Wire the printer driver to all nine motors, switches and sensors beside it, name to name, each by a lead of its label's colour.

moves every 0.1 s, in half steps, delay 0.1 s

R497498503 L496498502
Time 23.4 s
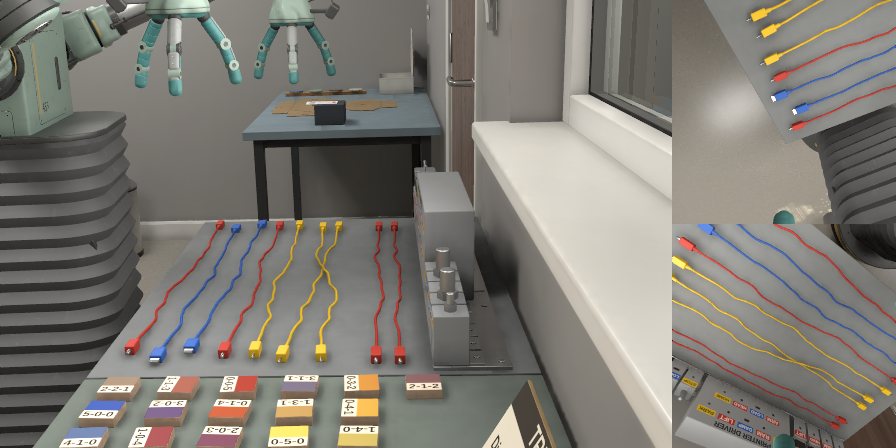C515 R438526560500600500497500600142t500418647i571541647m429541647e395495512 L474534659500600500503500400142t500582647i571459647m429459647e427486711

R497492503 L496492502
R497478503e503482503 L496480502e502484495
R498464501e503468503 L497466503e502470495
R498456501e503460501 L497458503e503462497
R496466502e504470500 L497466503e503472497
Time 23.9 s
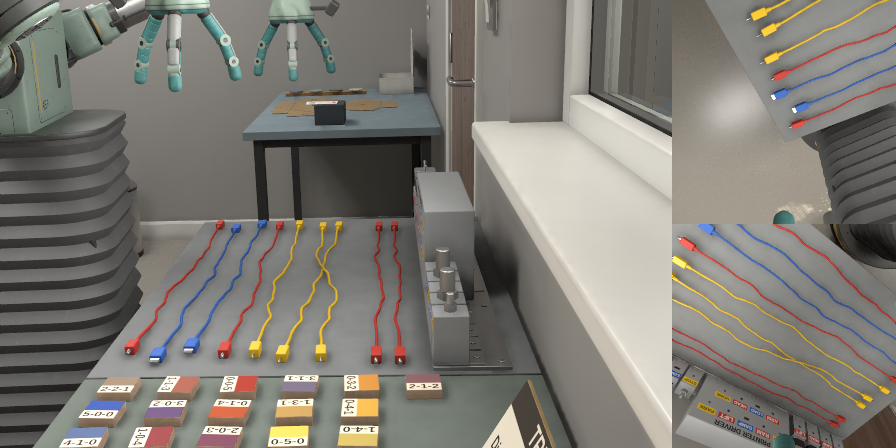C515 R438523560500600500497500600142t500418647i571541647m429541647e395491512 L474530659500600500503500400142t500582647i571459647m429459647e427482711

hold
hold
R499498503
hold
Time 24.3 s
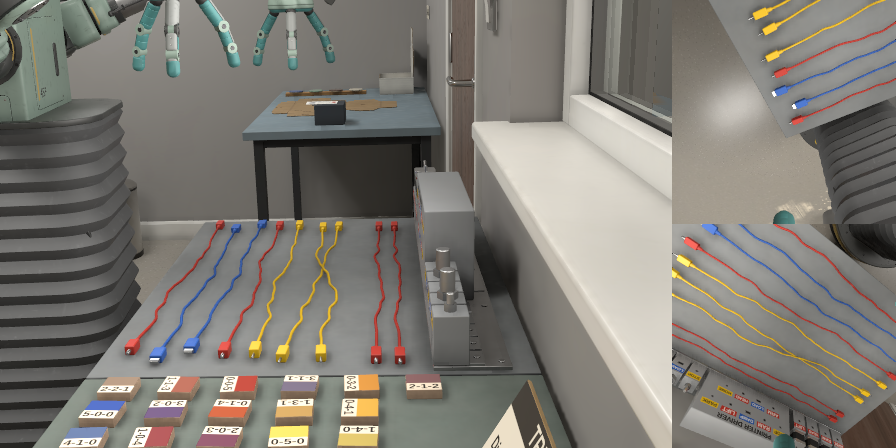C515 R438520560500600500497500600142t500418647i571541647m429541647e395489512 L474528659500600500503500400142t500582647i571459647m429459647e427480711

hold
hold
R495502498504496498500t500504500i497498500m503498500 L490502507495498504500t500496500i496502500m504502500
R494510492508492499500t500512500i490494500m510494500 L482508513490496511500t500488500i489506500m511506500
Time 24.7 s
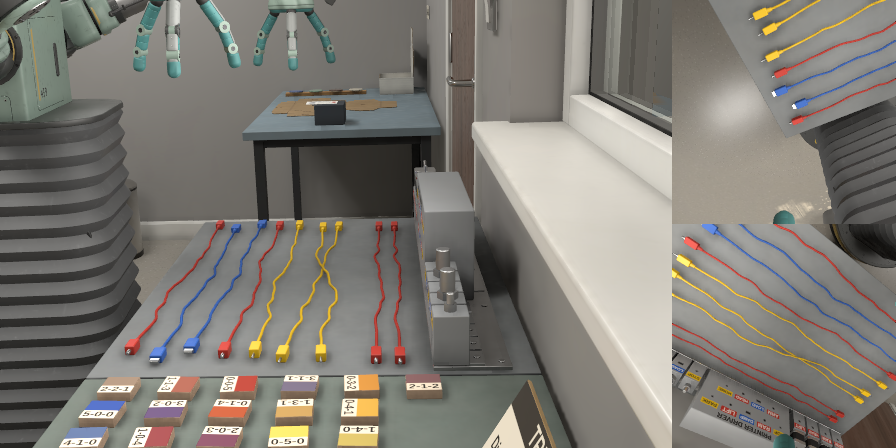C515 R438520560500600500497500600142t500419647i570540647m430540647e395489512 L474528659500600500503500400142t500581647i570459647m430459647e427480711

R495522483519486498500i490494500m510494500 L469520523479494522500t500488500i490506500m510506500
R491534475527478497500t500510499i491495499m509495499 L456528533469492533500t500490500i491506500m509506500
R491544469537472495500t500507499i491495499m509495499 L441534544460488544500t500493500i491506500m509506500
R490548467542468490500t500505500i490495500m510495500 L431536552453484552500t500495500i490506500m510505500
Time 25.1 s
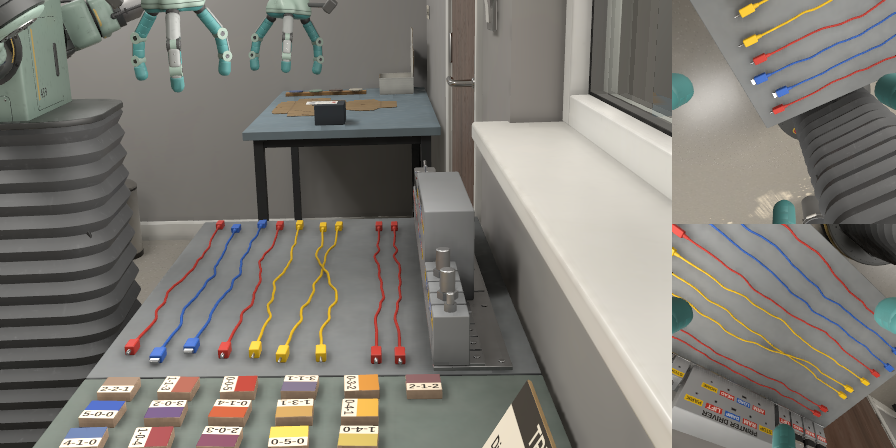C515 R438525556500599514486487598117t500433646i557533647m443533647e389497506 L467532663484598485508486401117t500567647i558467647m442467647e427488721

R491546469546468486500t500505500i489494500m511494500 L424532556448482556500t500495500i490505500m510505500
R491542475548468481500t500506500i489494500m511494500 L425526557445480557500t500494500i490505500m510505500
R495536485549472476500t500508500i490494500m510494500 L427516557445480557500t500493500i490505500m510506500
R500530491549476472500t500508500i490494500m510494500 L431508557445480557500t500492500i490506500m510506500
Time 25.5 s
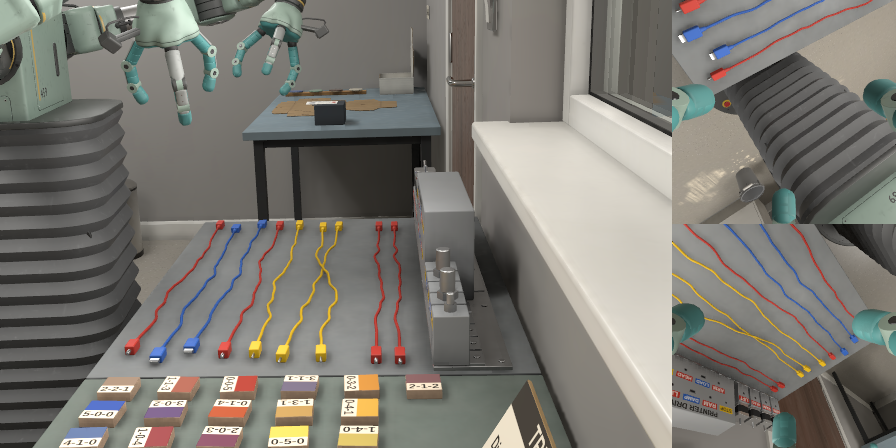C515 R437533552504592540467464587093t500440646i545526646m455526646e377507499 L455536671459579455527463411094t500560647i546473647m454473647e423504739

R509522500550482469500t500509500i490494500m510494500 L435500555446478555500t500491500i490506500m510506500
R516518506551488467500t500509500i490494500m510494500 L440496553446476555500t500491500i490506500m510506500
R525512513550494465500t500509500i490494500m510494500 L448490550445472553500t500492500i489506500m511506500
R533508516549502463500t500511500i490494500m510494500 L459488546445470553500t500491500i489506500m511506500
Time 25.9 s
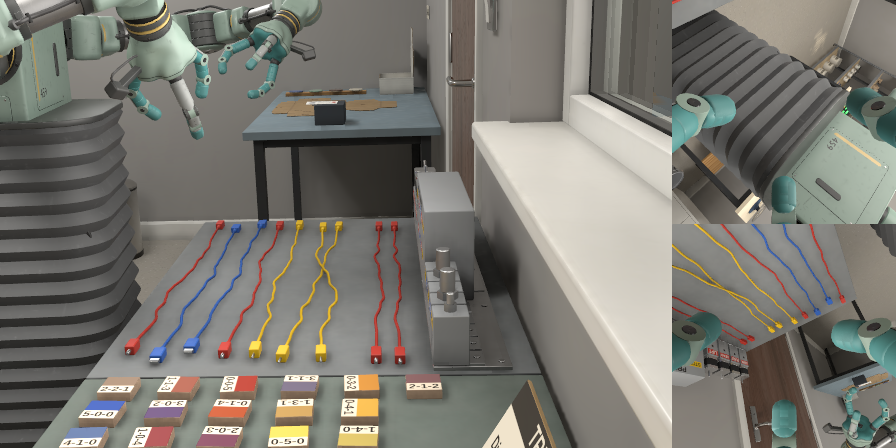C515 R439536553514575565452448570068t500451646i534520647m466520647e366512496 L444535678448546428551450430069t500549647i534480647m466480647e413521753

R543506518547510464500t500512500i490494500m510494500 L470486542447466552500t500488500i489506500m511506500
R552506519548518466500t500512500i490494500m510494500 L484486538451464552500t500488500i489507500m511507500
R564508515545526469500t500512500i490494500m510494500 L499486531454462553500t500487500i489506500m511506500
R574512513544534472500t500512500i495497500m505497500 L513486525456458554500t500487499i495503499m505503499
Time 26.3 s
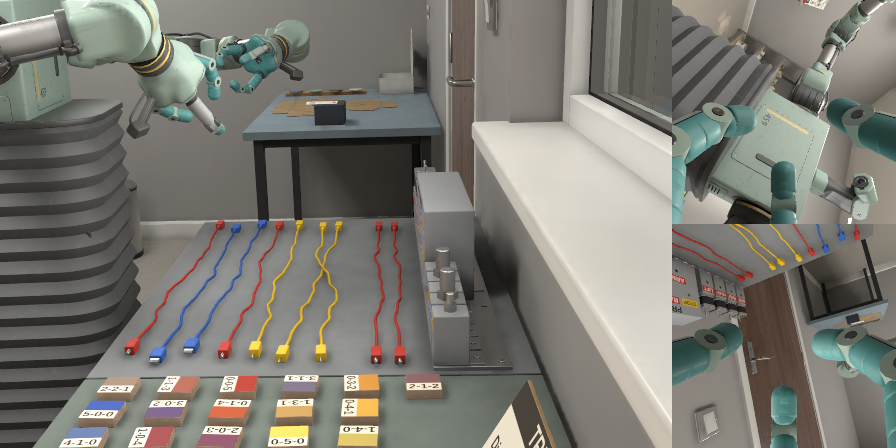C515 R448537557532551580445441559041t500466646i522513647m478513647e360514495 L441532684456508410577452458040t500535647i521488647m479488647e402534762

R583516509540542476500t500512500i495497500m505497500 L530490517461456555500t500487499i496503499m504503499
R588524507535548480500t500509500i499499500m501499500 L544494515463452556500t500495499i498502499m502502499
R594534504529552487500t500508497i486492494m514492494 L558500512468452556500t500492497i486508494m514508494
R597542503525556491500t500502500i499499500m501499500 L568508511473450558500t500498500i499500500m501500500
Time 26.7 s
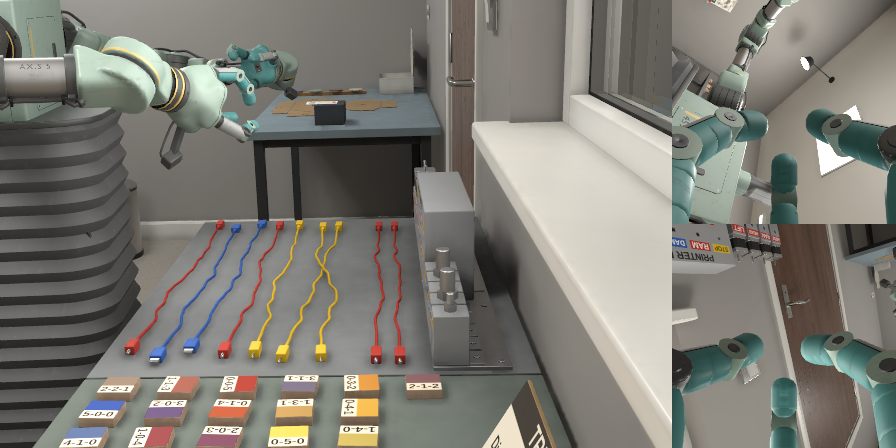C515 R463540558556529578452434559024t500478646i516509646m484509646e361517495 L449530686483478404596474489024t500524646i516491645m484491645e392543766

R598552505521558497500t500508497i490494495m510494495 L578516509478450560500t500497501e465528511
R598556505516560502500t500518492i481489488m519489488 L585522508481448561500e470520511
R593560507513562505500t500501500i500501500m500501500 L589530509484450562500t500498499i498502499m502502499
R587560508510562507500t500494504i510506505m490506505 L593538507486450563500t500485493i480511489m520511489
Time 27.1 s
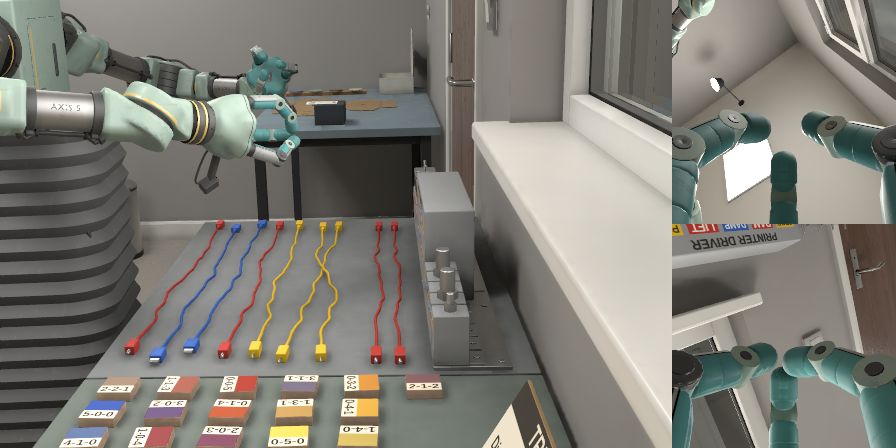C515 R480550558579522558473428564000t500489642i506502641m494502641e370522497 L463533688519467408598508518022t500521646i516491646m484491646e386547768

R578560507507562510500t500491505e587508529 L594546509492450565500t500499501i501499501m499499501
R567560508500560515500e592504534 L594552509494450566500t500494498i494503497m506503497
R553564507494558520500e594502539 L589558509497452567500t500507504i510494505m490494505
R541564508485554526500 L585564508499452566500
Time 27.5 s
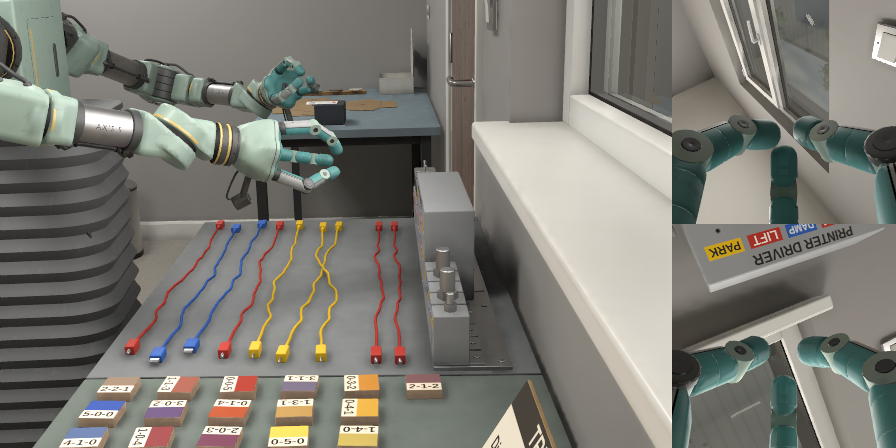C515 R493560558592527529501426567022t500481647i517509646m483510646e383523502 L480542689554477419580543542008t500515644i509494643m491494643e385548768

R526564510479548531500 L577568505501454567500
R516562511472542536500 L570572504506454567500
R501558513468532541500 L558574503508456568500
R489552516464526542500 L548576500512456567500
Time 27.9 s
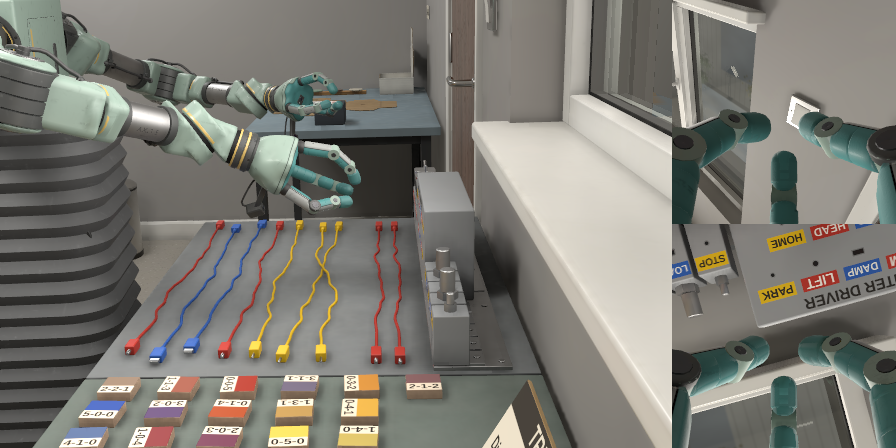C515 R496572559589546502531438573023t500480647i517510646m483510646e397521510 L493555690577503436546567558022t500520647i516491646m484491647e389547767

R479544516461518546500 L533576501518458566500
R471540517459512546500 L520574500523460566500
R466532517459506546500e570462559 L504572500531464565500
R462528519459502546500e565464559 L487568501537468564500
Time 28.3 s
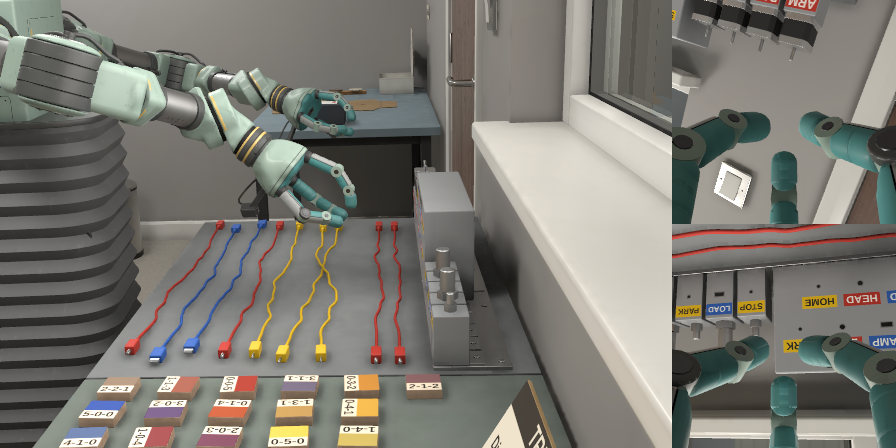C515 R492580561574565483549466580023t500480647i517510646m483510646e408517518 L498568691581539456505570571022t500520647i516491647m484491647e398540763

R459522520459496546500e560462561 L470562502545474563500e548460474
R454518520460492548500 L458556503549478561500e568444452
R452514521460488548500 L445548505555486559500e572440444
R450508520462486547500 L438540508560492556500e569434443
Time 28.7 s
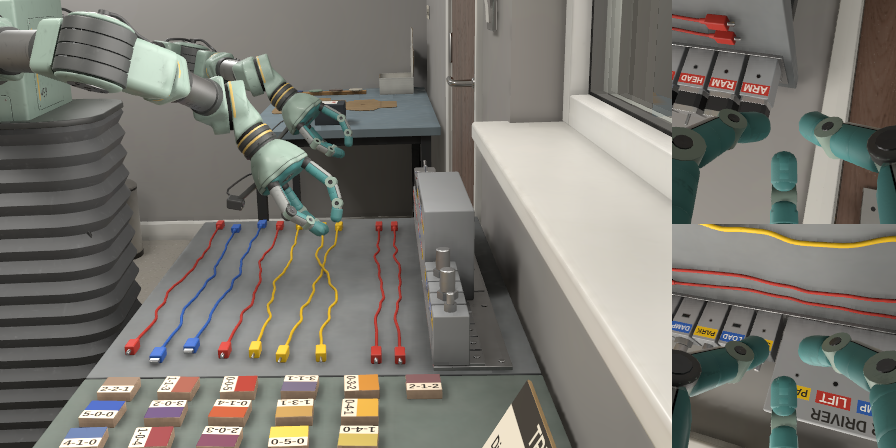C515 R485584564556576468550499586023t500480647i517510646m483510646e417511527 L492580692566573480474546585022t500520647i516491647m484491647e408531757

R450504520462484547500 L430530514563500553500
R450500520462482547500 L423522514565506552500
R450498520464480547500 L422514517566510550500
R449496518464480547500 L421506520567514547500
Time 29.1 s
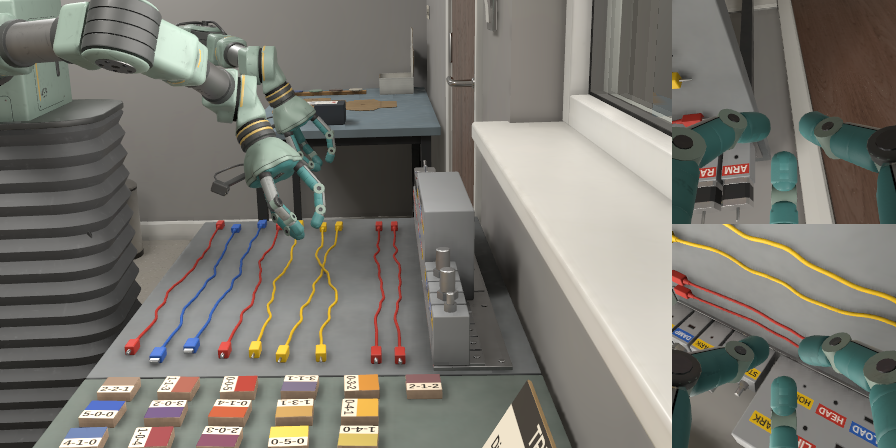C515 R477585567539581456538530588023t500480647i517510646m483510646e423505537 L480585695541591509468505595022t500520647i516491647m484491647e417521748

R448492516466478546500 L423500523566518545500
R450488516466478546500 L424494527566522545500
R450484516466476548500 L428488530565524543500
R452482515466476548500 L431482533565524543500
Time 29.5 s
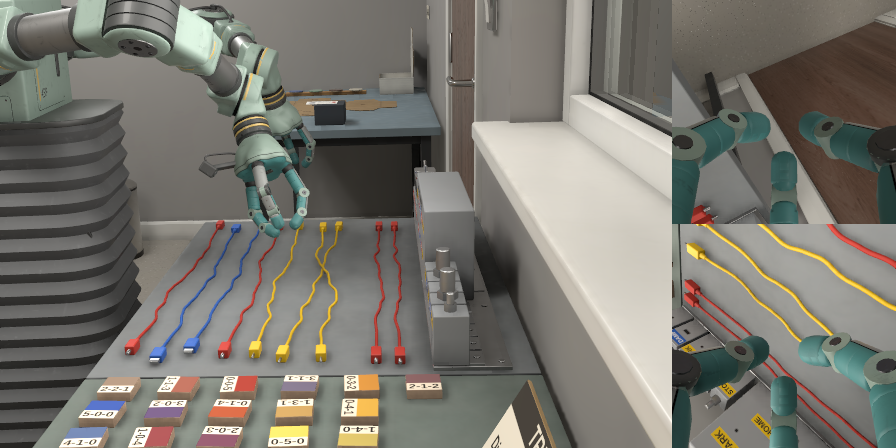C515 R468584569525579444516554583023t500480647i517510646m483510646e428501546 L467585700521589539483464592022t500520647i516491647m484491647e424512737

R456482513469478544500 L438480534561522539500
R460484509473482538500 L448478532553520536500
R468486507480486529500 L461482526541514528500
R478488505485490520500 L471484519529510520500
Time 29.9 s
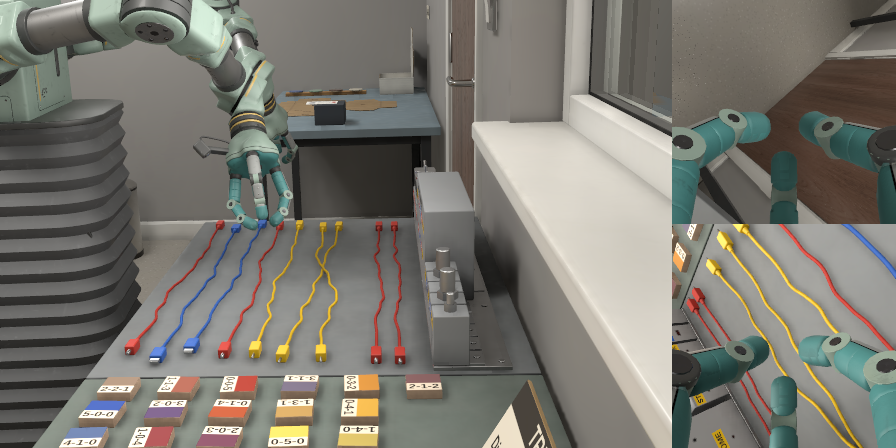C515 R462581570514574434493567573023t500480647i517510646m483510646e431497555 L458582705510577563503436577022t500520647i516491647m484491647e429504726

R486492504
L490494507509502505500
hold
hold
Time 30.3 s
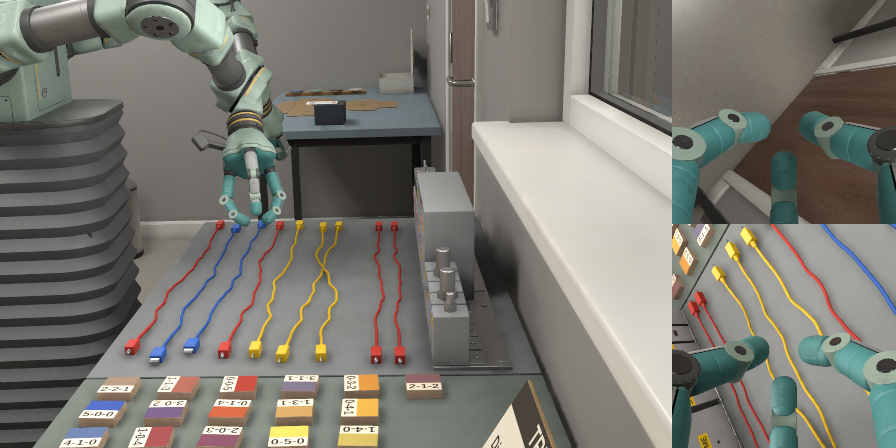C515 R460580570512572431488570571023t500480647i517510646m483510646e432497557 L456581707508572569508431572022t500520647i516491647m484491647e430503724

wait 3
R496496502 L496496500
hold
hold
R496496500
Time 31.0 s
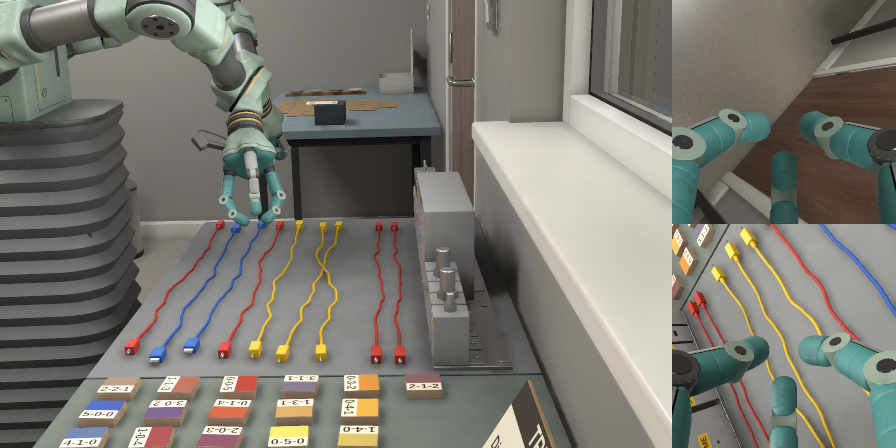C515 R460580571512572431488570571023t500480647i517510646m483510646e432496557 L456580707508572569508431571022t500520647i516491647m484491647e430502723

L497498499
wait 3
B504494498
B510483496
B518469493
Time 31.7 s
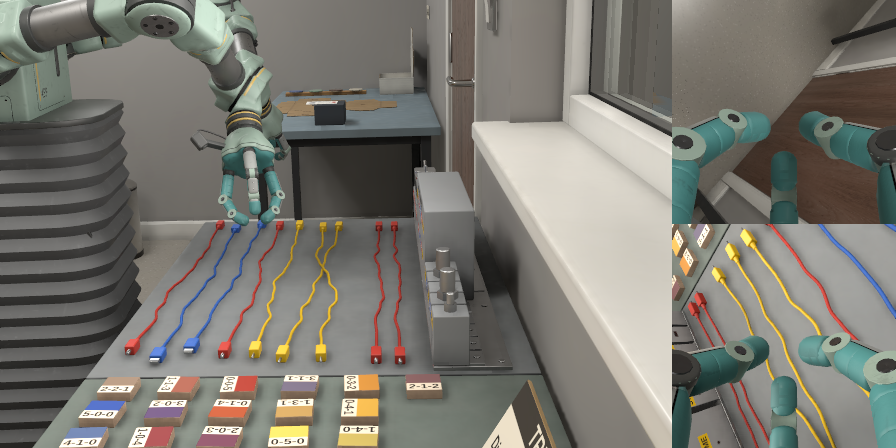C515 R460579570512571431488570570023t500480647i517510646m483510646e433496554 L456581706509572569508431572022t500520647i516491647m484491647e432503720

B524458491
B528450488
B531446487
B532445487
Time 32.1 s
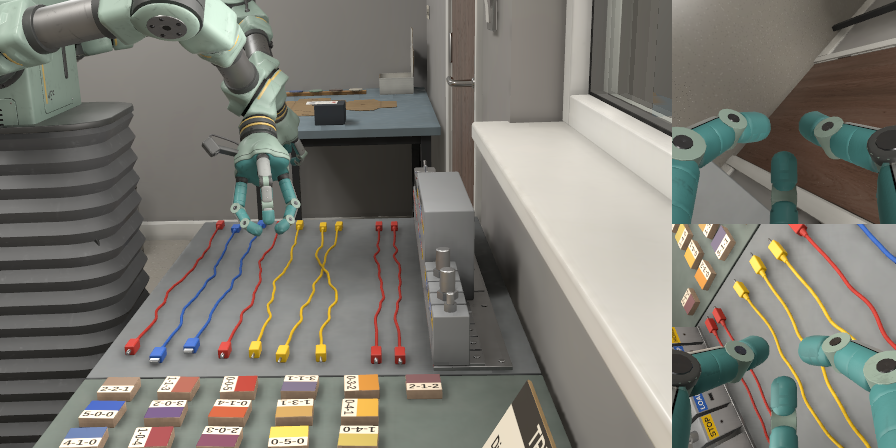C515 R469581547510572431490569571023t500480647i517510646m483510646e442497531 L470581684510572569511430571022t500520647i516491647m484491647e446503697

B531447488
B527452489
B522460490
B517471492
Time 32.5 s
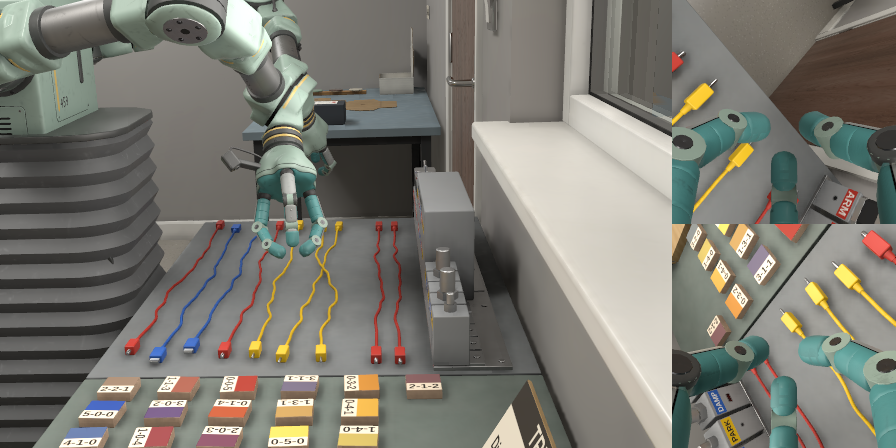C515 R479580522508572431492569572023t500480647i517510646m483510646e450496509 L484581658512572568513430571022t500520647i516491647m484491647e459502674

B510483495
hold
hold
hold
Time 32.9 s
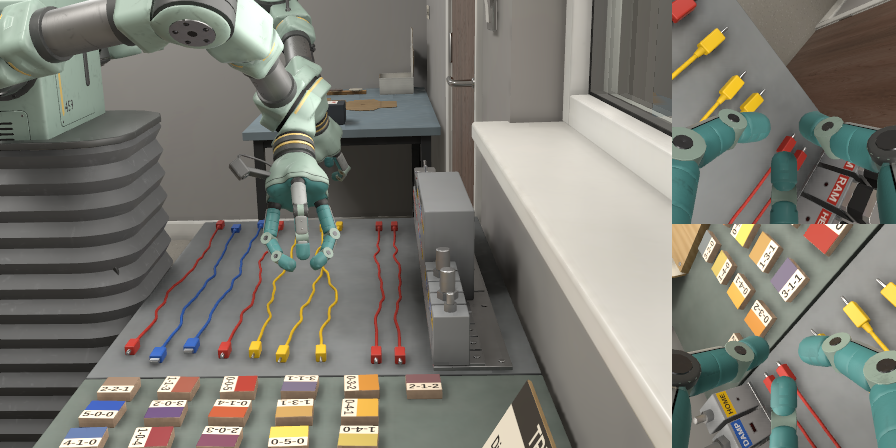C515 R481580514507572431493569572023t500480647i517510646m483510646e452496504 L488580650513572568514430570022t500520647i516491647m484491647e462502670

hold
hold
hold
hold
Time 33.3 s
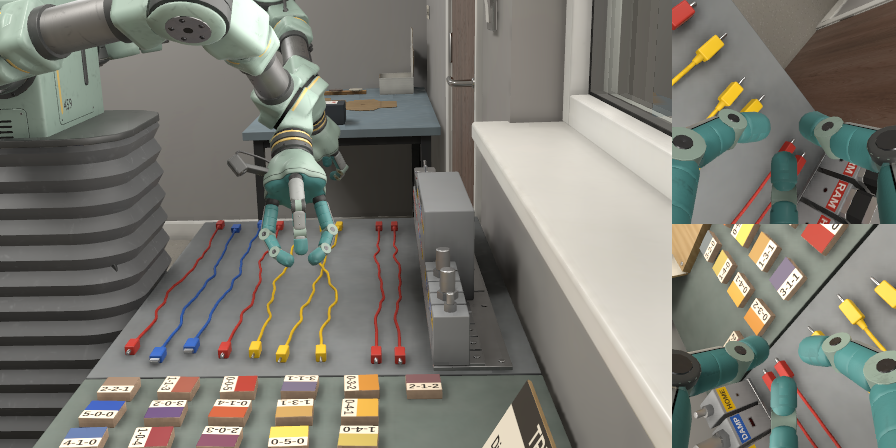C515 R481580515507572431493570571023t500480647i517510646m483510646e452496504 L487581651513572568514431571022t500520647i516491647m484491647e462503669

hold
hold
hold
hold
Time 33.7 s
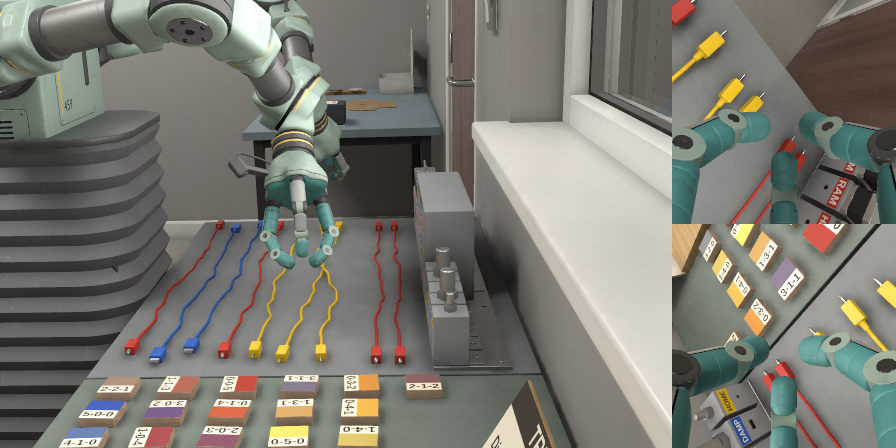C515 R481580515507572431493570571023t500480647i517510646m483510646e452496504 L487581651513572568514431571022t500520647i516491647m484491647e462502669

hold
E501500
E517498
E544494
E574489
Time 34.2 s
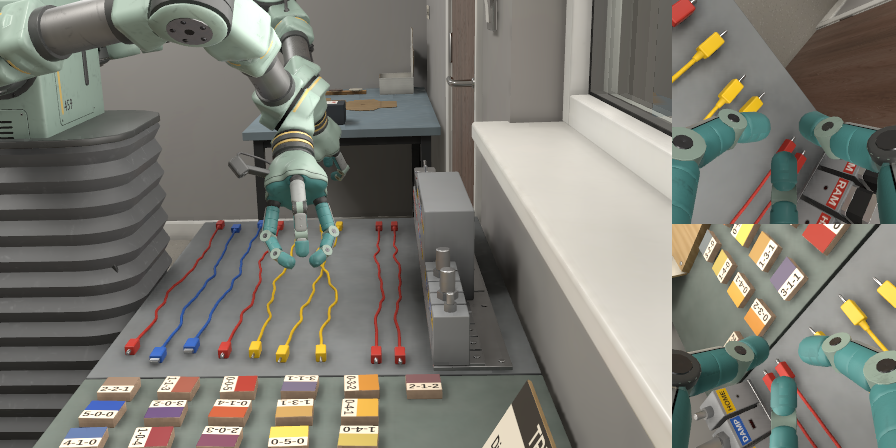C515 R481580514507572431493570571023t500480647i517510646m483510646e452496504 L487581651513572568514431571022t500520647i516491647m484491647e462502669

E590487
E584487
E557491
hold
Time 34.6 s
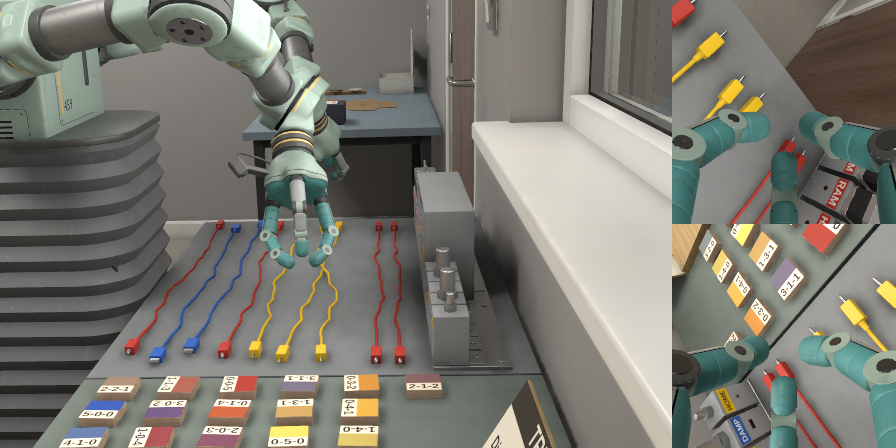C515 R481580515507572431493570571023t500480647i517510646m483510646e452496504 L487581651513572568514431571022t500520647i516491647m484491647e462502669

hold
hold
hold
hold
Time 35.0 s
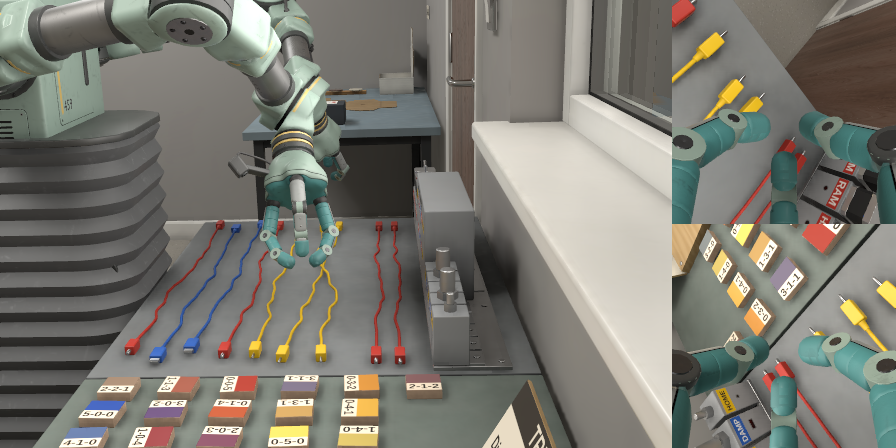C515 R481580515507572431493570571023t500480647i517510646m483510646e452496504 L487581651513572568514431571022t500520647i516491647m484491647e462502669

hold
R520502499506504500500 L520502499500496500500
R546512497510508501500 L546512497500492500500
R582538493514516501500 L582538495500486500500
R604568492512518501500 L602566494500484500500
R604594492504518500500 L604592494500484500500
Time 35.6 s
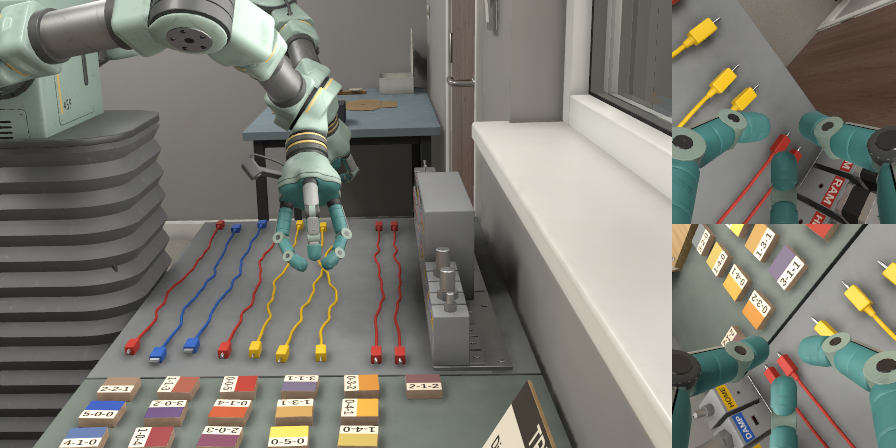C515 R489583514503575434497566575023t500480647i517510646m483510646e453504504 L496584650510572569510431571022t500520647i516491647m484491647e464510665

R588606495494514500500 L588604497500486500500
R562594496488510499500 L562592498
R538572500488506499500 L538570500500496498500
R518540501 L518540501
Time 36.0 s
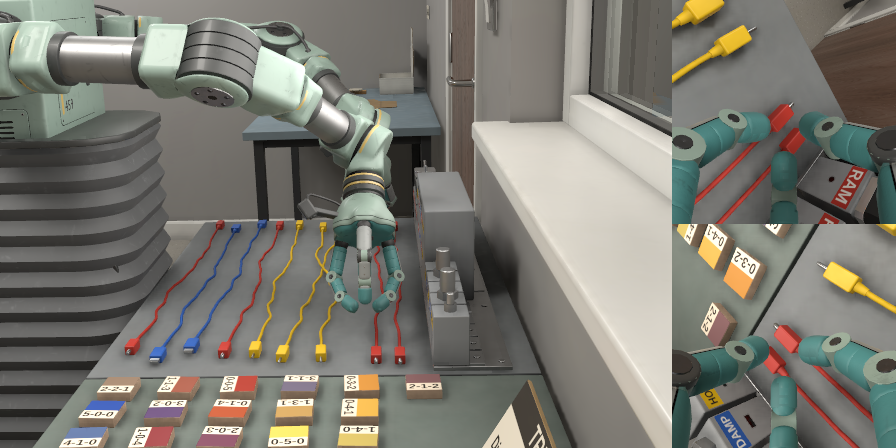C515 R503600513496574433503567574023t500480647i517510646m483510646e457521516 L510600650503572569505430572022t500520647i516491647m484491647e465527655

R506518502496500498500 L506518500500500498500
hold
hold
hold
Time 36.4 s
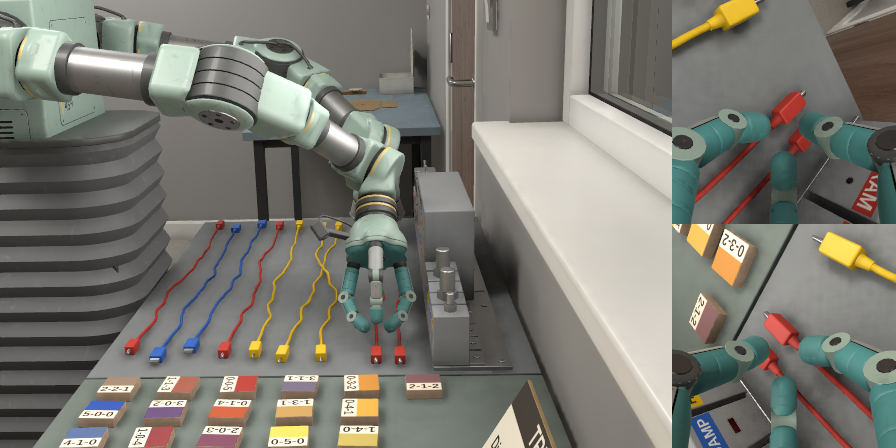C515 R505604513496572431504569572023t500480647i517510646m483510646e458524518 L512604650504572570504430572022t500520647i516491647m484491647e464530654

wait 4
L498494500
hold
hold
hold
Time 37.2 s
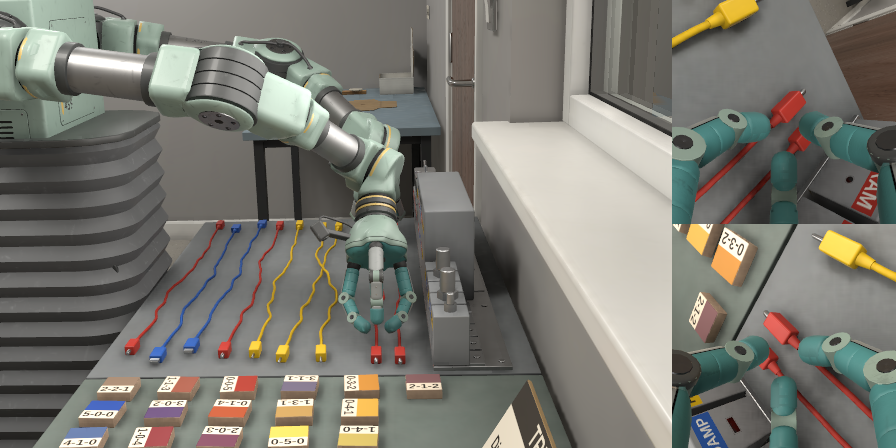C515 R505604513496572431504569572023t500480647i517510646m483510646e458524518 L512604650504572569504430572022t500520647i516491647m484491647e464530654

R495496488 L497498512
R493498476 L497500524
R492500460 L497504542
R489504455 L497506548
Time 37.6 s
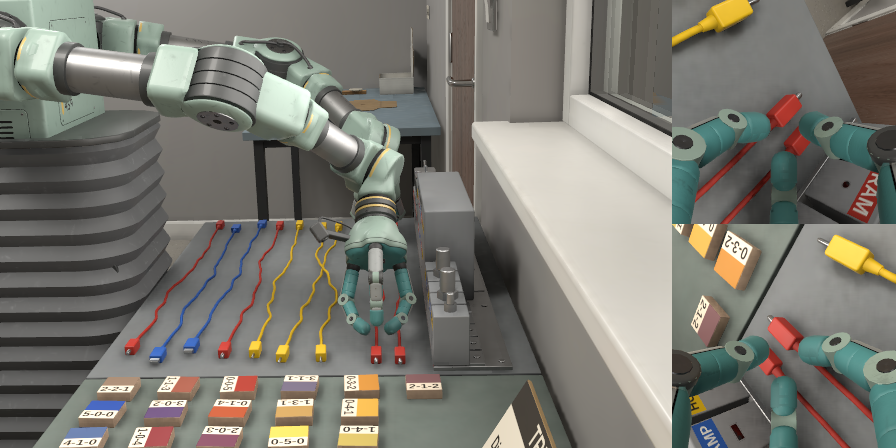C515 R505604510496572431504569572023t500480647i517510646m483510646e457524516 L512604653504572570504430572022t500520647i516491647m484491647e464530656

R492508460 L496510540
R490510475 L496510526
R489506489 L491508513
R486502497 L484504507
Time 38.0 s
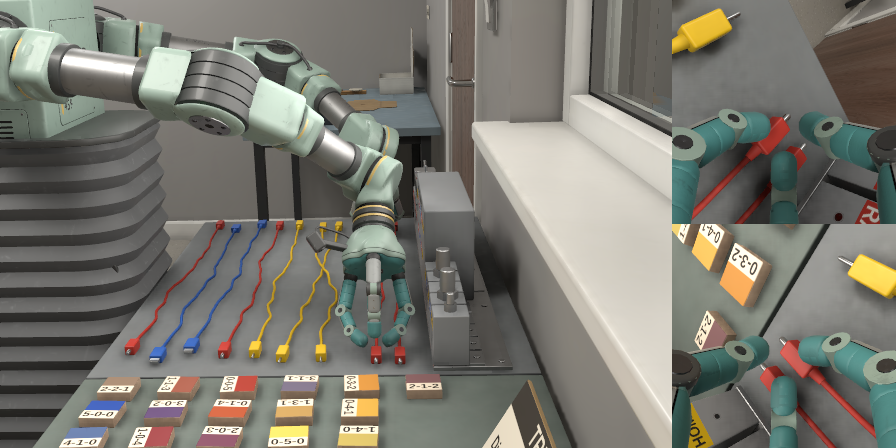C515 R504606505496572431504569572023t500480647i517510646m483510646e456525512 L512606658504572569504430572022t500520647i516491647m484491647e463531660

R486500501 L480500503
L480498501
R496504500 L488500501
R502510500 L498504500m499499500
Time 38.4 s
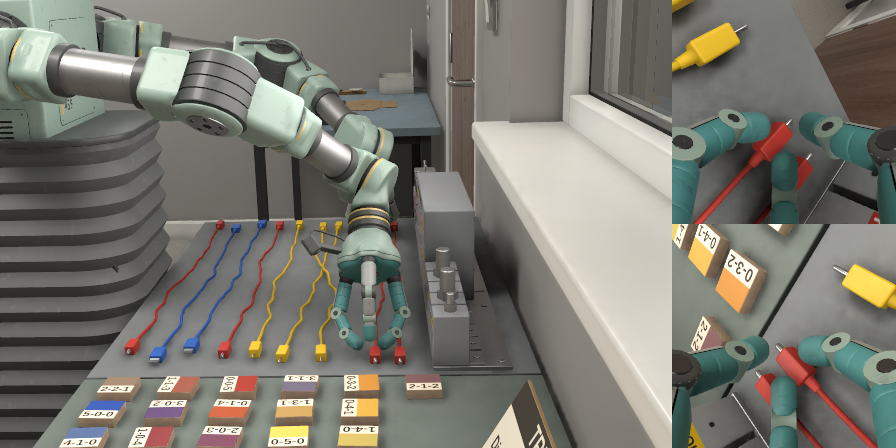C515 R502606505496572431504569572023t500480647i517510646m483510647e456525511 L509606658504572569504430572022t500520647i516491647m483491647e463530662

R502516500 L502510500
R500518502 L502518500
R498516500 L500518500m500498500
R498512500t500505500i497498500m504498500 L498516500m500499500
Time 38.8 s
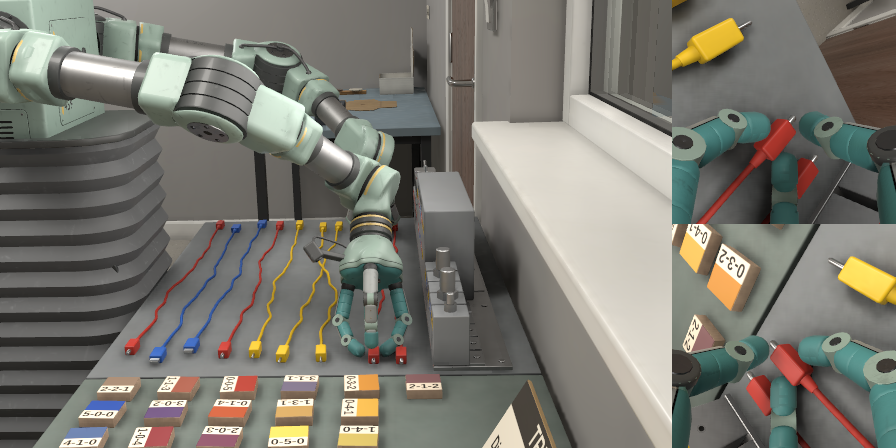C515 R503609505496572431504569572023t500480647i517509646m483509646e456528512 L510609658504572570504430572023t500520647i516491647m483490646e463533661

Ri496498500 L498510500
R496506500t500505500m504499501 Lt500495500i496501500m503501501
R496502500t500505500i496500501m504499501 Lm508503501
R496498500t500503499i497500499m503500499 L496500502t500494500i496500501m503500501
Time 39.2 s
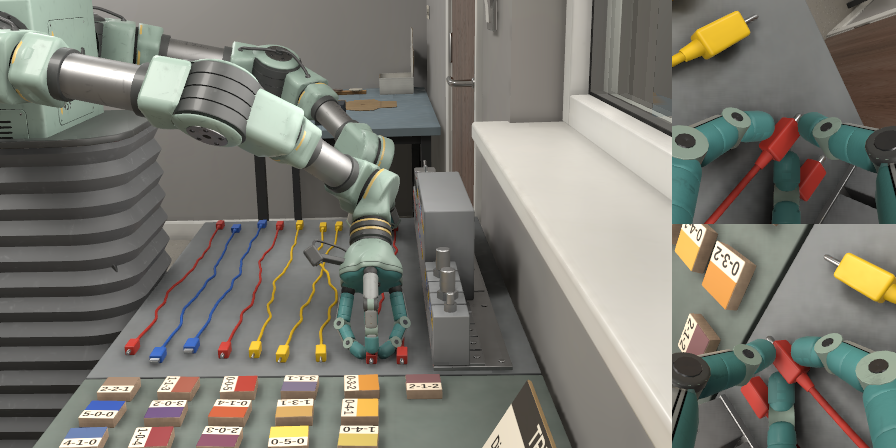C515 R503610505497572431504569572013t500486647i514505646m487505646e456529513 L510610658504572570504430572015t500516647i514494646m486494646e463534660

R496484500t500508495i489497494m511497494 L496486500t500494500i500497501m500497501
R496470502t500514491i481492487m519492487 L496470498t500497499i496499499m504499499
R498458504t500515491i477489485m523489484 L496460498t500492495i488505493m513505493
R498458504t500510494 L496460496t500487491i479511487m522511486
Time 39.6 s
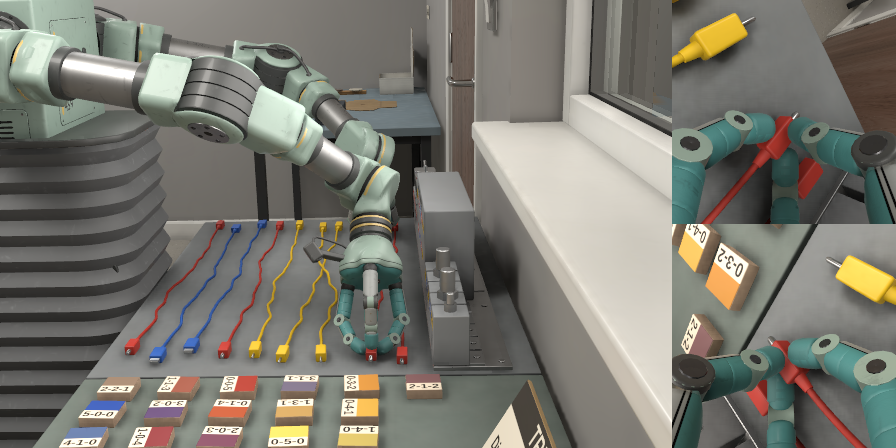C515 R503607505496572431504569572006t500493643i512504645m488504645e456526512 L510607658504572569504430572010t500510645i513494646m487494646e463531661

R496472504t500509495 L496472498t500485490i477512484m524512483
Ri478491485m522491485 Lt500489493i477510485m523510485
L498492500t500491495i477509485
R498496500i477492485
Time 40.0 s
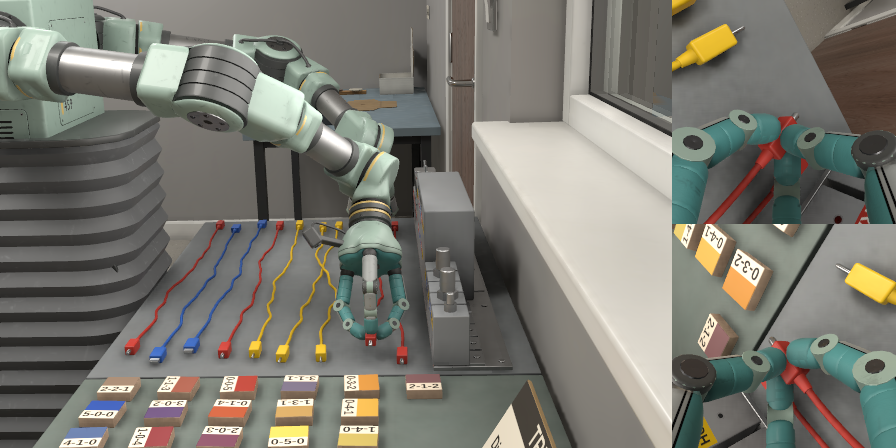C515 R503604506496572431504569572006t500493643i512504645m488504645e456524511 L510604658504572569504430572005t500506642i513496645m488496645e464529662

Rm523492485
Li476508485m523509485
Rt500508496
R496494502500498500500 L496496500
R493484514502490500500 L490490495498510498500
R486468535508478500500 L483480487496522498500
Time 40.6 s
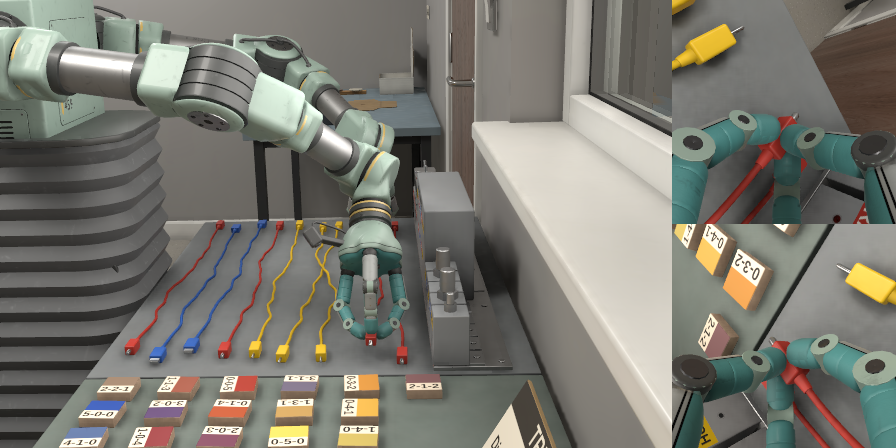C515 R503604506497572431503569572006t500493643i512504645m488504645e456523511 L510604657504572569504430572005t500506642i512496645m488496645e464528662

R476444564516458499500i476493485m524493485 L471466478492544498500
R467424588520440499500 L462456468492560498500t500493496i475508484m524508485
R466420606520428501500 L460454462492572498500
R471430614514424501500t500507496m524493484 L465460458494578498500
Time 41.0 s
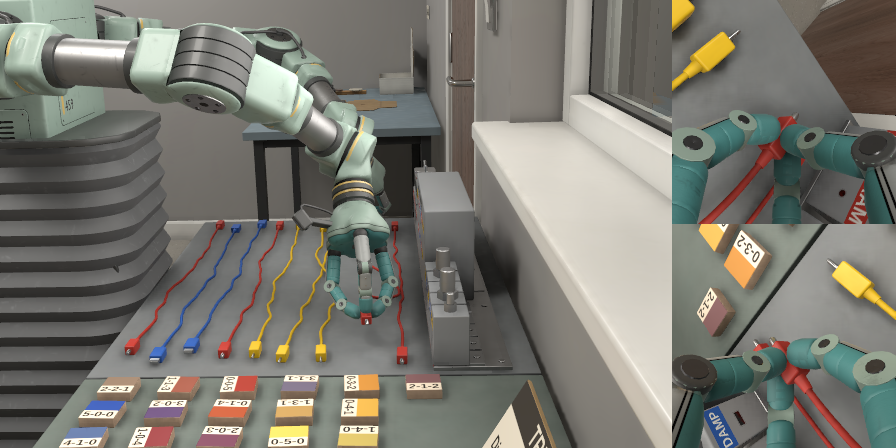C515 R500595516513577438485563576005t500493643i512504645m488504645e454512504 L506599654521574564522433571005t500506642i512496645m488496645e462522672

R483448615508422500500i475493484 L475470457498580498500
R493462617502422500500 L483480457502580498500i475507484
R499472614498420498500 L489484457504580496500
R501474616496420498500t500506497m525493484 L491486456504580496500
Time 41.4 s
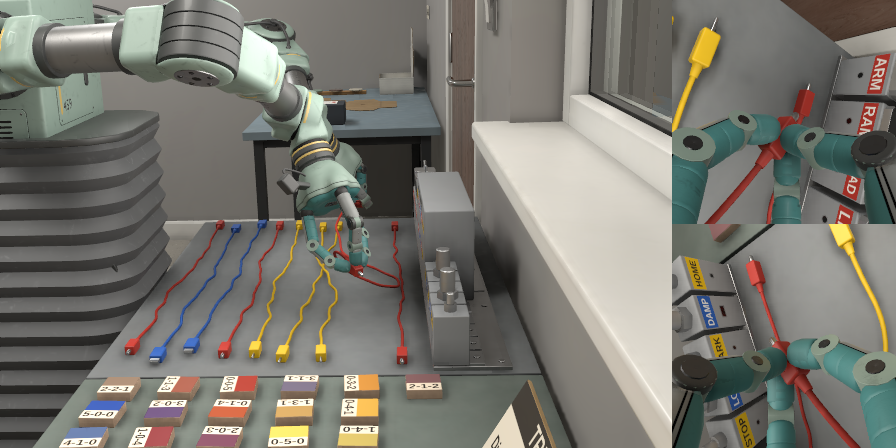C515 R498587535537580453453560565005t500493643i512504645m488504645e454509505 L503595646548574547550433555005t500506642i512495645m488496645e459522681

R503478614496420496500 L495486456504580496500t500494497m525507484
R509482614496420494500 L501488456504580494500i474507483
R517488611496420492500i475494484 L509492457504582494500
R525494609495422490500m525493483 L517498457506580492500
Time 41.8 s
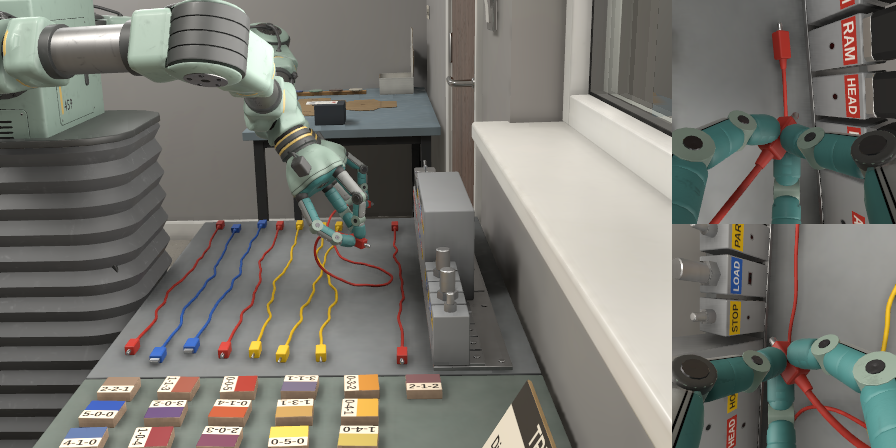C515 R500584555556578472431563536006t500493643i512504645m488504645e455511508 L504593638565572523567431527005t500506643i512495645m488496645e454524690

R536502596493430488500 L530512462506570492500
R549510579493440484500 L544524467505556490500
R561522552495458478500t500505498 L559538478503538486500m526507483
R570528526496476472500 L565544486501520484500t500495497
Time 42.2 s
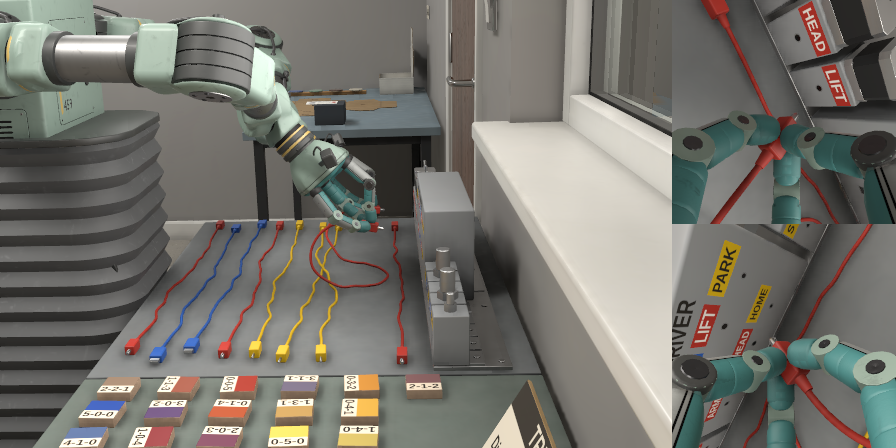C515 R506585571568573493427568506006t500493643i512504645m488504645e456518510 L510595632573569498569427499005t500506643i512495645m488496645e451526695

R558524507498490474500m526494483 L554538493499508486500i473507482
R540516500501496478500i474494483 L538522496497502490500t500495498
R520504497 Li474507483
Rt500504498i474494484m525494484 L506500498500500496500
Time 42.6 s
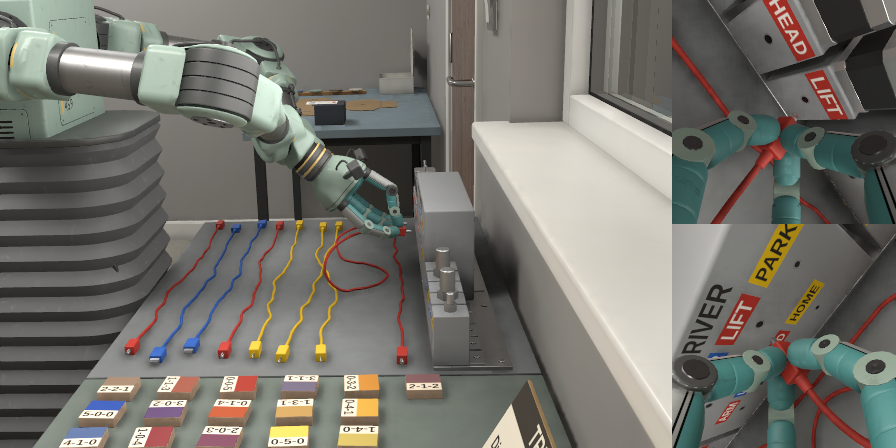C515 R516589574577564498436577500006t500493644i512504645m488505645e456524511 L519601630577563494563423495005t500506643i512495645m489496645e452531693

hold
Lt500496498i473507483
hold
Ri474495483
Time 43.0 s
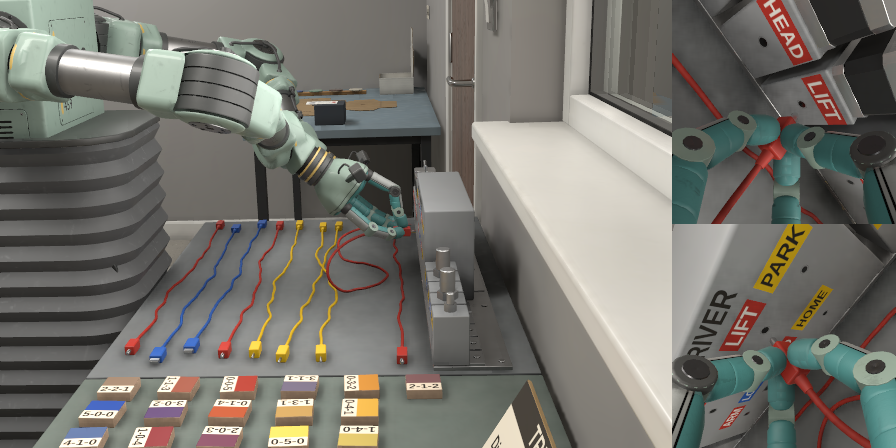C515 R517589574578562499438578500006t500493644i512504645m488505645e456525511 L519602630578562494562422495005t500506643i512495645m489496645e452532692

Rt500503498
hold
hold
R498498496t500503499 Li473506482
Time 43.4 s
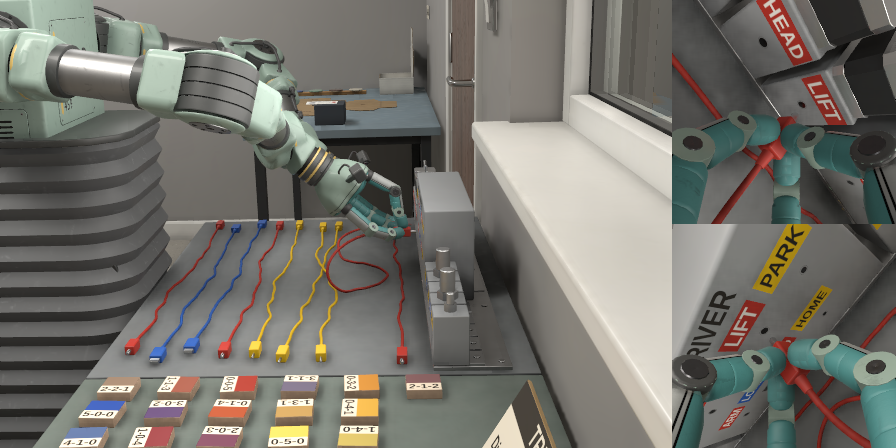C515 R517589573578562499438578500006t500493643i512505645m488504645e456525511 L519602630578562494562422495005t500506643i512495645m489496645e452532692

Lt500497498
hold
Lm526506483
R498496500t500502499i473495483m526495483 Lt500497499
hold
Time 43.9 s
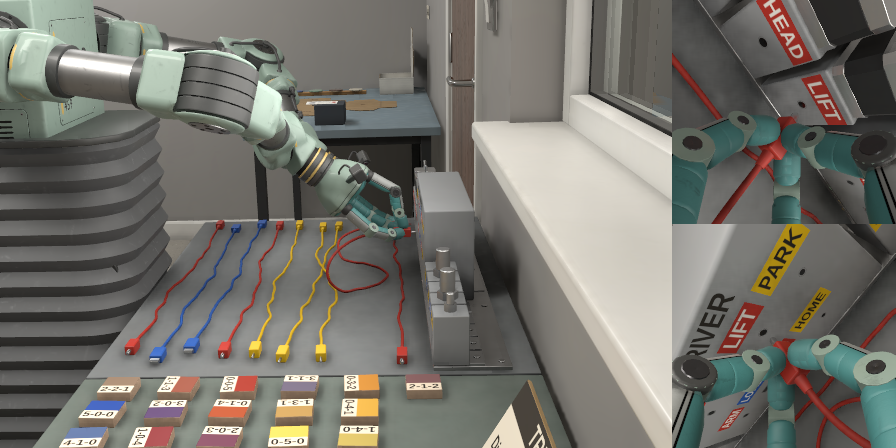C515 R517589573578562499438578500006t500493644i512505645m488504645e456525511 L519602630578562494562422495005t500507643i512495645m488496645e452532692

hold
R500496500498502498500 L502498500500502500500
R502494502 L506498500
R506494502496502498500 L510498501t500498499
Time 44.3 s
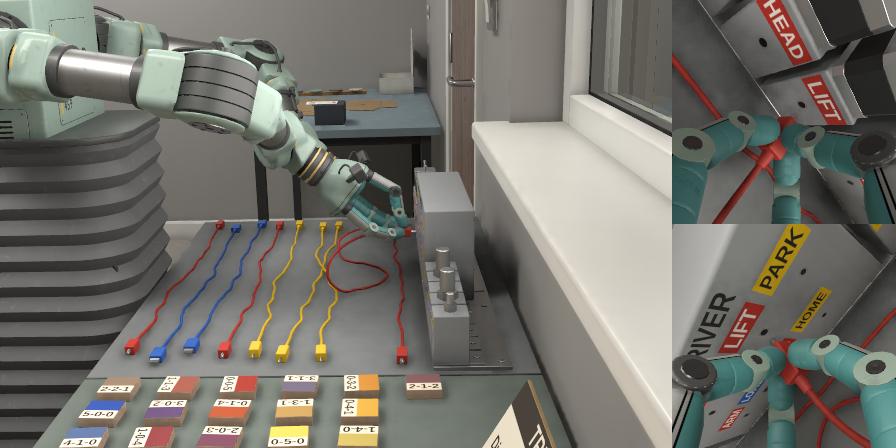C515 R517589573578562498438578500006t500492644i512505645m488505645e456525511 L520602630578563493562422495005t500507643i512495645m488496645e452532692

R508494502i473495482 L512498501500502500500
R512496499498500498500t500501500 L514498499
R514496497 L516496499m527506483
R518496497 L516496497
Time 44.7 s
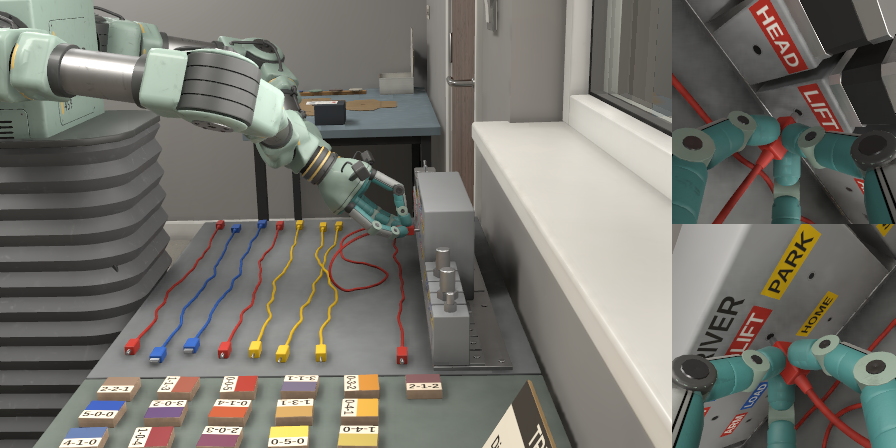C515 R519588573579561496439579499006t500492644i512505645m488505645e456525512 L522602630578563492562422494006t500507643i512495645m488495645e452531692

R518496495 L518496499
R522496495 L522496499t500499500i472506482
R524496495m527495483 L524496501m527506483
R526496494 L524496501
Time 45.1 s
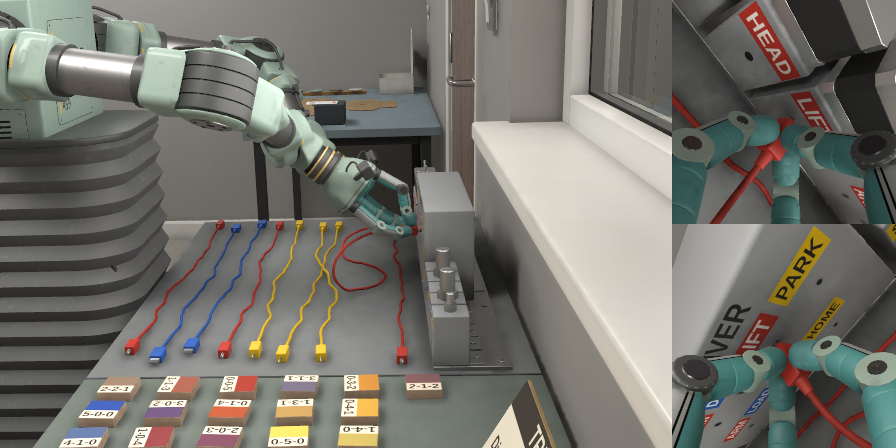C515 R520588573579562497438579499006t500493643i512506644m488506645e456524513 L524602630577563492563422494005t500506643i512494645m489495645e453531691

L522498501
Ri473493483
Rt500510493i479488487m520487486 Lt500501501
Rm520487487
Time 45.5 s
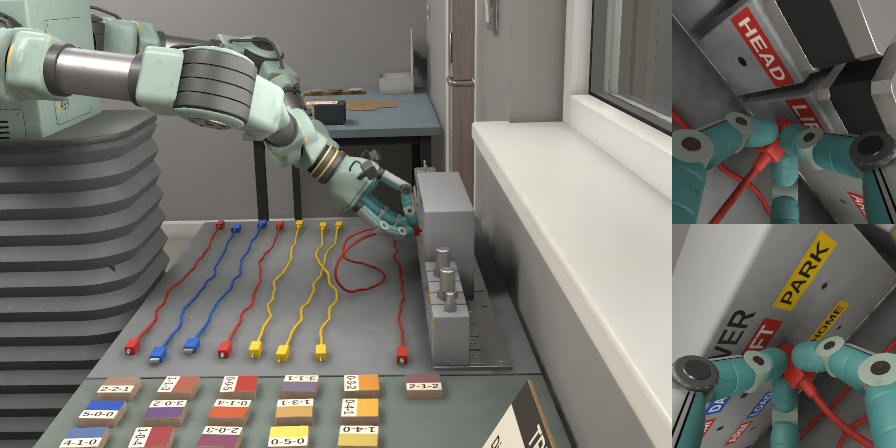C515 R521588573578562497438578499007t500494643i512508644m489507644e456524513 L525602630577563492563423494005t500505643i512494645m488494645e453531690

hold
Rt500505497i479488487m522494488 Lt500491494i479512486m522512485
R510500495t500504498
Rt500503498i484490490m517494491 Lt500494496i483509490m517509490
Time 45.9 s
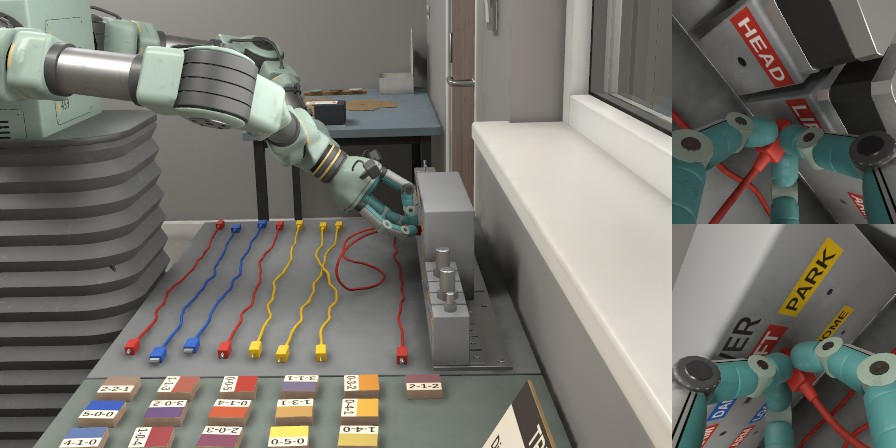C515 R522588573579562497438579499003t500498640i511507644m488503644e456524513 L525602630577563492563423494005t500505642i512494645m488494645e453530690

R508500496t500501499i494497497m506498497 L512496501t500499499i494503497m506503497
R506498498t500499500i500501500m499500500 L508496500t500502501i500499500m500499500
R502498498t500498500i502501500m498501500 L502498500t500504501i501499500m499499500
R494496500t500496501i502502500m498502500 L492498498t500506502i502498500m498498500
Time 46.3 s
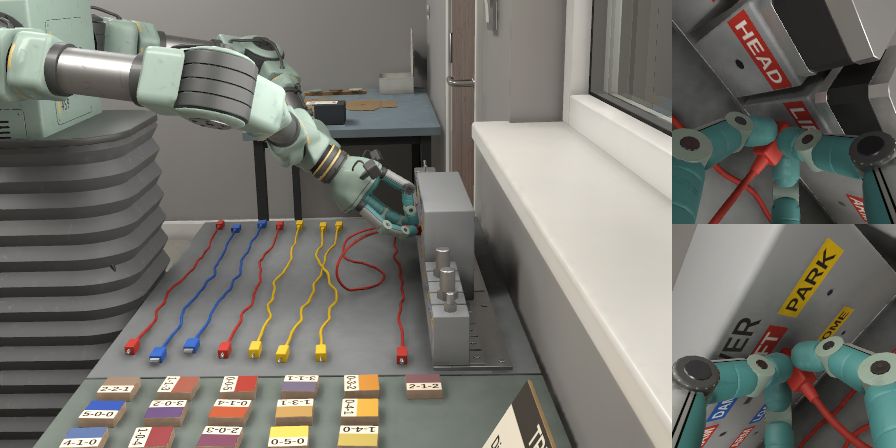C515 R523588573579561497439579499005t500498640i513508645m486503644e456524513 L526601630577563492563422494007t500505641i513493645m486494646e453530690

R486494501t500496501i503502500m498502500 L484498499t500506501i503498500m498498500
R480490501500500500500t500496501 L478494499t500512503i505496500m496496500
R468482502502502502500t500498500 L468484500500498502500t500511504i505497501
R454474503502504506500t500492503i501500501m499502501 L456476501500496504500t500508503i502499501m498498501
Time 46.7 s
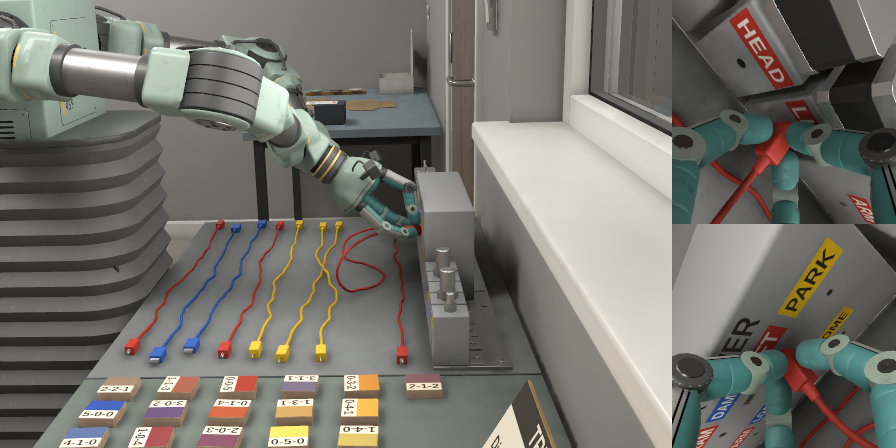C515 R522587573579561496439579499012t500493641i515509645m484505644e456524512 L524602630578563492562422494019t500515644i517490645m483491646e453531691

R432462502505508510500t500490504m499504501 L442462503500490508500i500500501
R412454499505514512500t500490505i501501502m499504502e502462496 L432454508500482508500
R393460488505528510500t500493503i501501501m499504501e504462508 L431454516500468508500t500501500e506476498
R386472469504540508500t500496502i501501501m499502501e507462518 L435466522500454506500
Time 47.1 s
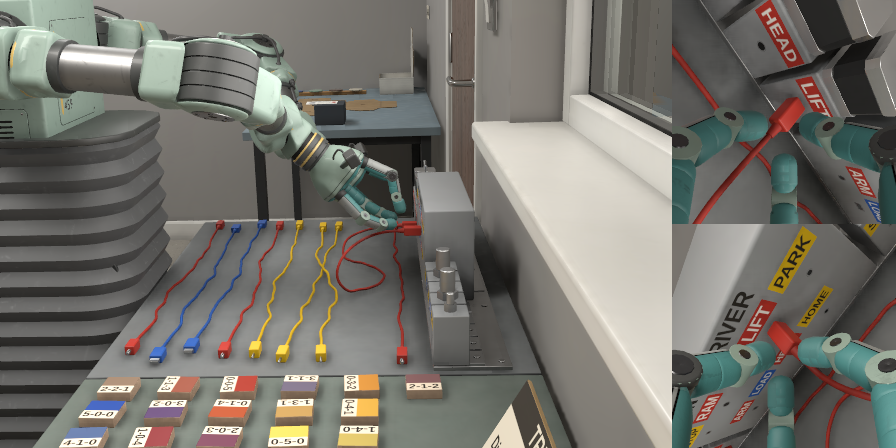C515 R510582573575565494435576504021t500483645i517510646m483508646e456518511 L515596631575566497566425499025t500520646i518490646m482490647e452527694

R406490433502556506500e505472510 L452480527498444506500
R442502395502566506500i501500500e499476490 L468490528498438504500
R482516365502574504500t500499500 L486498529498434504500
R511528347502578504500m499501500 L500504528498434504500
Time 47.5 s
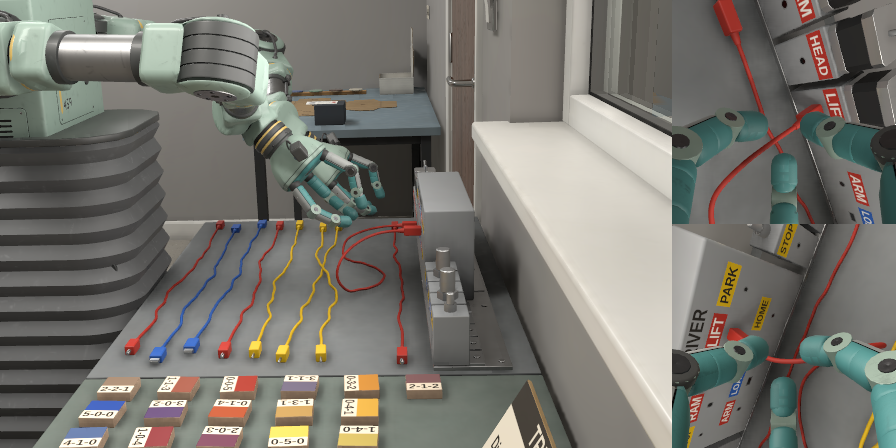C515 R496580562568568474437573526024t500480646i517510646m482510646e456514511 L507593637571568519565427520025t500521646i518490646m482490647e455528688

R529536342502578504500 L510506527498432504500
R537542344502576504500 L514506529498434504500
R540552357502572504500 L518512529498434504500
R538560371502566504500 L524518529498434504500
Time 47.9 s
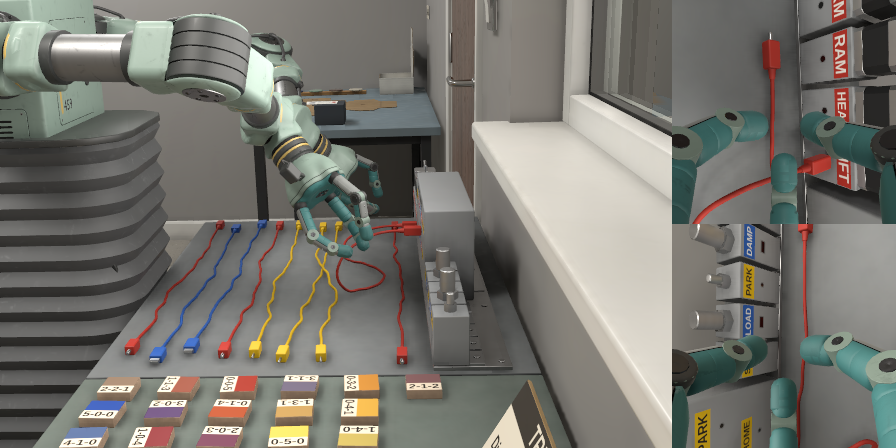C515 R501587536550570449452571551026t500479646i518510646m482510646e454516504 L509595642557570543555429544025t500521646i518490646m482490647e459528680

R540570389502558502500 L534530528498434502500
R536574406502552502500 L542540528498438502500
R532564426502542502500 L541540524500448502500
R523548449500530500500 L533532518498462502500
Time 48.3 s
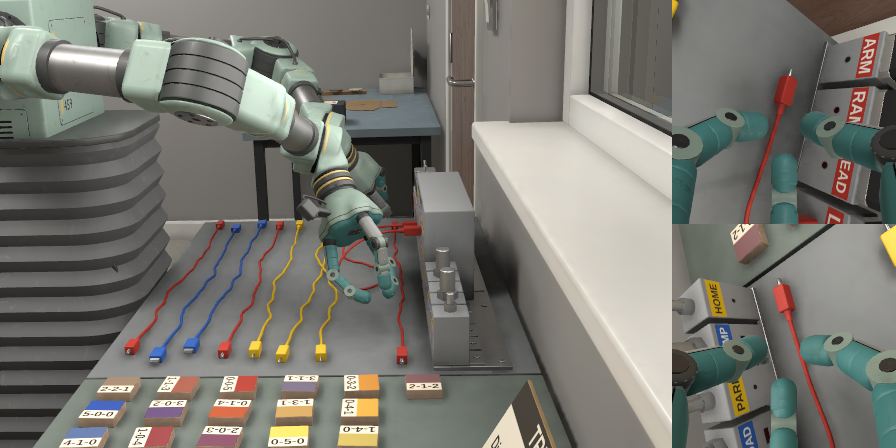C515 R507598517529572436471570565026t500479646i518510646m482511646e453525504 L514600647537571559537430561025t500521646i518490646m482490647e462532669

R512526471500518500500 L519518511500476500500
hold
hold
L496496502500500500500
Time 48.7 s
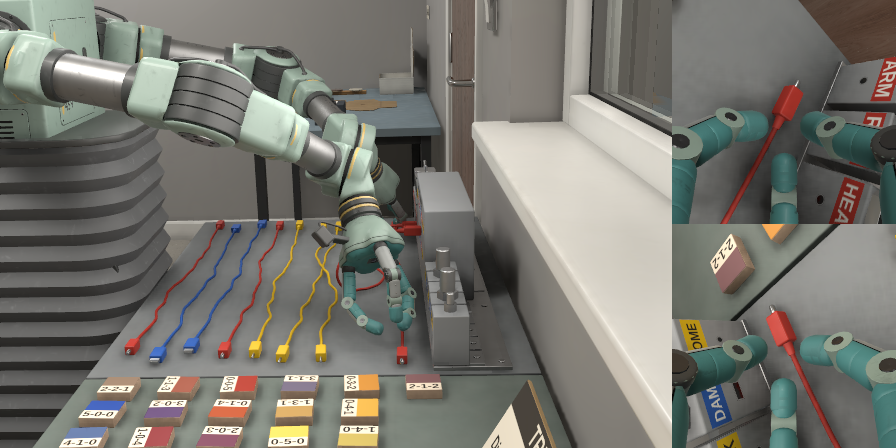C515 R510603512521572434478570568026t500479646i518510646m482511646e453528506 L517604649528572564528430566025t500521646i518490646m482490647e462534664

hold
L498498500
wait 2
R496496500
R498496498t500498500i502501500m499501500 L498496502
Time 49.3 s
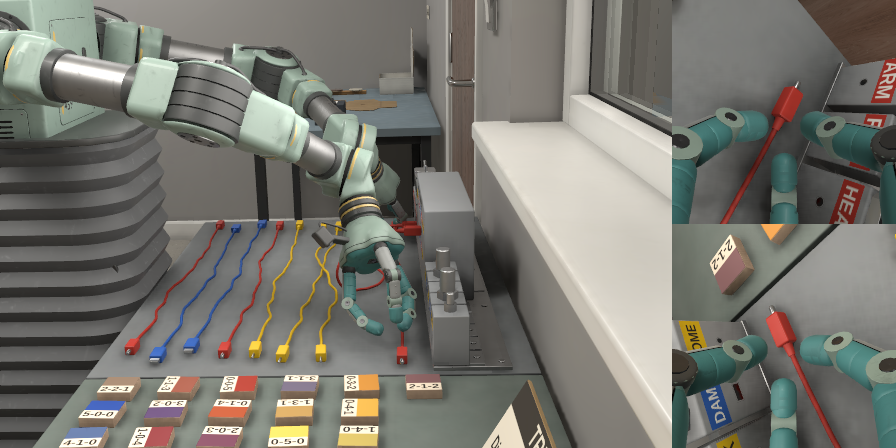C515 R510604512521572434478570568026t500479646i518510646m482511646e453528506 L517604649528572564528430566025t500521646i518490646m482490647e462534664

R501498488500498500500 L503498512
R507500476500496500500 L507500524500502500500
R512506461500494500500 L514504537
R515510453502492500500 L517510545
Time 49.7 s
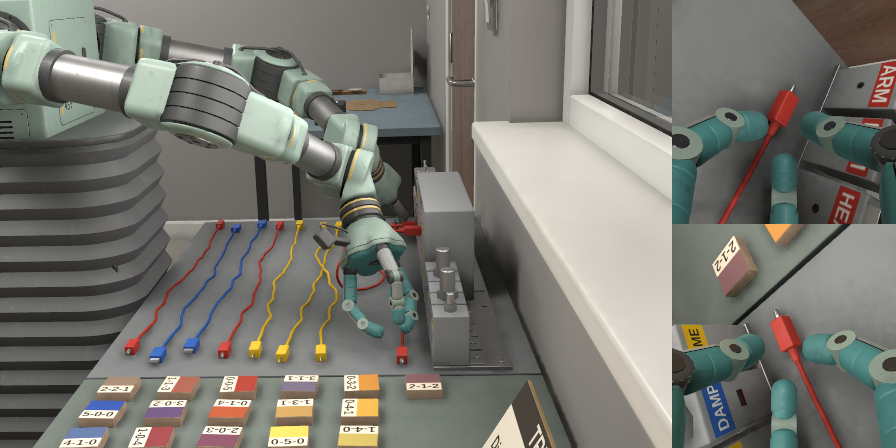C515 R511604509522572434477570568029t500477646i520511646m481511646e453528504 L519604652528572564529430566025t500521646i518490646m482490647e462534666

R514518461 L514518537
R509524475 L507526522498502500500
R501526490 L503526510
R498522498 L500522504
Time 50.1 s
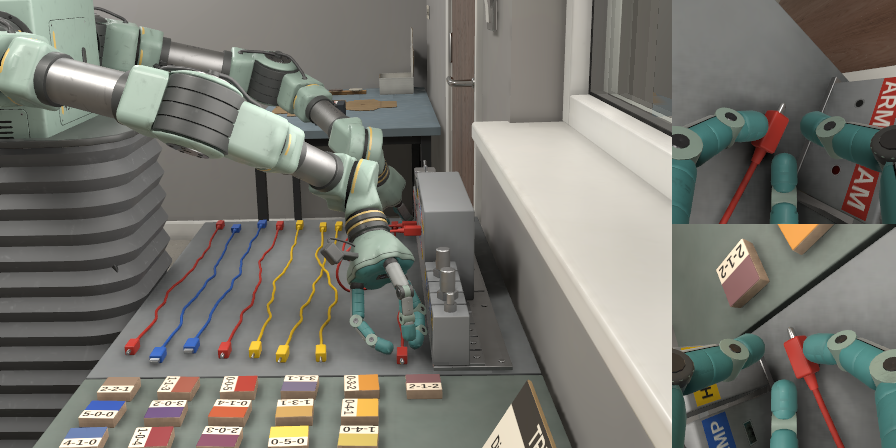C515 R513608504524572435475569568029t500477646i520511646m481511646e451531501 L521608657528572563530431566025t500521646i518490646m482490647e461537668

R498514500 L498514502
R498508502t500504500i497499500m503498500 L496508500t500497500i497501500m504501500
Rt500511500i490496501m509495501 Lt500490501i491503501m504501501
R498502500t500511500m509496501 L496502500i496500501
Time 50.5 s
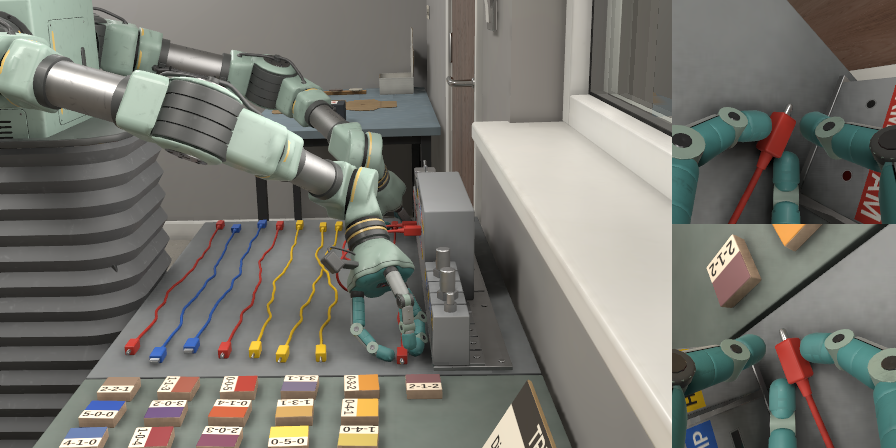C515 R513610504524572435475569568021t500481647i517508646m483508646e451533502 L521610657529572563529431566018t500517646i515493646m485493646e460538667

R498486502t500502499i498501499m502500499 L498488498t500495500i500498501
R498472502t500504497i492498495m508498495 L498472498t500499498i496499498m503499499
R498460504t500509493i484493489m516493489 L498462496t500493495i487506493m512505493
R496458504t500515491i479489485m521489485 L496458498t500486492i478511487m520511487
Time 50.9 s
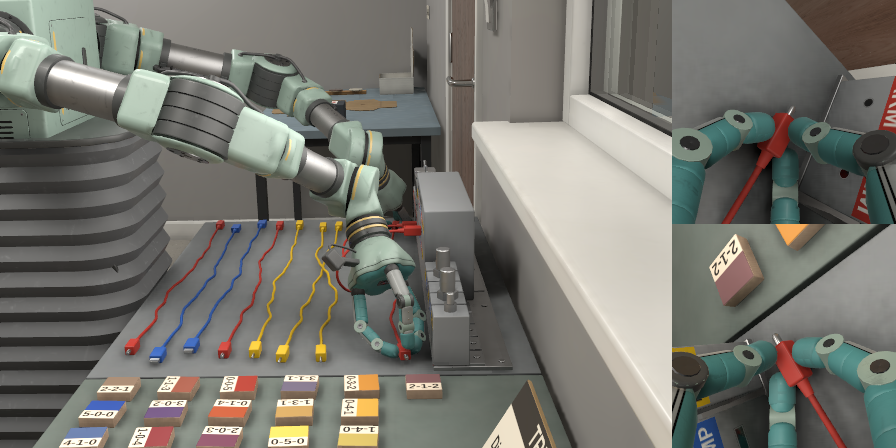C515 R513607504524572435475569568010t500489644i513505645m487506645e451531501 L521607657529572563530431566011t500511645i513494646m486494646e461536668

R496468504t500511494i479491487m520490487 L494470498t500485491i476512484m523512484
Rt500507496 Lt500488493
Ri479493487m519492488 Li476510485m523510486
Lt500490494i476510484
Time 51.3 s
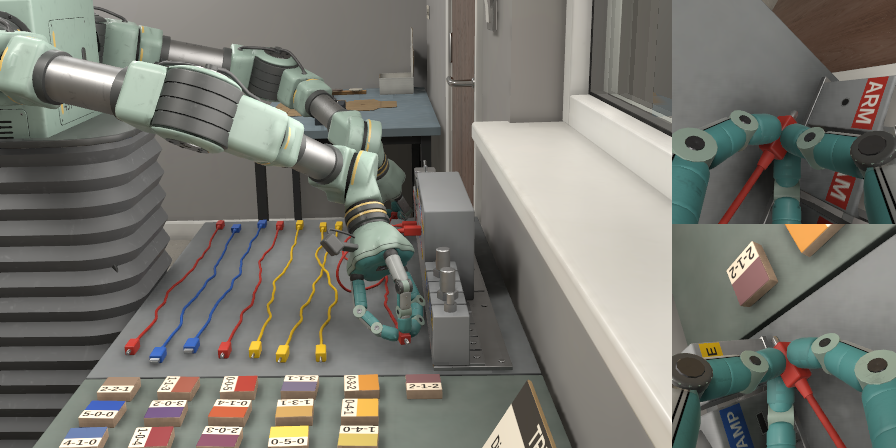C515 R513604504524572435475569568006t500492642i513504644m488504644e451529501 L521604656529572563530431566005t500506643i512496645m488495645e461534669

Rm520493488 Li476509484
Rt500506497
Ri478494487 Lm523509485
hold
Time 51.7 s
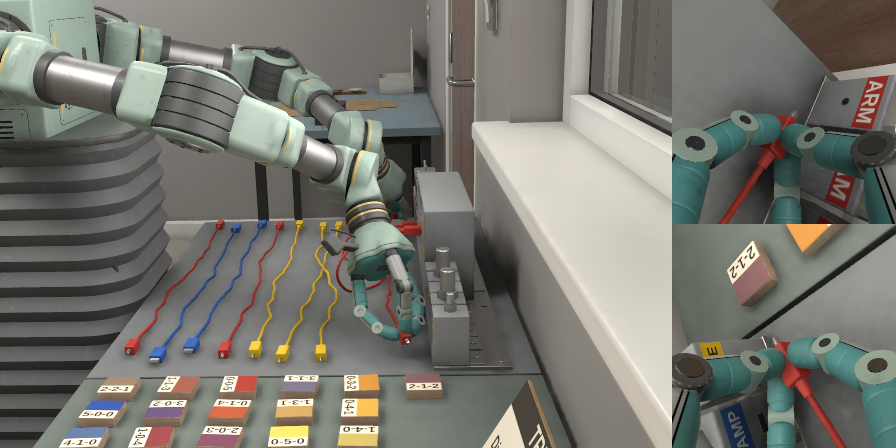C515 R513604504524572435475569568006t500493642i513504644m488504644e451528501 L521604656528572563530431566005t500506643i512496646m488495645e461534669

R496496502
Rm520493488
hold
Lt500491495i475508484m523508485
Ri477494486m521494488
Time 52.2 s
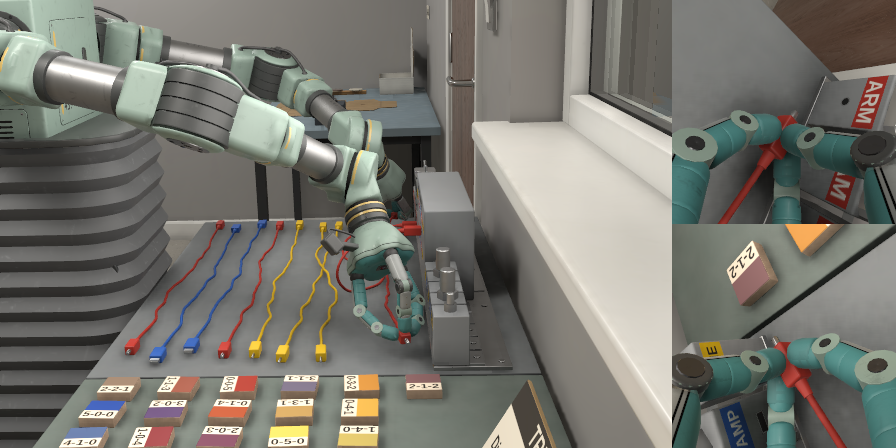C515 R513604504524572435475569568006t500493642i513504644m488504644e451528501 L521604656528572563530431566005t500506643i512496646m488495645e461534669

Ri477495486
Lm524508485
R486496503500498498500t500505497 L490496499i474508483
R464496506500496498500m521494487 L476496499500502500500
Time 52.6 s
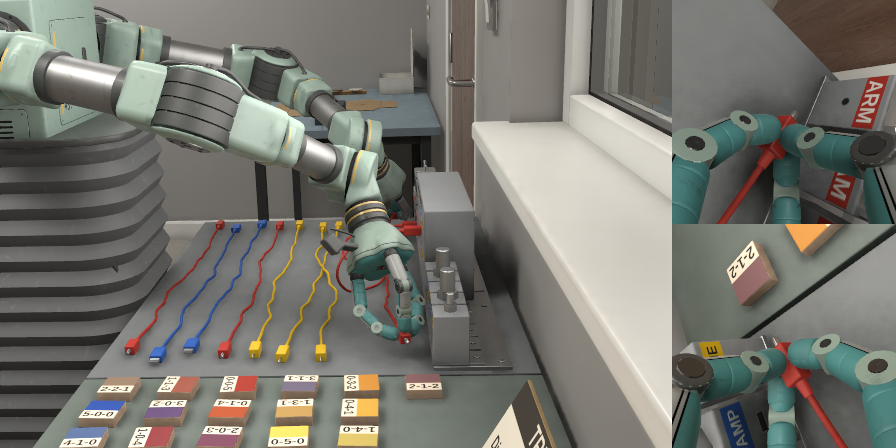C515 R513604505524572435475569568006t500493642i513504644m488505644e451528500 L521604656528572563530431566005t500506643i512496646m488495645e461534669

R428496510498492498500t500505498 L452494499498506500500
R389496517498486500500 L424494499496508502500t500492495i474507483
R357496523498482500500i476495486m522494487 L402494498494512502500
R343494527498480500500 L390494499492512502500
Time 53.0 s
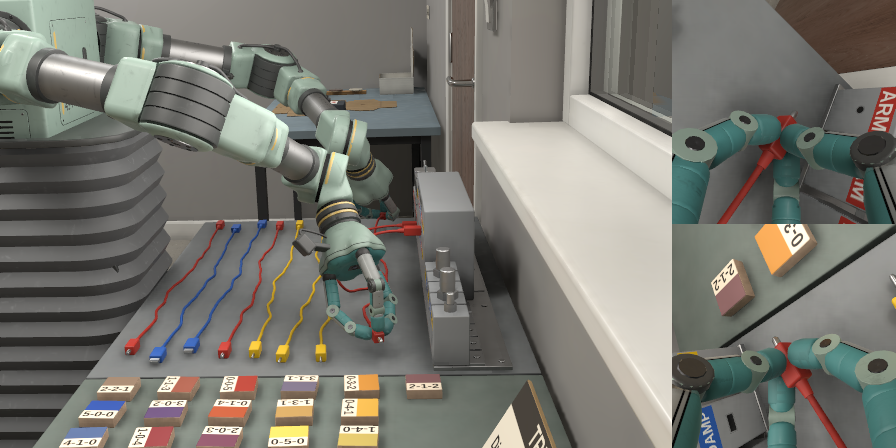C515 R498603507529572437471570565006t500493642i513505644m488505644e447526493 L511604656531574560533432566005t500506643i512496646m488495645e459533676

R360488544498476498500t500504497i476495485 L386494499492514502500t500492496
R402480570498468498500t500504498 L386494499492512504500i473507483
R454470599498460498500 L396492496494516504500
R499458626498454498500 L416488495494520504500m525507485
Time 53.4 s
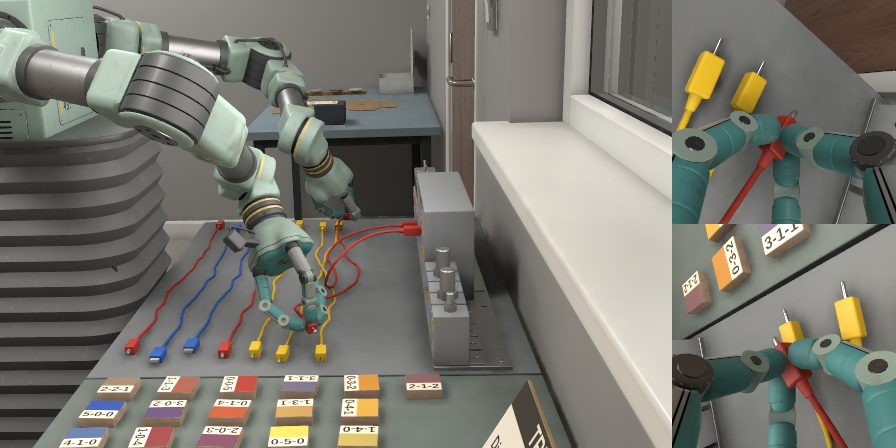C515 R480601516541571442461571559006t500493642i513505644m488505644e447523491 L493603655534576555539436566005t500506643i512496646m488495645e456530685

R526448641496450498500i475495484m522494486 L447478493498528500500m525507484
R535436648496448498500t500503498 L481470491500538498500t500493496i473507482
R535426646496448496500 L505464488502546498500
R529418645498448496500m523494486 L521460487502550498500
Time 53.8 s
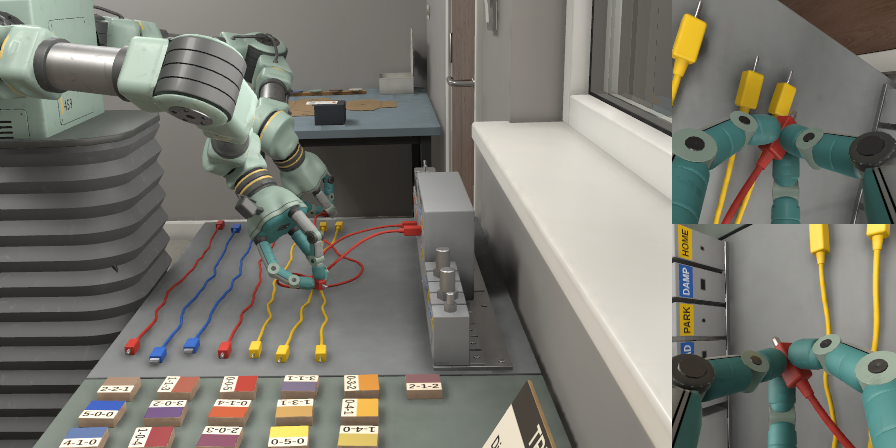C515 R486592540556569454447573544006t500493642i513505644m488505644e454518505 L488599653544577546551436557005t500506643i512495646m488495645e453528691

R523424645498448496500 L525464484502550496500
R519438649498446496500t500503499 L523470487502550496500t500494496
R517458655498446496500i474495484 L517480485502552496500
R516476659498444496500 L515486487502552496500
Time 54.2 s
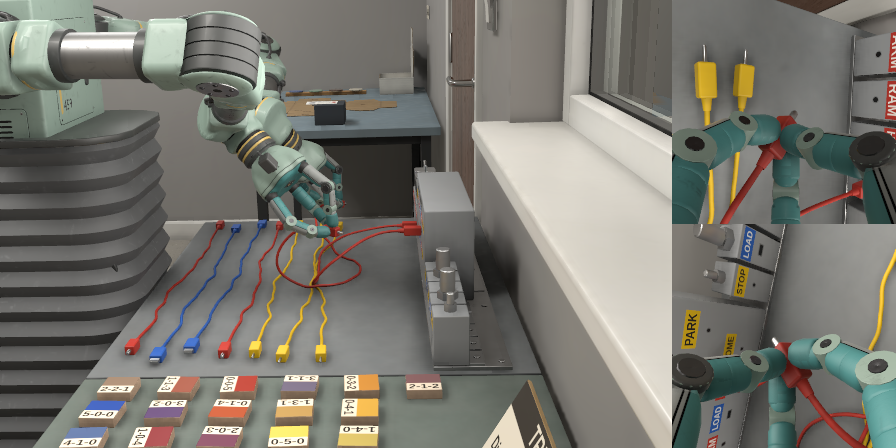C515 R490581565569567472438574525006t500493642i513505644m488505644e458514518 L492595651557576533564435540005t500506643i512496646m488495645e449528697

R519494655498446496500e512542567 L513488487502552494500t500494497
R527512643498446496500t500502499e505560558 L513488487502552494500
R545536614498450496500i474495483e500568536 L517490485502552494500
R567564576498456496500e495570510 L527492484502552494500e472486538
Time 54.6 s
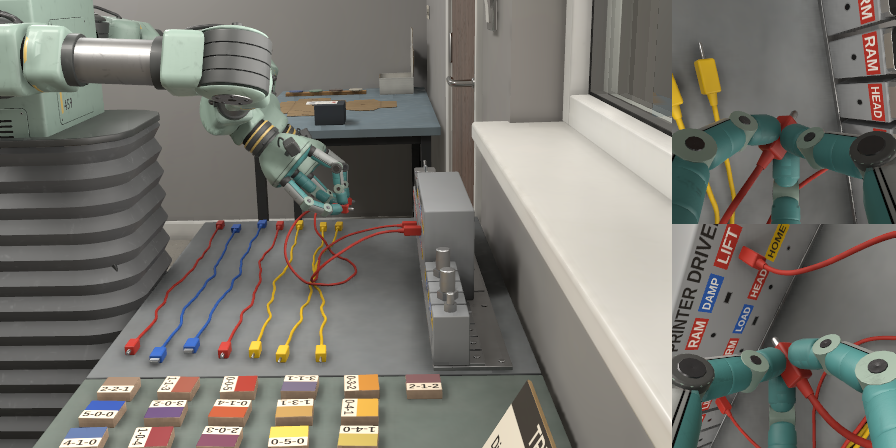C515 R495582590575566493435575505006t500493642i513505644m488505644e460521529 L495593649566574515571432520005t500506643i512496646m488495645e444528705

R582582537498464496500 L539496484502552494500
R586586505500474498500m524494485 L553496483502552494500t500495497
R573572480500484498500 L563502484502548492500i472506482
R554554459 L565510486502540492500
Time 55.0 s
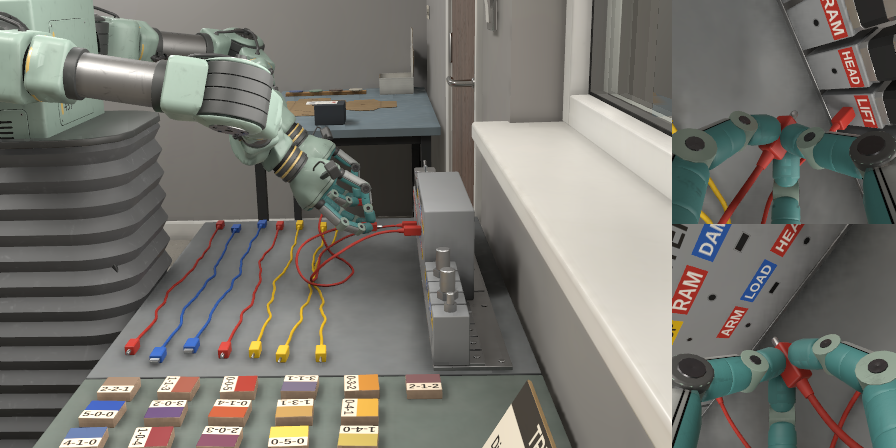C515 R508596595576565505435576493006t500493642i513505644m488505644e458530528 L503593645570571496571430499005t500506643i512496646m488495645e440526709

R535536444t500501499 L566522490501530490500
R522524435i474496483 L562534490499518490500t500495498
R518514433 L556540493499508490500
R519510441t500501500 L548534493497502490500
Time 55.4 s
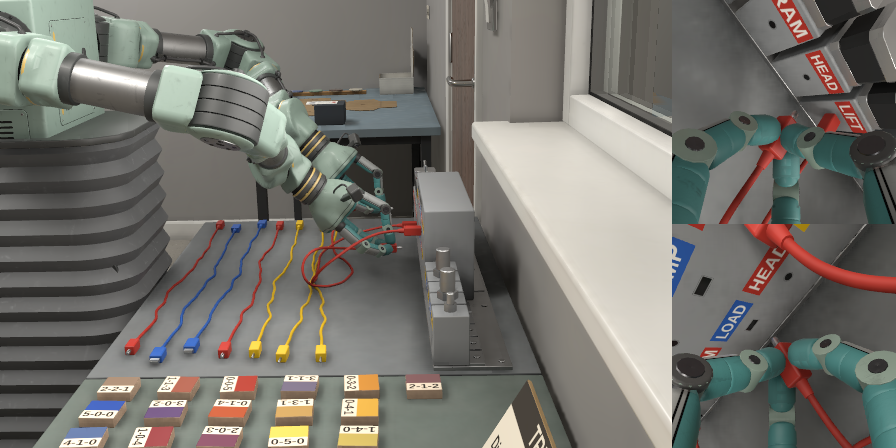C515 R513601586576565505436576492007t500492642i512505644m488505644e457532520 L514598644573568487567426489006t500506643i512495646m488495645e441529708

R519508455i474496484 L538524496497500490500m525507484
R518504473 L526510498
R513500487 L514504499500500494500
R508498494 Lt500496497i472506481m525506484
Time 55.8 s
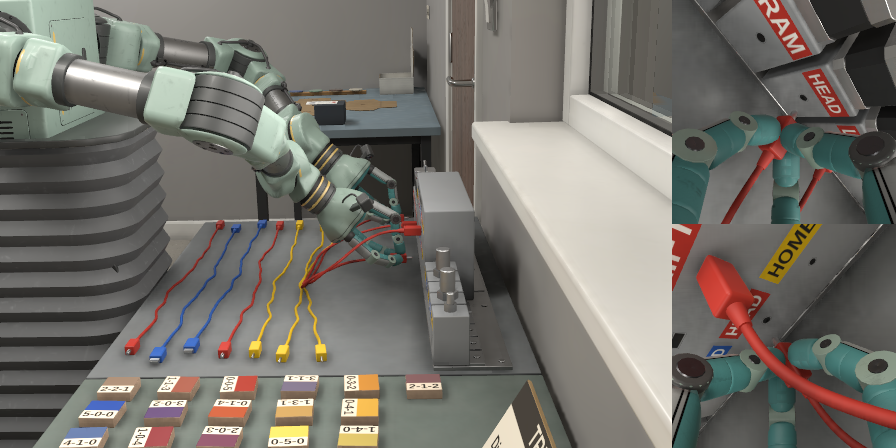C515 R517602581576565506436576492007t500492642i512505644m488505644e456532516 L520602644575564486563423490005t500506643i512495646m488495645e442532706

Rt500510495i479490487m520490488
L498496498t500496498
hold
Rm521490487
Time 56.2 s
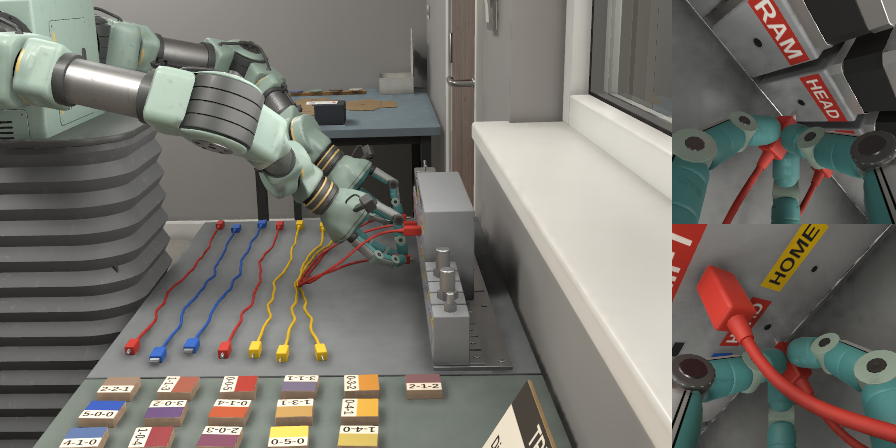C515 R517602580576565506436576492006t500493642i513503645m489504644e456532516 L520602644576564486563423490006t500507643i512495645m488495645e442533705

Rt500510494i478491486 Lt500496498
hold
Ri477491486 Lt500497498m526506484
R498498498 Li471506481
hold
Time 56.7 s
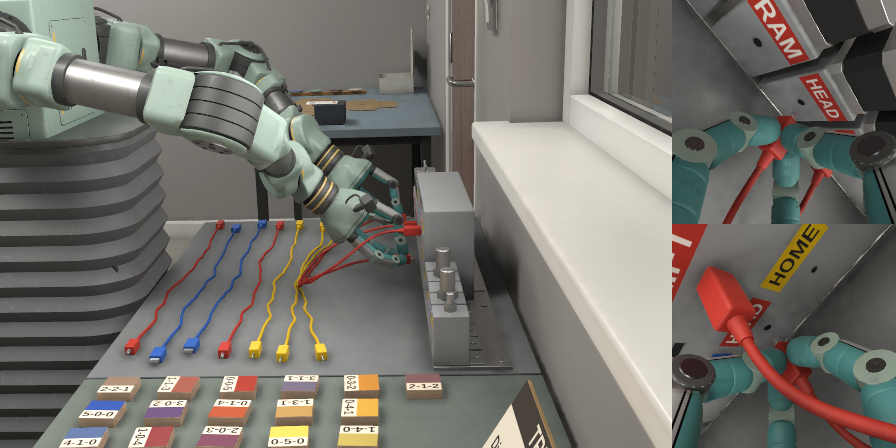C515 R517602580576564506436576492006t500493642i513503645m489504644e456532516 L520602644576564486563423490006t500507643i512495645m488495645e442532705

Lt500497499
hold
hold
R498496498502502500500 L500496498i471505481
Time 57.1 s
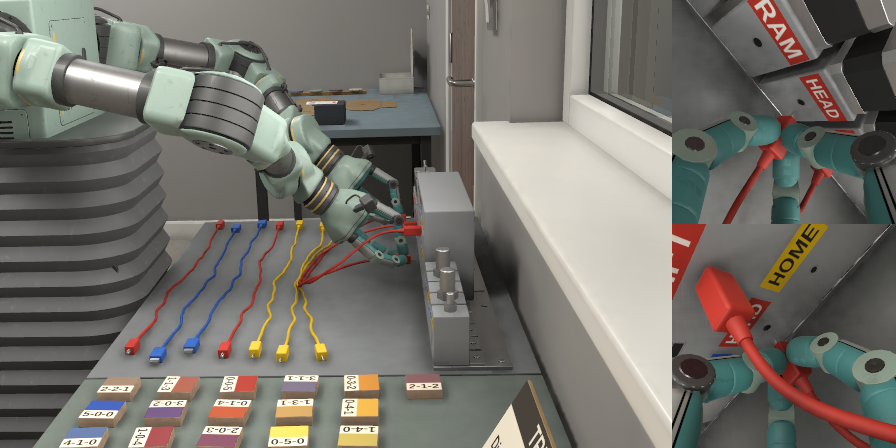C515 R517603580576565506436576492006t500493642i513503645m489504644e456532516 L520602644576564486563423490006t500507643i512495646m488495645e442532705

R500496498502504500500 L504496498
R504494498504506498500 L508496498500498502500
R508494498504508498500 L512498499
R512496497 L514496499
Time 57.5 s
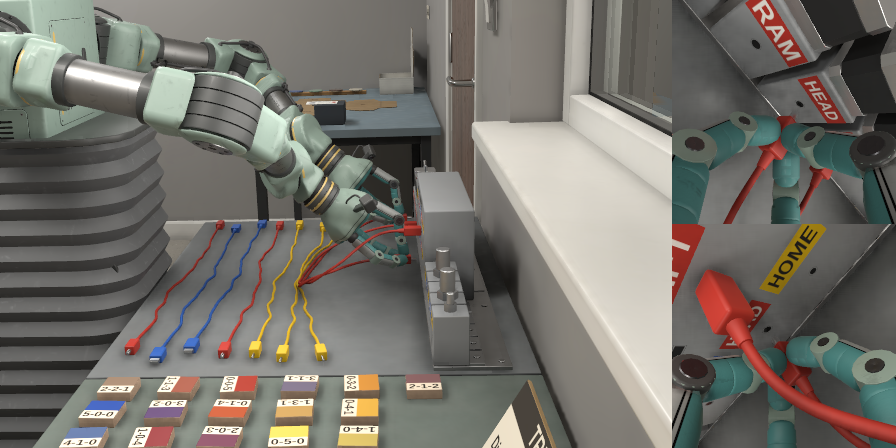C515 R518602580577564505436577495006t500493642i513503645m489504644e456533516 L521602644576564487563423490006t500507643i512495646m488495645e443532705

R514496497 L516496499
R516496495502502500500 L516496497t500498499
R518496495 L518496499
R520496493 L520496499500500500500
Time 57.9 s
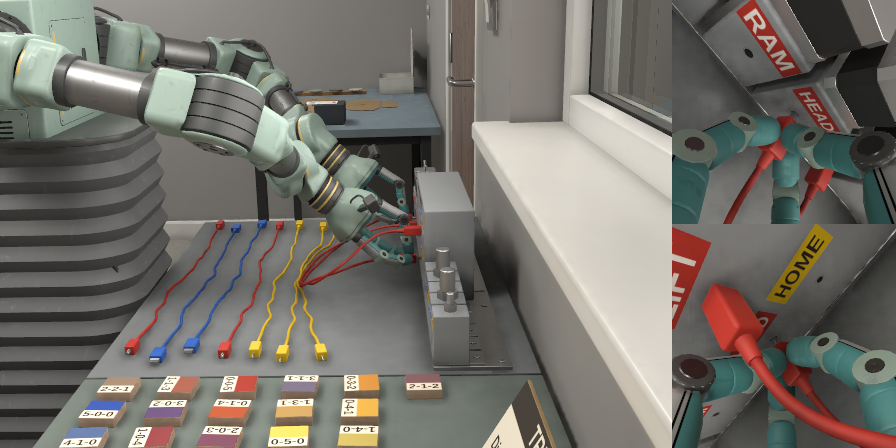C515 R520602580577564504436577497005t500493642i513503645m489504644e456533517 L523602644575565487564424490006t500506643i511495645m488494645e444532703

R524496493 L524496499m526506484
R524498493 L524496499m527506484
R524498493 L524496499i472507481
hold
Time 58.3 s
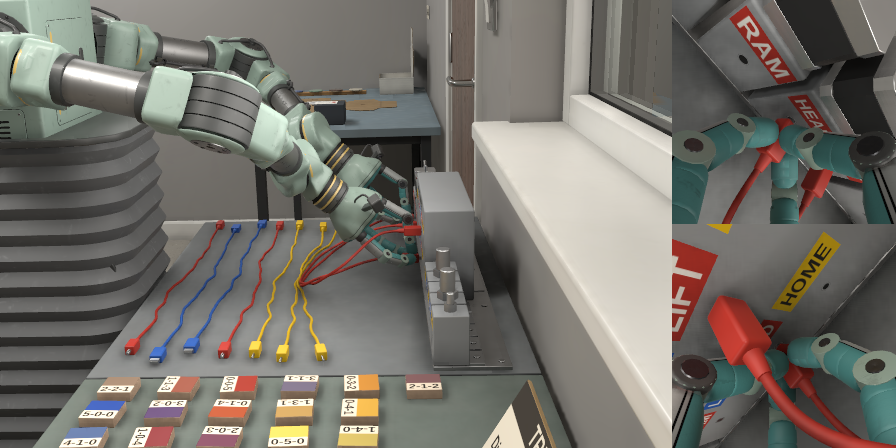C515 R522602580577564504436577498004t500495641i513504645m489505644e456532518 L525601644575565487564424490006t500505643i511494645m487493645e445531702

hold
Lt500500501
hold
L514496499500500498500
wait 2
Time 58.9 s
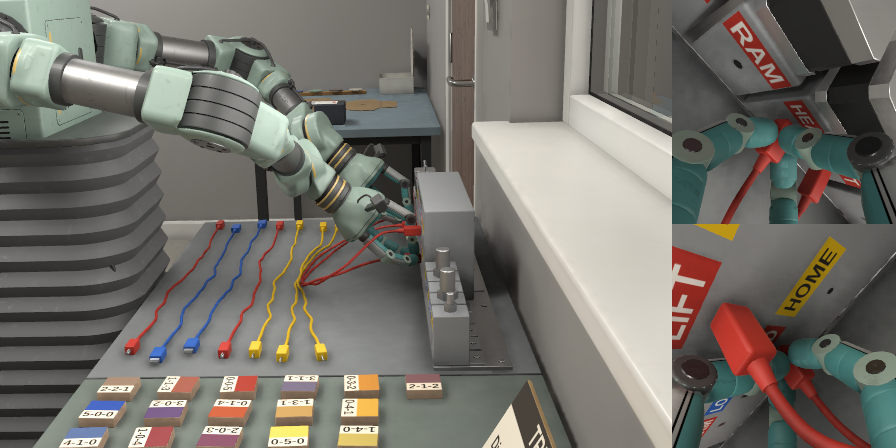C515 R522602580576564504436577498004t500495641i513505645m489505644e456532518 L526601644575565486565424490006t500505643i511493645m488492645e445531702

L514498499
Rt500506497i480491488m519491489 Li485505492m514505493
R510498495t500497501i490496494m509496495 L510498499i499500500m501500500
R506498496t500487505i501503500m497503501 L506498500t500502500i501499500m499499500
R500498498t500484505i506505501m493506502 L500498498t500504500i502499500m498499500
R494496498t500485505i507506502m493506502 L490498499t500505500i503499499m498499499
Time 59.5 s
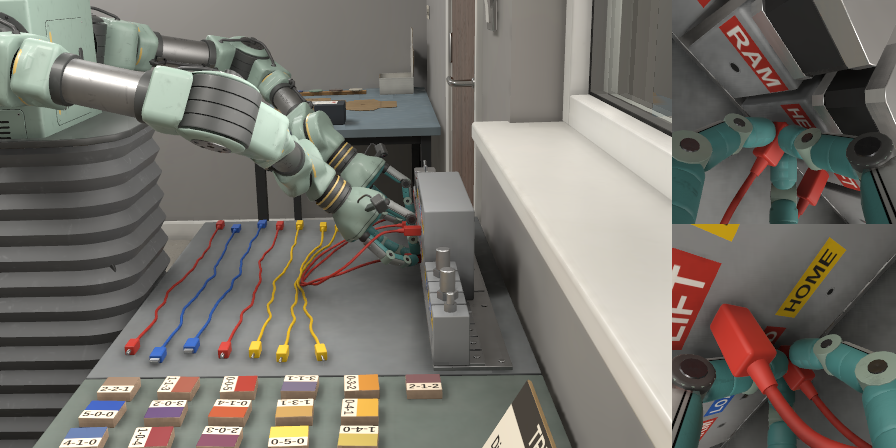C515 R523602579577564504436577498009t500491642i513506645m486506645e456533518 L527601644575565486564424490009t500505643i513492646m485491646e446531702

R490494499t500483506i506505502m495505502 L484496499t500505501i503499500m498498500
R482488501500502500500t500483506i502502501m498502501 L474490500500496500500t500504501i503498500
R470480504500506500500t500483505 L462480498502492502500t500506502i501500501m499499501
R461472512500510502500t500484505m501499500 L448468499502484504500t500507503i501500501m500501501
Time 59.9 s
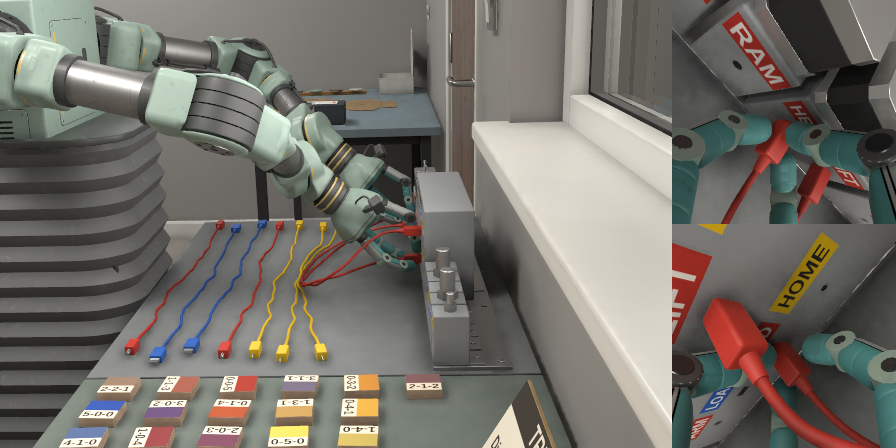C515 R521602580576564503436577498026t500482645i519511647m481511647e456533517 L524601644575565487564424491017t500511643i516490646m483490646e444531704

R456464529498512504500e510480527 L436456500502478504500t500507503
R457462549498510504500t500499501e515478551 L434454502502468504500m500501500
R462464568498510504500t500508498 L440462504502458504500t500503501e517492481
R460460572500512500500t500509497i497498499m503498499 L448474503500448504500
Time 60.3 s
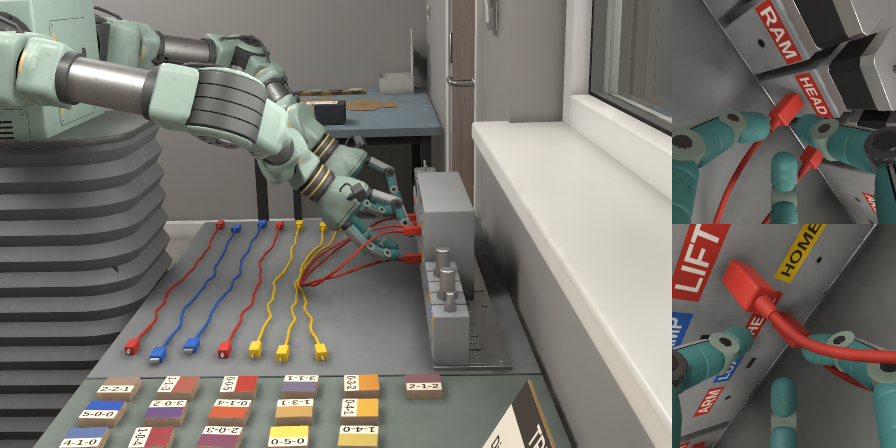C515 R514597585575566499434575502033t500470649i519511647m482510647e458530523 L515595644575567498567425499022t500518646i517490646m483491646e444529705

R448448563500520492500t500513495i489494495m511494495 L456486503500444502500
R430434534499530484500t500506498i495497498m505497498 L460492502498440502500
R414422499497542478500t500510496i489494494m511494494 L460498502500440502500
R417428455495554478500t500498502i505503503m494503503 L460500502500440502500
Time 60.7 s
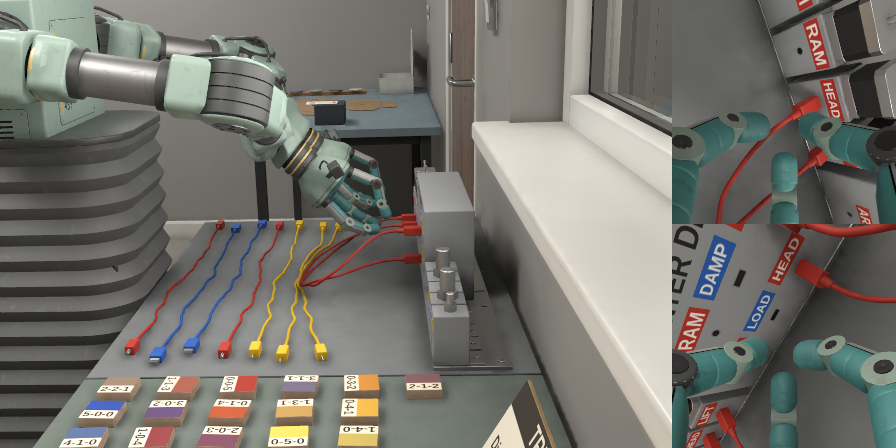C515 R506589594577562489438578509014t500482645i512507644m489506644e459527535 L508593646570568520565427521022t500519647i517491646m483491646e449532697

R437446410495562482500t500497502e506456528 L460504504500440502500
R462468372495570488500m492505504 L462504504498440500500
R479486347498574494500 L464506504498440500500
R488506336500578498500 L464506504498440502500
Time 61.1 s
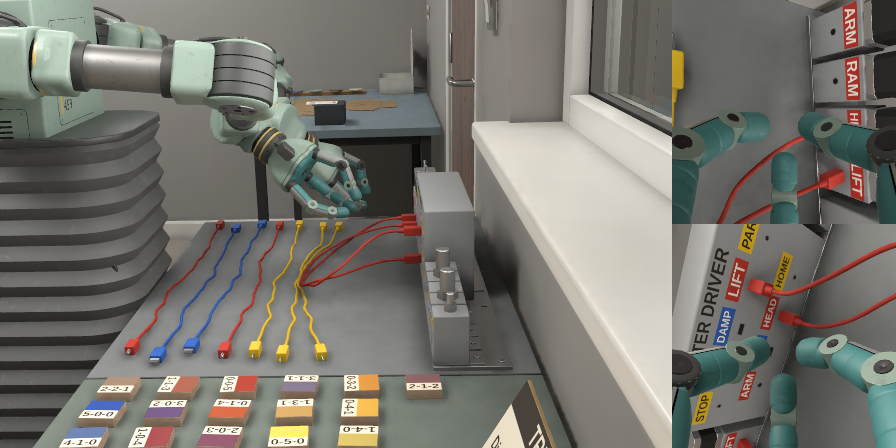C515 R496580579575555462452584526022t500481647i516510647m484509647e460519537 L501594647559569541555428542022t500519647i517491646m483491646e454534688

R488528336500578500500 L464506504500440502500
R489552342500578502500e498508458 L462506506500440502500
R485574353502576502500e495540454 L462508506498440502500
R482582359506572504500e490558436 L462512508498440502500
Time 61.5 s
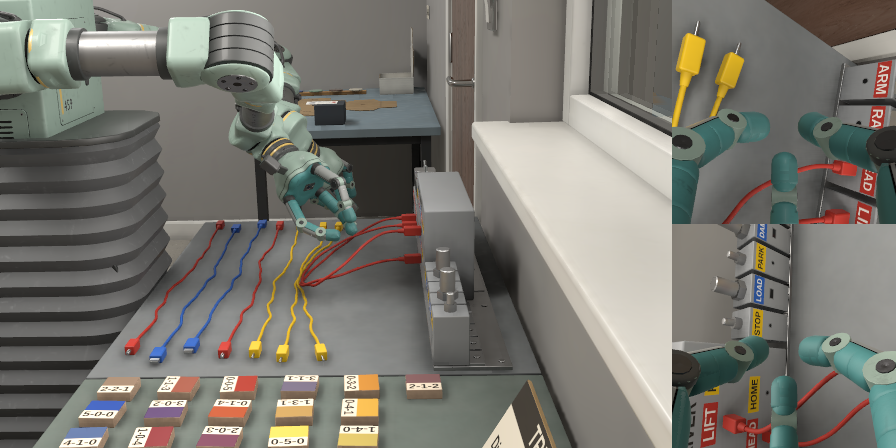C515 R494586552552555434467584544023t500480647i517510647m483510647e460516531 L495596649542570558539429558022t500519647i517491646m483491646e459530678

R478578365512568505500e486562425 L462518506498440502500
R474566369520564507500 L462524506498440502500
R469552376527560508500 L462528506498442502500
R470538392529550508500 L466526508498448502500
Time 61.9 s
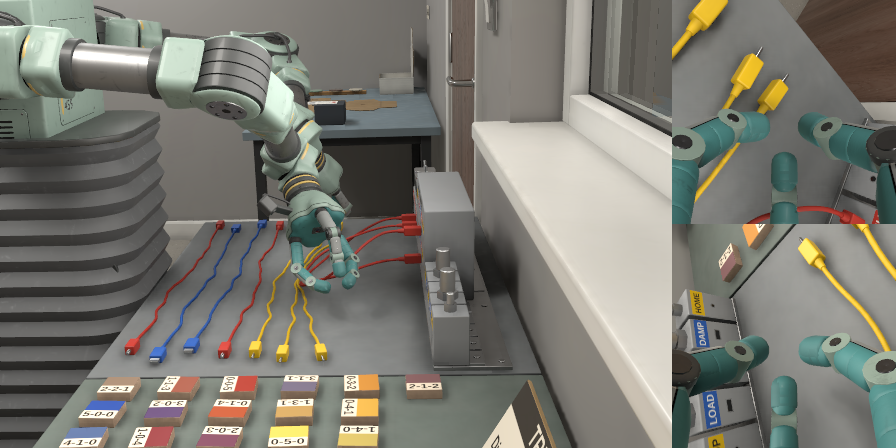C515 R490599530522561424485579559023t500480647i517510647m483510647e457524517 L489600650519571568518430569022t500519647i517491646m483491646e462527671

R475526415524538507500 L472522506498458502500
R483516445518526503500 L482514503498472502500
L488506503
R493500490 L494500502500494500500
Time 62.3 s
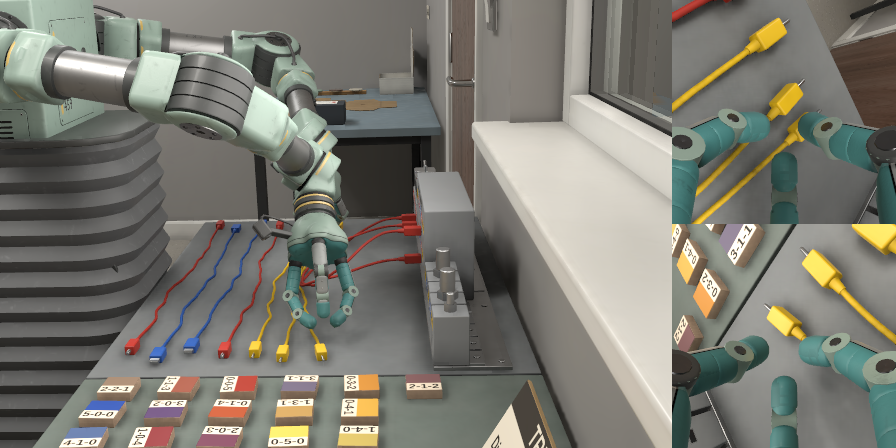C515 R486604516504571430497570571023t500480647i517510647m483510647e453526505 L484603651503572570503430572022t500519647i517491646m483491646e462527669

L496498502
hold
hold
R497498488500494500500 L499498510
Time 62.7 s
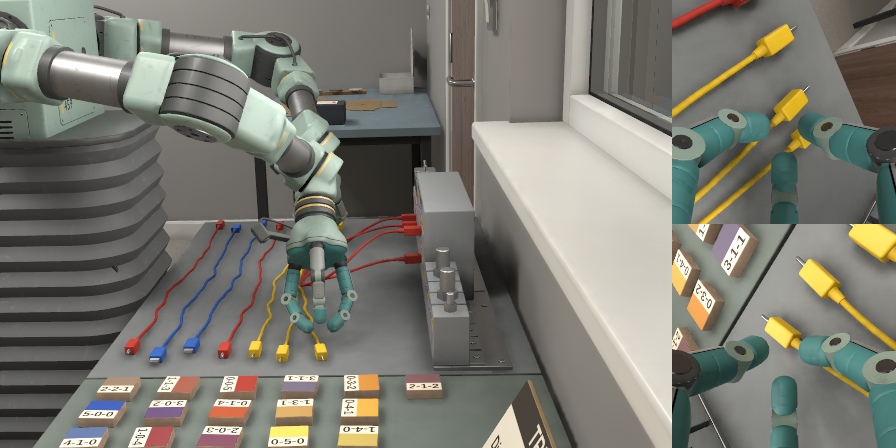C515 R486604516503572431498569572023t500480647i517510647m483510647e453526504 L484604651502572570502430572022t500519647i517491646m483491646e462527669

R497500478500490500500 L497500524
R496506462500484500500 L498504540
R496510458500482500500 L497508548498500500500
R496518466500484500500 L496510540
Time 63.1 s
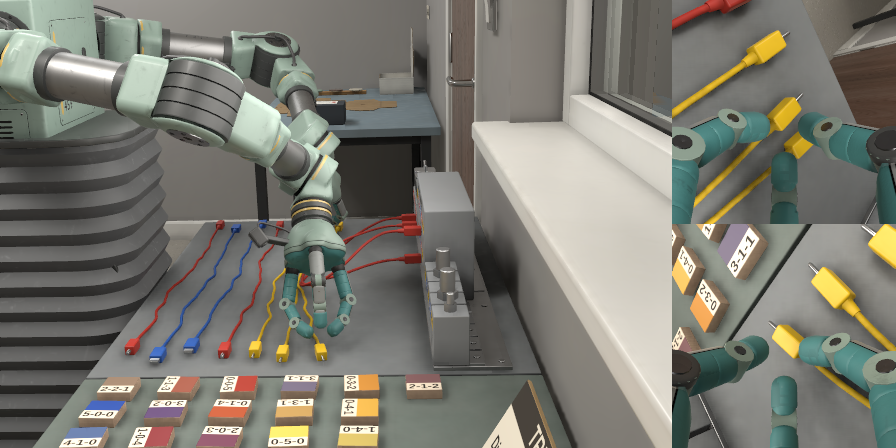C515 R486605511507572431492569572023t500480647i517510647m483510647e450527499 L484605656502572570502430572022t500519647i517491646m483491646e461528673

R497524480 L496510526
R498526492 L493508512
R500520498 L488504507
R498514500 L484500503
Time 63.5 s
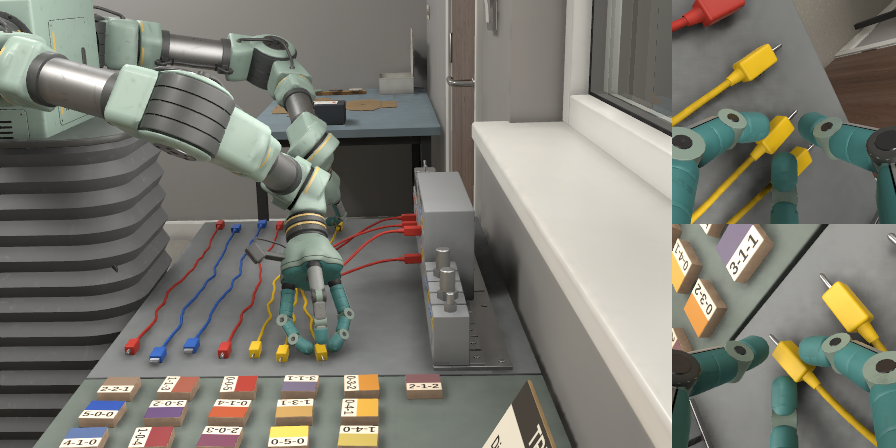C515 R486609508510572431489569571023t500480647i517509647m483509646e449531496 L483606660502572569502431572022t500519647i517491646m483491646e460529677

R498508500t500504500i496498500m504498500 L484498503
Rt500505500 L492500502
Rt500505500i496500501m504500501 L500504504
Rt500505500i500502501m500502501 L504512504
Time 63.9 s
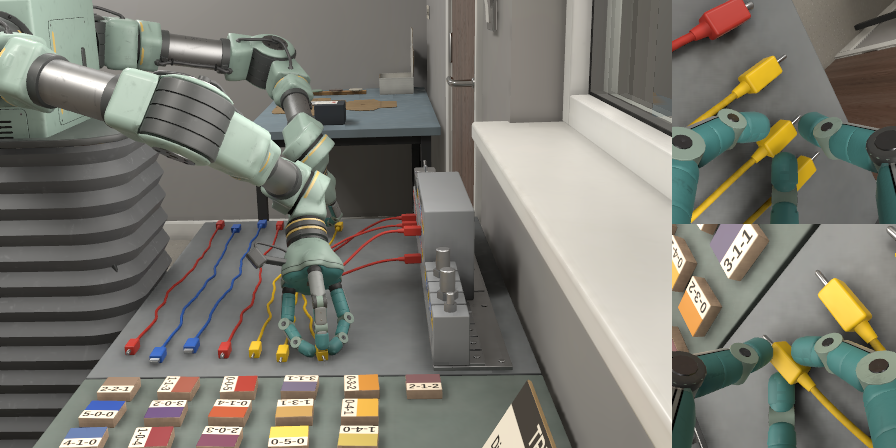C515 R486610509511572431489569571014t500485647i514505646m486506646e449531497 L482607660502572569502431572022t500519647i517491646m483491646e459529677

Rt500501500i498502500m501502500 L502518502m500499501
R496500498t500505498i492499497m507498497 L500520500
R496498498t500511493i483494491m515493491 L498516498
R496496498t500517489i476489484m523489484 L498510500m500499500
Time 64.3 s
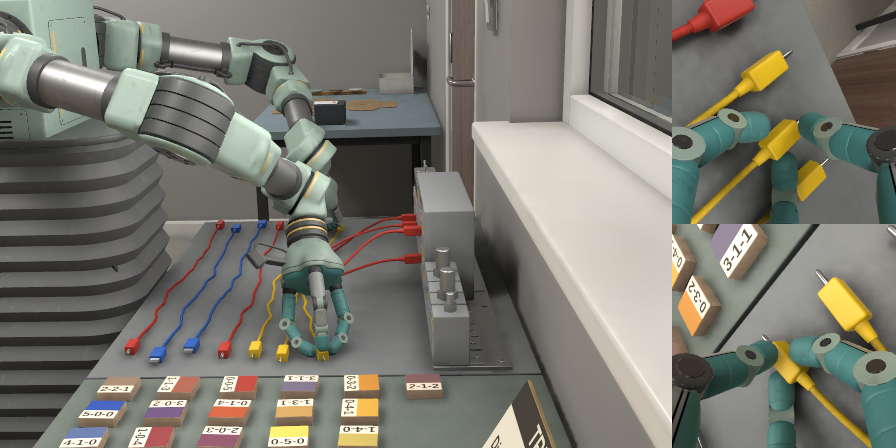C515 R486610509511572431489569571009t500489645i513505646m487505646e449531497 L482610661502572569502431572021t500519647i517492646m484492646e459532677

R498494500t500515491m523489484 L498508502t500496500i496500501m503500501
R498492502t500511494m523490485 Lt500495500i496499501m504500501
R498488502m524491485 L496500502t500495500i496499501
R498476504t500509495i477491485 L496486500t500495500i500497501m500497501
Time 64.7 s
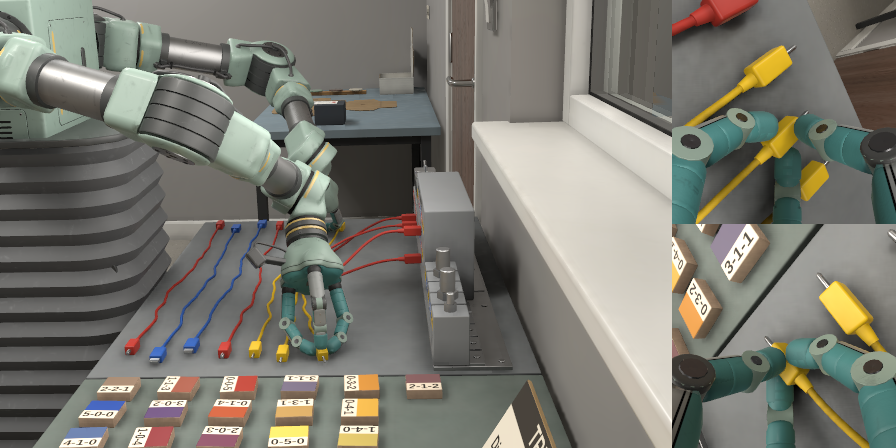C515 R486610508510572432489569571006t500493643i512503645m488504645e449531497 L482610660502572569502431572013t500515647i514496646m487496646e459532677

R498464506 L496470500t500496498i494500498m506500498e502486502
R496462506 L496462498t500490494i485506492m515506492
R496470504 L498462498t500485491i477512485m523512485
R496482502 L498472498t500486492i476511484m524511484
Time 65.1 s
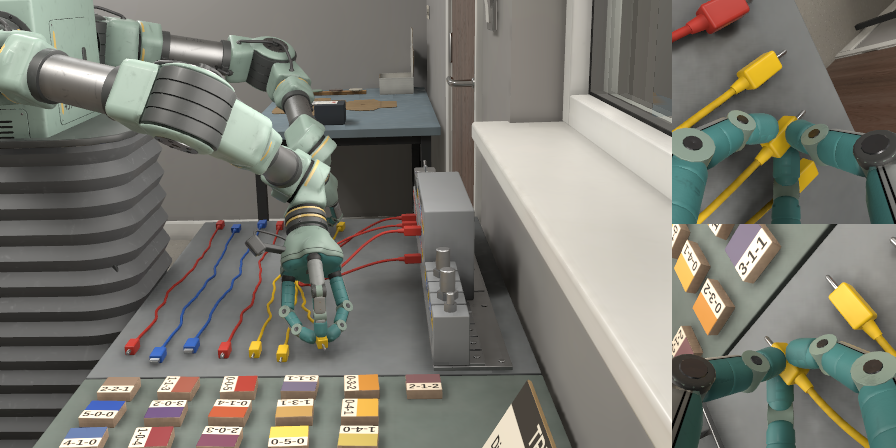C515 R486605509511572432489569571006t500493643i512503645m488504645e449527496 L482606660502572569502431572006t500508643i512496646m488496646e459529677

L498484498t500490494
Rt500508496i476492484m525492484
hold
Lm524509484
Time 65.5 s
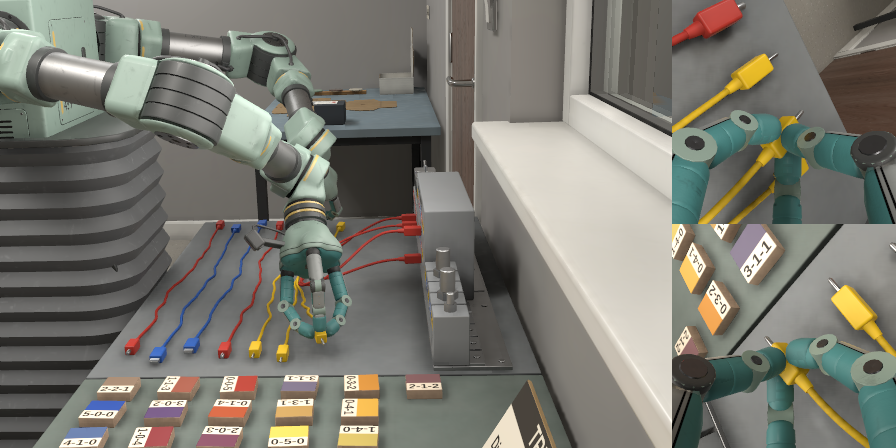C515 R485604509510572432489569571006t500493643i512504645m488504645e449526496 L482604660502572569502431572005t500507643i512496645m488496646e460528677

Li476509485
R498496500
R494496500500498500500 L496498500
R478494505502494500500i475493484e493504488 L490496495500508500500
R457492513504486500500e489502481 L483490485502522500500
R431488526506474500500t500507496m526492483 L482474469504542498500
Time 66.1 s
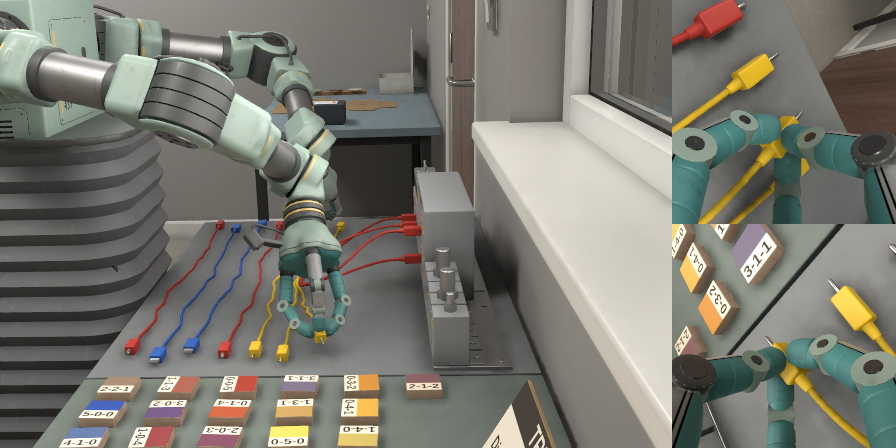C515 R484604510512572432488569571006t500493643i512504645m488504645e448526494 L482604660503572569503431572005t500507643i512496645m488496646e460527677

R422480537508460500500 L487454451504558496500t500492495i476508484m525508484
R449468549508446502500t500506497i474493483 L504430436504570496500
R489456557506438500500m526493483 L522416425504576496500e509466483
R528454564502432500500 L535418420504578496500i475508484e505478490
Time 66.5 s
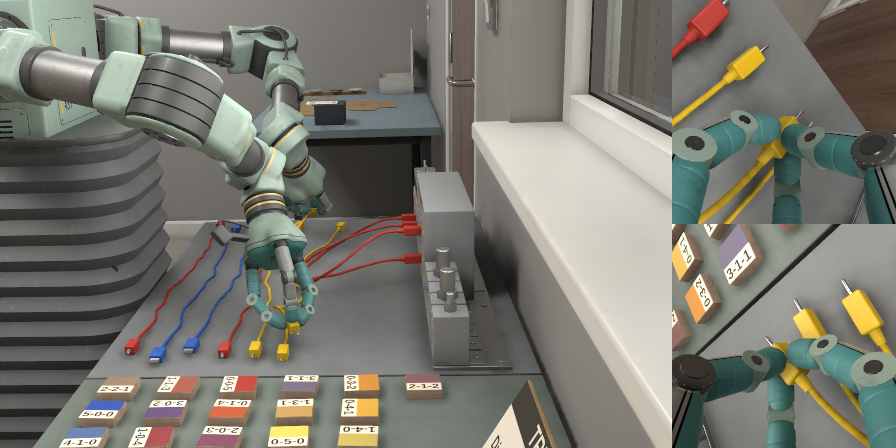C515 R475601516527575440471566569006t500493643i512504645m488504645e446524490 L481597652526571566524429566005t500507643i512496645m488496646e461522675

R546458565500428498500 L539432418504578496500t500492496i475507484e504486494
R550468567498426496500 L539452420506578494500m525508483e500508500
R550476567498426496500 L535466420506578494500e495530510
R550484567496426494500t500505497 L533476420506580494500t500493496m526507483
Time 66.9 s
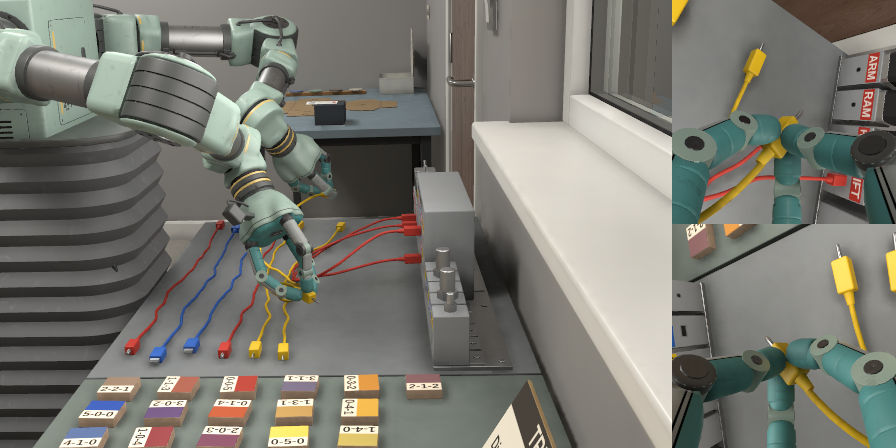C515 R482595527549575455447566553006t500493643i512504645m488505645e445526488 L489586638554568549549427548005t500506643i512496645m488496646e462521674

R556488567496426494500 L537480422504578496500
R566494564496426492500t500505498 L545486421504580496500
R578500561496428492500i473493482 L557492422504578496500i474507483
R587514551495440490500m527493483 L570500428504572494500
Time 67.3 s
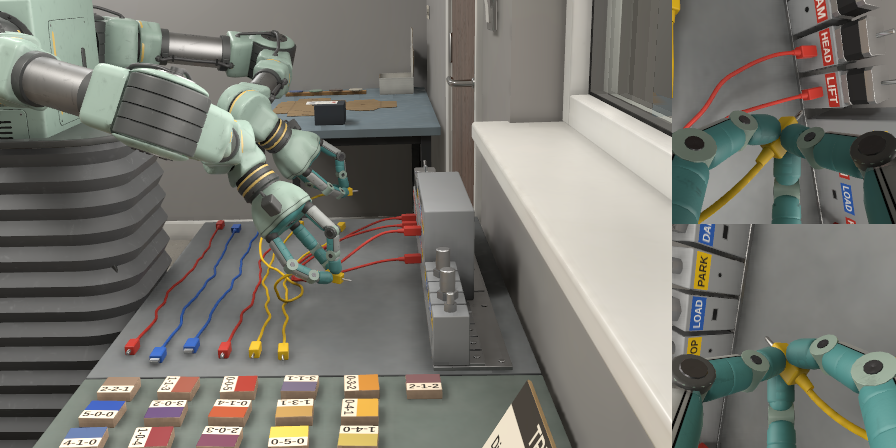C515 R493593538565573477432569526006t500492643i512504645m488504645e443529486 L496584624571566523563425521005t500506643i512496645m488496646e458530679

R590530537495454490500 L583508439502560494500
R585542519497472486500t500504498 L586518457502542496500t500494496
R574546506497484486500m527494483 L585524473500524498500
R554536501499494486500i473494482 L565520488500512498500t500494497
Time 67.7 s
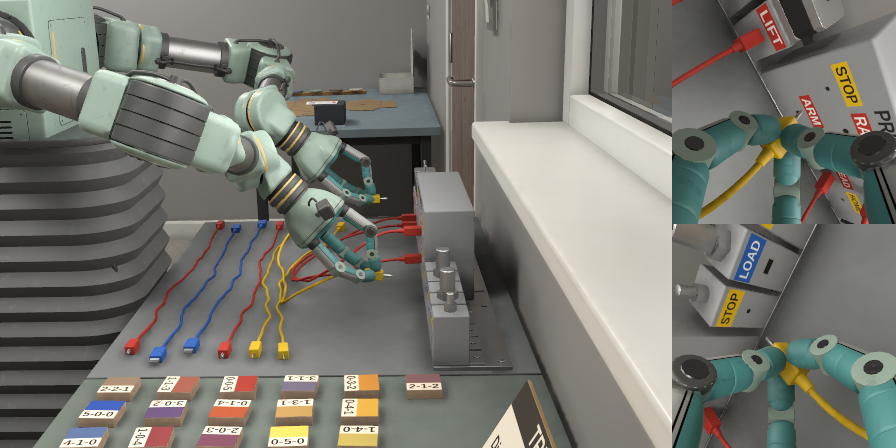C515 R508598545573568493432573507006t500492644i512504645m488505645e443532488 L510586614577564500564423499005t500507643i512496645m488496646e457531681

R534520498499498490500 L544514495
R516506499 L520504499
R506500500500500496500t500503499 Lt500494497
R500498500 L500498500
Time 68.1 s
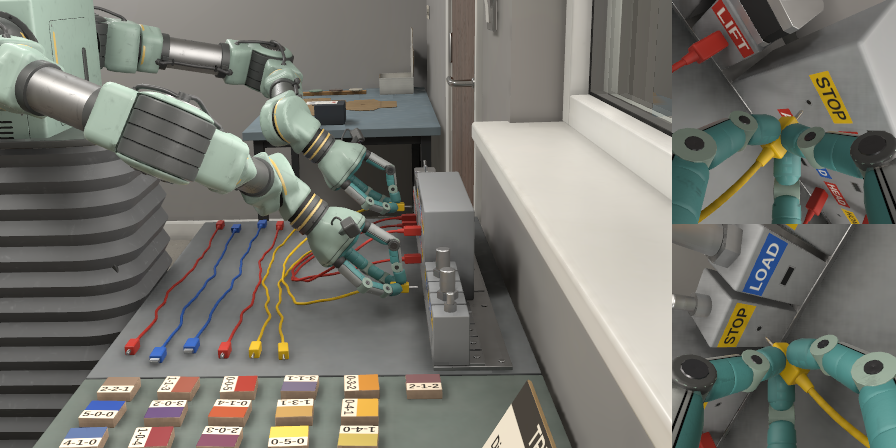C515 R514602545576564494436577506006t500492644i512504645m488505645e443535489 L517588612577564498564423497005t500507643i512496645m488496646e458532680

hold
Lt500495497m527507482
Rm527494482
hold
Rt499502499 Li474506483
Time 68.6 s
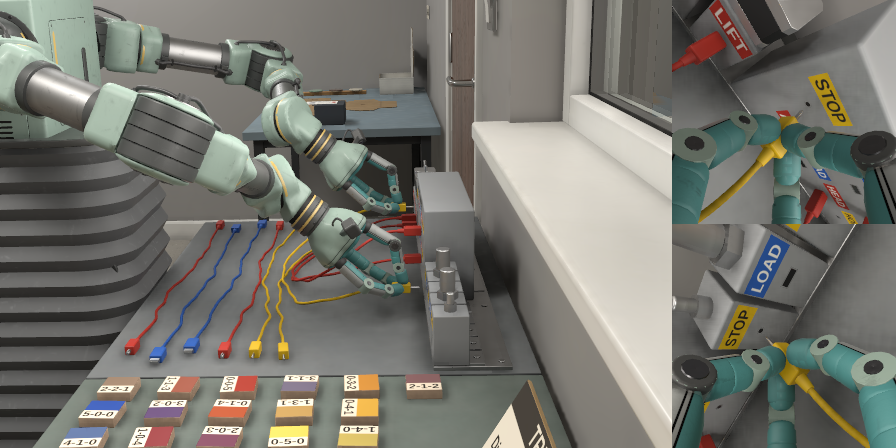C515 R514602545577564493436577506006t500492644i512504645m488505645e443535489 L517588612577564498564423497005t500507643i512496645m488496646e458532680

R498496502 Lm526506483
hold
Lt500496498
Rm528494482 Lm527506482
Ri472494482
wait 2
R500498500 L500496500i473506483
R502498500 L502496500498500500500
R504498500502500502500i472495481 L504496500496500500500t500497498
R508496500 L508496502
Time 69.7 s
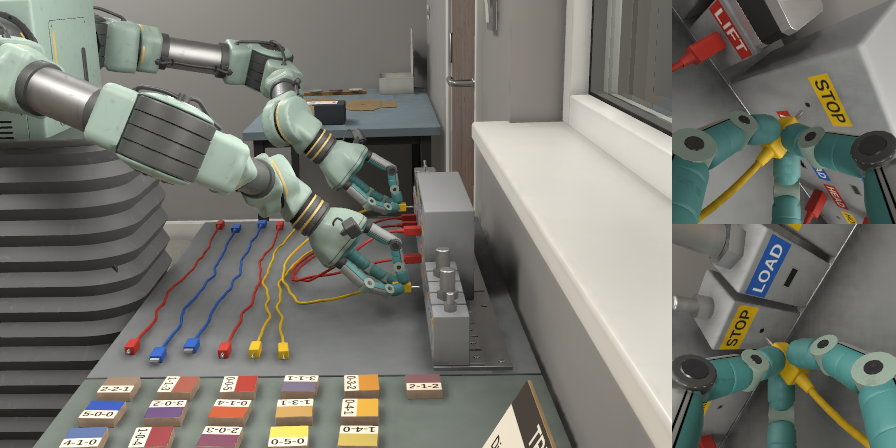C515 R514602545577564493436577506006t500492644i512504645m488505645e443535490 L518588612577564497564423498005t500507643i512496645m488496645e458532680

R510496499 L510496501
R512496499 L512496501498500502500t500497499
R514496497 L514496499
R516496497m528494481 L516496499
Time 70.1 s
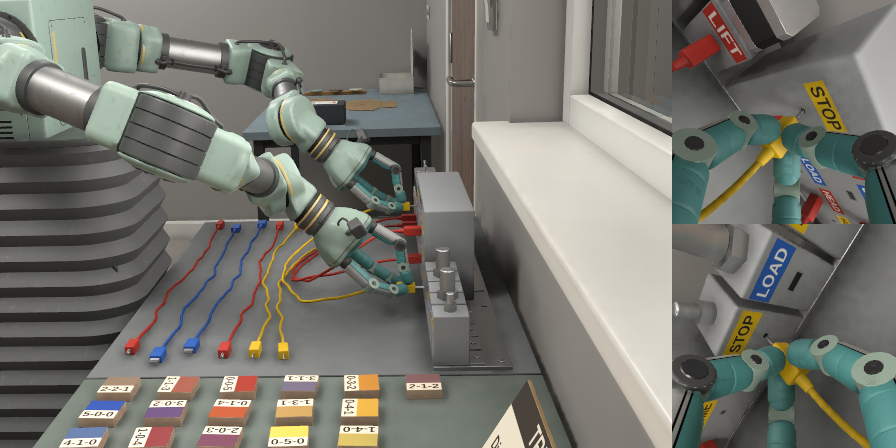C515 R516602544576565494436576506006t500492644i512504645m488505645e444535490 L520588613577564496564423499006t500507643i512496645m488496645e458531680

R518496497 L518496501i473506482
R520496497 L520496501
R524496497 L520498501
R524496497 L522498501t500498499
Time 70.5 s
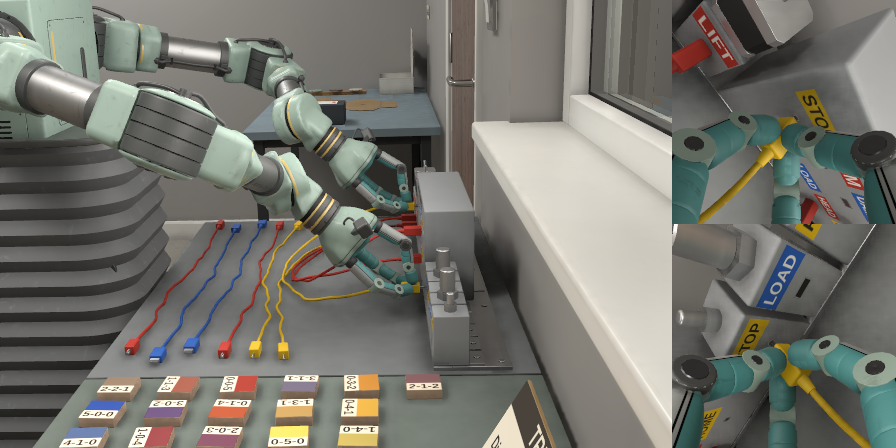C515 R518602544576565494435576506006t500493643i512505645m488506645e445534491 L522588612576565496565424499005t500506643i512495645m488495645e458531680

R524496495t499500500m528493482 L522498503500498498500i473506483
R524496495i472493482 L522498503t500499500
Lm528507482
Rt500509494i478487486m521487486
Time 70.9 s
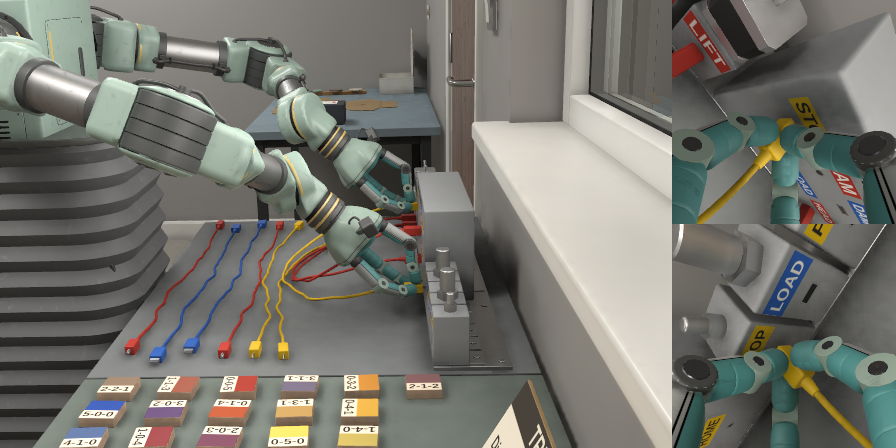C515 R519602544575565495435576507006t500494642i512507645m489508645e445534491 L524588612576565496565424499005t500505642i512493645m488494645e458531679

Rm521486486
Lt500501501
Rt500506496i478490486m522488486 L514498503
Rt500502499i478492486m524494486 Lt500492494i478513485m522513485
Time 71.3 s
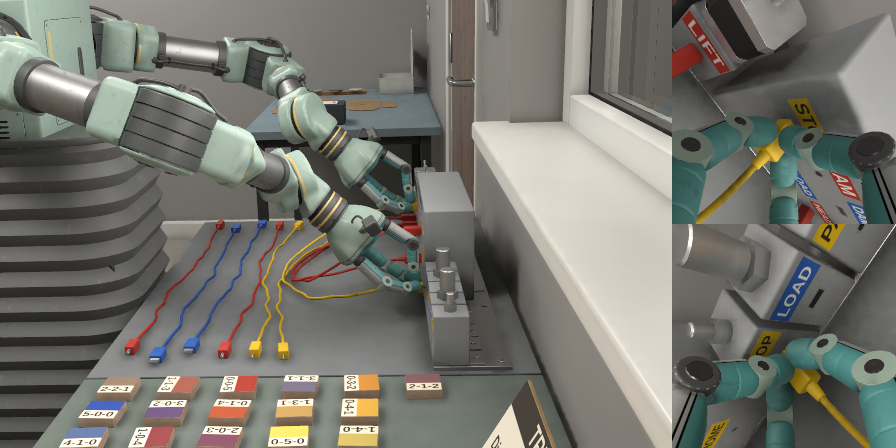C515 R521601544576565494435576506001t500499639i512503644m488502644e445534492 L524588612576565496565424499006t500505642i512493645m489493645e458531679

hold
R508502498500500496500i477493486
R508504498499500488500m524495486 Lt500493496
R508506498499500480500t500502500m525495486
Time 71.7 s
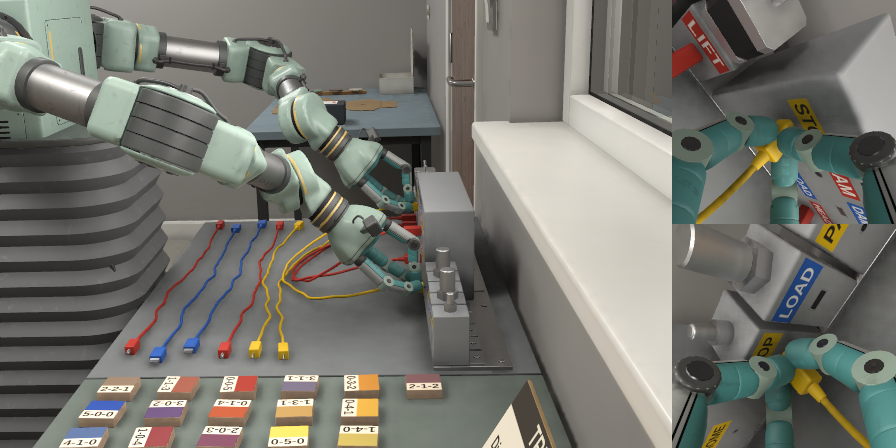C515 R521601544576564494436577506001t500499639i512503644m488503644e445534492 L524588612576565496565424499004t500504641i512494645m488494645e459531679

R506508498496500474500t500501500 Lt500494497i477511485
R508506496497500482500m525496486
R510502495500500502500e506492506 Lm523512485
R514498495501500522500i476494486
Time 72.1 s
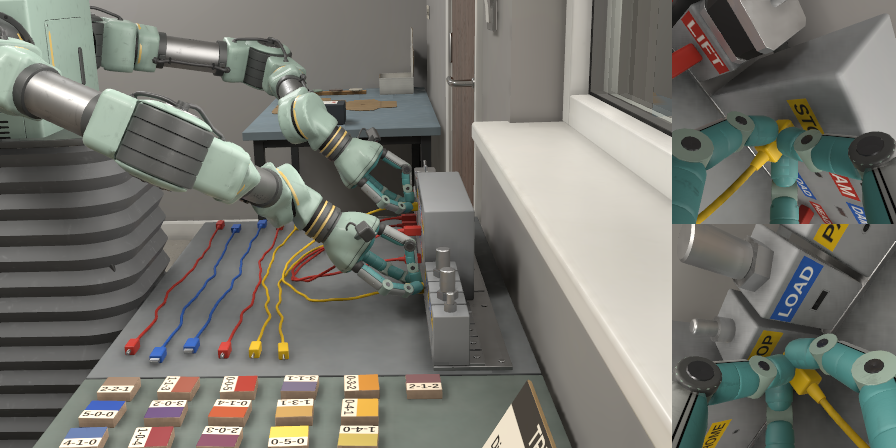C515 R521602544583556494445583505001t500499639i512503644m488503644e444538491 L524588612576565496565424499004t500504641i512494645m488494645e459531679

R516494495502500538500
R516492497502500534500
R512494497501500520500t500500501m526496486
R508502498500502496500t500503498i477493486m525496486
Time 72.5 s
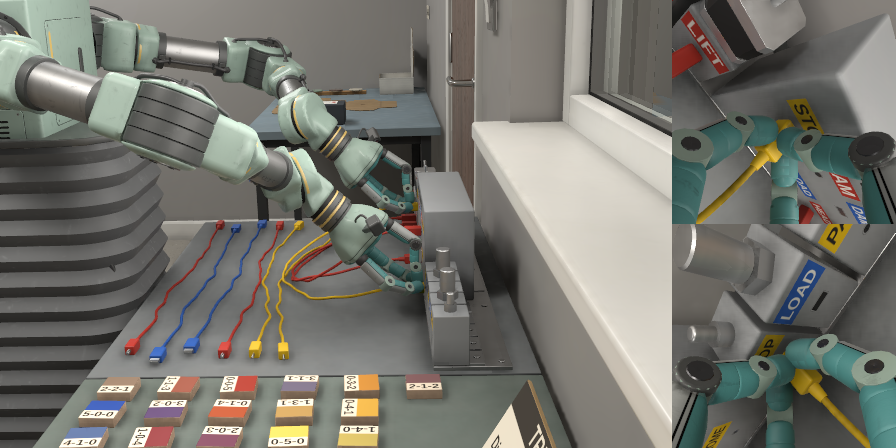C515 R521601544572569495431572506001t500499639i512503644m488504644e447530493 L524588612576565496565424499004t500504641i512494645m488493645e459531679

R506506496496502474500t500501499m526496486
R504510496496502464500
R504510496498500464500t500501500m526496486
R508506496499500482500
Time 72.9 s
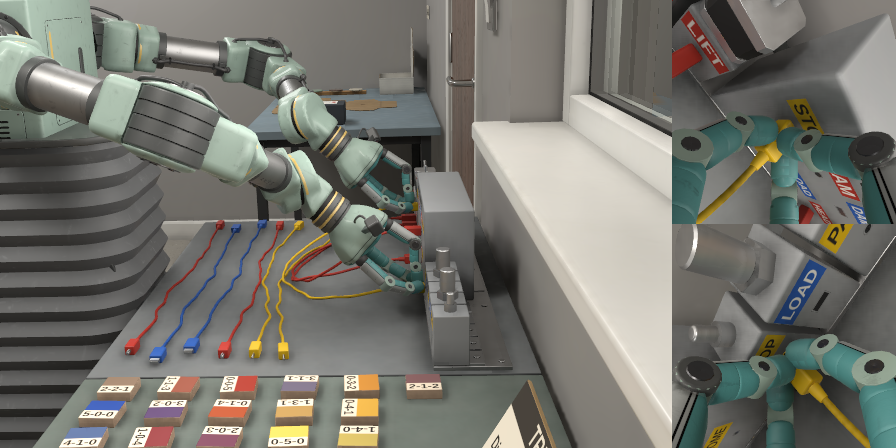C515 R521601544579561494440580506001t500499639i512503644m488504644e444536492 L524588612576565496565424499004t500504641i512494645m488493645e459531679

R512502495500500506500i476494486
R514496495502500528500m526497486
R516494495502500540500
R516494495502500532500t500501500
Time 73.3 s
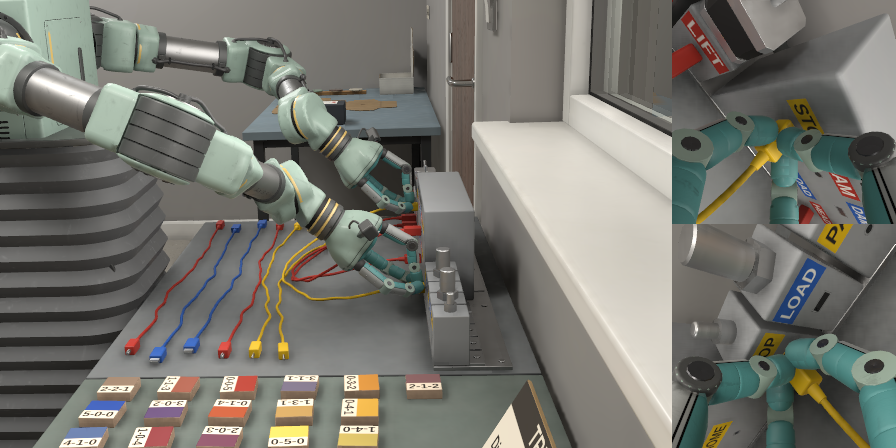C515 R521601544577563495437577506001t500499639i512503644m488504644e446533492 L524588612576565496565424499004t500504641i512494645m488494645e459531679

R514498495501502514500
R512502495498502496500
R510504495497502484500m527497485
R510504495497500484500
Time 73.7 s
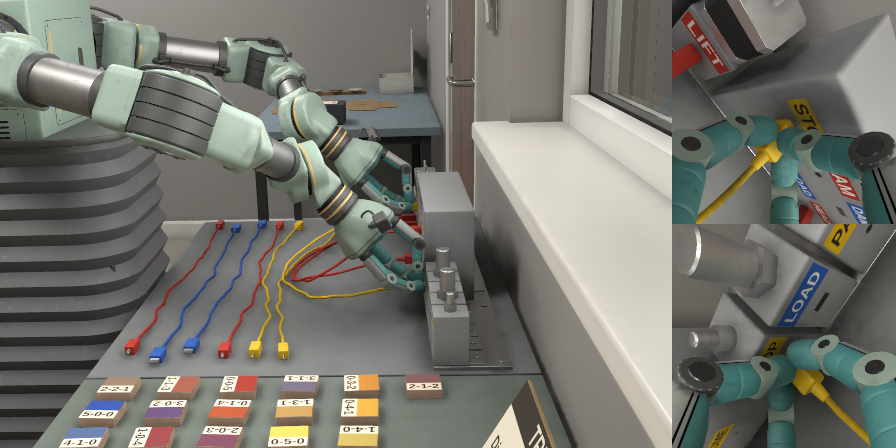C515 R522601544572570495431572506001t500500639i512504644m488505644e447531493 L524588612576565496565424499004t500504641i512494645m488493645e459531679

R510504495499500488500t500499500
hold
hold
R510502495
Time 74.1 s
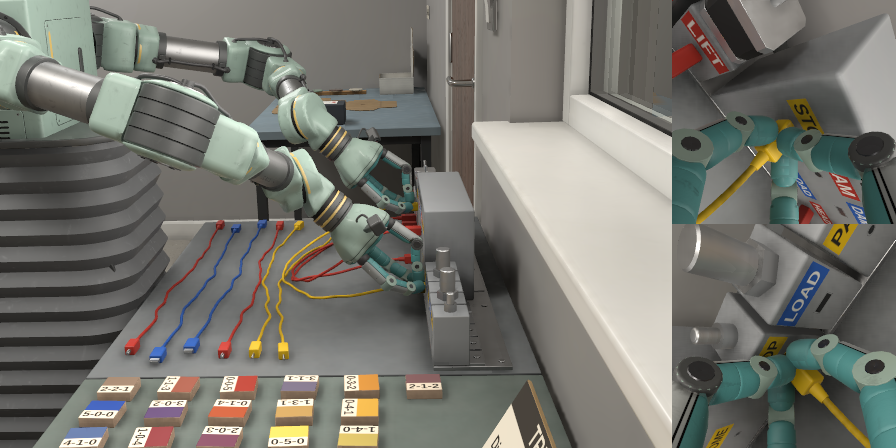C515 R522601544576565495435576506001t500499639i512504644m488505644e446533492 L524588612576565496565424499004t500504641i512494645m488493645e459531679

Rt500503499i477493487m526496486
Rt500502499i483494491m518493490 Lt500495497i483509490m517510490
R508500496t500501499i494498497m507499497 L510498503t500498499i494503497m506504497
R506500498t500499500i501500500m500501500 L508498502t500501500i501500500m499500500
R502500498t500497500i501501500m499502500 L504498502t500503500i502499500m499499500
R498498500t500496501i502502500m498502500 L494498500t500505501i503498500m498498500
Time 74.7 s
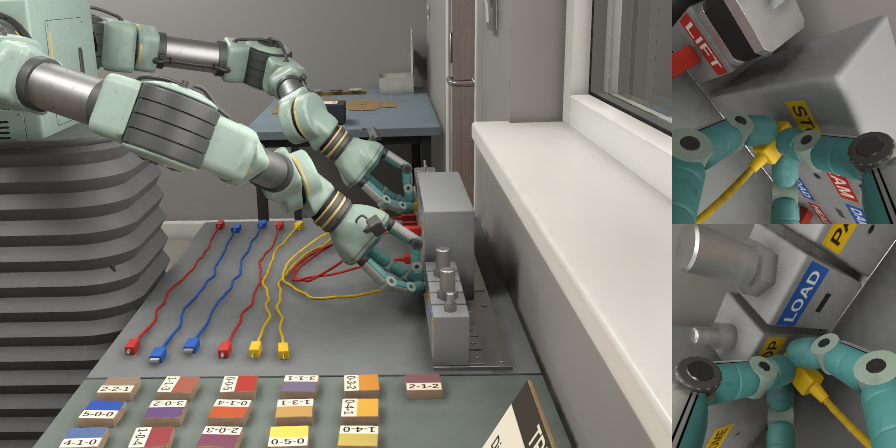C515 R522601544576565495435576506003t500499639i513504644m487505644e446533492 L525588612576564496564424499006t500503640i513494645m486493646e459531679

R494496500t500496501m498501501 L486498501t500504501
R488494501i502501501m498501501 L480496501m499498500
R476488501 L472488502500502500500i499500500
R462480502500498502500 L460480502502502502500i499500500
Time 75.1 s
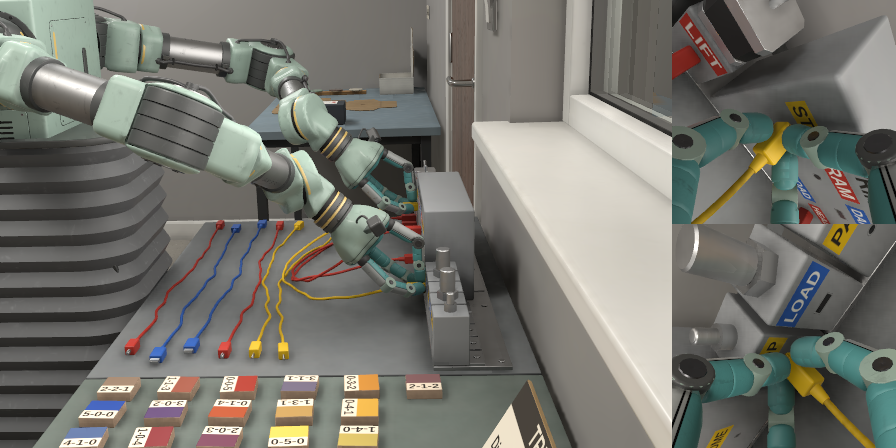C515 R522601544576565495435576506009t500495640i515505645m485506645e445533491 L524588612577564497564423499012t500508642i516492645m485492646e458531680

R446466501498500504500t500493504i500502501m500501501 L440464504502500504500t500504501
R434454498498506504500t500490505i501503501m499502501 L422456505502494506500t500506502i501499500m499500500
R427456490500522504500t500489505i501503501m499503501e500480494 L402458510500478506500t500508504i501499501
R429466480502540504500t500492503 L393468516500460506500t500507503i502499501
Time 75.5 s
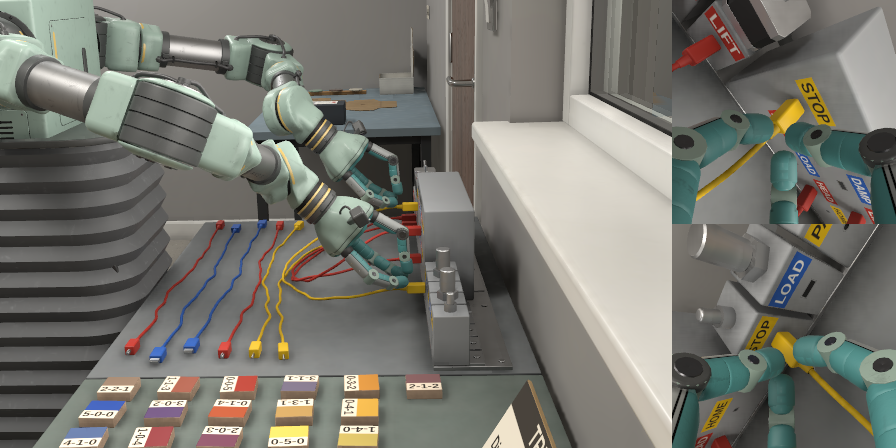C515 R513596544575566493434575507015t500488644i516508646m484508646e444530488 L514583613575566498566425499016t500512643i515492645m485491646e458528682

R434480470502558504500t500495502i501502501 L406482530500444506500t500505503i501499501m499499501
R436492466502570504500 L431490546500434504500t500503502
R438502462502576504500t500498501 L462494562500428502500t500502501
R440506462502578504500 L484500573498426502500
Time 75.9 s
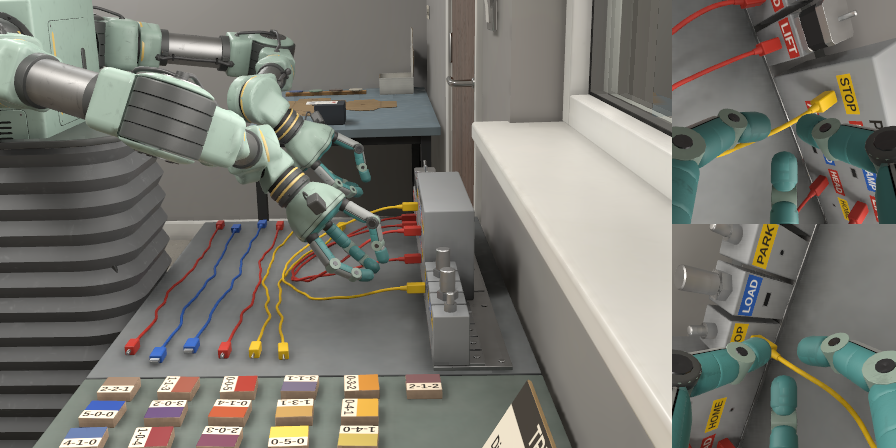C515 R502593538568568472438573528021t500482646i517510647m484509646e446531491 L499580619570568519565427520022t500518647i516491646m483490647e461525675

R439508460502578504500 L495510578498426502500t500501500
R439510460500578504500e529482546 L497522578498426502500
R439510460500578502500 L493534577498426504500
R441510459500578502500 L490544575498426504500
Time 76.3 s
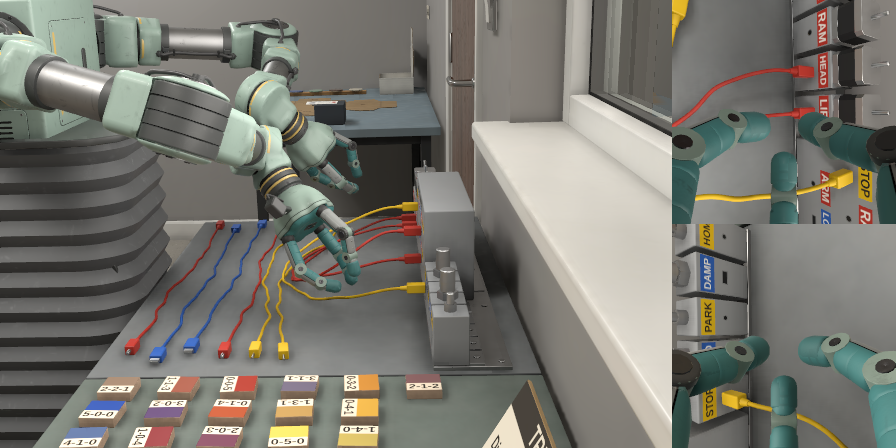C515 R492595531548570448454571553022t500481647i517510647m484509646e450529498 L498583632556570545553428545022t500519647i516491646m483490647e462520672

R441516457502578502500 L486554571498426504500
R443520457502578504500 L482564569498426502500
R443528457502578504500 L478572563498428502500
R445532459502574504500 L475576556498432502500
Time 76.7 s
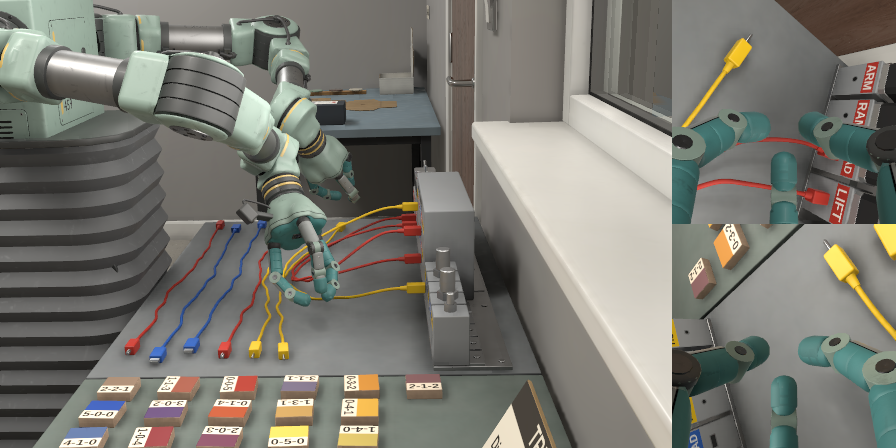C515 R482598523521571433480570568022t500481647i517510647m484509646e453524503 L495592644531571563531430564023t500519647i516491646m483490647e463521669

R454530467502560502500 L479566543498444502500
R464524474502544502500 L482550533498458502500
R477514485502526500500 L489526521498474500500
L493512510
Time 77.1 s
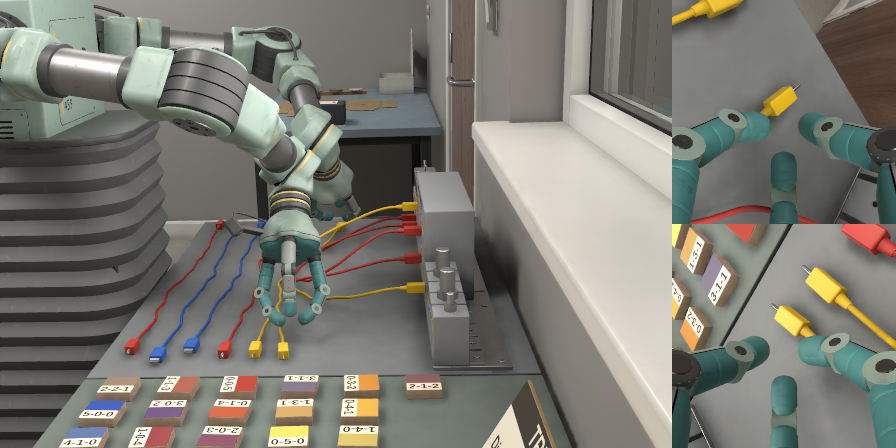C515 R475603518497572431503570572022t500481647i517510647m484509646e453524503 L492603651510572569510430571023t500519647i516491646m483490647e463526668

L496502504500496500500
hold
hold
R497498488500492500500 L501498512500508500500
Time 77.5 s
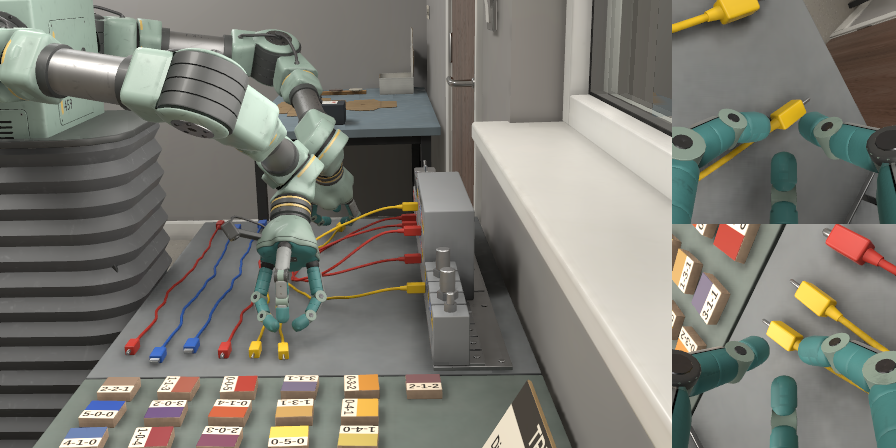C515 R474604517495572431505569572022t500481647i517510647m484509646e453524503 L491604652507572569508431572023t500519647i516491646m483490647e463526668

R494500474500482500500e484518471 L503502524500518500500
R492506464498474500500e475524455 L506508538500526500500
R492510462498472500500 L506514540500528500500
R496512472500480500500 L504522532502522500500e480538539
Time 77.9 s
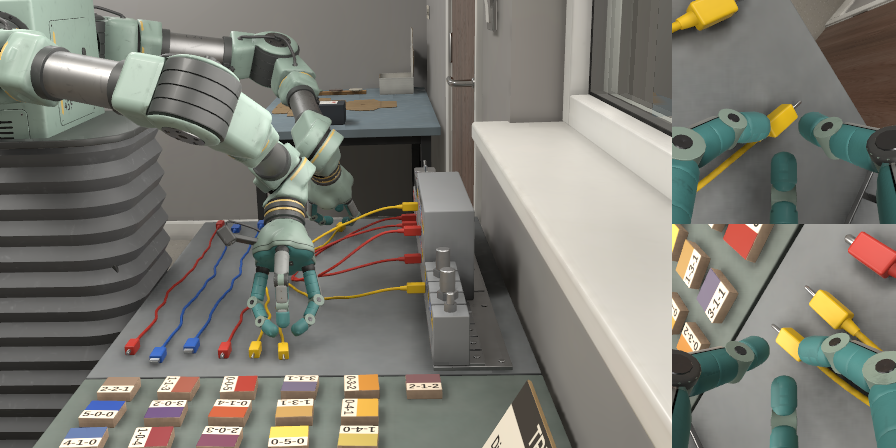C515 R473605512503572430497570572022t500481647i517510647m484509646e450527497 L492605657515572568516431570023t500519647i516491646m483490647e460529675

R501508486 L501528520
R510504495500496500500 L498526508
R514502501 L500520502500502498500t500495500i497502500m504502500
R514500501 L498512500i496502500m505503500
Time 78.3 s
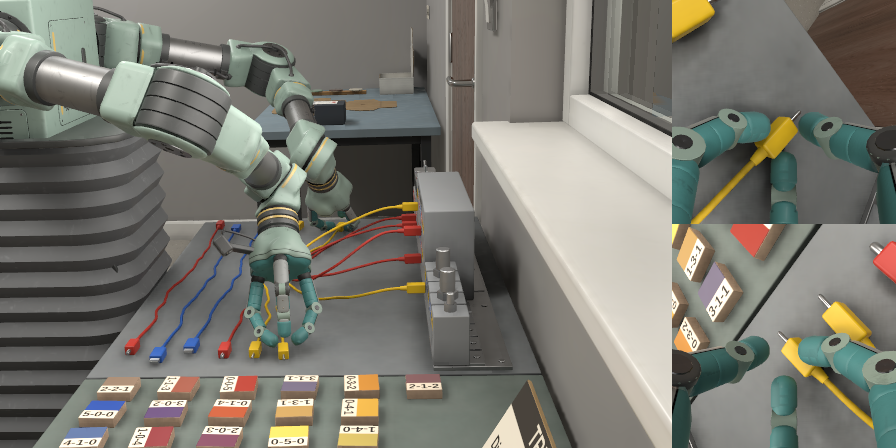C515 R475607511506572431493570572022t500481647i517510647m484509646e448529495 L493610660519571567520430569020t500519647i516492646m484492646e459533677

R508500502 L496508500t500495500
R502506502 Lt500495500
R498512500 Lt500496498i495500498m506501498
R496516500 L498502502t500490494i487505493m514505492
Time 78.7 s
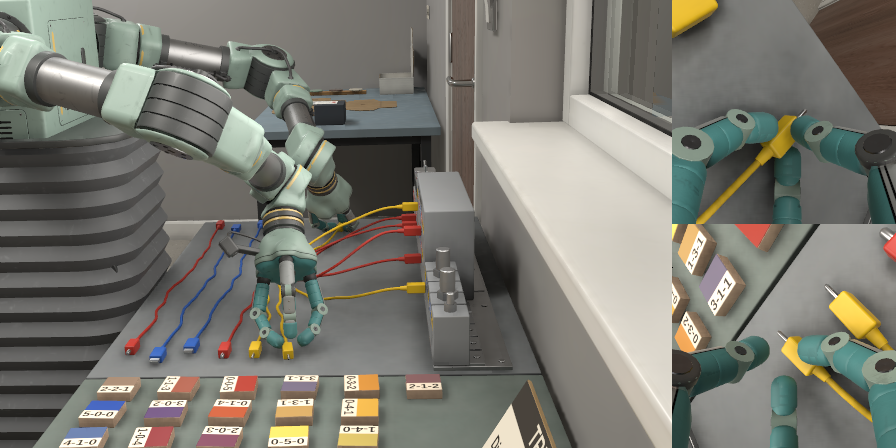C515 R476607511506572431493570571022t500481647i517508646m484509646e448530495 L493610659520571567520430569012t500513647i514495646m487495646e458534677

R496518500 L498500502t500484490i479509486m522510485
R498514500 L496496500i477510485m523510484
R498510502t500504500i496498500m503499501 L496494500m522510486
Rt500505500m503499501 L496494500m522509486
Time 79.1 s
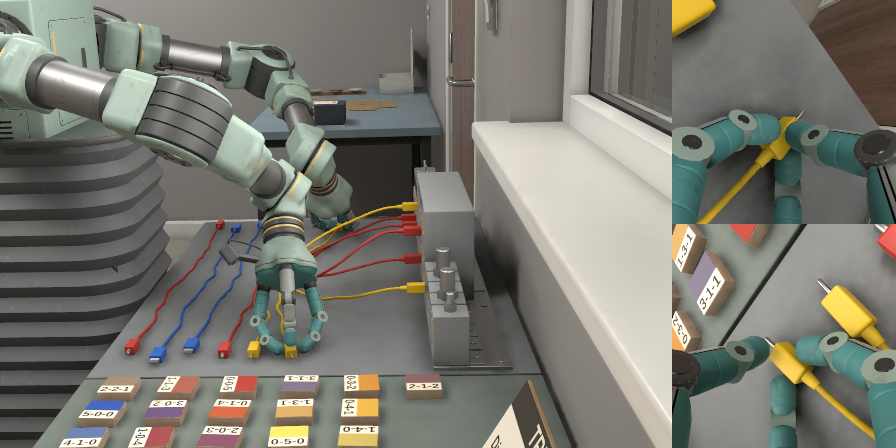C515 R476610511506572431493570571020t500481647i516507646m485507646e448532496 L493610660520571567520430569007t500509644i512496645m488497645e458534677

R496500500t500505500i496500501m503500501 L498490498
R496486500t500505500i500503501m500503501 L498478496t500489494m523509485
R496470500t500501499i497502499m502502499 L498464494
R496460502t500506497i490496495m510496495 L496462496
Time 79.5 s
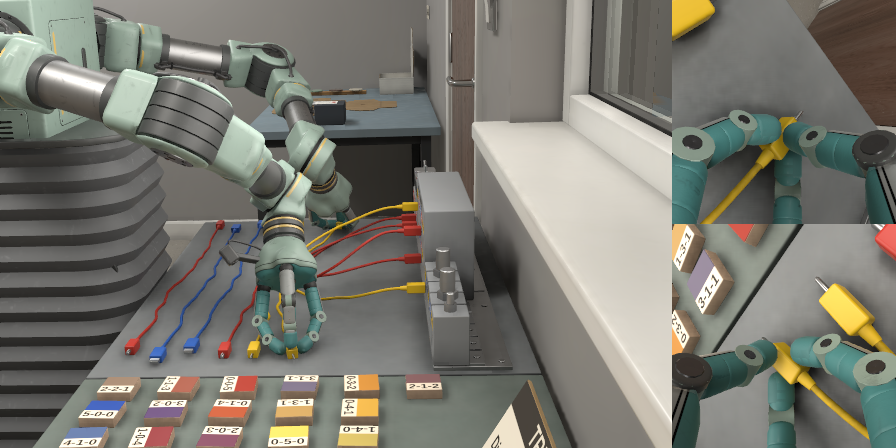C515 R475609511506572431493570572014t500487646i514507647m486508647e448531496 L493608659519572567520430569006t500508644i512496645m488496645e459532677

R498460504t500512493i482490489m518490489 L496468496
R496472504t500516490i477487484m524487484 L496480498i477508486
R498484502t500513493i477490485
Rt500510494m523490485
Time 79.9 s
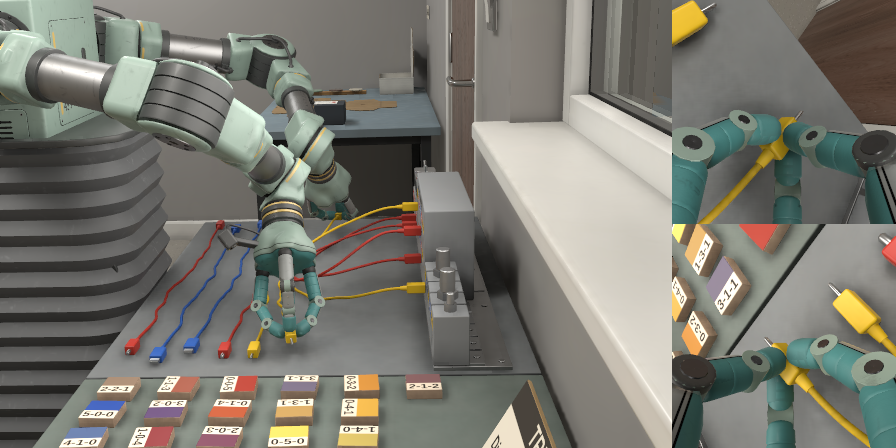C515 R475604511506572431493570572005t500493642i512504645m488504645e449526496 L493604659519572567520430569006t500508644i512496645m488496645e459529678

Rt500509495i477491485m523491485 Lt500491495i477508485m524508485
hold
hold
R486496505502494500500t500508495i476491485m524491485 L476496499498504500500i476508485
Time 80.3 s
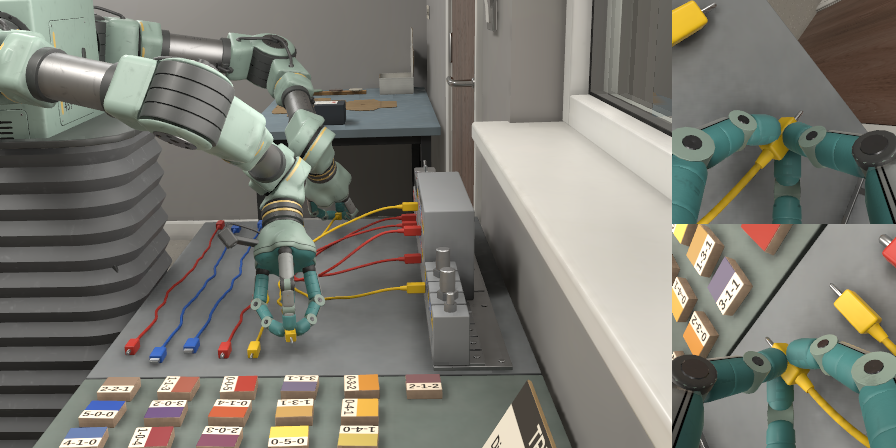C515 R475604511506572431493570572005t500493643i512504645m488504645e449526496 L493604659519572567520430569006t500508643i512496645m488496645e459529678

R471494510506488500500 L450494495496510500500m524508484
R451490515510478499500 L413490487496520502500
R439486518514470501500 L390482474494528502500m525508484
R451480513514464501500i476492484m524492484e467506450 L403468450494536502500e506478494
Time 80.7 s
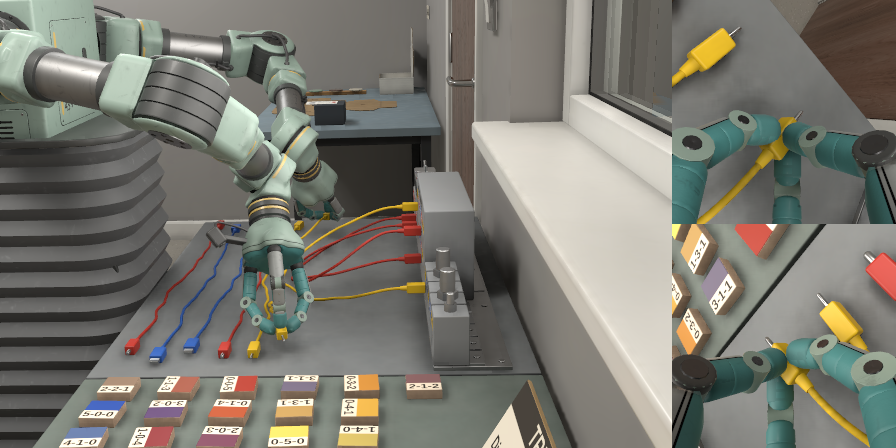C515 R470603513513575435486566573005t500493643i512504645m488504645e447525492 L482603657525573563527432568006t500508643i512496645m488496645e459526680

R472474504514460503500 L437452422494542502500
R502468492512456503500 L481438391494546502500t500492496i475507485m525507484
R521466483510454503500t500508496i475493484m525492484 L512430371496546502500i475507484
R531466478508454502500 L525434356498548500500e527470410
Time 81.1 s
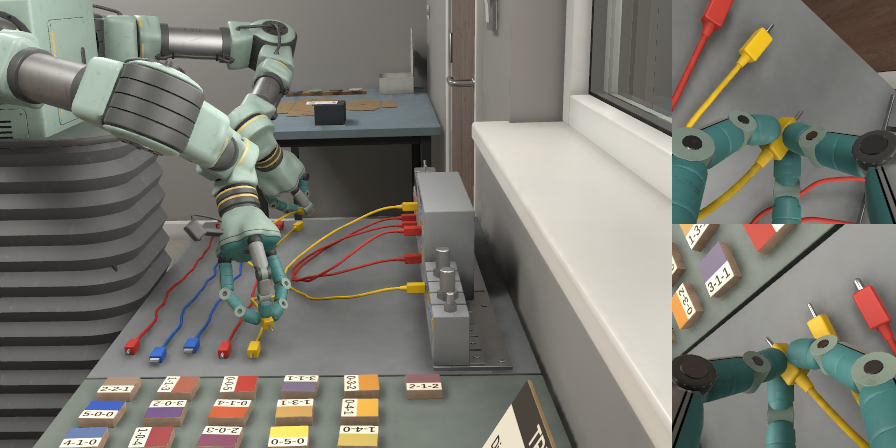C515 R468599514526580445467560573005t500493643i512504645m488504645e440526482 L476595641539576553544435562006t500508644i512495645m488496645e462520673

R535466478506454500500t500507496m525493484 L529442348498548500500e520490405
R537472478504452498500 L527456344500550498500
R539478478500452498500 L527464342500552498500
R541486478498452496500 L525474340502552496500t500493496m526507483e506532401
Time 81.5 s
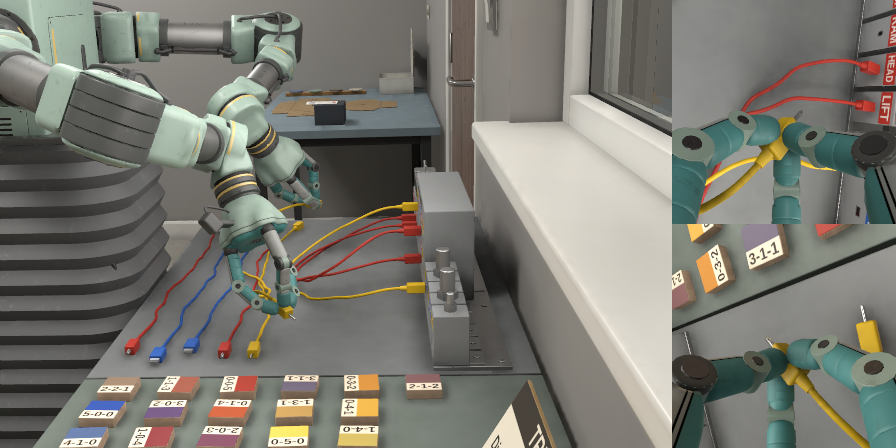C515 R475595510539581456449558563005t500494643i512504645m488504645e430527472 L482587615552576540559434547006t500508644i512495645m488496645e465518656

R543490479496452496500m526493483 L524476338502552496500i474507483e501546408
R545490479496452496500i474493483 L524476338502552496500e495556412
R545488479496452496500 L525474340502552496500i474507484m525507484
R545490479496454496500t500506497m525493484 L525474342502552496500
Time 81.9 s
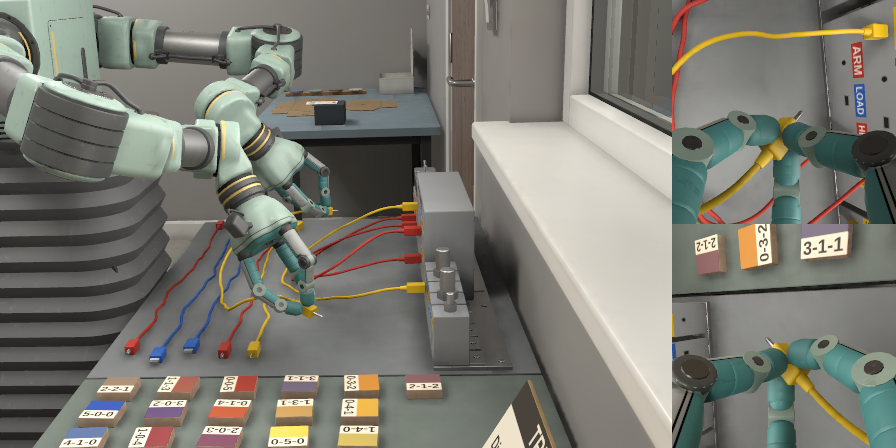C515 R483594506550580467435560547005t500494643i512504645m488505645e423528466 L487583588563574524569433527006t500508644i512495645m488496645e465525641

R545492479498454496500i475493484 L527480346502552496500t500494497
R547494479498452496500i474493484 L538502362500548496500
R551494479496452494500i474493483m526493483 L551528385500546496500m526507483
R553498479496454494500t500505497 L567560422500540496500i474507483
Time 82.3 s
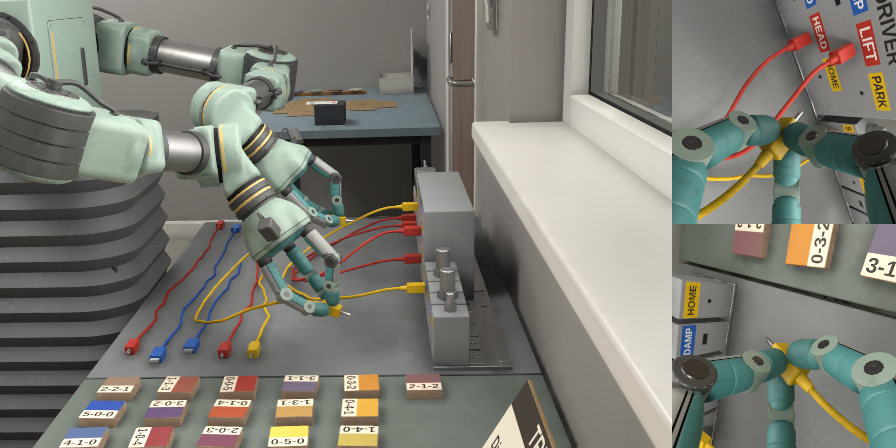C515 R491593503559579480426562528005t500493643i512504645m488505645e416527461 L493583564568573507573432507006t500508644i512495645m488496645e462535629

R555502483496456494500 L579580455500534494500
R555512485495464490500i474494483 L579582487500522494500
R555522489497474486500 L571572512500514492500i474506483
R554532493497486482500t500505498 L554552535497506490500t500495497
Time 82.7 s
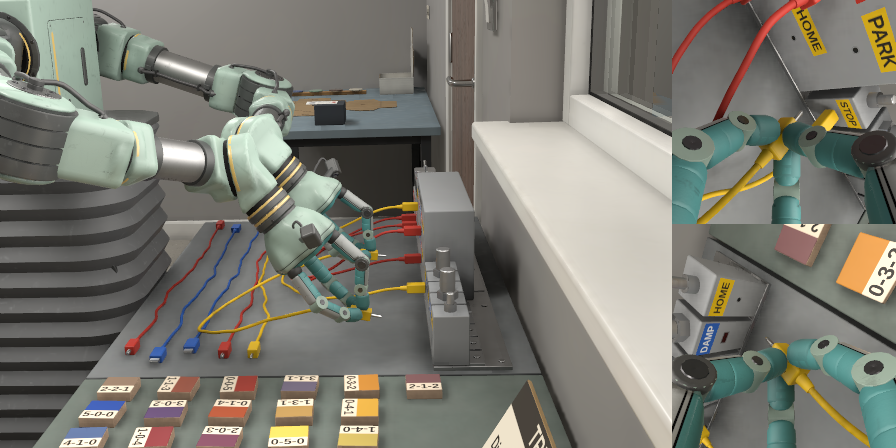C515 R501595500565575491425566510005t500493643i512505645m488505645e414528460 L506595558570571498571430496006t500508644i512495645m488496645e459543629

R552538495497494480500m526494483 L541536550497504490500t500487492i478511486m522511485
R544532499497498478500t500504498 L533524552497502488500
R536524500497500478500 L529516546499502490500t500488493
R524512503499500482500 L526510531499500490500i478510486
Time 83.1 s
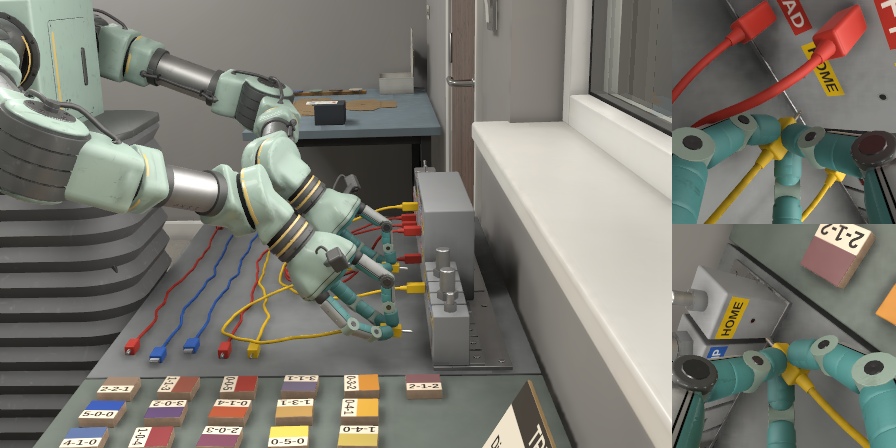C515 R509601500573567492433574507005t500493643i512505645m488505645e416534462 L512601565574567496567426495006t500507643i512496645m488496645e460546636

R516506501499500486500 L519504517
R508500502 L512500507
L504498504500500498500
Rt500503498m527494483
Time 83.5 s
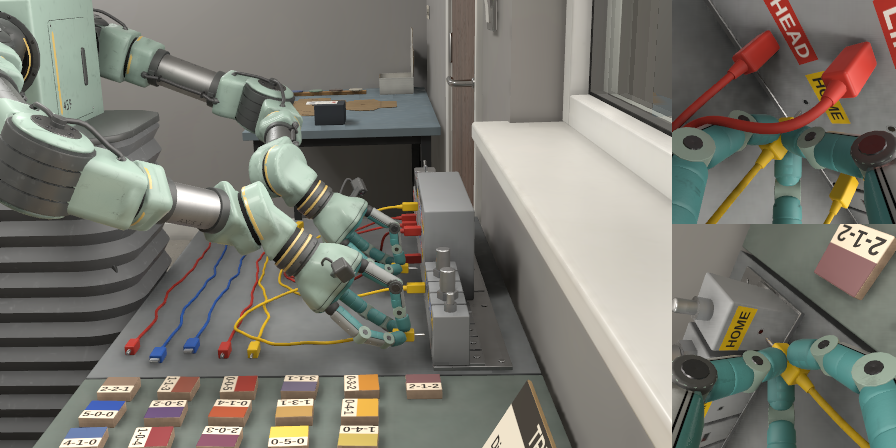C515 R511602499577563492437578507005t500493643i512505645m488505645e416537463 L515602567576565496565424496006t500507643i512496645m488496645e460546637

hold
Rt500503499i473495483
hold
hold
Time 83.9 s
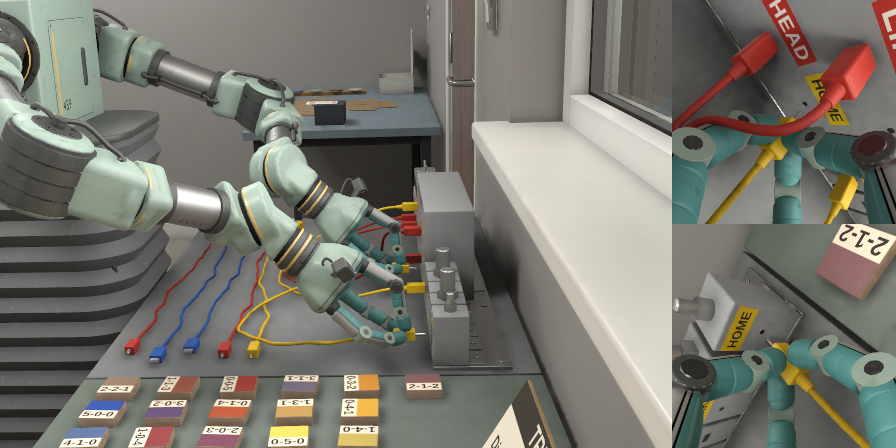C515 R511602500577563492438578507006t500493643i512505645m488505645e416537463 L515602567576565496565424496006t500507643i512496645m488496645e460547637

hold
L498498504
hold
Rt500502499
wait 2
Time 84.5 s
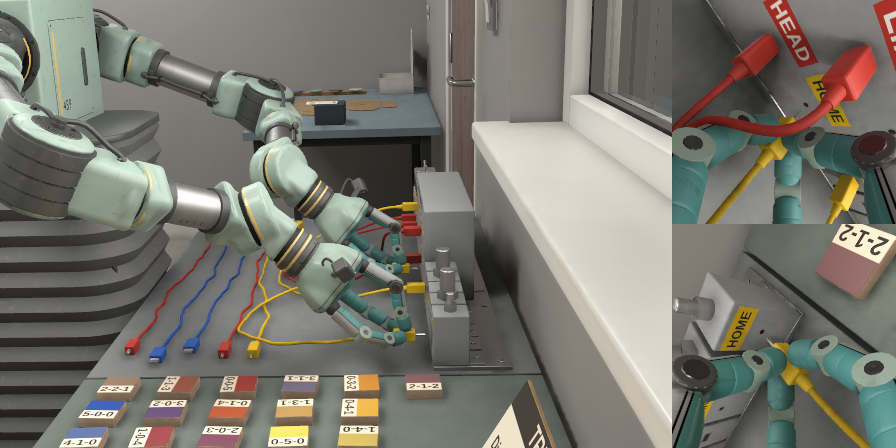C515 R511602500577563492437578507006t500493643i512505645m488505645e416537463 L515602567576565496565424496006t500507643i512496645m488496645e460547637

L500498502500500498500
R502496502m528495482 L502498502498500496500
R504498500498498500500 L504498502498498494500
R508498502498498502500 L506498502498498494500
R510498501t500501499 L510498501498498494500
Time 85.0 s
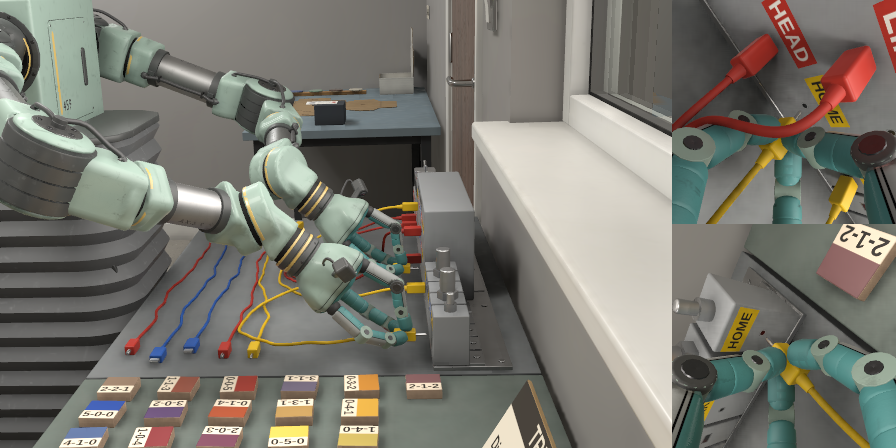C515 R512602499577563492437578506006t500493643i512505645m488505645e416537463 L516602567577563496563423496006t500507643i512496645m488496645e459547637

R514496501 L512498501
R514496499t500501500 L514498503
R516494499i472495482 L516496503
R518494499 L518496505
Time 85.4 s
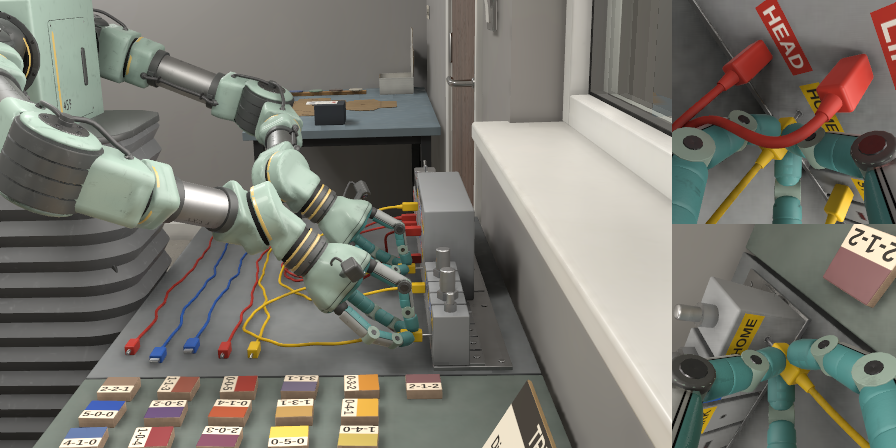C515 R514602499577564492437577506006t500493643i512505645m488505645e418536464 L518602567579562496562421497005t500507643i512496645m488496645e459547637

R520494501 L520496505
R524496501i472495482 L524496505
R524496501 L524496507
R524496499t500499501 L524496507
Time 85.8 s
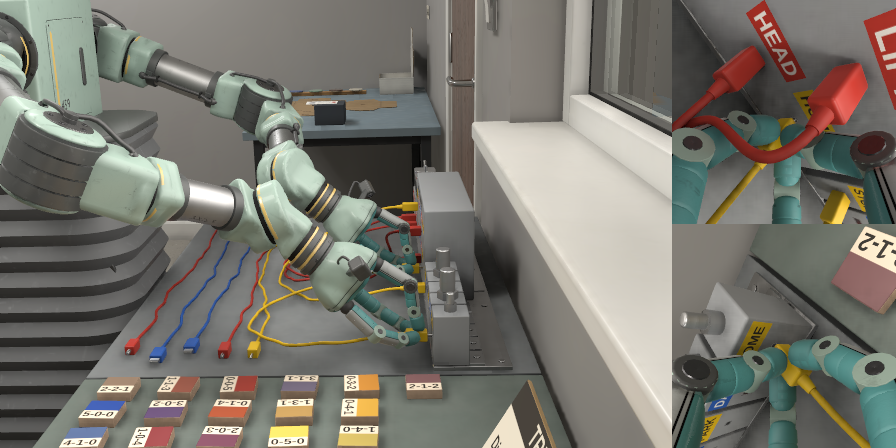C515 R516602499576564492436577506006t500494643i512506645m488506645e420536465 L520602567578562495562421497005t500506643i512495645m488495645e459547636

R524496499 L524496507
hold
Rt500510493i478487486m522486486
hold
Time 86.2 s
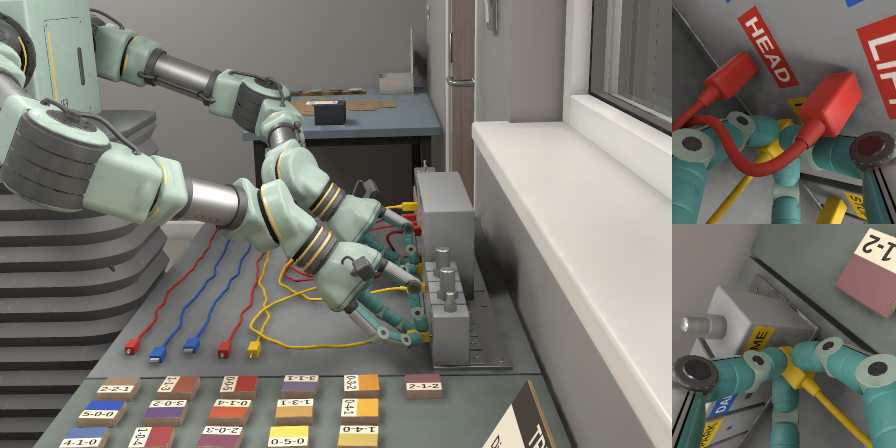C515 R517602499576564492436576506007t500493643i512508645m488508645e420536466 L521602567578562495562422497005t500505642i512494645m488495645e459546635

L516498507
Rt500504497m523491486
Rt500501500i477492486m524494487
R508500500500500494500
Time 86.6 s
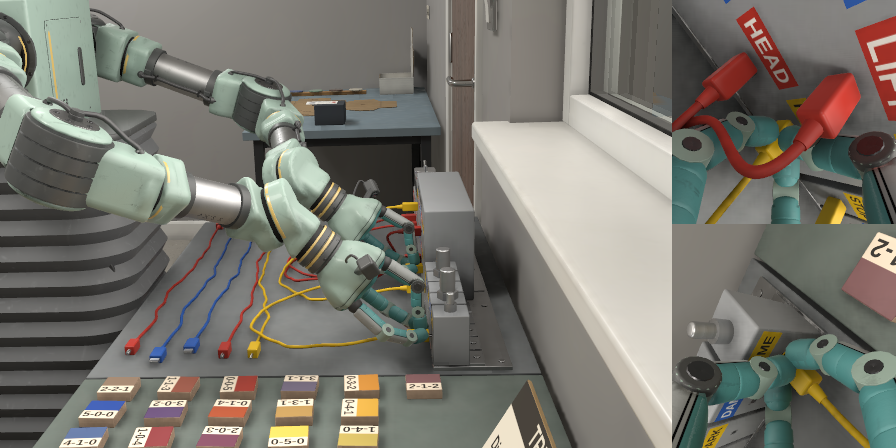C515 R518601499576564492436577506001t500499639i512503644m488502644e421536466 L521602567578562495562422497005t500505642i512494645m488495645e460546636

R508502500499500488500m524495486
R508504500499500480500m525495486
R506506500498500474500m525496486
R506504500499500482500
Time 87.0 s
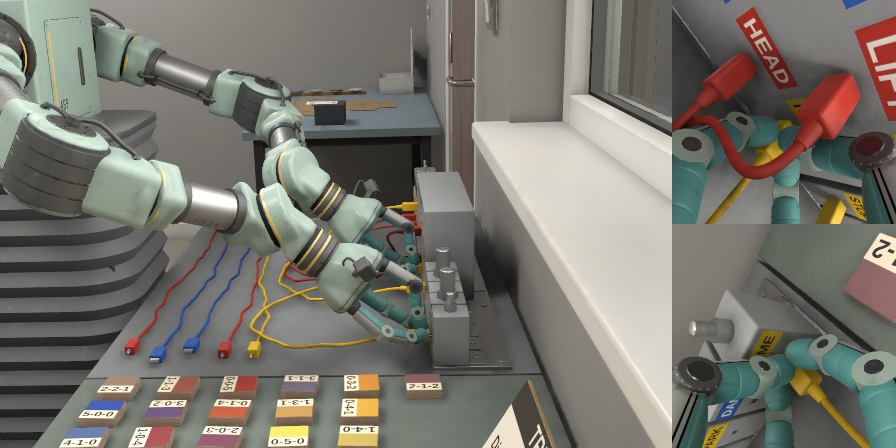C515 R518602499580559492441581506001t500499639i512503644m488503644e419540466 L521602567578562495562422497005t500505642i512494645m488495645e460546636

R510500499498500500500i476493485m525496486
R514496499499500522500t500501500
R516492499500500538500m525497486
R516492501502500536500i476493486m526497486
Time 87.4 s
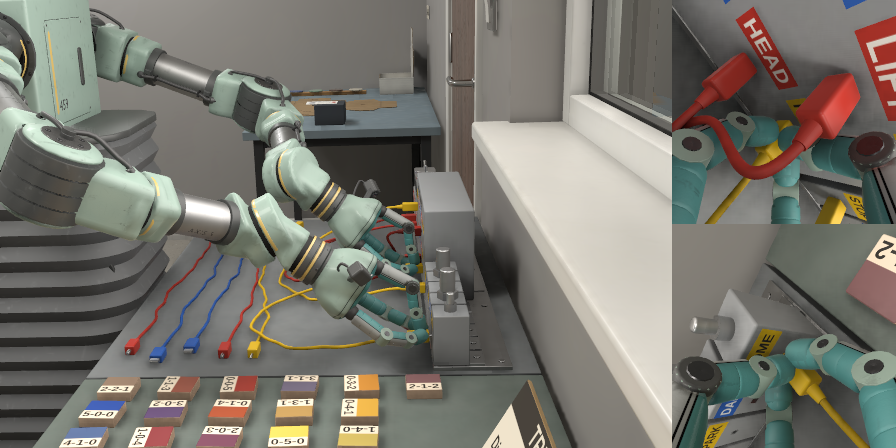C515 R518602499580560492440580505001t500499639i512504644m488503644e420537466 L521602567578562495562422497005t500505642i512494645m488495645e460546636

R514494501501500520500t500500501
R510500499500500496500m526497485
R508506500498500474500t500499501i476493485
R506508500498500464500
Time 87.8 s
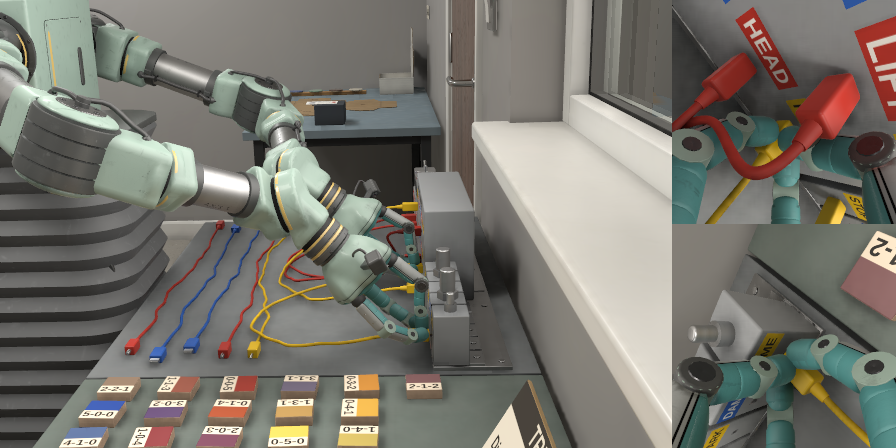C515 R518601499573567493433574506001t500500640i512504645m488504644e422535467 L521602567578562495562422497004t500505642i512494645m488495645e460546636

R506510500498500464500
R510506499499500482500t500499501
R514500499500502506500t500498501m527497485
R518494499502502528500
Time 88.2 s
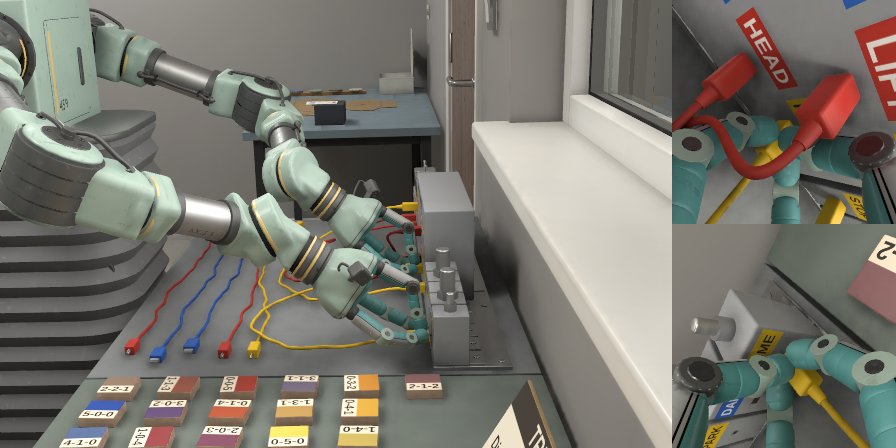C515 R518602499583555493445583505001t500499640i512503644m488503644e418540466 L521602567578562495562422497005t500505642i512494645m488495645e460546636

R520492499502500538500m527498485
R520492501502500532500t500504498i478491487m522491487
R516496499501500514500
R510500499498500496500
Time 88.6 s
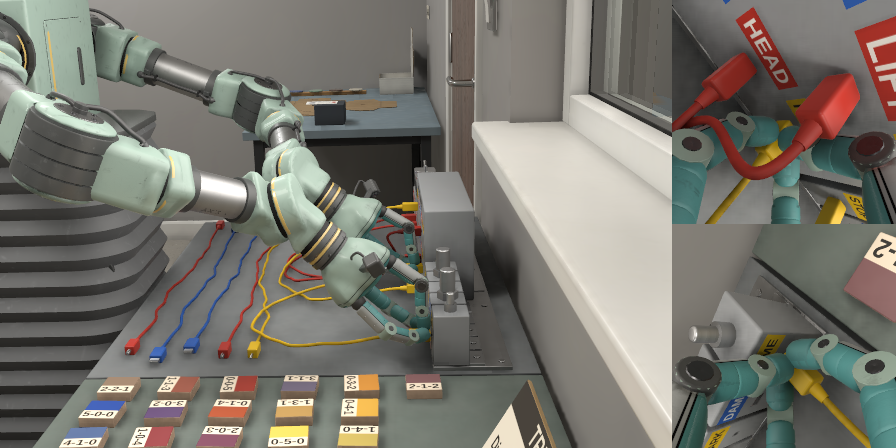C515 R519601499572569493431572506001t500499640i512504644m488503644e424533467 L521602567578562495562422497004t500504642i512494645m488495645e460546636

R510502499497500484500
R510502499499500482500
hold
hold
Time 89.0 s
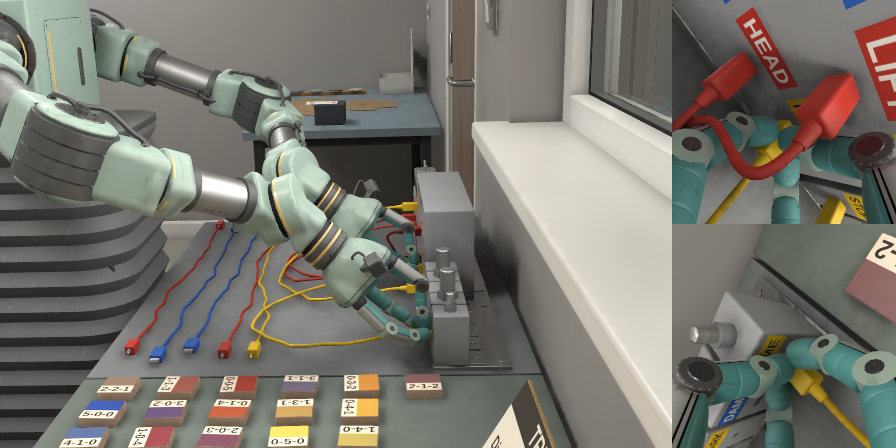C515 R519601499576565493435576505001t500499640i512504644m488503644e422536467 L521602567578562495562422497004t500504642i512494645m488495645e460546636

hold
hold
R510498499t500503498i483493490m517494490 L512498507m523511486
R506498500t500501499i494497497m506498497 L510498505t500497498i484508491m517508491
R502498502t500499500i501500500m499500500 L504498504t500507503i496501498m505501498
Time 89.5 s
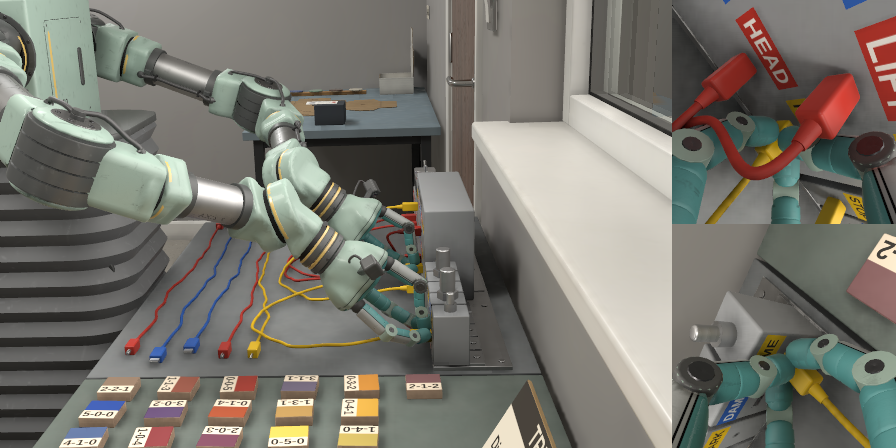C515 R519601499577564493436577506001t500499640i512503644m488503644e421536467 L521602567578562495562422497005t500505642i512494645m488495645e460546636

R498498502t500497500i502501500m498501500 L500496504t500514504i504497501m496496501
R494496502t500496501i502502500m497501501 L496496502t500515504i505496501m495495501
R488494503t500496501i502502500m497502501 L488494503t500511503i505496502m495495501
R472486504498498502500 L474486502500500502500t500510504i505496502
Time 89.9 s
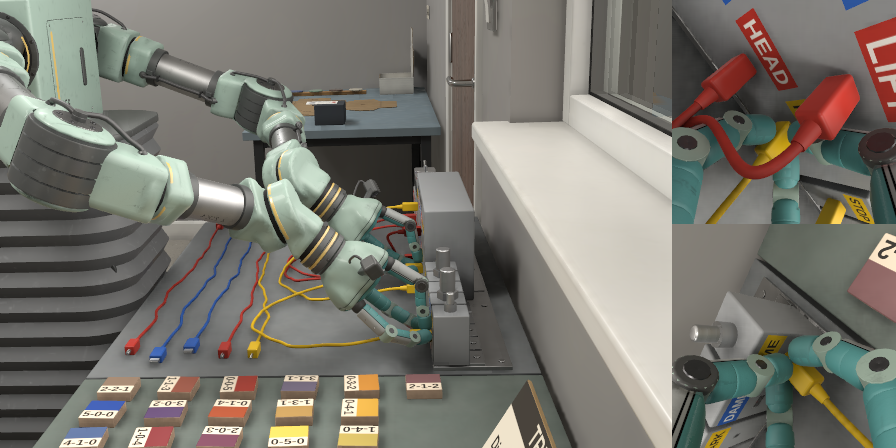C515 R519602499577564493437577506007t500496640i515504645m486504644e421536466 L521602567578562496562422497016t500513644i515492646m484491646e459547636

R454474505500498504500 L462474500500500504500t500510504m499499501
R438460506500500506500t500498500m501500500 L451466489500500508500t500508503
R428452510502506508500t500492503i500502501m500502501e472464474 L444458473500500508500t500501500m501501500
R431458516503518512500t500490504i500503501m499503501 L443452457501498510500t500497499e502478458
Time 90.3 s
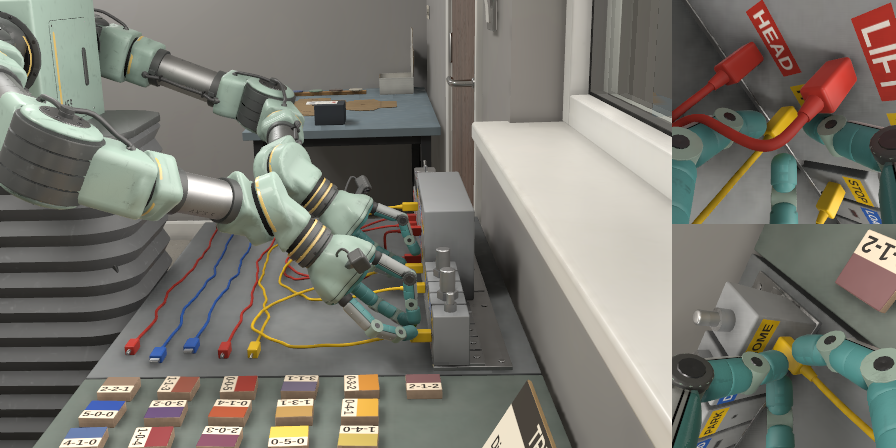C515 R512598500575565493435576505011t500493641i516506645m485506645e416532462 L516599566577564496564423497028t500524648i519489647m482490647e460546636

R437470522505530514500t500490505 L439446452501492510500t500496499i499501500
R446482527505542516500t500493503i501502501m499502501 L426432468501482512500t500497499i498501499
R450488531505548514500t500496502i501502501m499502501 L414420497499470512500
R450494533505552512500 L412424541499458512500e505476484
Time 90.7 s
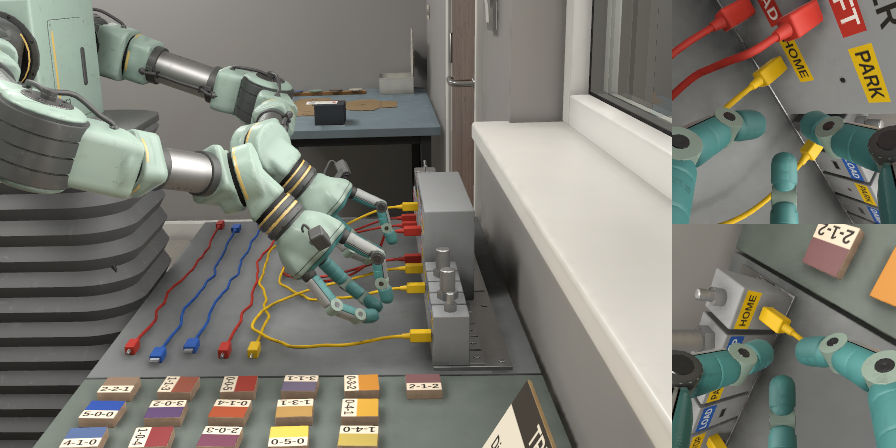C515 R502593502568571483432570519020t500482646i516508646m483509646e418530463 L505590559573569500569427501025t500520647i518489647m483490647e460542629

R450498531503552510500 L421440583497448512500i499501500e512466507
R450500531502552508500 L439470622496440508500e524434533
R450502529502552504500t500499500 L455492649496436506500e529412552
R452504529502552502500 L466508664498432506500
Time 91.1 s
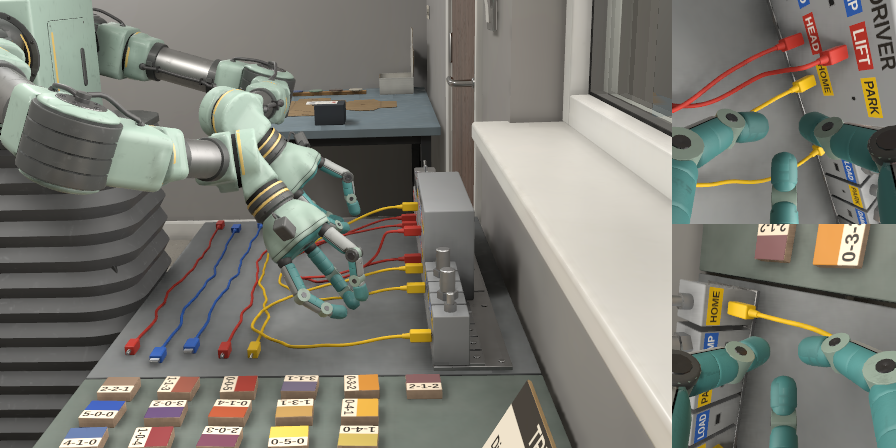C515 R494594507557575467436566540022t500481646i517510646m483510647e426532469 L493582572566573518570432522023t500520646i517490647m483490647e463533633

R450508529502554502500 L468514674498430506500
R452506529500554502500 L470516676498428506500
R452506529500554502500 L468516676496428506500e507446590
R452506527500554502500 L468518674496428506500e502460596
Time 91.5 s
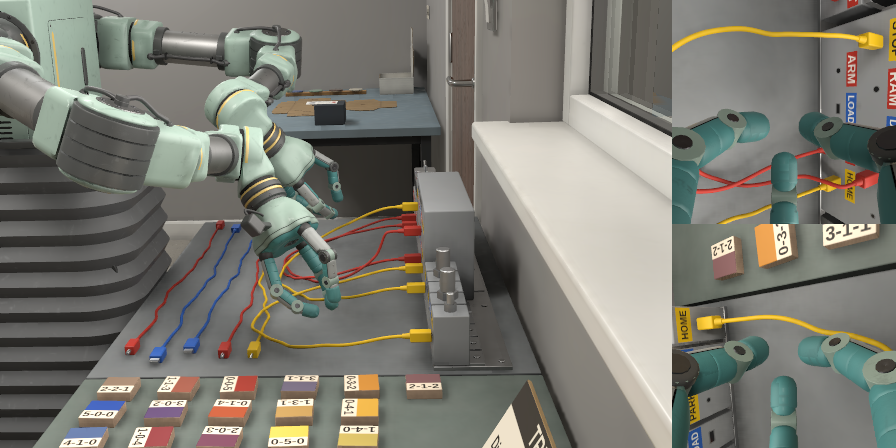C515 R485595511544576452450565558023t500480646i517510647m483510647e434534477 L487584600553575539558434548023t500520646i517490647m483490647e466519645

R452506527502554502500 L468520670496430504500e496474602
R450508527500554502500 L467528660500434504500e492490595
R450510527500554500500 L465538644502438502500e489502585
R450516529496552500500 L462550631506444502500e488518569
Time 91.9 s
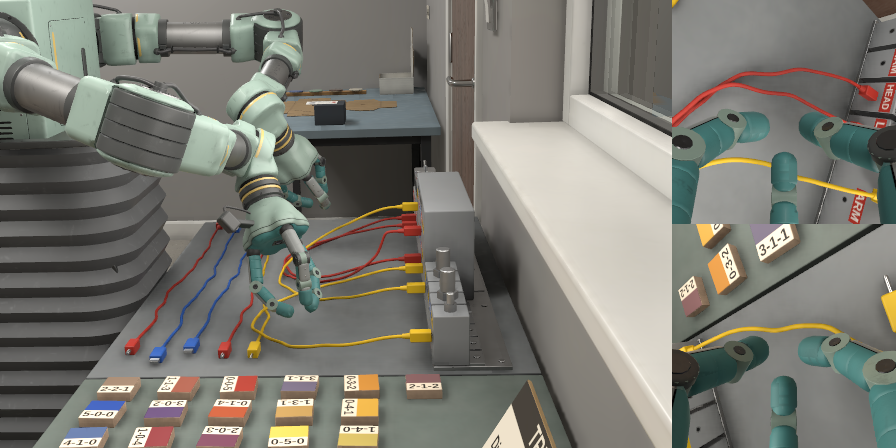C515 R477597515527577442469564570023t500480646i517510647m483510647e443529486 L482588627533577555537436567023t500520646i517490647m483490647e465516661

R452522529494552500500 L461558619508448500500e486532563
R452526527490552501500 L461562611510452499500
R455526525490552501500 L464558602510454499500
R461524522490542501500 L469550584508462500500e483542547
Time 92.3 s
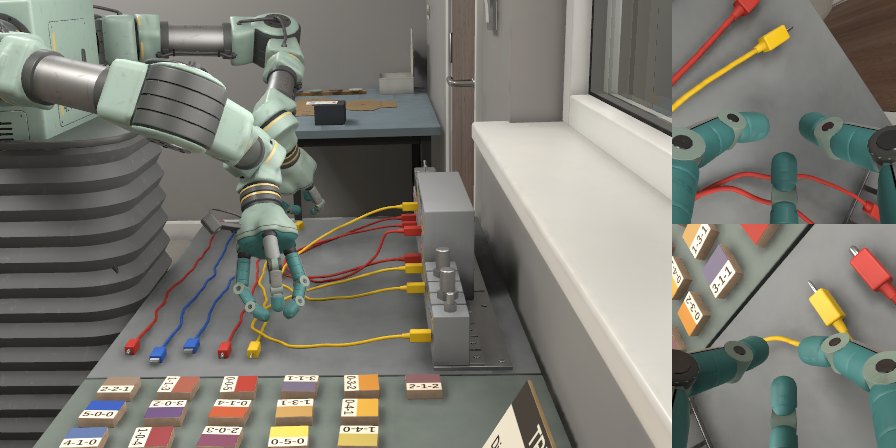C515 R469601519509574434490567574023t500480646i517510647m483510647e450526497 L475598647515574565516433573023t500520646i517490647m483490647e462521671

R471516516492532498500 L476538564506472500500e484538539
R481508509496518500500 L484520537504482500500
hold
R494500500500504500500 L496500504
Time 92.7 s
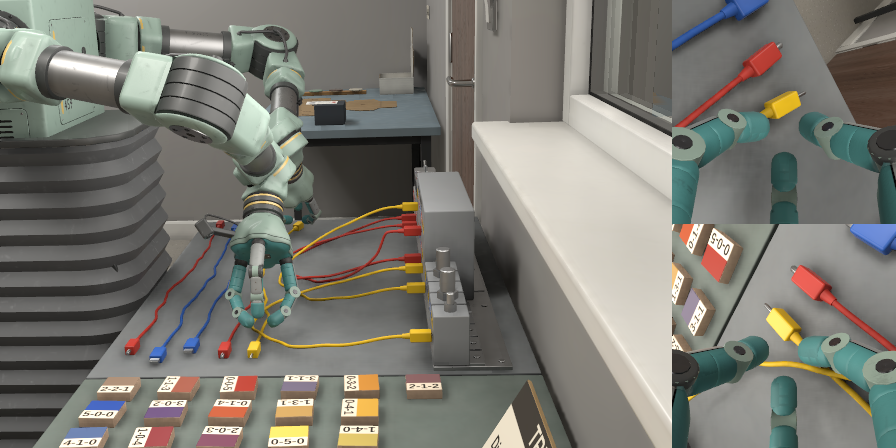C515 R464604521497572430503570571023t500480646i517510647m483510647e452526503 L471604657504572569505431572023t500520646i517490647m483490647e460525676

hold
R498498500
hold
hold
hold
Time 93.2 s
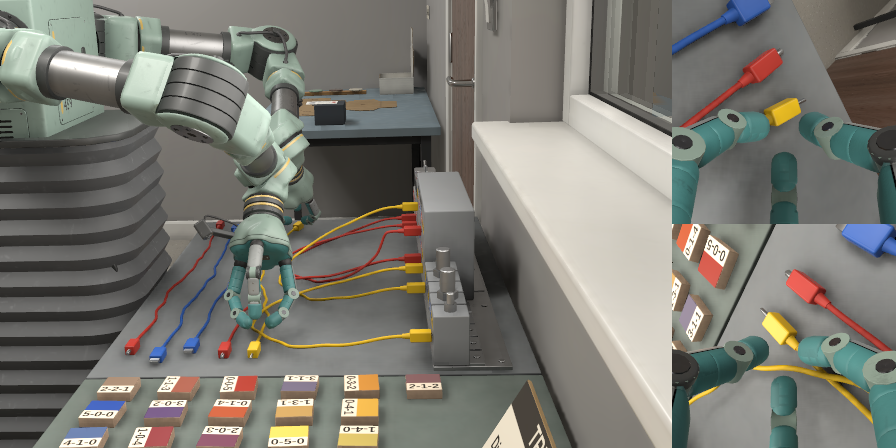C515 R464604521497572430504570571023t500480646i517510647m483510647e453526503 L471604657504572569504430572023t500520646i517490647m483490647e460525676

L498498498
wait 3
R497500488 L496498508500514498500
R496502474 L495500520500526498500
R494506458502502500500 L494504532500540500500
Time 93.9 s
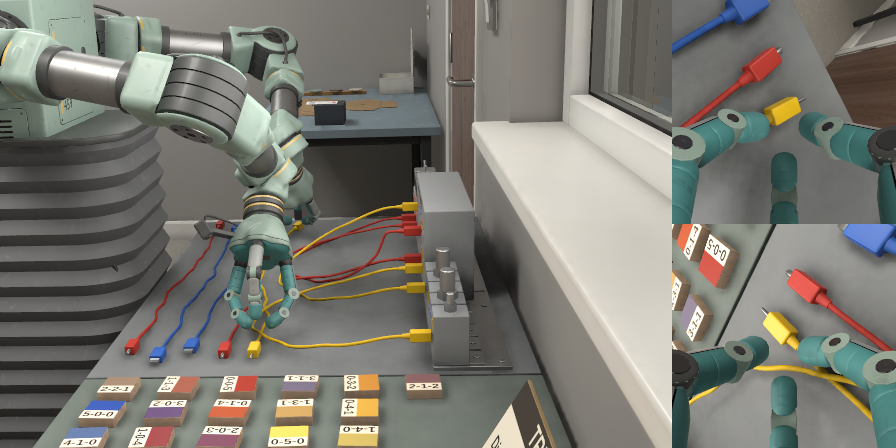C515 R464604520497572430504570571023t500480646i517510647m483510647e452526502 L471604658508572569508431571023t500520646i517490647m483490647e460525677

R493508450 L494506538500546500500
R494518460 L496508530500538500500
R494524474500502500500 L499508518500524500500
R497526488e490534493 L504506504
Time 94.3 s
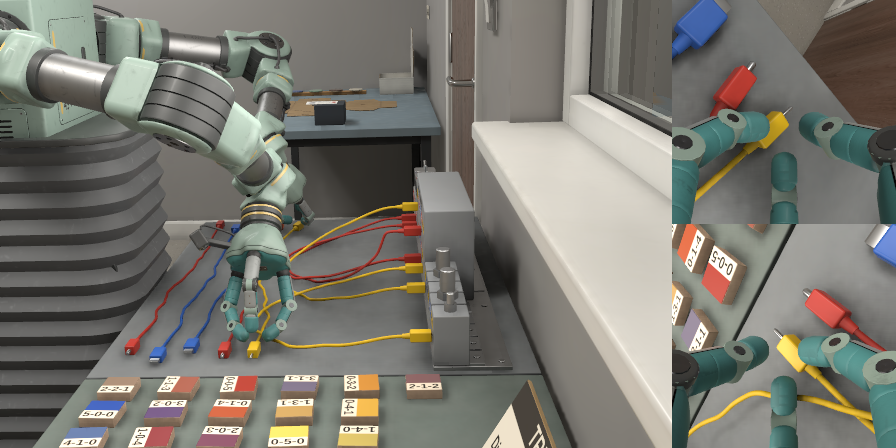C515 R463607513496572431505569572023t500480646i517510647m483510647e449528496 L471606663523572566523431568023t500520646i517490647m483490647e456529686

R500522496 L510504497
R500516498
R498510500t500503500i497498500m504498500 L504502498
Rt500509501i496499501 L498506500e494518504
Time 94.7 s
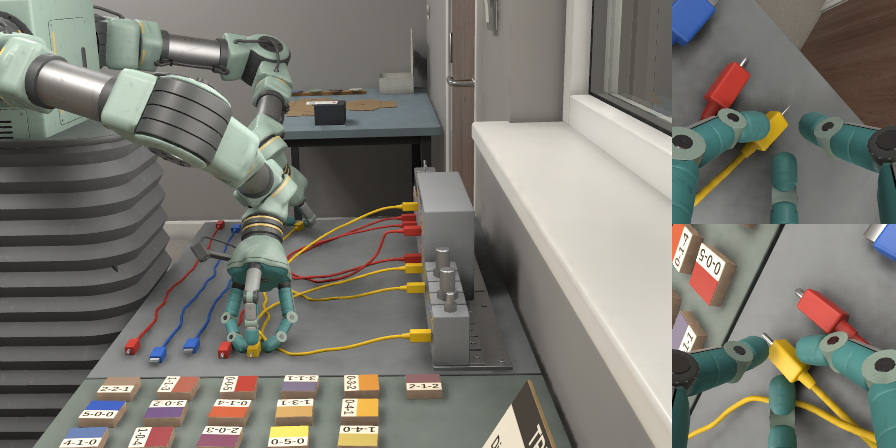C515 R463610513495572431505569572020t500481646i516507646m484507646e448532495 L473607663523572565524431568023t500520646i517491647m483490647e456530686

R496506498t500504501i496500501m504500501 L496514500
Rt500505500i496500501m504500501 L496518500i500499500
R496500498t500505498i494500498m506499498 L498516498
Rt500513494i485495492m515495492 L498512498
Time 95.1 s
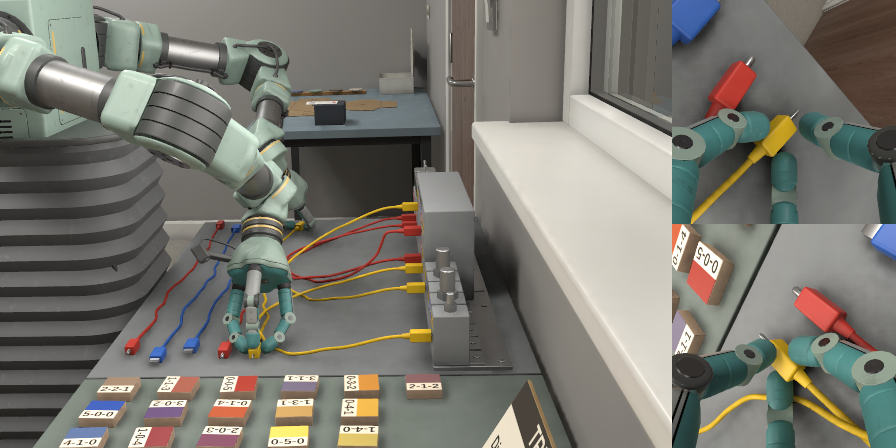C515 R463610513496572431505569572012t500486647i513504647m487504647e448532495 L472610663523572565524431568022t500520646i517491646m483492646e455533686

R496496496t500519489i476490485m523490485 L498508498t500496500i496501500m504501500
R496494498t500519489i475489484m525489484 Lt500495500
R496488500 L498500500i496499501m504499501
R498478502 L496486500t500495500i496499501m504499501
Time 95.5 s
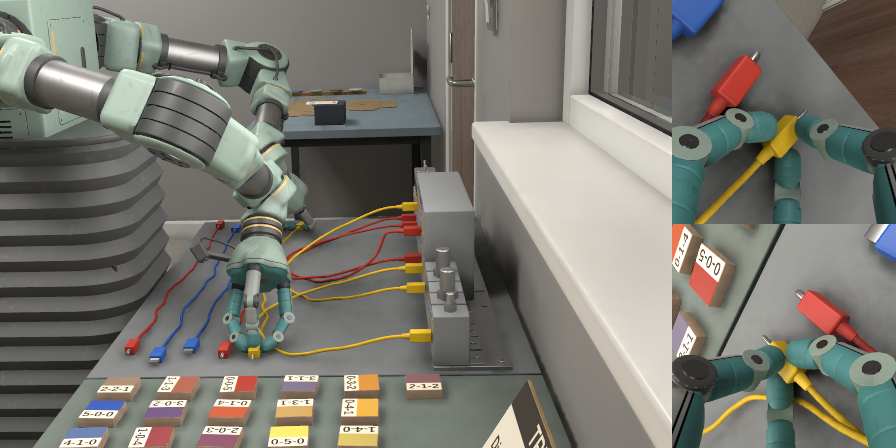C515 R463610512495572431505569572006t500493644i512504646m488504646e448531495 L472610663524572565524430568014t500515646i514495646m486495646e455534686

R498466504 L496470498t500495500i500496501m499497501
R498464506t500513492 L496462498t500496498i494501497m506501497
R496470504 L496460498t500492494i486507491m514507491
R498480502 L496472498t500487491i478512485m522512485
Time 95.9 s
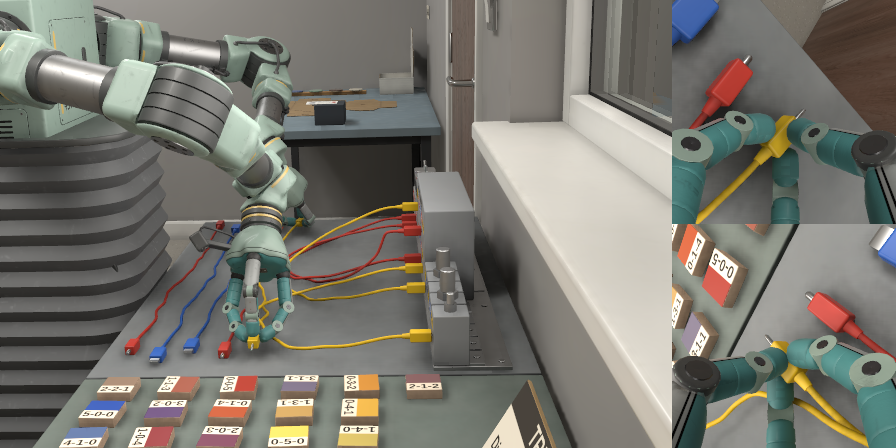C515 R463605513495572431505569572005t500494644i512504646m488504646e449527495 L472606663523572565524431568009t500510644i513494646m487494646e456529686

Lt500487492i477511485m523511485
Lt500490494
Lt500491495
hold
Li477509486m523508486
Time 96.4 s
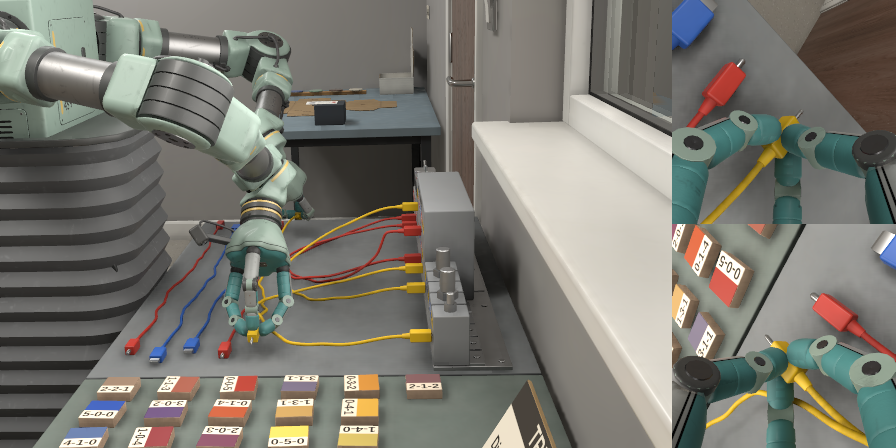C515 R463604513495572431505569572005t500494644i512504646m488504646e449526495 L472604663523572565524431568005t500507642i512496645m488496645e456528686

R492496504500496500500 L492496494500506500500
R485496509500488500500 L479492487498514500500i477508485
R477492517500474498500 L472484466496526500500m523508485
R473484524498458498500 L468474438494540500500
R483474525498446496500e502498504 L480462405494548500500e523492447
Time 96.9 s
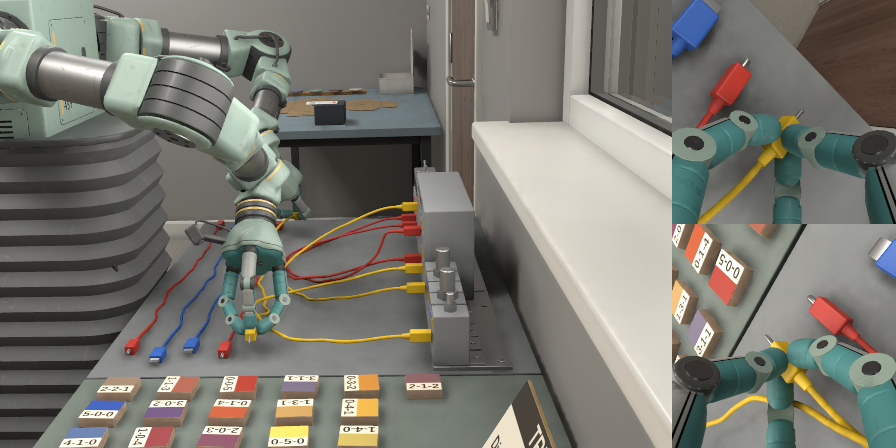C515 R461604515501572431499569572005t500494644i512504646m487504646e449525496 L470603660529573562530432566005t500507642i512496645m488496645e457527684

R501466520496440496500e498498494 L501452378494552500500m524508485
R523462515496438496500 L520446361496550500500i476508485
R539460510496436496500 L529448350498550502500t500492496
R551464507496436496500 L533452346498550500500m524507485
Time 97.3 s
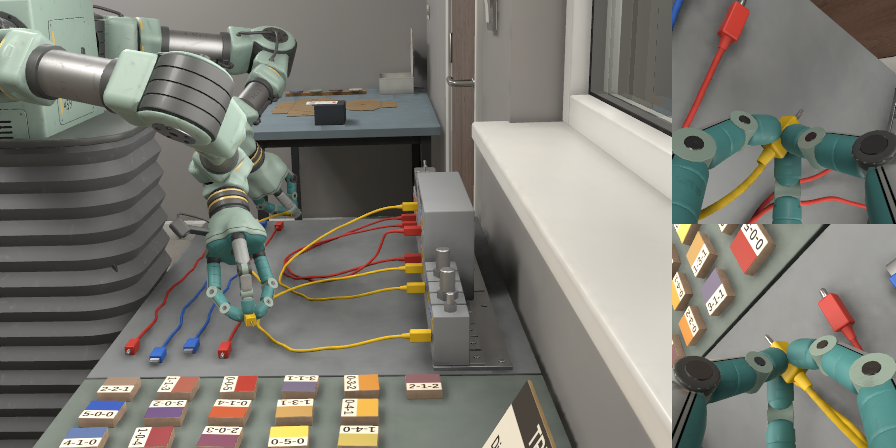C515 R463599518526570434477571567005t500494644i512504646m488504646e449525494 L471596640545575549548434557005t500507642i512496645m488496645e462523670

R560472506496434496500e463522444 L535458346500550498500i476507485
R566480506496434496500e452536437 L537462346502550496500e512500403
R572486506496434496500e444540433 L539464345502550496500e507512407
R574488506496436496500e436542432 L539466345502550496500e503528418
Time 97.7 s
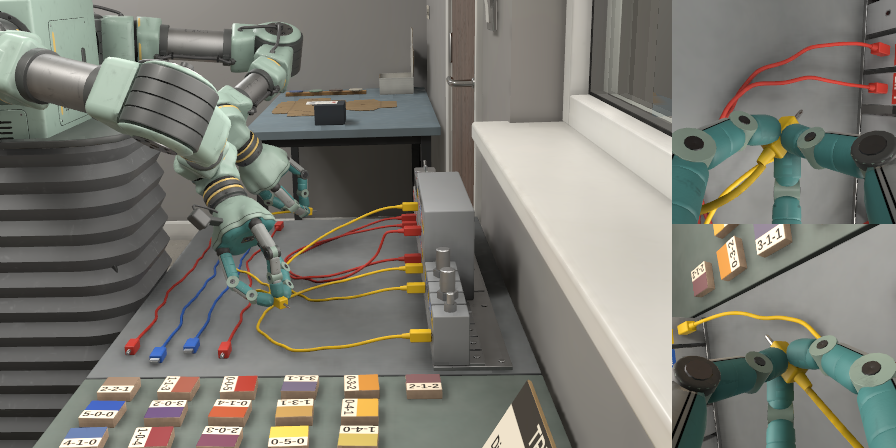C515 R474595520549569447456573553005t500494644i512504646m488504646e442529485 L477589614557574535562433541005t500506643i512496645m488496645e465522653

R576490505496436494500 L539466345502550496500e496544426
R578490505496434494500 L539466347502550496500m525507485e492554434
R576492505498432494500 L539466347502550496500t500493496i475507484m525507484e488558435
R575496508498432494500 L545470355502550494500
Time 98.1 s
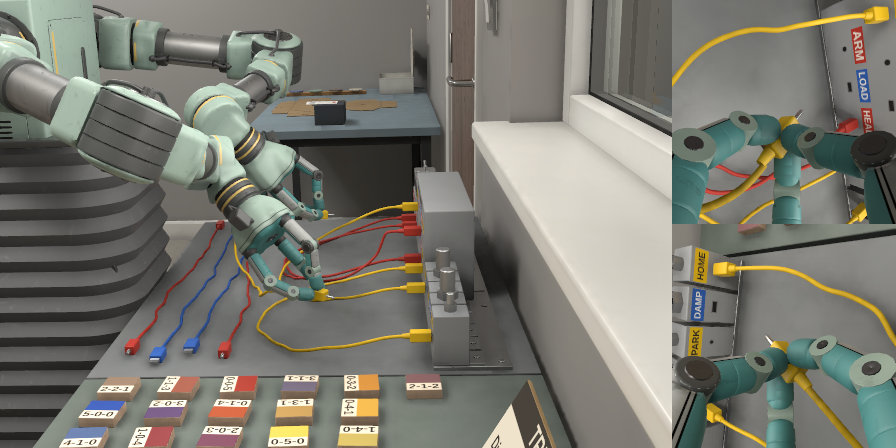C515 R487594521566567466442574533005t500494644i512504646m488504646e433531475 L485584588566573519570431521005t500506643i512496645m488496645e465529641

R573500508498436496500 L558478364502548492500
R573512508498446496500 L576494389501544490500e480564463
R574528504498460498500 L597514420501536488500
R572538502498476498500 L605530452501526486500t500494497
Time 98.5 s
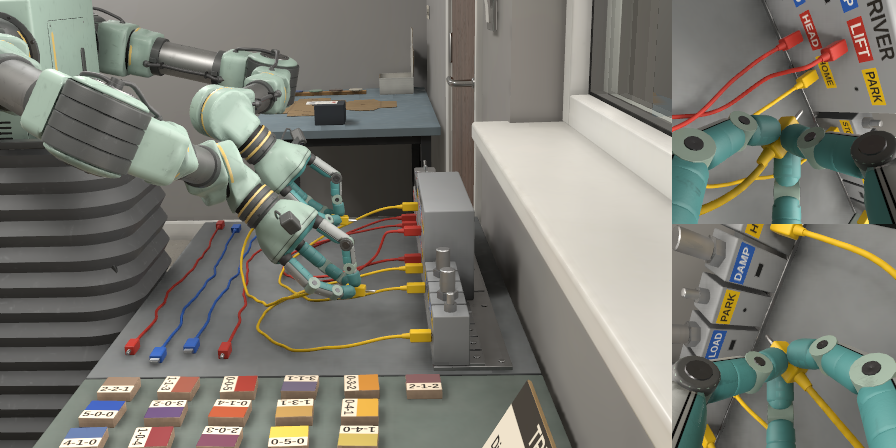C515 R499595522575565489436576511005t500494644i512504646m488504646e429528470 L495582565571570502570429502005t500506643i512496645m488496645e462538633

R566540500 L603536476499516486500m526507484
R552532501 L582530491499508486500i474507484
R536520500 L554518499497504488500i474507483
R520508501 L530508502m526507483
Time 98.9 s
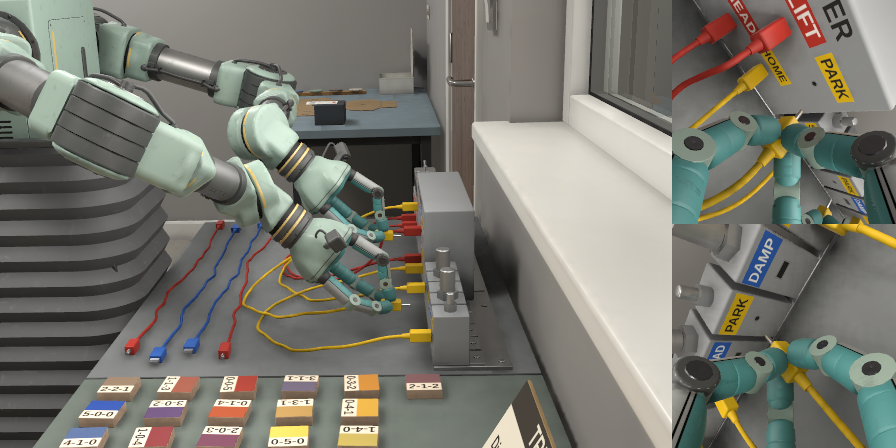C515 R510601522576565494436576505005t500494644i512504646m488504646e432530474 L511587560576565496565424495005t500507643i512496645m488496645e461540632

hold
hold
L498498504500500498500t500495497
R498496502
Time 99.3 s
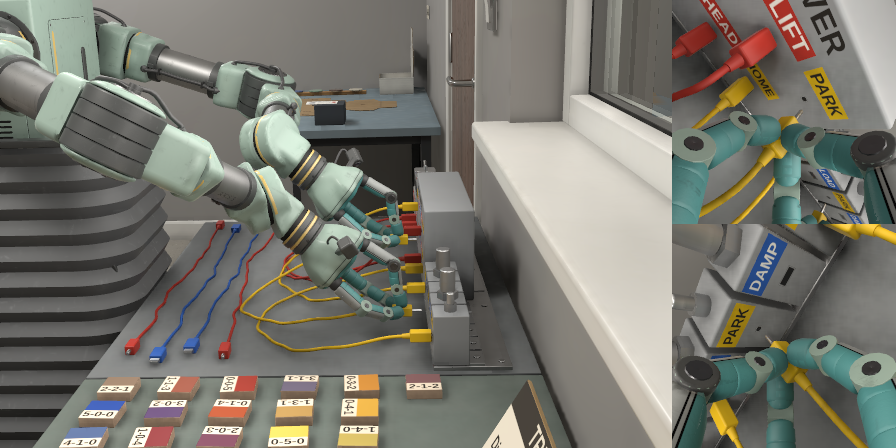C515 R512602522576564494436577505005t500494644i512504646m488504646e432530474 L514588560577563495563422495005t500507643i512495645m488496645e461541632

L498498502
Li474506483
hold
Lt500495498
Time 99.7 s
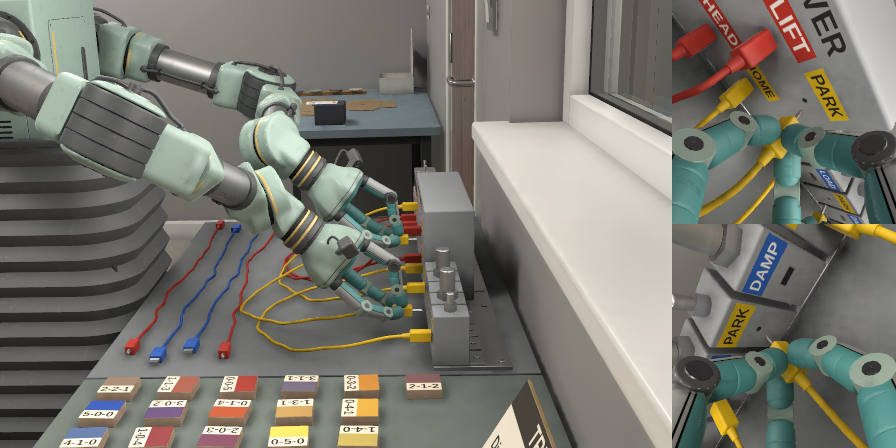C515 R512602522576564494436576505005t500494644i512504646m488504646e432530474 L514588560578563495562422495005t500507643i512495645m488496645e461541632

R498496502
hold
hold
R500496502500498500500 L500496502
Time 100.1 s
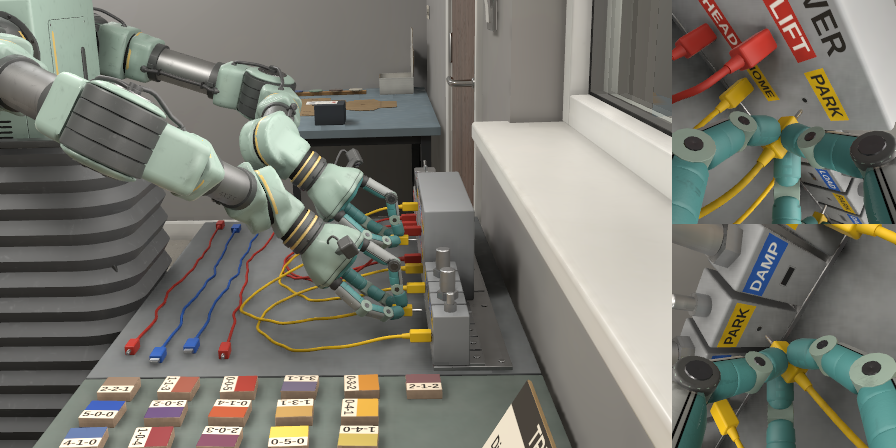C515 R512602522576564494436576505005t500494644i512504646m488504646e432530474 L514588560578563495562422495005t500507643i512495645m488496645e461541632

R502494502 L502498504
R506494502500496500500 L506498504498498500500t500496498
R508494502 L508500506m527506483
R510496499 L512498505498498498500
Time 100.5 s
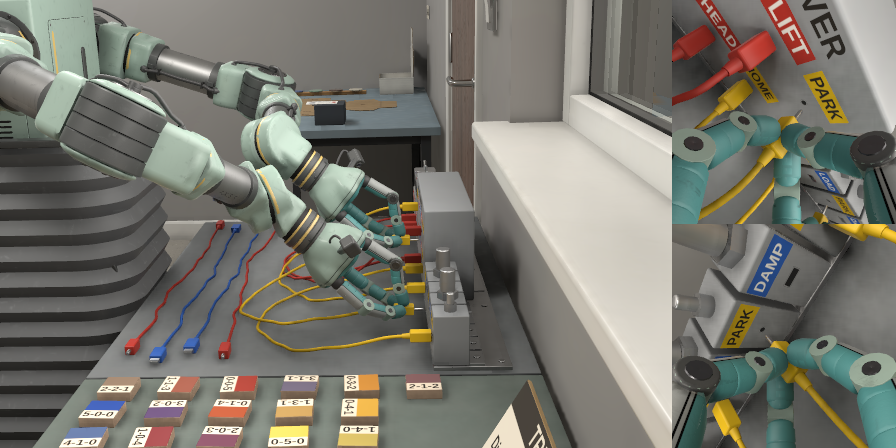C515 R513602522576565495436576504005t500494644i512504646m488504646e433529474 L515588560578563496563422496005t500507643i512495645m488496645e461541632

R512496501 L512498503
R514496499 L514496503m526506483
R516496501 L514496503
R518496501 L516496505t500497498
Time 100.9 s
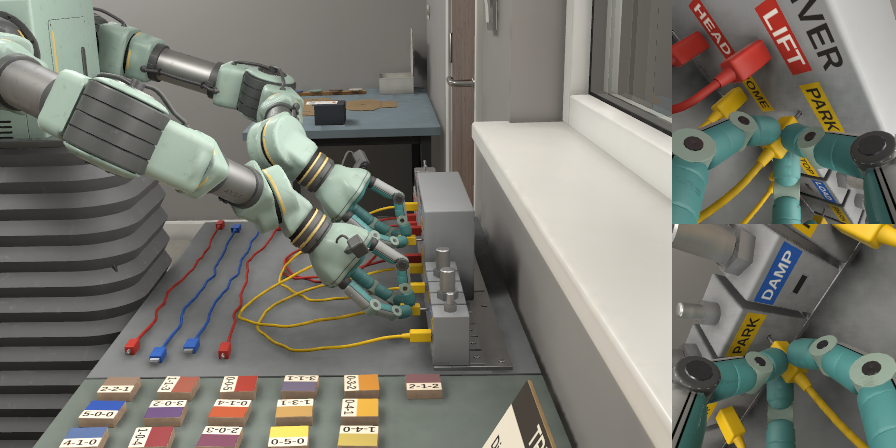C515 R515602522576565496435576504005t500495643i511505646m488504646e433529475 L518588560578562496562422497005t500506643i512495645m488495645e461540632

R520494501 L520496505
R524494501 L524496507
R524494499 L524496507
R524496499t500510494i476487483m525488483 L524496507t500498499
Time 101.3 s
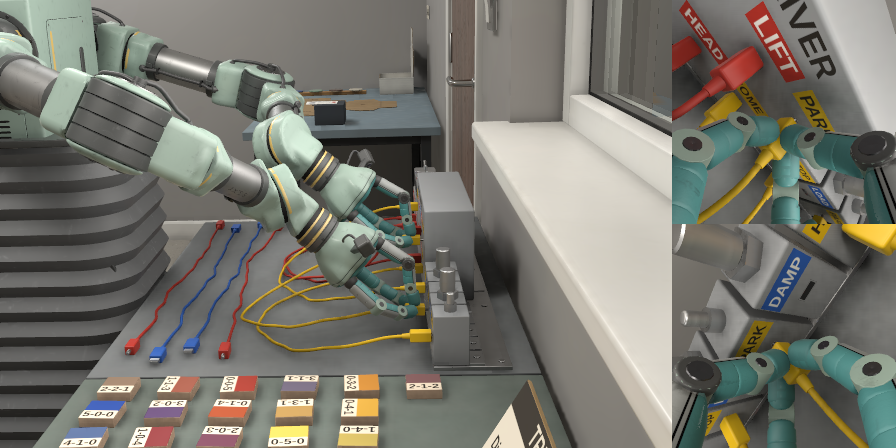C515 R517601522576565496435576504004t500496643i511505646m488505646e435529476 L519588561578562495562422496005t500506642i512494645m488494645e461540632

R524496499 L524498507t500499500
hold
Li473507483
hold
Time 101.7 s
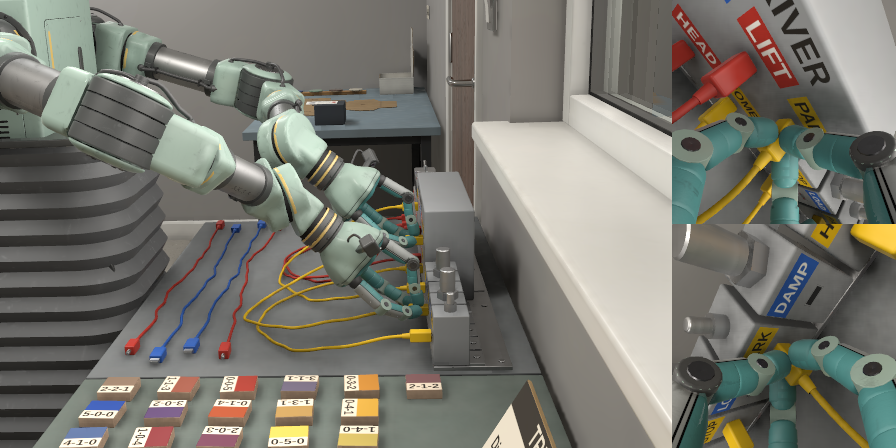C515 R518602522576565496435576504004t500496642i511505646m488506646e435529477 L521588560578563495563422496006t500505642i511493645m488493645e461539631

hold
Li474508483m527507483
R512496499t500505497i487493493m513493493 L512498507i486505493m514505493
R510496499t500499500i499500500m501500500 L510498507i499500500m500501500
R506496502t500498500i501501500m499500500 L506498506t500502500i501499500m499500500
R498496502t500496501i502501500m498501500 L498498504t500504500i502499500m498499500
R488496505t500495501i503502500m498502500 L488498501t500505501i503498500m499498500
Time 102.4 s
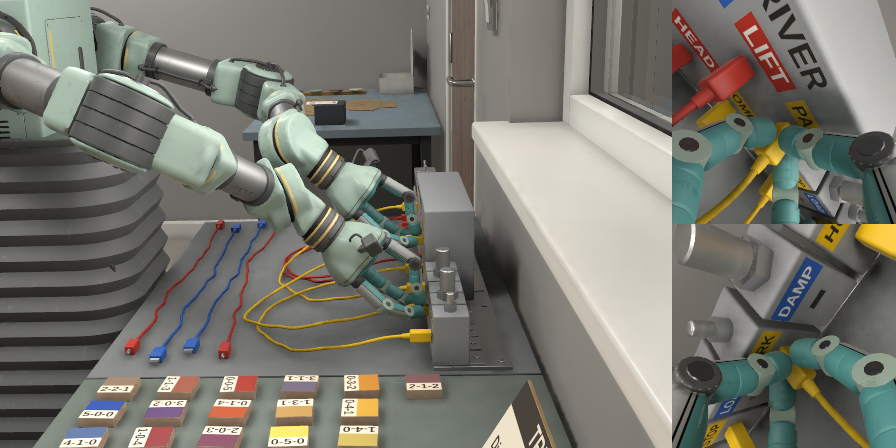C515 R520602522576565496435576504007t500496642i513506647m486507647e436529477 L522588561578562495562422497009t500506642i512492645m484493646e461539631

R480494505t500491502i504503500m496503500 L478494501t500505501i504498500m499498500
R470486504500498500500t500490503i504504500m497503500 L470486502500500502500i502499500m499498499
R456476505500498502500t500491503i502502500m499501500 L456476503500500506500
R442464503500502504500t500494502 L436464508501496510500t500505501i501500500m500499500
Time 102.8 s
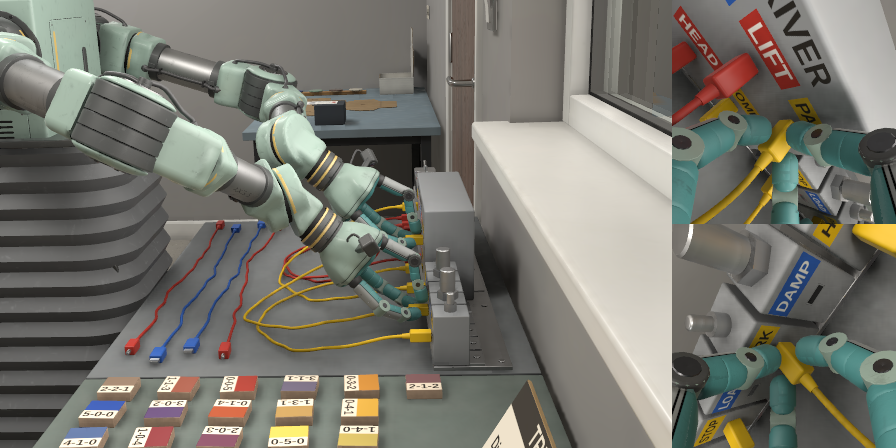C515 R517601522576565496435576504020t500486645i517509646m483510647e433528475 L519587561578563496562422497016t500511643i515490645m483491645e461540632

R428454506500510504500e485470479 L413454511501492512500t500507502i502499501m499499501
R422456507500522504500t500498501e491480488 L393458528499480514500t500508504i502500502m500499502e504490502
R420466507502538504500 L381472551497466516500t500505503
R422480507502550504500 L387490585497450514500i500500501
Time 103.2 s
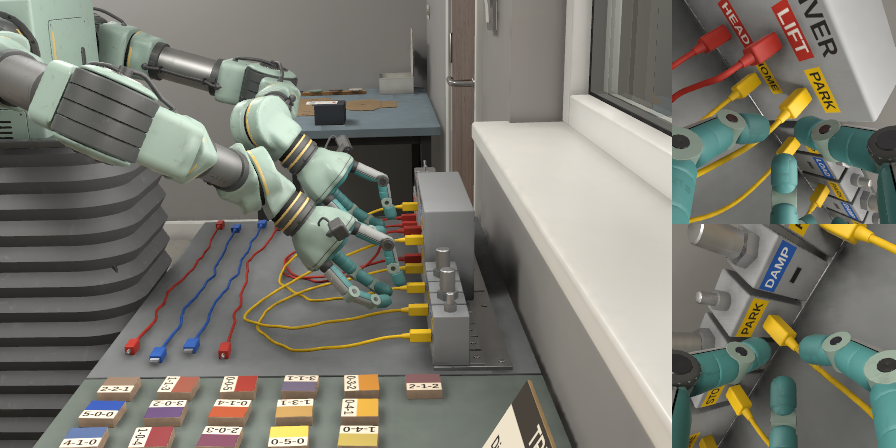C515 R506594522574566491434575509023t500481646i517510647m483509647e431525472 L505581563573568500568427501023t500519646i517490646m483490646e462538633

R424490507502560504500 L407506616497438512500e514460525
R424498507502564504500 L430518642496432508500e522420539
R426502506502564504500 L443522662498426508500e523406547
R426506506502564504500 L448526671498424508500e517412555
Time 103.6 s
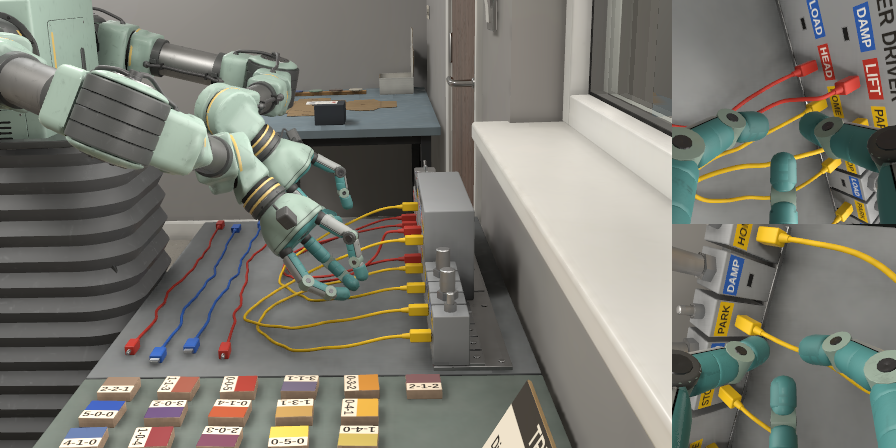C515 R493593522566568469439573531023t500481647i517510647m483509647e436529478 L490583581566573520568431525024t500520647i517490647m483490647e465529639

R426506506500564502500 L448526673498422508500e512428565
R426508506500564502500 L450526671496424506500e506444574
R426510506500564502500 L450528671496424506500e501460586
R428508504500564504500 L450530667498426506500e495478592
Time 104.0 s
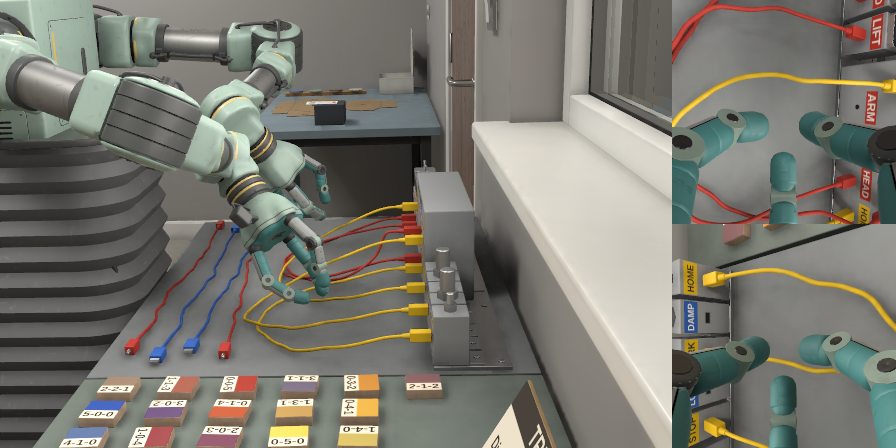C515 R481595522551570449453572551023t500481647i517510647m483509647e444529488 L481588609549576543555435552024t500520647i517490647m483490647e466518650

R426508504500566504500 L447534657500428504500e491492593
R426510502500566502500 L446538643504434502500
R426518502502566502500 L446544629506440500500
R428524500502566502500 L447548617508444500500e486528565
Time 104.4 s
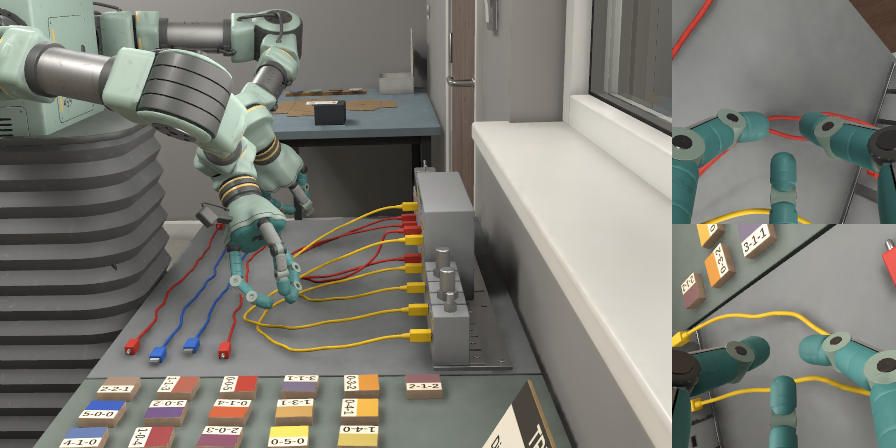C515 R469597522529571435473571565023t500481647i517510647m483509647e451522499 L472594635528576558531435570024t500520647i517490647m483490647e464517664

R430530500502564502500 L447548611510446499500e482538569
R436530500502558502500 L452544599510452499500e482538563
R448524501502546502500 L461532580508462500500e483528551
R464516500502532502500 L473522554506474500500e488518535
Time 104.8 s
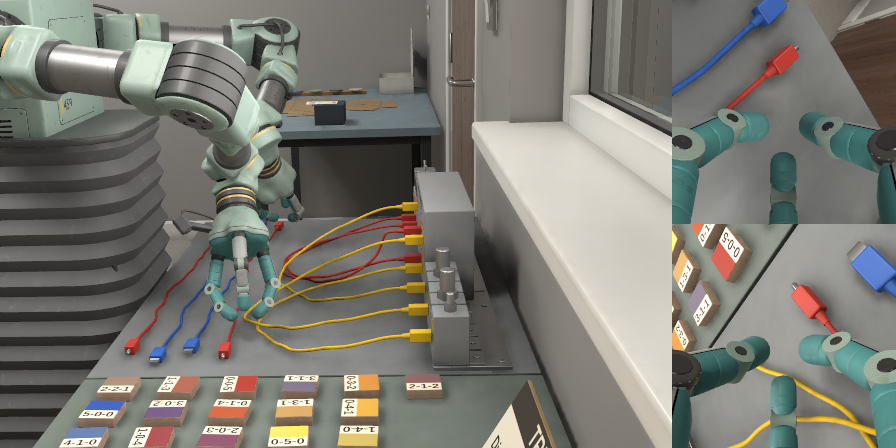C515 R457602522505572430497570572023t500481647i517510647m483509647e453522503 L464602653509573568510432572024t500520647i517490647m483490647e461522674

Le495506516
L493502510
hold
hold
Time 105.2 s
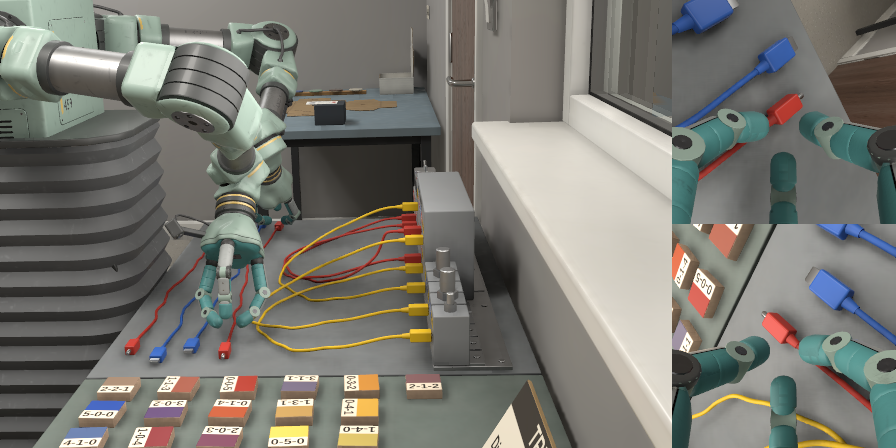C515 R454604522497572431504569572023t500481647i517510647m483509647e453523503 L461604658504572570504430572024t500520647i517490647m483490647e461523676

hold
hold
R498498500
R498498498
R498500498
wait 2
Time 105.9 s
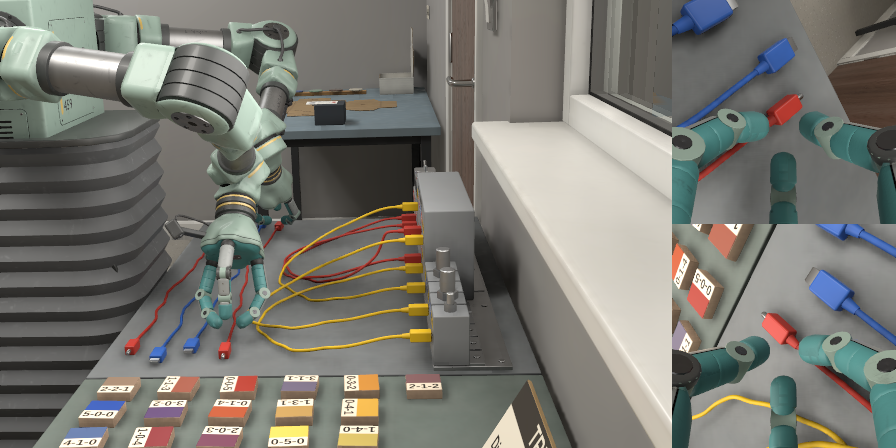C515 R454604521497572431504569572023t500481647i517510647m483509647e453523503 L461604658504572570504430572024t500520647i517490647m483490647e461523676

hold
R497498488500498500500 L499500512500506500500
R496500474500496500500 L497504524500510500500
R496506458500494500500 L496510538500516498500
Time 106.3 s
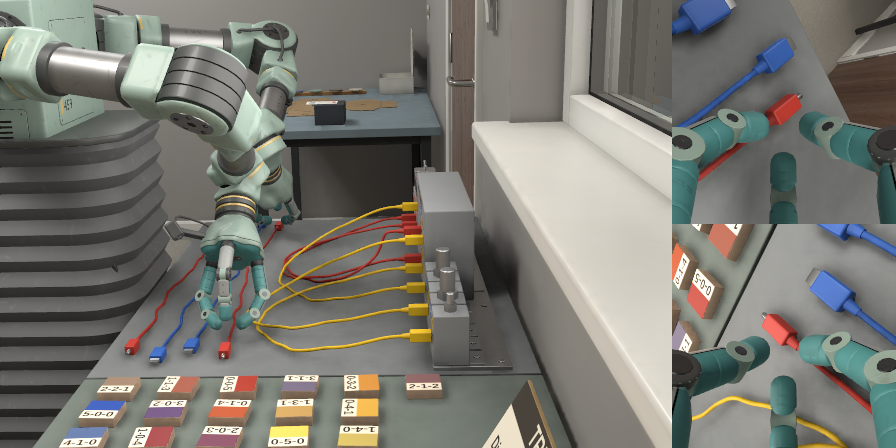C515 R454604520497572431503569572023t500481647i517510647m483509647e452523502 L461604659505572569506430572024t500520647i517490647m483490647e460523677

R495510450500494500500 L497516542498516498500
R496520458 L498524534498514498500
R496526474 L499528520500508500500
R497526490 L498526508
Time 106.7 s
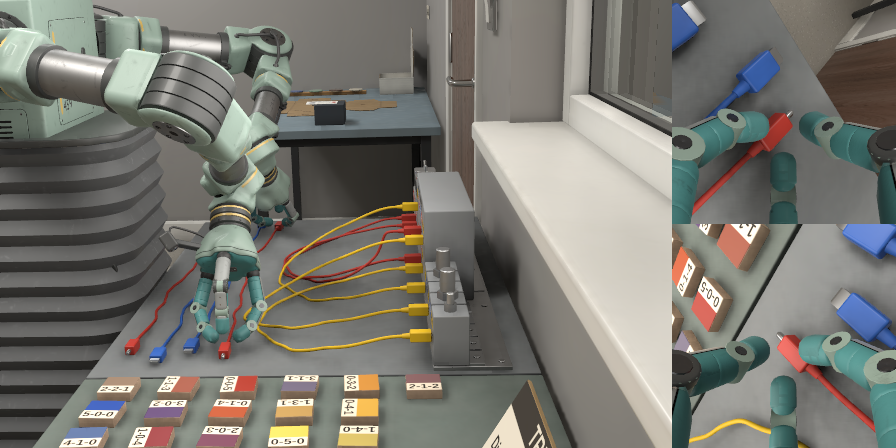C515 R453607513499572431501569572023t500481647i517510647m483509647e449526495 L461608665511572568511431571024t500520647i517490647m483490647e457527684

R498522498 L500520502t500495500i496503500m504503500
R498516500 L500514500i495503500
R498510500t500504500i496499500m504498500e496518498 L498510500t500495500m504501500
Rt500505500i496500501m504499501e496516498 Lt500495500i500498501m500498501
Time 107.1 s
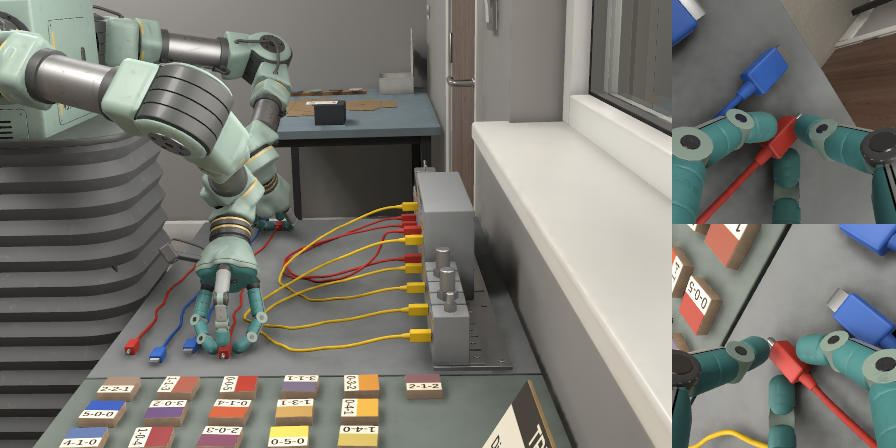C515 R453610513499572431501569572020t500482647i517506646m484506646e448529495 L461610665511572569511431571013t500515647i514496646m486496646e457529683

R498500498t500505500i496501501m504500501 L498500502t500497499i496498499m503499499
R498486500t500505500i496501501m505501501 L498486500t500491495i488503494m512503494e498496506
R498470502t500503499i496501499m505501499 L496472498t500485491i479508488m520508488
R498462504t500509495i487495493m514495492 L496462496t500484490i476511484m523511484
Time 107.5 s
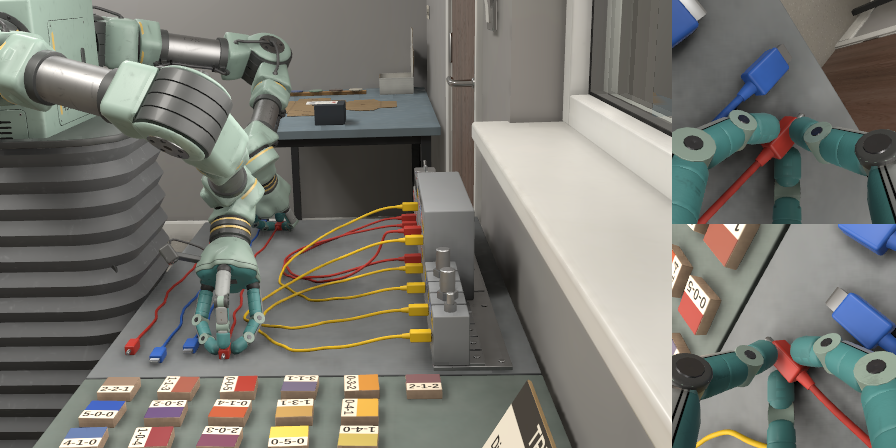C515 R453609513499572431501569572012t500488646i514507647m487506648e448528495 L461609665511572569512431571007t500509644i512496646m487496645e457529684

R496460504t500514491i478489486m522489485 L496460496t500489494m524511485
R496472502t500515491i477489484m523488483 L496472498t500491495i477510484m524510484
Rt500511493i477490484m523490484 Lt500492496
Rt500509495i477491485 Li476509484
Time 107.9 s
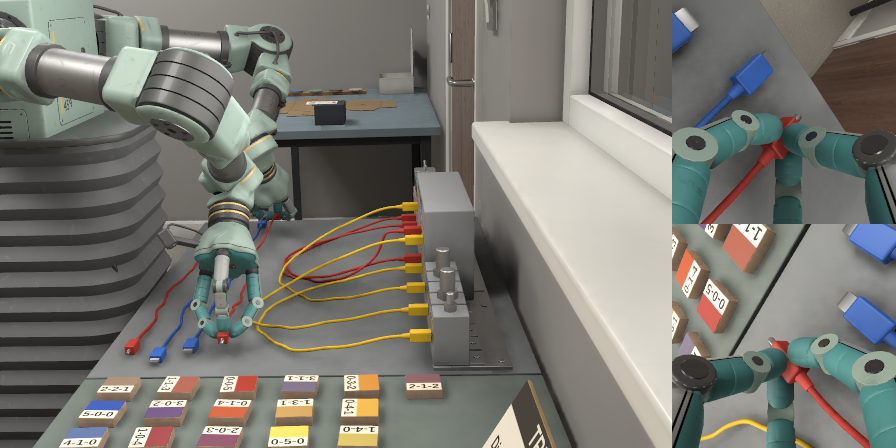C515 R453604513499572431501569572005t500494643i513504645m489504645e449523495 L461604665511572568511431571006t500508643i512497645m488497645e458524683

hold
Lm524509484
Rm524491484 L498496498
R494496504498494500500 L496496498498504500500
R489494513498486498500 L492494494492508500500
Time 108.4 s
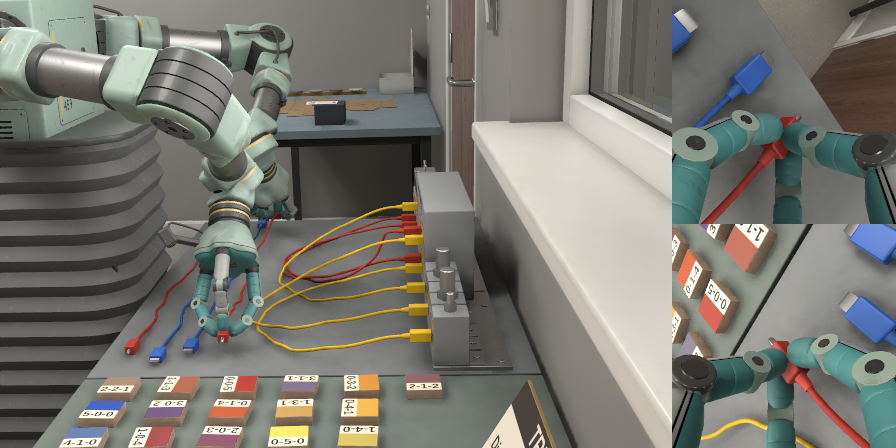C515 R453604513499572431501569572005t500494643i513504645m489504645e449523495 L461604665511572568512431571006t500508643i512497645m488497645e458524683

R488486531498470498500 L487490491484518503500t500492496i475508483m525508484
R491474557498454496500t500508495i476492485m524492484e525494555 L483486487474528506500
R509458586496442496500e537482582 L489480491468538508500
R531444612496436496500e542470602 L500474498469544510500
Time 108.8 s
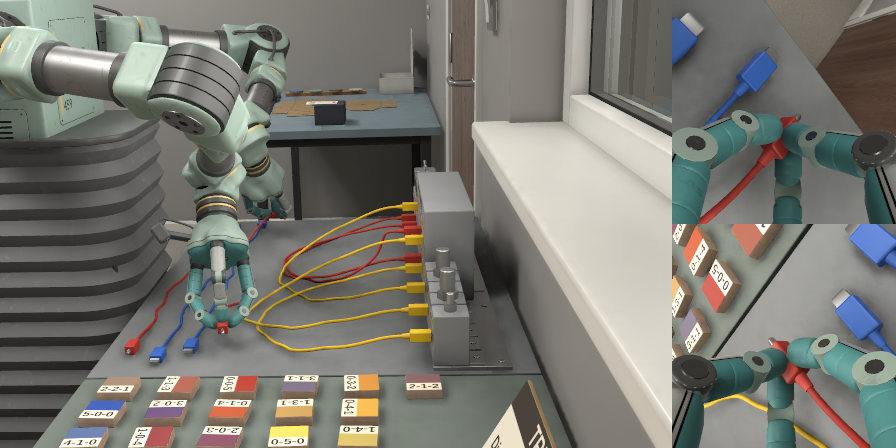C515 R453601521516571431486570570005t500494643i512504645m489504645e453522503 L459603662518580557523440576006t500507643i512497645m488496645e454525691

R552440627496436496500e539466610 L516468507471548510500
R566444634496436496500e530470602 L529462512473550512500t500494497i474508483m526508483
R574450636496436496500 L539460516477552509500
R578456636496436494500t500507496i475493484m525492484e514500571 L549460515480554507500
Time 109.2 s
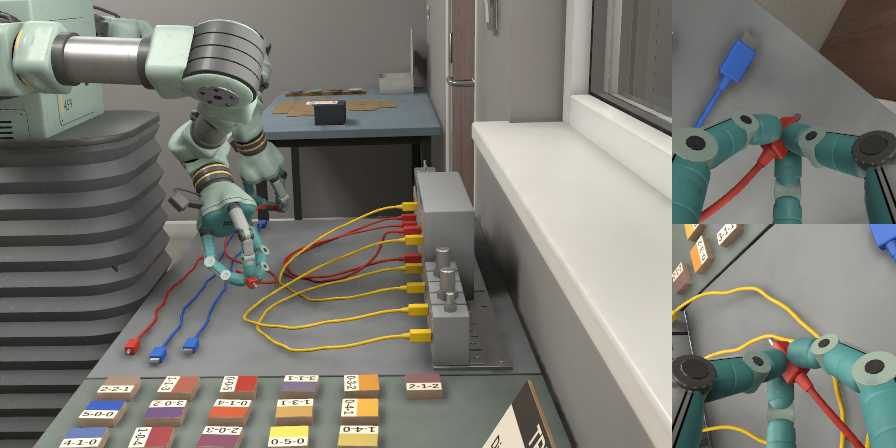C515 R463592543541569440464573558005t500494642i512504645m489504645e459516521 L464598663525589537548455575006t500508643i512497645m488496645e441526708

R582460635496436494500e510506560 L559468515488554505500i474508482
R582464633496434494500 L573476514494554500500
R584464633496434494500m525493483e504520538 L583484513500554498500i473507482m526507483e473506522
R584464633496434496500 L591488511502554496500m527507482e477512517
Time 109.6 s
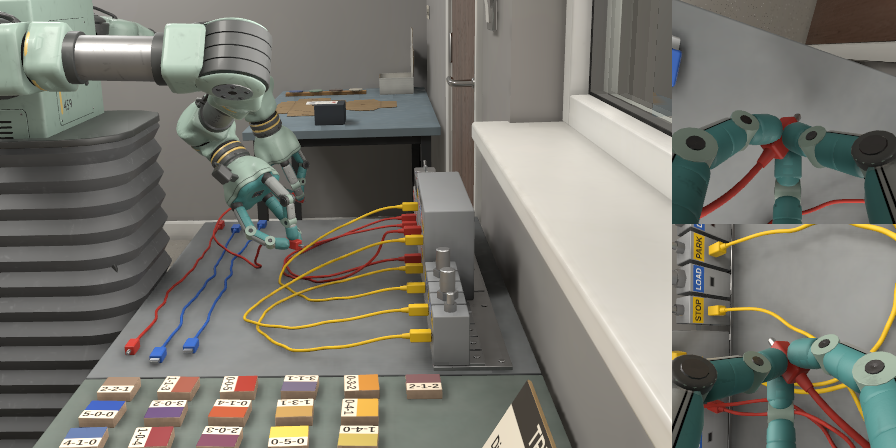C515 R477586566561566457447575540005t500494642i512504645m489504646e460518530 L475594666533591524569460560006t500508643i512497645m488496645e433527716

R586472629498436496500m526493483 L591490511504556496500
R589484617498438496500e490588493 L591490511504556496500t500495497m526507483
R594514591498442494500t500506497e483602479 L589490513506554494500
R598550560498448494500e480592471 L587492513504554494500t500495498
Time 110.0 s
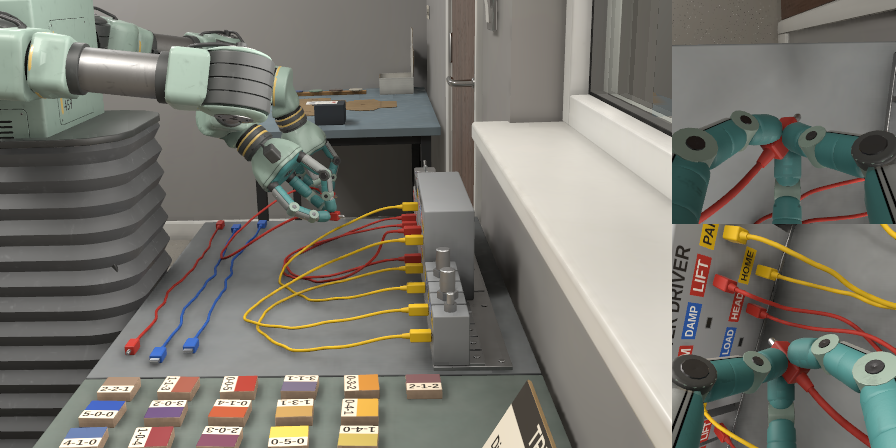C515 R492583587573565479438576518005t500494642i512504645m489504645e459529531 L490593668540591514583458536006t500508643i512497645m488496645e430528718

R596574536498458494500i474493484e480576475 L583494513504554492500
R590582523500468496500 L577498513504554492500t500496498
R574570526500480496500 L573502512505550488500m527507482
R554552535 L569512510505542482500t500496498
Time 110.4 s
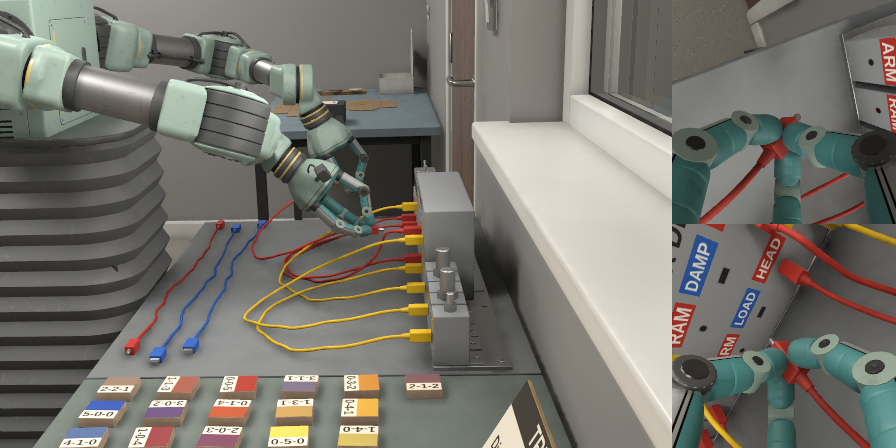C515 R508595593577563493437578505005t500493643i512504645m489504645e457539530 L504593670546589503588454510006t500508644i512497645m488496645e429529719

R537536546 L566524506502532474500
R527522554 L562536500502518464500
R523516555 L556540499499508456500t500497499
R523512549t500505498 L548536495499504452500m527506482
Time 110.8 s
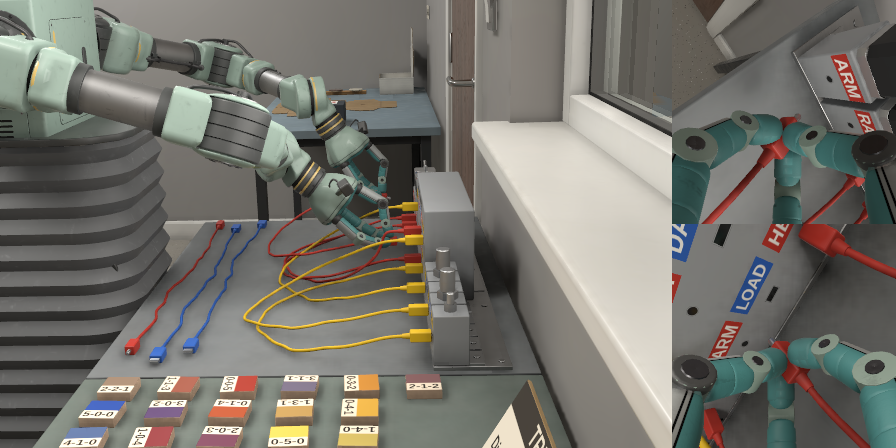C515 R514601602578562494438578504005t500493643i512504645m489504645e456542539 L516598671561579497579439497006t500508644i512497645m488496645e428535718

R524508535t500511494i477489485m523489485 L536526494497502454500i472506481
R521504519 L522514495498500462500
R514500507 L512506493498500474500
L504500496499500484500
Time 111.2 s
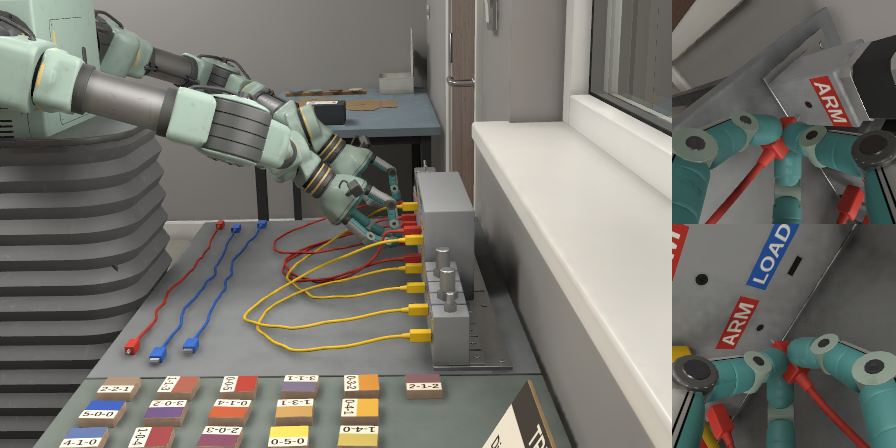C515 R518602606578562494438578504005t500494643i513504645m489504646e456542545 L521602670577564496564423497006t500508644i512496645m488496645e425543717

R502496498m524489484
L498496498
hold
Lm528506482
R498498498
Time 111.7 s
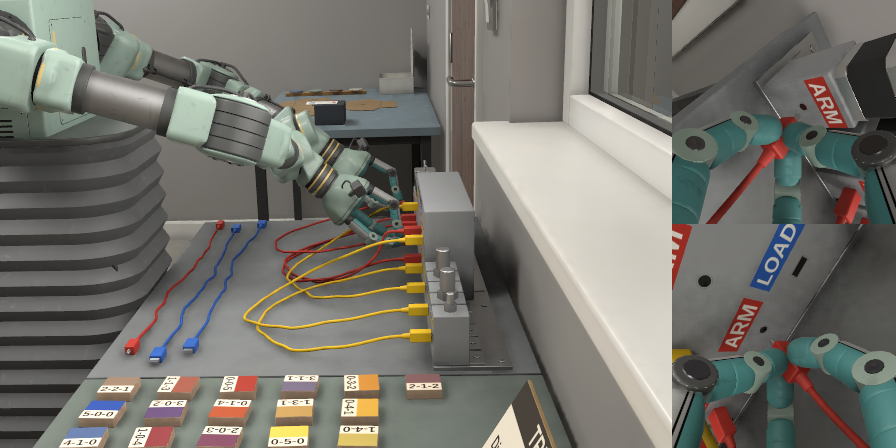C515 R518602606578562495438578504005t500494643i513504645m489504646e456542545 L522602670579561496561421498006t500508644i512496645m488496645e425544717

Lm528506481
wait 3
R500496498 L500496498
R502494498 L502496498
R506494498 L506496498500498498500
R510492495502500500500 L508498498
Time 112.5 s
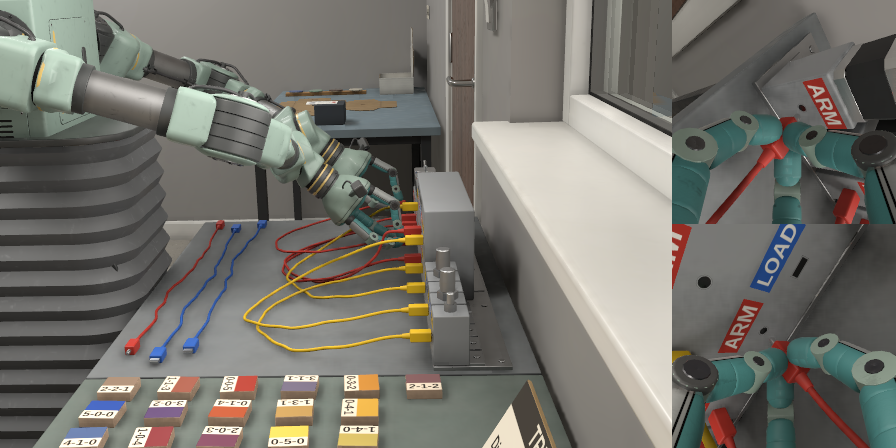C515 R519602606578562495438578504005t500494643i513504645m489504646e456542545 L522602670579561496561421498006t500508644i512496645m488496645e425544717

R512494495 L512498497i471506480
R514494495 L514498497
R516496495 L518496497
R518496495 L518496497t500498499
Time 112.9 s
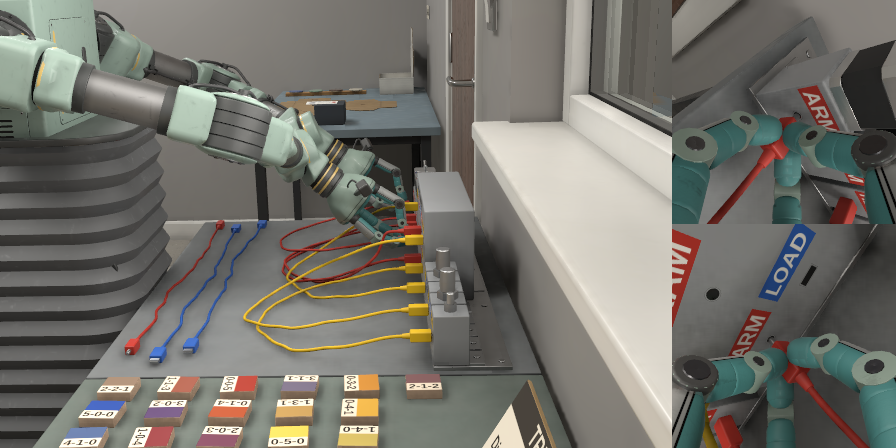C515 R521602606578563495438578505005t500494643i513504645m489504646e456541545 L525602670579561497561421498006t500508644i511496645m488496645e426545715

R520496493500500498500 L520494497
R523496491 L522496497
R523498491 L522496497
R523498491 L522496497i472507481
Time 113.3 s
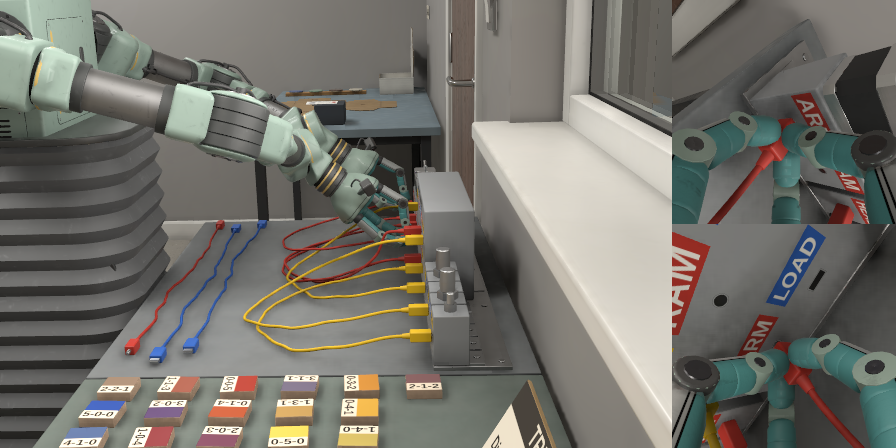C515 R522602606578562496438578504004t500495642i513505645m489505646e456541545 L526602670579561496561421498006t500507643i511495645m488495645e428545714

R521498491
hold
hold
hold
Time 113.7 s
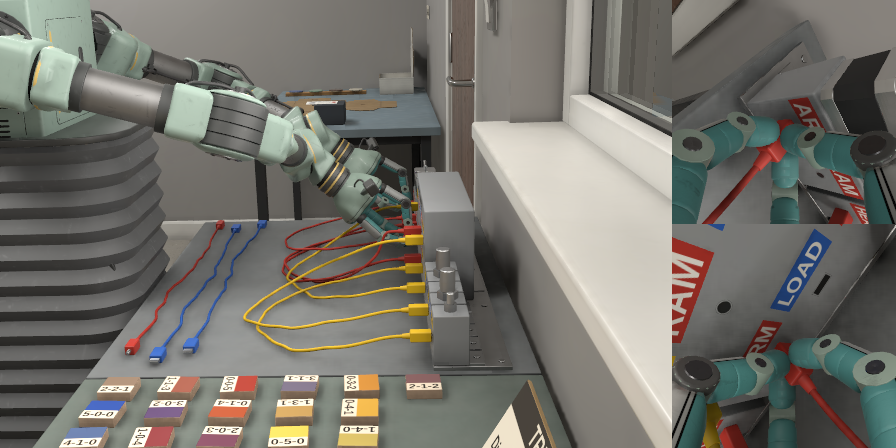C515 R523602606578563496438578504004t500496642i513505645m489505646e456541545 L527602670579561496561421498006t500506643i512494645m488494644e429545714

R512498493t500507496i479490487m521489486 L510496497i485505492m515505492
R508498494t500498500i489496494m510495494 L508496498i499500500m500501500
R504498496t500487504i501503500m497503500 L502496498t500502500i501500500m499500500
R498496498t500483505i506505501m493505501 L496496498t500504500i502499500m498499500
R492496498500500500500t500484504i506506501m493506501 L488496497t500505501i502499500m498498500
R484494499t500487504i506505501m494505501 L482492499t500509502i503497500m496497501
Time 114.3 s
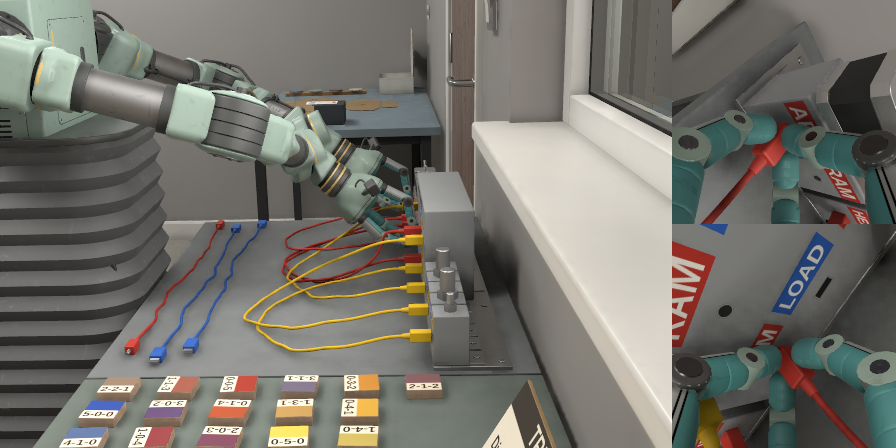C515 R524602606578562495438578504015t500488643i516508646m485508646e456541545 L528602670579561496561421498011t500509643i515494645m486493645e428545714

R474484498500500502500t500487504i502502501m495504501 L470484500500502502500t500509503i504496501m496497501
R462478494500500504500t500488503 L456474501500500508500t500508502i504495500
R453470483500500506500t500491503i499499500 L442462501501498514500t500505502i502498501
R448466469500500508500t500499501e507478455 L432452498501492520500t500503501m499499501
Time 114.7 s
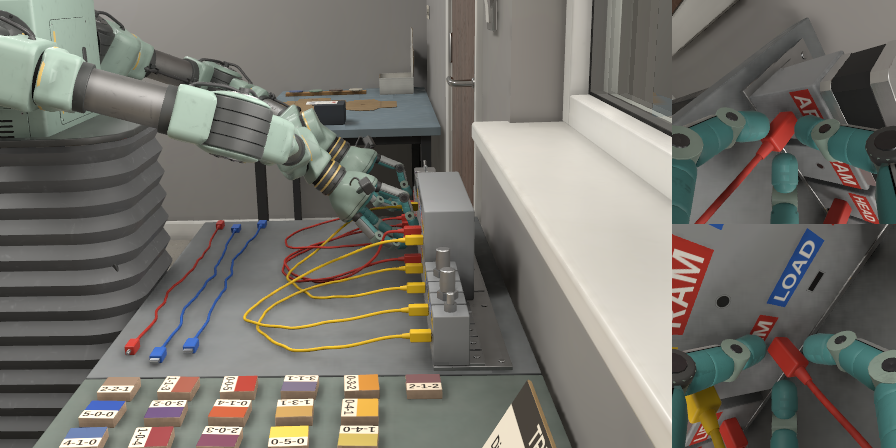C515 R520600606577563496437577504032t500474647i519511647m479512647e457540542 L523600670578563496563422498024t500518645i519489646m482490646e425542717

R453464445t500504500m500500499e508472437 L432454496500482528500t500502501
R456462431500502504500t500506499m501499500 L435464490498468536500
R450454427498510502500m502498500 L443476487494458540500
R436442436500520498500t500502499m502498500 L447486483494450540500t500501500
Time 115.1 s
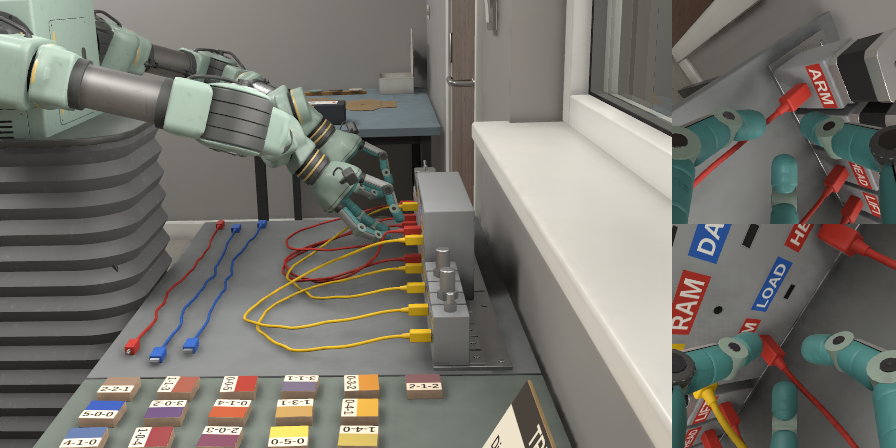C515 R512595597575566496434575505029t500477647i519511647m479512647e458536531 L512594670567574504574433507027t500521646i519489647m481489647e427537718

R417430449500536494500 L449492485494448536500
R405428456500548492500 L447496485494446528500
R406446441498560492500e512452535 L445500487495444518500
R415472419498568494500e517410543 L443502485497440510500
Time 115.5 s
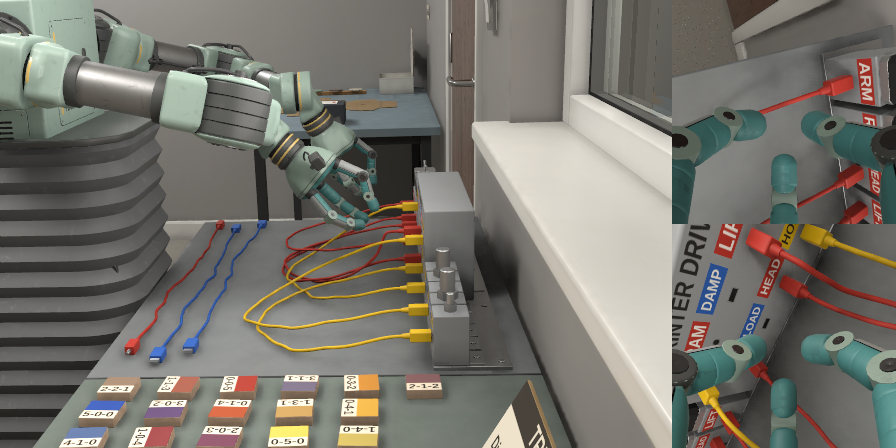C515 R499584588574564481438577518027t500479647i518511647m481511647e459531531 L503593668548586517580449532027t500521646i519489647m481489647e434535713

R423498392498576498500e514396539 L441506483498438506500
R430514374500580500500 L441508483498438504500
R432522364500582502500 L443506483500438502500
R434524364500582502500 L441508485500438502500
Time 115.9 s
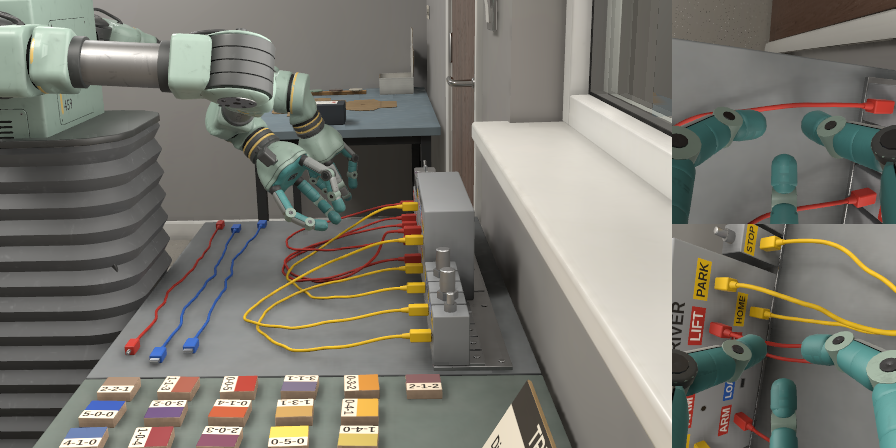C515 R487584570562563453451578540027t500479647i518511647m481511647e460515535 L493595666537588531566452558027t500521646i519489647m481489647e439534708

R434526364500584502500 L441508483502438500500
R434526366502584502500e495490450 L441512485504438500500e528490472
R434534370504580504500e492512428 L443516483512440497500e551474443
R437542378506576504500e489528413 L445524483522442495500e561472422
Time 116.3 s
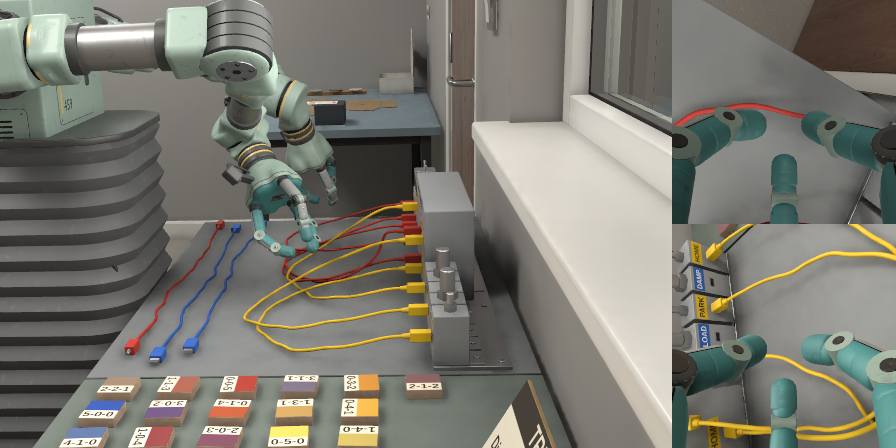C515 R476589547534564431473577558027t500479647i518511647m481511647e460511529 L484597664524588542543452576027t500521646i519489647m481489647e445532702

R439558391510568505500e485542409 L447528483532444492500e570472402
R444566407514562503500e478552407 L449528485537446490500e566478396
R454560431514550503500 L457524489533454490500
R463548450512538501500 L467518492526464492500
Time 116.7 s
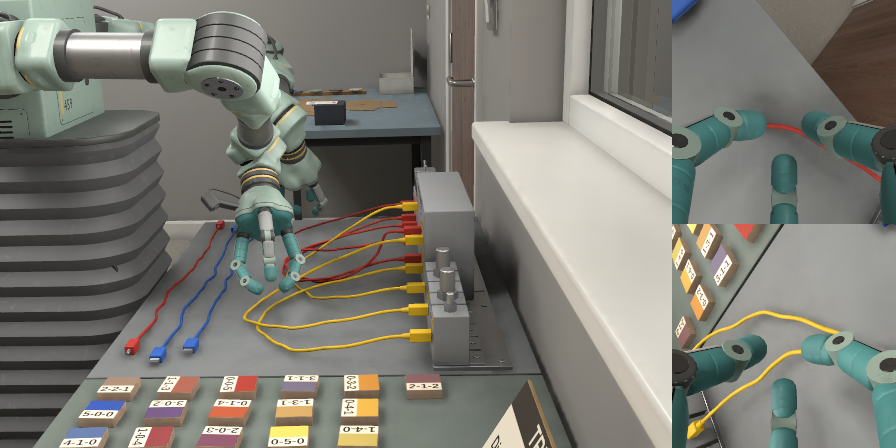C515 R466598530505569428496573569027t500479647i518511647m481511647e457518514 L475602662511578561517438576027t500521646i519489647m481489647e456527687

R478528471508522502500 L480508495516478495500
hold
hold
L498498500
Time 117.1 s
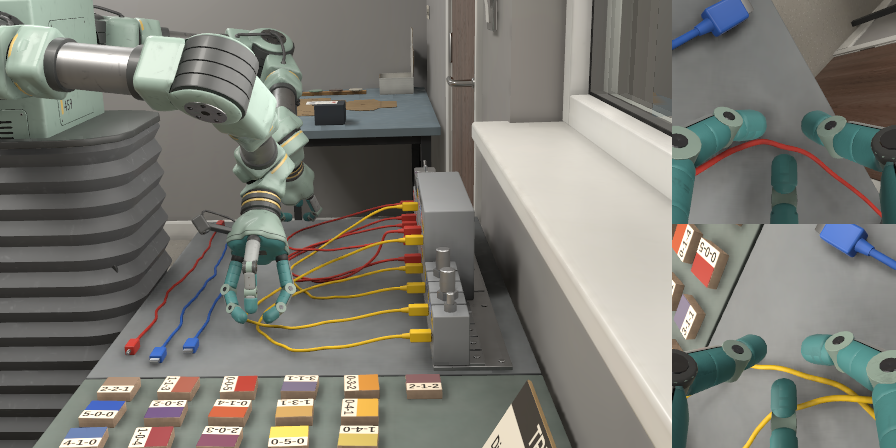C515 R462604525495572431505569572027t500479647i518511647m481511647e455521509 L472603661505572570505430571027t500521646i519489647m481489647e459526681

hold
hold
hold
hold
B491500500
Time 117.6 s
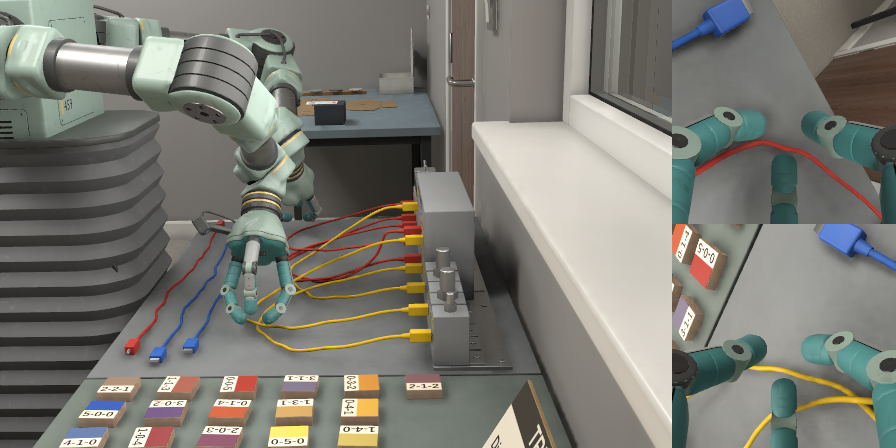C515 R462604525495572431505569572027t500479647i518511647m481511647e455521509 L472603661505572570505430571027t500521646i519489647m481489647e459526681

B476500500
B461500500
B455500500
B459500500
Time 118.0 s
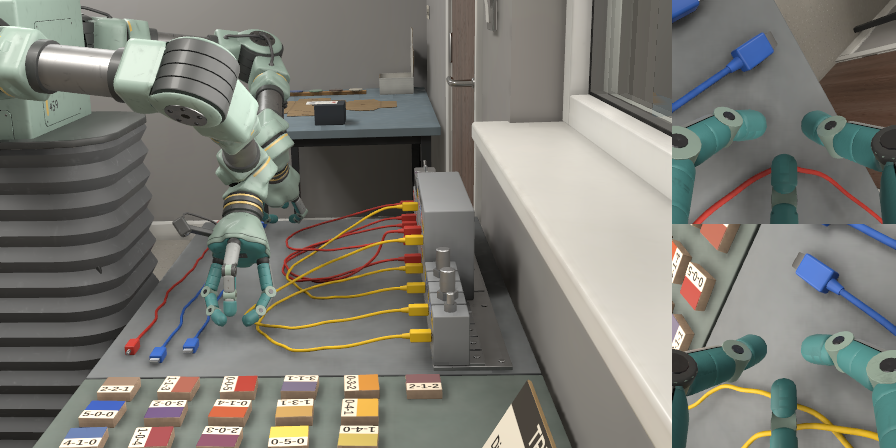C515 R449604526495572431505569572027t500479647i518511647m481511647e442520509 L458603662505572570505430571027t500521646i519489647m481489647e445526682

B472500500
hold
hold
hold
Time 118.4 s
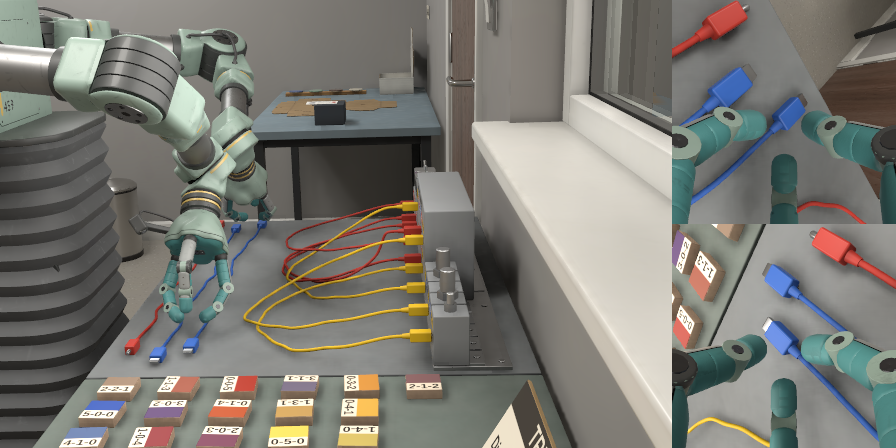C515 R441604526495572431505569572027t500479647i518511647m481511647e435521510 L451603663505572570505430571027t500521646i519489647m481489647e438527682

hold
hold
hold
hold
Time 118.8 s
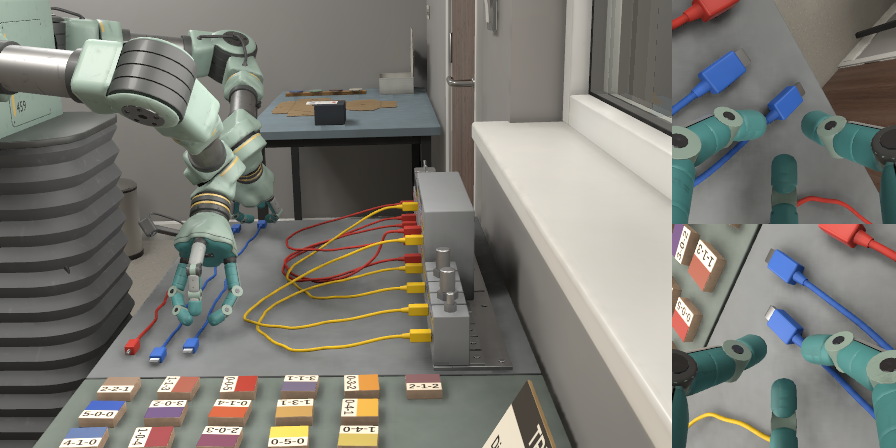C515 R442603526495572431505569572027t500479647i518511647m481511647e435521510 L451603663505572570505430572027t500521646i519489647m481489647e439526682

hold
hold
hold
hold
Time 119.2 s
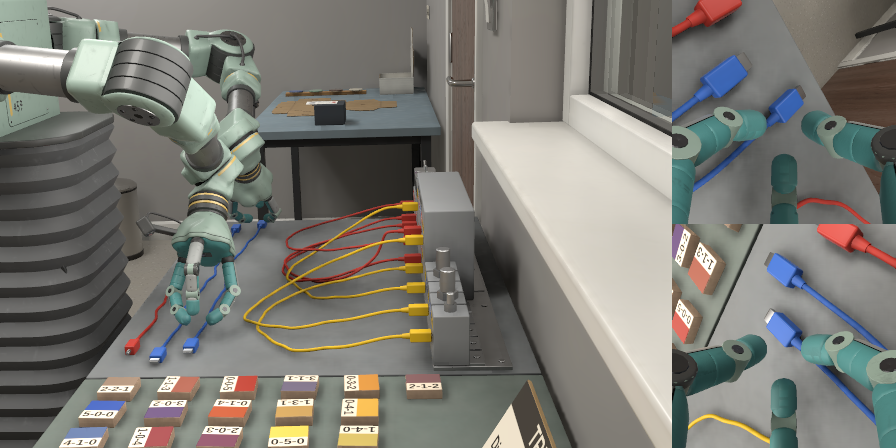C515 R442604526495572431504569572027t500479647i518511647m481511647e435521510 L452604663505572570505430571027t500521646i519489647m481489647e438526682

hold
R495498488 L497498512
R494502474 L500502526500502500500
R492508458 L501508542
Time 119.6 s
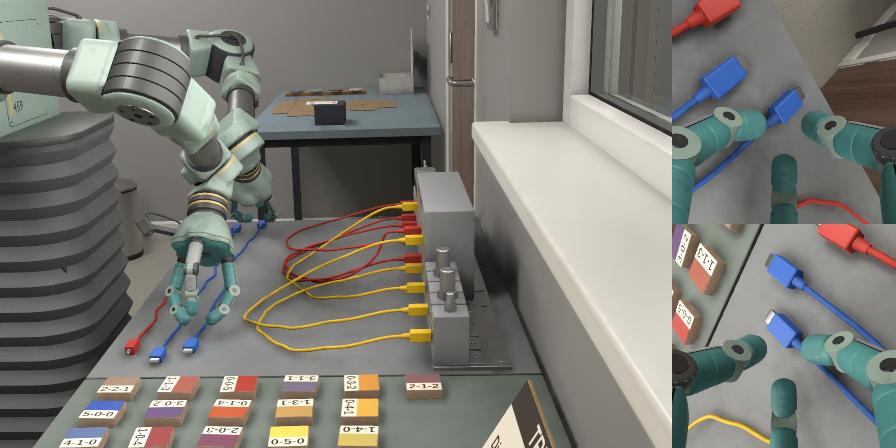C515 R442604525495572431505569572027t500479647i518511647m481511647e435521509 L452604664505572570506430571027t500521646i519489647m481489647e438526683

R489514455500498498500 L499514550500504498500
R490520465 L498520540
R493526478 L498526526
R497526490 L499526510
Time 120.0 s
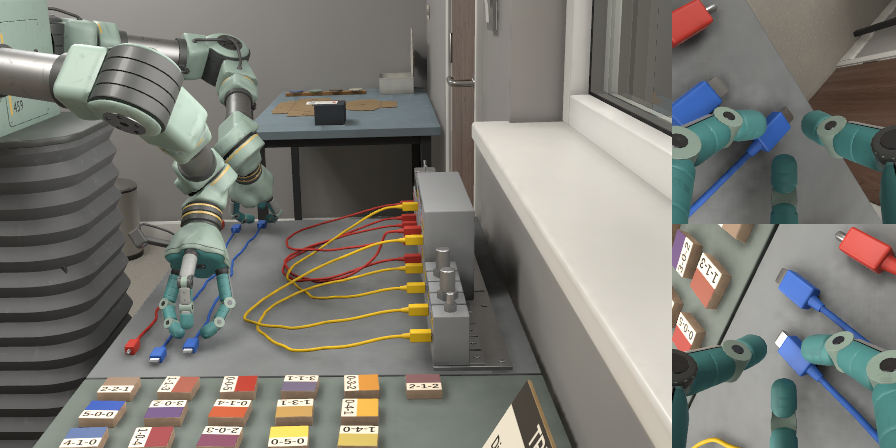C515 R441607519496572431504569572027t500479647i518511647m481511647e432523503 L452607671507572569506430571027t500521646i519489647m481489647e434530689

R498522496 L498524504
R500514498 L498516500
R498508500t500504500i496499500m504499500 L498510500t500496500i496502500m504502500
Rt500505500i496500501 L498506500t500495500
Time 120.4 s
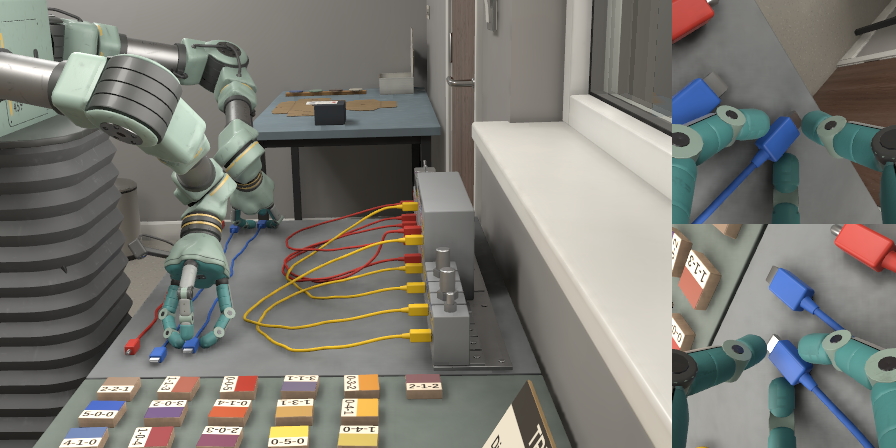C515 R441610518496572431504569572023t500479647i518508646m482508646e432526503 L452610671507572569506430571024t500521646i518493646m482492646e434532689

R498500500t500505500i496500501m504500501 L498500500i496499501m504500501
R498486500t500505500i496500501m504500501 L498486498t500495500i496499501m504499501
R498470502t500501500i499502500m501502500 L498470498t500495500i500496501m500497501
R498462502t500504498i493498497m507498497 L498462496t500499500i497499499m504500499e504476502
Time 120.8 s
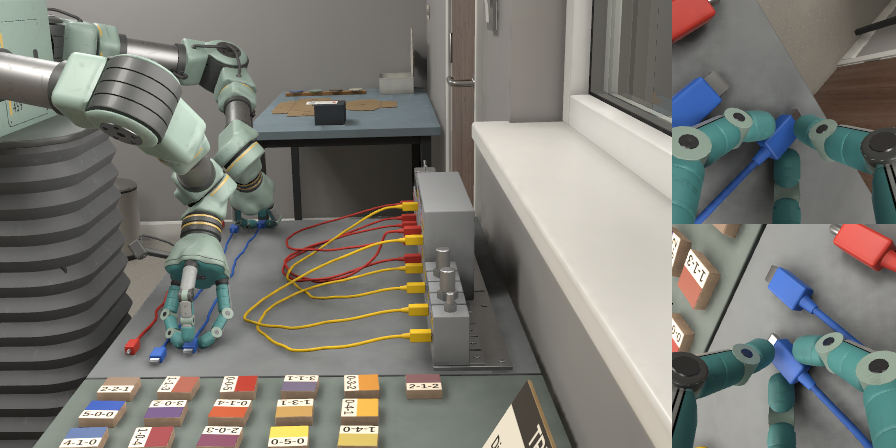C515 R441609518496572431504569572016t500485647i515507647m485507647e432525503 L452609671507572569506430571016t500514647i515492647m485493647e434531689

R498460504t500510494i485493491m515493491 L496460496t500495497i489505494m511505494e502478504
R496472502t500516490i477488485m522488485 L496472496t500489493i481511488m519510488e502486502
Rt500514492i477489485m523489485 L496484498t500484490i476513484m524513484
Rt500508496 Lt500489493m523510485
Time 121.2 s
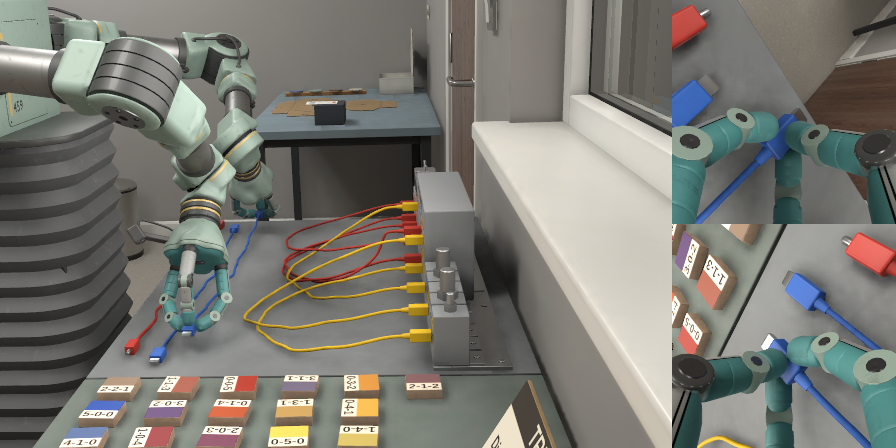C515 R441604519496572431505569572006t500495641i513503645m486503645e433520503 L452604671507572569506430572007t500506642i514497645m487497645e434528690

Rt500505497m523492486 Lt500493496i476508486m524508486
Rt500505498i477492486 Lt500495497m524508485
Rm523493486
R504494502500496500500 L503492490500506500500i476507485
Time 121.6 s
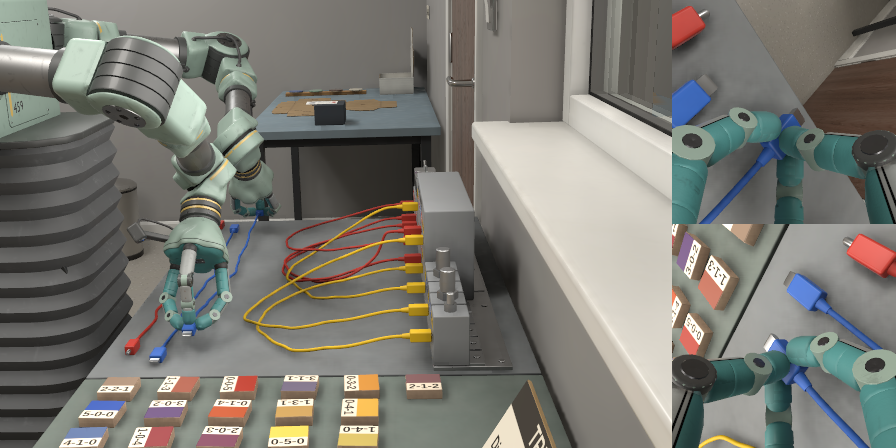C515 R441604519496572431504569572006t500495641i513503645m486503645e433520503 L452604671507572569506430571006t500505641i514497645m487497645e435528690

R514488505500486500500i476493485 L515486475500514500500m524507485
R535478510498472498500t500504497e500502500 L533476448500528500500t500495498i475507485
R557468515498454498500m524493486 L553464417502544498500
R575460518498442496500 L568454392502558498500m525507485
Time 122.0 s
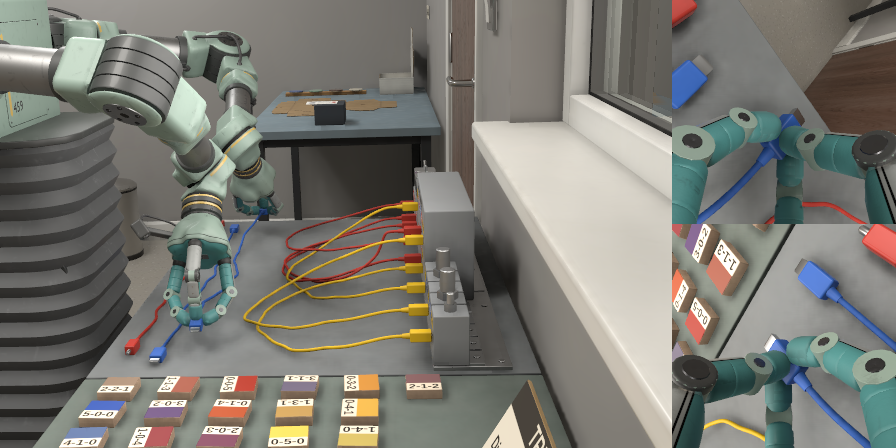C515 R446601520505572430495570571006t500495641i513503645m486503645e433520503 L457601664516572568515430570006t500505641i514497645m487497645e437526685

R585460519496434496500t500504498 L577448377502568496500e526504430
R589466521496430496500i476494485m524494486 L580446371502570496500i475506485e522504435
R589474521496428496500i475494485 L582448371502572496500e517510443
R591480521498428494500m524494485 L582448369502572496500i474506484m526506484
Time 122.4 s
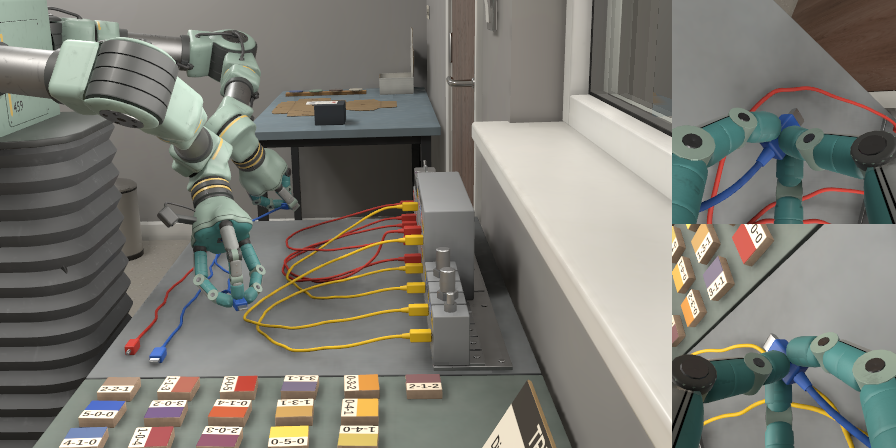C515 R461596524532570436470571564006t500495641i513503645m486504645e431522500 L471593643541570558539429558006t500505641i514497645m487497645e441526674

R591484519498428494500 L578452367504574496500t500496498
R591486519498428494500m525494485 L574454363504574496500
R591486519496428494500i475494484 L570458362502574496500
R593488520496426494500 L568462362502574496500t500497498i474506484e498546466
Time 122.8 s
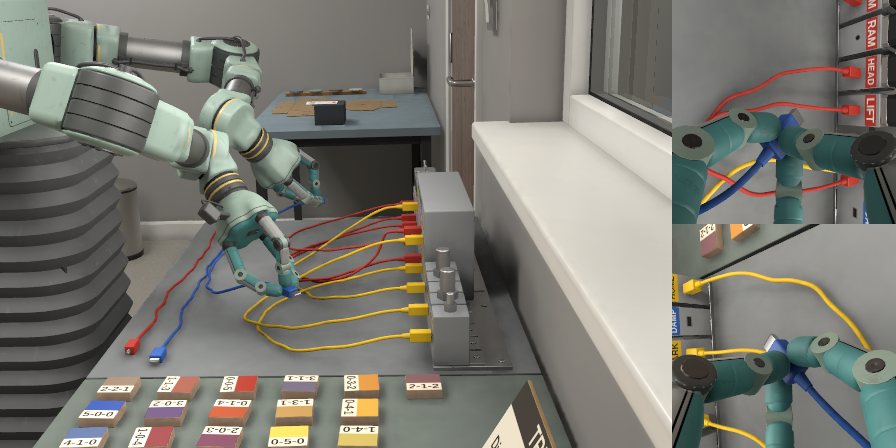C515 R477594527556569453449573546006t500495641i513503645m486504645e426528492 L485586621562569537558427537006t500505641i514497645m487497645e442530667

R593492520496426494500t500503499 L566466364502576494500e500532466
R595498520496426494500i474494484m525495485 L569490380502572494500
R595500520498428494500 L574522401502568494500t500497499i473506484
R593510518498436496500 L580560431500558496500m527506483
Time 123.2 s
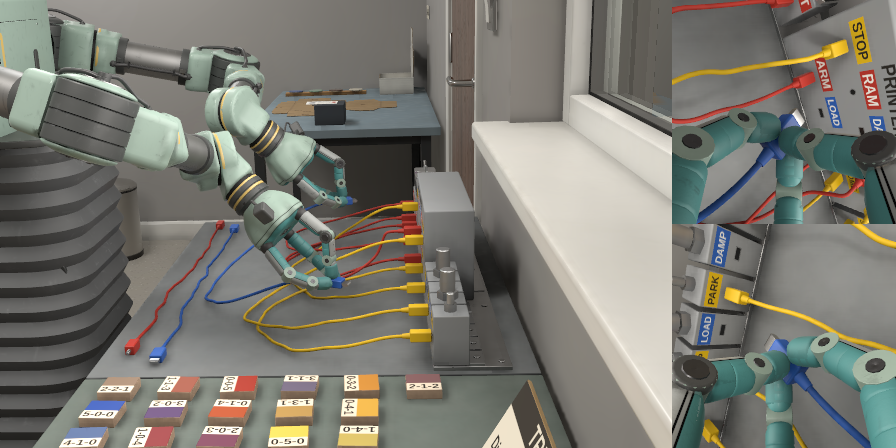C515 R493594531572566478437575521006t500496641i513503645m486504645e422528486 L497584599573567511566426510006t500505641i514497645m487497645e442535662

R591524513498450496500 L586586457500546498500t500498499i473505484
R587536509500466498500t500502499 L585590477500530498500
R578542503m526494484 L580578491
R562536500i473494483 L566556498498508498500m527505484
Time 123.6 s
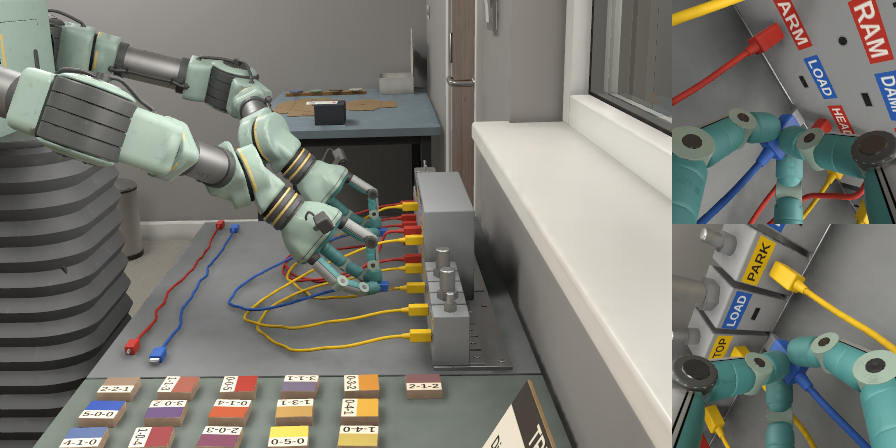C515 R508599533576565494435576506006t500495641i513503645m487504645e423529488 L511597593575566496566425496006t500505641i514496645m487497645e441540658

R542524499 L544534501
R522510501m526495484 L524516503
R508502502i474495483 L510502501t500499500
R500498502500500498500t500501500e507498510
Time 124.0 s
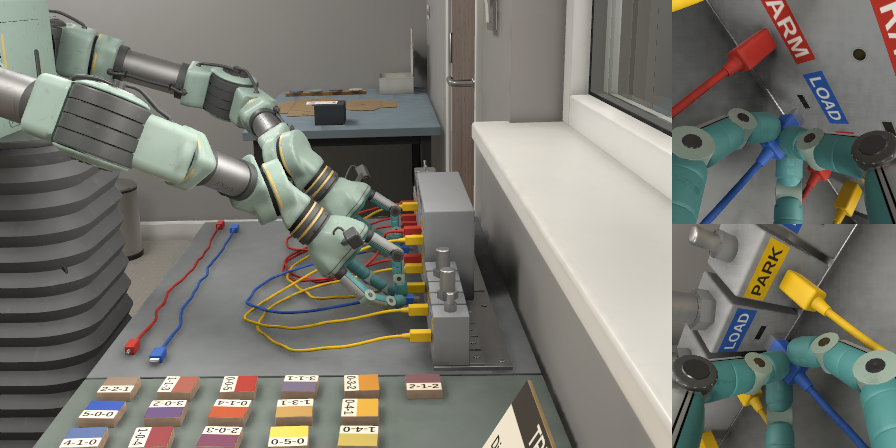C515 R514602533576565495435576505006t500495641i513504645m487504645e425531491 L517602592575566495566425496006t500505641i514496645m487497645e441542655

Rm525495485 Lm527505483
Ri474495484 L498498502
Lt500499500
Rm526495484
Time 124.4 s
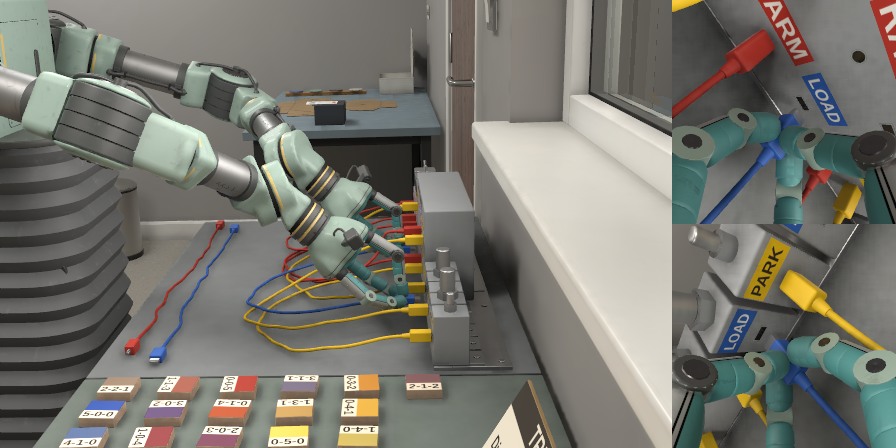C515 R514602533576565495436576505006t500495641i513504645m487504645e425531492 L517602592575566495566425496006t500505642i514496645m487497645e441542655

Ri473495483 Li473505483
L496498504
Rt500501500i473495484 L496498506
Ri474496484m526496485 Lt500500501
hold
Ri473496484 Li472504483
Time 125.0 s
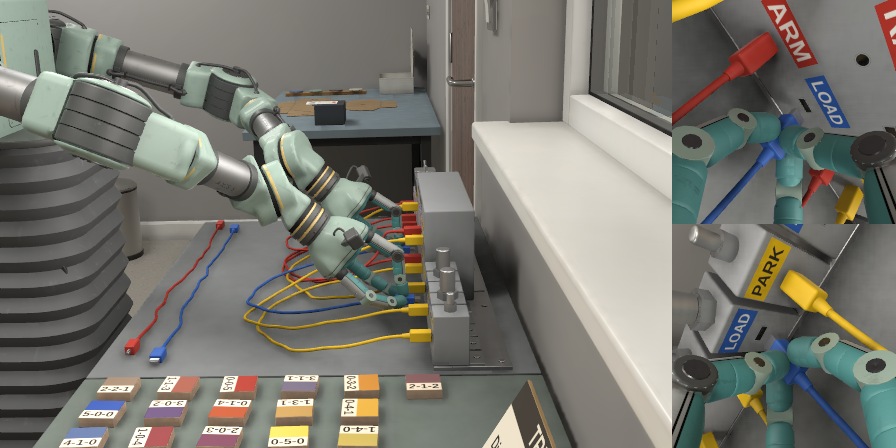C515 R514602533576565495436576505006t500495642i513504645m487504645e425530492 L517602593575566495566425496006t500506642i514496645m487497645e441542656

Rt500499500
Lm528504483
Lt500501500
R498494502500500502500m526496484
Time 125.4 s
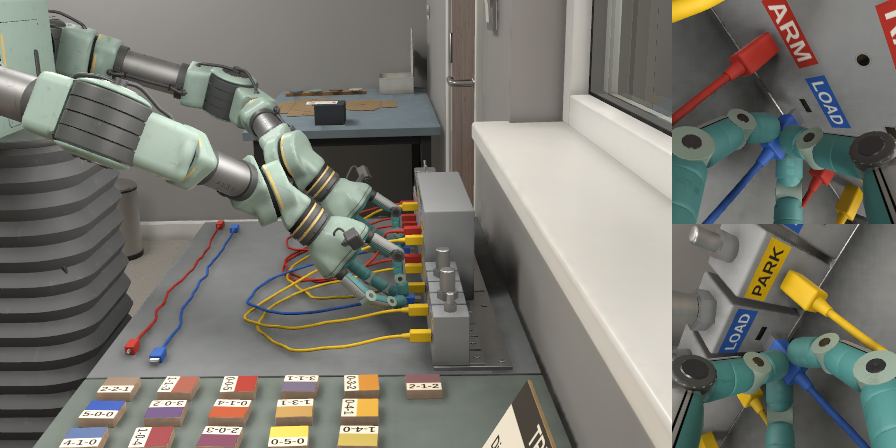C515 R514602533576565495436576506006t500495641i513504645m486504645e425530492 L517602593575566495566425496006t500505642i513496645m487496645e441542656

R502494502t500500501 L502496502502500498500
R506492502500498502500 L506496502
R508494502502498502500i473496483 L510496499t500501501
R510494501 L512496501502500498500
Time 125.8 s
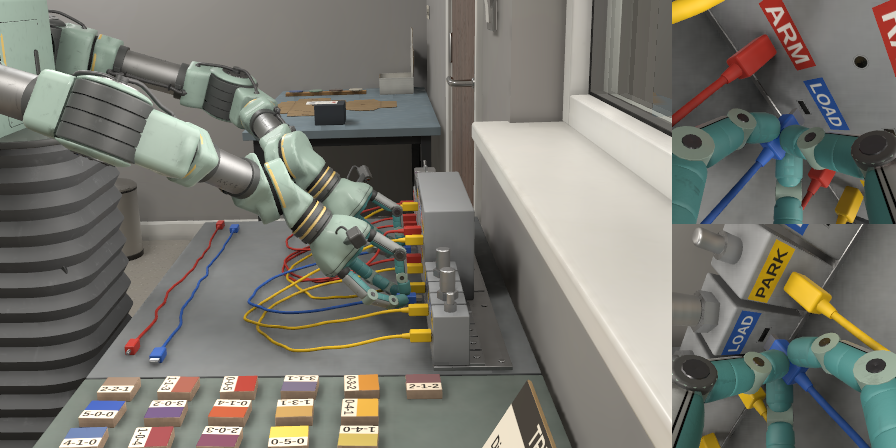C515 R515602533575565496435576505006t500495642i513504645m486504645e426530492 L518602593575566495565424495006t500506642i513496645m487496645e441542655

R512496501 L512496501
R514496501500500502500t500499501 L514496503
R514496501 L514496503t500501501
R516494501 L518496503
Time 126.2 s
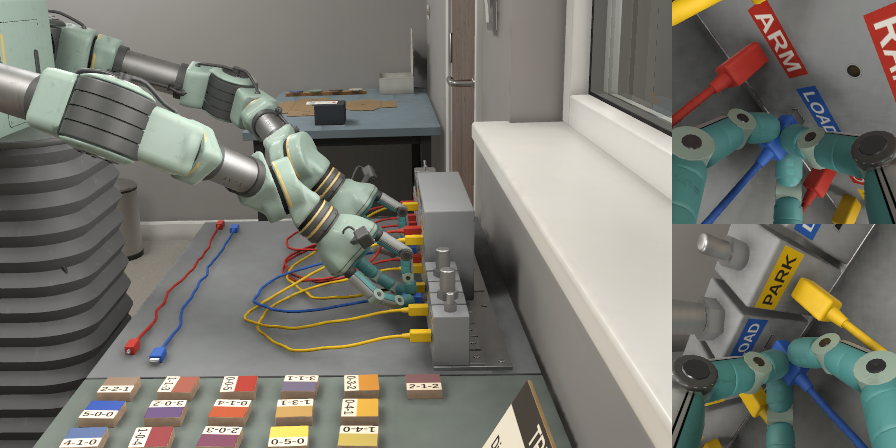C515 R517602533575566496434575506006t500495642i513504645m486505645e427529493 L520602593576565495565424495007t500506642i513496645m487496645e441542654

R520494499 L520496503
R522496499 L522496503
R522496499 L520496503
L518496505t500491494i478511486m523511486
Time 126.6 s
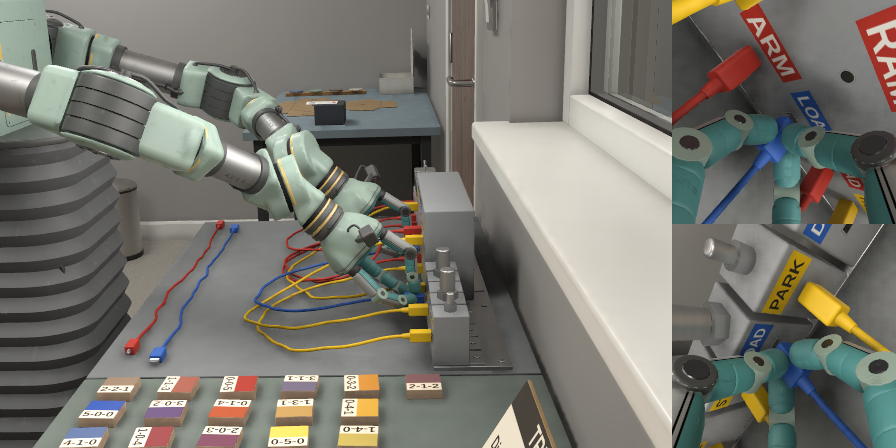C515 R518602533574567496433574506007t500494642i513506644m486507645e427529495 L522602593575566495565425495008t500507643i513493645m487494645e441542652

Rt500507495i479489487m522489487
Lt500493495
Lt500496497i477510486m524509485
Lt500497498i476510486
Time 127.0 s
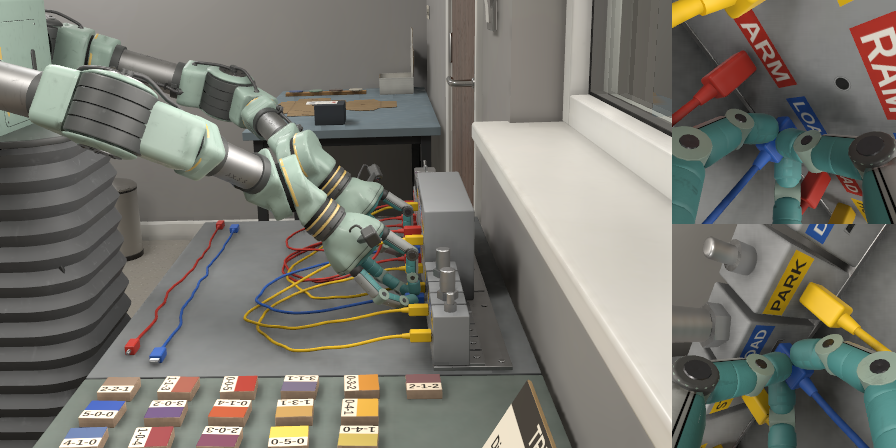C515 R519602533574567497433574506005t500497640i513506644m486506644e428529495 L522602593575566495565424494005t500503640i514495645m487495645e442542651

hold
R512498497498500494500 Li476509485
R510500497497500486500
R508502498499500478500 Lt500497499
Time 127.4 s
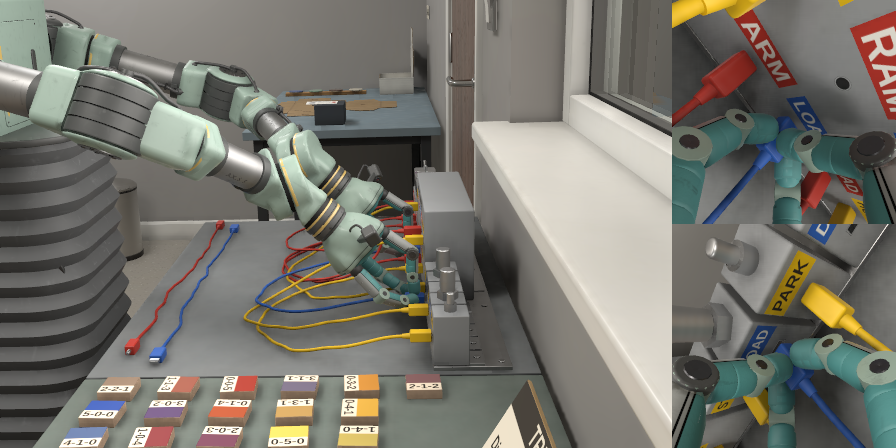C515 R519602533575566496434575505005t500497640i513505644m486506644e427530495 L522602593575566495565424494005t500503640i514495645m487495645e442542652

R506504498498500472500
R504502500499500480500 Lt500498499
R506496500500500500500 Li475508486m525509485
R510490499501500522500
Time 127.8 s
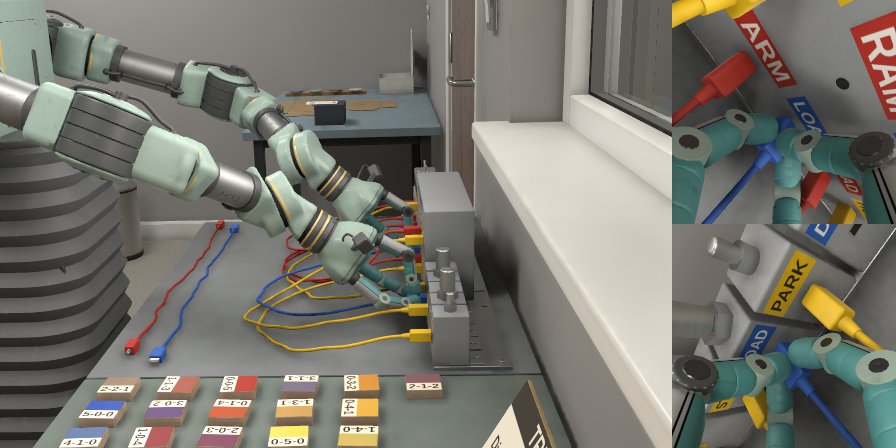C515 R519602533581558496442581505005t500497640i513504644m486505644e425535494 L522602593575566495565424494005t500503640i514495645m487495645e442542652

R512486499502500538500i478492488
R512486499502500534500 Li475508485m524508485
R510490499501500520500 Lm525508485
R508496500500500496500i478491487
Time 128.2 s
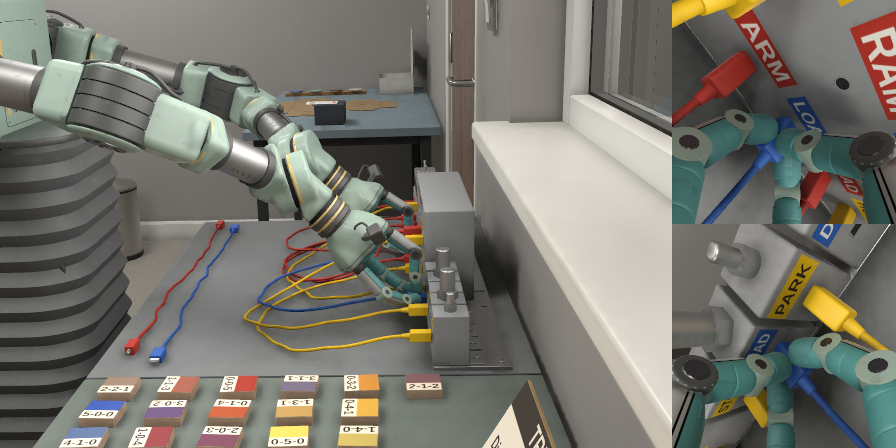C515 R519602533570572497429570506005t500497640i513505645m486505645e429526497 L523602593575566495565424494005t500503640i514494645m487495645e442542652

R504502500498502474500 Lt500499500
R502506498498502464500
R504506498498502464500 Li474507485
R506500498499500480500
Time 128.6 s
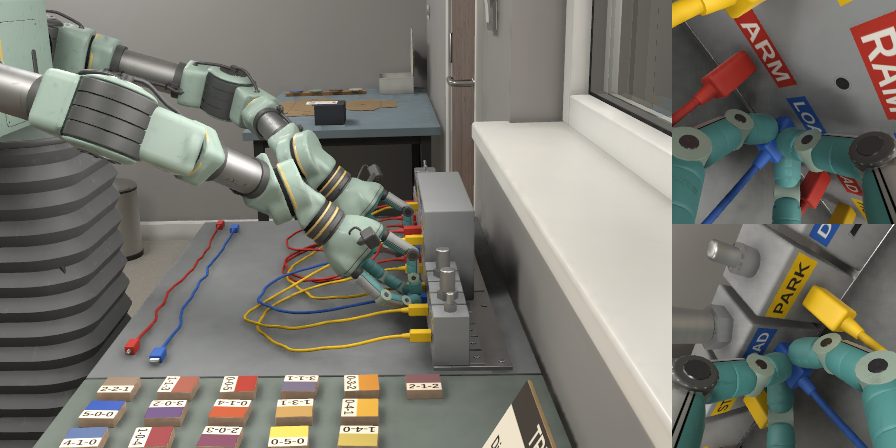C515 R519602533579561496439579505005t500497640i513505645m486505645e426533494 L522602593575566495565424494005t500503641i514494645m487495645e442542652

R510496497500500504500m522491487 Lm525508484
R514490497502500526500i478492487
R516488497500500538500
R516488499502500532500 Li474507484
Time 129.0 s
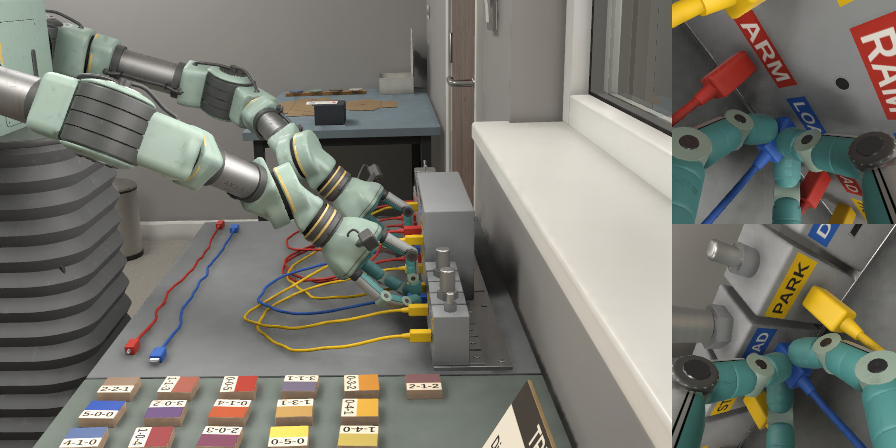C515 R519602533574567497433574505005t500497640i513505645m486505645e428528496 L522602593575566495565424494005t500503641i513494645m487495645e442542652

R514492499501500514500
R510494499500500496500i478490486 Lt500499500m526508484
R508498498499502484500 Lt500501500
R508498498499502482500
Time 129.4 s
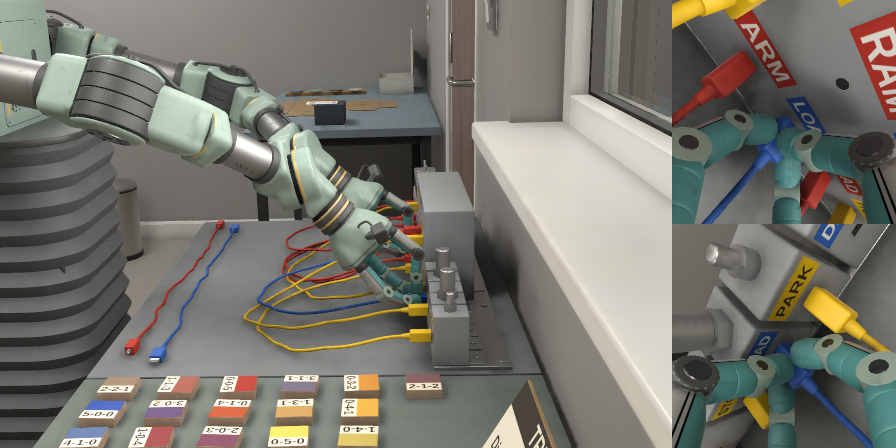C515 R520602533571571497430571506005t500498639i513506645m486506645e429526497 L523602593575566495565424494005t500503641i513494645m487495645e442542652

hold
Ri477490486
hold
Lt500500501i473507484
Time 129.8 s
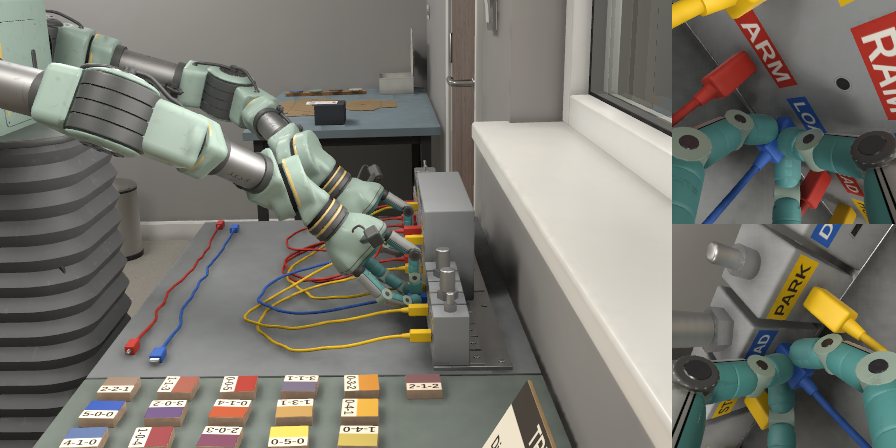C515 R520602533574567497433574506005t500498640i513505645m486506645e428528496 L522602593575566495565424494006t500504641i513494645m487495645e442542652

Rt500503499 Lm526507484
Rt500502499i482492490m517493491 Li479505489m519508489
R510496499t500501499i494497497m506497497 L508498504i492502497m507502497
R506496500t500499500i501500500m499500500 L506498504t500501499i501500500m499500500
R502496500t500497500i502501500m498501500e502496504 L502498502t500503500i502499500m499499500
R494498502t500495501i502502500m498502500 L496498502t500504500i503499500m498499500
R488496503i502502500m498502500 L488498501t500504501i503498500m498498500
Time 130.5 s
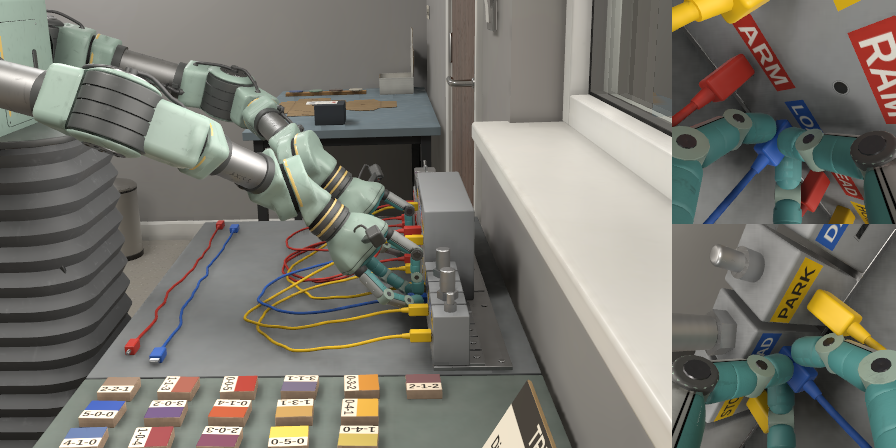C515 R521602533574567496434574506008t500496639i515506645m485507645e428528496 L524602593576565496565424495010t500505641i515494645m484494646e442542652

R486496503 L486496501t500503500
R478492503i502502500m498501500 L480490501t500502500i500499500
R470484504i501501500m499500500 L470484502500498500500t500506502m500498500
R452470503498500500500t500493503i501501501m500501501 L452468505498498502500t500509504i500498501m500498501
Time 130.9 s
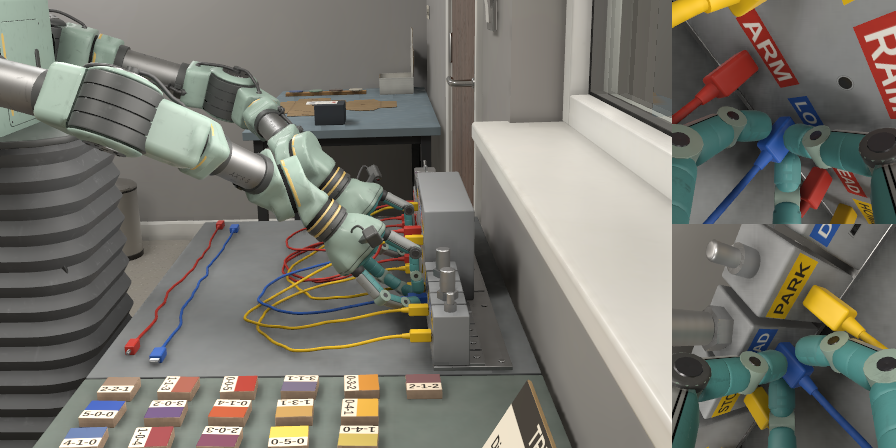C515 R518602533575567496434575506014t500493640i517508645m483508645e427527494 L521602593576565496565424495015t500509641i517492645m482493646e442542653

R434458504496504500500t500489505i501502501m500502501 L432450506498494504500t500509504i501498501m499498500
R414454501496516498500t500489505i501502501m499502501 L413426511498486504500t500507503m499498501e508468530
R400458498496530496500t500492504 L399408514498474504500t500504502i501499501
R389472493498546492500m499501501 L390408529498460504500
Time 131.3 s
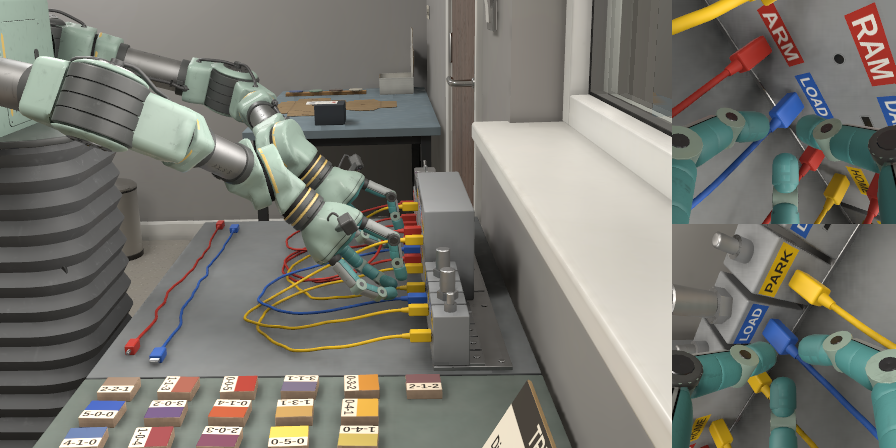C515 R508596533575566492434575508022t500483645i518510646m482510646e424524488 L511594594575566498566425499024t500519645i518490646m482490646e442537659

R385484487497558490500t500497501 L384426545498446504500t500502501
R383494487497566490500e512536525 L386464573498434504500
R383500485498570492500e518538537 L392498597500426502500e500498502
R383504487500572496500e521534543 L395524612500422502500e502488508
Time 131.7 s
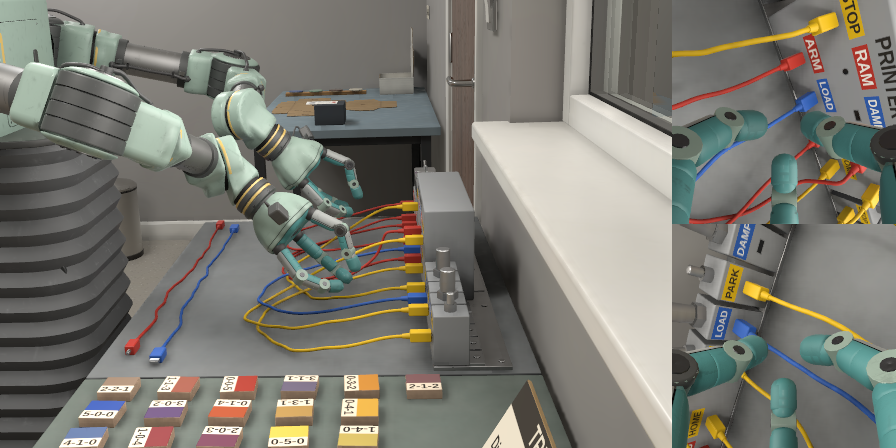C515 R489593530571563468443578527026t500479646i518510646m481511647e424529489 L492583602571568519565427520026t500521647i518490647m482490647e442535660

R383506487500572500500e525524547 L397538620500422502500e508452506
R383508487500570502500e531502554 L395542622498420502500e512428501
R383510487500570504500e540474564 L393544625498418504500
R383510485500570504500e542454566 L389542623498418504500
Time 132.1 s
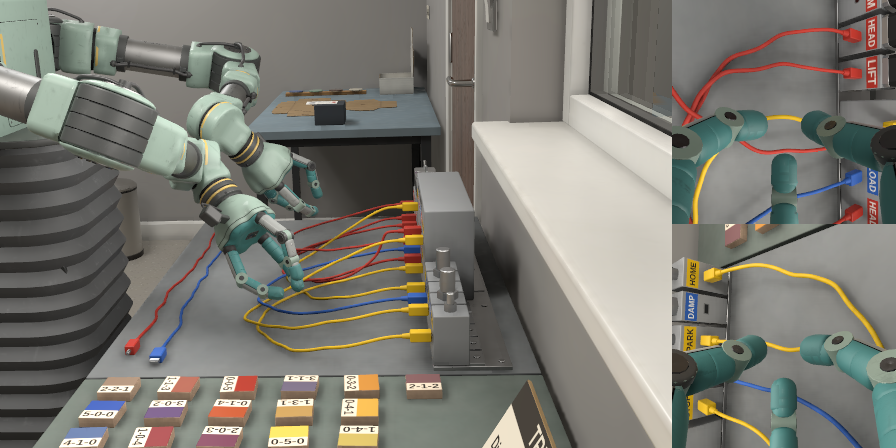C515 R470595526554563444458578547026t500479646i518510646m481511647e428530497 L475590621556569545552428546026t500521647i518490647m482490647e444526662

R383510483502572504500 L387542619498420504500
R385514481504570504500 L388540611500424504500
R389518481508570504500 L392538601500430504500e496492530
R391526480512568505500 L397536592500434504500e491510545
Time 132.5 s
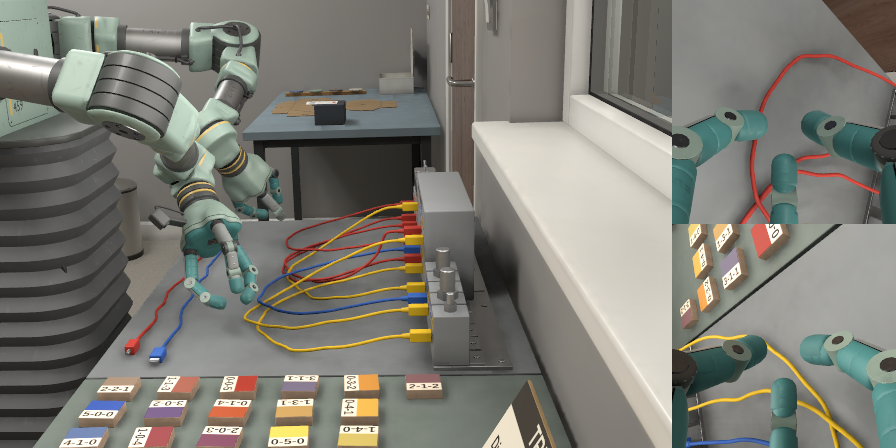C515 R451597523529565429478576561026t500479646i518510646m481511647e433522505 L457597641531571563529430565026t500521647i518490647m482490647e444520665

R397528482514564505500 L405534582498440504500e487518551
R415524485512552505500 L422526567498452502500e485520553
R437520490510538505500 L443520549500464502500
R462512494506524504500 L466510530
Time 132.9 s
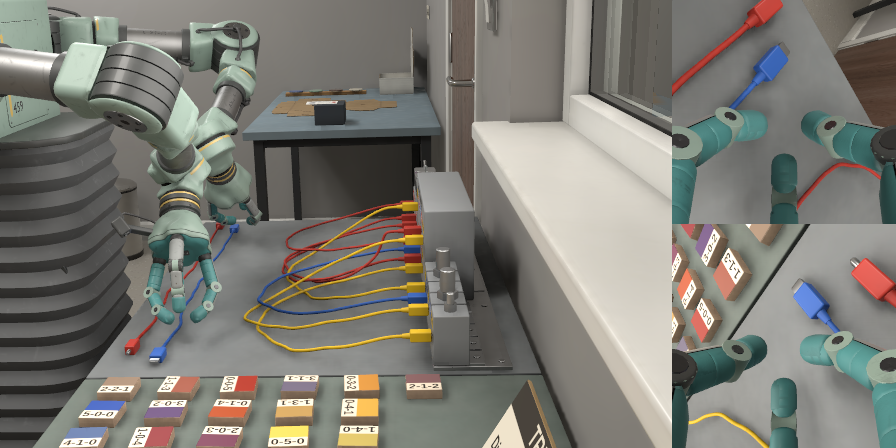C515 R435602520503570429498571570026t500479646i518510646m481511647e432523502 L441602654509572569509431571026t500521647i518490647m482490647e442523673

R482504497504512502500 L483504515
L492500504500496500500
hold
R498498500 L498498500
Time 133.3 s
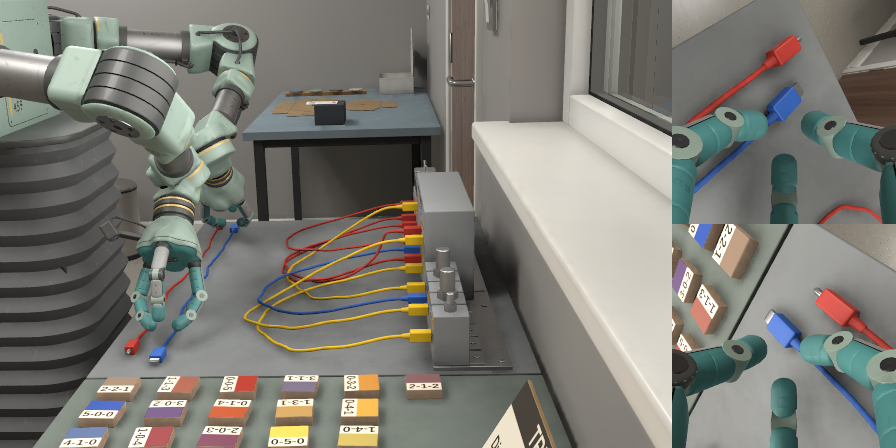C515 R431603519497572431503569572026t500479646i518510646m481511647e431523501 L438604656504572570504430572026t500521647i518490647m482490647e442523674

hold
hold
hold
R498500498 L500496498
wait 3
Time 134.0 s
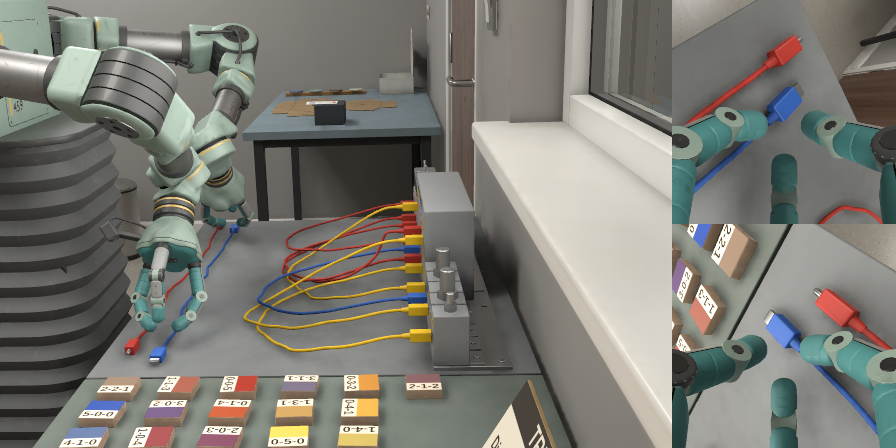C515 R431603519497572431502569572026t500479646i518510646m481511647e431523501 L439603656503572570504430572026t500521647i518490647m482490647e442523674

hold
R497500488 L499500512
R497502476 L497504524500498500500
R496508460500502498500 L497508542
R495512454 L497514548500496500500
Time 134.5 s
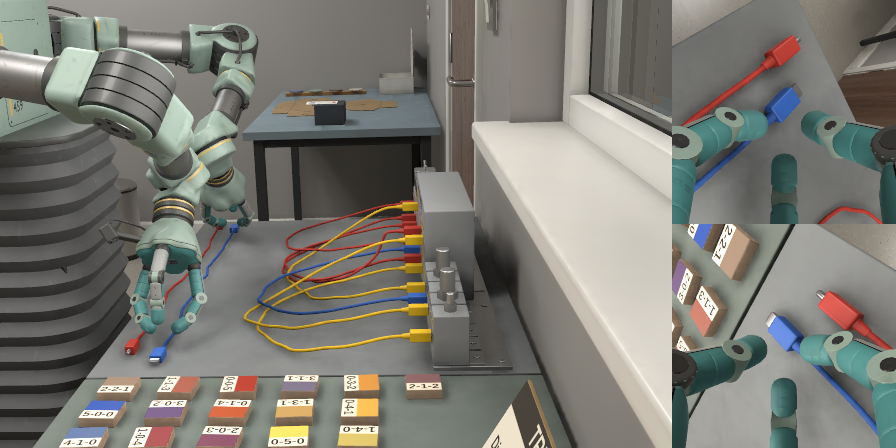C515 R431604517497572431503569572026t500479646i518510646m481511647e430524498 L439604658503572570504430572026t500521647i518490647m482490647e441524677

R496514462 L497520542
R499514478e483526477 L498528526
R505510490e491518490 L499528512
R510506497e496514496 L498524504
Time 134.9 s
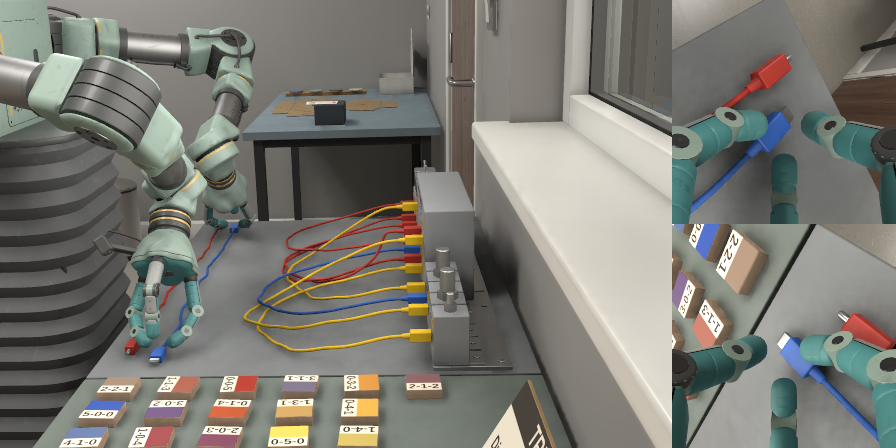C515 R431606511497572431504569572026t500479646i518510646m481511647e427527493 L438608664502572570503430572026t500521647i518490647m482490647e438527682

R510500497e498508500 L498516502
R506500500 L498510500t500496500i496501500m504501500
R502504500 L498508502t500495500
R498510502i500501501 Lt500495500i496499501m504499501
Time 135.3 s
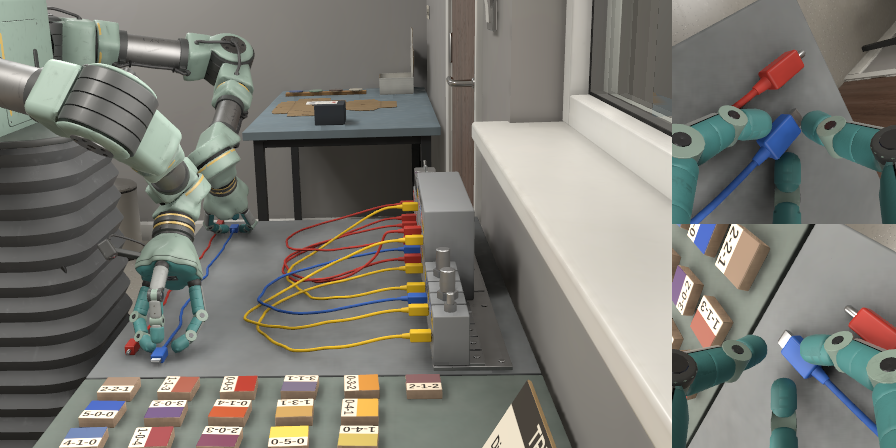C515 R432607511497572431504569572026t500479646i518510646m481511647e426528493 L438610664502572570503430572021t500520647i517494646m484494646e438529682

R498514502 Lt500495500i498497501m501497501
R498516502i500502501 L498502504t500497500i499496501
R498512502 L498498504t500495498i492500498m507500498
Rt500504500i496499500m504499500 L498496504t500489495i484505493m515505493
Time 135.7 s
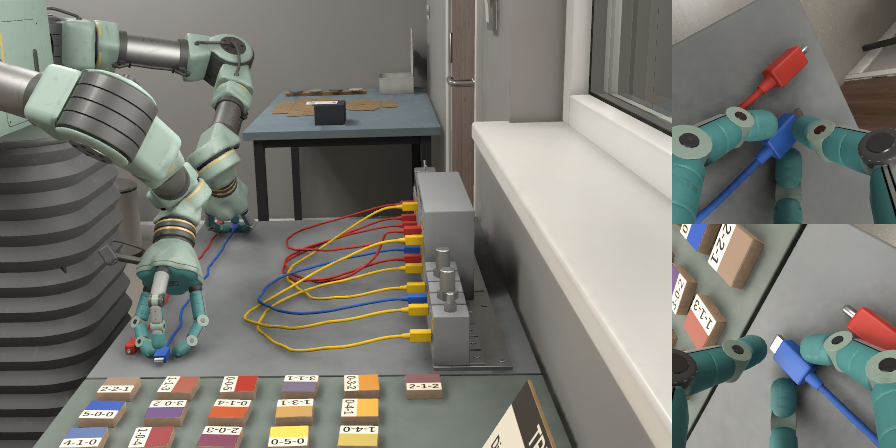C515 R432610511497572431504569572025t500479646i518509646m482509646e426530493 L438610664502572570503430572015t500514647i515495646m485495646e438529682

L498494502t500484490i476510486m523510486
R498500498t500505500i495501501m504501501 L498488500t500485492i475510485m524511485
R496484500t500505500i495501501m504501501 L498476496m524510485
R496470500t500505500i500503500m500503500 L498466494t500491495i476509485
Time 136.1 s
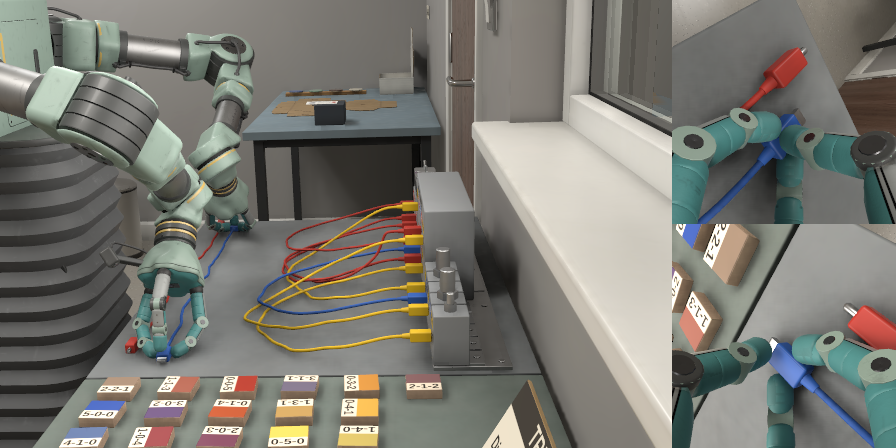C515 R433610511497572431504569572017t500484646i515506646m485506646e426529493 L438610665502572570503430572006t500505642i513497645m486497645e438528682

R496462502t500501500i496500499m503500499 L498464494
R498462504t500505497i489495494m511495494 L498470496
R498472504t500511493i480490489m519490489
Rt500516490i476487484m524487484 L498490500
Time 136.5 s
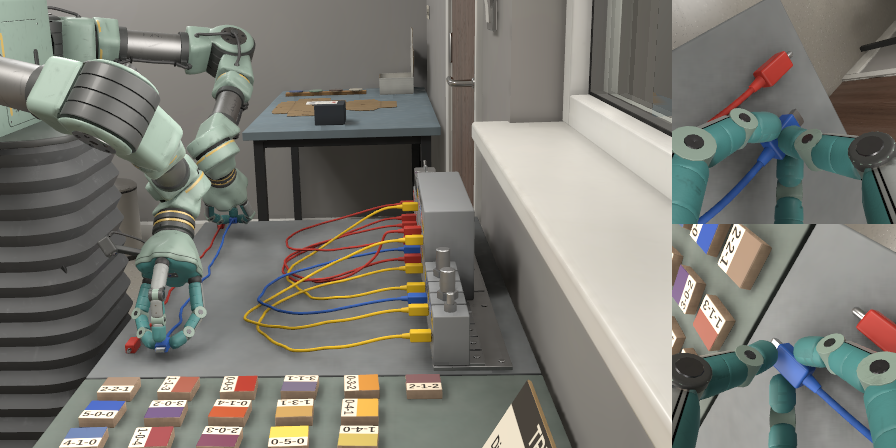C515 R432605512497572431504569572012t500489645i514506646m485506646e427524494 L438605664502572570503430572006t500504642i513497645m486497645e439523681

Rt500511493i477490485m524490485 Le496508508
Rt500507496i476492485
Rt500505497m524492485
Rt500505498
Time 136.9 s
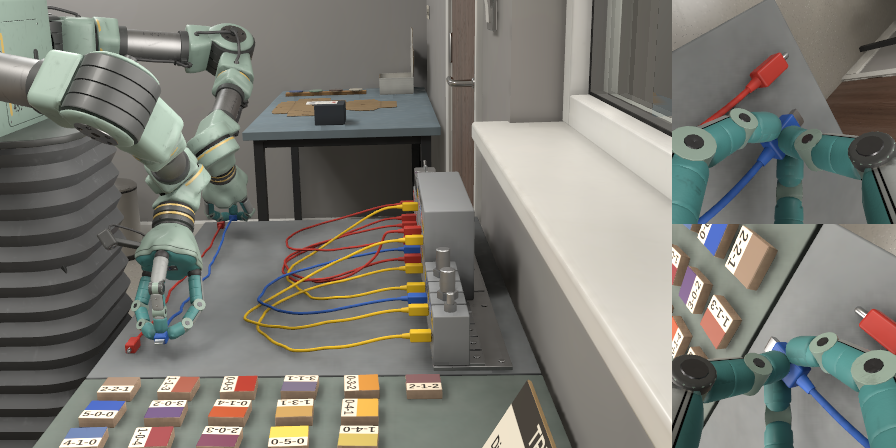C515 R432604512497572431504569572006t500495641i513503645m486503645e428524494 L438604664502572570503430572006t500504642i513497645m486497645e439524682

Rm525493485
R506494500500496500500i476492484 L504492492500504498500
R518488499500488500500i475493484 L515482479500512498500
R540478500498472498500t500504498 L533464456502526498500
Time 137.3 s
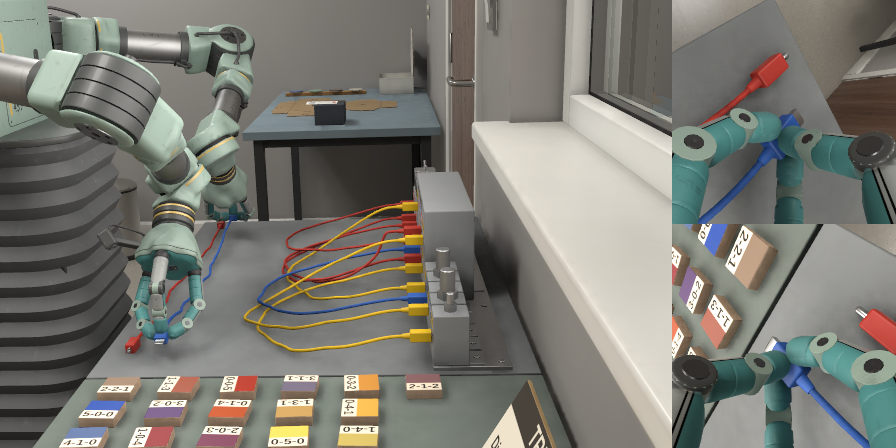C515 R433604512497572431503569572005t500495641i513503645m486503645e427524494 L439604664503572570503430572006t500504642i513497645m486497645e439524681

R564466498498456498500e491498485 L554444431502542498500
R584460499498442498500m526493484e485504477 L573432408504556496500
R596460496498434498500e472522462 L584434395504564496500
R602468498496430496500i474493484 L589450386504568496500
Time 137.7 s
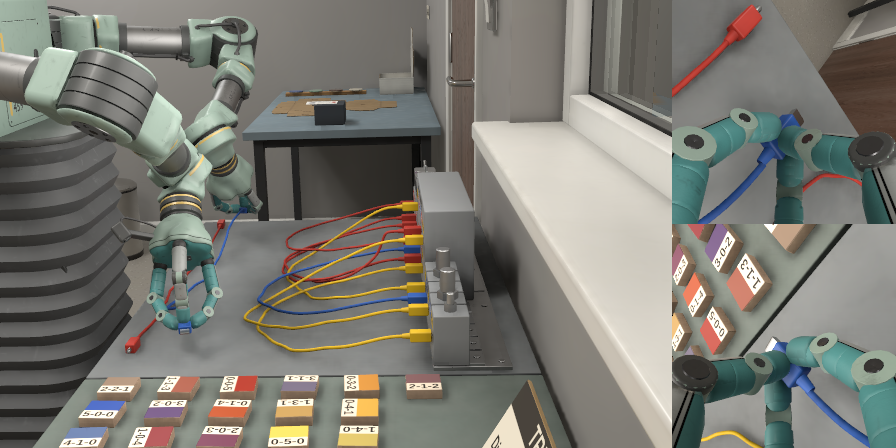C515 R444599512515571432486570570005t500495641i513503645m486503645e425523490 L449596652520571568519429568006t500504642i513497645m486497645e443517671

R604474496496430496500 L593474384504570496500
R604478496496430496500t500503498m526494484 L595488380504572494500
R604482494496430496500i474494483 L593490378504572494500e502556462
R604484494496430494500 L591480374504574494500
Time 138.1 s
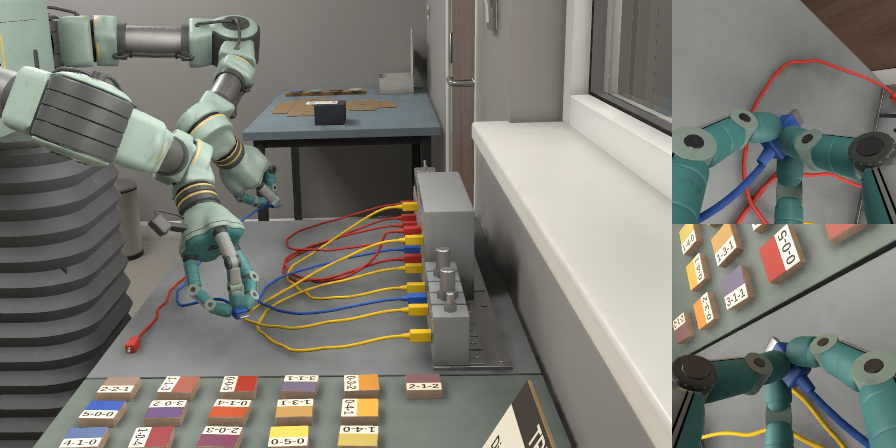C515 R462595512541570441461571558005t500495641i513503645m486504645e418531482 L465591633546569556542427555005t500504642i513497645m486497645e444522663

R606484494496428494500t500503499m527494484 L589466375504574494500
R606488496498428494500 L589460375504574494500
R608490498498426496500t500502499i473494483 L589456376504574494500
R608496498498426496500m527494483 L593458378504574494500e495536486
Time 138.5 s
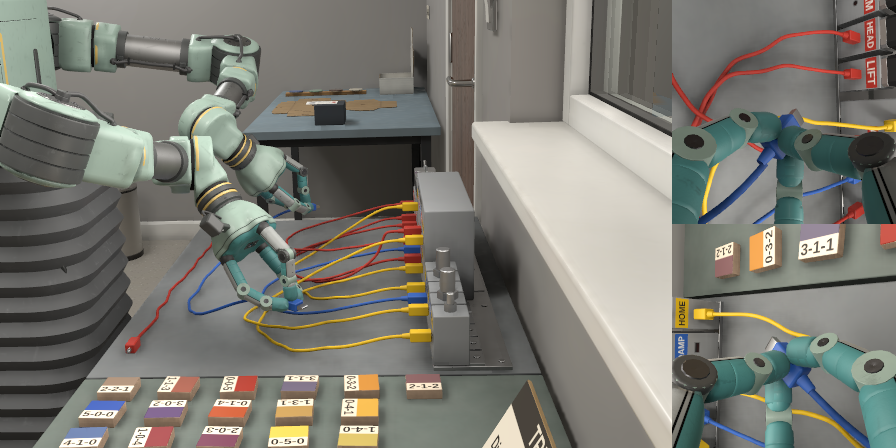C515 R480594511561568460443573538005t500495641i513503645m486504645e411531475 L481586611567566534558425532005t500504642i513497645m486497645e444531659

R608498498498428496500 L597464384504572494500
R606508498498438494500 L604482400502566494500
R602522498498452496500 L614502423502556494500
R592536499500468496500t500501500i473495483 L613520451500542496500
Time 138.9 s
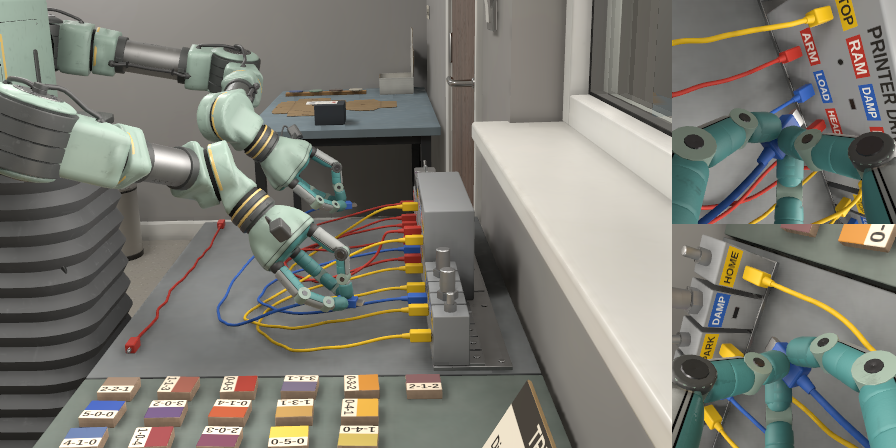C515 R498595511573567484435574514006t500495641i513503645m486504645e410529473 L498582592576564508564424507005t500504642i513497645m486497645e444532656

R580542499 L605530474500526496500
R560536500 L583528489
R540522502m527495483 L556518497
R522508501 L530508500
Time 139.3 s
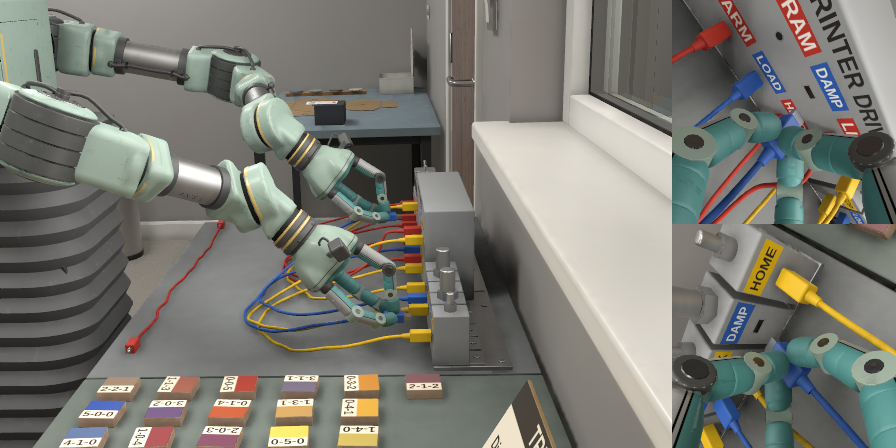C515 R511601510574566492434575507006t500495641i513503645m486504645e415532479 L514587586577563497563423497005t500504642i513497645m486497645e444533652

Rt500501500
hold
hold
Rt500500501
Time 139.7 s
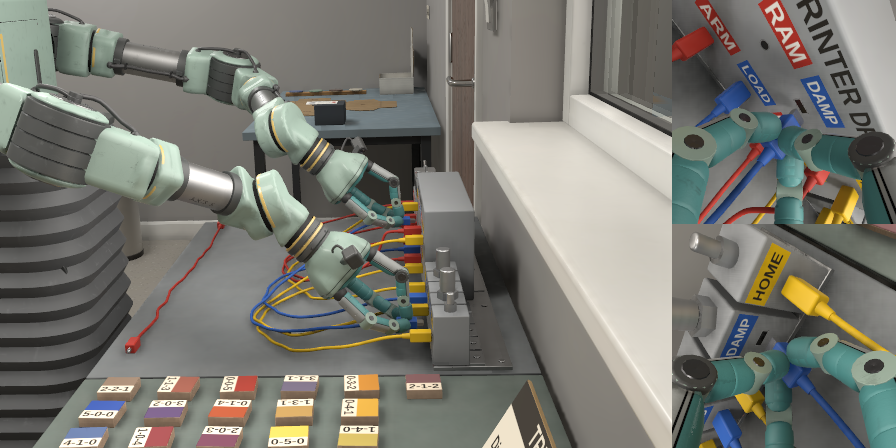C515 R513602510575566492434575507006t500495642i513503645m486504645e416533480 L517587586578563497563422497005t500504642i513497645m486497645e444534651

Rm528495483
R498496502
hold
R498494504 L496496504
Rt500499500
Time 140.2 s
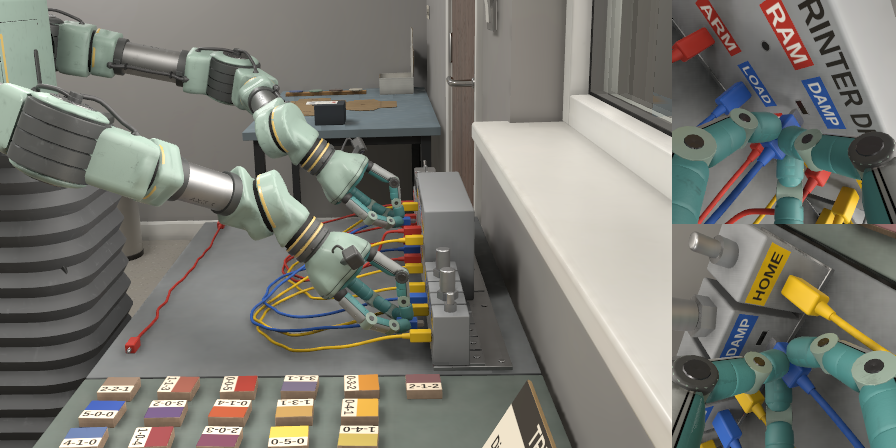C515 R513602510575566492434575507006t500495642i513503645m486504645e416533480 L517588586578563497563422497005t500504642i513497645m486497645e444534652

hold
Rm528496483
Rt500499501
Ri472496483
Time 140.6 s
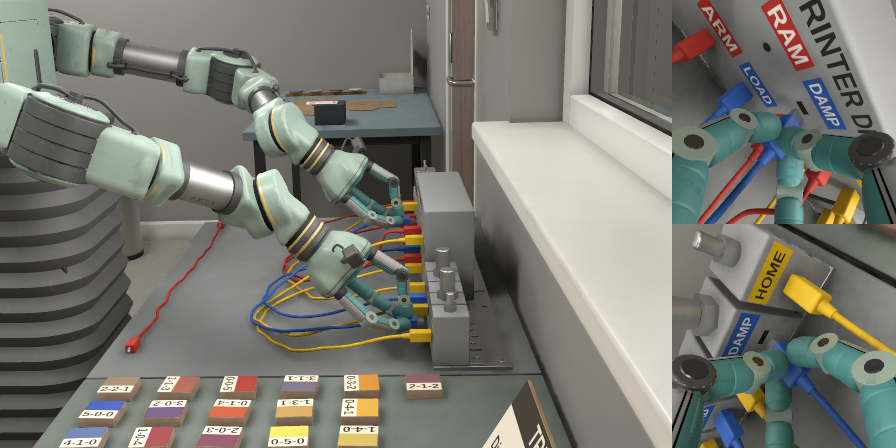C515 R514602510575566492434575507006t500494642i513503645m486504645e416533480 L517588587578563497563422497005t500504642i513497645m486497645e444534652

hold
hold
R498496502t500499501e508492508 L498498502
R500496502500498502500i472496482e511492509 L502498502
R504496502e513490511 L506500502500502502500
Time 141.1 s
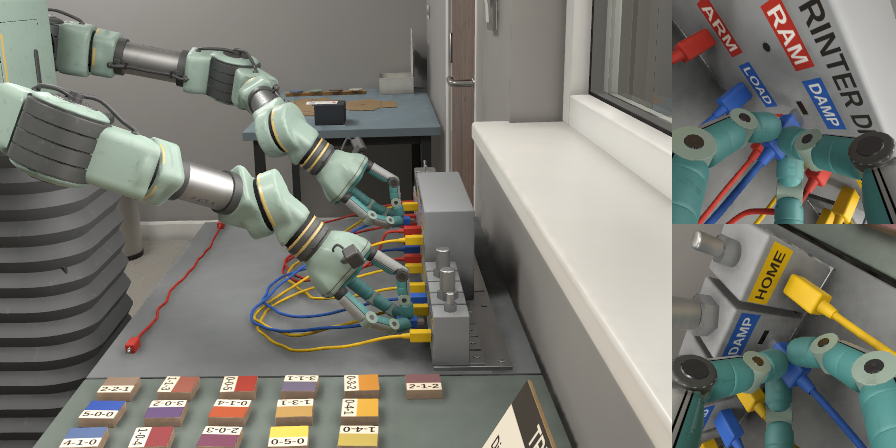C515 R514602510575566492434575507006t500494642i513504645m486504645e416532480 L517588587578563497563422497005t500504642i513497645m486497645e444534652

R508496502502498504500e511494511 L508500502
R510498501t500498501m529496482e515494515 L510500501
R512496501e513498515 L512498501
R514496503 L514496503
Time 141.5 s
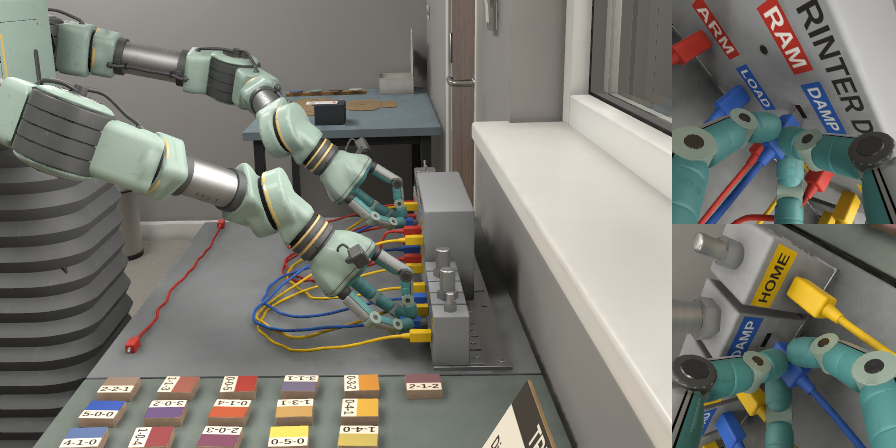C515 R515602510574567493433574507007t500494642i513504645m486504645e418530481 L519588587577564496564423496005t500504642i513497645m486497645e444534651

R516496501 L514496503
R518496501 L518496503
R520494499 L522498505
R522494499 L524498505
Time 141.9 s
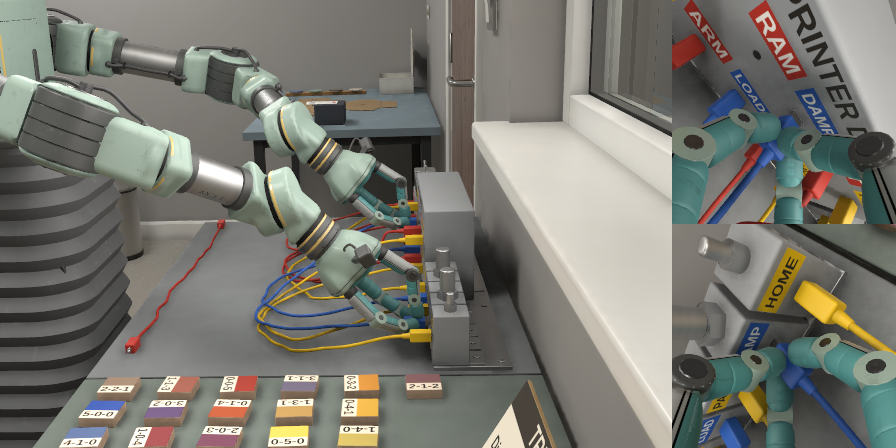C515 R517602510573568494433574507008t500492643i513505645m487505645e419531483 L520588586577564496564423496005t500503641i513496645m486496645e444533650

R522496499t500510494i478489486m523489486 L524498505
Lt500494497i477511485
Rt500508495 Lt500494496i476511485
Rt500504497i477490486
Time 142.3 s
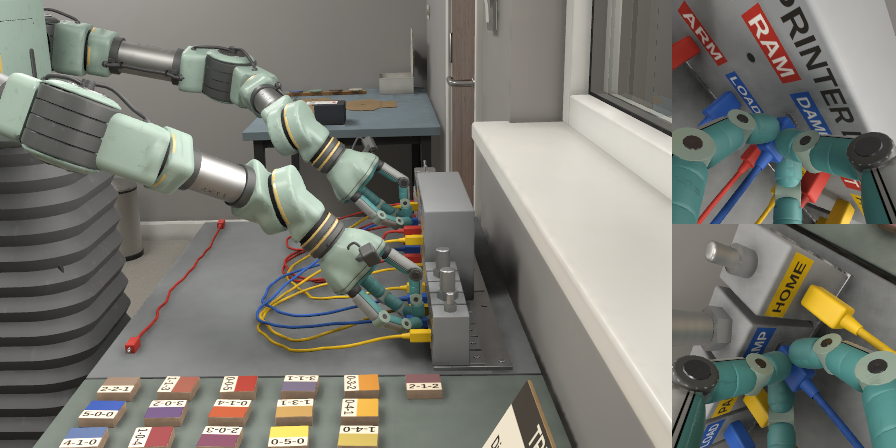C515 R518601511573568494432573507005t500497640i513505645m486506645e420530484 L521588586577564495564423496004t500502641i513495645m486496645e444533649

hold
R502500502500500500500 L502502502500500500500
hold
Lm524510485
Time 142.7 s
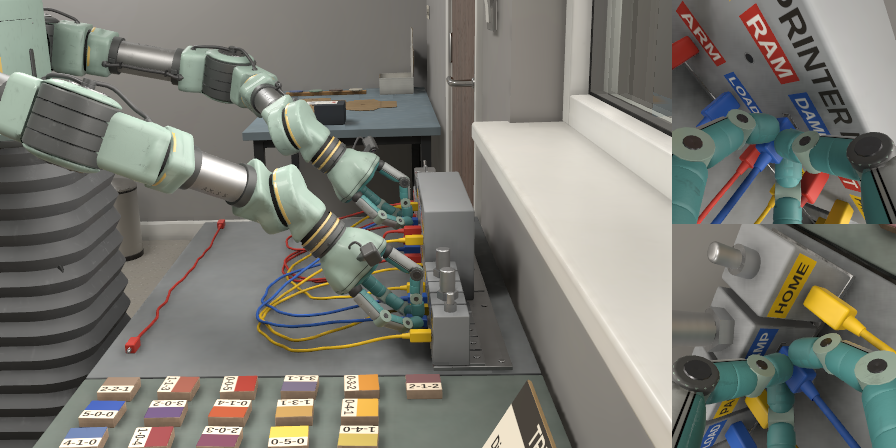C515 R518602511573568494432573507005t500497640i513504645m486505645e420530484 L521588586576564496564424496004t500503640i513496645m486496645e444533649

hold
hold
R506502500500500492500 L506502504500500492500
R504504500499500484500 L506504504499500484500
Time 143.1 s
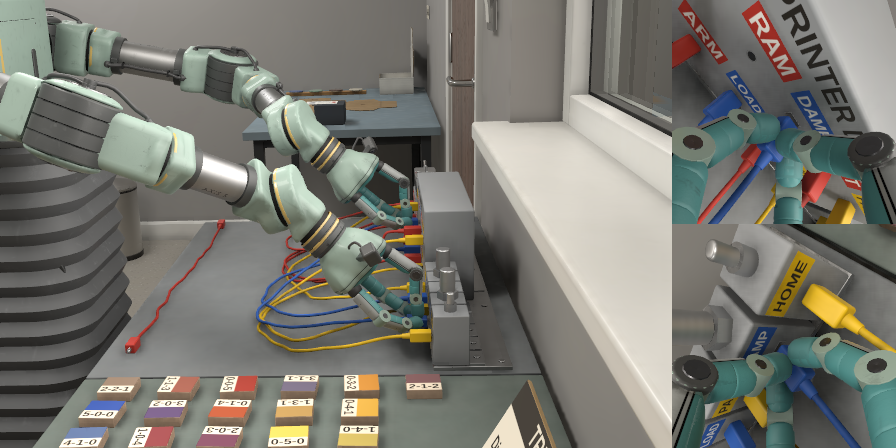C515 R518602511573568494432573507005t500497640i513504645m486505645e420530484 L521588586576565496564424496005t500503641i513496645m486496645e444533649

R504506500499500476500 L506506504499500476500
R506506502499500476500 L506508504499500476500
R508502502499500490500m523491487 L510502503499500490500
R512496501501500512500t500505497 L512496503501500512500
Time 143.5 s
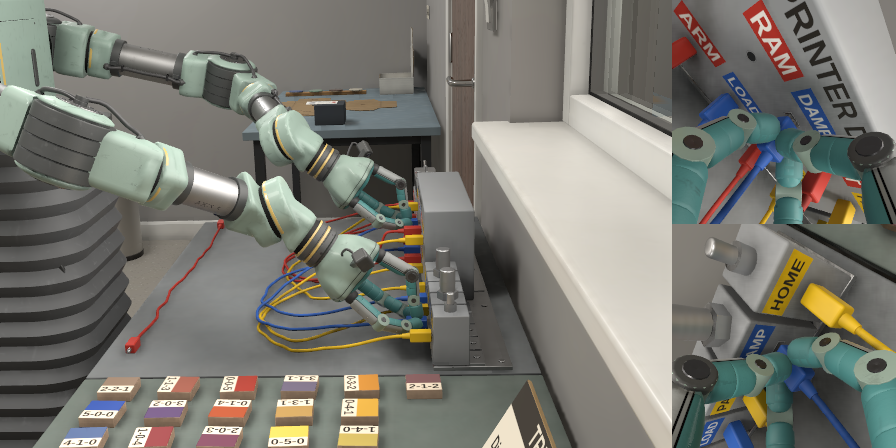C515 R517602511580560494440580507005t500497640i513504645m486504645e416536482 L521589586583556495556417497005t500503640i513496645m486496645e443537650

R514490499500500530500 L516490503502500530500
R516488499502500540500 L518486503502500540500
R514490501502500528500
R512494501501500510500 L512494503501500510500
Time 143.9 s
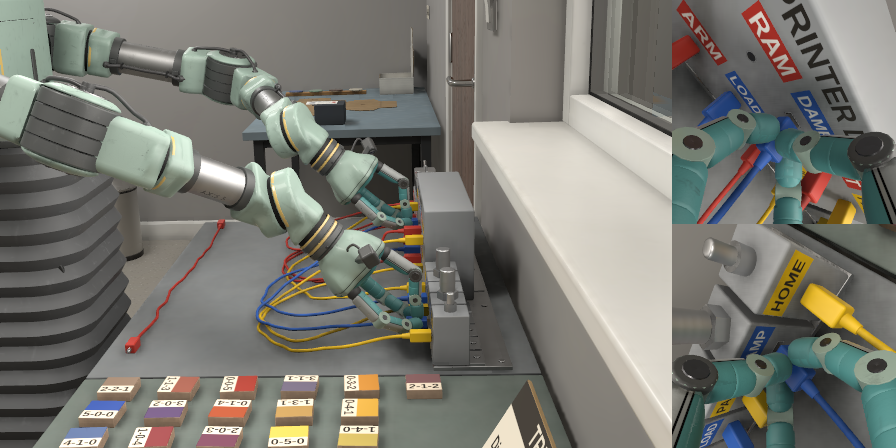C515 R518602511570571494429570507005t500497640i513504645m486505645e422527486 L521588586573568496568427496004t500502640i513496645m486496645e444531648

R508504500499500484500 L508504504499500484500
R504508500498500468500 L506510504498500466500
R504510500498500462500t500504498 L506512504498500462500
R506508500498500470500 L508510504498500470500
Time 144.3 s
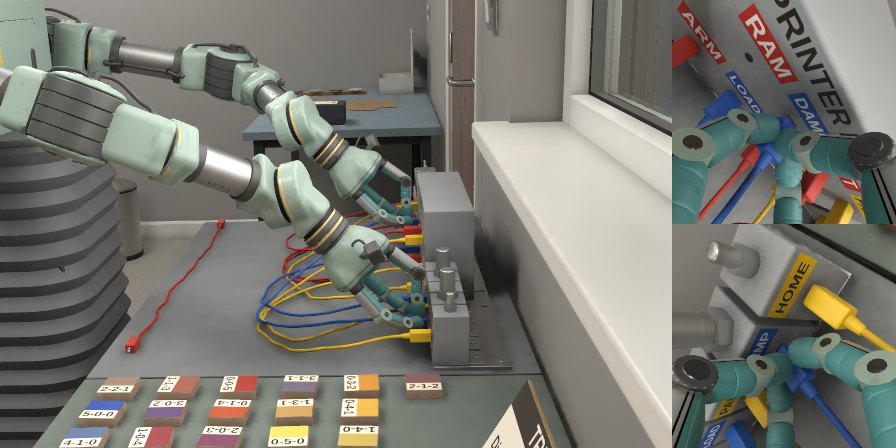C515 R518602511574567494434575507005t500497640i513504645m486505645e419532483 L521588586578563495563422496004t500502640i513496645m486496645e443535649

R510502499500500492500m523491486 L512502503500500494500
R514496499501500518500 L516494503501498516500i476510485
R518490499502500534500i478490486 L520488503502498534500
R520488501502500538500 L522486503502500538500
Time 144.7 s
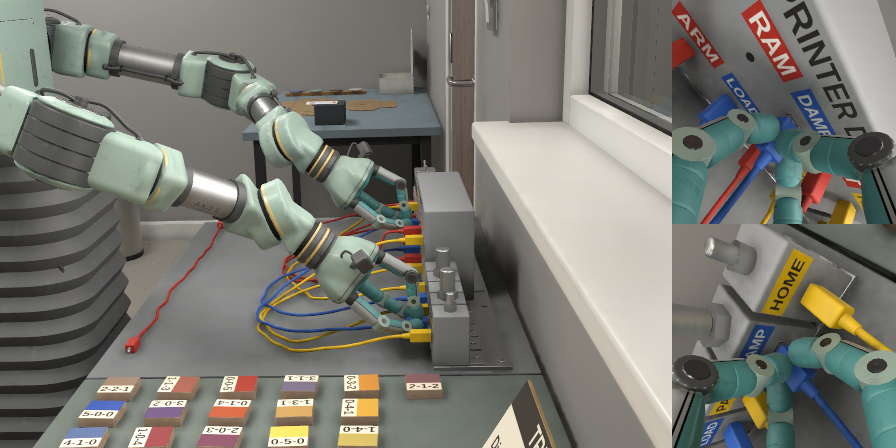C515 R518602511576565494435576507005t500497640i513504645m486505645e420530484 L521588586579561495561421496004t500502640i513495645m487496645e444534649

R518490499501500524500i477490486m523490486 L518492503501500524500
R514496501500500504500 L512496503500500504500
R508500500497500488500 L510500503499500488500i476511485
R508502502499500482500 L508502504499500482500
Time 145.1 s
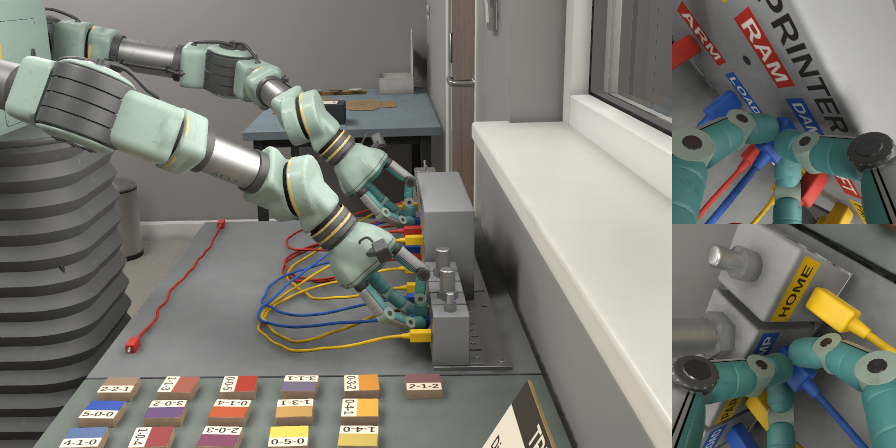C515 R519601511568574495427568507005t500498640i513505645m487505645e423526487 L522587586571570496570429496004t500502640i513495645m487495645e444531647

R508500502499500486500e496516498 L510502503499500484500e498508504
hold
Lt500495497
hold
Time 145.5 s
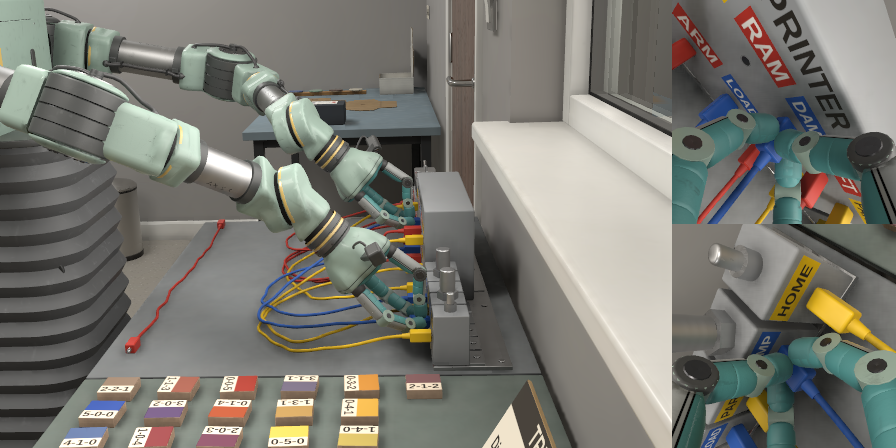C515 R519602511572569494431572507005t500497640i513504645m487505645e422528485 L522588586576565495565424496004t500502640i513495645m487496645e444532648

R510498501
hold
Rt500502499i488495494m512494494 L510500503t500497499i487506494m513506494
R508498502t500499500i499500500m501500500 Lt500501500i499500500m501500500
R506498502t500498500i501501500m499501500 L508498504t500502500i501499500m499499500
R504500502t500497501i502501500m498501500 L504500504t500503501i502499500m498499500
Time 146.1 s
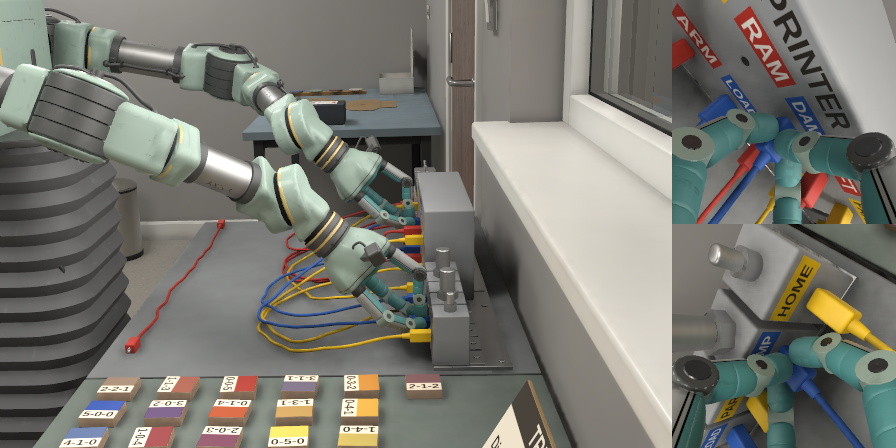C515 R519602510572569494432573507006t500497640i515505645m486506645e422528485 L523588586576565496564424496006t500502640i514495646m485495646e444532648

R498498502t500496501i503501500m497501500 L496498502t500505501i503498500m498498500
Rt500491502i505503500m494502500 Lt500511503i505496500m495496500
R490496503t500488504i506506501m493504501 L486494503t500515504i504496500m495494500
R480492503498500498500t500484506i507507502m491505502 L478490503t500513504i503496500m497495500
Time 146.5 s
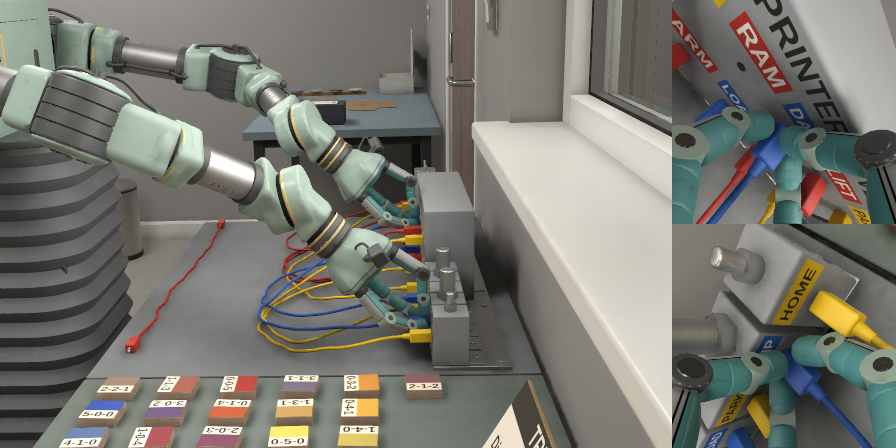C515 R520602510572569495432573507011t500493640i516506645m485507644e421528485 L523588586576564496564424496017t500510642i518492646m482492646e444532649

R464480504t500482507i507507502m491506502 L462478506498500502500t500512505m499498501
R446462507498498496500t500482506i502503501m493505502 L442464507t500510504
R426454510498504496500t500494503i499500500m500501501 L417458513500506500500t500503502i499499500m501500500
R409454513500516498500t500507498i492495497m509495497 L391458524500516494500t500494498i493504497m507503497
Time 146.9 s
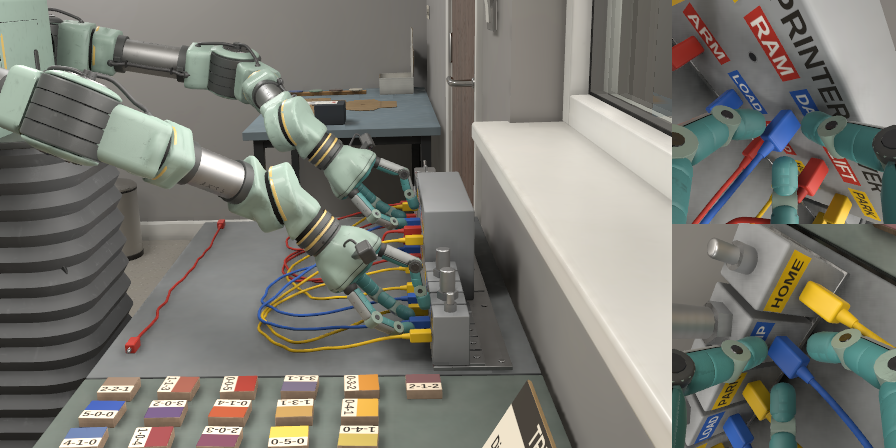C515 R514599511573568494432574506037t500474647i522513646m476513647e416526479 L517585587576565495565424496030t500524647i520489646m480489647e444530654

R397464518500530500500t500517494i484490493m518490492 L377474547499528490500t500496500i498501501m503501500
R391476522502544502500t500504500i497498501m504498500 L376496577497542486500t500494498i494503498m507504498
R389488527502552502500t500502500i498499500m502499500 L386518609497552486500t500489495i487507494m514508493
R391494528502556502500t500507498i492495496m508495497 L400532634497558488500t500498499i497501499m503501499
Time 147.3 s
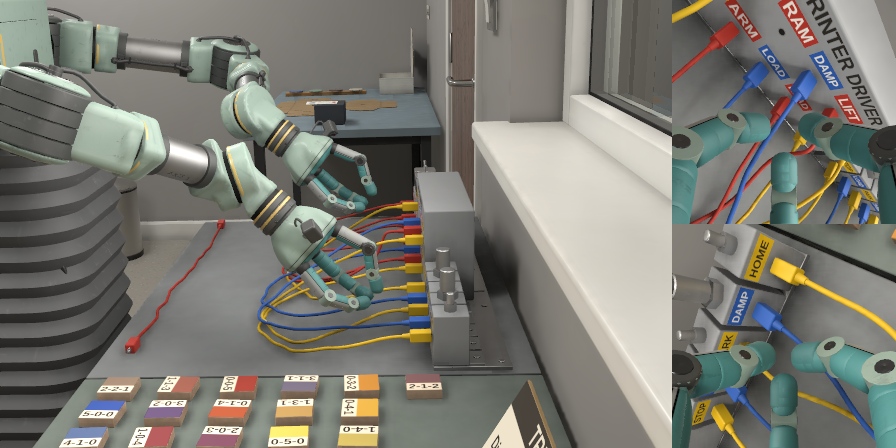C515 R497594513571568482435574518014t500484645i513507644m487507644e413526475 L498581594578560482559420486019t500518646i515491645m485492645e440530677

R392500528500558502500t500497501i503502502m497502502 L409538648497562490500t500504502i504498503m495497503
R391504526500558502500t500495502i505503503e532522540 L415540653498564492500m491495505
R389506525500558502500e539520550 L413534651498564492500
R389508525500558502500 L409528650498564494500
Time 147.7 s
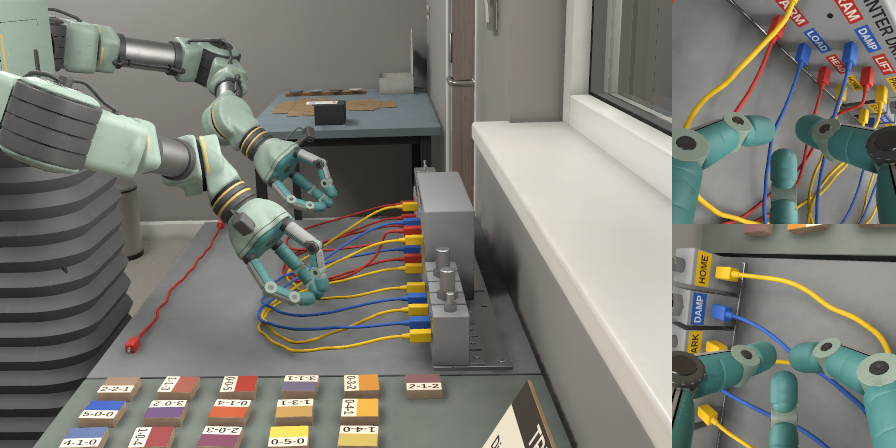C515 R480594517562569462443573538018t500482646i514509646m485509646e416529480 L484587617570556456547417470021t500519646i515491646m484491646e420529709

R389510525502560504500 L403518648498564496500i501499500
R391510527502560504500 L398506644500564500500
R393510526502560504500 L396496640500562502500
R393510524500558502500 L396492636502562502500e409428556
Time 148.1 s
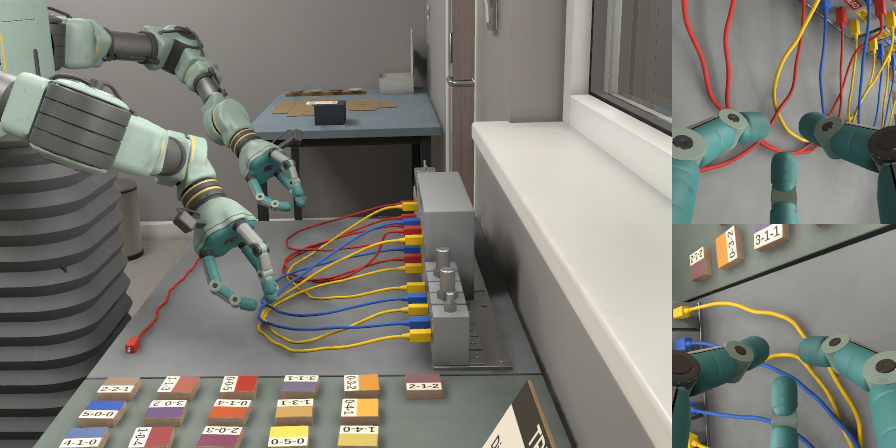C515 R461596520545570445458571556023t500480647i517510647m483510646e424529489 L467590640552554434531416456023t500520647i517490647m483490647e398519728

R393510522500558502500 L400498630504558504500e416460543
R395512518500558502500 L403514622510556505500e426490532
R399516518500556504500 L410532612516552507500e443506519
R403522516500554504500e525490545 L420544603522548507500e461518514
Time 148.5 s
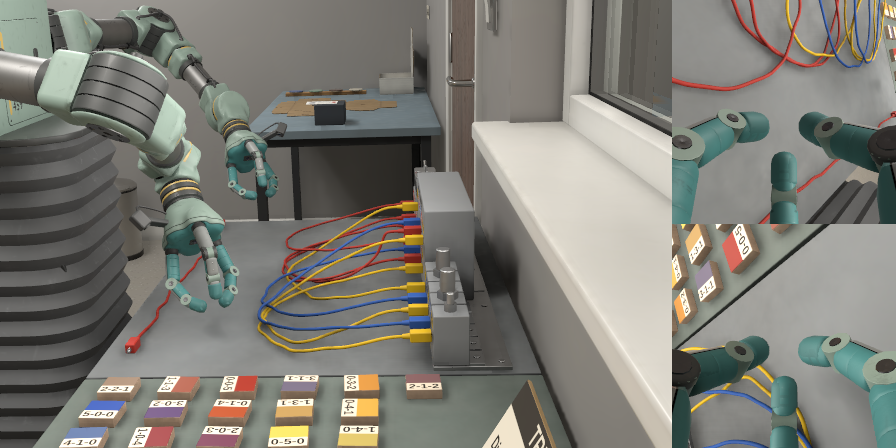C515 R444598523526571434477571567023t500480647i517510647m483510646e432522502 L450591660528556422516417446023t500520647i517490647m483490647e384515734

R409524515502550504500e521500549 L428550594524546507500e472522506
R413526515502548502500e514508539 L431552590526544504500e482522505
R421526515502544502500e512512531 L437548578522540505500e488520501
R437518512500534502500e505516520 L450538563518532503500e494516502
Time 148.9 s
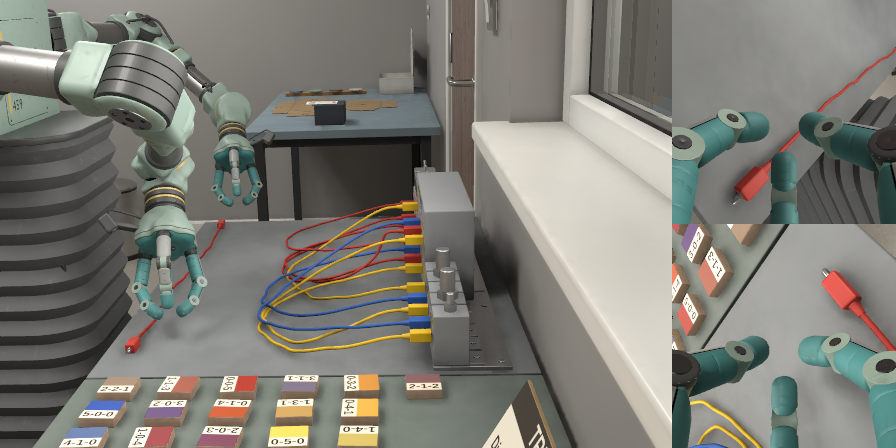C515 R429602526506572430495570571023t500480647i517510647m483510646e435523509 L437600676506567426503426433023t500520647i517490647m483490647e379518736

R456512507500524502500e503512510 L464524542512522503500e500512500
hold
L492502506504504502500
hold
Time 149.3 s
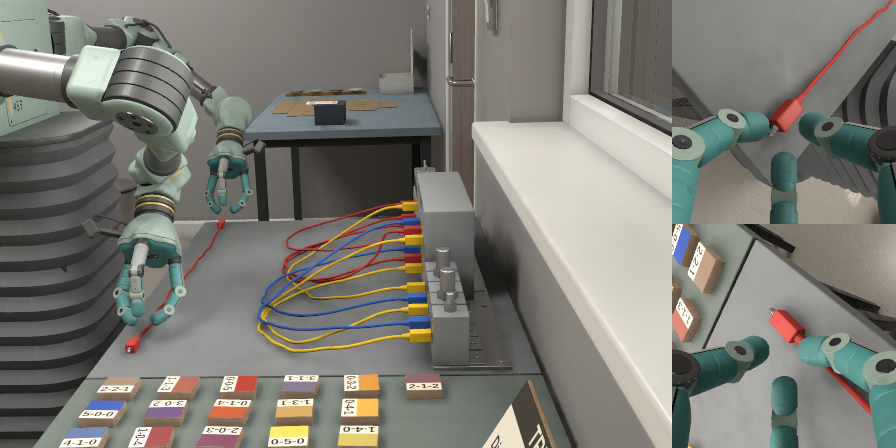C515 R422604527496572430504570572023t500480647i517510647m483510646e435524510 L431604683496571430495430429023t500520647i517490647m483490647e378520736

hold
hold
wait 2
R498498496 L498498496
R498500494 L498496494
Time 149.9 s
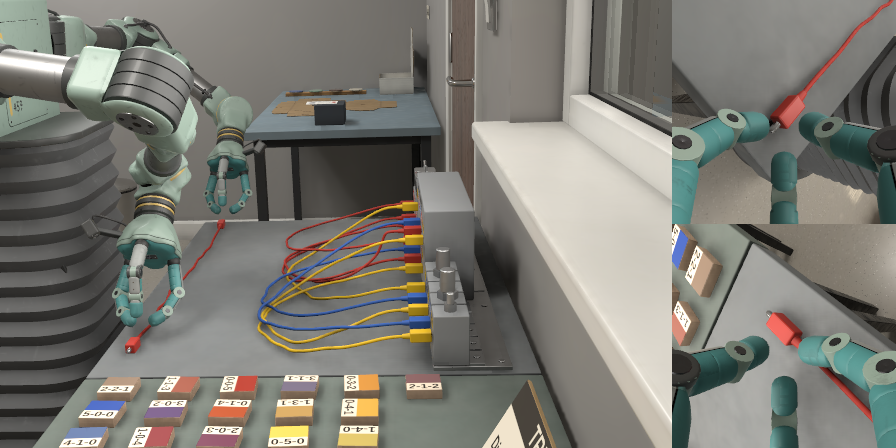C515 R422604527496572430504570572023t500480647i517510647m483510646e435524510 L432604683496572431496430428023t500520647i517490647m483490647e378520736

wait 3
L498498498
hold
hold
R495500488 L500496496500510500500
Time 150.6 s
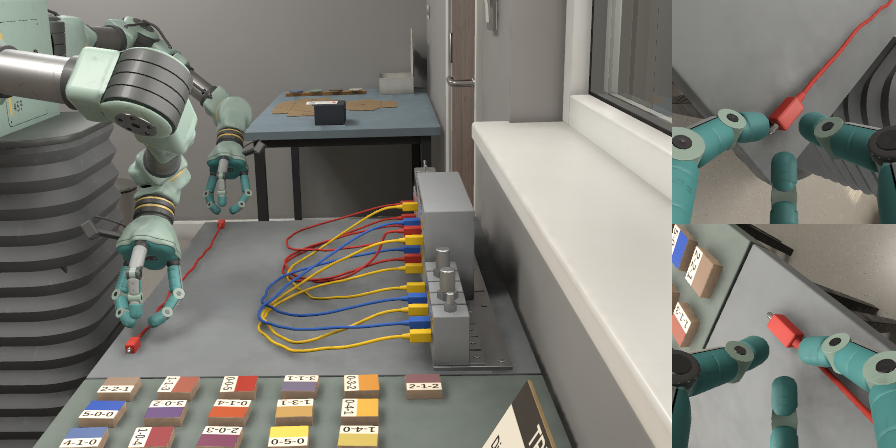C515 R422604527496572430504570572023t500480647i517510647m483510646e435524510 L432604683496572431496430428023t500520647i517490647m483490647e378520736

R493500476 L500496494500524500500
R490506465 L502496492500544500500
R490512459 L501498490500562500500
R492522466 L503498488500574498500
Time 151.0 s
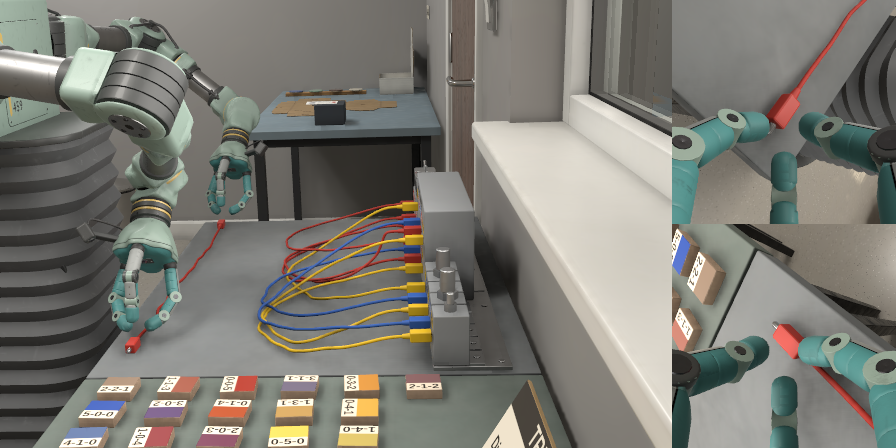C515 R421605523496572430504570572023t500480647i517510647m483510646e433525505 L431604682482572433482430431023t500520647i517490647m483490647e386520733

R495526478 L503498488500580500500
R498526492 L501498486500580500500
R498520498502500498500t500502500i498499500m501499500 L501498486502580500500
R498514500t500505500i496497500m504498500 L501496486502580500500e589508441
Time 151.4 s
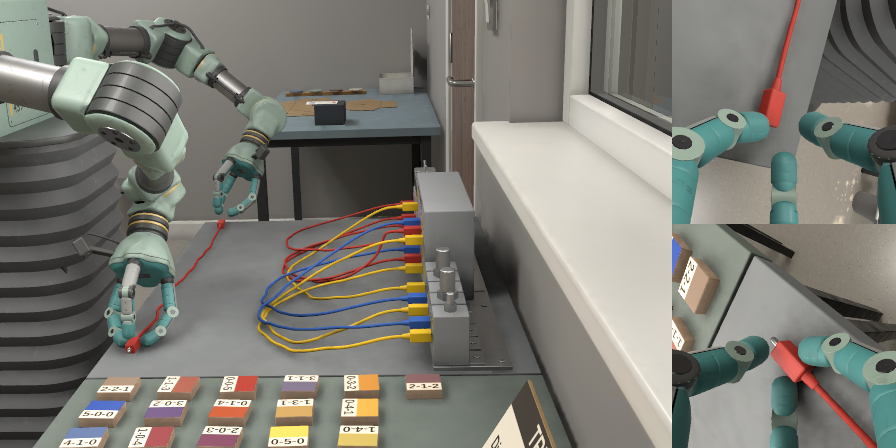C515 R420610520496572430504570572021t500481647i516508646m484508646e432528503 L431605681455572447453430446023t500520647i517490647m483490647e402521725

L501496486502582500500e583510439
R498506496t500505500i496500501m503500501 L499496486502574500500e567510446
Rt500505500i500503501m499503501 L499498490502552500500e546510461
Rt500505498i493500498m506500498
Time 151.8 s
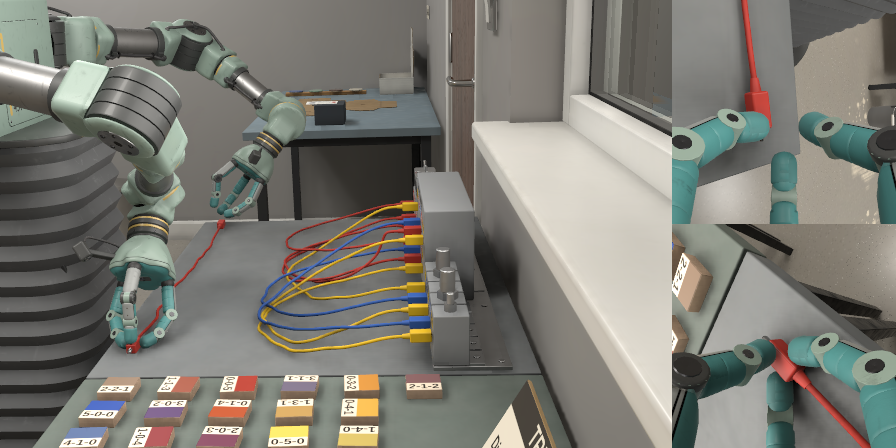C515 R420610520496572431505569572012t500486647i513504646m486505646e431529503 L431604679437572470435431469023t500520647i517490647m483490647e413522717

R496504496t500511493i484495491m515495492
Rt500517489i476490485m523490486
Rm522490486
Rm522491486
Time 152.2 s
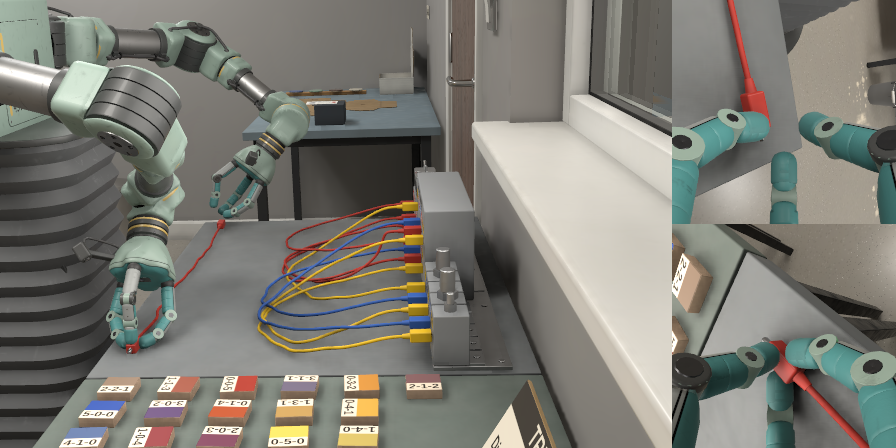C515 R420611520496572431505569572008t500489645i512503645m488503645e431529503 L431605680436572473434431471023t500520647i517490647m483490647e414522717

Rt500514492i478492486
Lt500505500i505497500m495497500
Rt500513493
Li504498500
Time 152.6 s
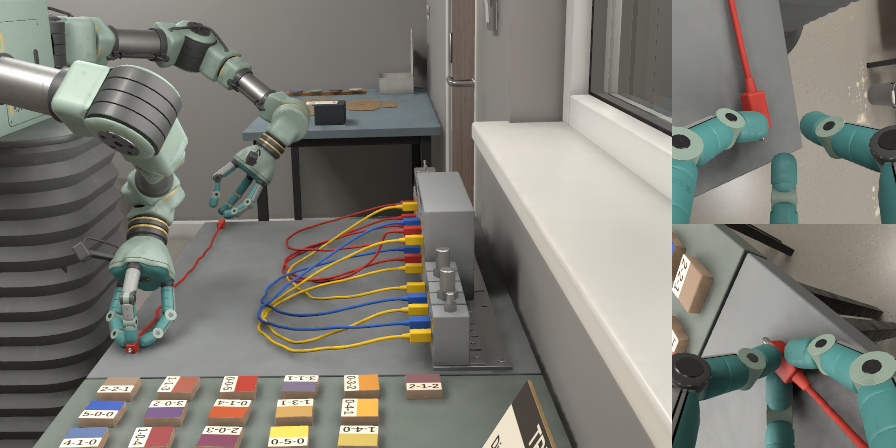C515 R420610520496572431505570572008t500489644i512503645m488503645e432529503 L431605680436572473434431471030t500523647i520488647m480489647e414522717

Lt500502500
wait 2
L498496498
Ri477492485m523492485 L498496498500502500500
Lt500495500i496503500m505503500
L498494500502504498500
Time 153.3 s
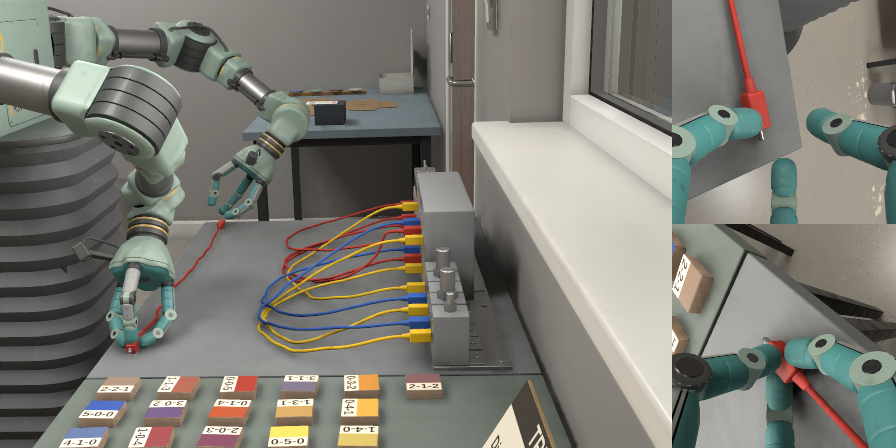C515 R420610520496572430505570572008t500489644i512503645m488503645e432529503 L431604680436572473433431472032t500524647i521488647m479488647e414522717

Lt500499500i499501500m502501500
Lt500493497i491505496m509505496
Lt500497499i496502498m504502498
Lt500491497i489506495m511506495
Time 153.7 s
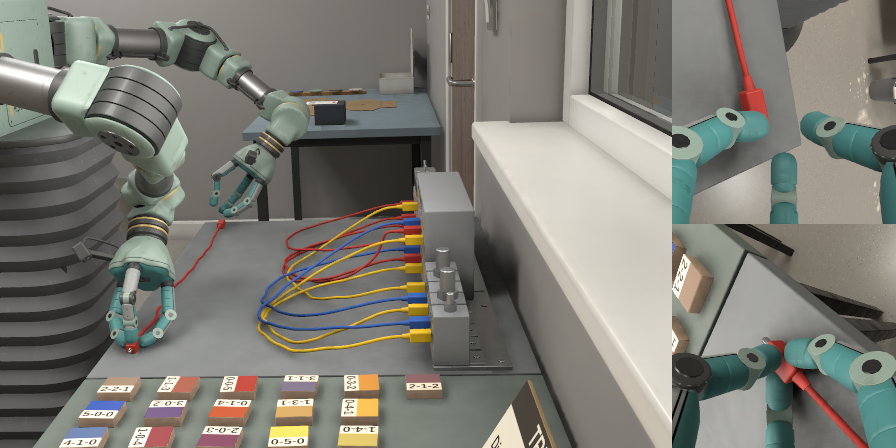C515 R420610520496572430505570572008t500489644i512503645m488503645e432529503 L431604680437573475432432472017t500518645i514492645m486492645e414522717

Rt500512494i477493485m524493485 Lt500489495i486508492m514508492
Lt500503502i504497503m495498503
Lt500509504i511494505m489494505
Lt500514504i514491505m485491505
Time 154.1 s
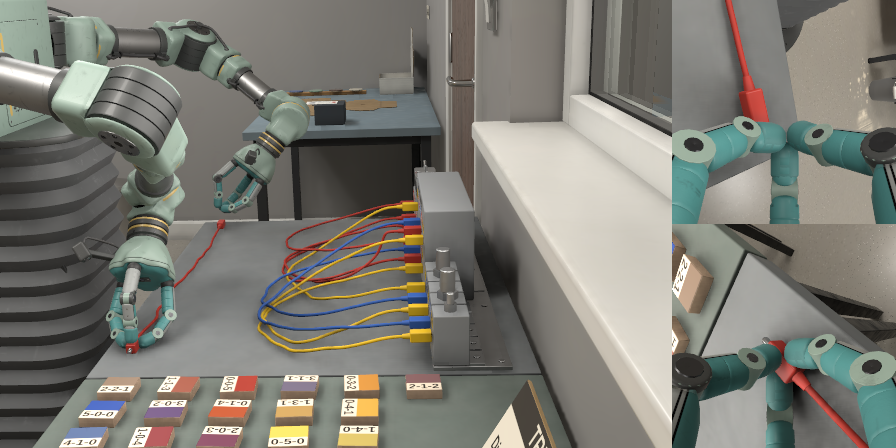C515 R420610520496572430505570572008t500489644i512503645m488504645e432529503 L431604680437573475432432472014t500517646i513493645m487493645e414522717

hold
hold
hold
Ri476493485
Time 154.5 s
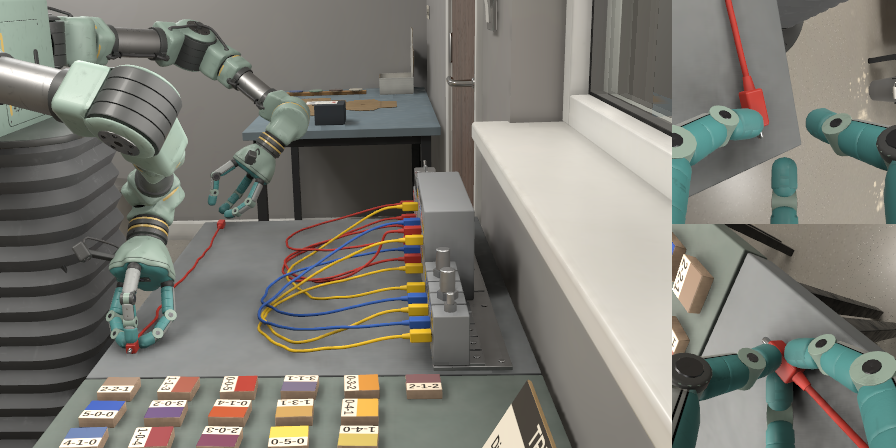C515 R420610520496572430505570572008t500489644i512503645m488504645e432529503 L431604680437573475432432472034t500525647i521488646m478488647e414522717

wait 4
Ri475494484m525494484 L498496498502502500500t500497500i498501500m502501500e510492491
L498496500502504500500t500495500i496502500m504502500e513490489
Lm504502500
Rt500511495 Lt500498499i498501499m503501499
Lt500493497i491505496m510505496
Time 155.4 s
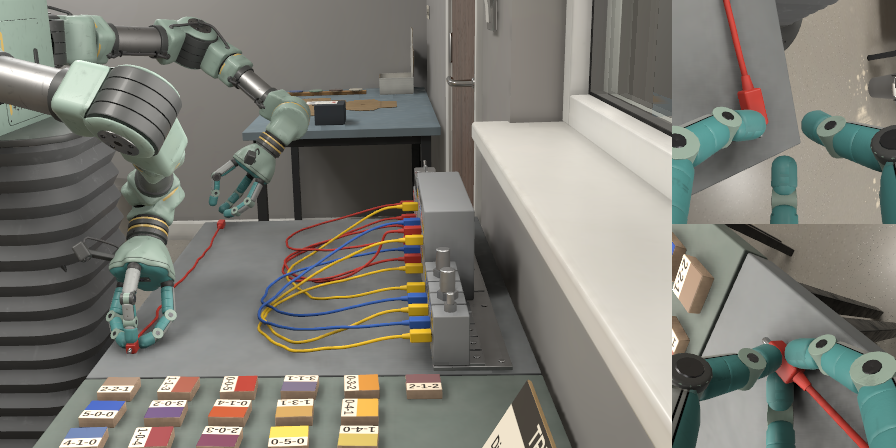C515 R420610520496572430505570572007t500490644i512503645m488504645e432529503 L431604680436573476432432473026t500520647i518489646m481489647e415520716

Lt500498499i498501499m502501499
Lt500493497i491505496m509505496
Lt500489495i486508492m514508492
Lt500487494i485509491m515509491
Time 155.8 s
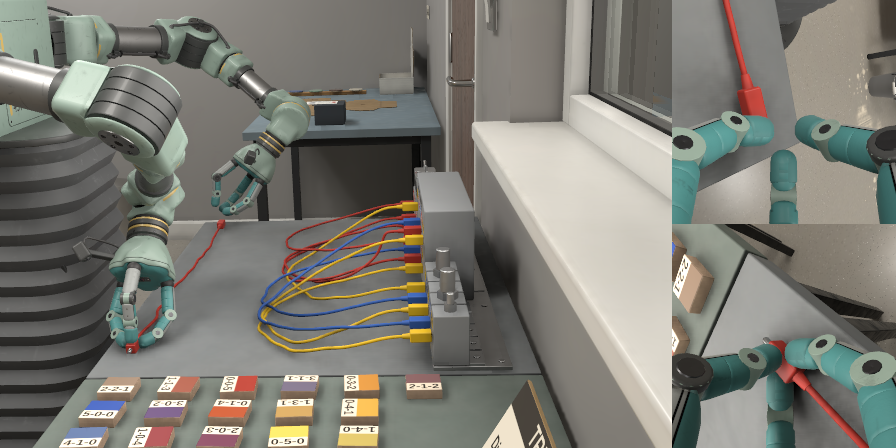C515 R420610520496572430505570572007t500490644i512503645m488504645e432529503 L431604680436573476432432473012t500515644i512493643m488493643e415520716

Lt500514504i514492505m486492505
hold
Rt500510495i474494483m526493483
Lm493496502
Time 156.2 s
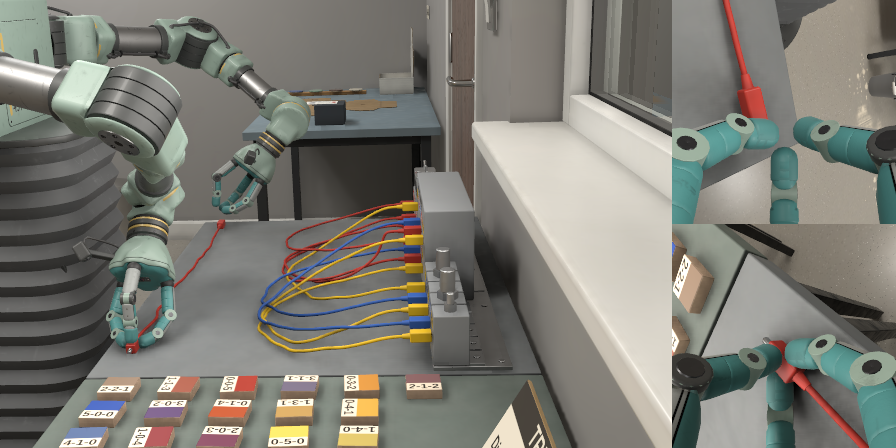C515 R420610520496572430505570572007t500490644i512503645m488504645e432529503 L431604680436573476432432473028t500523646i518489646m482489646e415520716

hold
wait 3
L498496498502502500500
Rt500509496m526494483
L498496500502502498500t500494500i495503500m505503500
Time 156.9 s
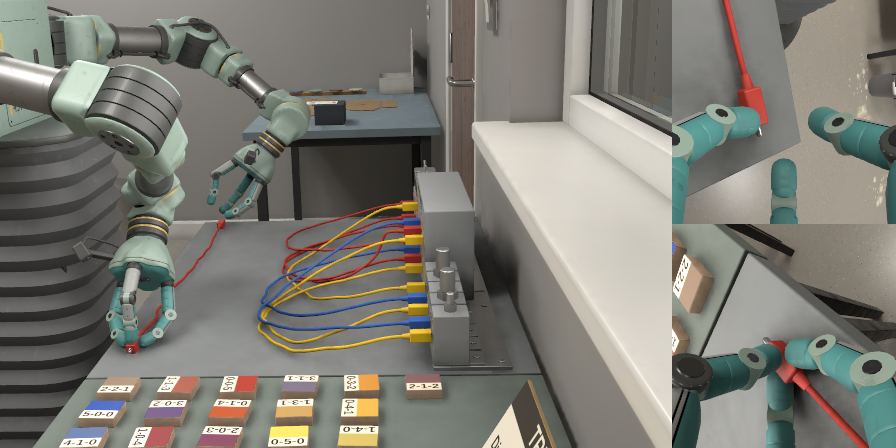C515 R420610520496572430505570572007t500490644i511503645m488504645e432529503 L431604680436573477432432473036t500526647i523487647m478487647e415520716

L498496500502502498500
Lt500494500
Lt500495498i494504497m506503497
Lt500499500i499501500m501501500
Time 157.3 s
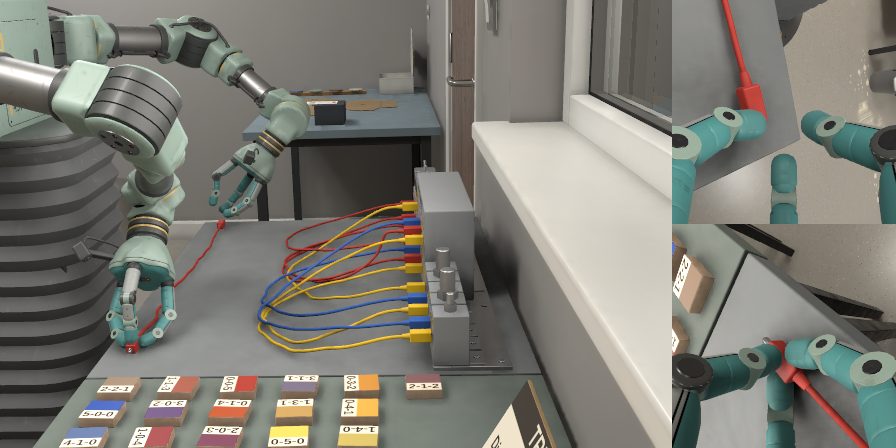C515 R420610520496572430505570572007t500490644i512503645m488504645e432529503 L431604681436574478431433473025t500520647i518490647m482490647e415520716

hold
Li501499501
hold
Rt500508497 Lt500502500i502499500m498499500
Lt500505500i505497500m496497500
hold
Li503498500m497498500
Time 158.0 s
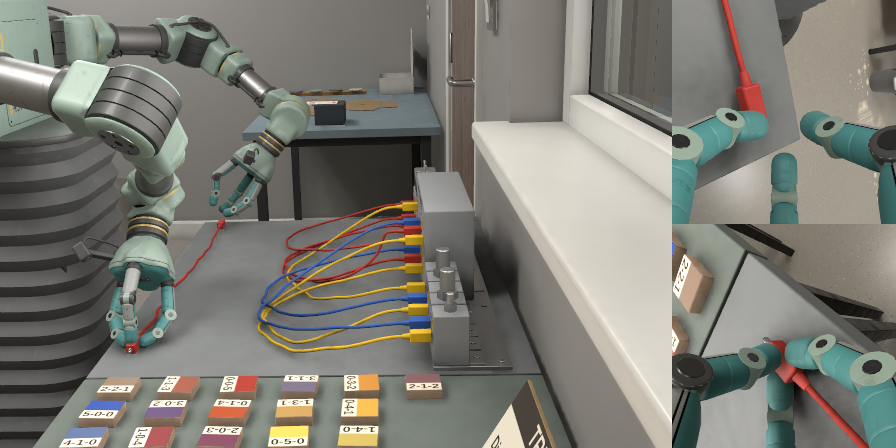C515 R420610520496572430505570572008t500489645i512503645m488504645e432529503 L431604681436574478431433473029t500523647i519489647m481489647e415520716

hold
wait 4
Rt500508496i473494482m527494482 L498496498
L498496500502502500500t500497500i498501500m502502500e510492491
Lt500497499i497502499m503502499
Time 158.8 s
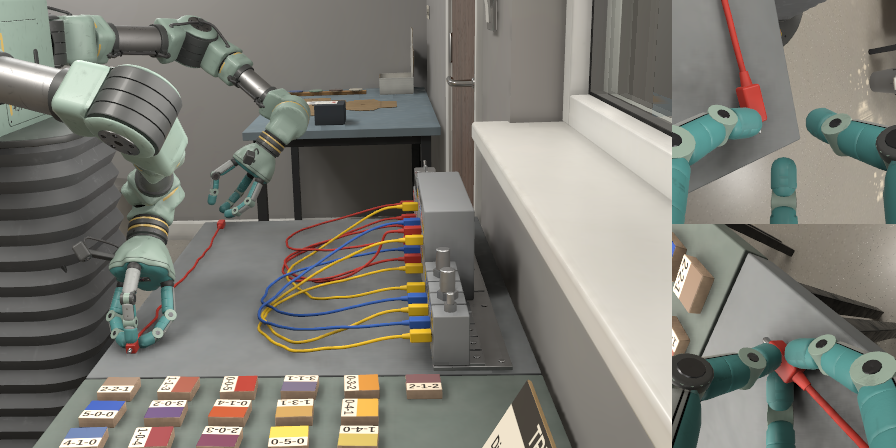C515 R420610520496572430505570572008t500489645i511503645m488504645e432529503 L431604681436574479431433473033t500524647i521488647m479488647e415519716

Rt500507497i474495483m526495483 Lt500491497i490506496m510506496
Lt500497500i497502500m503501500
Lt500494498i493504497m507504497
Lt500502501i503498502m498499502
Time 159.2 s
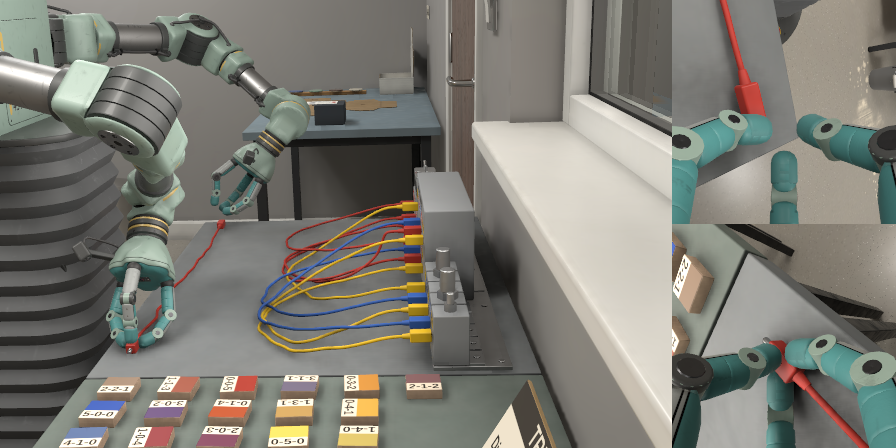C515 R420610520496572430505570572008t500489645i512503645m488504645e432529503 L431604681436574479431433473019t500518645i515491645m486492645e416518715

Li502499501
Li503498502
Lt500501501
Lt500506501i506497501m494496500
hold
Lt500505500i505497500m495497500
Rt499506498i473495482m527495483
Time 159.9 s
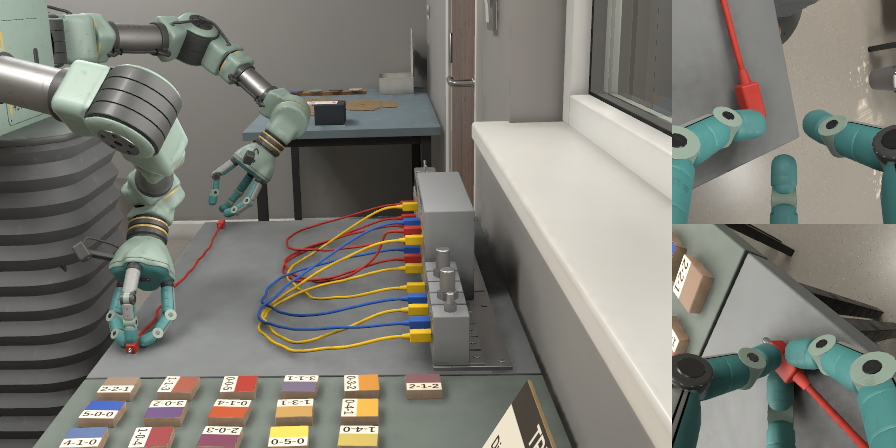C515 R420610520496572430505570572008t500489645i512503645m488504645e432529503 L431604681436574479431433473033t500525647i521488647m479488646e416518715

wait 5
L498496498500502500500
Lt500495500i496502500m504503500
L500494498502502498500
Lt500495500i496502500m504503500
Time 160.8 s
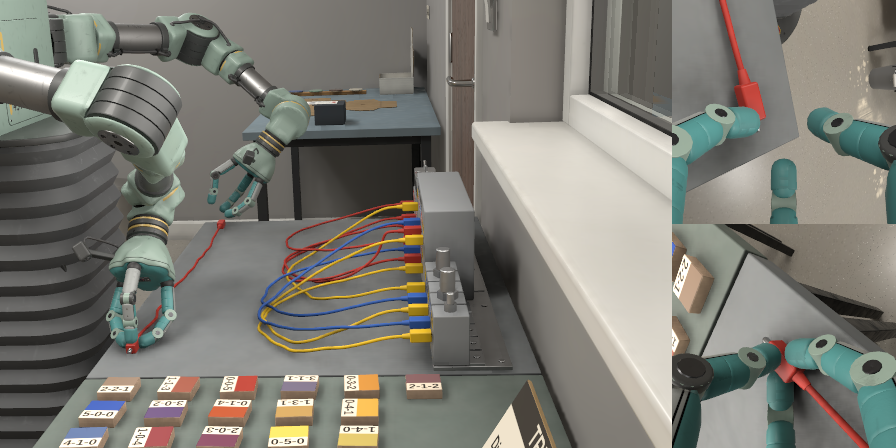C515 R420610520496572430505570572008t500489645i512503645m488504645e432529503 L431604681436574480431433474032t500523647i521488646m479488647e416518715

Lt500499500i499501500m502501500
L498498498500500500500t500493497i492505496m509505496
Lt500499499i499501499m502501499
Lt500493497i491505496m509505496
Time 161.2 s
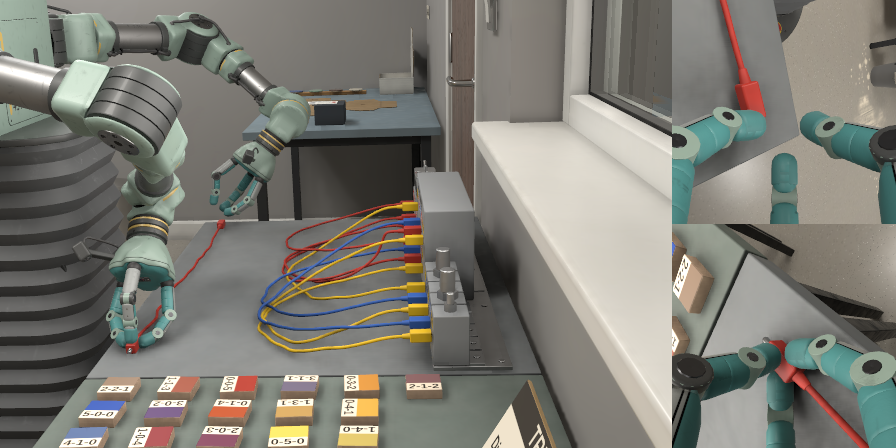C515 R420610520496572430505570572008t500489645i512503645m488504645e432529503 L431604681437575481430434473019t500518645i516491645m485492645e416518715

Lt500490496i487507494m513507493
L498496498t500487494i484509491m516509490
Lt500494497i492505495m508504495
Lt500508503i506496503m493496503
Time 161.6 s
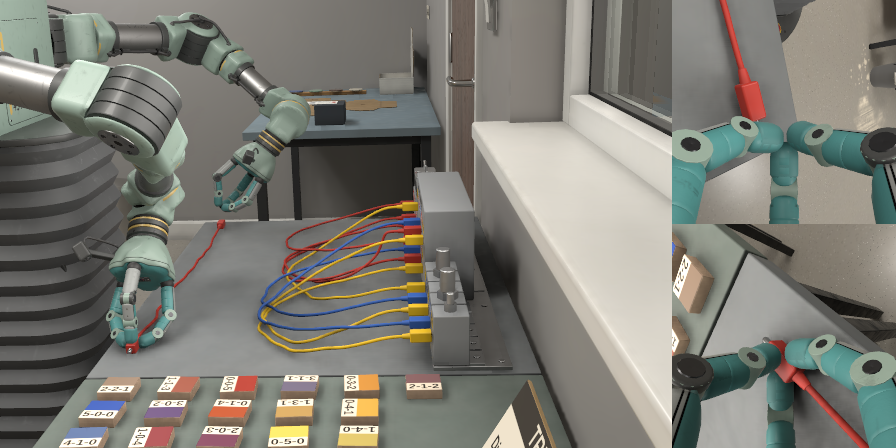C515 R420610520496572430505570572008t500489645i512503645m488504645e432529503 L431604681436575480430433474000t500509642i507497640m495498640e416518715

Lt500516505i515491506m484490506
Lt500516504i516490506m483490506
Lt500511502
hold
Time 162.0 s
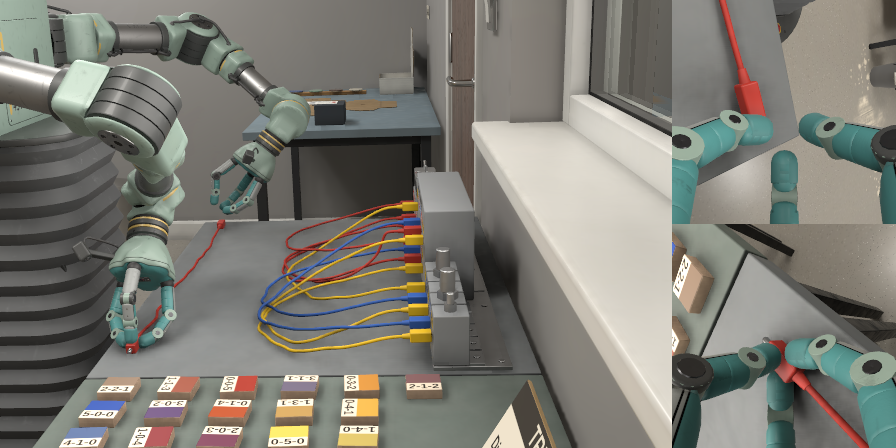C515 R420610520496572430505570572008t500489645i512503645m488504645e432529503 L431604681436575480430433474030t500524646i520489646m481489646e416518715

hold
hold
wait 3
L498496500502502500500t500498500i498501500m502501500
Lt500496500i496502500m504502500
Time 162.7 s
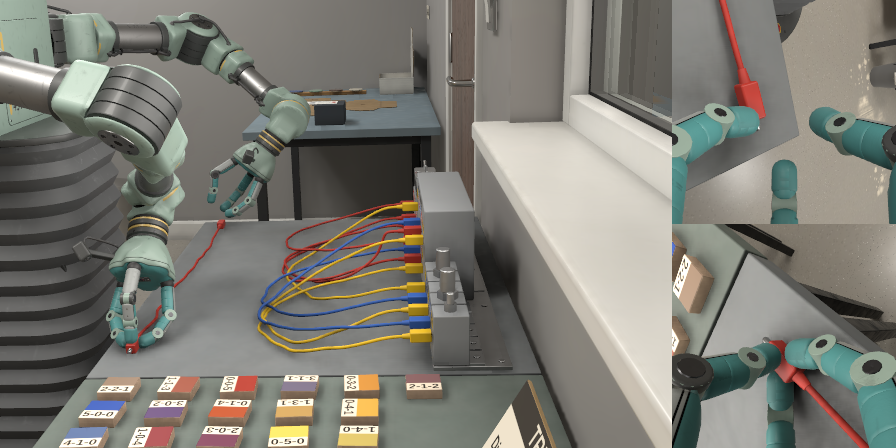C515 R420610520496572430505570572008t500489645i512503645m488504645e432529503 L431604681436575481430434474037t500527646i523487647m477487646e416518715

hold
Lt500496500i496502500m504502500
Lt500498500i499501500m501500500
Lt500496499i494504498m506503498
Lt500499500i499501500m501501500
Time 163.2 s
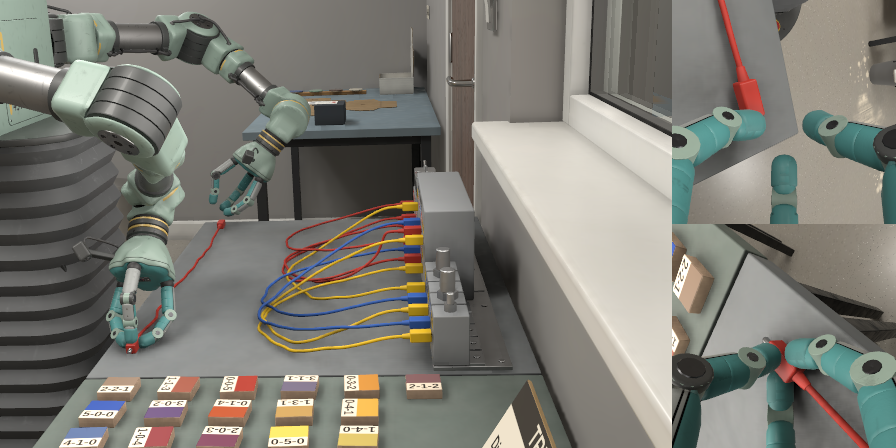C515 R420610520496572430505570572008t500489645i512503645m488504645e432529503 L431603681436575481430434474027t500522646i519489647m481489646e416518715

Lt500496499i494503498m506503498
Lt500500501i501499501m499500501
Lm499499501
Lt500503501i504498501m495497501
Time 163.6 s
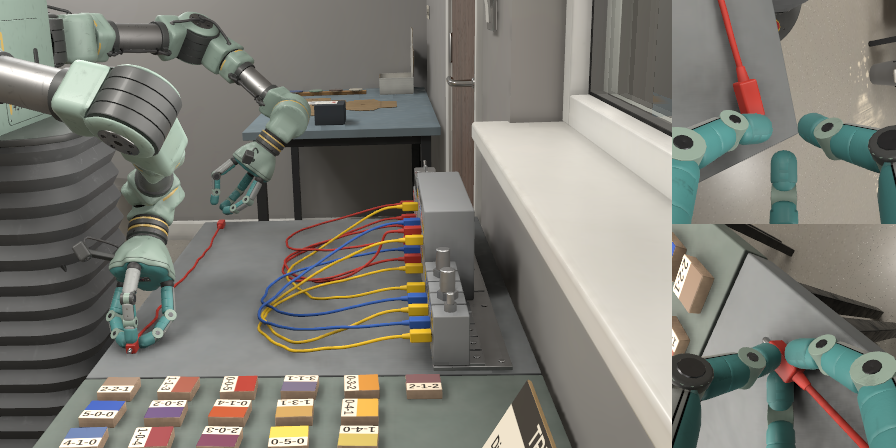C515 R420610520496572430505570572008t500489645i512503645m488504645e432529503 L431603681436575481430434474022t500520646i516491646m484491646e416518715

Lt500506500i506497500m494496500
Lt500507500i506496500m494496500
Li505497500
hold
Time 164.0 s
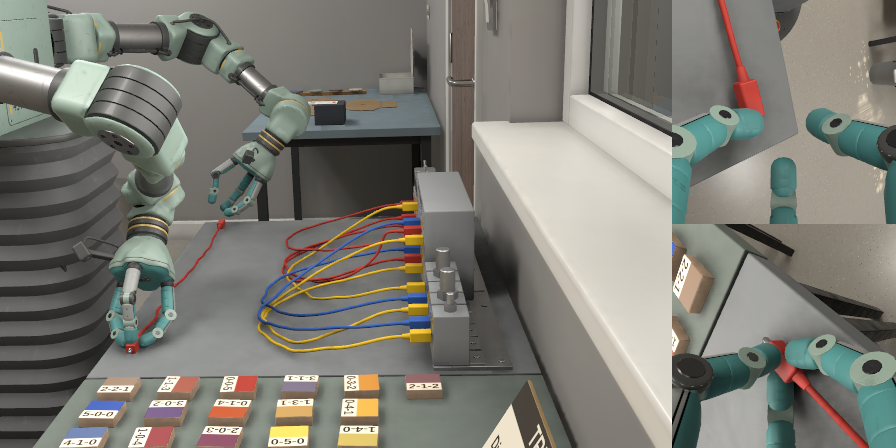C515 R420610520496572430505570572008t500489645i512503645m488504645e432529503 L431603681436575481430434474036t500526647i522487646m478487646e416518715

hold
Lm499500500
hold
L498496498500502498500
Lt500495500i496502500m504502500
hold
L498496498502502500500t500495500i496502500m504502500
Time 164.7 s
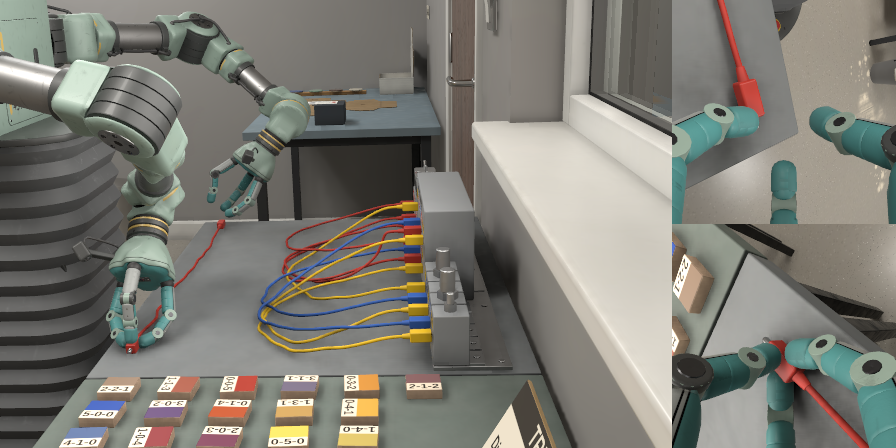C515 R420610520496572430505570572008t500489645i512503645m488504645e432529503 L431603681437575482429434474035t500525647i522487647m478487646e416518715

Lt500496500i496503500m504502500
Lt500496498i495503498m505503498
Lt500498500i499501500m501501500
Lt500495499i494503498m505503498
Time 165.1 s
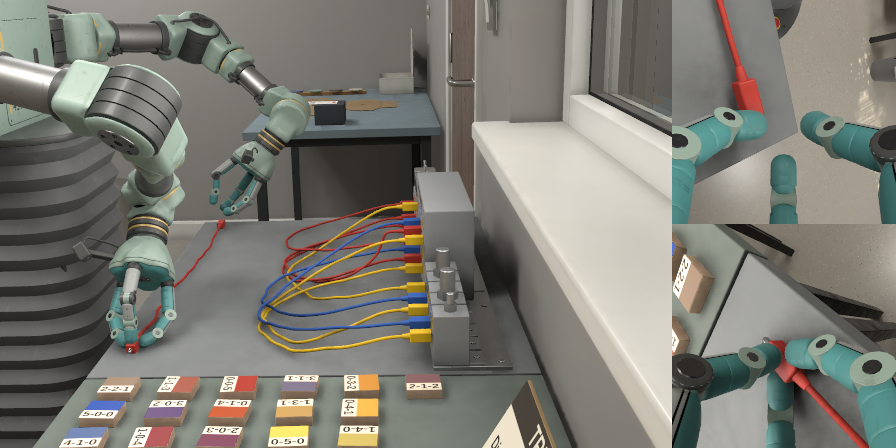C515 R420610520496572430505570572008t500489645i512503645m488504645e432529503 L431603681436575483429434474023t500519646i517490646m483490646e416517715

Lt500501501i501500501m499500501
Lt500498499i497502499m503502499
Lt500501500i500500499m500500499
Lt500504500i504498500m497498500
Lt500508501i507495501m493496501
Lt500508501i508495502m493496502
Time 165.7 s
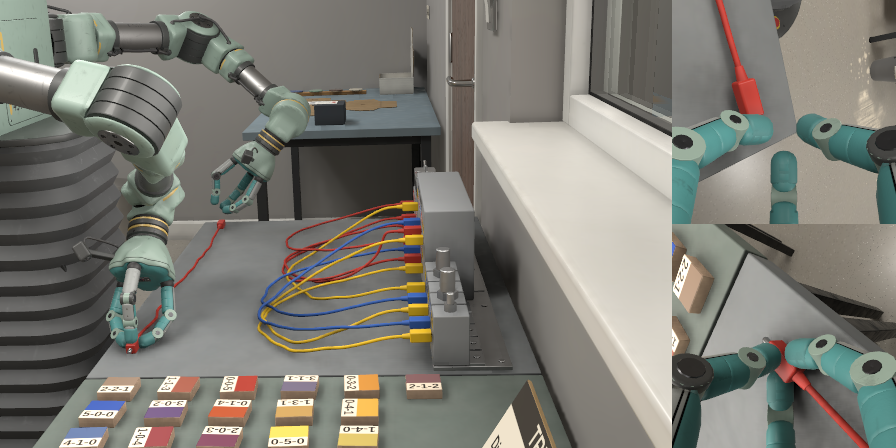C515 R420610520496572430505570572008t500489645i512503645m488504645e432529503 L431603681436575483429434474023t500520646i517491645m484490645e416517715

Li505497501
hold
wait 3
L498496498500502500500t500497500i498501500m502501500
Lt500495500i496502500m504503500
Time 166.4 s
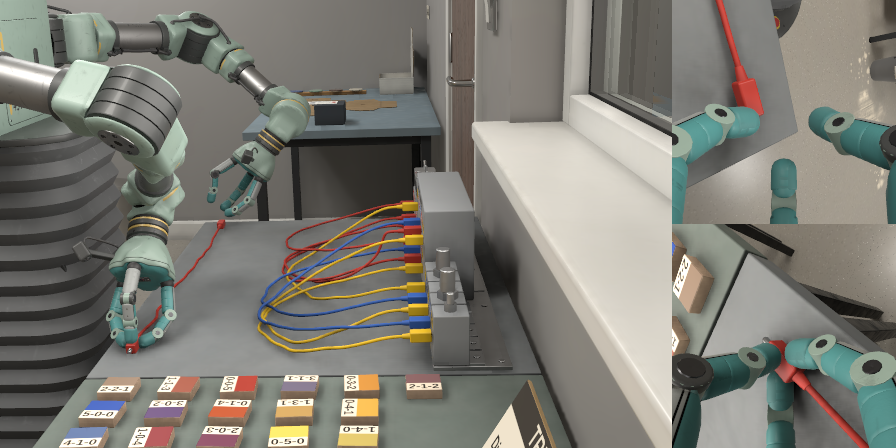C515 R420610520496572430505570572008t500489645i512503645m488504645e432529503 L431603681436575483429434474036t500526647i523487646m478487647e416517715

Lt500495500
Lt500495500i496502500m504502500
Lt500496498i495503498m505503498
Lt500498500i499501500m501500500
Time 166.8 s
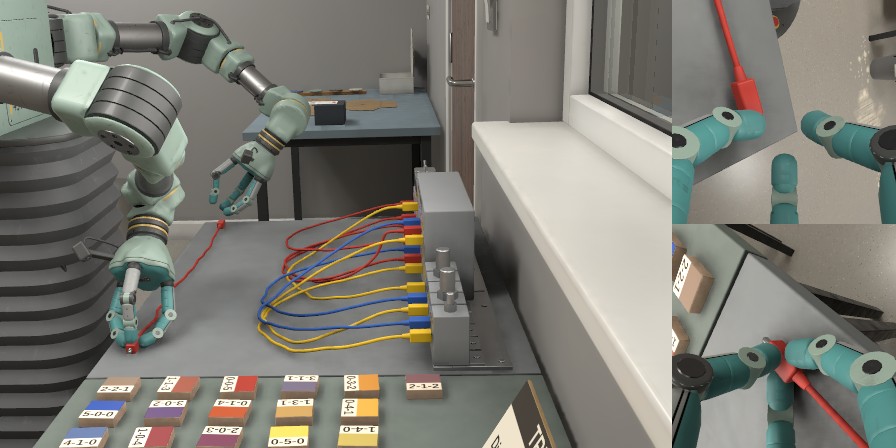C515 R420610520496572430505570572008t500489645i512503645m488504645e432529503 L431603681436575483429434475024t500520646i518489646m483490646e416517715

Li499501500
Lt500501501m499499501
hold
Lt500506500i505497500m495497500
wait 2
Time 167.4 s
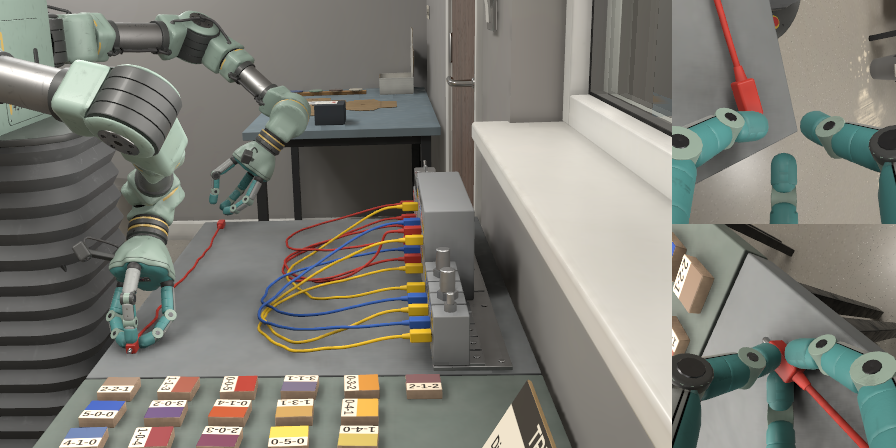C515 R420610520496572430505570572008t500489645i512503645m488504645e432529503 L431603681436575483429434475031t500524647i520488646m480488646e416517715

hold
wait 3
L498496498502502498500
L498496496502506498500t500495500i496502500m504502500e517482485
Re498506496 L496496494504512498500e528466472
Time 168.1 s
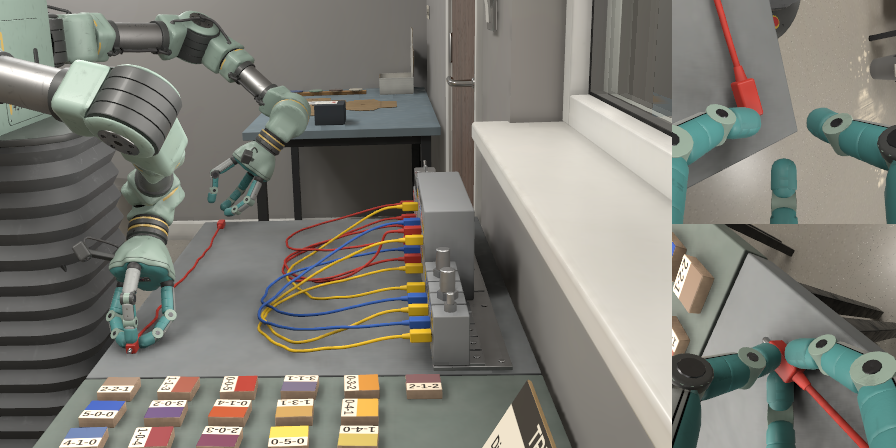C515 R420610520496572430505570572008t500489645i512503645m488504645e432529503 L431603681436575484429434475035t500525647i522487646m478487647e417517715

Re494514492 L496496494t500495500m504502500
Lt500498499m502501499
Lt500493497i492505496m509505496
Lt500499500i499501500m501501500
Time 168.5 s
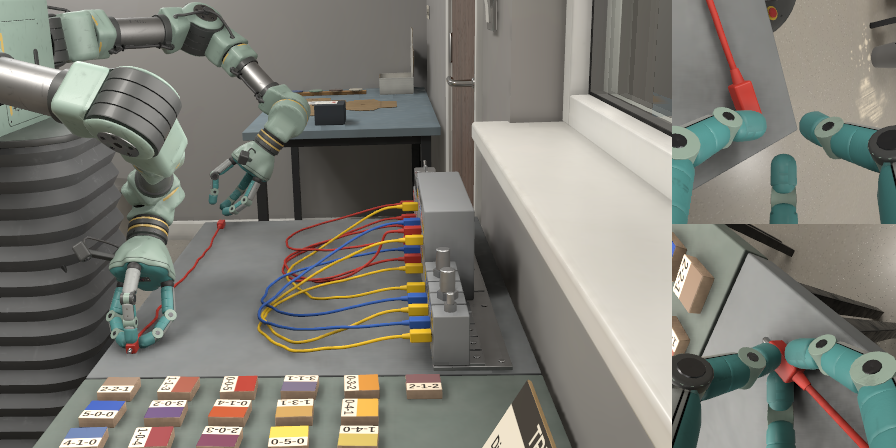C515 R420610520496572430505570572008t500489645i512503645m488504645e431530503 L431603681436576488427435478025t500520646i518489646m482490646e420513712

Lt500494498i492505497m508505497
Lt500489495i487507493m513508493
Lt500506502i505497502m495497502
Lt500513503i512493504m488493504
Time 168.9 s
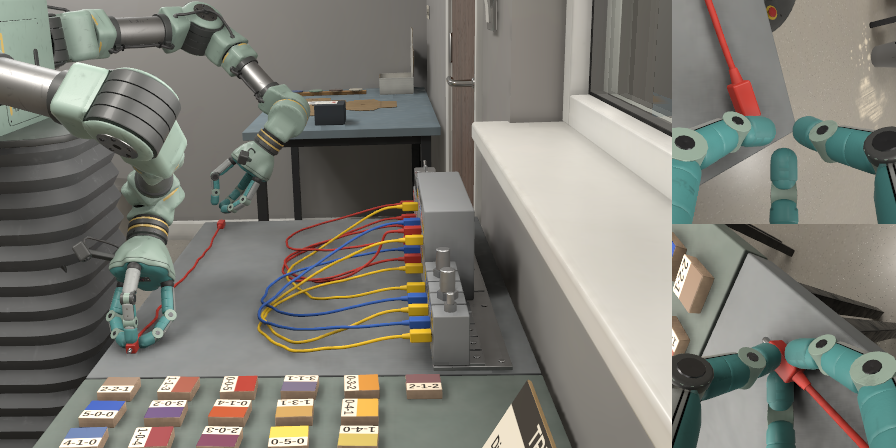C515 R420610520496572430505570571008t500489645i512503645m488504645e431530503 L431603681436576488427435478002t500510643i508495641m493496642e420513712

Li514492505
hold
hold
hold
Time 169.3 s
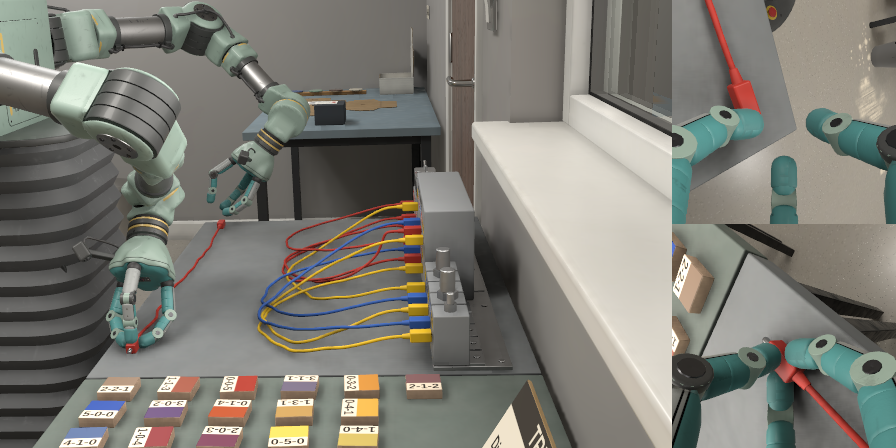C515 R420610520496572430505570571008t500489645i512503645m488504645e431530503 L431603681436576488427435478034t500526647i522487647m479488647e420513712

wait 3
L498496496500502500500e502512500
Re498504494 L498496494500504500500t500497500i498501500m503502500e492528506
Lt500495500i496503500m505503500e490530509
L498498498502504500500t500495500
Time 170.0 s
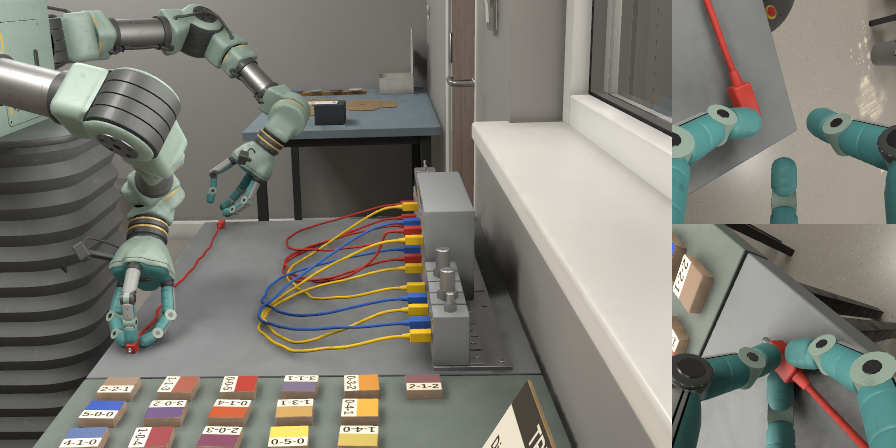C515 R420610520496572430505570572008t500489645i512503645m488504645e431530503 L431603681436576489427435479030t500523647i521488647m480489647e418515713

Lt500497499i497502499m504502499
L498498498t500492497i490506496m510506495
L498496498500500500500t500499500i499500500m500500499
Lm498499501
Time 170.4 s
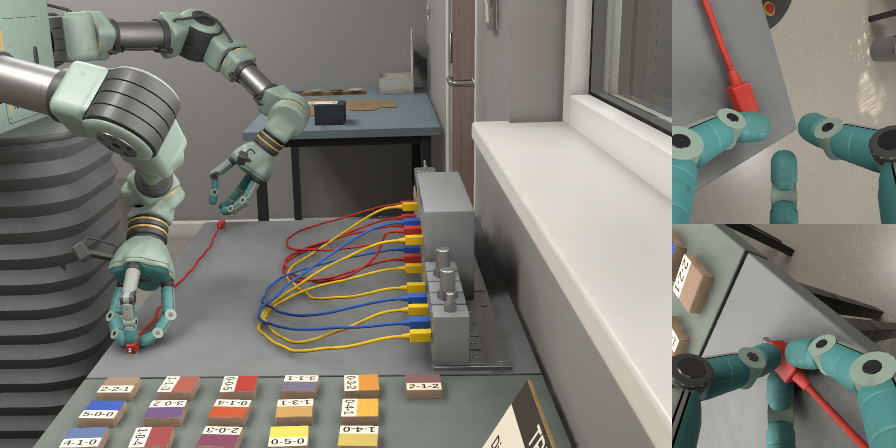C515 R420610520496572430505570572008t500489645i512503645m488504645e431530503 L431603681436576490427435479015t500517645i514492645m488493644e418516713

L498496498
hold
Lt500506500i505497500m494497500
hold
hold
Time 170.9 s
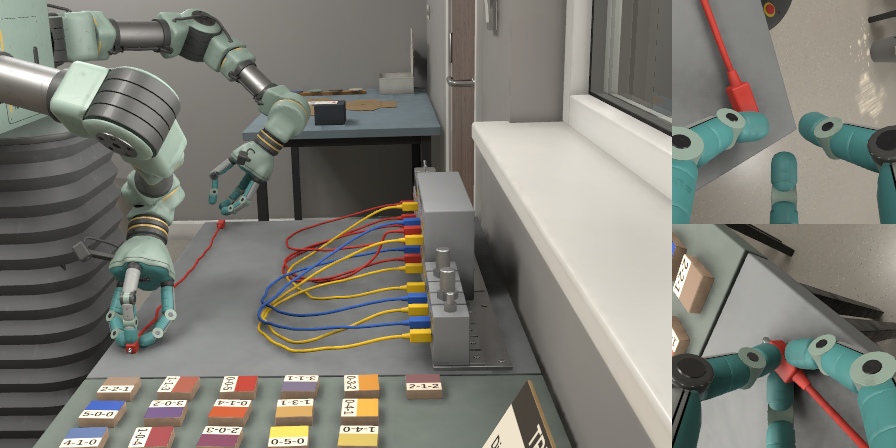C515 R420610520496572430505570572008t500489645i512503645m488504645e431530503 L431603681436576490427435479027t500522646i519489646m481490646e418516713

hold
hold
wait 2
L500496498502502500500e511488489
L500496500502502498500t500496500i496502500m504502500e517480485
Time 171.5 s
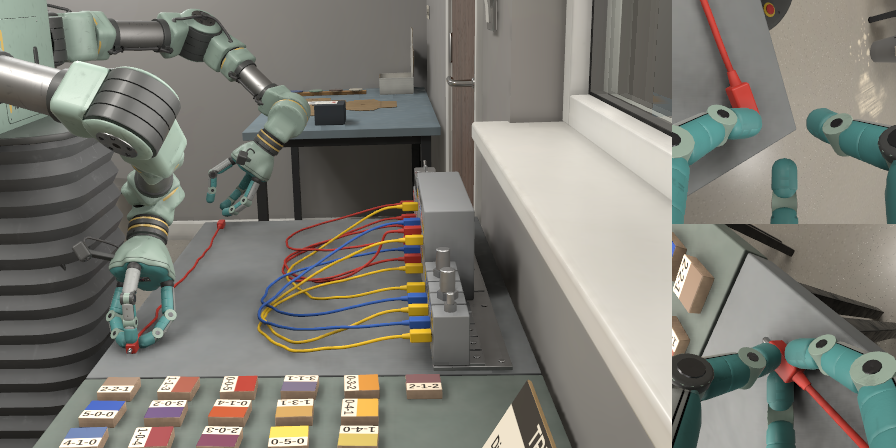C515 R420610520496572430505570572008t500489645i512503645m488504645e431530503 L431603681436576490427435479034t500525646i521488646m478488646e418516713

Le515482487
Lt500496500
Li498501499m502501499
Lt500493497i491505496m509505496
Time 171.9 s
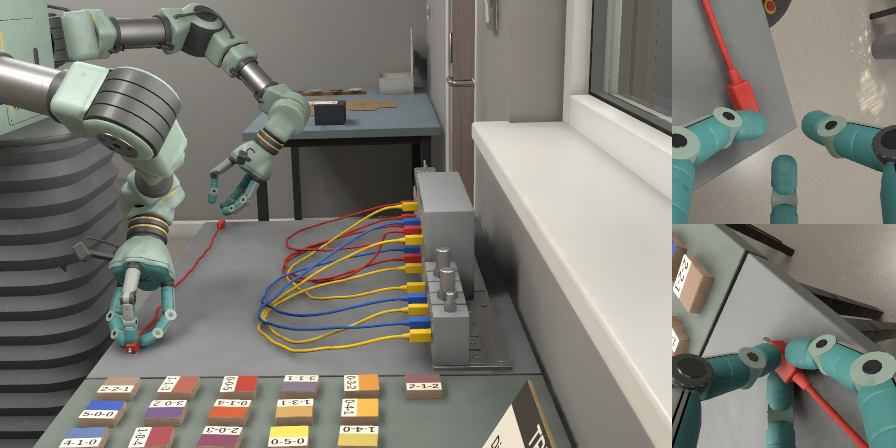C515 R420610520496572430505570572008t500489645i512503645m488504645e431530503 L431603681436577491426436480026t500521646i518489646m482490646e419513712

Lt500499499i498501499m502501499
L498496498t500493497i491506496m509505496
Lt500503502i504498503m497498503
Lt500500501i499500500m501500500
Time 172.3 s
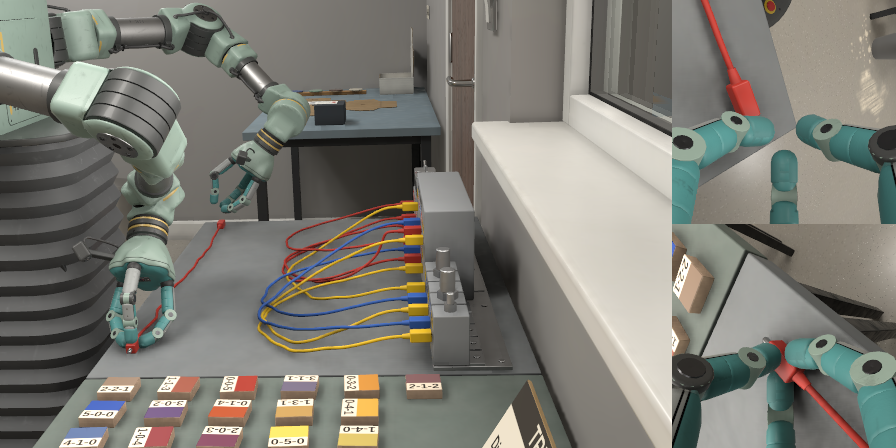C515 R420610520496572430505570572008t500489645i512503645m488504645e431530503 L431603681436577491426436480013t500516644i512493643m488493643e419513712

Lt500503501i503498501m497498501
Lt500505501i505497501m495497501
Lt500508501i509495502m491495502
Lt500508501i509495502m491495502
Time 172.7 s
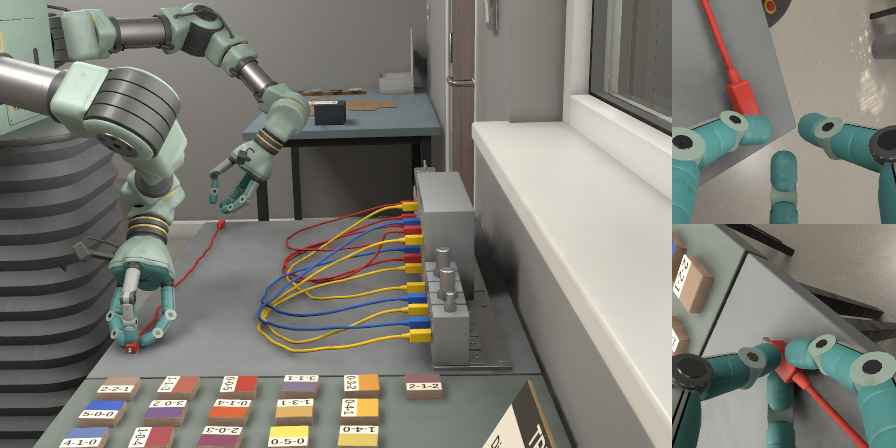C515 R420610520496572430505570572008t500489645i512503645m488504645e431530503 L431603681436577491426436480025t500522646i517490646m483490646e419513712

hold
hold
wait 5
L498496500502502500500t500497500i498502500m502501500
Lt500495500i495503500m504503500
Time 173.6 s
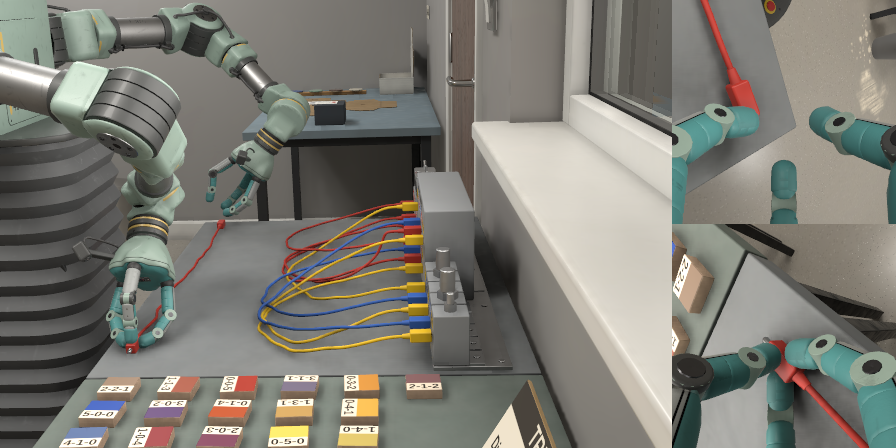C515 R420610520496572430505570572008t500489645i512503645m488504645e431530503 L431603681436577491426436480038t500527647i523487647m477487647e419513712

Lt500495500m505503500
Lt500495500i495502500m505503500
Lt500496499i495503498m505503498
Lt500498500i498501500m502501500
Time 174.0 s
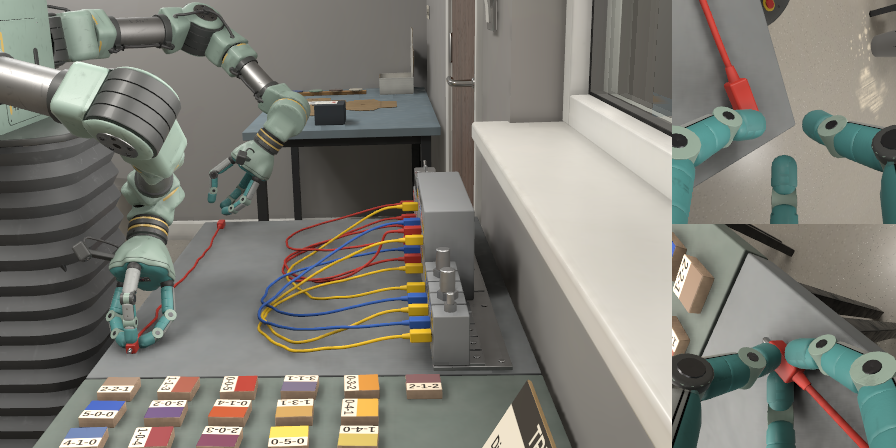C515 R420610520496572430505570572008t500489645i512503645m488504645e431530503 L431603681436577492426436480026t500521647i518489647m482490647e420513712

hold
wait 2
Lt500506500i505497500m495497500
hold
hold
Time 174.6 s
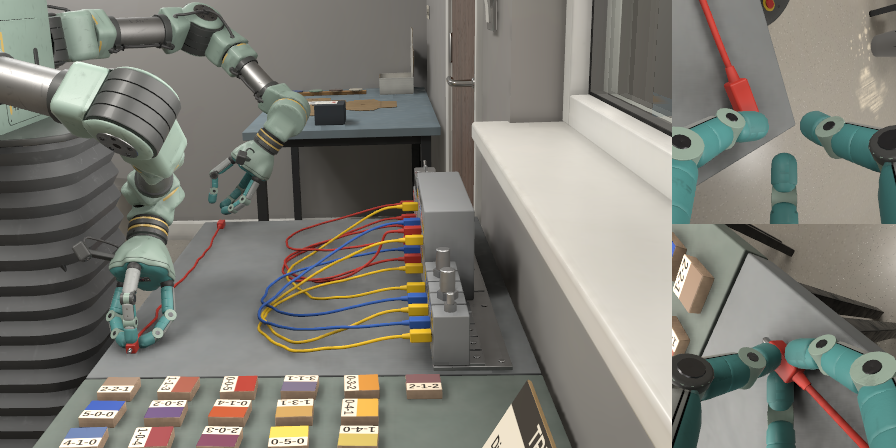C515 R420610520496572430505570572008t500489645i512503645m488504645e431530503 L431603681436577492426436480030t500524647i520489647m480489647e420513712

hold
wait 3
L498496498500502500500
L500496498502504500500t500495500i495503500m505502500
hold
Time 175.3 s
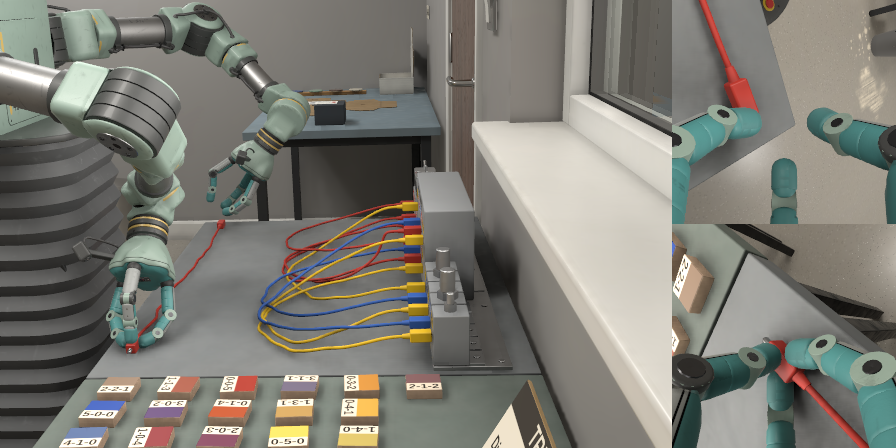C515 R420610520496572430505570572008t500489645i512503645m488504645e431530503 L431603681436577493426436480033t500525647i521488647m479488647e420513712

Lt500495500m504503500
Lt500495498i494504497m506504497
Lt500499500i499500500m501501500
Li501500500
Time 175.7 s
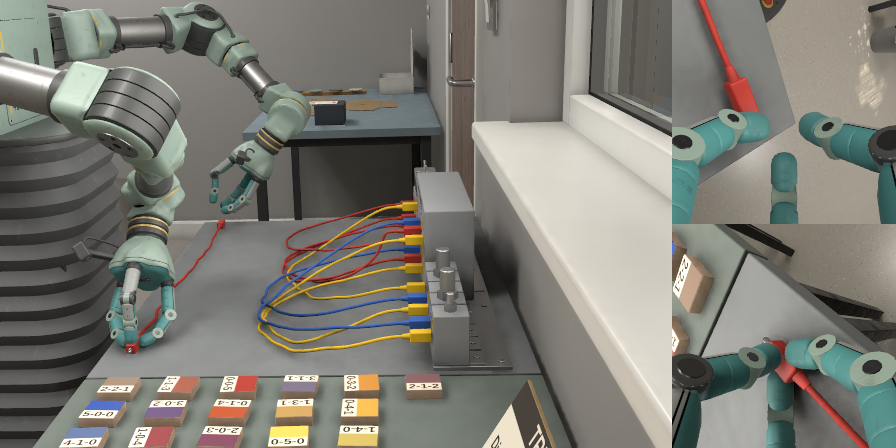C515 R420610520496572430505570572008t500489645i512503645m488504645e431530503 L431603681436577494425436481022t500520646i516491646m483491646e420513711

hold
hold
Lt500503500i503498500m497498500
Lt500505500i505497500m495497500
Rt499505498i472496482m528495482 Lt500505500
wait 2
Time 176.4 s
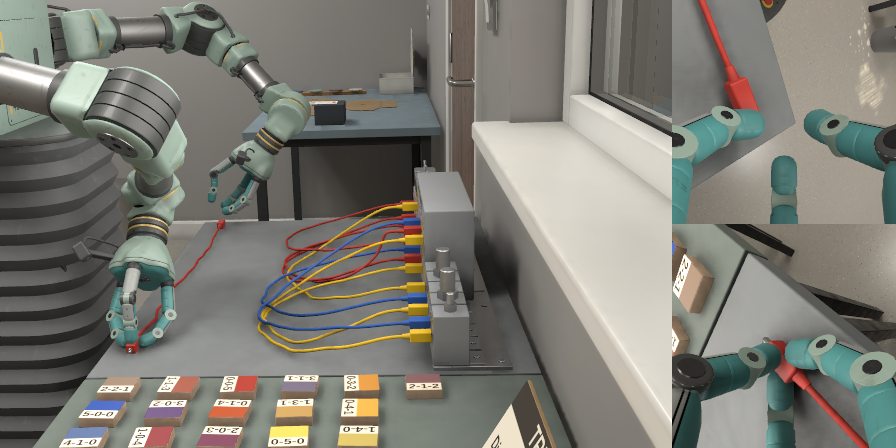C515 R420610520496572430505570572008t500489645i511503645m488504645e431530503 L431603681436577494425436481033t500525647i521488646m479488647e420513711

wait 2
L498496500
L498496500500502498500t500497500i498501500m502501500
Lt500495500i496502500m505503500
Lt500495500
Lt500499500i499501500m502501500
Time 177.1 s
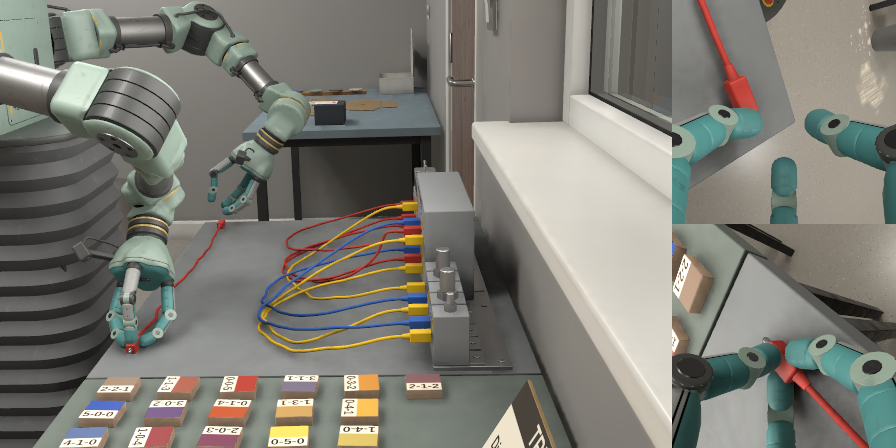C515 R420610520496572430505570572008t500489645i511503645m488504645e431530503 L431602682437577494425437481028t500522647i520489646m481489647e420513712

Lt500493497i491505496m509505496
Lt500498499i498501499m503502499
Lt500493498i492505497m509505496
Lt500503502i503498502m496498502
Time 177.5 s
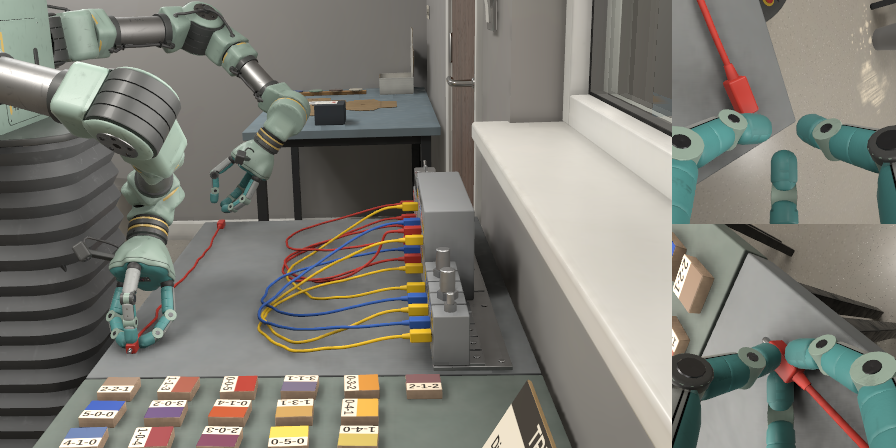C515 R420610520496572430505570572008t500489645i511503645m488504645e431530503 L431602682437577494425437481017t500517645i515492645m487492645e420513712

hold
Lt500510501i509495502m490494502
Lt500507500
Lt500505500m495497500
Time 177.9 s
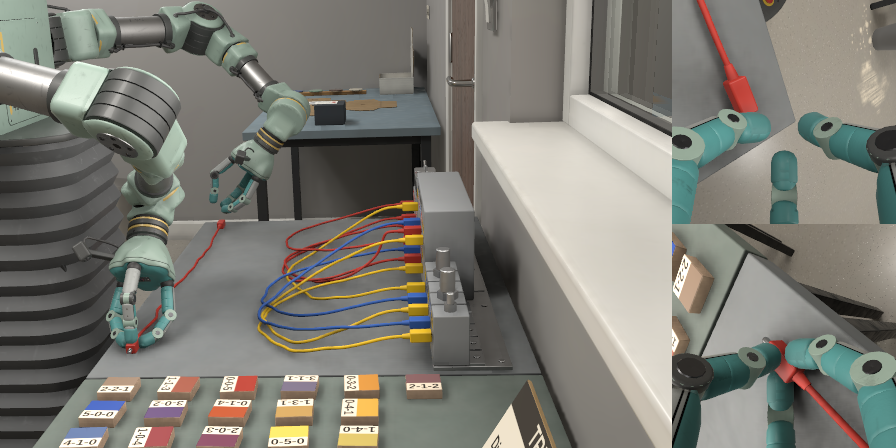C515 R420610520496572430505570572008t500489645i511503645m488504645e431530503 L431602682437577494425437481027t500522646i519489646m482490646e420513712

hold
hold
hold
Le509496489
L498496498502502500500
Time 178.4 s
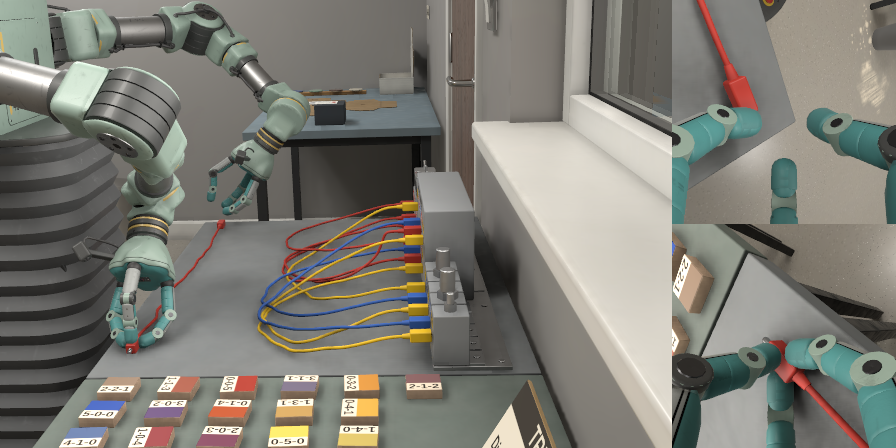C515 R420610520496572430505570572008t500489645i511503645m488504645e431530503 L431602682437577494425437481034t500525647i522488646m478488646e420512711

Lt500495500i496502500m504502500
hold
Lt500495500m504502500
Lt500497499i496502499m504502499
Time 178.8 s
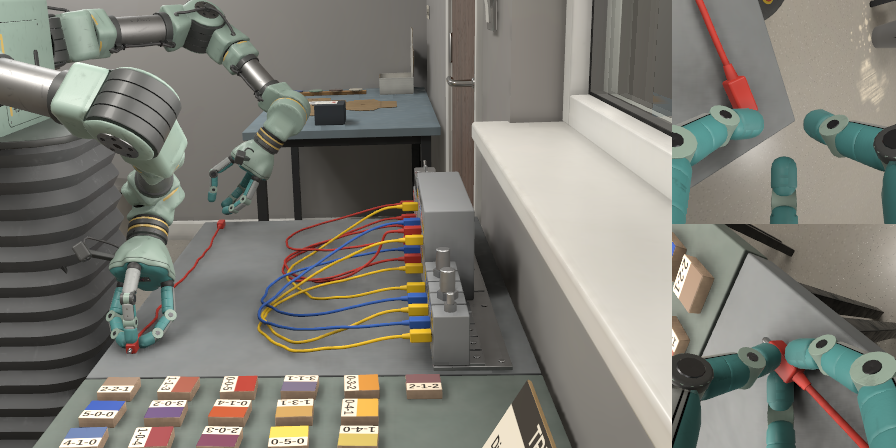C515 R420610520496572430505570572008t500489645i511503645m488504645e431530503 L431602682437577495425437482027t500521647i519489646m481489646e421511711

Lt500499500i499500500m501501500
Lt500495498i494503497m506504497
Lt500500501i500500501m500500501
hold
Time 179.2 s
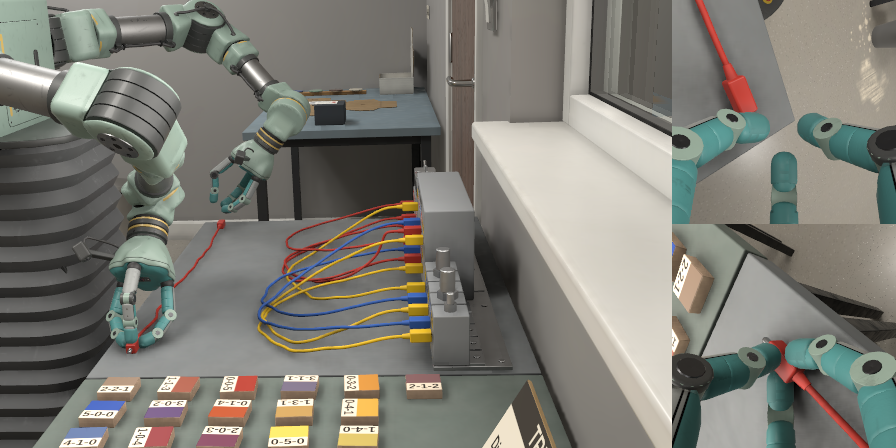C515 R420610520496572430505570572008t500489645i511503645m488504645e431530503 L431602682437577495425437482018t500517646i515491645m486492645e421511711

Lt500506501i505497502m495497502
Lt500507500i506497500m493496500
Li505497500
hold
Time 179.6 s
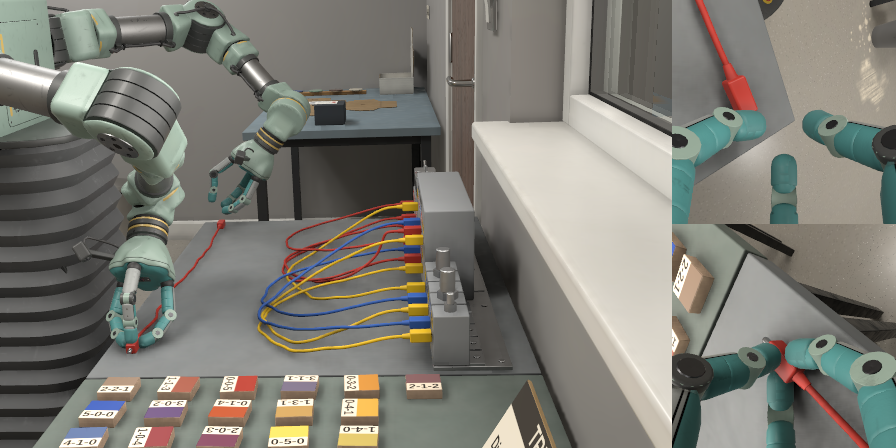C515 R420610520496572430505570572008t500489645i511503645m488504645e431530503 L431602682437577495425437482032t500524647i521488646m479488646e421511711

hold
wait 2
L498496498500502500500e500508500
L498496496500504500500t500498500i498501500m501501500e498518504
Lt500495500i496503500m504502500e496518504
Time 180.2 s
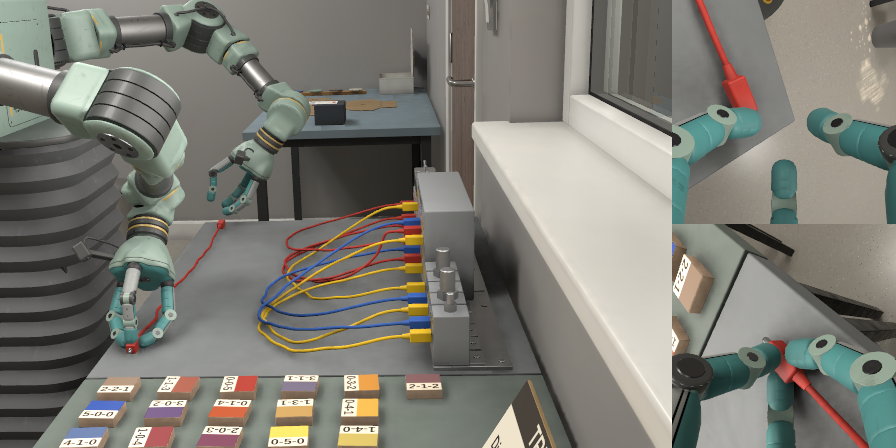C515 R420610520496572430505570572008t500489645i511503645m488504645e431530503 L431602682437577496425437482035t500525647i522487647m477487646e420512711

hold
Lt500496500i497502500m504502500
Li498501499m501501499
Lt500493497i491505496m508505496
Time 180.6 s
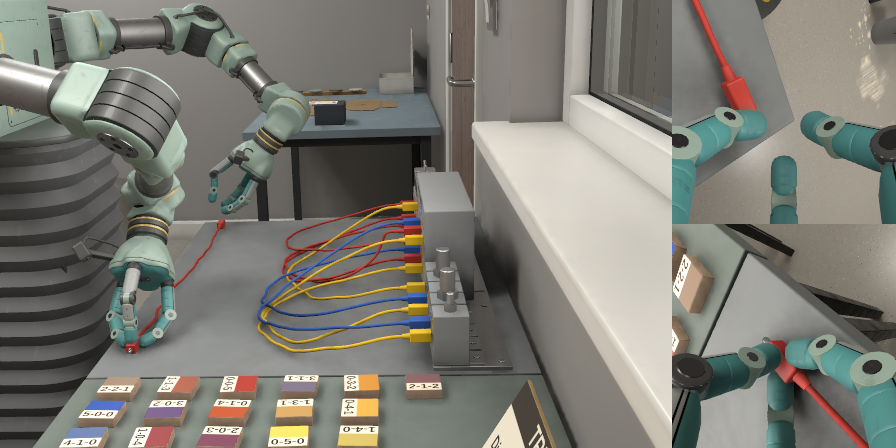C515 R420610520496572430505570572008t500489645i511503645m488504645e431530503 L431602682436577496424437483025t500520647i518490647m482489646e420514712

Lt500499500i498501500m501500500
Lt500494498i493504497m507504498
Lt500503502i504498502m498499503
Lt500509501i509495502m493496502
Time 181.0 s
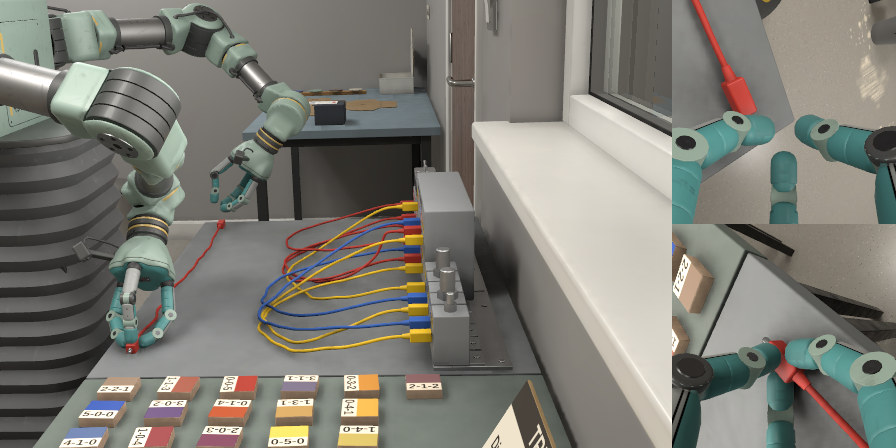C515 R420610520496572430505570572008t500489645i511503645m488504645e431530503 L431602682436577496424437483014t500515645i512493644m486492645e420514712

Li510494502
hold
hold
hold
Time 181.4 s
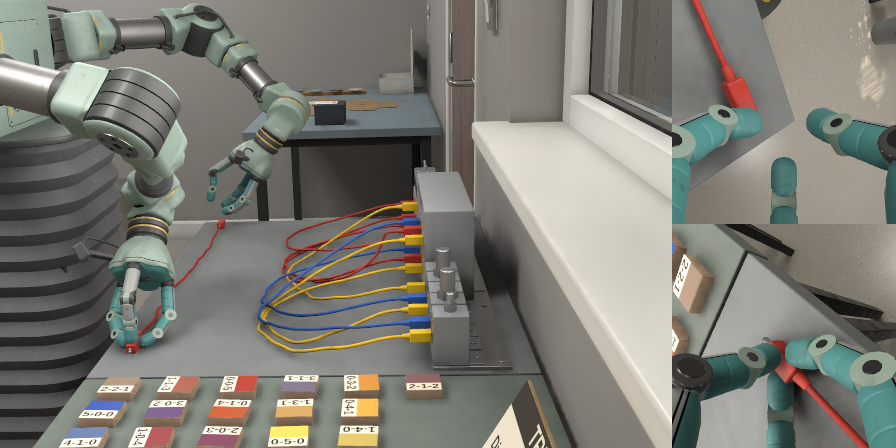C515 R420610520496572430505570572008t500489645i511503645m488504645e431530503 L431602682436577496424437483035t500525646i522487647m478487647e420514712

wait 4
L498498498502502498500
Lt500495500i496502500m505503500
L498496498
Lt500495500i496502500
Lt500498499i497501499m503502498
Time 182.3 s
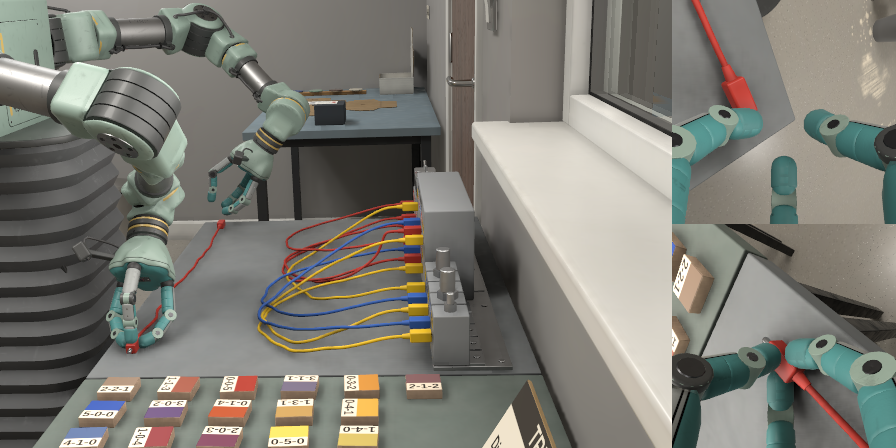C515 R420610520496572430505570572008t500489645i511503645m488504645e431530503 L431602682437578497424438483027t500521647i520489647m482489647e420513712

Lt500493497i491505496m510506495
Lt500499499i498501499m503501499
Lt500494498i493505497m508504497
Lt500490496i488507494m512507494
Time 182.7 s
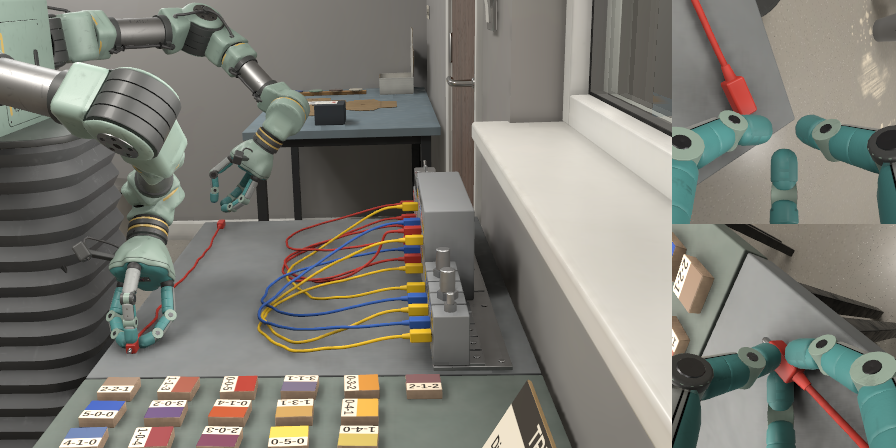C515 R420610520496572430505570572008t500489645i511503645m488504645e431530503 L431602682437578497424438483016t500517645i514492644m488493644e420513712

Lt500488494i485509491m514509491
Lt500495497i493504495m507504495
Lt500508502i506496502m493496502
Lt500515505i514491506m484490506
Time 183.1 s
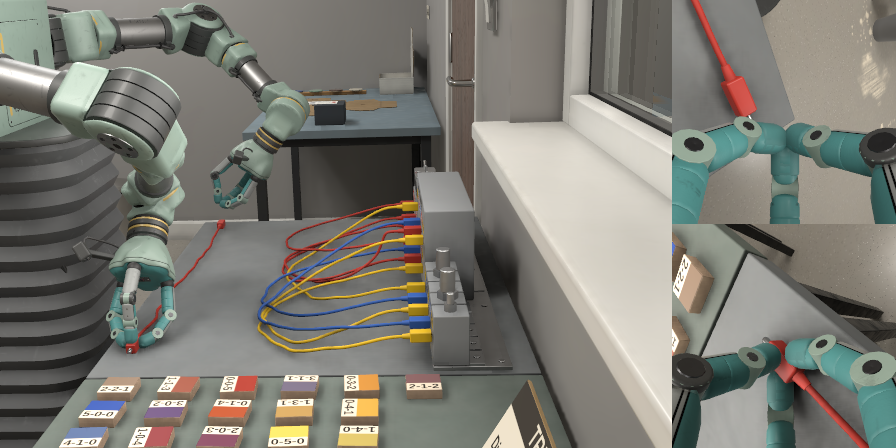C515 R420610520496572430505570572008t500489645i511503645m488504645e431530503 L431602682437578497424438483000t500510641i507497640m495498640e420513712

Lt500515505i515490506m484490506
Li511493504
hold
hold
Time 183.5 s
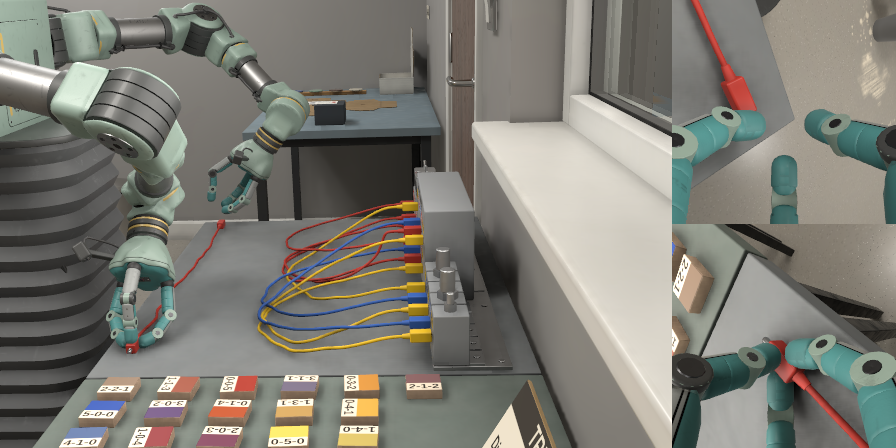C515 R420610520496572430505570572008t500489645i511503645m488504645e431530503 L431602682437578497424438483033t500525647i521488646m479488646e420513712

Lm499499500
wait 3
L498498498500502500500t500497500i498501500m502501500
Lt500494500i496502500m504502500
hold
Li496502500m504502500
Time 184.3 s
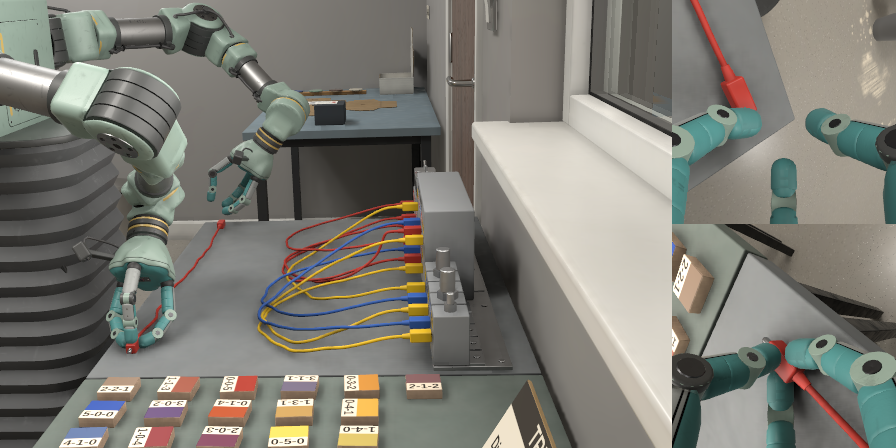C515 R420610520496572430505570572008t500489645i511503645m488504645e431530503 L431602682437578498424438484030t500522647i520488646m480488646e420513712

L498496498t500495498i495503498m505503498
Lt500499500i499501500m501501500
hold
Lt500502501i501500501m499500501
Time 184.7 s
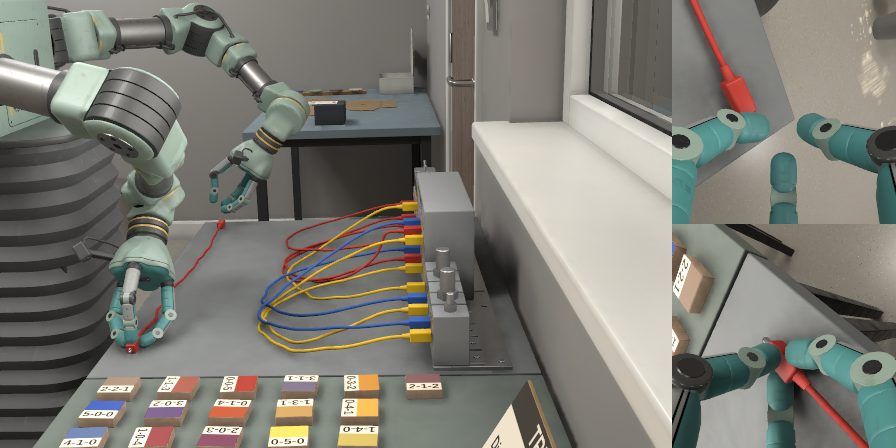C515 R420610520496572430505570572008t500489645i511503645m488504645e431530503 L431602682437578498424437484023t500519647i517490646m483490646e420513712

hold
Lt500506500i505497500m495497500
Lt500506500
hold
hold
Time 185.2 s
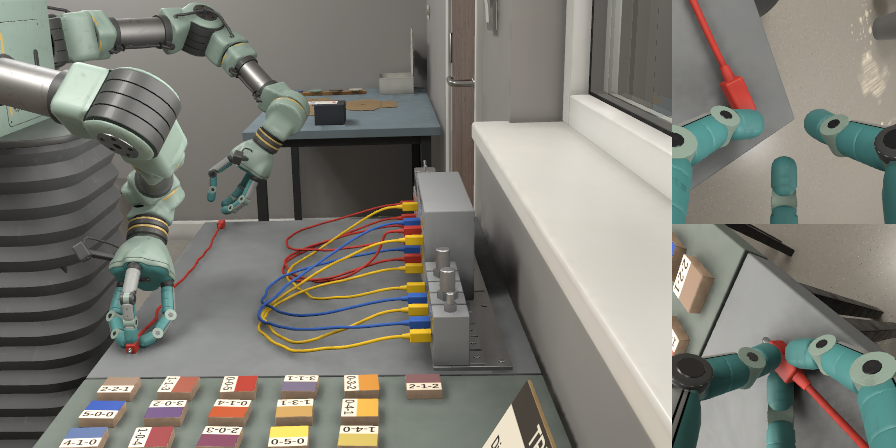C515 R420610520496572430505570572008t500489645i511503645m488504645e431530503 L431602682437578498424437484033t500525647i521488646m479488646e420513712

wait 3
L498498496502502500500
Lt500495500i496502500m504502500
hold
L498496498500502500500t500495500
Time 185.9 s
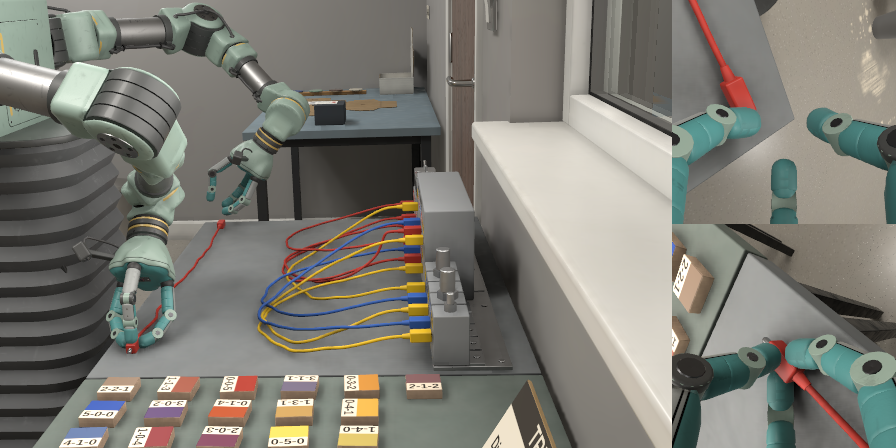C515 R420610520496572430505570572008t500489645i511503645m488504645e431530503 L431602682437578499424438484031t500523647i521488646m479488646e420513711

Lt500498499i498501499m502501499
Lt500492497i491505496m509505496
Lt500498499i498501499m502501499
Lt500493497i491505496m509505496
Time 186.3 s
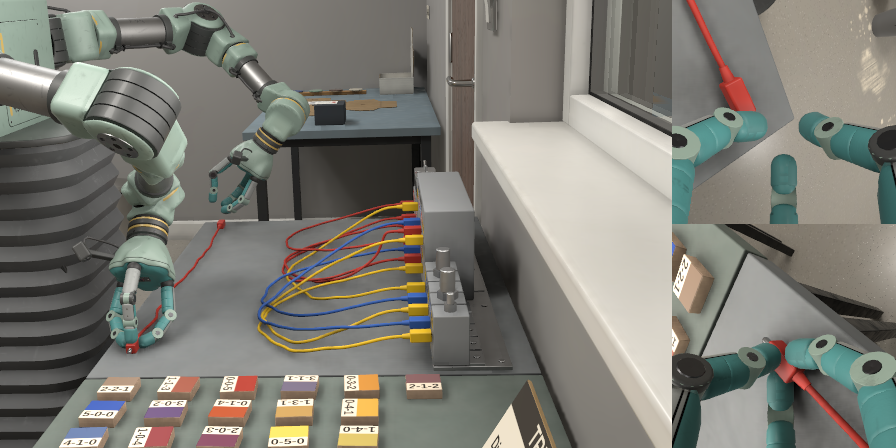C515 R420610520496572430505570572008t500489645i511503645m488504645e431530503 L431602682437578499423437485018t500517645i515491644m485491644e420513711

Lt500489495i486508493m514508493
Lt500487494i485509491m515509491
Lt500495498i493504496m507504496
Lt500508503i506496503m494496503
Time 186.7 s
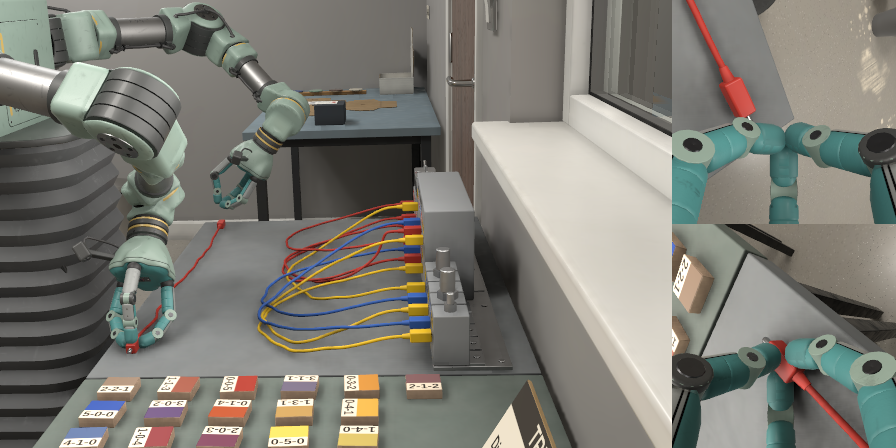C515 R420610520496572430505570572008t500489645i511503645m488504645e431530503 L431602682437578499423437485000t500508642i506497640m494497640e420513711

Lt500516505i515491506m485491506
Lt500517504i516490506m484491506
Li512493504m488493504
hold
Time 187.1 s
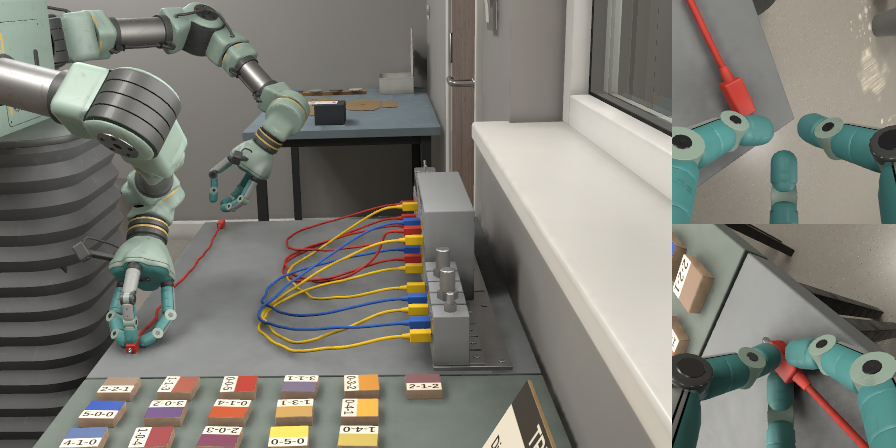C515 R420610520496572430505570572008t500489645i511503645m488504645e431530503 L431602682437578499423437485029t500524646i519489646m481489646e420513711

hold
hold
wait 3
L498496498502502500500t500498500i498501500m502501500
Lt500496500i496503500m504502500
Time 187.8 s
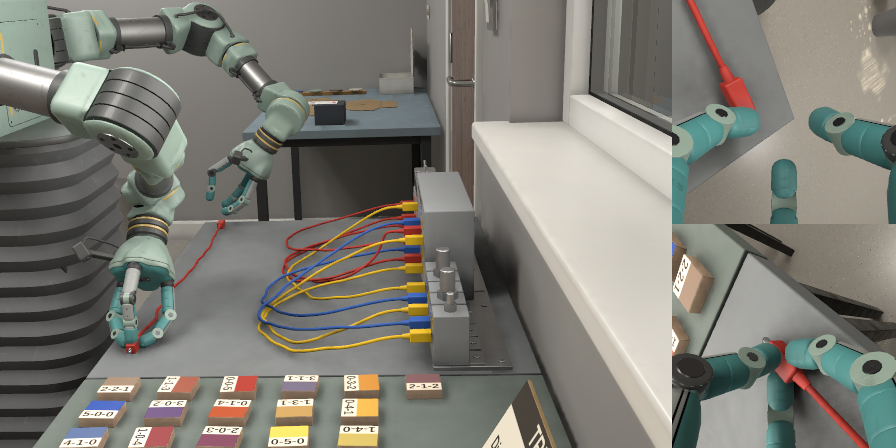C515 R420610520496572430505570572008t500489645i511503645m488504645e431530503 L431602682437578499423438485036t500526646i522487647m478487647e420513711

Lt500496500m505502500
Lt500496500i496502500m504502500
Lt500499500i498501499m502501499
Lt500493498i491505496m509505496
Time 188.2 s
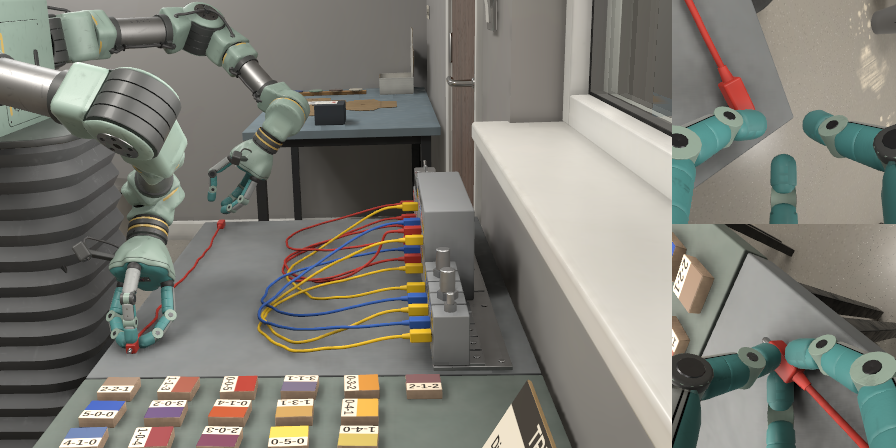C515 R420610520496572430505570572008t500489645i511503645m488504645e431530503 L431602682437578500423438485026t500522646i518490647m482489647e420513711

Lt500499500i498501499m502501499
Lt500493497i491505496m509506496
Lt500501501i503498502m497498502
Lt500502501m496498502
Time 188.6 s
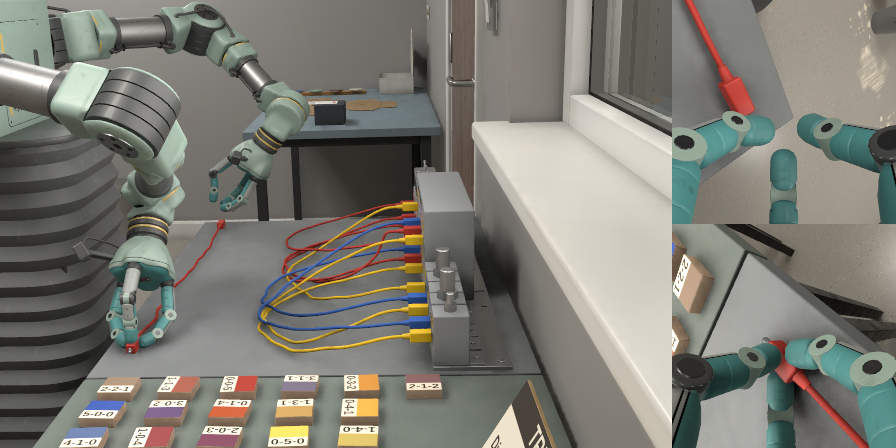C515 R420610520496572430505570572008t500489645i511503645m488504645e431530503 L431602682437578500423438485013t500517645i512493644m489493644e420513711

Lt500506502i507496503m493496503
Lt500507501i507496501m493496501
Lt500506500i507496500m493496500
Lt500504500i505497500m495497500
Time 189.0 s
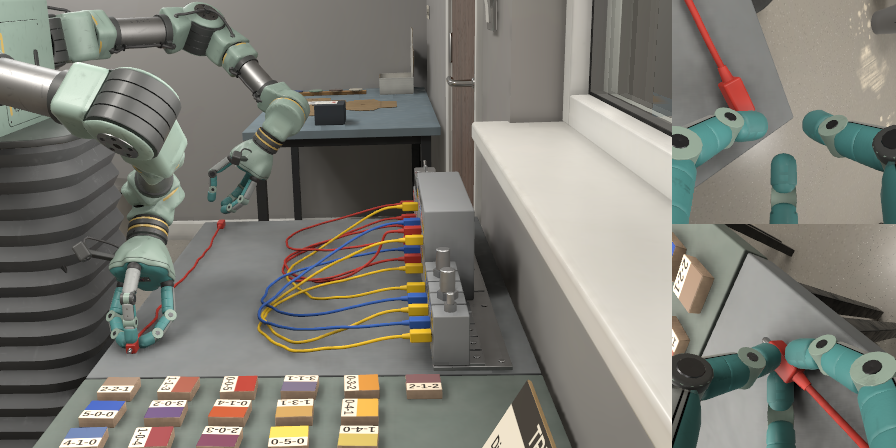C515 R420610520496572430505570572008t500489645i511503645m488504645e431530503 L431602682437578500423438485031t500524647i520489646m480488646e420513711

hold
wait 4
L498496498500502498500t500495500i496502500m504502500
L500496498502504498500
Lt500495500i496502500m504502500
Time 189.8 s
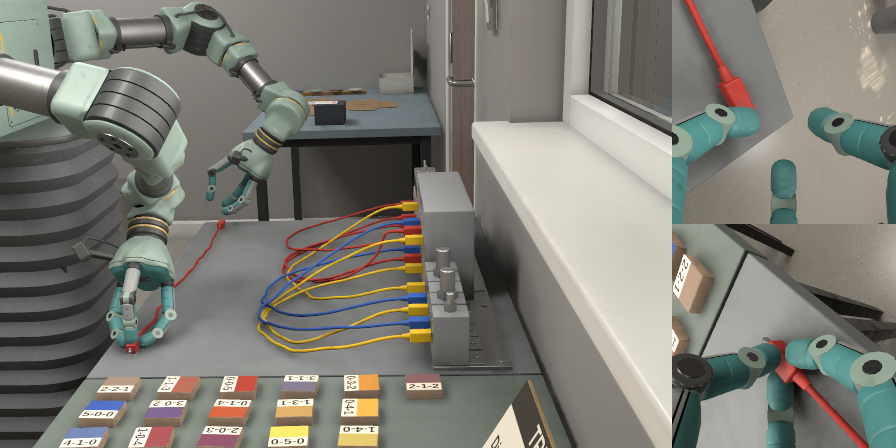C515 R420610520496572430505570572008t500489645i511503645m488504645e431530503 L431602682437578501423438485033t500524647i521488646m479487646e420513711

Lt500499500i499501500m501501500
Lt500493497i492505496m508505496
Lt500499500i499501500m501501500
Lt500492497i490505496m509506496
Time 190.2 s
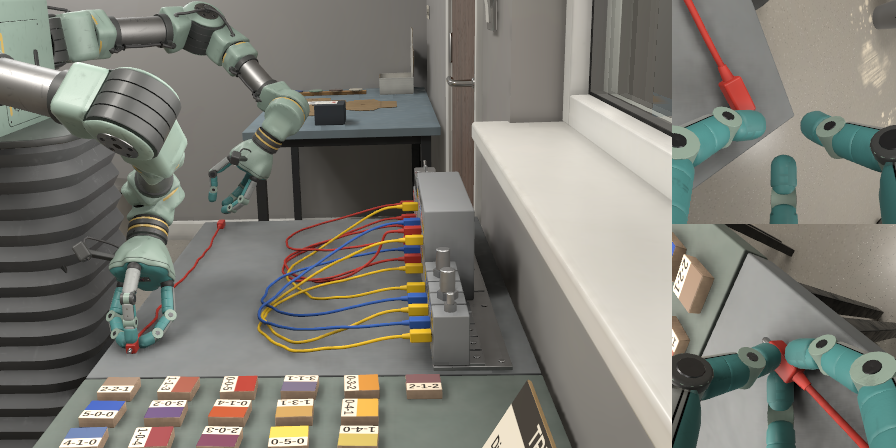C515 R420610520496572430505570572008t500489645i511503645m488504645e431530503 L431602682437578502423438486021t500518645i516491645m484491645e421512711

Lt500488495i485509492m515509492
Lt500502502i502499502m498499502
Lt500508503i508495504m492495504
Lt500513504i513492505m487492505
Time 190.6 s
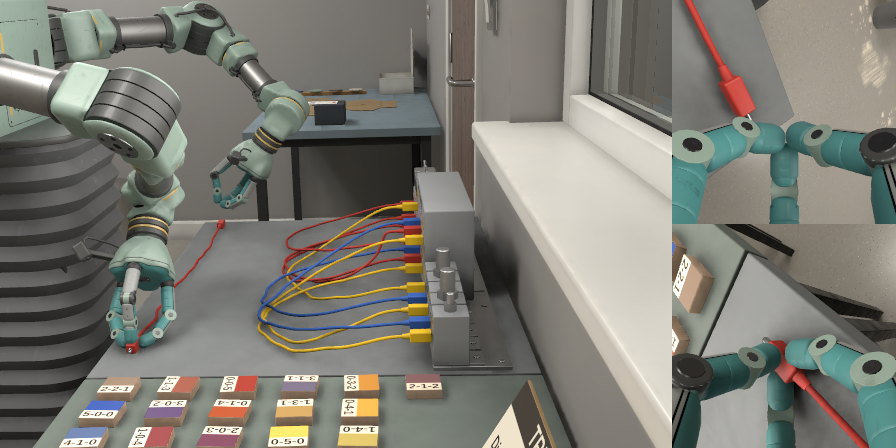C515 R420610520496572430505570572008t500489645i511503645m488504645e431530503 L431602682438578502423438486008t500513644i510495643m490495643e421512711

Lt500510501i510494502m490494502
hold
hold
Li502499500m498499500
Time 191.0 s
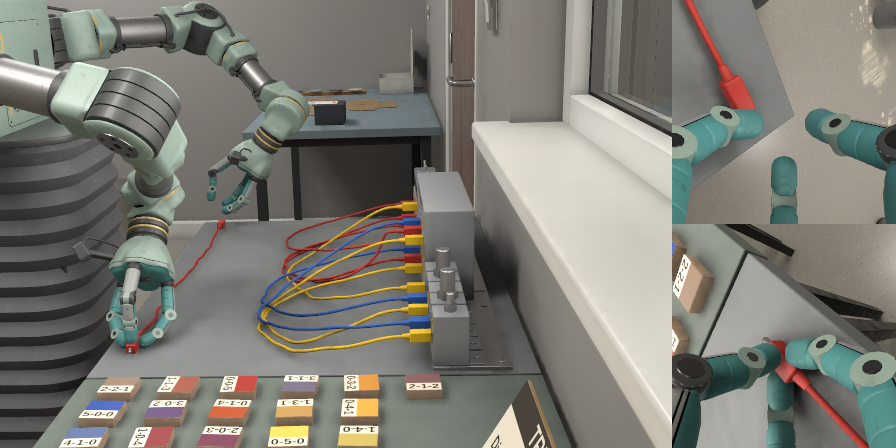C515 R420610520496572430505570572008t500489645i511503645m488504645e431530503 L431602682438578502423438486034t500526647i522487647m478488647e421512711

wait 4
L498496498500502500500
L498496500502504500500t500497500i498501500m502501500
Lt500495500i496503500m504502500
Lt500495500m504502500
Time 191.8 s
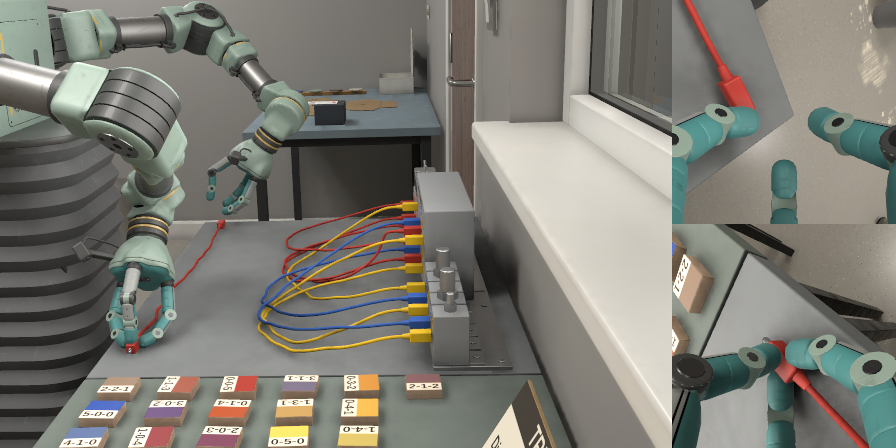C515 R420610520496572430505570572008t500489645i511503645m488504645e431530503 L431602682437578503422438487035t500525647i522487647m478487647e421512710

Lt500496500i496503500m504502500
Lt500496499i495503498m505503498
Lt500499500i498500500m501501500
Lt500495498i493503497m506504497
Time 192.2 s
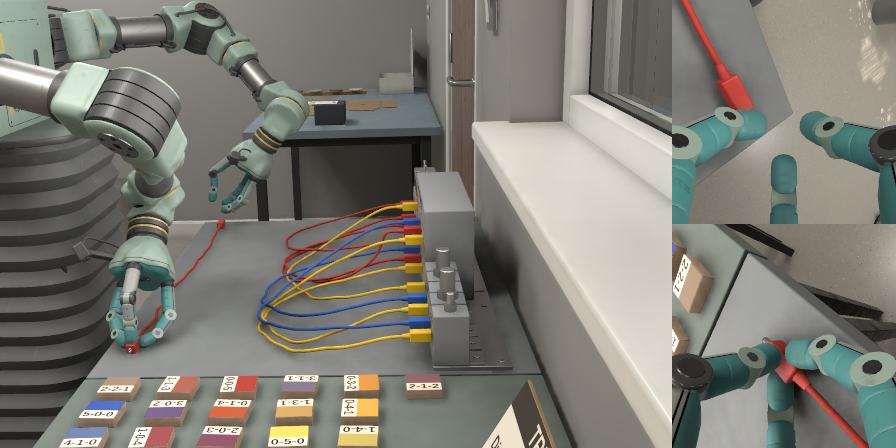C515 R420610520496572430505570572008t500489645i511503645m488504645e431530503 L431602682437578504422438487023t500519646i517491646m483490646e421512710

Lt500501501i500499501m500500501
hold
Lt500508501i508496502m493495502
Lt500507500
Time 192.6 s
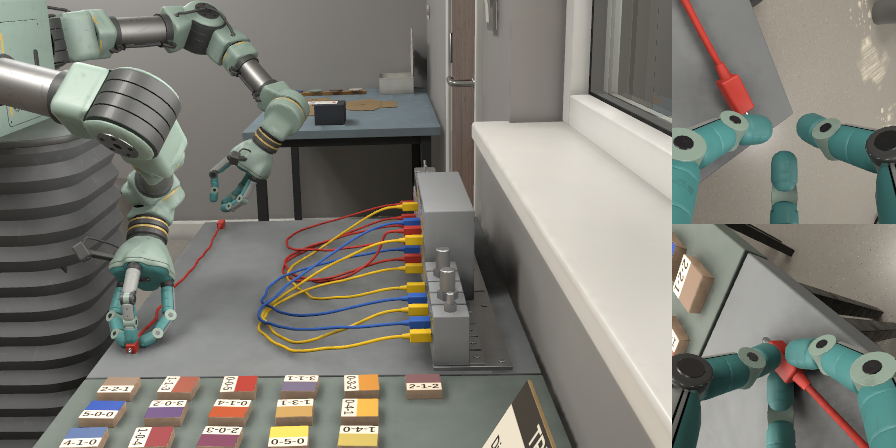C515 R420610520496572430505570572008t500489645i511503645m488504645e431530503 L431602682438578504422438487022t500519647i516490646m484491646e421512710

Lm495497500
hold
hold
hold
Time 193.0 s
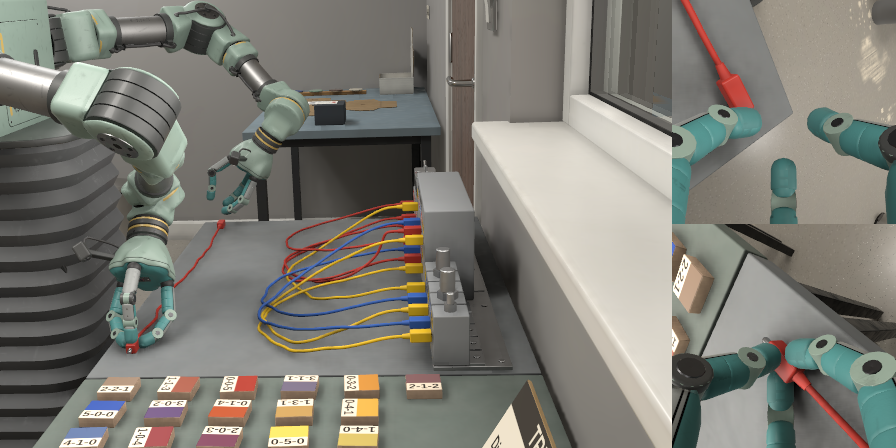C515 R420610520496572430505570572008t500489645i511503645m488504645e431530503 L431602682438578504422438487035t500526647i522487647m478487647e421512710

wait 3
L498496498500502498500e508492492
Lt500495500i495503499m504503500
hold
L498496498500502500500t500495500m504503500
Lt500496499i495503498m505503498
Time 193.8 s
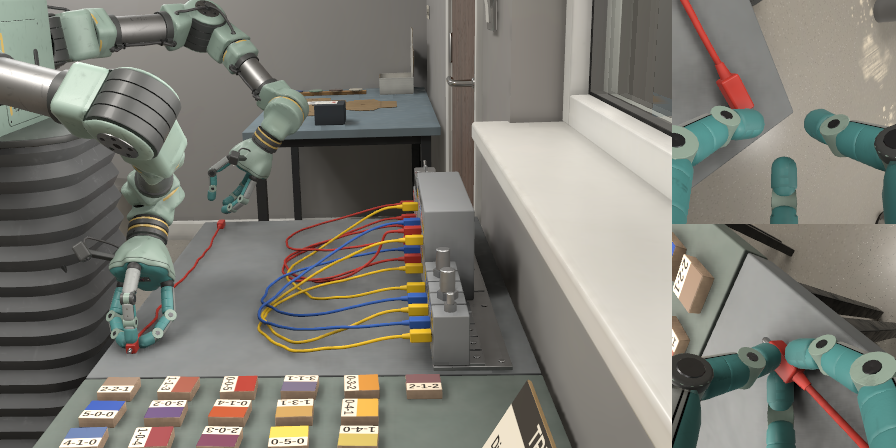C515 R420610520496572430505570572008t500489645i511503645m488504645e431530503 L431602682438578504422439488027t500522647i518490646m481489647e421511710

Lt500499500i499500500m502501500
Lt500495498i494504497m507504497
Lt500500501i501499501m499499501
hold
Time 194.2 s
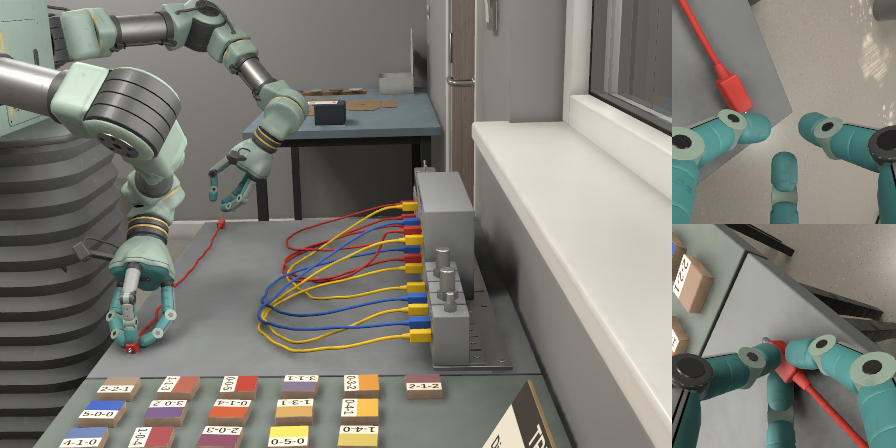C515 R420610520496572430505570572008t500489645i511503645m488504645e431530503 L431602682438578504422439488018t500518646i514492645m486492645e422511710

Lt500505501i505497502m495497502
Lt500507500i507496501m494496501
Lm495497500
hold
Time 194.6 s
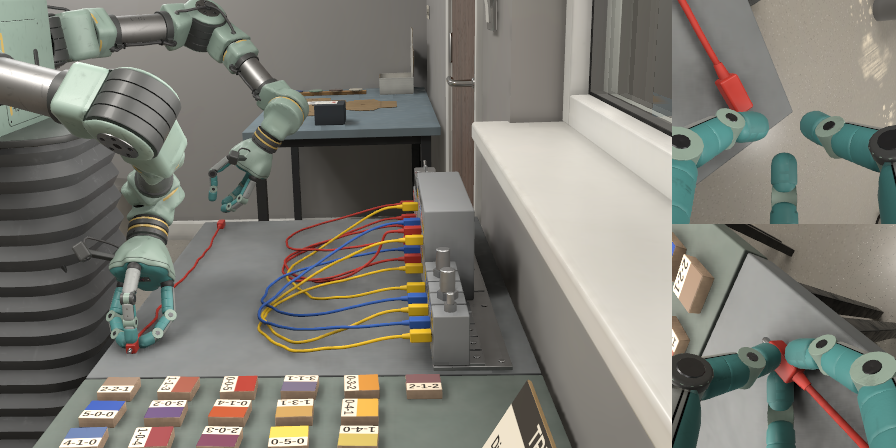C515 R420610520496572430505570572008t500489645i511503645m488504645e431530503 L431602682438578504422439488029t500523647i519489647m481489647e422511710

hold
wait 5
L500496498502502500500t500497500i498502500m502501500
Lt500495500i495503500m504502500
Lt500495500
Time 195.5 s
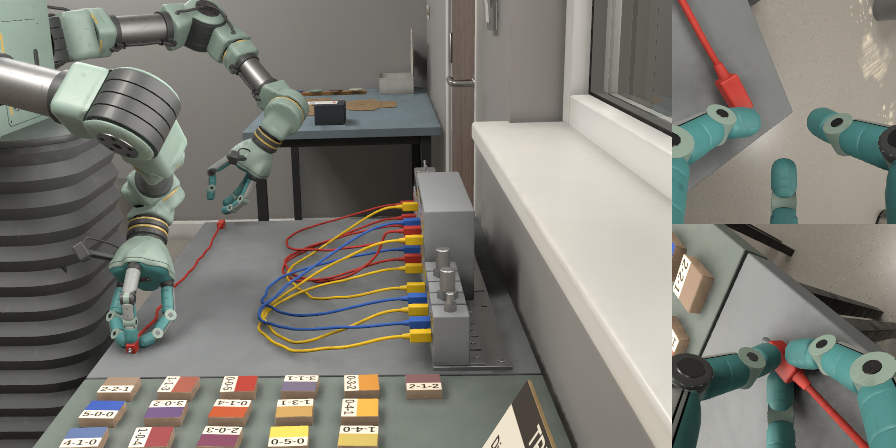C515 R420610520496572430505570572008t500489645i511503645m488504645e431530503 L431602682438578505422439488033t500524647i521488647m479488646e422511709

Lt500498499i497501499m502501499
Lt500492497i490505496m510506496
Lt500498499i497502499m502501499
Lt500493497i490506495m509505496
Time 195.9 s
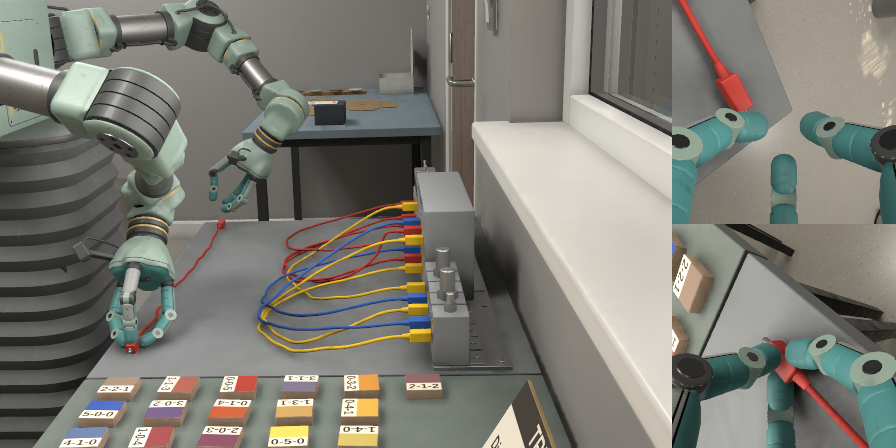C515 R420610520496572430505570572008t500489645i511503645m488504645e431530503 L431602682438578506422439488018t500517645i514491645m485491645e422511709

Lt500503502i504498502m497498502
hold
Lt500511502i512493503m490494503
hold
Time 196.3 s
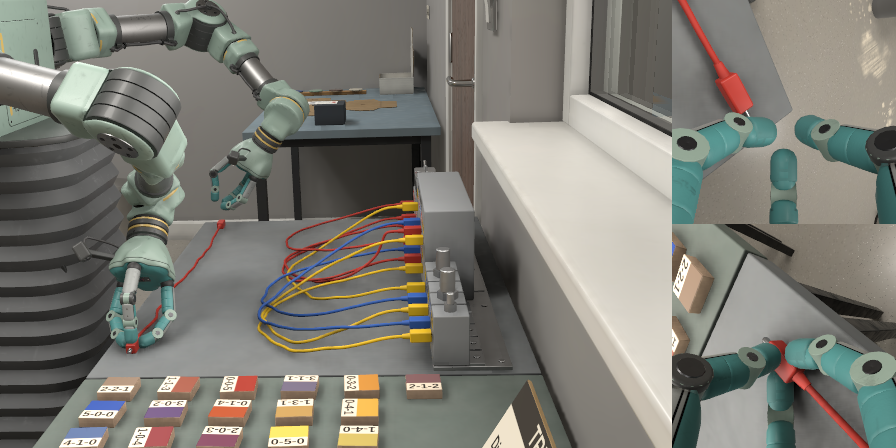C515 R420610520496572430505570572008t500489645i511503645m488504645e431530503 L431602682438578506422439488020t500519646i515491646m485491646e422511709

hold
Lt500502500
hold
Lm499500500
hold
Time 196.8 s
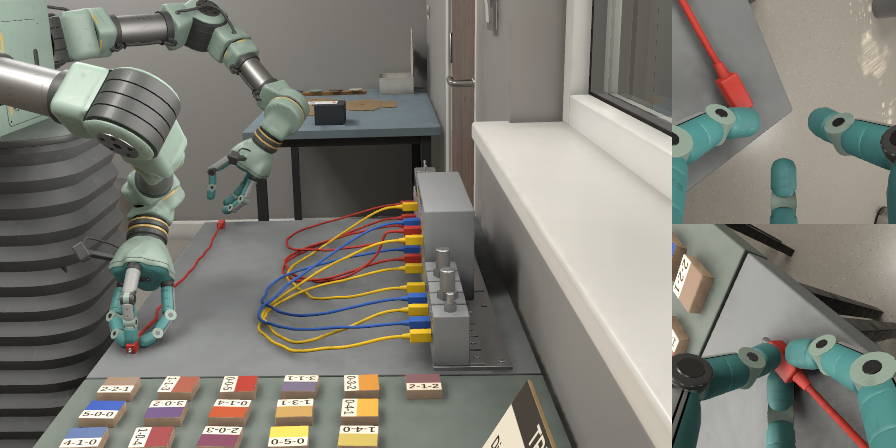C515 R420610520496572430505570572008t500489645i511503645m488504645e431530503 L431602682438578506422439488036t500526646i523487646m478487647e422511709

L498496498500502498500
L496498494500506500500t500496500i496502500m504503500e521480475
L496498492500508500500e532460458
L496498492502506500500t500496500i496502500m505502500e531456456
L498496496t500499500i499501500m502501500
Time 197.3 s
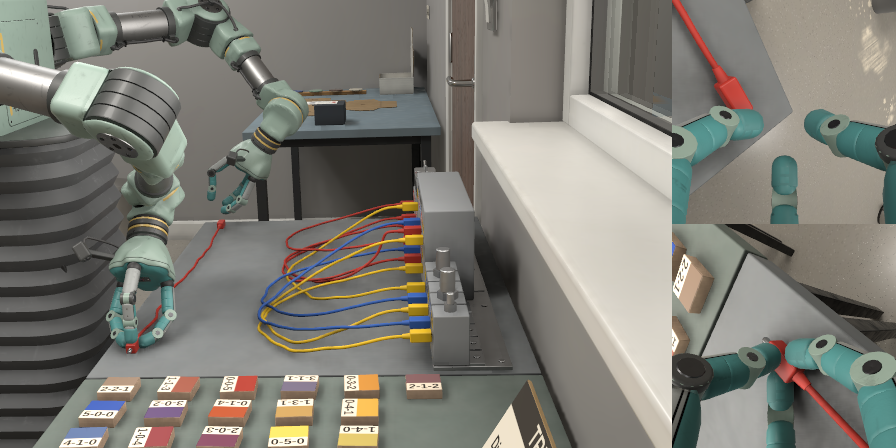C515 R420610520496572430505570572008t500489645i511503645m488504645e431530503 L431602681438578508421439491028t500522646i519489646m481490647e425506705

Lt500494498i492505497m509505496
Lt500499500i498501499m502501499
Lt500492497i490506495m510506495
Lt500501501i500500501m499500501
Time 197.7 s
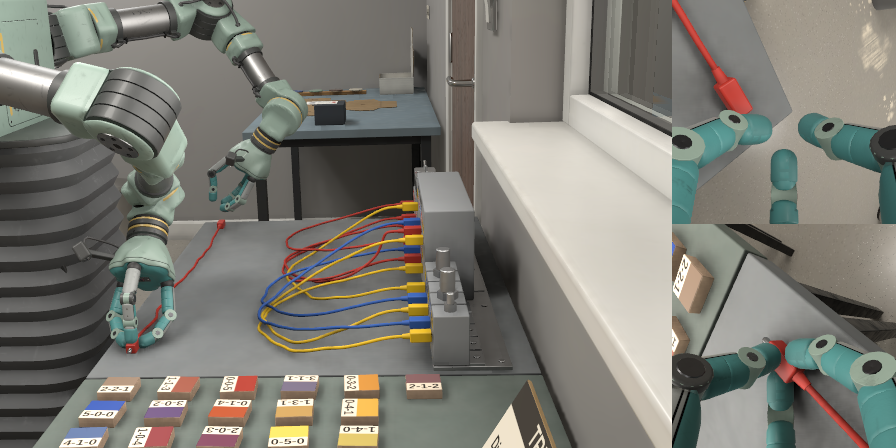C515 R420610520496572430505570572008t500489645i511503645m488504645e431530503 L431602682439578508421439491018t500519645i514492645m487492645e426504704

Lt500496498i495503498m505503498
Lt500500499i499500500m501500500
Lt500504501i505497501m495497501
Lt500510503i511494503m488493503
Li511494503m488493503
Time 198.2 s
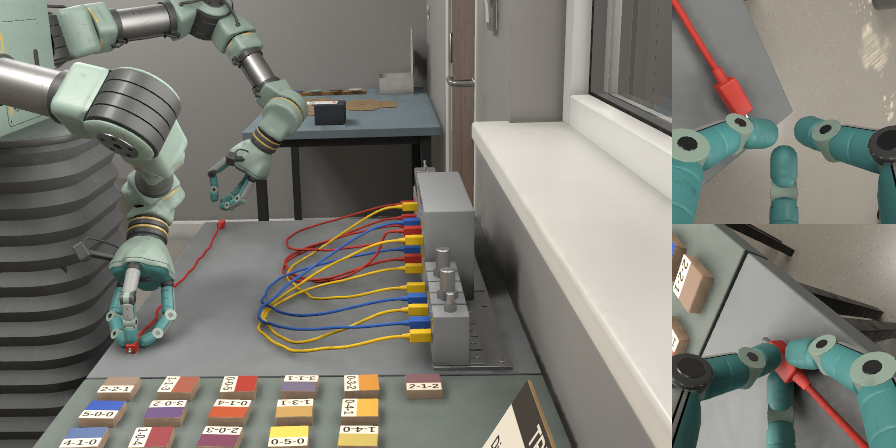C515 R420610520496572430505570572008t500489645i511503645m488504645e431530503 L431602682439578508421439491017t500519645i514492644m487493644e426504704

Lt500506501
hold
hold
hold
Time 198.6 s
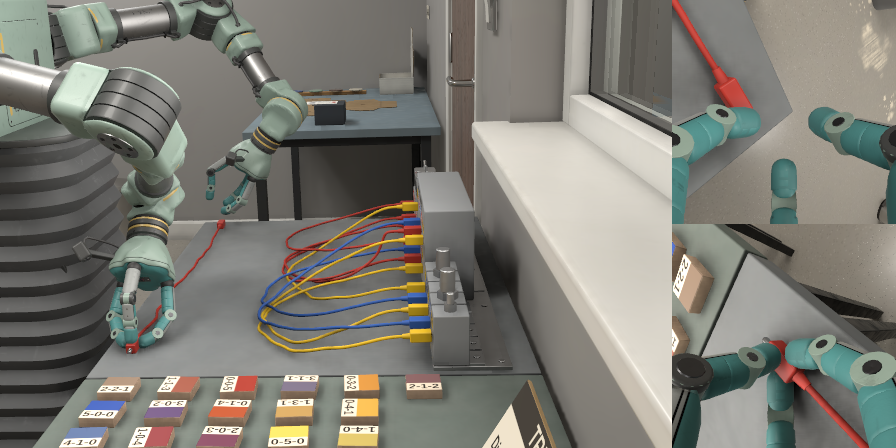C515 R420610520496572430505570572008t500489645i511503645m488504645e431530503 L431602682439578508421439491037t500527647i523487647m477487647e426504704

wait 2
Le500510502
L498498496500504500500t500497500i498501500m502501500e496514506
L495498490500512500500t500495500i495503500m505503500e509506489
L493498490502514500500t500495500e515494479
Lt500499499i499501499m501501499
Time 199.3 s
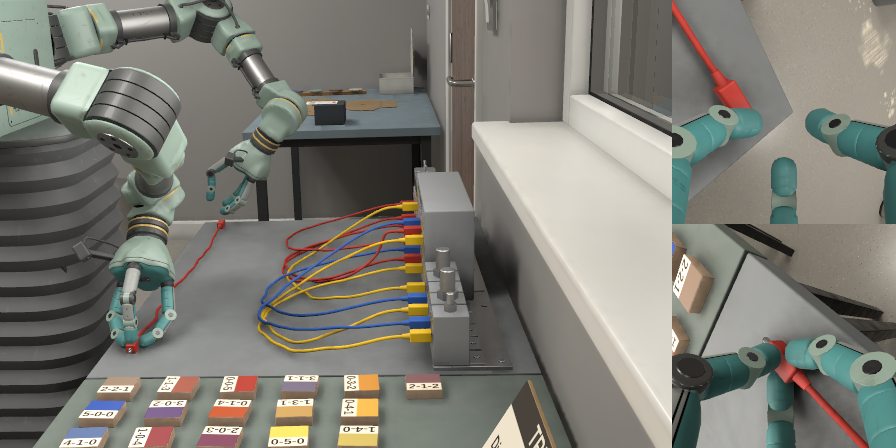C515 R420610520496572430505570572008t500489645i511503645m488504645e431530503 L430602681439578511421439495029t500522647i519489647m481489647e426505703

Lt500493497i492505496m508505496
Lt500498499i497502499m503502499
Lt500491497i489506495m511506495
Lt500487494i484509491m516509491
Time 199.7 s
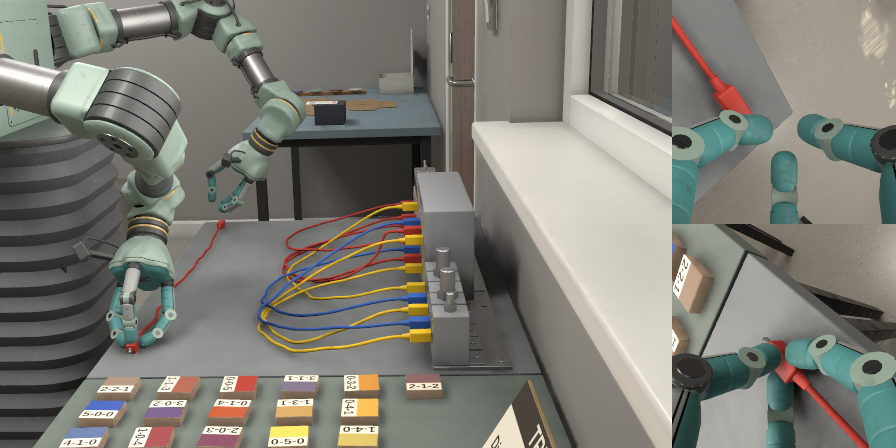C515 R420610520496572430505570572008t500489645i511503645m488504645e431530503 L430602681439578513421439496017t500518645i514492644m486492644e427504702

Lt500484493i481511488m519511488
Lt500514504i515492505m485492505
Li517489507m483489507
hold
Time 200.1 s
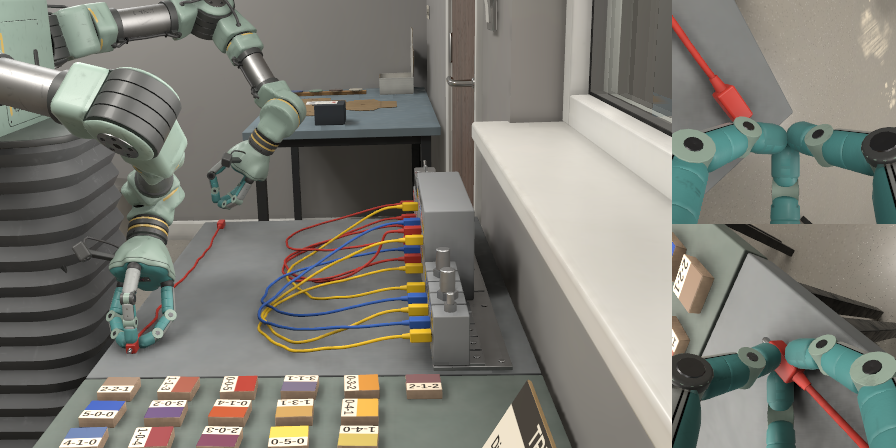C515 R420610520496572430505570572008t500489645i511503645m488504645e431530503 L430602681439578513421439496021t500521645i515492644m485492644e427504702

Lt500506501
hold
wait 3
L498498496500502500500
L498498496500504500500
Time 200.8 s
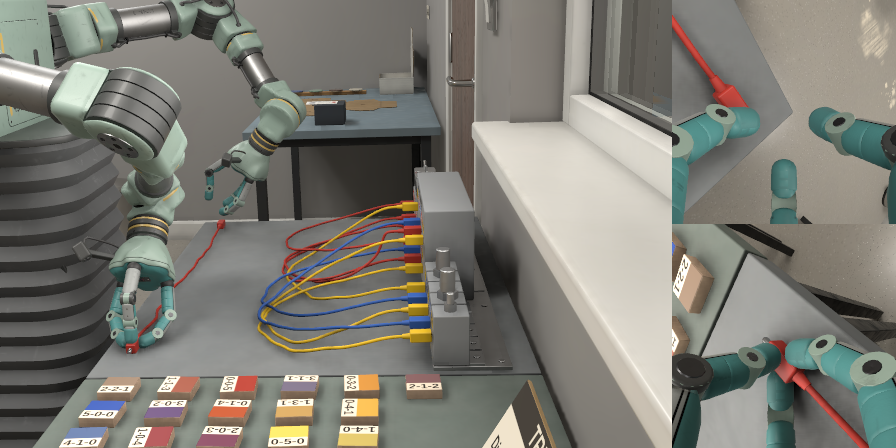C515 R420610520496572430505570572008t500489645i511503645m488504645e431530503 L430602681439578513421439496037t500527646i523487647m477487647e427504702

L496498494500506500500t500496500i496503500m504503500
L496498494500506500500
Lt500496500i495503500m505503500
L498496496i499500500m501500500
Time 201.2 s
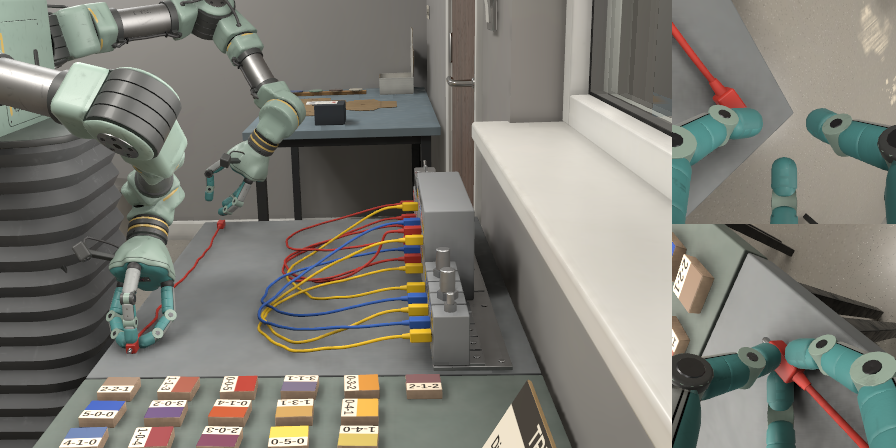C515 R420610520496572430505570572008t500489645i511503645m488504645e431530503 L430602680440578514421439498029t500523646i520489647m480489647e428504701

Lt500496498i494503497m506503497
Lt500499500i499501500m501501500
Lt500496499i494504498m506504498
Lt500490496i487507493m513507493
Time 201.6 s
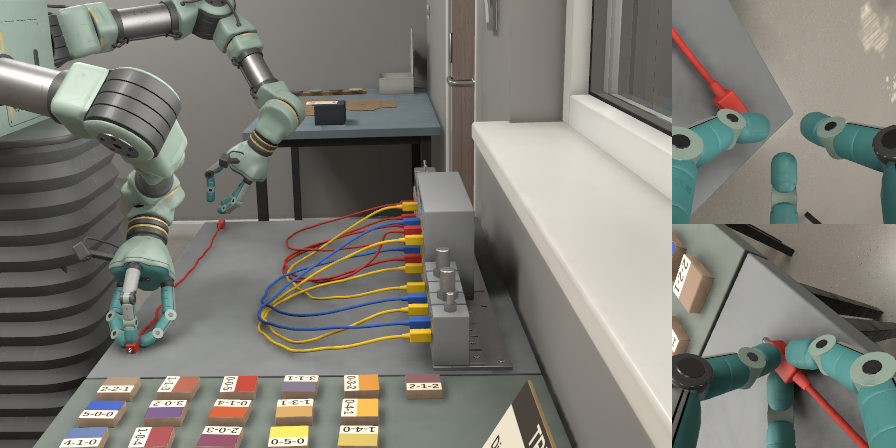C515 R420610520496572430505570572008t500489645i511503645m488504645e431530503 L430602680440578515421439498022t500520646i516491646m484491646e428504701

Lt500504501i505497501m495497501
Lt500510502i511493502m489493502
hold
hold
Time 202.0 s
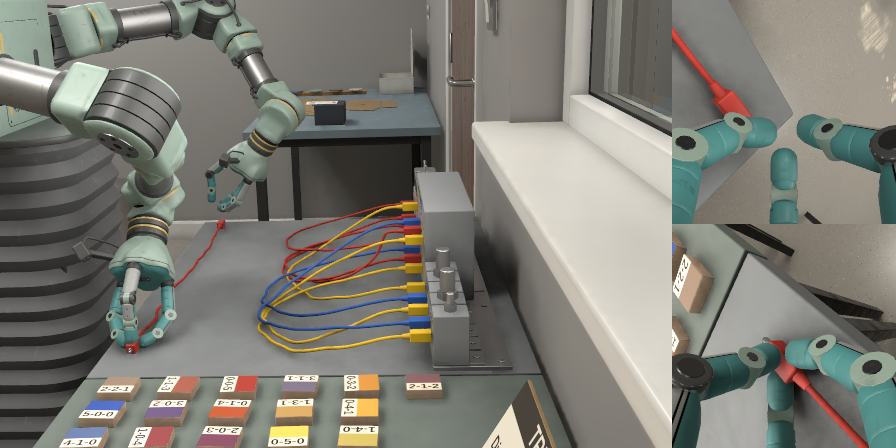C515 R420610520496572430505570572008t500489645i511503645m488504645e431530503 L430602680440578515421439498028t500524646i518489646m482489646e428504701

Li503498501m497498501
hold
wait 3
L498498496502502500500
L498498496502504500500t500497500i498502500m502502500
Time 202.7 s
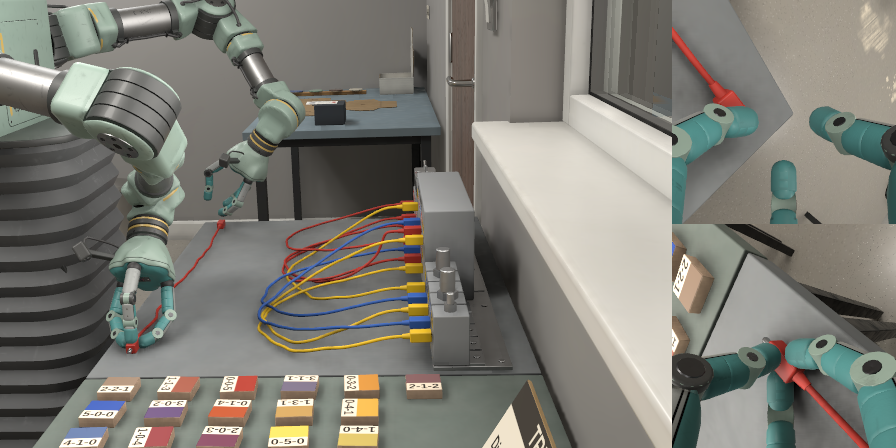C515 R420610520496572430505570572008t500489645i511503645m488504645e431530503 L430602680440578515421439498038t500527647i523486647m477486647e428504701

L496498494502508500500t500495500i495503500m505503500
L496498494500508500500t500495500
Lt500495500i495503500m505503500
Lt500495498i494503497m506503497
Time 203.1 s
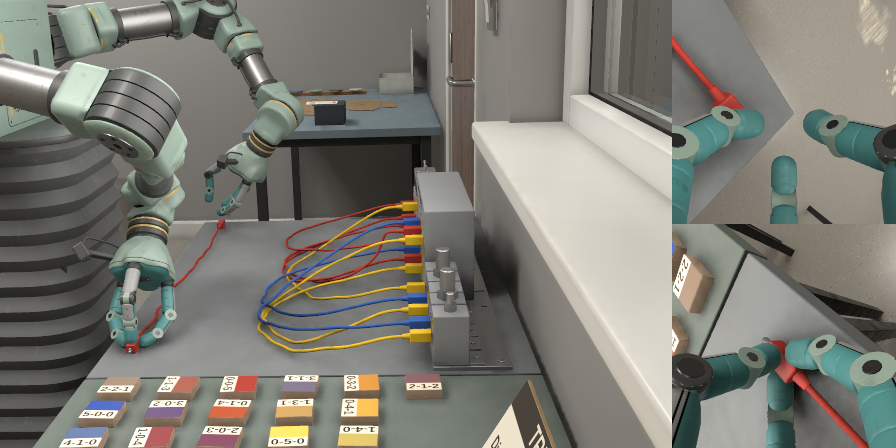C515 R420610520496572430505570572008t500489645i511503645m488504645e431530503 L430602679440578517421439501027t500522647i519489647m481489647e429504700

Lt500498500i498501500m502501500
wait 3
Lt500506500i505497500m495497500
hold
hold
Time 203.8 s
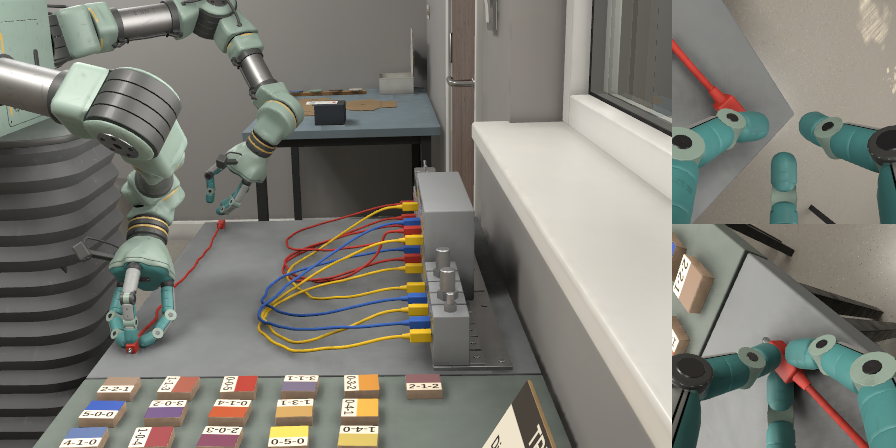C515 R420610520496572430505570572008t500489645i511503645m488504645e431530503 L430602679440578517421439502028t500522647i519489647m481489647e429504700

hold
hold
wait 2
L498498496500502500500e500510502
L498498492502508500500t500495500i495503500m505503500
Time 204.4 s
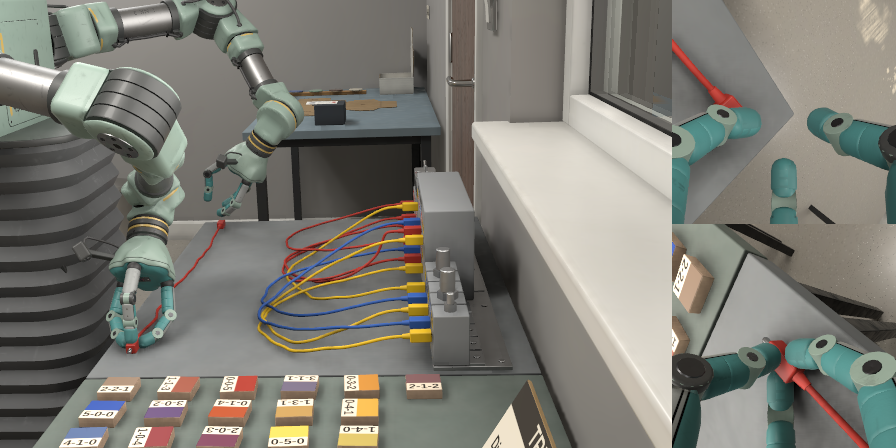C515 R420610520496572430505570572008t500489645i511503645m488504645e431530503 L430602679440578518421439502035t500526647i522487647m478487647e429504700

L495498490502514500500
L495498490t500495500e513494479
Lt500496499i494503498m506503498
L498496496500504500500t500499500i499500500m501500500
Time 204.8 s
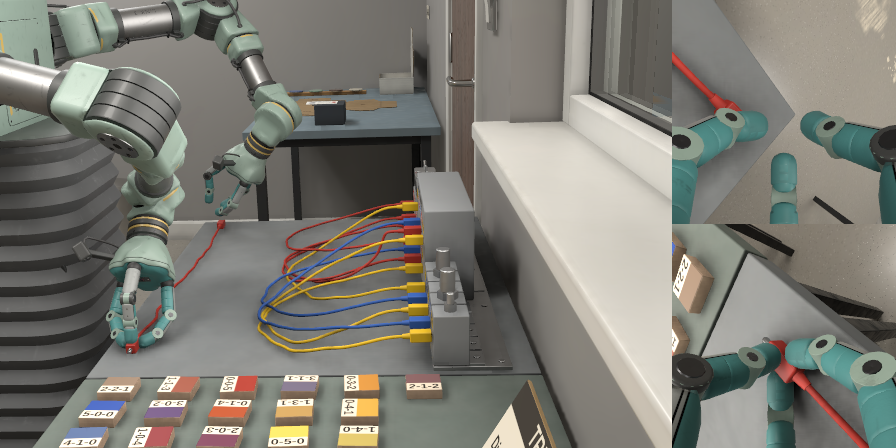C515 R420610520496572430505570572008t500489645i511503645m488504645e431530503 L429602678441578522421439506023t500520646i517490647m483490647e430504698

hold
hold
Li501500500m499500500
L498498498t500502500i503499500m497499500
Lt500505500i505497500m495497500
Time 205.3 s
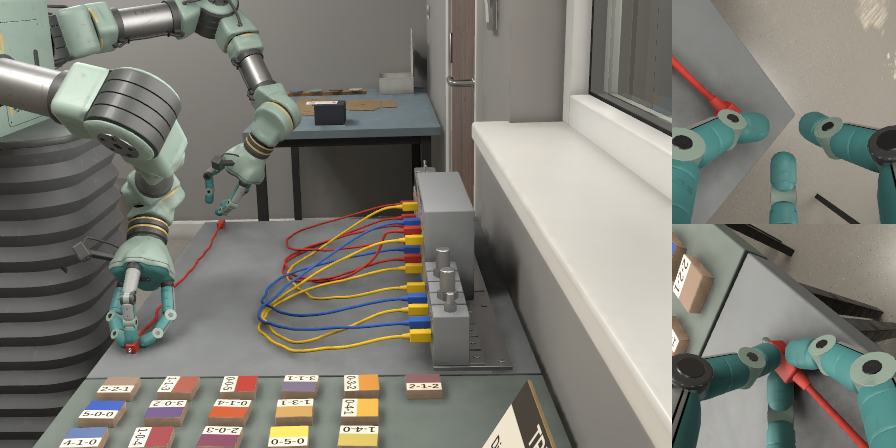C515 R420610520496572430505570572008t500489645i511503645m488504645e431530503 L429602678442578522421439507024t500520647i517490647m483490646e430503698

hold
Li503498500m497498500
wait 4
L496498496502504500500t500498500i498502500m502501500
L496498494502506500500t500495500i496503500m504503500
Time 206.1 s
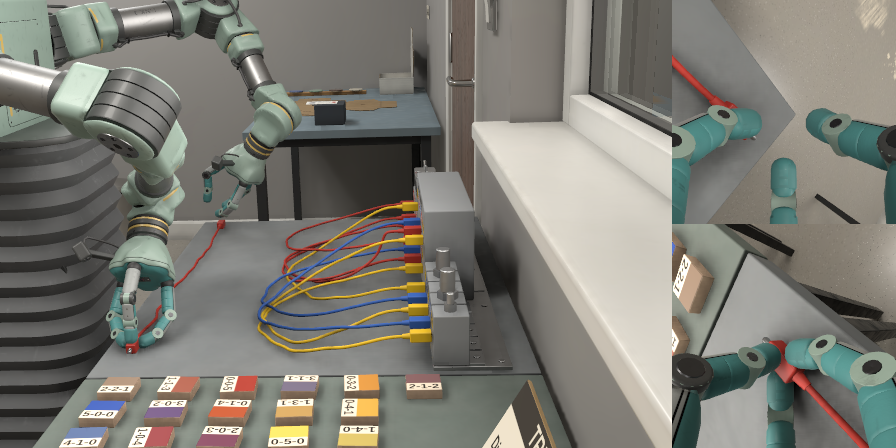C515 R420610520496572430505570572008t500489645i511503645m488504645e431530503 L429602678442578522421439507033t500525646i521487647m479487647e430503698

Lt500499499i498501499m502501499
L498496496500504500500t500493497i491505496m509506496
Lt500498499i497501499m503502499
Lt500491498i490506496m510506496
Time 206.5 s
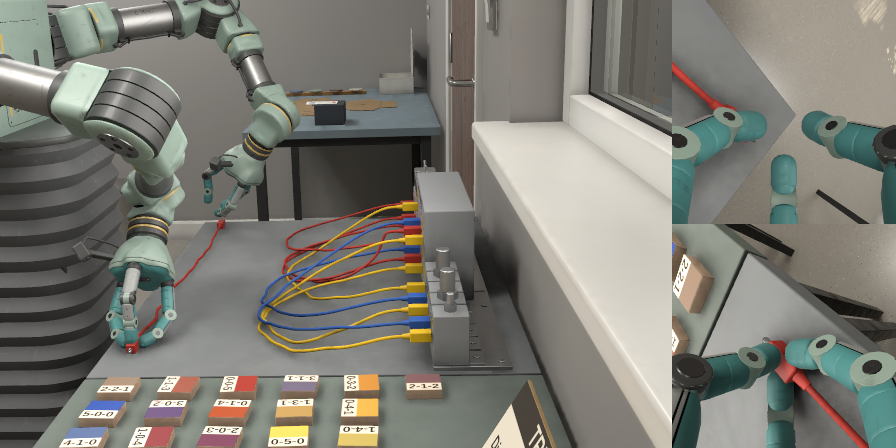C515 R420610520496572430505570572008t500489645i511503645m488504645e431530503 L429602678442578524421439509021t500519645i516491645m484491645e431503697

Lt500487495i484509492m515509492
Lt500503502i503498502m497498502
Lt500507503
Lt500514504i514491505m486491505
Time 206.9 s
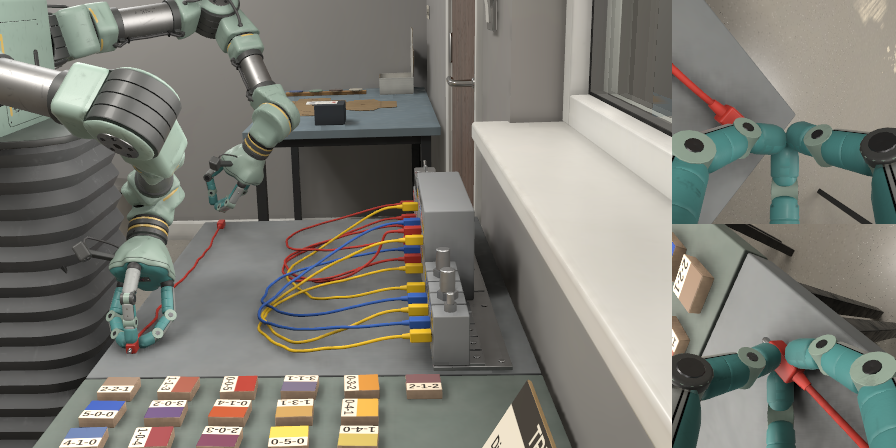C515 R420610520496572430505570572008t500489645i511503645m488504645e431530503 L429602678442578524421439509007t500514644i509495643m490495643e431503697

Li509495502
hold
hold
hold
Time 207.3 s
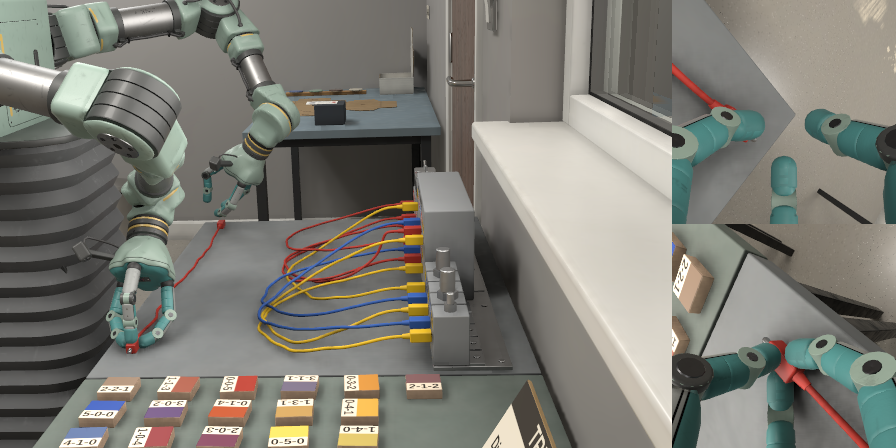C515 R420610520496572430505570572008t500489645i511503645m488504645e431530503 L429602678442578524421439509033t500525646i521488646m479488646e431503697

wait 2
L498498496500502500500
L496498492502508500500t500495500i496502500m504502500
L493500488502516500500
hold
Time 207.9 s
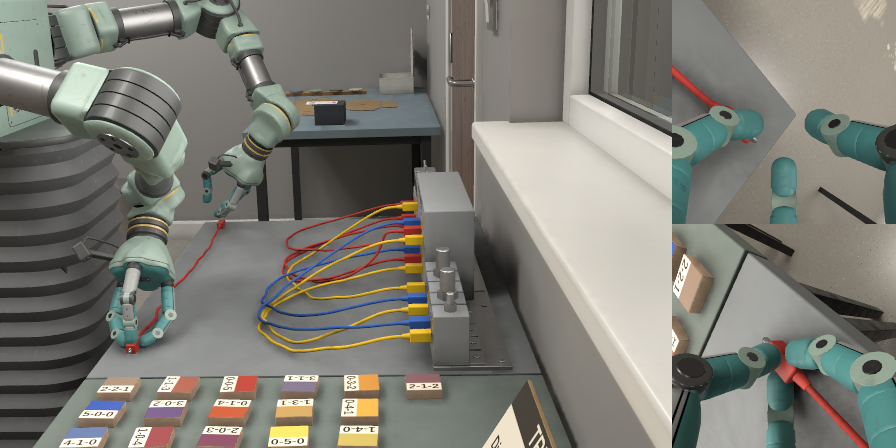C515 R420610520496572430505570572008t500489645i511503645m488504645e431530503 L429602677443578527422439512027t500521647i518489646m481489646e431503696

Lt500496499i495503498m505503498
L498498498500504500500t500499500i500501500m501501500
hold
hold
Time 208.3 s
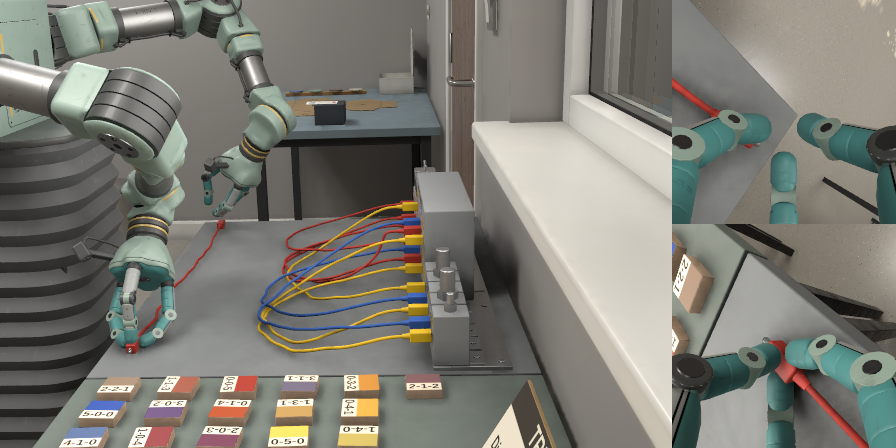C515 R420610520496572430505570572008t500489645i511503645m488504645e431530503 L429603677444578529422439515022t500519646i516491646m484491646e432503695

hold
Lt500506500i505497500m495497500
hold
Li504497500
Lt500502500
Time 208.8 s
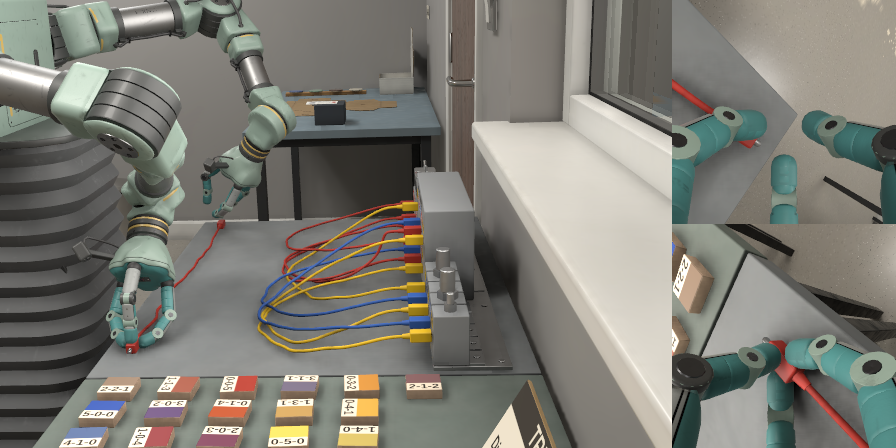C515 R420610520496572430505570572008t500489645i511503645m488504645e431530503 L429603677444578529423439515031t500524646i521489646m480488646e432503695

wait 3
L498496496
L496496494500506500500t500495500i496502500m504502500
L495498490502512500500
L496498492502512500500i496502500
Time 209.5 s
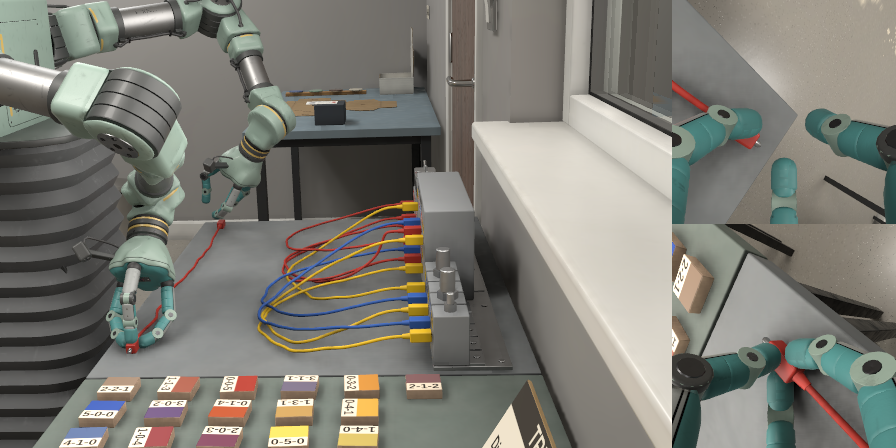C515 R420610520496572430505570572008t500489645i511503645m488504645e431530503 L428602676445578531423439517028t500522646i519489646m481489646e432503694

Lt500498499i497502499m502501499
Lt500493497i491506496m509505496
Lt500499499i498501499m502501499
Lt500493497i491505496m509505496
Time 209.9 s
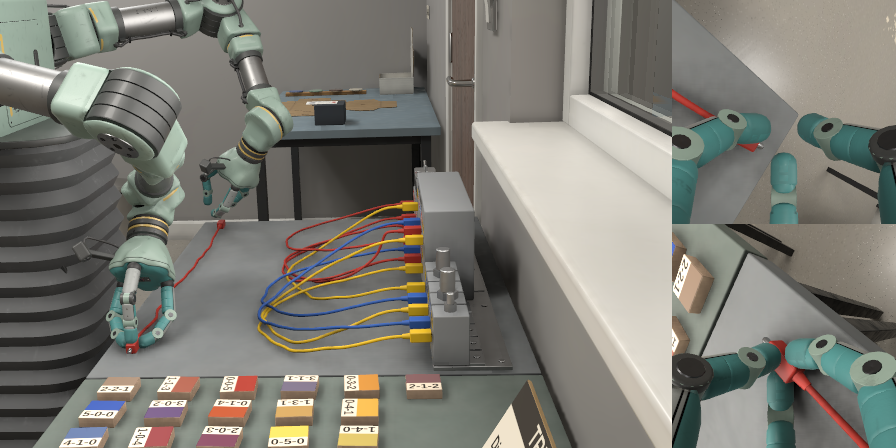C515 R420610520496572430505570572008t500489645i511503645m488504645e431530503 L428603676446577533424438519016t500516645i513493644m486492644e433503693

Lt500489495i486508492m514508492
Lt500486494i484509490m516509491
Lt500495497i493504495m507504495
Lt500508503i506496503m494496503
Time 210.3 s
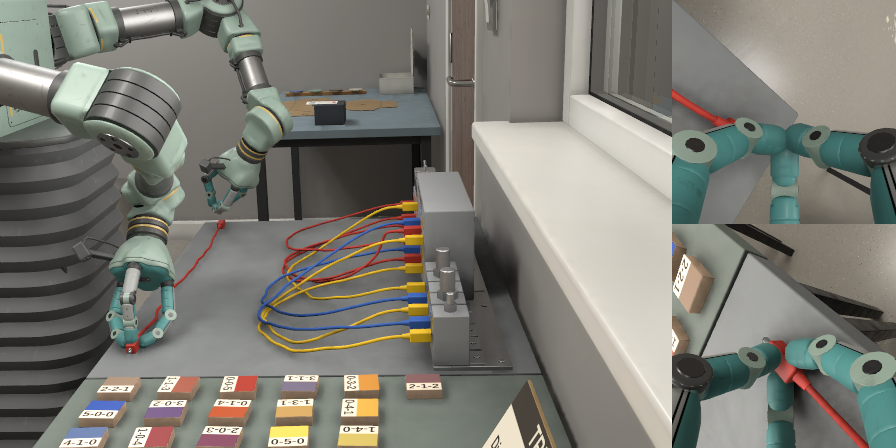C515 R420610520496572430505570572008t500489645i511503645m488504645e431530503 L428603676446577533424438519000t500509641i506497640m494497640e433503693

Lt500516505i515491506m485491506
Lt500516505i516490506m484490506
hold
hold
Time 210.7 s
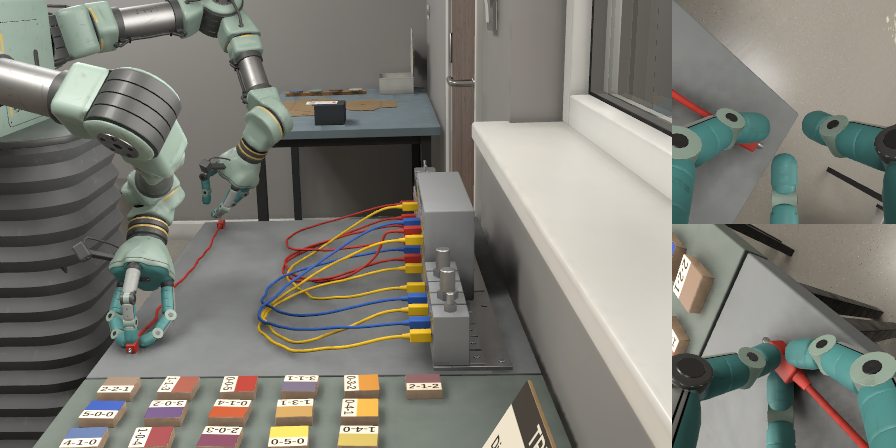C515 R420610520496572430505570572008t500489645i511503645m488504645e431530503 L428603676446577533424438519032t500525646i520488646m479488646e433503693

hold
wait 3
L498498496500502500500
L498498496500504500500t500497500i498501500m501501500
L498498494500508500500t500495500i496502500m503502500
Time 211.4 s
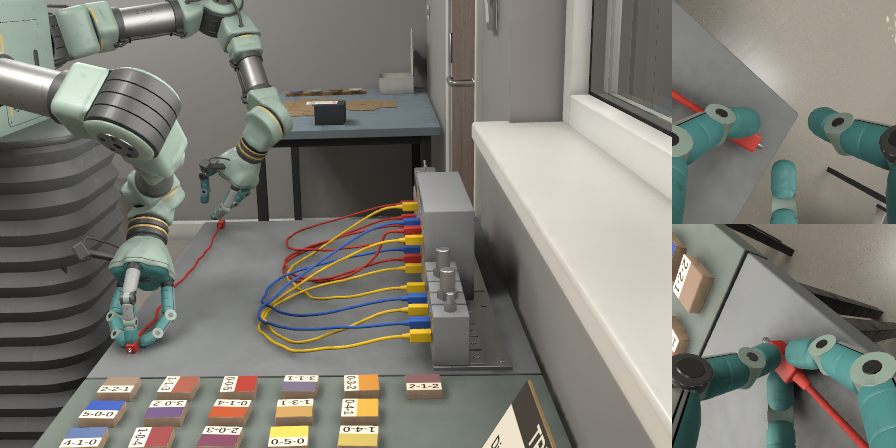C515 R420610520496572430505570572008t500489645i511503645m488504645e431530503 L428603676446577533424438520036t500526647i522487646m477487646e433503692

L498498494500508500500t500495500
Lt500496500i496502500m504502500
Lm504502500
Lt500495498i495503498m505503498
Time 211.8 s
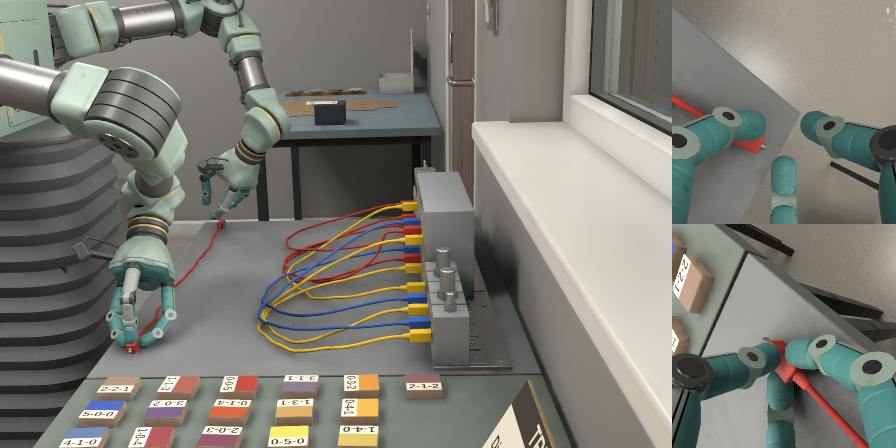C515 R420610520496572430505570572008t500489645i511503645m488504645e431530503 L428603675447577535424438522026t500520647i518490646m481489646e434502691

Lt500499500i499501500m501500500
Lm500500501
Lt500502501
Lt500507501i506496501m494497501
Lt500507500m495497500
Li505497500
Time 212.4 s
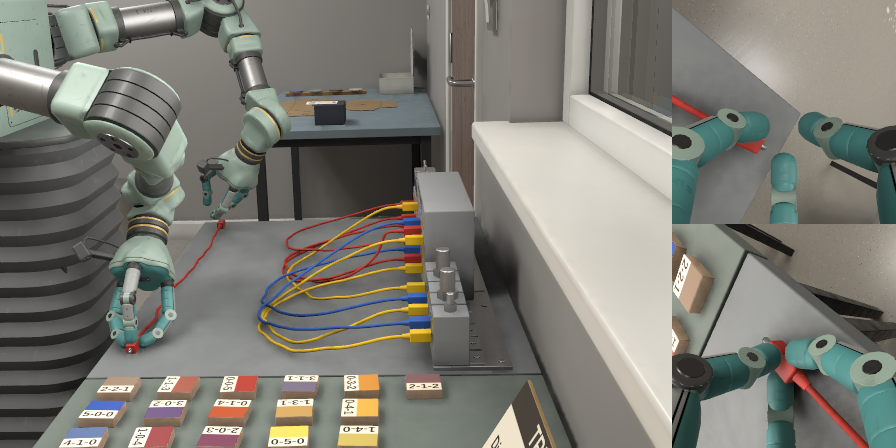C515 R420610520496572430505570572008t500489645i511503645m488504645e431530503 L428603675447577535425438523028t500522647i519489647m481489647e434502691

hold
hold
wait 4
L496498496500502500500
L496498494500508500500t500495500i496502500m504503500
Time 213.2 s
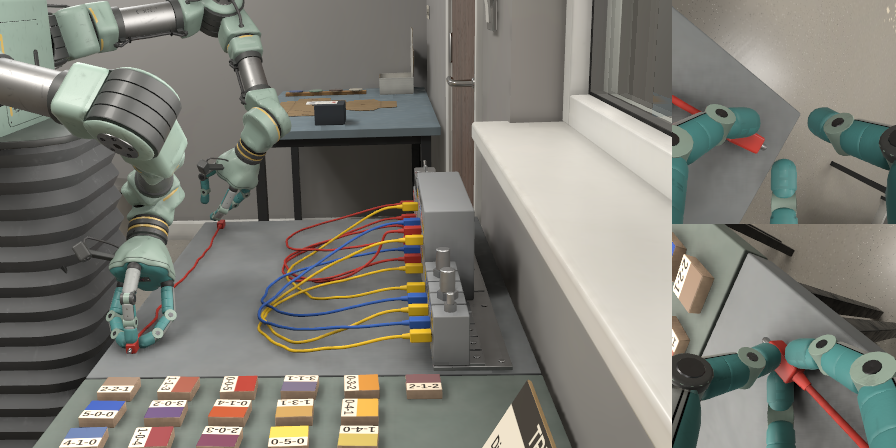C515 R420610520496572430505570572008t500489645i511503645m488504645e431530503 L428603675447577535425438523036t500526647i522487646m478487647e434502691

L493498490502514500500e507508490
L496498492502512500500t500495500i496502500m505503500e506506492
Lt500498499i498502499m503501499e506506492
Lt500493497i491506496m510505496
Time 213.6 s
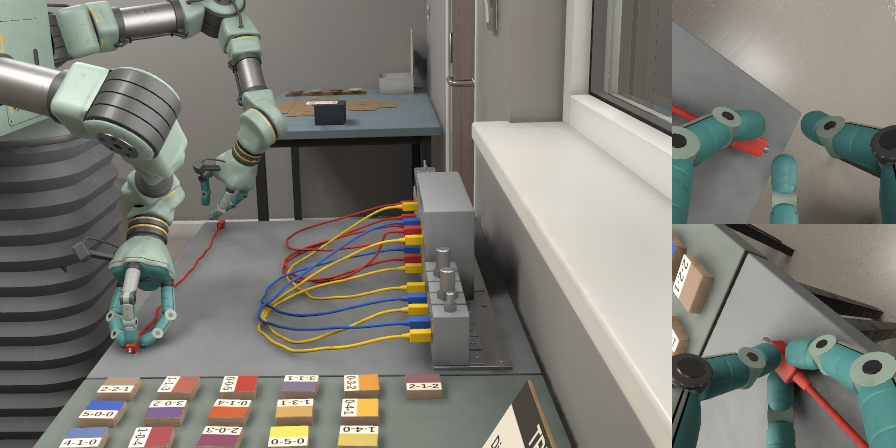C515 R420610520496572430505570572008t500489645i511503645m488504645e431530503 L428603674450577539426438527026t500521646i518489646m482490647e435503690

Lt500498499i498501499m503501499
Lt500493498i491505496m509506496
Lt500488495i486508492m514509492
Lt500506502i506496502m493496502
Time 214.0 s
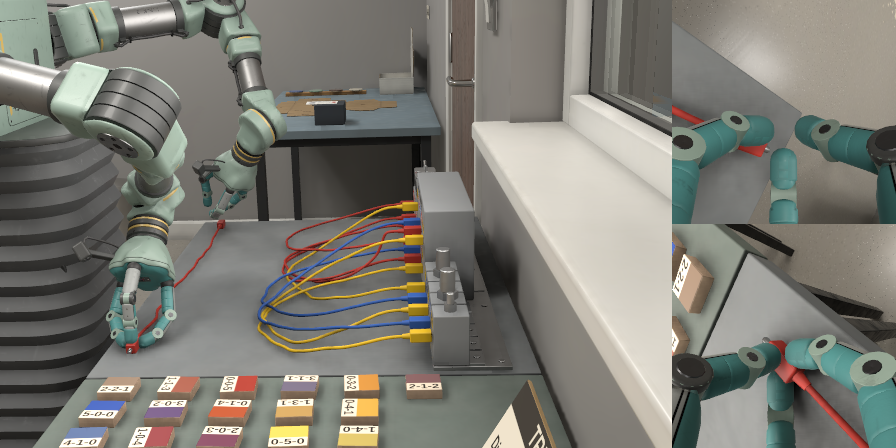C515 R420610520496572430505570572008t500489645i511503645m488504645e431530503 L428603674450577539426438527006t500513643i509495642m492495642e435503690

Lt500514503i513492504m486492504
Lm484490505
Li508495502
hold
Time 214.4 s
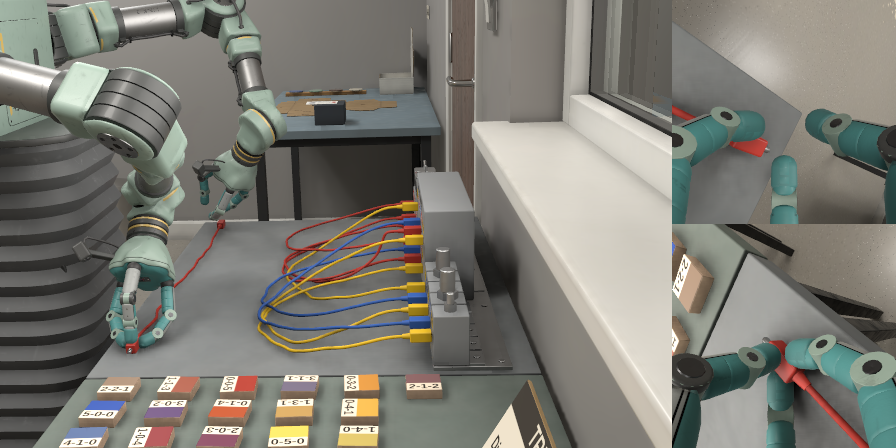C515 R420610520496572430505570572008t500489645i511503645m488504645e431530503 L428603674450577539426438527034t500526646i521487646m479488646e435503690

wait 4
L498496496500502500500
L498498496500506500500t500498500i499501500m502501500
L496498494500508500500t500495500i497502500m504502500
hold
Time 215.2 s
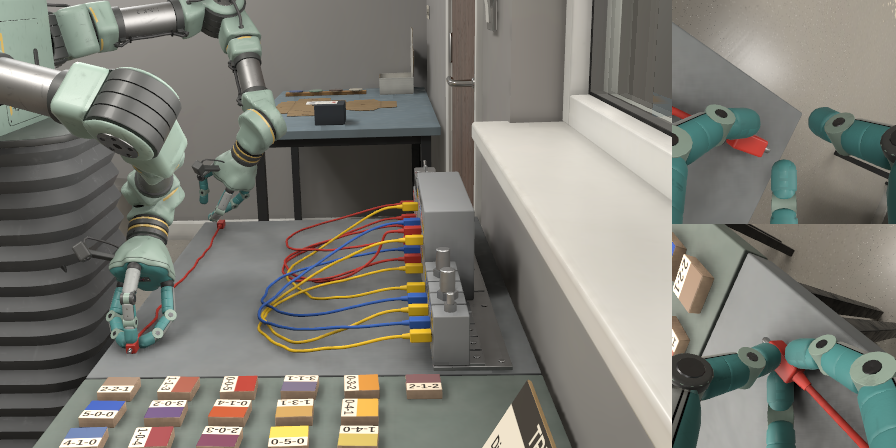C515 R420610520496572430505570572008t500489645i511503645m488504645e431530503 L428603674450577540427438528035t500525646i522487646m478487646e435503689

L498498496500504500500t500495500i497502500m504502500
Lt500499500i500501500m501501500
Lt500494498i493504497m508505497
L498496498t500499500i499500500m501500500
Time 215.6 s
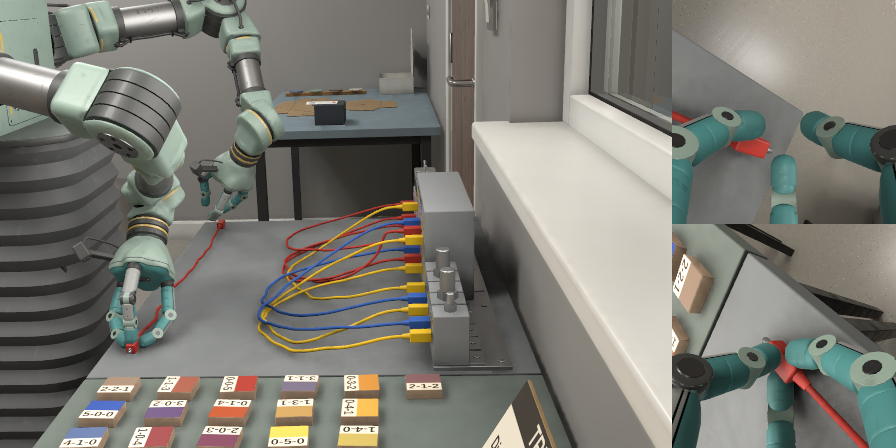C515 R420610520496572430505570572008t500489645i511503645m488504645e431530503 L428603674451577541427438530027t500521646i519489646m482489646e435503689

Lt500493497i492505496m509505496
Lt500502501i502499502m498499501
Lt500509501i507496502m492496501
hold
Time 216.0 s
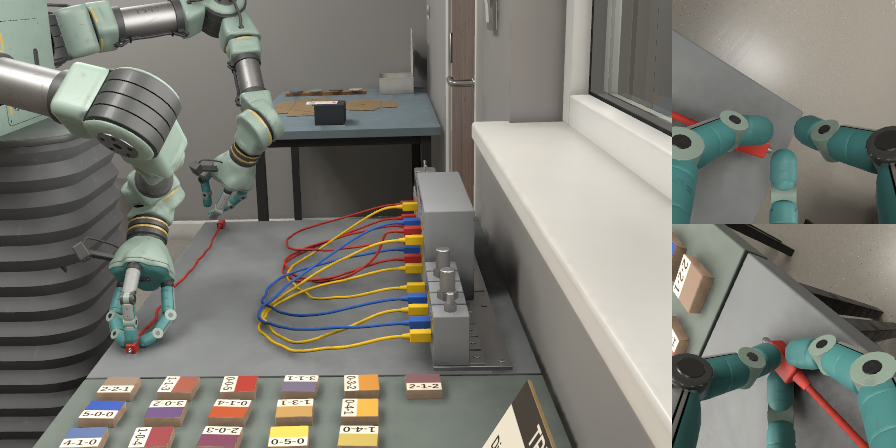C515 R420610520496572430505570572008t500489645i511503645m488504645e431530503 L428603674451577541427438530018t500517645i515491645m486492645e435503689

hold
hold
hold
hold
L498498498
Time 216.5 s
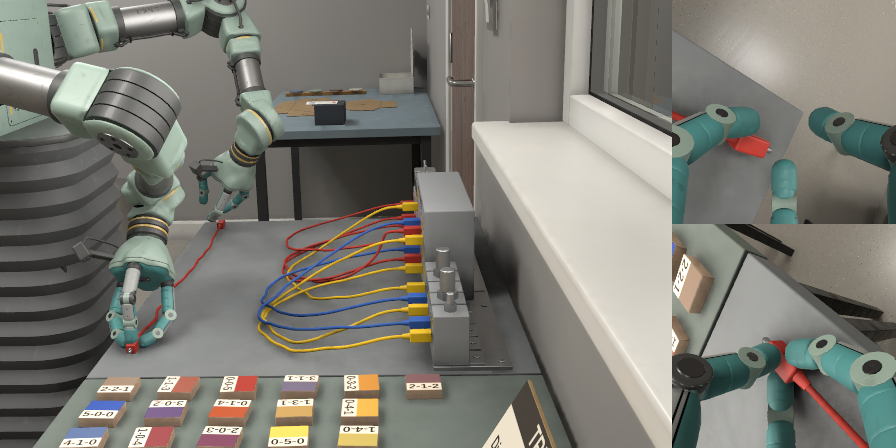C515 R420610520496572430505570572008t500489645i511503645m488504645e431530503 L428603674451577541427438530037t500527646i523487647m477487646e435503689

L498498496502502500500
L498498496502506500500t500495500i495503500m504502500
L496498494502508500500
Lt500495500i495503500
L498498496500504500500t500499500i498501499m501500500
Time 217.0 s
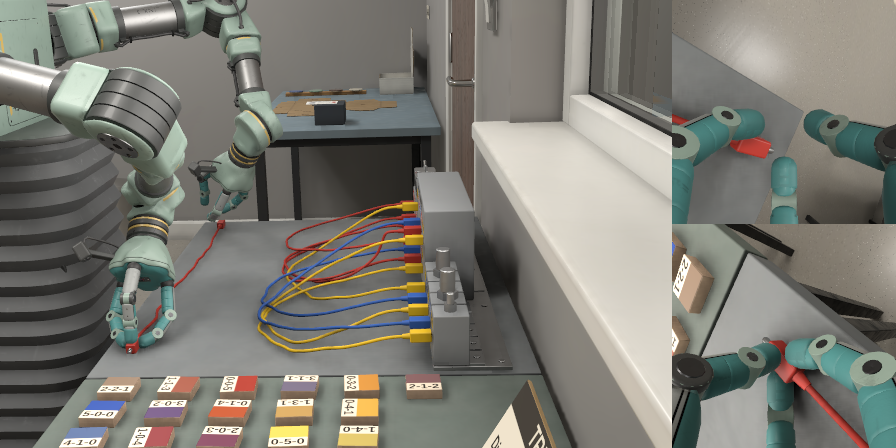C515 R420610520496572430505570572008t500489645i511503645m488504645e431530503 L427603673452577543428438532028t500522646i518489647m481489646e436503688

Lt500494498i491505496m508504497
Lt500499500i498501499m501501500
Lt500492497i490506496m509506496
Lt500501501i503498502m498499502
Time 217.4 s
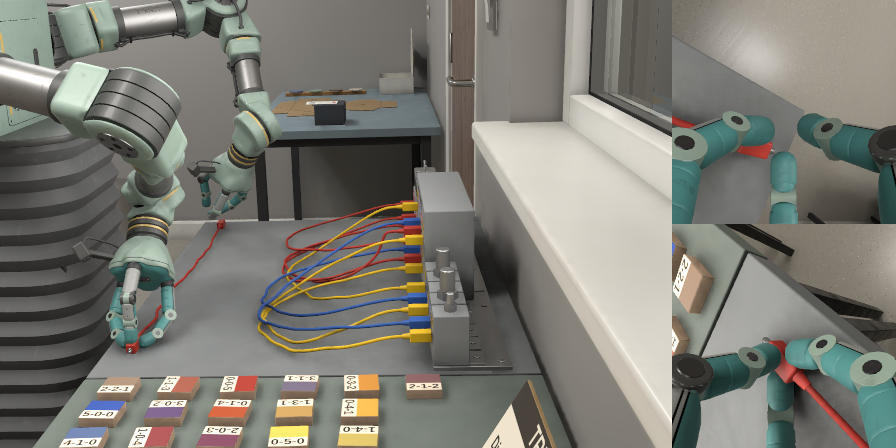C515 R420610520496572430505570572008t500489645i511503645m488504645e431530503 L427603673453577543429438533018t500518645i513492645m485491645e436503687

Lt500499500i499500500m501501500
Lt500503501i503498501m498498501
Lt500505501i505497501m496497501
Lt500508501i509495501m493496501
Li509495501m493496501
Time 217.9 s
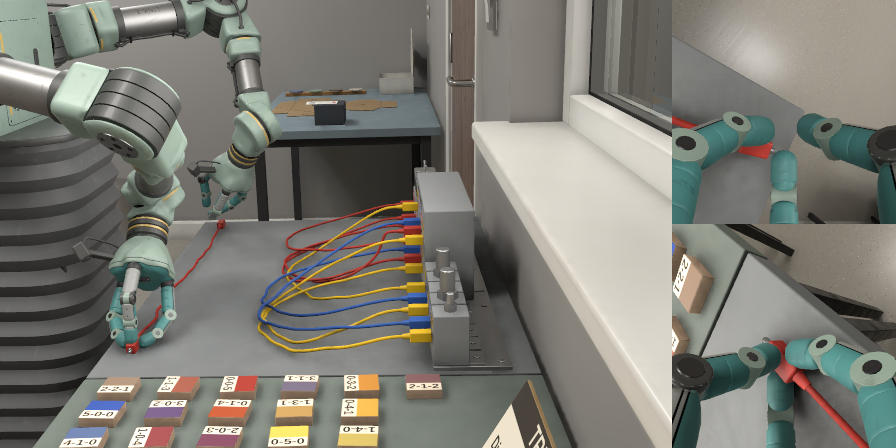C515 R420610520496572430505570572008t500489645i511503645m488504645e431530503 L427603673453577543429438533022t500520646i515491646m484490646e436503687

Lt500504500i506497501
Lt500502500
hold
hold
hold
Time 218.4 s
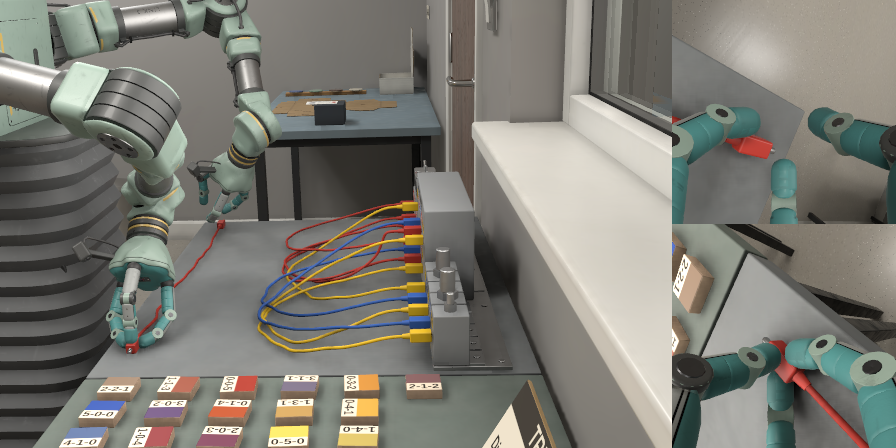C515 R420610520496572430505570572008t500489645i511503645m488504645e431530503 L427603673453577543429438533036t500526647i523487647m478487646e436503687

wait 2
L496498498500504500500t500497500i498501500m502501500
L496498492500512500500t500495500i495502500m504502500
L496498492500514500500t500495500i495503500
L496498492t500496500m504502500
Lt500496499i494503498m505503498
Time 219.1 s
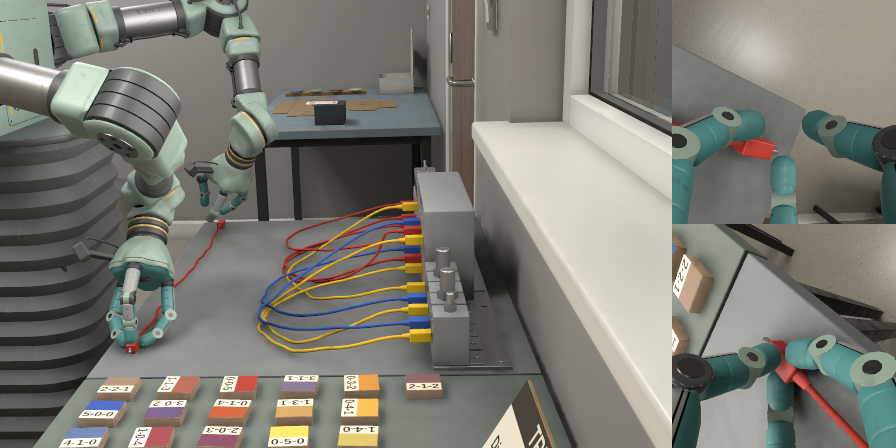C515 R420610520496572430505570572008t500489645i511503645m488504645e431530503 L427603673455577546431438537027t500521647i518489647m481489647e437502686

Lt500499500i499501500m501501500
Lm500501500
Lm499500501
hold
Lt500506500i505497500m495497500
hold
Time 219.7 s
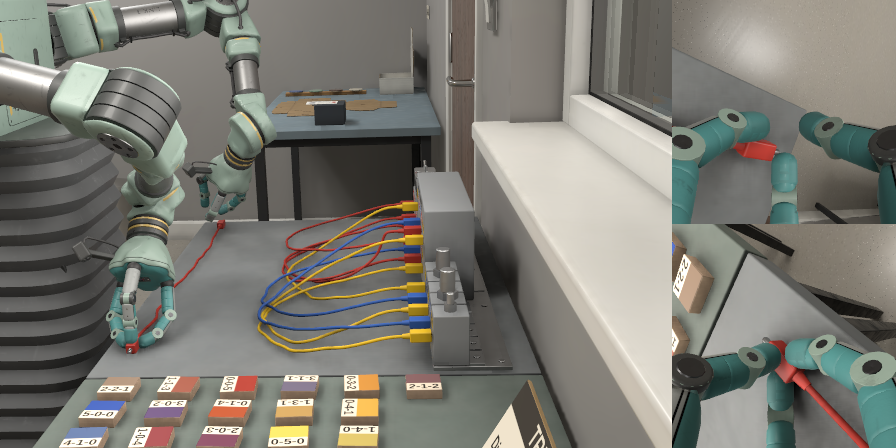C515 R420610520496572430505570572008t500489645i511503645m488504645e431530503 L427603672455577546431438537025t500521647i517490647m482490646e437502685

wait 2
Li501499500
hold
L498496498502502500500
L498498498502504500500
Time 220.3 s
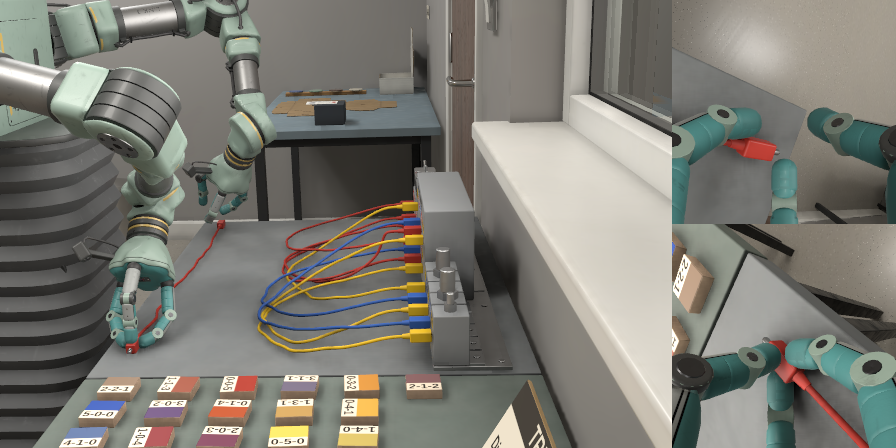C515 R420610520496572430505570572008t500489645i511503645m488504645e431530503 L427603672456577546431438537035t500526646i522487647m478487646e437502685

L498498496502506500500t500495500i496503500m504502500
L498498496500506500500
Lt500495500i496503500
Lt500498499i497501499m502501499
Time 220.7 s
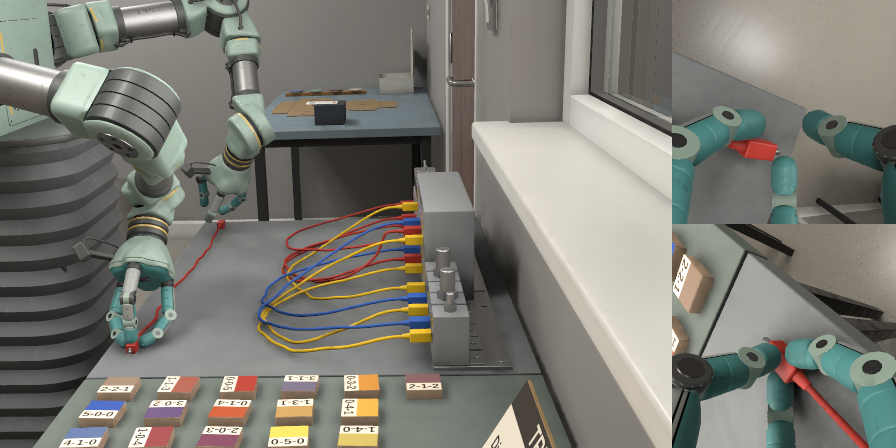C515 R420610520496572430505570572008t500489645i511503645m488504645e431530503 L427603672457576548432437539027t500521646i518490647m481489646e437502684

Lt500493497i490505496m509505496
Lt500499499i497501499m502501499
Lt500493498i491505496m509505497
Lt500488495i486508491m514508492
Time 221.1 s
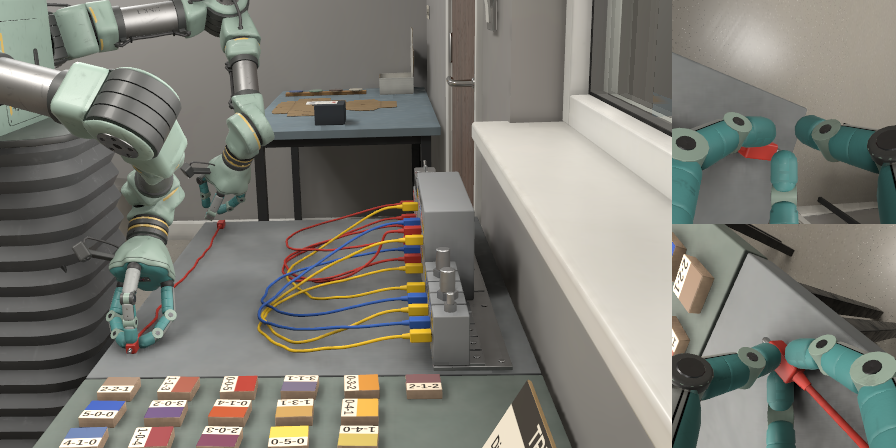C515 R420610520496572430505570572008t500489645i511503645m488504645e431530503 L427603672457577548432438539016t500517645i512493644m486492644e437502684

Lt500486493i484510489m516509490
Lt500494497i492505495m508505495
Lt500508503i506496503m495496503
Lt500516505i516490506m486491506
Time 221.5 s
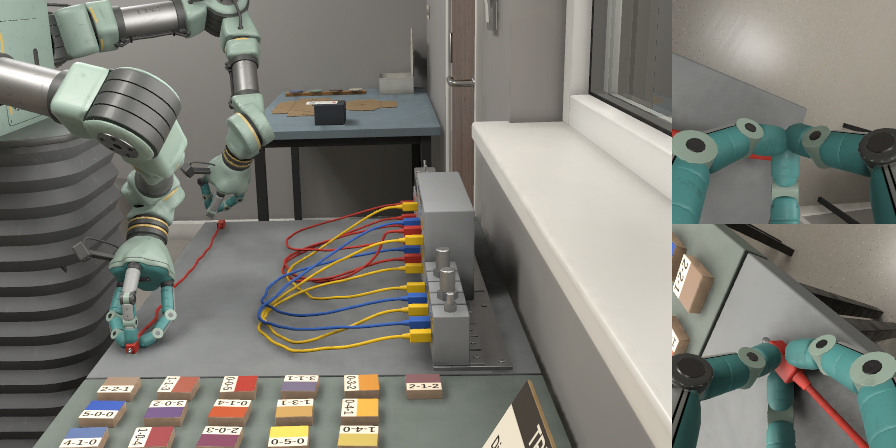C515 R420610520496572430505570572008t500489645i511503645m488504645e431530503 L427603672457577548432438539000t500510642i506497640m493497641e437502684

Lt500516504i517490506m484490506
hold
Li506496502
hold
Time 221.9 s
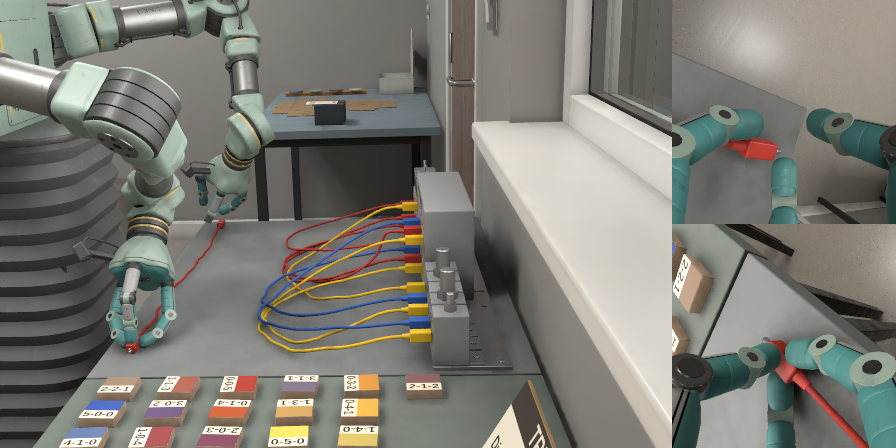C515 R420610520496572430505570572008t500489645i511503645m488504645e431530503 L427603672457577548432438539036t500526646i522487646m478487647e437502684

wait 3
L498498498500502500500
L498498496500504500500t500499500i498501500m502501500e502508498
L498498494500506500500t500496500i496503500m504502500
L496498494500506500500
L498498496t500496501i496503500m504502500
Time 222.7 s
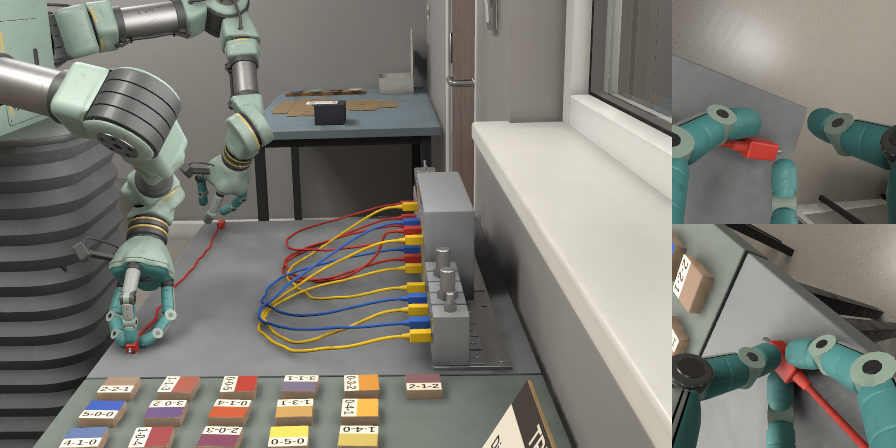C515 R420610520496572430505570572008t500489645i511503645m488504645e431530503 L427603672458576549433437541032t500524646i520488647m479488647e438503684

Lt500501500i499501499m501501499
Lt500494498i492505496m509505496
Lt500498499i497501499m503501499
Lt500490497i489506496m510506496
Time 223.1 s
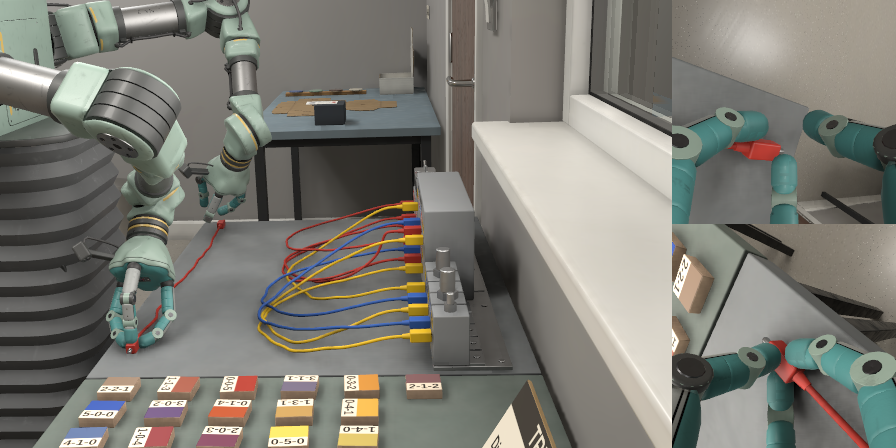C515 R420610520496572430505570572008t500489645i511503645m488504645e431530503 L427603672459577549434438542021t500520645i515492645m485491645e438503684

Lt500486494i484509491m515509491
Lm515509491
Lt500499499i498501498m502501498
Lt500513504i512492505m489492505
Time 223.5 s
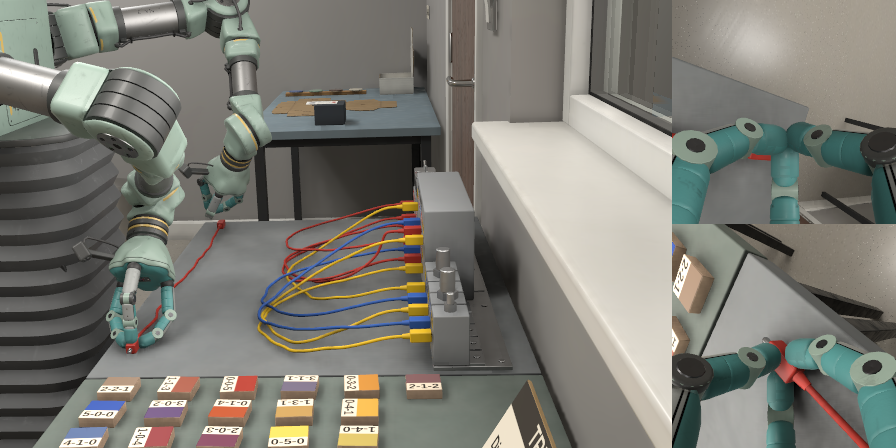C515 R420610520496572430505570572008t500489645i511503645m488504645e431530503 L427603672459577549434438542000t500509642i506498640m494498640e438503684

Lt500517505i517489506m483489506
Li516490506
Li510494503
Lm496498501
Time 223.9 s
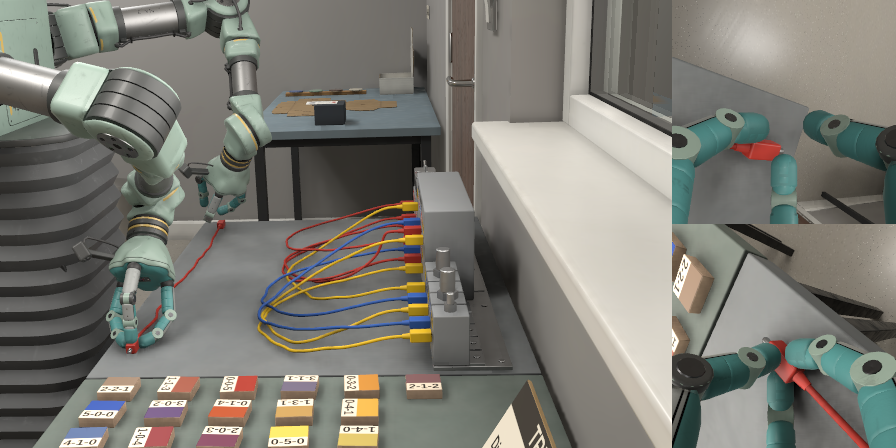C515 R420610520496572430505570572008t500489645i511503645m488504645e431530503 L427603672459577549434438542033t500526646i521488646m479488646e438503684

Lt500501500
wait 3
L498496498502502500500
L498498496502504500500t500495500i495503500m504502500
L496498496502506500500
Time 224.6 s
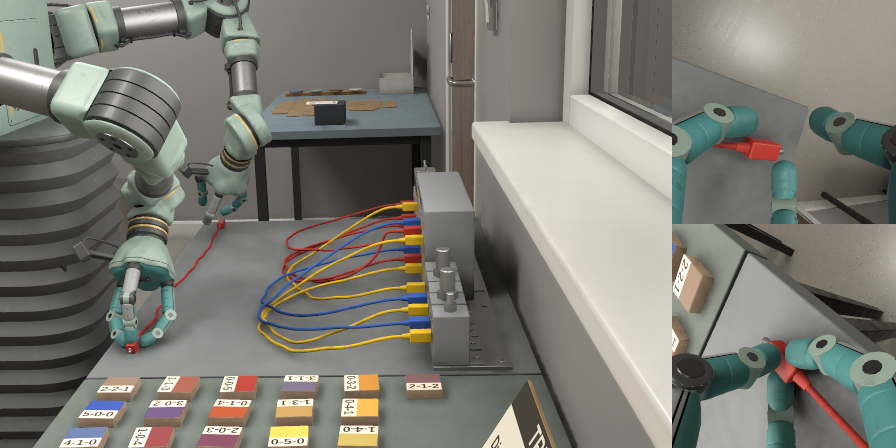C515 R420610520496572430505570572008t500489645i511503645m488504645e431530503 L427603672459576550434437542038t500527647i524486647m477487646e438503683

L496498496500506500500t500495500
Lt500496500i496502500m504502500
Lt500496499i495503498m504502499
Lt500499500i498501500m501500500
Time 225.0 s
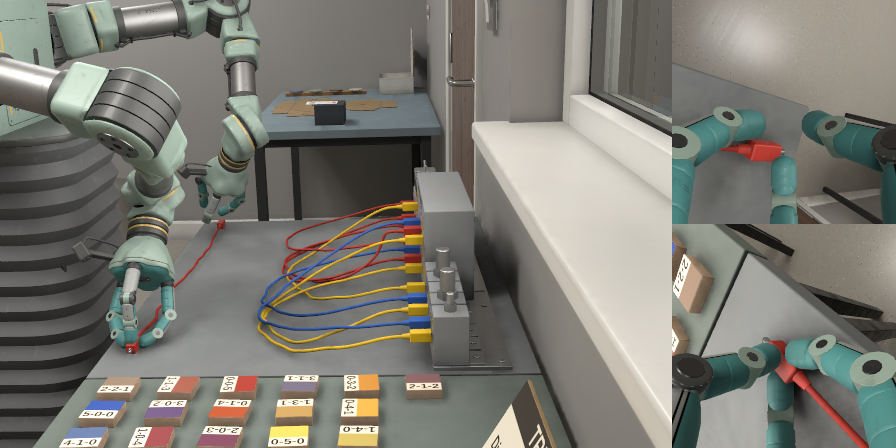C515 R420610520496572430505570572008t500489645i511503645m488504645e431530503 L426603671460576551435437543026t500521646i518490647m481489646e438503683

Lt500496499i495503498m504503499
Lt500491496i488507494m511507494
Lt500504501i504498501m497499501
Lt500510502i510494502m492495502
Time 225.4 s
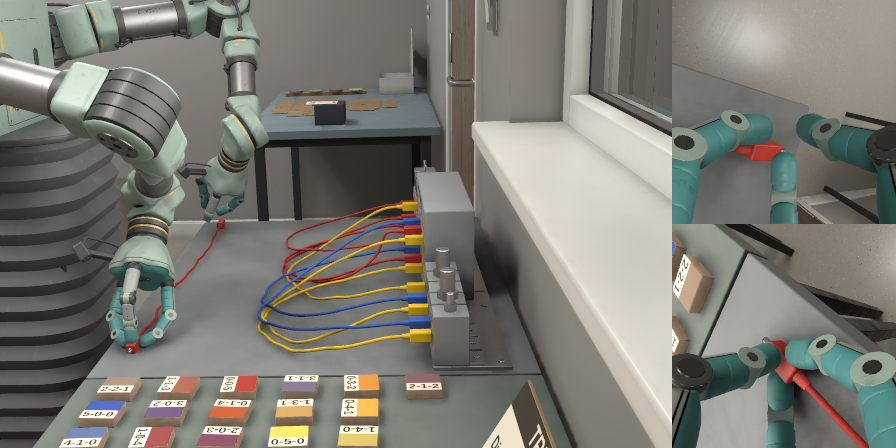C515 R420610520496572430505570572008t500489645i511503645m488504645e431530503 L427603671460576551435437544010t500514644i510494643m488493643e438503683

hold
hold
Lt500502500
hold
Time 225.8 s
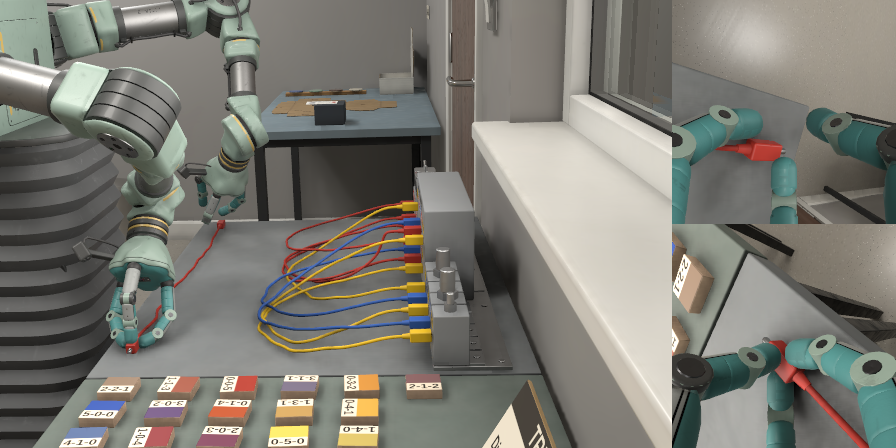C515 R420610520496572430505570572008t500489645i511503645m488504645e431530503 L427603671460576551435437544035t500526647i522487647m478487647e438503683

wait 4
L498498498500502500500t500497500i498501500m502501500
L498498496500506500500t500494500i496503500m504503500
Li496503500
L498498496t500498499i499501499m501501499
Lt500493497i491505496m509505496
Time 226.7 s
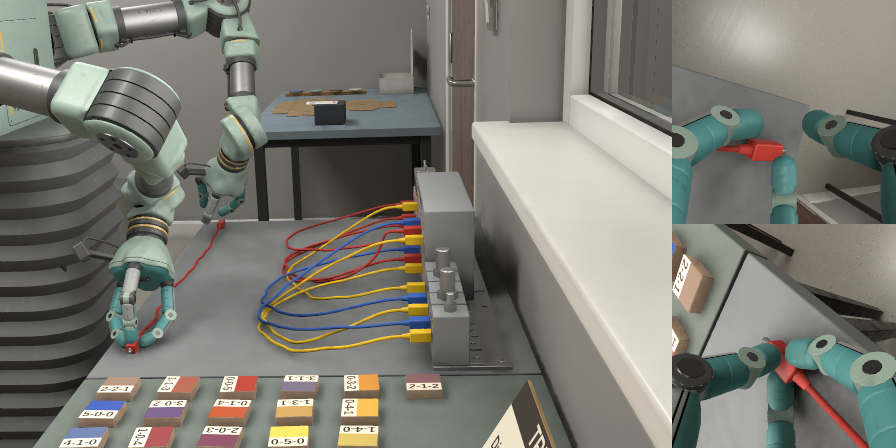C515 R420610520496572430505570572008t500489645i511503645m488504645e431530503 L427604671461576552437437545027t500521647i519489647m481490647e439503682

Lt500498499i497501499m503501499
Lt500492497i490505496m510505496
Lt500488495i485508492m515508492
Lt500486493i483510490m517510490
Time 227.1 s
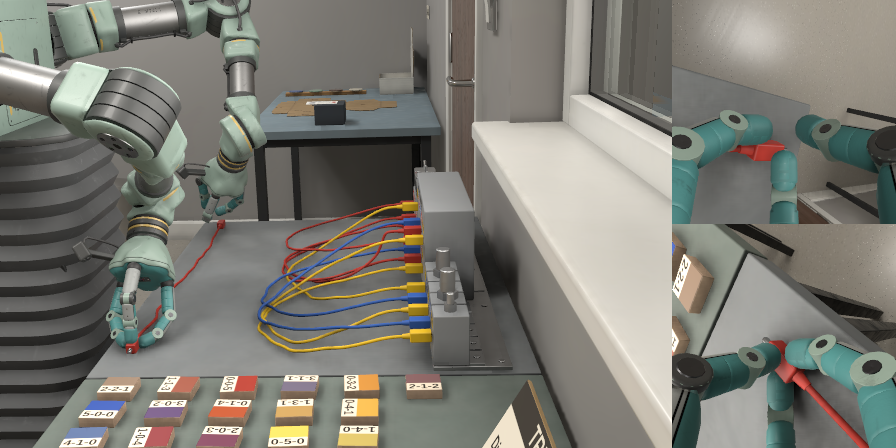C515 R420610520496572430505570572008t500489645i511503645m488504645e431530503 L427604671462576552437437545013t500515644i512493644m488493644e439503682

Lt500514503i513493504m487493504
Lt500517505
hold
hold
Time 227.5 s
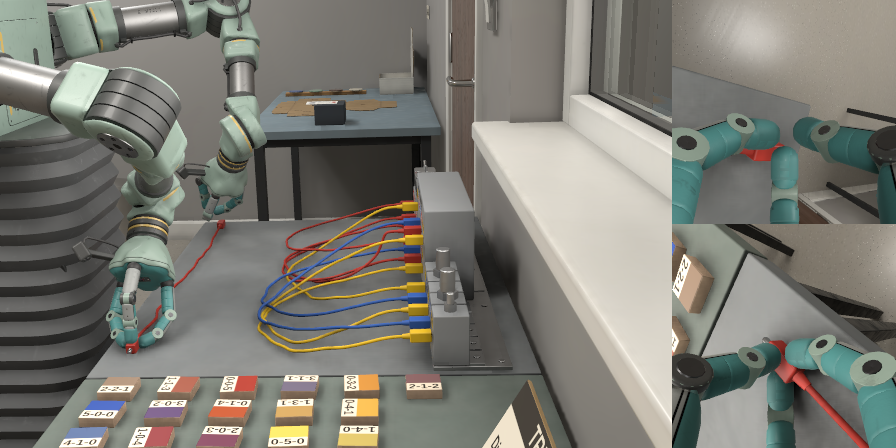C515 R420610520496572430505570572008t500489645i511503645m488504645e431530503 L426604671462576552437437545026t500523646i518490645m483490645e439503682

Lm497498501
hold
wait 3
L498496498502502500500
L498498496502506502500t500495500i497502500m504502500
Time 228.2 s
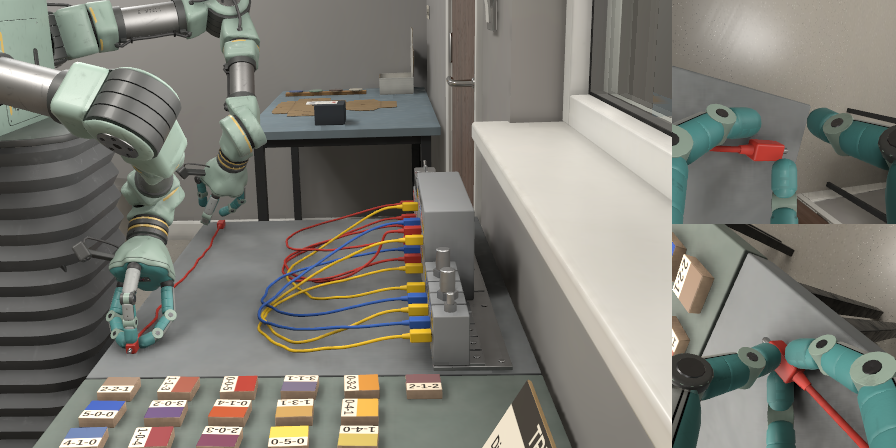C515 R420610520496572430505570572008t500489645i511503645m488504645e431530503 L426604671462576552437437545035t500525647i522488646m478488646e439503682

L496498492502512502500
Lt500495500i496502500m504502500
Lt500499500i499500500m501500500
Lt500495498i495503498m506503497
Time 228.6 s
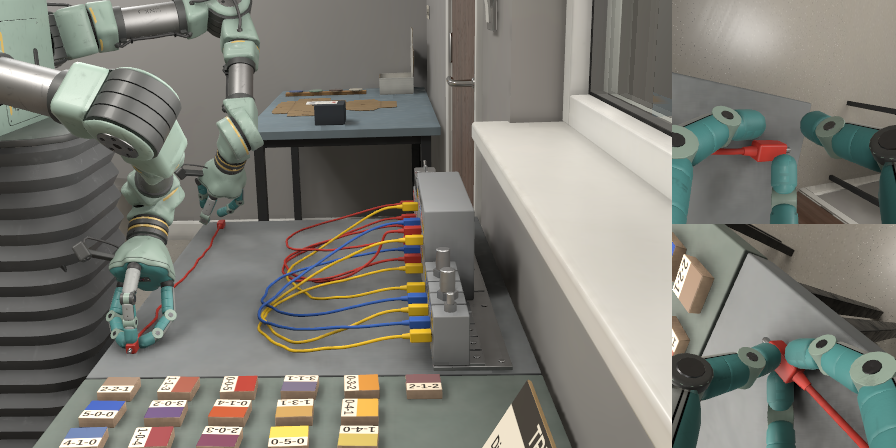C515 R420610520496572430505570572008t500489645i511503645m488504645e431530503 L426604670464575555440436548026t500520647i519489646m482489646e440503679

Lt500499500i499500500m501501500
Lt500496498i495503498m505503498
Lt500490496i488507494m512507494
Lt500505501i503498501m496497501
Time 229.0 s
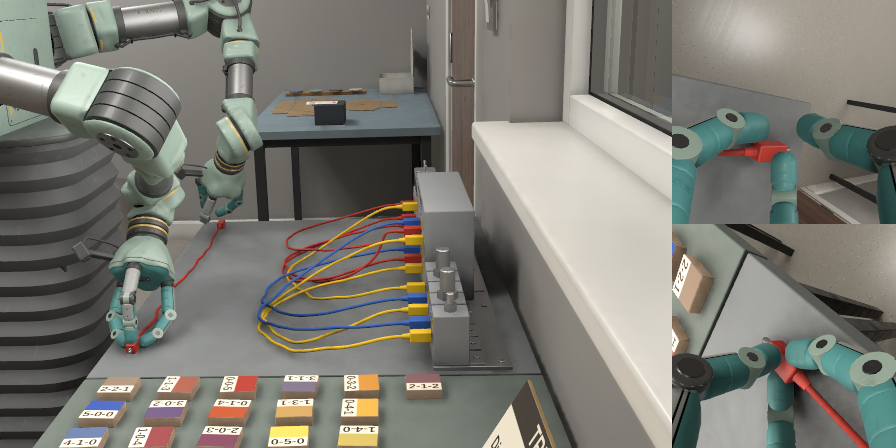C515 R420610520496572430505570572008t500489645i511503645m488504645e431530503 L426604670464575555440436548014t500515644i514492644m487493644e440503679

Lt500511502i509495502m490494502
Li512493504m487493504
hold
hold
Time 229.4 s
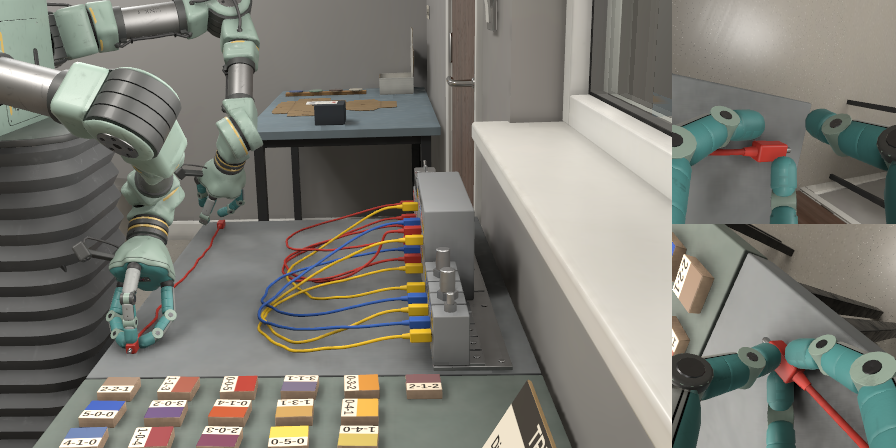C515 R420610520496572430505570572008t500489645i511503645m488504645e431530503 L426604670464575555440436548034t500526646i522488646m478488646e440503679

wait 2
L498498498500502500500
L498498498500504500500t500498500i498501500m502501500e500506502
L496498496500506500500t500495500i496502500m504502500
L496498496500506500500
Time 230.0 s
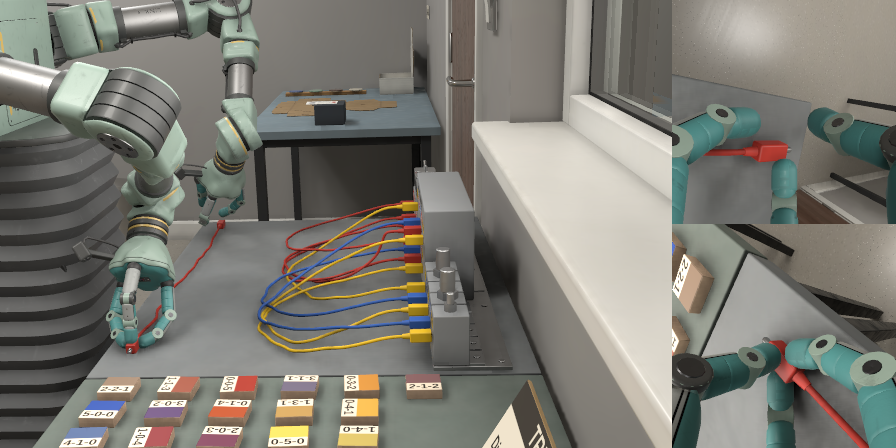C515 R420610520496572430505570572008t500489645i511503645m488504645e431530503 L426604670465576555441436549032t500524646i521488646m479488646e439503679

Lt500495500i496502500m504502500
Lt500497499i495503498m505503498
Lt500499500i499501500m501501500
Lt500495498i494504497m506504497
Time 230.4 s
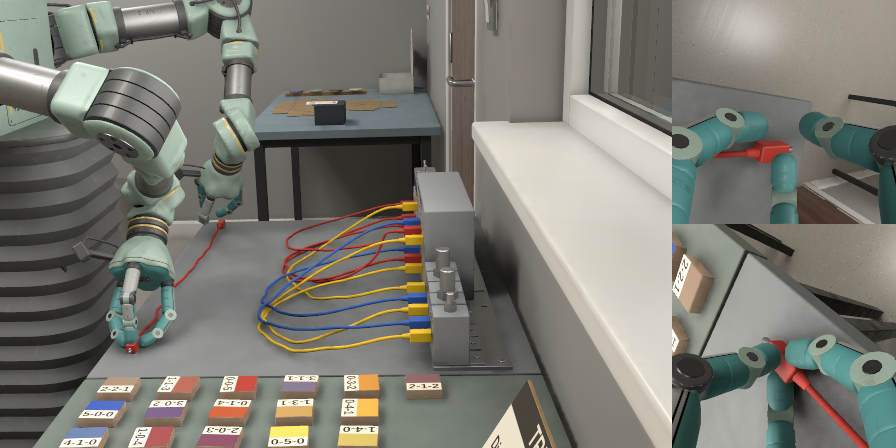C515 R420610520496572430505570572008t500489645i511503645m488504645e431530503 L426604670466576556441436550022t500519646i516491646m484491646e440503679

Lt500500501i501500501m499499501
Lt500496499i494503498m506503498
Lt500497499i495502498m505503498
Lt500500499i499500499m501501499
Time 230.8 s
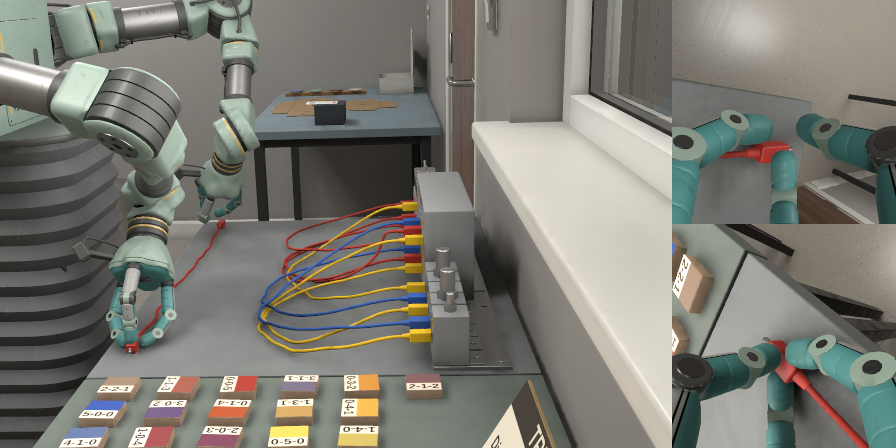C515 R420610520496572430505570572008t500489645i511503645m488504645e431530503 L426604670466576556442436550014t500516645i512493644m488493644e440503679

Lt500508501i507496502m493496502
Lt500511502i511494503m489493503
hold
hold
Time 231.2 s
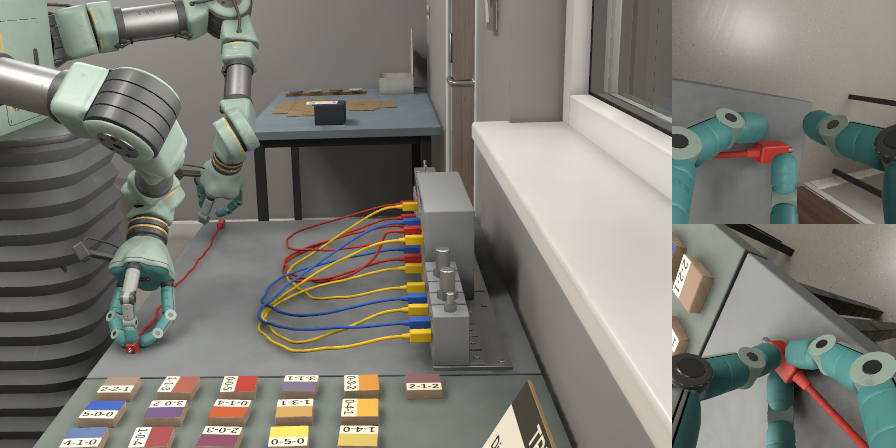C515 R420610520496572430505570572008t500489645i511503645m488504645e431530503 L426604670466576556442436550032t500525647i520488646m480488646e440503679

hold
hold
Lm499500500
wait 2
L498498498500502500500
L498498496500504500500t500495500i496502500m504502500
L498498496500506500500
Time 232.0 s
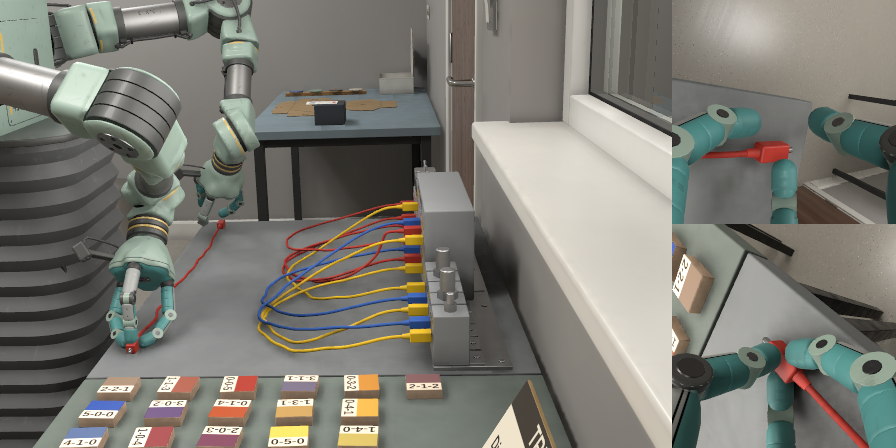C515 R420610520496572430505570572008t500489645i511503645m488504645e431530503 L426604670466576556442436551035t500526647i522488647m478487647e440503679

Lt500495500i496502500m504502500
Lt500497499i497502499m503502499
Lt500492497i490506496m510506496
Lt500498499i498501499m502501499
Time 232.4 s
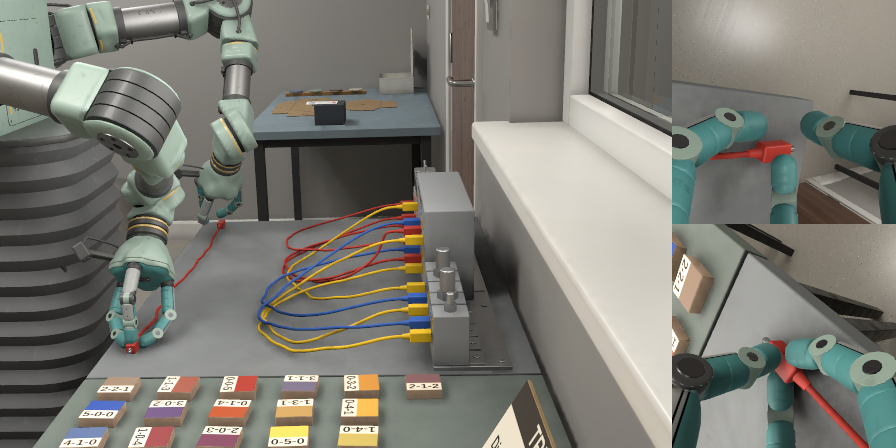C515 R420610520496572430505570572008t500489645i511503645m488504645e431530503 L426604669467576557443436552022t500519646i516491646m483490646e440503678

Lt500493497i492505496m509505496
Lt500503502i504498502m497498502
Lt500506502i507496502m494496502
Lt500511502i511494503m489494503
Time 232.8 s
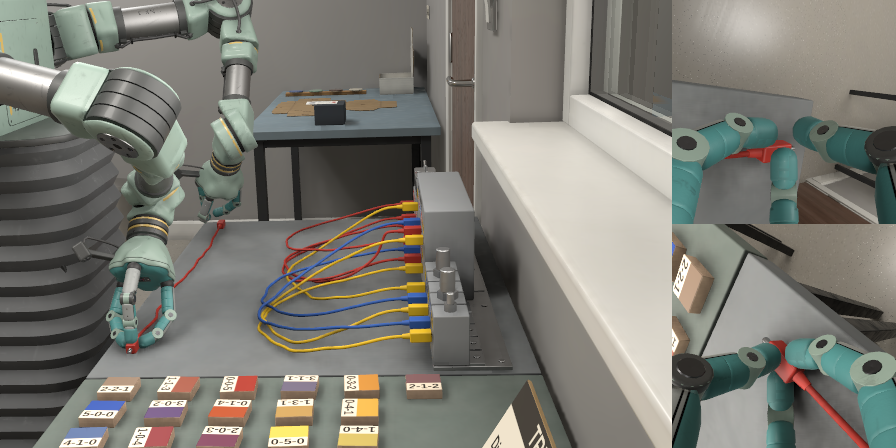C515 R420610520496572430505570572008t500489645i511503645m488504645e431530503 L426604669467576557443436552019t500518646i515492645m485491645e440503678

hold
Lt500504500
hold
hold
hold
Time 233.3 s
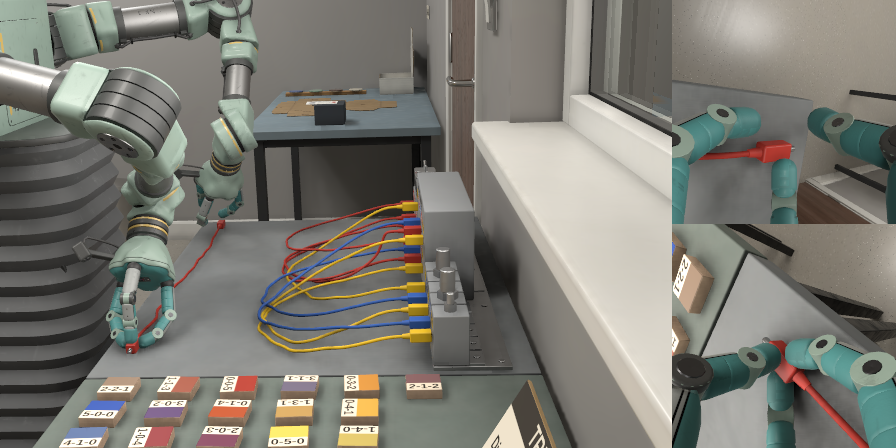C515 R420610520496572430505570572008t500489645i511503645m488504645e431530503 L426604669467576557443436552036t500526647i523487647m477487647e440503678

hold
L498498498500502500500t500497500i497501500m503501500
L498498496502504500500t500495500i495502500m505503500
L498498496502506500500t500495500
Lt500498499i497502499m503502499
L498498498500502500500t500492497i490506495m510506495
Lt500498499i497502498m504502498
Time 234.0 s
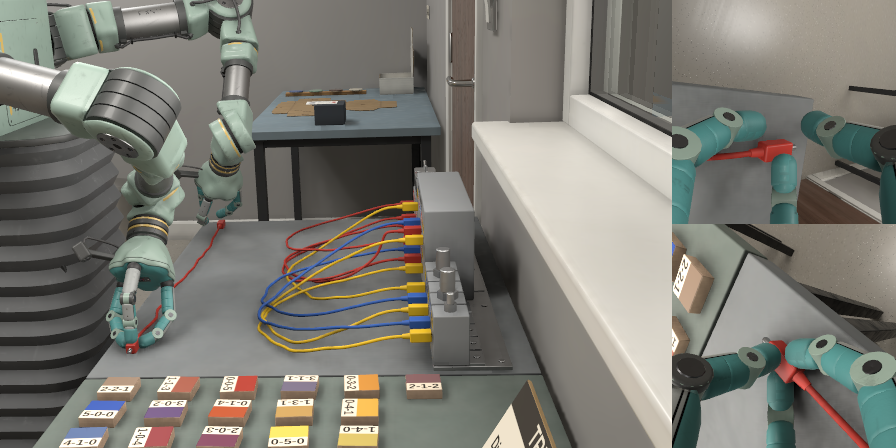C515 R420610520496572430505570572008t500489645i511503645m488504645e431530503 L426604669468575558444436553025t500521646i518489646m482490646e440503677

Lt500492497i490506495m510506495
Lt500488495i486509492m515508492
Lt500487494i484509491m516509491
Lt500514504i515492505m485491505
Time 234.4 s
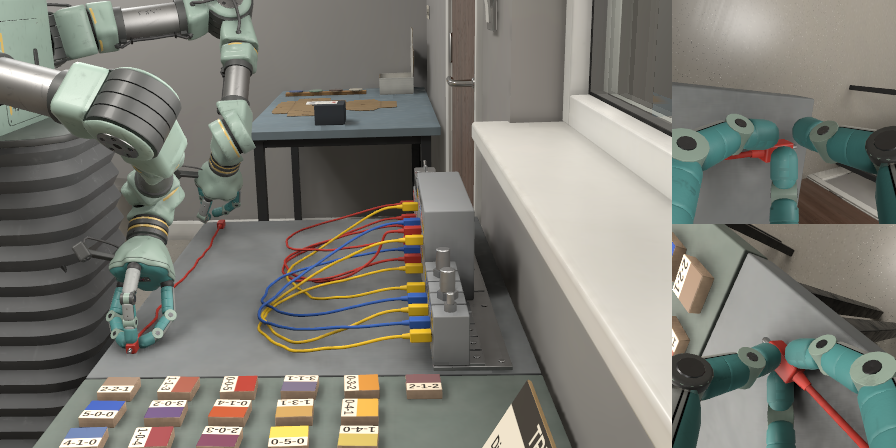C515 R420610520496572430505570572008t500489645i511503645m488504645e431530503 L426604669468575558444436553000t500510642i506497640m494497640e440503677

hold
hold
hold
hold
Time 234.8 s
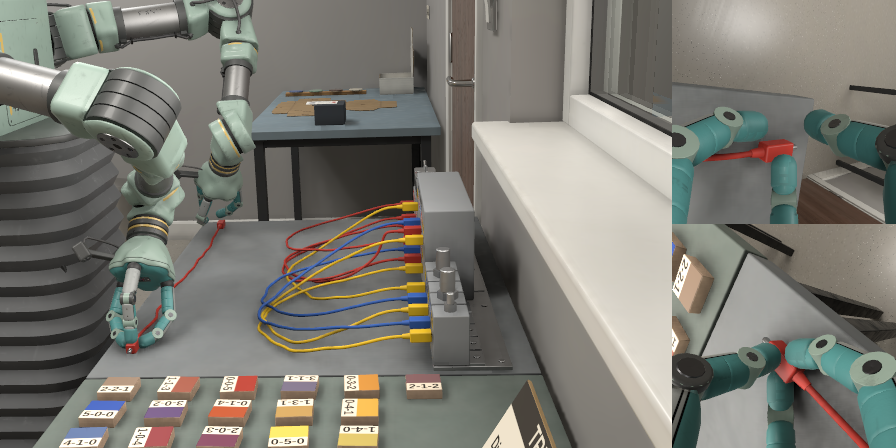C515 R420610520496572430505570572008t500489645i511503645m488504645e431530503 L426604669468575558444436553033t500526647i521489646m479488646e440503677

hold
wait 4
L496496498500502500500t500494499i496501500m504502500
L496496496500504500500
Lt500495500i496502500m504502500
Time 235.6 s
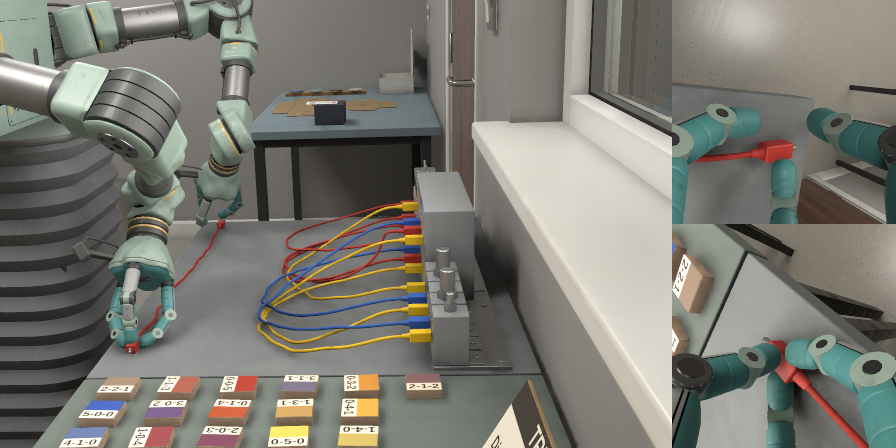C515 R420610520496572430505570572008t500489645i511503645m488504645e431530503 L426604669469575558445436554030t500522646i520488646m480488646e440503677

L498498498500504500500t500499500i499501500m501501500
Lt500496499i495503498m505503498
Lt500499500i499500500m501501500
Lt500496499i495503498m505503498
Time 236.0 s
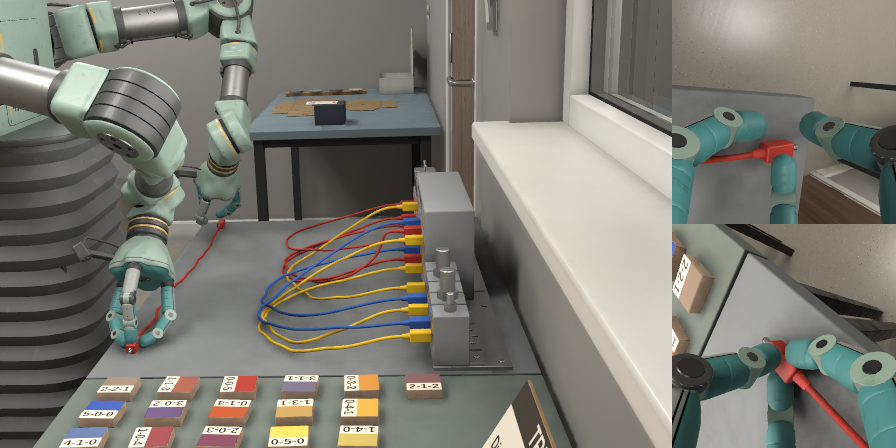C515 R420610520496572430505570572008t500489645i511503645m488504645e431530503 L426604669470575558446436554022t500519646i517490645m483490645e441503677

Lt500490496i487507494m513508494
Lt500501501i500500501m499500501
Lt500505502i505498503m495497503
Lt500511503i511494504m489494504
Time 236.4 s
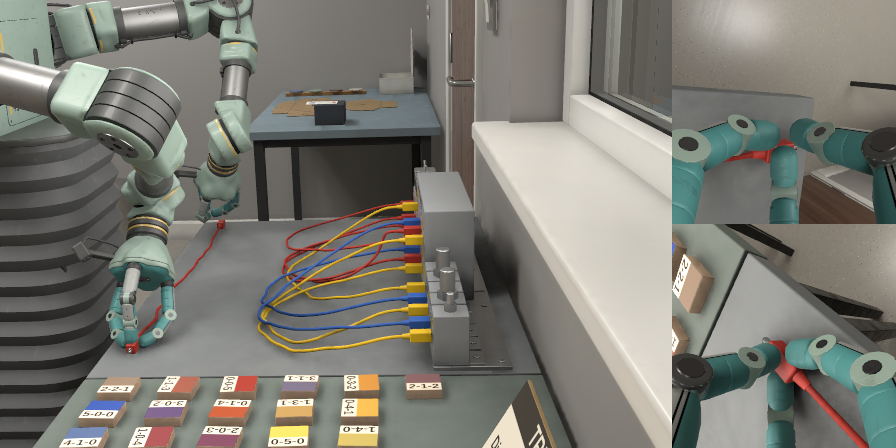C515 R420610520496572430505570572008t500489645i511503645m488504645e431530503 L426604669470575558446436555017t500517646i514492645m486492645e441503676

Lt500509501i509495502m491495502
Li506496500m494496500
hold
hold
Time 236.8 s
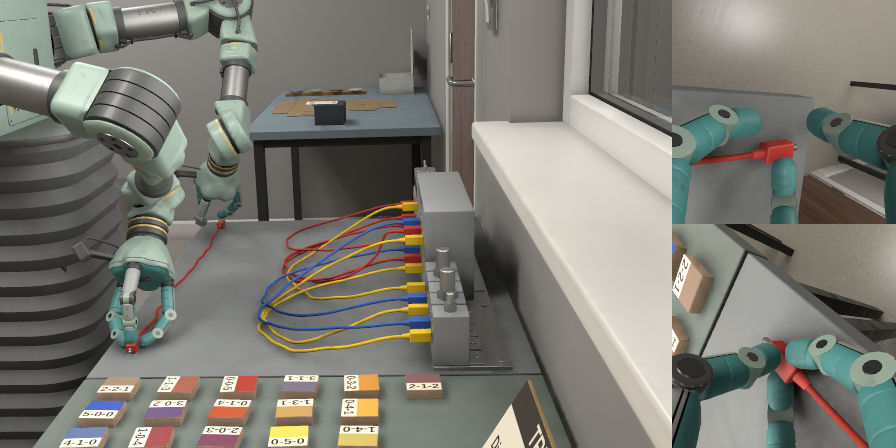C515 R420610520496572430505570572008t500489645i511503645m488504645e431530503 L426604669470575558446436555035t500526647i522487646m478487647e441503676

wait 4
L498498496500502500500
L498498496500504500500t500497500i498501500m502501500
Lt500494500i496502500m504503500
hold
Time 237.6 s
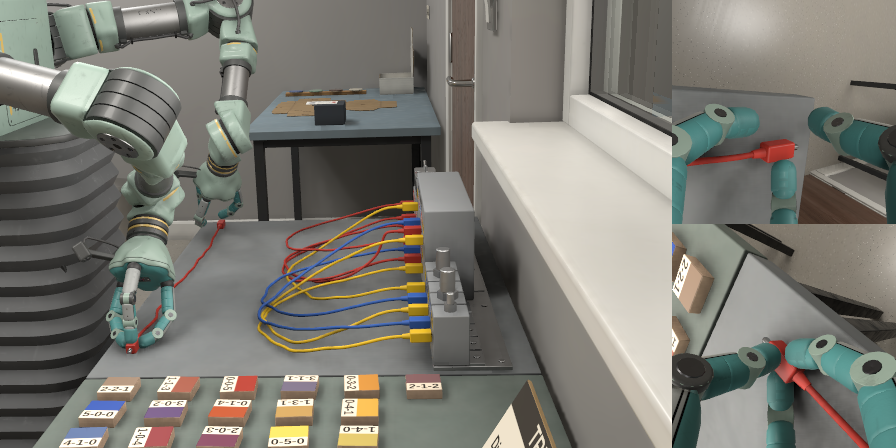C515 R420610520496572430505570572008t500489645i511503645m488504645e431530503 L426604669470575559447436555035t500525647i522487646m478487646e441503676

Lt500496500i496502500m504503500
Lt500497499i498501499m502501499
Lt500492497i491505496m509505496
Lt500500499i499501500m501500500
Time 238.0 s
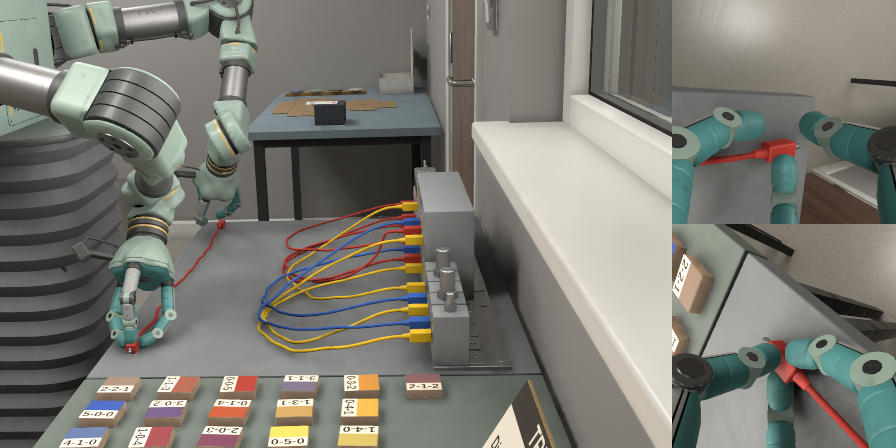C515 R420610520496572430505570572008t500489645i511503645m488504645e431530503 L426604669471575559447436556024t500519646i518489646m482490646e441503676

Lt500502500m500500501
hold
Lt500508501i506496501m493496501
hold
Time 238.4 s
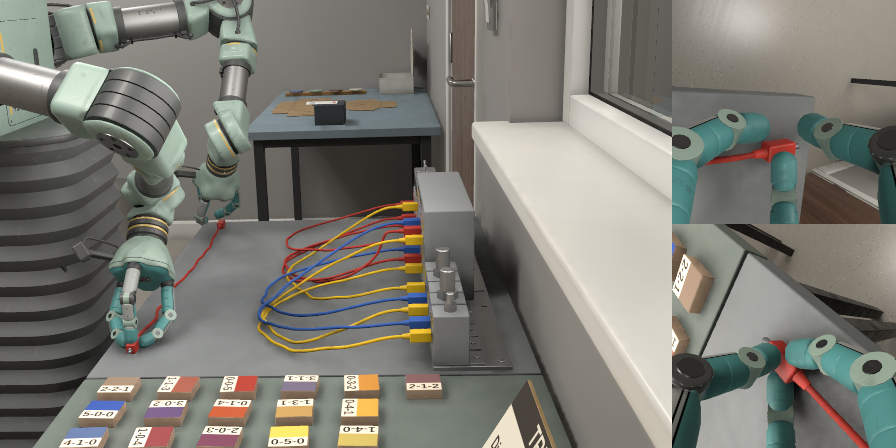C515 R420610520496572430505570572008t500489645i511503645m488504645e431530503 L426604669471575559447436556023t500520646i517490646m483491646e441503676

Lm495497500
hold
Li501500500
hold
L498498498502502500500
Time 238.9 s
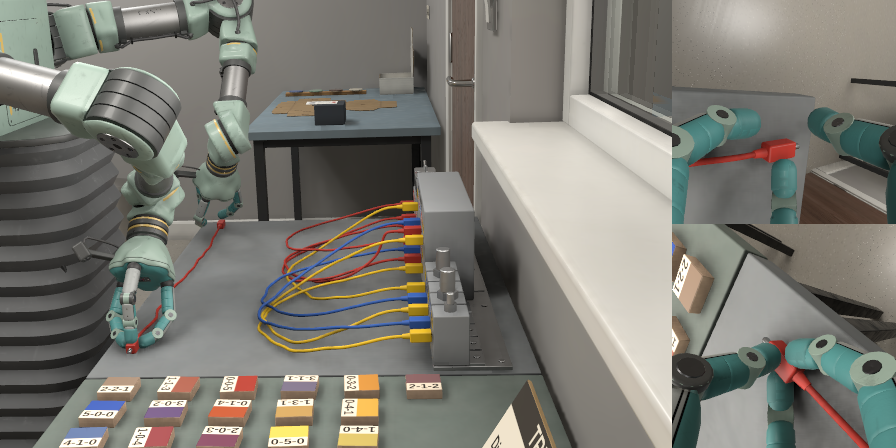C515 R420610520496572430505570572008t500489645i511503645m488504645e431530503 L426604669471575559447436555035t500526647i522487646m478487646e441503676

L498498496502504500500e502506498
Lt500495500i496502500m504502500
L496498496500504500500
L498498498t500495500i496502500m504502500
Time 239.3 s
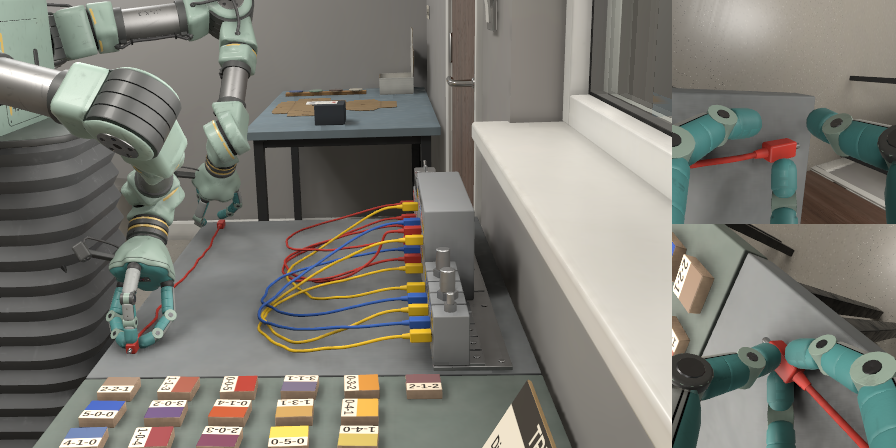C515 R420610520496572430505570572008t500489645i511503645m488504645e431530503 L426604668472575560448436556030t500522647i520488647m480488646e441504676

Lt500498499i498502499m502501499
Lt500493497i491506496m509505496
Lt500498499i498502499m502501499
Lt500492498i490505496m510506496
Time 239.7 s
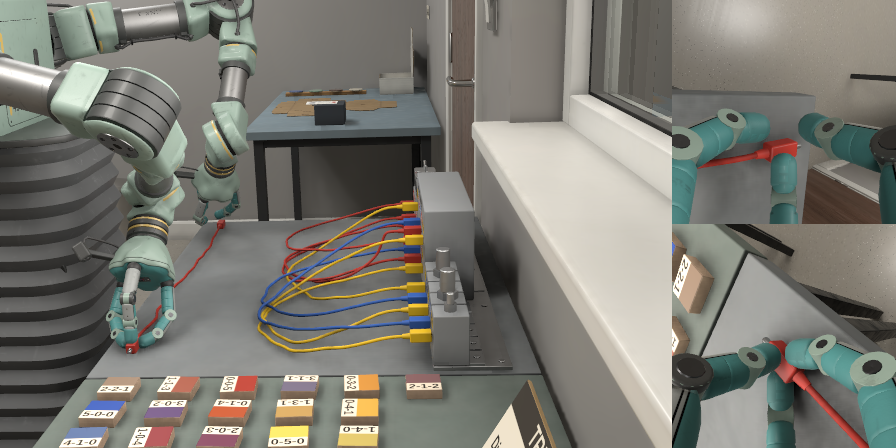C515 R420610520496572430505570572008t500489645i511503645m488504645e431530503 L425604668472575560448436557017t500517645i514493644m486492644e441504675

Lt500488495i485508492m515509492
Lt500507502i507496502m493496502
Lt500514503i515492504m486492504
hold
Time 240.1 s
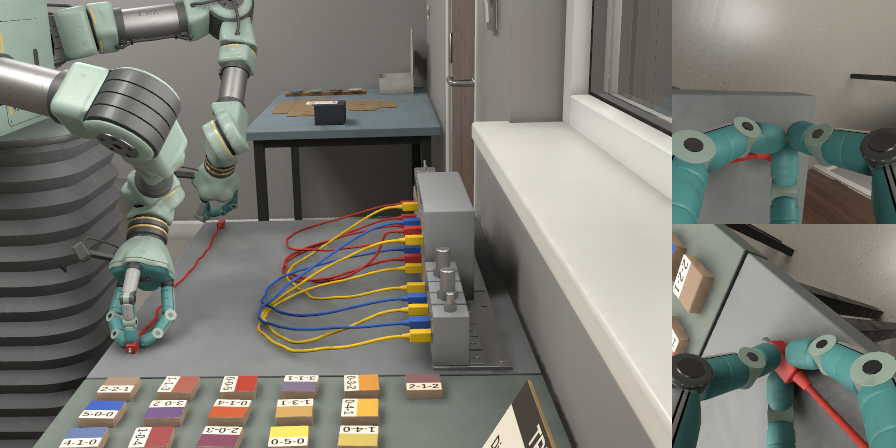C515 R420610520496572430505570572008t500489645i511503645m488504645e431530503 L426604668472575560448436557019t500519645i514492644m485492644e441504675

Li509495502m492495502
hold
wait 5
L498498498500502500500t500498500i499500500m501501500
L498498496500504500500t500496500i496502500m503502500
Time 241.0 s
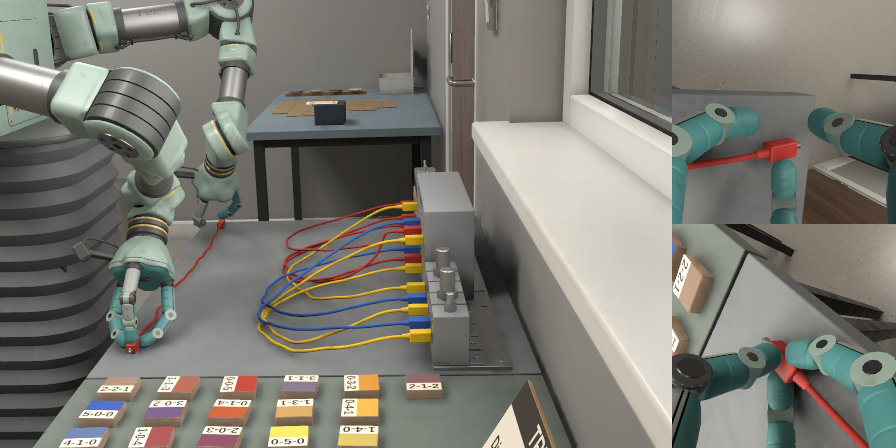C515 R420610520496572430505570572008t500489645i511503645m488504645e431530503 L426604668472575560448436557036t500526646i523487646m478487646e441504675

Lt500496500
Lt500496500m503502500
Lt500499500m501501500
Lt500496498i495503498m505503498
Lt500499500i499500500m501500500
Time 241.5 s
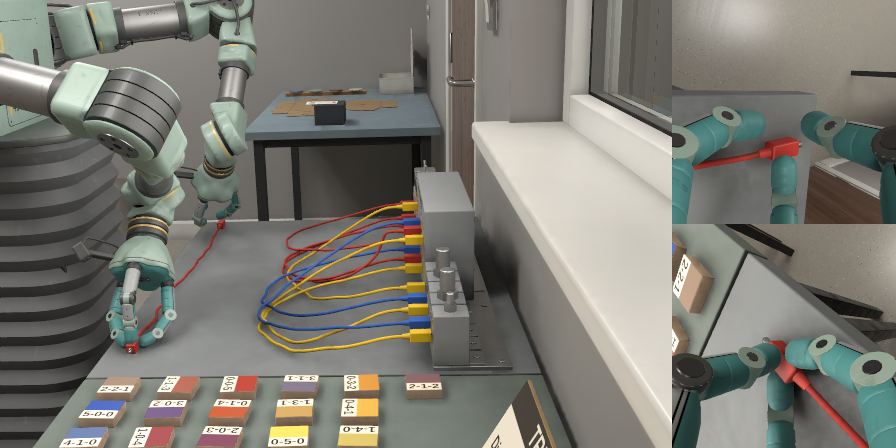C515 R420610520496572430505570572008t500489645i511503645m488504645e431530503 L426604668473575561449436557027t500521646i519489646m481489646e441504675

Lt500496499i495503498m505503498
Lt500490496i488507494m512507494
Li487507493m513507493
Lt500499499i497502498m503502498
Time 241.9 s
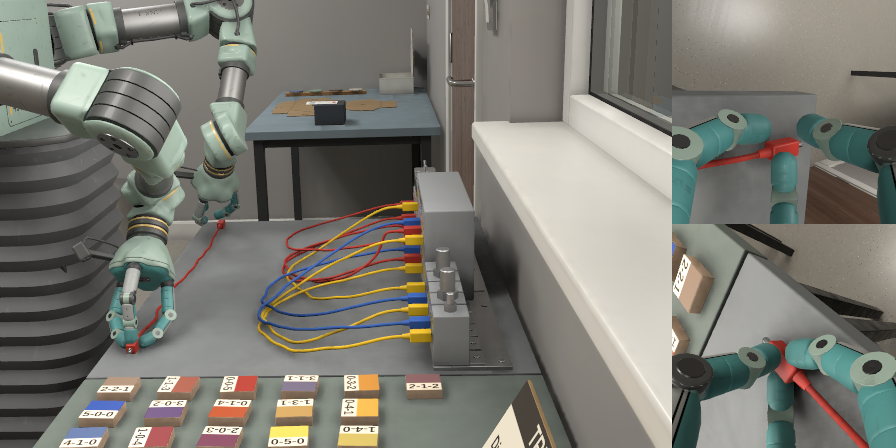C515 R420610520496572430505570572008t500489645i511503645m488504645e431530503 L426604668473575560449436557010t500514644i511494642m489494642e441504675

Lt500512503i511494504m489494504
Lt500517504i517490506m483490506
hold
hold
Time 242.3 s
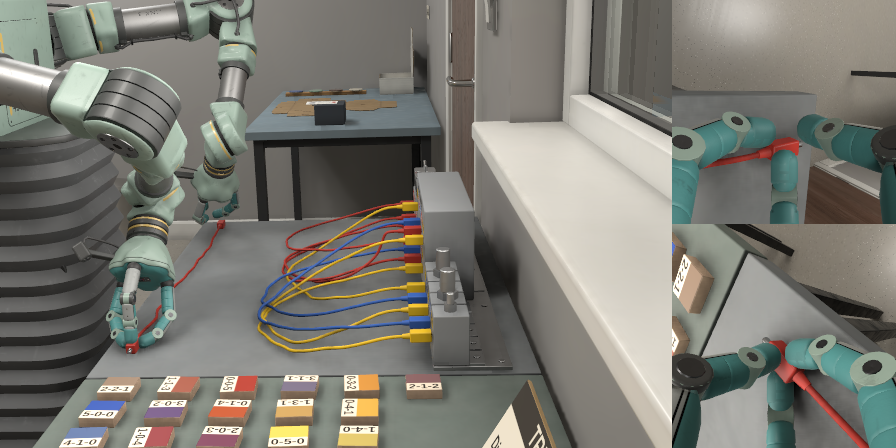C515 R420610520496572430505570572008t500489645i511503645m488504645e431530503 L426604668473575560449436557029t500524646i519489645m481489645e441504675

Lt500502501m497498501
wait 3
L498496500500502500500
L498496498
L498498498500504500500t500495500i496502500m504502500
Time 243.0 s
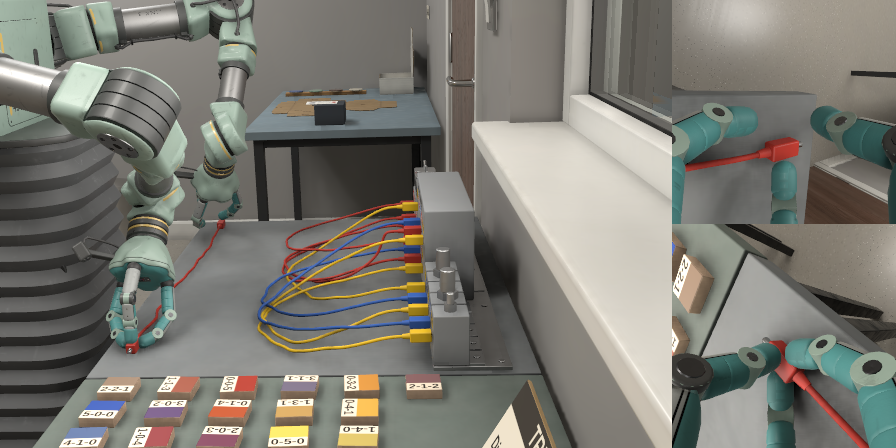C515 R420610520496572430505570572008t500489645i511503645m488504645e431530503 L426604668473575561450436558039t500528647i524486646m476486646e441504675

L496498496
Lt500494500m504502500
Lt500495500i496502500m504502500
Li497502500m504502500
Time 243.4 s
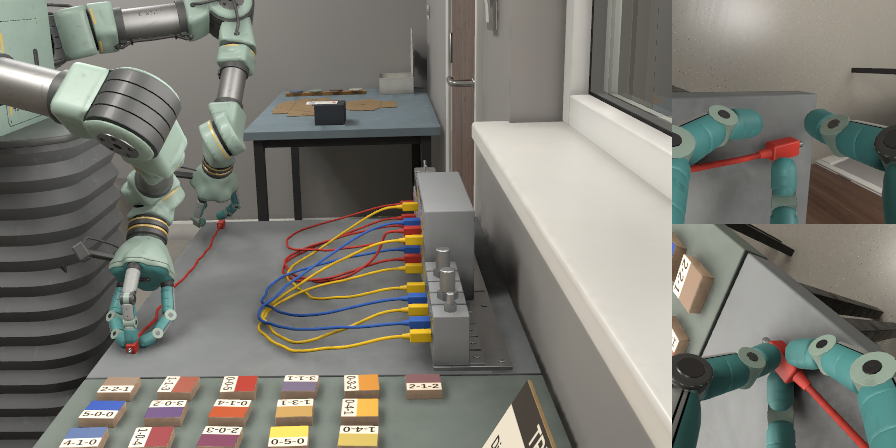C515 R420610520496572430505570572008t500489645i511503645m488504645e431530503 L425604668474575561451436558030t500522647i520488646m480488646e441504674

Lt500495498i495503498m506503498
Lt500499500i499500500m501501500
Li499500500
Lt500505501i503498501m496498501
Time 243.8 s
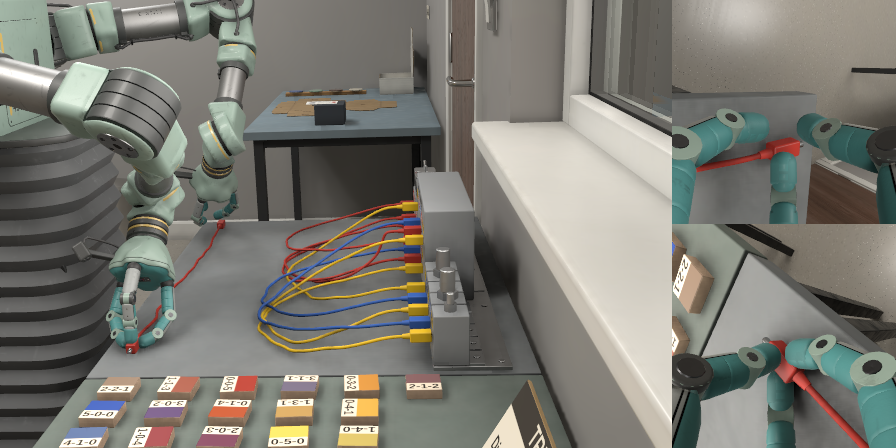C515 R420610520496572430505570572008t500489645i511503645m488504645e431530503 L425604668474575561451436558022t500519646i517490646m483490646e441504674

Lt500507500i506497501m494497501
Lm495497500
Lt500504500
hold
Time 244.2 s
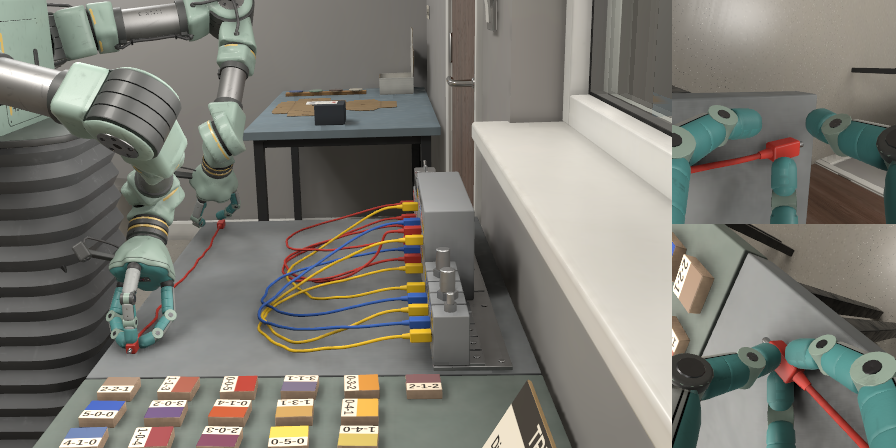C515 R420610520496572430505570572008t500489645i511503645m488504645e431530503 L425604668474575561451436558035t500526647i522487647m478487646e441504674

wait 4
L500498500500502500500
L498498498t500497500i497502500m502501500
L498498498502506500500t500495500i495503500m504502500
Lt500495500
L498498498t500496500i496502500m504502500
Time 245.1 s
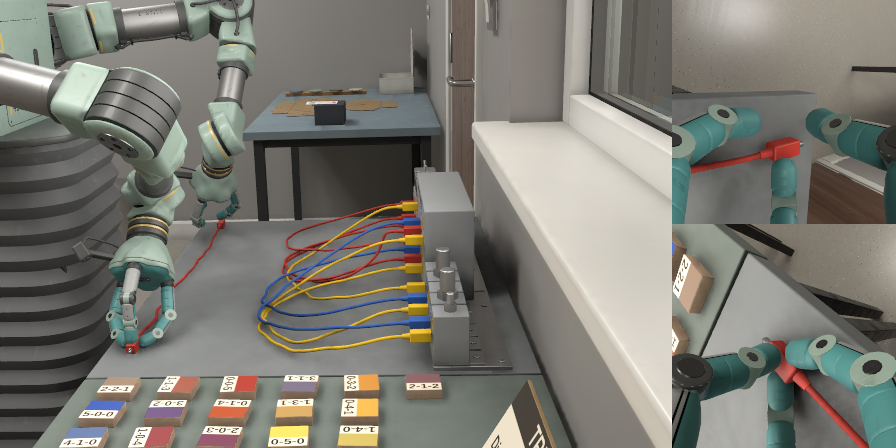C515 R420610520496572430505570572008t500489645i511503645m488504645e431530503 L425604668475575562452435559030t500523647i520489647m480488646e442504673

Lt500495498i494504497m505503498
Lt500499500i499501500m501501500
hold
Lm499500501
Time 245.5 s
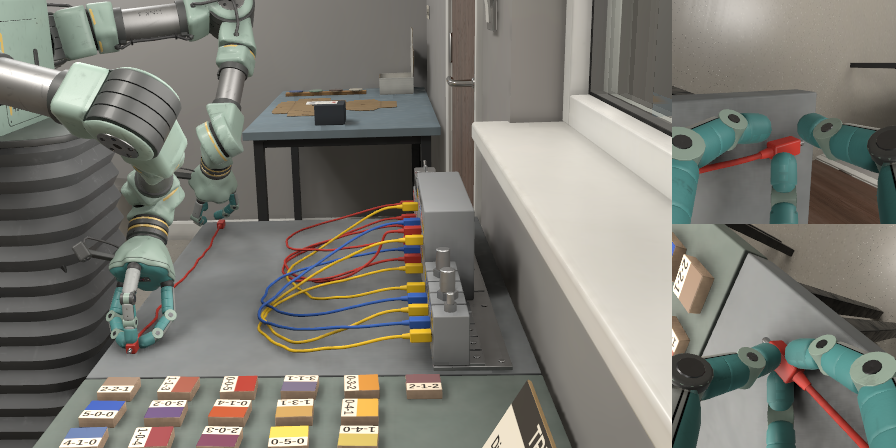C515 R420610520496572430505570572008t500489645i511503645m488504645e431530503 L425604668476575562452435559023t500520647i517491647m483490646e442504673

hold
Lt500506500i505497500m495497500
hold
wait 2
Li501499500
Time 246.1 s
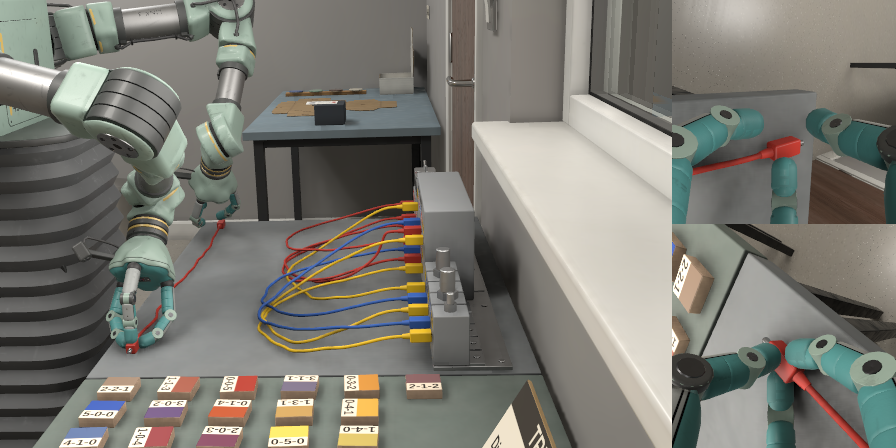C515 R420610520496572430505570572008t500489645i511503645m488504645e431530503 L425604668476575562452435559034t500525647i521488647m478488646e442504673

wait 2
L498498498
L498498498500502500500t500495500i496503500m504502500
L498498496500504500500
Lt500495500i496503500
Lt500498499i497501499m502501499
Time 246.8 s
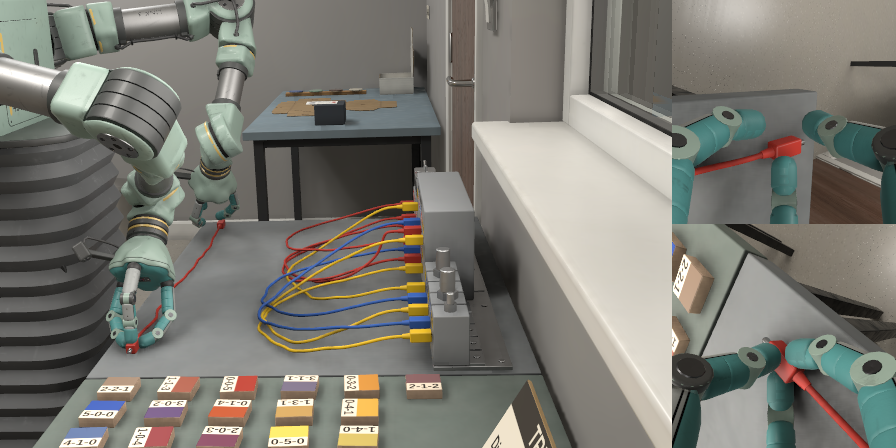C515 R420610520496572430505570572008t500489645i511503645m488504645e431530503 L425604667477575562453435560026t500521647i518490647m481489646e442504672

Lt500493497i490505496m509505496
Lt500499499i497501499m502501499
Lt500493498i491505496m508505497
Lt500489495i487508492m513508493
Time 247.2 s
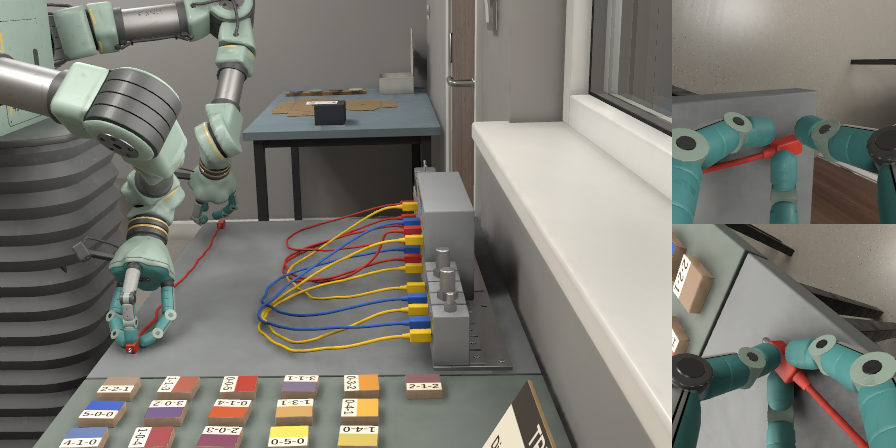C515 R420610520496572430505570572008t500489645i511503645m488504645e431530503 L425604667477575563453435560016t500517645i512493644m486492644e442504672

Lt500506502i508496502m494496502
Lt500514503i514492504m487493504
Lt500515504
Lm492495502
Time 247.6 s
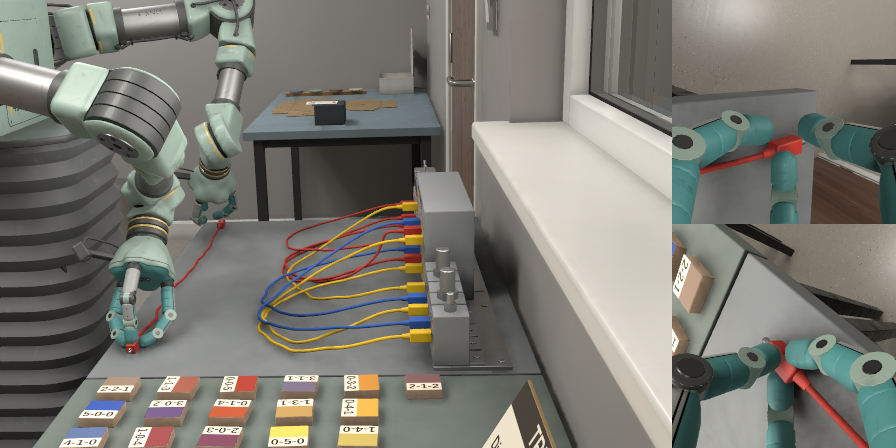C515 R420610520496572430505570572008t500489645i511503645m488504645e431530503 L425604667477575563453435560030t500524646i519489646m480489646e442504672

hold
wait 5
L498498498500502500500t500498500i499501500m502501500
L496498498500504500500t500495500i497502500m504502500
Le500506502
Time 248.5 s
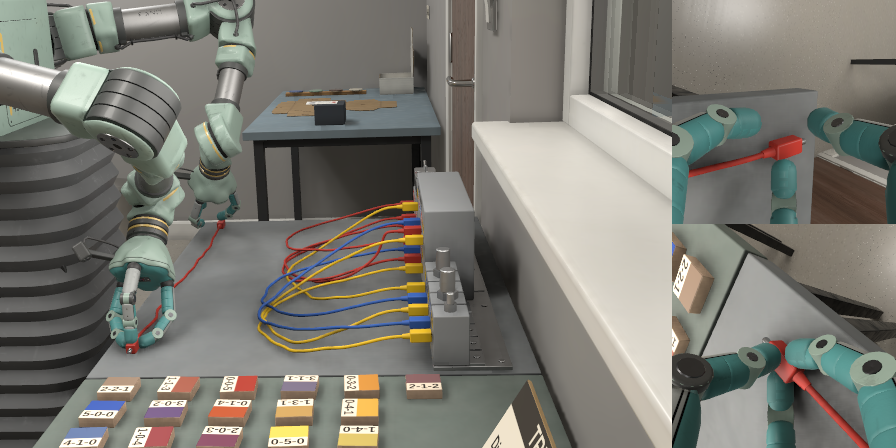C515 R420610520496572430505570572008t500489645i511503645m488504645e431530503 L425604667478575563454435561033t500524647i521488646m479488646e442504672

L498498498500504500500t500496500i496502500m504502500
L498498498t500498499i498501499m502501499
Lt500493497i491505496m509506496
Lt500499500i499500500m501501500
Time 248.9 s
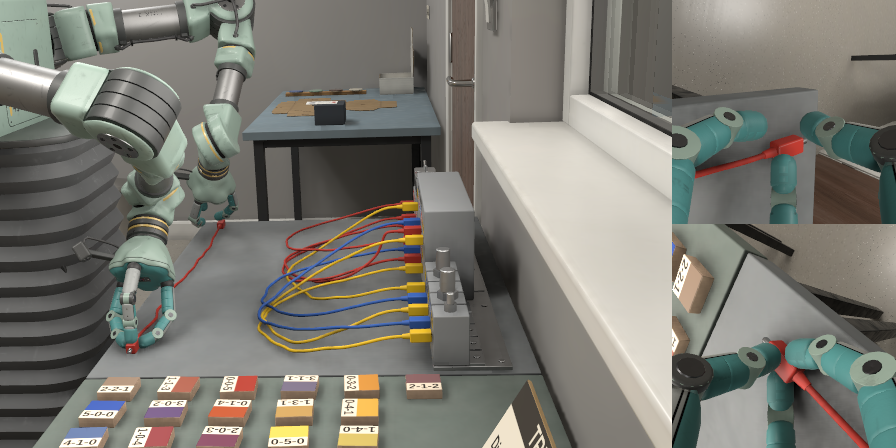C515 R420610520496572430505570572008t500489645i511503645m488504645e431530503 L425604667478575563455435561023t500519645i517491645m483490645e442505672

Lt500493497i492505496m509505496
Lt500488495i486508492m515508492
Lt500509502i508495502m491495502
Li513492505
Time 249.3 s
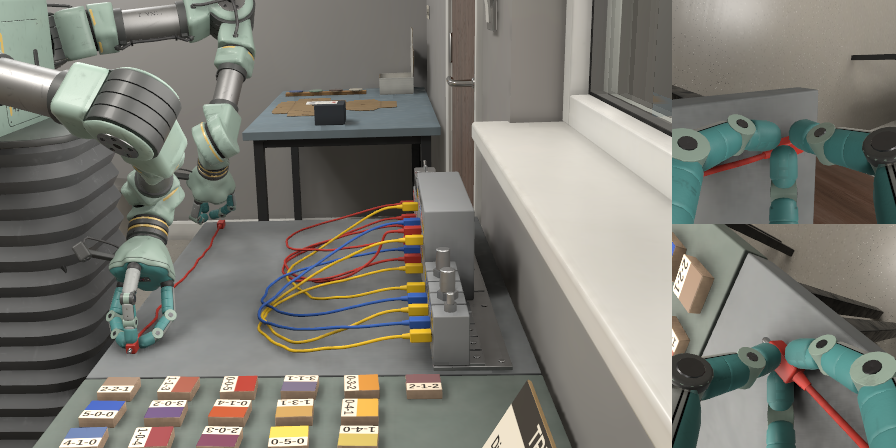C515 R420610520496572430505570572008t500489645i511503645m488504645e431530503 L425604667479575563455435561003t500511643i508496641m493496641e442505672

Lt500515504
hold
hold
hold
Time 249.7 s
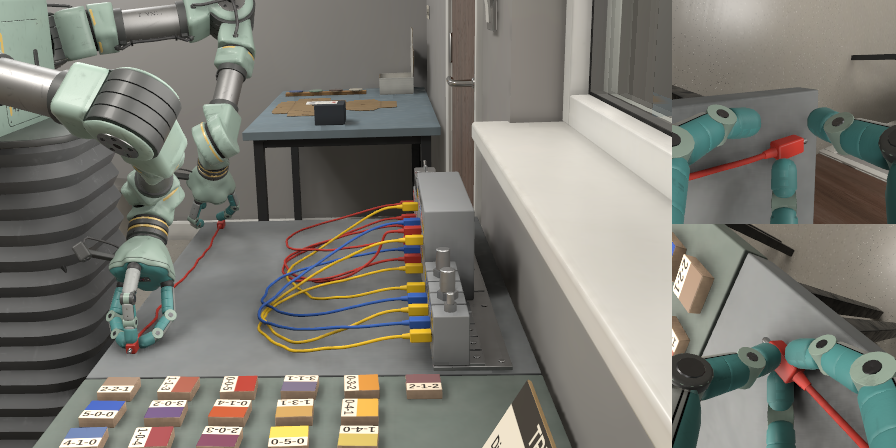C515 R420610520496572430505570572008t500489645i511503645m488504645e431530503 L425604667479575563455435561036t500526647i523487647m477487647e442505672

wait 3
L498496498500502500500
L498496496500504500500t500495500i495503500m504502500
hold
Lt500495500m505503500
Lt500498499i497502499m503502499
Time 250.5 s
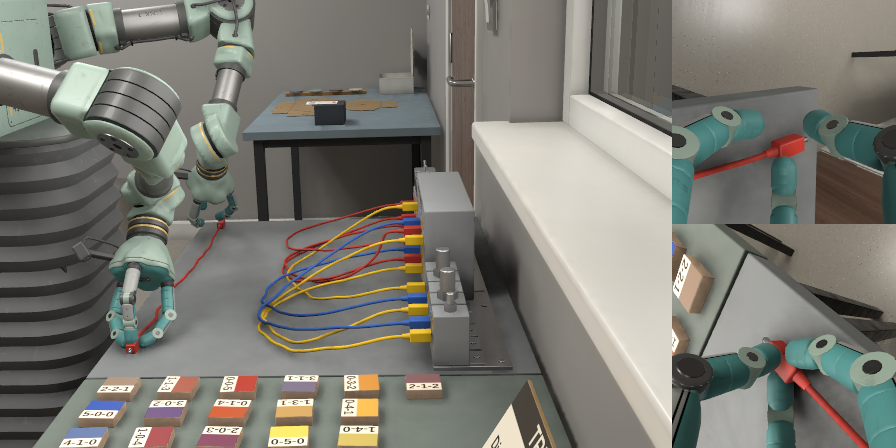C515 R420610520496572430505570572008t500489645i511503645m488504645e431530503 L425604667480575563456435562027t500521647i518489647m481489647e442504672

Lt500492497i490506495m510506495
Lt500498500i497502499m502501499
Lt500493498i491505496m509505496
Lt500503502i504497503m496498503
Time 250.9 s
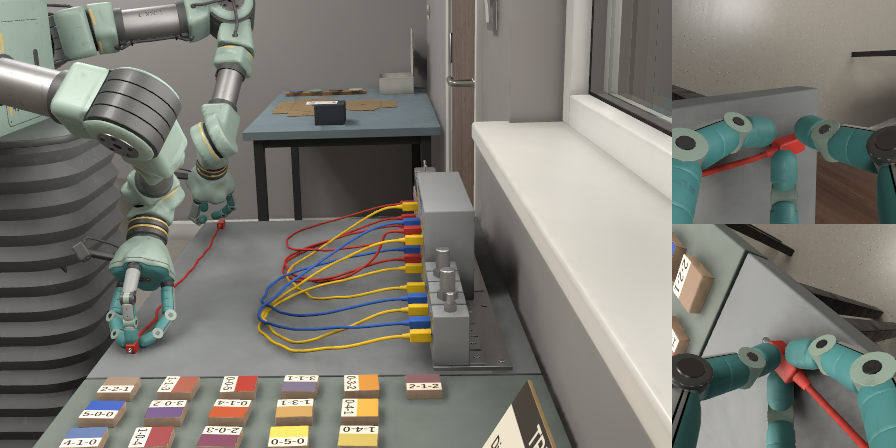C515 R420610520496572430505570572008t500489645i511503645m488504645e431530503 L425604667480575563456435562015t500517645i512493644m486492644e442504672

hold
L502490494500496496500i506497503m495497503
L507478488498490492500
L517454477493480484500
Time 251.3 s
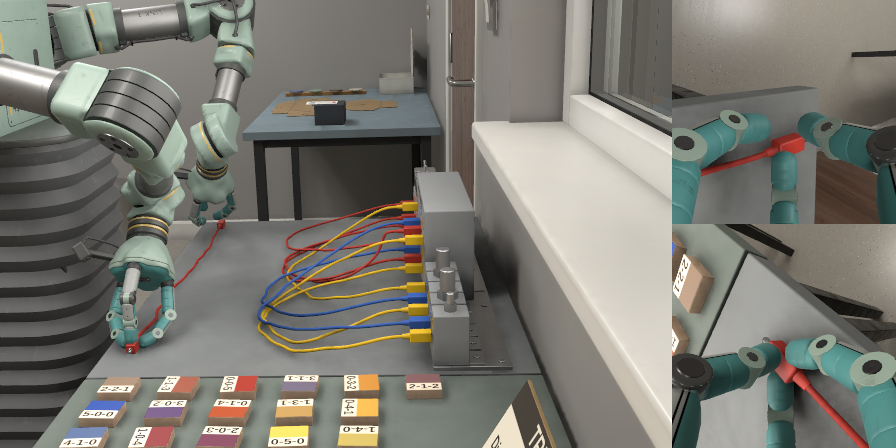C515 R420610520496572430505570572008t500489645i511503645m488504645e431530503 L425603666480575563454436562022t500519647i516491647m483491647e442503672

L526432466489468477500
L535404454482456469500
L541384443478446463500
L536372440476440463500
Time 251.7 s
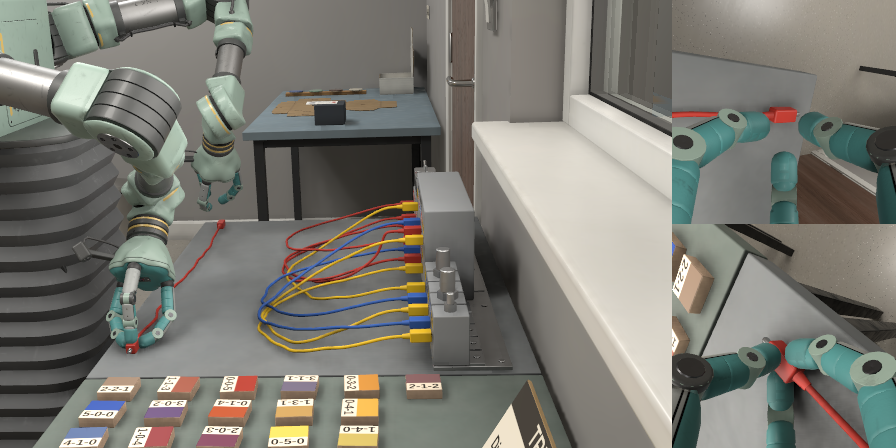C515 R420610520496572430505570572008t500489645i511503645m488504645e431530503 L431590659480583551432450554023t500519647i517491647m483490647e438492679

L528370440472436468500
L519378445468434474500
L509388449467434480500
L501400456463432486500
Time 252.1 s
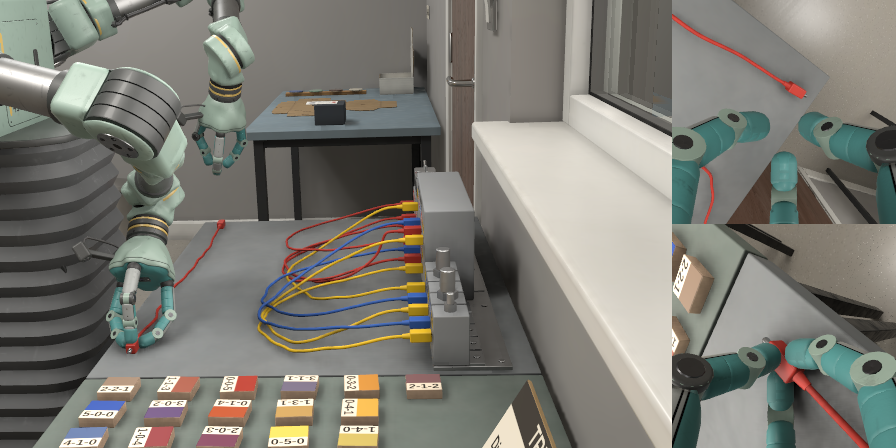C515 R420610520496572430505570572008t500489645i511503645m488504645e431530503 L435571649480594529410471531023t500519647i517491647m483490647e428482691

L496410458461432490500
L492422462460432496500
L492432464458434502500
L492442466456436509500
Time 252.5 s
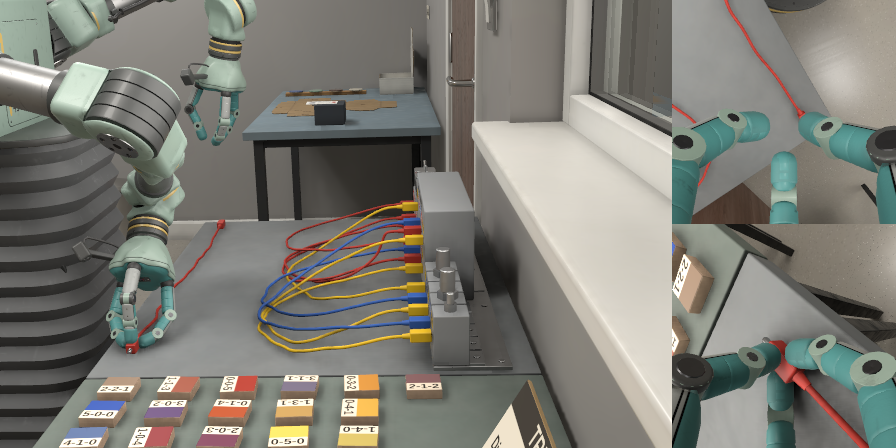C515 R420610520496572430505570572008t500489645i511503645m488504645e431530503 L434557642478598499402478500023t500519647i517491647m483490647e419482704

L496448468457436511500
L500454470455436515500
L504458470455436517500
L508464471455438521500
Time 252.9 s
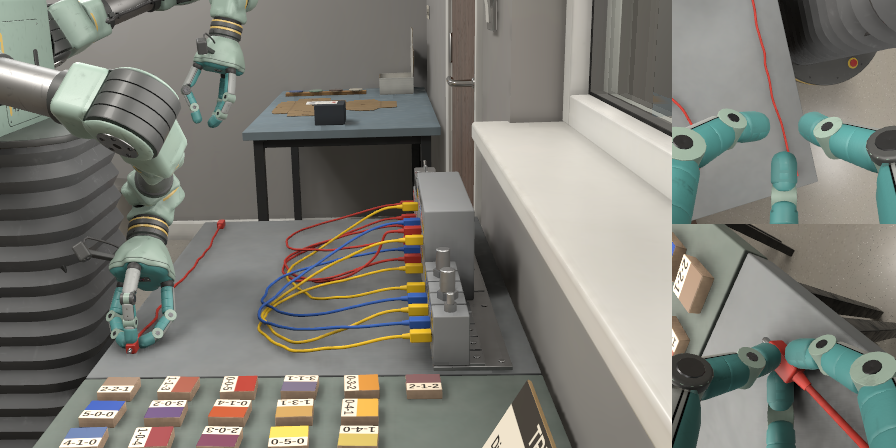C515 R420610520496572430505570572008t500489645i511503645m488504645e431530503 L434549636478592467410468472023t500519647i517491647m483490647e411490715

L512466473455438523500
L519468477456440527500
L523468479456440529500
L529470480458440531500
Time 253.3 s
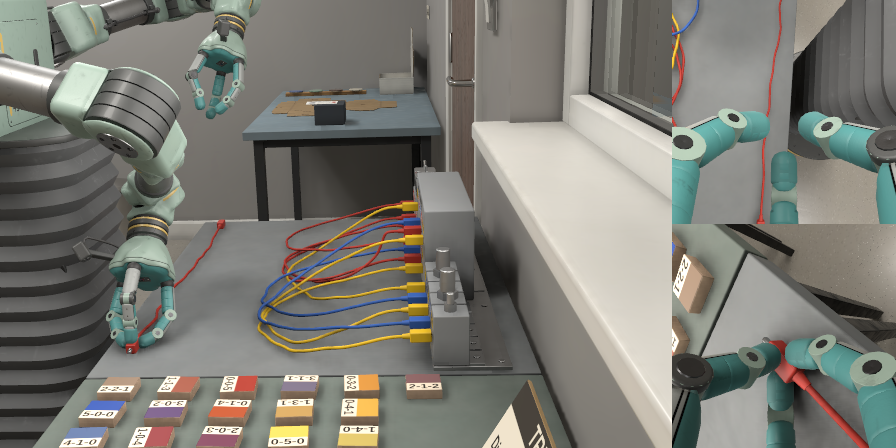C515 R420610520496572430505570572008t500489645i511503645m488504645e431530503 L437544632482576438429447454023t500519647i517491647m483490647e404498723

L533470482458440531500e466538528
L537472486458440533500e467534524
L541472488458442535500
L543476489458442537500
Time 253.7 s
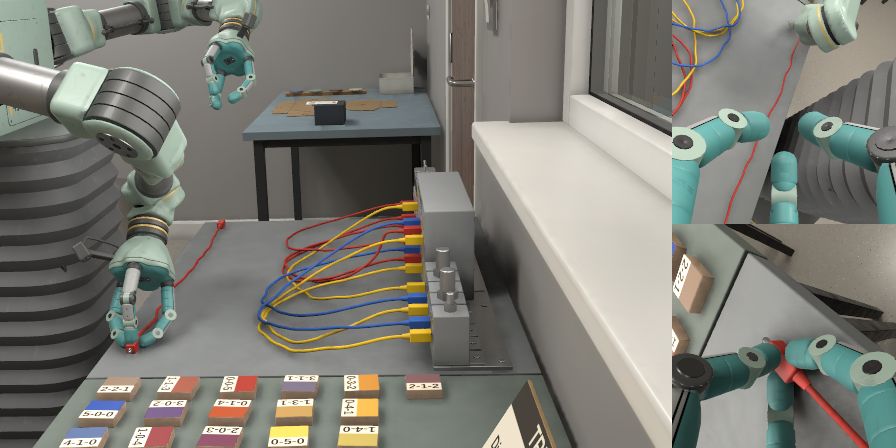C515 R420610520496572430505570572008t500489645i511503645m488504645e431530503 L444539629495557418457424450023t500519647i517491647m483490647e398504728

L548476493460444538500
L550478495460444538500
L554478499460444540500
L556482501460444540500
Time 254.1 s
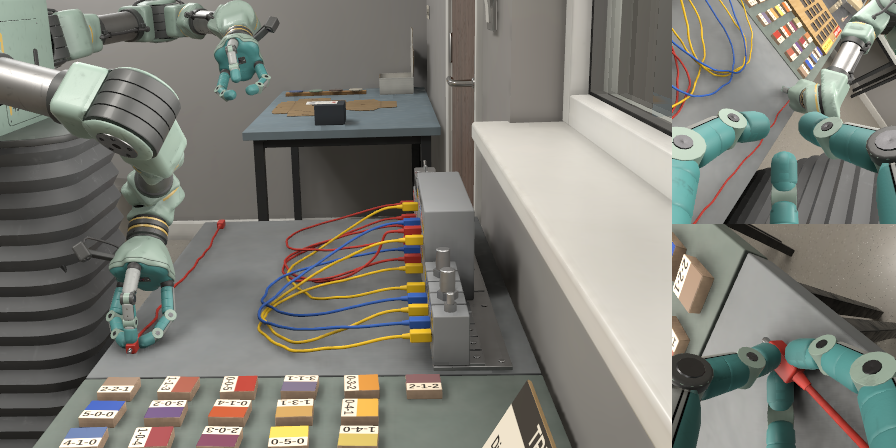C515 R420610520496572430505570572008t500489645i511503645m488504645e431530503 L453535628512537408491408461023t500519647i517491647m483490647e394509730

L558484505460444542500
L558488507460446542500
L561488508460446542500
L561490512461446544500
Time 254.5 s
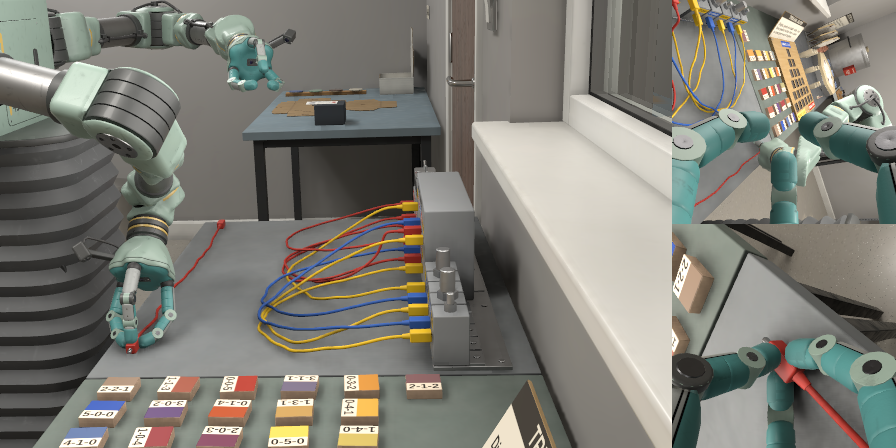C515 R420610520496572430505570572008t500489645i511503645m488504645e431530503 L463533629534522409522404485023t500519647i517491647m483490647e392512731

L563492514461446544500
L561498516461446544500
L559500517461448544500
L559502519463448544500
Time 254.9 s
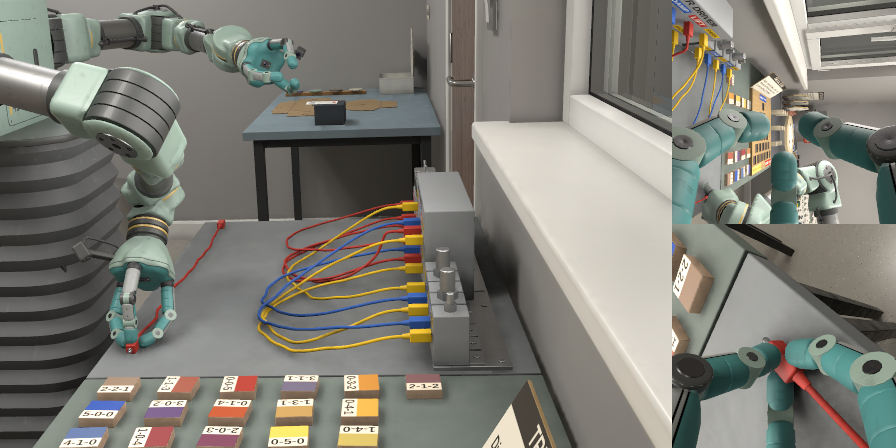C515 R420610520496572430505570572008t500489645i511503645m488504645e431530503 L474532632556514418546413517023t500519647i517491647m483490647e393514731

L557504521463446544500
L553506521463446544500e529502486
L551510523463444544500e529506486
L548514525465444544500
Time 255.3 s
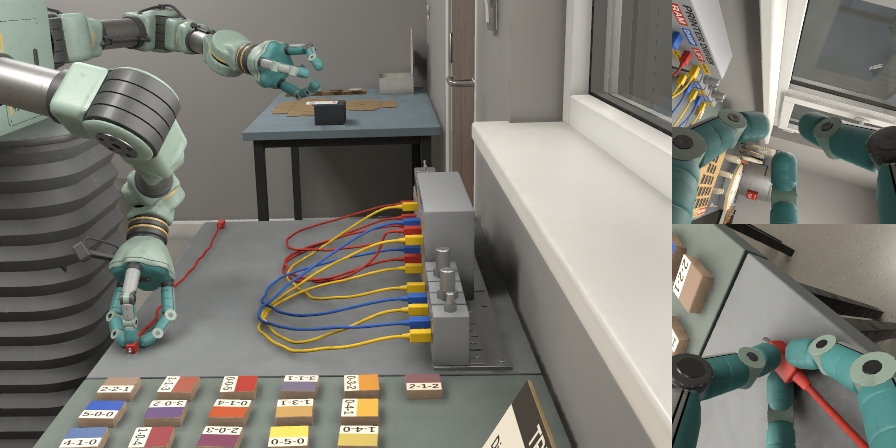C515 R420610520496572430505570572008t500489645i511503645m488504645e431530503 L484533637575514435556434550023t500519647i517491647m483490647e397514729

L544516525467442544500
L536518530468442542500
L530520530470440542500
L522520535474438542500
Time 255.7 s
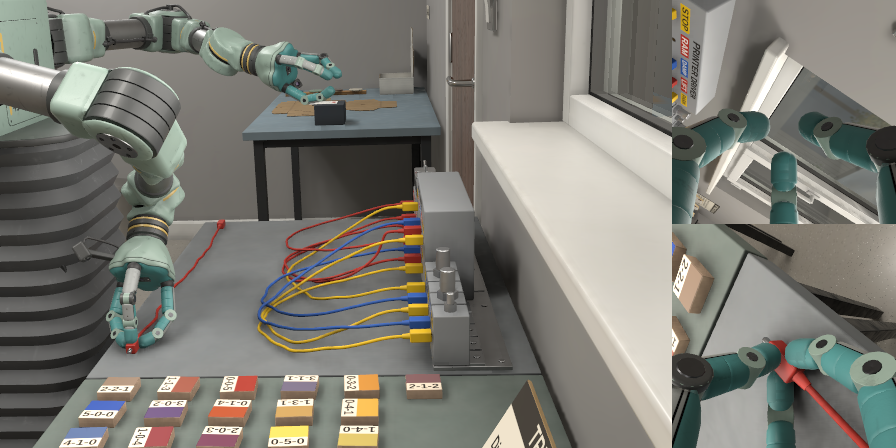C515 R420610520496572430505570572008t500489645i511503645m488504645e431530503 L492537642588524458548459577023t500519647i517491647m483490647e402514726

L516522535478436541500
L504522538484434539500
L494522538488432539500
L480522537496430538500e563462446
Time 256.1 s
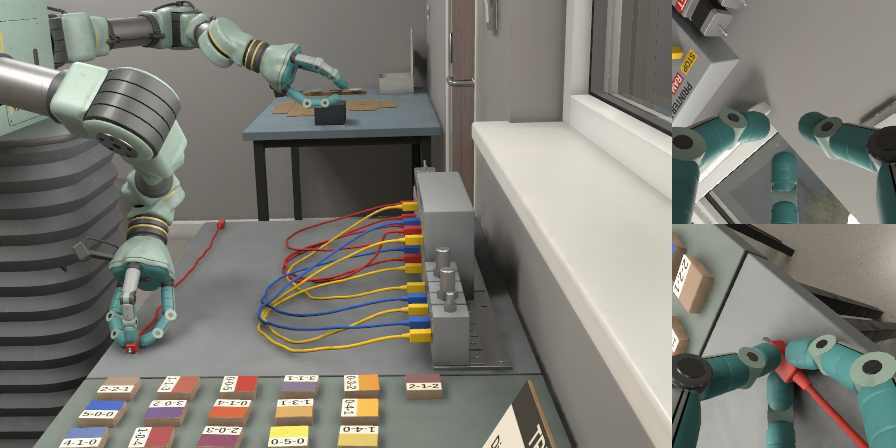C515 R420610520496572430505570572008t500489645i511503645m488504645e431530503 L494541649590541487524478595023t500519647i517491647m483490647e410511720

L468524534502430540500e568454434
L454532529512434541500e570448426
L439544522521438543500e571442414
L427564512529448544500e571450406
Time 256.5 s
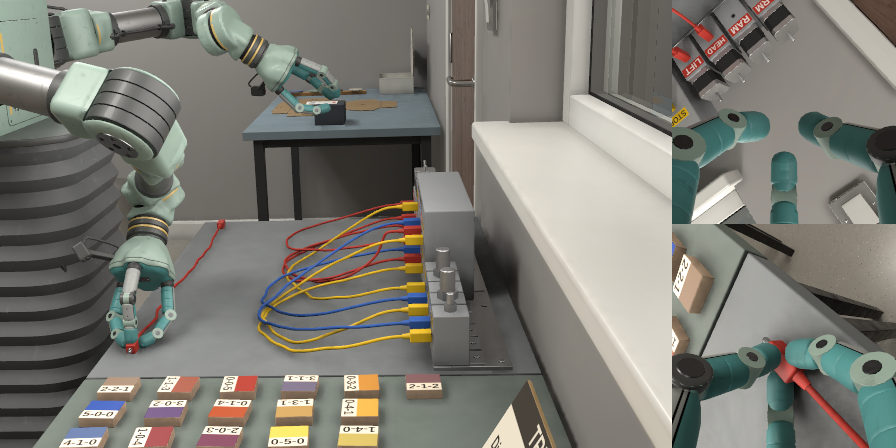C515 R420610520496572430505570572008t500489645i511503645m488504645e431530503 L487548656577561521493477597023t500519647i517491647m483490647e421503710

L416582507533456548500
L408602505535464550500
L402616506531472550500
L396626506527478550500
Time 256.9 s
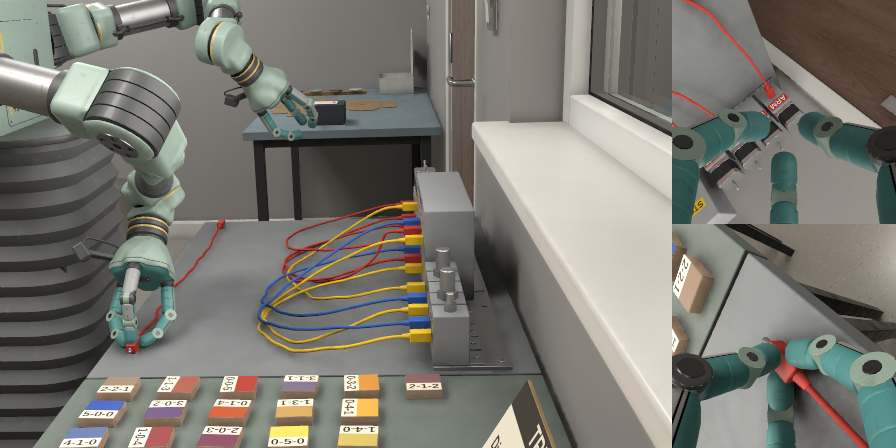C515 R420610520496572430505570572008t500489645i511503645m488504645e431530503 L472564657551572547481456588023t500519647i517491647m483490647e431498695

L394628510523482549500
L391626515521486547500
L387620517519488547500e528570458
L385610519517488543500e520578469
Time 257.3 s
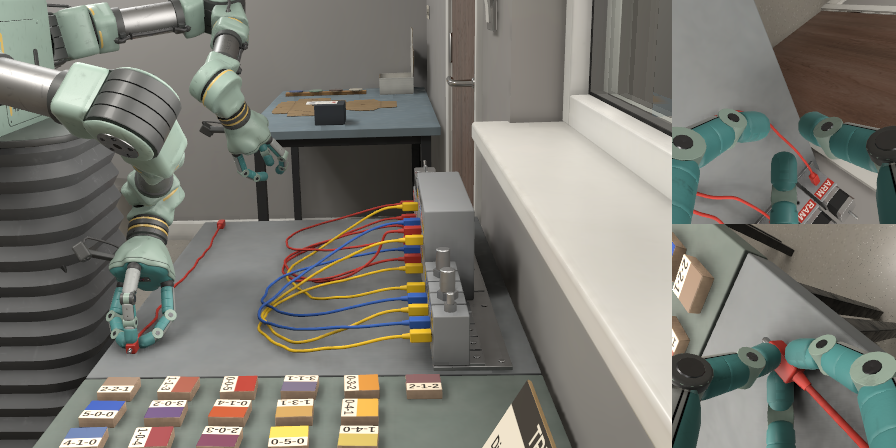C515 R420610520496572430505570572008t500489645i511503645m488504645e431530503 L454585660526576560488441580023t500519647i517491647m483490647e437505685

L387598521516490541500
L397580520516490535500
L411562517514492529500
L433544512509494521500
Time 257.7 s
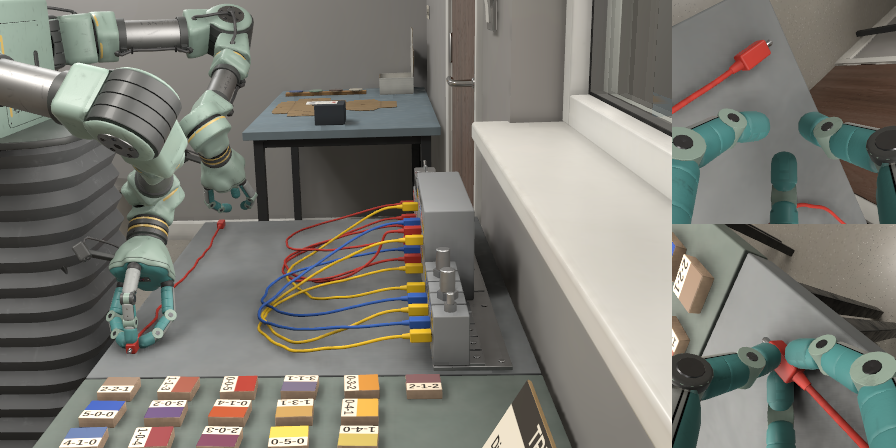C515 R420610520496572430505570572008t500489645i511503645m488504645e431530503 L437600663507574567497433574023t500519647i517491647m483490647e440516680

L452530509507496516500
L472516506505498510500
hold
hold
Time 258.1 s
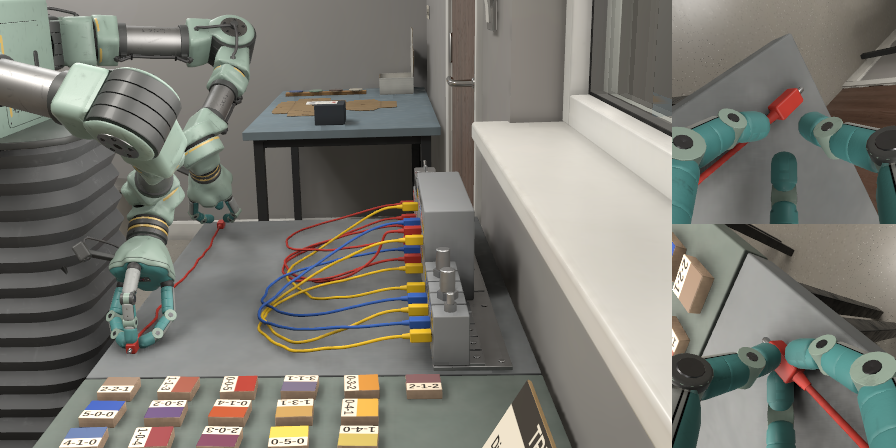C515 R420610520496572430505570572008t500489645i511503645m488504645e431530503 L430604665501572570501430572023t500519647i517491647m483490647e440520679

hold
hold
L499500510
L497502524500502500500
L498508540498504500500e479512549
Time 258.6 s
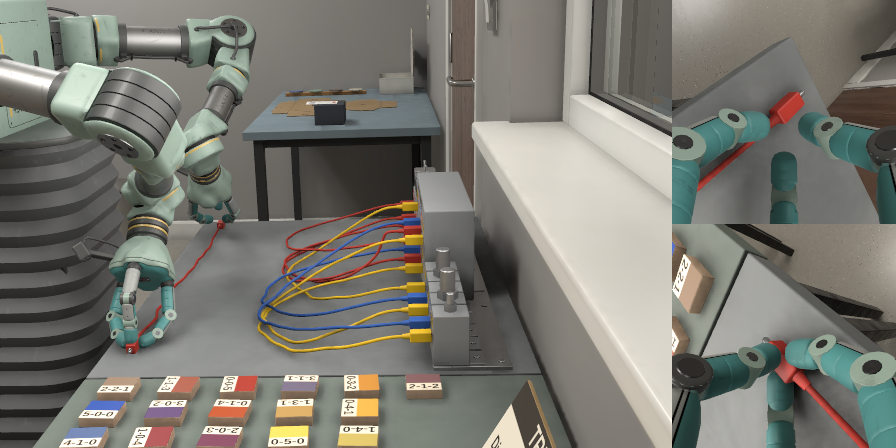C515 R420610520496572430505570572008t500489645i511503645m488504645e431530503 L430604666500572570501430572023t500519647i517491647m483490647e440520680

L499512546498506498500e473522554
L498520538
L497526522
L496526508500502500500
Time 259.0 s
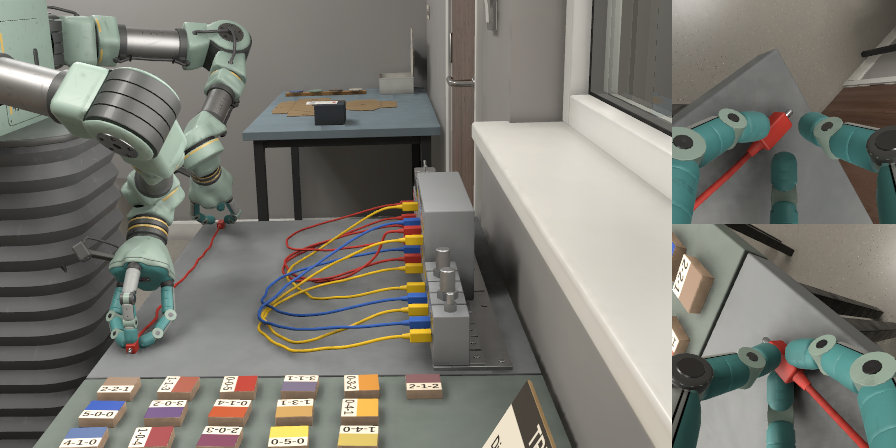C515 R420610520496572430505570572008t500489645i511503645m488504645e431530503 L430607673502572569502431572023t500519647i517491647m483490647e436523688

L498522500
L498514498
L498510498t500495500i496501500m504501500
R498502498 L498506500m504500501
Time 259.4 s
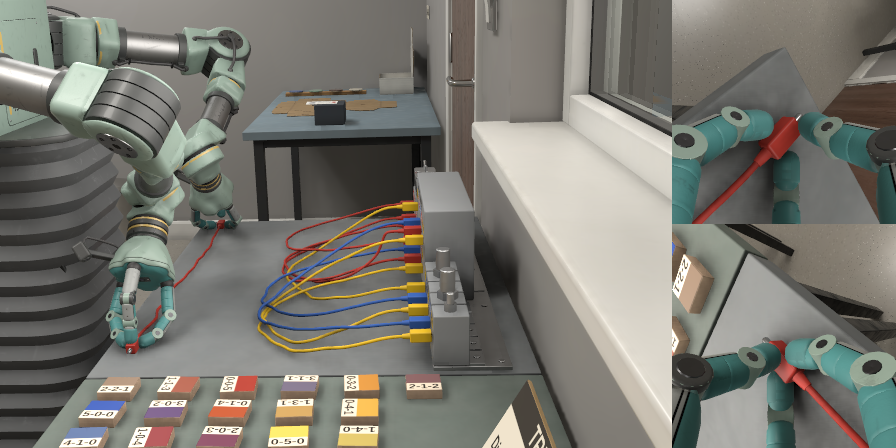C515 R420610520496572431505570572008t500489645i511503645m488504645e431530503 L430610673503572569503431572019t500519647i516494646m484494646e436526688

R498498498 L498500502t500494500i495499501
R498486500 L498486500t500495500i500496501m499496501
R498472500 L498472498t500493496i491501496m508501496
R498464502t499505498 L498462496t500488493i483507490m517507490
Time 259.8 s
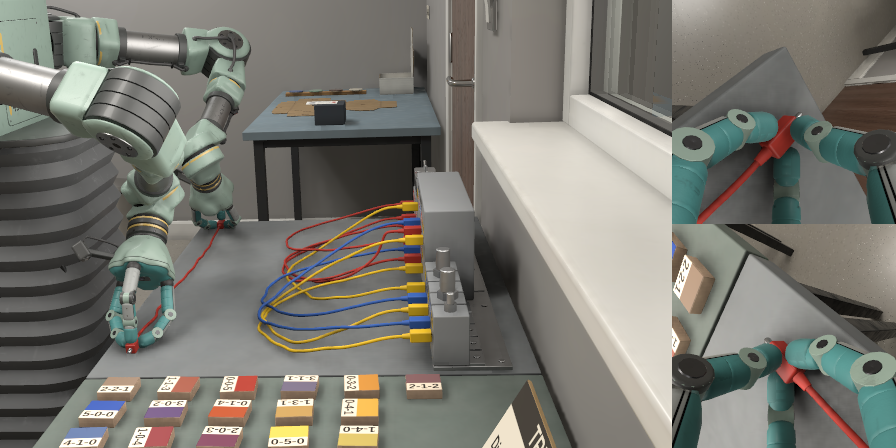C515 R420609520496572431505569572007t500490645i512504645m488505645e431528503 L430609673503572569503431572012t500511646i514493646m486493646e436525688

R496464502500500500500t499505498 L496460496t500484489i477512484m523512484
R496476502t499504498 L496472496t500488493
Rt499504498 Lt500490494i478509485
Rt499504498 Lt500492495m522509486
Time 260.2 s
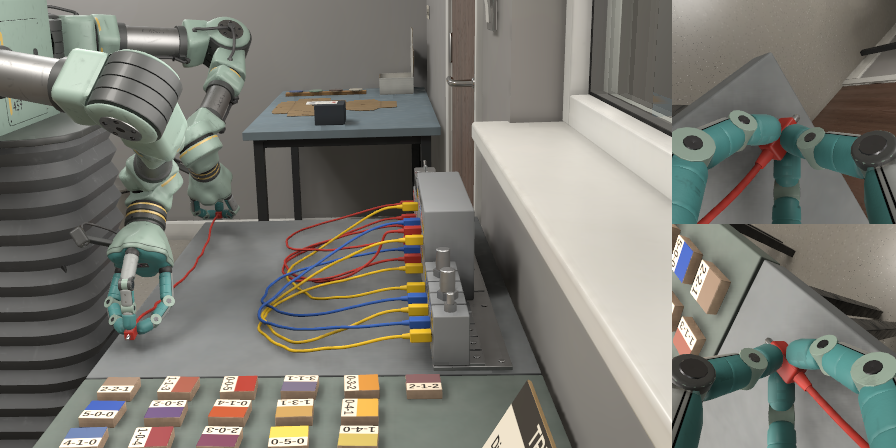C515 R420605520496572431505569572007t500490645i512504645m488505645e432524503 L430604672503572569503431572005t500506642i512496645m488496645e436520688

Rt499504498 Li477509486
Rt499504498
Rt499504498 Li477508486
Rt499504498 L498496500
R500496502500498500500t499504498 L500496500i477508485
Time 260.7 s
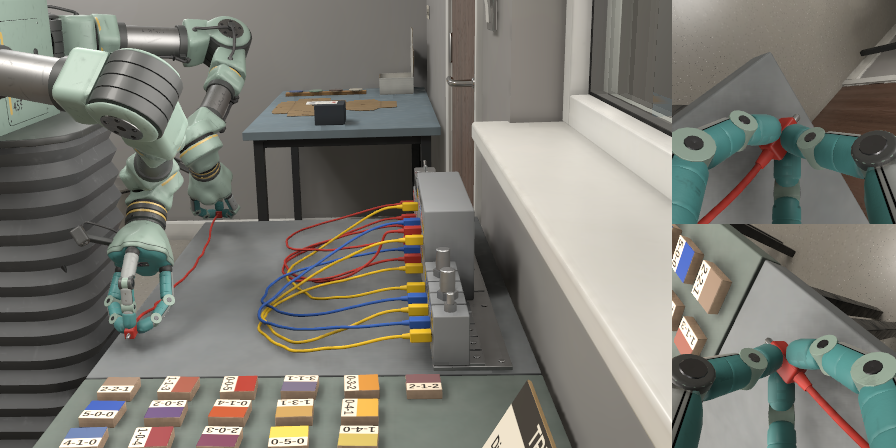C515 R420605521496572431505569572007t500490645i512504645m488505645e432524503 L430604672503572569503431572005t500506642i512496645m488496645e437520687

R511488513502492500500t499504498 L512490497498508500500m523508486
R528478528504484500500t499504498 L528484494494518500500t500492496
R555460553506470500500t499504498e514478527 L555472489488534501500e480496539
R577446574508456500500t499504498 L579464485482548501500
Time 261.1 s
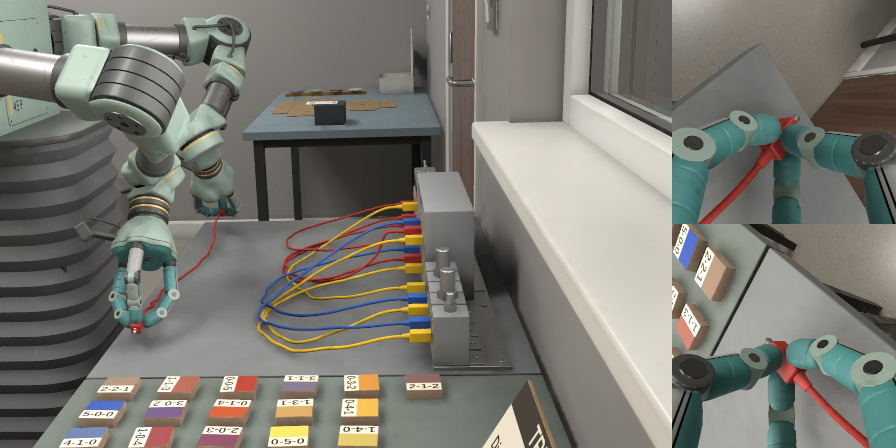C515 R424602524501573432499568573007t500490645i512504645m488505645e434522506 L434602671508574567509433574005t500506643i512496645m488495645e435519690

R596438590510446497500t499504498 L595458484482558501500i476507485
R602440602508442498500t499504498 L603460484484564501500m524508485
R607448608506440498500t499504498 L607466482490566499500
R609458612502438498500t499504498e513516551 L609474481494566498500
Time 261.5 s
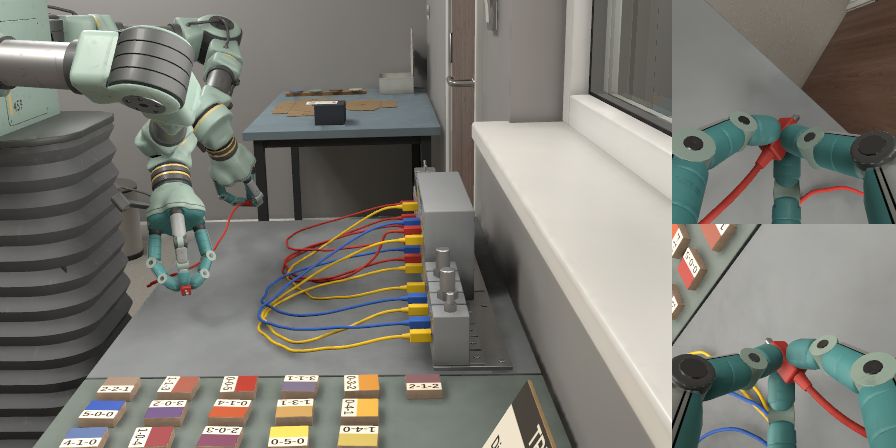C515 R441593540522576439476565572007t500490645i512504645m488505645e437517514 L451597668527580553535440572005t500506643i512495645m488495645e429520700

R609466614500438498500t499504498e511534547 L609480479500566498500t500493496
R609470614500436498500t499504498e509534548 L609482479502568496500
R609472612500436496500t499504498 L609486479502568496500m524507485
R609472614500436496500t499504498 L609486479502568496500
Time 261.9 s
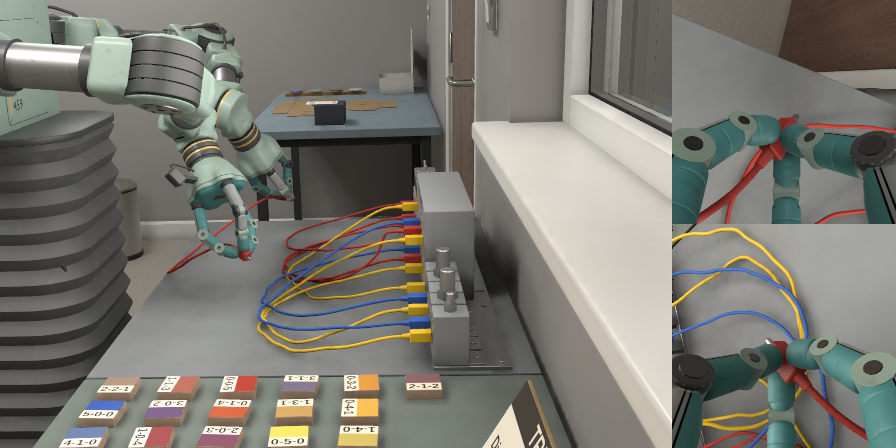C515 R460588560542576451453565560007t500490645i512504645m488505645e438521522 L470594665545580539558440555005t500506643i512495645m488495645e425524705

R609472614498436496500t499504498 L609488479504568494500i475507484
R609472612498438496500t499504498 L609490479504568494500m525508484
R611472610498438496500t499504498 L609494479504568494500
R613472607500436494500t499504498 L609498479504566494500t500494497
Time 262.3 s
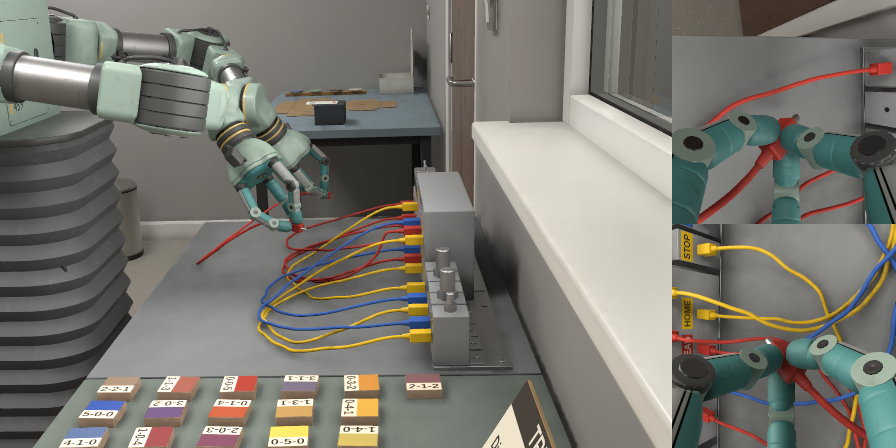C515 R479584579557575467436566539007t500490645i512504645m488505645e438532529 L489593662559578521573438529005t500506643i512495645m488495645e422525708

R614480603500436494500t499504498e493552543 L609502477504564492500
R618488595500438492500t499504498 L607508480503560490500
R621506573499448490500t499504498 L601522482503548484500
R623522549499458486500t499504498 L591536485503534480500
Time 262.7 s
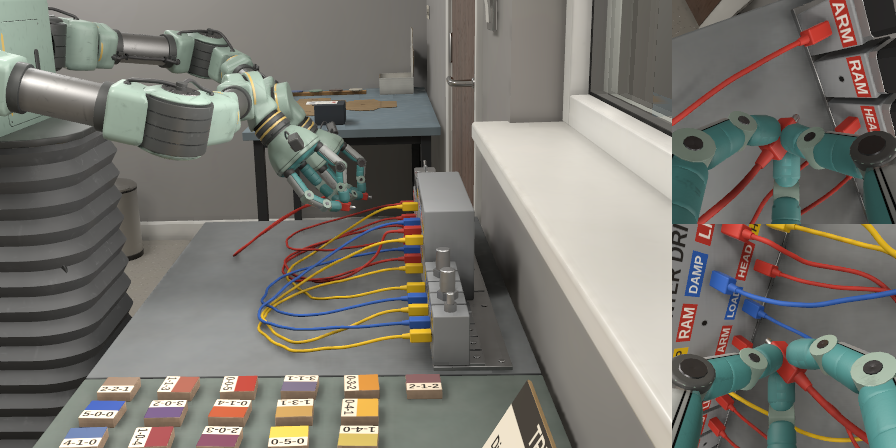C515 R498582596566574487428568516007t500490645i512504645m488505645e437537536 L507594659566575502575434503005t500506643i512495645m488495645e423527707

R612534523499474484500t499504498 L577542487501518476500i474507483
R595534506499484484500t499504498 L563542488498508474500t500495497
R566526498499494486500t499504498 L544530491499502478500m526507483
R542514496t499504498 L526518492499502482500
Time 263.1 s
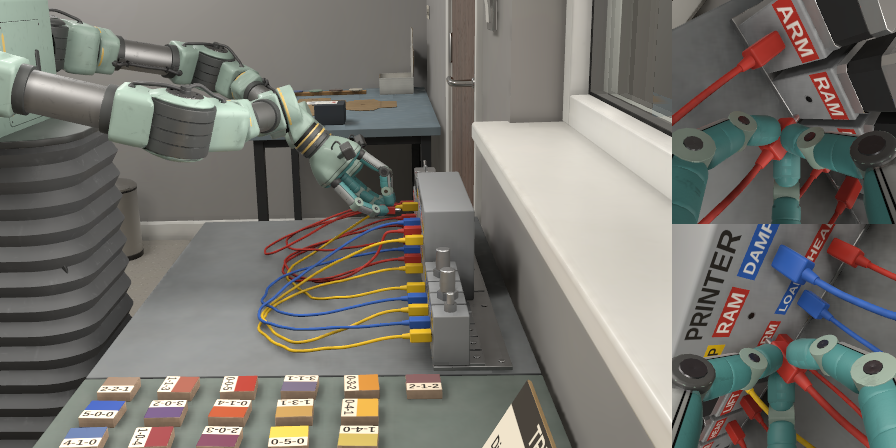C515 R515587600573568494432573507007t500490645i512504645m488505645e437539542 L519601657575566497566425497005t500506643i512495645m488495645e425535702

R518506495500498494500t499504498
L502500496500500494500
Lt500495498
R498498498502500498500
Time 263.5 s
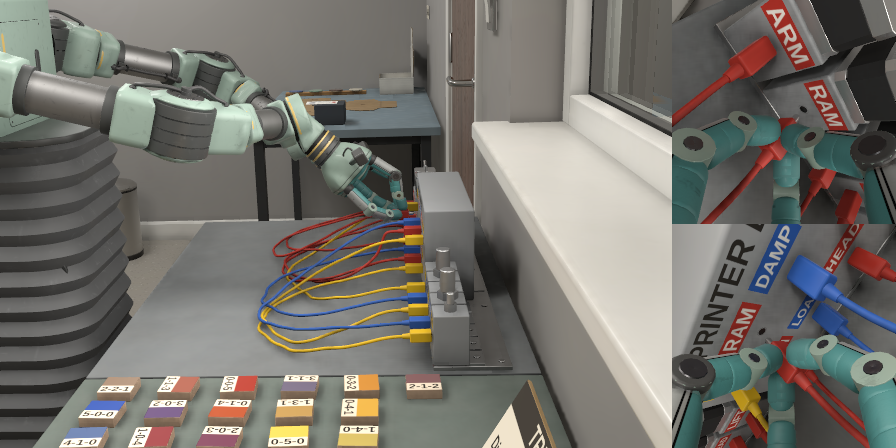C515 R518588600575566495434575506007t500490645i512504645m488505645e437540543 L521602657578562496562422497005t500506643i512495645m488495645e425538701

L498496498t500496498
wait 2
Li474506483
hold
R496496496
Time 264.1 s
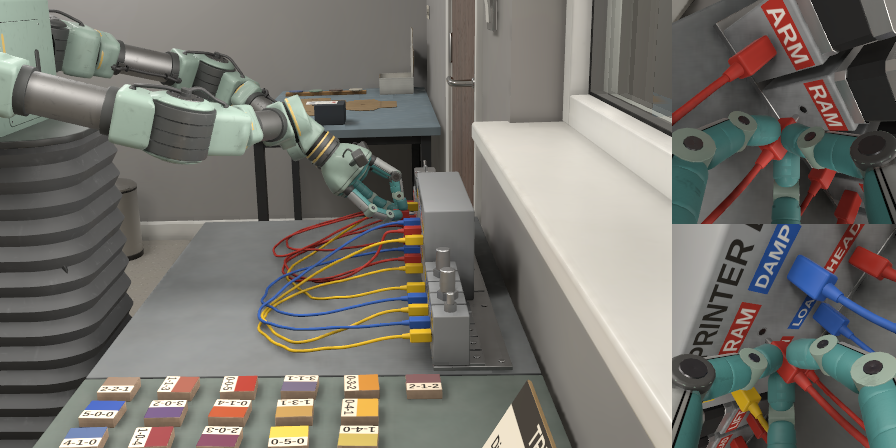C515 R518588600575566495434575507007t500490645i512504645m488505645e437540543 L521602657578562496562421497006t500507643i512495645m488495645e425538701

hold
hold
Lt500497498
Lm527507483
hold
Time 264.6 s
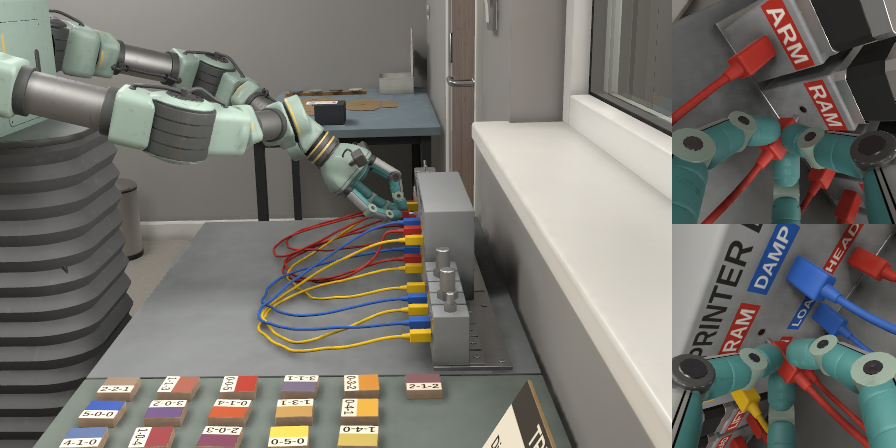C515 R518588599575566495434575507007t500490645i512504645m488505645e437540542 L521602657578562496562421497006t500507643i512495645m488495645e425538701

Lt500497499
R498496498
R500496498 L500498498
R502496498 L504498498i473506483
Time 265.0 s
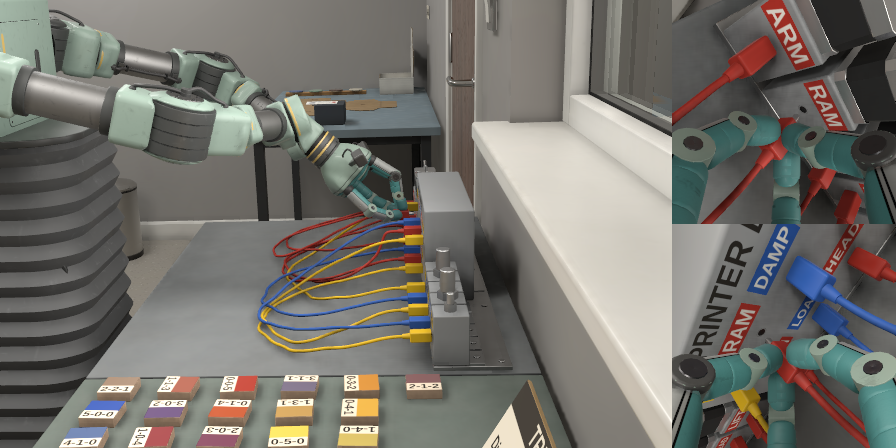C515 R518588599575566495434575507007t500490645i512504645m488505645e437540542 L521602657578562496562421497006t500507643i512495645m488495645e425538701

R506496498498502500500 L508498498498502498500
R510496497 L510498497m527506483
R512498497 L512496497
R514498495500500500500 L514496497
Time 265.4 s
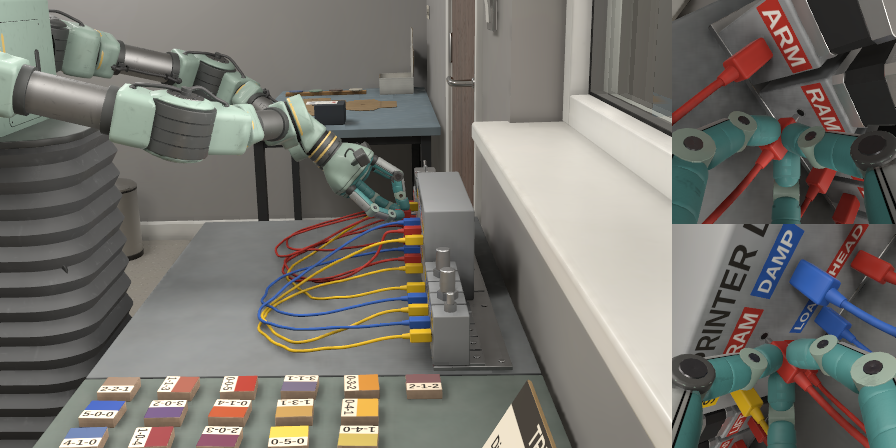C515 R519588599575566494434575507007t500490645i512504645m488505645e437539544 L523602657579561495561421497006t500507643i512495645m488495645e425538700

R516496495 L518494497t500498499i473505483
R518494493m527494482 L520494497m526506483
R521496491i472494481 L524496497
R523498491 L524496497
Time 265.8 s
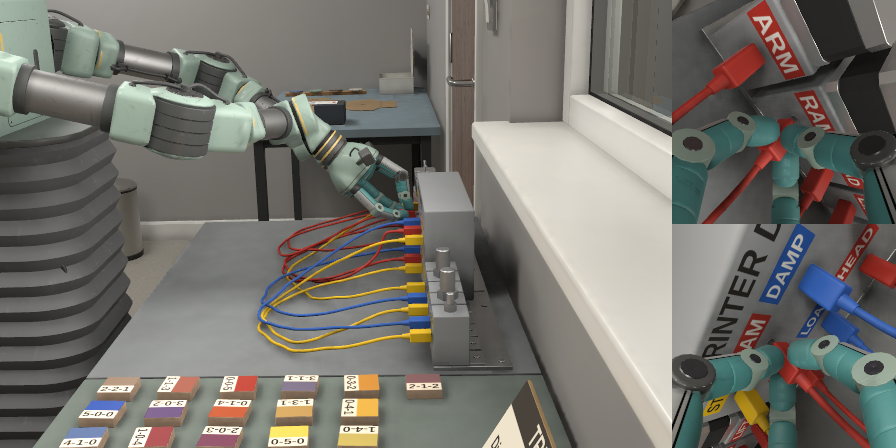C515 R521588599575566494434575506007t500492644i512505645m488506645e437539546 L525602657579561495561421497006t500506643i512494645m488494645e427537698

R523498491 L524498499
R521498491 L524498499t500500501
Lt500492495i479512486m521513487
Rt500510493i478487486m520487487
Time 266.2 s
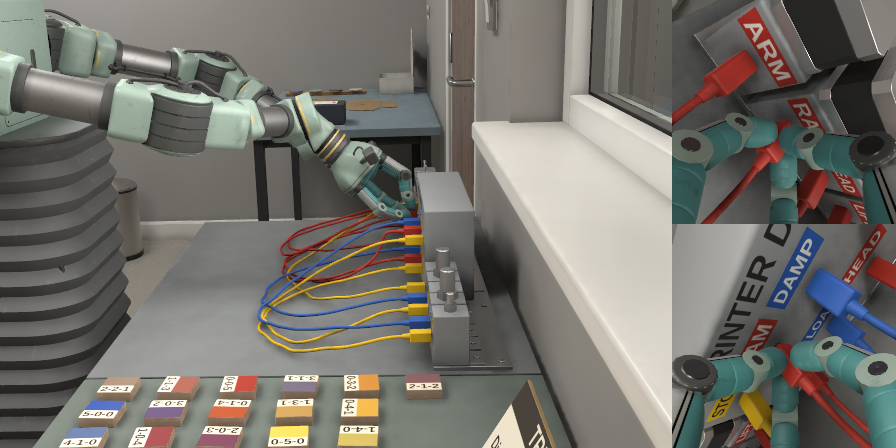C515 R522588599574567495434574506007t500493643i512507645m488508644e437538547 L526602657578562495562421497006t500505642i511493645m488493644e428537697

hold
Rt500509494
Rt500507496m521488486 L512498497
Rt500506497i477488485m522488486
Rt500504498i482491490m517491491 Lt500495497i484509490m517509490
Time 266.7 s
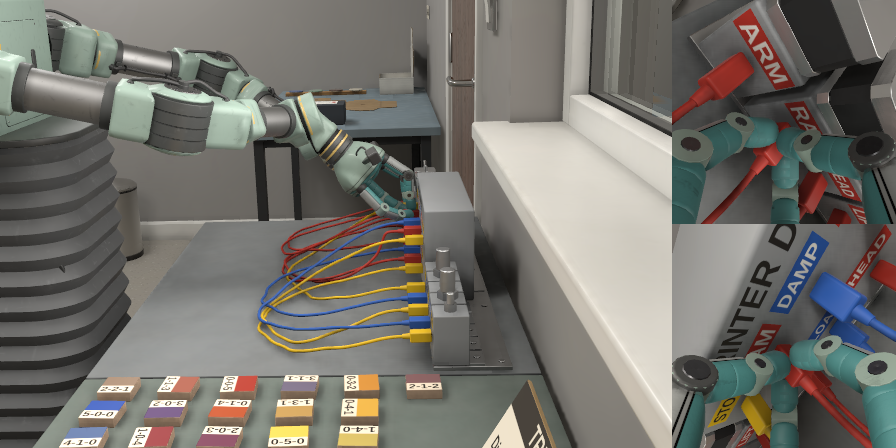C515 R523588599574567495434575506005t500496641i512506645m488508644e437538547 L527602657579562495562421497004t500503641i512494645m488494645e428537697

R510498491t500501499i494497497m506496497 L510498497t500498499i494503497m506503497
R506498492t500499500i501500500m499500500 L508498498t500501500i500499500m499500500
R502498494t500497500i502501500m498501500 L502498498t500503500i501499500m498499500
R492496498t500495501i503502500m498502500 L492498498t500505501i502498500m498498500
R486494499t500495501i503503500m498502500 L484496499t500506501i503498500m497497500
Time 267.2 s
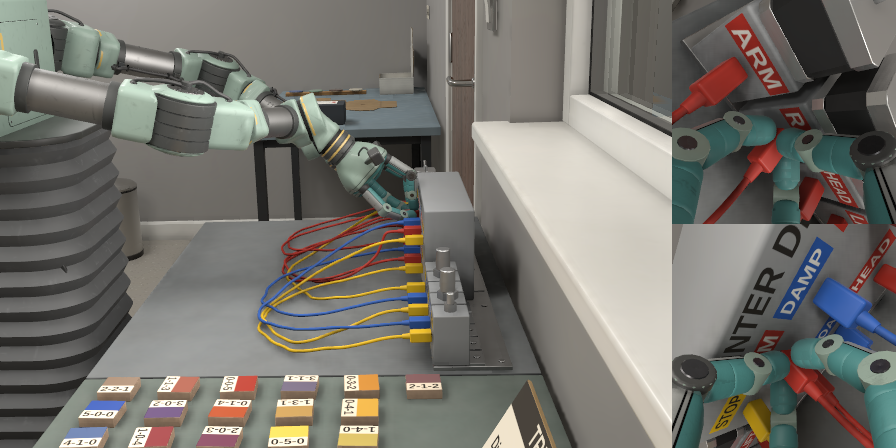C515 R524588599575566494434575507010t500494641i514507645m485508645e437538547 L528602657579561495561421497009t500505640i514493645m485493645e428537697

R480492501t500488504i505504501m495504501 L480494499t500514504i506496501m494495501
R470484500500498500500t500488504m494503501 L470486500500500502500t500517505i506496501m495496501
R456478503t500489504m497502501 L460476502502500506500t500512504i504497501m497498501
R434464502498496502500t500494502i502501501m499500501 L444460503503500510500t500506503
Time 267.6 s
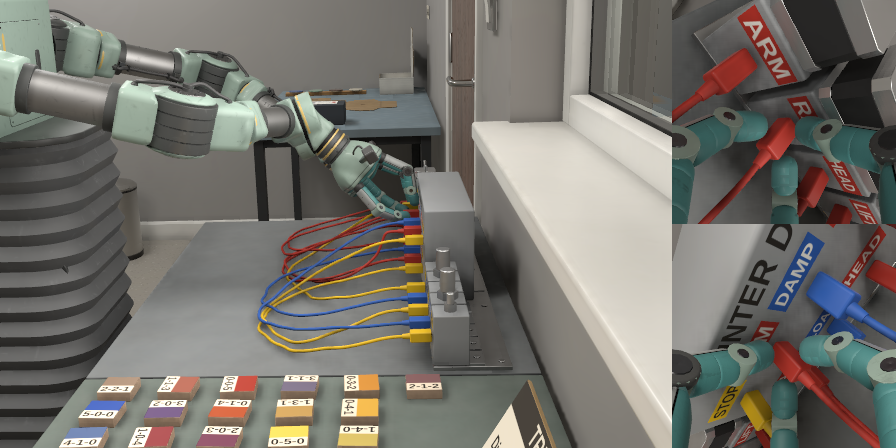C515 R520587599575566495434575506026t500481645i518510646m480512646e437539544 L524601657578562495562422497028t500521645i520489646m480489646e426536700

R414454499i501501501 L434448502501500510500m500500501
R387456493498496502500t500498501e501494444 L434444504501500510500
R373464482 L438446504
R379474453 L446450505
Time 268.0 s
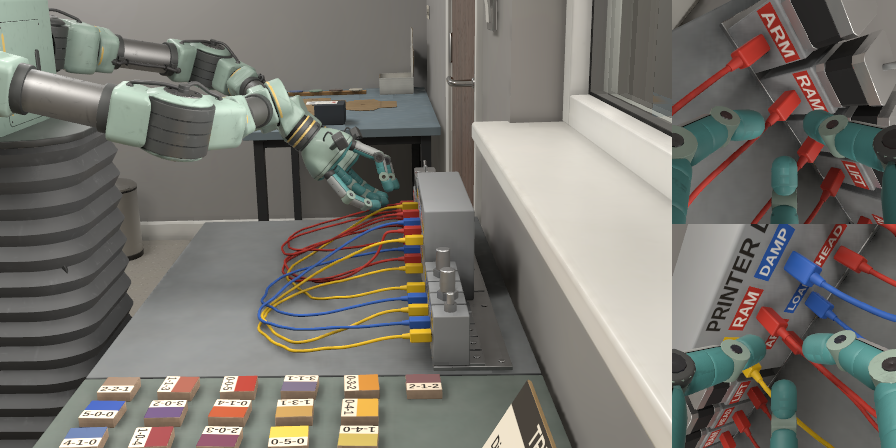C515 R504580599574567496433574504029t500478647i520511647m480511647e437538535 L514593658575566496566425497030t500523647i520489646m480489647e422530707

R401480420 L452454505
R435480380 L454458505
R461478352 L456458507
R478476335 L456460505
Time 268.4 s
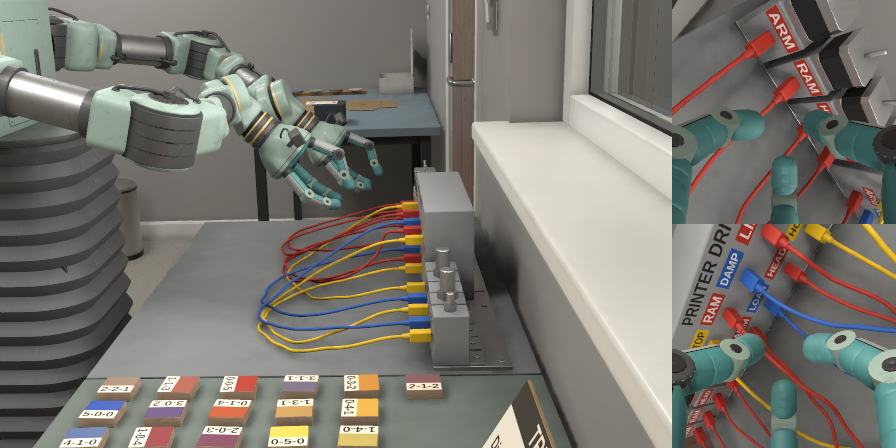C515 R492577583574567496433574504029t500477647i520511647m480511647e434538516 L506586659575567496566425497030t500523647i520489646m480489647e418526712

R484474331 L456460505
R486474329 L454458507e479472523
R486474331 L454458507e479476521
R484474331 L457460511e477478521
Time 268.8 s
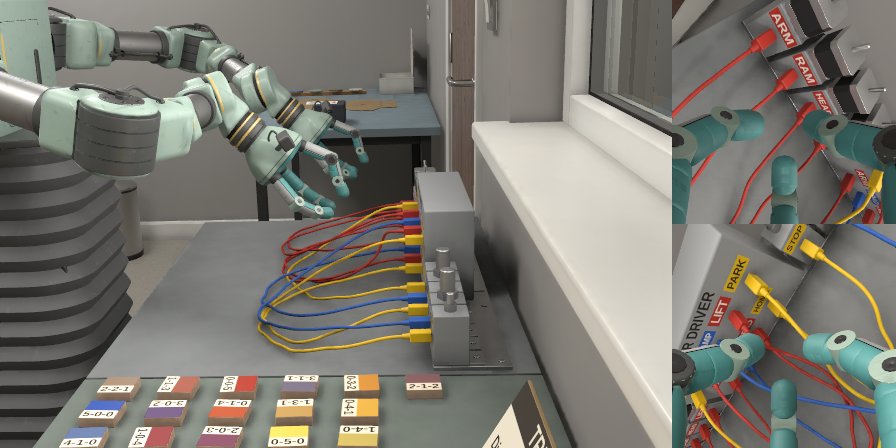C515 R490574555574567496433574504029t500477647i520511647m480511647e424534491 L499580660575567496566425497030t500523647i520488646m480489647e414522717

R478474331 L461458514e475482522
R470474333 L465458520e473478524
R462474334 L467456524
R456474338 L467456524
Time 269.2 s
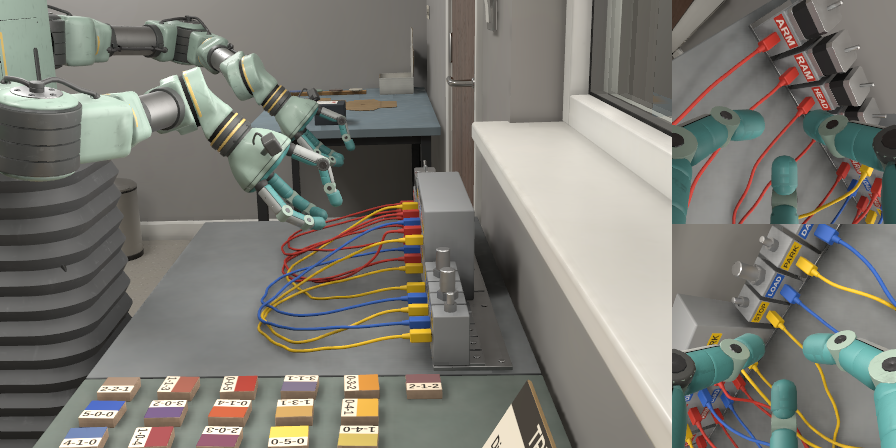C515 R486570528574567496433574504029t500477647i520511647m480511647e406529470 L493573663575567496566425497030t500523647i520488646m480489647e409519721

R455474346 L469458524
R460480374 L475466522
R470484406 L481474517
R483490447 L489484511
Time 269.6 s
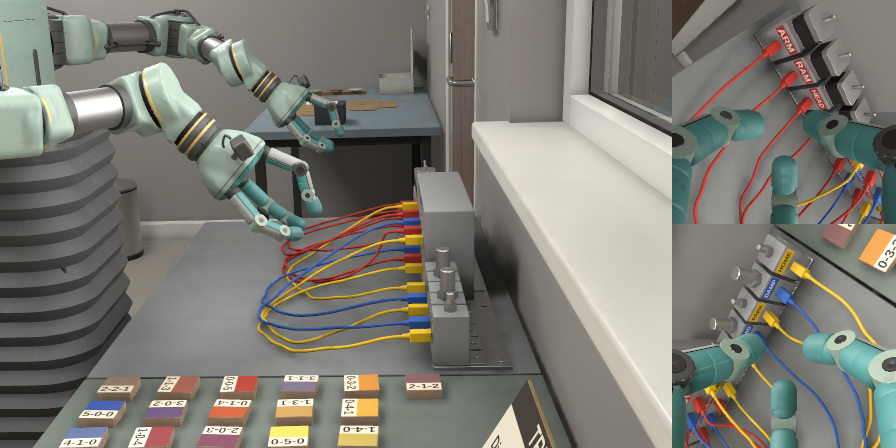C515 R480567505574567496433574504029t500477647i520511647m480511647e387524457 L489567666574567496566425497030t500523647i520489646m480489647e404516725

R492494474
hold
hold
hold
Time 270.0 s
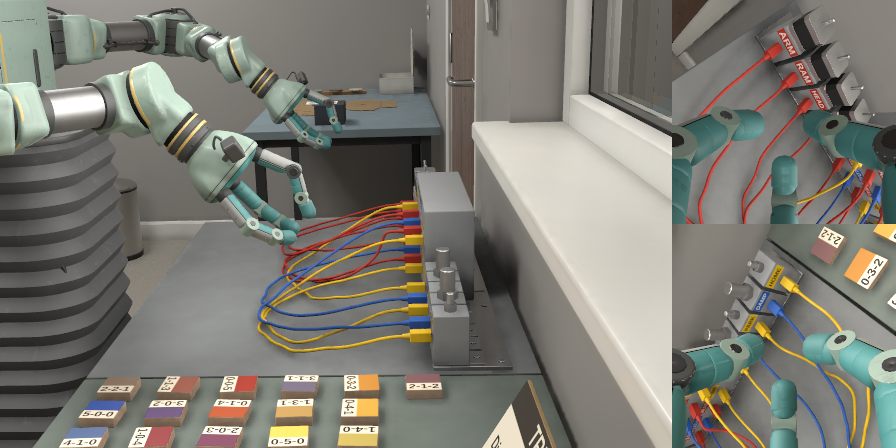C515 R479566502574567496433574504029t500477647i520511647m480511647e385523456 L489567667574567496567426497030t500523647i520488646m480489647e403516725

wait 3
R498498502 L498498502
hold
R498498502
hold
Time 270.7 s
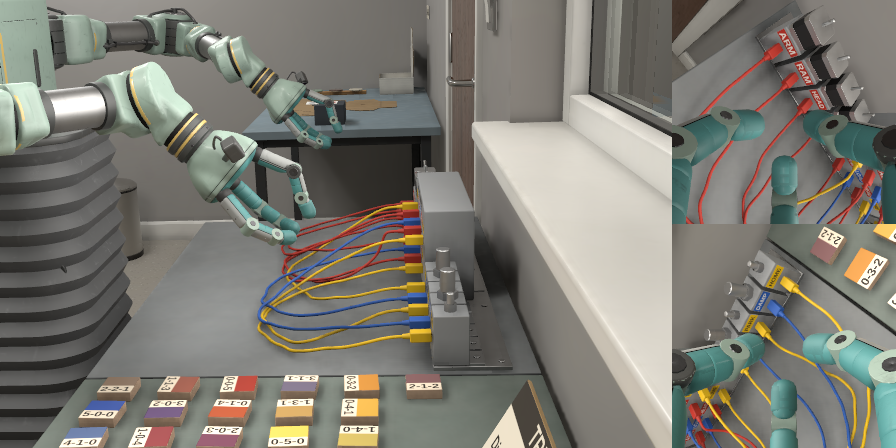C515 R479566502574567496433574504029t500477647i520511647m480511647e385524456 L489567667574567496567425497030t500523647i520488646m480489647e403516725

hold
hold
hold
hold
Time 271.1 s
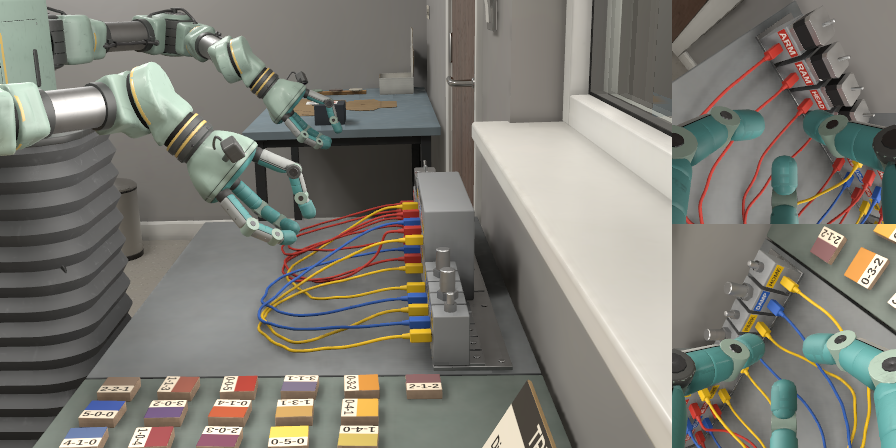C515 R479566502574567496433574504029t500477647i520511647m480511647e385524456 L489567667574567496567425497030t500523647i520488646m480489647e403516725

hold
hold
hold
hold
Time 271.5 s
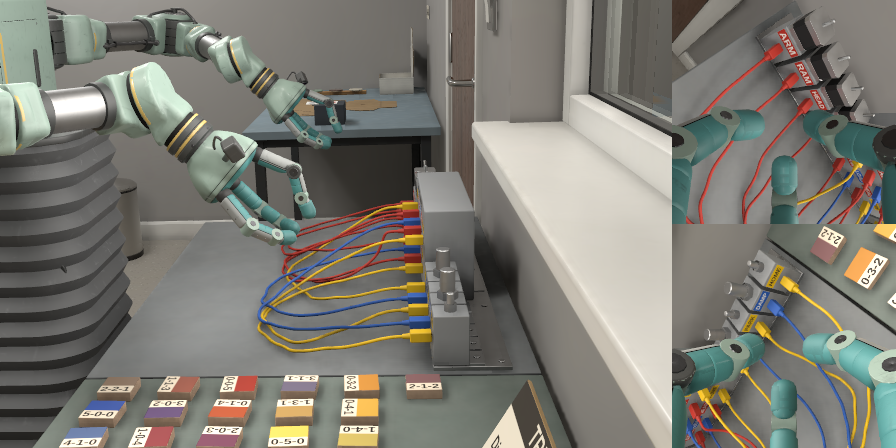C515 R479566502574567496433574504029t500477647i520511647m480511647e385524456 L489567667574567496567425497030t500523647i520488646m480489647e403516725

done
